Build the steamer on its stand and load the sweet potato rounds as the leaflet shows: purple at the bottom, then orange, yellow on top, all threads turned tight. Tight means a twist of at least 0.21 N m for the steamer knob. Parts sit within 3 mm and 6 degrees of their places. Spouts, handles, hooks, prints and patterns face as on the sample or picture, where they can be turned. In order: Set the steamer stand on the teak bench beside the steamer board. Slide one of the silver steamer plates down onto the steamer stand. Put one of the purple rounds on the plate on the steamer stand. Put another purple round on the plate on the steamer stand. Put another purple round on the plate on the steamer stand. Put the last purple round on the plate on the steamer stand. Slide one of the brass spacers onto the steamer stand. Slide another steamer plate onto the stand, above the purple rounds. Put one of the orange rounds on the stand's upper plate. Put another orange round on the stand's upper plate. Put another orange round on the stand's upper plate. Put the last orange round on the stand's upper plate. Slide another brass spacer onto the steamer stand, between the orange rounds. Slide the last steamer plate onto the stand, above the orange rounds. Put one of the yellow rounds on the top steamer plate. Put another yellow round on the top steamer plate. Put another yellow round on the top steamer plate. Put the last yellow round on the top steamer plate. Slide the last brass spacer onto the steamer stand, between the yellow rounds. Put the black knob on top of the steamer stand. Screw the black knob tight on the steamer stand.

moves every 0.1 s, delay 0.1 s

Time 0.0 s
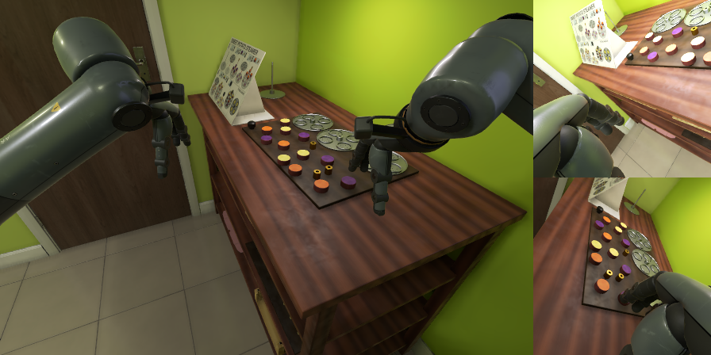C536 R548564338500600500502500600096t517487622i529606624m506607625r482607621e619551274 L458559359501600500497500400096t517513622i529394623m506393625r482393621e396561286 E501536

hold
E490493
E465476
E437457
E419444
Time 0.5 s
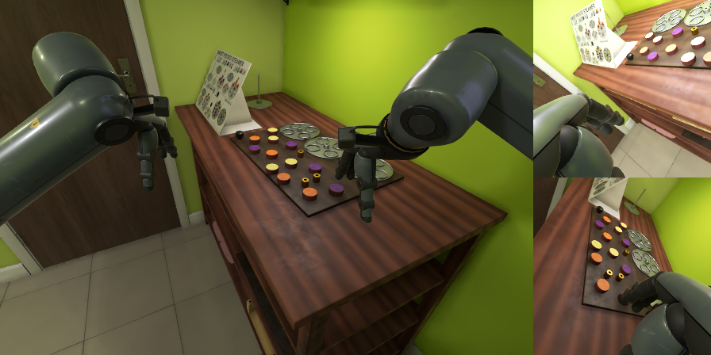C531 R534566342500600500490500600096t517487622i529606624m506607625r482607621e613553287 L442561351501600500509500400096t517513622i529394623m506393625r482393621e389563272 E494531

E422447
E446463
hold
hold
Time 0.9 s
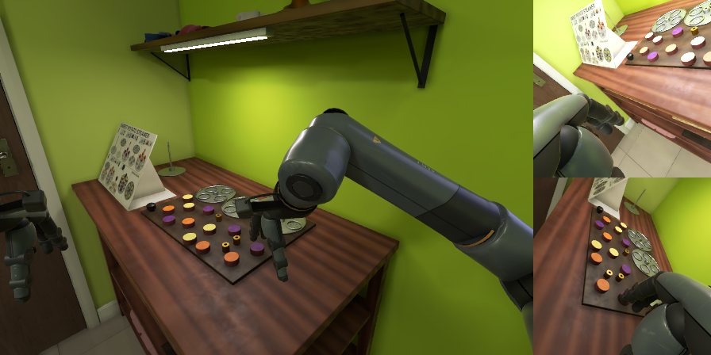C521 R501571344500600500464500593096t517487622i529606624m506607625r482607621e592557312 L410566328501600500536500407096t517513622i529394623m506393625r482393621e381568238 E479520

hold
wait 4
Rr500499500
Rr502482501
Rr504452490
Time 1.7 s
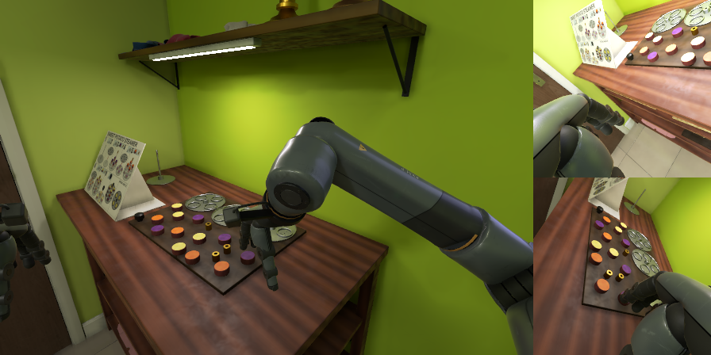C520 R500571344500600500463500593096t517487622i529606624m506607625r483602622e591558313 L409566327501600500537500407096t517513622i529394623m506393625r482393621e381568236 E478520

Rr505439462
Rr503457451
hold
Rr500497481
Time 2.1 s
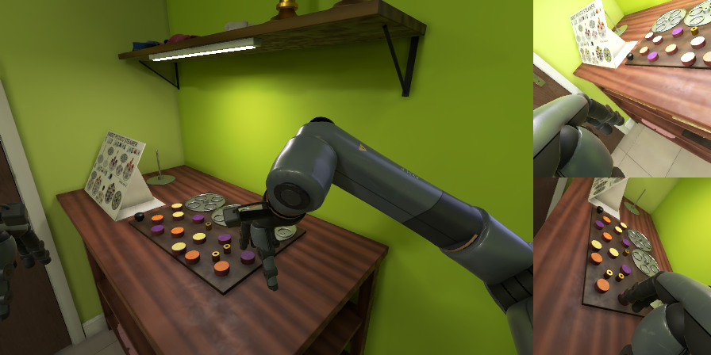C520 R500571344500600500463500593096t517487622i529606624m506607625r487541575e591558313 L409566327501600500537500407096t517513622i529394623m506393625r482393621e381568236 E478520

Rr500500492
Rt500502501i500498501m500498500r500500495 L500501499
Rt500507502i499493501m500492500 L499507493
Rt500511502i499489501m500488500 L498515484
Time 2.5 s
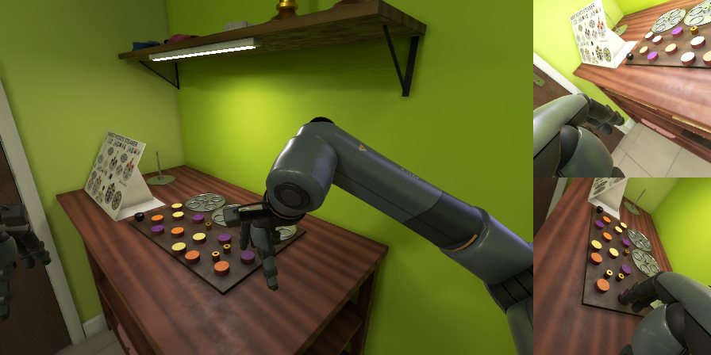C520 R500571344500600500463500593096t517490623i529603625m506604625r487540567e591558313 L409568326501600500537500407096t517513622i529394623m506393625r482393621e380569235 E478520

Rt500511501i499488500m500488500 L493524475498498501500
Rt500512500i499489500m500488500 L488529469496496502500
Rt500510500i499488500m500488500 L483531466495495502500
Rt500510500i499488500m500488500 L479531465495495503500
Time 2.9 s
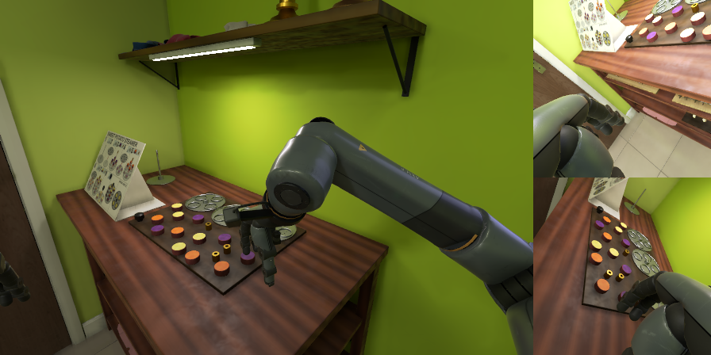C520 R500571344500600500463500593066t517505624i527587625m506588625r487540567e591558313 L404580313498600496542497409096t517513622i529394623m506393625r482393621e378573220 E478520

Rt500511500i499489500m500488500 L477531465494495503500
Rt500510500i499488500m500488500 L475530466494495503500
Rt500509500i499490500m500489500 L474529467494496502500
Rt500509500i499495500m500495500 L473530466493496502500
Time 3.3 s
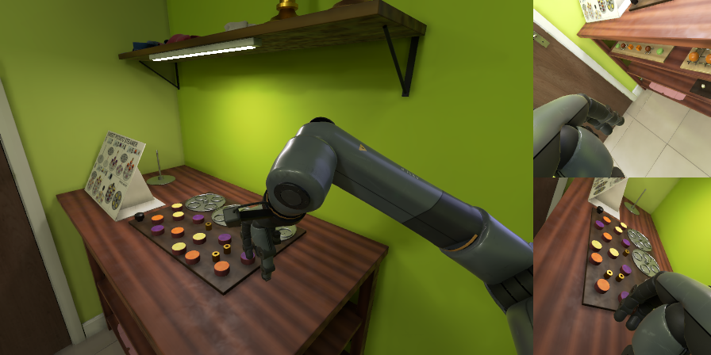C520 R500571344500600500463500593042t517515624i526574625m506574625r487540567e591558313 L394592300495599489548493412096t517513622i529394623m506393625r482393621e378573205 E478520

Rt500501499i500498499 L473530466493496503500
Rt501514497i499491498m500492498r500500498 L474531467494496503500
Rt500503500i500499500m500498500r500500499 L477533466494497502500
Rt500507499i500498500m500497499 L480534465493497502500
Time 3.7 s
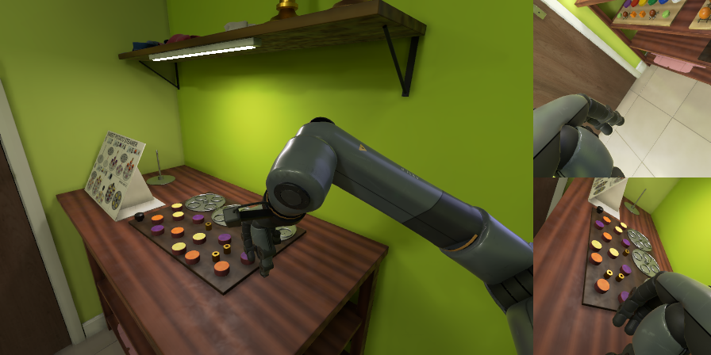C520 R500571344500600500463500593023t518527623i525565624m506566624r487540566e591558313 L381607283493597479553486417096t517513622i529394623m506393625r482393621e382575184 E478520

Rt499498501i500504501m500503501r500500501 L485536465493497502500
L490537465494498502500
L497539465494498502500
L503539466493498502500
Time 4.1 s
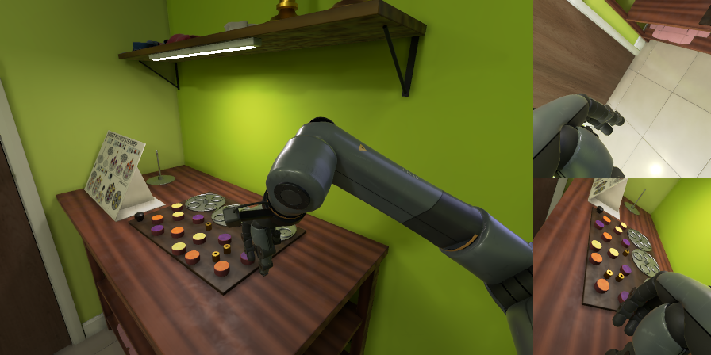C520 R500571344500600500463500593027t517525623i526569625m506569625r487540566e591558313 L376624267491595469557480421096t517513622i529394623m506393625r482393621e390579171 E478520

L510539468493499502500
L515539469494499501500
L520539470494499501500
L525538473494500501500
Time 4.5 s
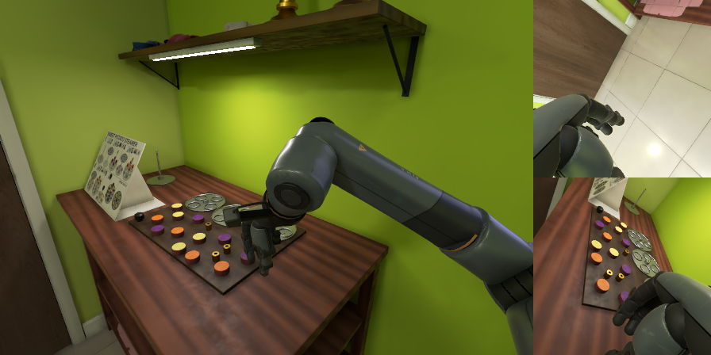C520 R500571344500600500463500593028t517525623i526569625m506569625r487540566e591558313 L381639254490591461559474424096t517513622i529394623m506393625r482393621e394579164 E478520

L529537475494500501500
L531535476494500501500
L532533478494500501500
L532531481495501501500
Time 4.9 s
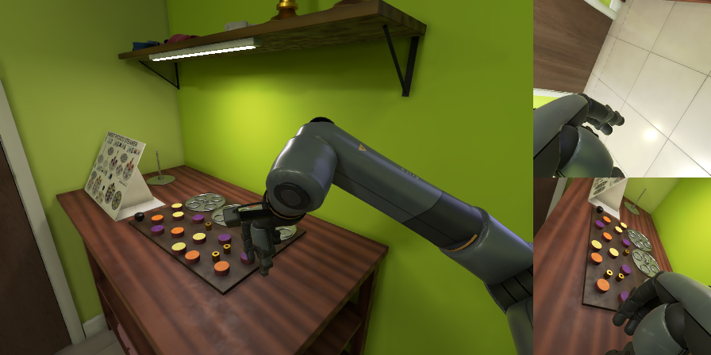C520 R500571344500600500463500593028t517525623i526569625m506569625r487540566e591558313 L395657242487587452560468427096t517513622i529394623m506393625r482393621e398583161 E478520

L528525485496501500500e504511502
L521518489496501500500
L512510494
hold
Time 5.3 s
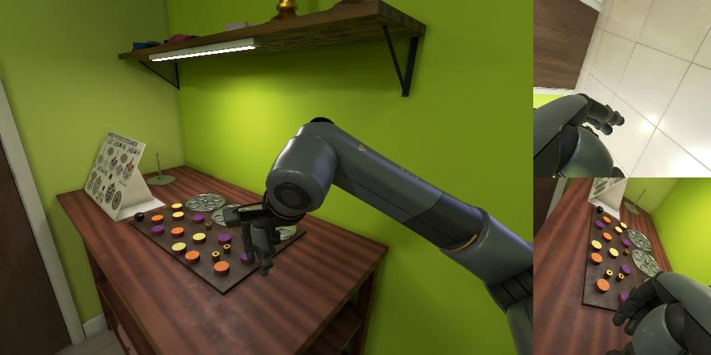C520 R500571344500600500463500593028t517525623i526569625m506569625r487540566e591558313 L405666237486584447559464427096t517513622i529394623m506393625r482393621e400587162 E478520

hold
L500500500
L500500500
R500496500e500496500 L500496500e500497500
R500489500e500489500 L500489500e500489500
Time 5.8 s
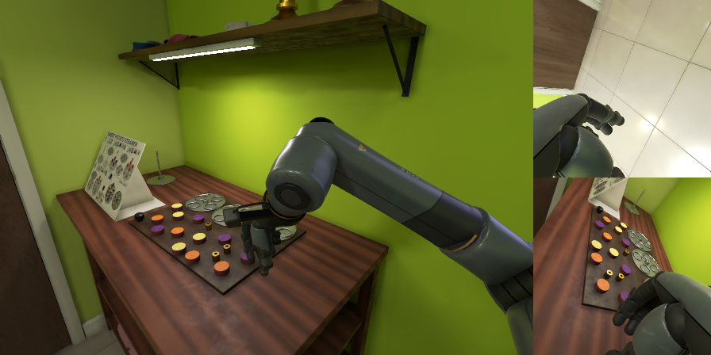C520 R500571344500600500463500593028t517525623i526569625m506569625r487540566e591557313 L405665237486584447559464427096t517513622i529394623m506393625r482393621e400587161 E478520

R500482500e500482500 L500482500e500482500
R500476499e499478500 L500477500e499478500
R500475499e499478501 L500475500e499478500
R500477500e499480501 L500477500e500479499
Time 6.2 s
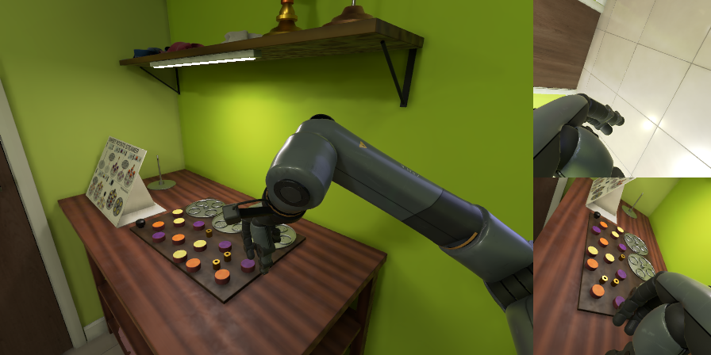C520 R500570344500600500463500593028t517525623i526569625m506569625r487540566e591558314 L405664237486584447559464427096t517513622i529394623m506393625r482393621e400588161 E478520

R500480501e500481500 L500480500e500480500
R500481500e500481500 L500481500e500481500
R501481500e500481500 L500481500e500482500
R500483500e501482500 L500482500e500483500
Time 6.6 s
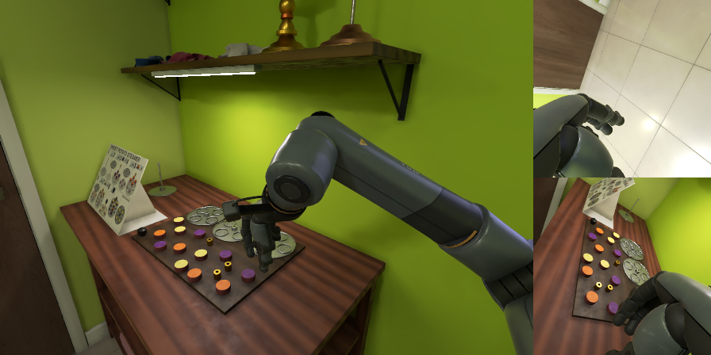C520 R500569344500600500463500593028t517525623i526569625m506569625r487540566e591557314 L405663237486584447559464427096t517513622i529394623m506393625r482393621e400586161 E478520

R500485500e501484500 L500484500e500484501
R500486500e501485499 L500487500e501484501
R500492500e502488499 L500492500e501488501
hold
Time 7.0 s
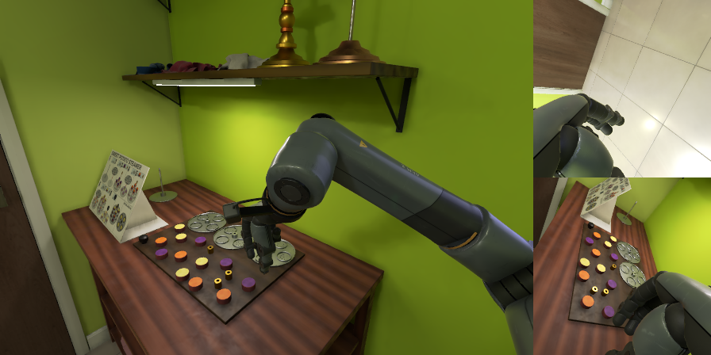C520 R500571344500600500463500593028t517525623i526569625m506569625r487540566e591557313 L405665237486584447559464427096t517513622i529394623m506393625r482393621e400587162 E478520

hold
R500499500
hold
L500500500
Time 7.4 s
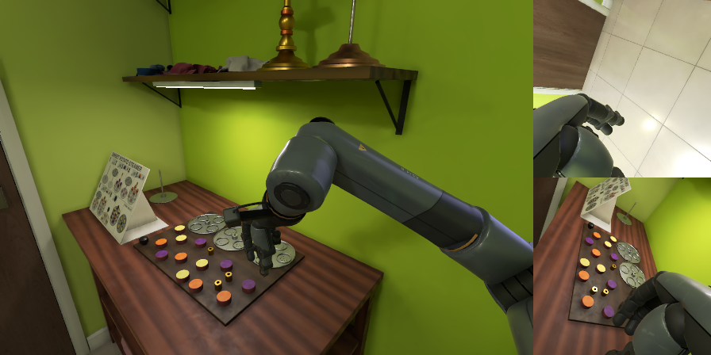C520 R500571344500600500463500593028t517525623i526569625m506569625r487540566e591557313 L405665237486584447559464427096t517513622i529394623m506393625r482393621e400587161 E478520

B500500503
B500500509
B500500519
B500500530
R498500499 L499500499 B500500539
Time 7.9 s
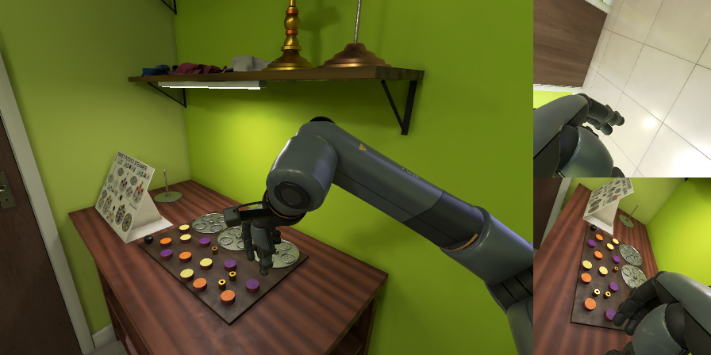C520 R500571344500600500463500593028t517525623i526569625m506569625r487540566e591557313 L405665237486584447559464427096t517513622i529394623m506393625r482393621e400587161 E478520

B500500546
L500500499 B500500553
B500500560
L500500499500499500500 B500500566
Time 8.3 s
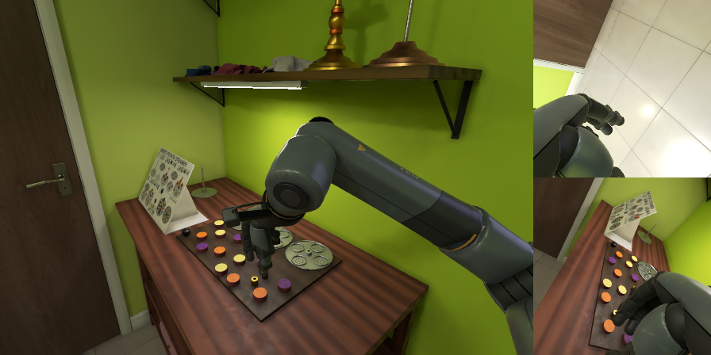C520 R500571344500600500463500593028t517525623i526569625m506569625r487540566e588557315 L405666236486584447559464427096t517513622i529394623m506393625r482393621e401587159 E478520

R499499500 B500500570
B500500574
B500500578
B500500580
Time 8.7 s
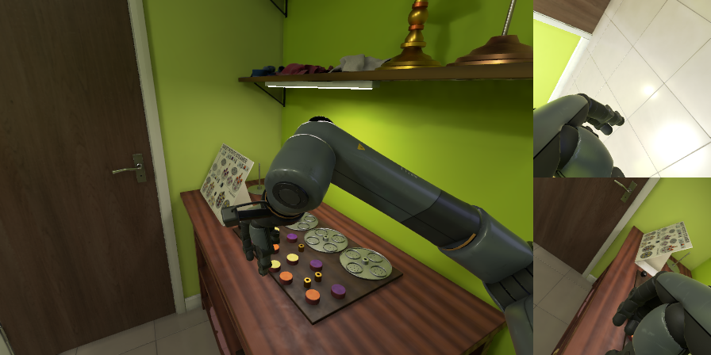C520 R499571344500600500463500593028t517525623i526569625m506569625r487540566e588557316 L405666236487584447559464428096t517513622i529394623m506393625r482393621e402587158 E478520

B500500581
B500500581
B500500579
B500500576
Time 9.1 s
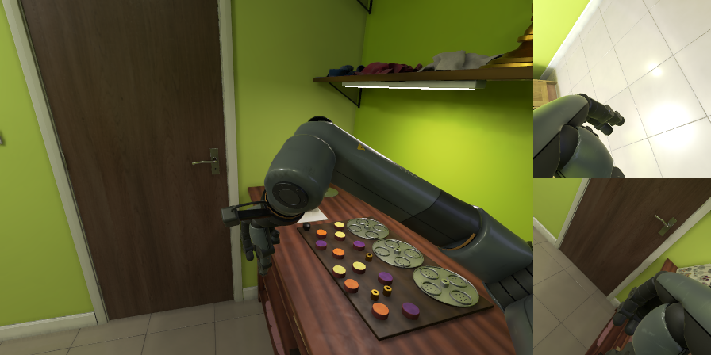C520 R499571344500600500463500593028t517525623i526569625m506569625r487540566e588557316 L405666236487584447559464428096t517513622i529394623m506393625r482393621e402587158 E478520

B500500572
B500500568
B500500562
B500500556
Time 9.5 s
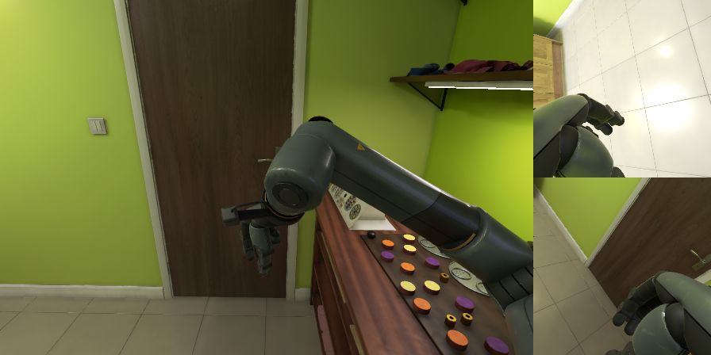C520 R499571344500600500463500593028t517525623i526569625m506569625r487540566e588557316 L405666236487584447559464428096t517513622i529394623m506393625r482393621e402587159 E478520

B500500548
R501500500 B500500540
L501499501 B500500531
B500500523
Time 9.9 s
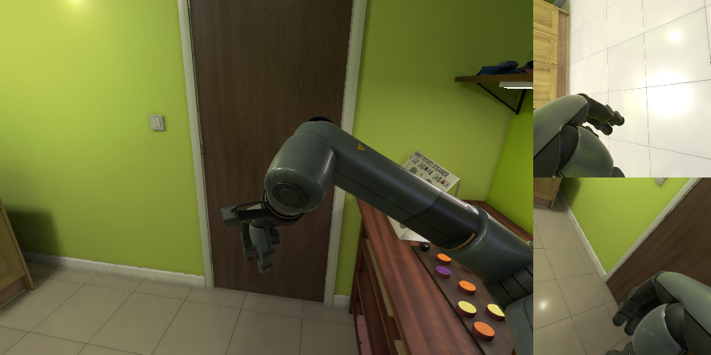C520 R500571344500600500463500593028t517525623i526569625m506569625r487540566e590557314 L405666236487584447559464428096t517513622i529394623m506393625r482393621e401587160 E478520

R501500500 B500500513
R502500500 L500500501500501500500 B500500505
hold
hold
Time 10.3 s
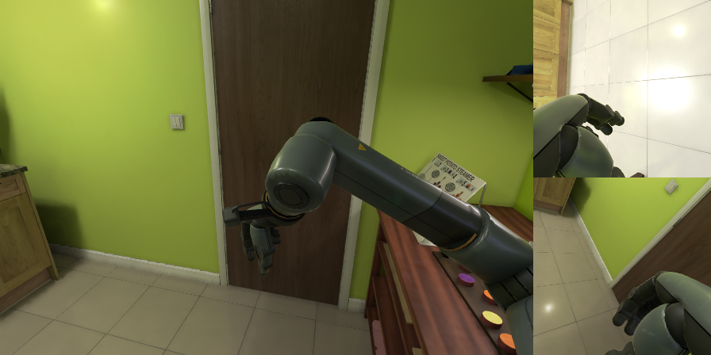C520 R500571344500600500463500593028t517525623i526569625m506569625r487540566e591557313 L405665237486584447559464427096t517513622i529394623m506393625r482393621e400587162 E478520

hold
hold
hold
Re506484496 Le500500500
Re511471491
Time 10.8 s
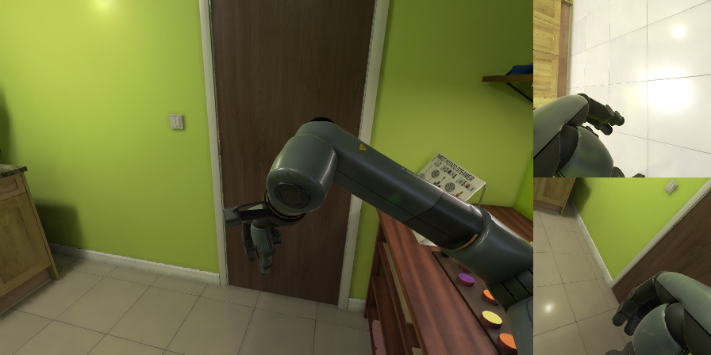C520 R500571344500600500463500593028t517525623i526569625m506569625r487540566e592555313 L405665237486584447559464427096t517513622i529394623m506393625r482393621e400587162 E478520

Re509469490
Re507471490
Re508473489
Re504475490
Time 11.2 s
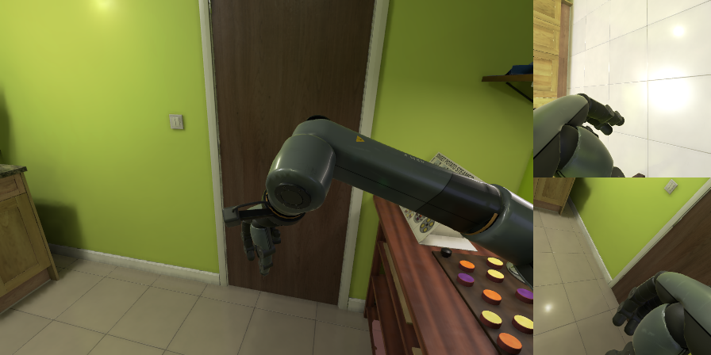C520 R500571344500600500463500593028t517525623i526569625m506569625r487540566e596542308 L405666237486584447559464427096t517513622i529394623m506393625r482393621e400587162 E478520

Re503479491
Re503480491
Re502481491
Re501481491
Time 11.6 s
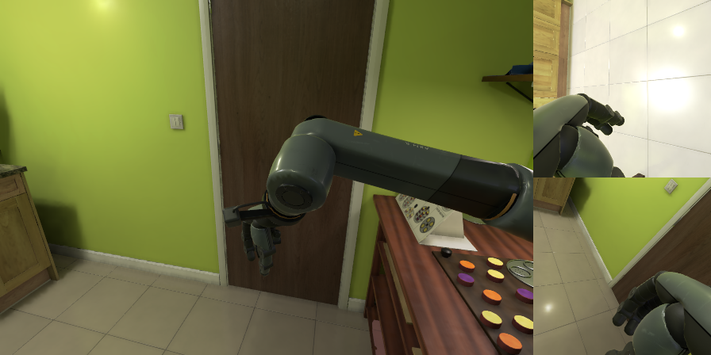C520 R500571344500600500463500593028t517525623i526569625m506569625r487540566e597532304 L405666237486584447559464427096t517513622i529394623m506393625r482393621e400587162 E478520

Re500483492
Re500485493
Re500486493
Re499485492
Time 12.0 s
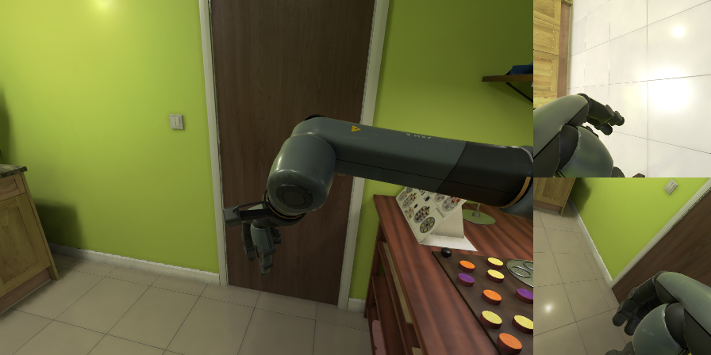C520 R500571344500600500462500593028t517525623i526569625m506569625r487540566e597525301 L405666237486584447559464427096t517513622i529394623m506393625r482393621e400587162 E478520

hold
R501499500
R501500501
hold
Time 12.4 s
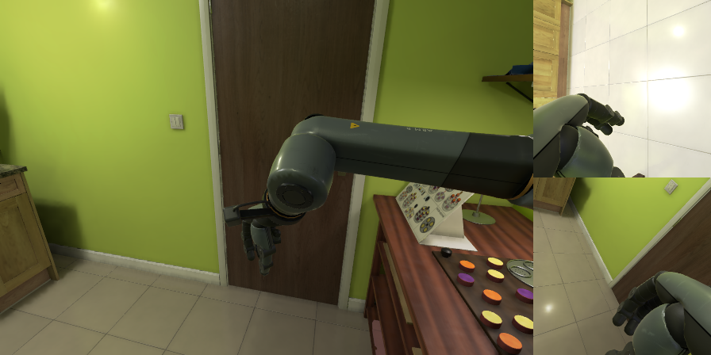C520 R500571344500600500462500593028t517525623i526569625m506569625r487540566e597523300 L405665237486584447559464427096t517513622i529394623m506393625r482393621e400587162 E478520

hold
hold
B502500500
B505500497
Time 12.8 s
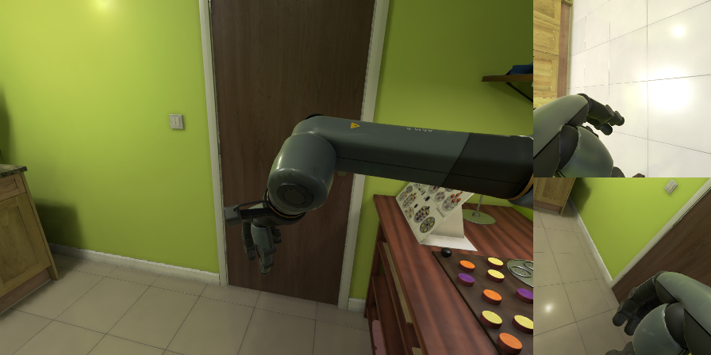C520 R500571344500600500462500593028t517525623i526569625m506569625r487540566e596523300 L405665237486584447559464427096t517513622i529394623m506393625r482393621e400587162 E478520

B510500494
B515500491
B520500488
B525500486
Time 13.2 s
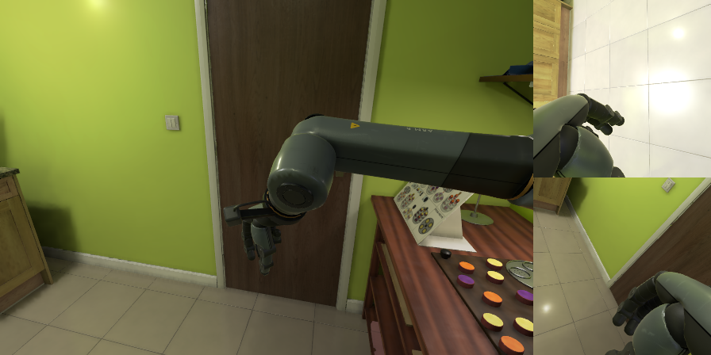C520 R500571344500600500462500593028t517525623i526569625m506569625r487540566e596523300 L405665237486584447559464427096t517513622i529394623m506393625r482393621e400587162 E478520

B529499483
B533499481
B538499479
L500500501 B542499478
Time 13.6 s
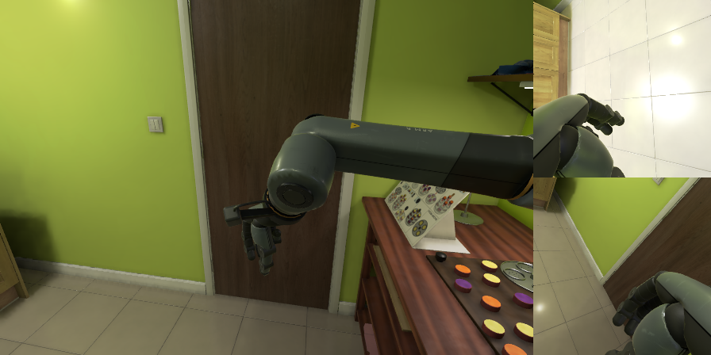C520 R500571344500600500462500593028t517525623i526569625m506569625r487540566e596523300 L405665237486584447559464427096t517513622i529394623m506393625r482393621e400587162 E478520

B546499475
B549499473
R501500501 B552499472
B556498469
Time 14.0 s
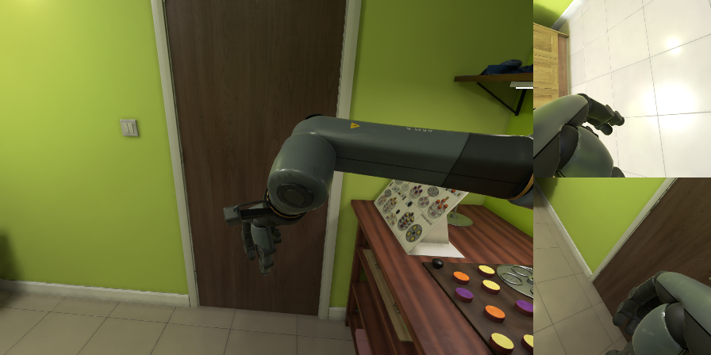C520 R500571344500600500462500593028t517525623i526569625m506569625r487540566e597523300 L405665237486584447559464427096t517513622i529394623m506393625r482393621e400587162 E478520

B560498467
B562498466
B564498466
B566498464
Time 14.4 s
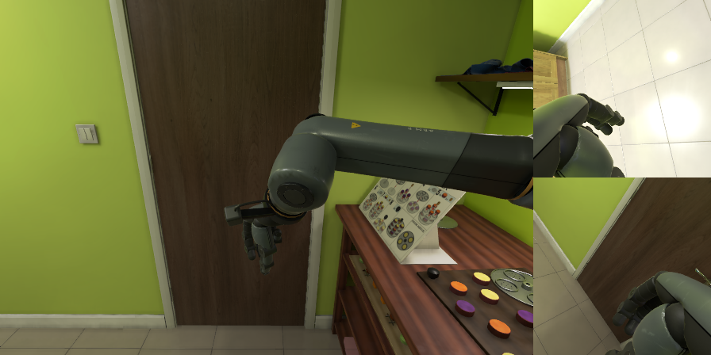C520 R500571344500600500462500593028t517525623i526569625m506569625r487540566e597523297 L405665237486584447559464427096t517513622i529394623m506393625r482393621e402587157 E478520

B568497462
B569497461
B571497462
B573497463
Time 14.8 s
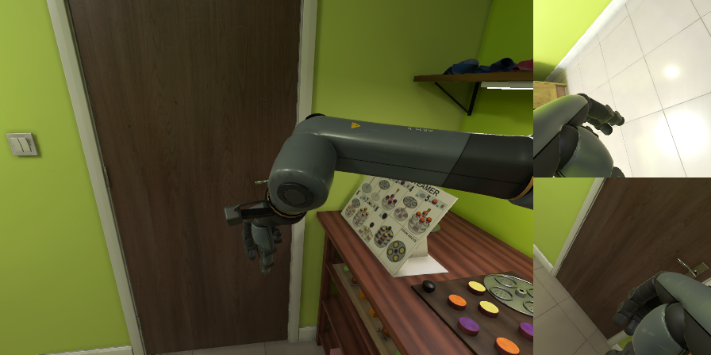C520 R500571344500600500462500593028t517525623i526569625m506569625r487540566e597523300 L405665237486584447559464427096t517513622i529394623m506393625r482393621e400587162 E478520

B573497461
B573497461
B573497461
B573497461
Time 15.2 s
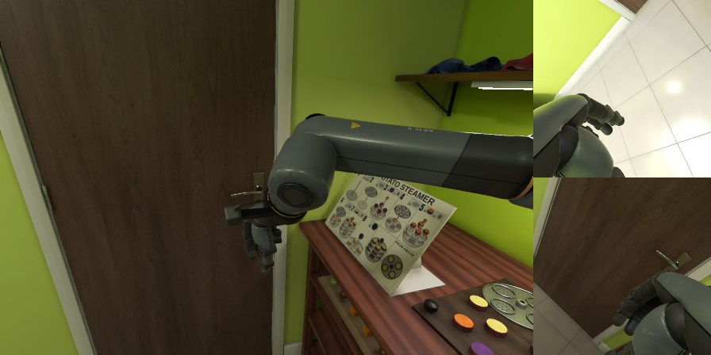C520 R500571344500600500462500593028t517525623i526569625m506569625r487540566e597523300 L405665237486584447559464427096t517513622i529394623m506393625r482393621e400587162 E478520

B572497461
B571497462
B570497462
B568497463
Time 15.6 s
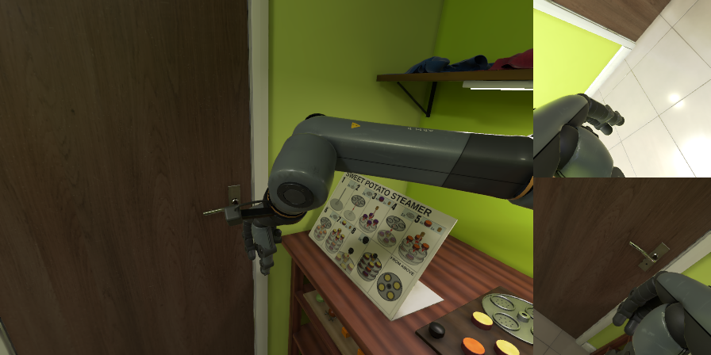C520 R500571344500600500462500593028t517525623i526569625m506569625r487540566e597523299 L405665237486584447559464427096t517513622i529394623m506393625r482393621e400587162 E478520

B566497465
B564498466
B562498468
B560498468
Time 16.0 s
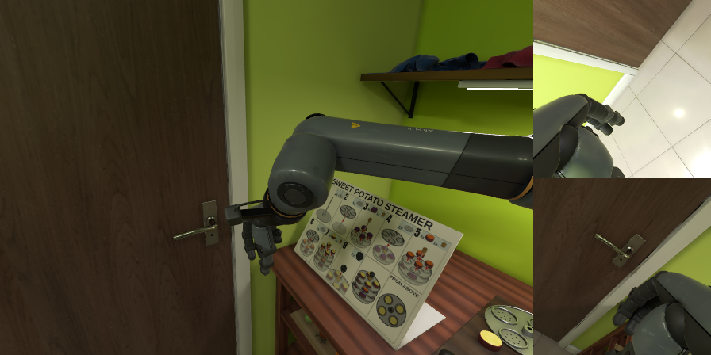C520 R500571344500600500462500593028t517525623i526569625m506569625r487540566e597523299 L405665237486584447559464427096t517513622i529394623m506393625r482393621e400587162 E478520

B556498469
B553498471
B550498473
B546498476
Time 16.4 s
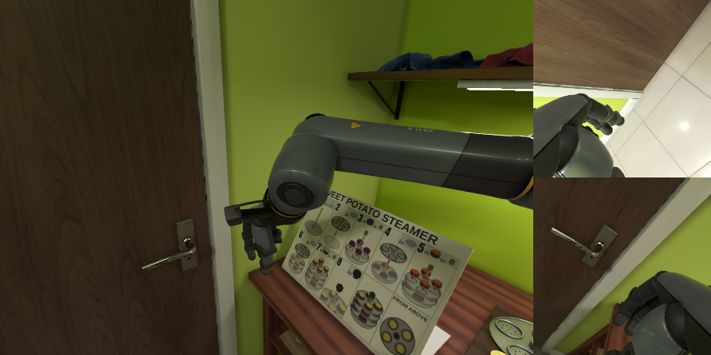C520 R500571344500600500462501593028t517525623i526569625m506569625r487540566e597523299 L405665237486584447559464428096t517513622i529394623m506393625r482393621e400587162 E478520

B542499479
B538499482
R500499498 B534499484
B529499485
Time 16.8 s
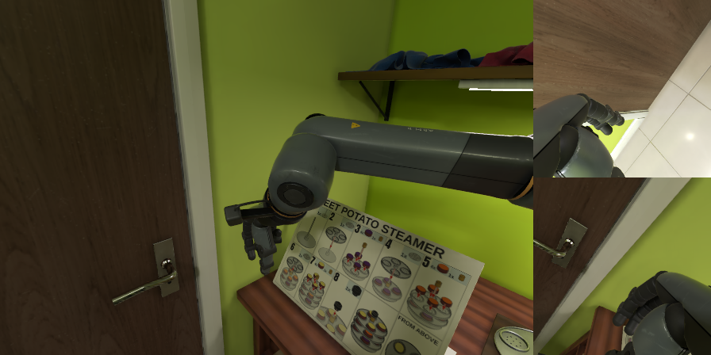C520 R500571344500600500462501593028t517525623i526569625m506569625r487540566e597523299 L405665237486584447559464428096t517513622i529394623m506393625r482393621e400587161 E478520

R500499499 B524499489
B520499492
B516500494
R500500499 B511500496
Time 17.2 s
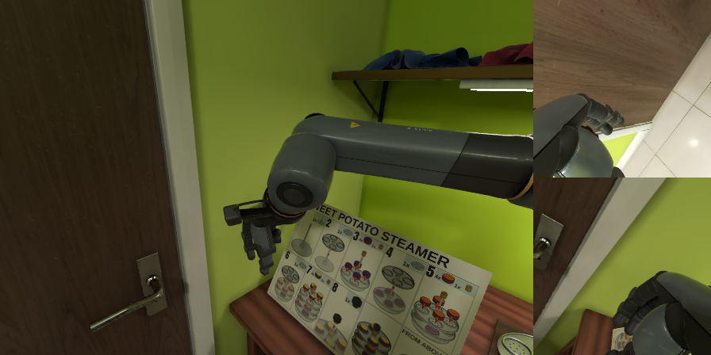C520 R500571344500600500462501593028t517525623i526569625m506569625r487540566e596523299 L405665237486584447559464428096t517513622i529394623m506393625r482393621e400587161 E478520

B506500497
hold
hold
hold
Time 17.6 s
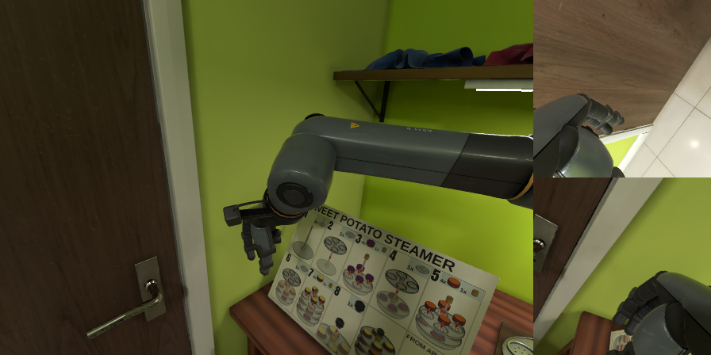C520 R500571344500600500462500593028t517525623i526569625m506569625r487540566e596523300 L405665237486584447559464427096t517513622i529394623m506393625r482393621e400587162 E478520

hold
hold
L500500500
hold
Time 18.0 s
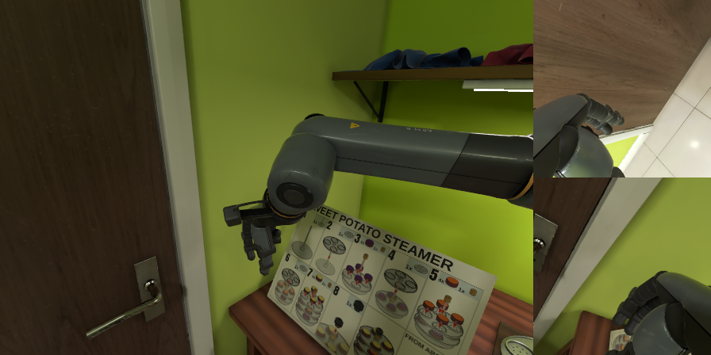C520 R500571344500600500462500593028t517525623i526569625m506569625r487540566e596523300 L405665237486584447559464427096t517513622i529394623m506393625r482393621e400587161 E478520

hold
hold
hold
R509496507499503500500
R518492515498507499500
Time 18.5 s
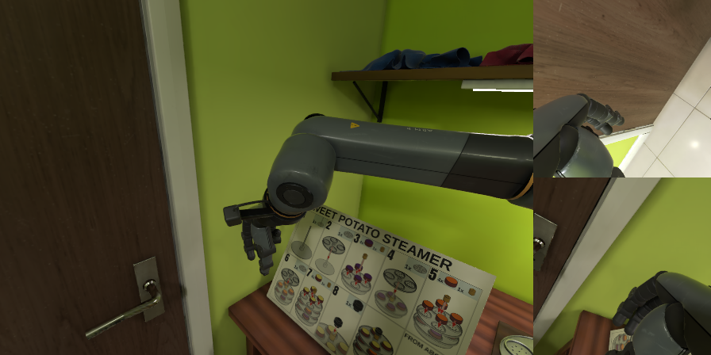C520 R500571344500600499463501593028t517525623i526569625m506569625r487540566e597523299 L405665237486584447559464427096t517513622i529394623m506393625r482393621e400587162 E478520

R527488521498510499500
R532485526498513500500
R535484528498514500500
R536483528499514500500
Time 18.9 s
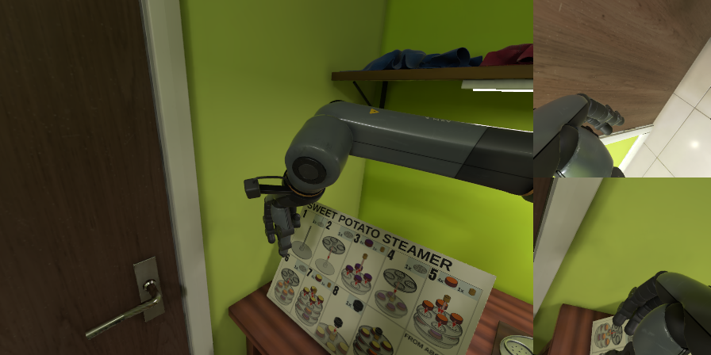C520 R513565354500600496479504598028t517525623i526569625m506569625r487540566e600524296 L405665237486584447559464427096t517513622i529394623m506393625r482393621e400587162 E478520

R536483528500515501500
R535484528501516501500
R536485529503516501500
R535486530504516501500
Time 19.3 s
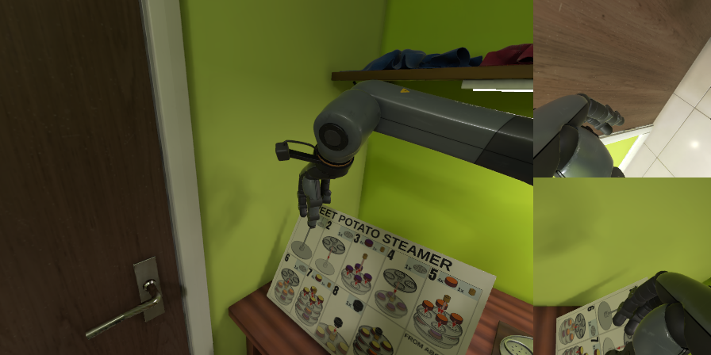C520 R529558367498600497503503600028t517525623i526569625m506569625r487540566e602525294 L405665237486584447559464427096t517513622i529394623m506393625r482393621e400587162 E478520

R535488530504516500500e499497499
R535490530503515498500
R535493530503515497500
R535497531503515496500
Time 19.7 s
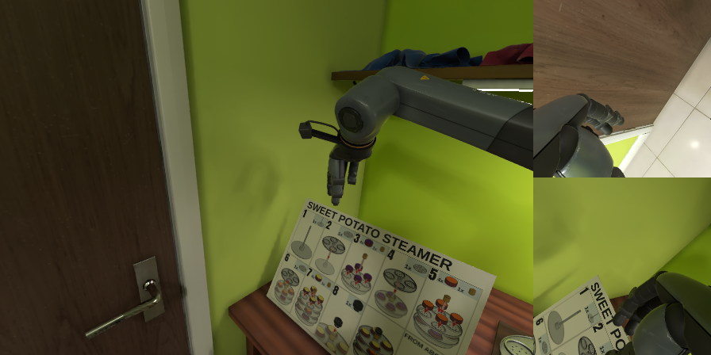C520 R545552381499600502526499596028t517525623i526569625m506569625r487540566e601524295 L405665237486584447559464427096t517513622i529394623m506393625r482393621e400587162 E478520

R535500532502515495500
R534504532502515495500
R533509532502516495500
R532515531502516495500
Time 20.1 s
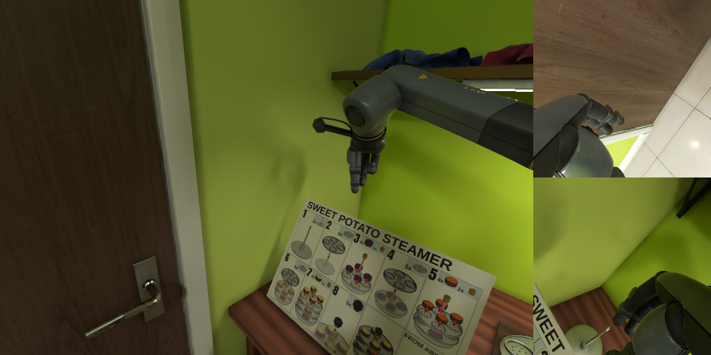C520 R560553395506600504548493588028t517525623i526569625m506569625r487540566e596524300 L405665237486584447559464427096t517513622i529394623m506393625r482393621e400587162 E478520

R528523528502516496500
R525530526502516498500e485503515
R521536523502515500500
R518540519500514502500
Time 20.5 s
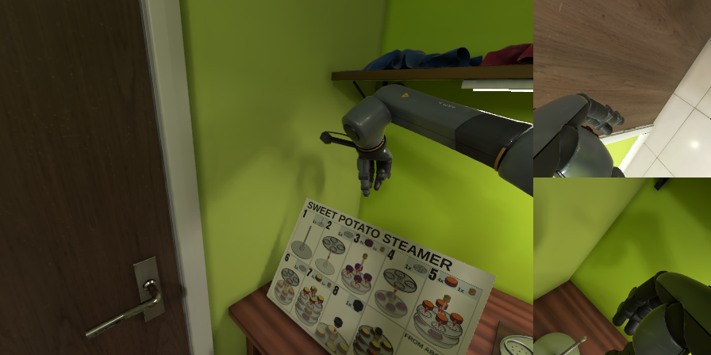C520 R573564407511599504567490573028t517525623i526569625m506569625r487540566e590526307 L405665237486584447559464427096t517513622i529394623m506393625r482393621e400587162 E478520

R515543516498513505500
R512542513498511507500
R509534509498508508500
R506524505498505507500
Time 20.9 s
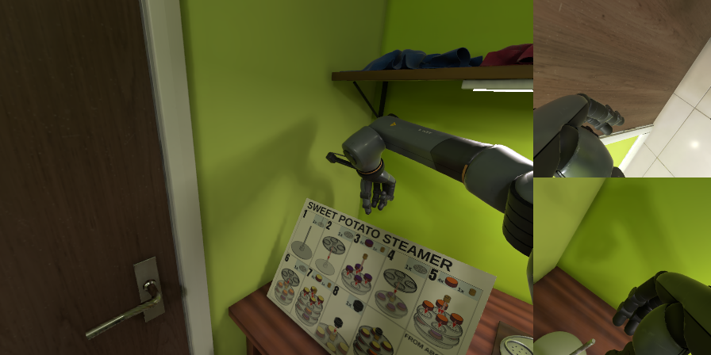C520 R579583413503600499580498559028t517525623i526569625m506569625r487540566e585533313 L405665237486584447559464427096t517513622i529394623m506393625r482393621e400587161 E478520

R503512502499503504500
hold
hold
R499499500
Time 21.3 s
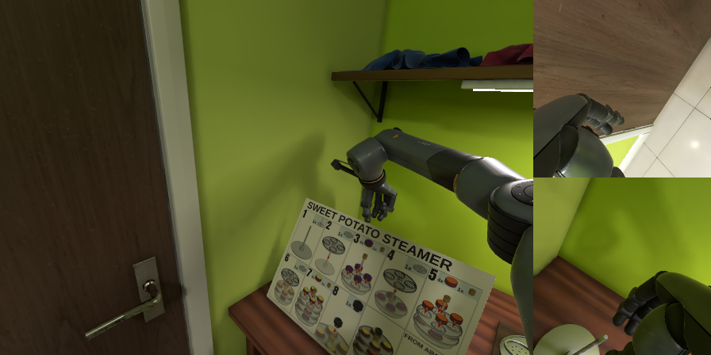C520 R580588414498600498583503556028t517525623i526569625m506569625r487540566e584535314 L405665237486584447559464427096t517513622i529394623m506393625r482393621e400587162 E478520

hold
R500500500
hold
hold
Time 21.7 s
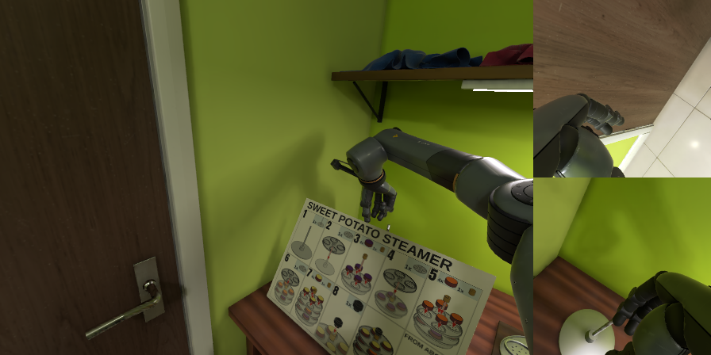C520 R580588414498600498583503556028t517525623i526569625m506569625r487540566e584535314 L405665237486584447559464427096t517513622i529394623m506393625r482393621e400587162 E478520

R510500503500497500500
R520501506501493499500
R529504509501490499500
R533506510501489499500
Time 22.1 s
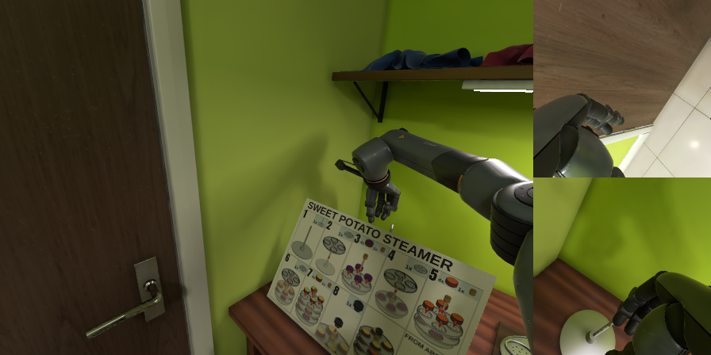C520 R584588416499600498580502560028t517525623i526569625m506569625r487540566e586536314 L405665237486584447559464427096t517513622i529394623m506393625r482393621e400587162 E478520

R529507509501490499500
R522507507501492499500
R512504504501495499500
hold
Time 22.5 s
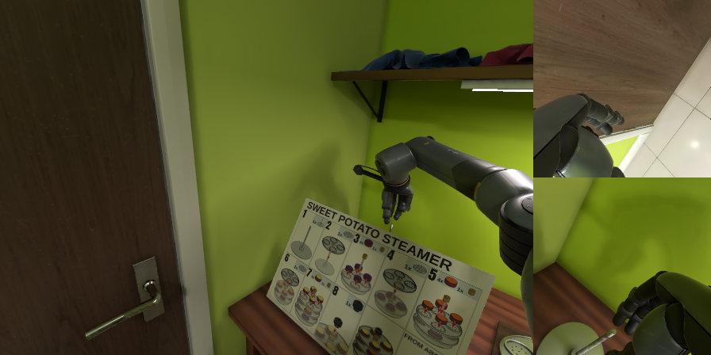C520 R597591420500600499569501572028t517525623i526569625m506569625r487540566e588539313 L405665237486584447559464427096t517513622i529394623m506393625r482393621e400587161 E478520

R499500500501500500500
R499500500
hold
R501501502
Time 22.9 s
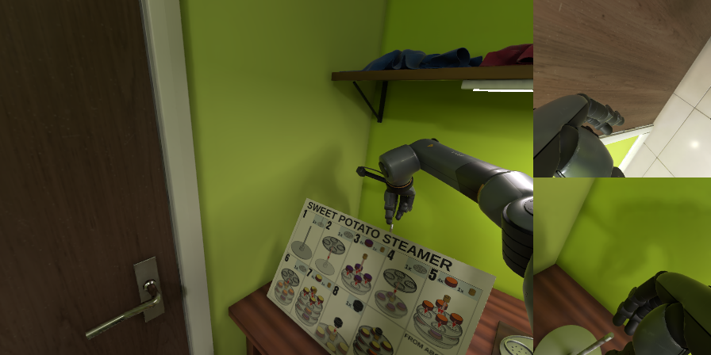C520 R598591420500600500569500573028t517525623i526569625m506569625r487540566e589539313 L405665237486584447559464427096t517513622i529394623m506393625r482393621e400587162 E478520

R503503503
R503506504
R504510505
R504515506
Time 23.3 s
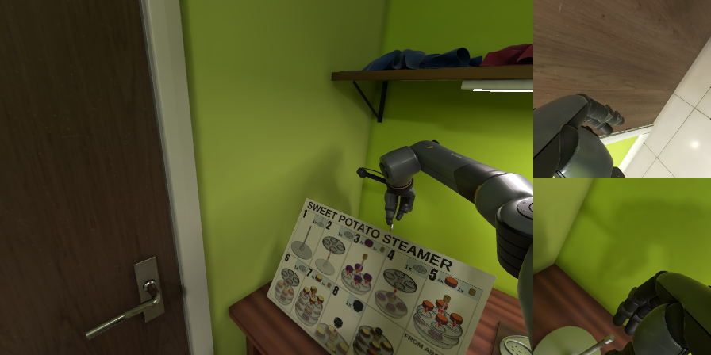C520 R599593422500600500569500573028t517525623i526569625m506569625r487540566e587542315 L405665237486584447559464427096t517513622i529394623m506393625r482393621e400587162 E478520

R504518505
R503518503
R501516501t500503500i500497500m500497500
R500511500t500505500i500495500m500495500
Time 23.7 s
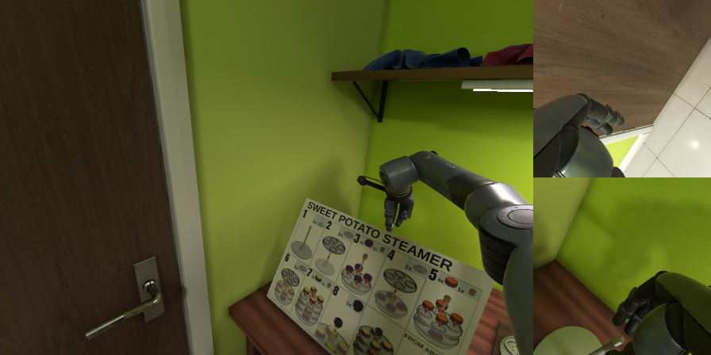C520 R600601423500600500569500573028t517525624i526569625m506569625r487540566e585545316 L405665237486584447559464427096t517513622i529394623m506393625r482393621e400587161 E478520

R500507500t500505500i500495500m500495500
Rt500504500i500495500m500495500
Rt500504500i500495500m500495500
Rt500504500i500495500m500495500
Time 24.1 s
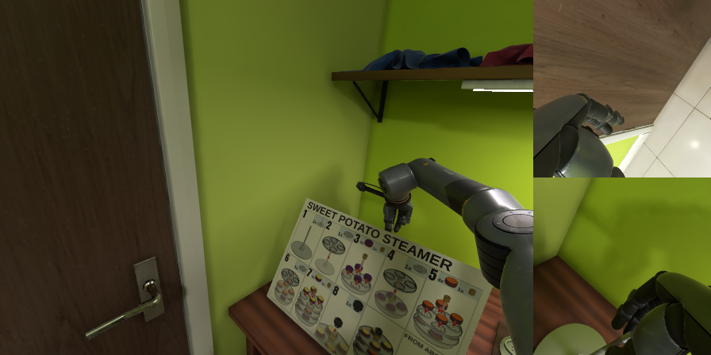C520 R600604423500600500569500573017t517530624i525564625m506564625r487540566e585546316 L405665237486584447559464427096t517513622i529394623m506393625r482393621e400587162 E478520

Rt500504500i499495500m500494500
Rt500504500i499495500m500494500
Rt500504500i499494500m500494500
Rt500499500i499494500m500494500
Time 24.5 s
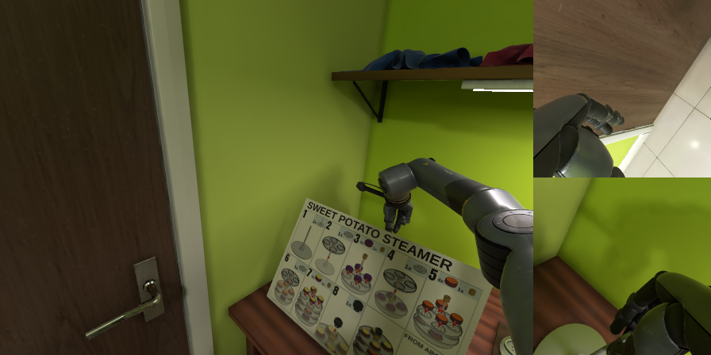C520 R600603423500600500569500573005t517535624i524557625m506556625r487540566e585546316 L405665237486584447559464427096t517513622i529394623m506393625r482393621e400587162 E478520

Rt500503499i500499499m500499499
Rt501510497i500497498m500497497r500500498
Rt502517495i500494497m500495496r500500497
Rt502516494i499493497m500493496
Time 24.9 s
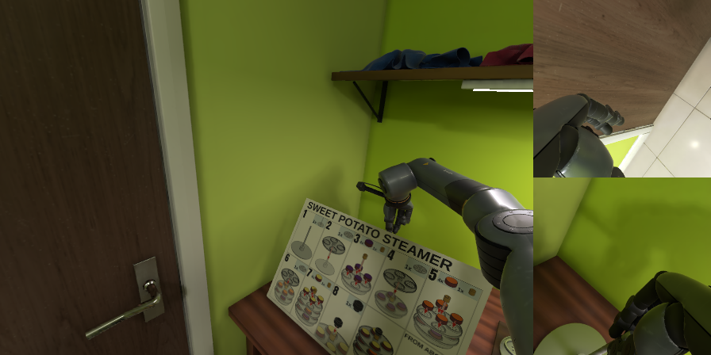C520 R600604423500600500569500573000t517538623i524554624m506553624r487540565e585546316 L405665237486584447559464427096t517513622i529394623m506393625r482393621e400587162 E478520

Rt502515494i499492497m500493497r500500497
Rr500500497
R500498500t501511496i499494498m500495498r500500497
R500496499r500500497
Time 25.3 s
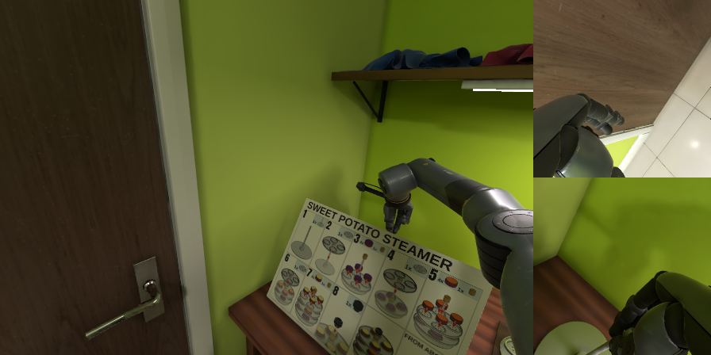C520 R600604423500600500569500573000t517541622i524554624m506550623r487540561e585546316 L405665237486584447559464427096t517513622i529394623m506393625r482393621e400587161 E478520

R500494499
R500492500i499493497r500501497
R499493500
R499496500t501513495i499492497m500495498
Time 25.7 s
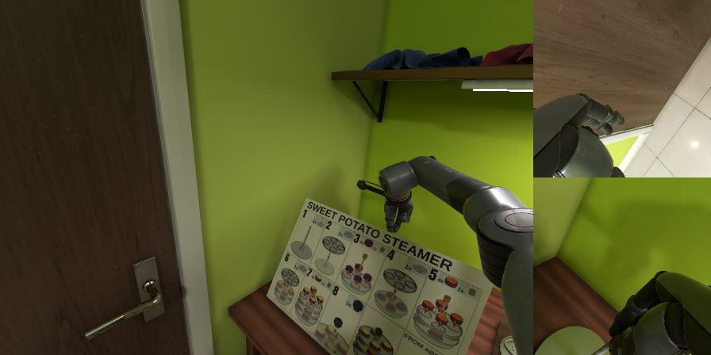C520 R600602423500600500569500573000t517541622i524554624m506550623r487541558e585545316 L405665237486584447559464427096t517513622i529394623m506393625r482393621e400587161 E478520

Rt502515494i499491496m500494497r500501499
Rt502517493i499490496m500493496
R500498498r500501499
R501493494
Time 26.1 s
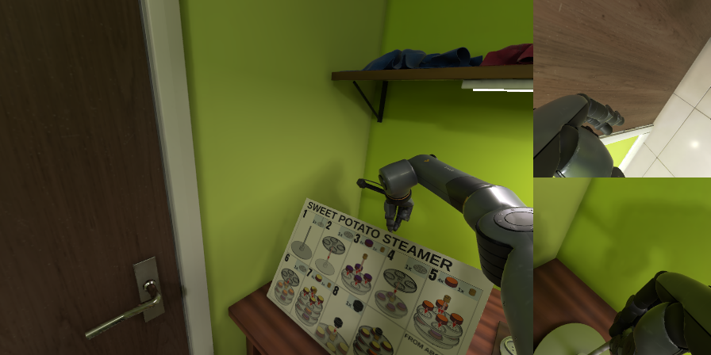C520 R600601423500600500569500573000t517542622i524553624m506549622r487542557e585545316 L405665237486584447559464427096t517513622i529394623m506393625r482393621e400587161 E478520

R503486489
R504478482m500496498
R505473475
R507476465499498500500
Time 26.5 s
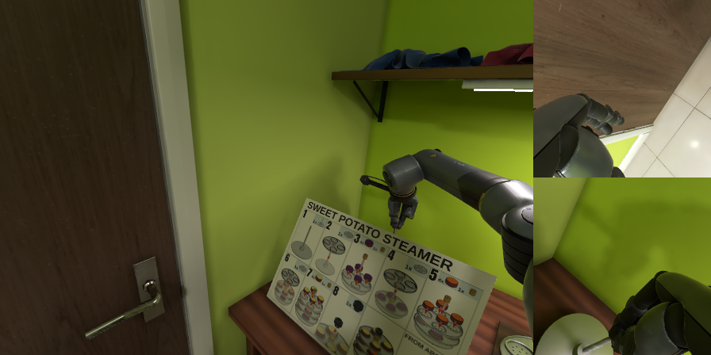C520 R601594417501600500569500573000t517545621i524551623m506548622r486543556e594539308 L405665237486584447559464428096t517513622i529394623m506393625r482393621e400587161 E478520

R509481456499495500500
R509488456500494500500
R508493460500493501500
R505496469499493501500
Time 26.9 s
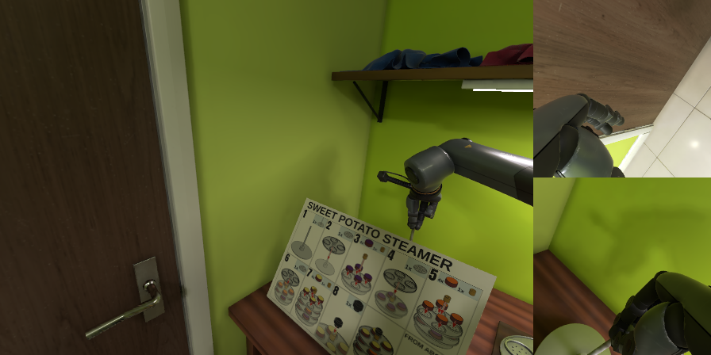C520 R605587400501600501563499577000t518545621i524551623m506548622r486543556e608534291 L405665237486584447559464427096t517513622i529394623m506393625r482393621e400587162 E478520

R503497478499495500500
R501498488499497500500
hold
hold
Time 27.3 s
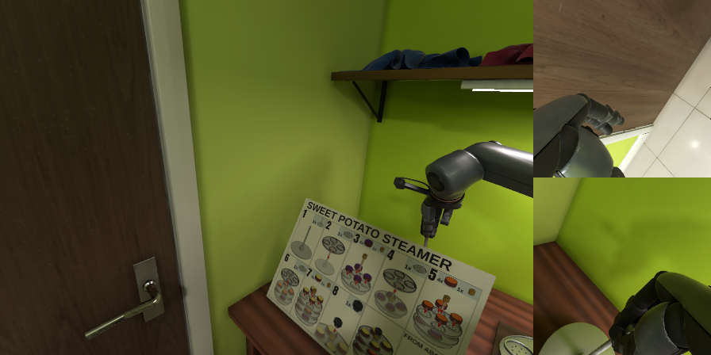C520 R606587392501600500558500581000t517545621i524552624m506548622r486543556e612533284 L405665237486584447559464427096t517513622i529394623m506393625r482393621e400587162 E478520

hold
hold
B500500496
B500500488
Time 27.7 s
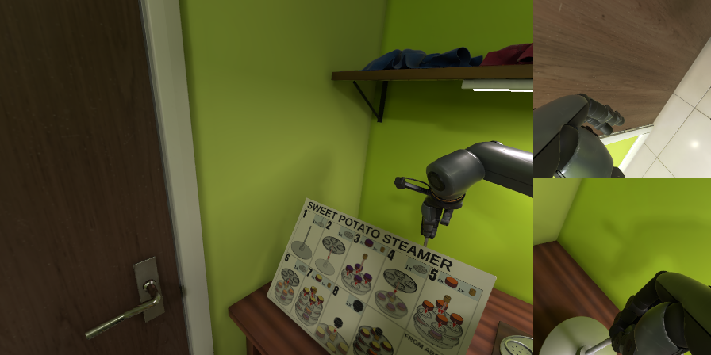C520 R606587392501600499558500581000t518546621i524552624m506548622r486543556e612533284 L405665237486584447559464427096t517513622i529394623m506393625r482393621e400587161 E478520

B500500477
R502499499t502512495m500495497 B500500468
B500500460
B500500452
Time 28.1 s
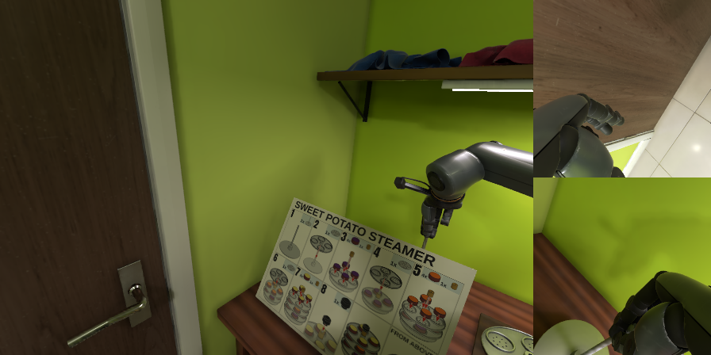C520 R607587392501600499558500581000t517546621i524552624m506549622r486543556e612533284 L405665237486584447559464427096t517513622i529394623m506393625r482393621e400587161 E478520

R501499499 L500500501 B500500445
B500500439
Rm500494497 B500500434
B500500429
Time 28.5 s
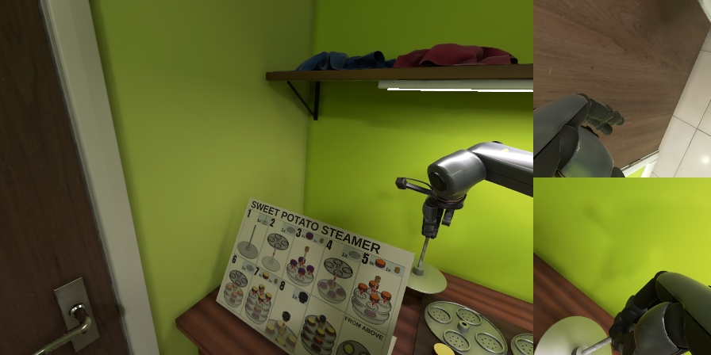C520 R607587391501600499558500581000t517546621i524552624m506549622r486543556e614533281 L405665237486584447559464427096t517513622i529394623m506393625r482393621e399587165 E478520

B500500425
R500498499i499491496 B500500422
B500500420
B500500419
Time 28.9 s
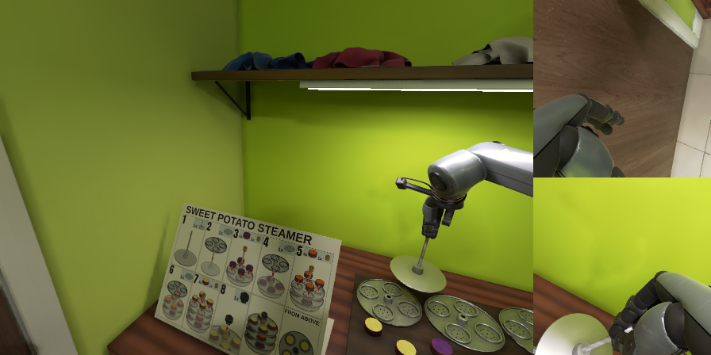C520 R607587391500600499558500581000t518546621i524552624m506549623r486543556e614533280 L405665237486584447559464428096t517513622i529394623m506393625r482393621e398587165 E478520

R500499499 B500500420
R500499499 B500500421
L500500500 B500500423
B500500427
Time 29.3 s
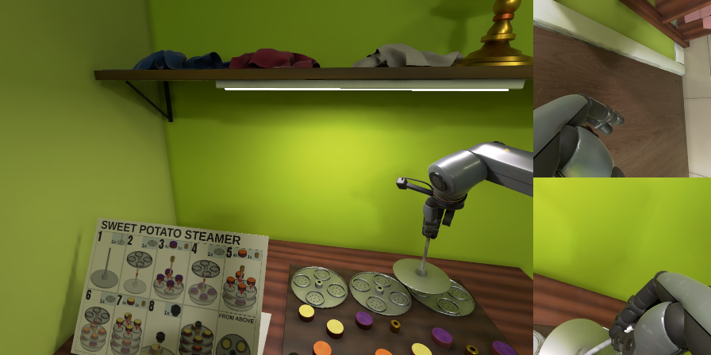C520 R607587391500600499558500581000t518546621i524552624m506549623r486543556e614533281 L405665237486584447559464428096t517513622i529394623m506393625r482393621e398588165 E478520

B500500432
B500500438
B500500444
R498498500 B500500451
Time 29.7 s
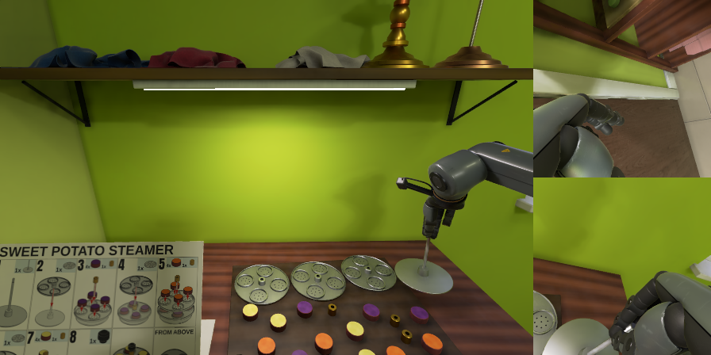C520 R607587391500600499558500581000t518546621i524552624m506548622r486543556e612533284 L405665237486584447559464428096t517513622i529394623m506393625r482393621e400588162 E478520

L500500499 B500500459
B500500468
R499499500 L499500499 B500500476
B500500485
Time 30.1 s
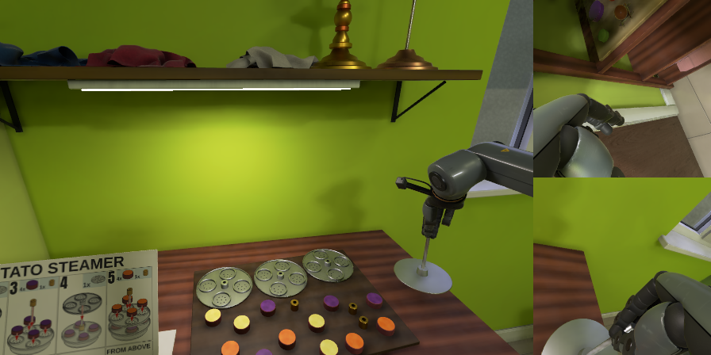C520 R607587391500600499558500581000t518546621i524552624m506548622r486543556e612533283 L405665237486584447559464427096t517513622i529394623m506393625r482393621e399587163 E478520

R498499501 L499500499 B500500494
hold
hold
hold
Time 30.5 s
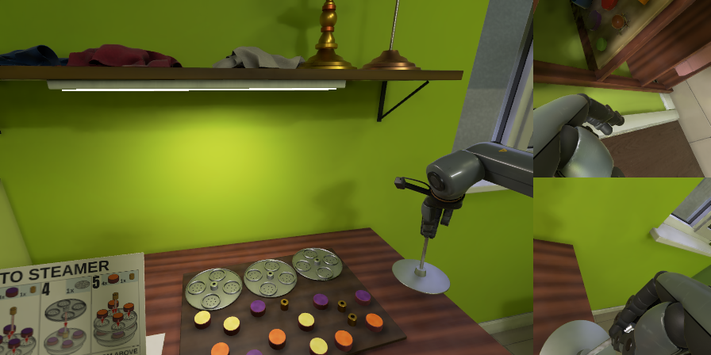C520 R606587392500600499558500581000t518546621i524552624m506548622r486543556e612533284 L405665237486584447559464427096t517513622i529394623m506393625r482393621e400587161 E478520

hold
R497500494500497500500
R493502488500494500500
R490507483500492500500
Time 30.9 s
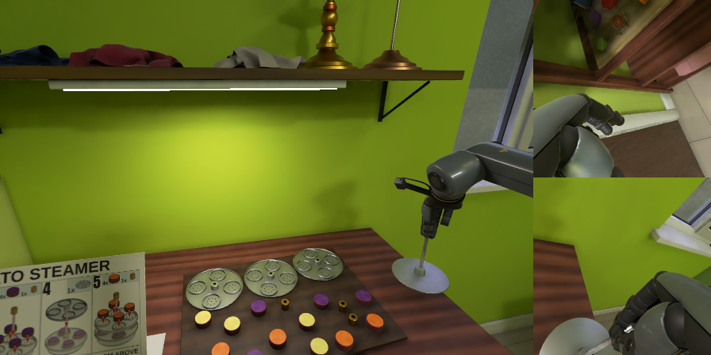C520 R606587390501600499556500583000t517546621i524553624m506548622r486543556e613533282 L405665237486584447559464427096t517513622i529394623m506393625r482393621e400587161 E478520

R488511480500490500500
R489517481500489500500
R491521484500489500500
R494521490500492501500
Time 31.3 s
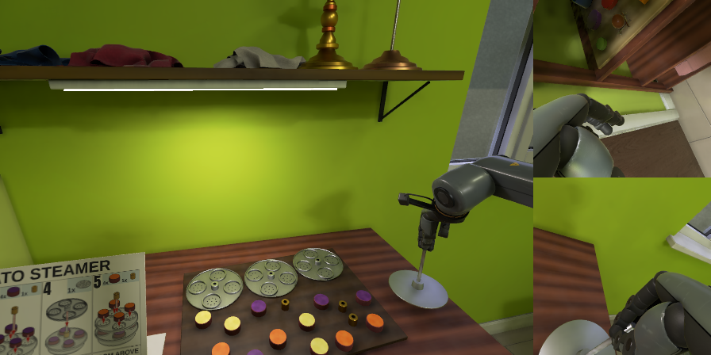C520 R601594382501600499542500591000t518547621i524553624m506548622r486543556e616533274 L405665237486584447559464427096t517513622i529394623m506393625r482393621e400587162 E478520

R497519495500496501500
R499514498
R500508499
R500504500
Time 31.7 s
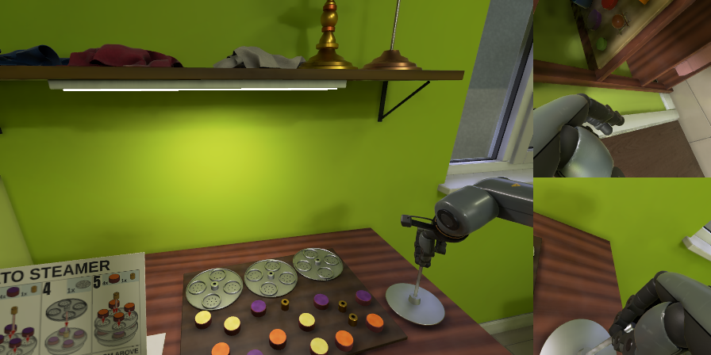C520 R600601380500600499537501593000t518547621i524553624m506548622r486543556e616533274 L405665237486584447559464427096t517513622i529394623m506393625r482393621e400587161 E478520

R500503500
R500502500
R500501500
hold
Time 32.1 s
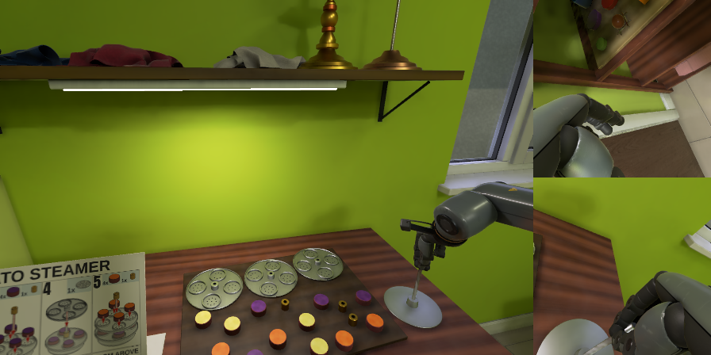C520 R600603380500600499537501593000t518547621i524553624m506548622r486543556e616533274 L405665237486584447559464427096t517513622i529394623m506393625r482393621e400587162 E478520

hold
R500501500t501506498i500495499m500497499
R500502499t501500500i500499500m500499500
Rt500499500i500501500m500501500
R499503499t500498500i500501500m500502500
R499504498t500498500i500502500m500502500
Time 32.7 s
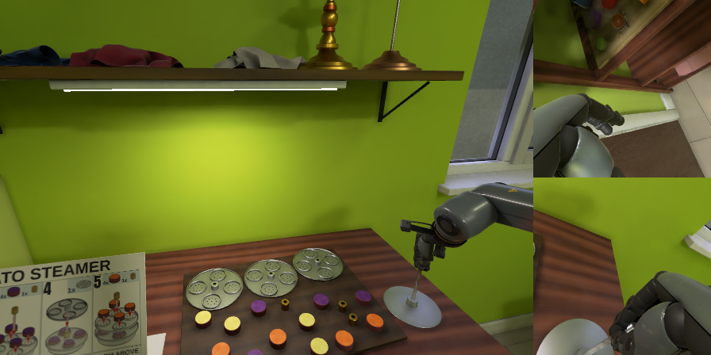C520 R600603380500600500537500593000t518546621i524554625m506549623r486543556e616533274 L405665237486584447559464427096t517513622i529394623m506393625r482393621e400587162 E478520

Rt499496500i500503500m500503500
R499504498t499488502i501510500m500514501r500499504
R499504497t498482503i502517500m500521501r500498506
Rt499485502i502518499m500523501r500498508
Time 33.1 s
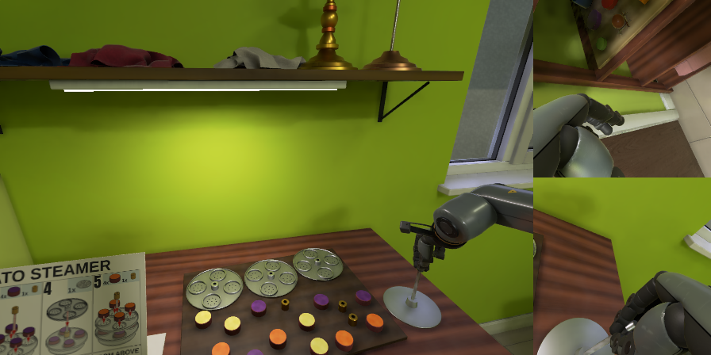C520 R599604379500600500537500593003t518538622i525560624m506556622r487542558e616533274 L405665237486584447559464427096t517513622i529394623m506393625r482393621e400587162 E478520

R500503499t499490501i501513499m500519501
Ri501507499m500512501r500500504
Ri500503500
Ri500500501m500502501
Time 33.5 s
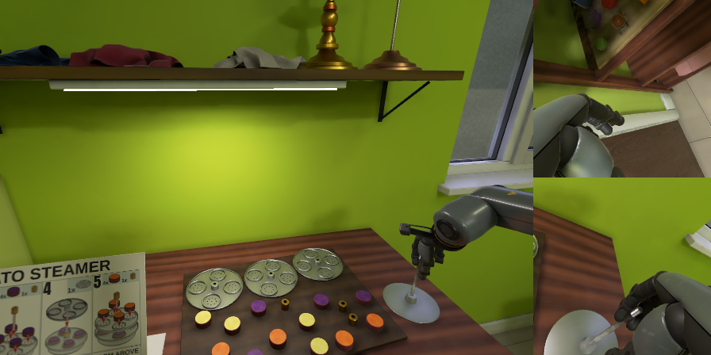C520 R599604379500600500537500593033t517526623i526575623m506577623r487540565e616533273 L405665237486584447559464427096t517513622i529394623m506393625r482393621e400587162 E478520

Rt500499500i500498501m500499501r500500501
Ri500496501m500497502
Ri500495500m500495501
R500501499i499495500m500495501
Ri500495500m500495500
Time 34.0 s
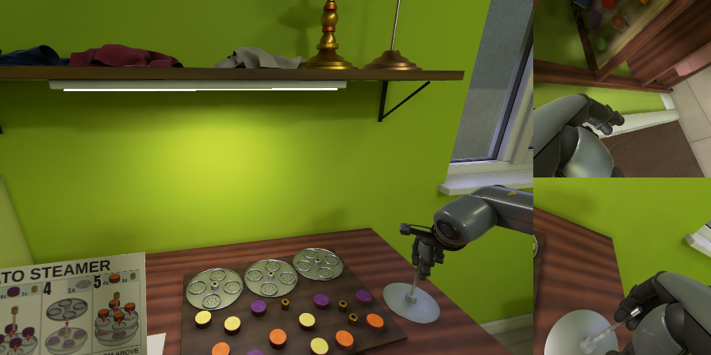C520 R599604379500600500537500593032t517525623i526573624m506575625r487540567e616533273 L405665237486584447559464427096t517513622i529394623m506393625r482393621e400587162 E478520

Ri500496500m500495500
Ri500496500
Rm500496499
hold
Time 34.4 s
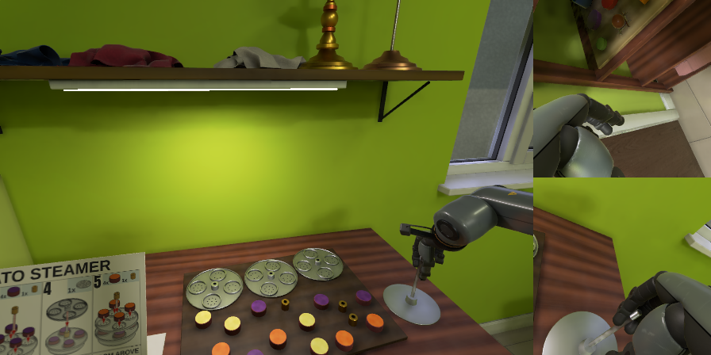C520 R599604378500600500537500593028t517525623i526569624m506570625r487540567e616533273 L405665237486584447559464427096t517513622i529394623m506393625r482393621e400587162 E478520

hold
hold
R500501500t500495501i500505501m500504500
R500502500t500489500i501512500m500511500
Rt500487500i502518500m500516500
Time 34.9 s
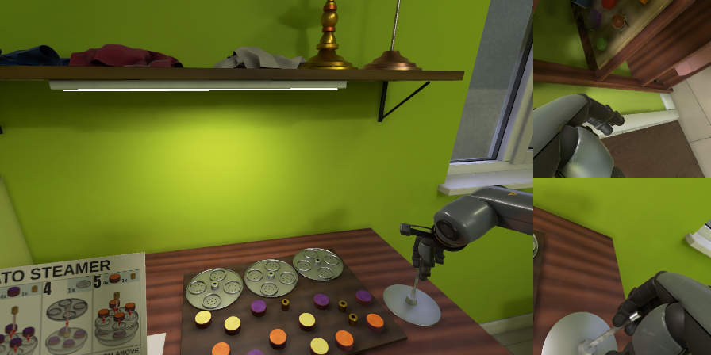C520 R599604378500600500537500593029t517524624i525568625m506569625r487540567e616533273 L405665237486584447559464427096t517513622i529394623m506393625r482393621e400587162 E478520

R500502501i502517500m500516500
R500503501i501512499m500511499
Ri501507499m500506499
R500501500i500503499
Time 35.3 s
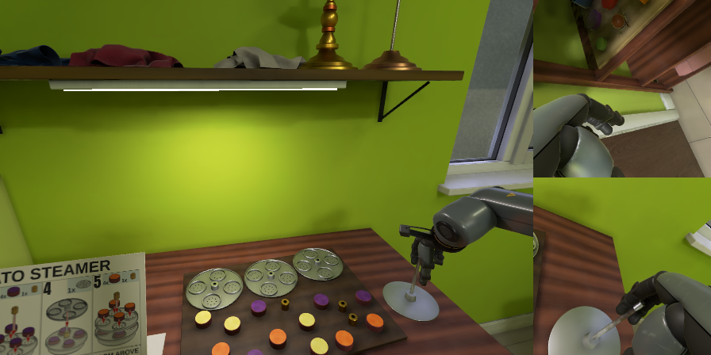C520 R599606378500600499537500593060t516511624i527589624m506588624r487540567e616533274 L405665237486584447559464427096t517513622i529394623m506393625r482393621e400587162 E478520

Ri500496500m500498500
Ri499493501m500495501
Rm500494501
Rt500498500i500497501m500497501
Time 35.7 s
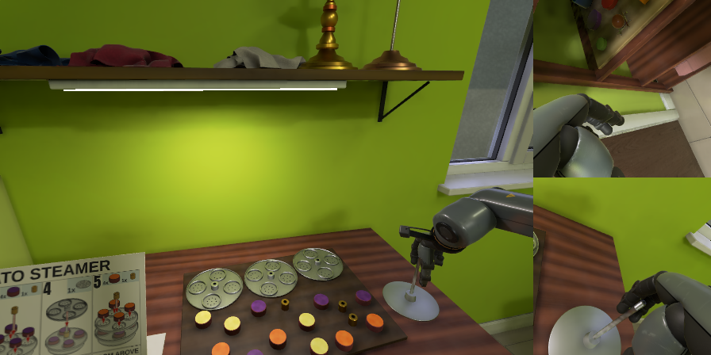C520 R599606378500600499537500593060t516511623i527587624m506587624r487540567e616533274 L405665237486584447559464427096t517513622i529394623m506393625r482393621e400587162 E478520

R500498500i500499500
R501496501
R501494501
R500493501
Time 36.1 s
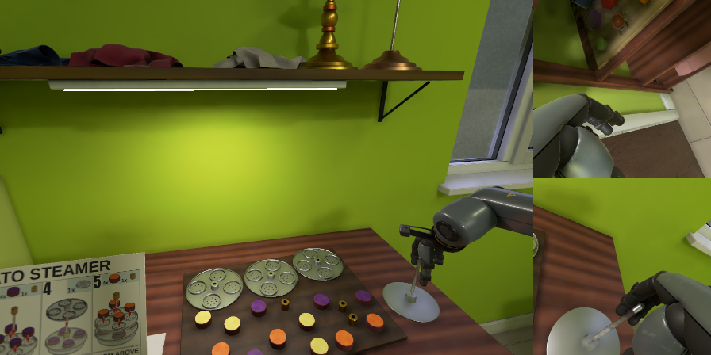C520 R599605379500600499537501593059t516509623i527584625m506584625r487540567e616533274 L405665237486584447559464427096t517513622i529394623m506393625r482393621e400587162 E478520

R500496501
hold
R500500500
hold
R500498500
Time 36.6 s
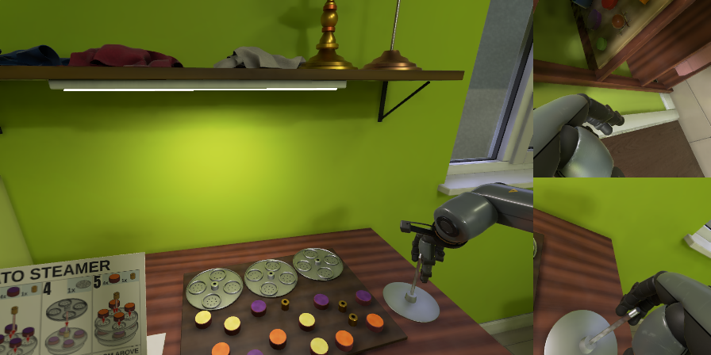C520 R599603379500600499537501593059t516509623i527584625m506584625r487540567e616533274 L405665237486584447559464427096t517513622i529394623m506393625r482393621e400587162 E478520

R500490500
R500480500
R499472500500499500500
R496468502500498500500
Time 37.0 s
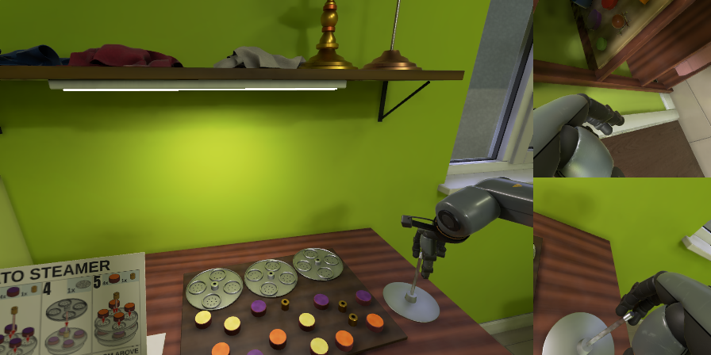C520 R599597379500600500537500593059t516509623i527584625m506584625r487540567e616533272 L405665237486584447559464427096t517513622i529394623m506393625r482393621e400587162 E478520

R487473507500496500500
R478482512500494500500
R470493516500491500500
R467500517500488500500
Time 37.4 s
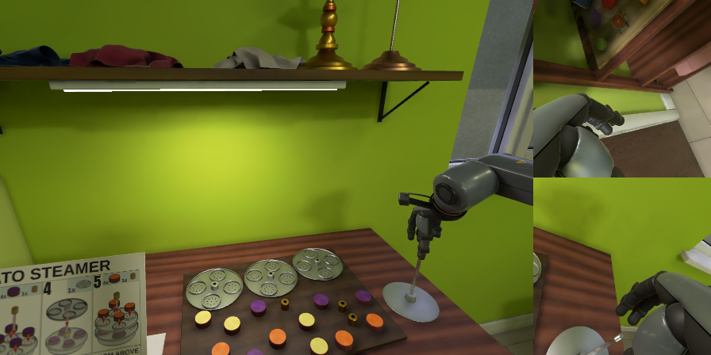C520 R592587383500600500530500595059t516509623i527584625m506584625r487540567e615533277 L405665237486584447559464427096t517513622i529394623m506393625r482393621e400587162 E478520

R471504514500490500500
R478504511500493500500
R489502506
R497501501
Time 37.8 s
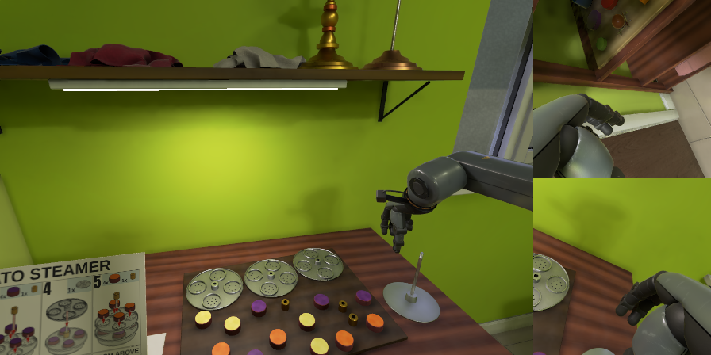C520 R582588388500600499517501598059t516509623i527584625m506584625r487540567e613533283 L405665237486584447559464427096t517513622i529394623m506393625r482393621e400587162 E478520

hold
hold
hold
hold
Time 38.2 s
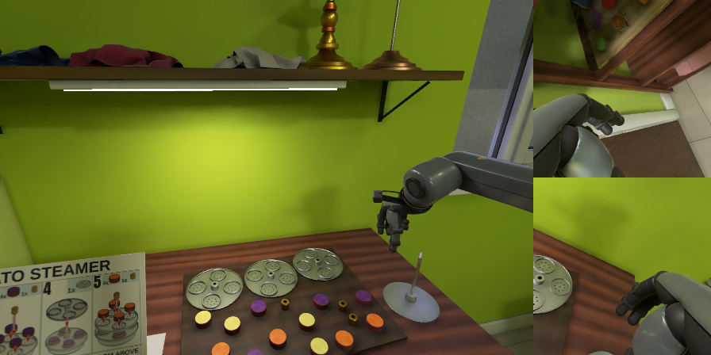C520 R581589389500600499517501599059t516509623i527584625m506584625r487540567e612533283 L405665237486584447559464427096t517513622i529394623m506393625r482393621e400587162 E478520

Ri500501500m500499499
Rt501495501i501507501m500489496
Rt500487500i501511501m500470481
Rt501483499i502517499m500465464
Rt500485498i501514498m500474461
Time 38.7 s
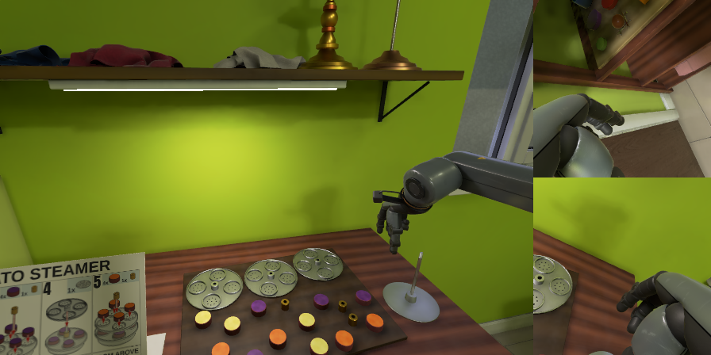C520 R581589389500600499517501599062t517497624i528596626m506554604r487540567e612533283 L405665237486584447559464427096t517513622i529394623m506393625r482393621e400587162 E478520

Rt500490498
hold
Rm500499494
Rm500500495
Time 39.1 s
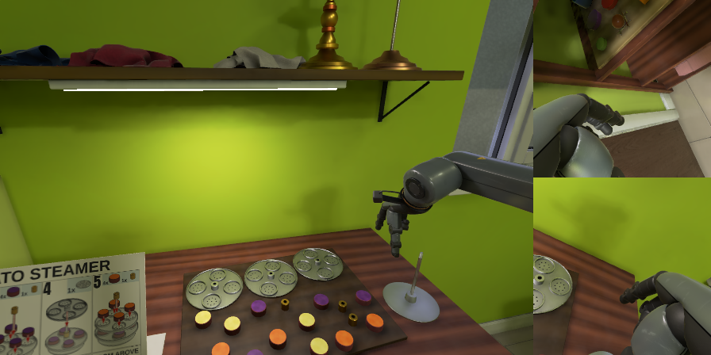C520 R581589389500600499517501599070t517488622i529605624m506544579r487540567e612533283 L405665237486584447559464427096t517513622i529394623m506393625r482393621e400587162 E478520

hold
hold
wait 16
R493507506t500509502i499493501
R485516513500502501500t500515502i499487501
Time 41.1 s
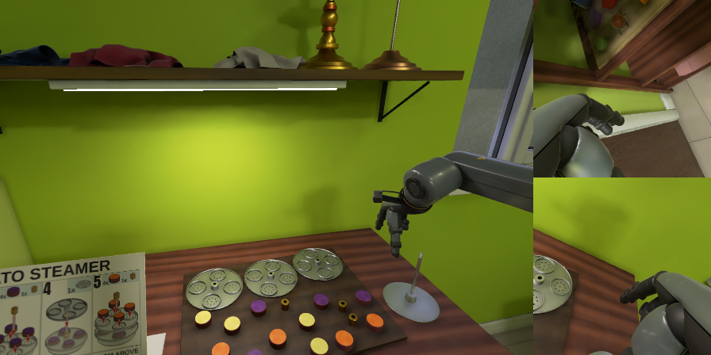C520 R581589389500600500517500599070t517488622i529605624m506544575r487540567e612534285 L405665237486584447559464427096t517513622i529394623m506393625r482393621e400587162 E478520

R478524519500507503500t500517501i498485501
R474529523501511506500t500512500i499488500e483505530
R473531525502513508500t500510500i499488500
R472530525503515508500t500512500i499489500
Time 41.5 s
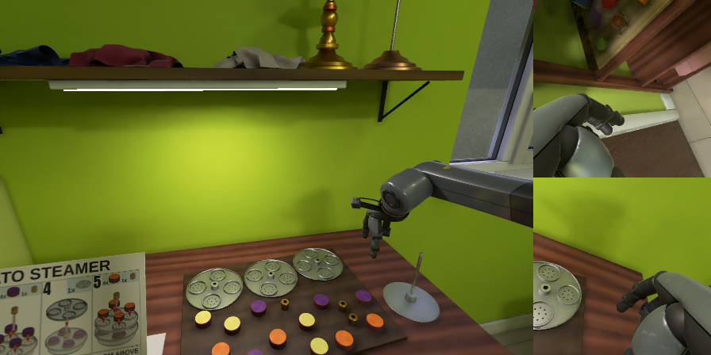C520 R572599396495600500526502597044t517505624i527588625m506544575r487540567e607536293 L405665237486584447559464427096t517513622i529394623m506393625r482393621e400587162 E478520

R472532524503516508500t500514500i499488500
R472532525503516509500t500510500i499489500
R472532525504516509500t500507500i499495500
R473530523504515508500t500497500i500498500
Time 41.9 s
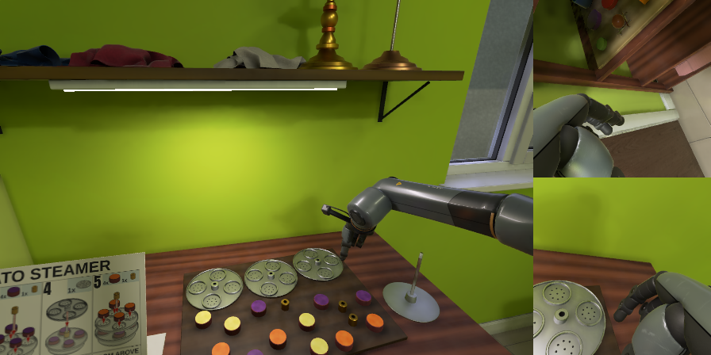C520 R559612408482598506547503588023t517519624i526574625m506544575r487540567e597541307 L405665237486584447559464427096t517513622i529394623m506393625r482393621e400587162 E478520

R478524519504512506500t500505499i499490498m500500498r500500499
R484518514504509504500t500502500i500498500m500501500r500499500
R491509507502505503500t501508499i500494499m500500499r500500499
Rt500499500i500504501m500500501r500500501
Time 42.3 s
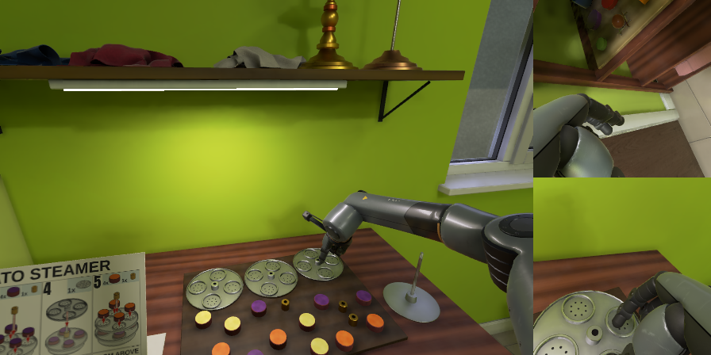C520 R548624417474595515563504577016t517523623i525567624m506544574r487540566e586548316 L405665237486584447559464427096t517513622i529394623m506393625r482393621e400587161 E478520

Rt500499500
hold
hold
hold
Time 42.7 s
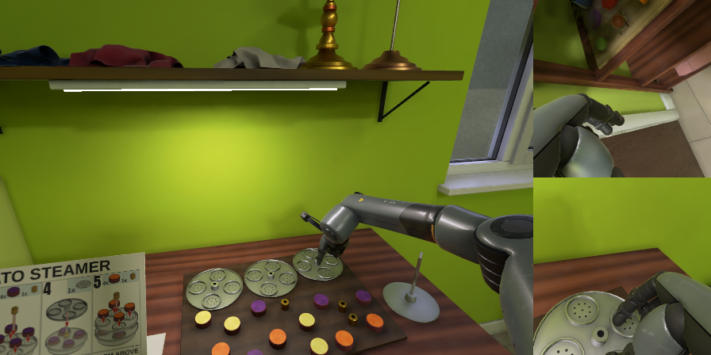C520 R548624417474595516564505577017t517523623i526570625m506544575r487540567e586548316 L405665237486584447559464427096t517513622i529394623m506393625r482393621e400587162 E478520

R499502504
R497504509501500500500
R496507510
R497509510
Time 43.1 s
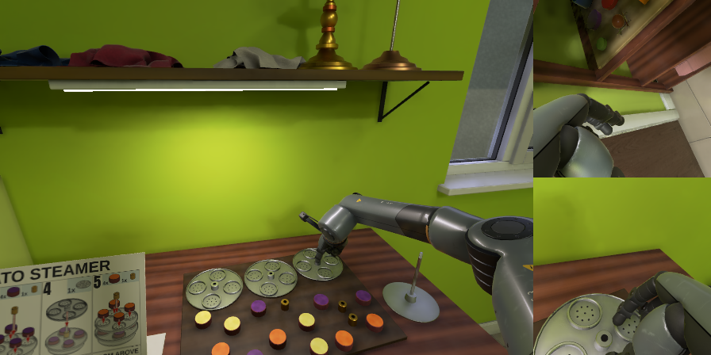C520 R547626420474595516564504577017t517523623i526570625m506544575r487540567e583550318 L405665237486584447559464427096t517513622i529394623m506393625r482393621e400587162 E478520

R498510507
R498509503
R500506501
R500504500
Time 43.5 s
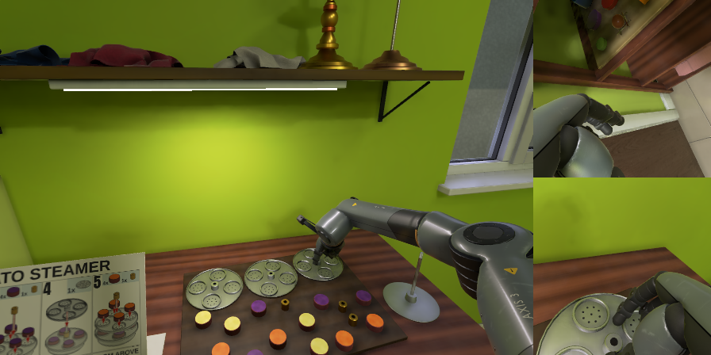C520 R546630422474595516564504577017t517523623i526570625m506544575r487540567e580553320 L405665237486584447559464427096t517513622i529394623m506393625r482393621e400587162 E478520

hold
hold
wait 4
R501499500
hold
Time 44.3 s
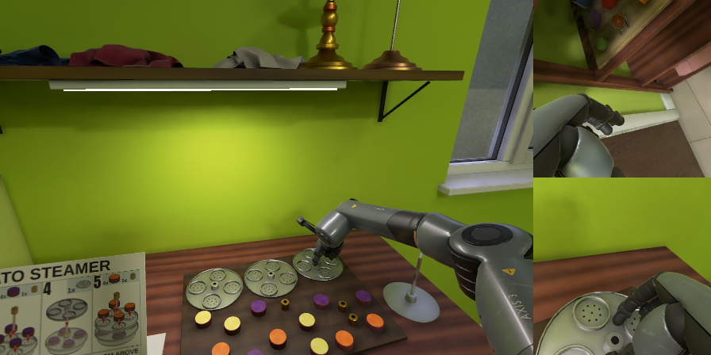C520 R546630422474595516564504577017t517523623i526570625m506544575r487540567e580553320 L405665237486584447559464427096t517513622i529394623m506393625r482393621e400587162 E478520

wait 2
R500501500
R500503500
R500504500
R500504500
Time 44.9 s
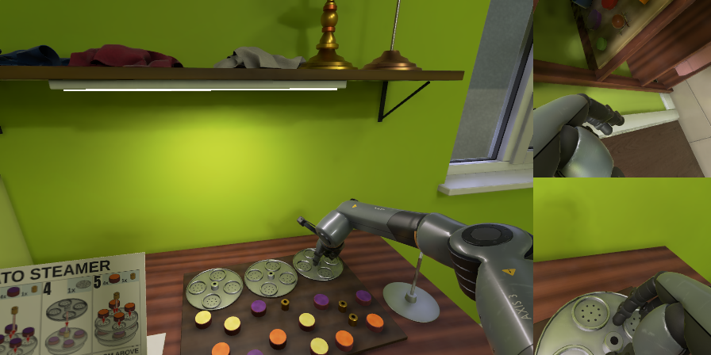C520 R546631422474595516564504577017t517523623i526570625m506544575r487540567e580553320 L405665237486584447559464427096t517513622i529394623m506393625r482393621e400587162 E478520

R500504500
R500504500
R500504500
R500500500
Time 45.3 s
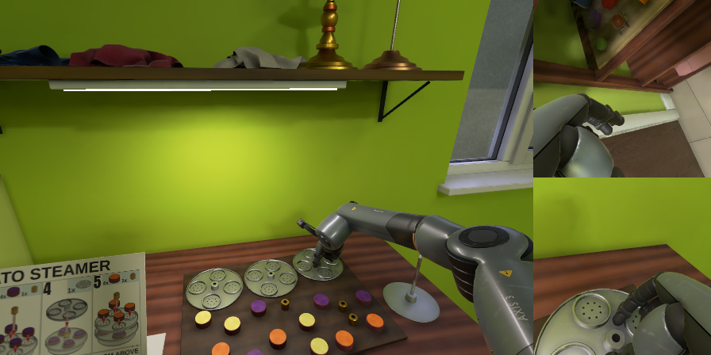C520 R546632422474595517564504577017t517523623i526570625m506544575r487540567e580554320 L405665237486584447559464427096t517513622i529394623m506393625r482393621e400587162 E478520

Rt500499500
R500500500
hold
hold
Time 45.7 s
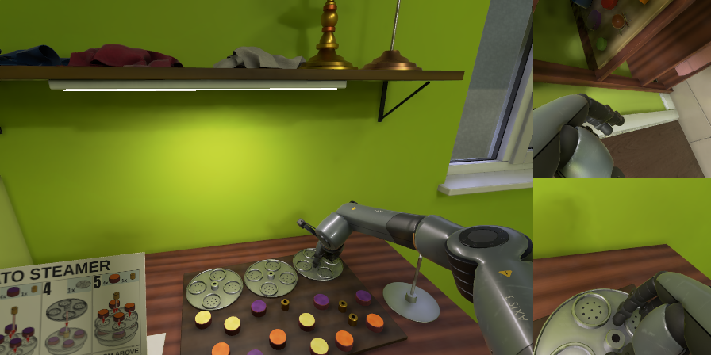C520 R546632422474595516564504577018t517523623i526570625m506544575r487540567e580554320 L405665237486584447559464427096t517513622i529394623m506393625r482393621e400587162 E478520

hold
R498499499t500502500i500496500
R497498499t500504500i500494500
Rt500504500i500494499
R500499500499500500500t500504500i500494499
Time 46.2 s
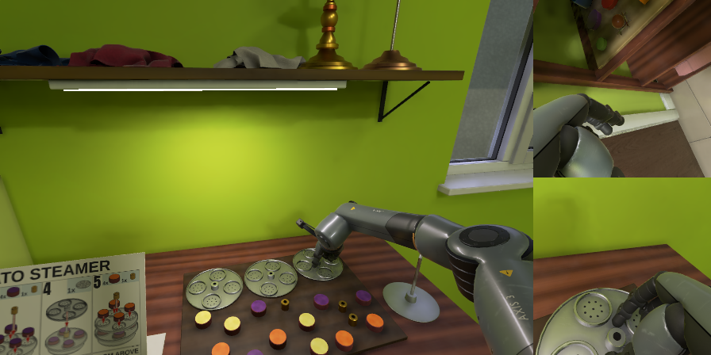C520 R546632422474595516564504577013t517525623i525566625m506544575r487540567e580554320 L405665237486584447559464427096t517513622i529394623m506393625r482393621e400587162 E478520

R500500500t500503500i500495500
Rt500503500
Rt500501500i500499500r500500499
Rt500505499i500496498m500500498r500500498
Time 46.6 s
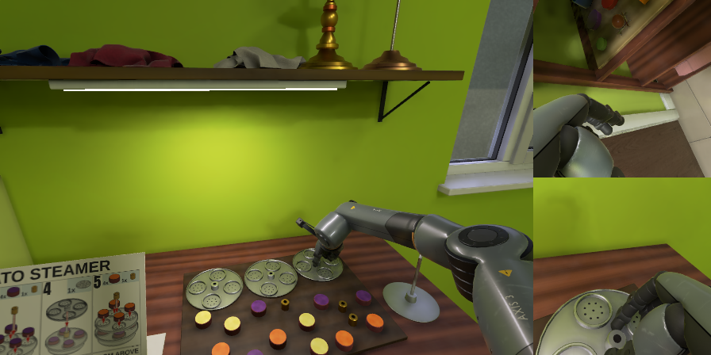C520 R546632422474595516564505577009t517527624i525562625m506544575r487540567e579554320 L405665237486584447559464427096t517513622i529394623m506393625r482393621e400587162 E478520

Rt500508498i499493497m500500497r500500497
Rm500500497r500500497
Rt501509498i499491498m500500497r500500497
Ri499491497m500500497r500500497
Rt501504499i500496499m500500499r500500499
Rt500499500i500501500m500500502r500500502
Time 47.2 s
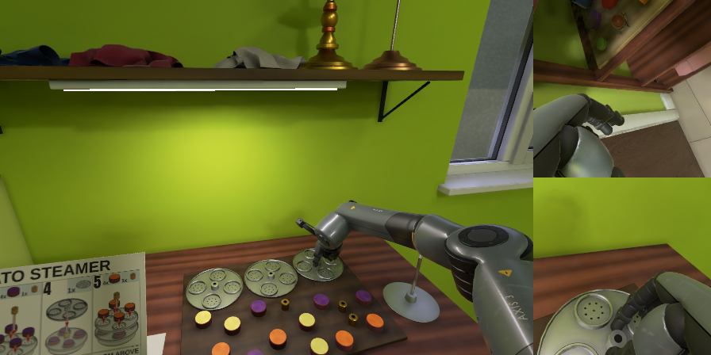C520 R546632422474595516564505577007t516529623i525561625m506544570r487540562e579554320 L405665237486584447559464427096t517513622i529394623m506393625r482393621e400587162 E478520

hold
Rt500498500i500502500
Rt500498500i500502500
Rt500497500i500503500
Rt500496500i500506500m500500501r500500501
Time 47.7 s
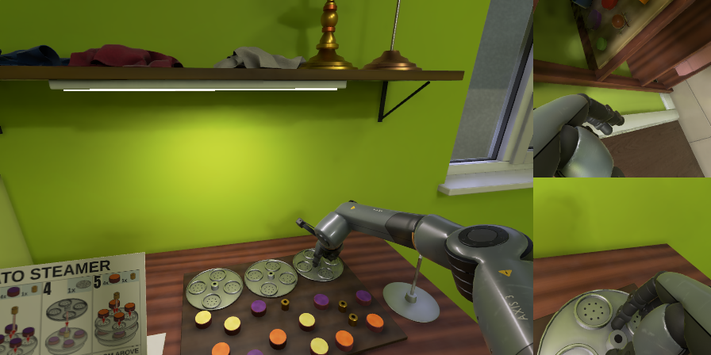C520 R546632422474595516564505577012t516526623i525564625m506544572r487540564e579554320 L405665237486584447559464427096t517513622i529394623m506393625r482393621e400587162 E478520

Rm500500502r500500502
Ri500504500
hold
Rt501500500i500501500m500500501
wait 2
R500493500
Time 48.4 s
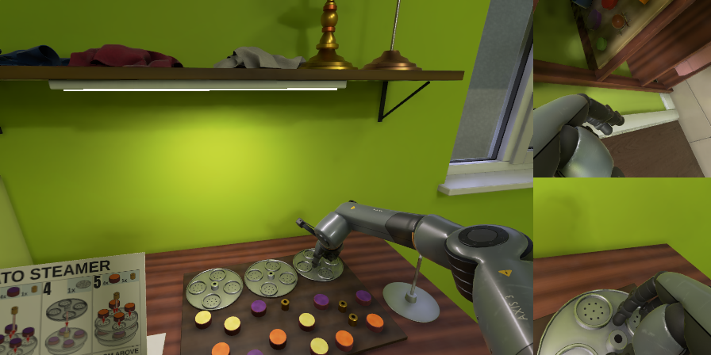C520 R546632422474595516564505577018t517523623i526570625m506544575r487540566e579554320 L405665237486584447559464427096t517513622i529394623m506393625r482393621e400587162 E478520

R500486499
R501482497
R503483495r500500501
R503488491
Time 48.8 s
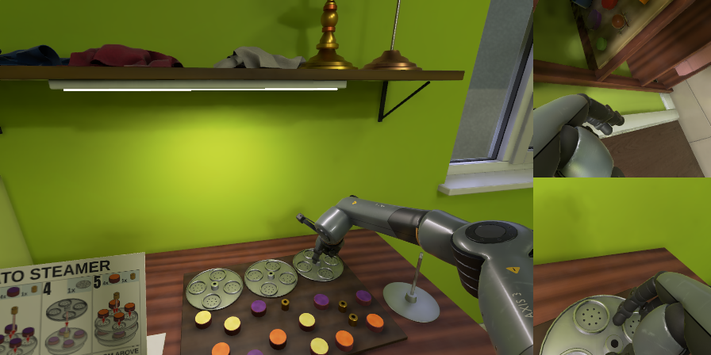C520 R546626421474595516564505577018t517523623i526570625m506544575r487540566e582550318 L405665237486584447559464427096t517513622i529394623m506393625r482393621e400587162 E478520

R504493488501500500500
R504497492
hold
hold
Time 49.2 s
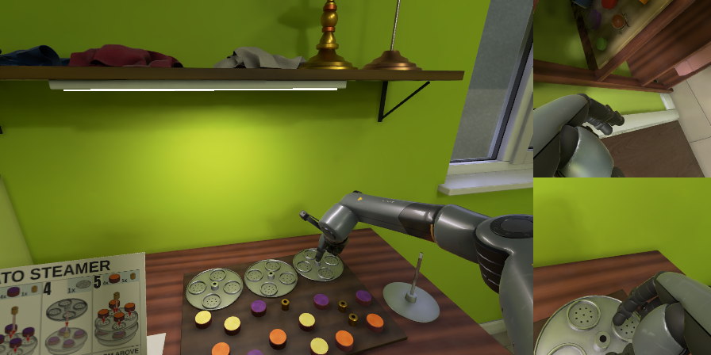C520 R547623418474595517564504577018t517523623i526570625m506544575r487540567e586548316 L405665237486584447559464427096t517513622i529394623m506393625r482393621e400587162 E478520

R499501500
hold
R499502502
R498505506499500500500
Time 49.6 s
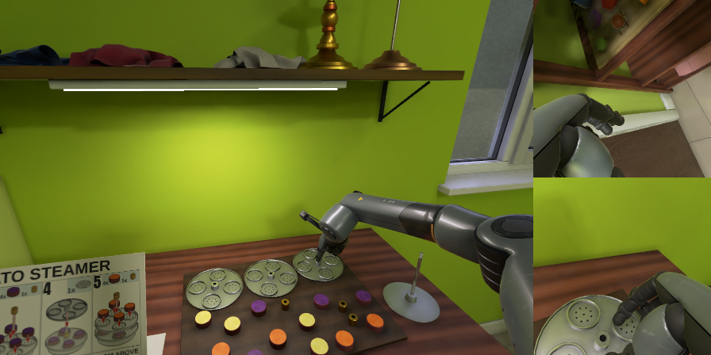C520 R547623417474595517564504577018t517523623i526570625m506544575r487540567e586548316 L405665237486584447559464427096t517513622i529394623m506393625r482393621e400587162 E478520

R497510507
R498514507
R498515505
R499513502t500502500i500498500
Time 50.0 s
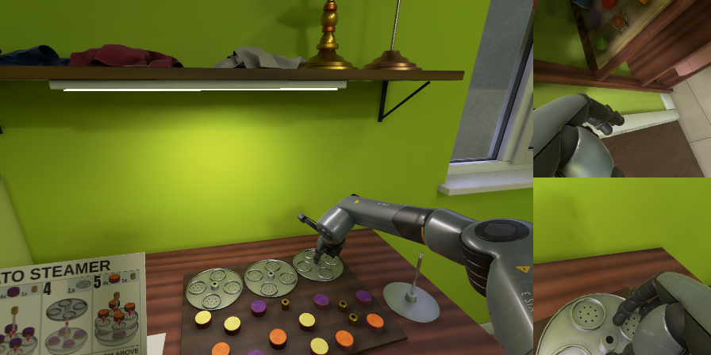C520 R546628420474595515564505577018t517523623i526570625m506544575r487540567e581552319 L405665237486584447559464427096t517513622i529394623m506393625r482393621e400587161 E478520

R500510501t500504500i500496500
R500506500i500496500
Rt500503500i500496500
R500501500t500503500i500496500
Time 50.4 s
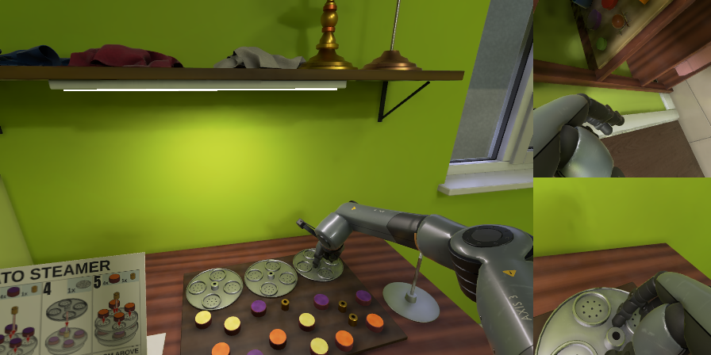C520 R546632421474595516564505577012t517526623i525566625m506544575r487540567e580554319 L405665237486584447559464427096t517513622i529394623m506393625r482393621e400587162 E478520

Rt500503500i500495500
Rt500503500i500498500
Rt500499500
Rt500505499i499494498m500500499r500500499
Rt501511497i499488496m500500497r500500497
Rt501515496i499485495
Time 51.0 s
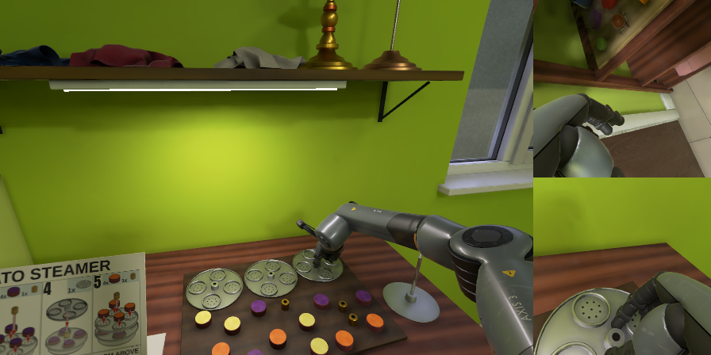C520 R546632421474595516564505577008t517528623i525562625m506544574r487540566e580554319 L405665237486584447559464427096t517513622i529394623m506393625r482393621e400587162 E478520

Rm500500497r500500497
R500501500t502515496i499486495m500500497r500500497
Rm500500497r500500497
Rt503514496m500500497r500500497
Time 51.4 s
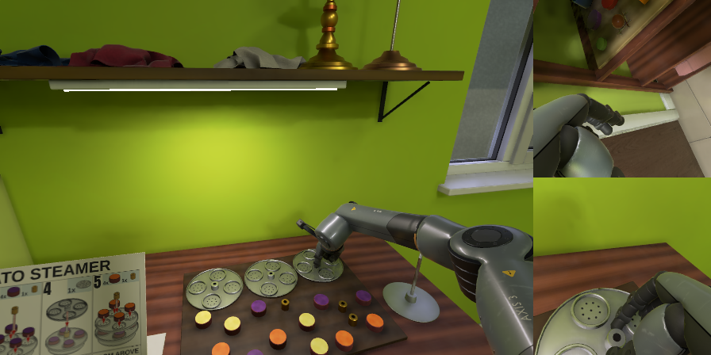C520 R546632421474595516564505577007t516529623i525561625m506544570r487540562e580554320 L405665237486584447559464427096t517513622i529394623m506393625r482393621e400587162 E478520

Rm500500497r500500497
hold
Rt502507499i500493498
Rt500499500i500499500m500500502r500500502
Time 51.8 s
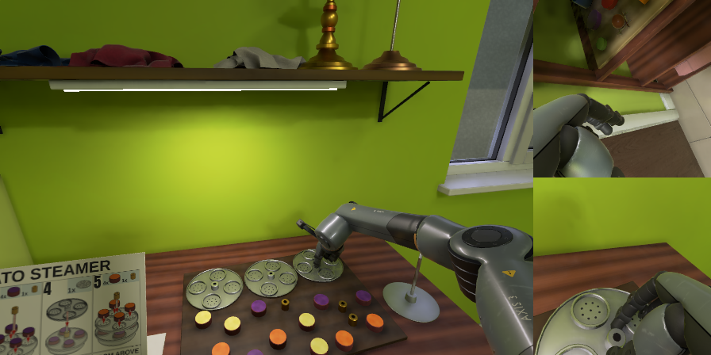C520 R546632421474595516564505577008t516529623i525562625m506544567r487540559e580554320 L405665237486584447559464427096t517513622i529394623m506393625r482393621e400587162 E478520

Ri500501500m500500502r500500502
Rt500499500i500502500
Rt500498500i500502500
Rt500497500i500502500
Rt500493500i501506500m500500502r500500502
Rt500493500m500500504r500500504
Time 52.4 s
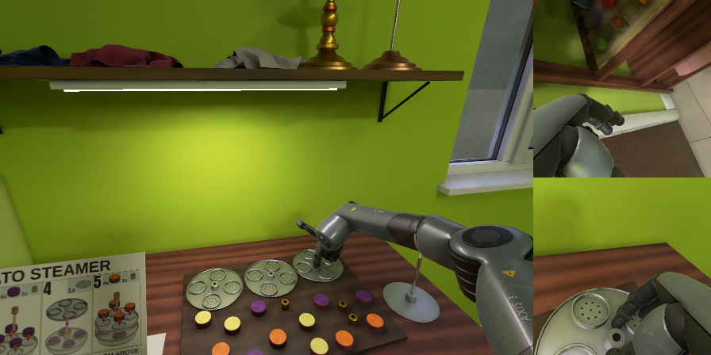C520 R546632421474595516564505577011t516527623i525564625m506544569r487540561e580554320 L405665237486584447559464427096t517513622i529394623m506393625r482393621e400587162 E478520

Rt500493501m500500505r500500504
Ri500503500r500500503
Rt501496501m500500502r500500502
Ri500501500m500500501
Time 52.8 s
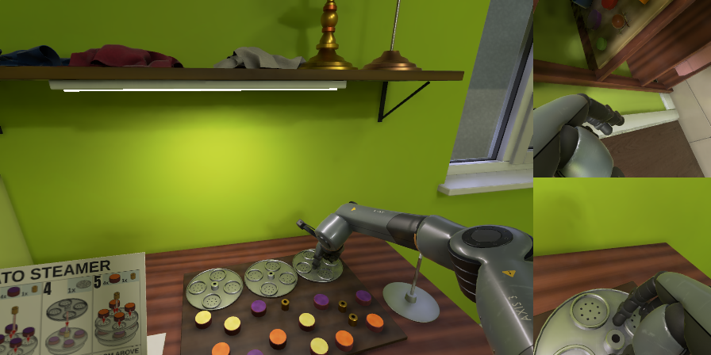C520 R546632421474595516564505577020t517520623i526570625m506544573r487540565e580554320 L405665237486584447559464427096t517513622i529394623m506393625r482393621e400587162 E478520

Rt500498500m500500501
Rt500499500i500499500
Rt499500500
R499495500t500504500i500498500
R500484500t500510498i499492498m500500498r500500499
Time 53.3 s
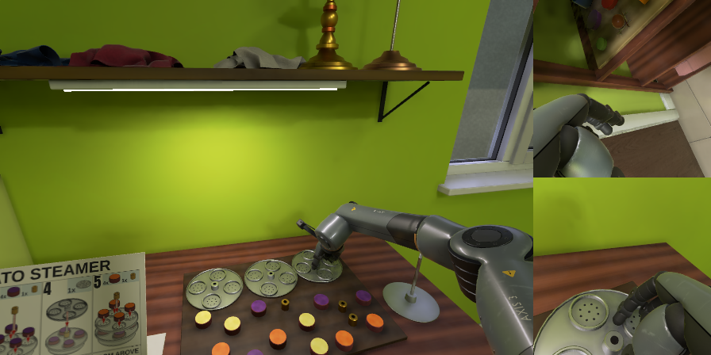C520 R546632421474595516564505577022t517519624i526570625m506544575r487540566e581553319 L405665237486584447559464427096t517513622i529394623m506393625r482393621e400587162 E478520

R502478497t501516497i499487497m500500497r500500497
R504480489500499500500t499500500i500503500m500500501r500500501
R504487488500498500500i501508502
R502494494m500500502r500500502
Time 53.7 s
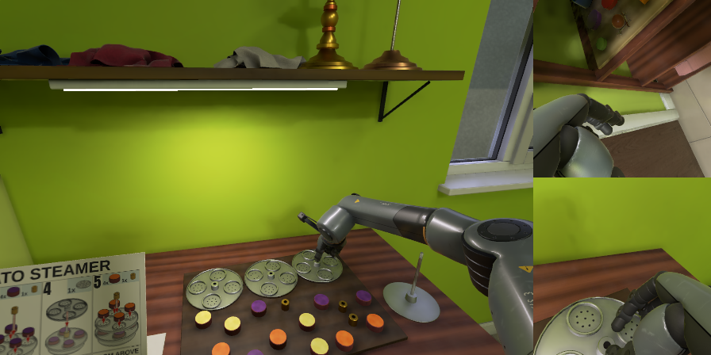C520 R547625419474595516563505577006t517530622i525562623m506544573r487540565e584549317 L405665237486584447559464427096t517513622i529394623m506393625r482393621e400587162 E478520

Rt500497501
hold
hold
R499502502
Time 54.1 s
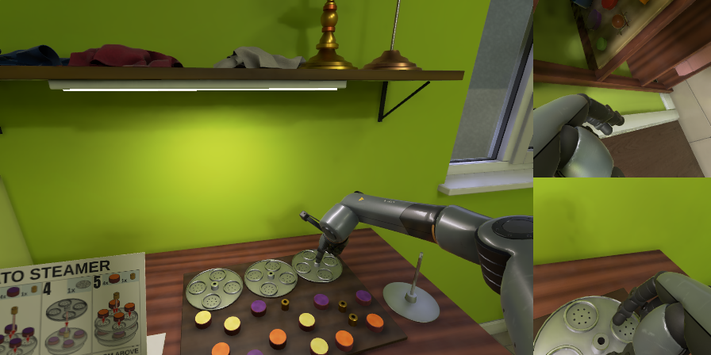C520 R547624417474595515562505578018t516523624i526570625m506544575r487540567e586548316 L405665237486584447559464427096t517513622i529394623m506393625r482393621e400587161 E478520

R498505504500500501500
R496510505
R496513505
R497515503
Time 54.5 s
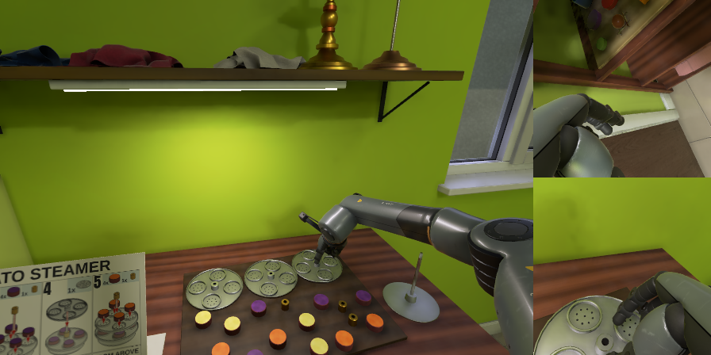C520 R546627419473595515562505578018t516523624i526570625m506544575r487540567e583551318 L405665237486584447559464427096t517513622i529394623m506393625r482393621e400587162 E478520

R499514501t501505500i500497500
R500510500t500507500i499494500
R500505500t500507500
R500502500t500506500i500494500
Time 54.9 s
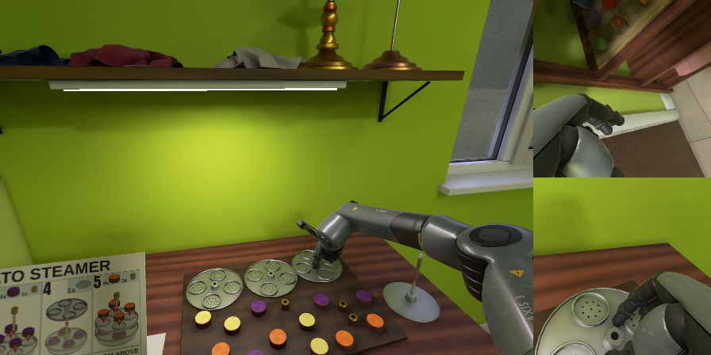C520 R545632419473595515562505578011t517528624i525566625m506544575r487540567e582553319 L405665237486584447559464427096t517513622i529394623m506393625r482393621e400587162 E478520

R500501500t500505500i499494500
Rt500502499i500498499
Rt500507497i499493497m500500499r500500499
Rt501513496i499487496m500500497r500500497
Rt502517495i499484495
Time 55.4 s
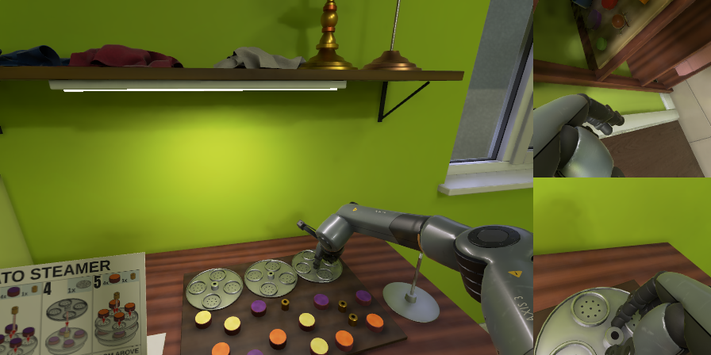C520 R545632419473595515562505578007t516531623i525564625m506544574r487540566e582553319 L405665237486584447559464427096t517513622i529394623m506393625r482393621e400587162 E478520

R500498500m500500497r500500497
R500489500t502513496i499487495m500500497r500500497
R501478498t502507498i499491497m500500497r500500497
R506471489500502500500t503506499i499493498m500500497r500500497
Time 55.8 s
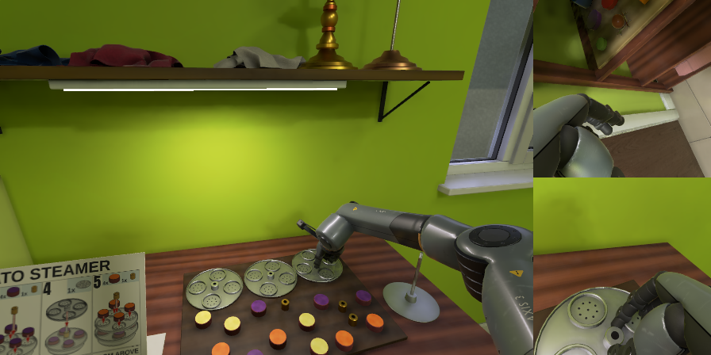C520 R545629419473595515562505578005t515532623i525563625m506544570r487540562e583551318 L405665237486584447559464427096t517513622i529394623m506393625r482393621e400587161 E478520

R511469478500505500500t504507499m500500497r500500497
R516471468500510500500t503510498i499491497m500500497
R519474461500514500500t503512497i499489497m500500497r500501498
R522476459500516500500t502513496i499487496m500500497
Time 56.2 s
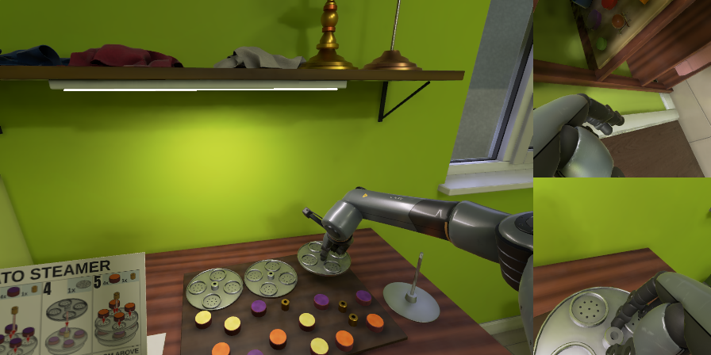C520 R551617409475595519571505571006t516531624i525563625m506544566r487540559e594542309 L405665237486584447559464427096t517513622i529394623m506393625r482393621e400587162 E478520

R523478458499517500500t503514496i499486495r500501499
R524480458499517499500t503515495i499484494m500501498r500501499
R525481458499517499500r500501499
R527482459499516500500t504515495r500501499
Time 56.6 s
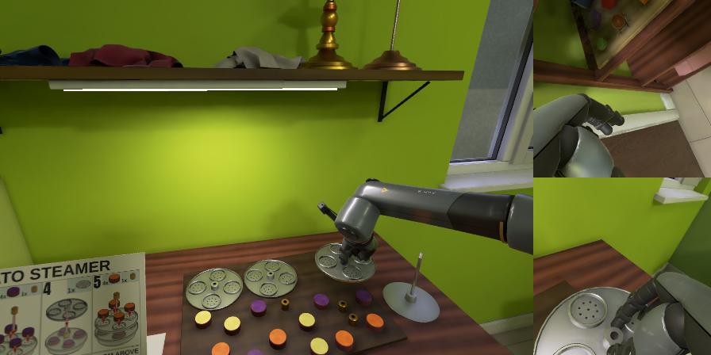C520 R560608393480595524584504553005t516532623i525562625m506544564r487542557e602537301 L405665237486584447559464428096t517513622i529394623m506393625r482393621e400587162 E478520

R529483460499516500500
R532484461499516500500
R534484463499516500500
R536485466499515500500
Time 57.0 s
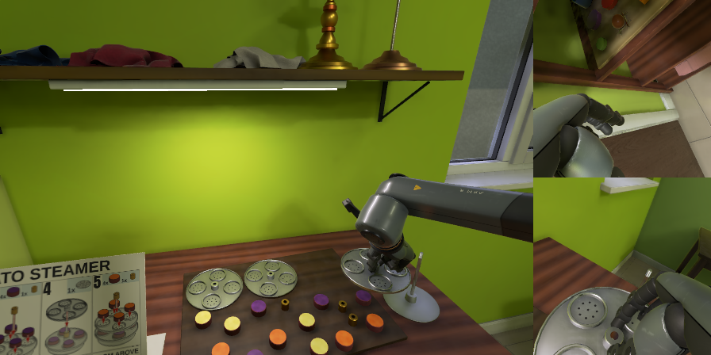C520 R575599373487595529596504528005t515532623i525562625m506545563r486543557e612533283 L405665237486584447559464427096t517513622i529394623m506393625r482393621e400587162 E478520

R539486470499515500500
R541486475499514499500e511501469
R540487480500513499500
R533489486500510500500
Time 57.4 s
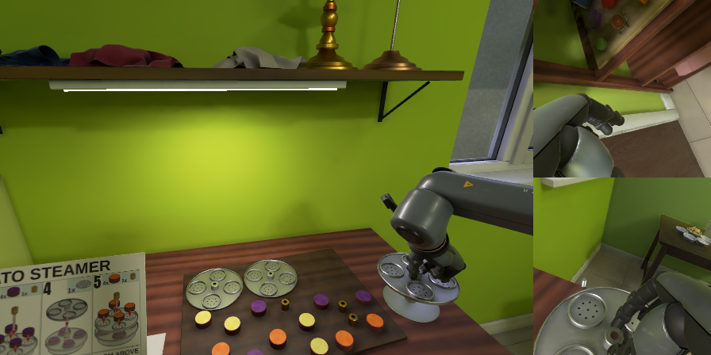C520 R592593361494595531600504507005t516532623i525562625m506545563r486543557e617533269 L405665237486584447559464427096t517513622i529394623m506393625r482393621e400587162 E478520

R526493491499508500500
R514496496
hold
hold
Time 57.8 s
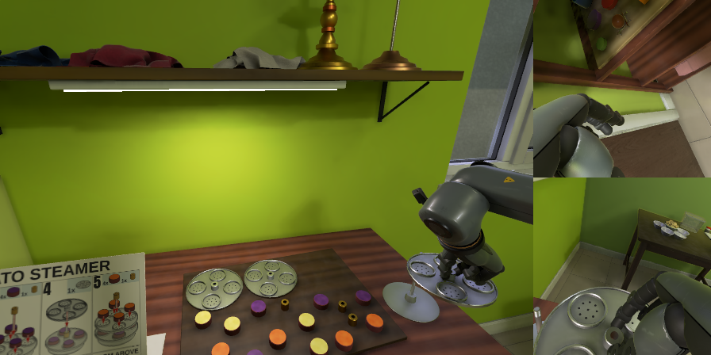C520 R602590358497595531600504498005t516532623i525562625m506545563r486543557e618533265 L405665237486584447559464427096t517513622i529394623m506393625r482393621e400587162 E478520

hold
R500499500
hold
R500498501
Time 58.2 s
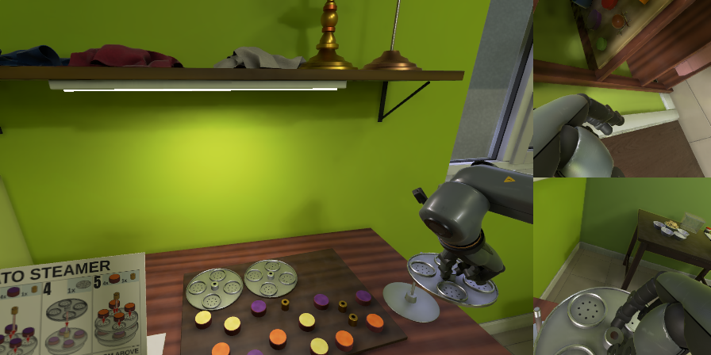C520 R602590358497595531600503498005t516532623i525562625m506545563r486543557e618533265 L405665237486584447559464427096t517513622i529394623m506393625r482393621e400587162 E478520

hold
hold
hold
R500500507t505515495
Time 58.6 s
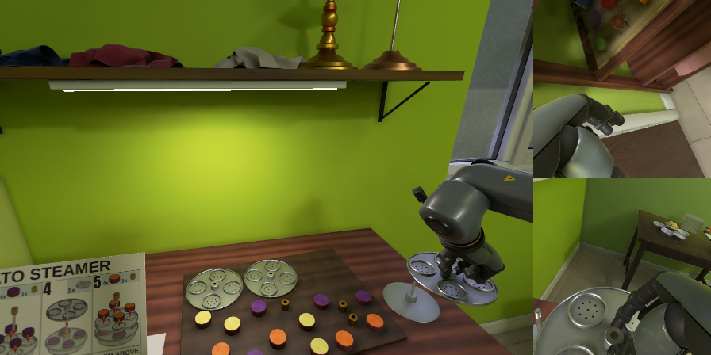C520 R602590358497595531600503498005t516532623i525562625m506545563r486543557e618533266 L405665237486584447559464427096t517513622i529394623m506393625r482393621e400587162 E478520

R500500516
R500500524
R501500529501500501500
R501501532
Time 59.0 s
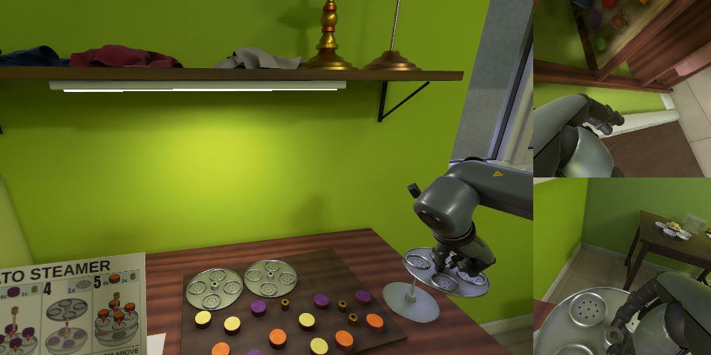C520 R602590365497595530600504498005t516532623i525562625m506545563r486543557e617533271 L405665237486584447559464427096t517513622i529394623m506393625r482393621e400587162 E478520

R501501533
R501503530
R501504524
R501503517501500501500
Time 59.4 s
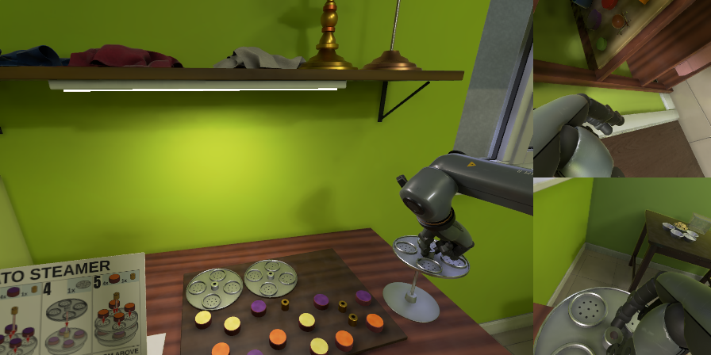C520 R602591380496595531600505498005t516532623i525562625m506545563r486543557e612533285 L405665237486584447559464427096t517513622i529394623m506393625r482393621e400587161 E478520

R501501511
R500501505
R500502501
R500504500
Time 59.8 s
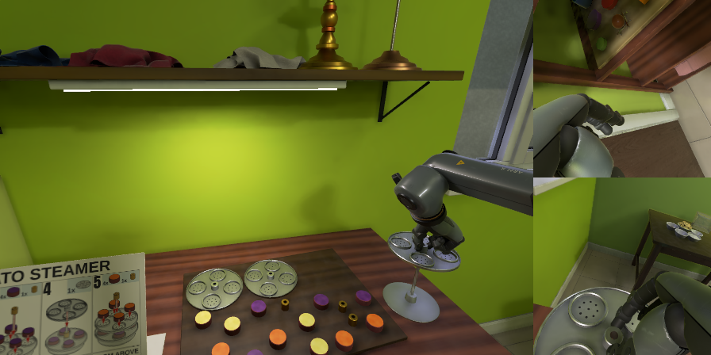C520 R602593384495595531600506498005t516532623i525562625m506545563r486543557e610534287 L405665237486584447559464427096t517513622i529394623m506393625r482393621e400587162 E478520

R500504499
R500503499
R500502500
R499501500
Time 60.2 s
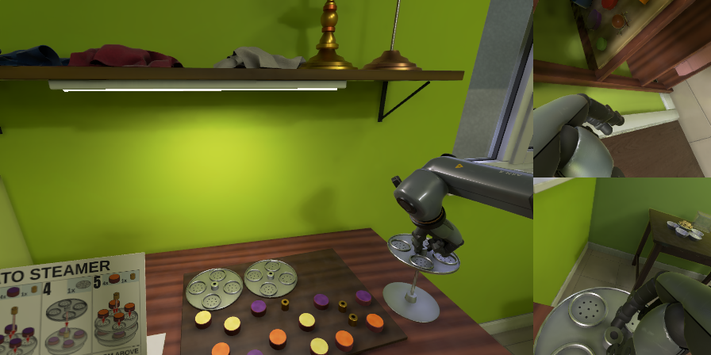C520 R603594384495595531600506498005t516532623i525562625m506545563r486543557e610534287 L405665237486584447559464427096t517513622i529394623m506393625r482393621e400587162 E478520

hold
hold
hold
R500508500
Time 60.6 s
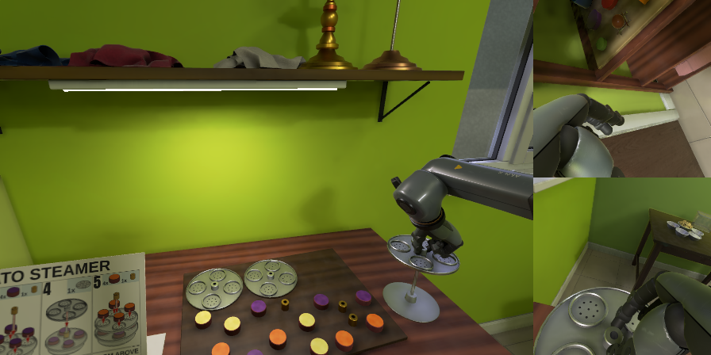C520 R602595384495595532600506498005t516532623i525562625m506545563r486543557e610534287 L405665237486584447559464427096t517513622i529394623m506393625r482393621e400587162 E478520

R500516500
R500523500
R500529500
R500542500t502515496
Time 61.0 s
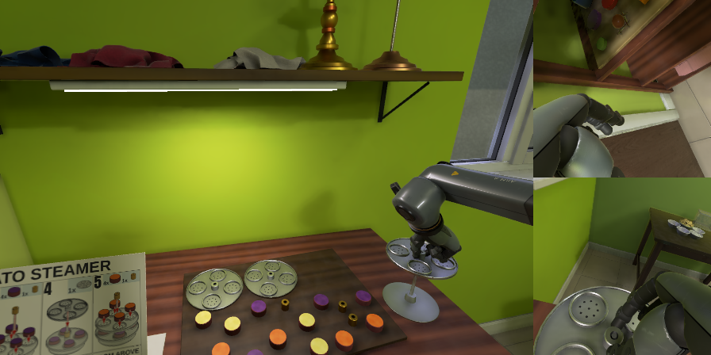C520 R603598386496594534600506498005t517532623i525562624m506545563r486543557e611535290 L405666238486584448559464427096t517513622i529394623m506393625r482393621e401587163 E478520

R501555501
R505503512501500500500
hold
Rt505516495i499486495
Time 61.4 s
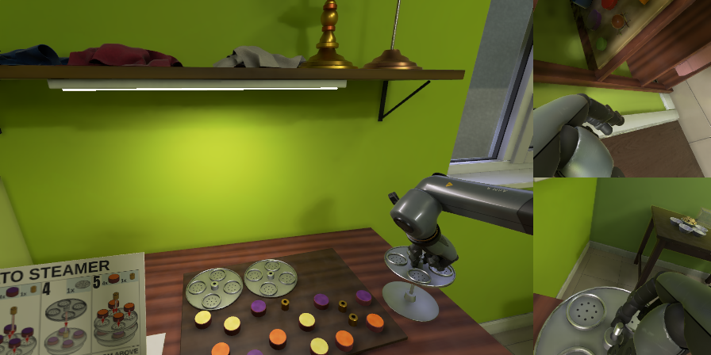C520 R603601386495594535600506498005t515532623i525561624m506545563r486543557e609535286 L404665236486584447559464428096t517513622i529394623m506393625r482393621e399587160 E478520

hold
R500499499
hold
hold
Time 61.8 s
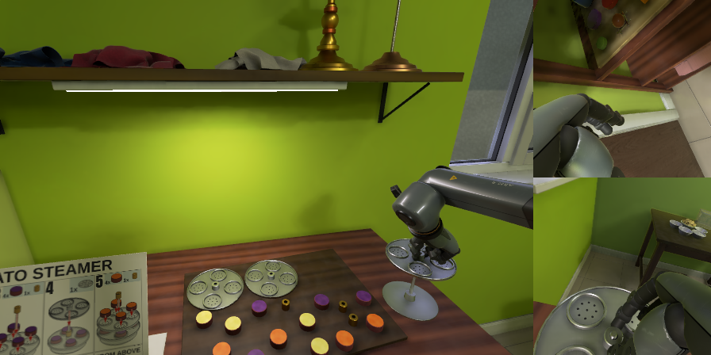C520 R603600386496594535600505498005t516532623i525562625m506545563r486543557e610535288 L405665237486584447559464427096t517513622i529394623m506393625r482393621e400587162 E478520

R500497499499501501500
R499496499499500502500
R500497501499500503500
R501500501498500502500
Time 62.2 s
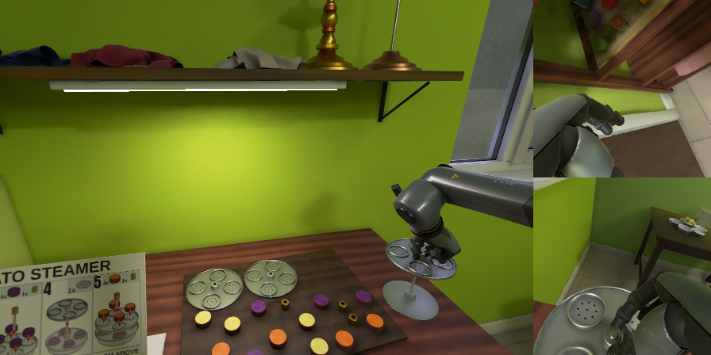C520 R603599386494594534600507498005t516532623i525562625m506545563r486543557e611535288 L405665237486584447559464427096t517513622i529394623m506393625r482393621e400587162 E478520

R500502501
R499503500
R499503499
R500504499t506515495
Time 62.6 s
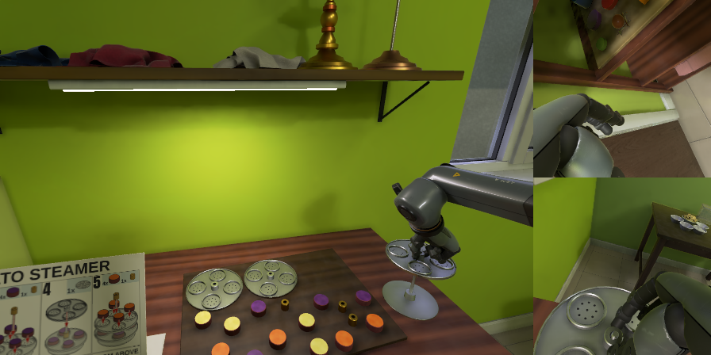C520 R603600386493594533600509498005t516532623i525562625m506545563r486543557e610535289 L405665237486584447559464427096t517513622i529394623m506393625r482393621e400587162 E478520

R500506500
R500506500
R500505500
R500505500
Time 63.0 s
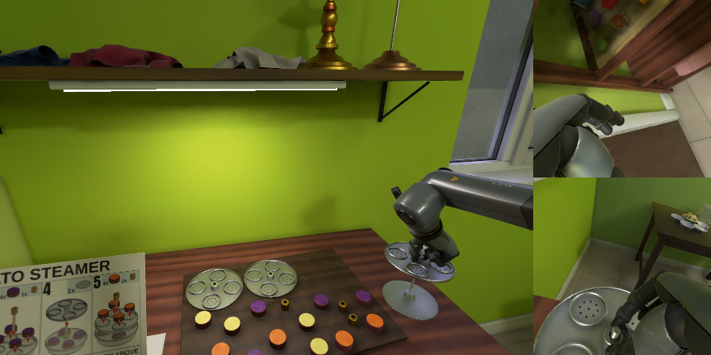C520 R603603386493594533600509497005t518532623i525562625m506545563r486543557e610535289 L405665237486584447559464427096t517513622i529394623m506393625r482393621e400587162 E478520

R500505500
R499505500
R499505500
R500505500
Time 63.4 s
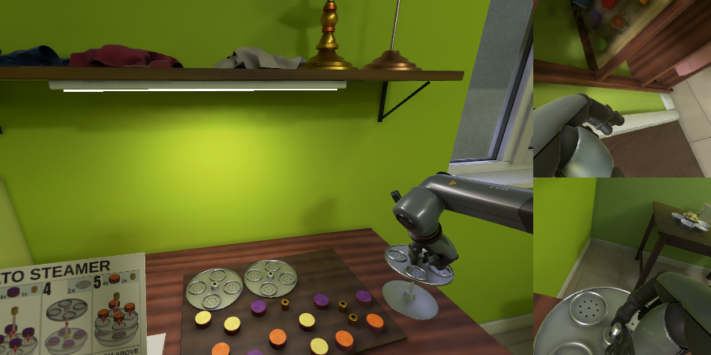C520 R603605386493594533600509498005t518532623i525562625m506545563r486543557e610536290 L405665237486584447559464427096t517513622i529394623m506393625r482393621e400587162 E478520

hold
hold
hold
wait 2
R500500499
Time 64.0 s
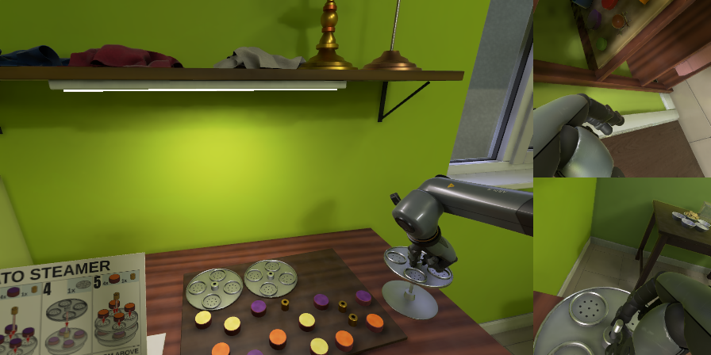C520 R603606386493594533600509498005t518532623i525562625m506545563r486543557e610536290 L405665237486584447559464427096t517513622i529394623m506393625r482393621e400587162 E478520

hold
hold
R500506500
R500514500500500499500
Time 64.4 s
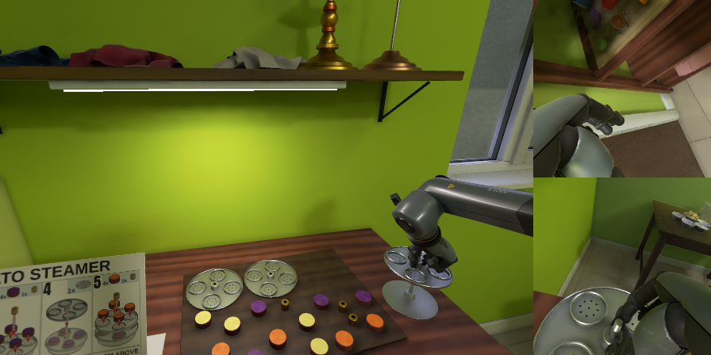C520 R603606386493594533600509498005t518532623i525562625m506545563r486543557e610536290 L405665237486584447559464427096t517513622i529394623m506393625r482393621e400587162 E478520

R499519500500500498500
R499521500500500498500
R499523500500500498500
R500523500
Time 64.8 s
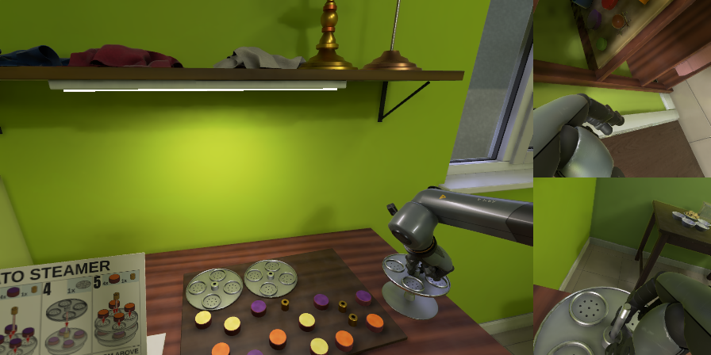C520 R603616386495594532600506498005t518532623i525562625m506545563r486543557e608538293 L405665237486584447559464427096t517513622i529394623m506393625r482393621e400587162 E478520

R500526499
R500527500t502512496i499489496
R500518500t501504499i500496499
R500507500t500499500i500501500
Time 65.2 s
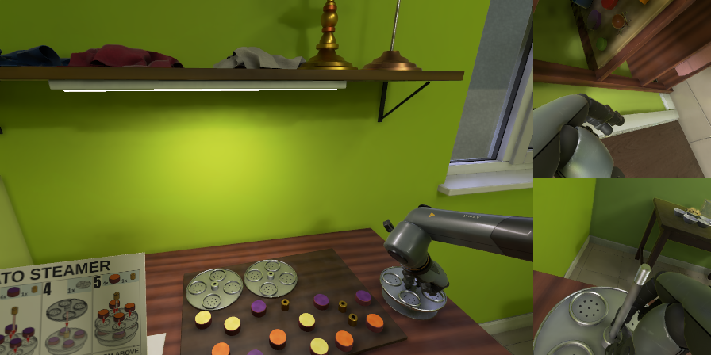C520 R603626386496594532600506497005t518532623i525562625m506545563r486543557e607541296 L405665237486584447559464427096t517513622i529394623m506393625r482393621e400587162 E478520

Ri500501500
Rt500498500i500501500
Ri500501500
Ri500501500
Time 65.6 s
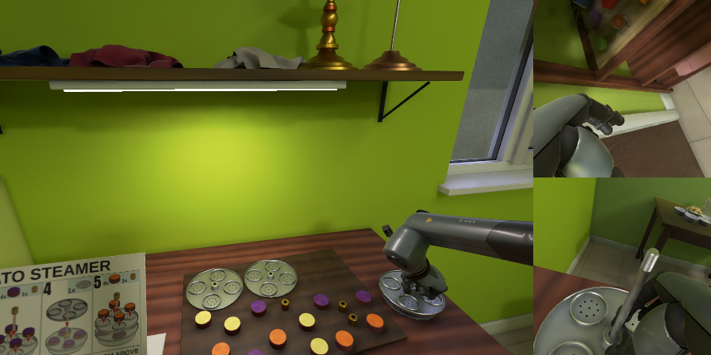C520 R603628386496594533600505497009t517529623i525565625m506545563r486543557e607542297 L405665237486584447559464427096t517513622i529394623m506393625r482393621e400587162 E478520

R499498499t500498500i500502500
R499490496t500495500i500504500m500499504r500499504
R500481492t500497500i500502500m500498507r500498506
R499477483t500493500i501506500m500499508r500498507
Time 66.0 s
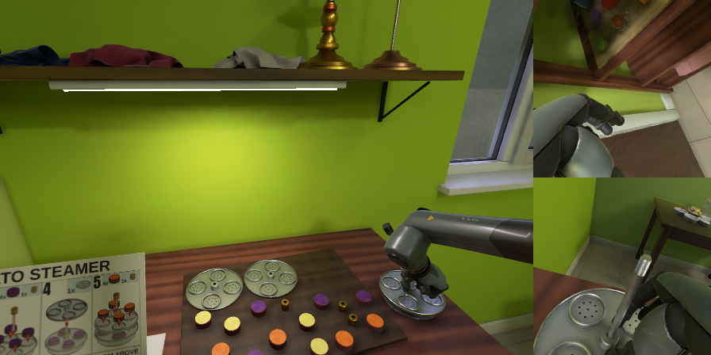C520 R603624384496594533600505497014t517525623i525568625m506544567r487541560e608540294 L405665237486584447559464427096t517513622i529394623m506393625r482393621e400587161 E478520

R494477475499498500500t500489500i501511500m500500506r500499505
R482480474497495500500t500488500i501511500m500500505r500500504
R469484478494491499500m500500503
R461489486492488497500
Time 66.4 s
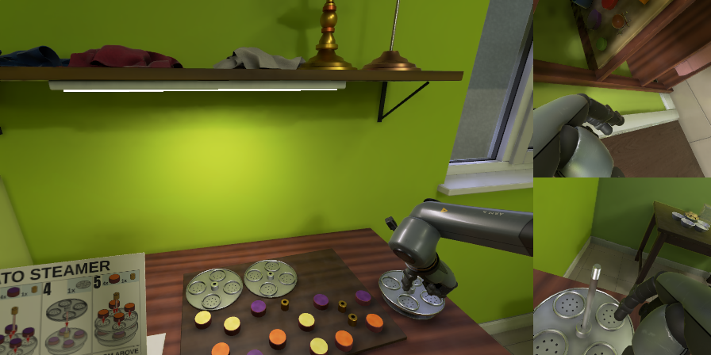C520 R595615374494596528600505505031t517514623i526579625m506543574r487540566e612536286 L405665237486584447559464427096t517513622i529394623m506393625r482393621e400587162 E478520

R459494493491486497500
R457499499490485497500e489500519
R457503503490486496500
R456506507490486495500
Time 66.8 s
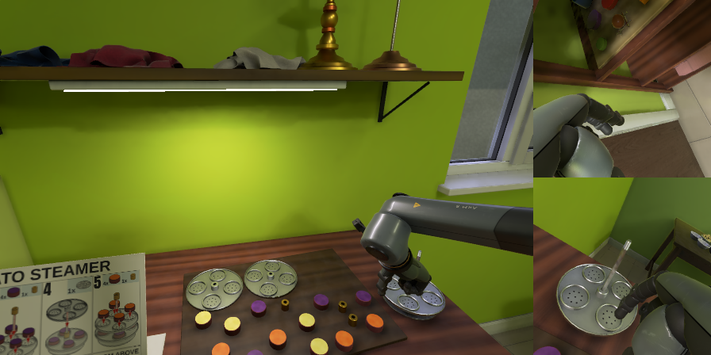C520 R576614372495599513597501526032t517513623i527580625m506543574r487541566e607536294 L405666237486584447559464427096t517513622i529394623m506393625r482393621e400587162 E478520

R456509509490486494500
R454509511491486494500
R453509511491487494500
R453510510491488493500
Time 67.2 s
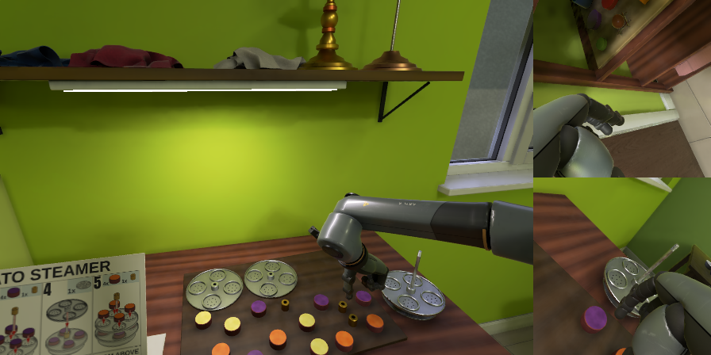C520 R557618376503600498589498546032t517513623i527580625m506543574r487541566e595540309 L405666237486584447559464427096t517513622i529394623m506393625r482393621e400587162 E478520

R456510509492489493500
R463508507494491494500
R473506505496493496500
R487503502498496498500
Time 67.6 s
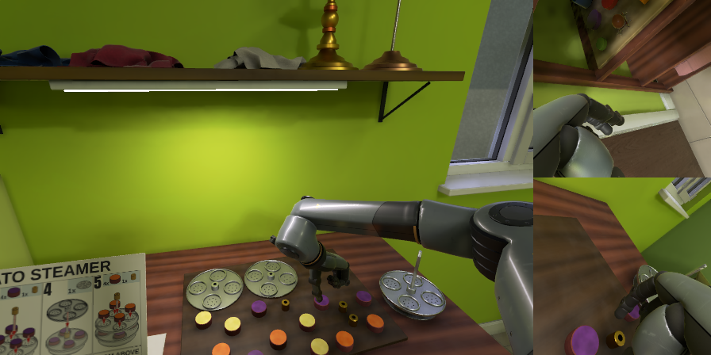C520 R541622379513598489581496558032t517513623i527580625m506543574r487541566e581544318 L405666237486584447559464427096t517513622i529394623m506393625r482393621e400587162 E478520

hold
R501500500
hold
hold
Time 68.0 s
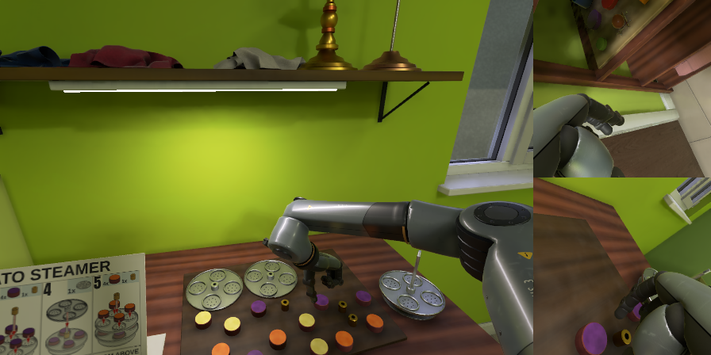C520 R540622379514598489581495559032t517513623i527580625m506543574r487541566e580545319 L405666237486584447559464427096t517513622i529394623m506393625r482393621e400587162 E478520

R499500500
R499501501
R500503503
R500507504
R500512504
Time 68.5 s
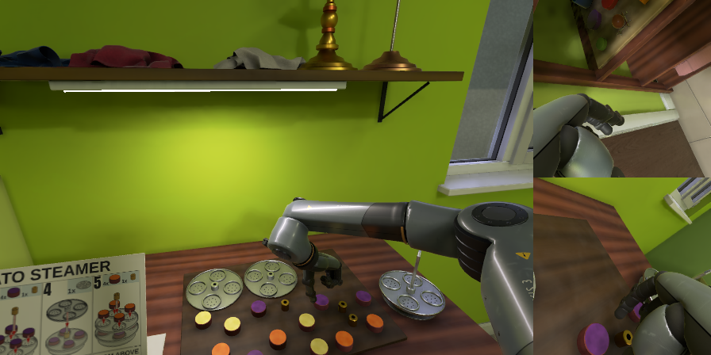C520 R540623380514598489581495559032t517513623i527580625m506543574r487541566e579546320 L405666237486584447559464427096t517513622i529394623m506393625r482393621e400587162 E478520

R500515504500500499500
R500515502
R500512501t500507500i500494500
R500508500t500512500i499489500
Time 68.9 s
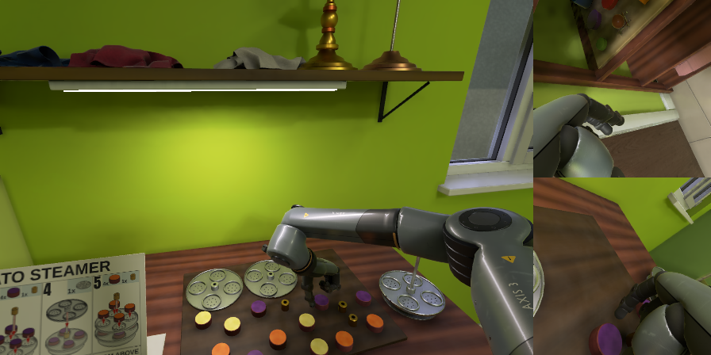C520 R540629381515598488581495559032t517513623i527579625m506543574r487541566e577548321 L405666237486584447559464427096t517513622i529394623m506393625r482393621e400587162 E478520

R500505500t500504500i500497500
Rt500506499i500495499m500500497r500500498
Rr500500497
Rt500506499i500495499m500500497
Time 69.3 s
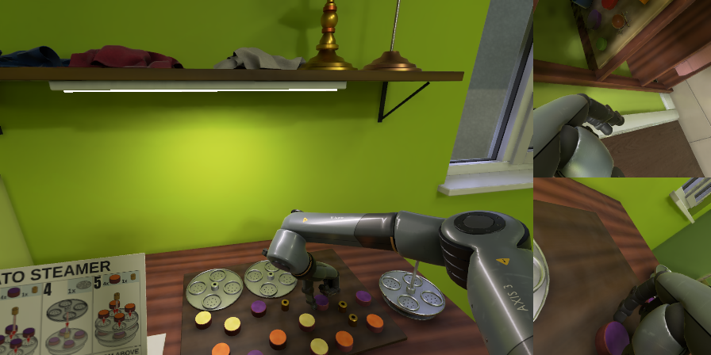C520 R539631381515598488581495559021t517521623i526573625m506544573r487541565e576549321 L405666237486584447559464427096t517513622i529394623m506393625r482393621e400587162 E478520

Rm500500497r500500497
Rt501504500m500500497r500500497
Rm500500497
R500493500r500501498
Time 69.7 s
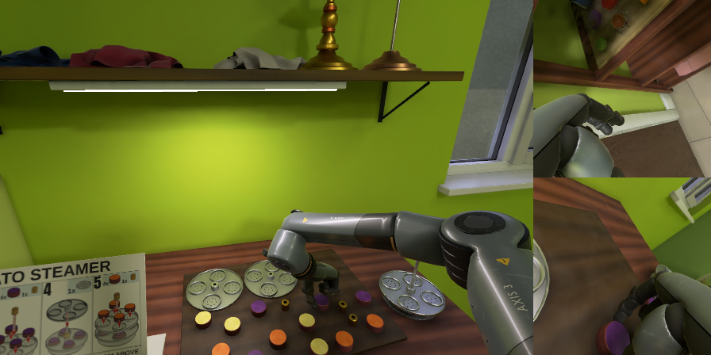C520 R540631381515598488581495559020t517521623i526572625m506544569r487541561e576549321 L405666237486584447559464427096t517513622i529394623m506393625r482393621e400587162 E478520

R500483500
R504475503500501500500e503485497
R512472509500502500500e505486496
R523475518500504500500
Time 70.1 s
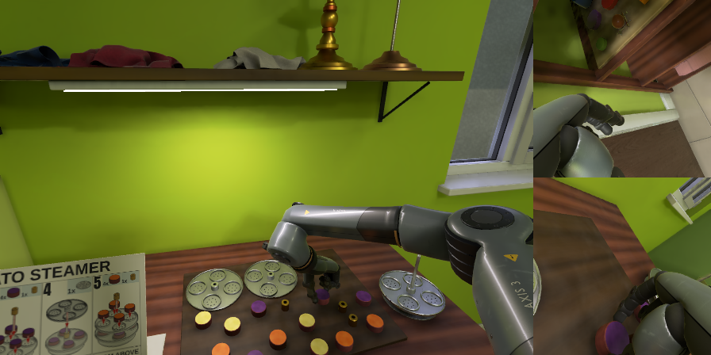C520 R540625382515598488581495558021t517521624i526572625m506544568r487542560e577546320 L405666237486584447559464427096t517513622i529394623m506393625r482393621e400587162 E478520

R533482527499507501500
R539488532499510500500
R541493532500512500500
R542496531501512500500
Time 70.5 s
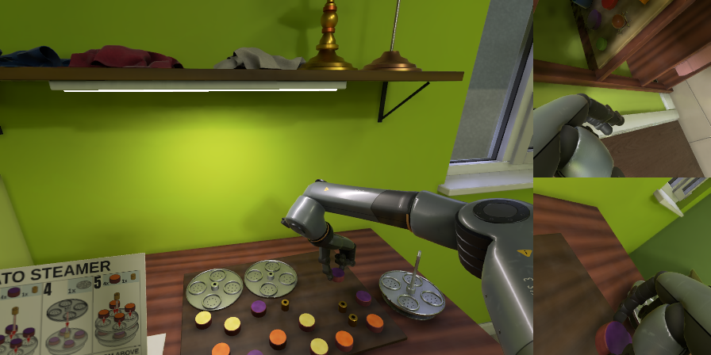C520 R555616394513598486588496548021t517521624i526572625m506544568r487542560e578545320 L405666237486584447559464427096t517513622i529394623m506393625r482393621e400587162 E478520

R544498528501513500500
R546500522500514500500
R549502516500514500500
R550503508501514499500
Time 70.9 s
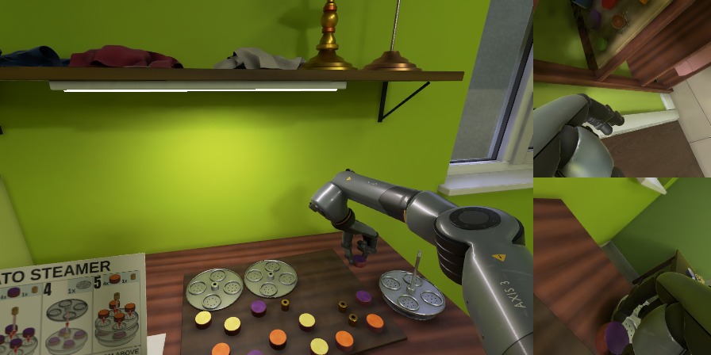C520 R576615405509598483596496528021t517521624i526572625m506544568r487542560e572550323 L405666237486584447559464427096t517513622i529394623m506393625r482393621e400587162 E478520

R551505499501515499500
R550506491501516500500
R547507485501516500500
R540505483500514499500
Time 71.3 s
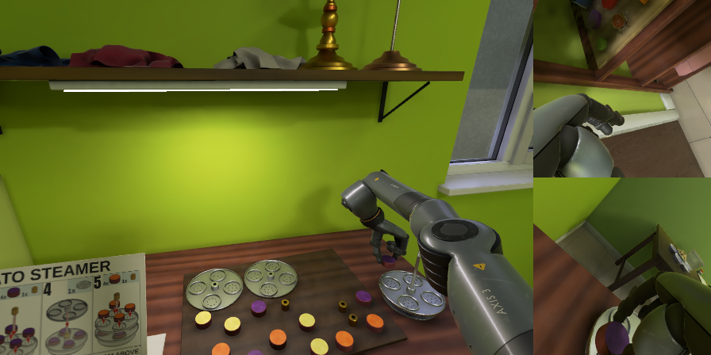C520 R598618404505598482600496505021t517521624i526572625m506544568r487542560e573555322 L405666237486584447559464427096t517513622i529394623m506393625r482393621e400587162 E478520

R530504485500511499500
R518503490500507500500
R507501495500503500500
hold
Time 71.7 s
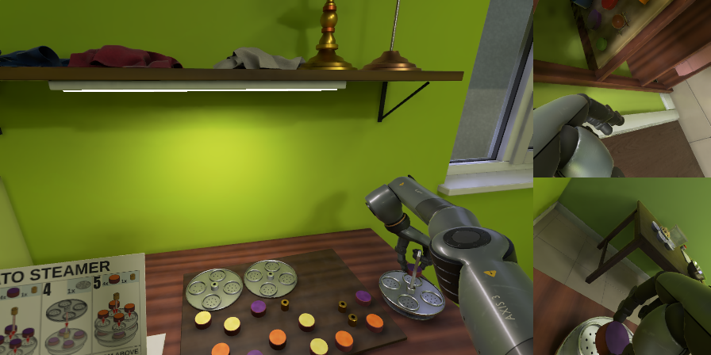C520 R609619398502598481599496490020t517521624i526572625m506544568r487542560e576556321 L405666237486584447559464427096t517513622i529394623m506393625r482393621e400587162 E478520

hold
hold
R500502502
R501504503
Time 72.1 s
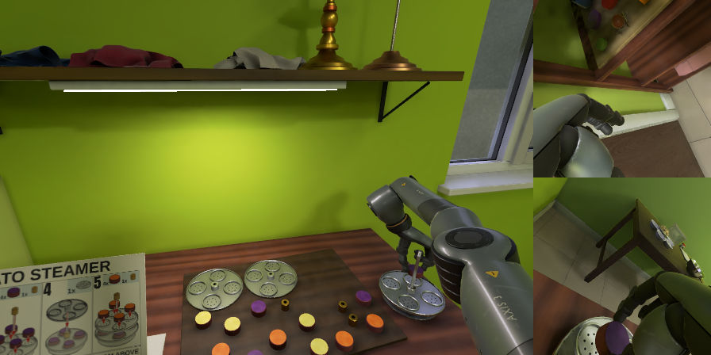C520 R609619398503598481599495490021t517521624i526572625m506544568r487542560e575556322 L405666237486584447559464427096t517513622i529394623m506393625r482393621e400587162 E478520

R500508503
R500511503
R500512502
R500510500i500496500
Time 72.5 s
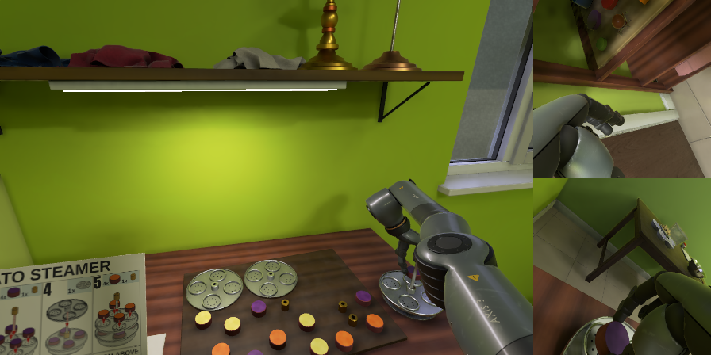C520 R609623399502598481599496490021t517521624i526572625m506544568r487542560e570560323 L405666237486584447559464427096t517513622i529394623m506393625r482393621e400587162 E478520

R501507499t500501500i500499500
R502505499t500499500i500501500
Rt500498500i500501500
Ri500502500
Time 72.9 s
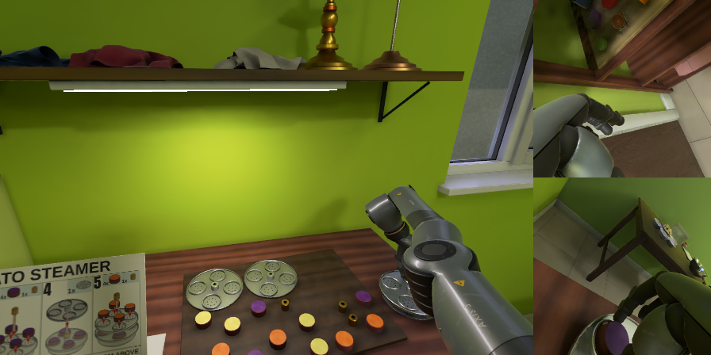C520 R610627399502598481599496490022t517520624i526574625m506544568r487542560e567563324 L405666237486584447559464427096t517513622i529394623m506393625r482393621e400587162 E478520

Ri500501500
R499499501t500499500m500500501r500500501e491503501
Rm500500504r500499503
R499500500t500499500m500500505r500499505
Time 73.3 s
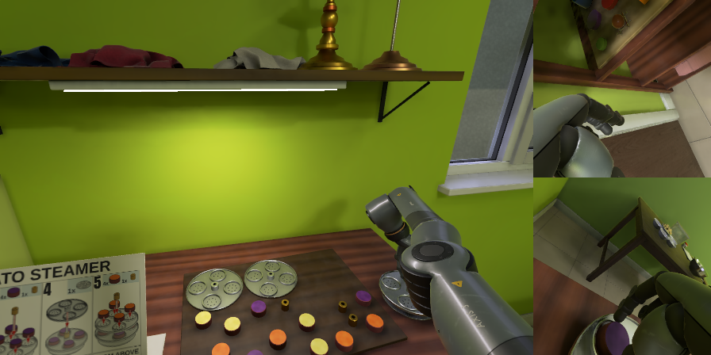C520 R610626399503598481599496490024t517519624i526575625m506544568r487542560e566563324 L405666237486584447559464427096t517513622i529394623m506393625r482393621e400587162 E478520

Rm500500504
Rm500500503r500500503
R500499500t500497500i500502500r500500502
R500490500t500496500i500504500e513490498
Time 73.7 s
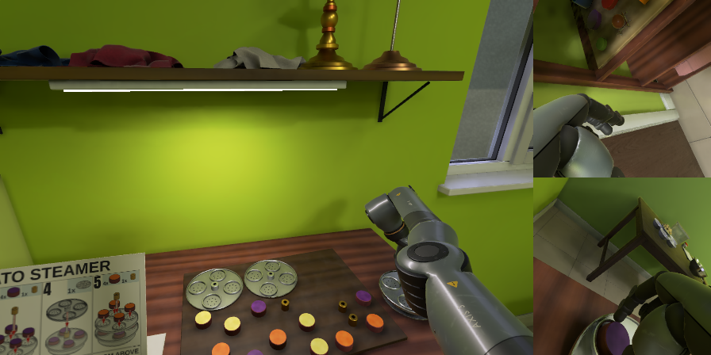C520 R610626399503598481599495490024t517518624i526575625m506543574r487541565e565563324 L405665237486584447559464427096t517513622i529394623m506393625r482393621e400587162 E478520

R500479501t500498500i500502500m500500501
R501469505501497500500t500497500i500503500
R500464510502493501500
R493467513503489501500
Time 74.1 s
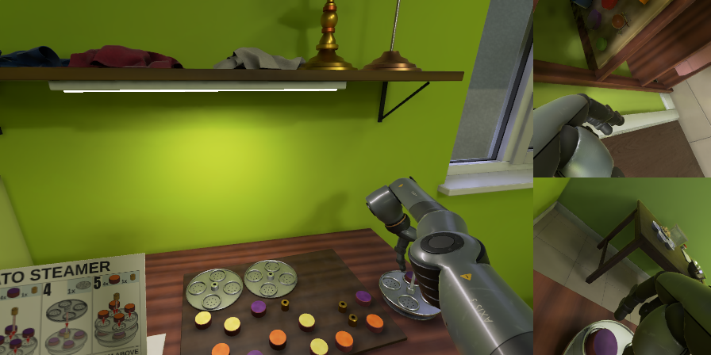C520 R610618400503598482600495492029t517515624i526578625m506543575r487541566e570558323 L405666237486584447559464427096t517513622i529394623m506393625r482393621e400587162 E478520

R484474512504486501500
R476482508505484501500
R469489502505484501500
R464496495505485502500
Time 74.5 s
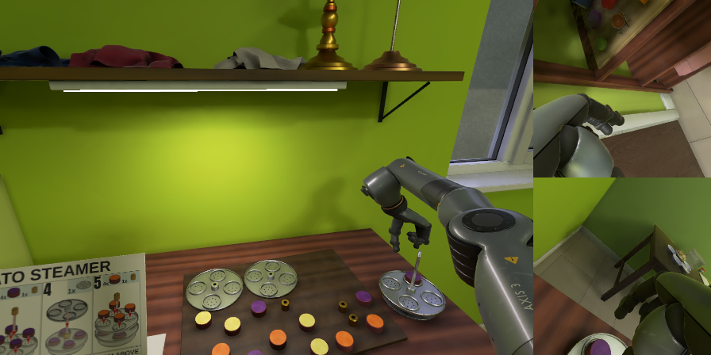C520 R602606406505599490599497515031t517513624i526579625m506543575r487541566e583544317 L405666237486584447559464427096t517513622i529394623m506393625r482393621e400587162 E478520

R461502490505484503500
R462508483506484503500
R463514477506485504500
R467519472505486504500
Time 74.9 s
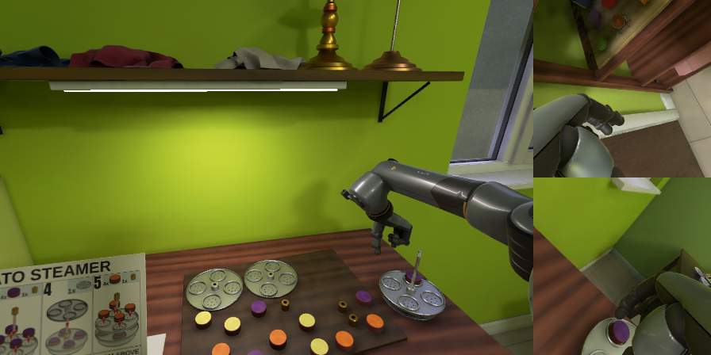C520 R585607400503600500593497538031t517513624i526579625m506543575r487541566e595539308 L405666237486584447559464428096t517513622i529394623m506393625r482393621e400587162 E478520

R471522468505487504500
R477524467505489505500
R484525468504491505500
R489521473503494504500
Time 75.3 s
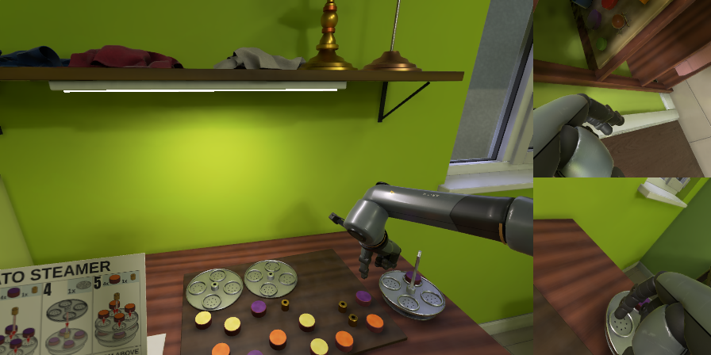C520 R573617387496600508584499554031t517513624i526579625m506543575r487541566e604539299 L405666237486584447559464427096t517513622i529394623m506393625r482393621e400587162 E478520

R494515480502496503500
R497508489
hold
hold
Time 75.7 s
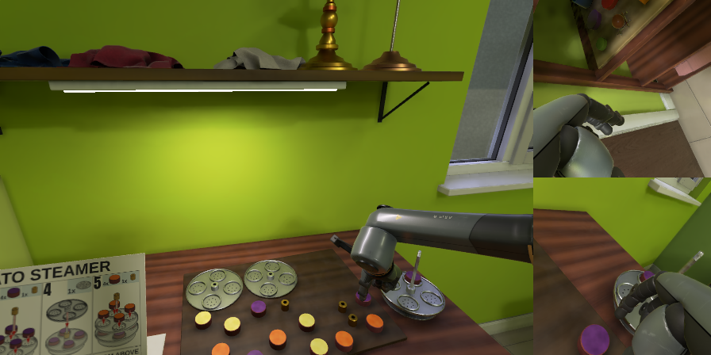C520 R571623380492599511581500558031t517513624i526579625m506543575r487541566e606538296 L405666237486584447559464427096t517513622i529394623m506393625r482393621e400587162 E478520

hold
R500500500
R500501501
R499502504
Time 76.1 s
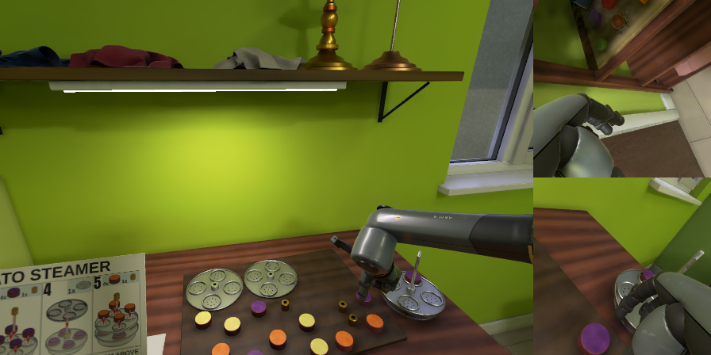C520 R571623380492599511581500558031t517513624i526579625m506543575r487541566e606538296 L405666237486584447559464427096t517513622i529394623m506393625r482393621e400587162 E478520

R498505507
R497510508
R497514508
R498514505
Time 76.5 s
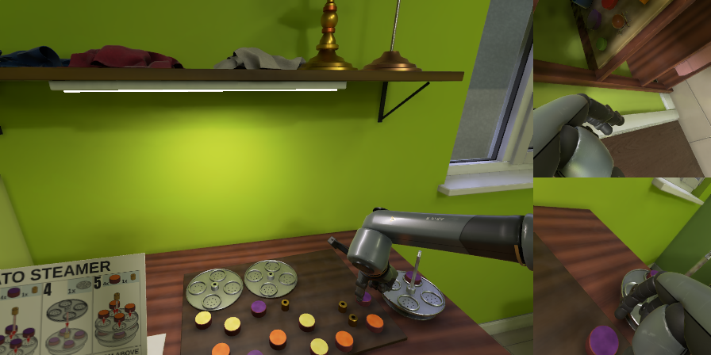C520 R570627383492599510581501558031t517513624i526579625m506543575r487541566e603540300 L405666237486584447559464427096t517513622i529394623m506393625r482393621e400587162 E478520

R500513502t500504500i500497500
R500510501t500509500i499492500
R500506500t500502500i500497500
Rt501505499i500495499m500500498r500500499
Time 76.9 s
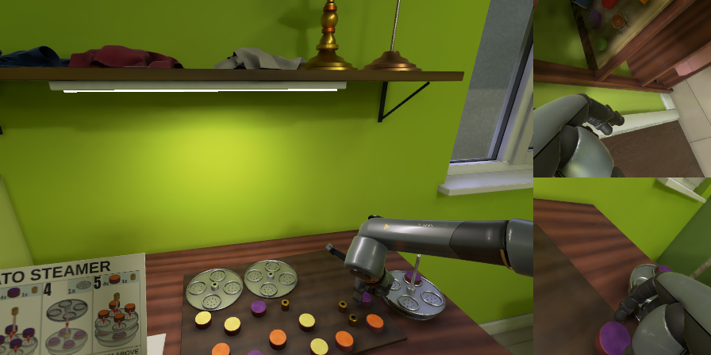C520 R570631384492599511581500558024t517519624i526574625m506543575r487541566e602542302 L405666237486584447559464427096t517513622i529394623m506393625r482393621e400587162 E478520

R500501500500499500500t500501500i500498500m500501500r500500501
R500500500t500504500i500496500
Rt500501500i500499500m500500501r500500501
Rt501504499i500496499m500500498r500500498
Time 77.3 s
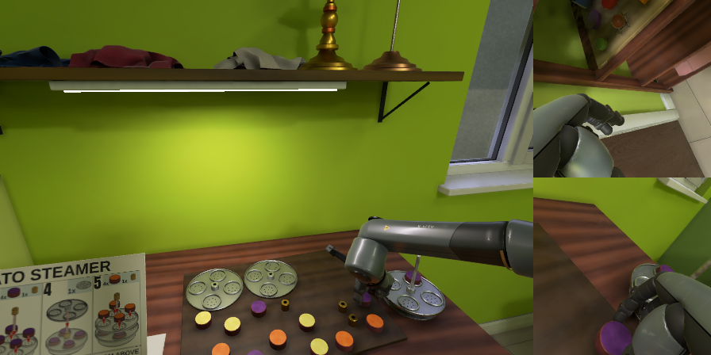C520 R570632384492599510581500559022t517520624i526572625m506544575r487541567e602542302 L405666237486584447559464427096t517513622i529394623m506393625r482393621e400587162 E478520

Rm500500497r500500497
R500498500t501505499i500495499m500500497r500500497
R500490500t500505500m500500497r500500497
R500480499500501500500m500500497r500500497
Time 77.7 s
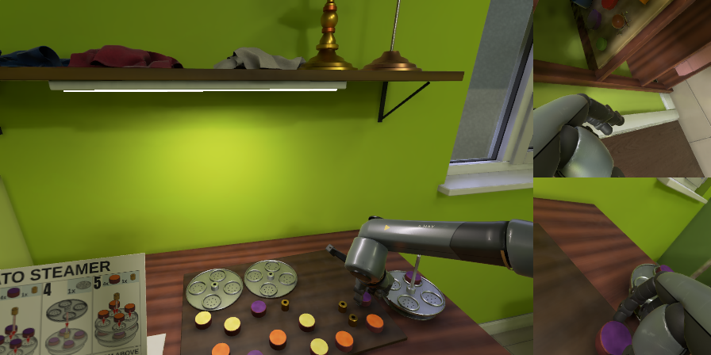C520 R570631384492599510581500559021t517520623i526572625m506544571r487541564e602542302 L405666237486584447559464427096t517513622i529394623m506393625r482393621e400587162 E478520

R506474497500504500500m500500497r500500497
R512473495500507500500
R516479492500511500500
R519486491500514500500m500500499r500501499
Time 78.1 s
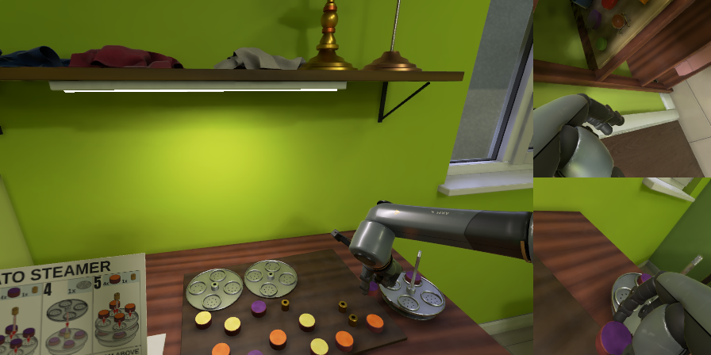C520 R574619382493599512587500550021t516521624i526572625m506544568r487541561e606538297 L405666237486584447559464427096t517513622i529394623m506393625r482393621e400587162 E478520

R520492491500516500500
R520496491500516500500
R520500491500516500500
R521503491499516500500
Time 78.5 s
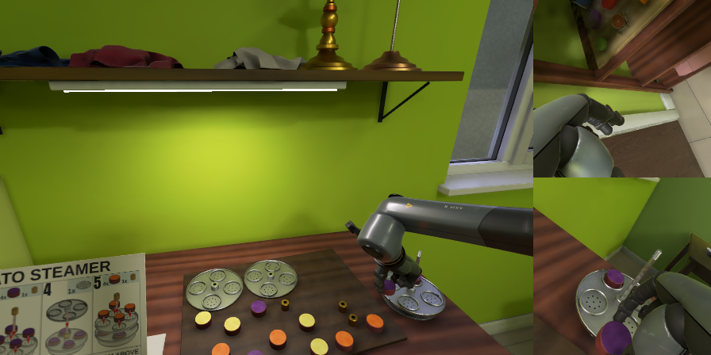C520 R582617378495599513595500531021t516521624i526572625m506544567r487542560e607538295 L405666237486584447559464427096t517513622i529394623m506393625r482393621e400587162 E478520

R523504491499516500500
R524504492500514500500
R522504493500511500500
R517503494500508500500
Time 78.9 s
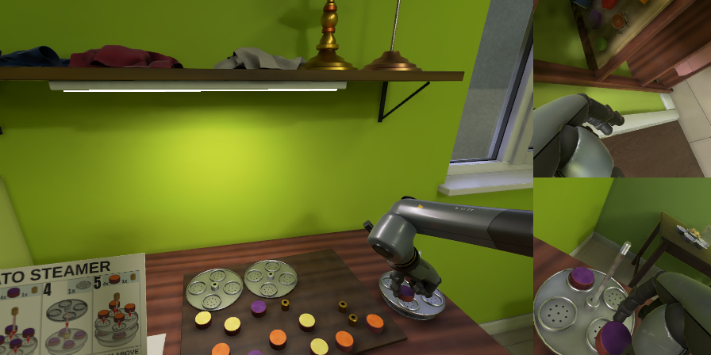C520 R592619374498599514600501508021t516521624i526572625m506544567r487542560e608538294 L405666237486584447559464427096t517513622i529394623m506393625r482393621e400587162 E478520

R510502496500505499500
hold
hold
hold
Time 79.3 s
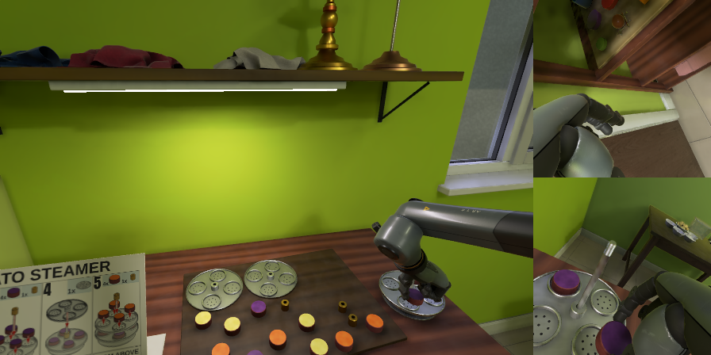C520 R596619373500599514600500502021t516521624i526572625m506544567r487542560e608538293 L405666237486584447559464427096t517513622i529394623m506393625r482393621e400587162 E478520

hold
R500502505
R499505510
R499509510t502505499
R500511509
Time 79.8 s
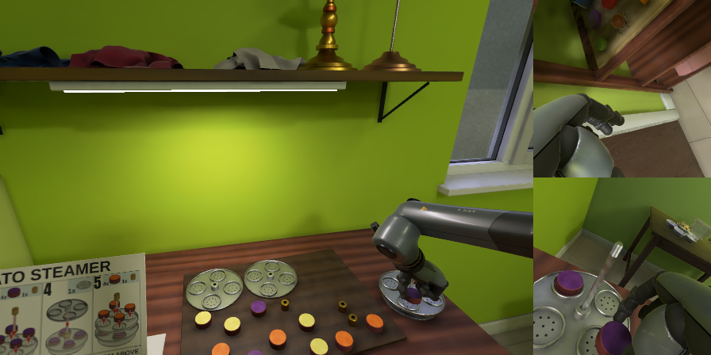C520 R596621375500599513600500502021t516521624i526572625m506544567r487542560e607539295 L405666237486584447559464427096t517513622i529394623m506393625r482393621e400587162 E478520

R500511505
R500509501
R500507499
R500504500t501503500i500496500
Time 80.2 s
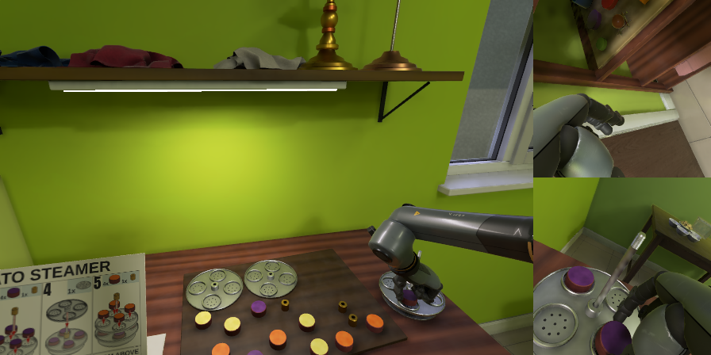C520 R596626377500599513600500502021t517521623i526572625m506544567r487542560e606541298 L405666237486584447559464427096t517513622i529394623m506393625r482393621e400587162 E478520

R500502500t500501500i500499500
R500501500t500499500i500501500
Rt500499500
Rt500499500i500501500
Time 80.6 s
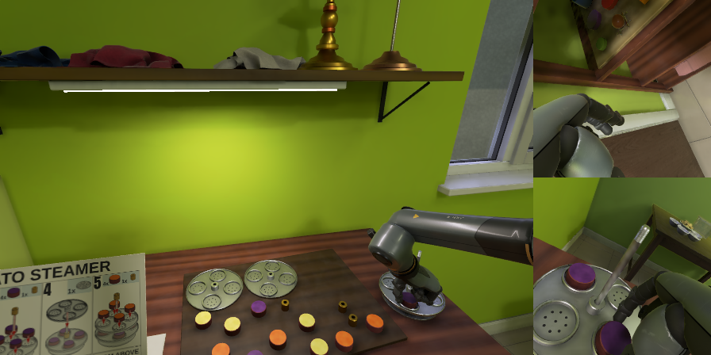C520 R596627377500599513600500502023t517519624i526573625m506544567r487542560e606541298 L405666237486584447559464427096t517513622i529394623m506393625r482393621e400587162 E478520

Rt500499500
hold
R500498500t500498500i500502500
R500489500t500495500i500504500m500500502r500499502
R497479499t500498500i500502500m500500505r500499504
R487477494500498501500t500496500i500504500m500500505r500499505
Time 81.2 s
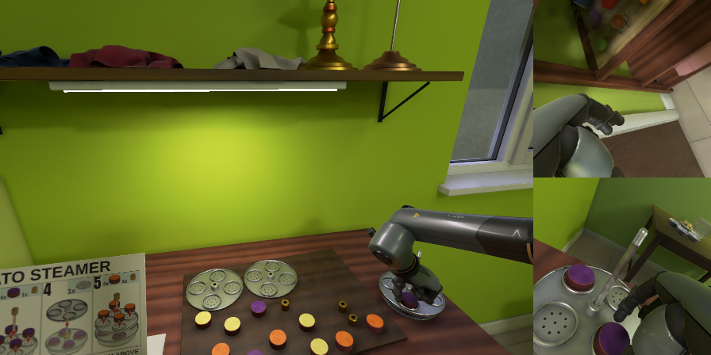C520 R596623377500599514600500502028t517516624i526576625m506544569r487541561e606540296 L405666237486584447559464427096t517513622i529394623m506393625r482393621e400587162 E478520

R475480490500496500500m500500504r500500504
R463483487500493500500m500500503r500500503
R456488484499489500500
R452492483500487500500
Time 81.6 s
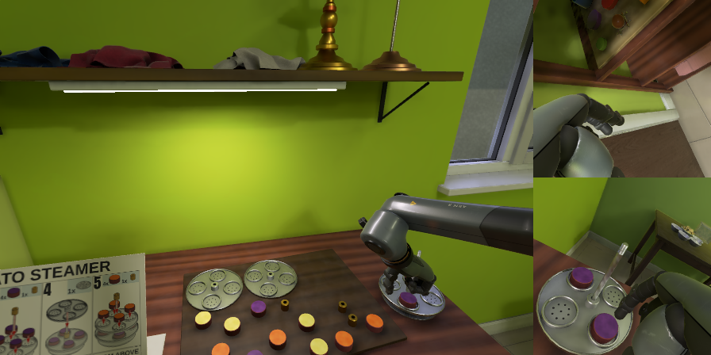C520 R585616374499599514600500508032t517513624i526579625m506544574r487540566e607538295 L405666237486584447559464427096t517513622i529394623m506393625r482393621e400587162 E478520

R452496482500487500500e495495505
R451498481500487500500
R451500481499487500500
R452503480499487500500
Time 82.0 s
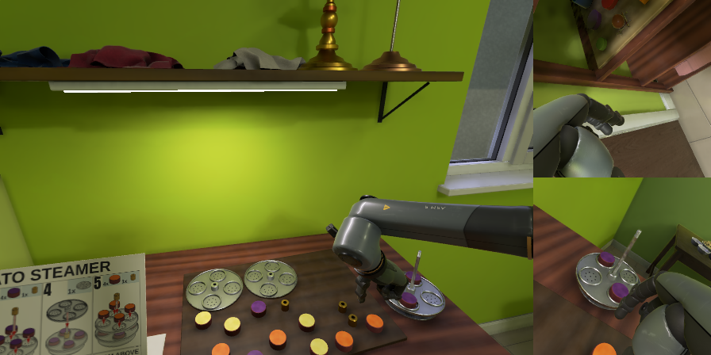C520 R561613365496599513595500531032t517513624i526579625m506544575r487540566e604537299 L405666237486584447559464427096t517513622i529394623m506393625r482393621e400587162 E478520

R453505480500487501500
R453507480500488501500
R453508480500488500500
R453508479500488500500e477503521
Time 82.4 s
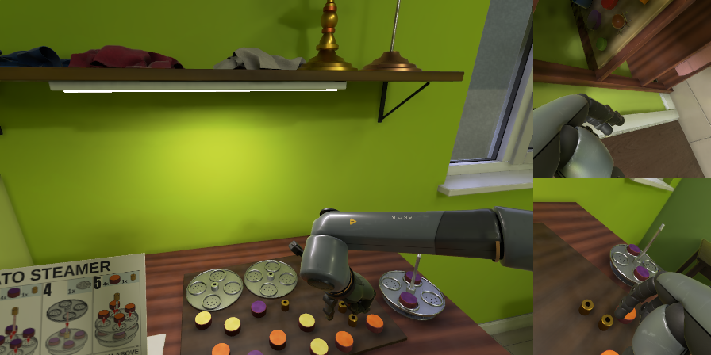C520 R540616356493599512588500548032t517513624i526579625m506544575r487540566e597539307 L405666237486584447559464427096t517513622i529394623m506393625r482393621e400587162 E478520

R453508479499488500500e475502521
R454508479500489500500
R454508479500489501500
R455507480500489501500
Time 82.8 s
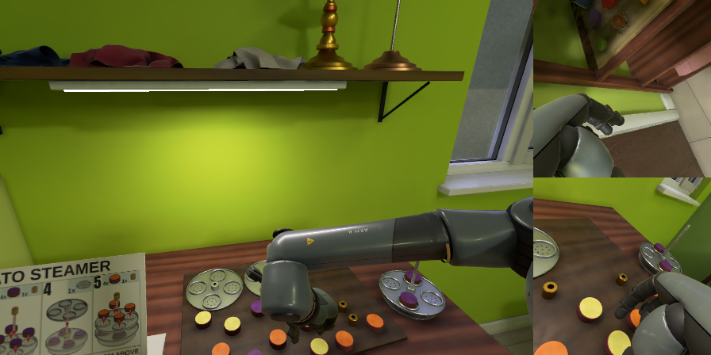C520 R519619346491599511577500563032t517513624i526579625m506544575r487540566e584541316 L405666237486584447559464427096t517513622i529394623m506393625r482393621e400587162 E478520

R458506481500490500500
R465504484500492500500
R475503488500495500500
R487501494
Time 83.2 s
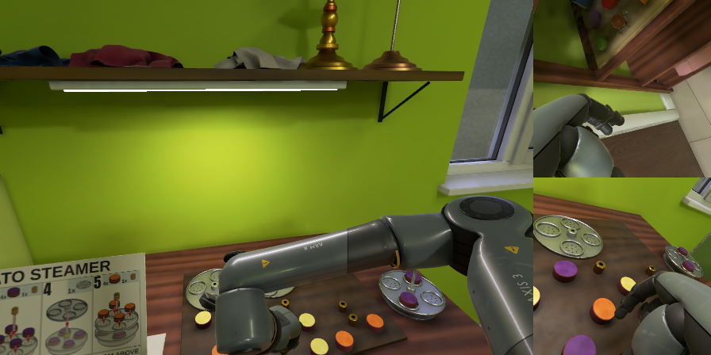C520 R502621338490599509568500573032t517513624i526579625m506544575r487540566e571544322 L405666237486584447559464427096t517513622i529394623m506393625r482393621e400587162 E478520

R496500499500499501500
R501500500
hold
R500500500
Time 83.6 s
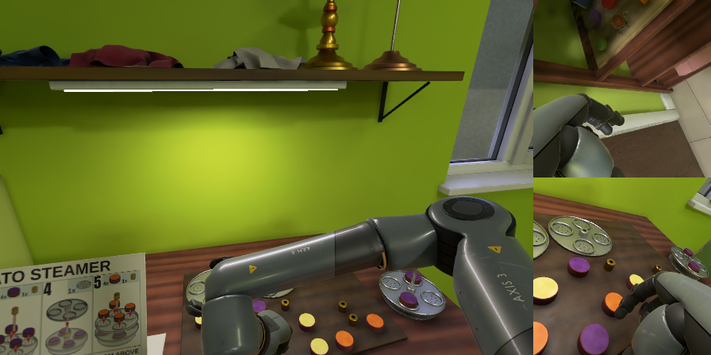C520 R500622337489599509567501574032t517513624i526579625m506544575r487540566e571544322 L405666237486584447559464427096t517513622i529394623m506393625r482393621e400587162 E478520

R497502503
R496506507499500500500
R496511508499500499500
R497514507
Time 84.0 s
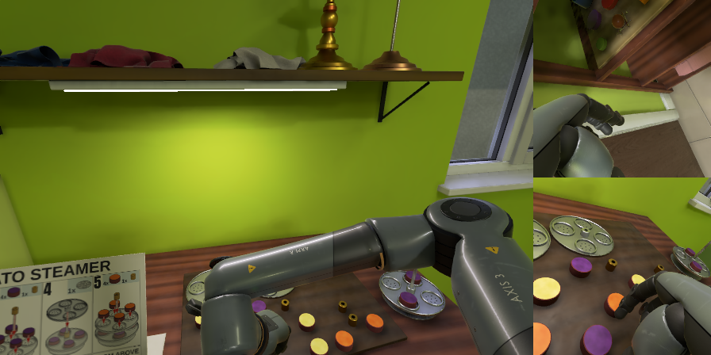C520 R499624339489599508567501574032t517513624i526579625m506544575r487540566e569546323 L405666237486584447559464427096t517513622i529394623m506393625r482393621e400587162 E478520

R497516505
R499515503t500504500i500497500
R500511501t500509500i499492500
R500506500t500502500i500497500
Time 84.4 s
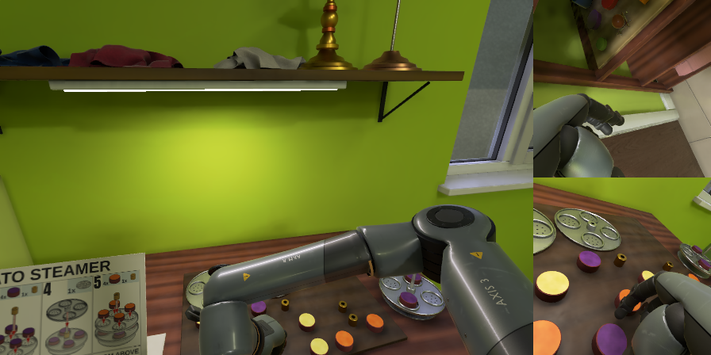C520 R498630341490599508567501574029t517515624i526578625m506544575r487540566e567549324 L405666237486584447559464427096t517513622i529394623m506393625r482393621e400587162 E478520

Rt500505499i499495499m500500499r500500499
Rt500501500i500498500m500500501r500500501
Rt500504500i500496500m500500501
Rt500501500i500499500r500500501
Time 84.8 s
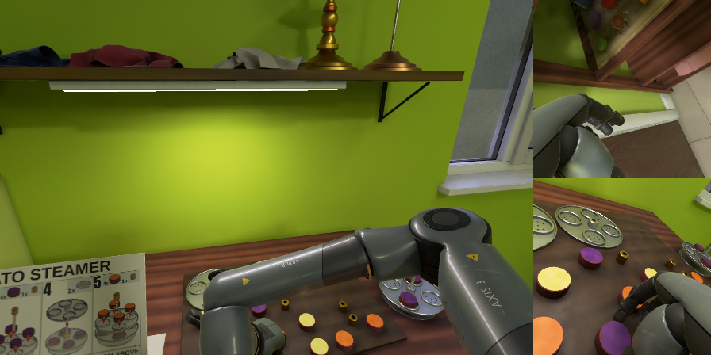C520 R498631341490599508567501574022t517520624i526573625m506544575r487540567e567549324 L405666237486584447559464427096t517513622i529394623m506393625r482393621e400587162 E478520

Rt501504499i500496499m500500497r500500497
hold
R500499500t501505499i500495499m500500497r500500497
R500489500t500505500m500500497r500500497
R503479500m500500497r500500497
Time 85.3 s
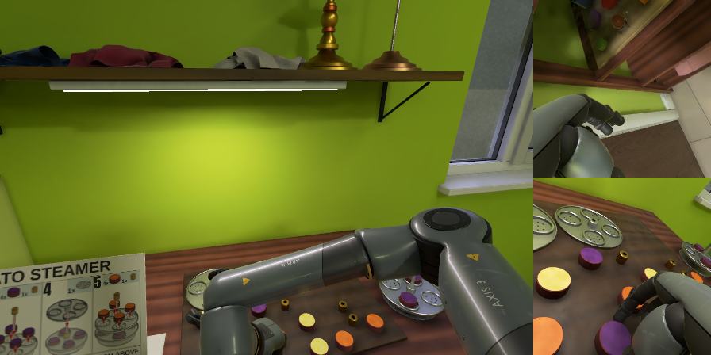C520 R498629341490599508567501574021t517520623i526572624m506544571r487540563e567548324 L405666237486584447559464427096t517513622i529394623m506393625r482393621e400587162 E478520

R512476503m500500497r500500497
R523477507500499500500
R535479511m500500498r500501498
R545482513500499500500
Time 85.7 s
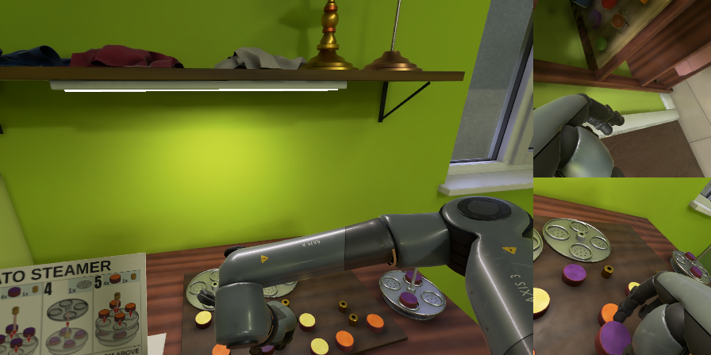C520 R508619344490599508566501575021t516520624i526572624m506544568r487541560e579542319 L405666237486584447559464427096t517513622i529394623m506393625r482393621e400587162 E478520

R548485514500498500500
R548488514
R548490515
R548492515
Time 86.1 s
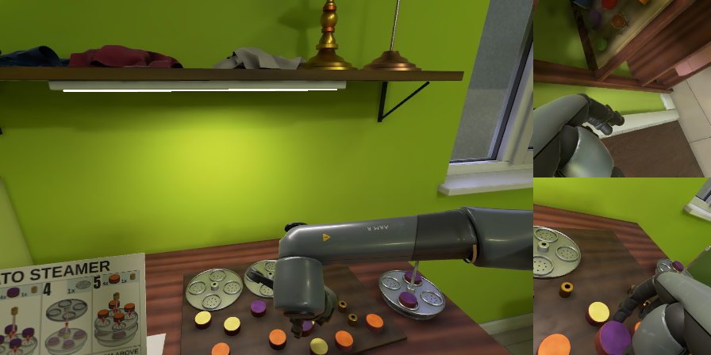C520 R529614351489599508565501576021t516520624i526572624m506544567r487541559e599537304 L405666237486584447559464427096t517513622i529394623m506393625r482393621e400587162 E478520

R549494514
R549495514
R549496514500501500500
R549498514500502500500
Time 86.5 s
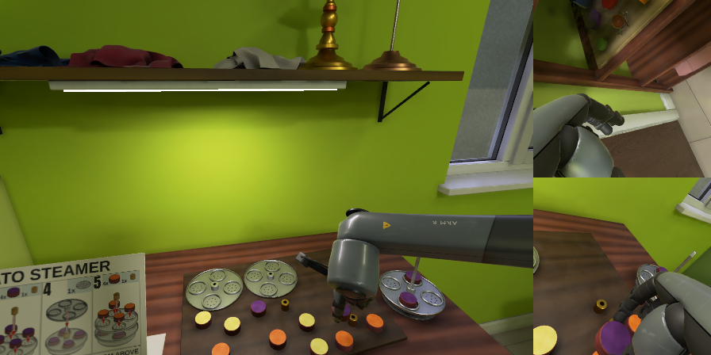C520 R551611357490599508565501576021t516520624i526572624m506544567r487541559e610535288 L405666237486584447559464427096t517513622i529394623m506393625r482393621e400587162 E478520

R549500514500503500500
R549501514500503500500
R550502514501503500500
R549503514501504500500
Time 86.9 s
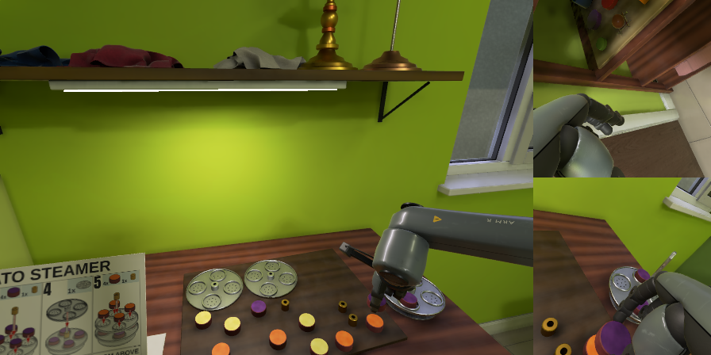C520 R573612363490599509568501573021t516520624i526572624m506544567r487541559e615533276 L405666237486584447559464427096t517513622i529394623m506393625r482393621e400587162 E478520

R549505515500505500500
R548507515500505500500
R548508516500505500500
R548508516500505500500
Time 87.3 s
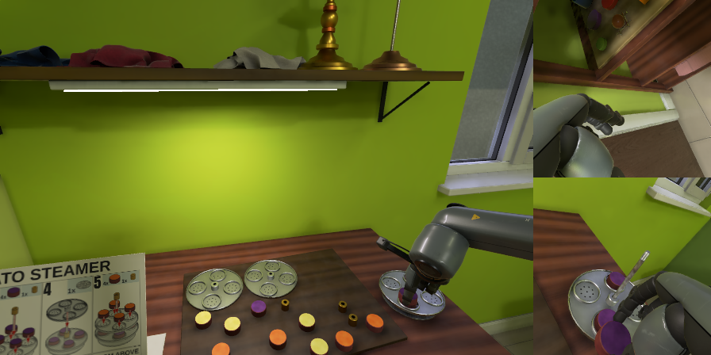C520 R595615370490599509574501568021t516520624i526572624m506544567r487541559e616533274 L405666237486584447559464427096t517513622i529394623m506393625r482393621e400587162 E478520

R546509516501506500500
R542509515501506499500
R534508513500505499500
R524507510500504500500
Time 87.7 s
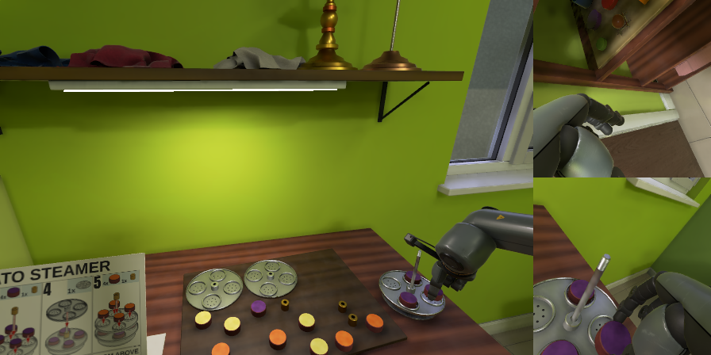C520 R613619377491599510579501561021t516520624i526572624m506544567r487541559e615534277 L405666237486584447559464427096t517513622i529394623m506393625r482393621e400587162 E478520

R513504505
hold
hold
hold
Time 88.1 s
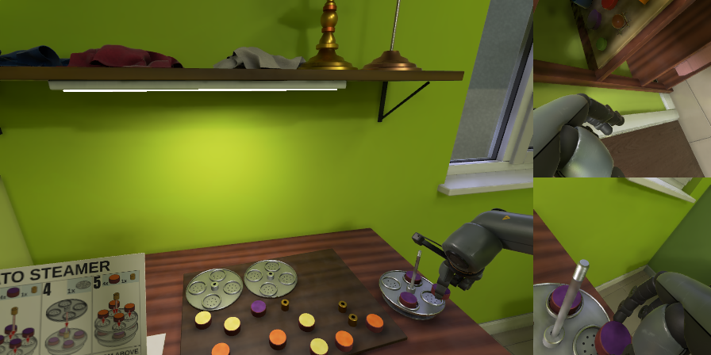C520 R616620378491599510580501560021t516520624i526572624m506544567r487541559e615535278 L405666237486584447559464427096t517513622i529394623m506393625r482393621e400587162 E478520

R497501503
R495504506
R494508507
R495511506
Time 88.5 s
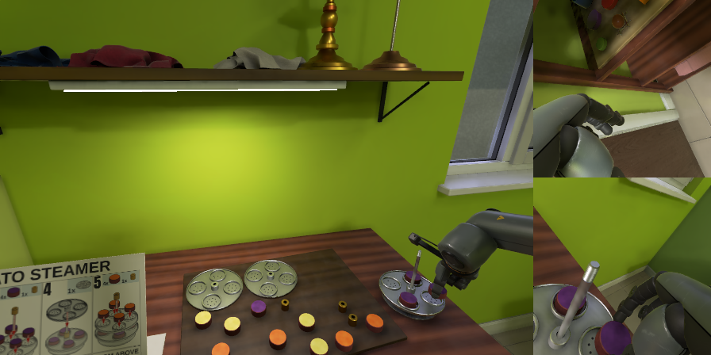C520 R614622380491599510580501560021t516520624i526572624m506544567r487541559e614536281 L405666237486584447559464427096t517513622i529394623m506393625r482393621e400587162 E478520

R498511503
R499509500t502504500i500497500
R500506500t501501500i500499500
R500504500t500499500i500501500
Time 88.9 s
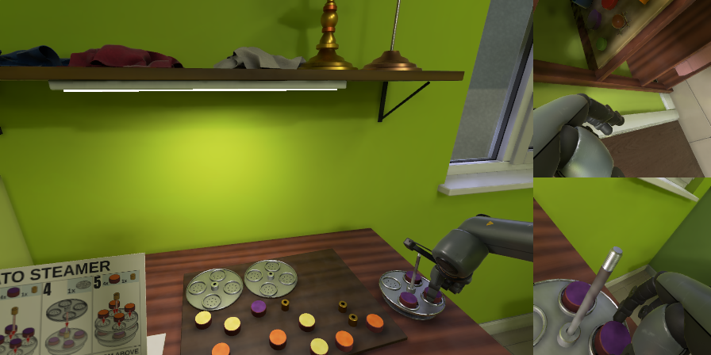C520 R614626381491599510580501560022t517520624i526573625m506544567r487541559e614537283 L405666237486584447559464427096t517513622i529394623m506393625r482393621e400587162 E478520

R500502500t499498500
Ri500501500
hold
hold
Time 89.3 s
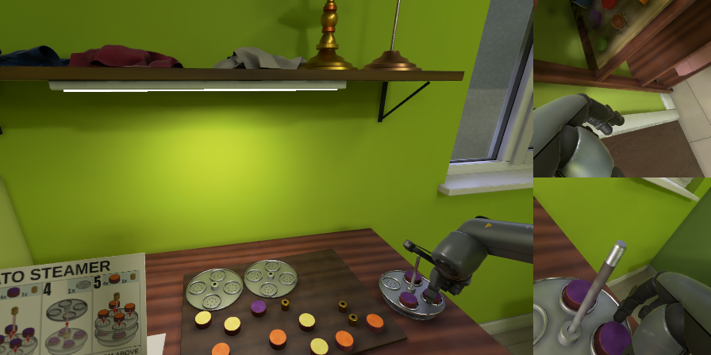C520 R614626381491599510580501560024t516518624i526574625m506544567r487541559e614537283 L405666237486584447559464427096t517513622i529394623m506393625r482393621e400587162 E478520

R499489499t500495500i500505500m500500503r500499503
R497478498t500498500i500502500m500500505r500499505
R488475492500501500500t500495500i500504500m500500505r500499505
R477478484499502499500i500503500m500500504r500500504
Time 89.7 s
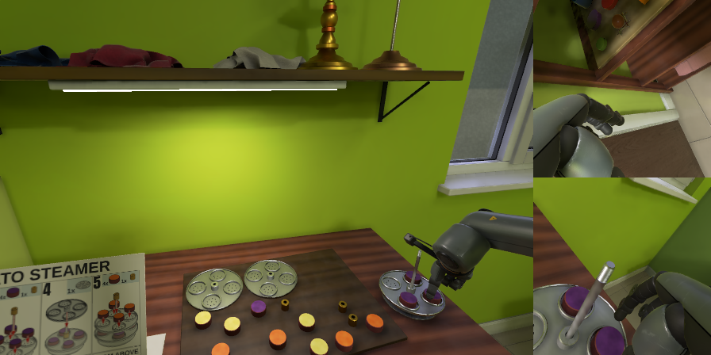C520 R613620380492599510580501560028t516516624i526577625m506544571r487540563e614536281 L405666237486584447559464427096t517513622i529394623m506393625r482393621e400587162 E478520

R465483480498503498500
R455488480497503498500t501499500m500500502
R450492482497503497500r500500501
R448496484496503497500
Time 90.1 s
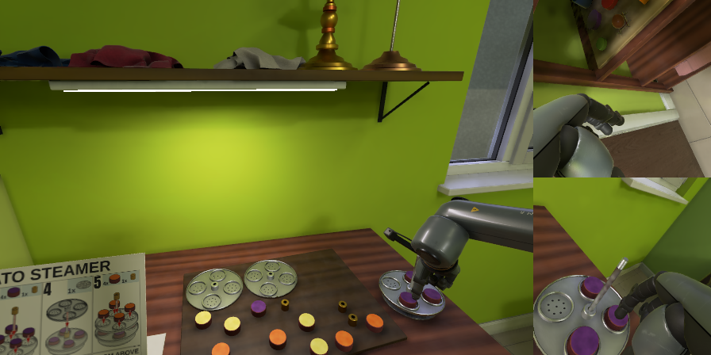C520 R594613371496600508583499556032t517513624i527579625m506544575r487540566e614533279 L405666237486584447559464427096t517513622i529394623m506393625r482393621e400587162 E478520

R447499488496501497500
R446501492496500497500
R447503496496499497500
R446504498497497497500e479508536
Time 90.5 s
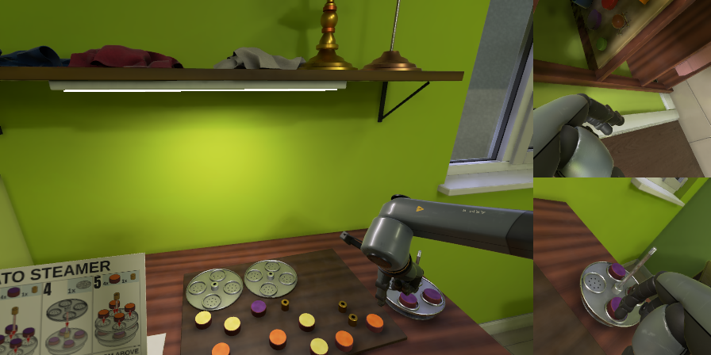C520 R570613366500600502583498555032t517513624i527579625m506544575r487540567e609537291 L405666237486584447559464427096t517513622i529394623m506393625r482393621e400587162 E478520

R446504501497496497500
R447504503497495497500
R447507504497494497500
R447507505497493497500
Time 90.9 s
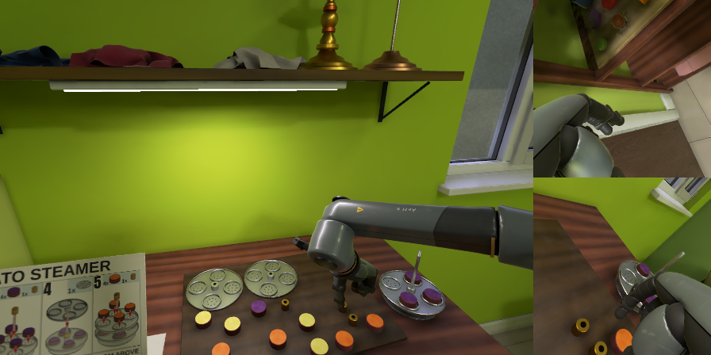C520 R547615367505600498579497561032t517513624i527579625m506544575r487540567e597542307 L405666237486584447559464427096t517513622i529394623m506393625r482393621e400587162 E478520

R447507506497492497500
R446507507497490497500
R447507508498489497500
R448507508498488497500
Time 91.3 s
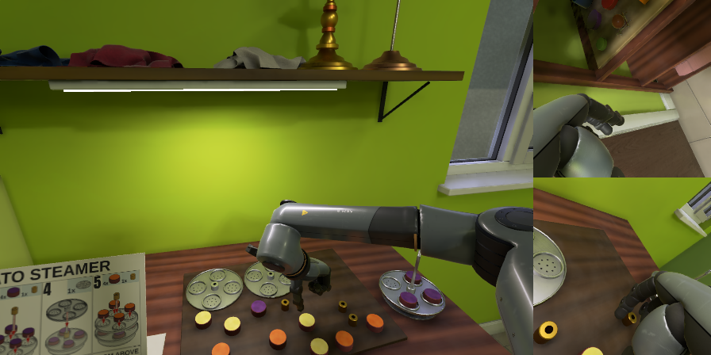C520 R523618370511599495569496572032t517513624i527579625m506544575r487540567e579547320 L405666237486584447559464427096t517513622i529394623m506393625r482393621e400587162 E478520

R450507507498487497500
R453507507499487497500
R461506506499489498500
R471504504499491499500
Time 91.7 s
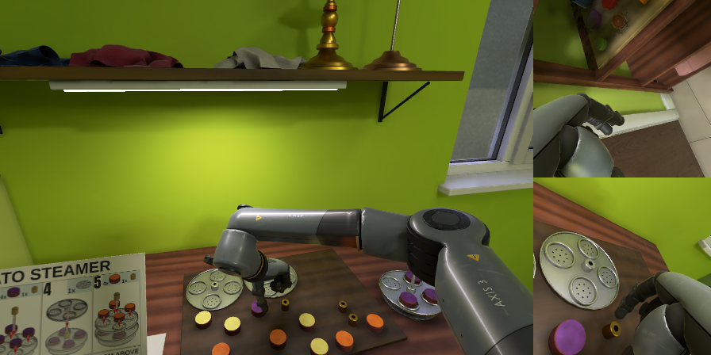C520 R503622373517598494554496584032t517513624i527579625m506544575r487540567e562550325 L405666237486584447559464427096t517513622i529394623m506393625r482393621e400587162 E478520

R485502502
R497500500
R502500500501500500500
hold
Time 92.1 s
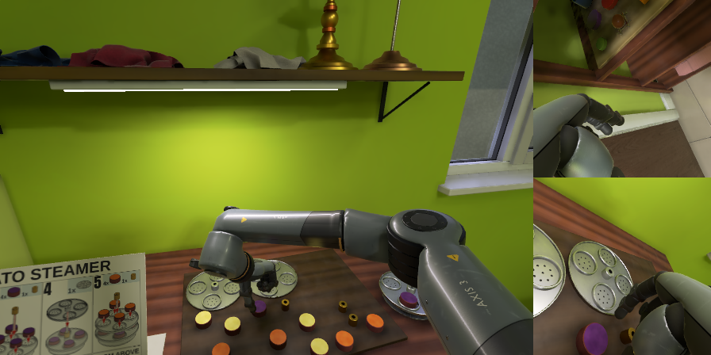C520 R499622374517598495551495586032t517513624i527579625m506544575r487540567e559551326 L405666237486584447559464427096t517513622i529394623m506393625r482393621e400587162 E478520

R499500500
hold
hold
R500502501
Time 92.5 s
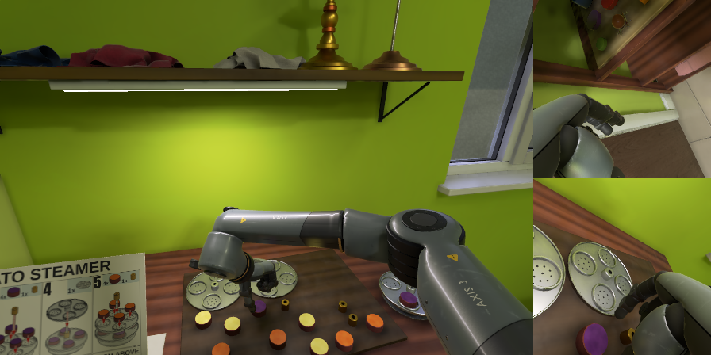C520 R499622374518598495551495586032t517513624i527579625m506544575r487540567e559551326 L405666237486584447559464427096t517513622i529394623m506393625r482393621e400587162 E478520

R499505503499499500500
R498510503
R498514503
R499515503
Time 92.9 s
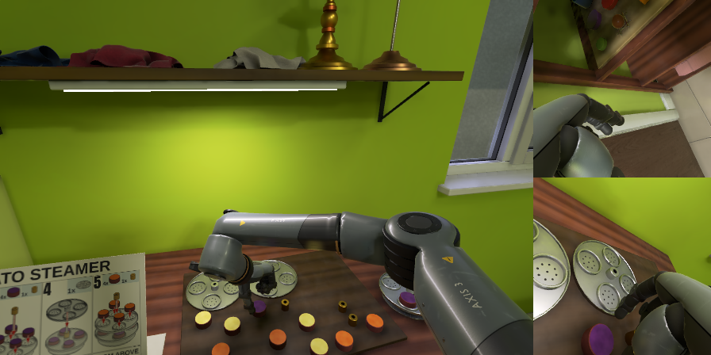C520 R498626375518598494550496587032t517513624i527579625m506544575r487540567e557553326 L405666237486584447559464427096t517513622i529394623m506393625r482393621e400587162 E478520

R499514501t500503500i500497500
R500510500t500508500i499492500
R501506500t500505500i500494500
R500503500t500505499i500496499m500500499r500500499
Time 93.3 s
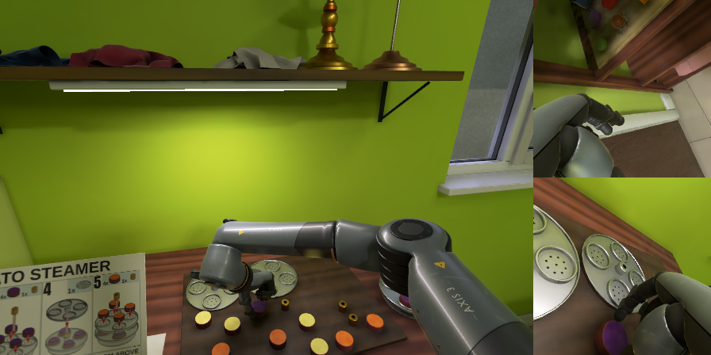C520 R498631375518598494550496587024t517518624i526573625m506544575r487540567e556555326 L405666237486584447559464427096t517513622i529394623m506393625r482393621e400587162 E478520

Rt500501500i500499500m500500501r500500501
Rt500504500i500496500m500500501
Rt500502500i500498500m500500499r500500499
Rt500503499i500497499m500500497r500500497
hold
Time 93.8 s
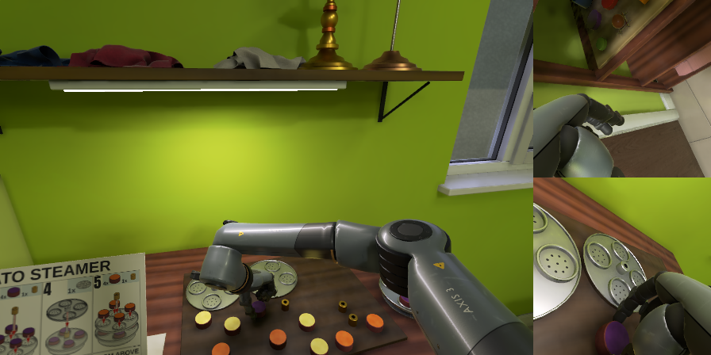C520 R498631375518598494550496587022t517520624i526572625m506544574r487540566e556555326 L405666237486584447559464427096t517513622i529394623m506393625r482393621e400587162 E478520

R500498500t500505499i499495499m500500497r500500497
R501488500m500500497r500500497
R503478500m500500497
R514476502500501500500t501505500m500500497r500501498
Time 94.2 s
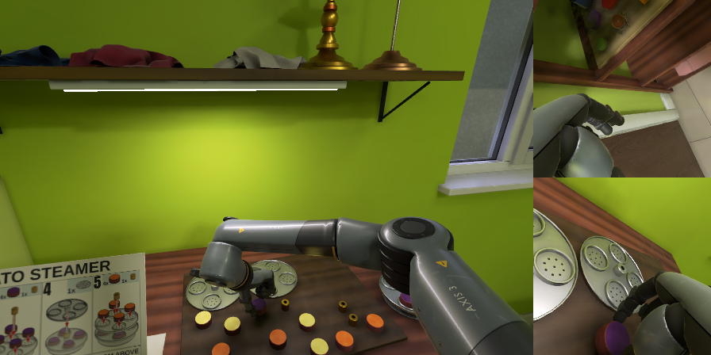C520 R498628375518598495550496587021t516520623i526571624m506544570r487540562e557554326 L405666237486584447559464427096t517513622i529394623m506393625r482393621e400587162 E478520

R527480504500503500500r500501498
R541486507500506500500m500500498
R551491509500508500500
R554494510500508500500
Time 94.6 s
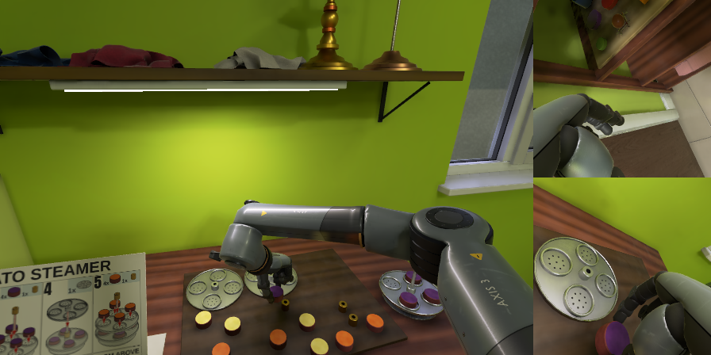C520 R515620378517598494557496582021t516520624i526572624m506544567r487541560e570548323 L405666237486584447559464427096t517513622i529394623m506393625r482393621e400587162 E478520

R553496510500508500500
R553497510499508500500
R553499510499507500500
R553500511500507500500
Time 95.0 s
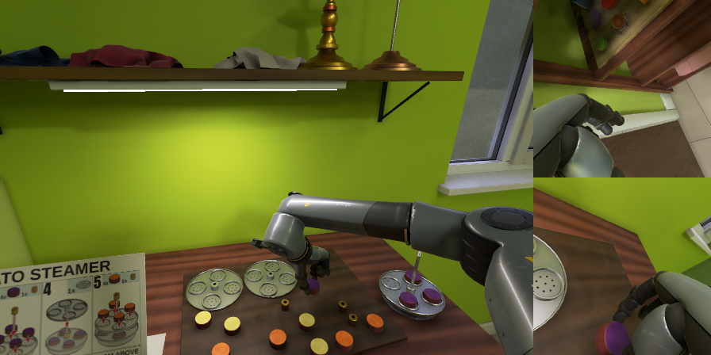C520 R539618383516598491566496575021t516520624i526572624m506544567r487541560e584546317 L405666237486584447559464427096t517513622i529394623m506393625r482393621e400587162 E478520

R553500511500506499500
R553500512500505499500
R553501512501505500500
R552502512501504500500
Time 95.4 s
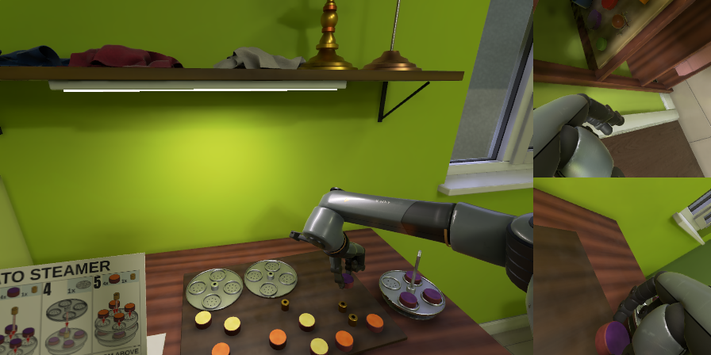C520 R563619388515598490572496569021t516520624i526572624m506544567r487541560e593545311 L405666237486584447559464427096t517513622i529394623m506393625r482393621e400587162 E478520

R552501512500503500500
R551501511500502500500
R548500511501502500500
R540500509
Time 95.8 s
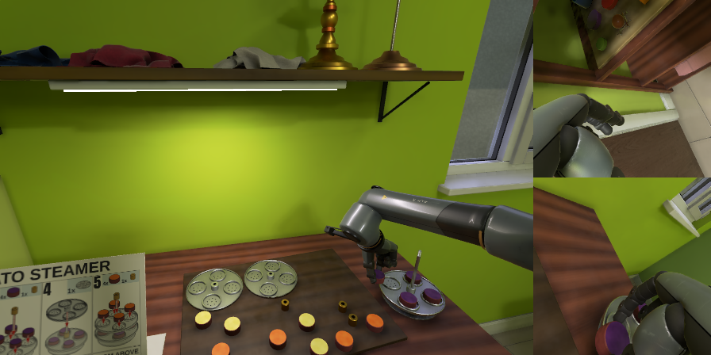C520 R585619393515598489575496566021t516520624i526572624m506544567r487541560e599545306 L405666237486584447559464427096t517513622i529394623m506393625r482393621e400587162 E478520

R529499506
R515500503
R504499501
hold
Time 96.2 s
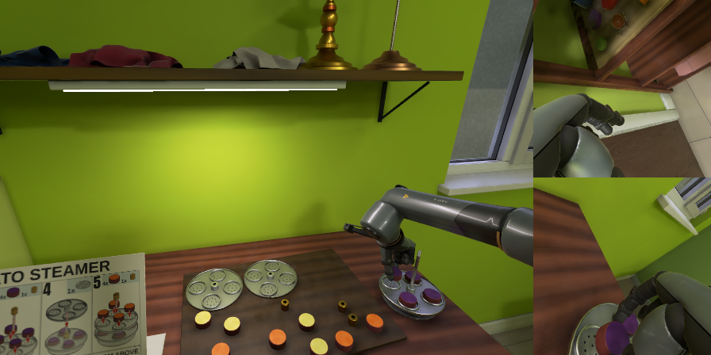C520 R593619395515598490575496566021t516520624i526572624m506544567r487541560e600545304 L405666237486584447559464427096t517513622i529394623m506393625r482393621e400587162 E478520

hold
R499502501
R499505501
R499509501
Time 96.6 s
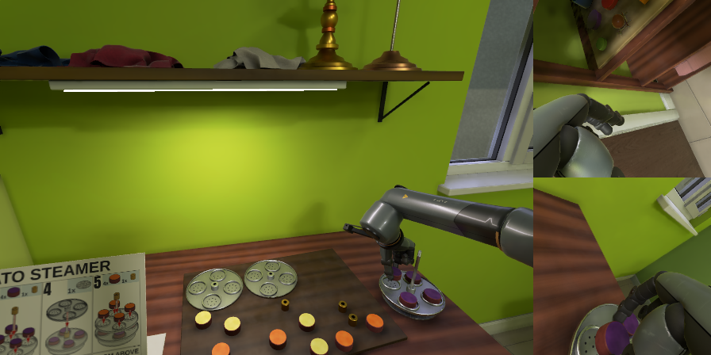C520 R593620395515598490575495566021t516520624i526572624m506544567r487541560e600545305 L405666237486584447559464427096t517513622i529394623m506393625r482393621e400587162 E478520

R499512501
R499512501t502505499
R500510500
R500506500
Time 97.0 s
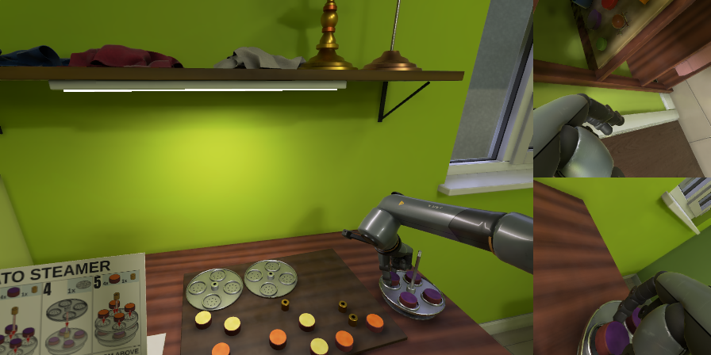C520 R593625395515598490575495566021t517520624i526572624m506544567r487541560e599547306 L405666237486584447559464427096t517513622i529394623m506393625r482393621e400587162 E478520

R500503500t501504500i500496500
R500502500t500501500i500499500
Rt500499500i500501500
R500501500t500499500
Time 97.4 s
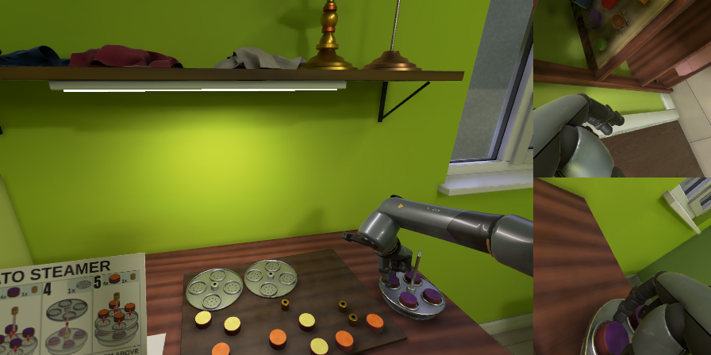C520 R593626396515598490575495566022t517519624i526573625m506544567r487541560e599547306 L405666237486584447559464427096t517513622i529394623m506393625r482393621e400587162 E478520

Rt500499500i500501500
hold
hold
R499489500t500496500i500504500
R498479500t500503500i500498500m500500508r500499507e501489497
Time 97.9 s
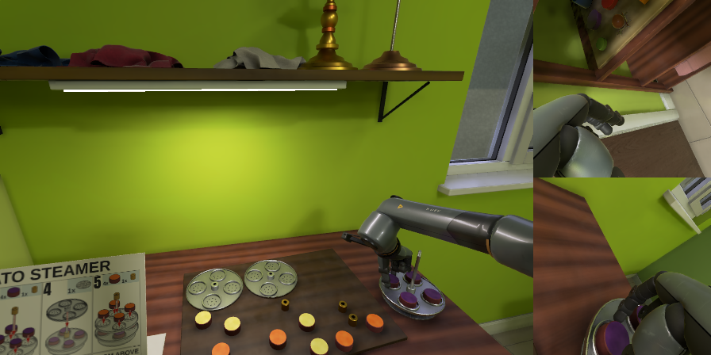C520 R593626395515598490575495566024t517518624i526574625m506544567r487541560e599547306 L405666237486584447559464427096t517513622i529394623m506393625r482393621e400587162 E478520

R489476500500500501500m500500507r500499506
R478479501502500503500t500508499i500494499m500500503r500500502
R467484501504500506500t500503500i500497500m500500502r500500502
R459490498506500508500t500503500i500498500m500500501r500500501
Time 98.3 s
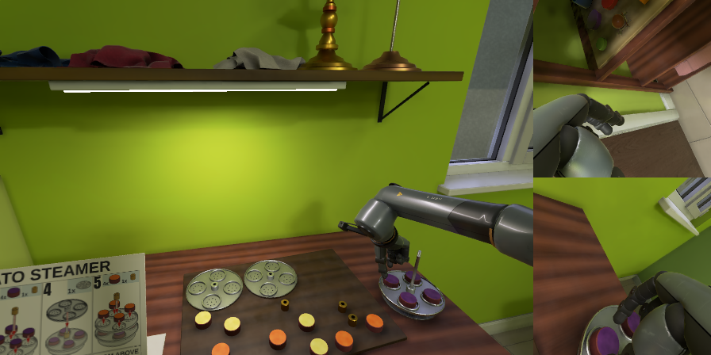C520 R586616396512599492575496566018t517523623i526570624m506544573r487541565e599543306 L405666237486584447559464427096t517513622i529394623m506393625r482393621e400587162 E478520

R457496491508501510500t499499500i500500501r500500502
R460500483509502511500
R467506472508503511500t500499500
R474511464508503511500
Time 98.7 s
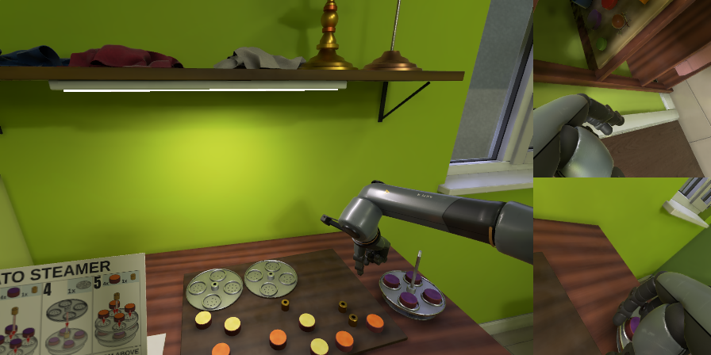C520 R569615392499600503576499565017t517523623i526570625m506544574r487540567e600542304 L405666237486584447559464427096t517513622i529394623m506393625r482393621e400587162 E478520

R479515462509504511500
R481516464508504510500
R484514470506504508500
R487510479505503506500
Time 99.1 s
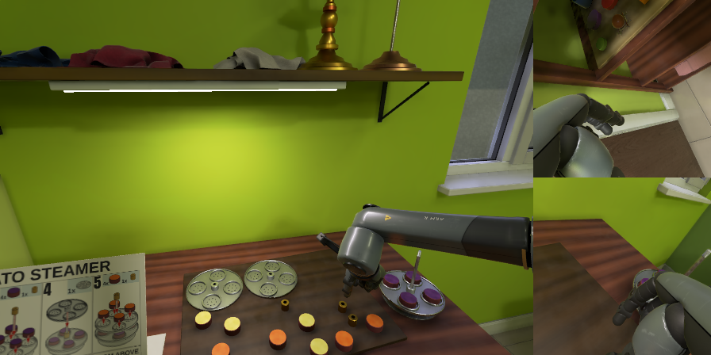C520 R558621377483597517579503561018t517523623i526570625m506544574r487541567e606541297 L405666237486584447559464427096t517513622i529394623m506393625r482393621e400587162 E478520

R493506489
R498502497
hold
hold
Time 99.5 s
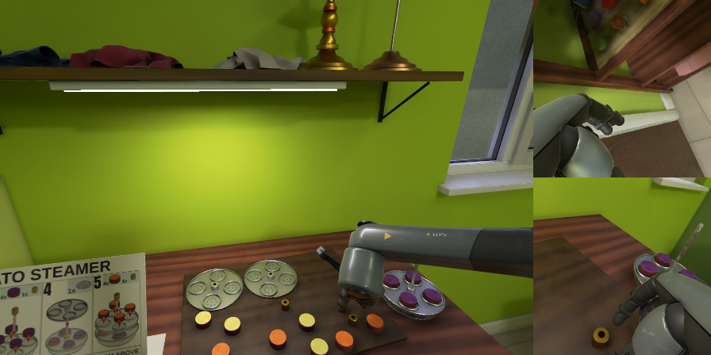C520 R554623371479595522581505559018t517523623i526570625m506544574r487541567e607541295 L405666237486584447559464427096t517513622i529394623m506393625r482393621e400587162 E478520

hold
R500502504
R499505508
R499510509500501500500
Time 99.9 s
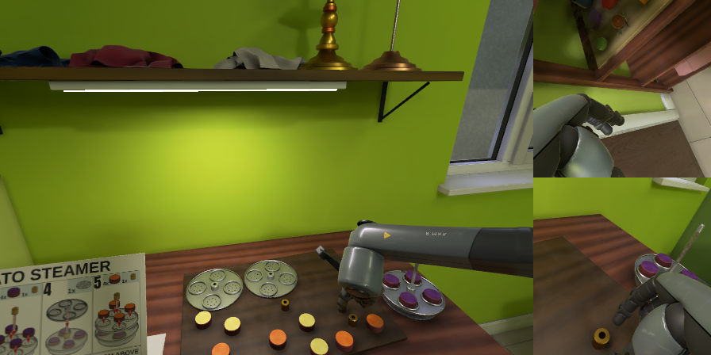C520 R554624373479595522581505559018t517523623i526570625m506544574r487541567e607541297 L405666237486584447559464427096t517513622i529394623m506393625r482393621e400587162 E478520

R499514509
R500515506501500500500
R500513503t500503500i500496500
R500510501t500505500i500494500
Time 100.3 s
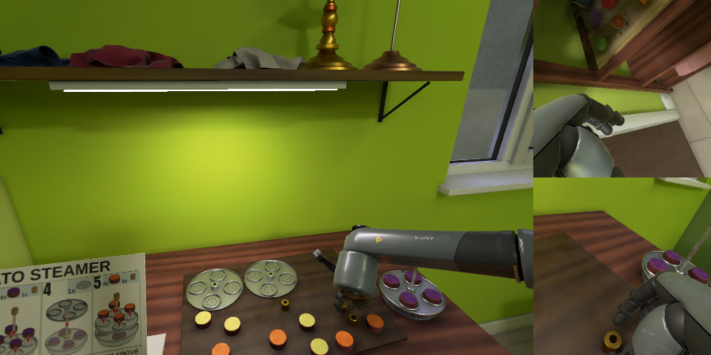C520 R554630375479595522581505558018t517523623i526570625m506544574r487541567e605544300 L405666237486584447559464427096t517513622i529394623m506393625r482393621e400587162 E478520

R500506500i500494500
Rt500504500i500494500
R500500500t500503500i500494500
Rt500503500i500493499
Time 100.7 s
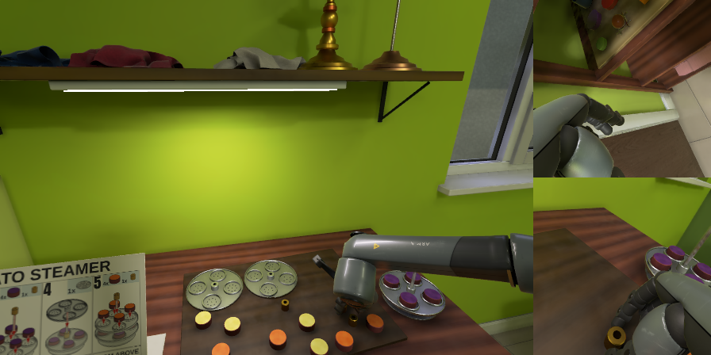C520 R554632376479595522581505558009t517528623i525563625m506544574r487541567e605545300 L405666237486584447559464427096t517513622i529394623m506393625r482393621e400587162 E478520

Rt500501500i500497499
Rt500507498i499493497m500500499r500500498
Rt501512497i499489496m500500497r500500497
R500498500t501514496i499488495
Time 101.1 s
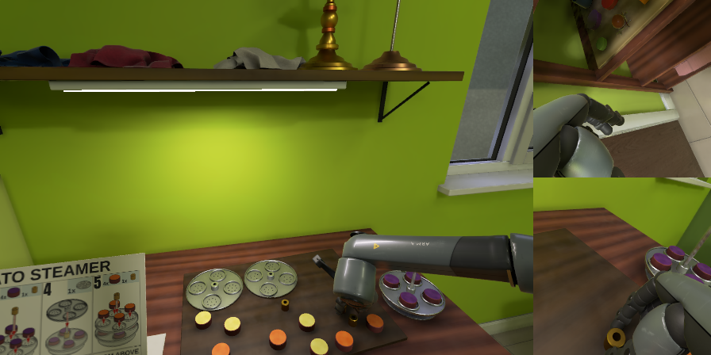C520 R554632376479595522581504558007t516528623i525560625m506544574r487541566e605545300 L405666237486584447559464427096t517513622i529394623m506393625r482393621e400587162 E478520

R500489500i499487496m500500497r500500497
R501478500t503513497m500500497r500500497
R508468501m500500497r500500497
R516462502500501500500m500500497r500500497
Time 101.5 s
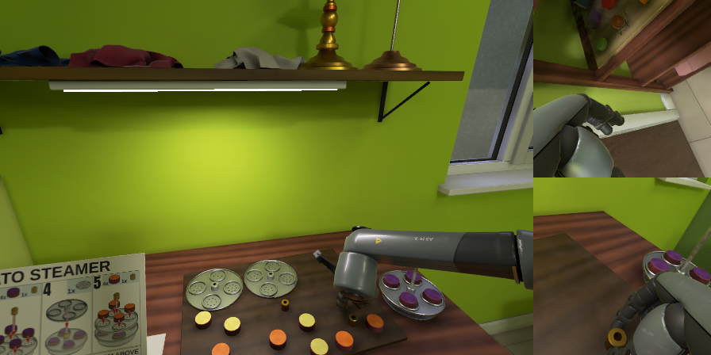C520 R554626376479595522581504558005t516530623i525559625m506544570r487541562e607542297 L405666237486584447559464427096t517513622i529394623m506393625r482393621e400587162 E478520

R523460503500503500500
R529461504499503500500m500500497r500501497
R532462505499502501500
R534464505500502500500m500500497r500501498
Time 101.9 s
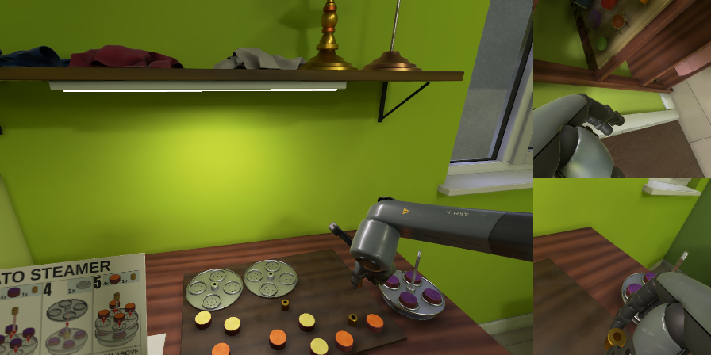C520 R564610377480595523583504556005t516530623i525559625m506544567r487541559e610537290 L405666237486584447559464427096t517513622i529394623m506393625r482393621e400587162 E478520

R536465505
R538468505500500500500
R541474505m500501499r500501499
R544480505500499500500
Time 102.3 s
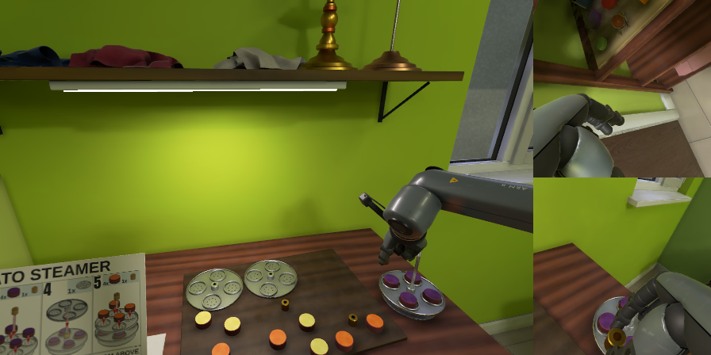C520 R579595380480595523584505554005t516530623i525559625m506544564r487542557e614532279 L405666237486584447559464427096t517513622i529394623m506393625r482393621e400587162 E478520

R545490506500498500500
R544499507500497500500e504501489
R535504506501497500500
R525505505501498500500
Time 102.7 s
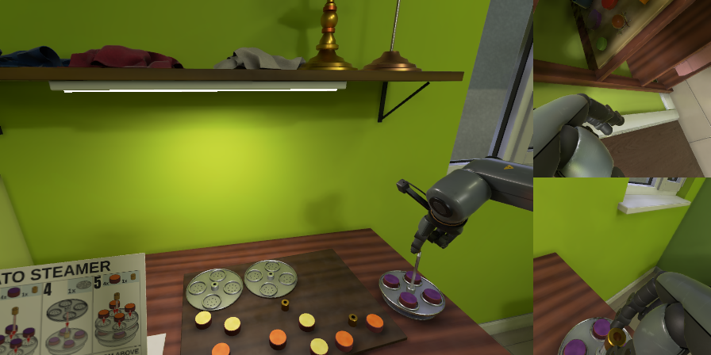C520 R601590383479595522582505557006t516530623i525559625m506545563r486543556e616531272 L405666237486584447559464427096t517513622i529394623m506393625r482393621e400587162 E478520

R514504502
hold
R500499500
hold
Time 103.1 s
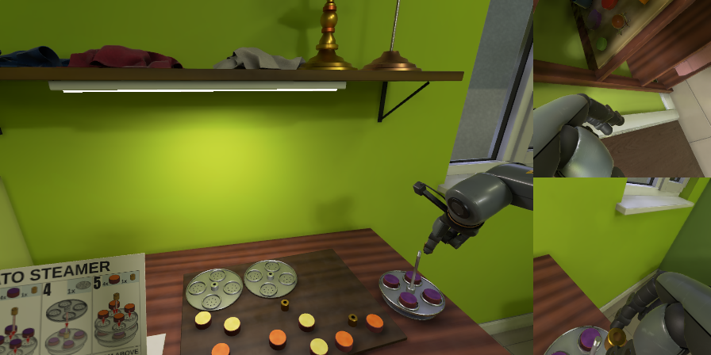C520 R606591384479595522581505558006t516530623i525559625m506545563r486543556e616531272 L405666237486584447559464427096t517513622i529394623m506393625r482393621e400587162 E478520

R500500501
R497501506
R495502510t504513496
R495504510
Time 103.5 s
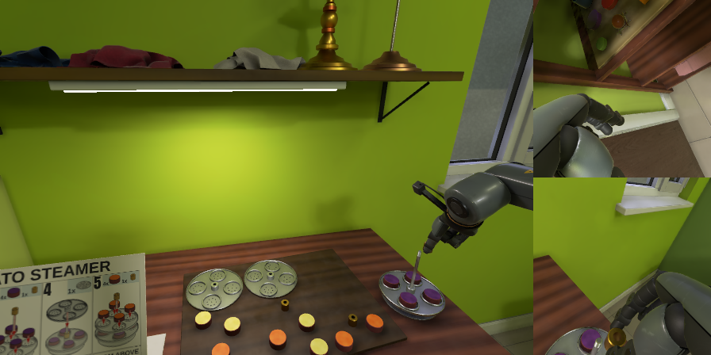C520 R605592385479595522581505558006t516530623i525559625m506545563r486543556e615532274 L405666237486584447559464427096t517513622i529394623m506393625r482393621e400587162 E478520

R497504508
R498504504
R500503501
R500503499
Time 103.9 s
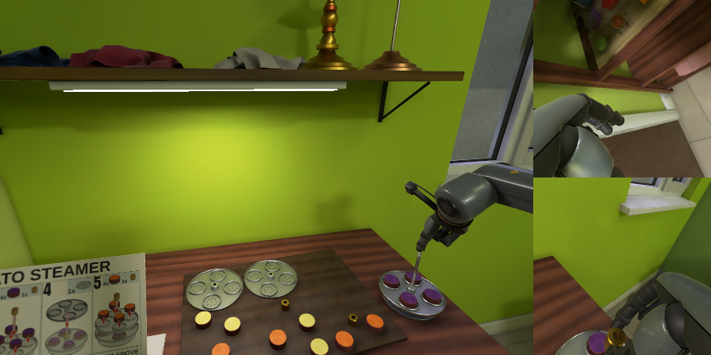C520 R604594388479595522581505558006t517530623i525560625m506545563r486543556e615533277 L405666237486584447559464427096t517513622i529394623m506393625r482393621e400587162 E478520

R500504499
R500504500
R499503500
R500502500
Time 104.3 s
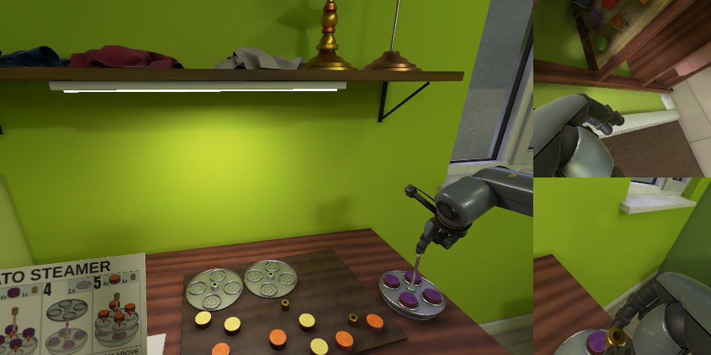C520 R604595388479595522581504558006t517530623i525560625m506545563r486543556e615533277 L405666237486584447559464427096t517513622i529394623m506393625r482393621e400587162 E478520

hold
hold
hold
R499505500
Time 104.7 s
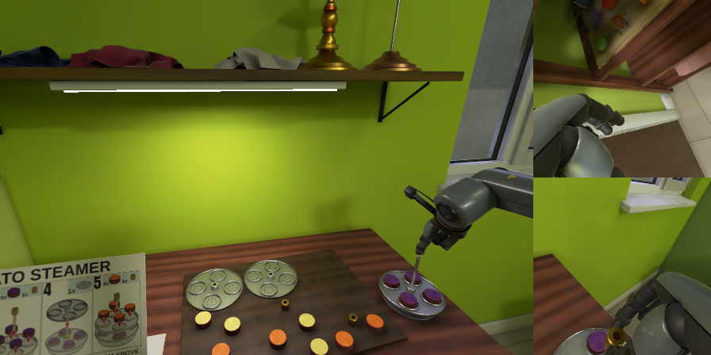C520 R604596388479595522581505558006t517530623i525560625m506545563r486543556e615533277 L405666237486584447559464427096t517513622i529394623m506393625r482393621e400587162 E478520

R499512500
R500519500
R500523500
R500525500
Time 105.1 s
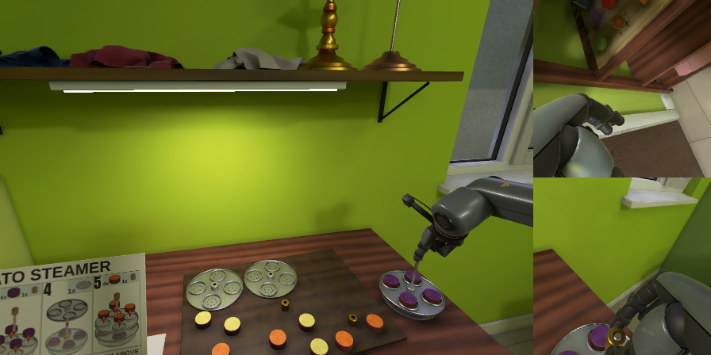C520 R604603388479595522581505558006t517530623i525560625m506545563r486543556e614534279 L405666237486584447559464427096t517513622i529394623m506393625r482393621e400587162 E478520

R500527499
R500527499
R500527500
R500528501
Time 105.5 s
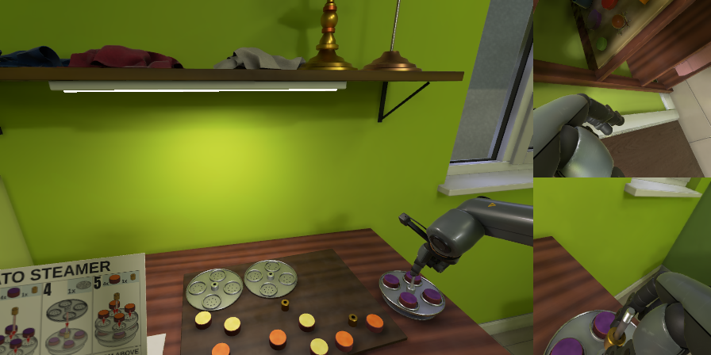C520 R604615388478595522581505558006t517530623i525560625m506545563r486543556e614536282 L405666237486584447559464427096t517513622i529394623m506393625r482393621e400587162 E478520

R500529500t502509498i499490497
R500519499t501503499i500497499
R500507499t500499500i500501500
R500501500t500499500i500501500
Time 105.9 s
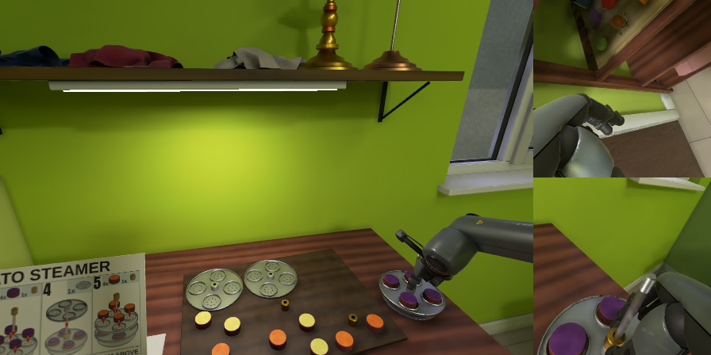C520 R604624388478595522581505558008t517528623i525561626m506545563r486543556e613538284 L405666237486584447559464427096t517513622i529394623m506393625r482393621e400587161 E478520

Rt500498500i500502500
Rt500498500i500502500
Rt500498500i500502500
R500498499t500498500i500504500m500499502r500499502
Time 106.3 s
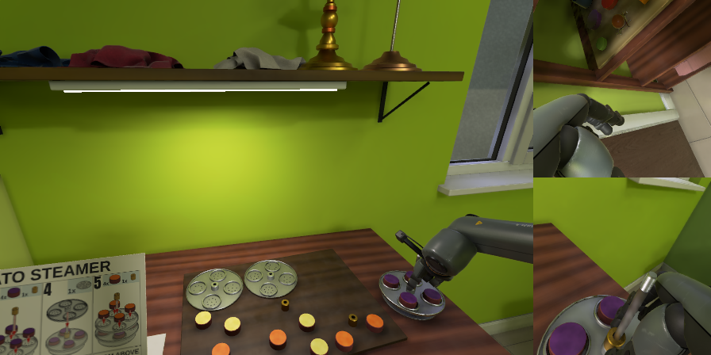C520 R604624388479595522581505558011t517526623i525563626m506545563r486543556e613538285 L405666237486584447559464427096t517513622i529394623m506393625r482393621e400587162 E478520

R501490497t500496500i501506499m500500506r500499505
R504481494t500499500i500503499m500500506r500499505
R508477486t500497500i500504500m500500506r500499505
R510478478t500499500m500500505r500499505
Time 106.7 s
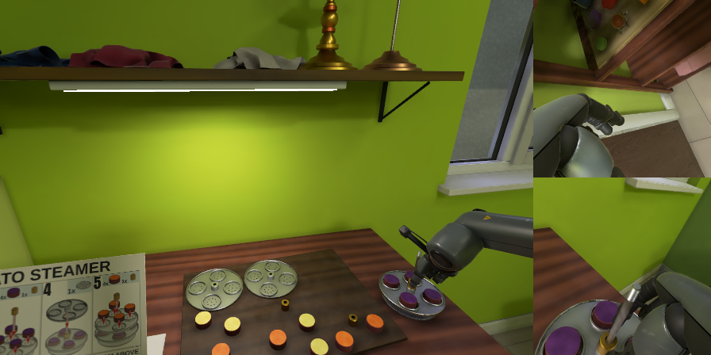C520 R606617384479595522581504558016t517524623i525568625m506544570r487541562e615535279 L405666237486584447559464427096t517513622i529394623m506393625r482393621e400587162 E478520

R501482473499501500500m500500504r500499504
R487487473499503500500i500501500m500500503r500499503
R470492479500505500500
R457497486500506500500r500500501
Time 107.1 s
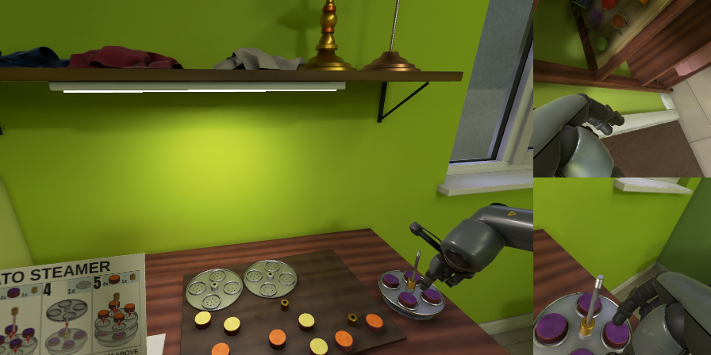C520 R600611374480595523584504555018t517523623i526570625m506544574r487540566e616530271 L405666237486584447559464427096t517513622i529394623m506393625r482393621e400587162 E478520

R451501495499506500500
R449503503499507500500
R450505508500507500500
R450505511500506500500
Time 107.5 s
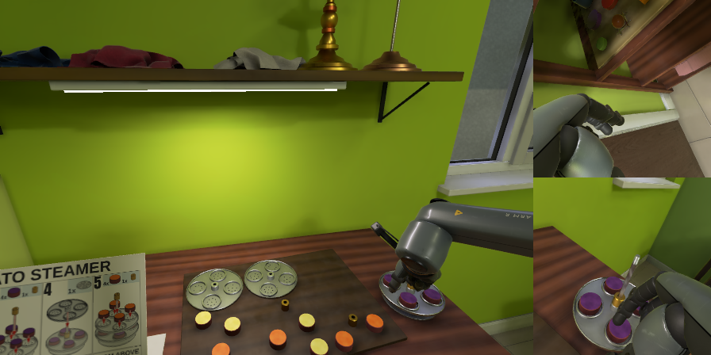C520 R579612374482595525589504546018t517523623i526570625m506544575r487540567e613534282 L405666237486584447559464427096t517513622i529394623m506393625r482393621e400587162 E478520

R451505513500506500500e481514542
R451506515500505500500
R452505517500505500500
R453507516500505500500
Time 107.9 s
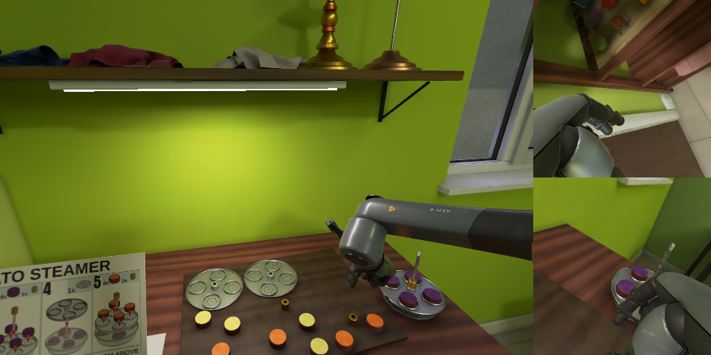C520 R558614380485595526592505538018t517523623i526570625m506544575r487540567e603540300 L405665237486584447559464427096t517513622i529394623m506393625r482393621e400587162 E478520

R453507517500504500500
R453507518500503500500
R453507518500503500500
R453507518500503500500
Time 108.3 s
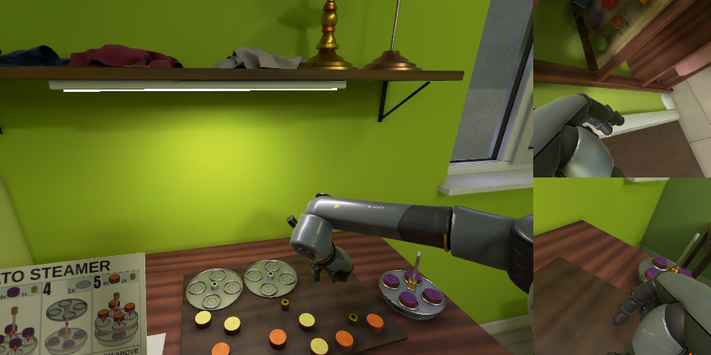C520 R537617388486595527595505532018t517523623i526570625m506544575r487540567e587547315 L405665237486584447559464427096t517513622i529394623m506393625r482393621e400587162 E478520

R454507519500503500500
R454507519501502500500
R456508518501502500500
R459508516
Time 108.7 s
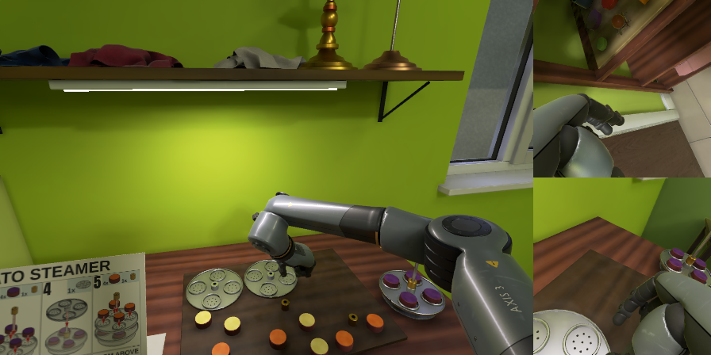C520 R516621396488595527596504528018t517523623i526570625m506544575r487540567e566553324 L405665237486584447559464427096t517513622i529394623m506393625r482393621e400587162 E478520

R467506513
R476505509
R488502505501501501500
hold
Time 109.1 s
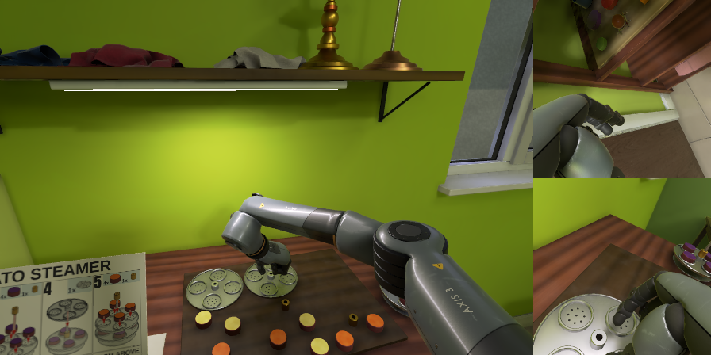C520 R505623401488595528596505527018t517523623i526570625m506544575r487540567e554556326 L405666237486584447559464427096t517513622i529394623m506393625r482393621e400587162 E478520

R501500500500500500500
hold
hold
R499500500
hold
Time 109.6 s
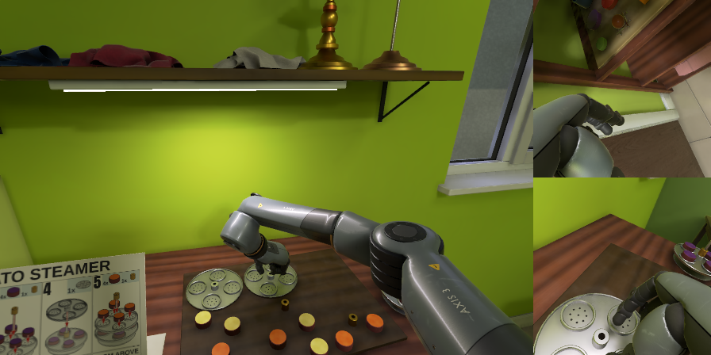C520 R505623401488595528596504527018t517523623i526570625m506544575r487540567e554556326 L405665237486584447559464427096t517513622i529394623m506393625r482393621e400587162 E478520

R501501502
R502503505
R502507508
R503512509
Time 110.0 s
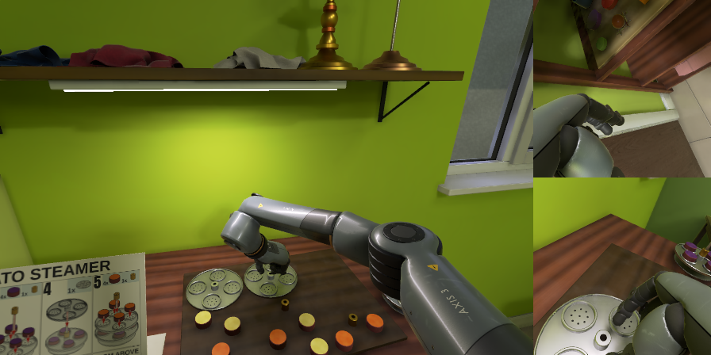C520 R506624402488595528596505527018t517523623i526570625m506544575r487540567e552557326 L405665237486584447559464427096t517513622i529394623m506393625r482393621e400587162 E478520

R502514507501500500500
R501514504
R501512502t500504500i499494500
R500508500
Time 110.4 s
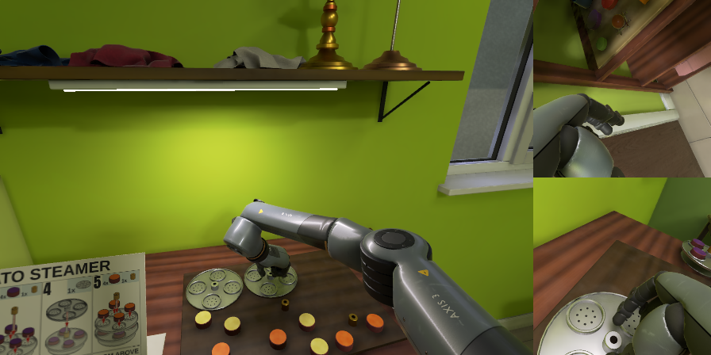C520 R506630405488595528596504527018t517523623i526570625m506544575r487540567e550560326 L405665237486584447559464427096t517513622i529394623m506393625r482393621e400587162 E478520

R500504500t500504501i499494500
Rt500503500i499494499
Rt500504500i499494500
Rt500505500i500496500
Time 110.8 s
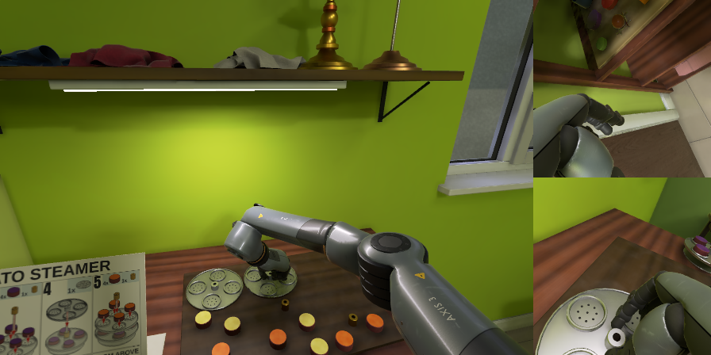C520 R507632405488595528596504527009t517527624i525562625m506544575r487540567e550561326 L405665237486584447559464427096t517513622i529394623m506393625r482393621e400587162 E478520

Rt501504499i500497499
Rt501510497i499491496m500500498r500500497
Rt502515495i499485494m500500497
Ri499485494m500500497r500500497
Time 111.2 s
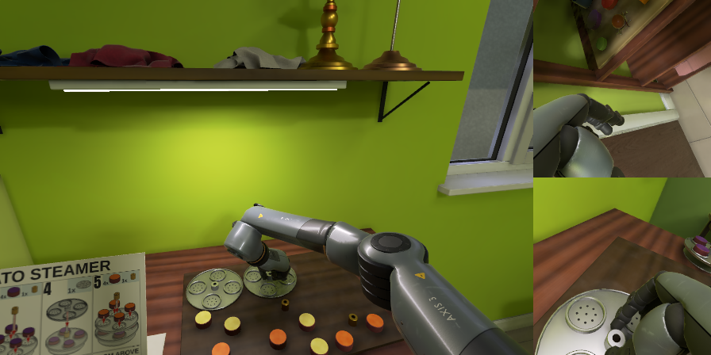C520 R507632405488595528596504527007t516529623i525561625m506544574r487540565e550561326 L405665237486584447559464427096t517513622i529394623m506393625r482393621e400587162 E478520

R500497500t503515496m500500497r500500497
R500488500i499485494m500500497r500500497
R503477499m500500497r500500497
R512471494500501500500m500500497r500500497
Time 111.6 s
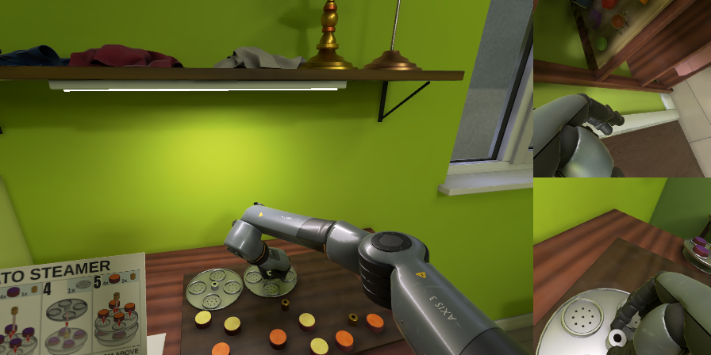C520 R507629405488595528596504527006t515530623i525560624m506544570r487540561e552558326 L405665237486584447559464427096t517513622i529394623m506393625r482393621e400587161 E478520

R523471488500502500500
R534474482500504501500m500500497r500501498
R541477479499507501500
R545481478499508500500m500500497r500501498
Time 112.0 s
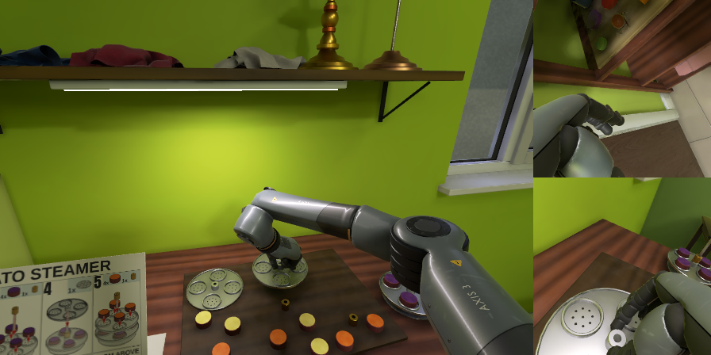C520 R518617399488595529597505523006t515530623i525560624m506544566r487541558e568551324 L405665237486584447559464427096t517513622i529394623m506393625r482393621e400587162 E478520

R545483477499507499500 L500500500
R545484477499507500500
R545484477500508500500t505515496m500501499r500501499
R546485477500508500500
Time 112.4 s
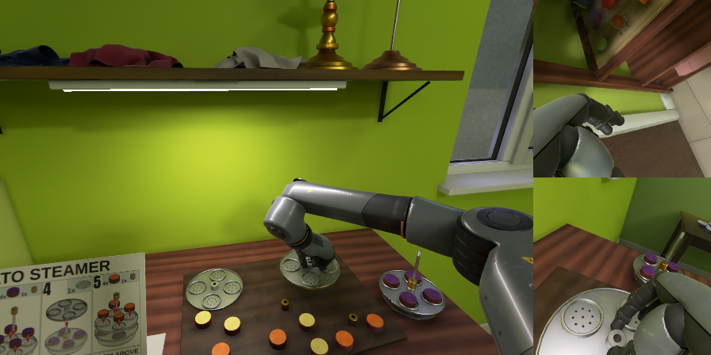C520 R538609389492595530599505512006t515530623i525560624m506544564r487542557e586545316 L405665237486584447559464427096t517513622i529394623m506393625r482393621e400587162 E478520

R546485478499507500500
R546485478499507499500
R546486477499507499500
R546486477499507500500
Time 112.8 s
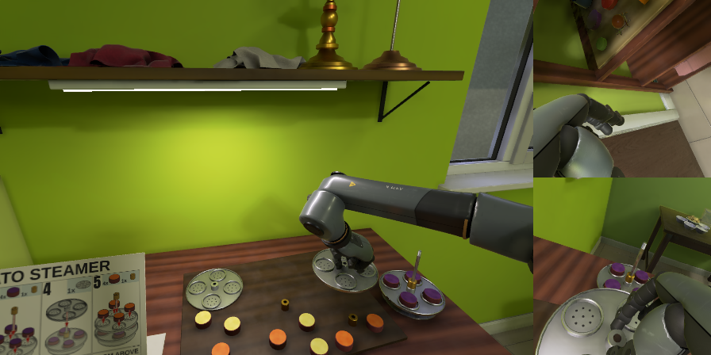C520 R558602380496595531600504501006t516530623i525560624m506545563r486542556e600540304 L405665237486584447559464428096t517513622i529394623m506393625r482393621e400587162 E478520

R546486478499507500500
R546486478500507500500
R546486478500506500500
R544486478499506500500
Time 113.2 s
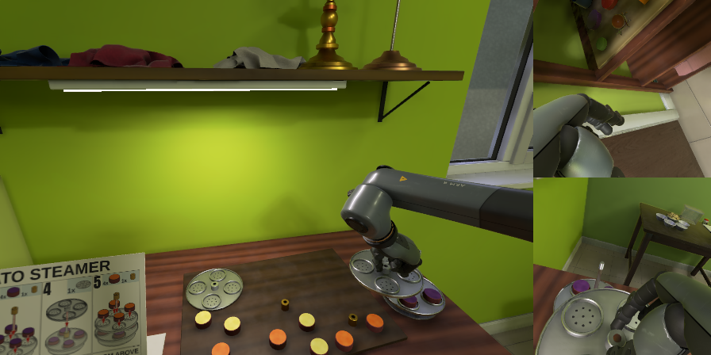C520 R579596370498595531599505491006t516530623i525560624m506545563r486542556e610535287 L405665237486584447559464428096t517513622i529394623m506393625r482393621e400587162 E478520

R541487479499506500500
R534490483500505499500
R525493488500503500500
R513496494
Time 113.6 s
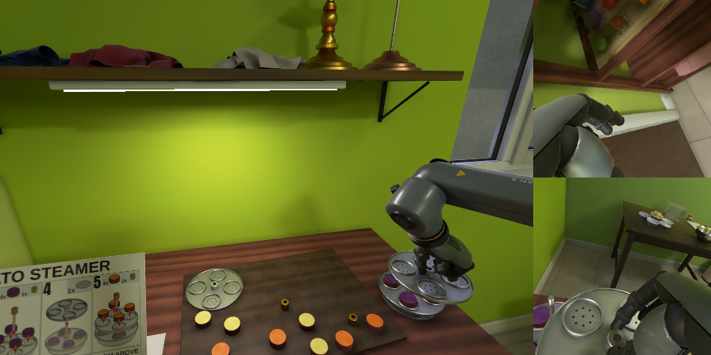C520 R596591361501595531598504483006t516530623i525560624m506545563r486542556e615531275 L405665237486584447559464427096t517513622i529394623m506393625r482393621e400587162 E478520

hold
R500499500500501499500
hold
hold
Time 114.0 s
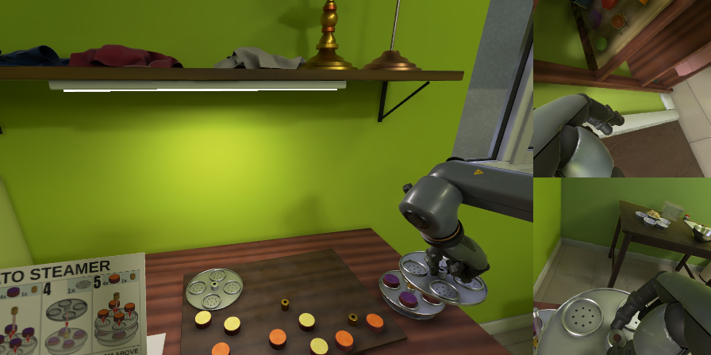C520 R598591360501595531598504482006t516530623i525560624m506545563r486542556e615531274 L405665237486584447559464427096t517513622i529394623m506393625r482393621e400587162 E478520

R501500508500501500500
R503500517500502500500
R504500525499503501500
R504500531499505501500
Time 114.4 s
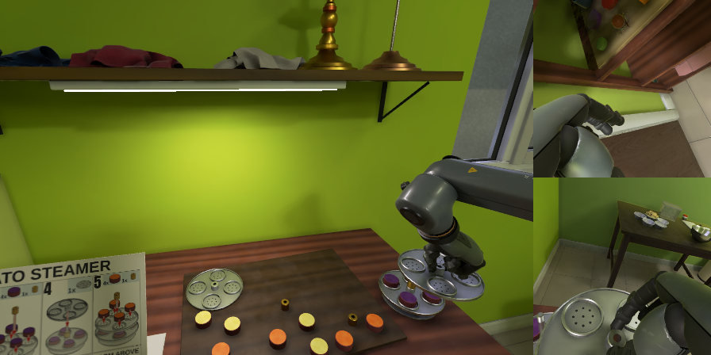C520 R599591365502595530598504480006t516530623i525560624m506545563r486542556e613533280 L405665237486584447559464427096t517513622i529394623m506393625r482393621e400587162 E478520

R505501534500505500500
R506502535501505500500
R505502531501505500500t506515496
R504502525500504500500e487504521
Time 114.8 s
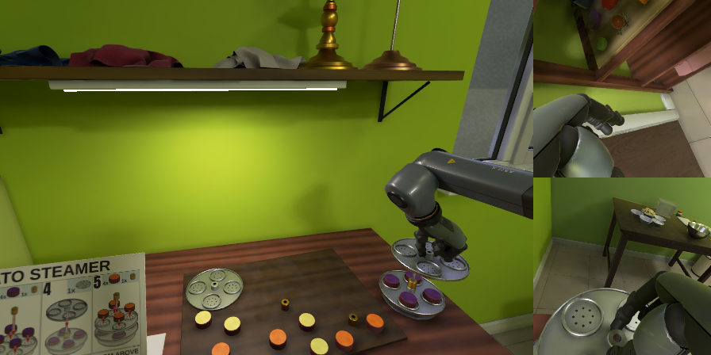C520 R601592380503596529596505472006t516530623i525560624m506545563r486542556e608537293 L405665237486584447559464427096t517513622i529394623m506393625r482393621e400587162 E478520

R504501518
R502500511501501500500
R502502505
R501502501
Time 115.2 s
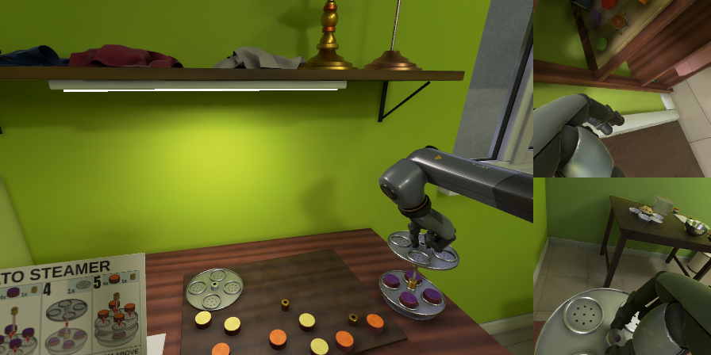C520 R603593387504596529595505469007t517530623i525560624m506545563r486542556e605538298 L405666237486584447559464427096t517513622i529394623m506393625r482393621e400587162 E478520

R500503500
R499503500
R499503500
R499503500
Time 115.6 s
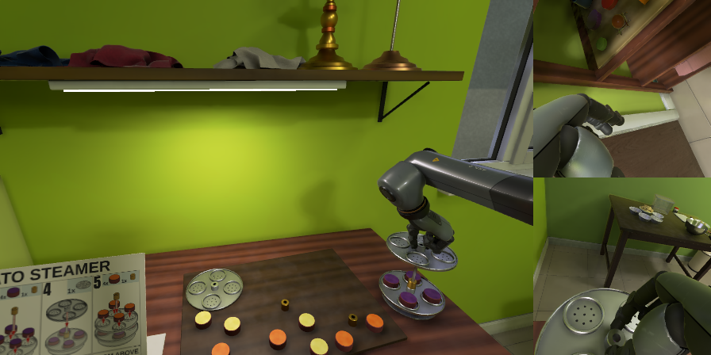C520 R603594388504595529595505469007t517530623i525560624m506545563r486542556e605538298 L405666237486584447559464427096t517513622i529394623m506393625r482393621e400587162 E478520

hold
hold
hold
R500505500
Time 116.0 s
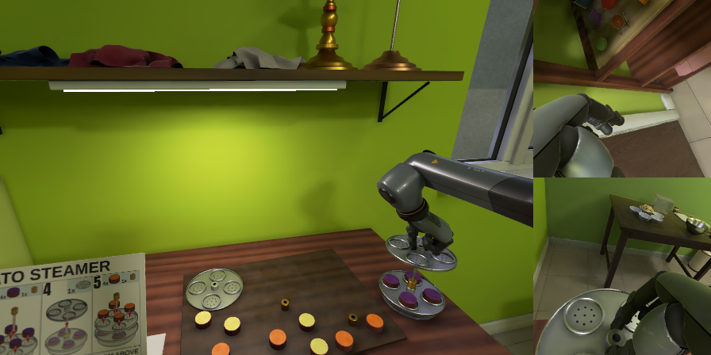C520 R603595388504595529595505469007t517530623i525560624m506545563r486542556e605538298 L405666237486584447559464427096t517513622i529394623m506393625r482393621e400587162 E478520

R500512500500499500500
R501519499500497500500
R501524499500497500500t503515496
R501526500500497500500
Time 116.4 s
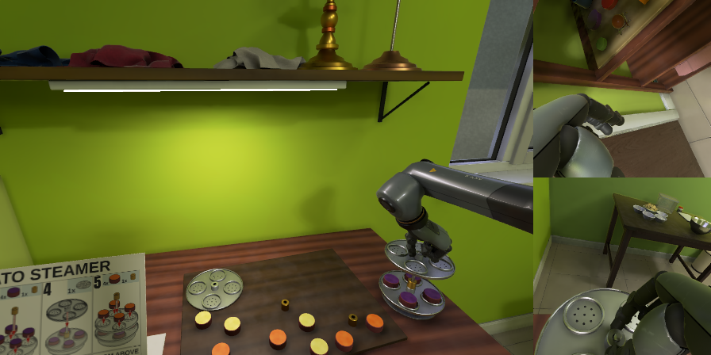C520 R603603387503596529596505472007t517529623i525560624m506545563r486542556e605540298 L405666237486584447559464427096t517513622i529394623m506393625r482393621e400587162 E478520

R500527500500497500500
R500528500
R500528500t503512497i499489496
R500519499t501504499i500496499
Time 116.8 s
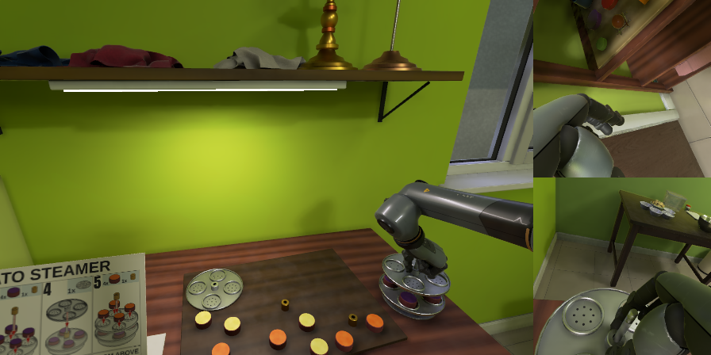C520 R603616388502596529596505474007t517530623i525560624m506545563r486542556e605543300 L405666237486584447559464427096t517513622i529394623m506393625r482393621e400587162 E478520

R500508499t500499500i500501500
Rt500499500i500501500
Rt500498500i500502500
hold
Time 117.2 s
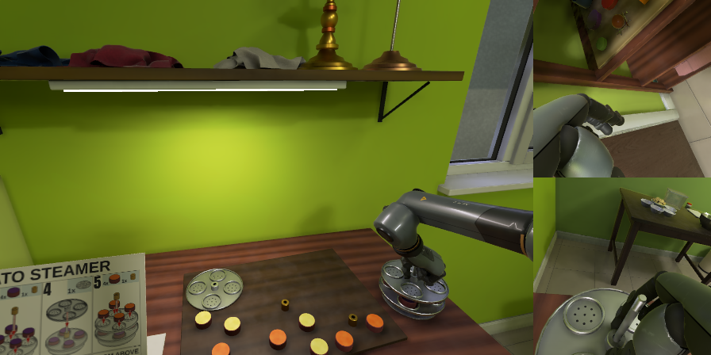C520 R603618387502595530596505474010t516527624i525563625m506545563r486542556e604544300 L405666237486584447559464427096t517513622i529394623m506393625r482393621e400587162 E478520

L500500500
R500498500t500498500i500502500m500499502r500499502
R499490497t501497500i501505500m500499505r500499505
R497481492t500499500i500503500m500500506r500500506
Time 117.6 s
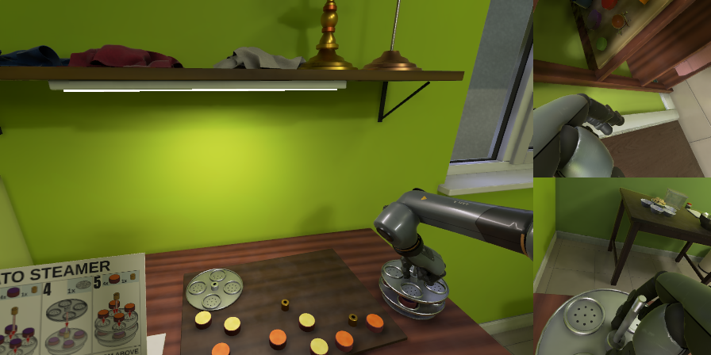C520 R603616387502596529596505474013t516525623i525565625m506544565r487541558e605543299 L405666237486584447559464427096t517513622i529394623m506393625r482393621e400587162 E478520

R494478482t501494500i501508500m500500506r500499506
R489481471500501500500t500489500i501512500m500500506r500499505
R480489465498503500500t500489500i501511500m500499505r500499504
R472498463497506500500
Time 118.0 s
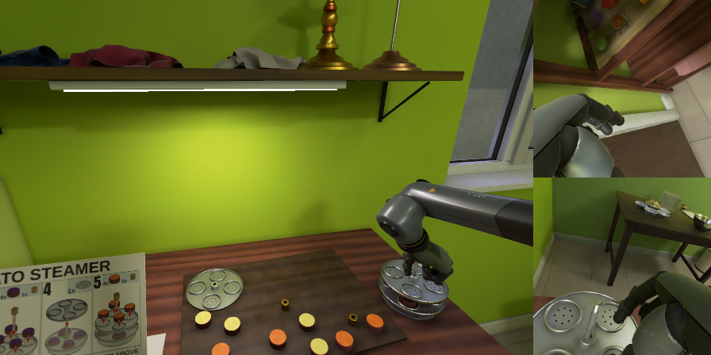C520 R598608376503596529596505472028t517516624i526577625m506544573r487540565e609538293 L405666237486584447559464427096t517513622i529394623m506393625r482393621e400587162 E478520

R467504462495509501500
R465508463494511501500i500501500
R464509464494511501500
R463510465494511501500
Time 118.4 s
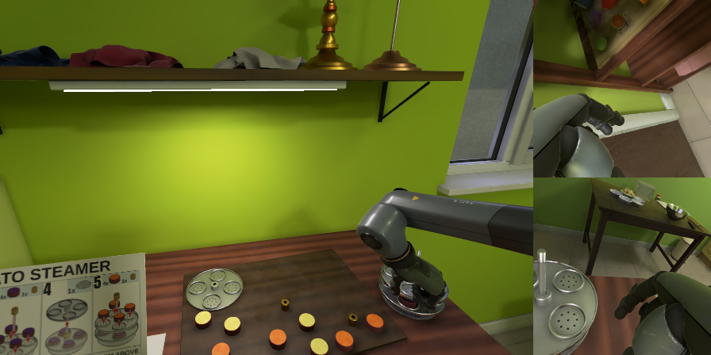C520 R583611359506597522591504458032t517513623i527579625m506543574r487540566e608539293 L405666237486584447559464427096t517513622i529394623m506393625r482393621e400587162 E478520

R461511465494512502500e491504514
R461511466494512502500
R459510470494511502500
R456511473494511503500
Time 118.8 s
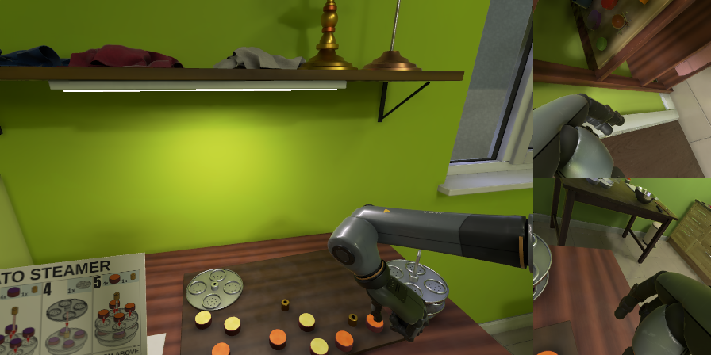C520 R566615344507599514582502443032t517513623i527579625m506543574r487540566e604542300 L405666237486584447559464427096t517513622i529394623m506393625r482393621e400587162 E478520

R453510478494511503500
R452508483495511503500
R449507489495511503500
R448506494495511503500e467510526
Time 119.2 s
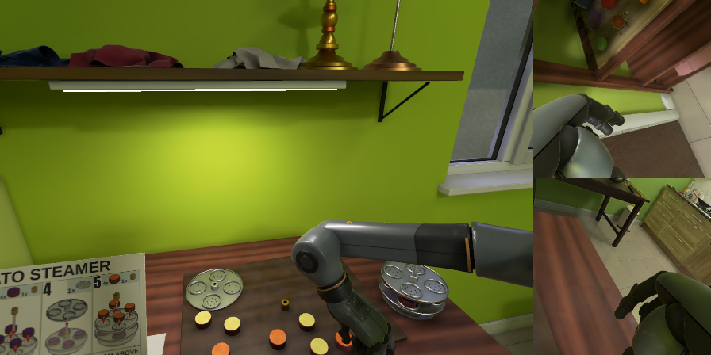C520 R544619336505600505571500430032t517513623i527579625m506543574r487540566e594549311 L405666237486584447559464427096t517513622i529394623m506393625r482393621e400587162 E478520

R448506498495511504500e464505524
R448504502496511504500
R448503504496510504500
R449503507496510504500
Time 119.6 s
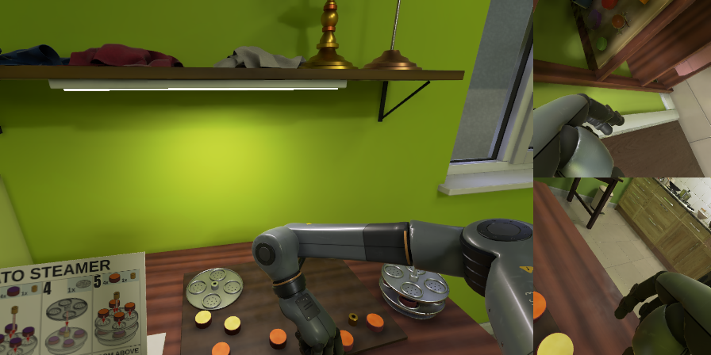C520 R524620336501600499560498420032t517513623i527579625m506543574r487540566e582551318 L405665237486584447559464427096t517513622i529394623m506393625r482393621e400587162 E478520

R449503509496511505500
R449502510497511505500
R450501511497510505500
R450501513497510505500
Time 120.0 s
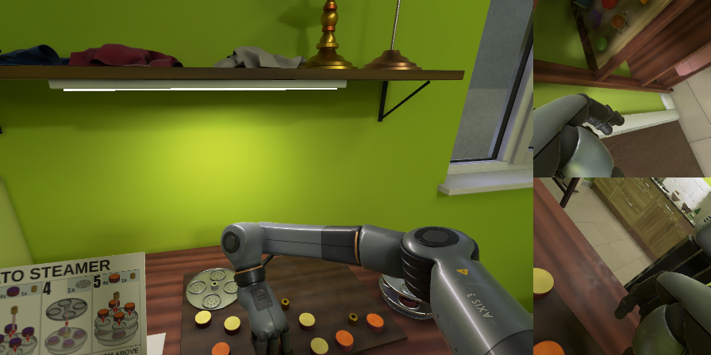C520 R499621340494599492545496411032t517513623i527579625m506543574r487540566e561559325 L405665237486584447559464427096t517513622i529394623m506393625r482393621e400587162 E478520

R452501514498510505500
R455501513499509504500
R463501511499507504500
R473500508499505503500
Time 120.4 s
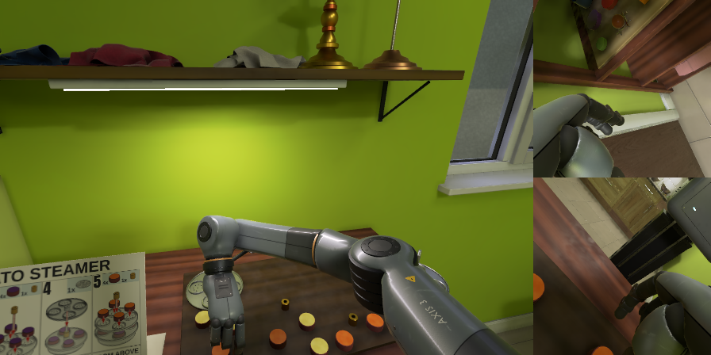C520 R479622345487599489533494406032t517513623i527579625m506543574r487540566e543563325 L405665237486584447559464427096t517513622i529394623m506393625r482393621e400587162 E478520

R487500505500503502500
R497500502
R501500501
hold
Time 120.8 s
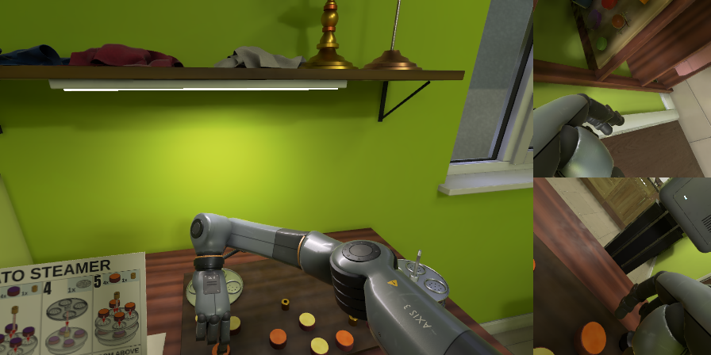C520 R475622346485598490531495405032t517513623i527579625m506543574r487540566e539564325 L405665237486584447559464427096t517513622i529394623m506393625r482393621e400587162 E478520

hold
hold
R499500500
hold
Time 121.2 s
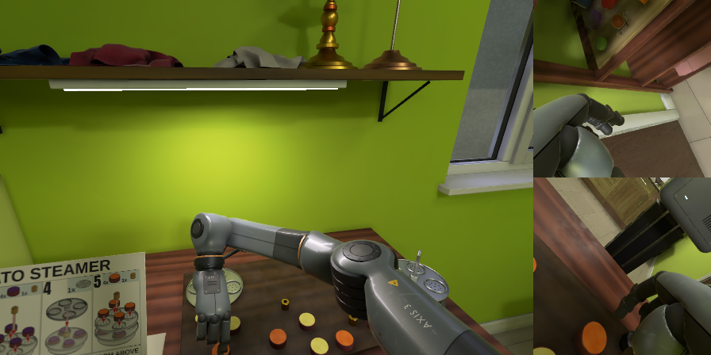C520 R475622347485598490531495405032t517513623i527579625m506543574r487540566e540564325 L405665237486584447559464427096t517513622i529394623m506393625r482393621e400587162 E478520

R500500501
hold
hold
hold
R502503499
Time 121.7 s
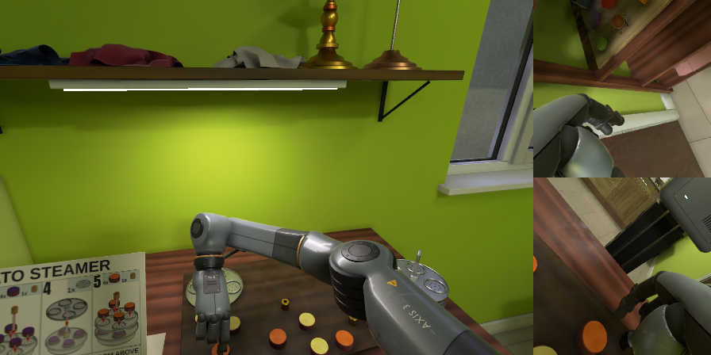C520 R475622347485598490531495405032t517513623i527579625m506543574r487540566e539564325 L405665237486584447559464427096t517513622i529394623m506393625r482393621e400587162 E478520

R504506498
R505510497
R505514498
R504515499
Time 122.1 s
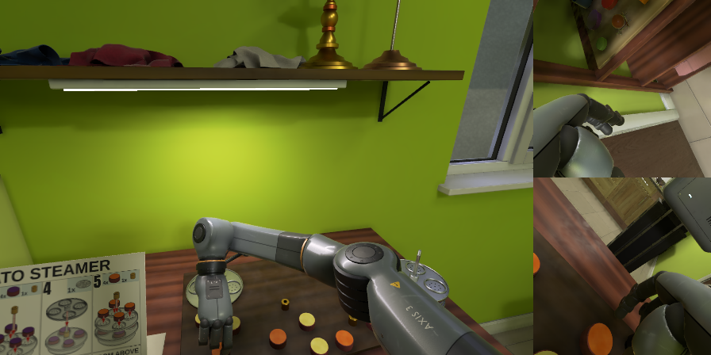C520 R477626346485598490531495405032t517513623i527579625m506543574r487540566e541566325 L405665237486584447559464427096t517513622i529394623m506393625r482393621e400587162 E478520

R502514499t500503500i500497500
R500510499t500509500i499492500
R500506500t500504500i499494500
R500503500t501505500i500496500m500500499r500500499
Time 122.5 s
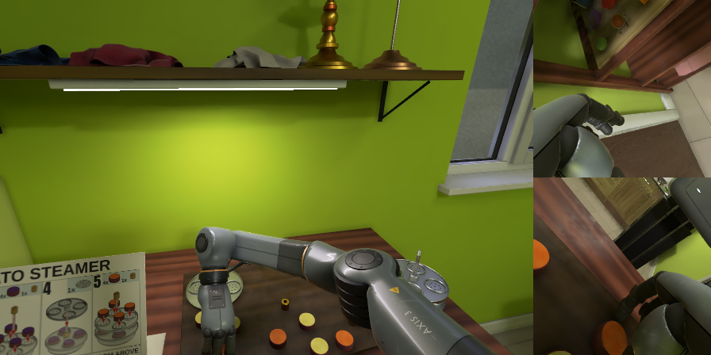C520 R478631346485598490531495405023t517519624i526573625m506543574r487540566e541568325 L405665237486584447559464427096t517513622i529394623m506393625r482393621e400587162 E478520

Rt500501500m500500501r500500501
Rt500503500i499495500
Rt500501500i500498500
Rt501505499i500496499m500500498r500500498
Rm500500497r500500497
R500498500t501506499i500494499m500500497r500500497
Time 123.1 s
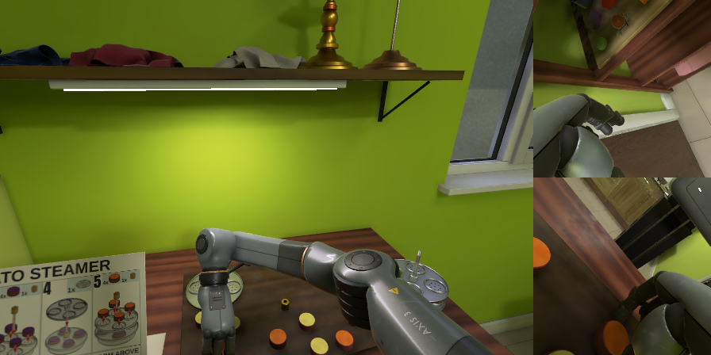C520 R478631346485598490531495405022t517519624i526572625m506543575r487540567e541568325 L405665237486584447559464427096t517513622i529394623m506393625r482393621e400587162 E478520

R500489500m500500497r500500497
R502479499m500500497r500500497
R511476492m500500497r500500497
R522478485500498500500
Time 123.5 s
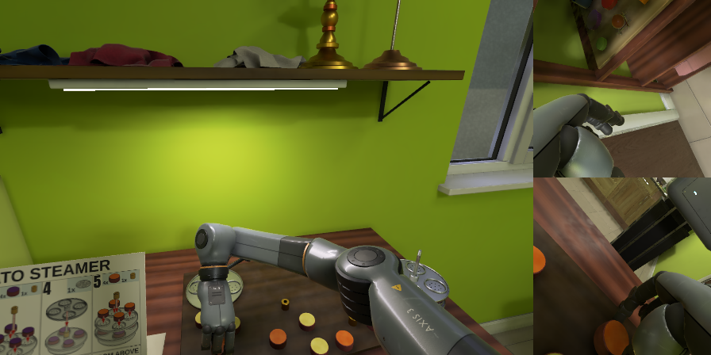C520 R479625345485598490531495405020t517520623i526571625m506543570r487540562e546564326 L405665237486584447559464427096t517513622i529394623m506393625r482393621e400587162 E478520

R532481479499495500500m500500498r500501498
R539483475499494500500
R543486474499493500500
R544487474499491500500
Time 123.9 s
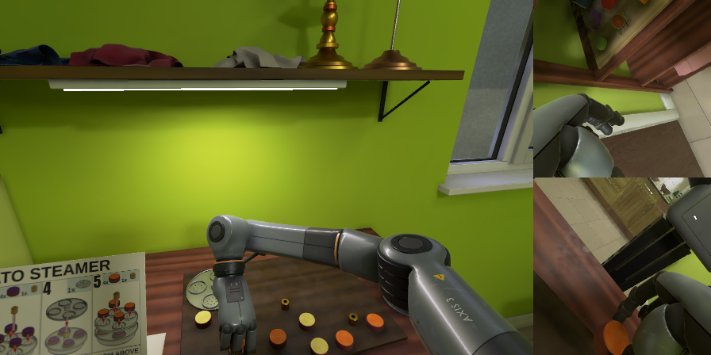C520 R493617335485598489537495407020t517520623i526571625m506543568r487541560e565559324 L405665237486584447559464427096t517513622i529394623m506393625r482393621e400587162 E478520

R544489474499491500500
R545490474499491499500e540486485
R546491475499491499500e540483482
R547492477499491500500
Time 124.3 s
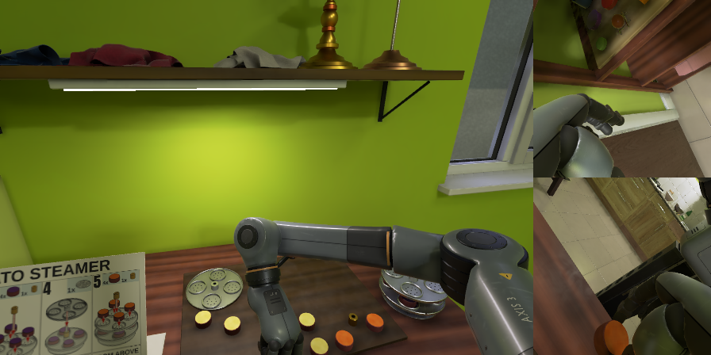C520 R510612326486598488548496412020t517520623i526571625m506543568r487541560e579555320 L405665237486584447559464428096t517513622i529394623m506393625r482393621e400587162 E478520

R547493478499491500500
R547494479499491499500
R548495481499491499500
R549496482499491499500
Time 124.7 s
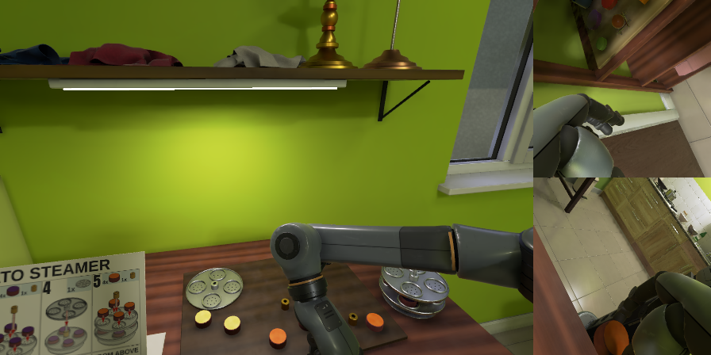C520 R533608315488598486561496421020t517520623i526571625m506543568r487541560e600546306 L405665237486584447559464428096t517513622i529394623m506393625r482393621e400587162 E478520

R551496484500491500500
R552497487500491500500
R552498492499491499500
R552499497499491499500
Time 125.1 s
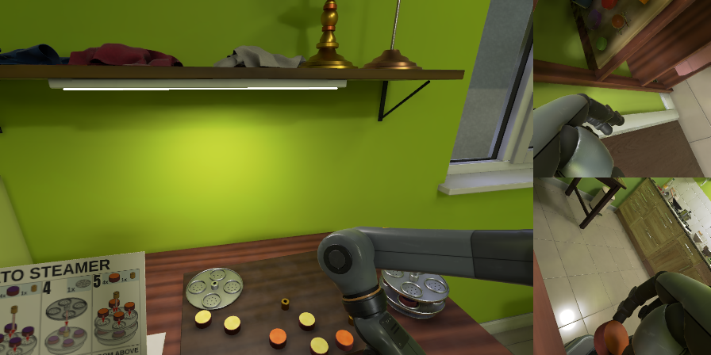C520 R555607308490598485571496430020t517520623i526571625m506543568r487541560e611537287 L405665237486584447559464427096t517513622i529394623m506393625r482393621e400587162 E478520

R552500504499491499500
R551500512500491499500
R548500521500491499500
R544501528500491500500
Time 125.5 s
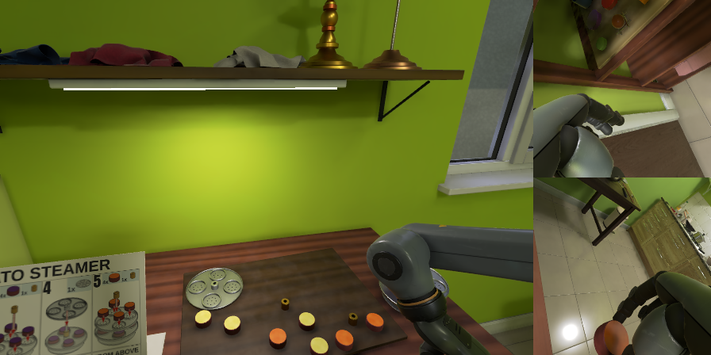C520 R578607311493598483580495440020t517520623i526571625m506543568r487541560e615531274 L405665237486584447559464427096t517513622i529394623m506393625r482393621e400587162 E478520

R538502536500491500500
R534502541500491499500
R529502545500491499500
R524502547501491499500
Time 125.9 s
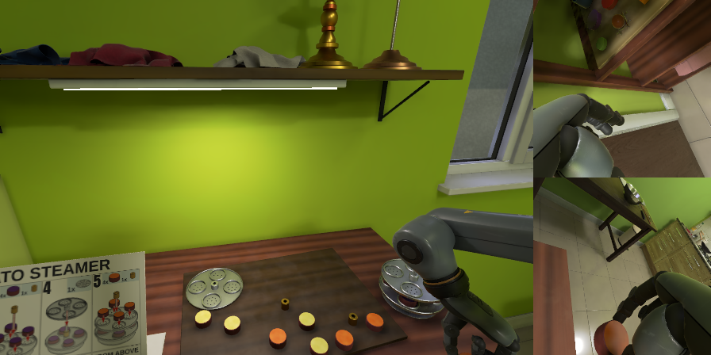C520 R592607325494598481586495449020t517520623i526571625m506543568r487541560e615531276 L405665237486584447559464427096t517513622i529394623m506393625r482393621e400587162 E478520

R521502549501491499500
R518501550501491500500e491512528
R515501551501491500500e489513529
R512502552501491499500e485514531
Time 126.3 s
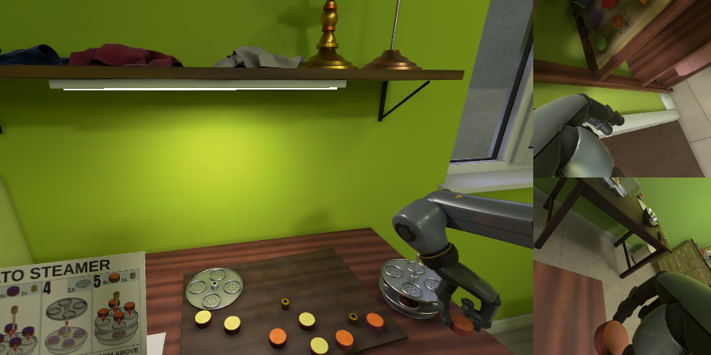C520 R603608348497598481593496462020t517520623i526571625m506543568r487541560e611539290 L405666237486584447559464427096t517513622i529394623m506393625r482393621e400587162 E478520

R511503552501491499500
R509501553501491500500
R508501552501491500500
R507501552501491499500
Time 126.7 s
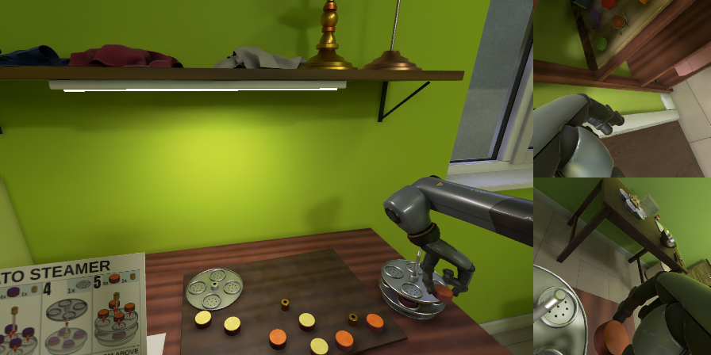C520 R607609371499598480597496474020t517520623i526571625m506543568r487541560e601546304 L405665237486584447559464427096t517513622i529394623m506393625r482393621e400587162 E478520

R505501551501491499500
R504501548501491499500
R503501540501493499500
R502501529501495499500
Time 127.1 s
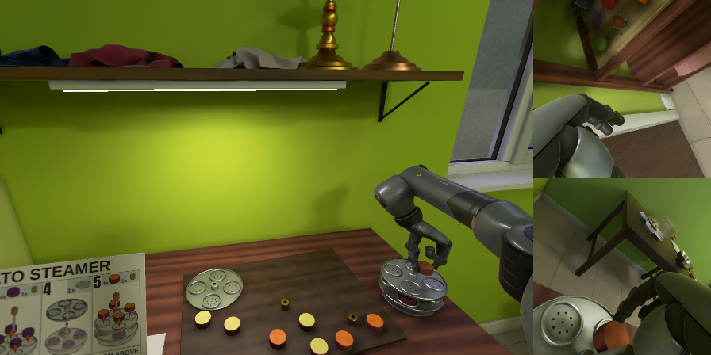C520 R609610390501598480599496486020t516520623i526571625m506543568r487541560e589550315 L405665237486584447559464427096t517513622i529394623m506393625r482393621e400587162 E478520

R501500516
hold
hold
hold
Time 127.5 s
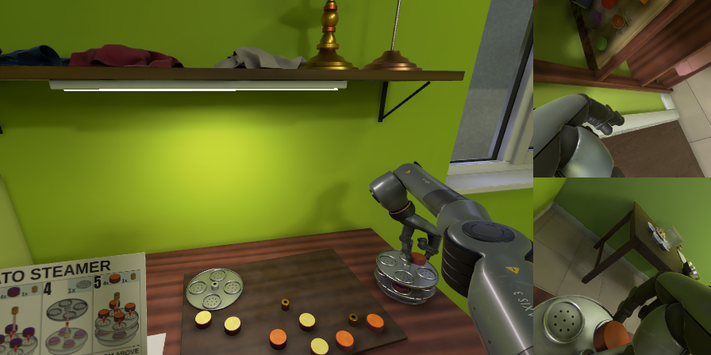C520 R610610398503598481599495490020t516520623i526571625m506543568r487541560e578553321 L405666237486584447559464427096t517513622i529394623m506393625r482393621e400587162 E478520

Rt501504500i500496499m500501499
R499500499m500501500
R494498492500499500500r500500501
R486495482500497500500m500500501
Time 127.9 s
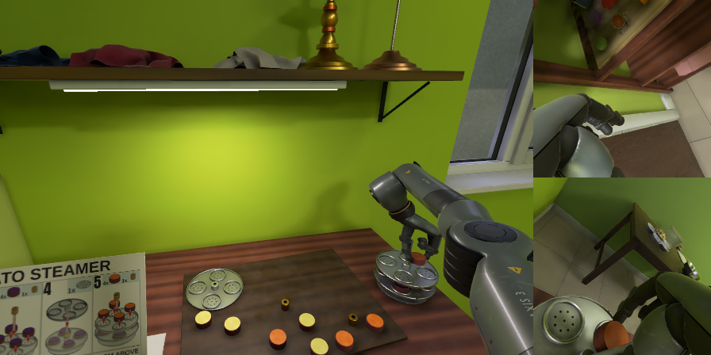C520 R609610398503598481599495490021t516520624i526571625m506544567r487541560e582552319 L405666237486584447559464427096t517513622i529394623m506393625r482393621e400587162 E478520

R479492474500492500500
R474490471500488500500
R469491479499486501500
R466494492499485501500
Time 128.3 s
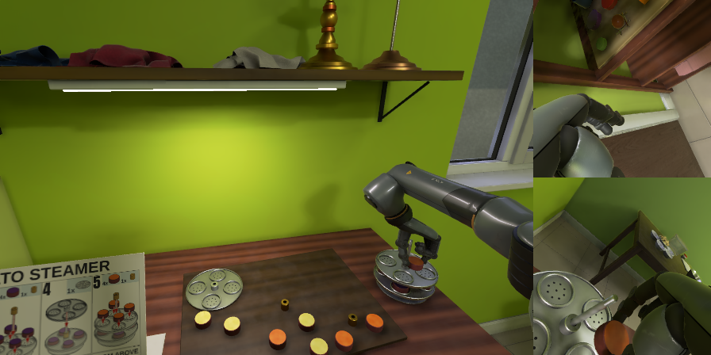C520 R600606387506598483600495504021t516520624i526571625m506544568r487541561e596545309 L405665237486584447559464427096t517513622i529394623m506393625r482393621e400587162 E478520

R470498510499484500500
R479501526500484500500i500495499
R492505536500484501500
R505508539500483500500t501505499
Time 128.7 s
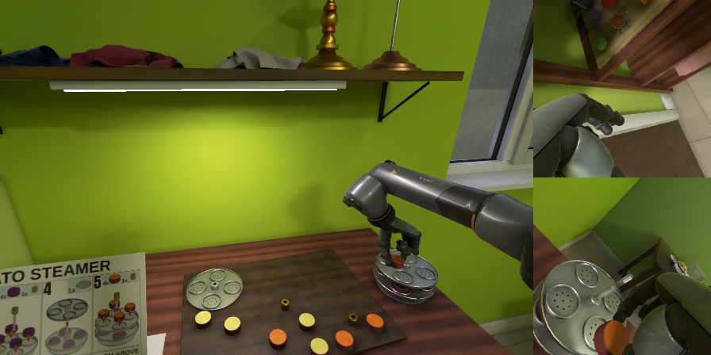C520 R589606394510598484596495528021t516520624i526571625m506544568r487541561e592546312 L405666237486584447559464427096t517513622i529394623m506393625r482393621e400587162 E478520

R513508534500485500500m500500499r500500499
R516507525501489500500
R511504514501494500500 L500500500
R505502505
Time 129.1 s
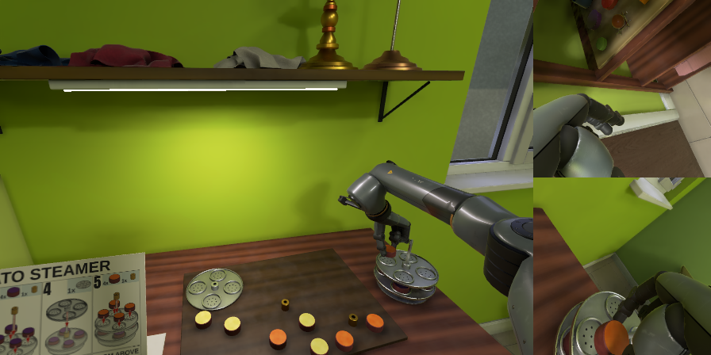C520 R594609407512598485589496546021t516520623i526571625m506544567r487541560e587549316 L405665237486584447559464427096t517513622i529394623m506393625r482393621e400587162 E478520

R501500501501499500500
hold
hold
R500501500
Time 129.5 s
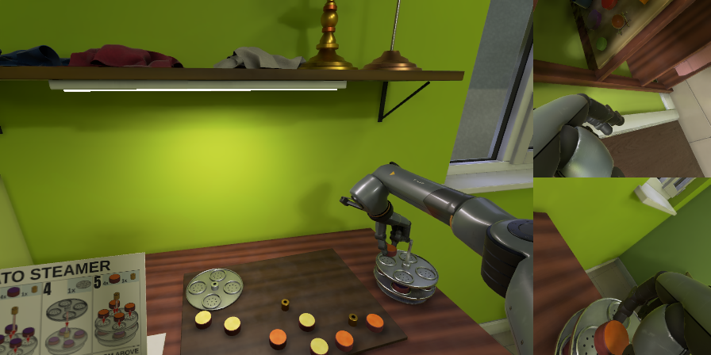C520 R594609407513598486588495548021t516520623i526571625m506544567r487541560e587549315 L405666237486584447559464427096t517513622i529394623m506393625r482393621e400587162 E478520

R499504501
R499508501
R499511500
R500512500
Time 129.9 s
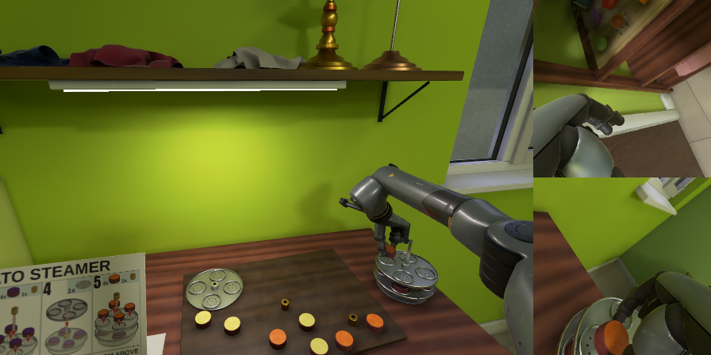C520 R594612408513598486588495548021t516520623i526571625m506544567r487541560e587551316 L405666237486584447559464427096t517513622i529394623m506393625r482393621e400587162 E478520

R500511500t501504500
R500508500t501502500i500498500
R499505500t500499500i500501500
hold
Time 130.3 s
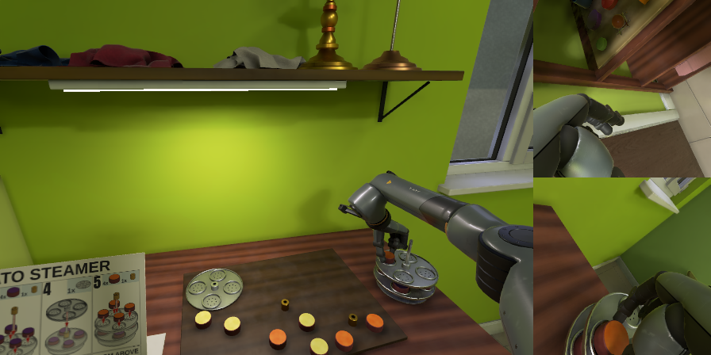C520 R594616408512598486588496548022t517520624i526572625m506544567r487541560e586552316 L405666237486584447559464427096t517513622i529394623m506393625r482393621e400587162 E478520

Rt500498500i500502500
hold
hold
Rm500500503r500499502
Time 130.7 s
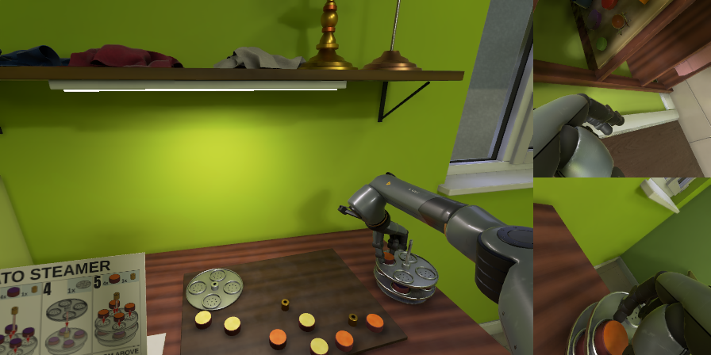C520 R594616408512598486588495548024t516518624i526574625m506544567r487541560e586552316 L405666237486584447559464427096t517513622i529394623m506393625r482393621e400587162 E478520

Ri500501500m500500505r500499504
Rm500500505r500499505
R501500499m500500504r500500504
Rm500500503r500500503
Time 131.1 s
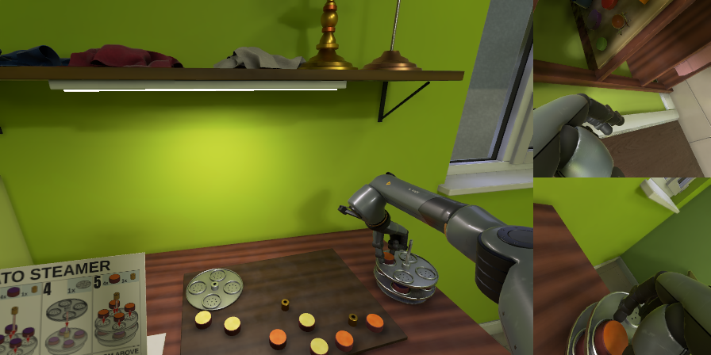C520 R594616408512598486588495548025t516518624i526575625m506544572r487540564e586552316 L405666237486584447559464427096t517513622i529394623m506393625r482393621e400587162 E478520

hold
hold
R499489500t500496500i500504500
R497479498t500497500i500503500
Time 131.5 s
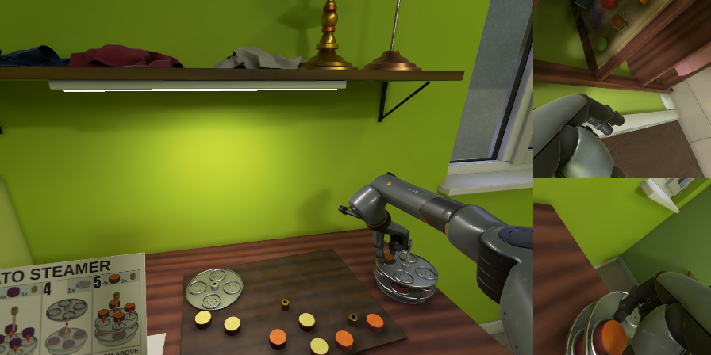C520 R594615407513598486588495548026t516517624i526575625m506544575r487540566e587551316 L405666237486584447559464427096t517513622i529394623m506393625r482393621e400587162 E478520

R489479492501501500500t500496500i500504500
R479485485501501501500
R469490479502502502500
R463495473504504503500
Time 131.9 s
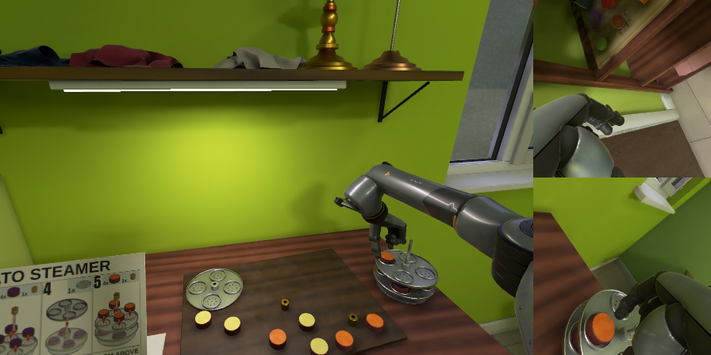C520 R587608403511599488588495546031t516514624i526579625m506544575r487540566e589548314 L405666237486584447559464427096t517513622i529394623m506393625r482393621e400587162 E478520

R460500469504504503500
R460502467504503503500
R461504466504501504500
R464506464505499504500
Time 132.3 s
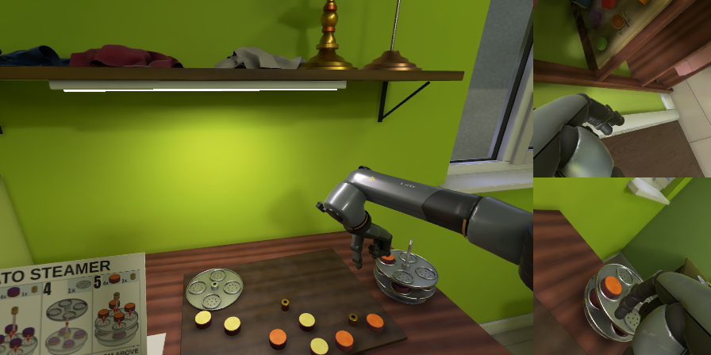C520 R567608388506600496591496542032t516513624i526579625m506544575r487540566e596545309 L405666237486584447559464427096t517513622i529394623m506393625r482393621e400587162 E478520

R469509460505498504500
R474511457504497504500
R481515454504496504500
R486518453504494504500
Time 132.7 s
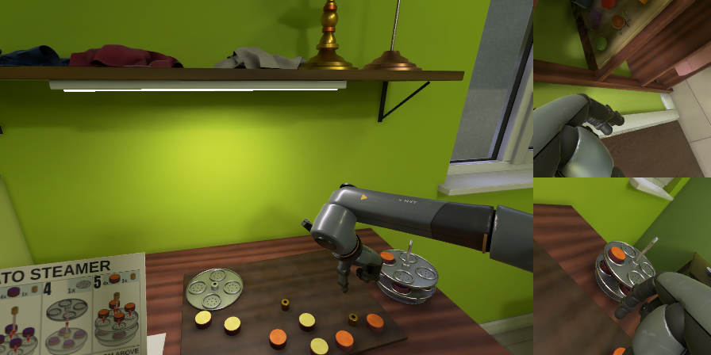C520 R556613369500600505589498546032t516513624i526579625m506544575r487540566e602543303 L405666237486584447559464427096t517513622i529394623m506393625r482393621e400587162 E478520

R488520455504493504500
R488520459504492504500
R490517467503492504500
R492512476501494503500
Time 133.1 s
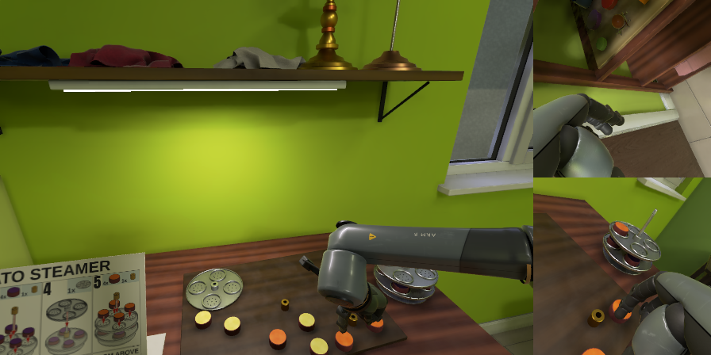C520 R550621352494599511583499556032t516513624i526579625m506544575r487540566e607542296 L405666237486584447559464427096t517513622i529394623m506393625r482393621e400587162 E478520

R495507487500497502500
hold
hold
hold
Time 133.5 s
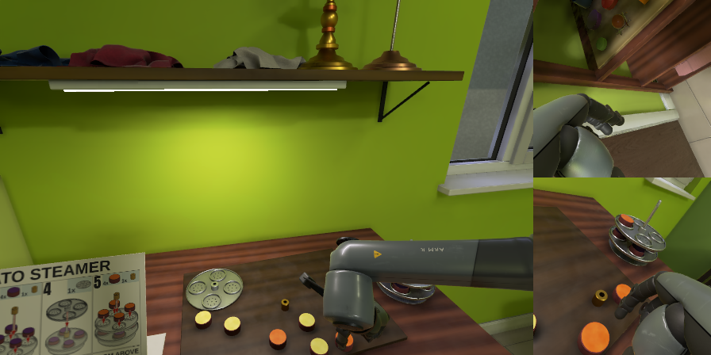C520 R549622348492599511581501558032t516513624i526579625m506544575r487540566e608541295 L405666237486584447559464427096t517513622i529394623m506393625r482393621e400587162 E478520

hold
R499502504
R498505508
R498510509 L500500500
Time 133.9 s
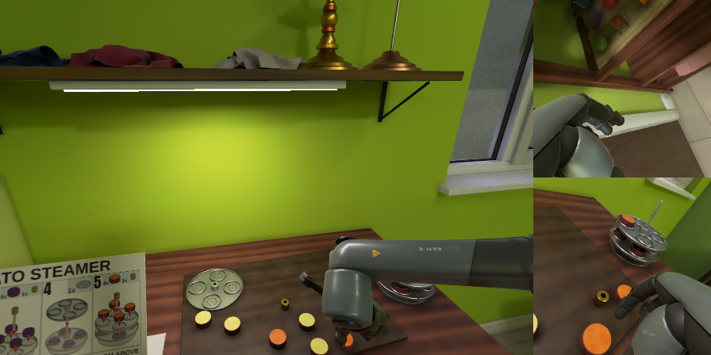C520 R549623350492599511581501558032t516513624i526579625m506544575r487540566e607542296 L405666237486584447559464427096t517513622i529394623m506393625r482393621e400587162 E478520

R497514508
R498515505
R499513503t501504500i500497500
R500509501t500510500i499492500
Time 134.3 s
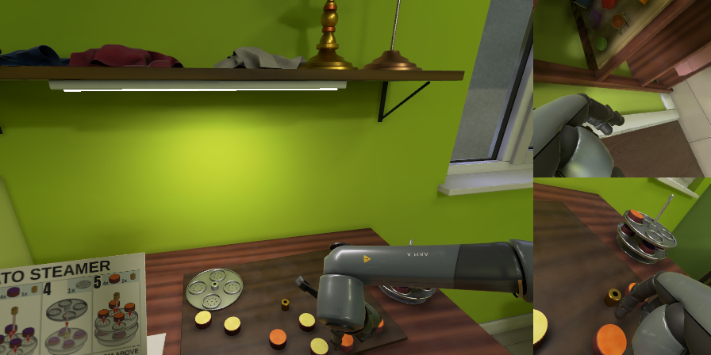C520 R548630353492599511581501558031t517514624i526579625m506544575r487540566e605546299 L405666237486584447559464427096t517513622i529394623m506393625r482393621e400587162 E478520

R500506500t500502500i500497500e497499503
Rt500505499i499496499m500500499r500500499
R500500500t501505499i500496499m500500497r500500497
hold
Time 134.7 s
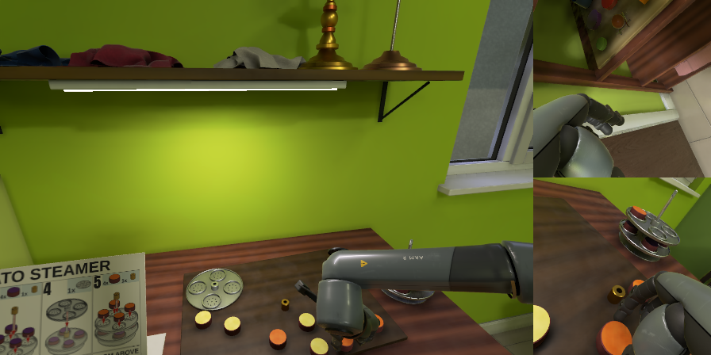C520 R548631353491599511581501558022t517520623i526573624m506544573r487540565e605545300 L405666237486584447559464427096t517513622i529394623m506393625r482393621e400587162 E478520

Rt500504500m500500497r500500497
Ri500496500m500500497r500500497
Rm500500497
R500498500t501504500i500495500m500500497r500501498
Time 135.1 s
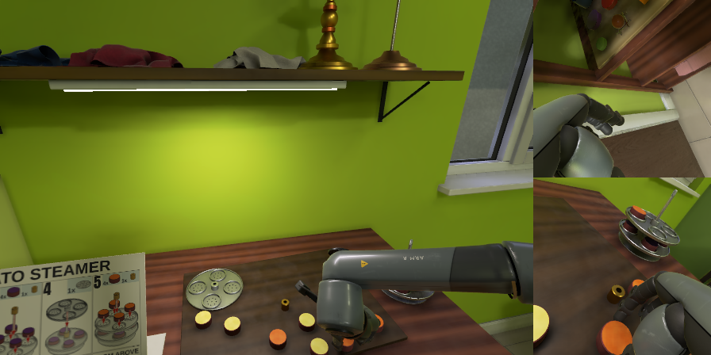C520 R548631353491599511581501558021t516521623i526573625m506544569r487540561e605545300 L405665237486584447559464427096t517513622i529394623m506393625r482393621e400587162 E478520

R500489500t501505499
R502479501
R511475506
R521475512500500499500
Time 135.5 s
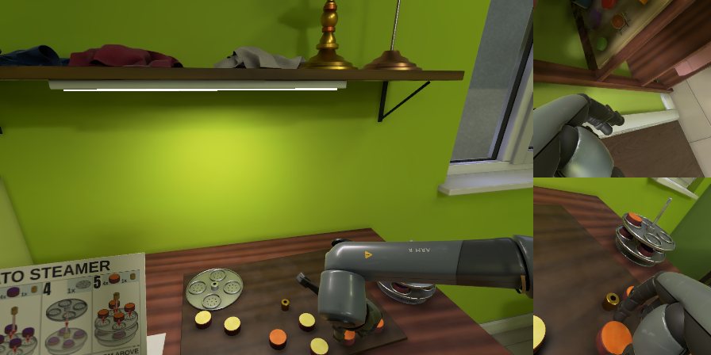C520 R550624354492599511581500558020t517522623i526572625m506544567r487541560e607542297 L405666237486584447559464427096t517513622i529394623m506393625r482393621e400587162 E478520

R532477518500501499500
R539480522500502500500
R542483524
R543485525500501500500
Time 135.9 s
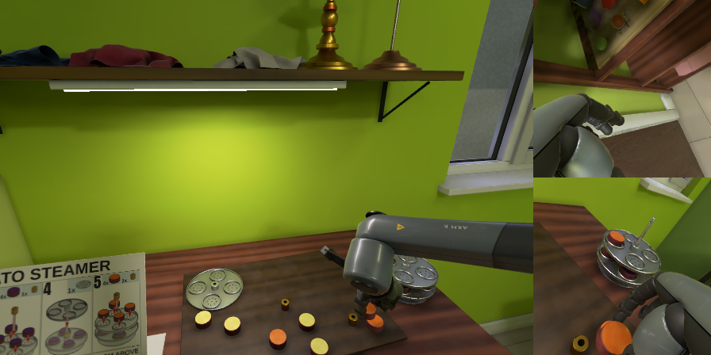C520 R566615363492599511582500557020t517522623i526572625m506544567r487541560e611537287 L405665237486584447559464427096t517513622i529394623m506393625r482393621e400587162 E478520

R545487525500502500500
R545489524
R544490524
R544492524501499500500i500494499r500500499
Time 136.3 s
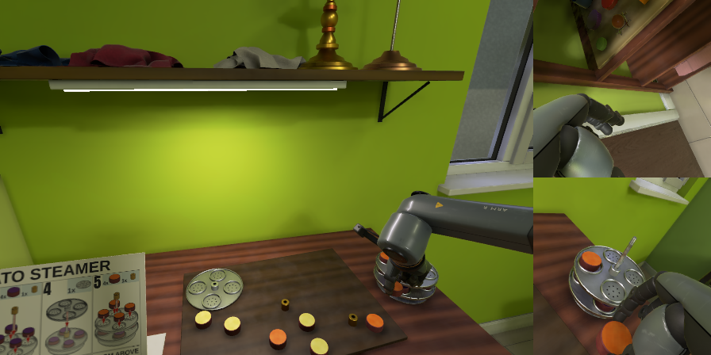C520 R586610374492599510583500556020t517522623i526572625m506544567r487541560e613534282 L405665237486584447559464427096t517513622i529394623m506393625r482393621e400587162 E478520

R546495524
R546497524500499500500
R544500523500498500500
R541501521501498499500
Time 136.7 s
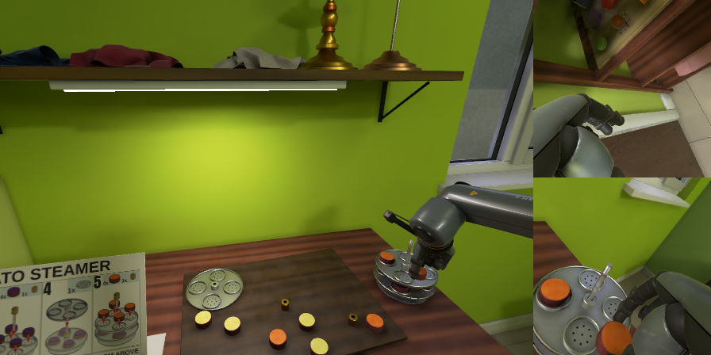C520 R606608385492599510582501558020t517521623i526572625m506544567r487541559e613535283 L405665237486584447559464427096t517513622i529394623m506393625r482393621e400587162 E478520

R534501517501498499500
R525501512501498500500
R513501507
R504500502
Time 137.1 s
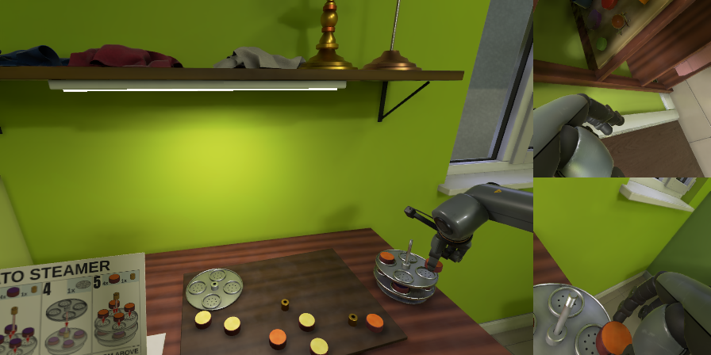C520 R617609390492599510580500560020t517521623i526572625m506544567r487541559e613537285 L405665237486584447559464427096t517513622i529394623m506393625r482393621e400587162 E478520

hold
hold
hold
hold
R497502503
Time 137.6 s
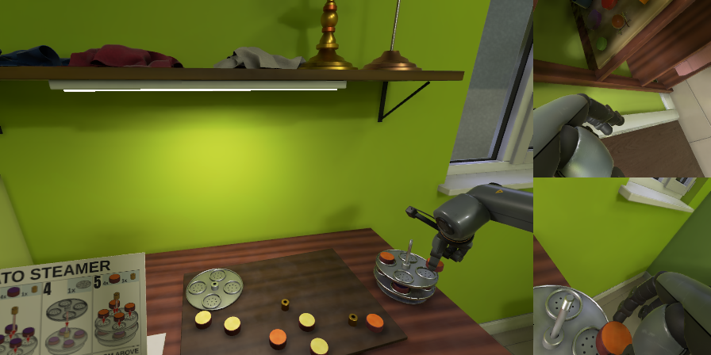C520 R617609390492599511580500560020t517521623i526572625m506544567r487541559e613537285 L405665237486584447559464427096t517513622i529394623m506393625r482393621e400587162 E478520

R494505506
R494510507
R496513506
R497513503
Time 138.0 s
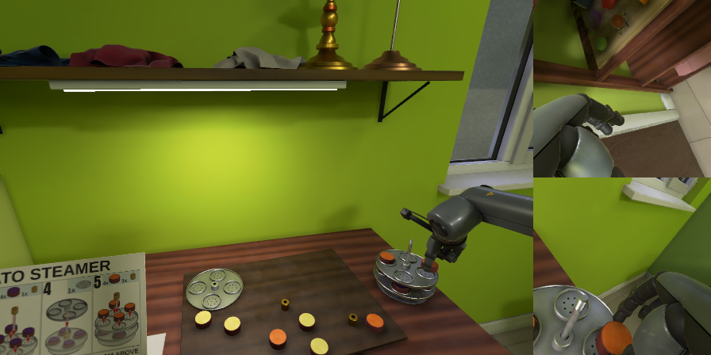C520 R615613393492599511580500560020t517521623i526572625m506544567r487541559e612539288 L405666237486584447559464427096t517513622i529394623m506393625r482393621e400587162 E478520

R499510500
R500507500
R500504500t501504500i500496499
R500502500t500501500i500499500
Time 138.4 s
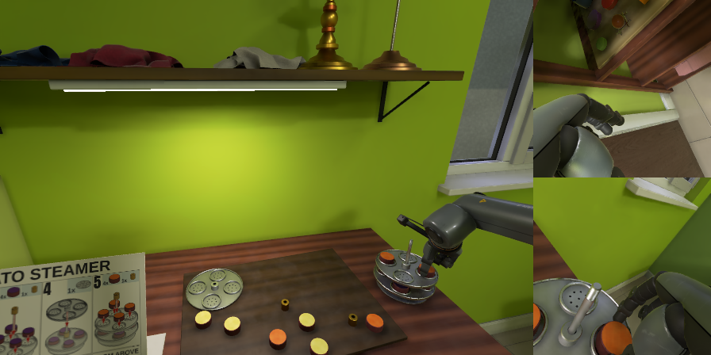C520 R615616393492599511580500559020t517521623i526572625m506544567r487541559e611540289 L405665237486584447559464427096t517513622i529394623m506393625r482393621e400587162 E478520

R500501500t500499500i500501500
Rt500499500i500502500
Rt500498500i500502500
hold
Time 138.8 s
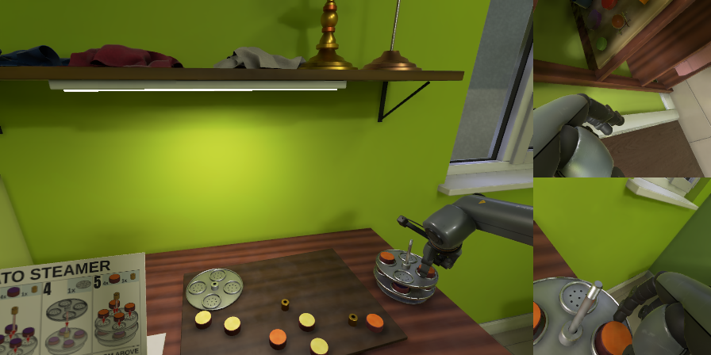C520 R615617393492599511580500560023t516520623i526574625m506544567r487541559e611541289 L405666237486584447559464427096t517513622i529394623m506393625r482393621e400587162 E478520

hold
R499488499t500498500i500502500m500500503r500499503
R497477498t500497500m500500505r500499505
R489474492500502500500t500495500i500505500m500500505r500499505
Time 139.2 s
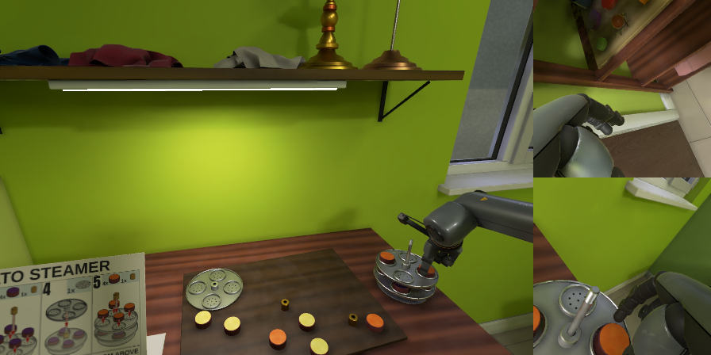C520 R614613393492599511580500559025t516518623i526575625m506544569r487541561e611540288 L405665237486584447559464427096t517513622i529394623m506393625r482393621e400587161 E478520

R478478484499504500500m500500504r500500504
R467487476499506500500
R460497471500509500500m500500502
R457508469500511500500r500500501
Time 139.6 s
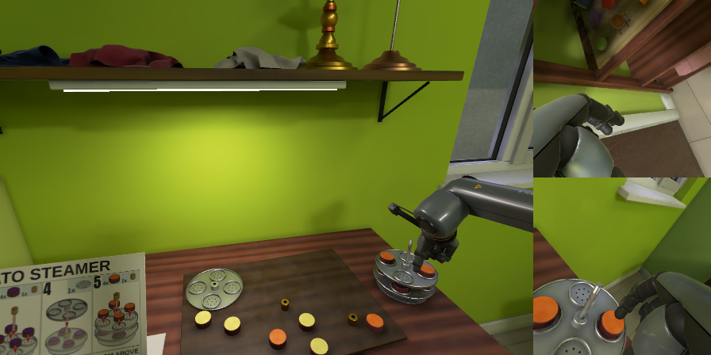C520 R601606383493599512586500552031t516514623i527580625m506544574r487540566e613535283 L405666237486584447559464427096t517513622i529394623m506393625r482393621e400587162 E478520

R457516469499512500500
R458521470499513500500
R460523471499512500500
R460524471499512501500e492506518
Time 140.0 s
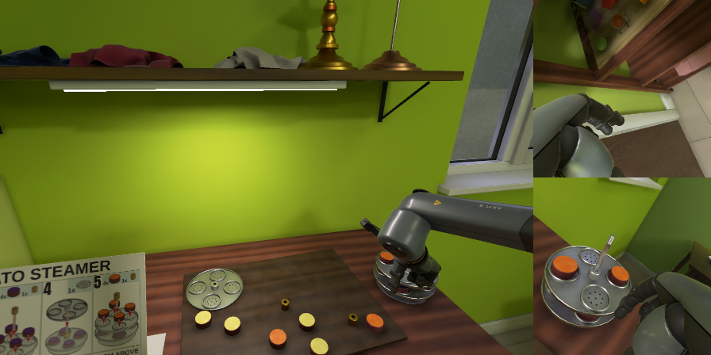C520 R585612372496599513593499537032t516513623i527580625m506544575r487540567e612536285 L405665237486584447559464427096t517513622i529394623m506393625r482393621e400587162 E478520

R463523473499511501500e490509521
R470518479499509500500e491511519
R479515483499507500500e492509515
R488507492
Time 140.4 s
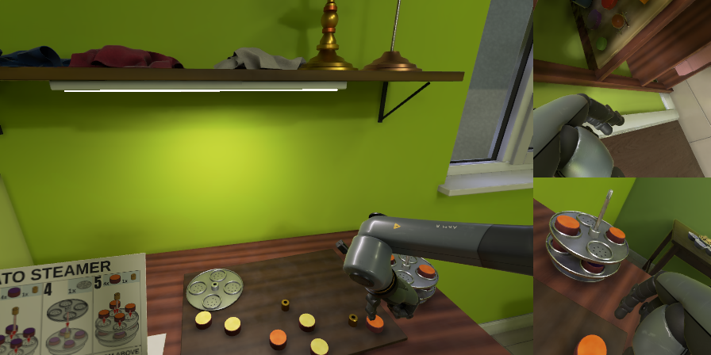C520 R570622360497599513598500521032t516513623i527580625m506544575r487540567e608541295 L405666237486584447559464427096t517513622i529394623m506393625r482393621e400587162 E478520

R496502497500501500500
hold
hold
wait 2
R500502504
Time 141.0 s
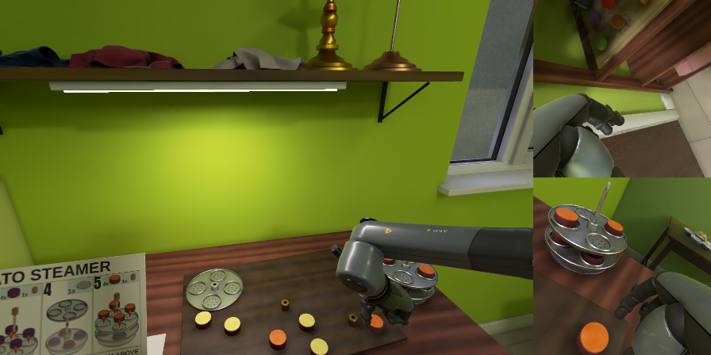C520 R569623359497599513598500520032t516513623i527580625m506544575r487540567e608542295 L405666237486584447559464427096t517513622i529394623m506393625r482393621e400587162 E478520

R501505508
R501511510
R501514510
R501515506
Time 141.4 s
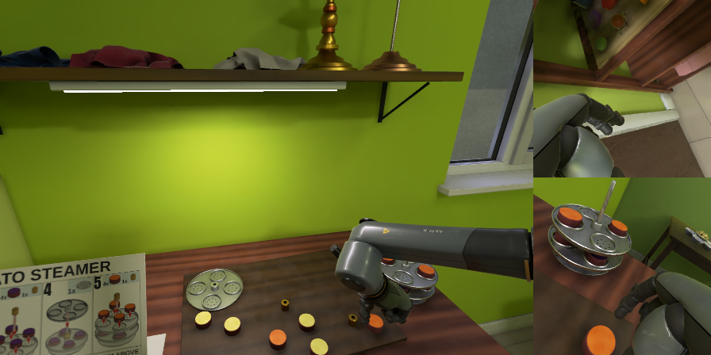C520 R569626363497599513598500520032t516513623i527580625m506544575r487540567e606544298 L405666237486584447559464427096t517513622i529394623m506393625r482393621e400587162 E478520

R500514502t501503500i500497500
R500510501t500509500i499492500
R500506500t501501500i500497500
Rt501505499i500495499m500500498r500500498
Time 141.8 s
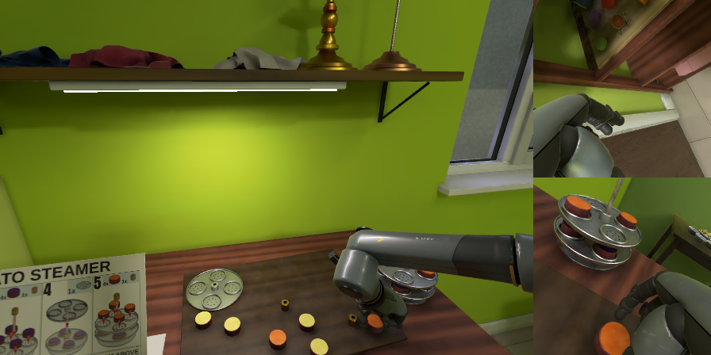C520 R569631364497599513598500520024t517518623i526575625m506544575r487540567e605546300 L405666237486584447559464427096t517513622i529394623m506393625r482393621e400587162 E478520

Rt500501500i500497500m500499500r500500501
R500500500t500503500i500495500m500500501r500500501
Rt500499500i500500501m500500501r500500501
Rt501504500i500497499m500500499r500500498
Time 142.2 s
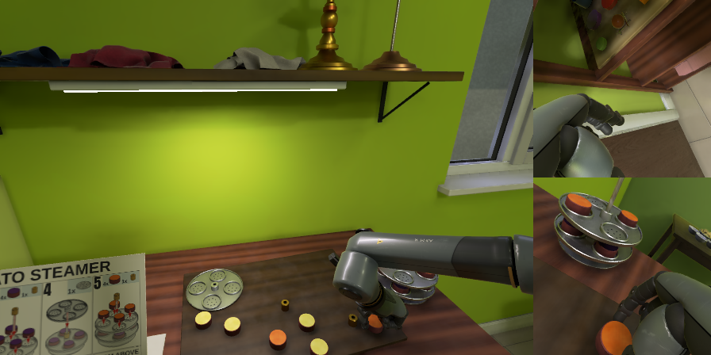C520 R569632364497599513598500520023t517519623i526572625m506544575r487540567e605546300 L405666237486584447559464427096t517513622i529394623m506393625r482393621e400587162 E478520

Rm500500497r500500497
R500498500t500506500i499494499r500500497
R500490500m500500497r500500497
R501481501t500505499m500500497r500500497
R507473504m500500497r500500497
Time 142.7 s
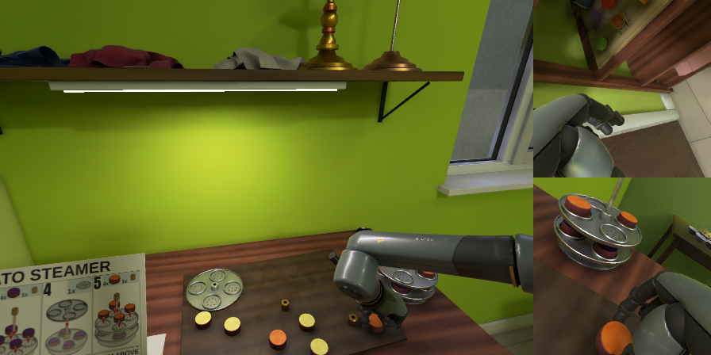C520 R569629364497599513598500520021t516520624i526571625m506544571r487540563e606545298 L405666237486584447559464427096t517513622i529394623m506393625r482393621e400587162 E478520

R514469509499502501500m500500497r500501498
R521470516499504501500
R527473520500506500500
R532477523500507500500
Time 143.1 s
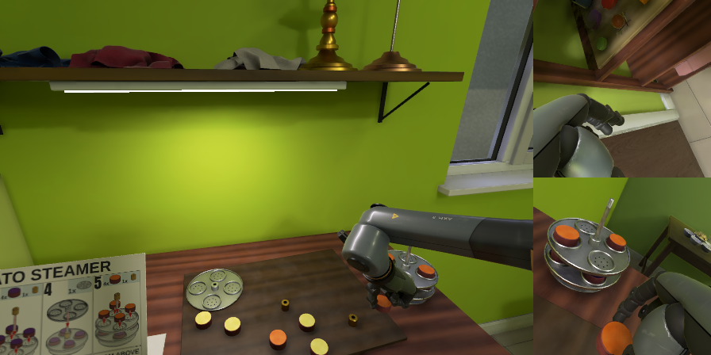C520 R577616370497599513599501516020t516520623i526571625m506544568r487541560e608541295 L405666237486584447559464427096t517513622i529394623m506393625r482393621e400587162 E478520

R533481525500507500500
R531489525500506500500
R528496524500505500500
R524500521501504499500
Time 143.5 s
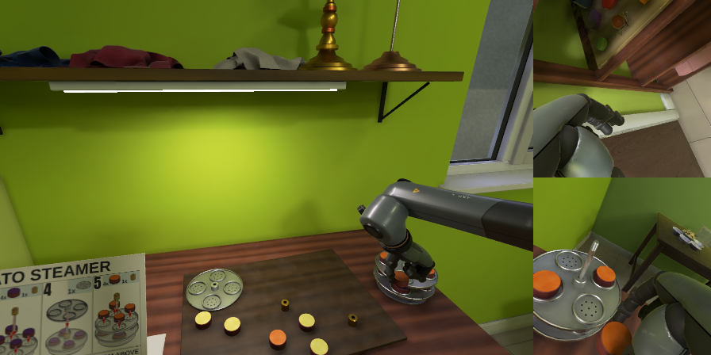C520 R589610379498599512600501507020t516520623i526571625m506544568r487541560e607541296 L405666237486584447559464427096t517513622i529394623m506393625r482393621e400587162 E478520

R518502516501502499500
R510501508
Rt502505500m500501499r500500499
hold
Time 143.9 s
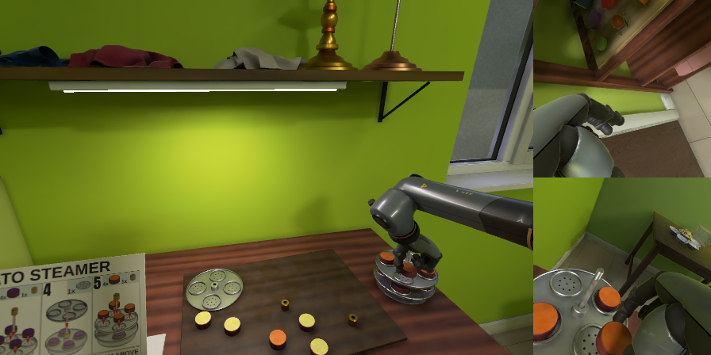C520 R597610386499599512600501503020t516520623i526571625m506544568r487541560e605543298 L405666237486584447559464427096t517513622i529394623m506393625r482393621e400587162 E478520

hold
R500502504
R500505508
R500509509
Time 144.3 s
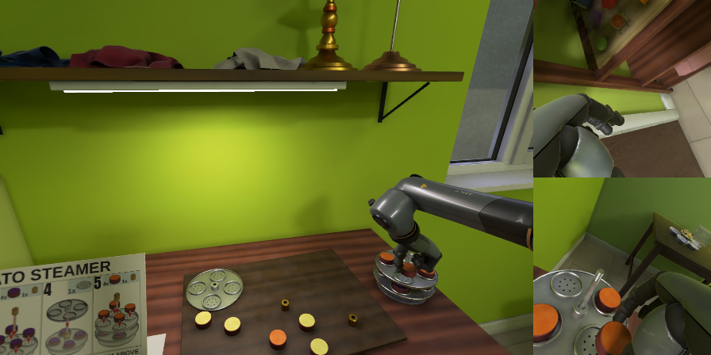C520 R597611387499599513600500503021t517520624i526571625m506545567r487541559e605544300 L405666237486584447559464427096t517513622i529394623m506393625r482393621e400587162 E478520

R499512508
R500512504
R500510501t501504499i500496499
R500507500t500501500i500499500
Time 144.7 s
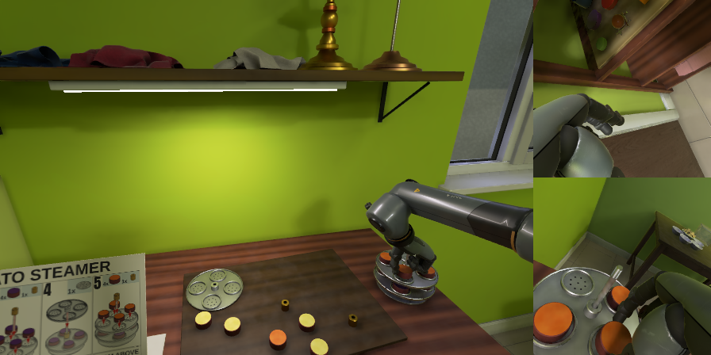C520 R597616390499599512600500503021t517520624i526571625m506545567r487541559e603546302 L405666237486584447559464427096t517513622i529394623m506393625r482393621e400587162 E478520

R500504500t500499500i500501500
R500502499t500499500i500501500
Rt500498500i500502500
Rt500497500i500502500
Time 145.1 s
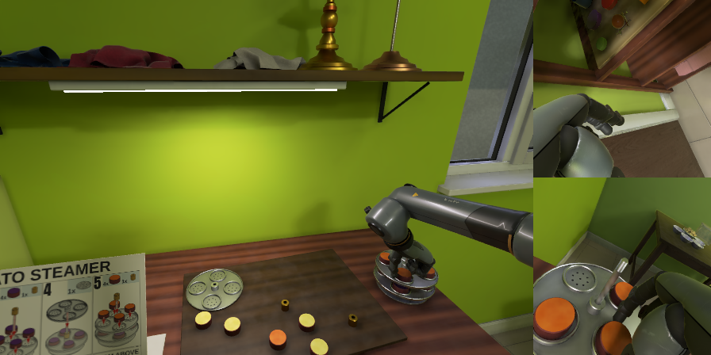C520 R597617390499599513600500503023t517519624i526573625m506545567r487541559e603546302 L405666237486584447559464427096t517513622i529394623m506393625r482393621e400587162 E478520

Ri500502500
Rt500499500m500499503r500499502
R500498500t500499500i500502500m500499505r500499505
R500489500t500497500i501504500m500500505r500499505
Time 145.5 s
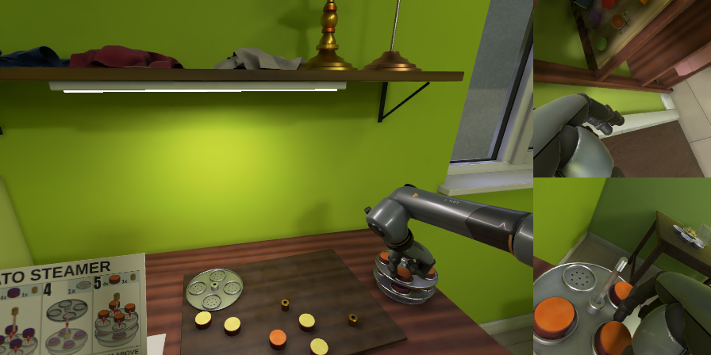C520 R597617390499599513600500503026t517516624i526575625m506544570r487540562e603546302 L405666237486584447559464427096t517513622i529394623m506393625r482393621e400587162 E478520

R500479499m500500504r500500504
R498471494500496500500m500500503r500500503
R496468488500491500500
R495472484500487500500
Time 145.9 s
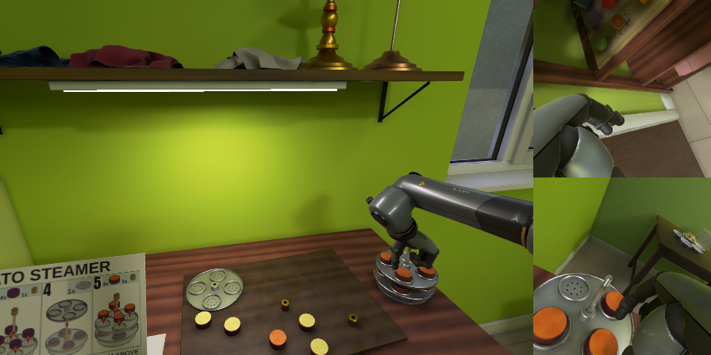C520 R596606387499599513600500510031t517514624i526578625m506544574r487540566e606541297 L405666237486584447559464427096t517513622i529394623m506393625r482393621e400587162 E478520

R494478482500484501500
R494483482500483500500
R494485482500483500500
R494486483499483500500
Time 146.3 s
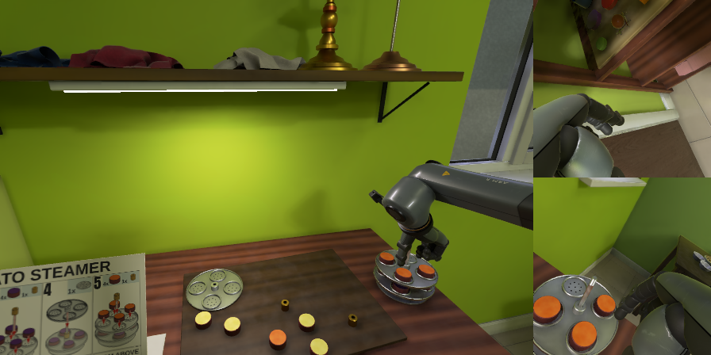C520 R594598380496599513595500532031t517514624i526579625m506544574r487540567e611536288 L405666237486584447559464427096t517513622i529394623m506393625r482393621e400587162 E478520

R495485484499483500500
R495485484500484501500
R495485484500484501500e507492472
R495486484500484500500
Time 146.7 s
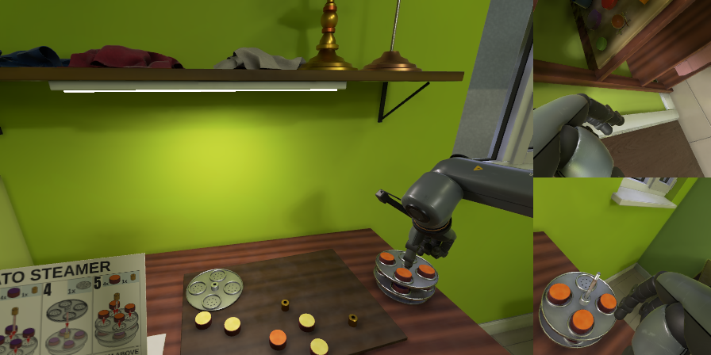C520 R591591372492599510582500557031t517514624i526579625m506544574r487540567e615530273 L405666237486584447559464427096t517513622i529394623m506393625r482393621e400587162 E478520

R495487486500485500500
R497490488500488500500
R497492492500491501500
R498496496499495501500
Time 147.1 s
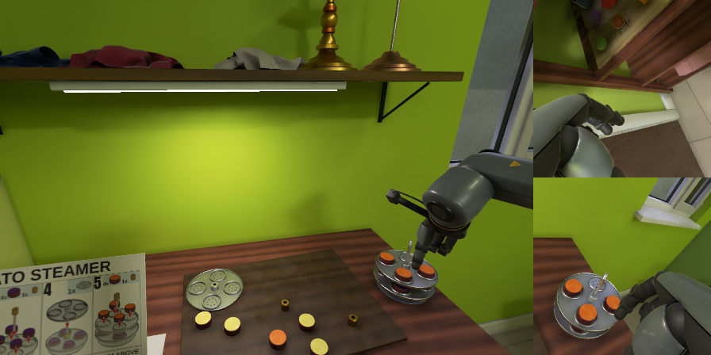C520 R589586367490599509569500572031t517514624i526579625m506544574r487540567e616528264 L405666237486584447559464427096t517513622i529394623m506393625r482393621e400587162 E478520

hold
R500500500500500500500
R500500500
hold
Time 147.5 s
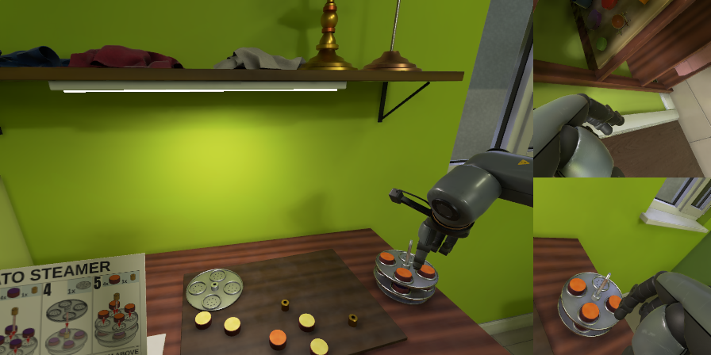C520 R589585366490599508568501573031t517514624i526579625m506544574r487540567e616528264 L405666237486584447559464427096t517513622i529394623m506393625r482393621e400587162 E478520

Re501505501
Re503509501
Re504510501
hold
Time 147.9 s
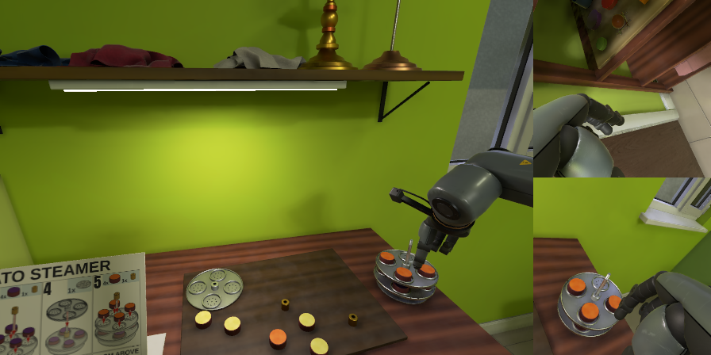C520 R589585366490599508569501573031t517514624i526579625m506544574r487540567e617530264 L405666237486584447559464427096t517513622i529394623m506393625r482393621e400587162 E478520

Re503509501
Re503512502
Re503510500
R501501500e502509501
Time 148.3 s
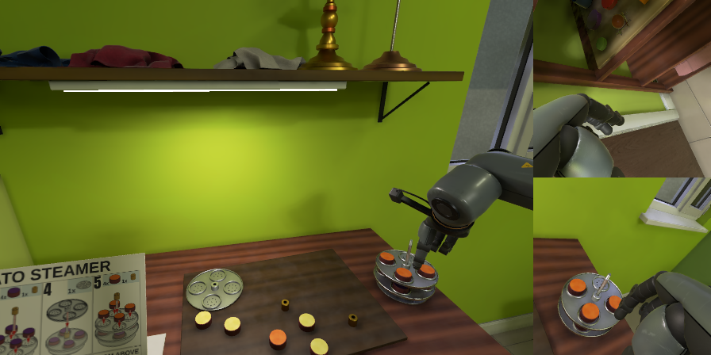C520 R589585366490599508569501573031t517514624i526579625m506544574r487540567e619535264 L405666237486584447559464427096t517513622i529394623m506393625r482393621e400587162 E478520

Re502507500
hold
hold
hold
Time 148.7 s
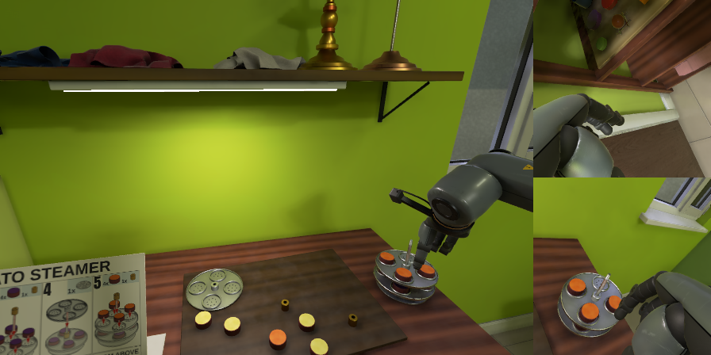C520 R589585366490599509569500573031t517514624i526579625m506544574r487540567e619537264 L405666237486584447559464427096t517513622i529394623m506393625r482393621e400587162 E478520

B502500505
B508500519
R498500501 B515500538
R496501503 L499501501 B519501551
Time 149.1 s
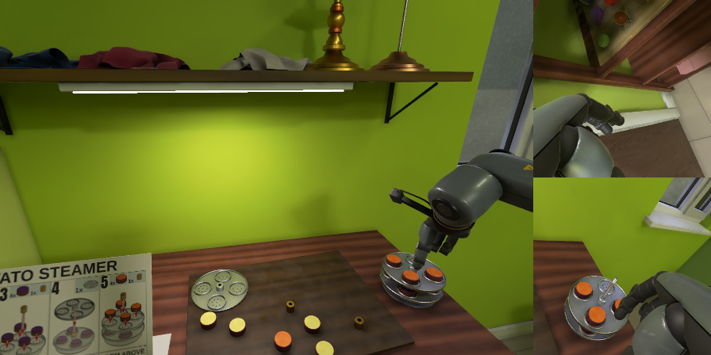C520 R589585367490599509569500573031t517514624i526579625m506544574r487540567e618537265 L404666237486584448559464427096t517513622i529394623m506393625r482393621e399587163 E478520

L498501501 B520501553
B516501541
B509500521
hold
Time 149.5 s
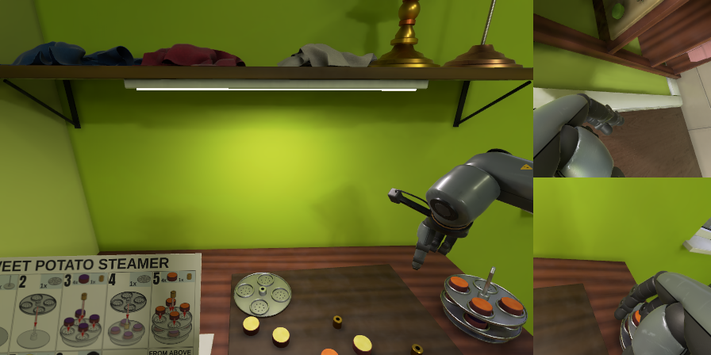C520 R589585366491599508569501573031t517514624i526579625m506544574r487540567e620537264 L405666236487584447559464428096t517513622i529394623m506393625r482393621e401587161 E478520

R504499497 L502499499
hold
hold
hold
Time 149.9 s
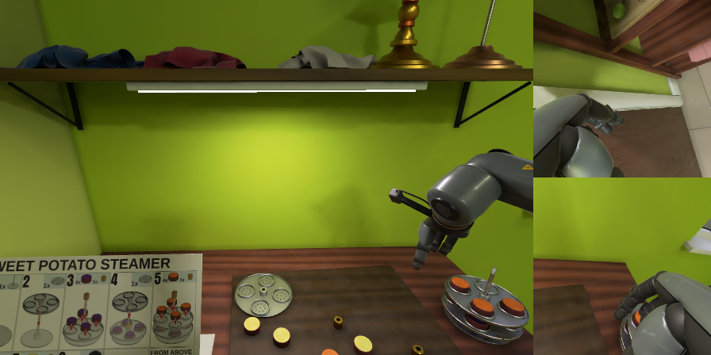C520 R589585366490599509569501573031t517514624i526579625m506544574r487540567e619537265 L405666237486584447559464427096t517513622i529394623m506393625r482393621e400587162 E478520

hold
hold
hold
hold
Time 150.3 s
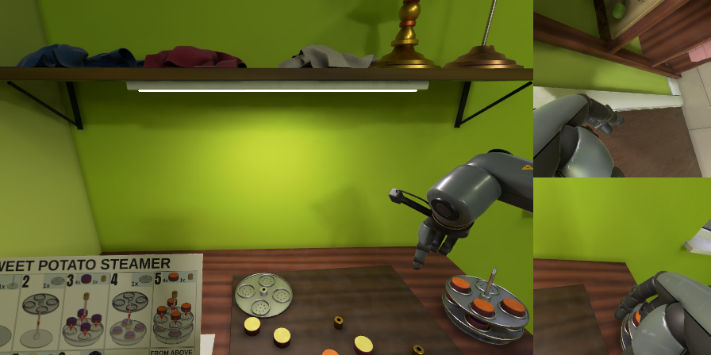C520 R589585366490599509569500573031t517514624i526579625m506544574r487540567e619537265 L405666237486584447559464427096t517513622i529394623m506393625r482393621e400587162 E478520

R498501500
R491506496t500499500i500501500
R483512490499500499500
R473519486498501497500
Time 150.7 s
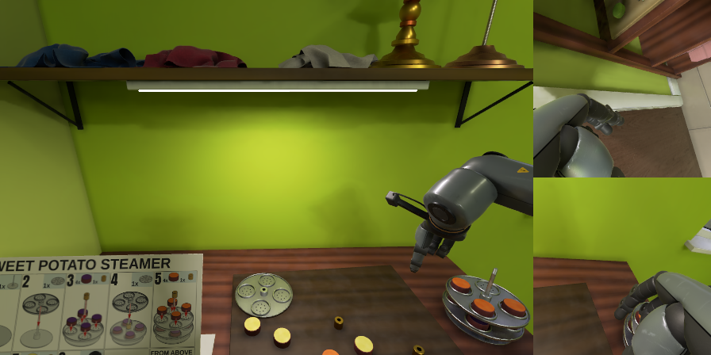C520 R585588364491599508569501573032t517513624i526579625m506544574r487540567e619536265 L405666237486584447559464427096t517513622i529394623m506393625r482393621e400587162 E478520

R465524483498503496500
R461527482496504495500
R460527481495504494500
R459528481495503494500
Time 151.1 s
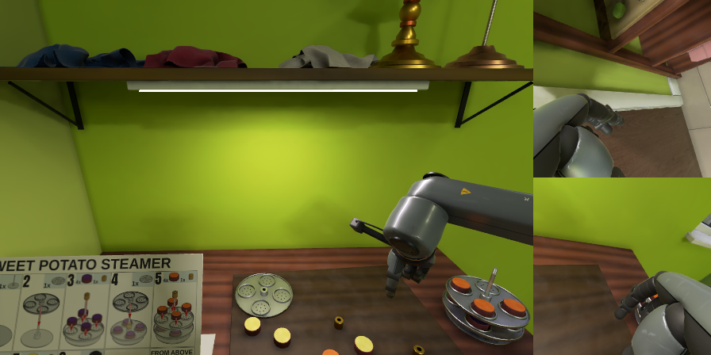C520 R569600356499600503572499569032t517513624i526579625m506544574r487540567e615534276 L405666237486584447559464427096t517513622i529394623m506393625r482393621e400587162 E478520

R459529480495504494500
R460528480495504494500
R460528480495504494500e466497548
R461527482495504494500
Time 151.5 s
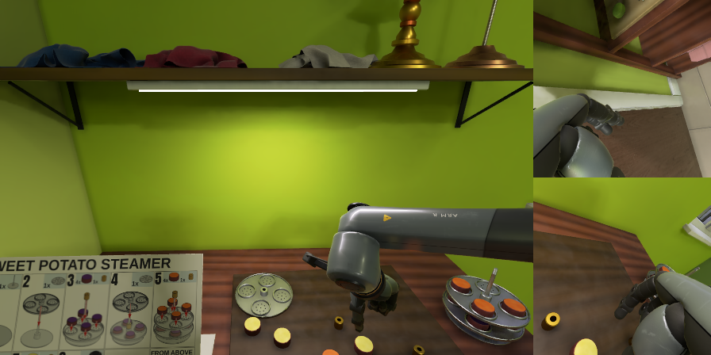C520 R554611348506600497575497566032t517513624i526579625m506544574r487540567e608533291 L405666237486584447559464427096t517513622i529394623m506393625r482393621e400587162 E478520

R464525483495504494500
R470521485495503496500 L500500500
R478515489497502497500
R489508494
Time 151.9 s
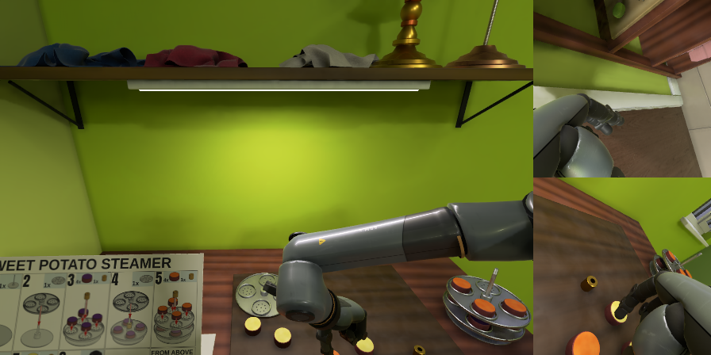C520 R539622340515598489579495561032t517513624i526579625m506544574r487540567e588535312 L405666237486584447559464427096t517513622i529394623m506393625r482393621e400587162 E478520

R497502498
hold
hold
R500502502
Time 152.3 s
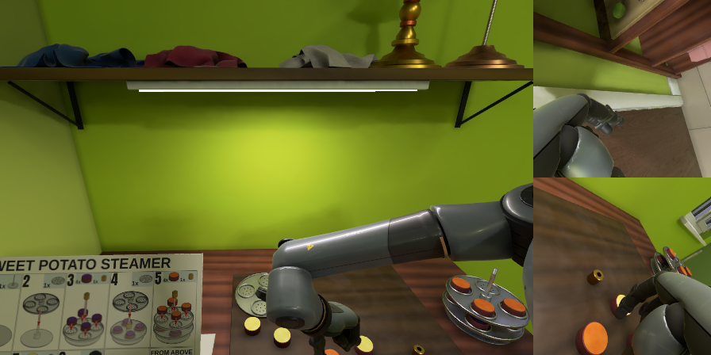C520 R537622340515598489579495561032t517513624i526579625m506544574r487540567e587535313 L405666237486584447559464427096t517513622i529394623m506393625r482393621e400587162 E478520

R500505504
R500510505499500500500
R500514505
R500515503
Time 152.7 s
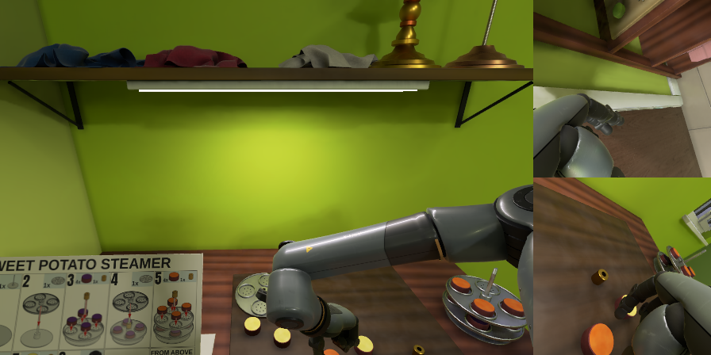C520 R537626341515598488579496561032t517513624i526579625m506544574r487540567e586537314 L405666237486584447559464427096t517513622i529394623m506393625r482393621e400587162 E478520

R500514501t500503500i500497500
R500509501t500509500i499491500
R500506500t500501500i500497500
Rt500506499i500495499m500500499r500500499
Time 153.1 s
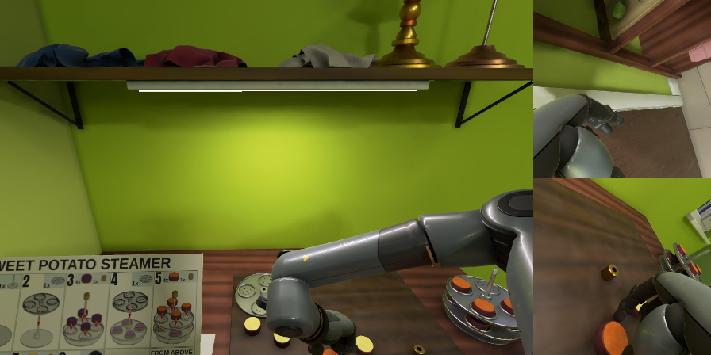C520 R537631342515598488579496561024t517518624i526573625m506544574r487540567e584539315 L405666237486584447559464427096t517513622i529394623m506393625r482393621e400587162 E478520

Rt500501500i500497500m500500501r500501500
Rt500504500i500495500m500500501r500500501
Rt500501500i500499500
Rt500505499i500497499m500500498r500500498
Rm500500497r500500497
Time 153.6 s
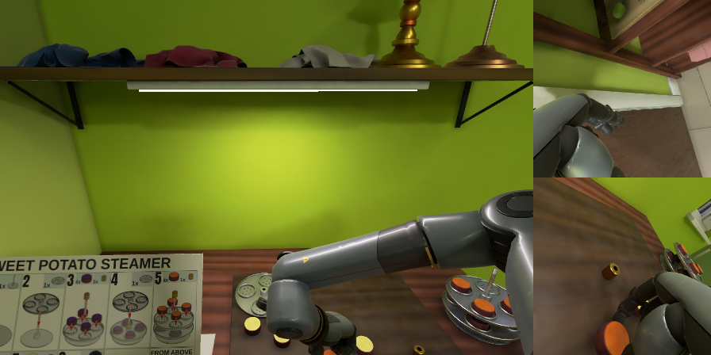C520 R537631342515598488579496561022t517519624i526572625m506544575r487540567e584539315 L405666237486584447559464427096t517513622i529394623m506393625r482393621e400587162 E478520

R500498500t501506499i500494499m500500497r500500497
R501488500m500500497r500500497
R502478501m500500497r500500497
R510472506500501501500m500500497r500500497
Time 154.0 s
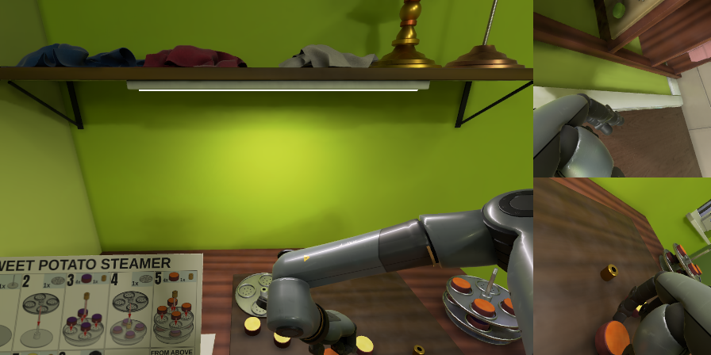C520 R538628342515598488579495561020t517520623i526571625m506544571r487540563e586537314 L405666237486584447559464427096t517513622i529394623m506393625r482393621e400587162 E478520

R521469512500504501500
R532471517500507500500m500500498r500501498
R539474521500510499500
R541477523500511500500
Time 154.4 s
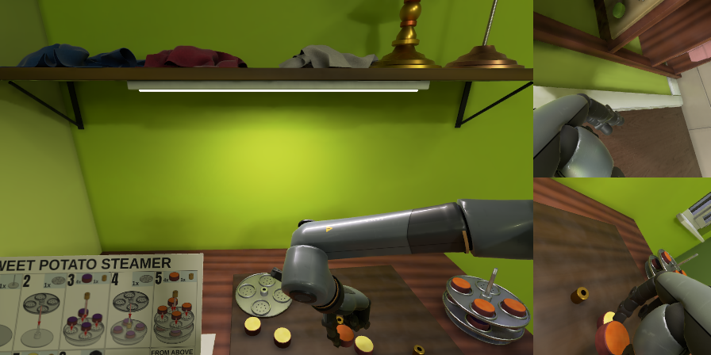C520 R546616347513598488582496557020t517520623i526571625m506544568r487541560e594534307 L405666237486584447559464427096t517513622i529394623m506393625r482393621e400587162 E478520

R542480524500512500500
R542482525500512499500
R543483525500511499500
R544484525500511500500e506497492
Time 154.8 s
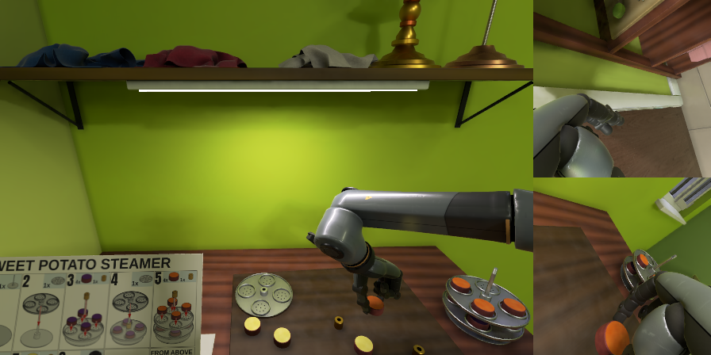C520 R567606359511598485592496539020t517520623i526571625m506544568r487541560e602533299 L405666237486584447559464427096t517513622i529394623m506393625r482393621e400587162 E478520

R544485524500511500500e503497495
R544486524501511499500e501499498
R545488524501511499500
R545489523500511500500
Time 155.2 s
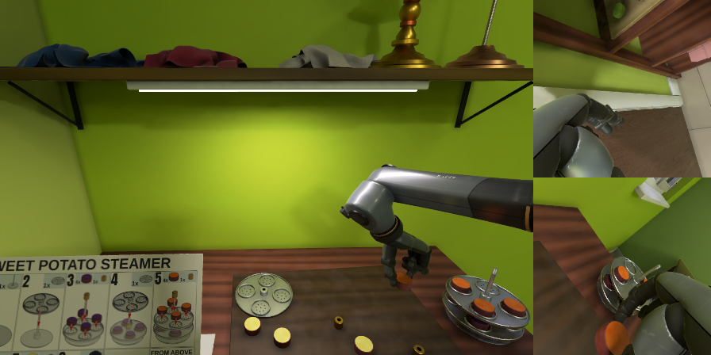C520 R587599370508598483597496523020t517520623i526571625m506544568r487541560e603532298 L405666237486584447559464427096t517513622i529394623m506393625r482393621e400587162 E478520

R546491522500511500500
R547493520501511499500
R548496519501511499500
R549499516501511500500
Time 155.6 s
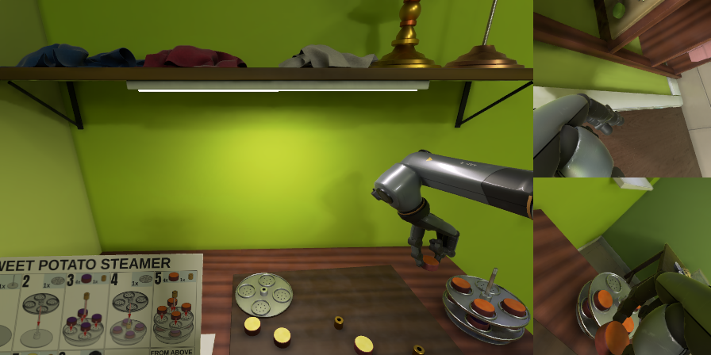C520 R608596379505598482600496505020t517520623i526571625m506544568r487541560e600534301 L405666237486584447559464427096t517513622i529394623m506393625r482393621e400587162 E478520

R550504513501511500500
R550510509500511499500
R548515505500510499500
R545520499501510499500
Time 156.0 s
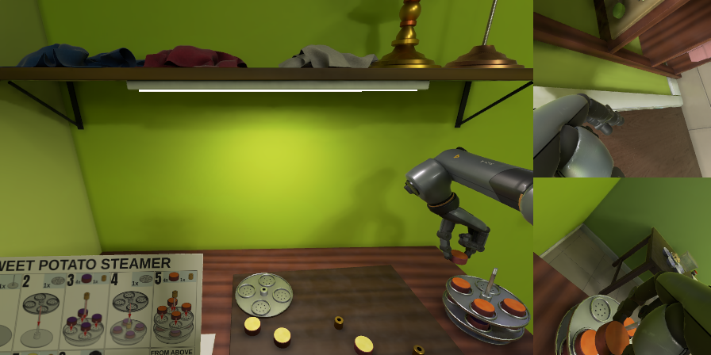C520 R630599384502598481599496488020t517520623i526571625m506544568r487541560e595540309 L405666237486584447559464427096t517513622i529394623m506393625r482393621e400587162 E478520

R540523494501510499500
R530522491501508499500
R520518492501505499500
R510510495500503500500
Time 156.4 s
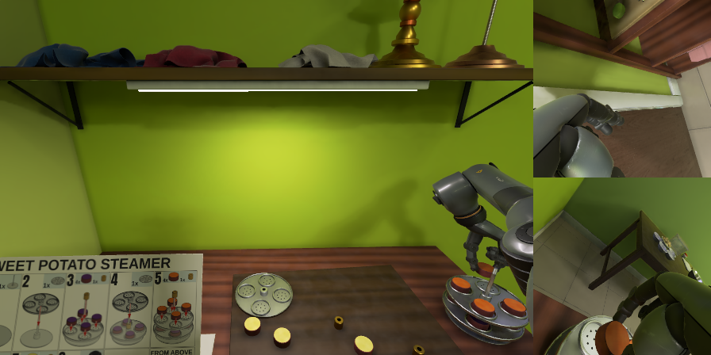C520 R645608381500598481597496475020t517520623i526571625m506544568r487541560e592549312 L405666237486584447559464427096t517513622i529394623m506393625r482393621e400587162 E478520

R502503498500501500500
R500500500
hold
hold
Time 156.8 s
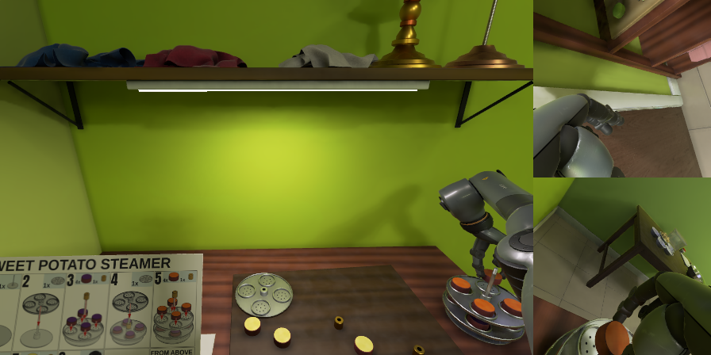C520 R647610380499598481596496473020t517520623i526571625m506544568r487541560e592551313 L405666237486584447559464427096t517513622i529394623m506393625r482393621e400587162 E478520

R500502500
R500504500
R499508500
R499511500
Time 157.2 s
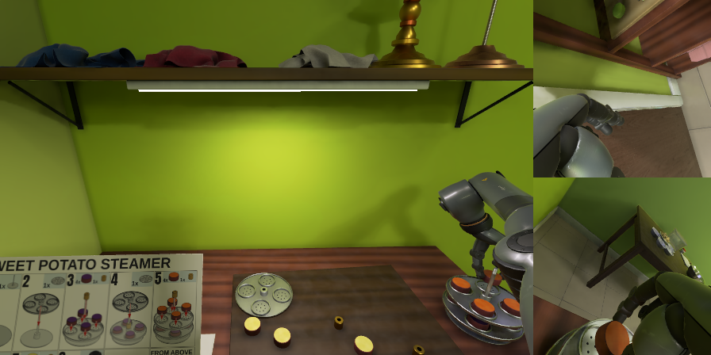C520 R647611380499598481596495473020t517520623i526571625m506544568r487541560e592552313 L405666237486584447559464427096t517513622i529394623m506393625r482393621e400587162 E478520

R500511500
R500509500
R500507501
R500504500t501504500i500496500
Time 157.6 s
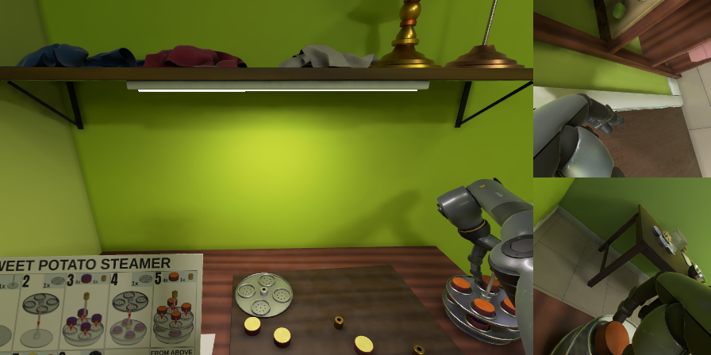C520 R647616380499598481596496473020t517520623i526571625m506544568r487541560e591554314 L405666237486584447559464427096t517513622i529394623m506393625r482393621e400587162 E478520

Rt500501500i500499500
R500501500t500499500i500501500
Rt500499500
Rt500498500i500502500
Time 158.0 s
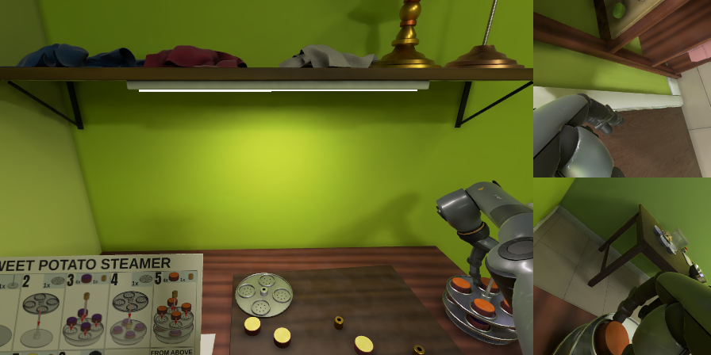C520 R647617380499598481596496473022t517520624i526572625m506544568r487541560e591555314 L405666237486584447559464427096t517513622i529394623m506393625r482393621e400587162 E478520

hold
hold
R500488500t500499500i500502500m500500502r500499502
R499475500t500504500i499496500m500500507r500499507
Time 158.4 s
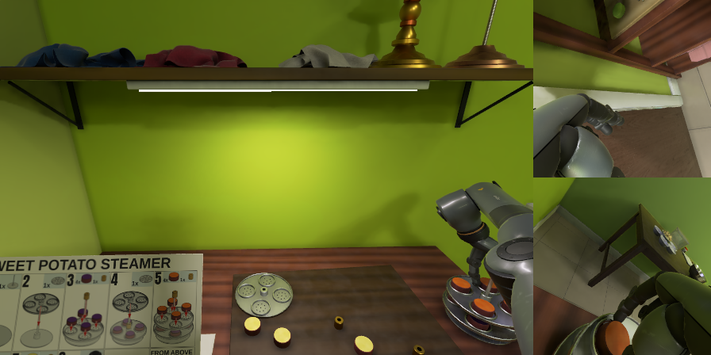C520 R647616380499598481596495473024t517518624i526574625m506544568r487541560e591555314 L405666237486584447559464427096t517513622i529394623m506393625r482393621e400587162 E478520

R496467502501500500500
R490466504502500500500t501506499i500494499m500500502r500500502
R477473506504500499500t500501500i500498500m500500502r500500501
R462483506506500499500t500501500i500501500m500500501r500500501
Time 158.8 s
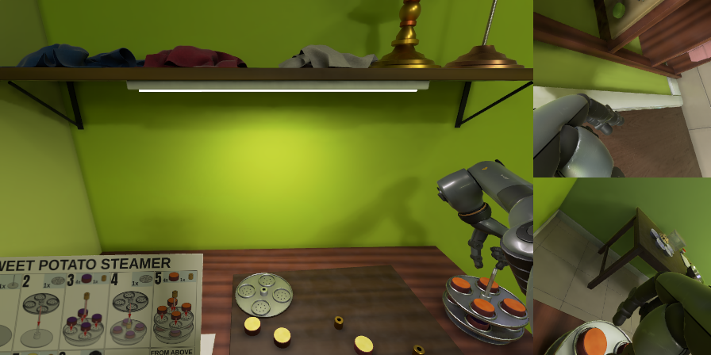C520 R642601383500599485596496473017t517523623i526569625m506544574r487540565e594544310 L405666237486584447559464427096t517513622i529394623m506393625r482393621e400587162 E478520

R452493502507500499500
R448500498508501500500i500501500e513483483
R448507491508501500500e513487483
R450512483508502499500e514491482
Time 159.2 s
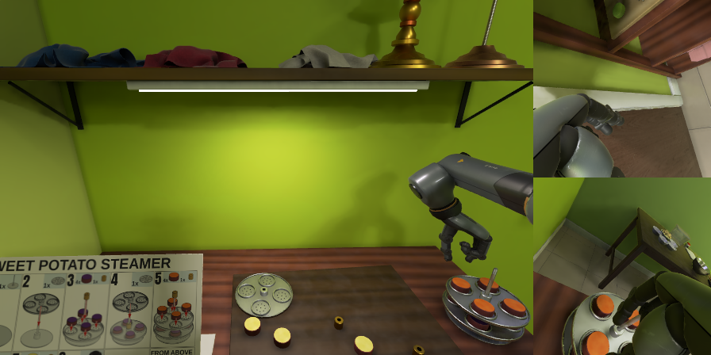C520 R620601382502600498596498472018t517523623i526570625m506544575r487540567e600536303 L405666237486584447559464427096t517513622i529394623m506393625r482393621e400588162 E478520

R454515476508502500500
R458518470508502500500
R461520466508502500500
R465522463508503500500
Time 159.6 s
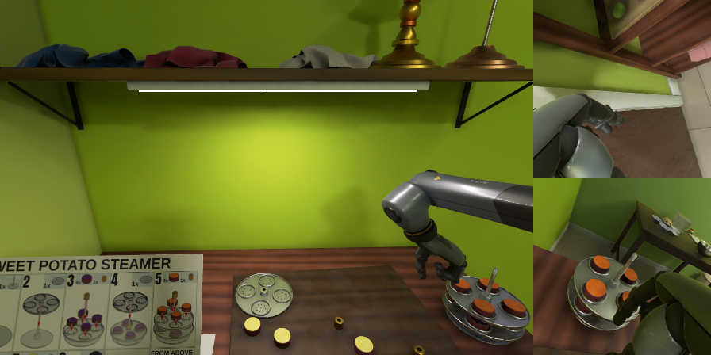C520 R601608370504599511595500469018t517523623i526570625m506544575r487540567e607535294 L405666237486584447559464427096t517513622i529394623m506393625r482393621e400588162 E478520

R468523460507503499500
R470523459507503499500
R473523459507503499500
R477523460507503499500
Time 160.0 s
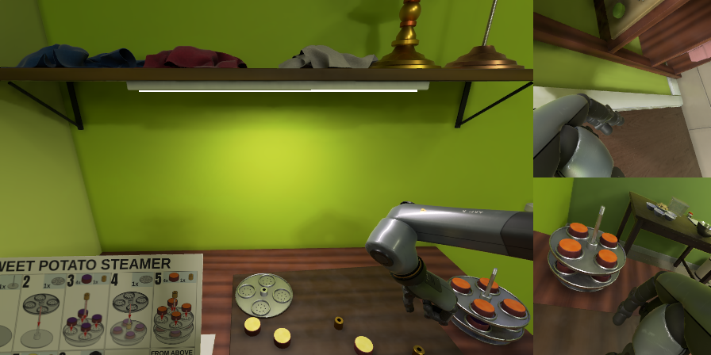C520 R589616355506597522594502466018t517523623i526570625m506544575r487540567e610535289 L405666237486584447559464427096t517513622i529394623m506393625r482393621e400588162 E478520

R482519466505503500500
R488513475503502500500
R494507487502501500500
R498503496
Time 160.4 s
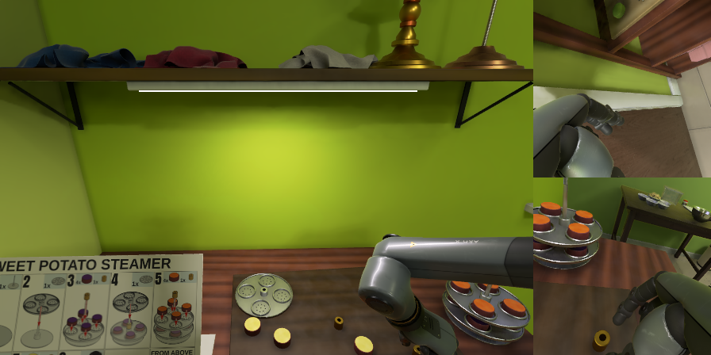C520 R582623342508595530593504463018t517523623i526570625m506544575r487540567e611536287 L405666237486584447559464427096t517513622i529394623m506393625r482393621e400588162 E478520

hold
hold
R503502503
R506505506499501500500
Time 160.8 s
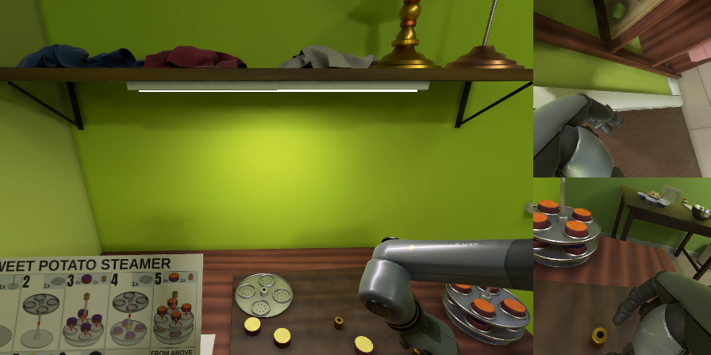C520 R582624342508595530593504463018t517523623i526570625m506544575r487540567e611536287 L405666237486584447559464427096t517513622i529394623m506393625r482393621e400588162 E478520

R507509507
R507513507
R505515505
R502514502t500502500i500497500
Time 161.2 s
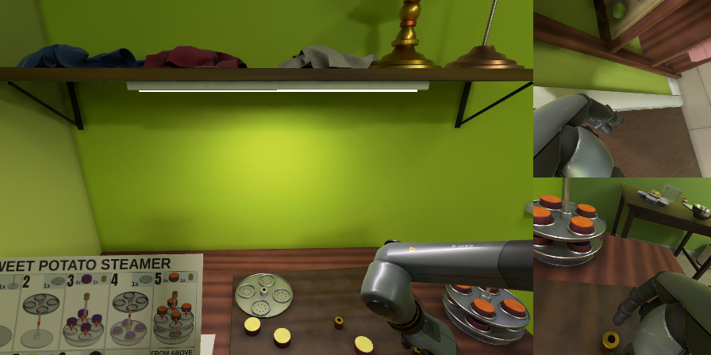C520 R585629345508595529592504462018t517523623i526570625m506544575r487540567e610537290 L405666237486584447559464427096t517513622i529394623m506393625r482393621e400588162 E478520

R500509501t500505500i500495500
R500505500i500495500
R500503500t500504500i500495500
Rt500503500i500495500
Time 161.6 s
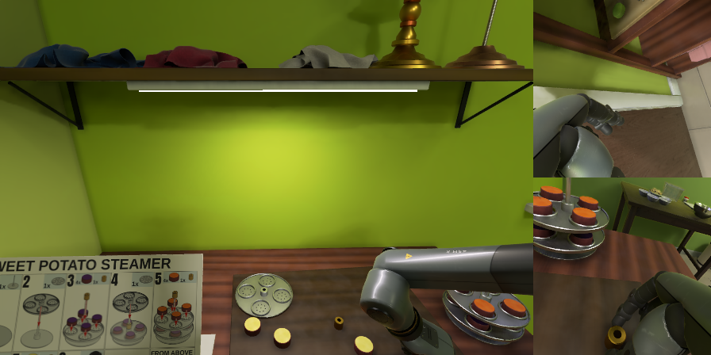C520 R585632345508595529592504462011t517527623i525565625m506544575r487540567e609538291 L405666237486584447559464427096t517513622i529394623m506393625r482393621e400588162 E478520

Rt500503500i500495500
Rt500504500i500494500
Rt500503499i499496498
Rt501508498i499492497m500500497r500500497
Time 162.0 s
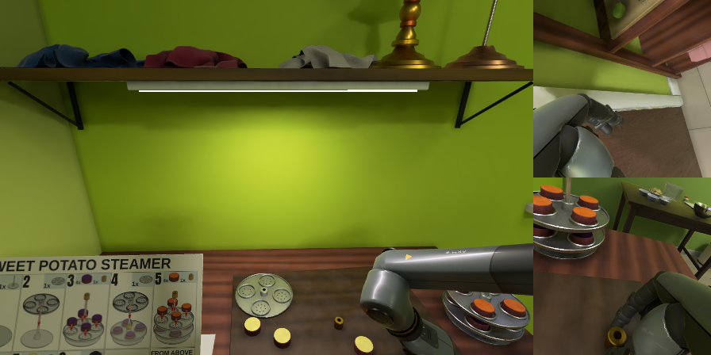C520 R585632345508595529592504462008t517528624i525561625m506544575r487540567e609538291 L405666237486584447559464427096t517513622i529394623m506393625r482393621e400588162 E478520

R500498500t502513496i499488495
R500489500i499489496m500500497r500500497
R501479500t502513497i499488496m500500497r500500497
R508472502m500500497r500500497
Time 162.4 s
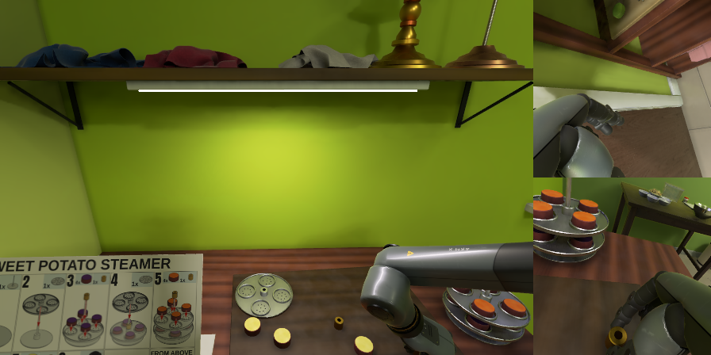C520 R585628345508595529592504462006t516530623i525561625m506544571r487540563e611537289 L405666237486584447559464427096t517513622i529394623m506393625r482393621e400588162 E478520

R516469506m500500497r500500497
R527470511m500500497r500500497
R535473514
R538475516m500500497r500501498
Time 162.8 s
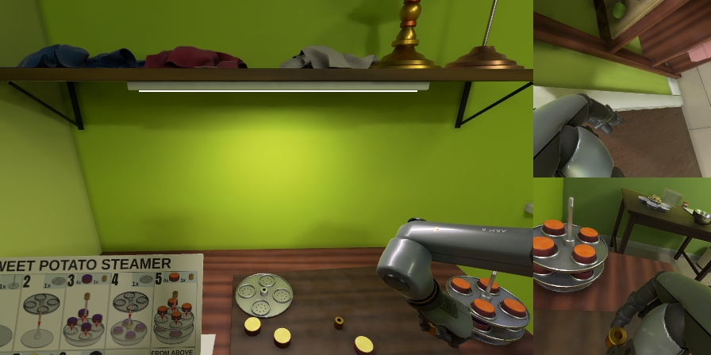C520 R596615349508595529592504462005t516530623i525561625m506544567r487540559e614534279 L405666237486584447559464427096t517513622i529394623m506393625r482393621e400588162 E478520

R538476517
R539477517e505502487
R539476517501500499500m500501498r500501499
R539476516
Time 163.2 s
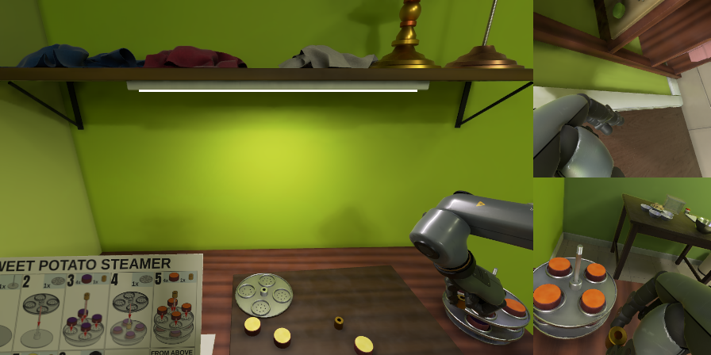C520 R613604357508595529592504462006t516530623i525561625m506544565r487541558e616534273 L405666237486584447559464427096t517513622i529394623m506393625r482393621e400587162 E478520

R539477516
R537478516
R534480514
R528483512
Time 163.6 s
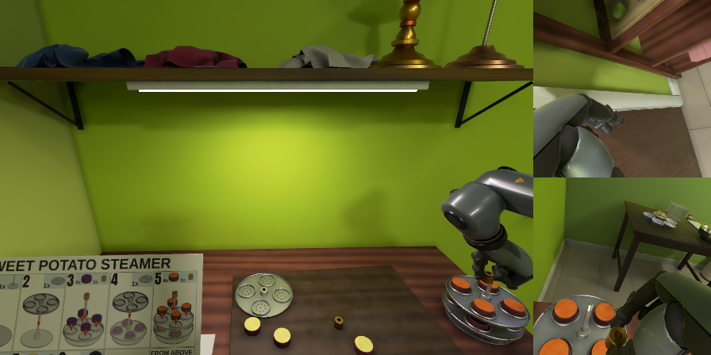C520 R630594364508595529592504462006t516530623i525561625m506545563r487542557e616534273 L405666237486584447559464427096t517513622i529394623m506393625r482393621e400587162 E478520

R520488509
R510493504
R503498501
hold
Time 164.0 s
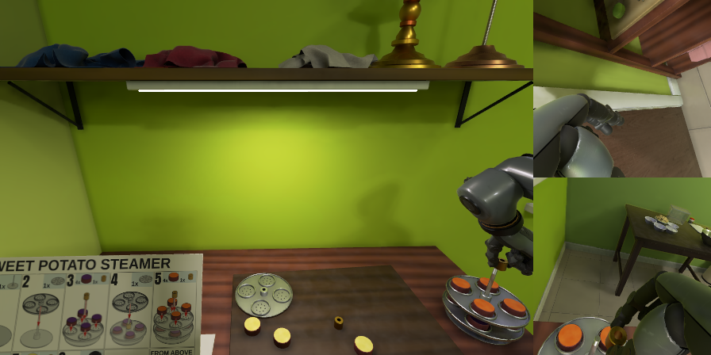C520 R636591366508595529592504462006t516530623i525561625m506545563r487542557e616534274 L405666237486584447559464427096t517513622i529394623m506393625r482393621e400587162 E478520

hold
R503501505
R506502511
R505504511
R504506507
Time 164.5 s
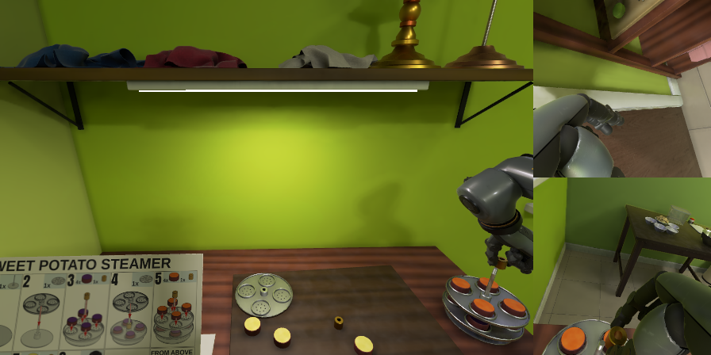C520 R637592369509595529592503462006t516530623i525561625m506545563r487542557e615534277 L405666237486584447559464427096t517513622i529394623m506393625r482393621e400587162 E478520

R502505503
R501503500501500501500
R500503500
R500504500500500500500
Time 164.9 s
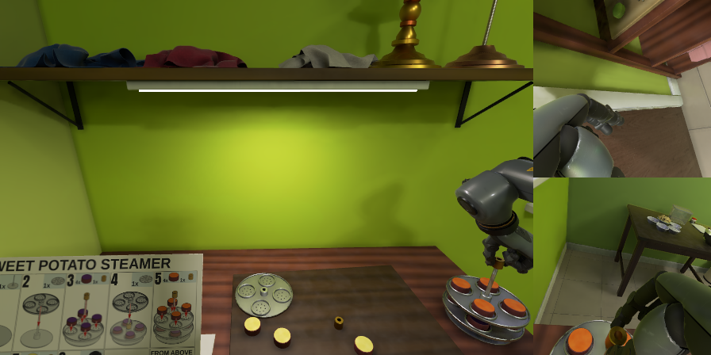C520 R638593371508595530592504462006t516530623i525561625m506545563r487542557e615534278 L405666237486584447559464427096t517513622i529394623m506393625r482393621e400587162 E478520

R499504500
R499504500
R500502499t504512497r500501499
hold
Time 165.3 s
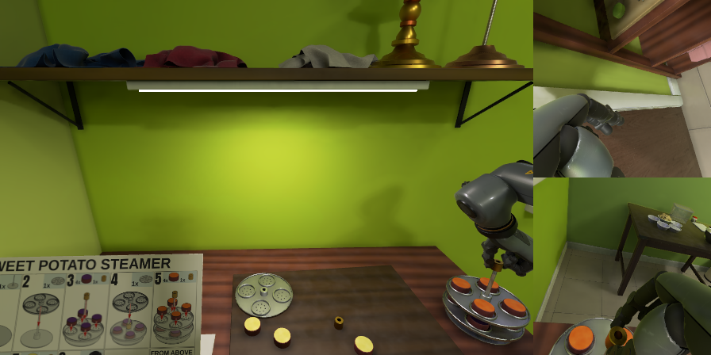C520 R638596371508595530592504462006t516530623i525561625m506545563r487542557e615534278 L405666237486584447559464427096t517513622i529394623m506393625r482393621e400587162 E478520

hold
hold
R500504500
R500510500
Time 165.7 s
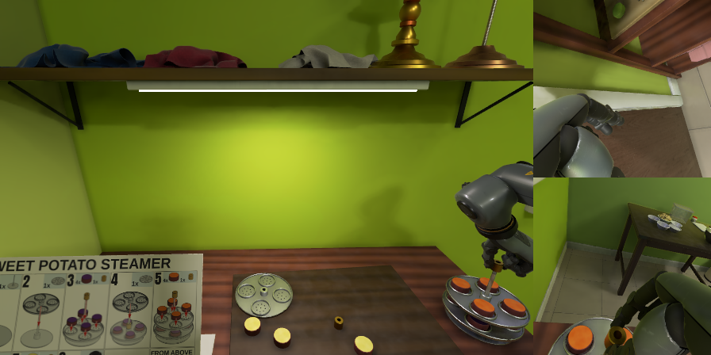C520 R638596371508595530592504462006t518530623i525561625m506545563r486543556e615534278 L405666237486584447559464427096t517513622i529394623m506393625r482393621e400587162 E478520

R500515500
R500518500
R500521500
R500523500t501513496
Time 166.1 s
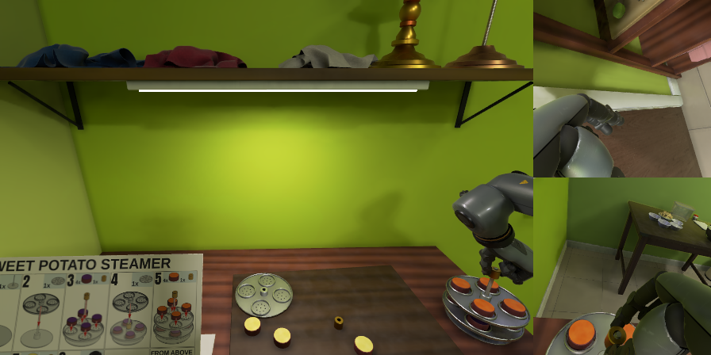C520 R638602371508595530592504462006t518530623i525561625m506545563r486543556e614535279 L405666237486584447559464427096t517513622i529394623m506393625r482393621e400587162 E478520

R500523500
R500522500t501509497i499491497
R500515500t501503499i500497499
R500506500t501499500i500501500
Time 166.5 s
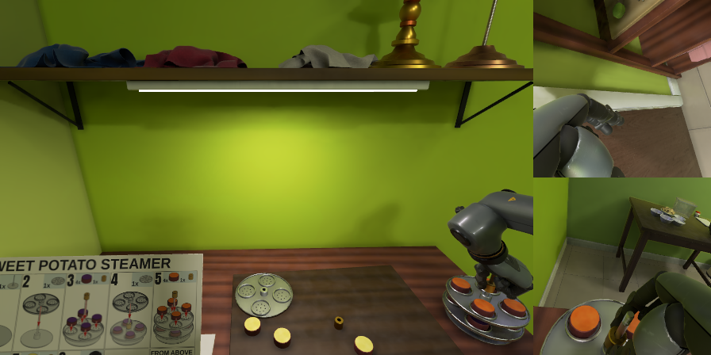C520 R638613370508595530592504462006t517530623i525561625m506545563r486543556e613536283 L405666237486584447559464427096t517513622i529394623m506393625r482393621e400587162 E478520

Rt501499500i500501500
Rt501498500i500502500
hold
hold
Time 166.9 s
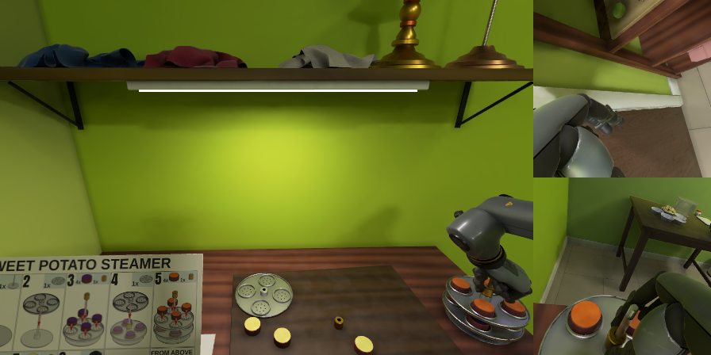C520 R638614371508595530592504462010t517528623i525563625m506545563r486543556e613536283 L405666237486584447559464427096t517513622i529394623m506393625r482393621e400587162 E478520

R498490497t500497500i500503500m500499503r500499502
R496481493i500504500m500499507r500499505
R492477484t499496500i500506500m500499507r500499505
R485479478m500500506r500499505
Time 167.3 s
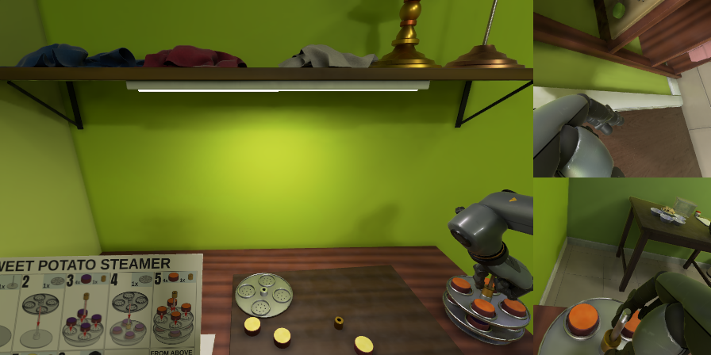C520 R637608368508595530592504462014t517525623i525567625m506544568r487542560e615535277 L405666237486584447559464427096t517513622i529394623m506393625r482393621e400587162 E478520

R474484481499498500500m500500505r500499505e506500482
R462490488498496500500r500499504e503502492
R453496496497495501500r500499503e499501504
R450501500496494501500
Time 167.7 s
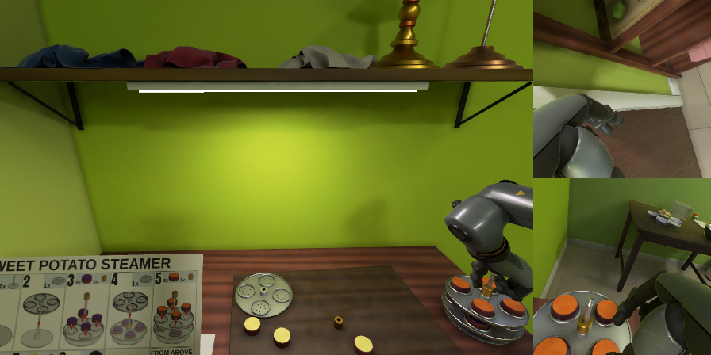C520 R626602362507595529594504465017t517523623i526570625m506543574r487541565e617535273 L405666237486584447559464427096t517513622i529394623m506393625r482393621e400588162 E478520

R449503504496493500500
R449504506496493500500
R449505507496493500500
R450506509496493500500
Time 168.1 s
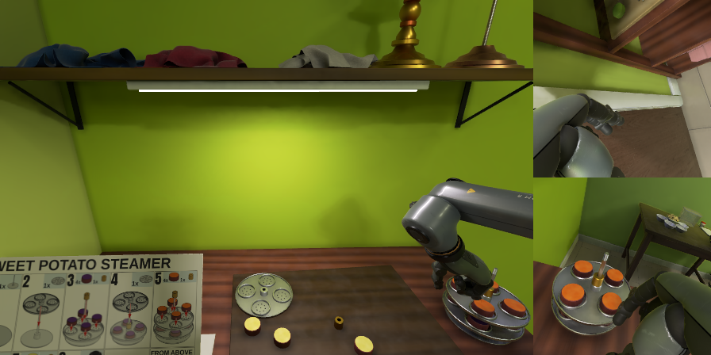C520 R604603362504597525597502474018t517523623i526570625m506543574r487540566e614534280 L405666237486584447559464427096t517513622i529394623m506393625r482393621e400587162 E478520

R451507511496493501500
R451509511497493501500
R452509511497493500500e476499532
R452509512496493500500
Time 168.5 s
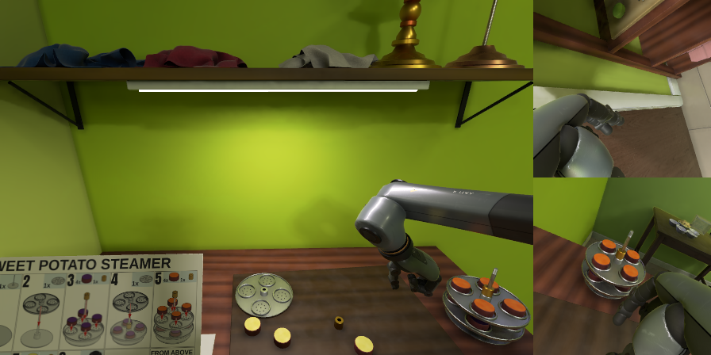C520 R579607367501598519599501486018t517523623i526570625m506543574r487540566e604534298 L405666237486584447559464427096t517513622i529394623m506393625r482393621e400587162 E478520

R451508513497493500500
R450509513497493499500
R451509513497493499500
R452510513497493500500
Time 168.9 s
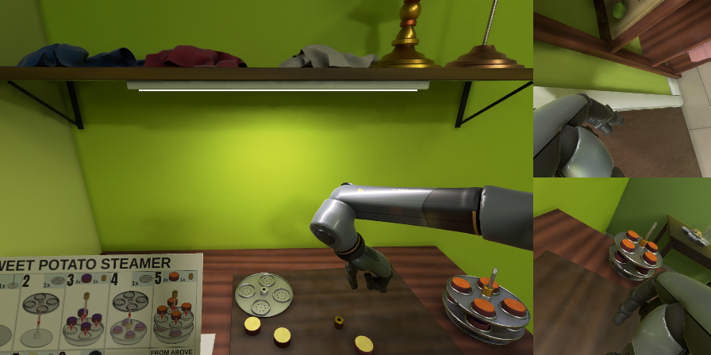C520 R557611373501599513600499496018t517523623i526570625m506543574r487540566e589536311 L405666237486584447559464427096t517513622i529394623m506393625r482393621e400587162 E478520

R452510513497493500500
R452510513497493499500
R451509513497493499500
R451509513497493500500
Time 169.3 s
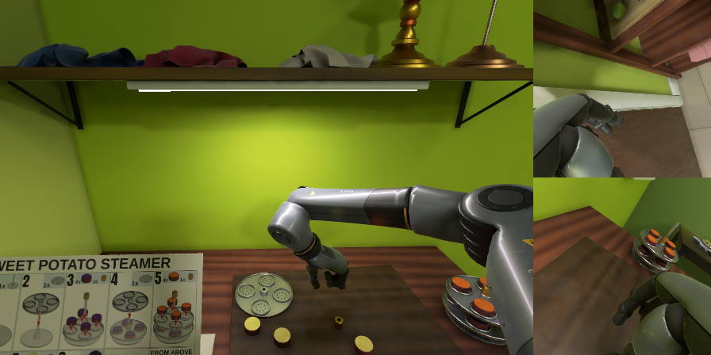C520 R538615378501600509600499506018t517523623i526570625m506543574r487540566e576539319 L405666237486584447559464427096t517513622i529394623m506393625r482393621e400587162 E478520

R451510513497493500500
R452510513497493499500
R454509512498494499500
R456509511498494499500
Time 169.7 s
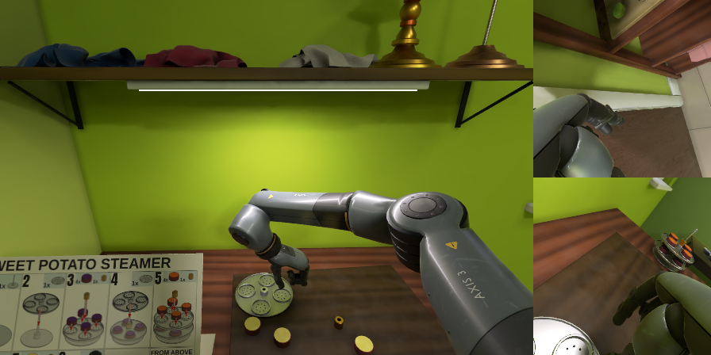C520 R513620384502600502598498517018t517523623i526570625m506543574r487540566e551546326 L405666237486584447559464427096t517513622i529394623m506393625r482393621e400587162 E478520

R465507509498495499500
R474505507499496500500
R487502504
hold
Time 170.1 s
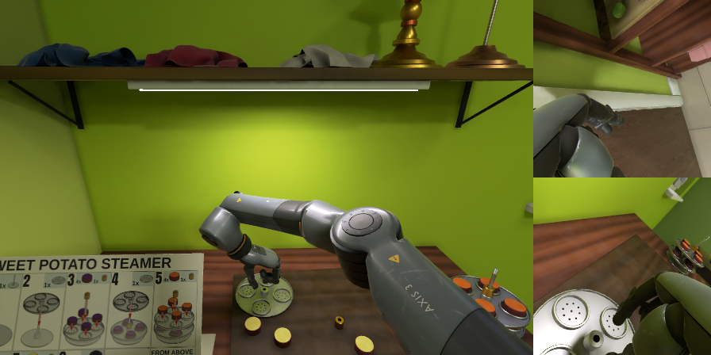C520 R500623387503600499597497524018t517523623i526570625m506543574r487540566e537551325 L405666237486584447559464427096t517513622i529394623m506393625r482393621e400587162 E478520

hold
hold
hold
R499500501
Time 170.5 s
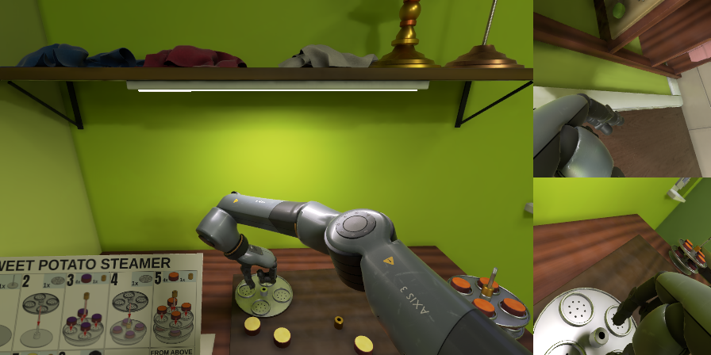C520 R499623387503600500597498524018t517523623i526570625m506543574r487540566e537551325 L405666237486584447559464427096t517513622i529394623m506393625r482393621e400587162 E478520

R499500501
hold
hold
R503502502500500499500
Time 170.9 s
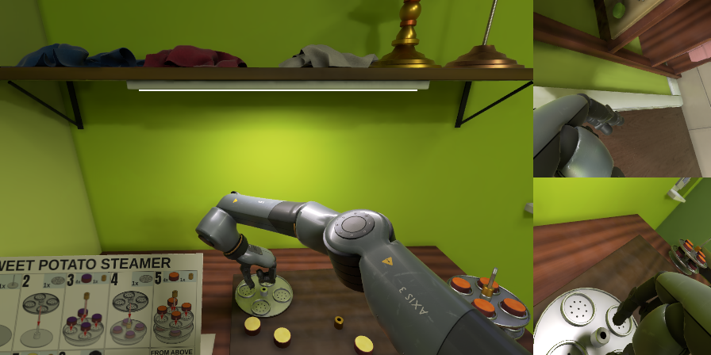C520 R499623388503600500597498524018t517523623i526570625m506543574r487540566e537551325 L405666237486584447559464427096t517513622i529394623m506393625r482393621e400587162 E478520

R505505504
R505510504
R505513504
R504514502
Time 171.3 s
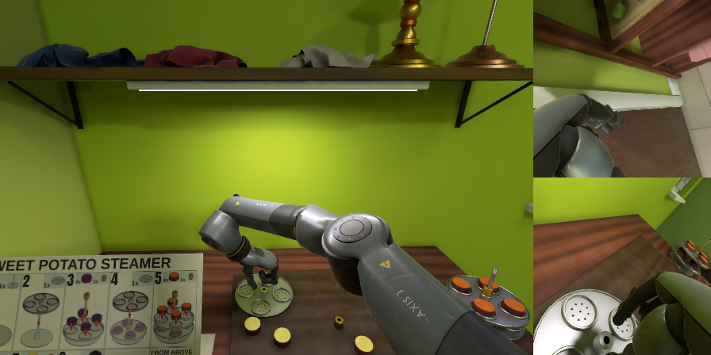C520 R501627389503600500597497524018t517523623i526570625m506543574r487540566e536553325 L405666237486584447559464427096t517513622i529394623m506393625r482393621e400587162 E478520

R502513501t500502500i500497500
R501510500t500504500i499495500
R500506500t500504500
Rt500504500i499495500
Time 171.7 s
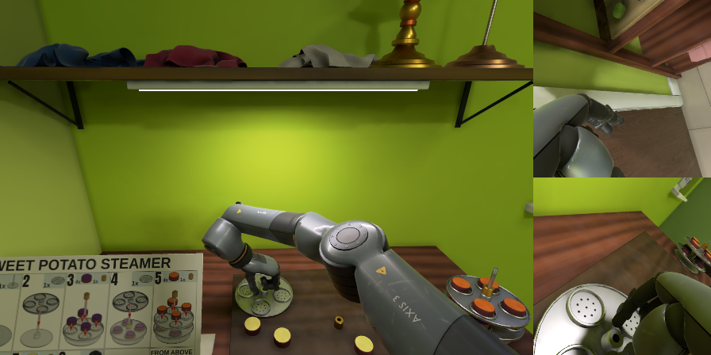C520 R502632390503600500597497524013t517525623i525567625m506543574r487540566e536556325 L405666237486584447559464427096t517513622i529394623m506393625r482393621e400587162 E478520

Rt500503500i500495500
Rt500503500i500495500
R500500500t500503501i500499500
Rt500502500i499496499
Rt501508498i499490497m500500498r500500498
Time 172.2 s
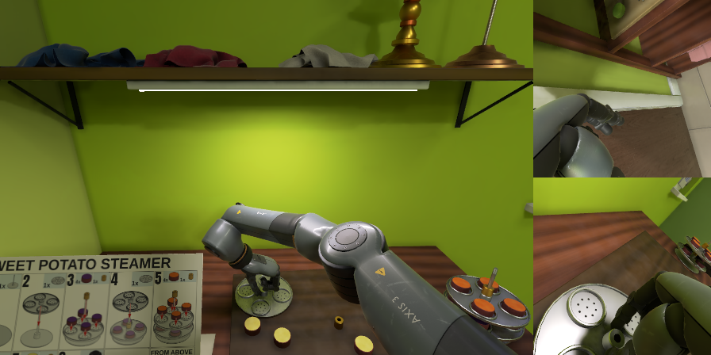C520 R502632390503600500597497524008t517528624i525563625m506543574r487540566e536556325 L405666237486584447559464427096t517513622i529394623m506393625r482393621e400587162 E478520

Rt502513495i499484494m500500497r500500497
Rt502515495m500500497
R501500500t502516495i499484494m500500497r500500497
R501500499m500500497r500500497
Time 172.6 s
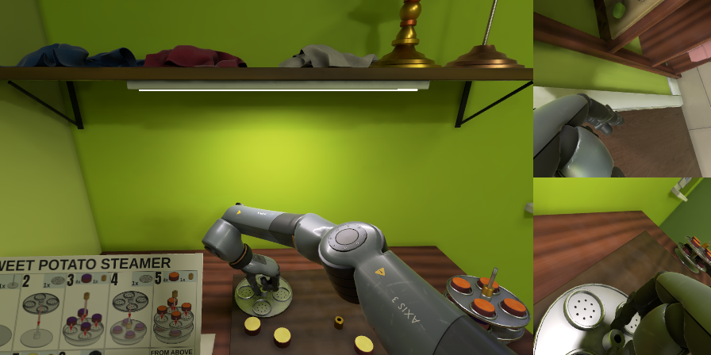C520 R502632390503600500597497524006t516529623i525560625m506544571r487540564e536556325 L405666237486584447559464427096t517513622i529394623m506393625r482393621e400587162 E478520

Rm500500497r500500497
Rm500500497r500500497
hold
Rt505516496m500500497r500501498
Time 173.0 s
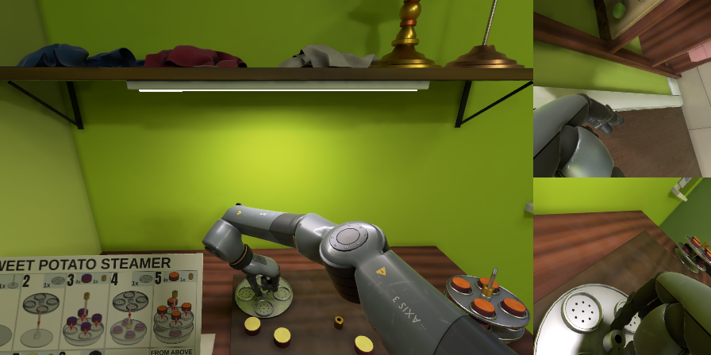C520 R502632389503600500597497524005t515530623i525560625m506544568r487540560e536556325 L405666237486584447559464427096t517513622i529394623m506393625r482393621e400587162 E478520

R500494500
R501484500
R507476498500501500500m500501498r500501498
R517474493500502500500
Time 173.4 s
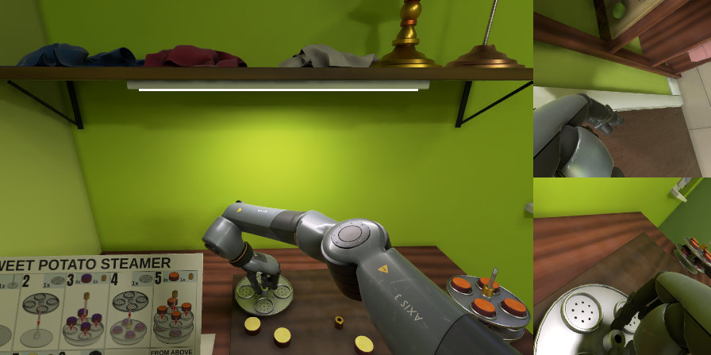C520 R502628389503600500597497524005t515530623i525560625m506544565r487541558e539552325 L405666237486584447559464427096t517513622i529394623m506393625r482393621e400587162 E478520

R529477490500504500500
R541480487500507500500
R546482485500508500500
R548483483499509500500
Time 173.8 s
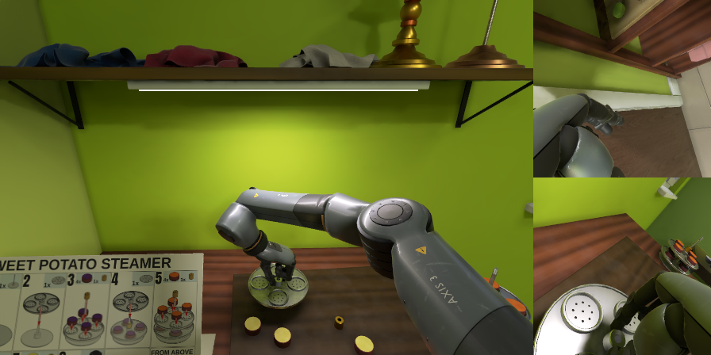C520 R517618385503600501599497516006t515530623i525560625m506545564r487542556e557544325 L405666237486584447559464427096t517513622i529394623m506393625r482393621e400587162 E478520

R547484483499510500500
R547485484499510500500
R547487484500509500500e537485485
R548488484500508499500e536487483
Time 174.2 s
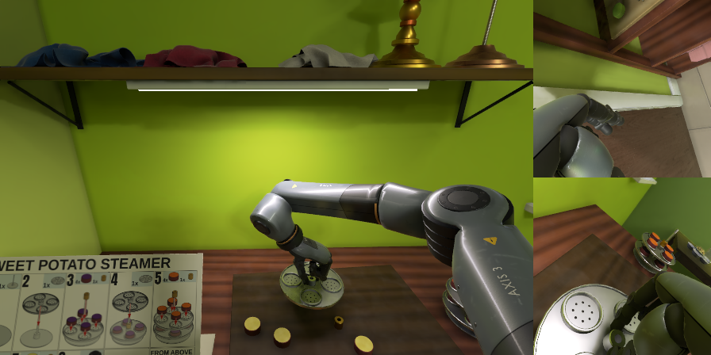C520 R535612378503600500600497504006t515530623i525560625m506545564r487542556e571540321 L405666237486584447559464427096t517513622i529394623m506393625r482393621e400587162 E478520

R548488483499508499500
R548488483499508500500
R548489484499508500500
R548489484500507500500t506516495r500501500
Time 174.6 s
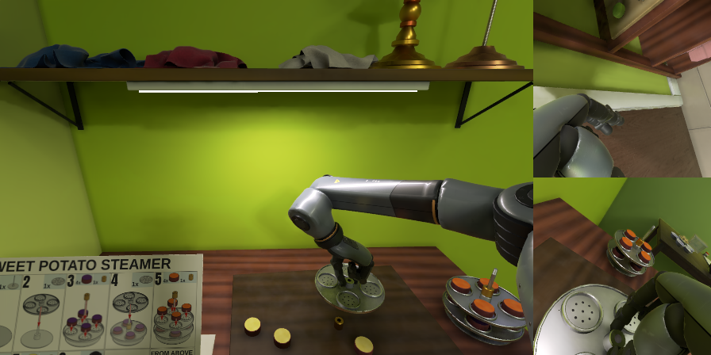C520 R559606370503600500599497490006t515530623i525560625m506545564r487542556e591535310 L405666237486584447559464428096t517513622i529394623m506393625r482393621e400588162 E478520

R548489484500507500500
R548489484499507499500
R548489484499506499500
R548489485500506500500
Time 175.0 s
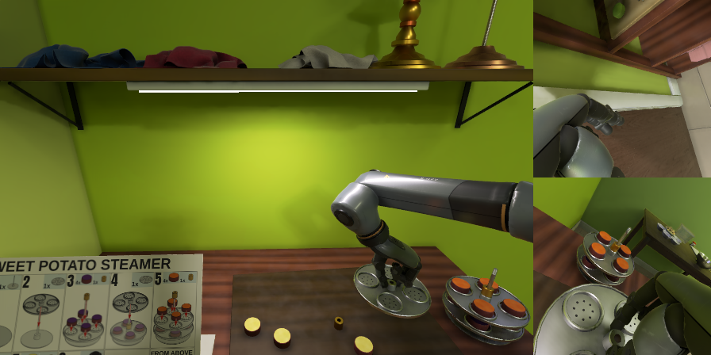C520 R580602363503600499598496480006t516530623i525560625m506545564r486543556e604533297 L405666237486584447559464427096t517513622i529394623m506393625r482393621e400588162 E478520

R547489485500506500500
R548489485500505500500
R548489485500504500500
R548488484500504499500
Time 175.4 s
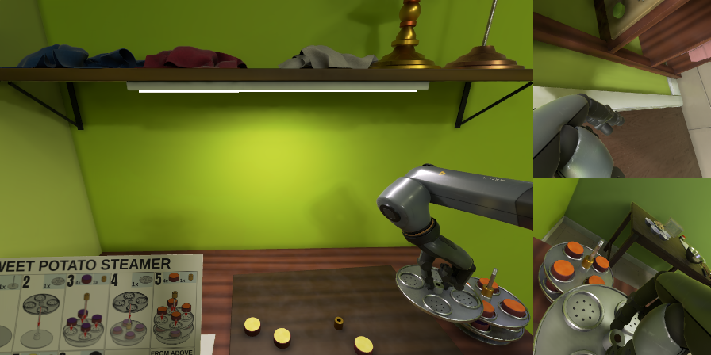C520 R602597356503600499596497472006t516530623i525560625m506545564r486543556e612533283 L405666237486584447559464427096t517513622i529394623m506393625r482393621e400588162 E478520

R546488485500504499500
R545489486500504500500
R539491488500503500500e507504480
R531492490500502499500e505504486
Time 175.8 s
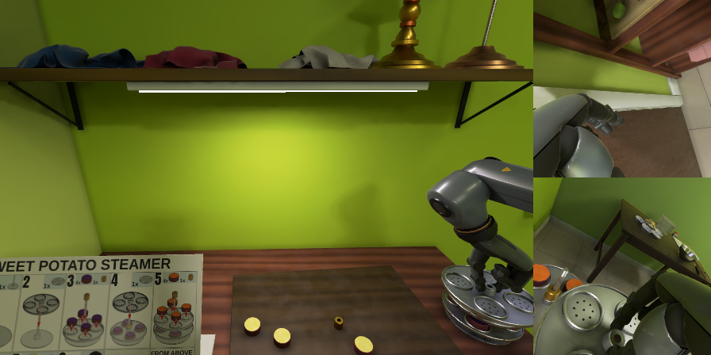C520 R622592350503600499594497466006t516530623i525560625m506545564r486543556e617534272 L405666237486584447559464427096t517513622i529394623m506393625r482393621e400588162 E478520

R519494494e503503491
R507498497500501500500
hold
R500499500
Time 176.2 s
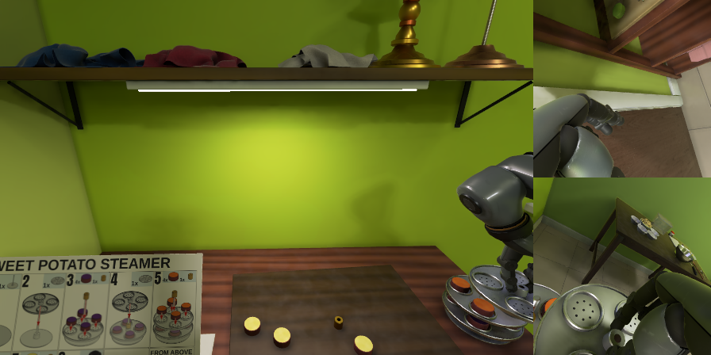C520 R629590348503600499594497465006t516530623i525560625m506545564r486543556e617535270 L405666237486584447559464427096t517513622i529394623m506393625r482393621e400587162 E478520

R500499500
R501499504500500499500
R503499511500501499500
R506500518
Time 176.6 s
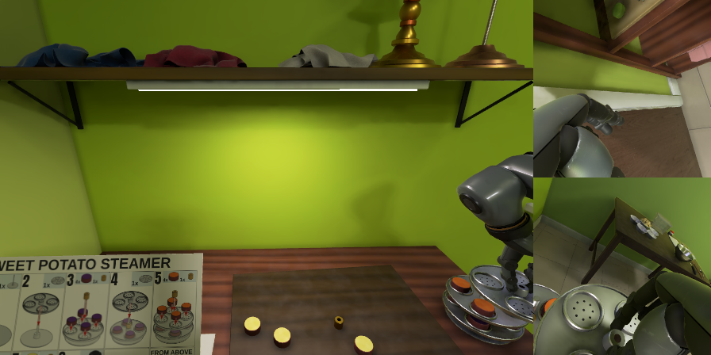C520 R630590349504600499593496464006t516530623i525560625m506545564r486543556e617534272 L405666237486584447559464427096t517513622i529394623m506393625r482393621e400587162 E478520

R509500524500502500500
R511500528500502499500
R511501531500502499500
R510502529500502499500
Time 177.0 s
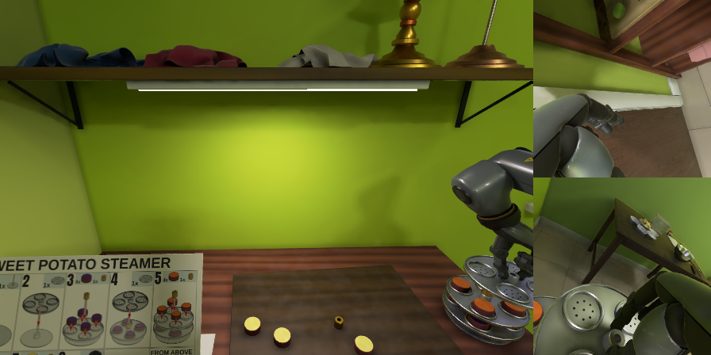C520 R634590360504600498592495462006t516530623i525560625m506545564r486543556e612534284 L405666237486584447559464427096t517513622i529394623m506393625r482393621e400587162 E478520

R509502524500502499500
R507502518500502499500
R506502512
R504502507
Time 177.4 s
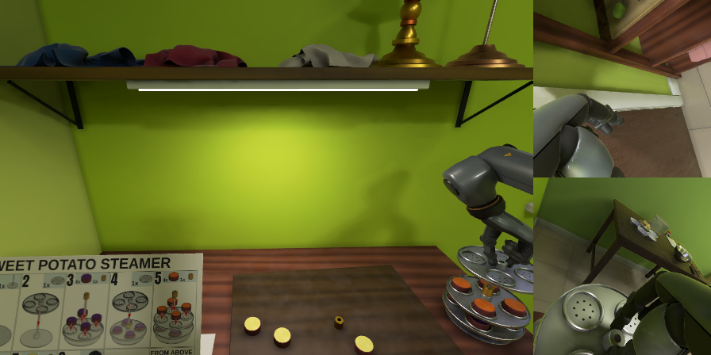C520 R638591370504600497591495459006t516530623i525560625m506545564r486543556e607535294 L405666237486584447559464427096t517513622i529394623m506393625r482393621e400587162 E478520

R501502502
R500502500
R500503500
R499503500
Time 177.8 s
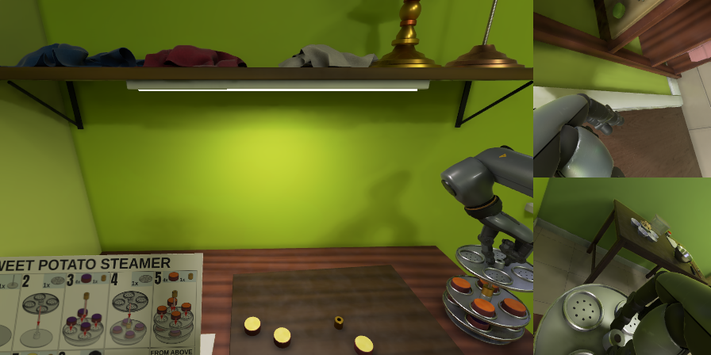C520 R638593371505600497591494459006t516530623i525560625m506545564r486543556e606535295 L405666237486584447559464427096t517513622i529394623m506393625r482393621e400587162 E478520

R499503500
R499502500
hold
hold
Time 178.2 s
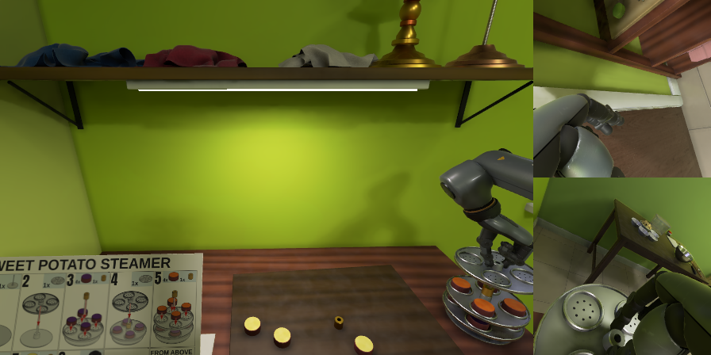C520 R638594371505600497591494459006t516530623i525560625m506545564r486543556e606535295 L405666237486584447559464427096t517513622i529394623m506393625r482393621e400587162 E478520

hold
hold
hold
R500499499
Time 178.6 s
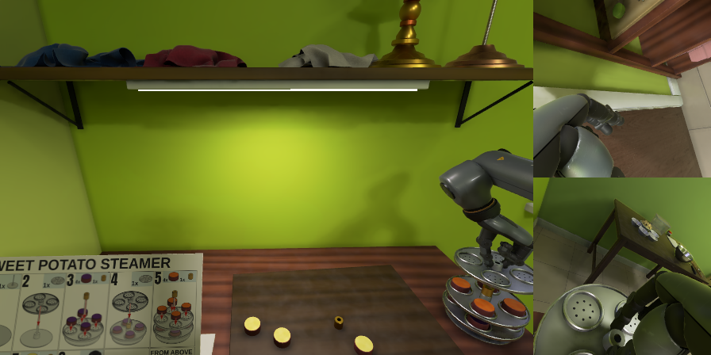C520 R638594371505600497591494459006t516530623i525560625m506545564r486543556e606535295 L405666237486584447559464427096t517513622i529394623m506393625r482393621e400587162 E478520

hold
hold
hold
R500504500
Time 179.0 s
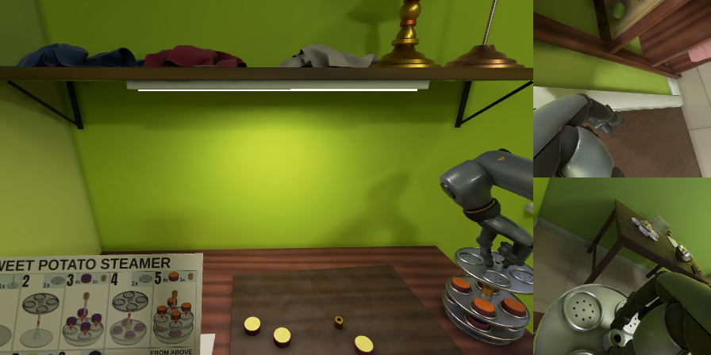C520 R638594371505600497591494459006t516530623i525560625m506545564r486543556e606535294 L405666237486584447559464427096t517513622i529394623m506393625r482393621e400587162 E478520

R500509500
R500514499
R499518500
R499521500
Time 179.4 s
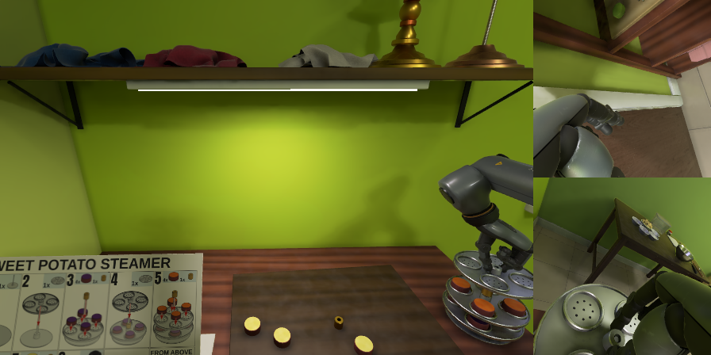C520 R638598371505600497591494459006t516530623i525560625m506545564r486543556e606536295 L405666237486584447559464427096t517513622i529394623m506393625r482393621e400587162 E478520

R500521500t504512497i499488496
R500514500t501504499i499496499
R500506499t500499500i500501500
R500501499t500499500
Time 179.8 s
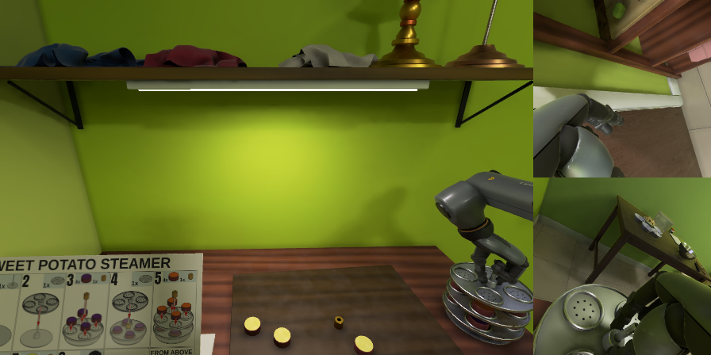C520 R638607371505600497591494459007t516529623i525561625m506545564r486543556e606538296 L405666237486584447559464427096t517513622i529394623m506393625r482393621e400587162 E478520

Rt500498500i500501500
Rt500498500i500502500
hold
R500498500i500503500m500500501r500500501
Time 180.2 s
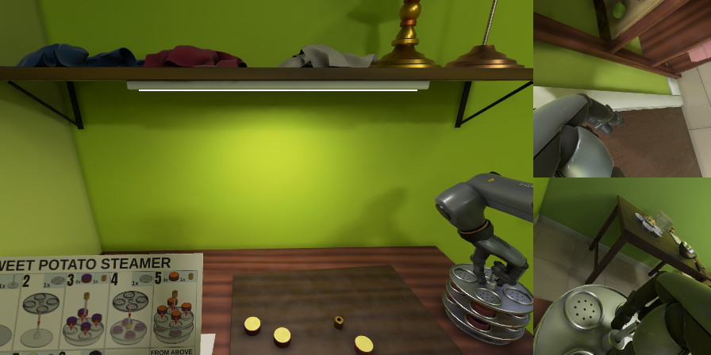C520 R638607371505600497591495459011t516526623i525564625m506545564r486543556e606538296 L405666237486584447559464427096t517513622i529394623m506393625r482393621e400587162 E478520

R498489497t500496500i500505500m500499505r500499505
R496481492500501500500t500499500i500503500m500498507
R491479482t501494500i501507500m500499507r500499505
R484482474t501490500i501511500m500500506r500499505
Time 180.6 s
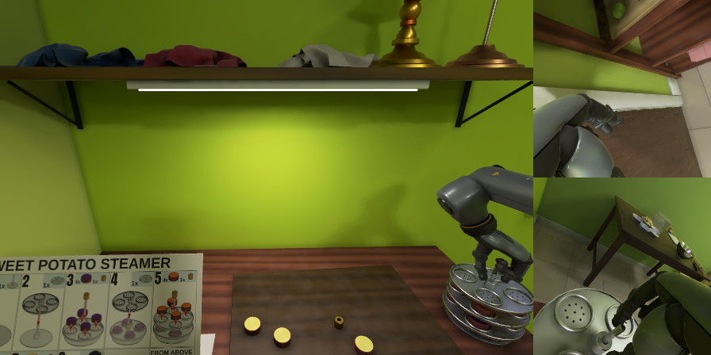C520 R637602368505600497591495458014t516524623i525568625m506543569r487542561e607537294 L405666237486584447559464427096t517513622i529394623m506393625r482393621e400587162 E478520

R475492469499503500500t500489500i501511499m500501504r500499505
R466502468499506501500
R459509472498508501500i500503500
R456513475497509501500t500499500m500500501
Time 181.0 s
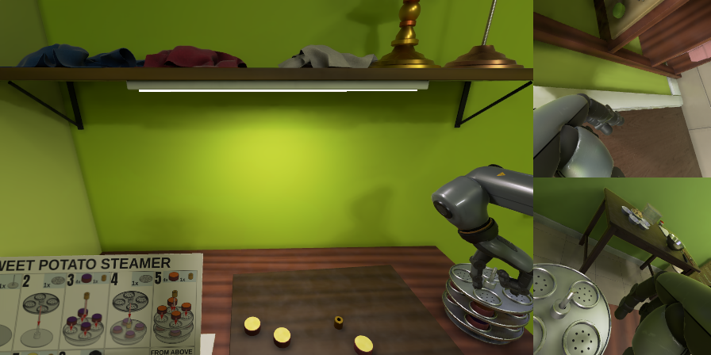C520 R622600354504600497587495452032t516513623i527580625m506544574r487541566e613534283 L405666237486584447559464427096t517513622i529394623m506393625r482393621e400587162 E478520

R454515479497510502500
R452515482498511502500
R450514486498511502500
R449514489497511502500e488500522
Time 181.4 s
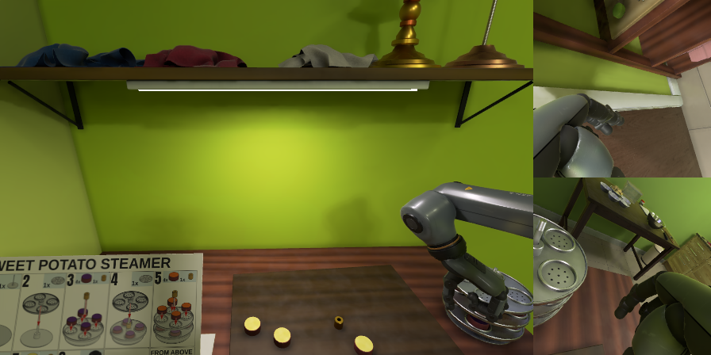C520 R601606346502600494579495439032t516513623i527580625m506544575r487541566e611535286 L405666237486584447559464427096t517513622i529394623m506393625r482393621e400587162 E478520

R448514493497512502500
R448512496498512502500
R448513497498512502500
R448512499498512502500
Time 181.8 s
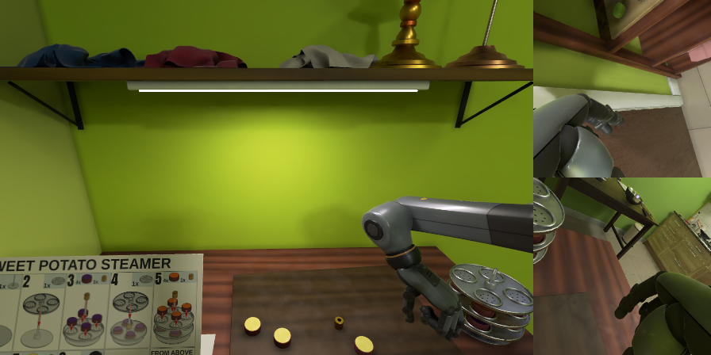C520 R579612343499600491567494426032t516513623i527580625m506544575r487541566e605536297 L405666237486584447559464427096t517513622i529394623m506393625r482393621e400587162 E478520

R447511502498512503500
R447511504499513503500e476506526
R447511506499513502500
R447509508499513502500
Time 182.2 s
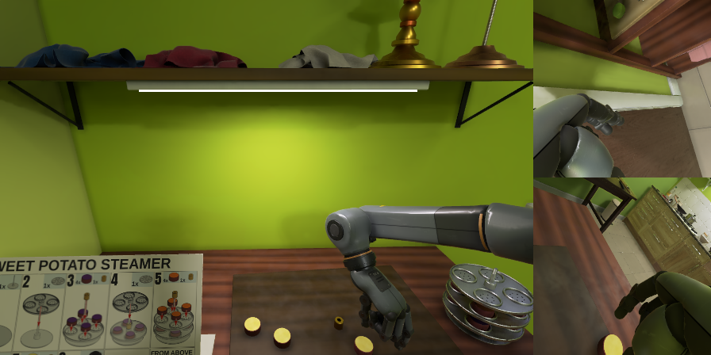C520 R555616344494599490552494415032t516513623i527580625m506544575r487541566e594540309 L405666237486584447559464427096t517513622i529394623m506393625r482393621e400587162 E478520

R448509510499513503500
R448509512499513503500
R448508513500513503500
R449507514500514503500
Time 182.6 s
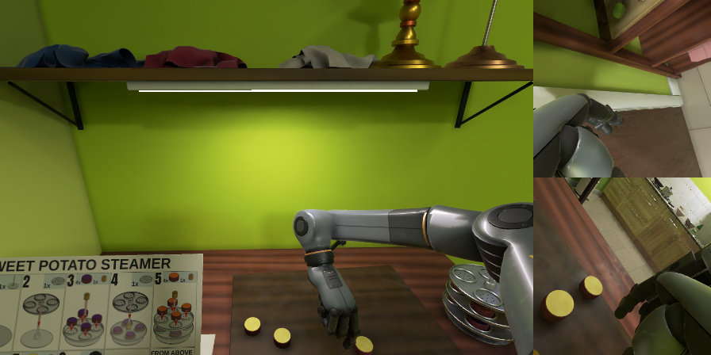C520 R533620349489599490535494406032t516513623i527580625m506544575r487541566e581545318 L405666237486584447559464427096t517513622i529394623m506393625r482393621e400587162 E478520

R451506515500514502500
R454506516500513502500
R462505515500511502500e472510509
R472503512500508502500e480506505
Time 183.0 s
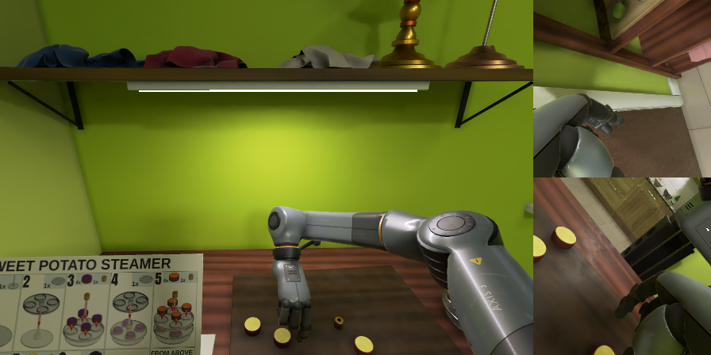C520 R513622356485599491517493402032t516513623i527580625m506544575r487541566e568551324 L405666237486584447559464427096t517513622i529394623m506393625r482393621e400587162 E478520

R485501507501504502500
hold
hold
hold
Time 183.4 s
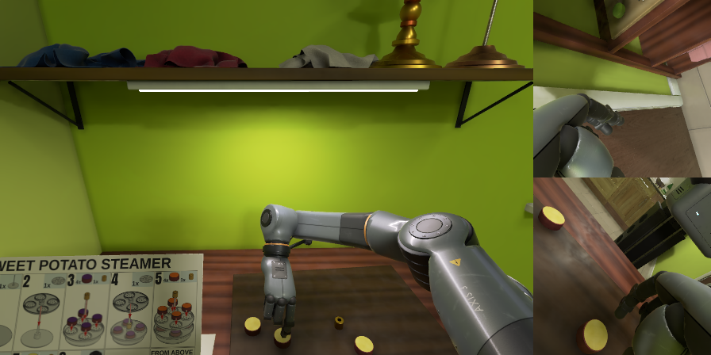C520 R509622358483598492513494401032t516513623i527580625m506544575r487541566e565552325 L405666237486584447559464427096t517513622i529394623m506393625r482393621e400587162 E478520

hold
hold
R500501500
hold
hold
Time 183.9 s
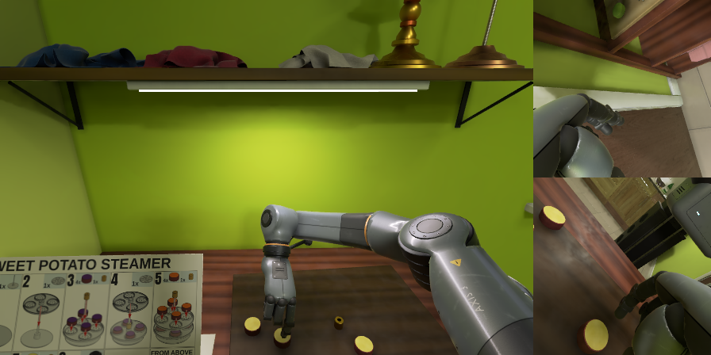C520 R509623358483598492513495401032t516513623i527580625m506544575r487541566e565552325 L405666237486584447559464427096t517513622i529394623m506393625r482393621e400587162 E478520

hold
R501502499
R503505497
R504510495
R504514495
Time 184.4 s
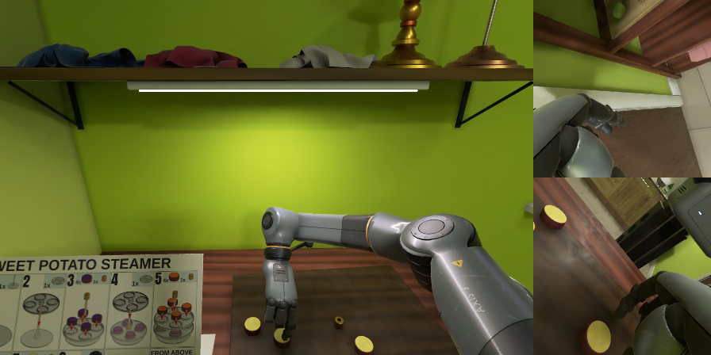C520 R510625356483598492513495401032t516513623i527580625m506544575r487541566e566553324 L405666237486584447559464427096t517513622i529394623m506393625r482393621e400587162 E478520

R503515497
R502514499t501503500i500497500
R500510500t500509500i499492500
R500506500t500504500i499494500
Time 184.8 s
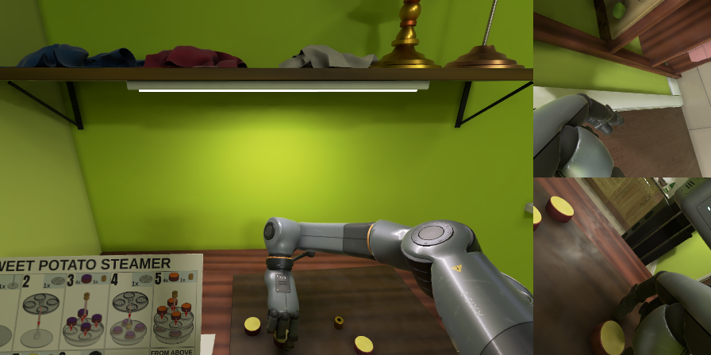C520 R511631356483598492513495401027t517516623i526577625m506544575r487541566e566555324 L405666237486584447559464427096t517513622i529394623m506393625r482393621e400587162 E478520

Rt500505500i500496500m500500498r500500499
Rt501500500i500498500m500501500r500499500
Rt500503500i499494500
Rt500504500i500497500m500500501r500500501
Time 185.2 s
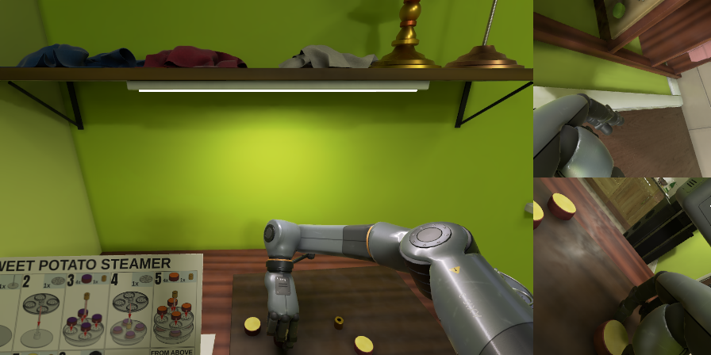C520 R511631356483598492513495401023t517519624i526572625m506544575r487540566e566556324 L405666237486584447559464427096t517513622i529394623m506393625r482393621e400587162 E478520

Rt500502500i500497499
Rt501505499i500495498m500499497r500501498
R500498500r500500497
R500489500t501506499i500494499m500500497r500500497
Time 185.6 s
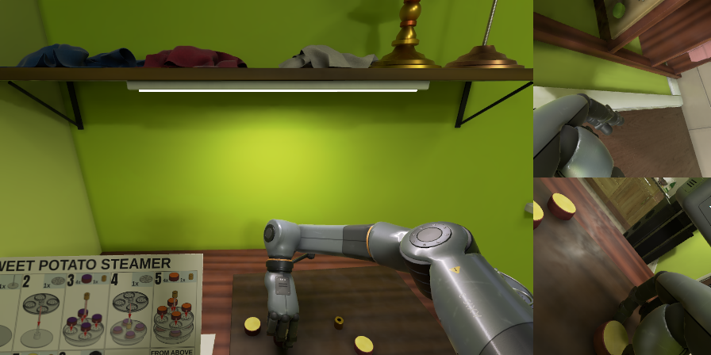C520 R511631356483598492513495401021t517520623i526571624m506544573r487541565e566556324 L405666237486584447559464427096t517513622i529394623m506393625r482393621e400587162 E478520

R503479499m500500497r500500497
R513479499500498499500m500500497r500500497
R525483499500496499500m500500497r500500497
R539488501499491500500
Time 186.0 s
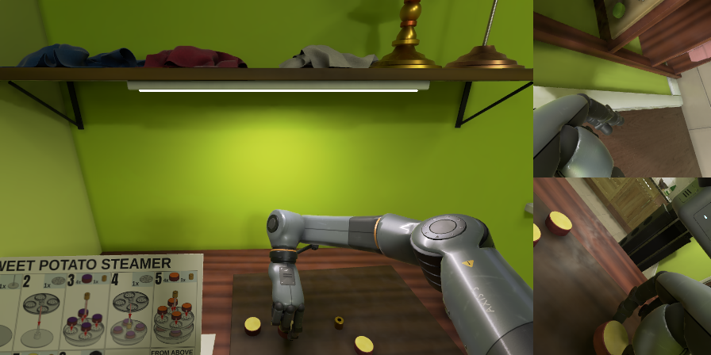C520 R517623355484598492516495401021t517520623i526571625m506544569r487541561e571551323 L405666237486584447559464427096t517513622i529394623m506393625r482393621e400587162 E478520

R549492503499486500500
R552493505500483500500
R552492508500482500500m500500499r500501499e515487492
R551491511500482500500
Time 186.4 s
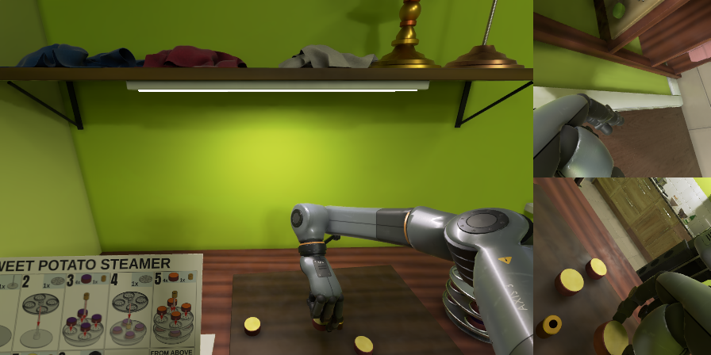C520 R536620357485598489536495407021t517520623i526571625m506544568r487541560e578548320 L405666237486584447559464427096t517513622i529394623m506393625r482393621e400587162 E478520

R551491513500482499500
R551490514500482499500
R551489515500482499500
R550487517500483499500
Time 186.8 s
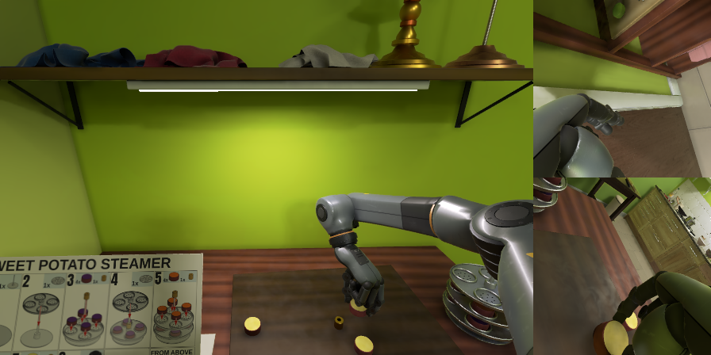C520 R562615363489598485562495422021t517520623i526571625m506544567r487542559e585542316 L405666237486584447559464427096t517513622i529394623m506393625r482393621e400587162 E478520

R549486518500484499500
R549486517500484499500
R549485518500484499500
R549485518500484499500
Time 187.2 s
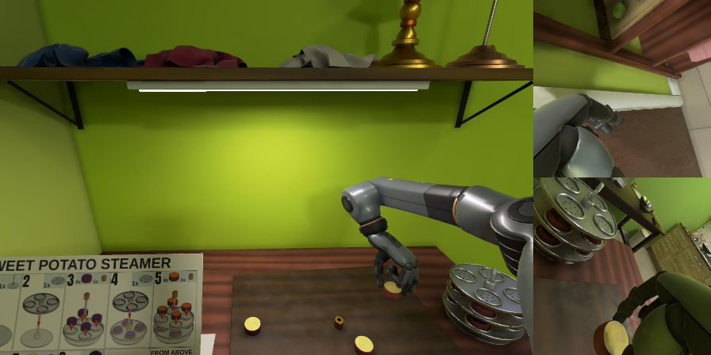C520 R584608371493598482579494439021t517520623i526571625m506544567r487542559e588540313 L405666237486584447559464427096t517513622i529394623m506393625r482393621e400587162 E478520

R549486517501484500500
R549486517501484500500
R550486517501485499500e503494496
R550487516500486499500e501495496
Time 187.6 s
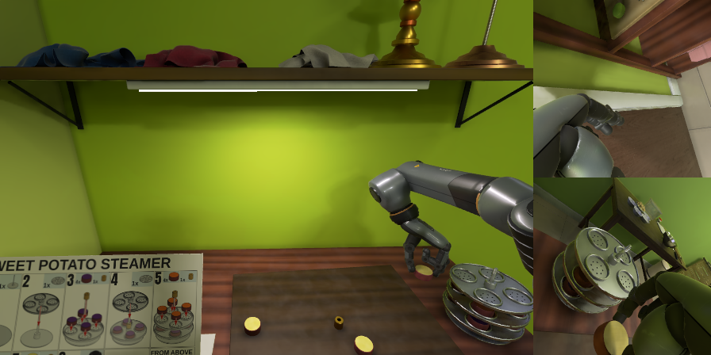C520 R606602378497598481591495459021t517520623i526571625m506544567r487542559e591537311 L405666237486584447559464427096t517513622i529394623m506393625r482393621e400587162 E478520

R551487514500486499500
R552489512501486499500
R553492509501486499500
R552495503501487500500
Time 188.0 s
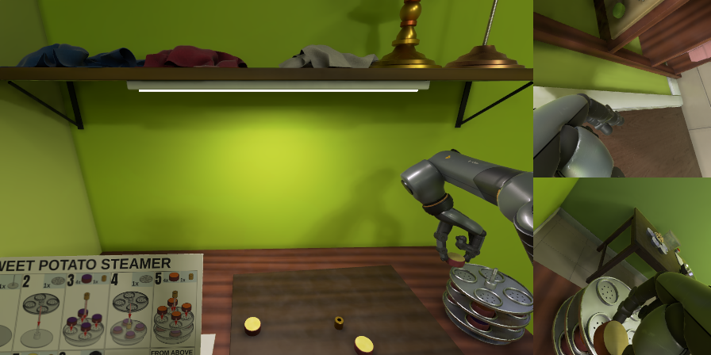C520 R625598383501598480597495476021t517520623i526571625m506544567r487542559e592537310 L405666237486584447559464427096t517513622i529394623m506393625r482393621e400587162 E478520

R548498499501488500500
R538502494501490499500
R527505491501493499500
R514503494501496499500
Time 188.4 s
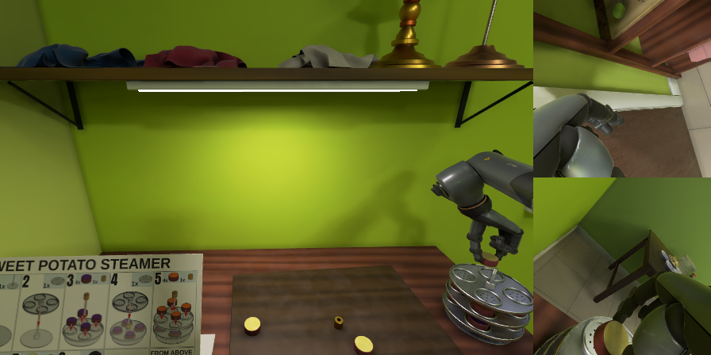C520 R644598381504598481600495492021t517520623i526571625m506544567r487542559e597538306 L405666237486584447559464427096t517513622i529394623m506393625r482393621e400587162 E478520

R505501498
hold
R499500501
hold
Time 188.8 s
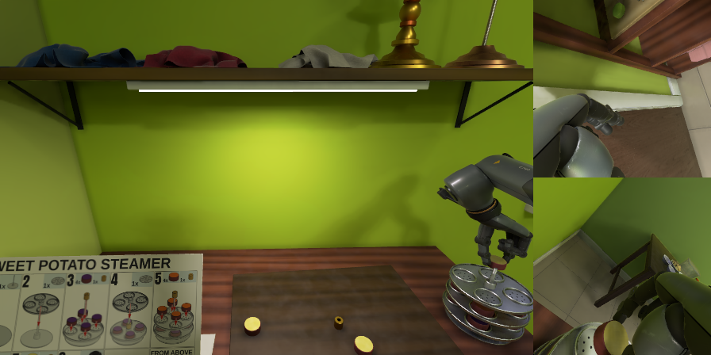C520 R647599380505598482600494495021t517520623i526571625m506544567r487542559e599538304 L405666237486584447559464427096t517513622i529394623m506393625r482393621e400587162 E478520

R500502500
R500505500
R499509501
R499512501
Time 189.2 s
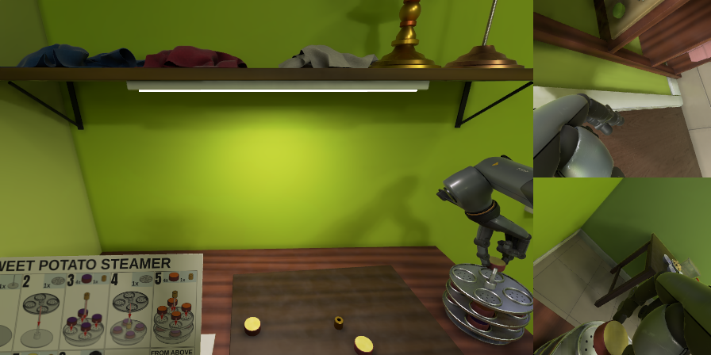C520 R646601381505598482600494495021t517520623i526571625m506544567r487542559e599539304 L405666237486584447559464427096t517513622i529394623m506393625r482393621e400587162 E478520

R500512500
R501511499t501505500i500496500
R501508499t500502500i500499500
R500505499t500499500i500501500
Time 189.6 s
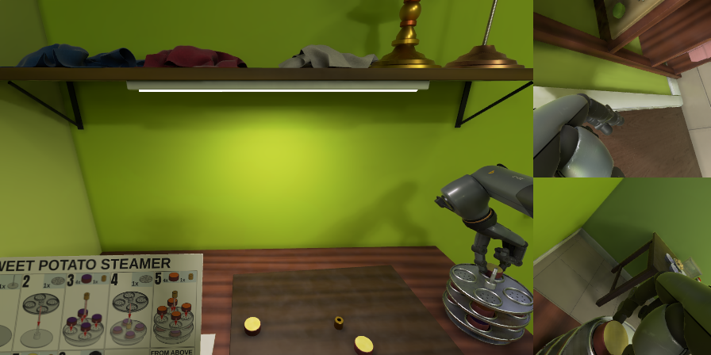C520 R647606380505598482600494495021t517520624i526571625m506544567r487542559e599541305 L405666237486584447559464427096t517513622i529394623m506393625r482393621e400587162 E478520

R499502500t500498500
Rt500498500i500501500
hold
hold
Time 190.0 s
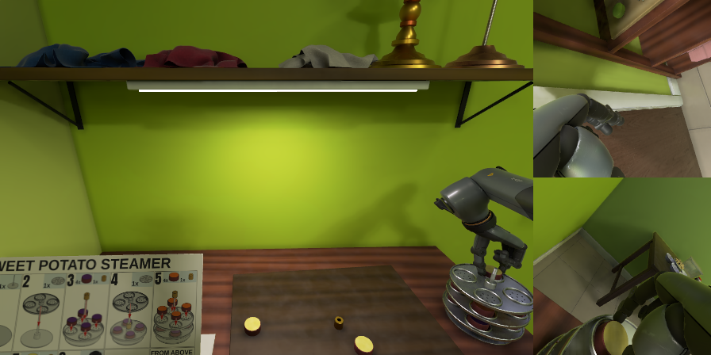C520 R647606380505598482600494495024t516518624i526573625m506544567r487542559e599541305 L405666237486584447559464427096t517513622i529394623m506393625r482393621e400587162 E478520

Ri500502500m500500502r500499502
Rm500500505r500499504
Rm500500506r500499505
Rr500500504
Rm500500503r500500503
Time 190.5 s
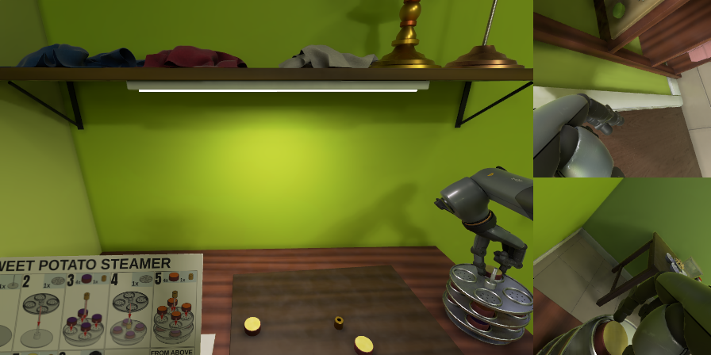C520 R647606380505598482600494495025t516517624i526575625m506544573r487540564e599541305 L405666237486584447559464427096t517513622i529394623m506393625r482393621e400587162 E478520

Rr500500502
hold
R500498500t500498500i500502500
R500489500t500496500i500504500
R498479500t500498500i500502500
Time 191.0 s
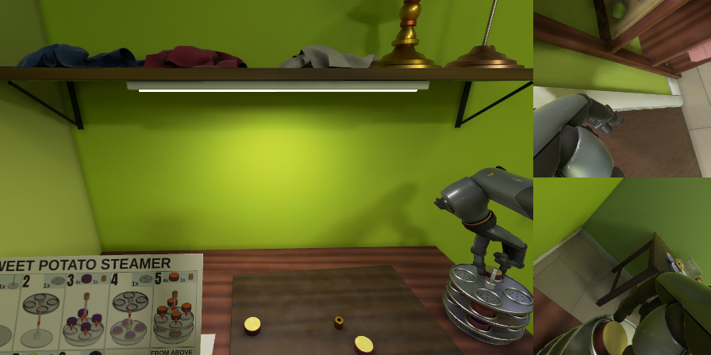C520 R646606380505598482600494495027t516517624i526576625m506544575r487540566e599540305 L405666237486584447559464427096t517513622i529394623m506393625r482393621e400587162 E478520

R488475499t500497500i500503500
R476476498501499500500
R464482496502497501500
R456489492503497501500
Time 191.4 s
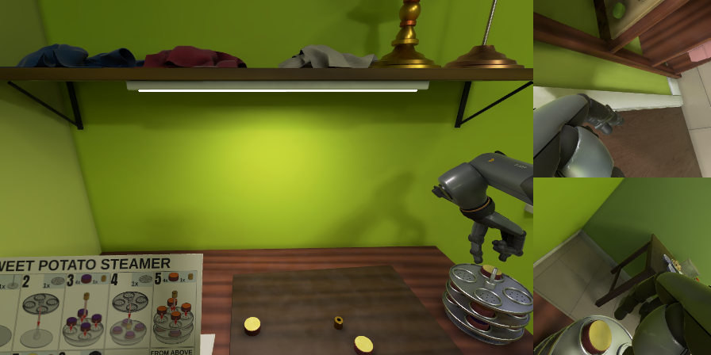C520 R639595380505598483600494496031t516513624i526579625m506544575r487540566e602534300 L405666237486584447559464427096t517513622i529394623m506393625r482393621e400587162 E478520

R452497488503497501500
R453504483503498501500
R455510478504499501500
R458514475504499501500
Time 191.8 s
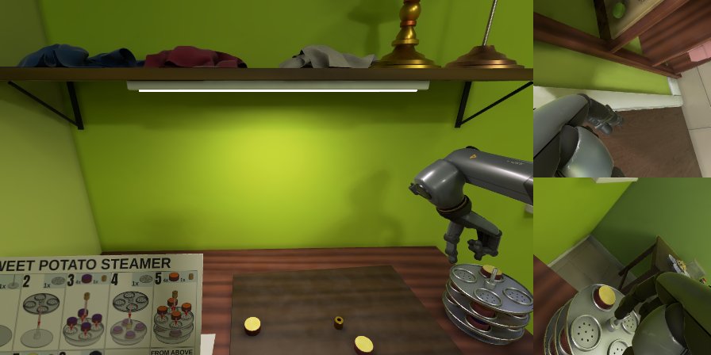C520 R621594375505599488600495500032t516513624i526579625m506544575r487540566e606533293 L405666237486584447559464427096t517513622i529394623m506393625r482393621e400587162 E478520

R460516472503499501500
R461517471503500502500
R461518471504501502500
R461519471504502501500
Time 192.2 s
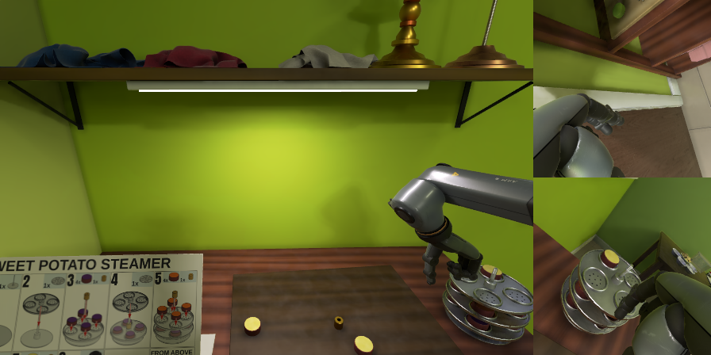C520 R601601362504600496600496501032t516513624i526579625m506544575r487540566e611533285 L405666237486584447559464427096t517513622i529394623m506393625r482393621e400587162 E478520

R462519470503502501500
R462518470503503502500
R462517470503504502500
R463518470503504501500
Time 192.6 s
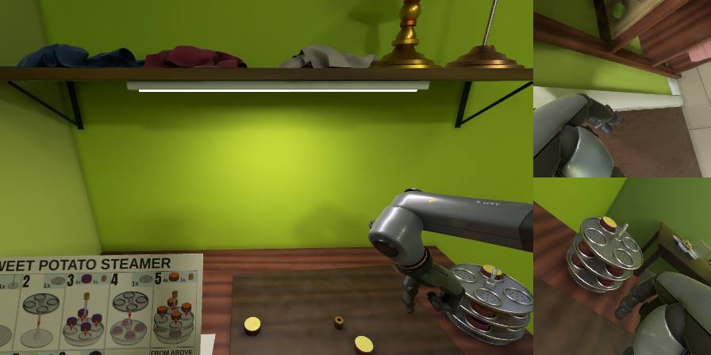C520 R584609349502600503600498497032t516513624i526579625m506544575r487540566e611534286 L405666237486584447559464427096t517513622i529394623m506393625r482393621e400587162 E478520

R462518470504505501500e490496515
R462517471504505501500
R464516472504505501500
R467516473503506500500
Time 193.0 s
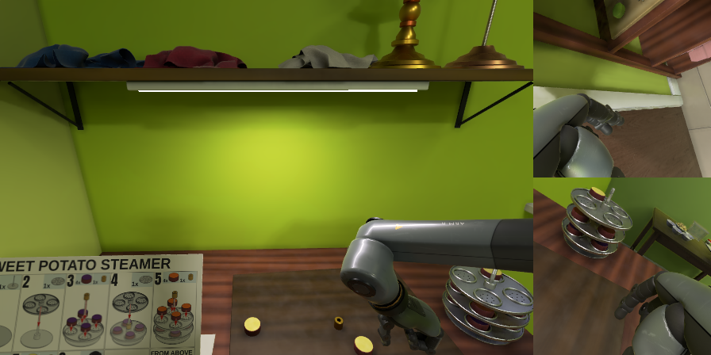C520 R569616338502600509600499491032t516513624i526579625m506544575r487540566e608533291 L405666237486584447559464427096t517513622i529394623m506393625r482393621e400588162 E478520

R473512479502506500500
R480509484501504500500
R489505491501502501500
R498501497
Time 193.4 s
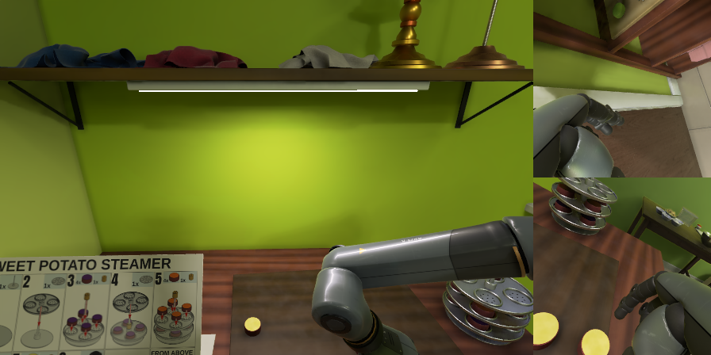C520 R556622328503599513599499483032t516513624i526579625m506544575r487540566e600533301 L405666237486584447559464427096t517513622i529394623m506393625r482393621e400588162 E478520

hold
hold
hold
R499500501
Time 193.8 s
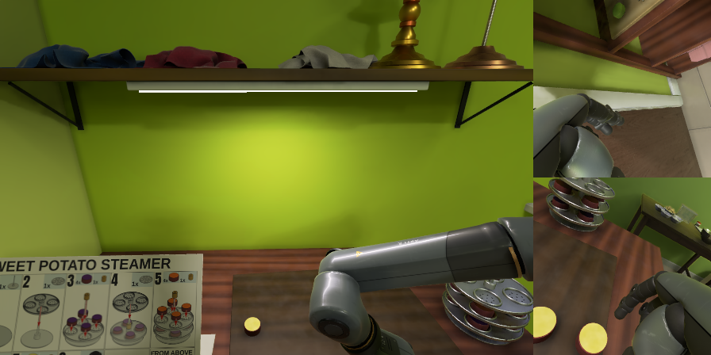C520 R556622327502599513598500482032t516513624i526579625m506544575r487540566e601533301 L405666237486584447559464427096t517513622i529394623m506393625r482393621e400588162 E478520

R500501502
R502504505
R504508508
R504512509
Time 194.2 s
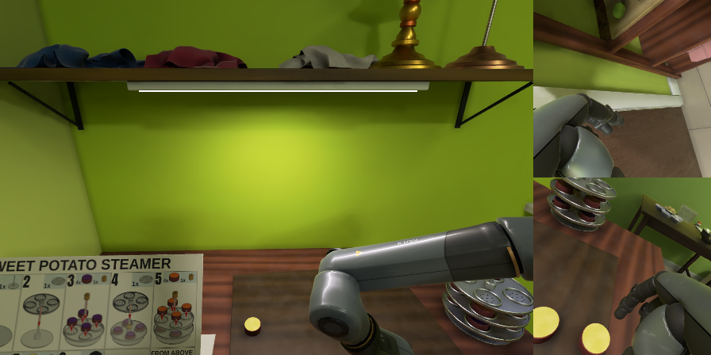C520 R557623329502599513598500482032t516513624i526579625m506544575r487540566e600534301 L405666237486584447559464427096t517513622i529394623m506393625r482393621e400588162 E478520

R503515508
R502516504
R501513502t500507500i499494500
R501508500t500512500i499489500
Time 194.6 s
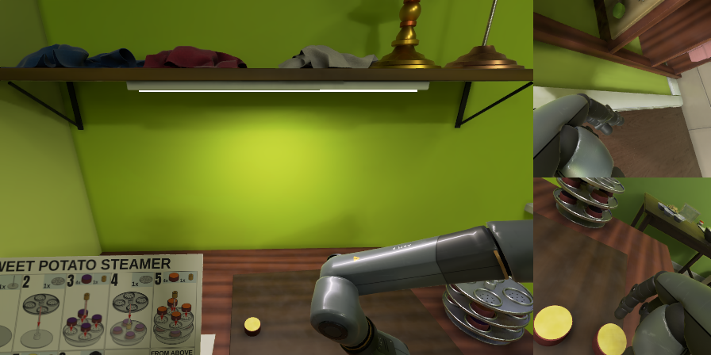C520 R558630332502599513598500482032t516513624i526579625m506544575r487540566e598536304 L405666237486584447559464427096t517513622i529394623m506393625r482393621e400588162 E478520

R500504500t501504500i500497500
Rt501506499i500495499m500500497r500500497
hold
Rt500506499i499494499m500500497r500500497
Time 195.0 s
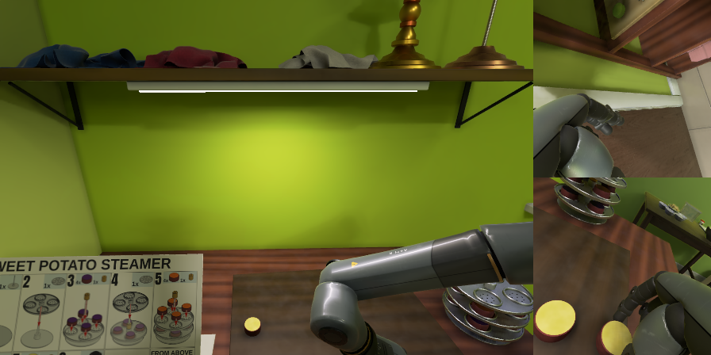C520 R558632332502599513598500482022t517520624i526573625m506544574r487540566e598536304 L405666237486584447559464427096t517513622i529394623m506393625r482393621e400588162 E478520

Rm500500497r500500497
Rm500500497r500500497
Rm500500497r500501498
R501494500m500500497r500501498
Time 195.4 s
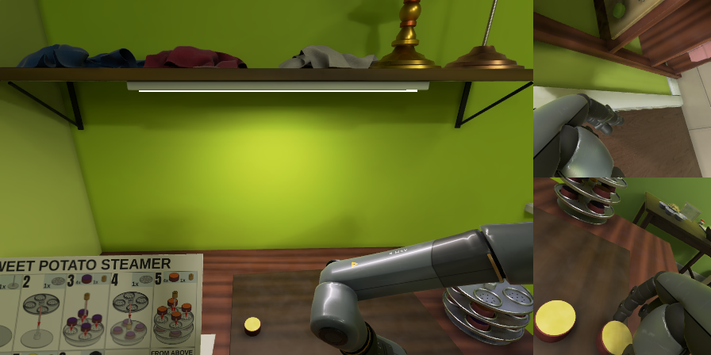C520 R558632332502599513598500482020t516521623i526572625m506544569r487540561e598536304 L405666237486584447559464427096t517513622i529394623m506393625r482393621e400588162 E478520

R501483500
R505474502
R515469506
R526468511
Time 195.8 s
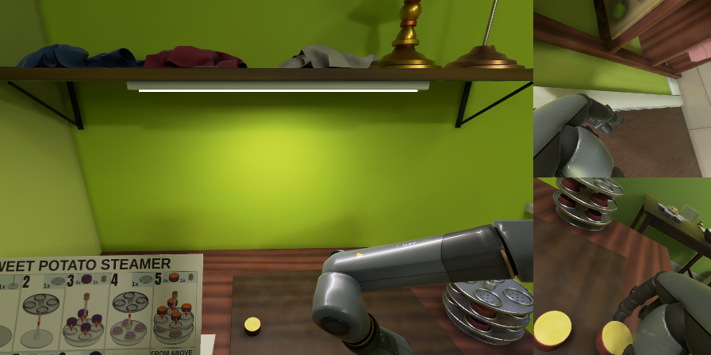C520 R560623333502599513598500482020t516521623i526572625m506544567r487541560e604534298 L405666237486584447559464427096t517513622i529394623m506393625r482393621e400588162 E478520

R535470515
R541473517
R543476517
R542479518501499499500
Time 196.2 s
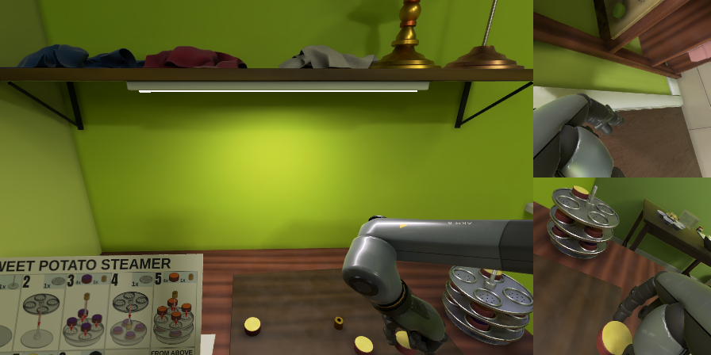C520 R576610339502599513598500482020t516521623i526572625m506544567r487541560e613534282 L405666237486584447559464427096t517513622i529394623m506393625r482393621e400588162 E478520

R544481517
R546483516500499499500e510509477
R547486516e509510479
R547489516501499500500e506504482
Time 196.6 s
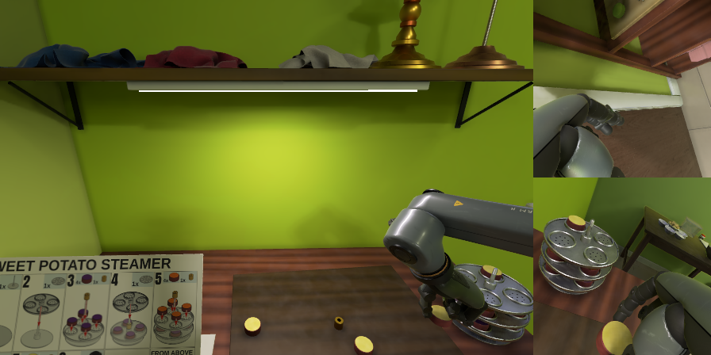C520 R596602347502599513599500484020t516521623i526572625m506544567r487541560e618537272 L405666237486584447559464427096t517513622i529394623m506393625r482393621e400587162 E478520

R548492515e504502486
R547494515500499499500e503503491
R545497515
R540500512501499499500
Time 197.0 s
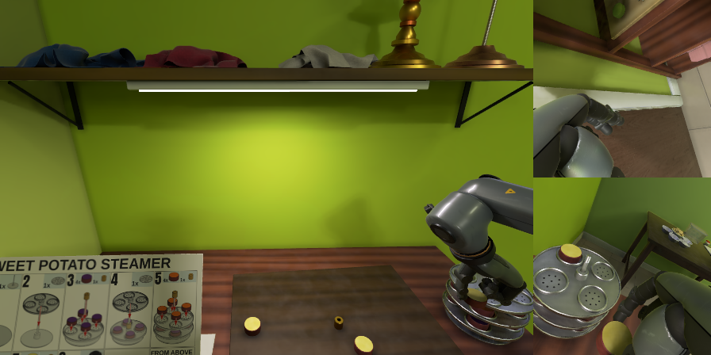C520 R615599353502599513599500485020t516521623i526572625m506544567r487541560e619538268 L405666237486584447559464427096t517513622i529394623m506393625r482393621e400587162 E478520

R532500510
R520500506
R508500503
hold
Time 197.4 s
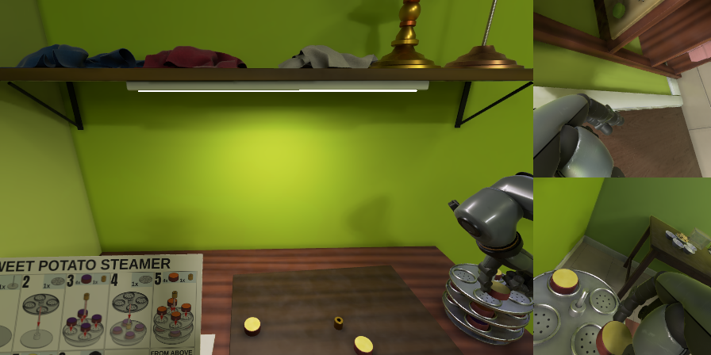C520 R629599357502599513599499486020t516521623i526572625m506544567r487541560e618537268 L405666237486584447559464427096t517513622i529394623m506393625r482393621e400588162 E478520

R499500500
hold
hold
R500502504
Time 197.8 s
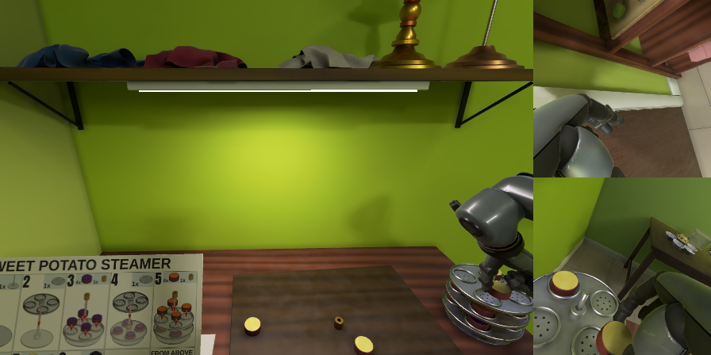C520 R629599358503599514599499486020t516521623i526572625m506544567r487541560e619537268 L405666237486584447559464427096t517513622i529394623m506393625r482393621e400588162 E478520

R500505509
R501509510
R500512509
R500513505
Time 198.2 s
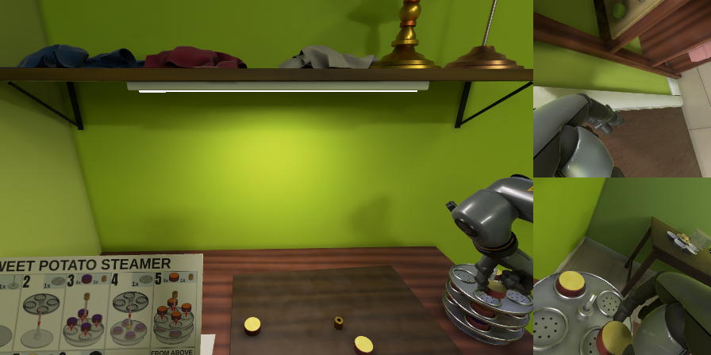C520 R630602361503599514599499486020t516521623i526572625m506544567r487541560e617536272 L405666237486584447559464427096t517513622i529394623m506393625r482393621e400587162 E478520

R500511501
R500507499
R500504499t501504500i499496500
Rt501501500i500499500
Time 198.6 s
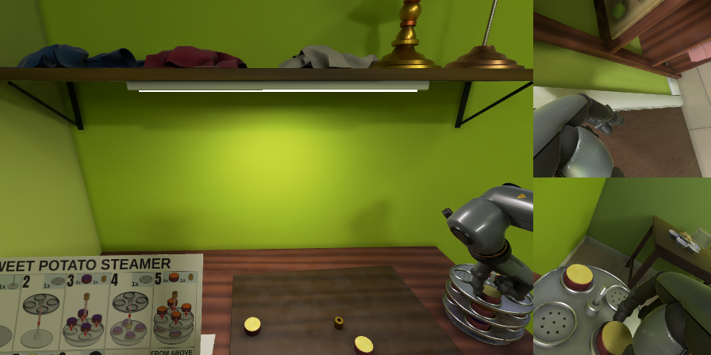C520 R629606362503599514599499486020t516521623i526572625m506544567r487541560e617536273 L405666237486584447559464427096t517513622i529394623m506393625r482393621e400588162 E478520

R501501500t500499500i500501500
R500501500t500499500
Rt500498500i500502500
hold
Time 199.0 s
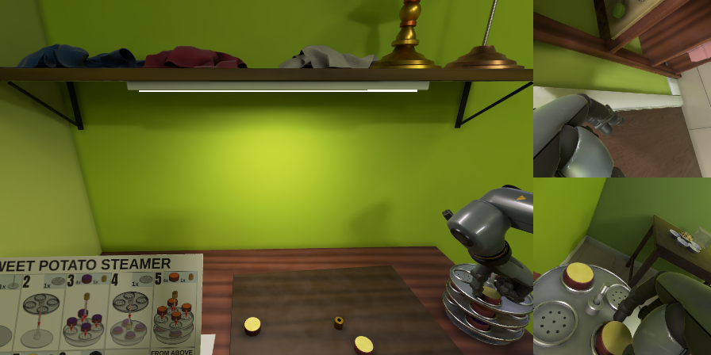C520 R630607362503599514599499486022t516520624i526574625m506544567r487541560e617536273 L405666237486584447559464427096t517513622i529394623m506393625r482393621e400588162 E478520

hold
hold
R500488500t500498500i500501500
R498477500500499500500m500500501r500500501
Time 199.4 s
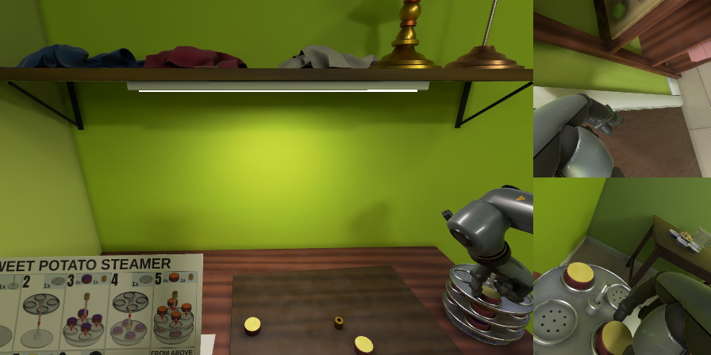C520 R629606361503599513599499486024t516518624i526575625m506544567r487541560e617536273 L405666237486584447559464427096t517513622i529394623m506393625r482393621e400588162 E478520

R487472499500496500500t500495500i500504500m500500504r500499503
R476473499500492500500m500500506r500499505
R470480499500487500500i500503500m500500505r500499505e503505492
R467487500500484500500m500500504
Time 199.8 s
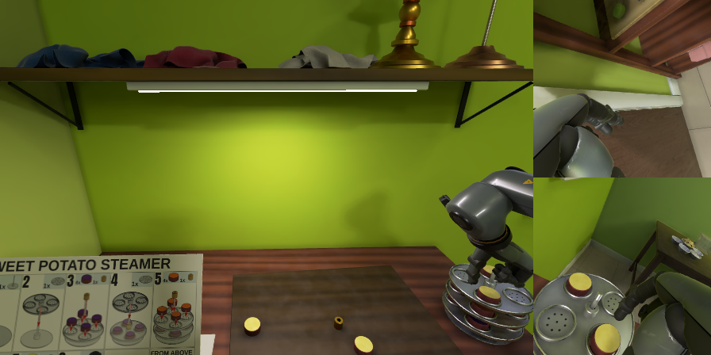C520 R624596361502599514600499492030t516514624i526578625m506543571r487540562e618536270 L405666237486584447559464427096t517513622i529394623m506393625r482393621e400588162 E478520

R466493500500483500500t501499500r500500502
R466497500500482500500
R466499500500482501500r500500501
R466501500499482501500
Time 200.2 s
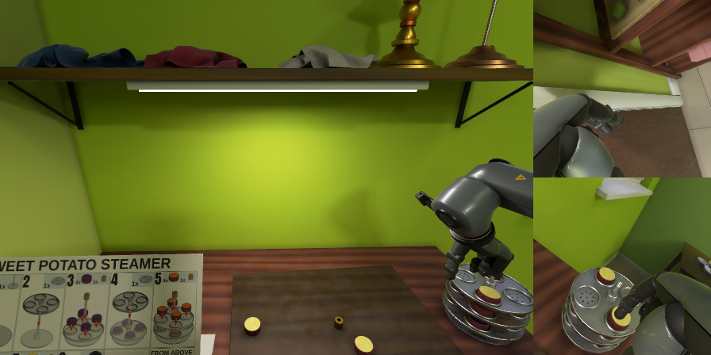C520 R609592361499599514598499518032t517513624i526579625m506543574r487540566e619537267 L405666237486584447559464427096t517513622i529394623m506393625r482393621e400587162 E478520

R465503501500482500500
R465505501500482500500
R465506501500482501500e500502502
R465507501500483501500e500501503
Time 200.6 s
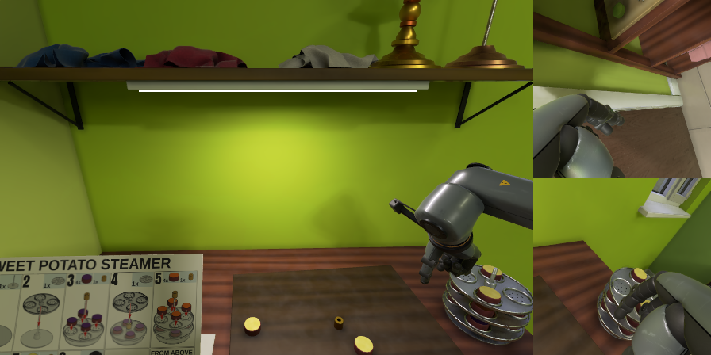C520 R591593362494599512588499548032t517513624i526579625m506543574r487540567e619537267 L405666237486584447559464427096t517513622i529394623m506393625r482393621e400587162 E478520

R465508501500483500500e499500506
R465509501500482500500
R464509501500482501500
R464511501500483501500
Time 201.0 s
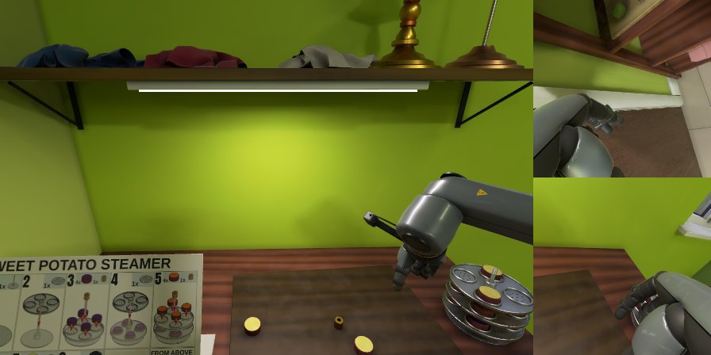C520 R575597362491599510572499570032t517513624i526579625m506543574r487540567e618537271 L405666237486584447559464427096t517513622i529394623m506393625r482393621e400587162 E478520

R464511501500482500500
R463511501500482500500
R462511502500482501500
R462512502500482501500
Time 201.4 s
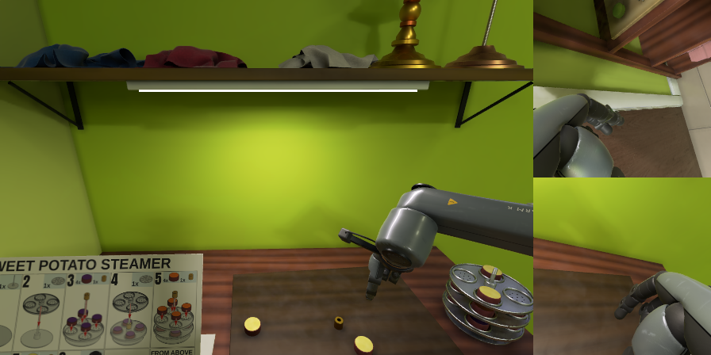C520 R559602362489599507550500587032t517513624i526579625m506543574r487540567e615534278 L405666237486584447559464427096t517513622i529394623m506393625r482393621e400587162 E478520

R462513501500483500500
R462513501500483500500
R461513502500482501500
R460513502500482501500
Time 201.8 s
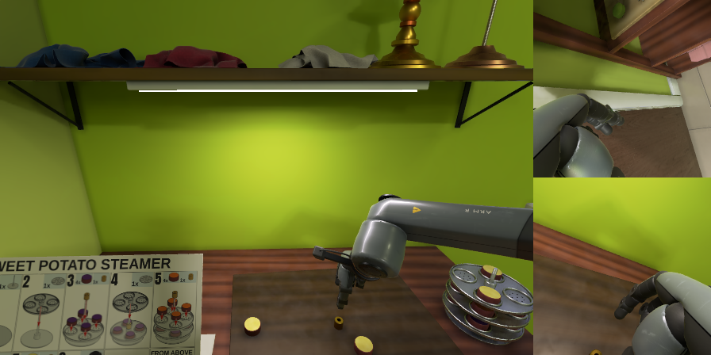C520 R542608363487599503525501597032t517513624i526579625m506543574r487540567e610532288 L405666237486584447559464427096t517513622i529394623m506393625r482393621e400587162 E478520

R459513501500482500500e481496526
R459514501500482500500e479495526
R457514501501482501500e477497526
R457514501501483501500
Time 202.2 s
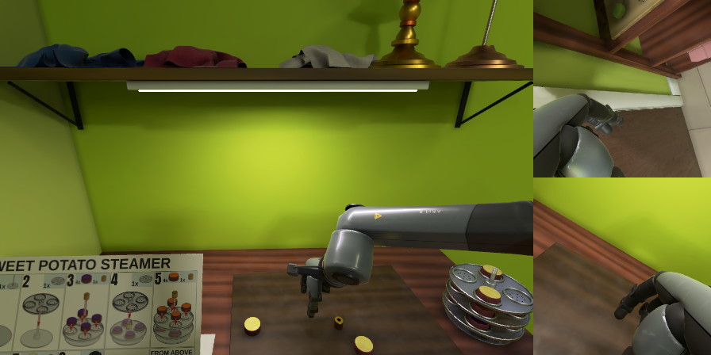C520 R523614363487599499497501600032t517513624i526579625m506543574r487540567e600531300 L405666237486584447559464427096t517513622i529394623m506393625r482393621e400587162 E478520

R459515501500484500500
R460514501500484500500
R466511501500487501500
R475507501500490501500
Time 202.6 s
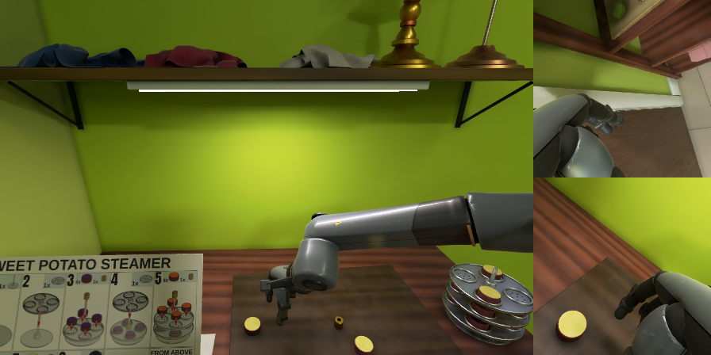C520 R505621363487599495472501596032t517513624i526579625m506543574r487540567e589532310 L405666237486584447559464427096t517513622i529394623m506393625r482393621e400587162 E478520

R488504500
hold
hold
hold
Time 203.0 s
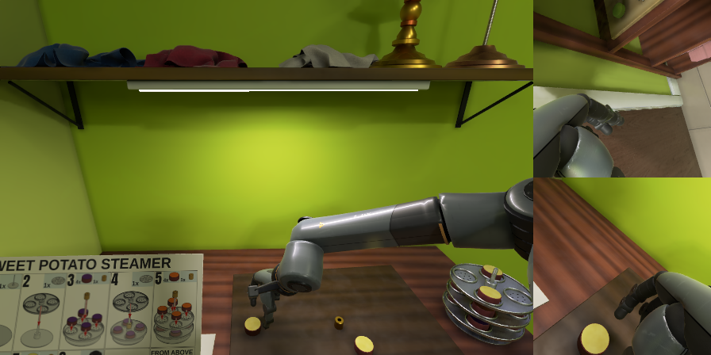C520 R500622363487599494466501594032t517513624i526579625m506543574r487540567e587533312 L405666237486584447559464427096t517513622i529394623m506393625r482393621e400587162 E478520

hold
R499500500
hold
R500500501
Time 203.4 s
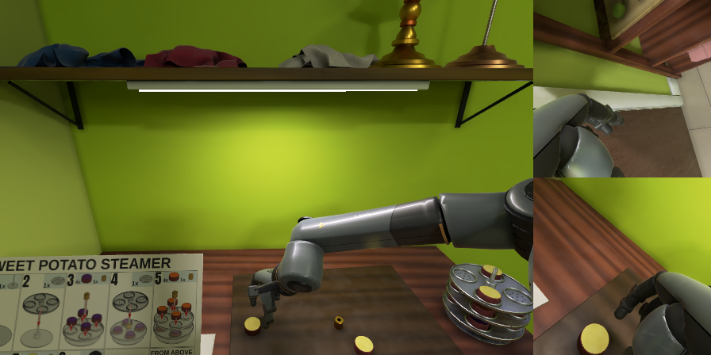C520 R500622363487599494466501594032t517513624i526579625m506543574r487540567e587533312 L405666237486584447559464427096t517513622i529394623m506393625r482393621e400587162 E478520

hold
hold
hold
R496503499
R493506499
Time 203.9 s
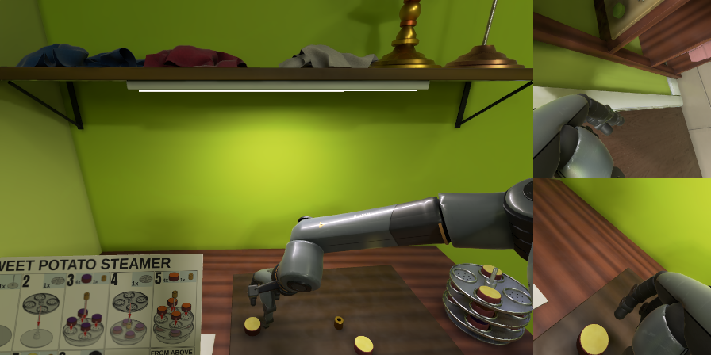C520 R500623364487599494466501594032t517513624i526579625m506543574r487540567e586533312 L405666237486584447559464427096t517513622i529394623m506393625r482393621e400587162 E478520

R491510500
R492514500
R494515499
R497514500t500503500i500497500e490503506
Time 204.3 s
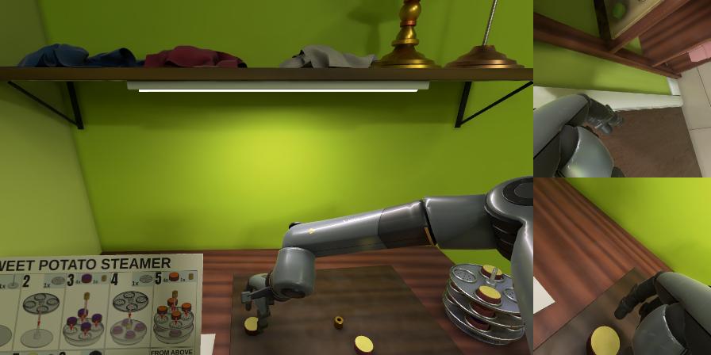C520 R496628363487599494466501594032t517513624i526579625m506543574r487540567e582535315 L405666237486584447559464427096t517513622i529394623m506393625r482393621e400587162 E478520

R499510500t500509500i499491500
R500506500t500501500i500497500
Rt500506499i500495499m500500499r500500499
R500501500t500501500i500496500m500500501r500500501
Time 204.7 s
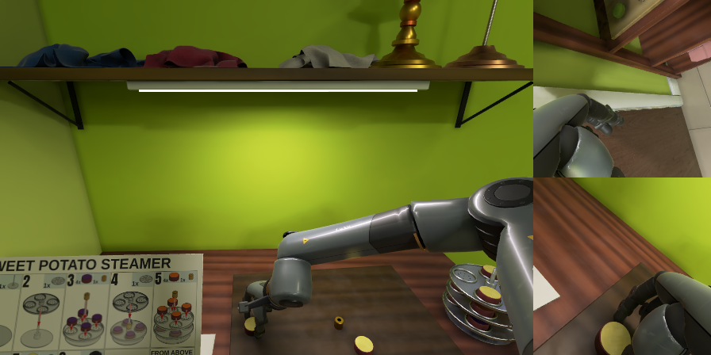C520 R496632363487599494466501594025t517517624i526574625m506543574r487540567e581536317 L405666237486584447559464427096t517513622i529394623m506393625r482393621e400587162 E478520

Rt500504500i500495500m500500501r500500501
Rt500501500i500499500
Rt500505500i500497499m500500498r500500498
Rm500500497r500500497
R500498500t501506499i500494499m500500497r500500497
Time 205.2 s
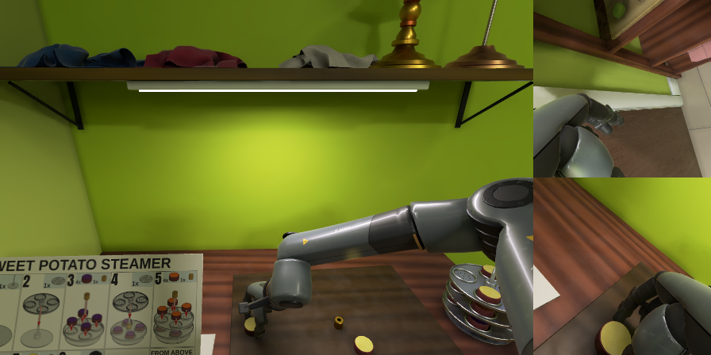C520 R496632363487599494466501594021t517519624i526571625m506543574r487540566e581536317 L405666237486584447559464427096t517513622i529394623m506393625r482393621e400587162 E478520

R501488500m500500497r500500497
R503477499m500500497r500500497
R514473498500502500500m500500497r500500497
R528473497500504500500
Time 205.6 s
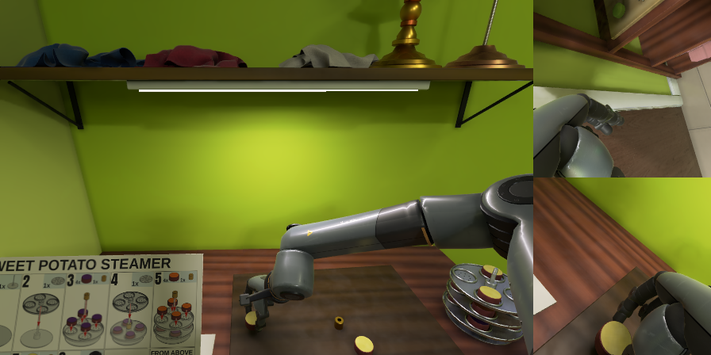C520 R499624363487599495468501595021t517520623i526571625m506544570r487540562e585533313 L405666237486584447559464427096t517513622i529394623m506393625r482393621e400587162 E478520

R541475496500509500500m500500498r500501498
R548477496500514500500
R550480496500516500500
R550481496499517499500
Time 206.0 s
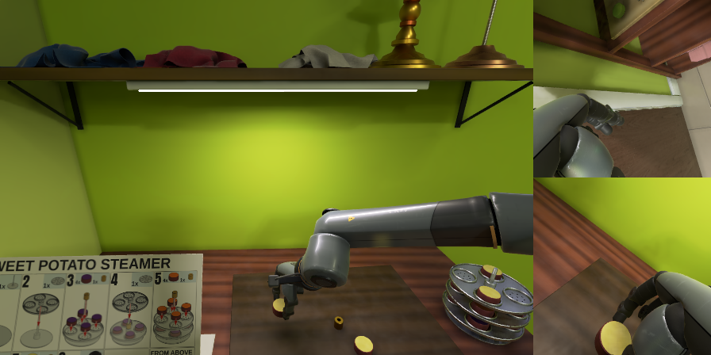C520 R518613362486599498486500599021t517520623i526571625m506544568r487541560e601531299 L405666237486584447559464427096t517513622i529394623m506393625r482393621e400587162 E478520

R550482496499517499500
R551483497500517500500
R552483497500517500500
R552483497500517499500
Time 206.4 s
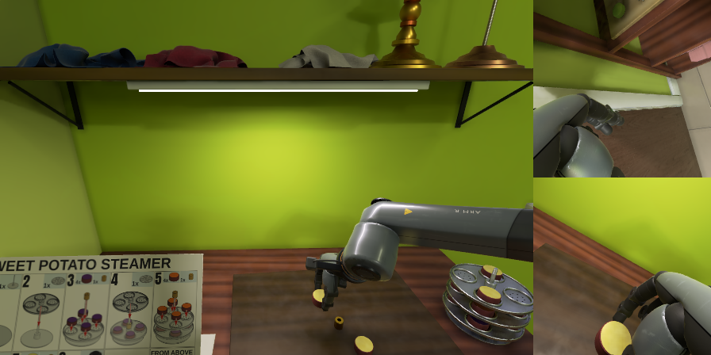C520 R541605360486599502512500599021t517520623i526571625m506544568r487541560e613533282 L405666237486584447559464427096t517513622i529394623m506393625r482393621e400587162 E478520

R552484497499517499500
R552485497499518500500e514513465
R552486498500518500500
R553486499500517499500
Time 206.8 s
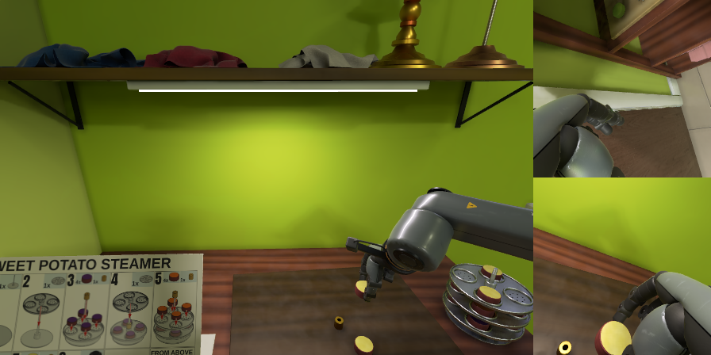C520 R564598359487599505538500593021t517520623i526571625m506544568r487541560e619538266 L405666237486584447559464427096t517513622i529394623m506393625r482393621e400587162 E478520

R554487499499517499500
R552489498500518500500e504508477
R552491499500518499500e503509482
R553493499500517499500e501505486
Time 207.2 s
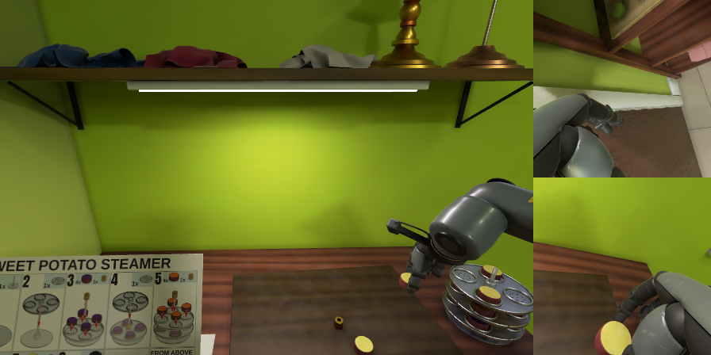C520 R588593359489599508561500579021t517520623i526571625m506544568r487541560e621542256 L405666237486584447559464427096t517513622i529394623m506393625r482393621e400587162 E478520

R554496500500517500500e501503487
R554498500500518500500e500501493
R554500500500518499500e500500496
R553503500500518499500e500500499
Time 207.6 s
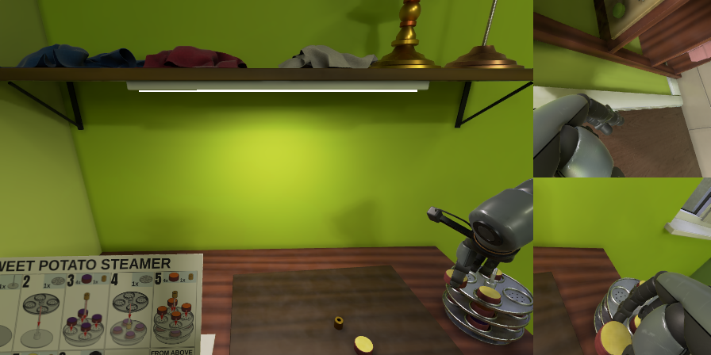C520 R612592358492599511580500560021t517520623i526571625m506544568r487541560e621543252 L405666237486584447559464427096t517513622i529394623m506393625r482393621e400587162 E478520

R553505501500518499500e500499502
R552507501500517500500e500499504
R551509501500517500500
R548511500500517499500
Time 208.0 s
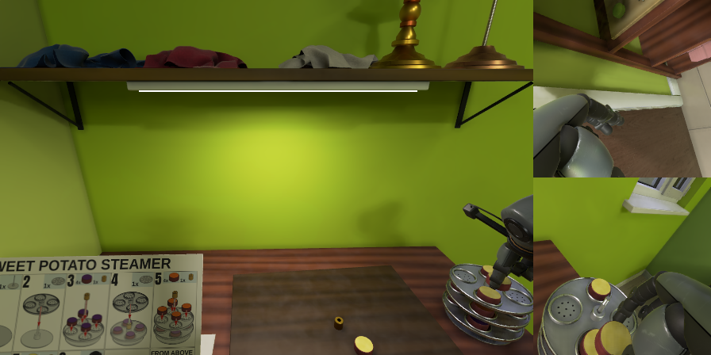C520 R636595359495599512593501536021t517520623i526571625m506544568r487541560e621542254 L405666237486584447559464427096t517513622i529394623m506393625r482393621e400588162 E478520

R538510500500513499500
R528508500500510499500
R515503501
hold
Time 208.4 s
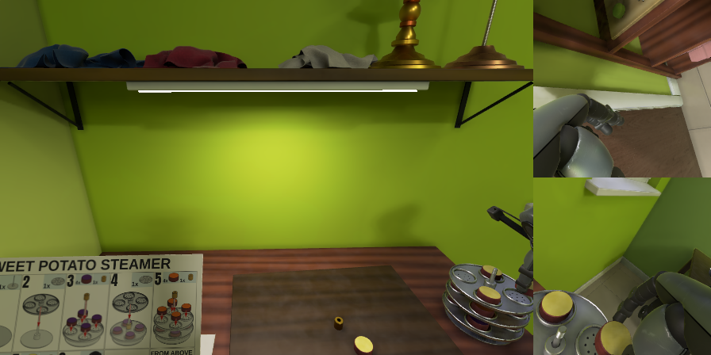C520 R649599359497599513598500521021t517520623i526571625m506544568r487541560e620540258 L405666237486584447559464427096t517513622i529394623m506393625r482393621e400588162 E478520

hold
hold
R500500500500501500500
R500501500
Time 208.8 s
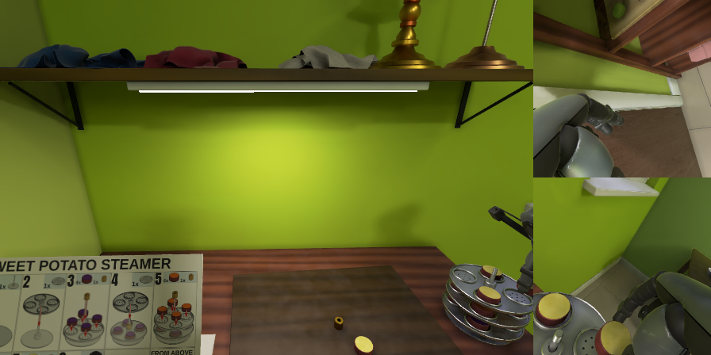C520 R649599359498599513598500521021t517520623i526571625m506544568r487541560e620540258 L405666237486584447559464427096t517513622i529394623m506393625r482393621e400588162 E478520

R499503503
R498505507e499501506
R498509508e499501507
R498512507e499500508
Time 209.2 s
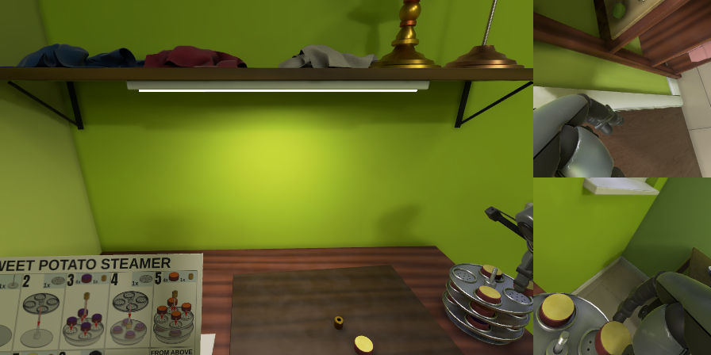C520 R648601361498599513598500521021t517520623i526571625m506544568r487541560e620540261 L405666237486584447559464427096t517513622i529394623m506393625r482393621e400587162 E478520

R499512503
R500511500t501504500i500496499
R500508500t500501500i500499500
R500505500t500499500i500501500
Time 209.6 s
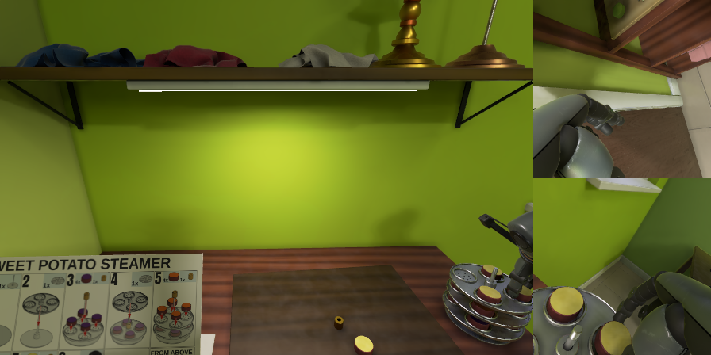C520 R648606362498599513598500521021t517519624i526571625m506544568r487541560e620540263 L405666237486584447559464427096t517513622i529394623m506393625r482393621e400587162 E478520

Rt500499500i500501500
Rt500498500i500502500
hold
hold
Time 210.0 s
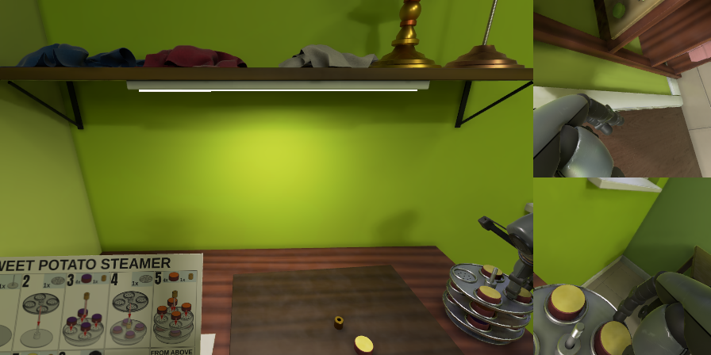C520 R648606362498599513598500521025t517517624i526574625m506544568r487541560e620540263 L405666237486584447559464427096t517513622i529394623m506393625r482393621e400587162 E478520

Rt501500500i500502500m500500503r500499503
Rt500501500m500500505r500499505
R499494500t500497500i500505500m500500505r500499505
R499483500m500500504r500500504
R492477498500499500500t500496500i500504500
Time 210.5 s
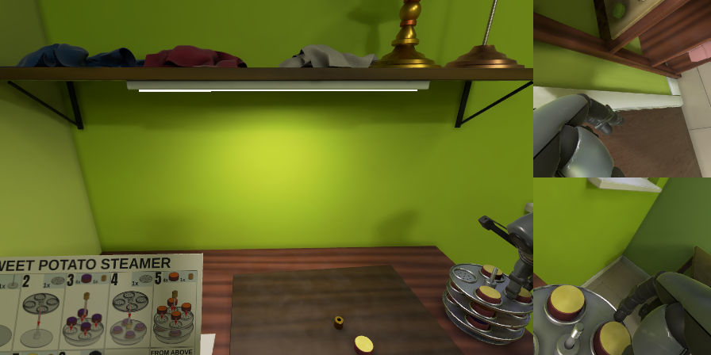C520 R648604362498599513598500521027t517516624i526577625m506543573r487540565e620540262 L405666237486584447559464427096t517513622i529394623m506393625r482393621e400587162 E478520

R478479494499498500500
R465485491498498499500t500498500i500501500e502504491
R454491490496496498500e501503494
R448497490495495498500e500499499
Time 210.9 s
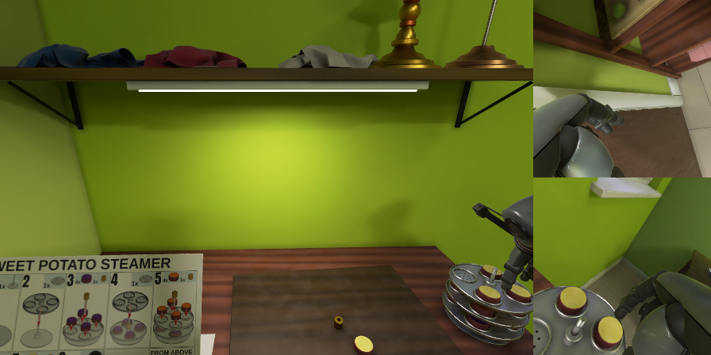C520 R636597359498599511597499524032t517513624i527580625m506543574r487540566e620541259 L405666237486584447559464427096t517513622i529394623m506393625r482393621e400588162 E478520

R447503490495494498500e499498504
R446507491495494498500e498496511
R447512491494495498500e497495517
R448514492495496498500e496494521
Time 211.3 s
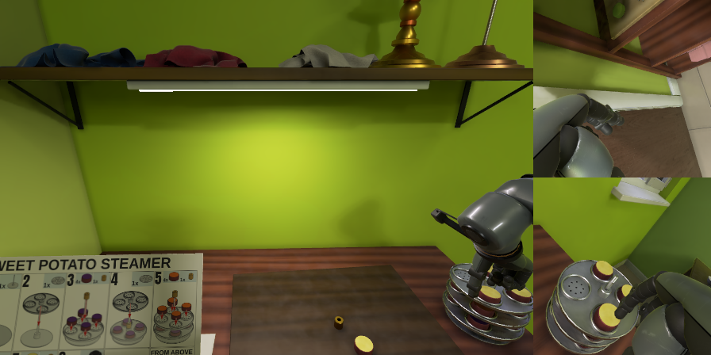C520 R613598355502600504595497532032t517513624i527580625m506543574r487540566e620539262 L405666237486584447559464427096t517513622i529394623m506393625r482393621e400587162 E478520

R448517493495496498500
R449519494495496498500
R450521495495496498500
R451522495495497498500
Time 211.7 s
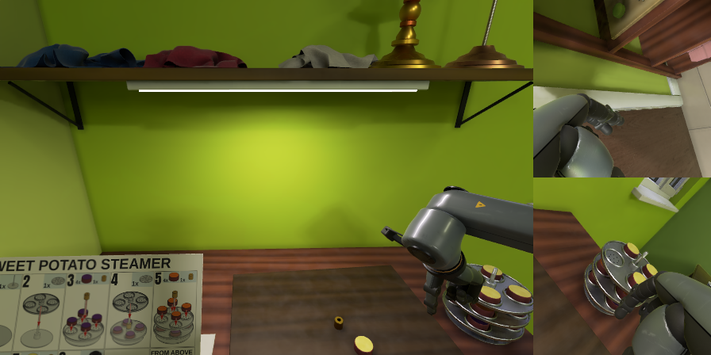C520 R590606351505600497592496538032t517513624i527580625m506543574r487540566e616535276 L405666237486584447559464427096t517513622i529394623m506393625r482393621e400587162 E478520

R451523495495497498500
R452523496495497497500
R453522496495498497500e469495545
R459520496496499498500e468497539
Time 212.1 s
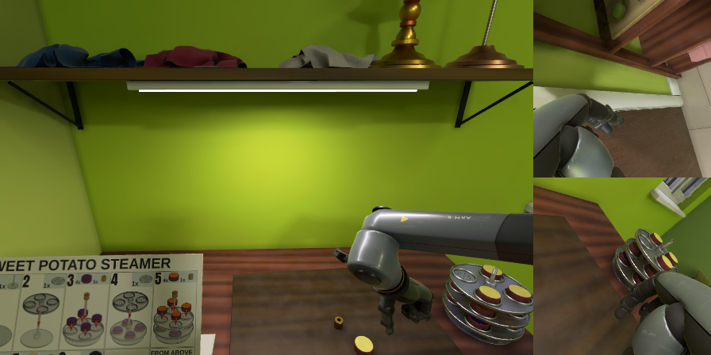C520 R569616349510599490590495542032t517513624i527580625m506543574r487540566e604533297 L405666237486584447559464427096t517513622i529394623m506393625r482393621e400587162 E478520

R468515497497499499500
R481510497
R493504499
R499500500500500500500
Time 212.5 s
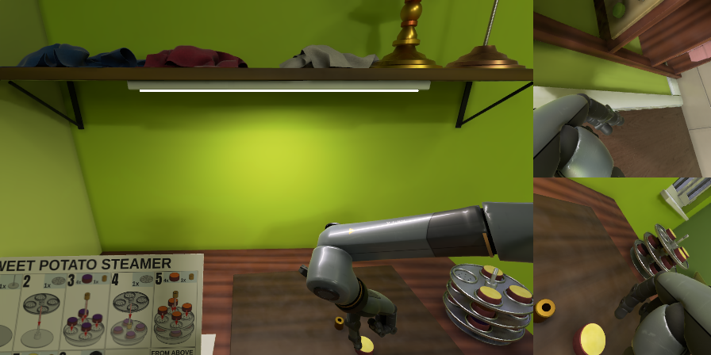C520 R557623347512598486590495543032t517513624i527580625m506543574r487540566e596533305 L405666237486584447559464427096t517513622i529394623m506393625r482393621e400587162 E478520

hold
hold
hold
R500502502
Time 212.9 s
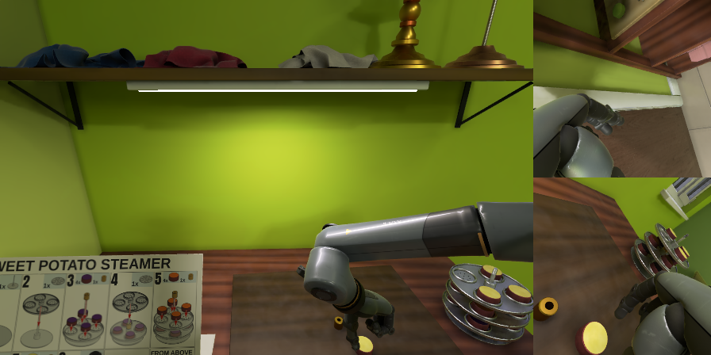C520 R557622347512598486590495543032t517513624i527580625m506543574r487540566e596533305 L405666237486584447559464427096t517513622i529394623m506393625r482393621e400587162 E478520

R501505504
R501510505
R501513505
R500514503500499500500
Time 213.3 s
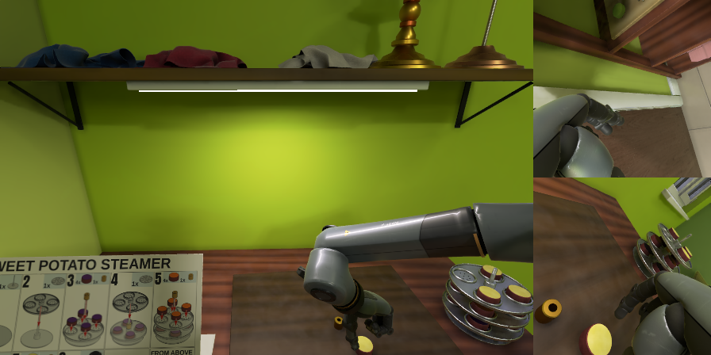C520 R557626349512598486590495543032t517513624i527580625m506543574r487540566e594534307 L405666237486584447559464427096t517513622i529394623m506393625r482393621e400587162 E478520

R500514502t500503500i500497500
R500510501t500509500i499492500
R500506500t500502500i500497500
Rt501505499i500495499m500500499r500500499
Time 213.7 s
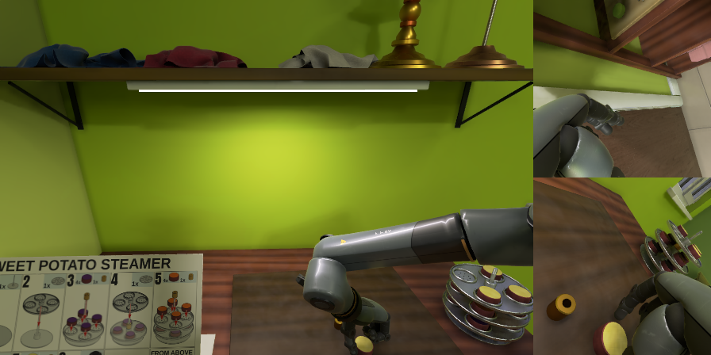C520 R557631350512598486590495544025t517518624i526575625m506543574r487540566e593536309 L405666237486584447559464427096t517513622i529394623m506393625r482393621e400587162 E478520

Rt500501500i500497500m500500501r500500501
Rt500504500i500495500
Rt500499500i500500501r500500501
Rt501504499i500497499m500500498r500500498
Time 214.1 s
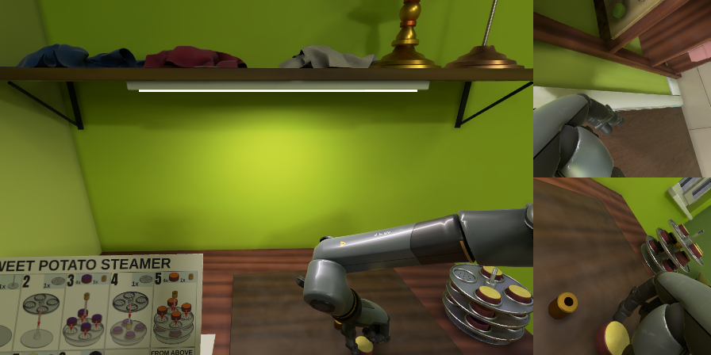C520 R557631350512598486590495544022t517519623i526572625m506543575r487540567e593536309 L405666237486584447559464427096t517513622i529394623m506393625r482393621e400587162 E478520

Rm500500497r500500497
R500498500t500506500i499494499m500500497r500500497
R500488500m500500497r500500497
R502478501m500500497r500500497
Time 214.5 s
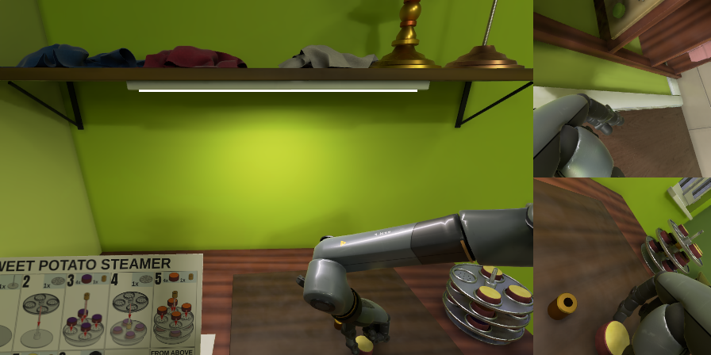C520 R557629350512598486590495544021t517520624i526571625m506543572r487540564e594535308 L405666237486584447559464427096t517513622i529394623m506393625r482393621e400587162 E478520

R512472504500501500500m500500497r500500497
R524469509499502500500m500500497r500501498
R535471514499503500500
R541473517500503500500
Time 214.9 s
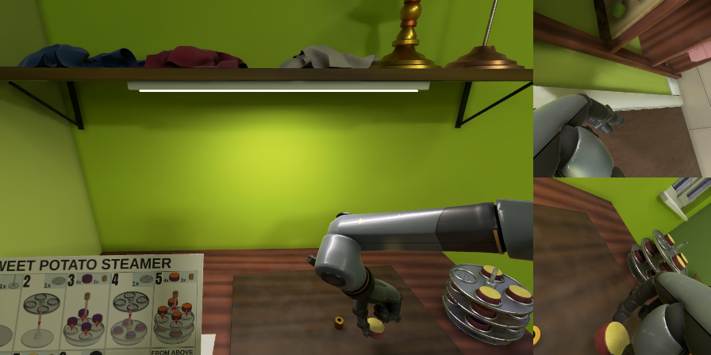C520 R567616354512598485591495542021t516520624i526571625m506543568r487541561e601532300 L405666237486584447559464427096t517513622i529394623m506393625r482393621e400587162 E478520

R543475518500503500500
R544477518500504500500
R544479518500504500500
R545481518500503500500
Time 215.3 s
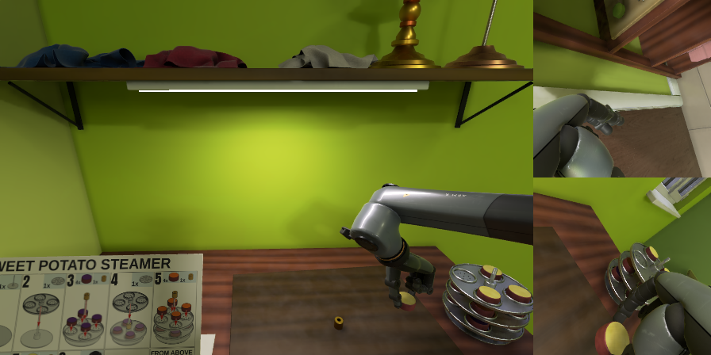C520 R586606362510598484593496536021t516520624i526571625m506543568r487541561e608532291 L405666237486584447559464427096t517513622i529394623m506393625r482393621e400587162 E478520

R546484518500502499500
R547486517501502499500
R548489518501502500500t502506499m500501499r500501499
R548494519
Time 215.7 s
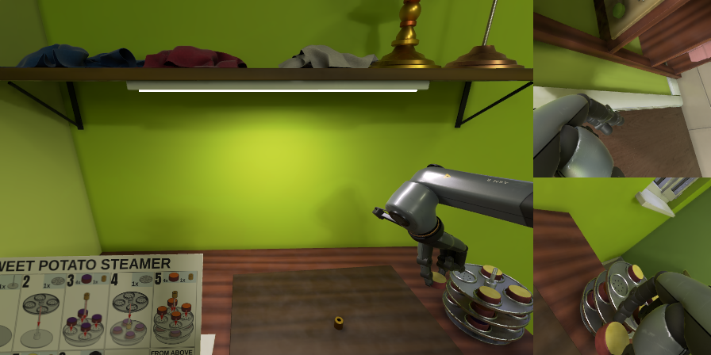C520 R607599370510598484594496533021t516520624i526571625m506544567r487541560e610533287 L405666237486584447559464427096t517513622i529394623m506393625r482393621e400587162 E478520

R547498520500501500500
R543501519
R535502516e494498509
R525502512501500499500
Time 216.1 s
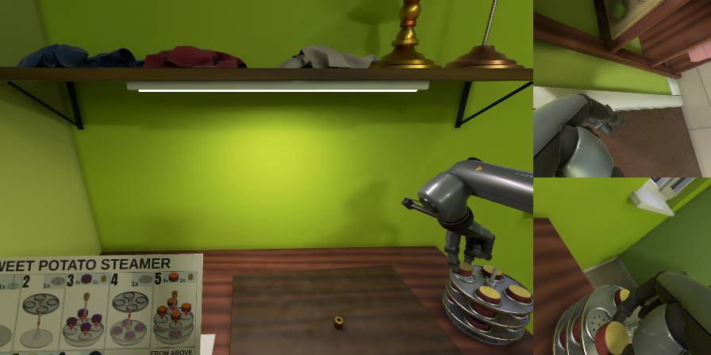C520 R626600378509598483595497532021t517520624i526571625m506544567r487542560e608533290 L405666237486584447559464427096t517513622i529394623m506393625r482393621e400587162 E478520

R513500507
hold
hold
hold
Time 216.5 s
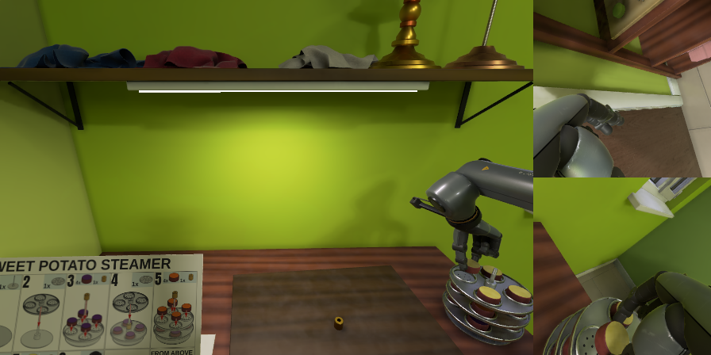C520 R630600380510598484595496532021t517520624i526571625m506544567r487542560e608533292 L405666237486584447559464427096t517513622i529394623m506393625r482393621e400588162 E478520

R499501501
R498504501
R498508501
R499511501
R500511500
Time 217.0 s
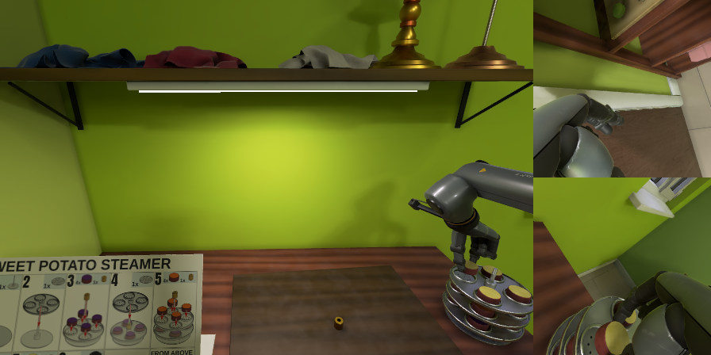C520 R629602380510598484595496532021t517520624i526571625m506544567r487542560e607534293 L405666237486584447559464427096t517513622i529394623m506393625r482393621e400588162 E478520

R499509500
R499506500
R500503500t501504499i500496499
R500501500t500501500i500499500
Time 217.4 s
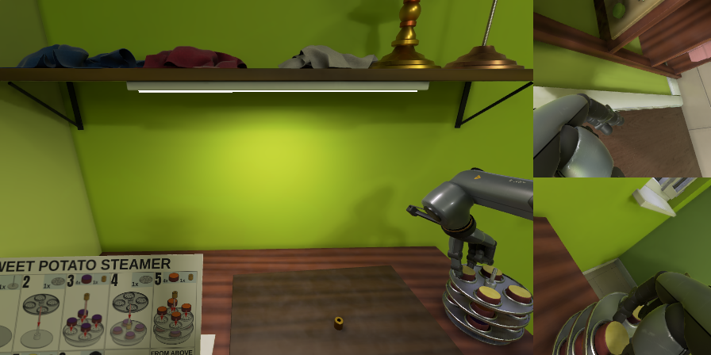C520 R629606380510598484595496532021t517520624i526571625m506544567r487542560e607534293 L405666237486584447559464427096t517513622i529394623m506393625r482393621e400588162 E478520

R500501500t500499500i500501500
Rt500499500i500501500
Rt500498500i500502500
Rt500498500i500502500
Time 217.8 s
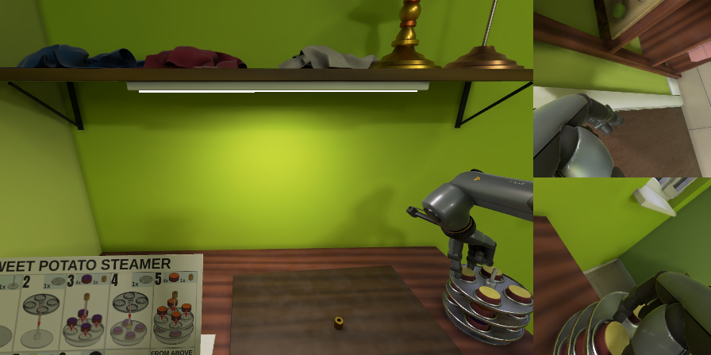C520 R629606380510598484595496532024t517519624i526573625m506544567r487542560e607534294 L405666237486584447559464427096t517513622i529394623m506393625r482393621e400588162 E478520

hold
Rm500499504r500499503
Rm500500505r500499505
R500494499t500497500i500504500m500500506r500499505
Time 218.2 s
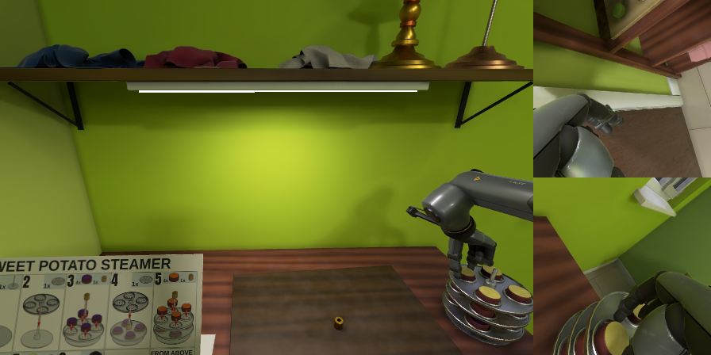C520 R629606380510598484595496532026t517517624i526575625m506544570r487541562e607534294 L405666237486584447559464427096t517513622i529394623m506393625r482393621e400588162 E478520

R499484499m500500504r500499504
R493478498t500506500i500494500m500500503
R482479496t500506500i500494500
R470485494501501500500i499494500r500500501
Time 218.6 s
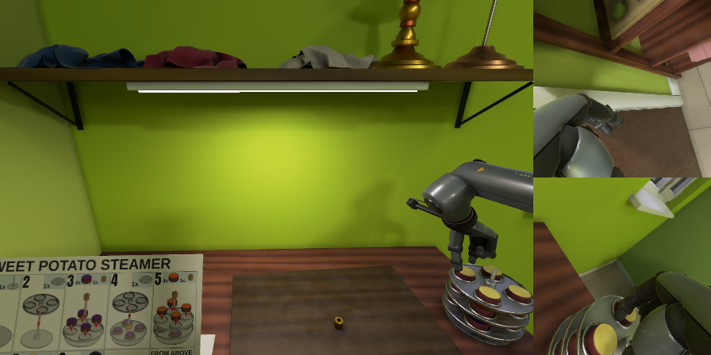C520 R627599379510598484595496532024t517518624i526574625m506544574r487540566e607534292 L405666237486584447559464427096t517513622i529394623m506393625r482393621e400588162 E478520

R459493492502501501500t500503499i500496499
R452500490502501501500t500505499i499494498m500500497r500500498
R450505489502502501500t500499500i500499500m500500501r500501500
R451510489502502502500t500502500i500497500m500500499r500500499
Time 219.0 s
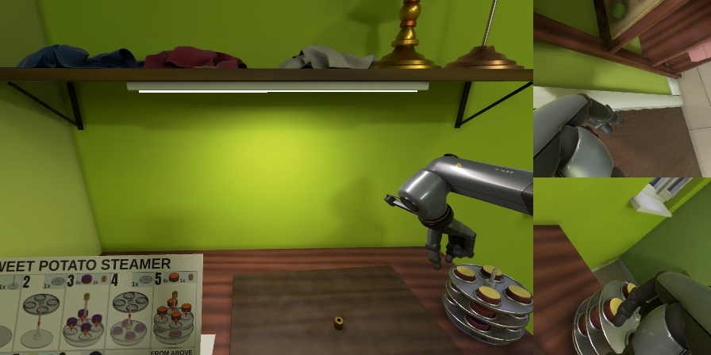C520 R608597376509599487595495531016t517524623i525567624m506544573r487540566e608532290 L405666237486584447559464427096t517513622i529394623m506393625r482393621e400588162 E478520

R452514490502501502500t500499501i500503501m500500502r500500501
R453517490503501501500e490497512
R453519489503502501500e487496515
R453520490502502502500
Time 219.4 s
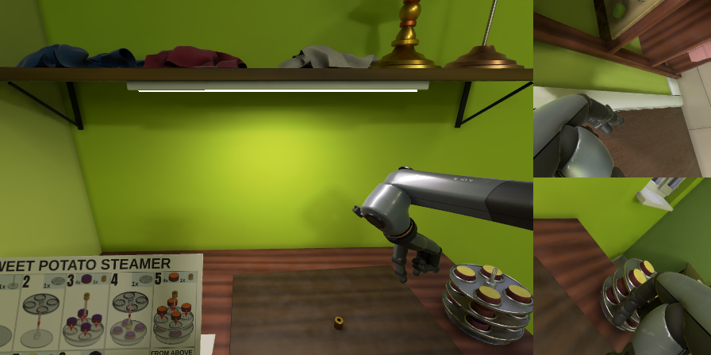C520 R584604371507600493596496528018t517522624i526570625m506544575r487540566e604531296 L405666237486584447559464427096t517513622i529394623m506393625r482393621e400587162 E478520

R455522490502501502500
R456522490503501501500
R456522489503502501500
R456521490502502501500
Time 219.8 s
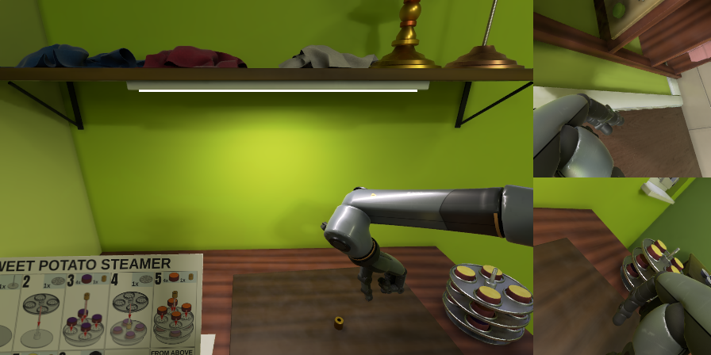C520 R564614366505600497597496525018t517522624i526570625m506544575r487540566e596532305 L405666237486584447559464427096t517513622i529394623m506393625r482393621e400587162 E478520

R457520491502501501500
R462518492502501502500e476503518
R471514494502501502500
R481508496
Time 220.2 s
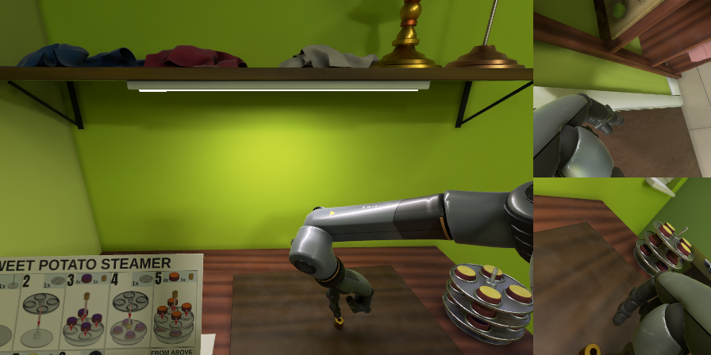C520 R547622362503600500597497523018t517522624i526570625m506544575r487540566e586533313 L405666237486584447559464427096t517513622i529394623m506393625r482393621e400587162 E478520

R493503498
hold
hold
hold
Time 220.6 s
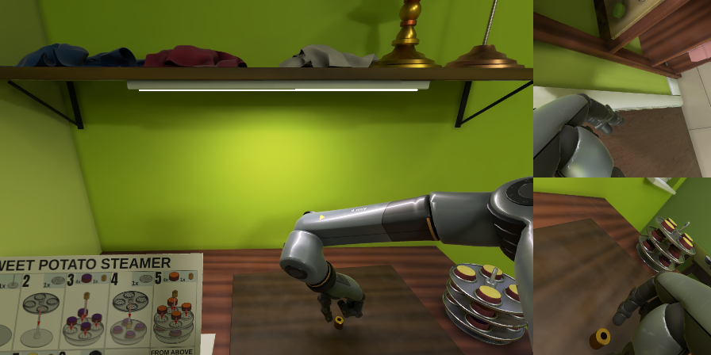C520 R545623362503600500597497523018t517522624i526570625m506544575r487540566e585534314 L405666237486584447559464427096t517513622i529394623m506393625r482393621e400587162 E478520

R502502501
R503505503
R504510504501499499500
R504513504
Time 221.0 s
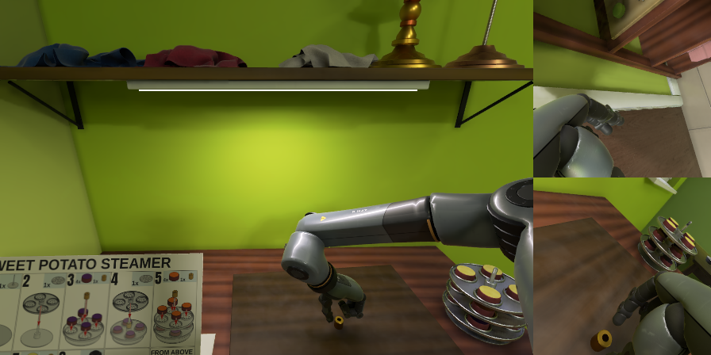C520 R547625363503600500597497524018t517522624i526570625m506544575r487540566e584535314 L405666237486584447559464427096t517513622i529394623m506393625r482393621e400587162 E478520

R503514503
R501514501t500504500i500497500
R500510500t500507500i500494500
R500506500
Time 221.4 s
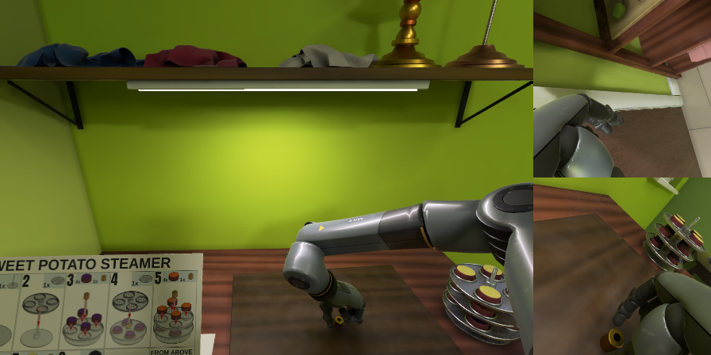C520 R547631364504600501597496524013t517526624i525567625m506544575r487540566e583537316 L405666237486584447559464427096t517513622i529394623m506393625r482393621e400587162 E478520

Rt500505500i500494500
Rt500505500i500494500
Rt500505500i500494500
Rt500503499i500497499
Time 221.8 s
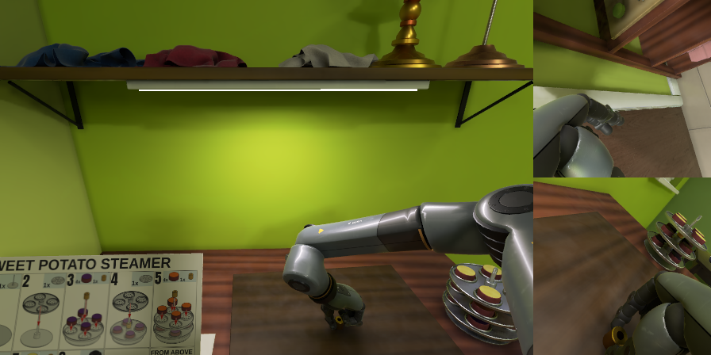C520 R547632364503600501597496524006t516530624i525562626m506544575r487540566e583538316 L405666237486584447559464427096t517513622i529394623m506393625r482393621e400587162 E478520

Rt501508497i499493497m500500498r500500499
Rt502512496i499488495m500500497r500500497
R500498500t502513496i499487495m500500497
R500489500t503513496m500500497r500500497
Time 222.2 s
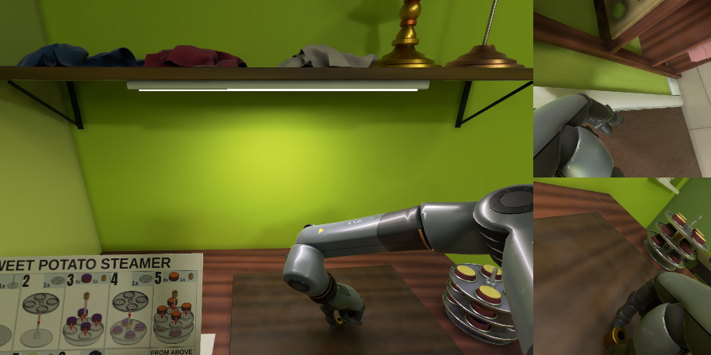C520 R547632364503600501597496524004t516531623i525561625m506544573r487540565e583538316 L405666237486584447559464427096t517513622i529394623m506393625r482393621e400587162 E478520

R502479500m500500497r500500497
R511473500m500500497r500500497
R521470501m500500497r500500497
R532470501
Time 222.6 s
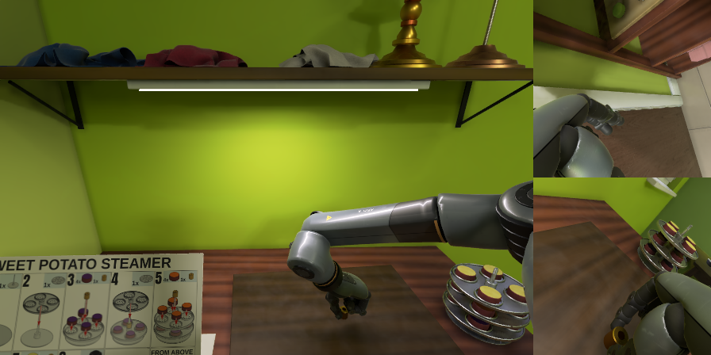C520 R552620364503600501597496524004t515532623i525561625m506544569r487541560e589533311 L405666237486584447559464427096t517513622i529394623m506393625r482393621e400587162 E478520

R539471502m500500497r500501497
R542473502
R543475502i499487496m500500497r500501498
R542477502
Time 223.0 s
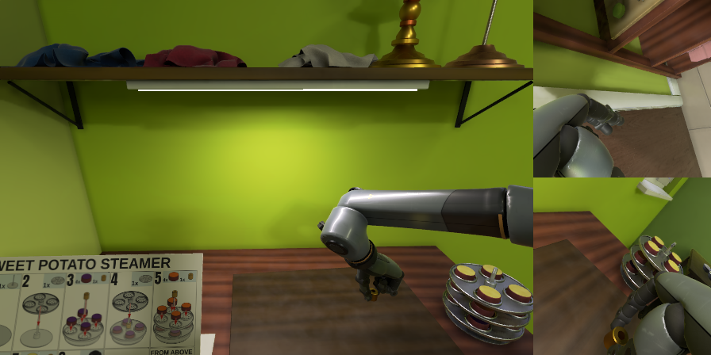C520 R570608365503600501597497524004t515532623i525561625m506544565r487542557e602531298 L405666237486584447559464427096t517513622i529394623m506393625r482393621e400587162 E478520

R543478502
R544478502i499487495m500501499r500501499
R545479501500500500500
R546481501
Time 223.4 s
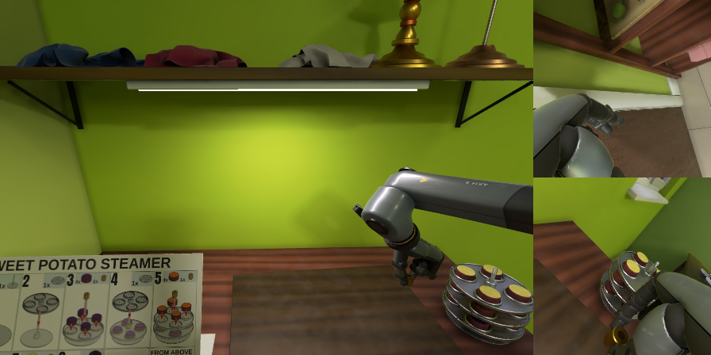C520 R590598366503600501597497524005t515532623i525561625m506545564r486543556e611532286 L405666237486584447559464427096t517513622i529394623m506393625r482393621e400587162 E478520

R546483502
R547486501
R548488501
R549491502500501500500
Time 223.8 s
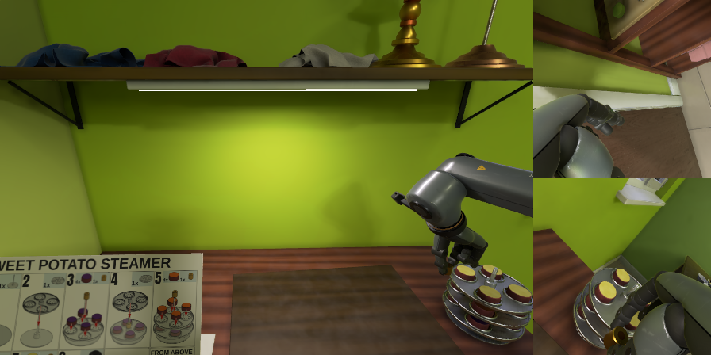C520 R611592367503600500597497524005t515532623i525561625m506545564r486543556e615534276 L405666237486584447559464427096t517513622i529394623m506393625r482393621e400587162 E478520

R548494502t505513497
R547497502
R543500502e503504495
R535501502e502504498
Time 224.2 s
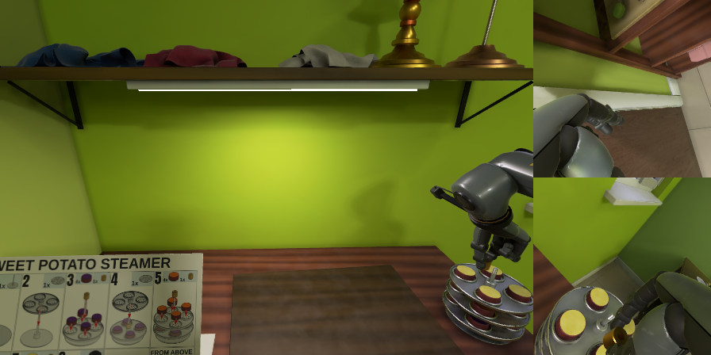C520 R632590368503600500597497523005t517531624i525561625m506545564r486543556e617536273 L405666237486584447559464427096t517513622i529394623m506393625r482393621e400587162 E478520

R525501502e501503499
R514501500
R504500500
hold
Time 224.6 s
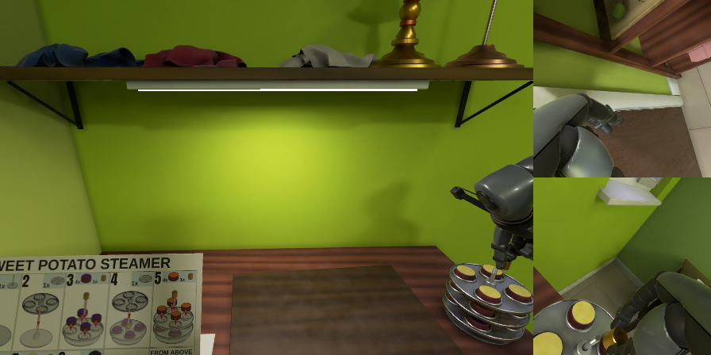C520 R639591368503600500597497523005t517531624i525561625m506545564r486543556e617536272 L405666237486584447559464427096t517513622i529394623m506393625r482393621e400587162 E478520

hold
R499501504
R499502508
R499504508
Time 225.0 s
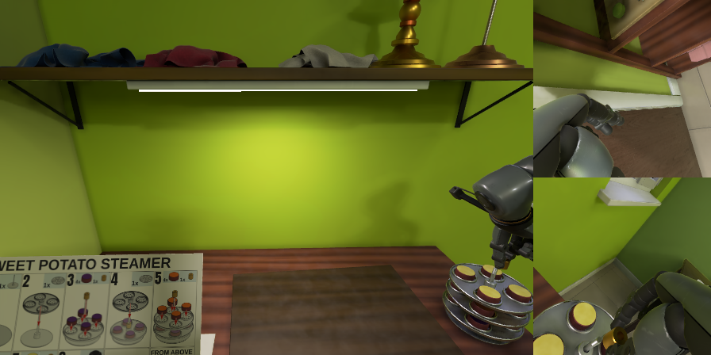C520 R639591369503600500597497523005t517531624i525561625m506545564r486543556e617536273 L405666237486584447559464427096t517513622i529394623m506393625r482393621e400587162 E478520

R499505505
R500504502
R500503500
R500503500
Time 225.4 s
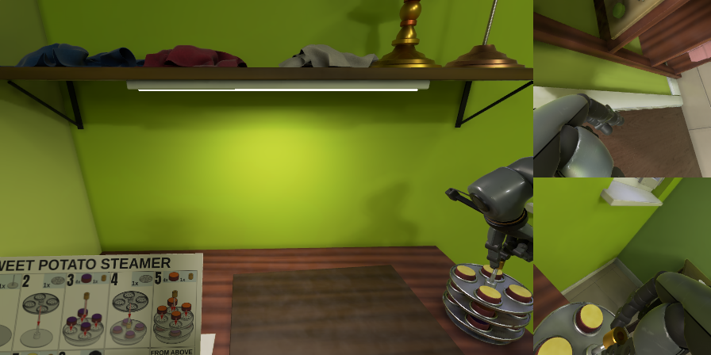C520 R638593371503600500597497523005t517531624i525561625m506545564r486543556e616535276 L405666237486584447559464427096t517513622i529394623m506393625r482393621e400587162 E478520

R500503500
R500504500
R500504500
hold
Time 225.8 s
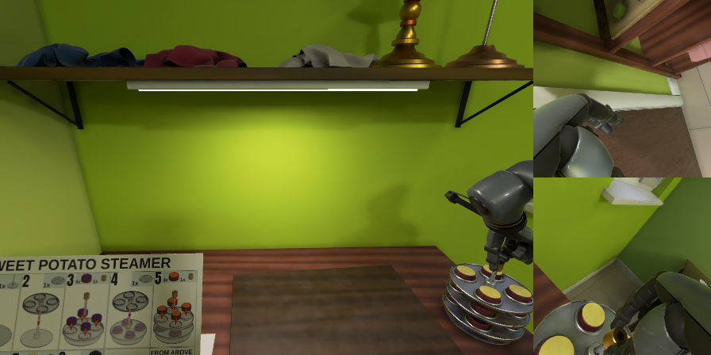C520 R639595371503600500597497523005t517531624i525561625m506545564r486543556e616535276 L405666237486584447559464427096t517513622i529394623m506393625r482393621e400587162 E478520

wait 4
R500499499
hold
hold
hold
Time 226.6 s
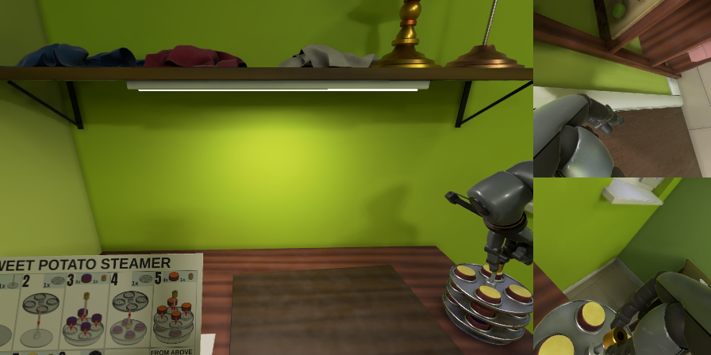C520 R639595371503600500597497523005t517531624i525561625m506545564r486543556e616535276 L405666237486584447559464427096t517513622i529394623m506393625r482393621e400587162 E478520

R500505500
R500511500
R500516500
R500519500t502510497i499491497
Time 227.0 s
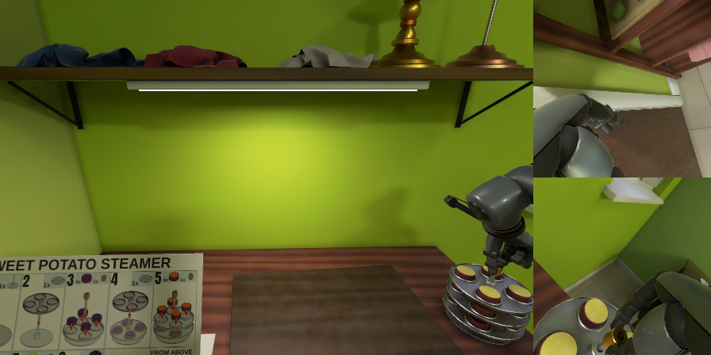C520 R639599371503600500597497523005t517531624i525561625m506545564r486543556e616535276 L405666237486584447559464427096t517513622i529394623m506393625r482393621e400587162 E478520

R499514500t501504499i500497499
R499506500t500499500i500501500
R500501500t500499500i500501500
Rt500498500i500501500
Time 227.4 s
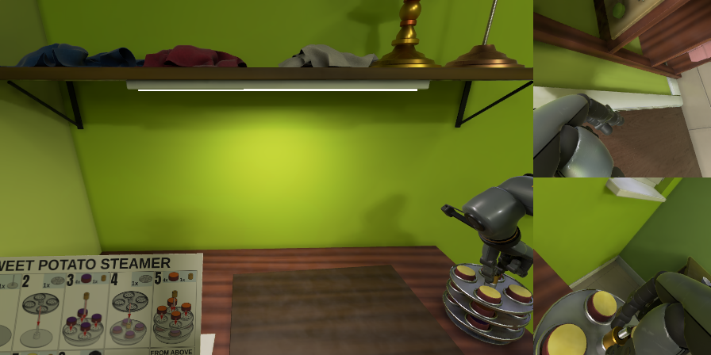C520 R638603371503600500597497523008t516530624i525563625m506545564r486543556e615535277 L405666237486584447559464427096t517513622i529394623m506393625r482393621e400587162 E478520

Rt500498500i500502500
Rt500497500
Rm500500501r500500501
R500497499t500498500i500502500m500499505r500499505
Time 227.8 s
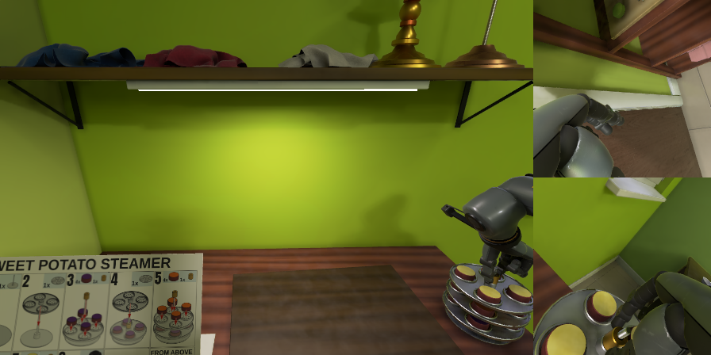C520 R639603371503600500597497523011t516527624i525564625m506545564r486543556e615535277 L405666237486584447559464427096t517513622i529394623m506393625r482393621e400587162 E478520

R500489497t500497500i500504500m500500506
R501482493m500500506r500499505
R502479484m500500506r500499505
R499481477500499500500i500501500r500499505
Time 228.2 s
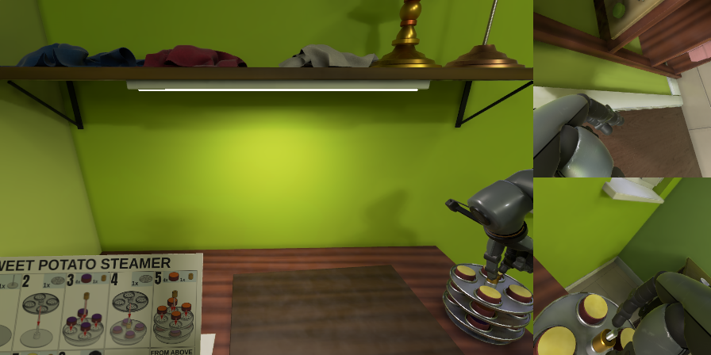C520 R639596367503600500597497523016t516524624i525568625m506544571r487541563e617536272 L405666237486584447559464427096t517513622i529394623m506393625r482393621e400587162 E478520

R488487474500498500500m500499503e508508473
R475492475499497500500e507511475
R463497478499494500500
R456501480499492501500
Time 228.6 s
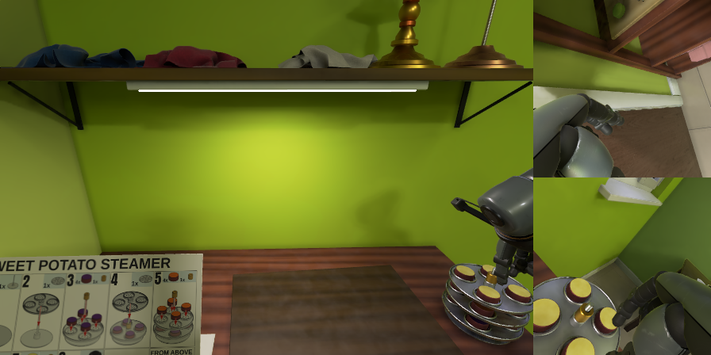C520 R631592358503600501596497527016t516524624i525568625m506544574r487541566e620539263 L405666237486584447559464427096t517513622i529394623m506393625r482393621e400588162 E478520

R455503481499491501500
R458503483500491500500
R467504487499493500500e501504494
R476504492499495501500
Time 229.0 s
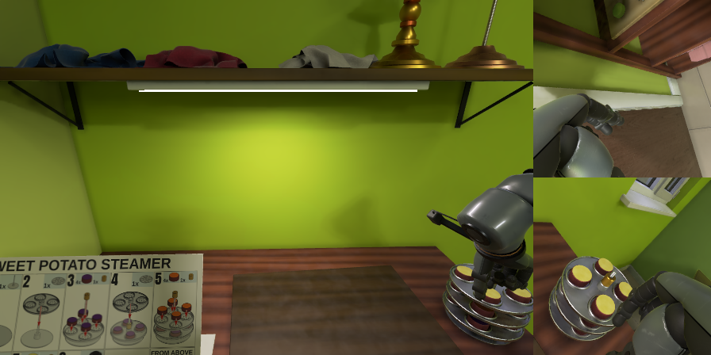C520 R612594349504600501591496541016t516524624i525568625m506544574r487541566e621541256 L405666237486584447559464427096t517513622i529394623m506393625r482393621e400588162 E478520

R487502497
hold
R501500499
R501500499
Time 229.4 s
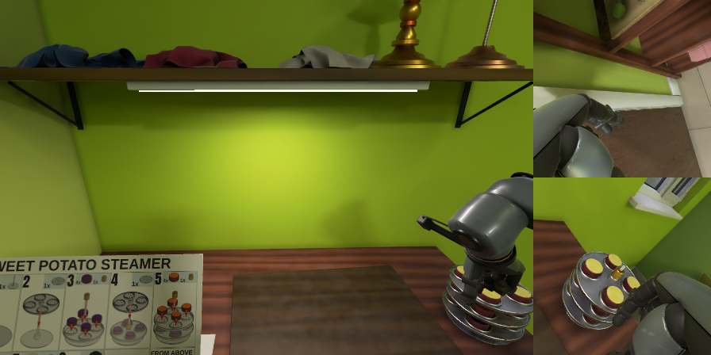C520 R608594348503600501590497543016t516524624i525568625m506544574r487541566e621542255 L405666237486584447559464427096t517513622i529394623m506393625r482393621e400587162 E478520

R500500500i500501500
Rt500495501i501507502m500500506
Rt500484502i502518502m500503523
Rt500472500i503530499m500526542
Rt501470497i503529496m500558541
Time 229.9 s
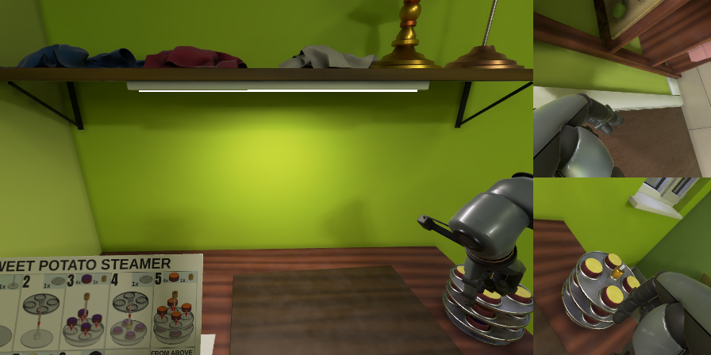C520 R608594348503600500590497543033t516514626i527582627m506544591r487541566e621542255 L405666237486584447559464427096t517513622i529394623m506393625r482393621e400587162 E478520

Rt501479496m500558524
Ri501508498m500534505
Rm500514500
Rm500505500
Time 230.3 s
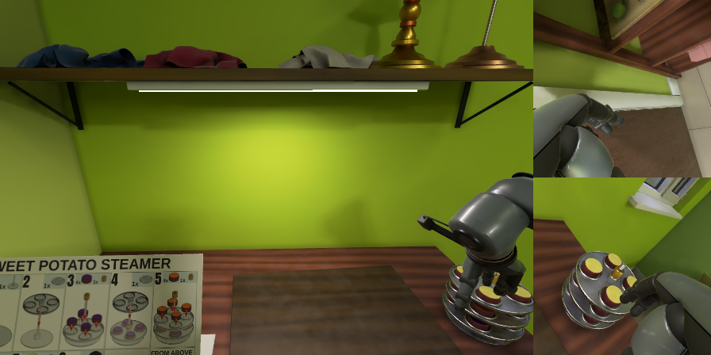C520 R608594348503600500590497543096t517488622i529606623m506603624r487541566e621542255 L405666237486584447559464427096t517513622i529394623m506393625r482393621e400587162 E478520

Rt500499500
hold
hold
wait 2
R489502499t500503501i499493502m500497500
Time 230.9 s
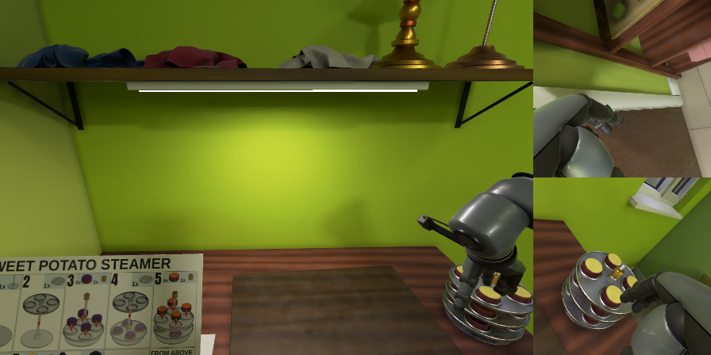C520 R608594348503600500590497543096t517487622i529606623m506607625r487541566e621542255 L405666237486584447559464427096t517513622i529394623m506393625r482393621e400587162 E478520

R478505496500499500500t500508502i499487502m500492500
R467508494500496500500t500511502i499485501m500488500
R459509493500494500500t500511501i499490500m500488500e499499511
R455510492500492500500t500512500i499491499m500488500e498499515
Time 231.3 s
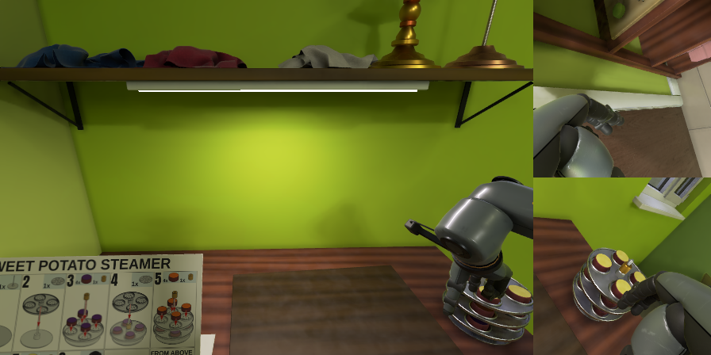C520 R597597346503600501589497546081t517496624i528591625m506597625r487541566e620540259 L405666237486584447559464427096t517513622i529394623m506393625r482393621e400588162 E478520

R453511491499490500500t500510500i499490500m500488500e497495518
R452512491499489501500t500510500i499489500m500488500e496493520
R452511491500489501500t500510500i500495500m500490500e494493523
R452511491500489501500t500509500i500496500m500495500
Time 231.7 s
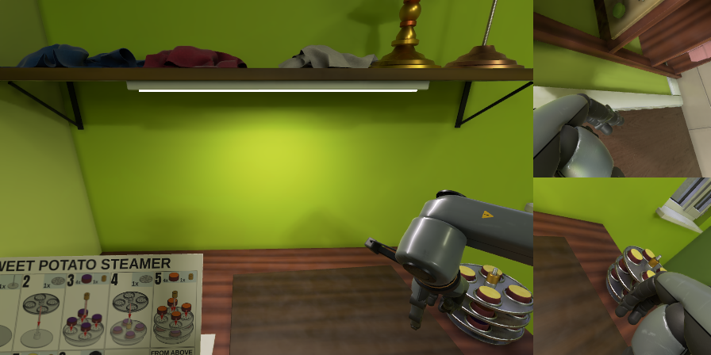C520 R576602343502600501581498559055t517509624i527579625m506582625r487541566e619538268 L405666237486584447559464427096t517513622i529394623m506393625r482393621e400587162 E478520

R452511491499489501500t500499500
R452511492499489501500t500503499i500495499m500496499r500500499
R452511492500489500500i500499500m500499500r500500501
R452511491500489500500t500505500i500498500m500498500r500499500
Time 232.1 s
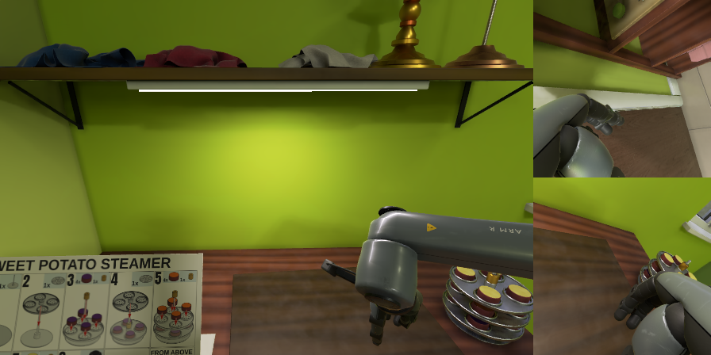C520 R555607339502600500569499572045t517515624i526575624m506577624r487541566e612532284 L405666237486584447559464427096t517513622i529394623m506393625r482393621e400587162 E478520

R452511491500489501500t500501500i500502500m500501500r500500501e471488540
R452511491500489501500e466488540
R452511492500489501500e463491538
R452511492499490501500e459496536
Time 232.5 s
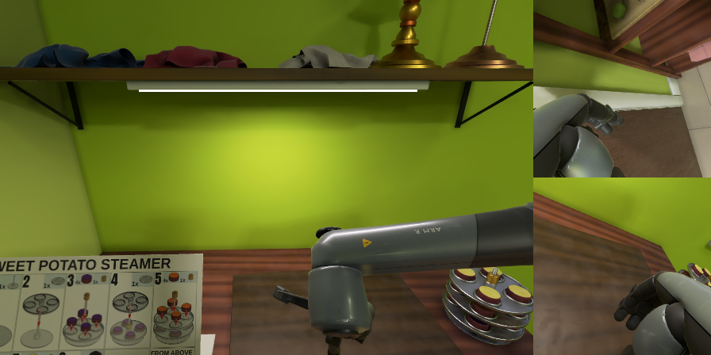C520 R533612335501600501556499583044t517517623i526577624m506577624r487540567e597528302 L405666237486584447559464427096t517513622i529394623m506393625r482393621e400588162 E478520

R452511491499489500500e457497533
R452511491500489500500e455499529
R453511491500489501500e455502524
R454510491500490501500
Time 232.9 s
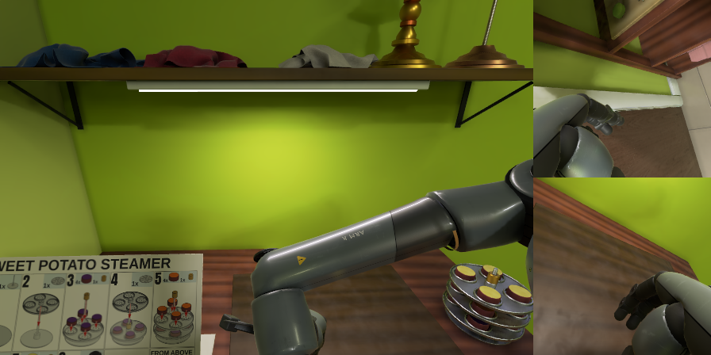C520 R512617331501600500542499591044t517517623i526577624m506577624r487540567e576527316 L405666237486584447559464427096t517513622i529394623m506393625r482393621e400587162 E478520

R458509492500491501500
R466508494500492501500
R475506496500494501500
R487503498
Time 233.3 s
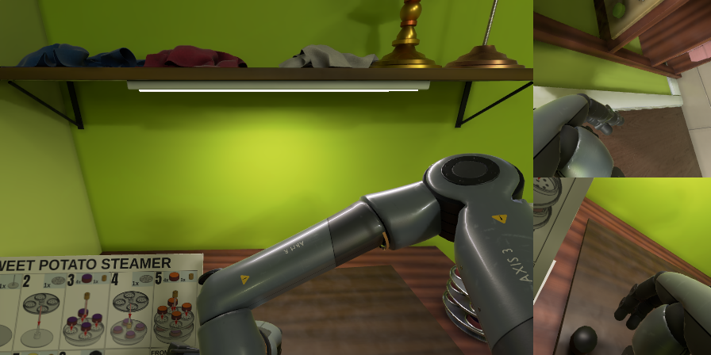C520 R495621327501600500530500595044t517517623i526577624m506577624r487540567e562530321 L405666237486584447559464427096t517513622i529394623m506393625r482393621e400587162 E478520

R497500499
hold
R501500500500499500500
R500500500
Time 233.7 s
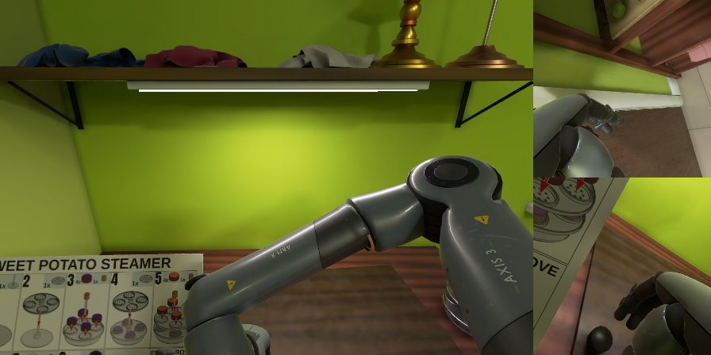C520 R493621327500600500528500596044t517517623i526577624m506577624r487540567e561530321 L405666237486584447559464427096t517513622i529394623m506393625r482393621e400587162 E478520

hold
hold
hold
R498502502
R497505504
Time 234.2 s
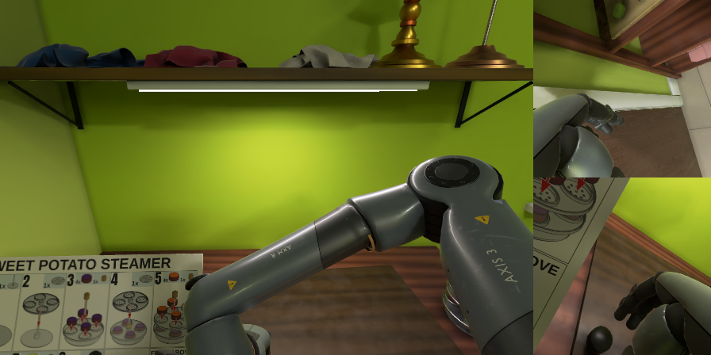C520 R492622327500600500528500596044t517517623i526577624m506577624r487540567e561530321 L405666237486584447559464427096t517513622i529394623m506393625r482393621e400587162 E478520

R496510505
R496514504
R498516503
R500515501t500503500i500498500m500498500
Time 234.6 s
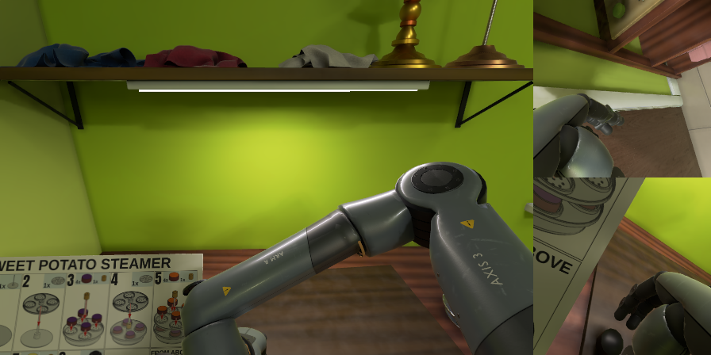C520 R491627329500600500528500596044t517517623i526577624m506577624r487540567e559533322 L405666237486584447559464427096t517513622i529394623m506393625r482393621e400587162 E478520

R500510500t500505500i500495500m500495500
R500506500
Rt500504500i500496500m500495500
Rt500503500i500496500m500495500
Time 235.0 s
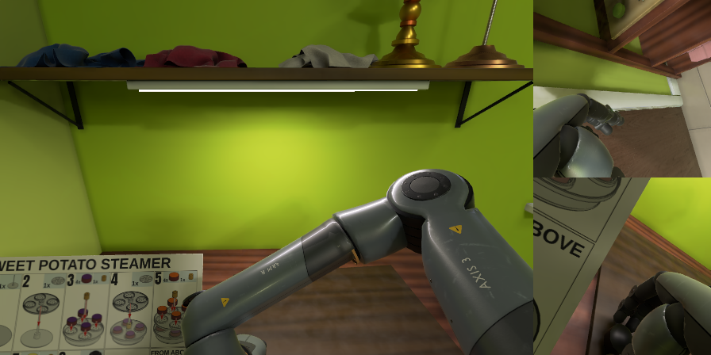C520 R491631329500600500528500596034t517521623i526572624m506572624r487540567e557535323 L405666237486584447559464427096t517513622i529394623m506393625r482393621e400587162 E478520

R500500500t500503500i500496500m500495500
Rt499503500i500496500m500495500
Rt499504500i500496500m500495500
Rt500499500i500496500m500501500
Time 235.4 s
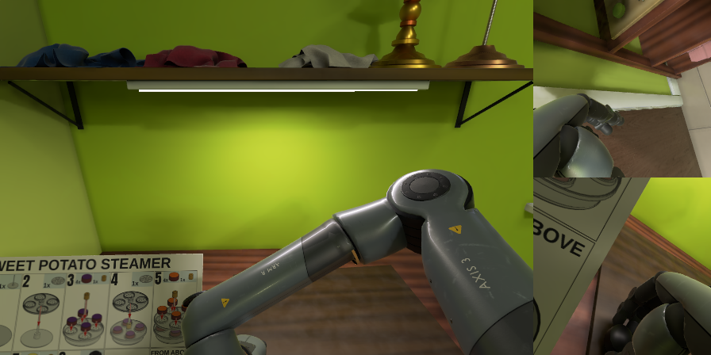C520 R491631329500600500528500596027t517524624i525568625m506567625r487540567e557535323 L405666237486584447559464427096t517513622i529394623m506393625r482393621e400587162 E478520

Rt500501500i500501500m500499500
Rt501506499i500499500m500497499r500500499
Rt501512498i500497499m500494498r500500497
Rt501512497i500495499
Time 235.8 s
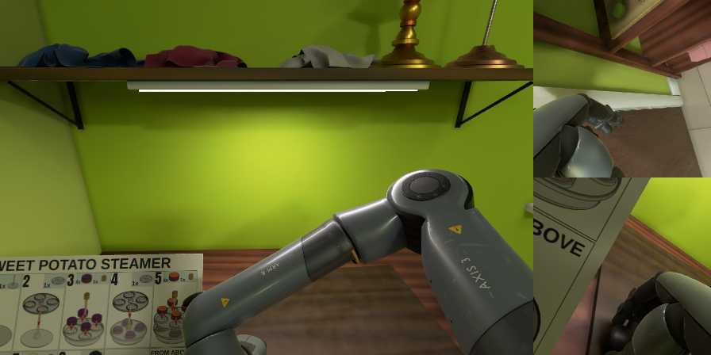C520 R491631329500600500528500596026t517525624i525567625m506567625r487540566e557535323 L405666237486584447559464427096t517513622i529394623m506393625r482393621e400587162 E478520

Rt501512498i500494499m500493498r500500497
Rr500500497
Rr500500497
R500498500t501512497i500494498r500500497
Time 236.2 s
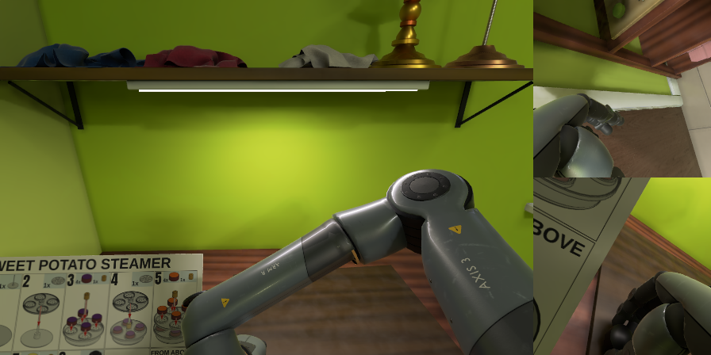C520 R491631329500600500528500596024t517525624i525567625m506566625r487541562e557535323 L405666237486584447559464427096t517513622i529394623m506393625r482393621e400587162 E478520

R500488500r500500497
R503478501499501500500t501513497
R515475503499502500500r500501497
R528476507500503500500
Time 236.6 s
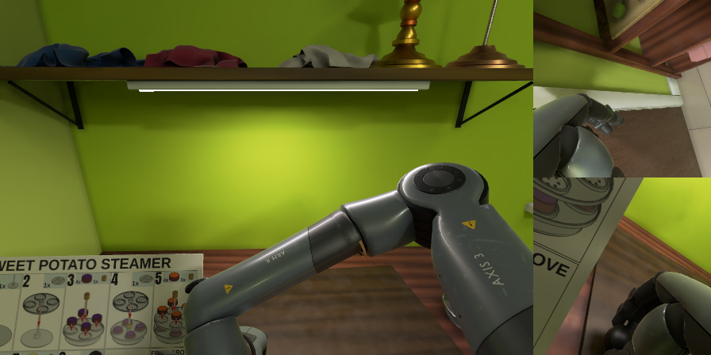C520 R494623330500600499529501596024t517525624i525566624m506566625r487541558e563531321 L405666237486584447559464427096t517513622i529394623m506393625r482393621e400587162 E478520

R540478510500506500500
R547480512500509500500r500501499e547488478
R549482512500510500500
R549483512500510499500
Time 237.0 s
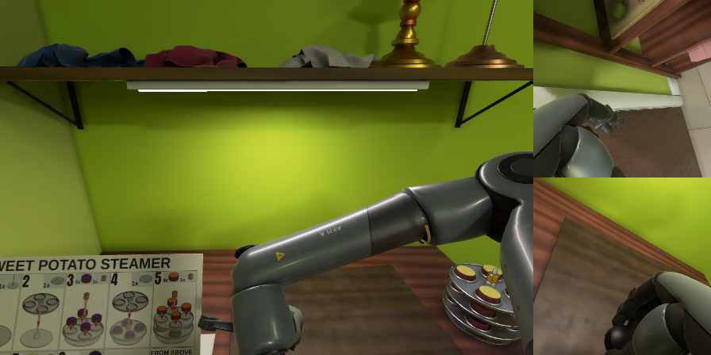C520 R513614335499600499540501592024t517525624i525566624m506566625r487542557e583526312 L405666237486584447559464427096t517513622i529394623m506393625r482393621e400587162 E478520

R550485512500510499500
R550486512500510500500
R550487512500510500500
R551487513500510499500
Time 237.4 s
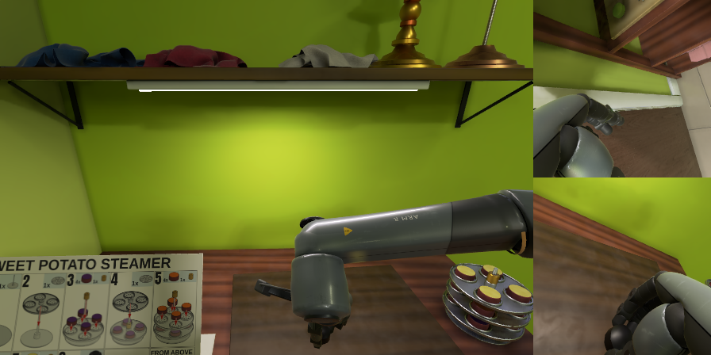C520 R535607340499600499554501584024t517525624i525566624m506566625r486542557e603529296 L405666237486584447559464427096t517513622i529394623m506393625r482393621e400587162 E478520

R551487512500510499500
R551488512500510499500
R552489512500509499500
R551489512500509500500
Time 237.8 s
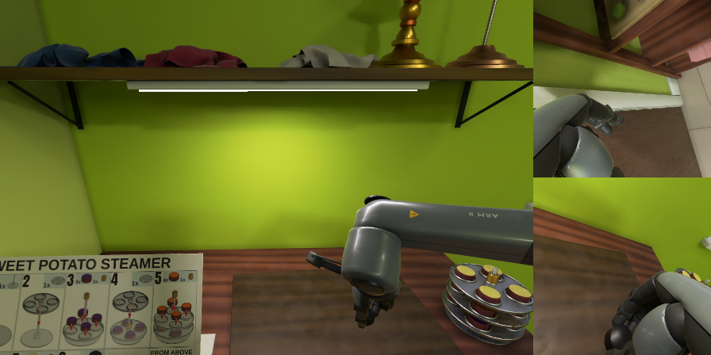C520 R555602345500600499564500577024t517525624i525566624m506566625r486542557e612532283 L405666237486584447559464427096t517513622i529394623m506393625r482393621e400587162 E478520

R551490513500509500500
R551491513500508499500e510511474
R551491513500508499500e508512478
R551492513500508500500
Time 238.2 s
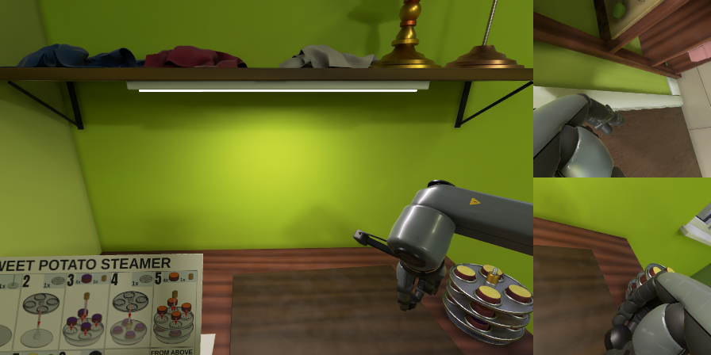C520 R578598351500600499574500568024t517525624i525566624m506566625r486542557e618537269 L405666237486584447559464427096t517513622i529394623m506393625r482393621e400587162 E478520

R552493514500508500500t500513497r500501500
R552493514500508499500
R551492515501508499500e501504496
R551493515501507500500
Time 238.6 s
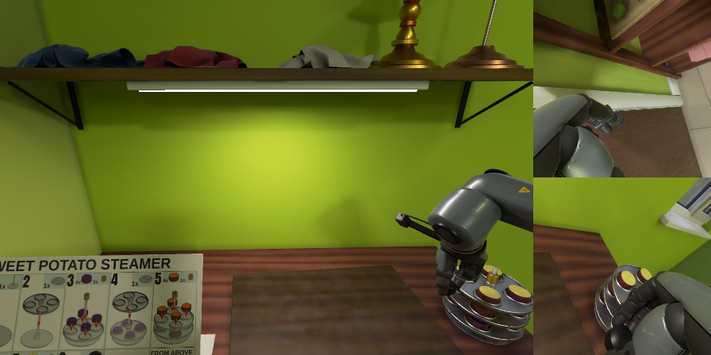C520 R601595357500600498582501558024t516526624i525566624m506566625r486543556e620539262 L405666237486584447559464427096t517513622i529394623m506393625r482393621e400587162 E478520

R551493515500507500500
R551493514500507499500
R549493515501506499500
R546493514501506499500
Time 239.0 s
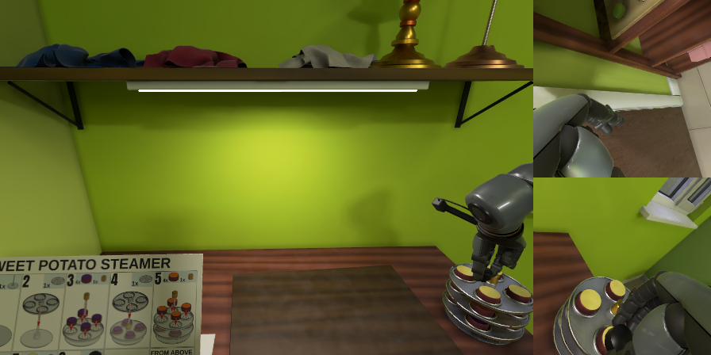C520 R627591364500600499588501548024t516526624i525566624m506566625r486543557e619538264 L405666237486584447559464427096t517513622i529394623m506393625r482393621e400587162 E478520

R538495511500505499500e498500510
R527496508500503500500
R514497505501502500500
R504499502
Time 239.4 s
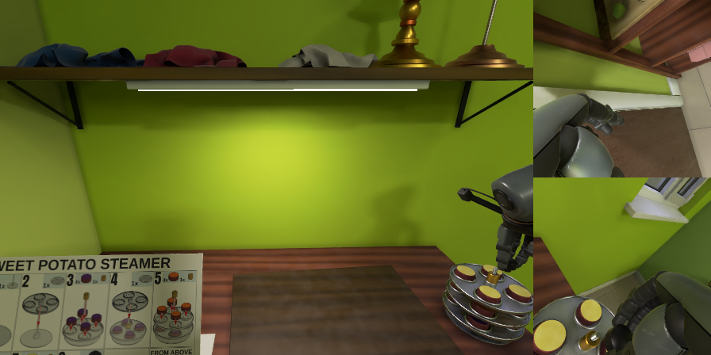C520 R639589368500600499590501543024t516526624i525566624m506566625r486543557e618538268 L405666237486584447559464427096t517513622i529394623m506393625r482393621e400587162 E478520

R500500500
hold
hold
hold
R498500505
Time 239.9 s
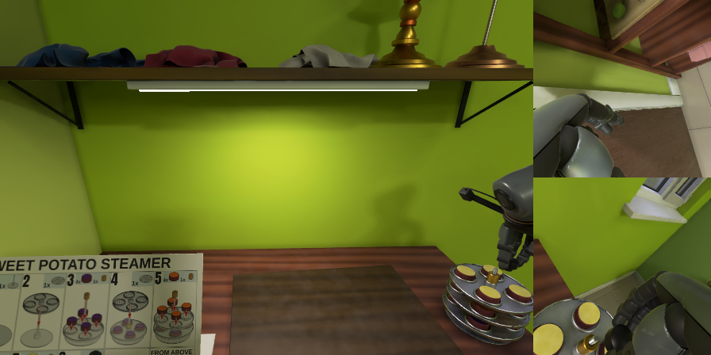C520 R640589368500600499590500543024t516526624i525566624m506566625r486543557e619538268 L405666237486584447559464427096t517513622i529394623m506393625r482393621e400587162 E478520

R495501510
R495503510
R497504507
R499504504
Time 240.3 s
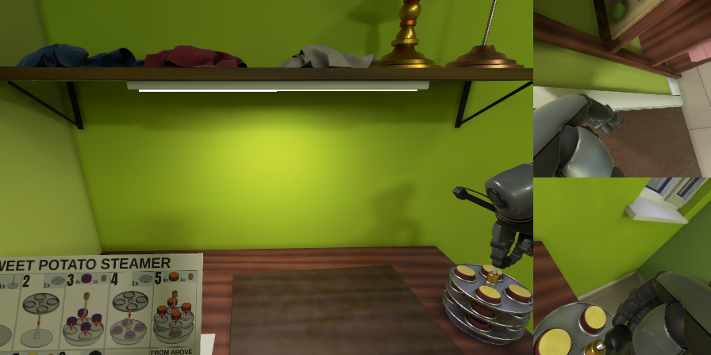C520 R638591371500600499590500543024t516526624i525566624m506566625r486543557e618536272 L405666237486584447559464427096t517513622i529394623m506393625r482393621e400587162 E478520

R499503501500500500500
R500503500
R500504499
R500504499
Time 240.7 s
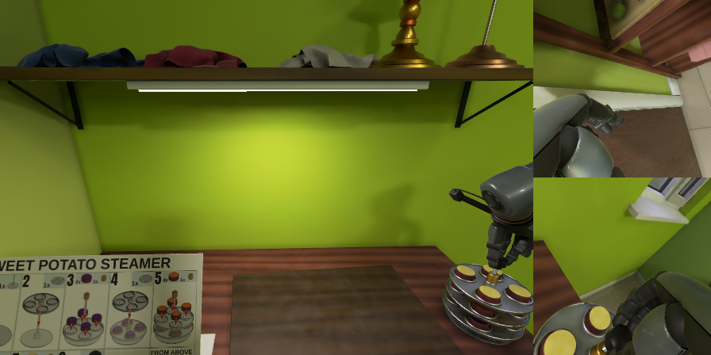C520 R638592372500600499590500543024t516526624i525566624m506566625r486543557e617536272 L405666237486584447559464427096t517513622i529394623m506393625r482393621e400587162 E478520

R500503500
R500502500
hold
hold
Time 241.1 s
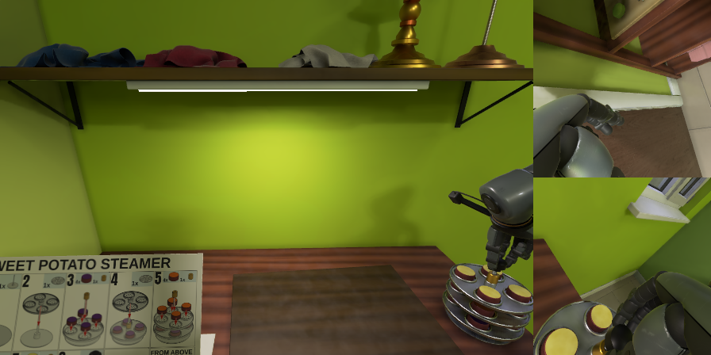C520 R638594372500600499590500543024t516526624i525566624m506566625r486543557e617536272 L405666237486584447559464427096t517513622i529394623m506393625r482393621e400587162 E478520

hold
R500502500t502515496m500492497
R500504500t502516496i500494499
R500504500
R499503500501502500500
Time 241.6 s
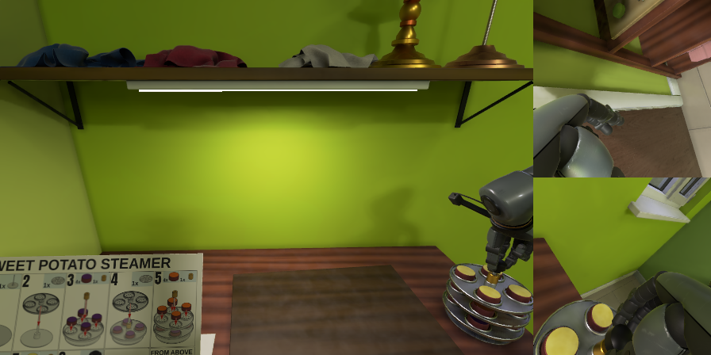C520 R638594372500600499590500543024t517526624i525567624m506566625r486543557e617536273 L405666237486584447559464427096t517513622i529394623m506393625r482393621e400587162 E478520

R499501500501513500500
R500500500500526500500
R500500500499536500500
R500499500499541499500
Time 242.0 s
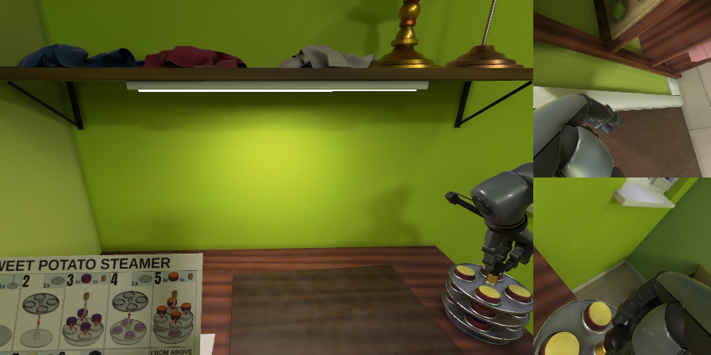C520 R638595372500600500597500524024t517526624i525567625m506566625r486543557e615535277 L405666237486584447559464427096t517513622i529394623m506393625r482393621e400587162 E478520

R500500500500542499500
R500500500500542500500e473497541
R500499500500542500500
R500499500500541499500t501511497i500495499m500493498
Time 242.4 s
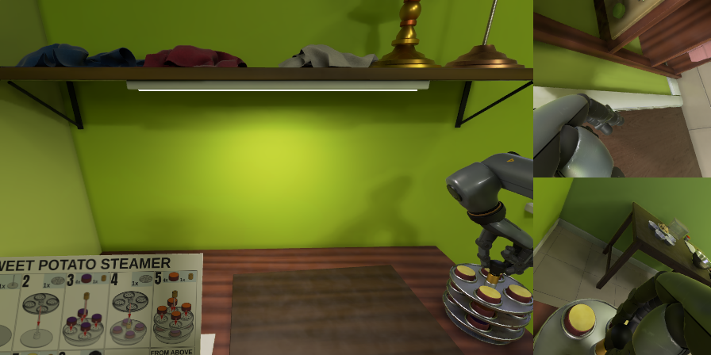C520 R638596372500600499592500461024t517526624i525567625m506566625r486543557e606533294 L405666237486584447559464427096t517513622i529394623m506393625r482393621e400587162 E478520

R500499500499536500500t500504499i500498499m500497499
R501499500500530500500t500499500i500501500m500500499
R500498500500518500500t500499500i500501500m500501500
R499497500500505500500t500498500i500502500m500501500
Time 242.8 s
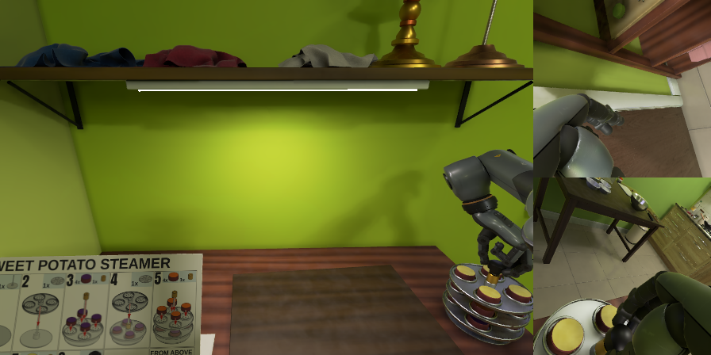C520 R638596372500600499555499416027t516525624i525568625m506568625r486543557e591543312 L405666237486584447559464427096t517513622i529394623m506393625r482393621e400587162 E478520

R500497500500490500500t501498500i500502500m500502500
R500497500500477499500t500496500i500504500m500504499r500499502
R500497499500464499500t500497500i500504500m500504499r500499505
R500499499500455500500i500502500r500499505
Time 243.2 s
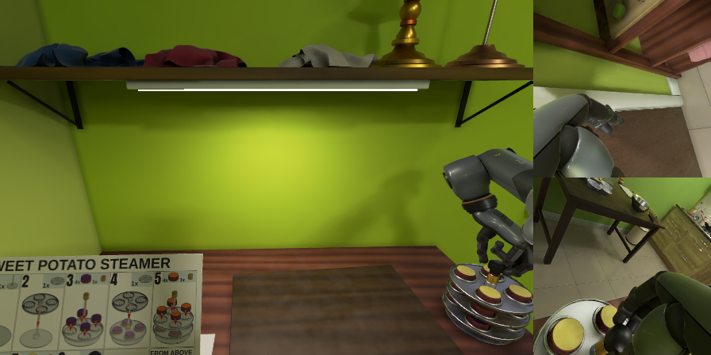C520 R638595372500600499567499426032t517523624i526571625m506571625r486543557e596538307 L405666237486584447559464427096t517513622i529394623m506393625r482393621e400587162 E478520

R500500499501450501500m500501500r500499505
R500500499501449501500r500499505
R500500499500448500500r500499504
R499500499500448500500r500499503
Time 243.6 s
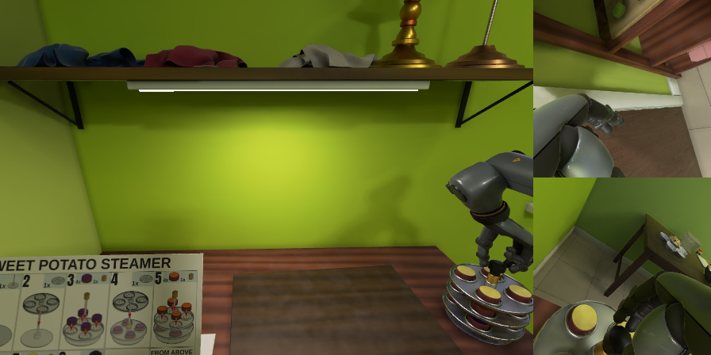C520 R638595372500600499600500500036t516521623i526573625m506573624r487541565e614534281 L405666237486584447559464427096t517513622i529394623m506393625r482393621e400587162 E478520

R499500499500448501500
R499500500500448501500t500501500i500498500m500499500e513515462
R499500500500454500500t500505500i499494500m500495500
R500501500501463501500
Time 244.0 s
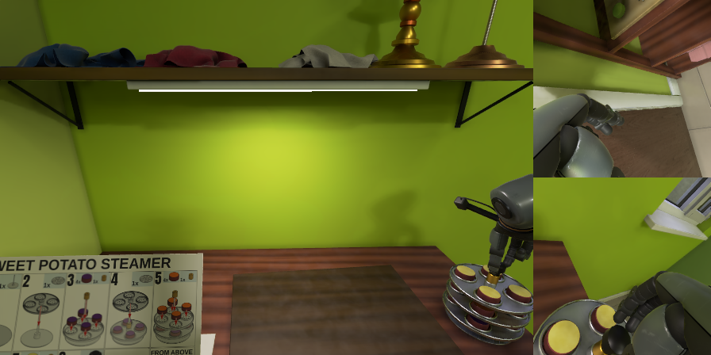C520 R638594372501600499570500571035t516521623i526572625m506573624r487540567e620540265 L405666237486584447559464427096t517513622i529394623m506393625r482393621e400587162 E478520

R500501501501477501500t500504500i499494500m500495500e503509491
Rt500499500i499494500m500495500
R501500500i500499500m500495500
Rt501506499i500497499m500499499
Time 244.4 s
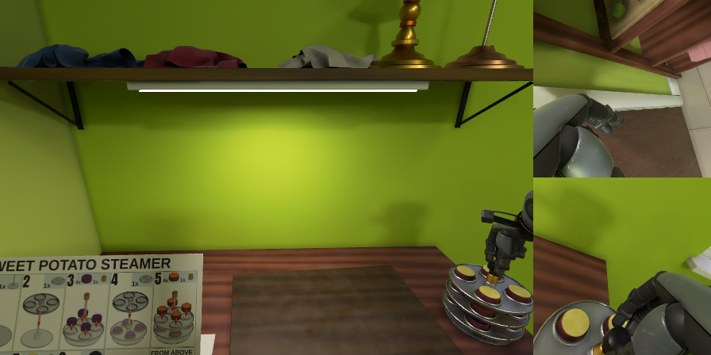C520 R638594372501600500548500588027t517523624i525566625m506567625r487540567e620543262 L405666237486584447559464427096t517513622i529394623m506393625r482393621e400587162 E478520

R500501499t501513497i500495498m500498498r500500497
R500502499499510500500t501515497i500494498m500497498
R501503499499523500500t501511498r500500497
R501503500499535500500r500500497
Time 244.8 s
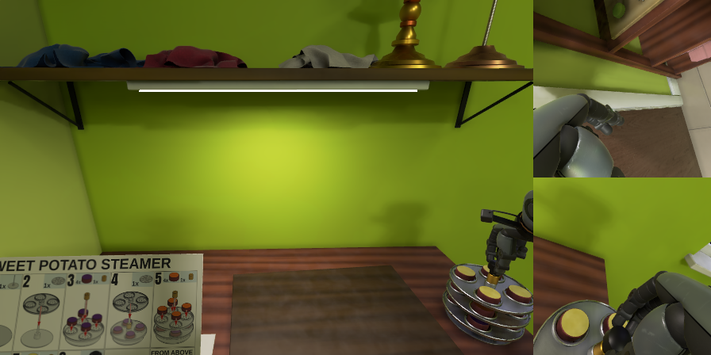C520 R638595372501600499557500582025t517526623i525566625m506567624r487540564e620541264 L405666237486584447559464427096t517513622i529394623m506393625r482393621e400587162 E478520

R501503500499544500500t501511498i499493499m500495499r500500497
R502503499499549500500t501513497i499492498m500494498r500500497
R502503499499550500500t502515496i499491498m500493498r500500497
R502503499499550499500
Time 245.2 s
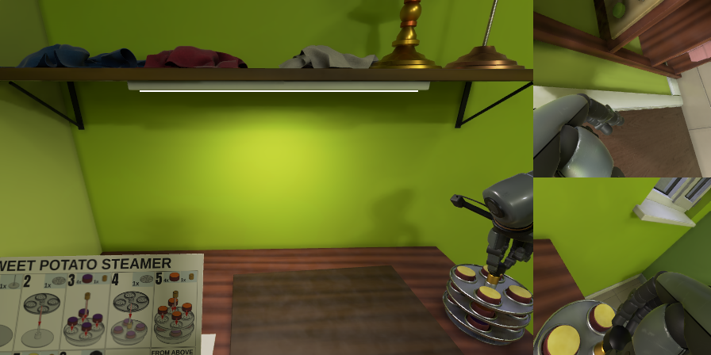C520 R638595372500600499592501538025t517526623i525566625m506567624r487540561e617536274 L405666237486584447559464427096t517513622i529394623m506393625r482393621e400587162 E478520

R501503498499549499500r500501498
R501503498498549500500r500501498e470496548
R501502498498549500500t501514497i499492498m500495499
R500502498499545499500t500506499i500497499m500498499r500499500
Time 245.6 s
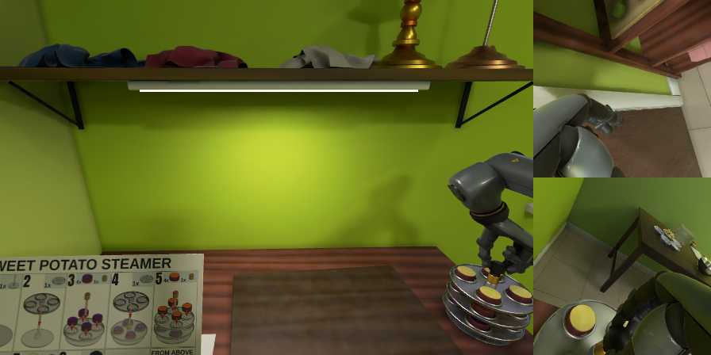C520 R639595372500600499590500456024t517525623i525566625m506566624r487541558e603534298 L405666237486584447559464427096t517513622i529394623m506393625r482393621e400587162 E478520

R500502499499537500500t501500500i500501500m500501500r500499501
R499502500500522500500t500499500
R498501501500507500500t500499500i500502500m500502500
R498500502500491501500t500498500i500503500m500502500
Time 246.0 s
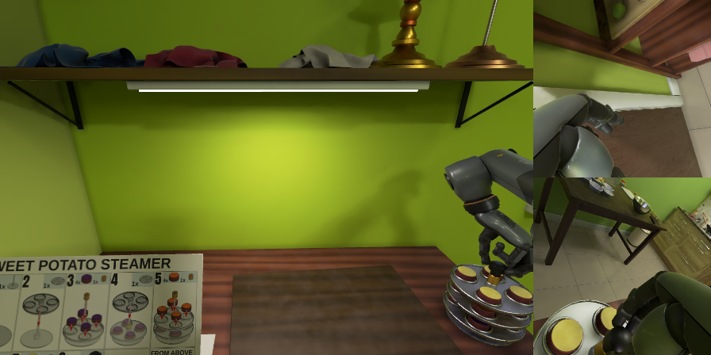C520 R639596371500600499562499421027t517523623i525567625m506568624r487540558e595539308 L405666237486584447559464427096t517513622i529394623m506393625r482393621e400587162 E478520

R498499502500478501500t500497500i500504500m500504500
R499499501500466500500i500504500m500504500
R499499500500457500500i500502500m500503500
R499499499501452501500i500502500m500501500r500500503
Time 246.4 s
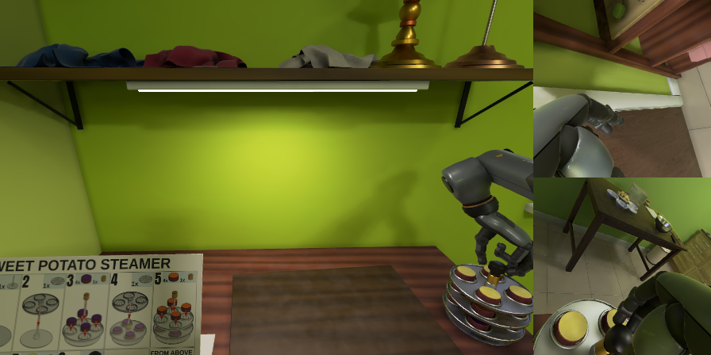C520 R638595372500600498587499451035t517521623i526572625m506572624r487540558e605533295 L405666237486584447559464427096t517513622i529394623m506393625r482393621e400587162 E478520

R499500499501451501500r500500505
R500501499500451501500r500500506
R499500500500452501500r500500505
R499500500501452501500e517516459
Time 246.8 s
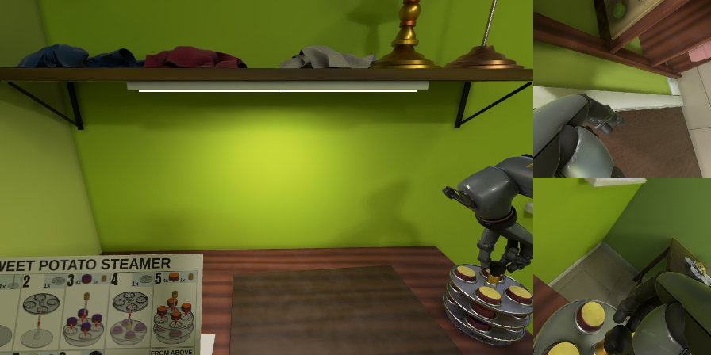C520 R638595372500600498597500524036t517520623i526573625m506573624r487540564e616536275 L405666237486584447559464427096t517513622i529394623m506393625r482393621e400587162 E478520

R500500499501452501500t500501500i500498500m500500501r500500502
R500500499500456501500t500505500i499495500m500496501
R501500499500464500500i499495500e505512482
R501501500501478501500t500504500i499494500m500494500
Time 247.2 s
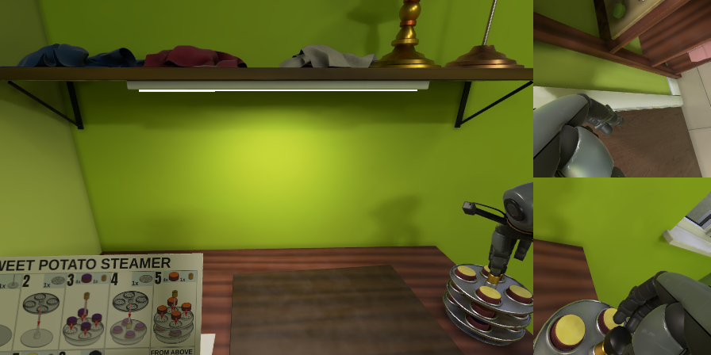C520 R638594372501600498559501581031t517523623i526570625m506571625r487540566e620542263 L405666237486584447559464427096t517513622i529394623m506393625r482393621e400587162 E478520

R500501501501491501500t500499500i499494500m500494500
Ri499494500m500497500
Rt500504499i500498499m500498499
Rt501512498i500497499m500496498r500500498
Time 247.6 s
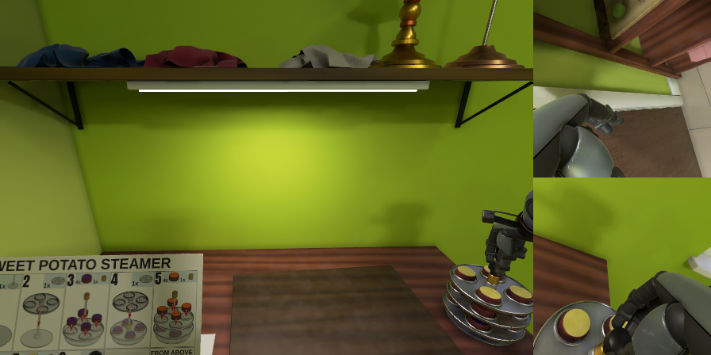C520 R638595372501600499548500588027t517523624i525565625m506567625r487540567e620543262 L405666237486584447559464427096t517513622i529394623m506393625r482393621e400587162 E478520

R500502499499510500500t501517496i500494498m500494497r500500497
R501503499499524500500t501517496i499493498m500493497
R501503500499536500500i499492497m500491497r500500497
R502503499499546500500r500500497
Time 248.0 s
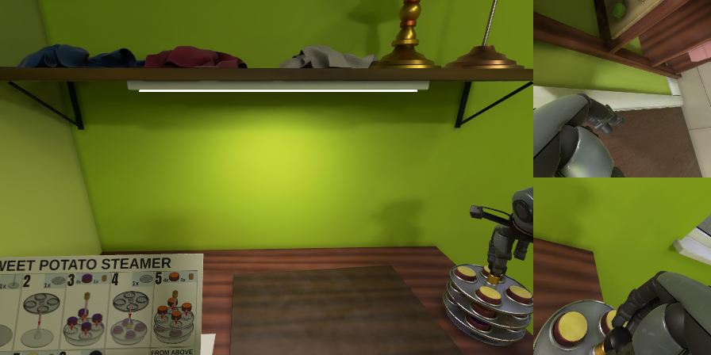C520 R638595372500600499567501574024t516525623i525565625m506567624r487540564e620541264 L405666237486584447559464427096t517513622i529394623m506393625r482393621e400587162 E478520

R502503499499552500500i499492498r500500497
R502503499499554499500r500500497
R502503498499554499500
R502503497499553499500r500501497e472492550
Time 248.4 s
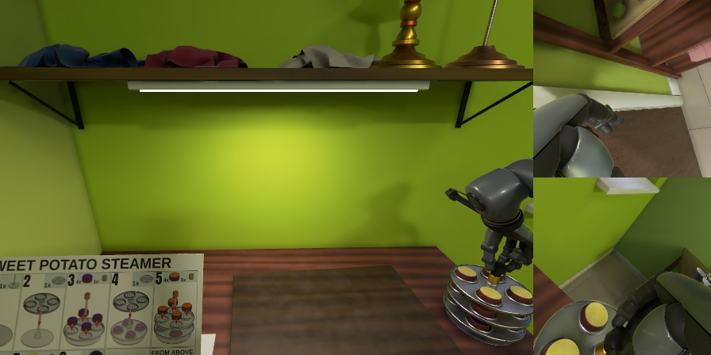C520 R639595372499600500600501496024t517525623i525565625m506567624r487540559e612534284 L405666237486584447559464427096t517513622i529394623m506393625r482393621e400587162 E478520

R501503497498553499500
R501502498498553499500t501514497m500493498
R501502499499547500500t501506499i500497499m500497499r500500501
R500502499500538500500t501500500i500501500m500500499r500499501
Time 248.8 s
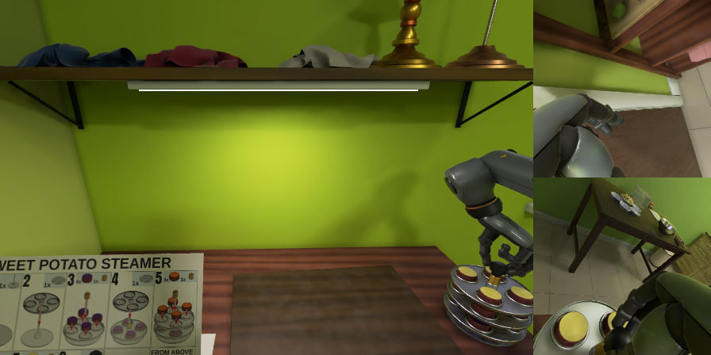C520 R639595371500600499569499428024t516525623i525565624m506567625r487541558e598537305 L405666237486584447559464427096t517513622i529394623m506393625r482393621e400587162 E478520

R498502500500523500500t501499500i500502500m500501500
R497501502499507500500t500499500i500502500m500502500
R497499502500491500500t500498500i500502500m500502500
R497499502500478500500t500496500i500504500m500504500
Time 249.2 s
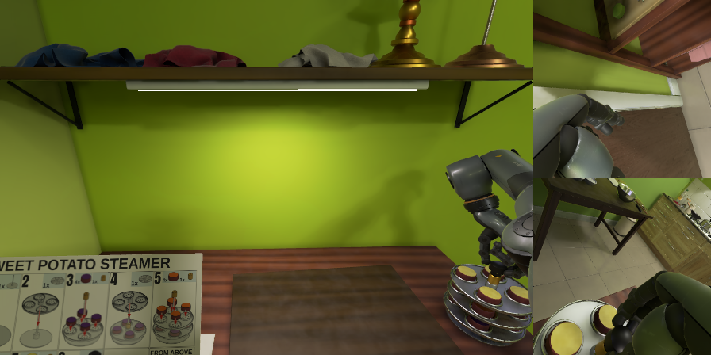C520 R638596371500600498558498419030t517523623i525569625m506570624r487540558e593540310 L405666237486584447559464427096t517513622i529394623m506393625r482393621e400587161 E478520

R498499500500465501500t500498500i500503500
R499499500501455501500m500502500
R499500500501450501500i500502500m500501500r500500501
R499500500500447500500r500500504
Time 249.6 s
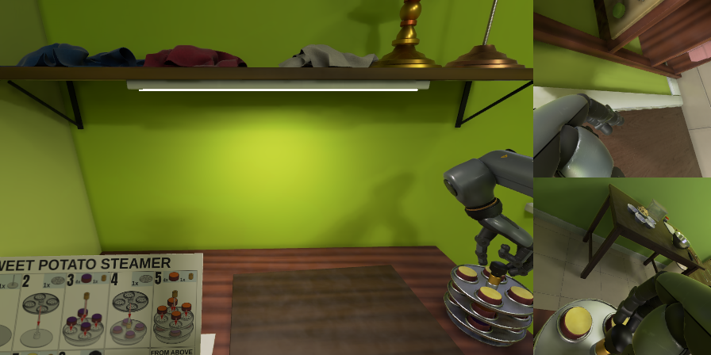C520 R638595372500600499595500470035t517521623i526572625m506572624r487540559e607532292 L405666237486584447559464428096t517513622i529394623m506393625r482393621e400587162 E478520

R499500499500447500500r500500505
R499500499501448501500r500500505
R499501499501448501500r500500504
R499501499500448501500t500501500i500499500m500499500r500500503e514519461
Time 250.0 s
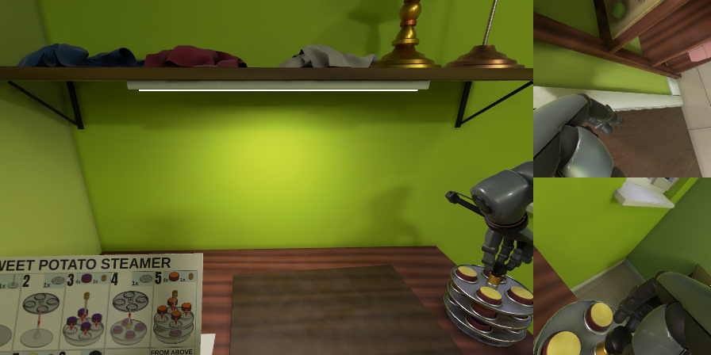C520 R638595372500600499587500548035t517521623i526573625m506573624r487540565e618537271 L405666237486584447559464427096t517513622i529394623m506393625r482393621e400587162 E478520

R500500500500455501500t500505500i500495500m500495500r500500502
R500501500501463501500
R501501500501477501500t500504500i499495500m500495500
R501500500500491501500t500499500i499495500m500495500
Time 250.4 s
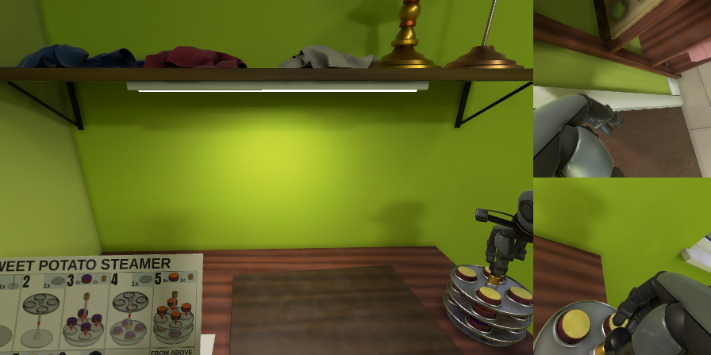C520 R638595372501600499551500586028t517524624i525569625m506568625r487540567e620543263 L405666237486584447559464427096t517513622i529394623m506393625r482393621e400587162 E478520

Ri499495500m500499500
Rt499499500i499494500
R501501499t499501500i500499500m500499500
Rt500508499i500498499m500496499r500500499
R501501499500505500500t500513497i500495498m500493498r500500497 L500500500
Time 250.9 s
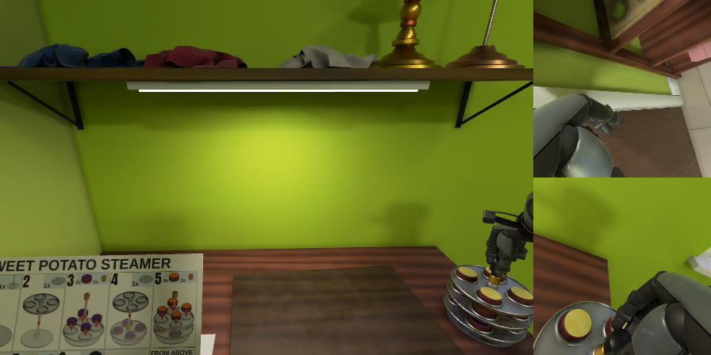C520 R638595372500600499547501588027t518522624i525564625m506567625r487540567e621543262 L405666237486584447559464427096t517513622i529394623m506393625r482393621e400587162 E478520

R501502499500517500500t500517496i499492497m500491497
R501503499500530500500t500515497m500492497r500500497e497492512
R502503499499542500500t501513497r500500497
R503503499499549500500t502514497r500500497
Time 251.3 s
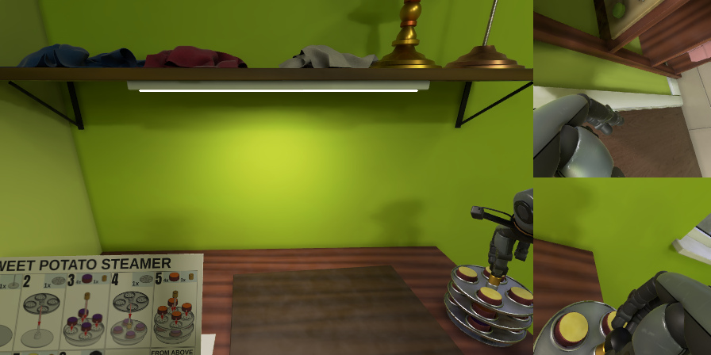C520 R638595372500600500573500568024t517525623i525564624m506566625r487540563e619539267 L405666237486584447559464427096t517513622i529394623m506393625r482393621e400587162 E478520

R503503499499552499500r500500497
R502503499499553499500r500500497
R502503498499553499500t501515496e474487550
R502503498499553500500r500501498
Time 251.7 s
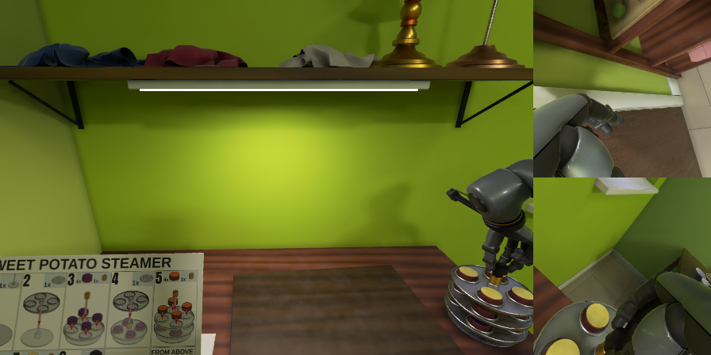C520 R639595371500600500600500496023t518525623i525564624m506566624r487540559e611533286 L405666237486584447559464427096t517513622i529394623m506393625r482393621e400587162 E478520

R502502498499553500500
R500502499499550499500t501510498i500495499m500495498
R499502499499542499500t500503500i500499500m500499500r500499501
R499502500499531500500t500499500i500501500m500501500
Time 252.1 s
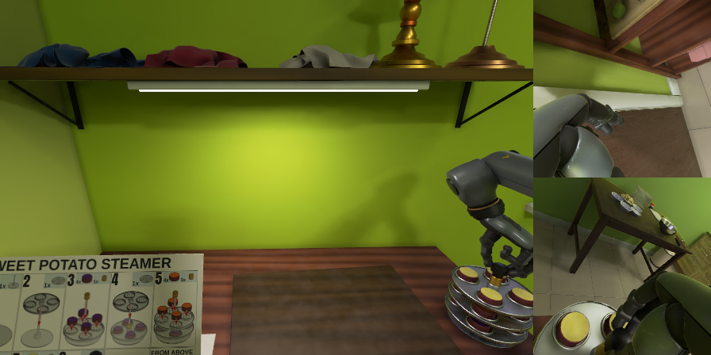C520 R640596371500600499574499433024t517525623i525563624m506566624r487541558e600535302 L405666237486584447559464427096t517513622i529394623m506393625r482393621e400587162 E478520

R497501501500515501500t500499500i500502500m500501500
R496500502500499501500t501498500i500502500m500502500
R496499502500484501500t500498500i500502500m500502500
R496499501500471500500t500496500i501506500m500505500r500500502
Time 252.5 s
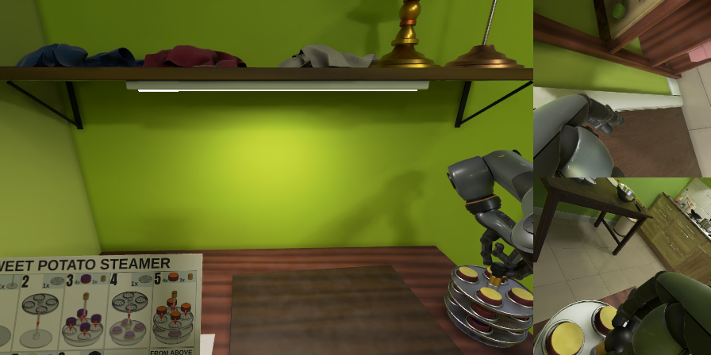C520 R639596371500600498557498418029t518522624i525567625m506569625r487540559e595538308 L405666237486584447559464427096t517513622i529394623m506393625r482393621e400587162 E478520

R497499501501459500500t500498500i501507500m500505500r500500505
R499499501501450501500i501506500r500500505
R499500500500448501500t499500500i500502500m500501500r500500505
R499501499500448501500m500499500
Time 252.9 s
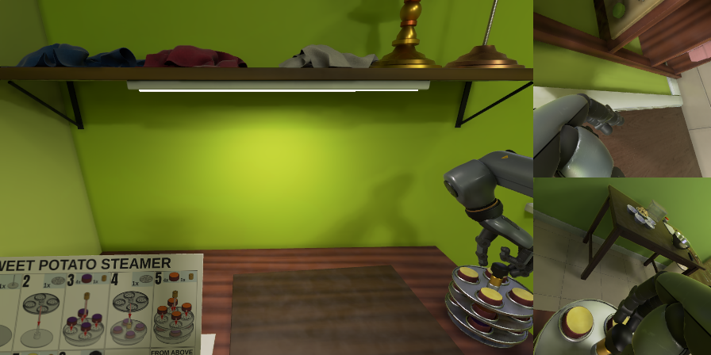C520 R638595371500600499595500470038t517520624i526574625m506574625r487540564e610533288 L405666237486584447559464427096t517513622i529394623m506393625r482393621e400587162 E478520

R499501499500448500500i500499500m500499500r500500502
R500500499500448500500i500499500e522520452
R500500499500448501500
R499501499500450501500t500504500i500496500m500496500
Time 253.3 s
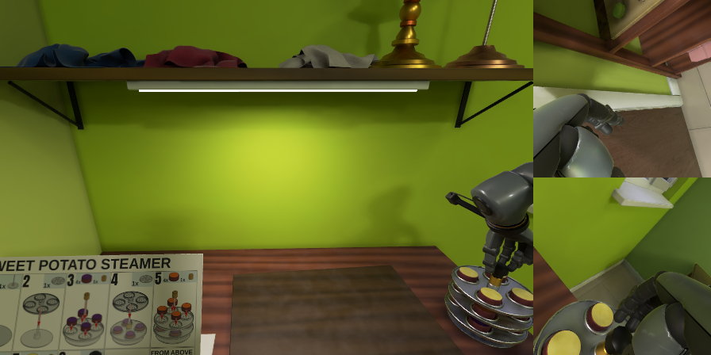C520 R638595371501600499588500548037t517520624i526574625m506573625r487540566e619540268 L405666237486584447559464427096t517513622i529394623m506393625r482393621e400588162 E478520

R501500499501458501500t500505500i500495500m500495500
R500500500501470501500t500505500i500495500m500495500
R500500501500485501500t500504500i500495500m500495500
R500500501500496501500t500499500i500495500m500498500
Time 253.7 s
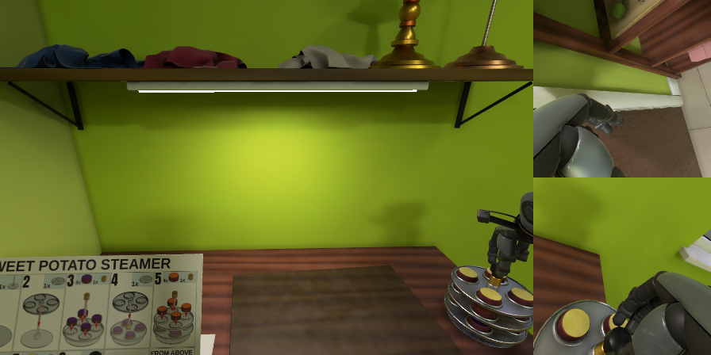C520 R638595371501600499549500587028t517524624i525568625m506568625r487540566e621544261 L405666237486584447559464427096t517513622i529394623m506393625r482393621e400588162 E478520

Ri500495500m500501500
R500501500500500500500i500495500m500501500
R500501500500504500500t500504499i500499499m500498499e500501502
R501502499500516500500t501510498i500498499m500495498r500501499e499497504
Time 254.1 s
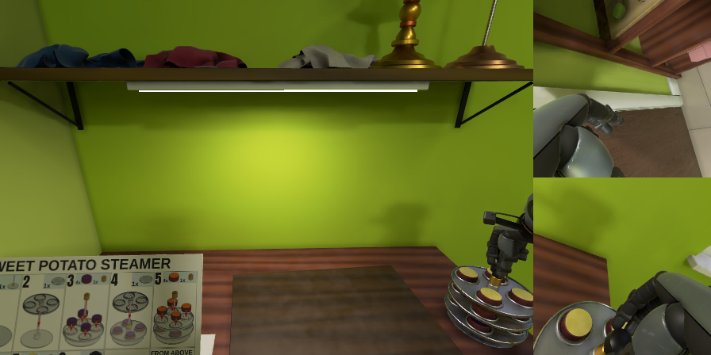C520 R638595371501600499548500588027t517522624i525564625m506568625r487540566e621544261 L405666237486584447559464427096t517513622i529394623m506393625r482393621e400588162 E478520

R501503499500530500500t501510498i500497499r500500497
R501503500499542500500m500495499
R503503500499550500500t501509499i500495499m500494499r500500497
R503502499499553500500t501511498i500494498m500493498r500500497
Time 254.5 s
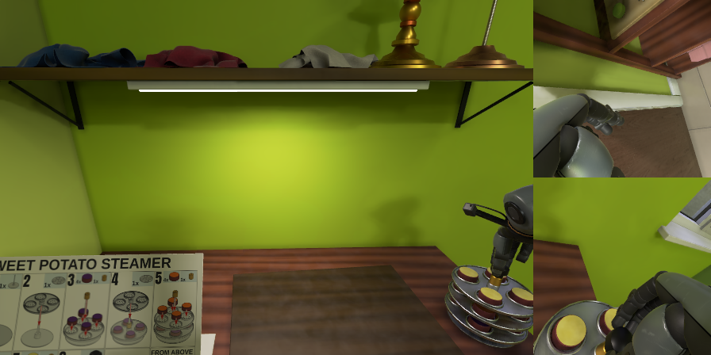C520 R638595371500600500585500553025t517525623i525565625m506567624r487540563e618538271 L405666237486584447559464427096t517513622i529394623m506393625r482393621e400587162 E478520

R502503499499553500500t501513497i500494498r500500497
R502503498499553499500t501515496i499493498m500493497r500500497
R502502497498553499500t502516496m500492497r500500497e469491551
R502502497498553500500
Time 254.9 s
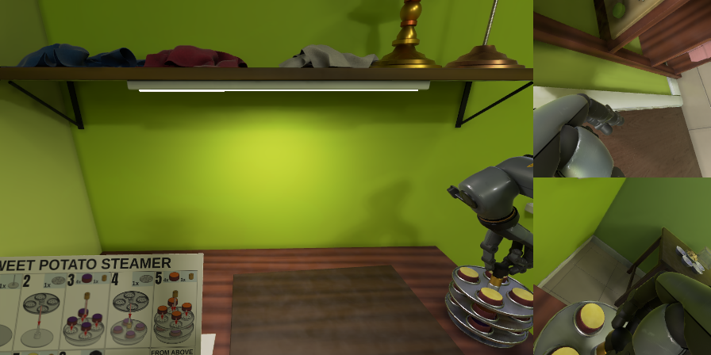C520 R639596371500600500597500476024t517525623i525564624m506566624r487540560e608533291 L405666237486584447559464427096t517513622i529394623m506393625r482393621e400587162 E478520

R501502498499550500500t501510498i500495499m500495499
R500502499500542500500t500502500i500499500m500499500r500500501
R500501500500531500500t500499500i500501500m500501500
R498501501t500499500i500502500m500502500
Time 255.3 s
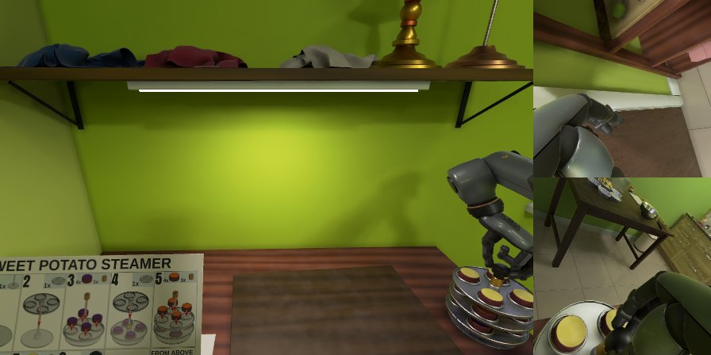C520 R640596370500600499563499423025t517524623i525564624m506567624r487540558e597537305 L405666237486584447559464427096t517513622i529394623m506393625r482393621e400587162 E478520

R496500502500498500500t500499500i500502500m500502500
R496498502500484501500t500498500i500503500m500502500
R497498501500472501500t500497500i500503500m500503500
R498500500500459500500t500498500
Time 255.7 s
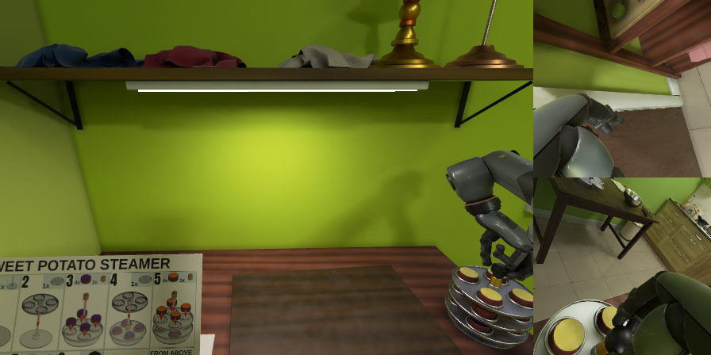C520 R639596370500600499562499421030t516522623i525568625m506570625r487540559e596538307 L405666237486584447559464427096t517513622i529394623m506393625r482393621e400587162 E478520

R499500500500450500500i500501499m500502499
R499499500500448501500m500500499
R499500500501448501500i500502500r500500502
R499500500501448500500m500500501r500500504
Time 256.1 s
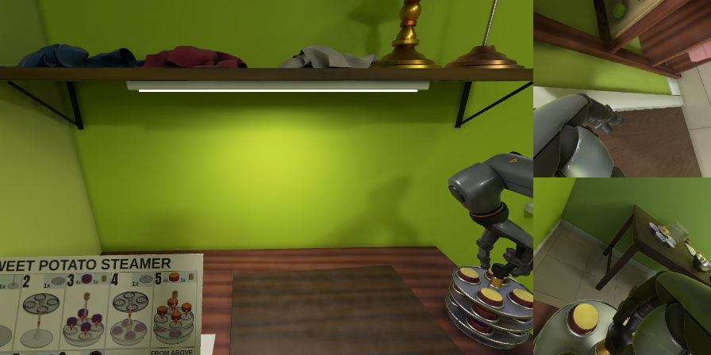C520 R638595371500600499600500490034t516521623i526570624m506572624r487540559e613534282 L405666237486584447559464427096t517513622i529394623m506393625r482393621e400588162 E478520

R499500499500448500500i500502501m500501501r500500505
R500500499500448501500r500500505e515518457
R501500498500451501500t500504500i500497500m500496500r500500504
R501501499501459501500t500505500i499495500m500495500e506515475
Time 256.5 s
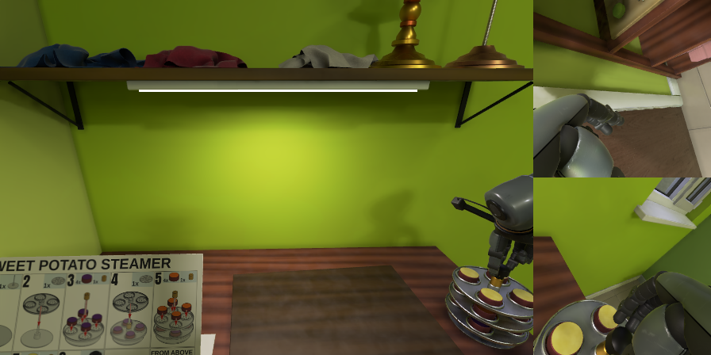C520 R638595370501600499577500564036t516521623i526573625m506573625r487540565e620541264 L405666237486584447559464427096t517513622i529394623m506393625r482393621e400587162 E478520

R501501500501470501500t500505500i499495500m500495500
R500500501500484500500t500499500i500495500m500495500
Rt500499500i499495500m500495500
R501501500500500501500i499495500m500499500
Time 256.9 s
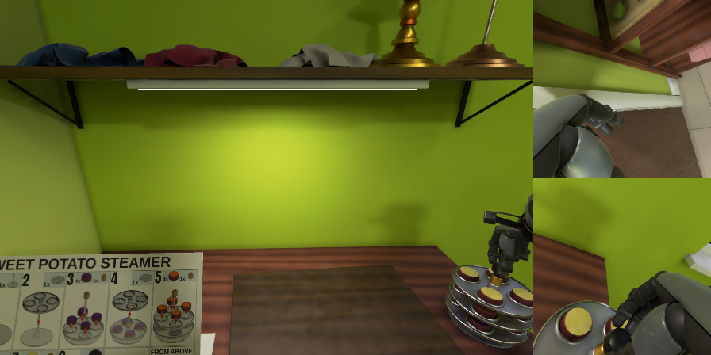C520 R638594370502600499547500588028t517522624i525566625m506567625r487540567e621543260 L405665237486584447559464427096t517513622i529394623m506393625r482393621e400587162 E478520

R501501499i499495500m500501500
Rt500503499i500499499m500498499
R501501499500505500500t500508499i500497499m500495499r500500499
R501503499499517501500t500513498i500494498m500492498r500500497
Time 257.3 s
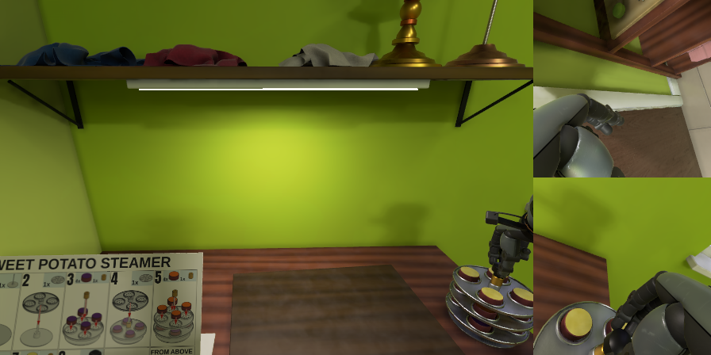C520 R638594370501600500548500587026t517522623i525564625m506566625r487540567e621543260 L405665237486584447559464427096t517513622i529394623m506393625r482393621e400587162 E478520

R502503499499530501500t500514497i499493498m500492497e498493514
R502503499499542500500t501514497i499492498m500491497r500500497
R503503499499550500500t501515496i499491497r500500497
R502503499499552499500m500491497r500500497
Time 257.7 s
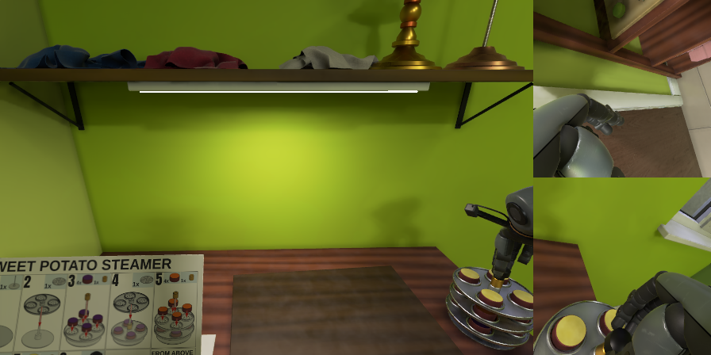C520 R639596370499600500579501561024t517524623i525563625m506566625r487540564e620540266 L405666237486584447559464427096t517513622i529394623m506393625r482393621e400588162 E478520

R502503498499553499500i499492498r500500497
R502503498499553500500r500500497
R501503497498553500500
R501503497498553500500r500501498
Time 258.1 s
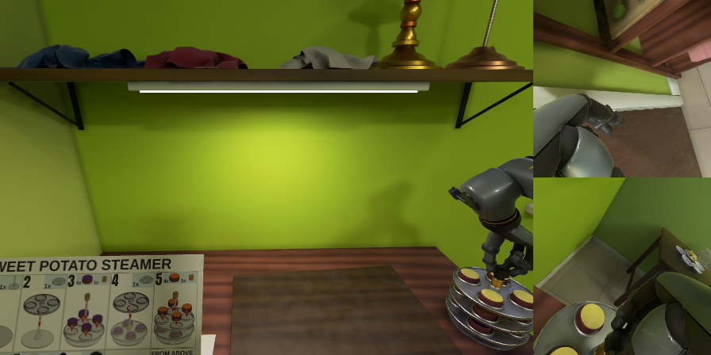C520 R640596370499600500597501476024t517524623i525563625m506565625r487540559e609533290 L405666237486584447559464427096t517513622i529394623m506393625r482393621e400588162 E478520

R500502498499551500500t501510498i500495498m500495498
R499502499499542500500t500503500i500499500m500499500r500500501
R498502500499530500500t500499500i500501500m500501500
R496501501500515500500t500499500i500502500m500502500
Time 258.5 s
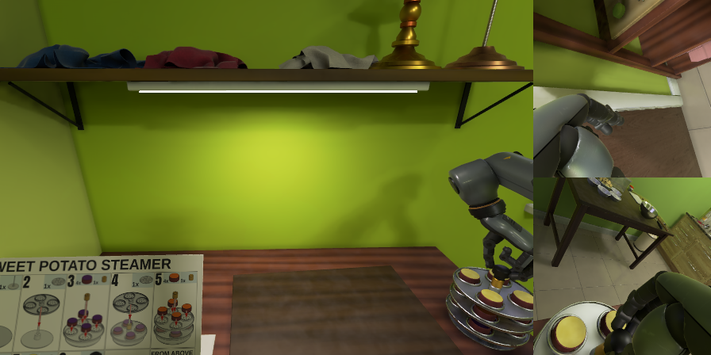C520 R640596369500600499559499420025t517522624i525563625m506566625r487541559e596540307 L405666237486584447559464427096t517513622i529394623m506393625r482393621e400588162 E478520

R496501502500499500500t500499500i500502500m500502500
R495500503500484501500t500498500i500503500m500502500
R496499502500471501500t500496500i501507500m500506500r500500502
R497499501501459501500t500498500i501508500m500506500r500500504
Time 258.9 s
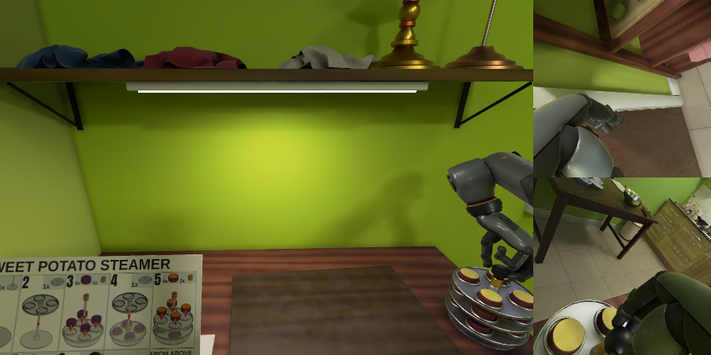C520 R639596369500600498566499425031t517521623i525568625m506569625r487540560e600536303 L405666237486584447559464427096t517513622i529394623m506393625r482393621e400588162 E478520

R499500500501451501500t500501500i501507499r500500505
R499500500500448500500t500501500i500502500m500501500r500500504
R499500500501448500500t500501500i500499500r500500503
R499500499501448501500m500499500e525514451
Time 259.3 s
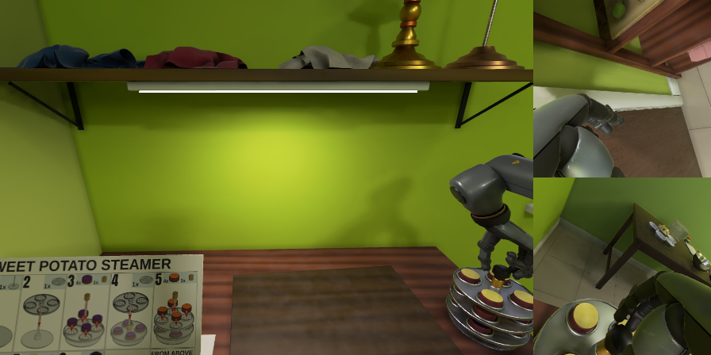C520 R638596370500600498598500480038t517520623i526575624m506574625r487540565e610533287 L405666237486584447559464427096t517513622i529394623m506393625r482393621e400588162 E478520

R499500499500448501500e520520452
R500501499500448501500
R501501499501451501500t500504500i500496500m500496500e510518464
R501500499501459501500t500505500i500495500m500494500
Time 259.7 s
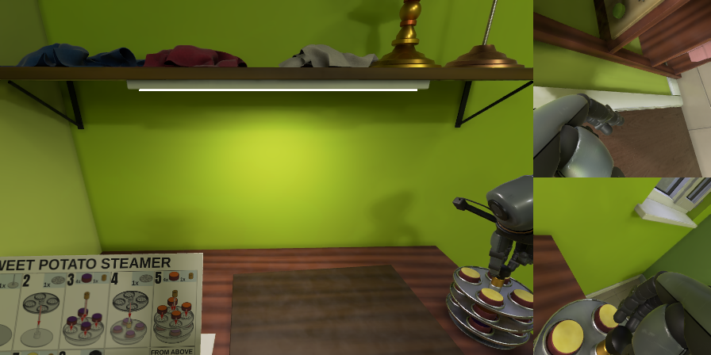C520 R638595370500600498577501564036t517520623i526573625m506573625r487540566e620542263 L405665237486584447559464427096t517513622i529394623m506393625r482393621e400587162 E478520

R500500500501469501500i500495500e503512486
R500500501500484501500t500501500i500495500m500494500
R500500501t500499500i500495500m500499500
Ri500495500
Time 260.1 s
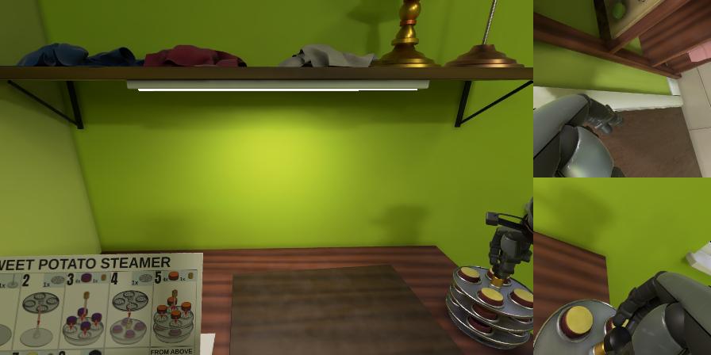C520 R638594370500600499547501588027t517523624i525567625m506567625r487540566e621544260 L405665237486584447559464427096t517513622i529394623m506393625r482393621e400587162 E478520

Ri500495500
Rt500506499i500499499m500496499
Rt500511498i500497499m500494498r500500497
R499501499t500511498m500494498
Rt501511498i500495499m500494498r500500497
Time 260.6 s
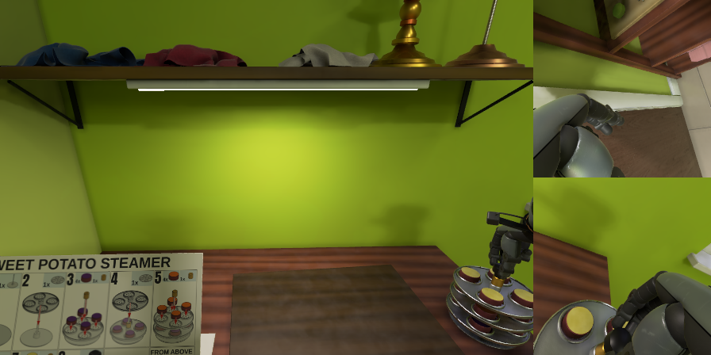C520 R638595369500600499548501588025t517524623i525565625m506566625r487540564e621544260 L405665237486584447559464427096t517513622i529394623m506393625r482393621e400587162 E478520

Rt501511498r500500497
Rt501512497i500494498m500492497r500500497
Rt501514497i499493498r500500497
Rt501515497m500491497r500500497
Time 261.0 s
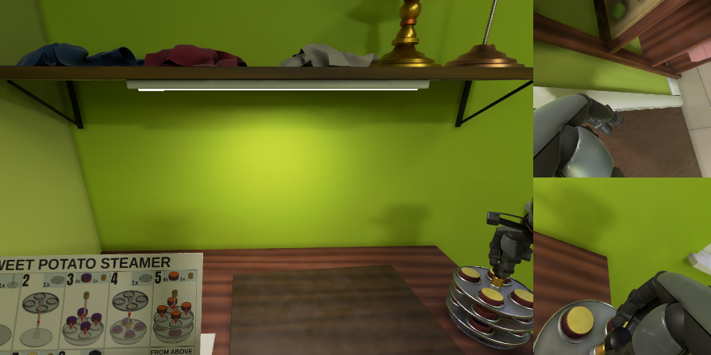C520 R638595369500600499548501588024t517525623i525565624m506566625r487540560e621544260 L405665237486584447559464427096t517513622i529394623m506393625r482393621e400587162 E478520

R500502500500510499500
R500503500500523499500r500501498
R501504500500536499500e497491516
R501504500500547500500 L500500500
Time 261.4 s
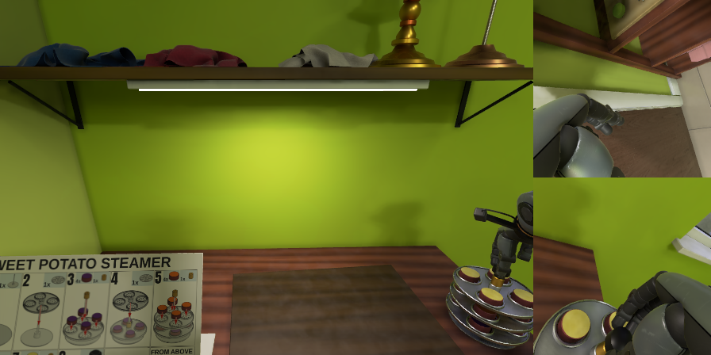C520 R638595370501600499573500568024t516526623i525565625m506567625r487541558e620542264 L405666237486584447559464427096t517513622i529394623m506393625r482393621e400587162 E478520

R501504500500552500500r500501499
R501504499499553499500
R501504499499553499500
R501504498499554500500
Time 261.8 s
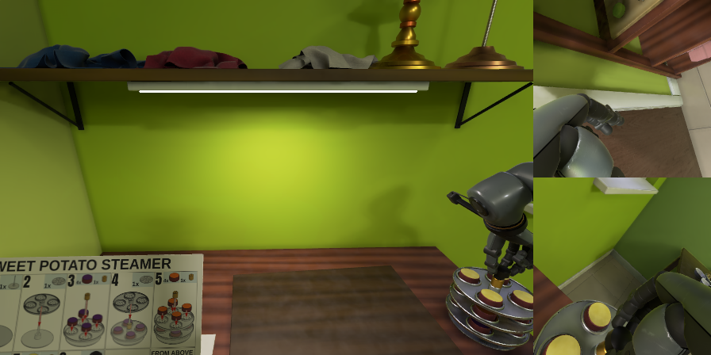C520 R639596370500600500600500496024t517526623i525565625m506567625r487542557e613534282 L405666237486584447559464427096t517513622i529394623m506393625r482393621e400588162 E478520

R501503498499554500500
R501503498499553500500t502512497m500492497r500501500
R500503499499546499500t501506499i500497499m500496499
R500503499499538499500t499500500i500501500m500501500r500499500
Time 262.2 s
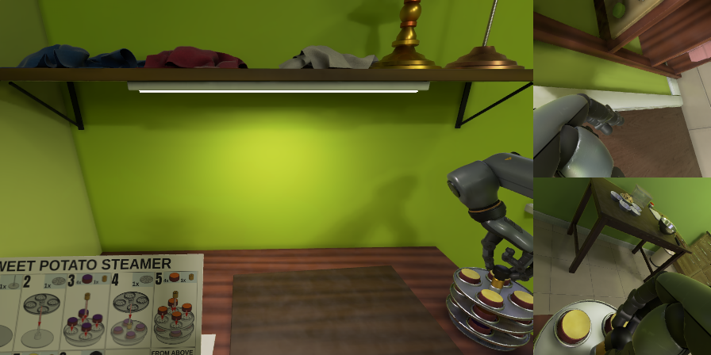C520 R639596369501600499569499428024t517525624i525565625m506566625r486543557e600536302 L405666237486584447559464427096t517513622i529394623m506393625r482393621e400587162 E478520

R499502500500524500500t500499500r500499500
R497501501500507500500t500499500i500502500m500502500
R497500501500491500500t500498500i500502500m500502500
R497498501500478500500t500496500i500504500m500504500
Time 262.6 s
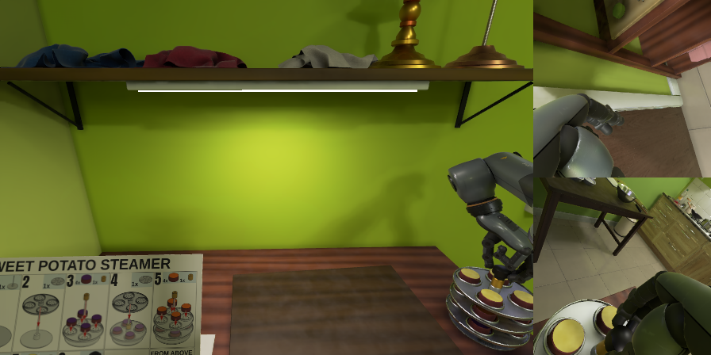C520 R639596369501600499555499417028t517523624i525567625m506569625r487542557e595540308 L405666237486584447559464427096t517513622i529394623m506393625r482393621e400587162 E478520

R498498501500465500500t500497500i501506500m500505500r500499504e522479469
R499499500500454501500i501506500r500499505
R499500499500449501500i500503500m500501500r500500506
R499500500501448501500r500499506
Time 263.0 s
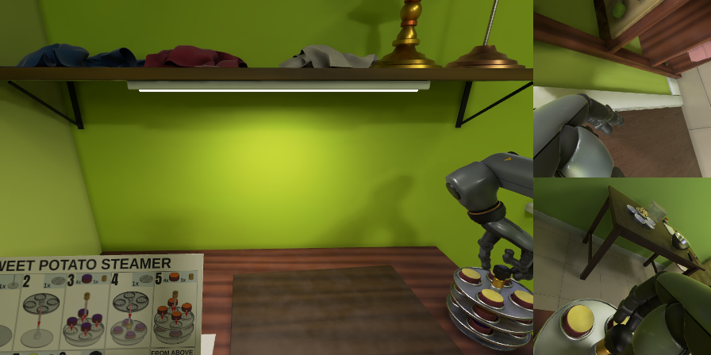C520 R638596369500600499592499461037t517521624i526574625m506574625r487541561e605532295 L405666237486584447559464427096t517513622i529394623m506393625r482393621e400587162 E478520

R500500499500448500500i500499500
R500500499500448500500
R499500499500448500500i500499500r500500501e518524454
R499500500500448500500t500501500i500499500m500498500r500500501
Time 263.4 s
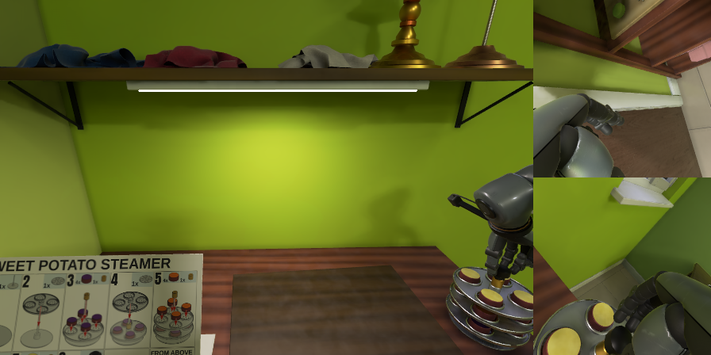C520 R638595369501600499588499548037t517520624i526573625m506573625r487540566e619540268 L405666237486584447559464427096t517513622i529394623m506393625r482393621e400587162 E478520

R499501500500454501500t500505500i500495500m500494500
R501501499500463501500
R501500500501477501500t500505500i500495500m500494500e502510490
Rt500499500i500495500m500494500
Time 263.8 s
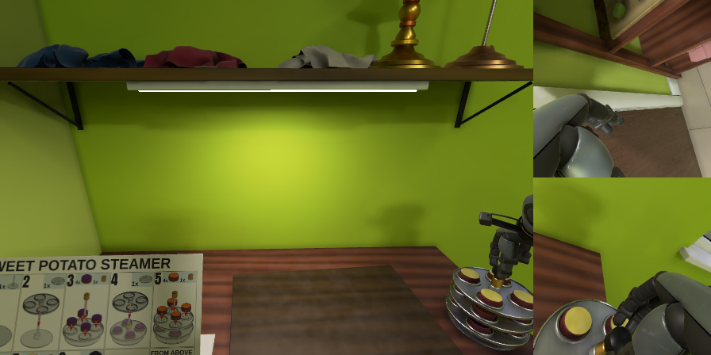C520 R638595369501600499551500586028t517524624i526569625m506568625r487540567e621545260 L405666237486584447559464427096t517513622i529394623m506393625r482393621e400587162 E478520

Ri500495500m500500499
Rt499500500i499495500
Rt499503500i500499500m500497499
R500501499499510500500t500510498i500497499m500493499r500500498
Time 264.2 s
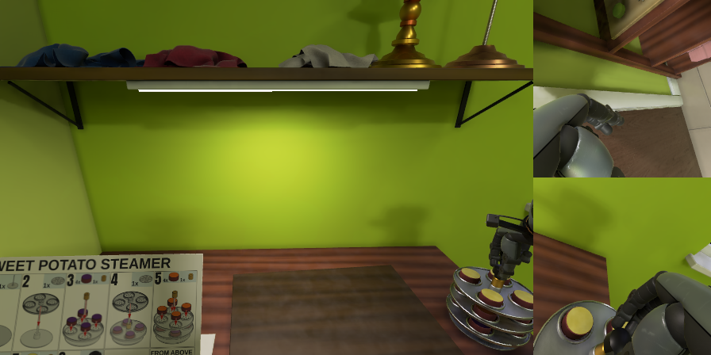C520 R638595369501600500548500588027t517523624i525565625m506567624r487540567e621546259 L405666237486584447559464427096t517513622i529394623m506393625r482393621e400587162 E478520

R501503499499523500500t501513497i500495498m500492498r500500497
R501504499499537500500r500500497e496486517
R502503499499549500500t501512497i500494498m500492497r500500497e493485530
R502503499499555500500t501513497i499493498m500491497r500500497
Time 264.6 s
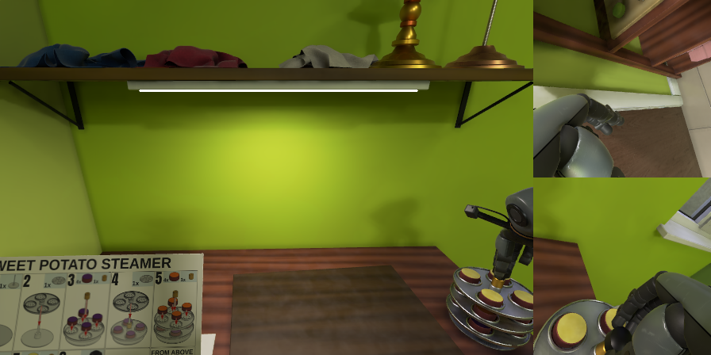C520 R638596369500600499585500552024t517525623i525565624m506566625r487540563e620541267 L405666237486584447559464427096t517513622i529394623m506393625r482393621e400587162 E478520

R502503499499557500500t501515496i499492498m500490497r500500497
R502503498499557499500r500500497
R502502497499557499500m500491497r500500497
R501502497499556500500
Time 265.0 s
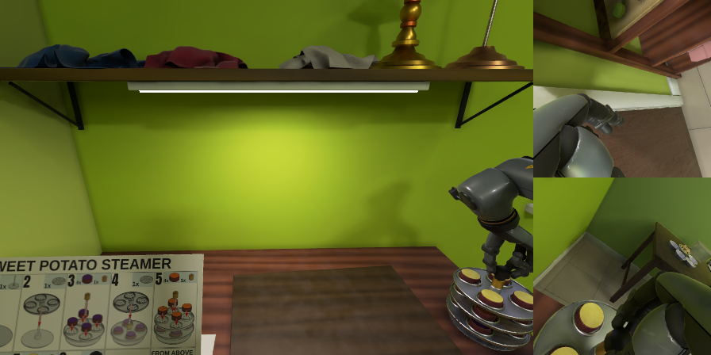C520 R639596369500600500595500469024t517524623i525564624m506565624r487540559e609533289 L405666237486584447559464427096t517513622i529394623m506393625r482393621e400587162 E478520

R500502498499554500500i500494498r500501498
R499502498499548500500t501507499i500497499m500496499r500501500
R499502498499539500500t500501500i500501500m500501500r500500501
R498502500499524500500t500499500i500501500
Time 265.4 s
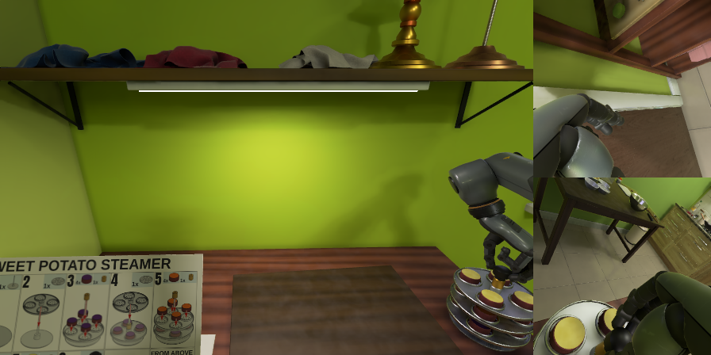C520 R639596368500600499551499414025t518523624i525564624m506566624r487541558e595540308 L405666237486584447559464427096t517513622i529394623m506393625r482393621e400587162 E478520

R497501502t500499500i500502500m500502500
R497499502500493500500t500498500i500502500m500502500
R496499502500479501500t500497500i500503500m500503500
R497498501501466501500i501506500m500506500r500500503
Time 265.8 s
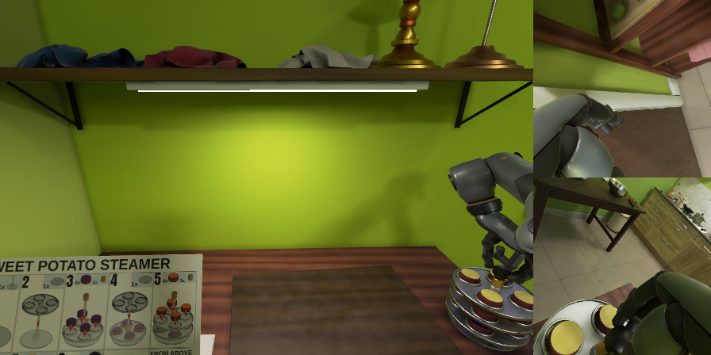C520 R638596369500600498557498418031t517521624i526569625m506569625r487540559e596538307 L405666237486584447559464427096t517513622i529394623m506393625r482393621e400587162 E478520

R499499501501456501500t500499500i501506500m500506500r500500505
R499500500500450500500m500503500r500500506
R499501499500447500500i500501500
R499500499500445501500i500499500m500499500r500500503
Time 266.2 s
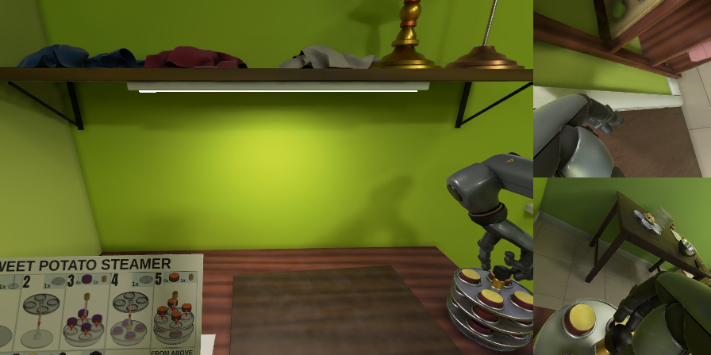C520 R638596369500600499597499478038t517520624i526574625m506574625r487540565e610533287 L405666237486584447559464428096t517513622i529394623m506393625r482393621e400587162 E478520

R499500499500444501500
R500500499500444501500e521521449
R500500499500445501500
R500501499501449501500t499505500i500496500m500495500
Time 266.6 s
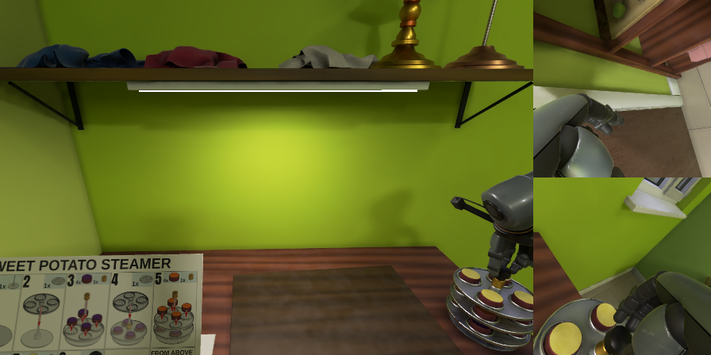C520 R638595369500600498581501559037t517520624i526573624m506574625r487540567e620541266 L405666237486584447559464427096t517513622i529394623m506393625r482393621e400587162 E478520

R500501500501459500500e505515476
R500500501501472500500t500505500i500496500m500495500
R501500500500487501500t500504500i500496500m500495500
Rt500499500i500496500m500495500
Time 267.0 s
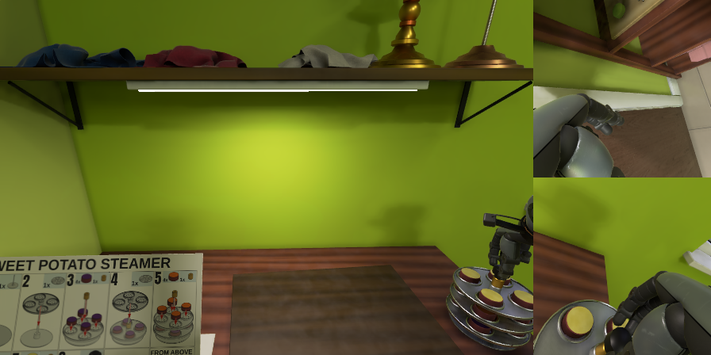C520 R638595369501600499548500588028t517524624i525568625m506568625r487540567e621545259 L405666237486584447559464427096t517513622i529394623m506393625r482393621e400587162 E478520

Ri500496500m500500499
R500501500i500496500m500500499
R500502499500507500500i500498500
R501503499500519500500t500507499m500496500r500500499
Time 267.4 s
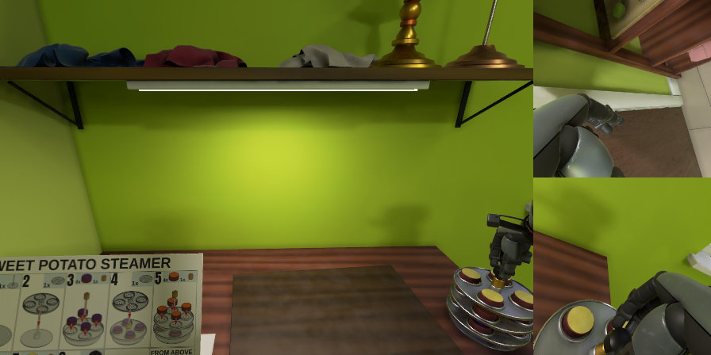C520 R638595369501600499551500586028t517522624i525565625m506568624r487540567e621544259 L405666237486584447559464427096t517513622i529394623m506393625r482393621e400587162 E478520

R501503499499533500500t501513497i500496498m500493498r500500497e497490514
R501503499499546500500t501517496i499493498m500491497
R502503500499554500500i499492498r500500497
R502502500499556500500r500500497
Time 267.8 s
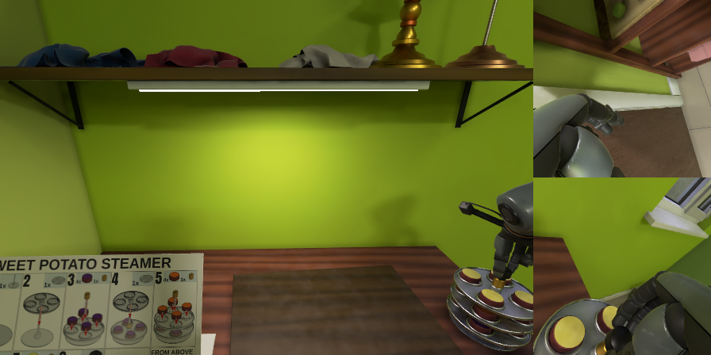C520 R638596369499600500592501538024t517525623i525565624m506567624r487540564e618538270 L405666237486584447559464427096t517513622i529394623m506393625r482393621e400587162 E478520

R502502499499557499500r500500497
R502502498499557499500r500500497
R501502498499556499500e467492554
R501502498498555500500t502515496r500501497
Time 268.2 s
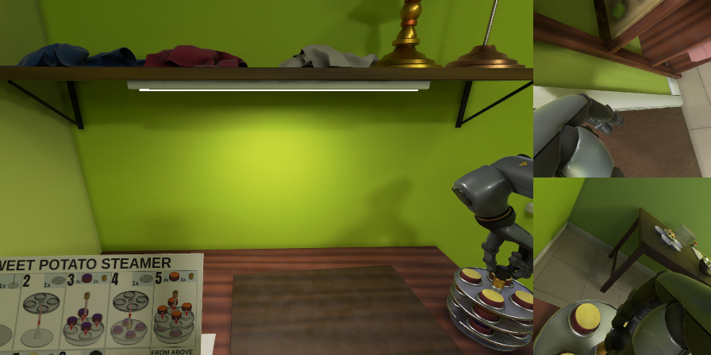C520 R639596369500600500589500455024t517525623i525565624m506566624r487540560e607533292 L405666237486584447559464427096t517513622i529394623m506393625r482393621e400587162 E478520

R500501498499550500500t501509498i500496499m500495499r500500499
R500501499499541500500t500502500i500499500m500499500r500500501
R499501500500529500500t500499500i500501500m500501500
R497501501500513500500t500499500i500502500m500502500
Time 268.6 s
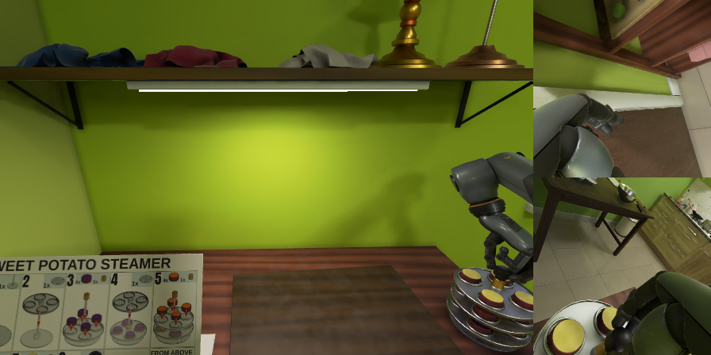C520 R639596368500600499546499411026t516523624i525565624m506567625r487541560e594541309 L405666237486584447559464427096t517513622i529394623m506393625r482393621e400587162 E478520

R497499502500497500500t500499500i500503500m500502500
R497498502500483501500t500498500i500503500m500503500
R497498501500470501500t500497500i500504500m500504500
R499499500500458500500
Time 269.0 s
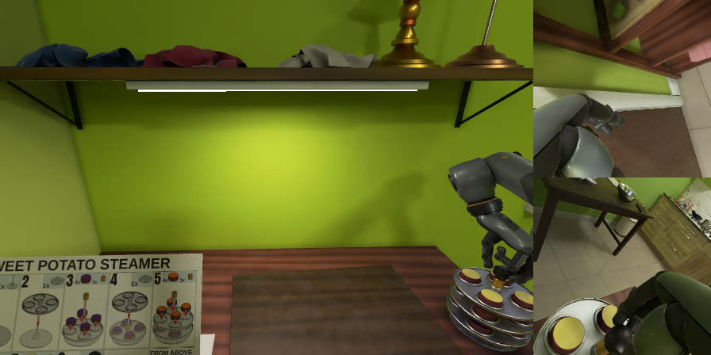C520 R638596368500600498559499419032t516522624i526570625m506570625r487541560e596539307 L405666237486584447559464427096t517513622i529394623m506393625r482393621e400587162 E478520

R500500500501449500500
R499500500501446501500i500501500r500500502
R498500499500445501500i500501500r500499504
R499500499500444500500i500501500r500500505
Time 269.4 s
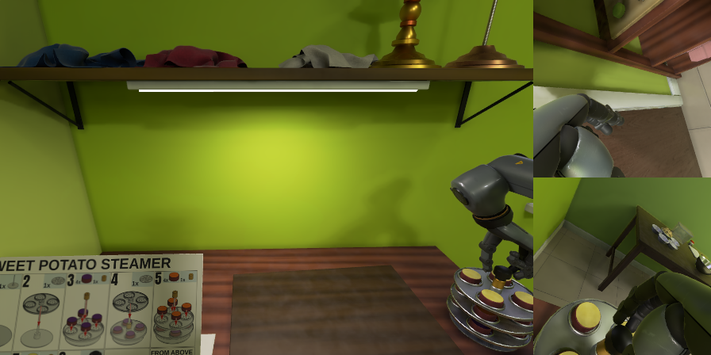C520 R638596369500600499600500495036t516520624i526572625m506573625r487540562e613534282 L405666237486584447559464427096t517513622i529394623m506393625r482393621e400587162 E478520

R499500500500445500500i500501500r500500504e522523449
R499501499500445501500t501500500
R499502499500447501500t501504500i500496500m500496500r500500502
R502500499501457500500t500505500i500495500m500495500r500500501
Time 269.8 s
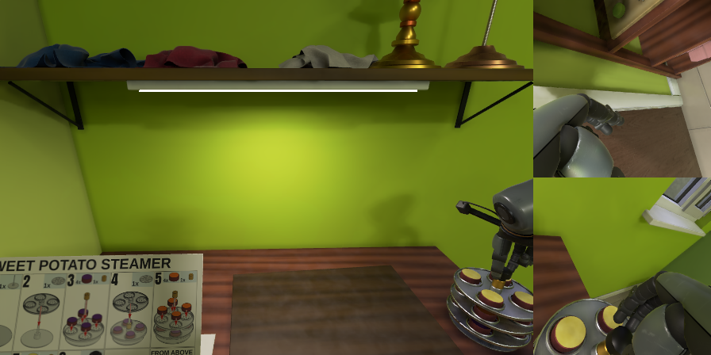C520 R638596369500600498577501563036t517520624i526573625m506573625r487540566e620542266 L405666237486584447559464427096t517513622i529394623m506393625r482393621e400587162 E478520

R501499500501469501500t500505500i500495500m500495500
R500500500500484501500t500504500i500495500m500495500e501508493
Rt500499500i500495500m500495500
Ri500495500m500499500
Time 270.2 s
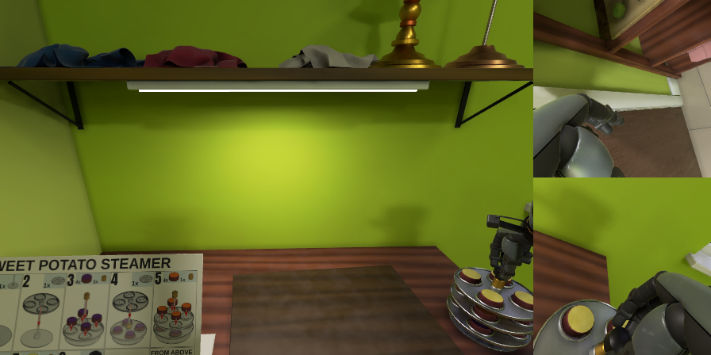C520 R638595368501600499548500588027t517523624i525566625m506567625r487540567e621546258 L405666237486584447559464427096t517513622i529394623m506393625r482393621e400587162 E478520

Rt500505499i500499500m500498499
R501501499500504500500t500512498i500497499m500495498r500500498
R501503499500516500500t501516496i500495498m500493497r500500497
R501504499499530501500t500513497i500495498m500494498r500500497
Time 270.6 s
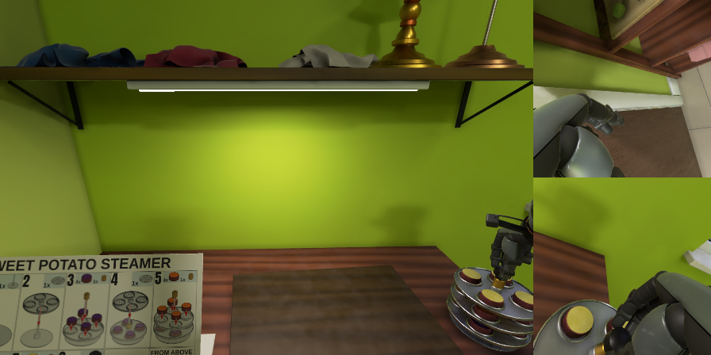C520 R638595368501600500557500582025t517525624i525565625m506567625r487540565e621545259 L405666237486584447559464427096t517513622i529394623m506393625r482393621e400587162 E478520

R502504500499544501500r500500497e495485524 L500500501
R502503500499553500500t501512497i500494498m500492497r500500497e491483536
R502503499499556499500t501514497i499493498r500500497
R502503498498557499500t501515496m500491497r500500497
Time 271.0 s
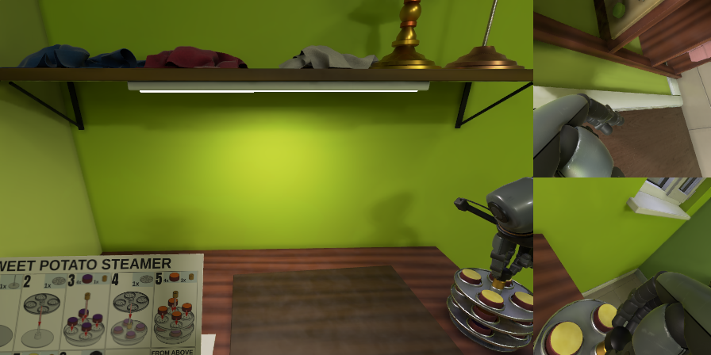C520 R639596369499600500597501522024t517525623i525565624m506567624r487540561e617537274 L405666237486584447559464427096t517513622i529394623m506393625r482393621e400588162 E478520

R502503498498557500500r500500497
R501503498499557500500
R501502498499557499500r500501498
R500502498498553499500t501510498i500495499m500495499r500501499
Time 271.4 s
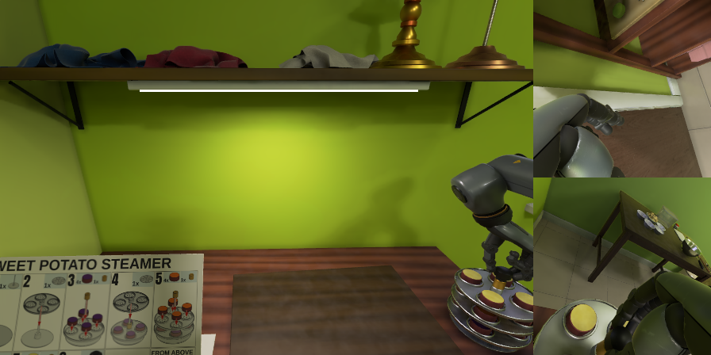C520 R639596368500600500580500440024t517525623i525565624m506566624r487541558e604533297 L405666237486584447559464427096t517513622i529394623m506393625r482393621e400587162 E478520

R500502499499544500500t500503500i500499500m500499500r500500501
R499502499500532500500t500499500i500501500m500501500
R497501501500515500500t500499500i500502500m500502500 L500500499
R497501502500499500500t500499500i500503500m500502500
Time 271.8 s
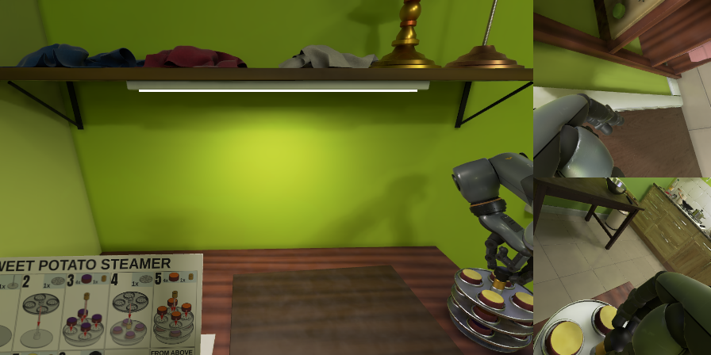C520 R639596368500600499544499410028t517523623i525567624m506568625r487541559e594542310 L405666237486584447559464427096t517513622i529394623m506393625r482393621e400587162 E478520

R497500502500484501500t500498500i500503500m500502500
R497498502500471501500i500503500m500503500
R498499501500459500500t500498500
R499500500501450500500m500502500
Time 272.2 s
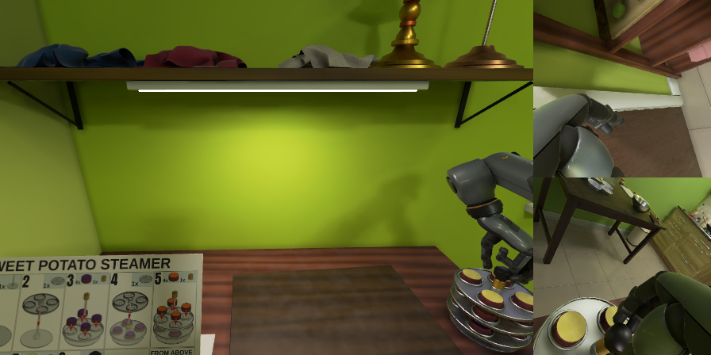C520 R638596368500600498570499429033t517522623i526571625m506571625r487541559e599536304 L405666237486584447559464427096t517513622i529394623m506393625r482393621e400587162 E478520

R499500500501446501500
R499500499500445501500
R499500499500445500500r500500501
R499501500501445500500i500501500r500499504e522519449
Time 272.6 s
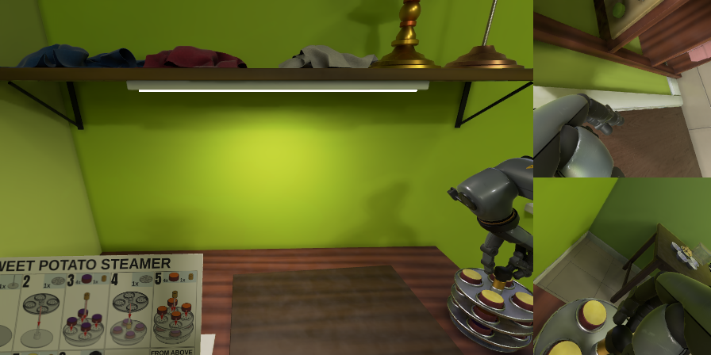C520 R638596368500600499599500514034t517521623i526571624m506573625r487541559e616536276 L405666237486584447559464427096t517513622i529394623m506393625r482393621e400587162 E478520

R499500500501444501500r500499506
R500501499500447501500t500503500i500498500m500496500r500500506
R501500498500456500500t500505500i500496500m500495500e506517474
R501500500501467501500m500495500
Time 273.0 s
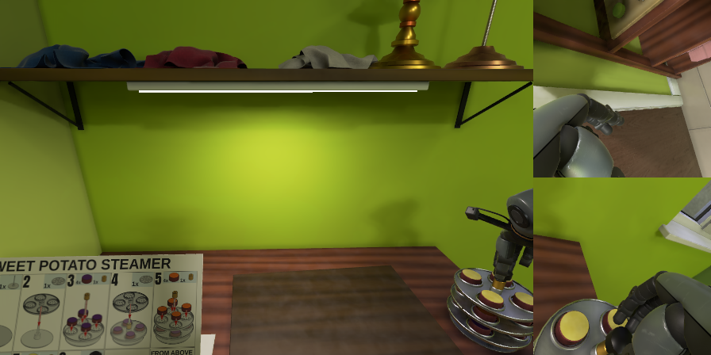C520 R638596368501600499561500579030t517523623i526570624m506570625r487540566e621544260 L405666237486584447559464427096t517513622i529394623m506393625r482393621e400587162 E478520

R500501501501483501500t500504500i500496500m500495500r500500501
R501501500500495500500t500499500i500496500m500500499
Ri500496501m500501500
Ri500496501
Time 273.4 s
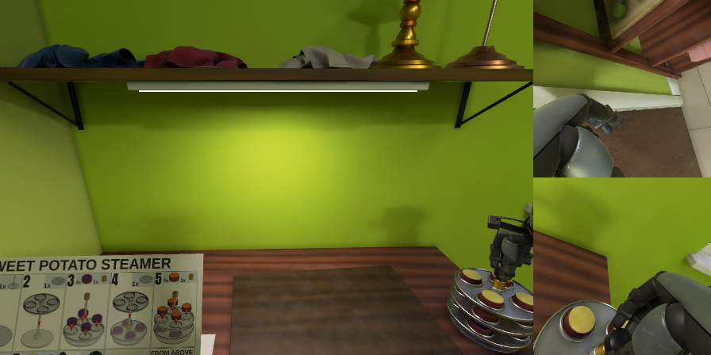C520 R638596368501600499547500588027t518523624i525565625m506568625r487540567e621545258 L405666237486584447559464427096t517513622i529394623m506393625r482393621e400587162 E478520

Rt499504500i500500499m500498500
R501501499t500509499i500499499m500496499r500500498
R501502499500509501500i500498499r500500497
R502503499500522501500t500508498i500497499r500500497
R502504500499536500500t500509498i500495499m500496499r500500497e497489517
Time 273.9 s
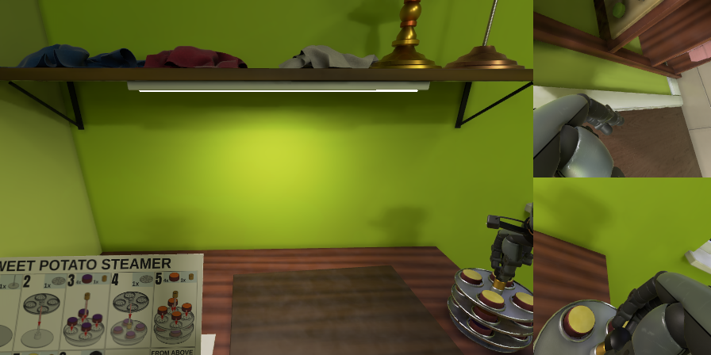C520 R638596368500600499552500585025t518525624i525565625m506567625r487540565e621545259 L405666237486584447559464427096t517513622i529394623m506393625r482393621e400587162 E478520

R503504500498548500500t500510498m500494498r500500497e493485530
R503503499499555499500t501511497i500494498r500500497e488480541
R503503499499557499500t501513497i499493498m500493498r500500497 L501499501
R503503498499557499500t501515496m500492497r500500497
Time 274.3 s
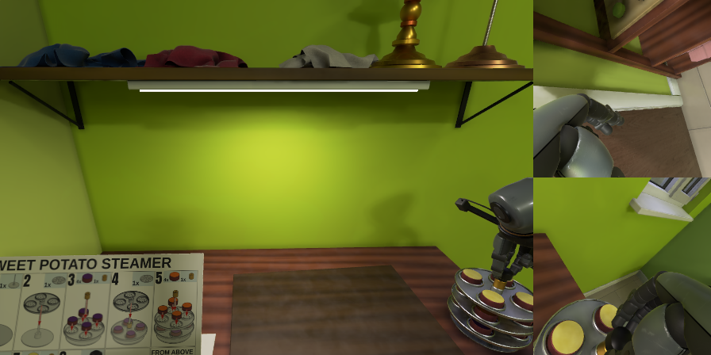C520 R639596368499600500594501535024t517525624i525565625m506567624r487540561e618538270 L405666237486584447559464427096t517513622i529394623m506393625r482393621e400587162 E478520

R503503497498557499500
R502503497498557500500r500501498e467494554
R501502497499556500500t501514496m500494498
R501502498499550499500t500507498i500497499m500497499
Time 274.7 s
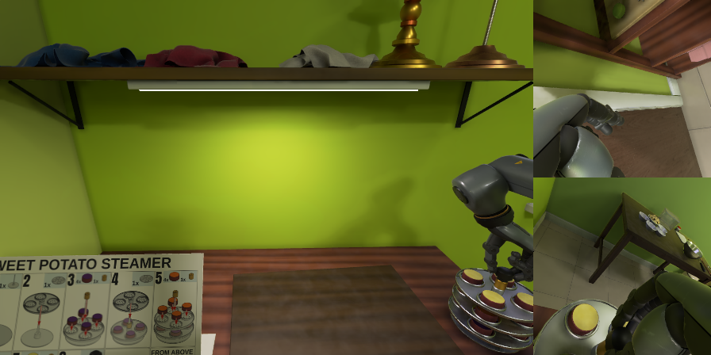C520 R640596367499600499582500442024t517525623i525564624m506567624r487541558e603534298 L405666237486584447559464427096t517513622i529394623m506393625r482393621e400588162 E478520

R500502499499540499500t501500500i500501500m500500501r500499501
R498501500499525500500t501499500m500501500 L500500499
R497500501t501499500i500502500m500502500
R496499502500493500500t500498500i500502500m500502499
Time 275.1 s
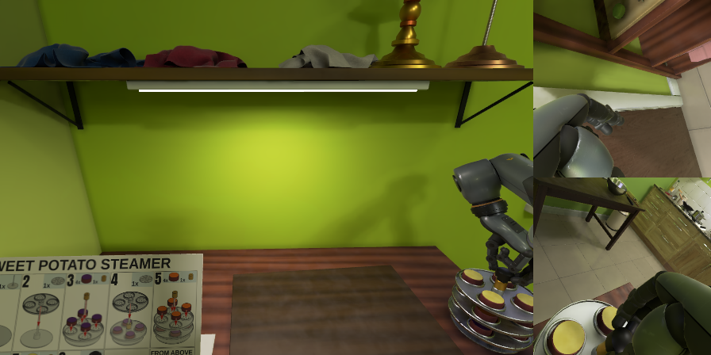C520 R639597367500600498544498410027t517523623i525565624m506568625r487540558e594542309 L405666237486584447559464427096t517513622i529394623m506393625r482393621e400587162 E478520

R496498502501479500500t500497500i500503500m500503500
R496498501501475501500i500503500m500503500
R498499500500478500500i500502500
R500500501500481500500
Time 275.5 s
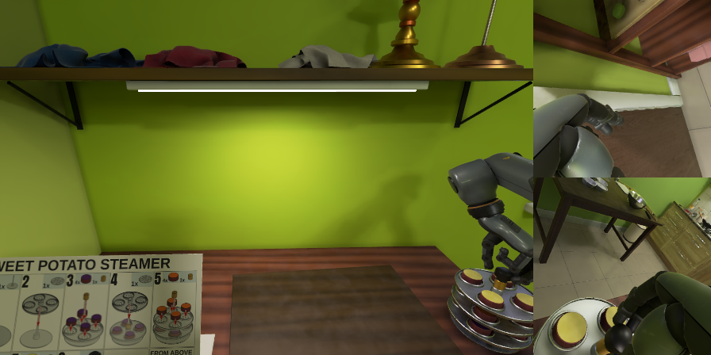C520 R638596368500600499567499426034t517521623i526571625m506572624r487540559e601535301 L405666237486584447559464427096t517513622i529394623m506393625r482393621e400587162 E478520

R500500501500482500500
R500500500500483500500i500499499m500499499
R500500500500483500500i500498499
R500500500500475501500m500499500
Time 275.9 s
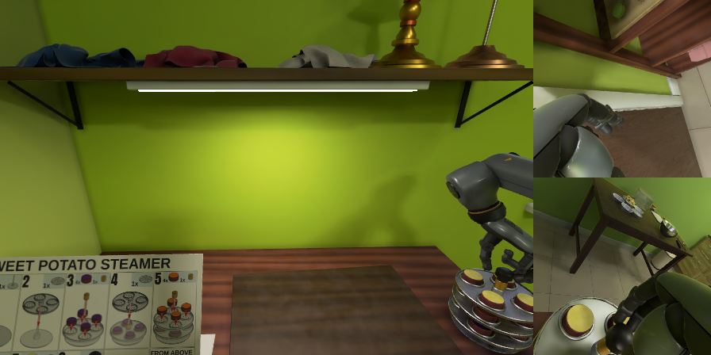C520 R638596368500600499585499447035t517520623i526571624m506572624r487540559e606533294 L405666237486584447559464427096t517513622i529394623m506393625r482393621e400587162 E478520

R500500500501460501500i500499500
R500500499501449501500
R500500498501445500500e526519446
R500500498501445500500i500502500r500500501
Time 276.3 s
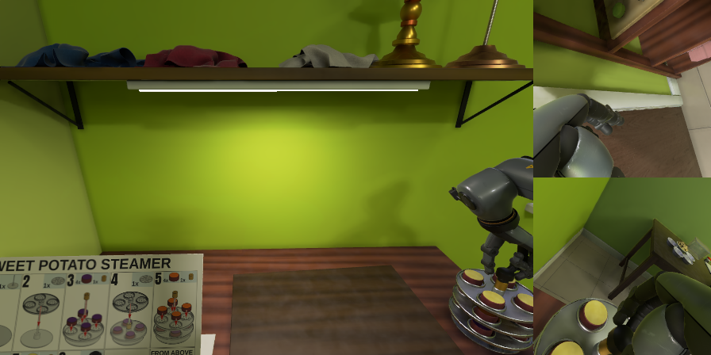C520 R638596368500600499600500509034t517520623i526570624m506572624r487540559e617537274 L405666237486584447559464427096t517513622i529394623m506393625r482393621e400587162 E478520

R499501499500444501500m500501500r500500504
R500500500500449501500t500504500i500497500m500496500r500500508e508519464
R501500500501459501500i500497500
R501500500501472501500t499504500m500496500
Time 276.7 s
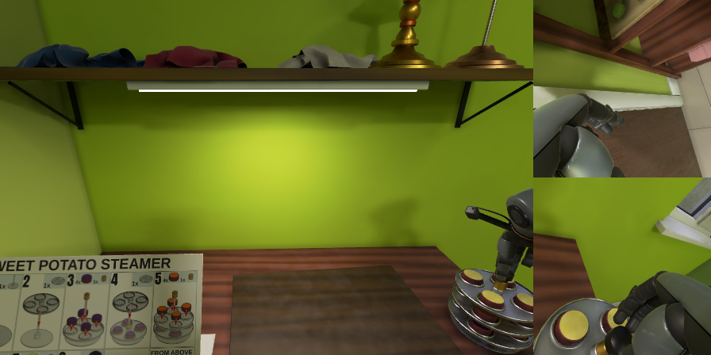C520 R638596367500600499563501578031t517522623i526570624m506570624r487540564e621545259 L405666237486584447559464427096t517513622i529394623m506393625r482393621e400587162 E478520

R501500500501487500500t499500500i500497500m500496500
Rt499498500m500496500
Ri500497501m500498500
Ri500497501m500501500
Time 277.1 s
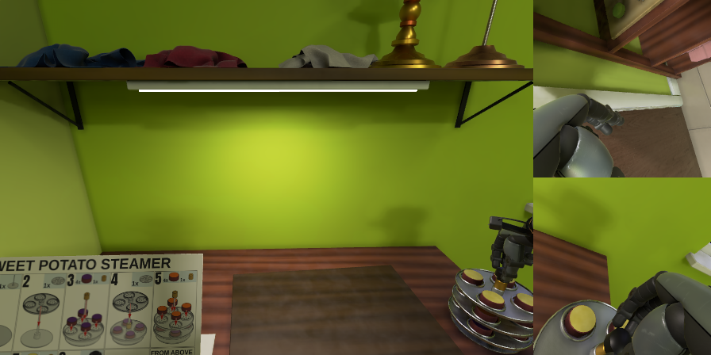C520 R638595367501600500548500588028t517522623i525566624m506567625r487540567e621546257 L405666237486584447559464427096t517513622i529394623m506393625r482393621e400587162 E478520

Ri500496500
R500501499500502501500i499494500
R500502499499512500500t500505499i500497499m500497499e500499505
R501503499499526500500t501510499i500496499m500495499r500500497
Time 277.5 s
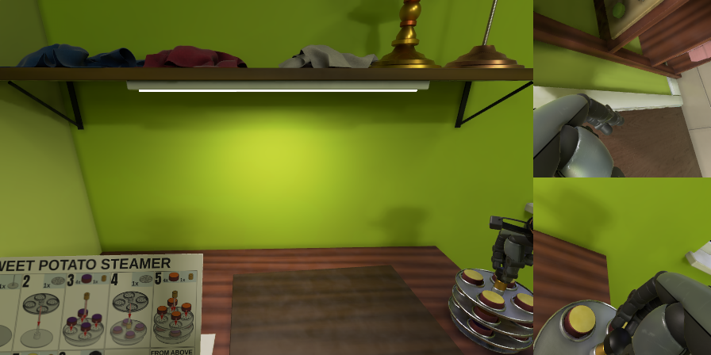C520 R638596367500600500551500586028t517521623i525564625m506568625r487540567e621546258 L405666237486584447559464427096t517513622i529394623m506393625r482393621e400587162 E478520

R501503499499540500500t501514498i500494498m500493498
R502503499499551500500t502514497i499493497m500493497r500500497e492481533
R502503499499556499500t502514497i499492497m500492497r500500497
R502502498498557499500r500500497
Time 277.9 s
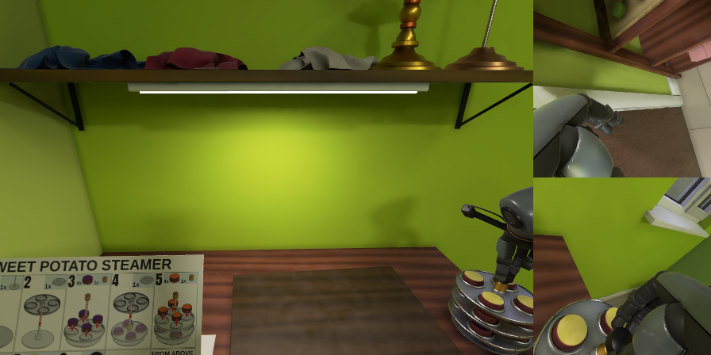C520 R639596368499600500592501538024t515524623i525563624m506567624r487540563e618538271 L405666237486584447559464427096t517513622i529394623m506393625r482393621e400587162 E478520

R502502498498557499500t503513497r500500497
R501502498499555499500t504514497r500500497
R499502499499542499500e474492542
R498501500499527500500t506514497i500494499r500501498
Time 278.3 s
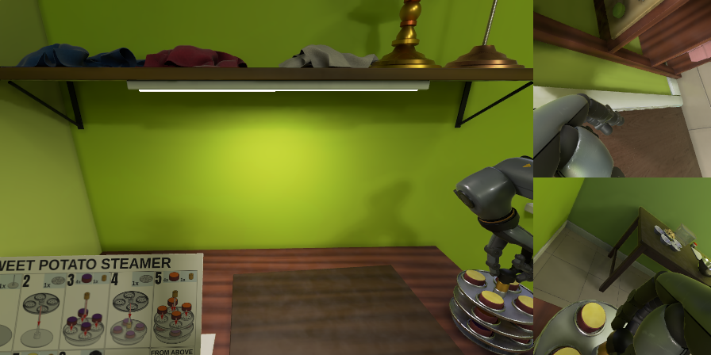C520 R639596367500600499591500459024t513524623i525562624m506567624r487540559e608532291 L405666237486584447559464427096t517513622i529394623m506393625r482393621e400587162 E478520

R501501500500494500500
hold
Rt505515497r500501499
hold
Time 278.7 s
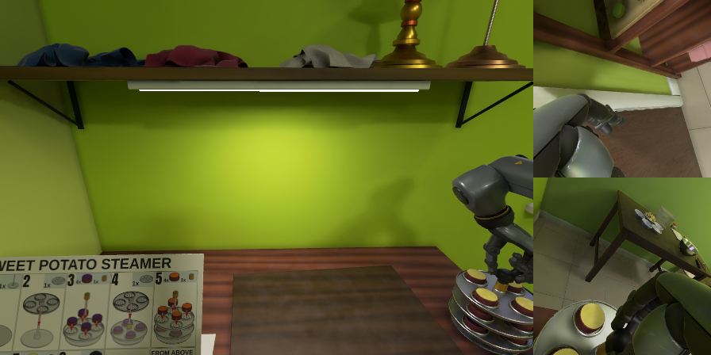C520 R639596367500600499591500459024t517523623i525562624m506565624r487541558e609532290 L405666237486584447559464427096t517513622i529394623m506393625r482393621e400587162 E478520

R501501501
Rt502511498i500496499m500496499r500501499
R500501500501499500500t501503500i500499500m500499500r500500501
R498501500501498500500t500499500i500501500m500501500r500499501
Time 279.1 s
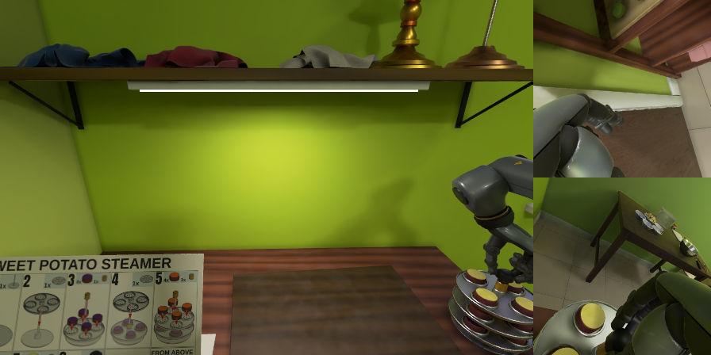C520 R639596367500600499591500459024t517523623i525563625m506566624r486542557e609532290 L405666237486584447559464427096t517513622i529394623m506393625r482393621e400587162 E478520

R497501500500498500500t500499500i500501500
R497499500t500498500i500502500m500502500
R497491500500501500500t500497500i500502500m500502500
R498485499500499500500t500505500i500499500m500500501r500499509
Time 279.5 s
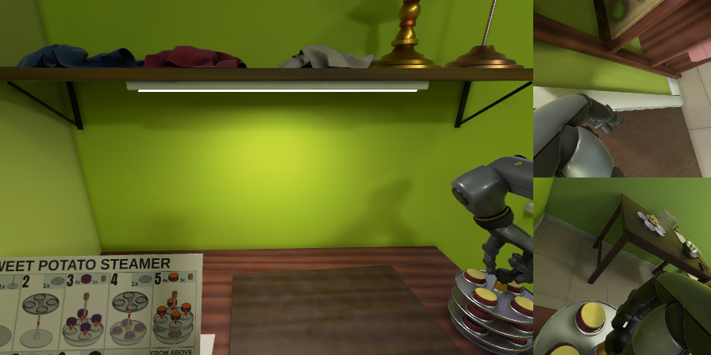C520 R638596366500600499592500461029t517521624i525566625m506568624r487541558e609532288 L405666237486584447559464427096t517513622i529394623m506393625r482393621e400587162 E478520

R499488499500486500500t500507500m500499500
R499496499500471500500i500499500m500500499
R500500499500457500500t500505500m500501500
R501500500500450500500t500507498i500495499m500496499r500500499
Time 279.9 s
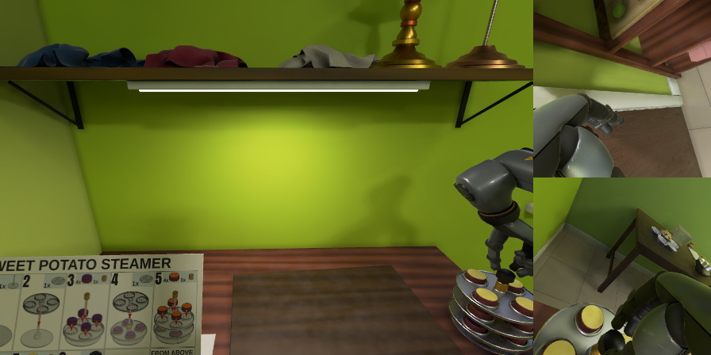C520 R638592366500600499600500490023t517527624i525565625m506568624r487540567e616536277 L405666237486584447559464427096t517513622i529394623m506393625r482393621e400587162 E478520

R501499499501456500500t502521493i499487496m500488496r500500497
R500499499501467500500t500501500i500499500m500496500r500500501
R499500500500483500500t500503500i500499500m500499500r500500501
R499501501500495500500t501509497i500496499m500496499r500501498
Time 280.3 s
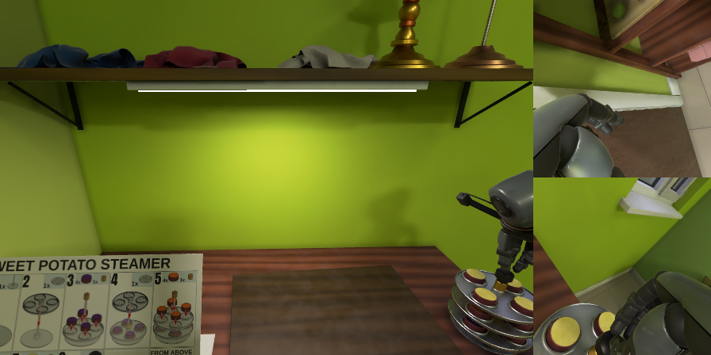C520 R638592366501600500588499547006t518538621i525559624m506561623r487540566e620541265 L405666237486584447559464427096t517513622i529394623m506393625r482393621e400587162 E478520

Rt499494502i500504501m500501501r500500501
Rr500500501
hold
hold
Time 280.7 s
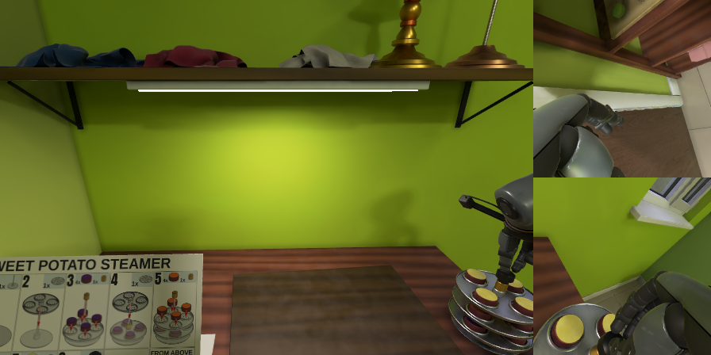C520 R638592366501600500587499548010t517535623i525561624m506562624r487540566e620541264 L405666237486584447559464427096t517513622i529394623m506393625r482393621e400587162 E478520

R500501500
R500503500
R500505500
R500507500
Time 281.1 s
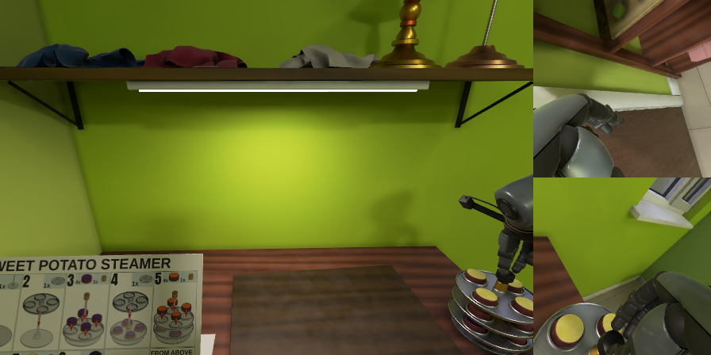C520 R638592366501600500588499548016t516531624i525563625m506563624r487540567e620541264 L405666237486584447559464427096t517513622i529394623m506393625r482393621e400587162 E478520

R500510500
R500513500499500501500t501500500
R500515499m500500502
R501517499
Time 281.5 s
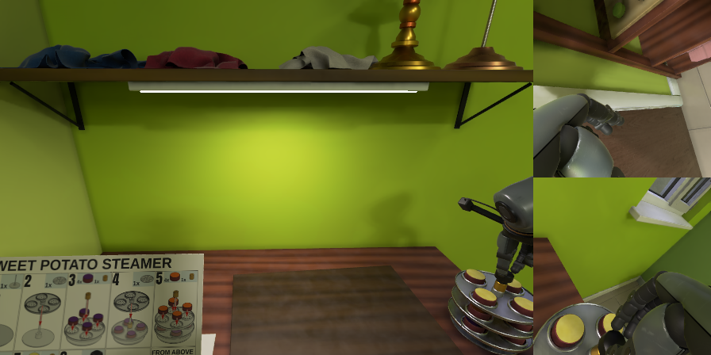C520 R638593367501600501587499549016t517531624i525563625m506563623r487540567e620540265 L405666237486584448559464427096t517513622i529394623m506393625r482393621e401588163 E478520

R501519500m500500503
R501520500
R501521499m500500504
hold
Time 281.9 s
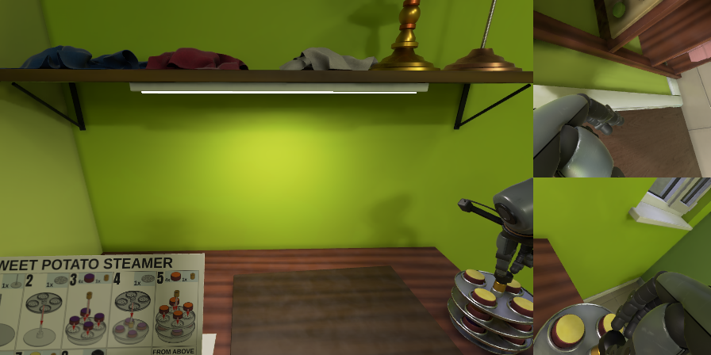C520 R639593368502600502587498549016t517530623i525563625m506563623r487540567e621540266 L405666238487584448559464427096t517513622i529394623m506393625r482393621e401588163 E478520

hold
R501521500497509502500m500500505
R501521500497517502500m500501505
R501522499497519502500t501500500
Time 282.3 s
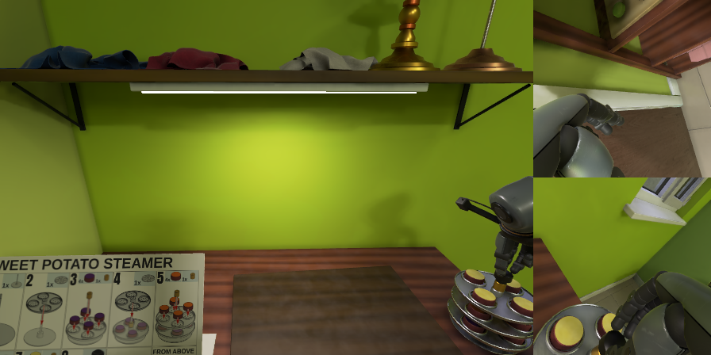C520 R639593368502600502593497538017t516530624i525563625m506563623r487540567e620539269 L405666238487584448559464427096t517513622i529394623m506393625r482393621e401588163 E478520

R500523499498519502500m500501505
R501523498498520502500
R501523498497520503500t503502500m500500505
R500523498497521503500
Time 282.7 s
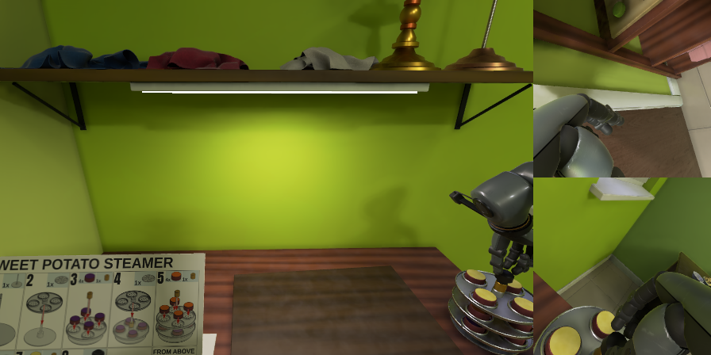C520 R639593368503600502599497510019t516529624i525563625m506565624r487540567e617536276 L405666238487584448559464427096t517513622i529394623m506393625r482393621e401588163 E478520

R500523497497520503500
R501521499498514503500m500497502
R502519499498510502500m500492499
R503519498498508501500i500497500m500490498
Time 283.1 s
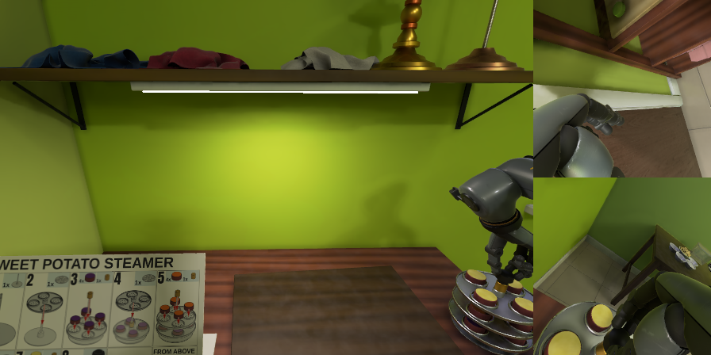C520 R638594368501600502599499489020t516531623i525565625m506570629r487540567e615534282 L405666238487584448559464427096t517513622i529394623m506393625r482393621e401588163 E478520

R502519499498507501500m500489497
R502519499497507501500t504501501i500497499m500488495
R502519499497508501500m500487494
R501519498498508501500t505501501m500487494
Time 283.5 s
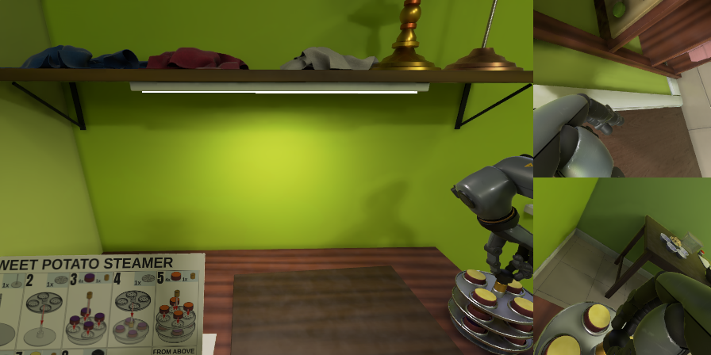C520 R639594368501600501598500479020t515530623i525564624m506569628r487540567e613534285 L405666237487584448559464427096t517513622i529394623m506393625r482393621e401588163 E478520

R501519498498507500500i500497500m500486494
R501519499498508500500m500485493
R501519499497508500500t505502501m500484492
R501519499497507500500t506502501m500483492
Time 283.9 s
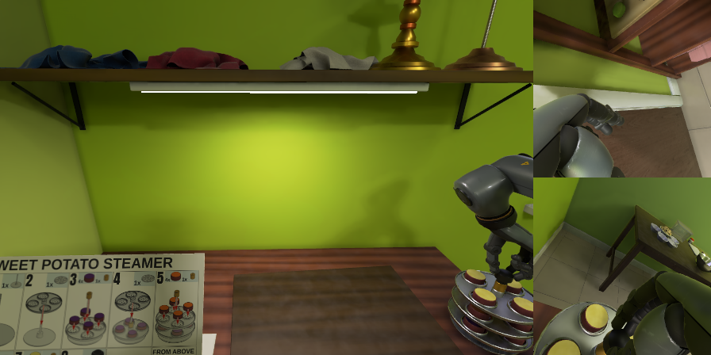C520 R639594368500600502595500470020t515529623i525563624m506568627r487540567e612534287 L405666238487584448559464427096t517513622i529394623m506393625r482393621e401588163 E478520

R501519499497508500500t506503501m500483492
R501517500498508500500m500483492
R499510502499507500500t502511498
R498508502499506500500t501514498i500501501
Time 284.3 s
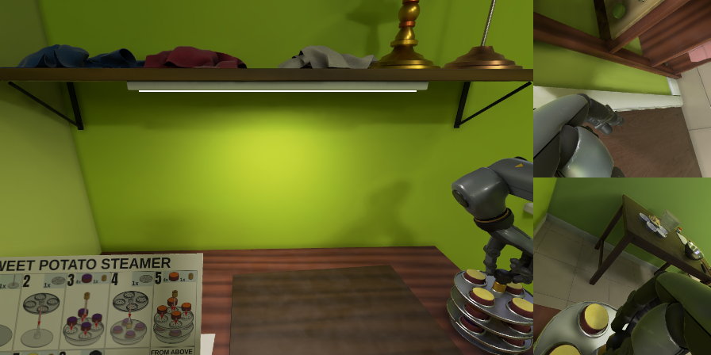C520 R639597367500600500592500460023t520522626i525561624m506562621r487540567e609534290 L405666237486584448559464427096t517513622i529394623m506393625r482393621e400587163 E478520

R498508502500507500500t500515497m500488498
R498509502500507500500t500517496i500502500
R498509503499507500500t500518496m500488499e493499509
R499509502499512500500t500519495e490499514
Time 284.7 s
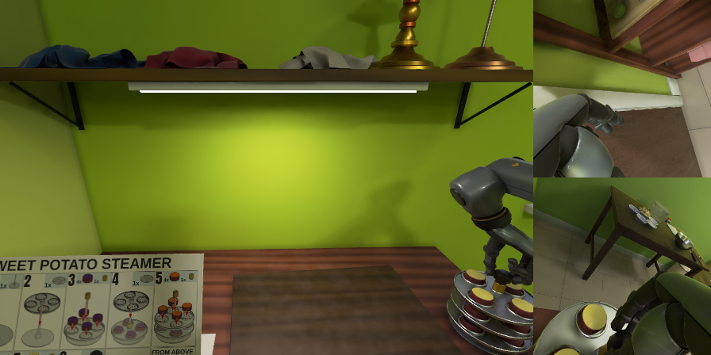C520 R639597367501600500587499452024t518523625i525563625m506563623r487540567e608533293 L405666237486584448559464427096t517513622i529394623m506393625r482393621e400587163 E478520

R499509502500516500500t500520495e489501516
R500508502500514500500t501521494m500486497
R500508502500510500500t501521494
R500508502500507500500m500484496
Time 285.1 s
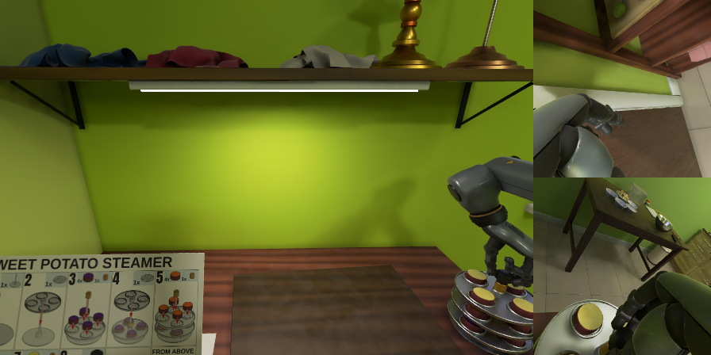C520 R638597366501600499576499436022t516526624i525564625m506566626r487540567e604533298 L405666237486584447559464427096t517513622i529394623m506393625r482393621e400587162 E478520

R501507502500507501500t503521494i500499500m500483495
R500507502500507501500t504522494m500482494
R500508502500507500500
R500508502501512500500t506523493m500481493
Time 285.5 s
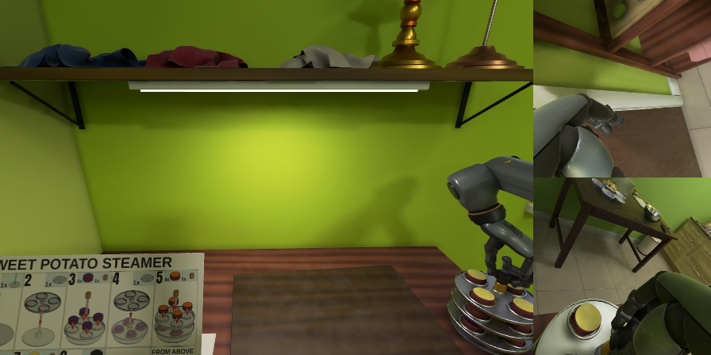C520 R638597367501600499570499428022t514527624i525564625m506567626r487540567e602534300 L405666237486584447559464427096t517513622i529394623m506393625r482393621e400587162 E478520

R500507502501516500500t507524493i500499500
R500507502500514500500m500480493
R500507502500510501500t508525493i500498500m500479492
R500507502500508501500t509525492
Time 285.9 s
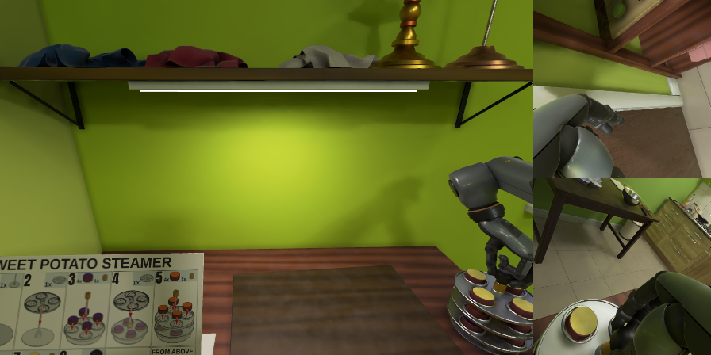C520 R639598366501600499555499417022t513527624i525564625m506567626r487540567e599537305 L405666237486584447559464427096t517513622i529394623m506393625r482393621e400587162 E478520

R500507502500507500500t510526492m500478491
R501502502500498500500
Rt510527491i500499499m500478490
Rt509528491i500498499m500478490
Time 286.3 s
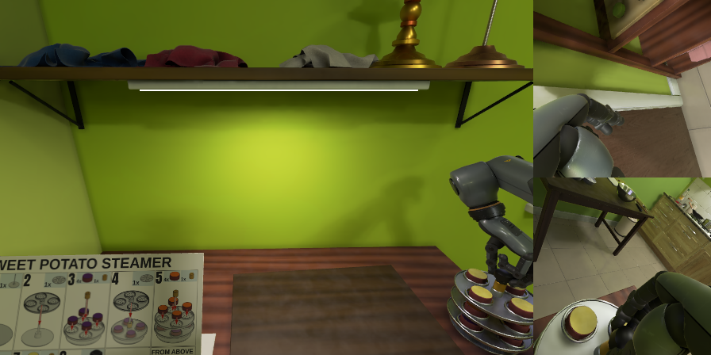C520 R638597366500600499555499417022t518527624i525564625m506565626r487540567e599537304 L405666237486584447559464427096t517513622i529394623m506393625r482393621e400587162 E478520

Rm500478490
Rt506529490i500497499m500478489
R501502500500499500500m500477489
R501502500500493500500t505530490i500496499
R501502500500489500500t505531489m500477488
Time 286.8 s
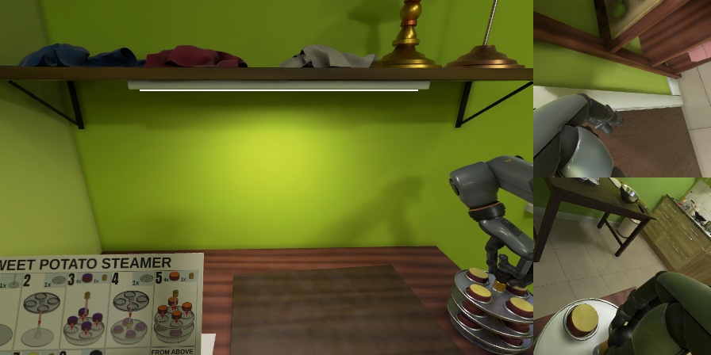C520 R638597366500600499558499418021t519527624i525565625m506565625r487540567e600536303 L405666237486584447559464427096t517513622i529394623m506393625r482393621e400587162 E478520

R501501500500489500500t504531489
R502501500500492500500t502526490i500500499m500482489
R502500500t500520492i501507499m500488491
R501498500t499514494i501513499m500495493
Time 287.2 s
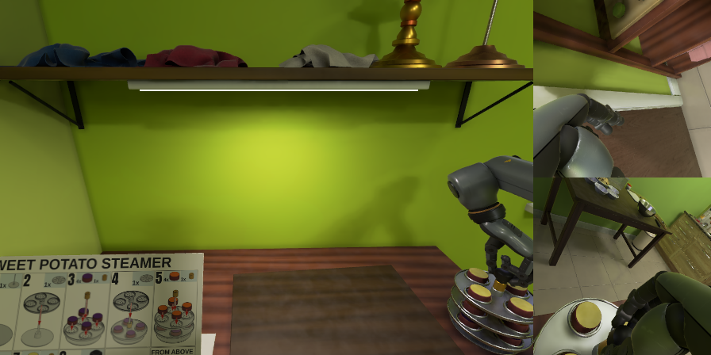C520 R638597366500600499569499427021t522528624i525567625m506566625r487540567e602534300 L405666237486584447559464427096t517513622i529394623m506393625r482393621e400587162 E478520

R500491500t497510495i501513499m500496494
R500483499t496507496i501507500m500496495
R499475499t496503497i500501501m500496496
R498472498t497501498m500496497
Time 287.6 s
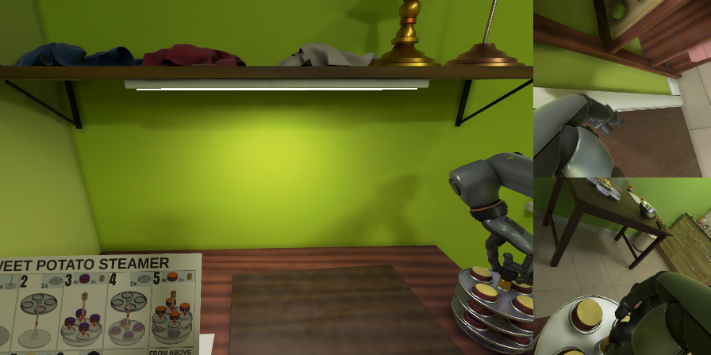C520 R638594366500600499569499427029t519530621i527579624m506571622r487540567e601533298 L404665237486584447559464428096t517513622i529394623m506393625r482393621e399587161 E478520

R498475498t498498499m500497498
R499481499t498497500m500499499
R500492500t500491502m500506503
Rt500489503m500509504
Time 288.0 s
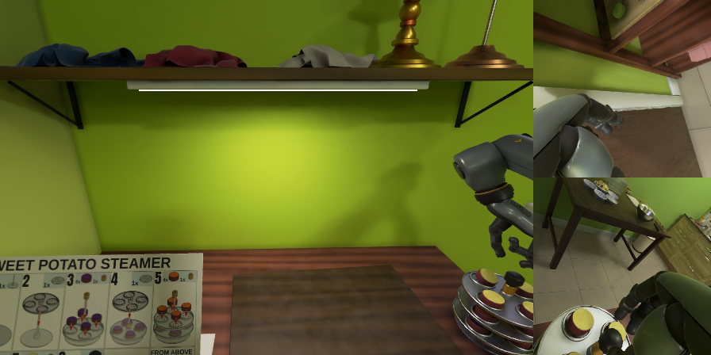C520 R639584366500600499569499427030t516527621i526578625m506569620r487540567e602531299 L405666237486584447559464427096t517513622i529394623m506393625r482393621e400587162 E478520

Rt501491503
Rm500504502
Rt500497500
Rt500499500
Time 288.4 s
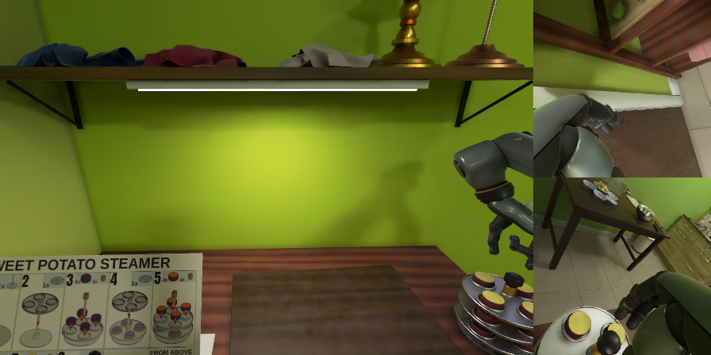C520 R639585366500600499569499427045t517516624i526578625m506578624r487540567e601531299 L405666237486584447559464427096t517513622i529394623m506393625r482393621e400587162 E478520

R499499501
hold
hold
hold
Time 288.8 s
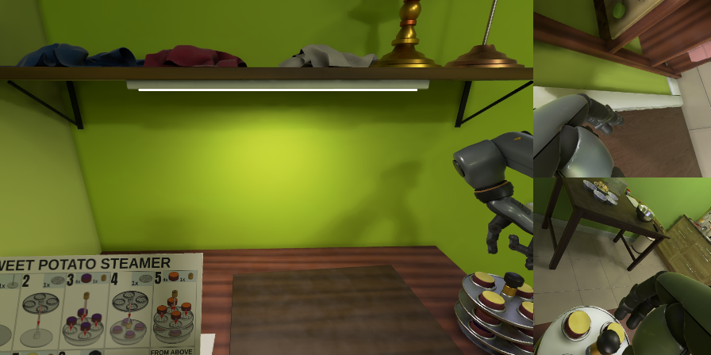C520 R638585367500600499569499427046t517516624i526578625m506578625r487540567e601531299 L405666237486584447559464427096t517513622i529394623m506393625r482393621e400587162 E478520

R500489499500498500500t500496500i500504500m500504500
R500479500500496500500
R500479500500491500500t500496500
R500484499500487500500
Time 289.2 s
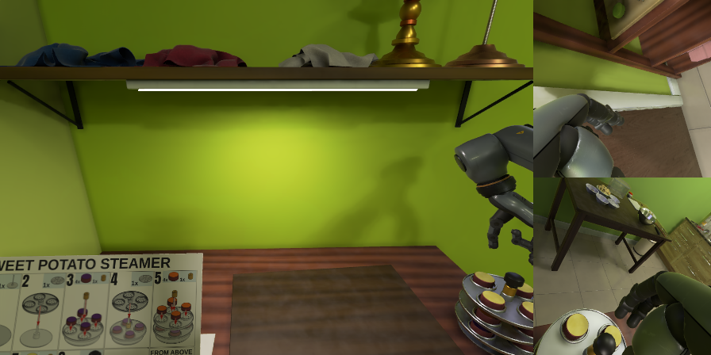C520 R638579367500600499572499431052t517512624i527581625m506581625r487540567e602529297 L405666237486584447559464427096t517513622i529394623m506393625r482393621e400587162 E478520

R500488499500484500500i500501500m500501500
R500490500500484500500
R500491500500487500500
R500493500500490500500
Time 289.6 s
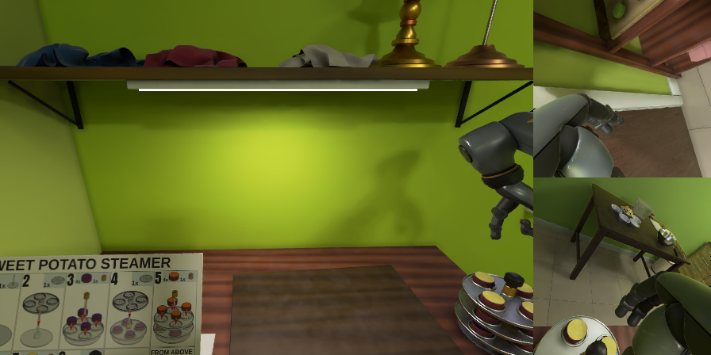C520 R638573367500600499586499449055t517511624i527582625m506582625r487540567e606529291 L405666237486584447559464427096t517513622i529394623m506393625r482393621e400587162 E478520

hold
hold
R500500500500500500500
hold
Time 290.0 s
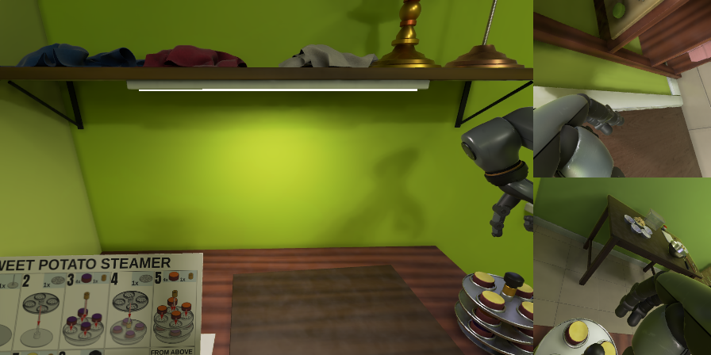C520 R638572367500600499589499455055t517511624i527582625m506583625r487540567e607529289 L405666237486584447559464427096t517513622i529394623m506393625r482393621e400587162 E478520

hold
hold
hold
hold
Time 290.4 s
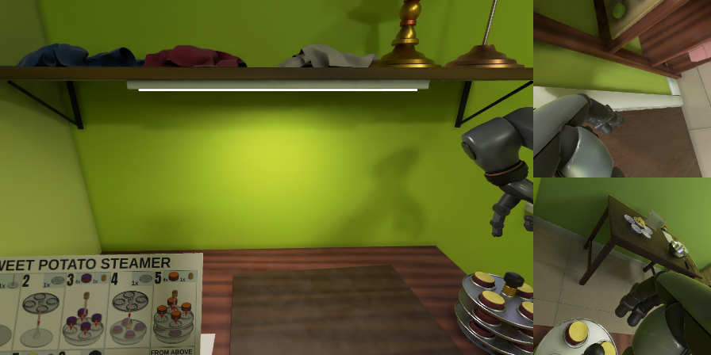C520 R638572367500600499589500455055t517511624i527582625m506583625r487540567e607529289 L405666237486584447559464427096t517513622i529394623m506393625r482393621e400587162 E478520

hold
hold
hold
hold
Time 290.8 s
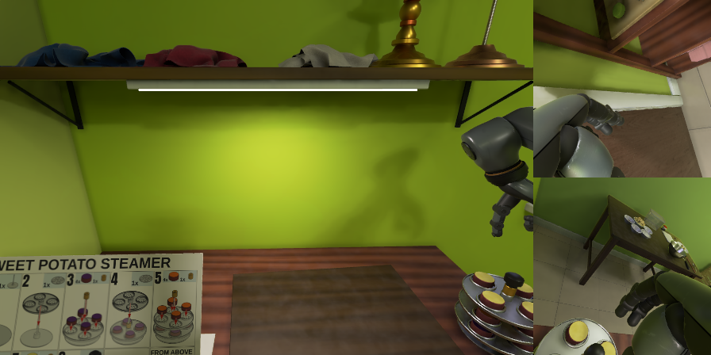C520 R638572367500600499589500455055t517511624i527582625m506583625r487540567e607529289 L405666237486584447559464427096t517513622i529394623m506393625r482393621e400587162 E478520

done
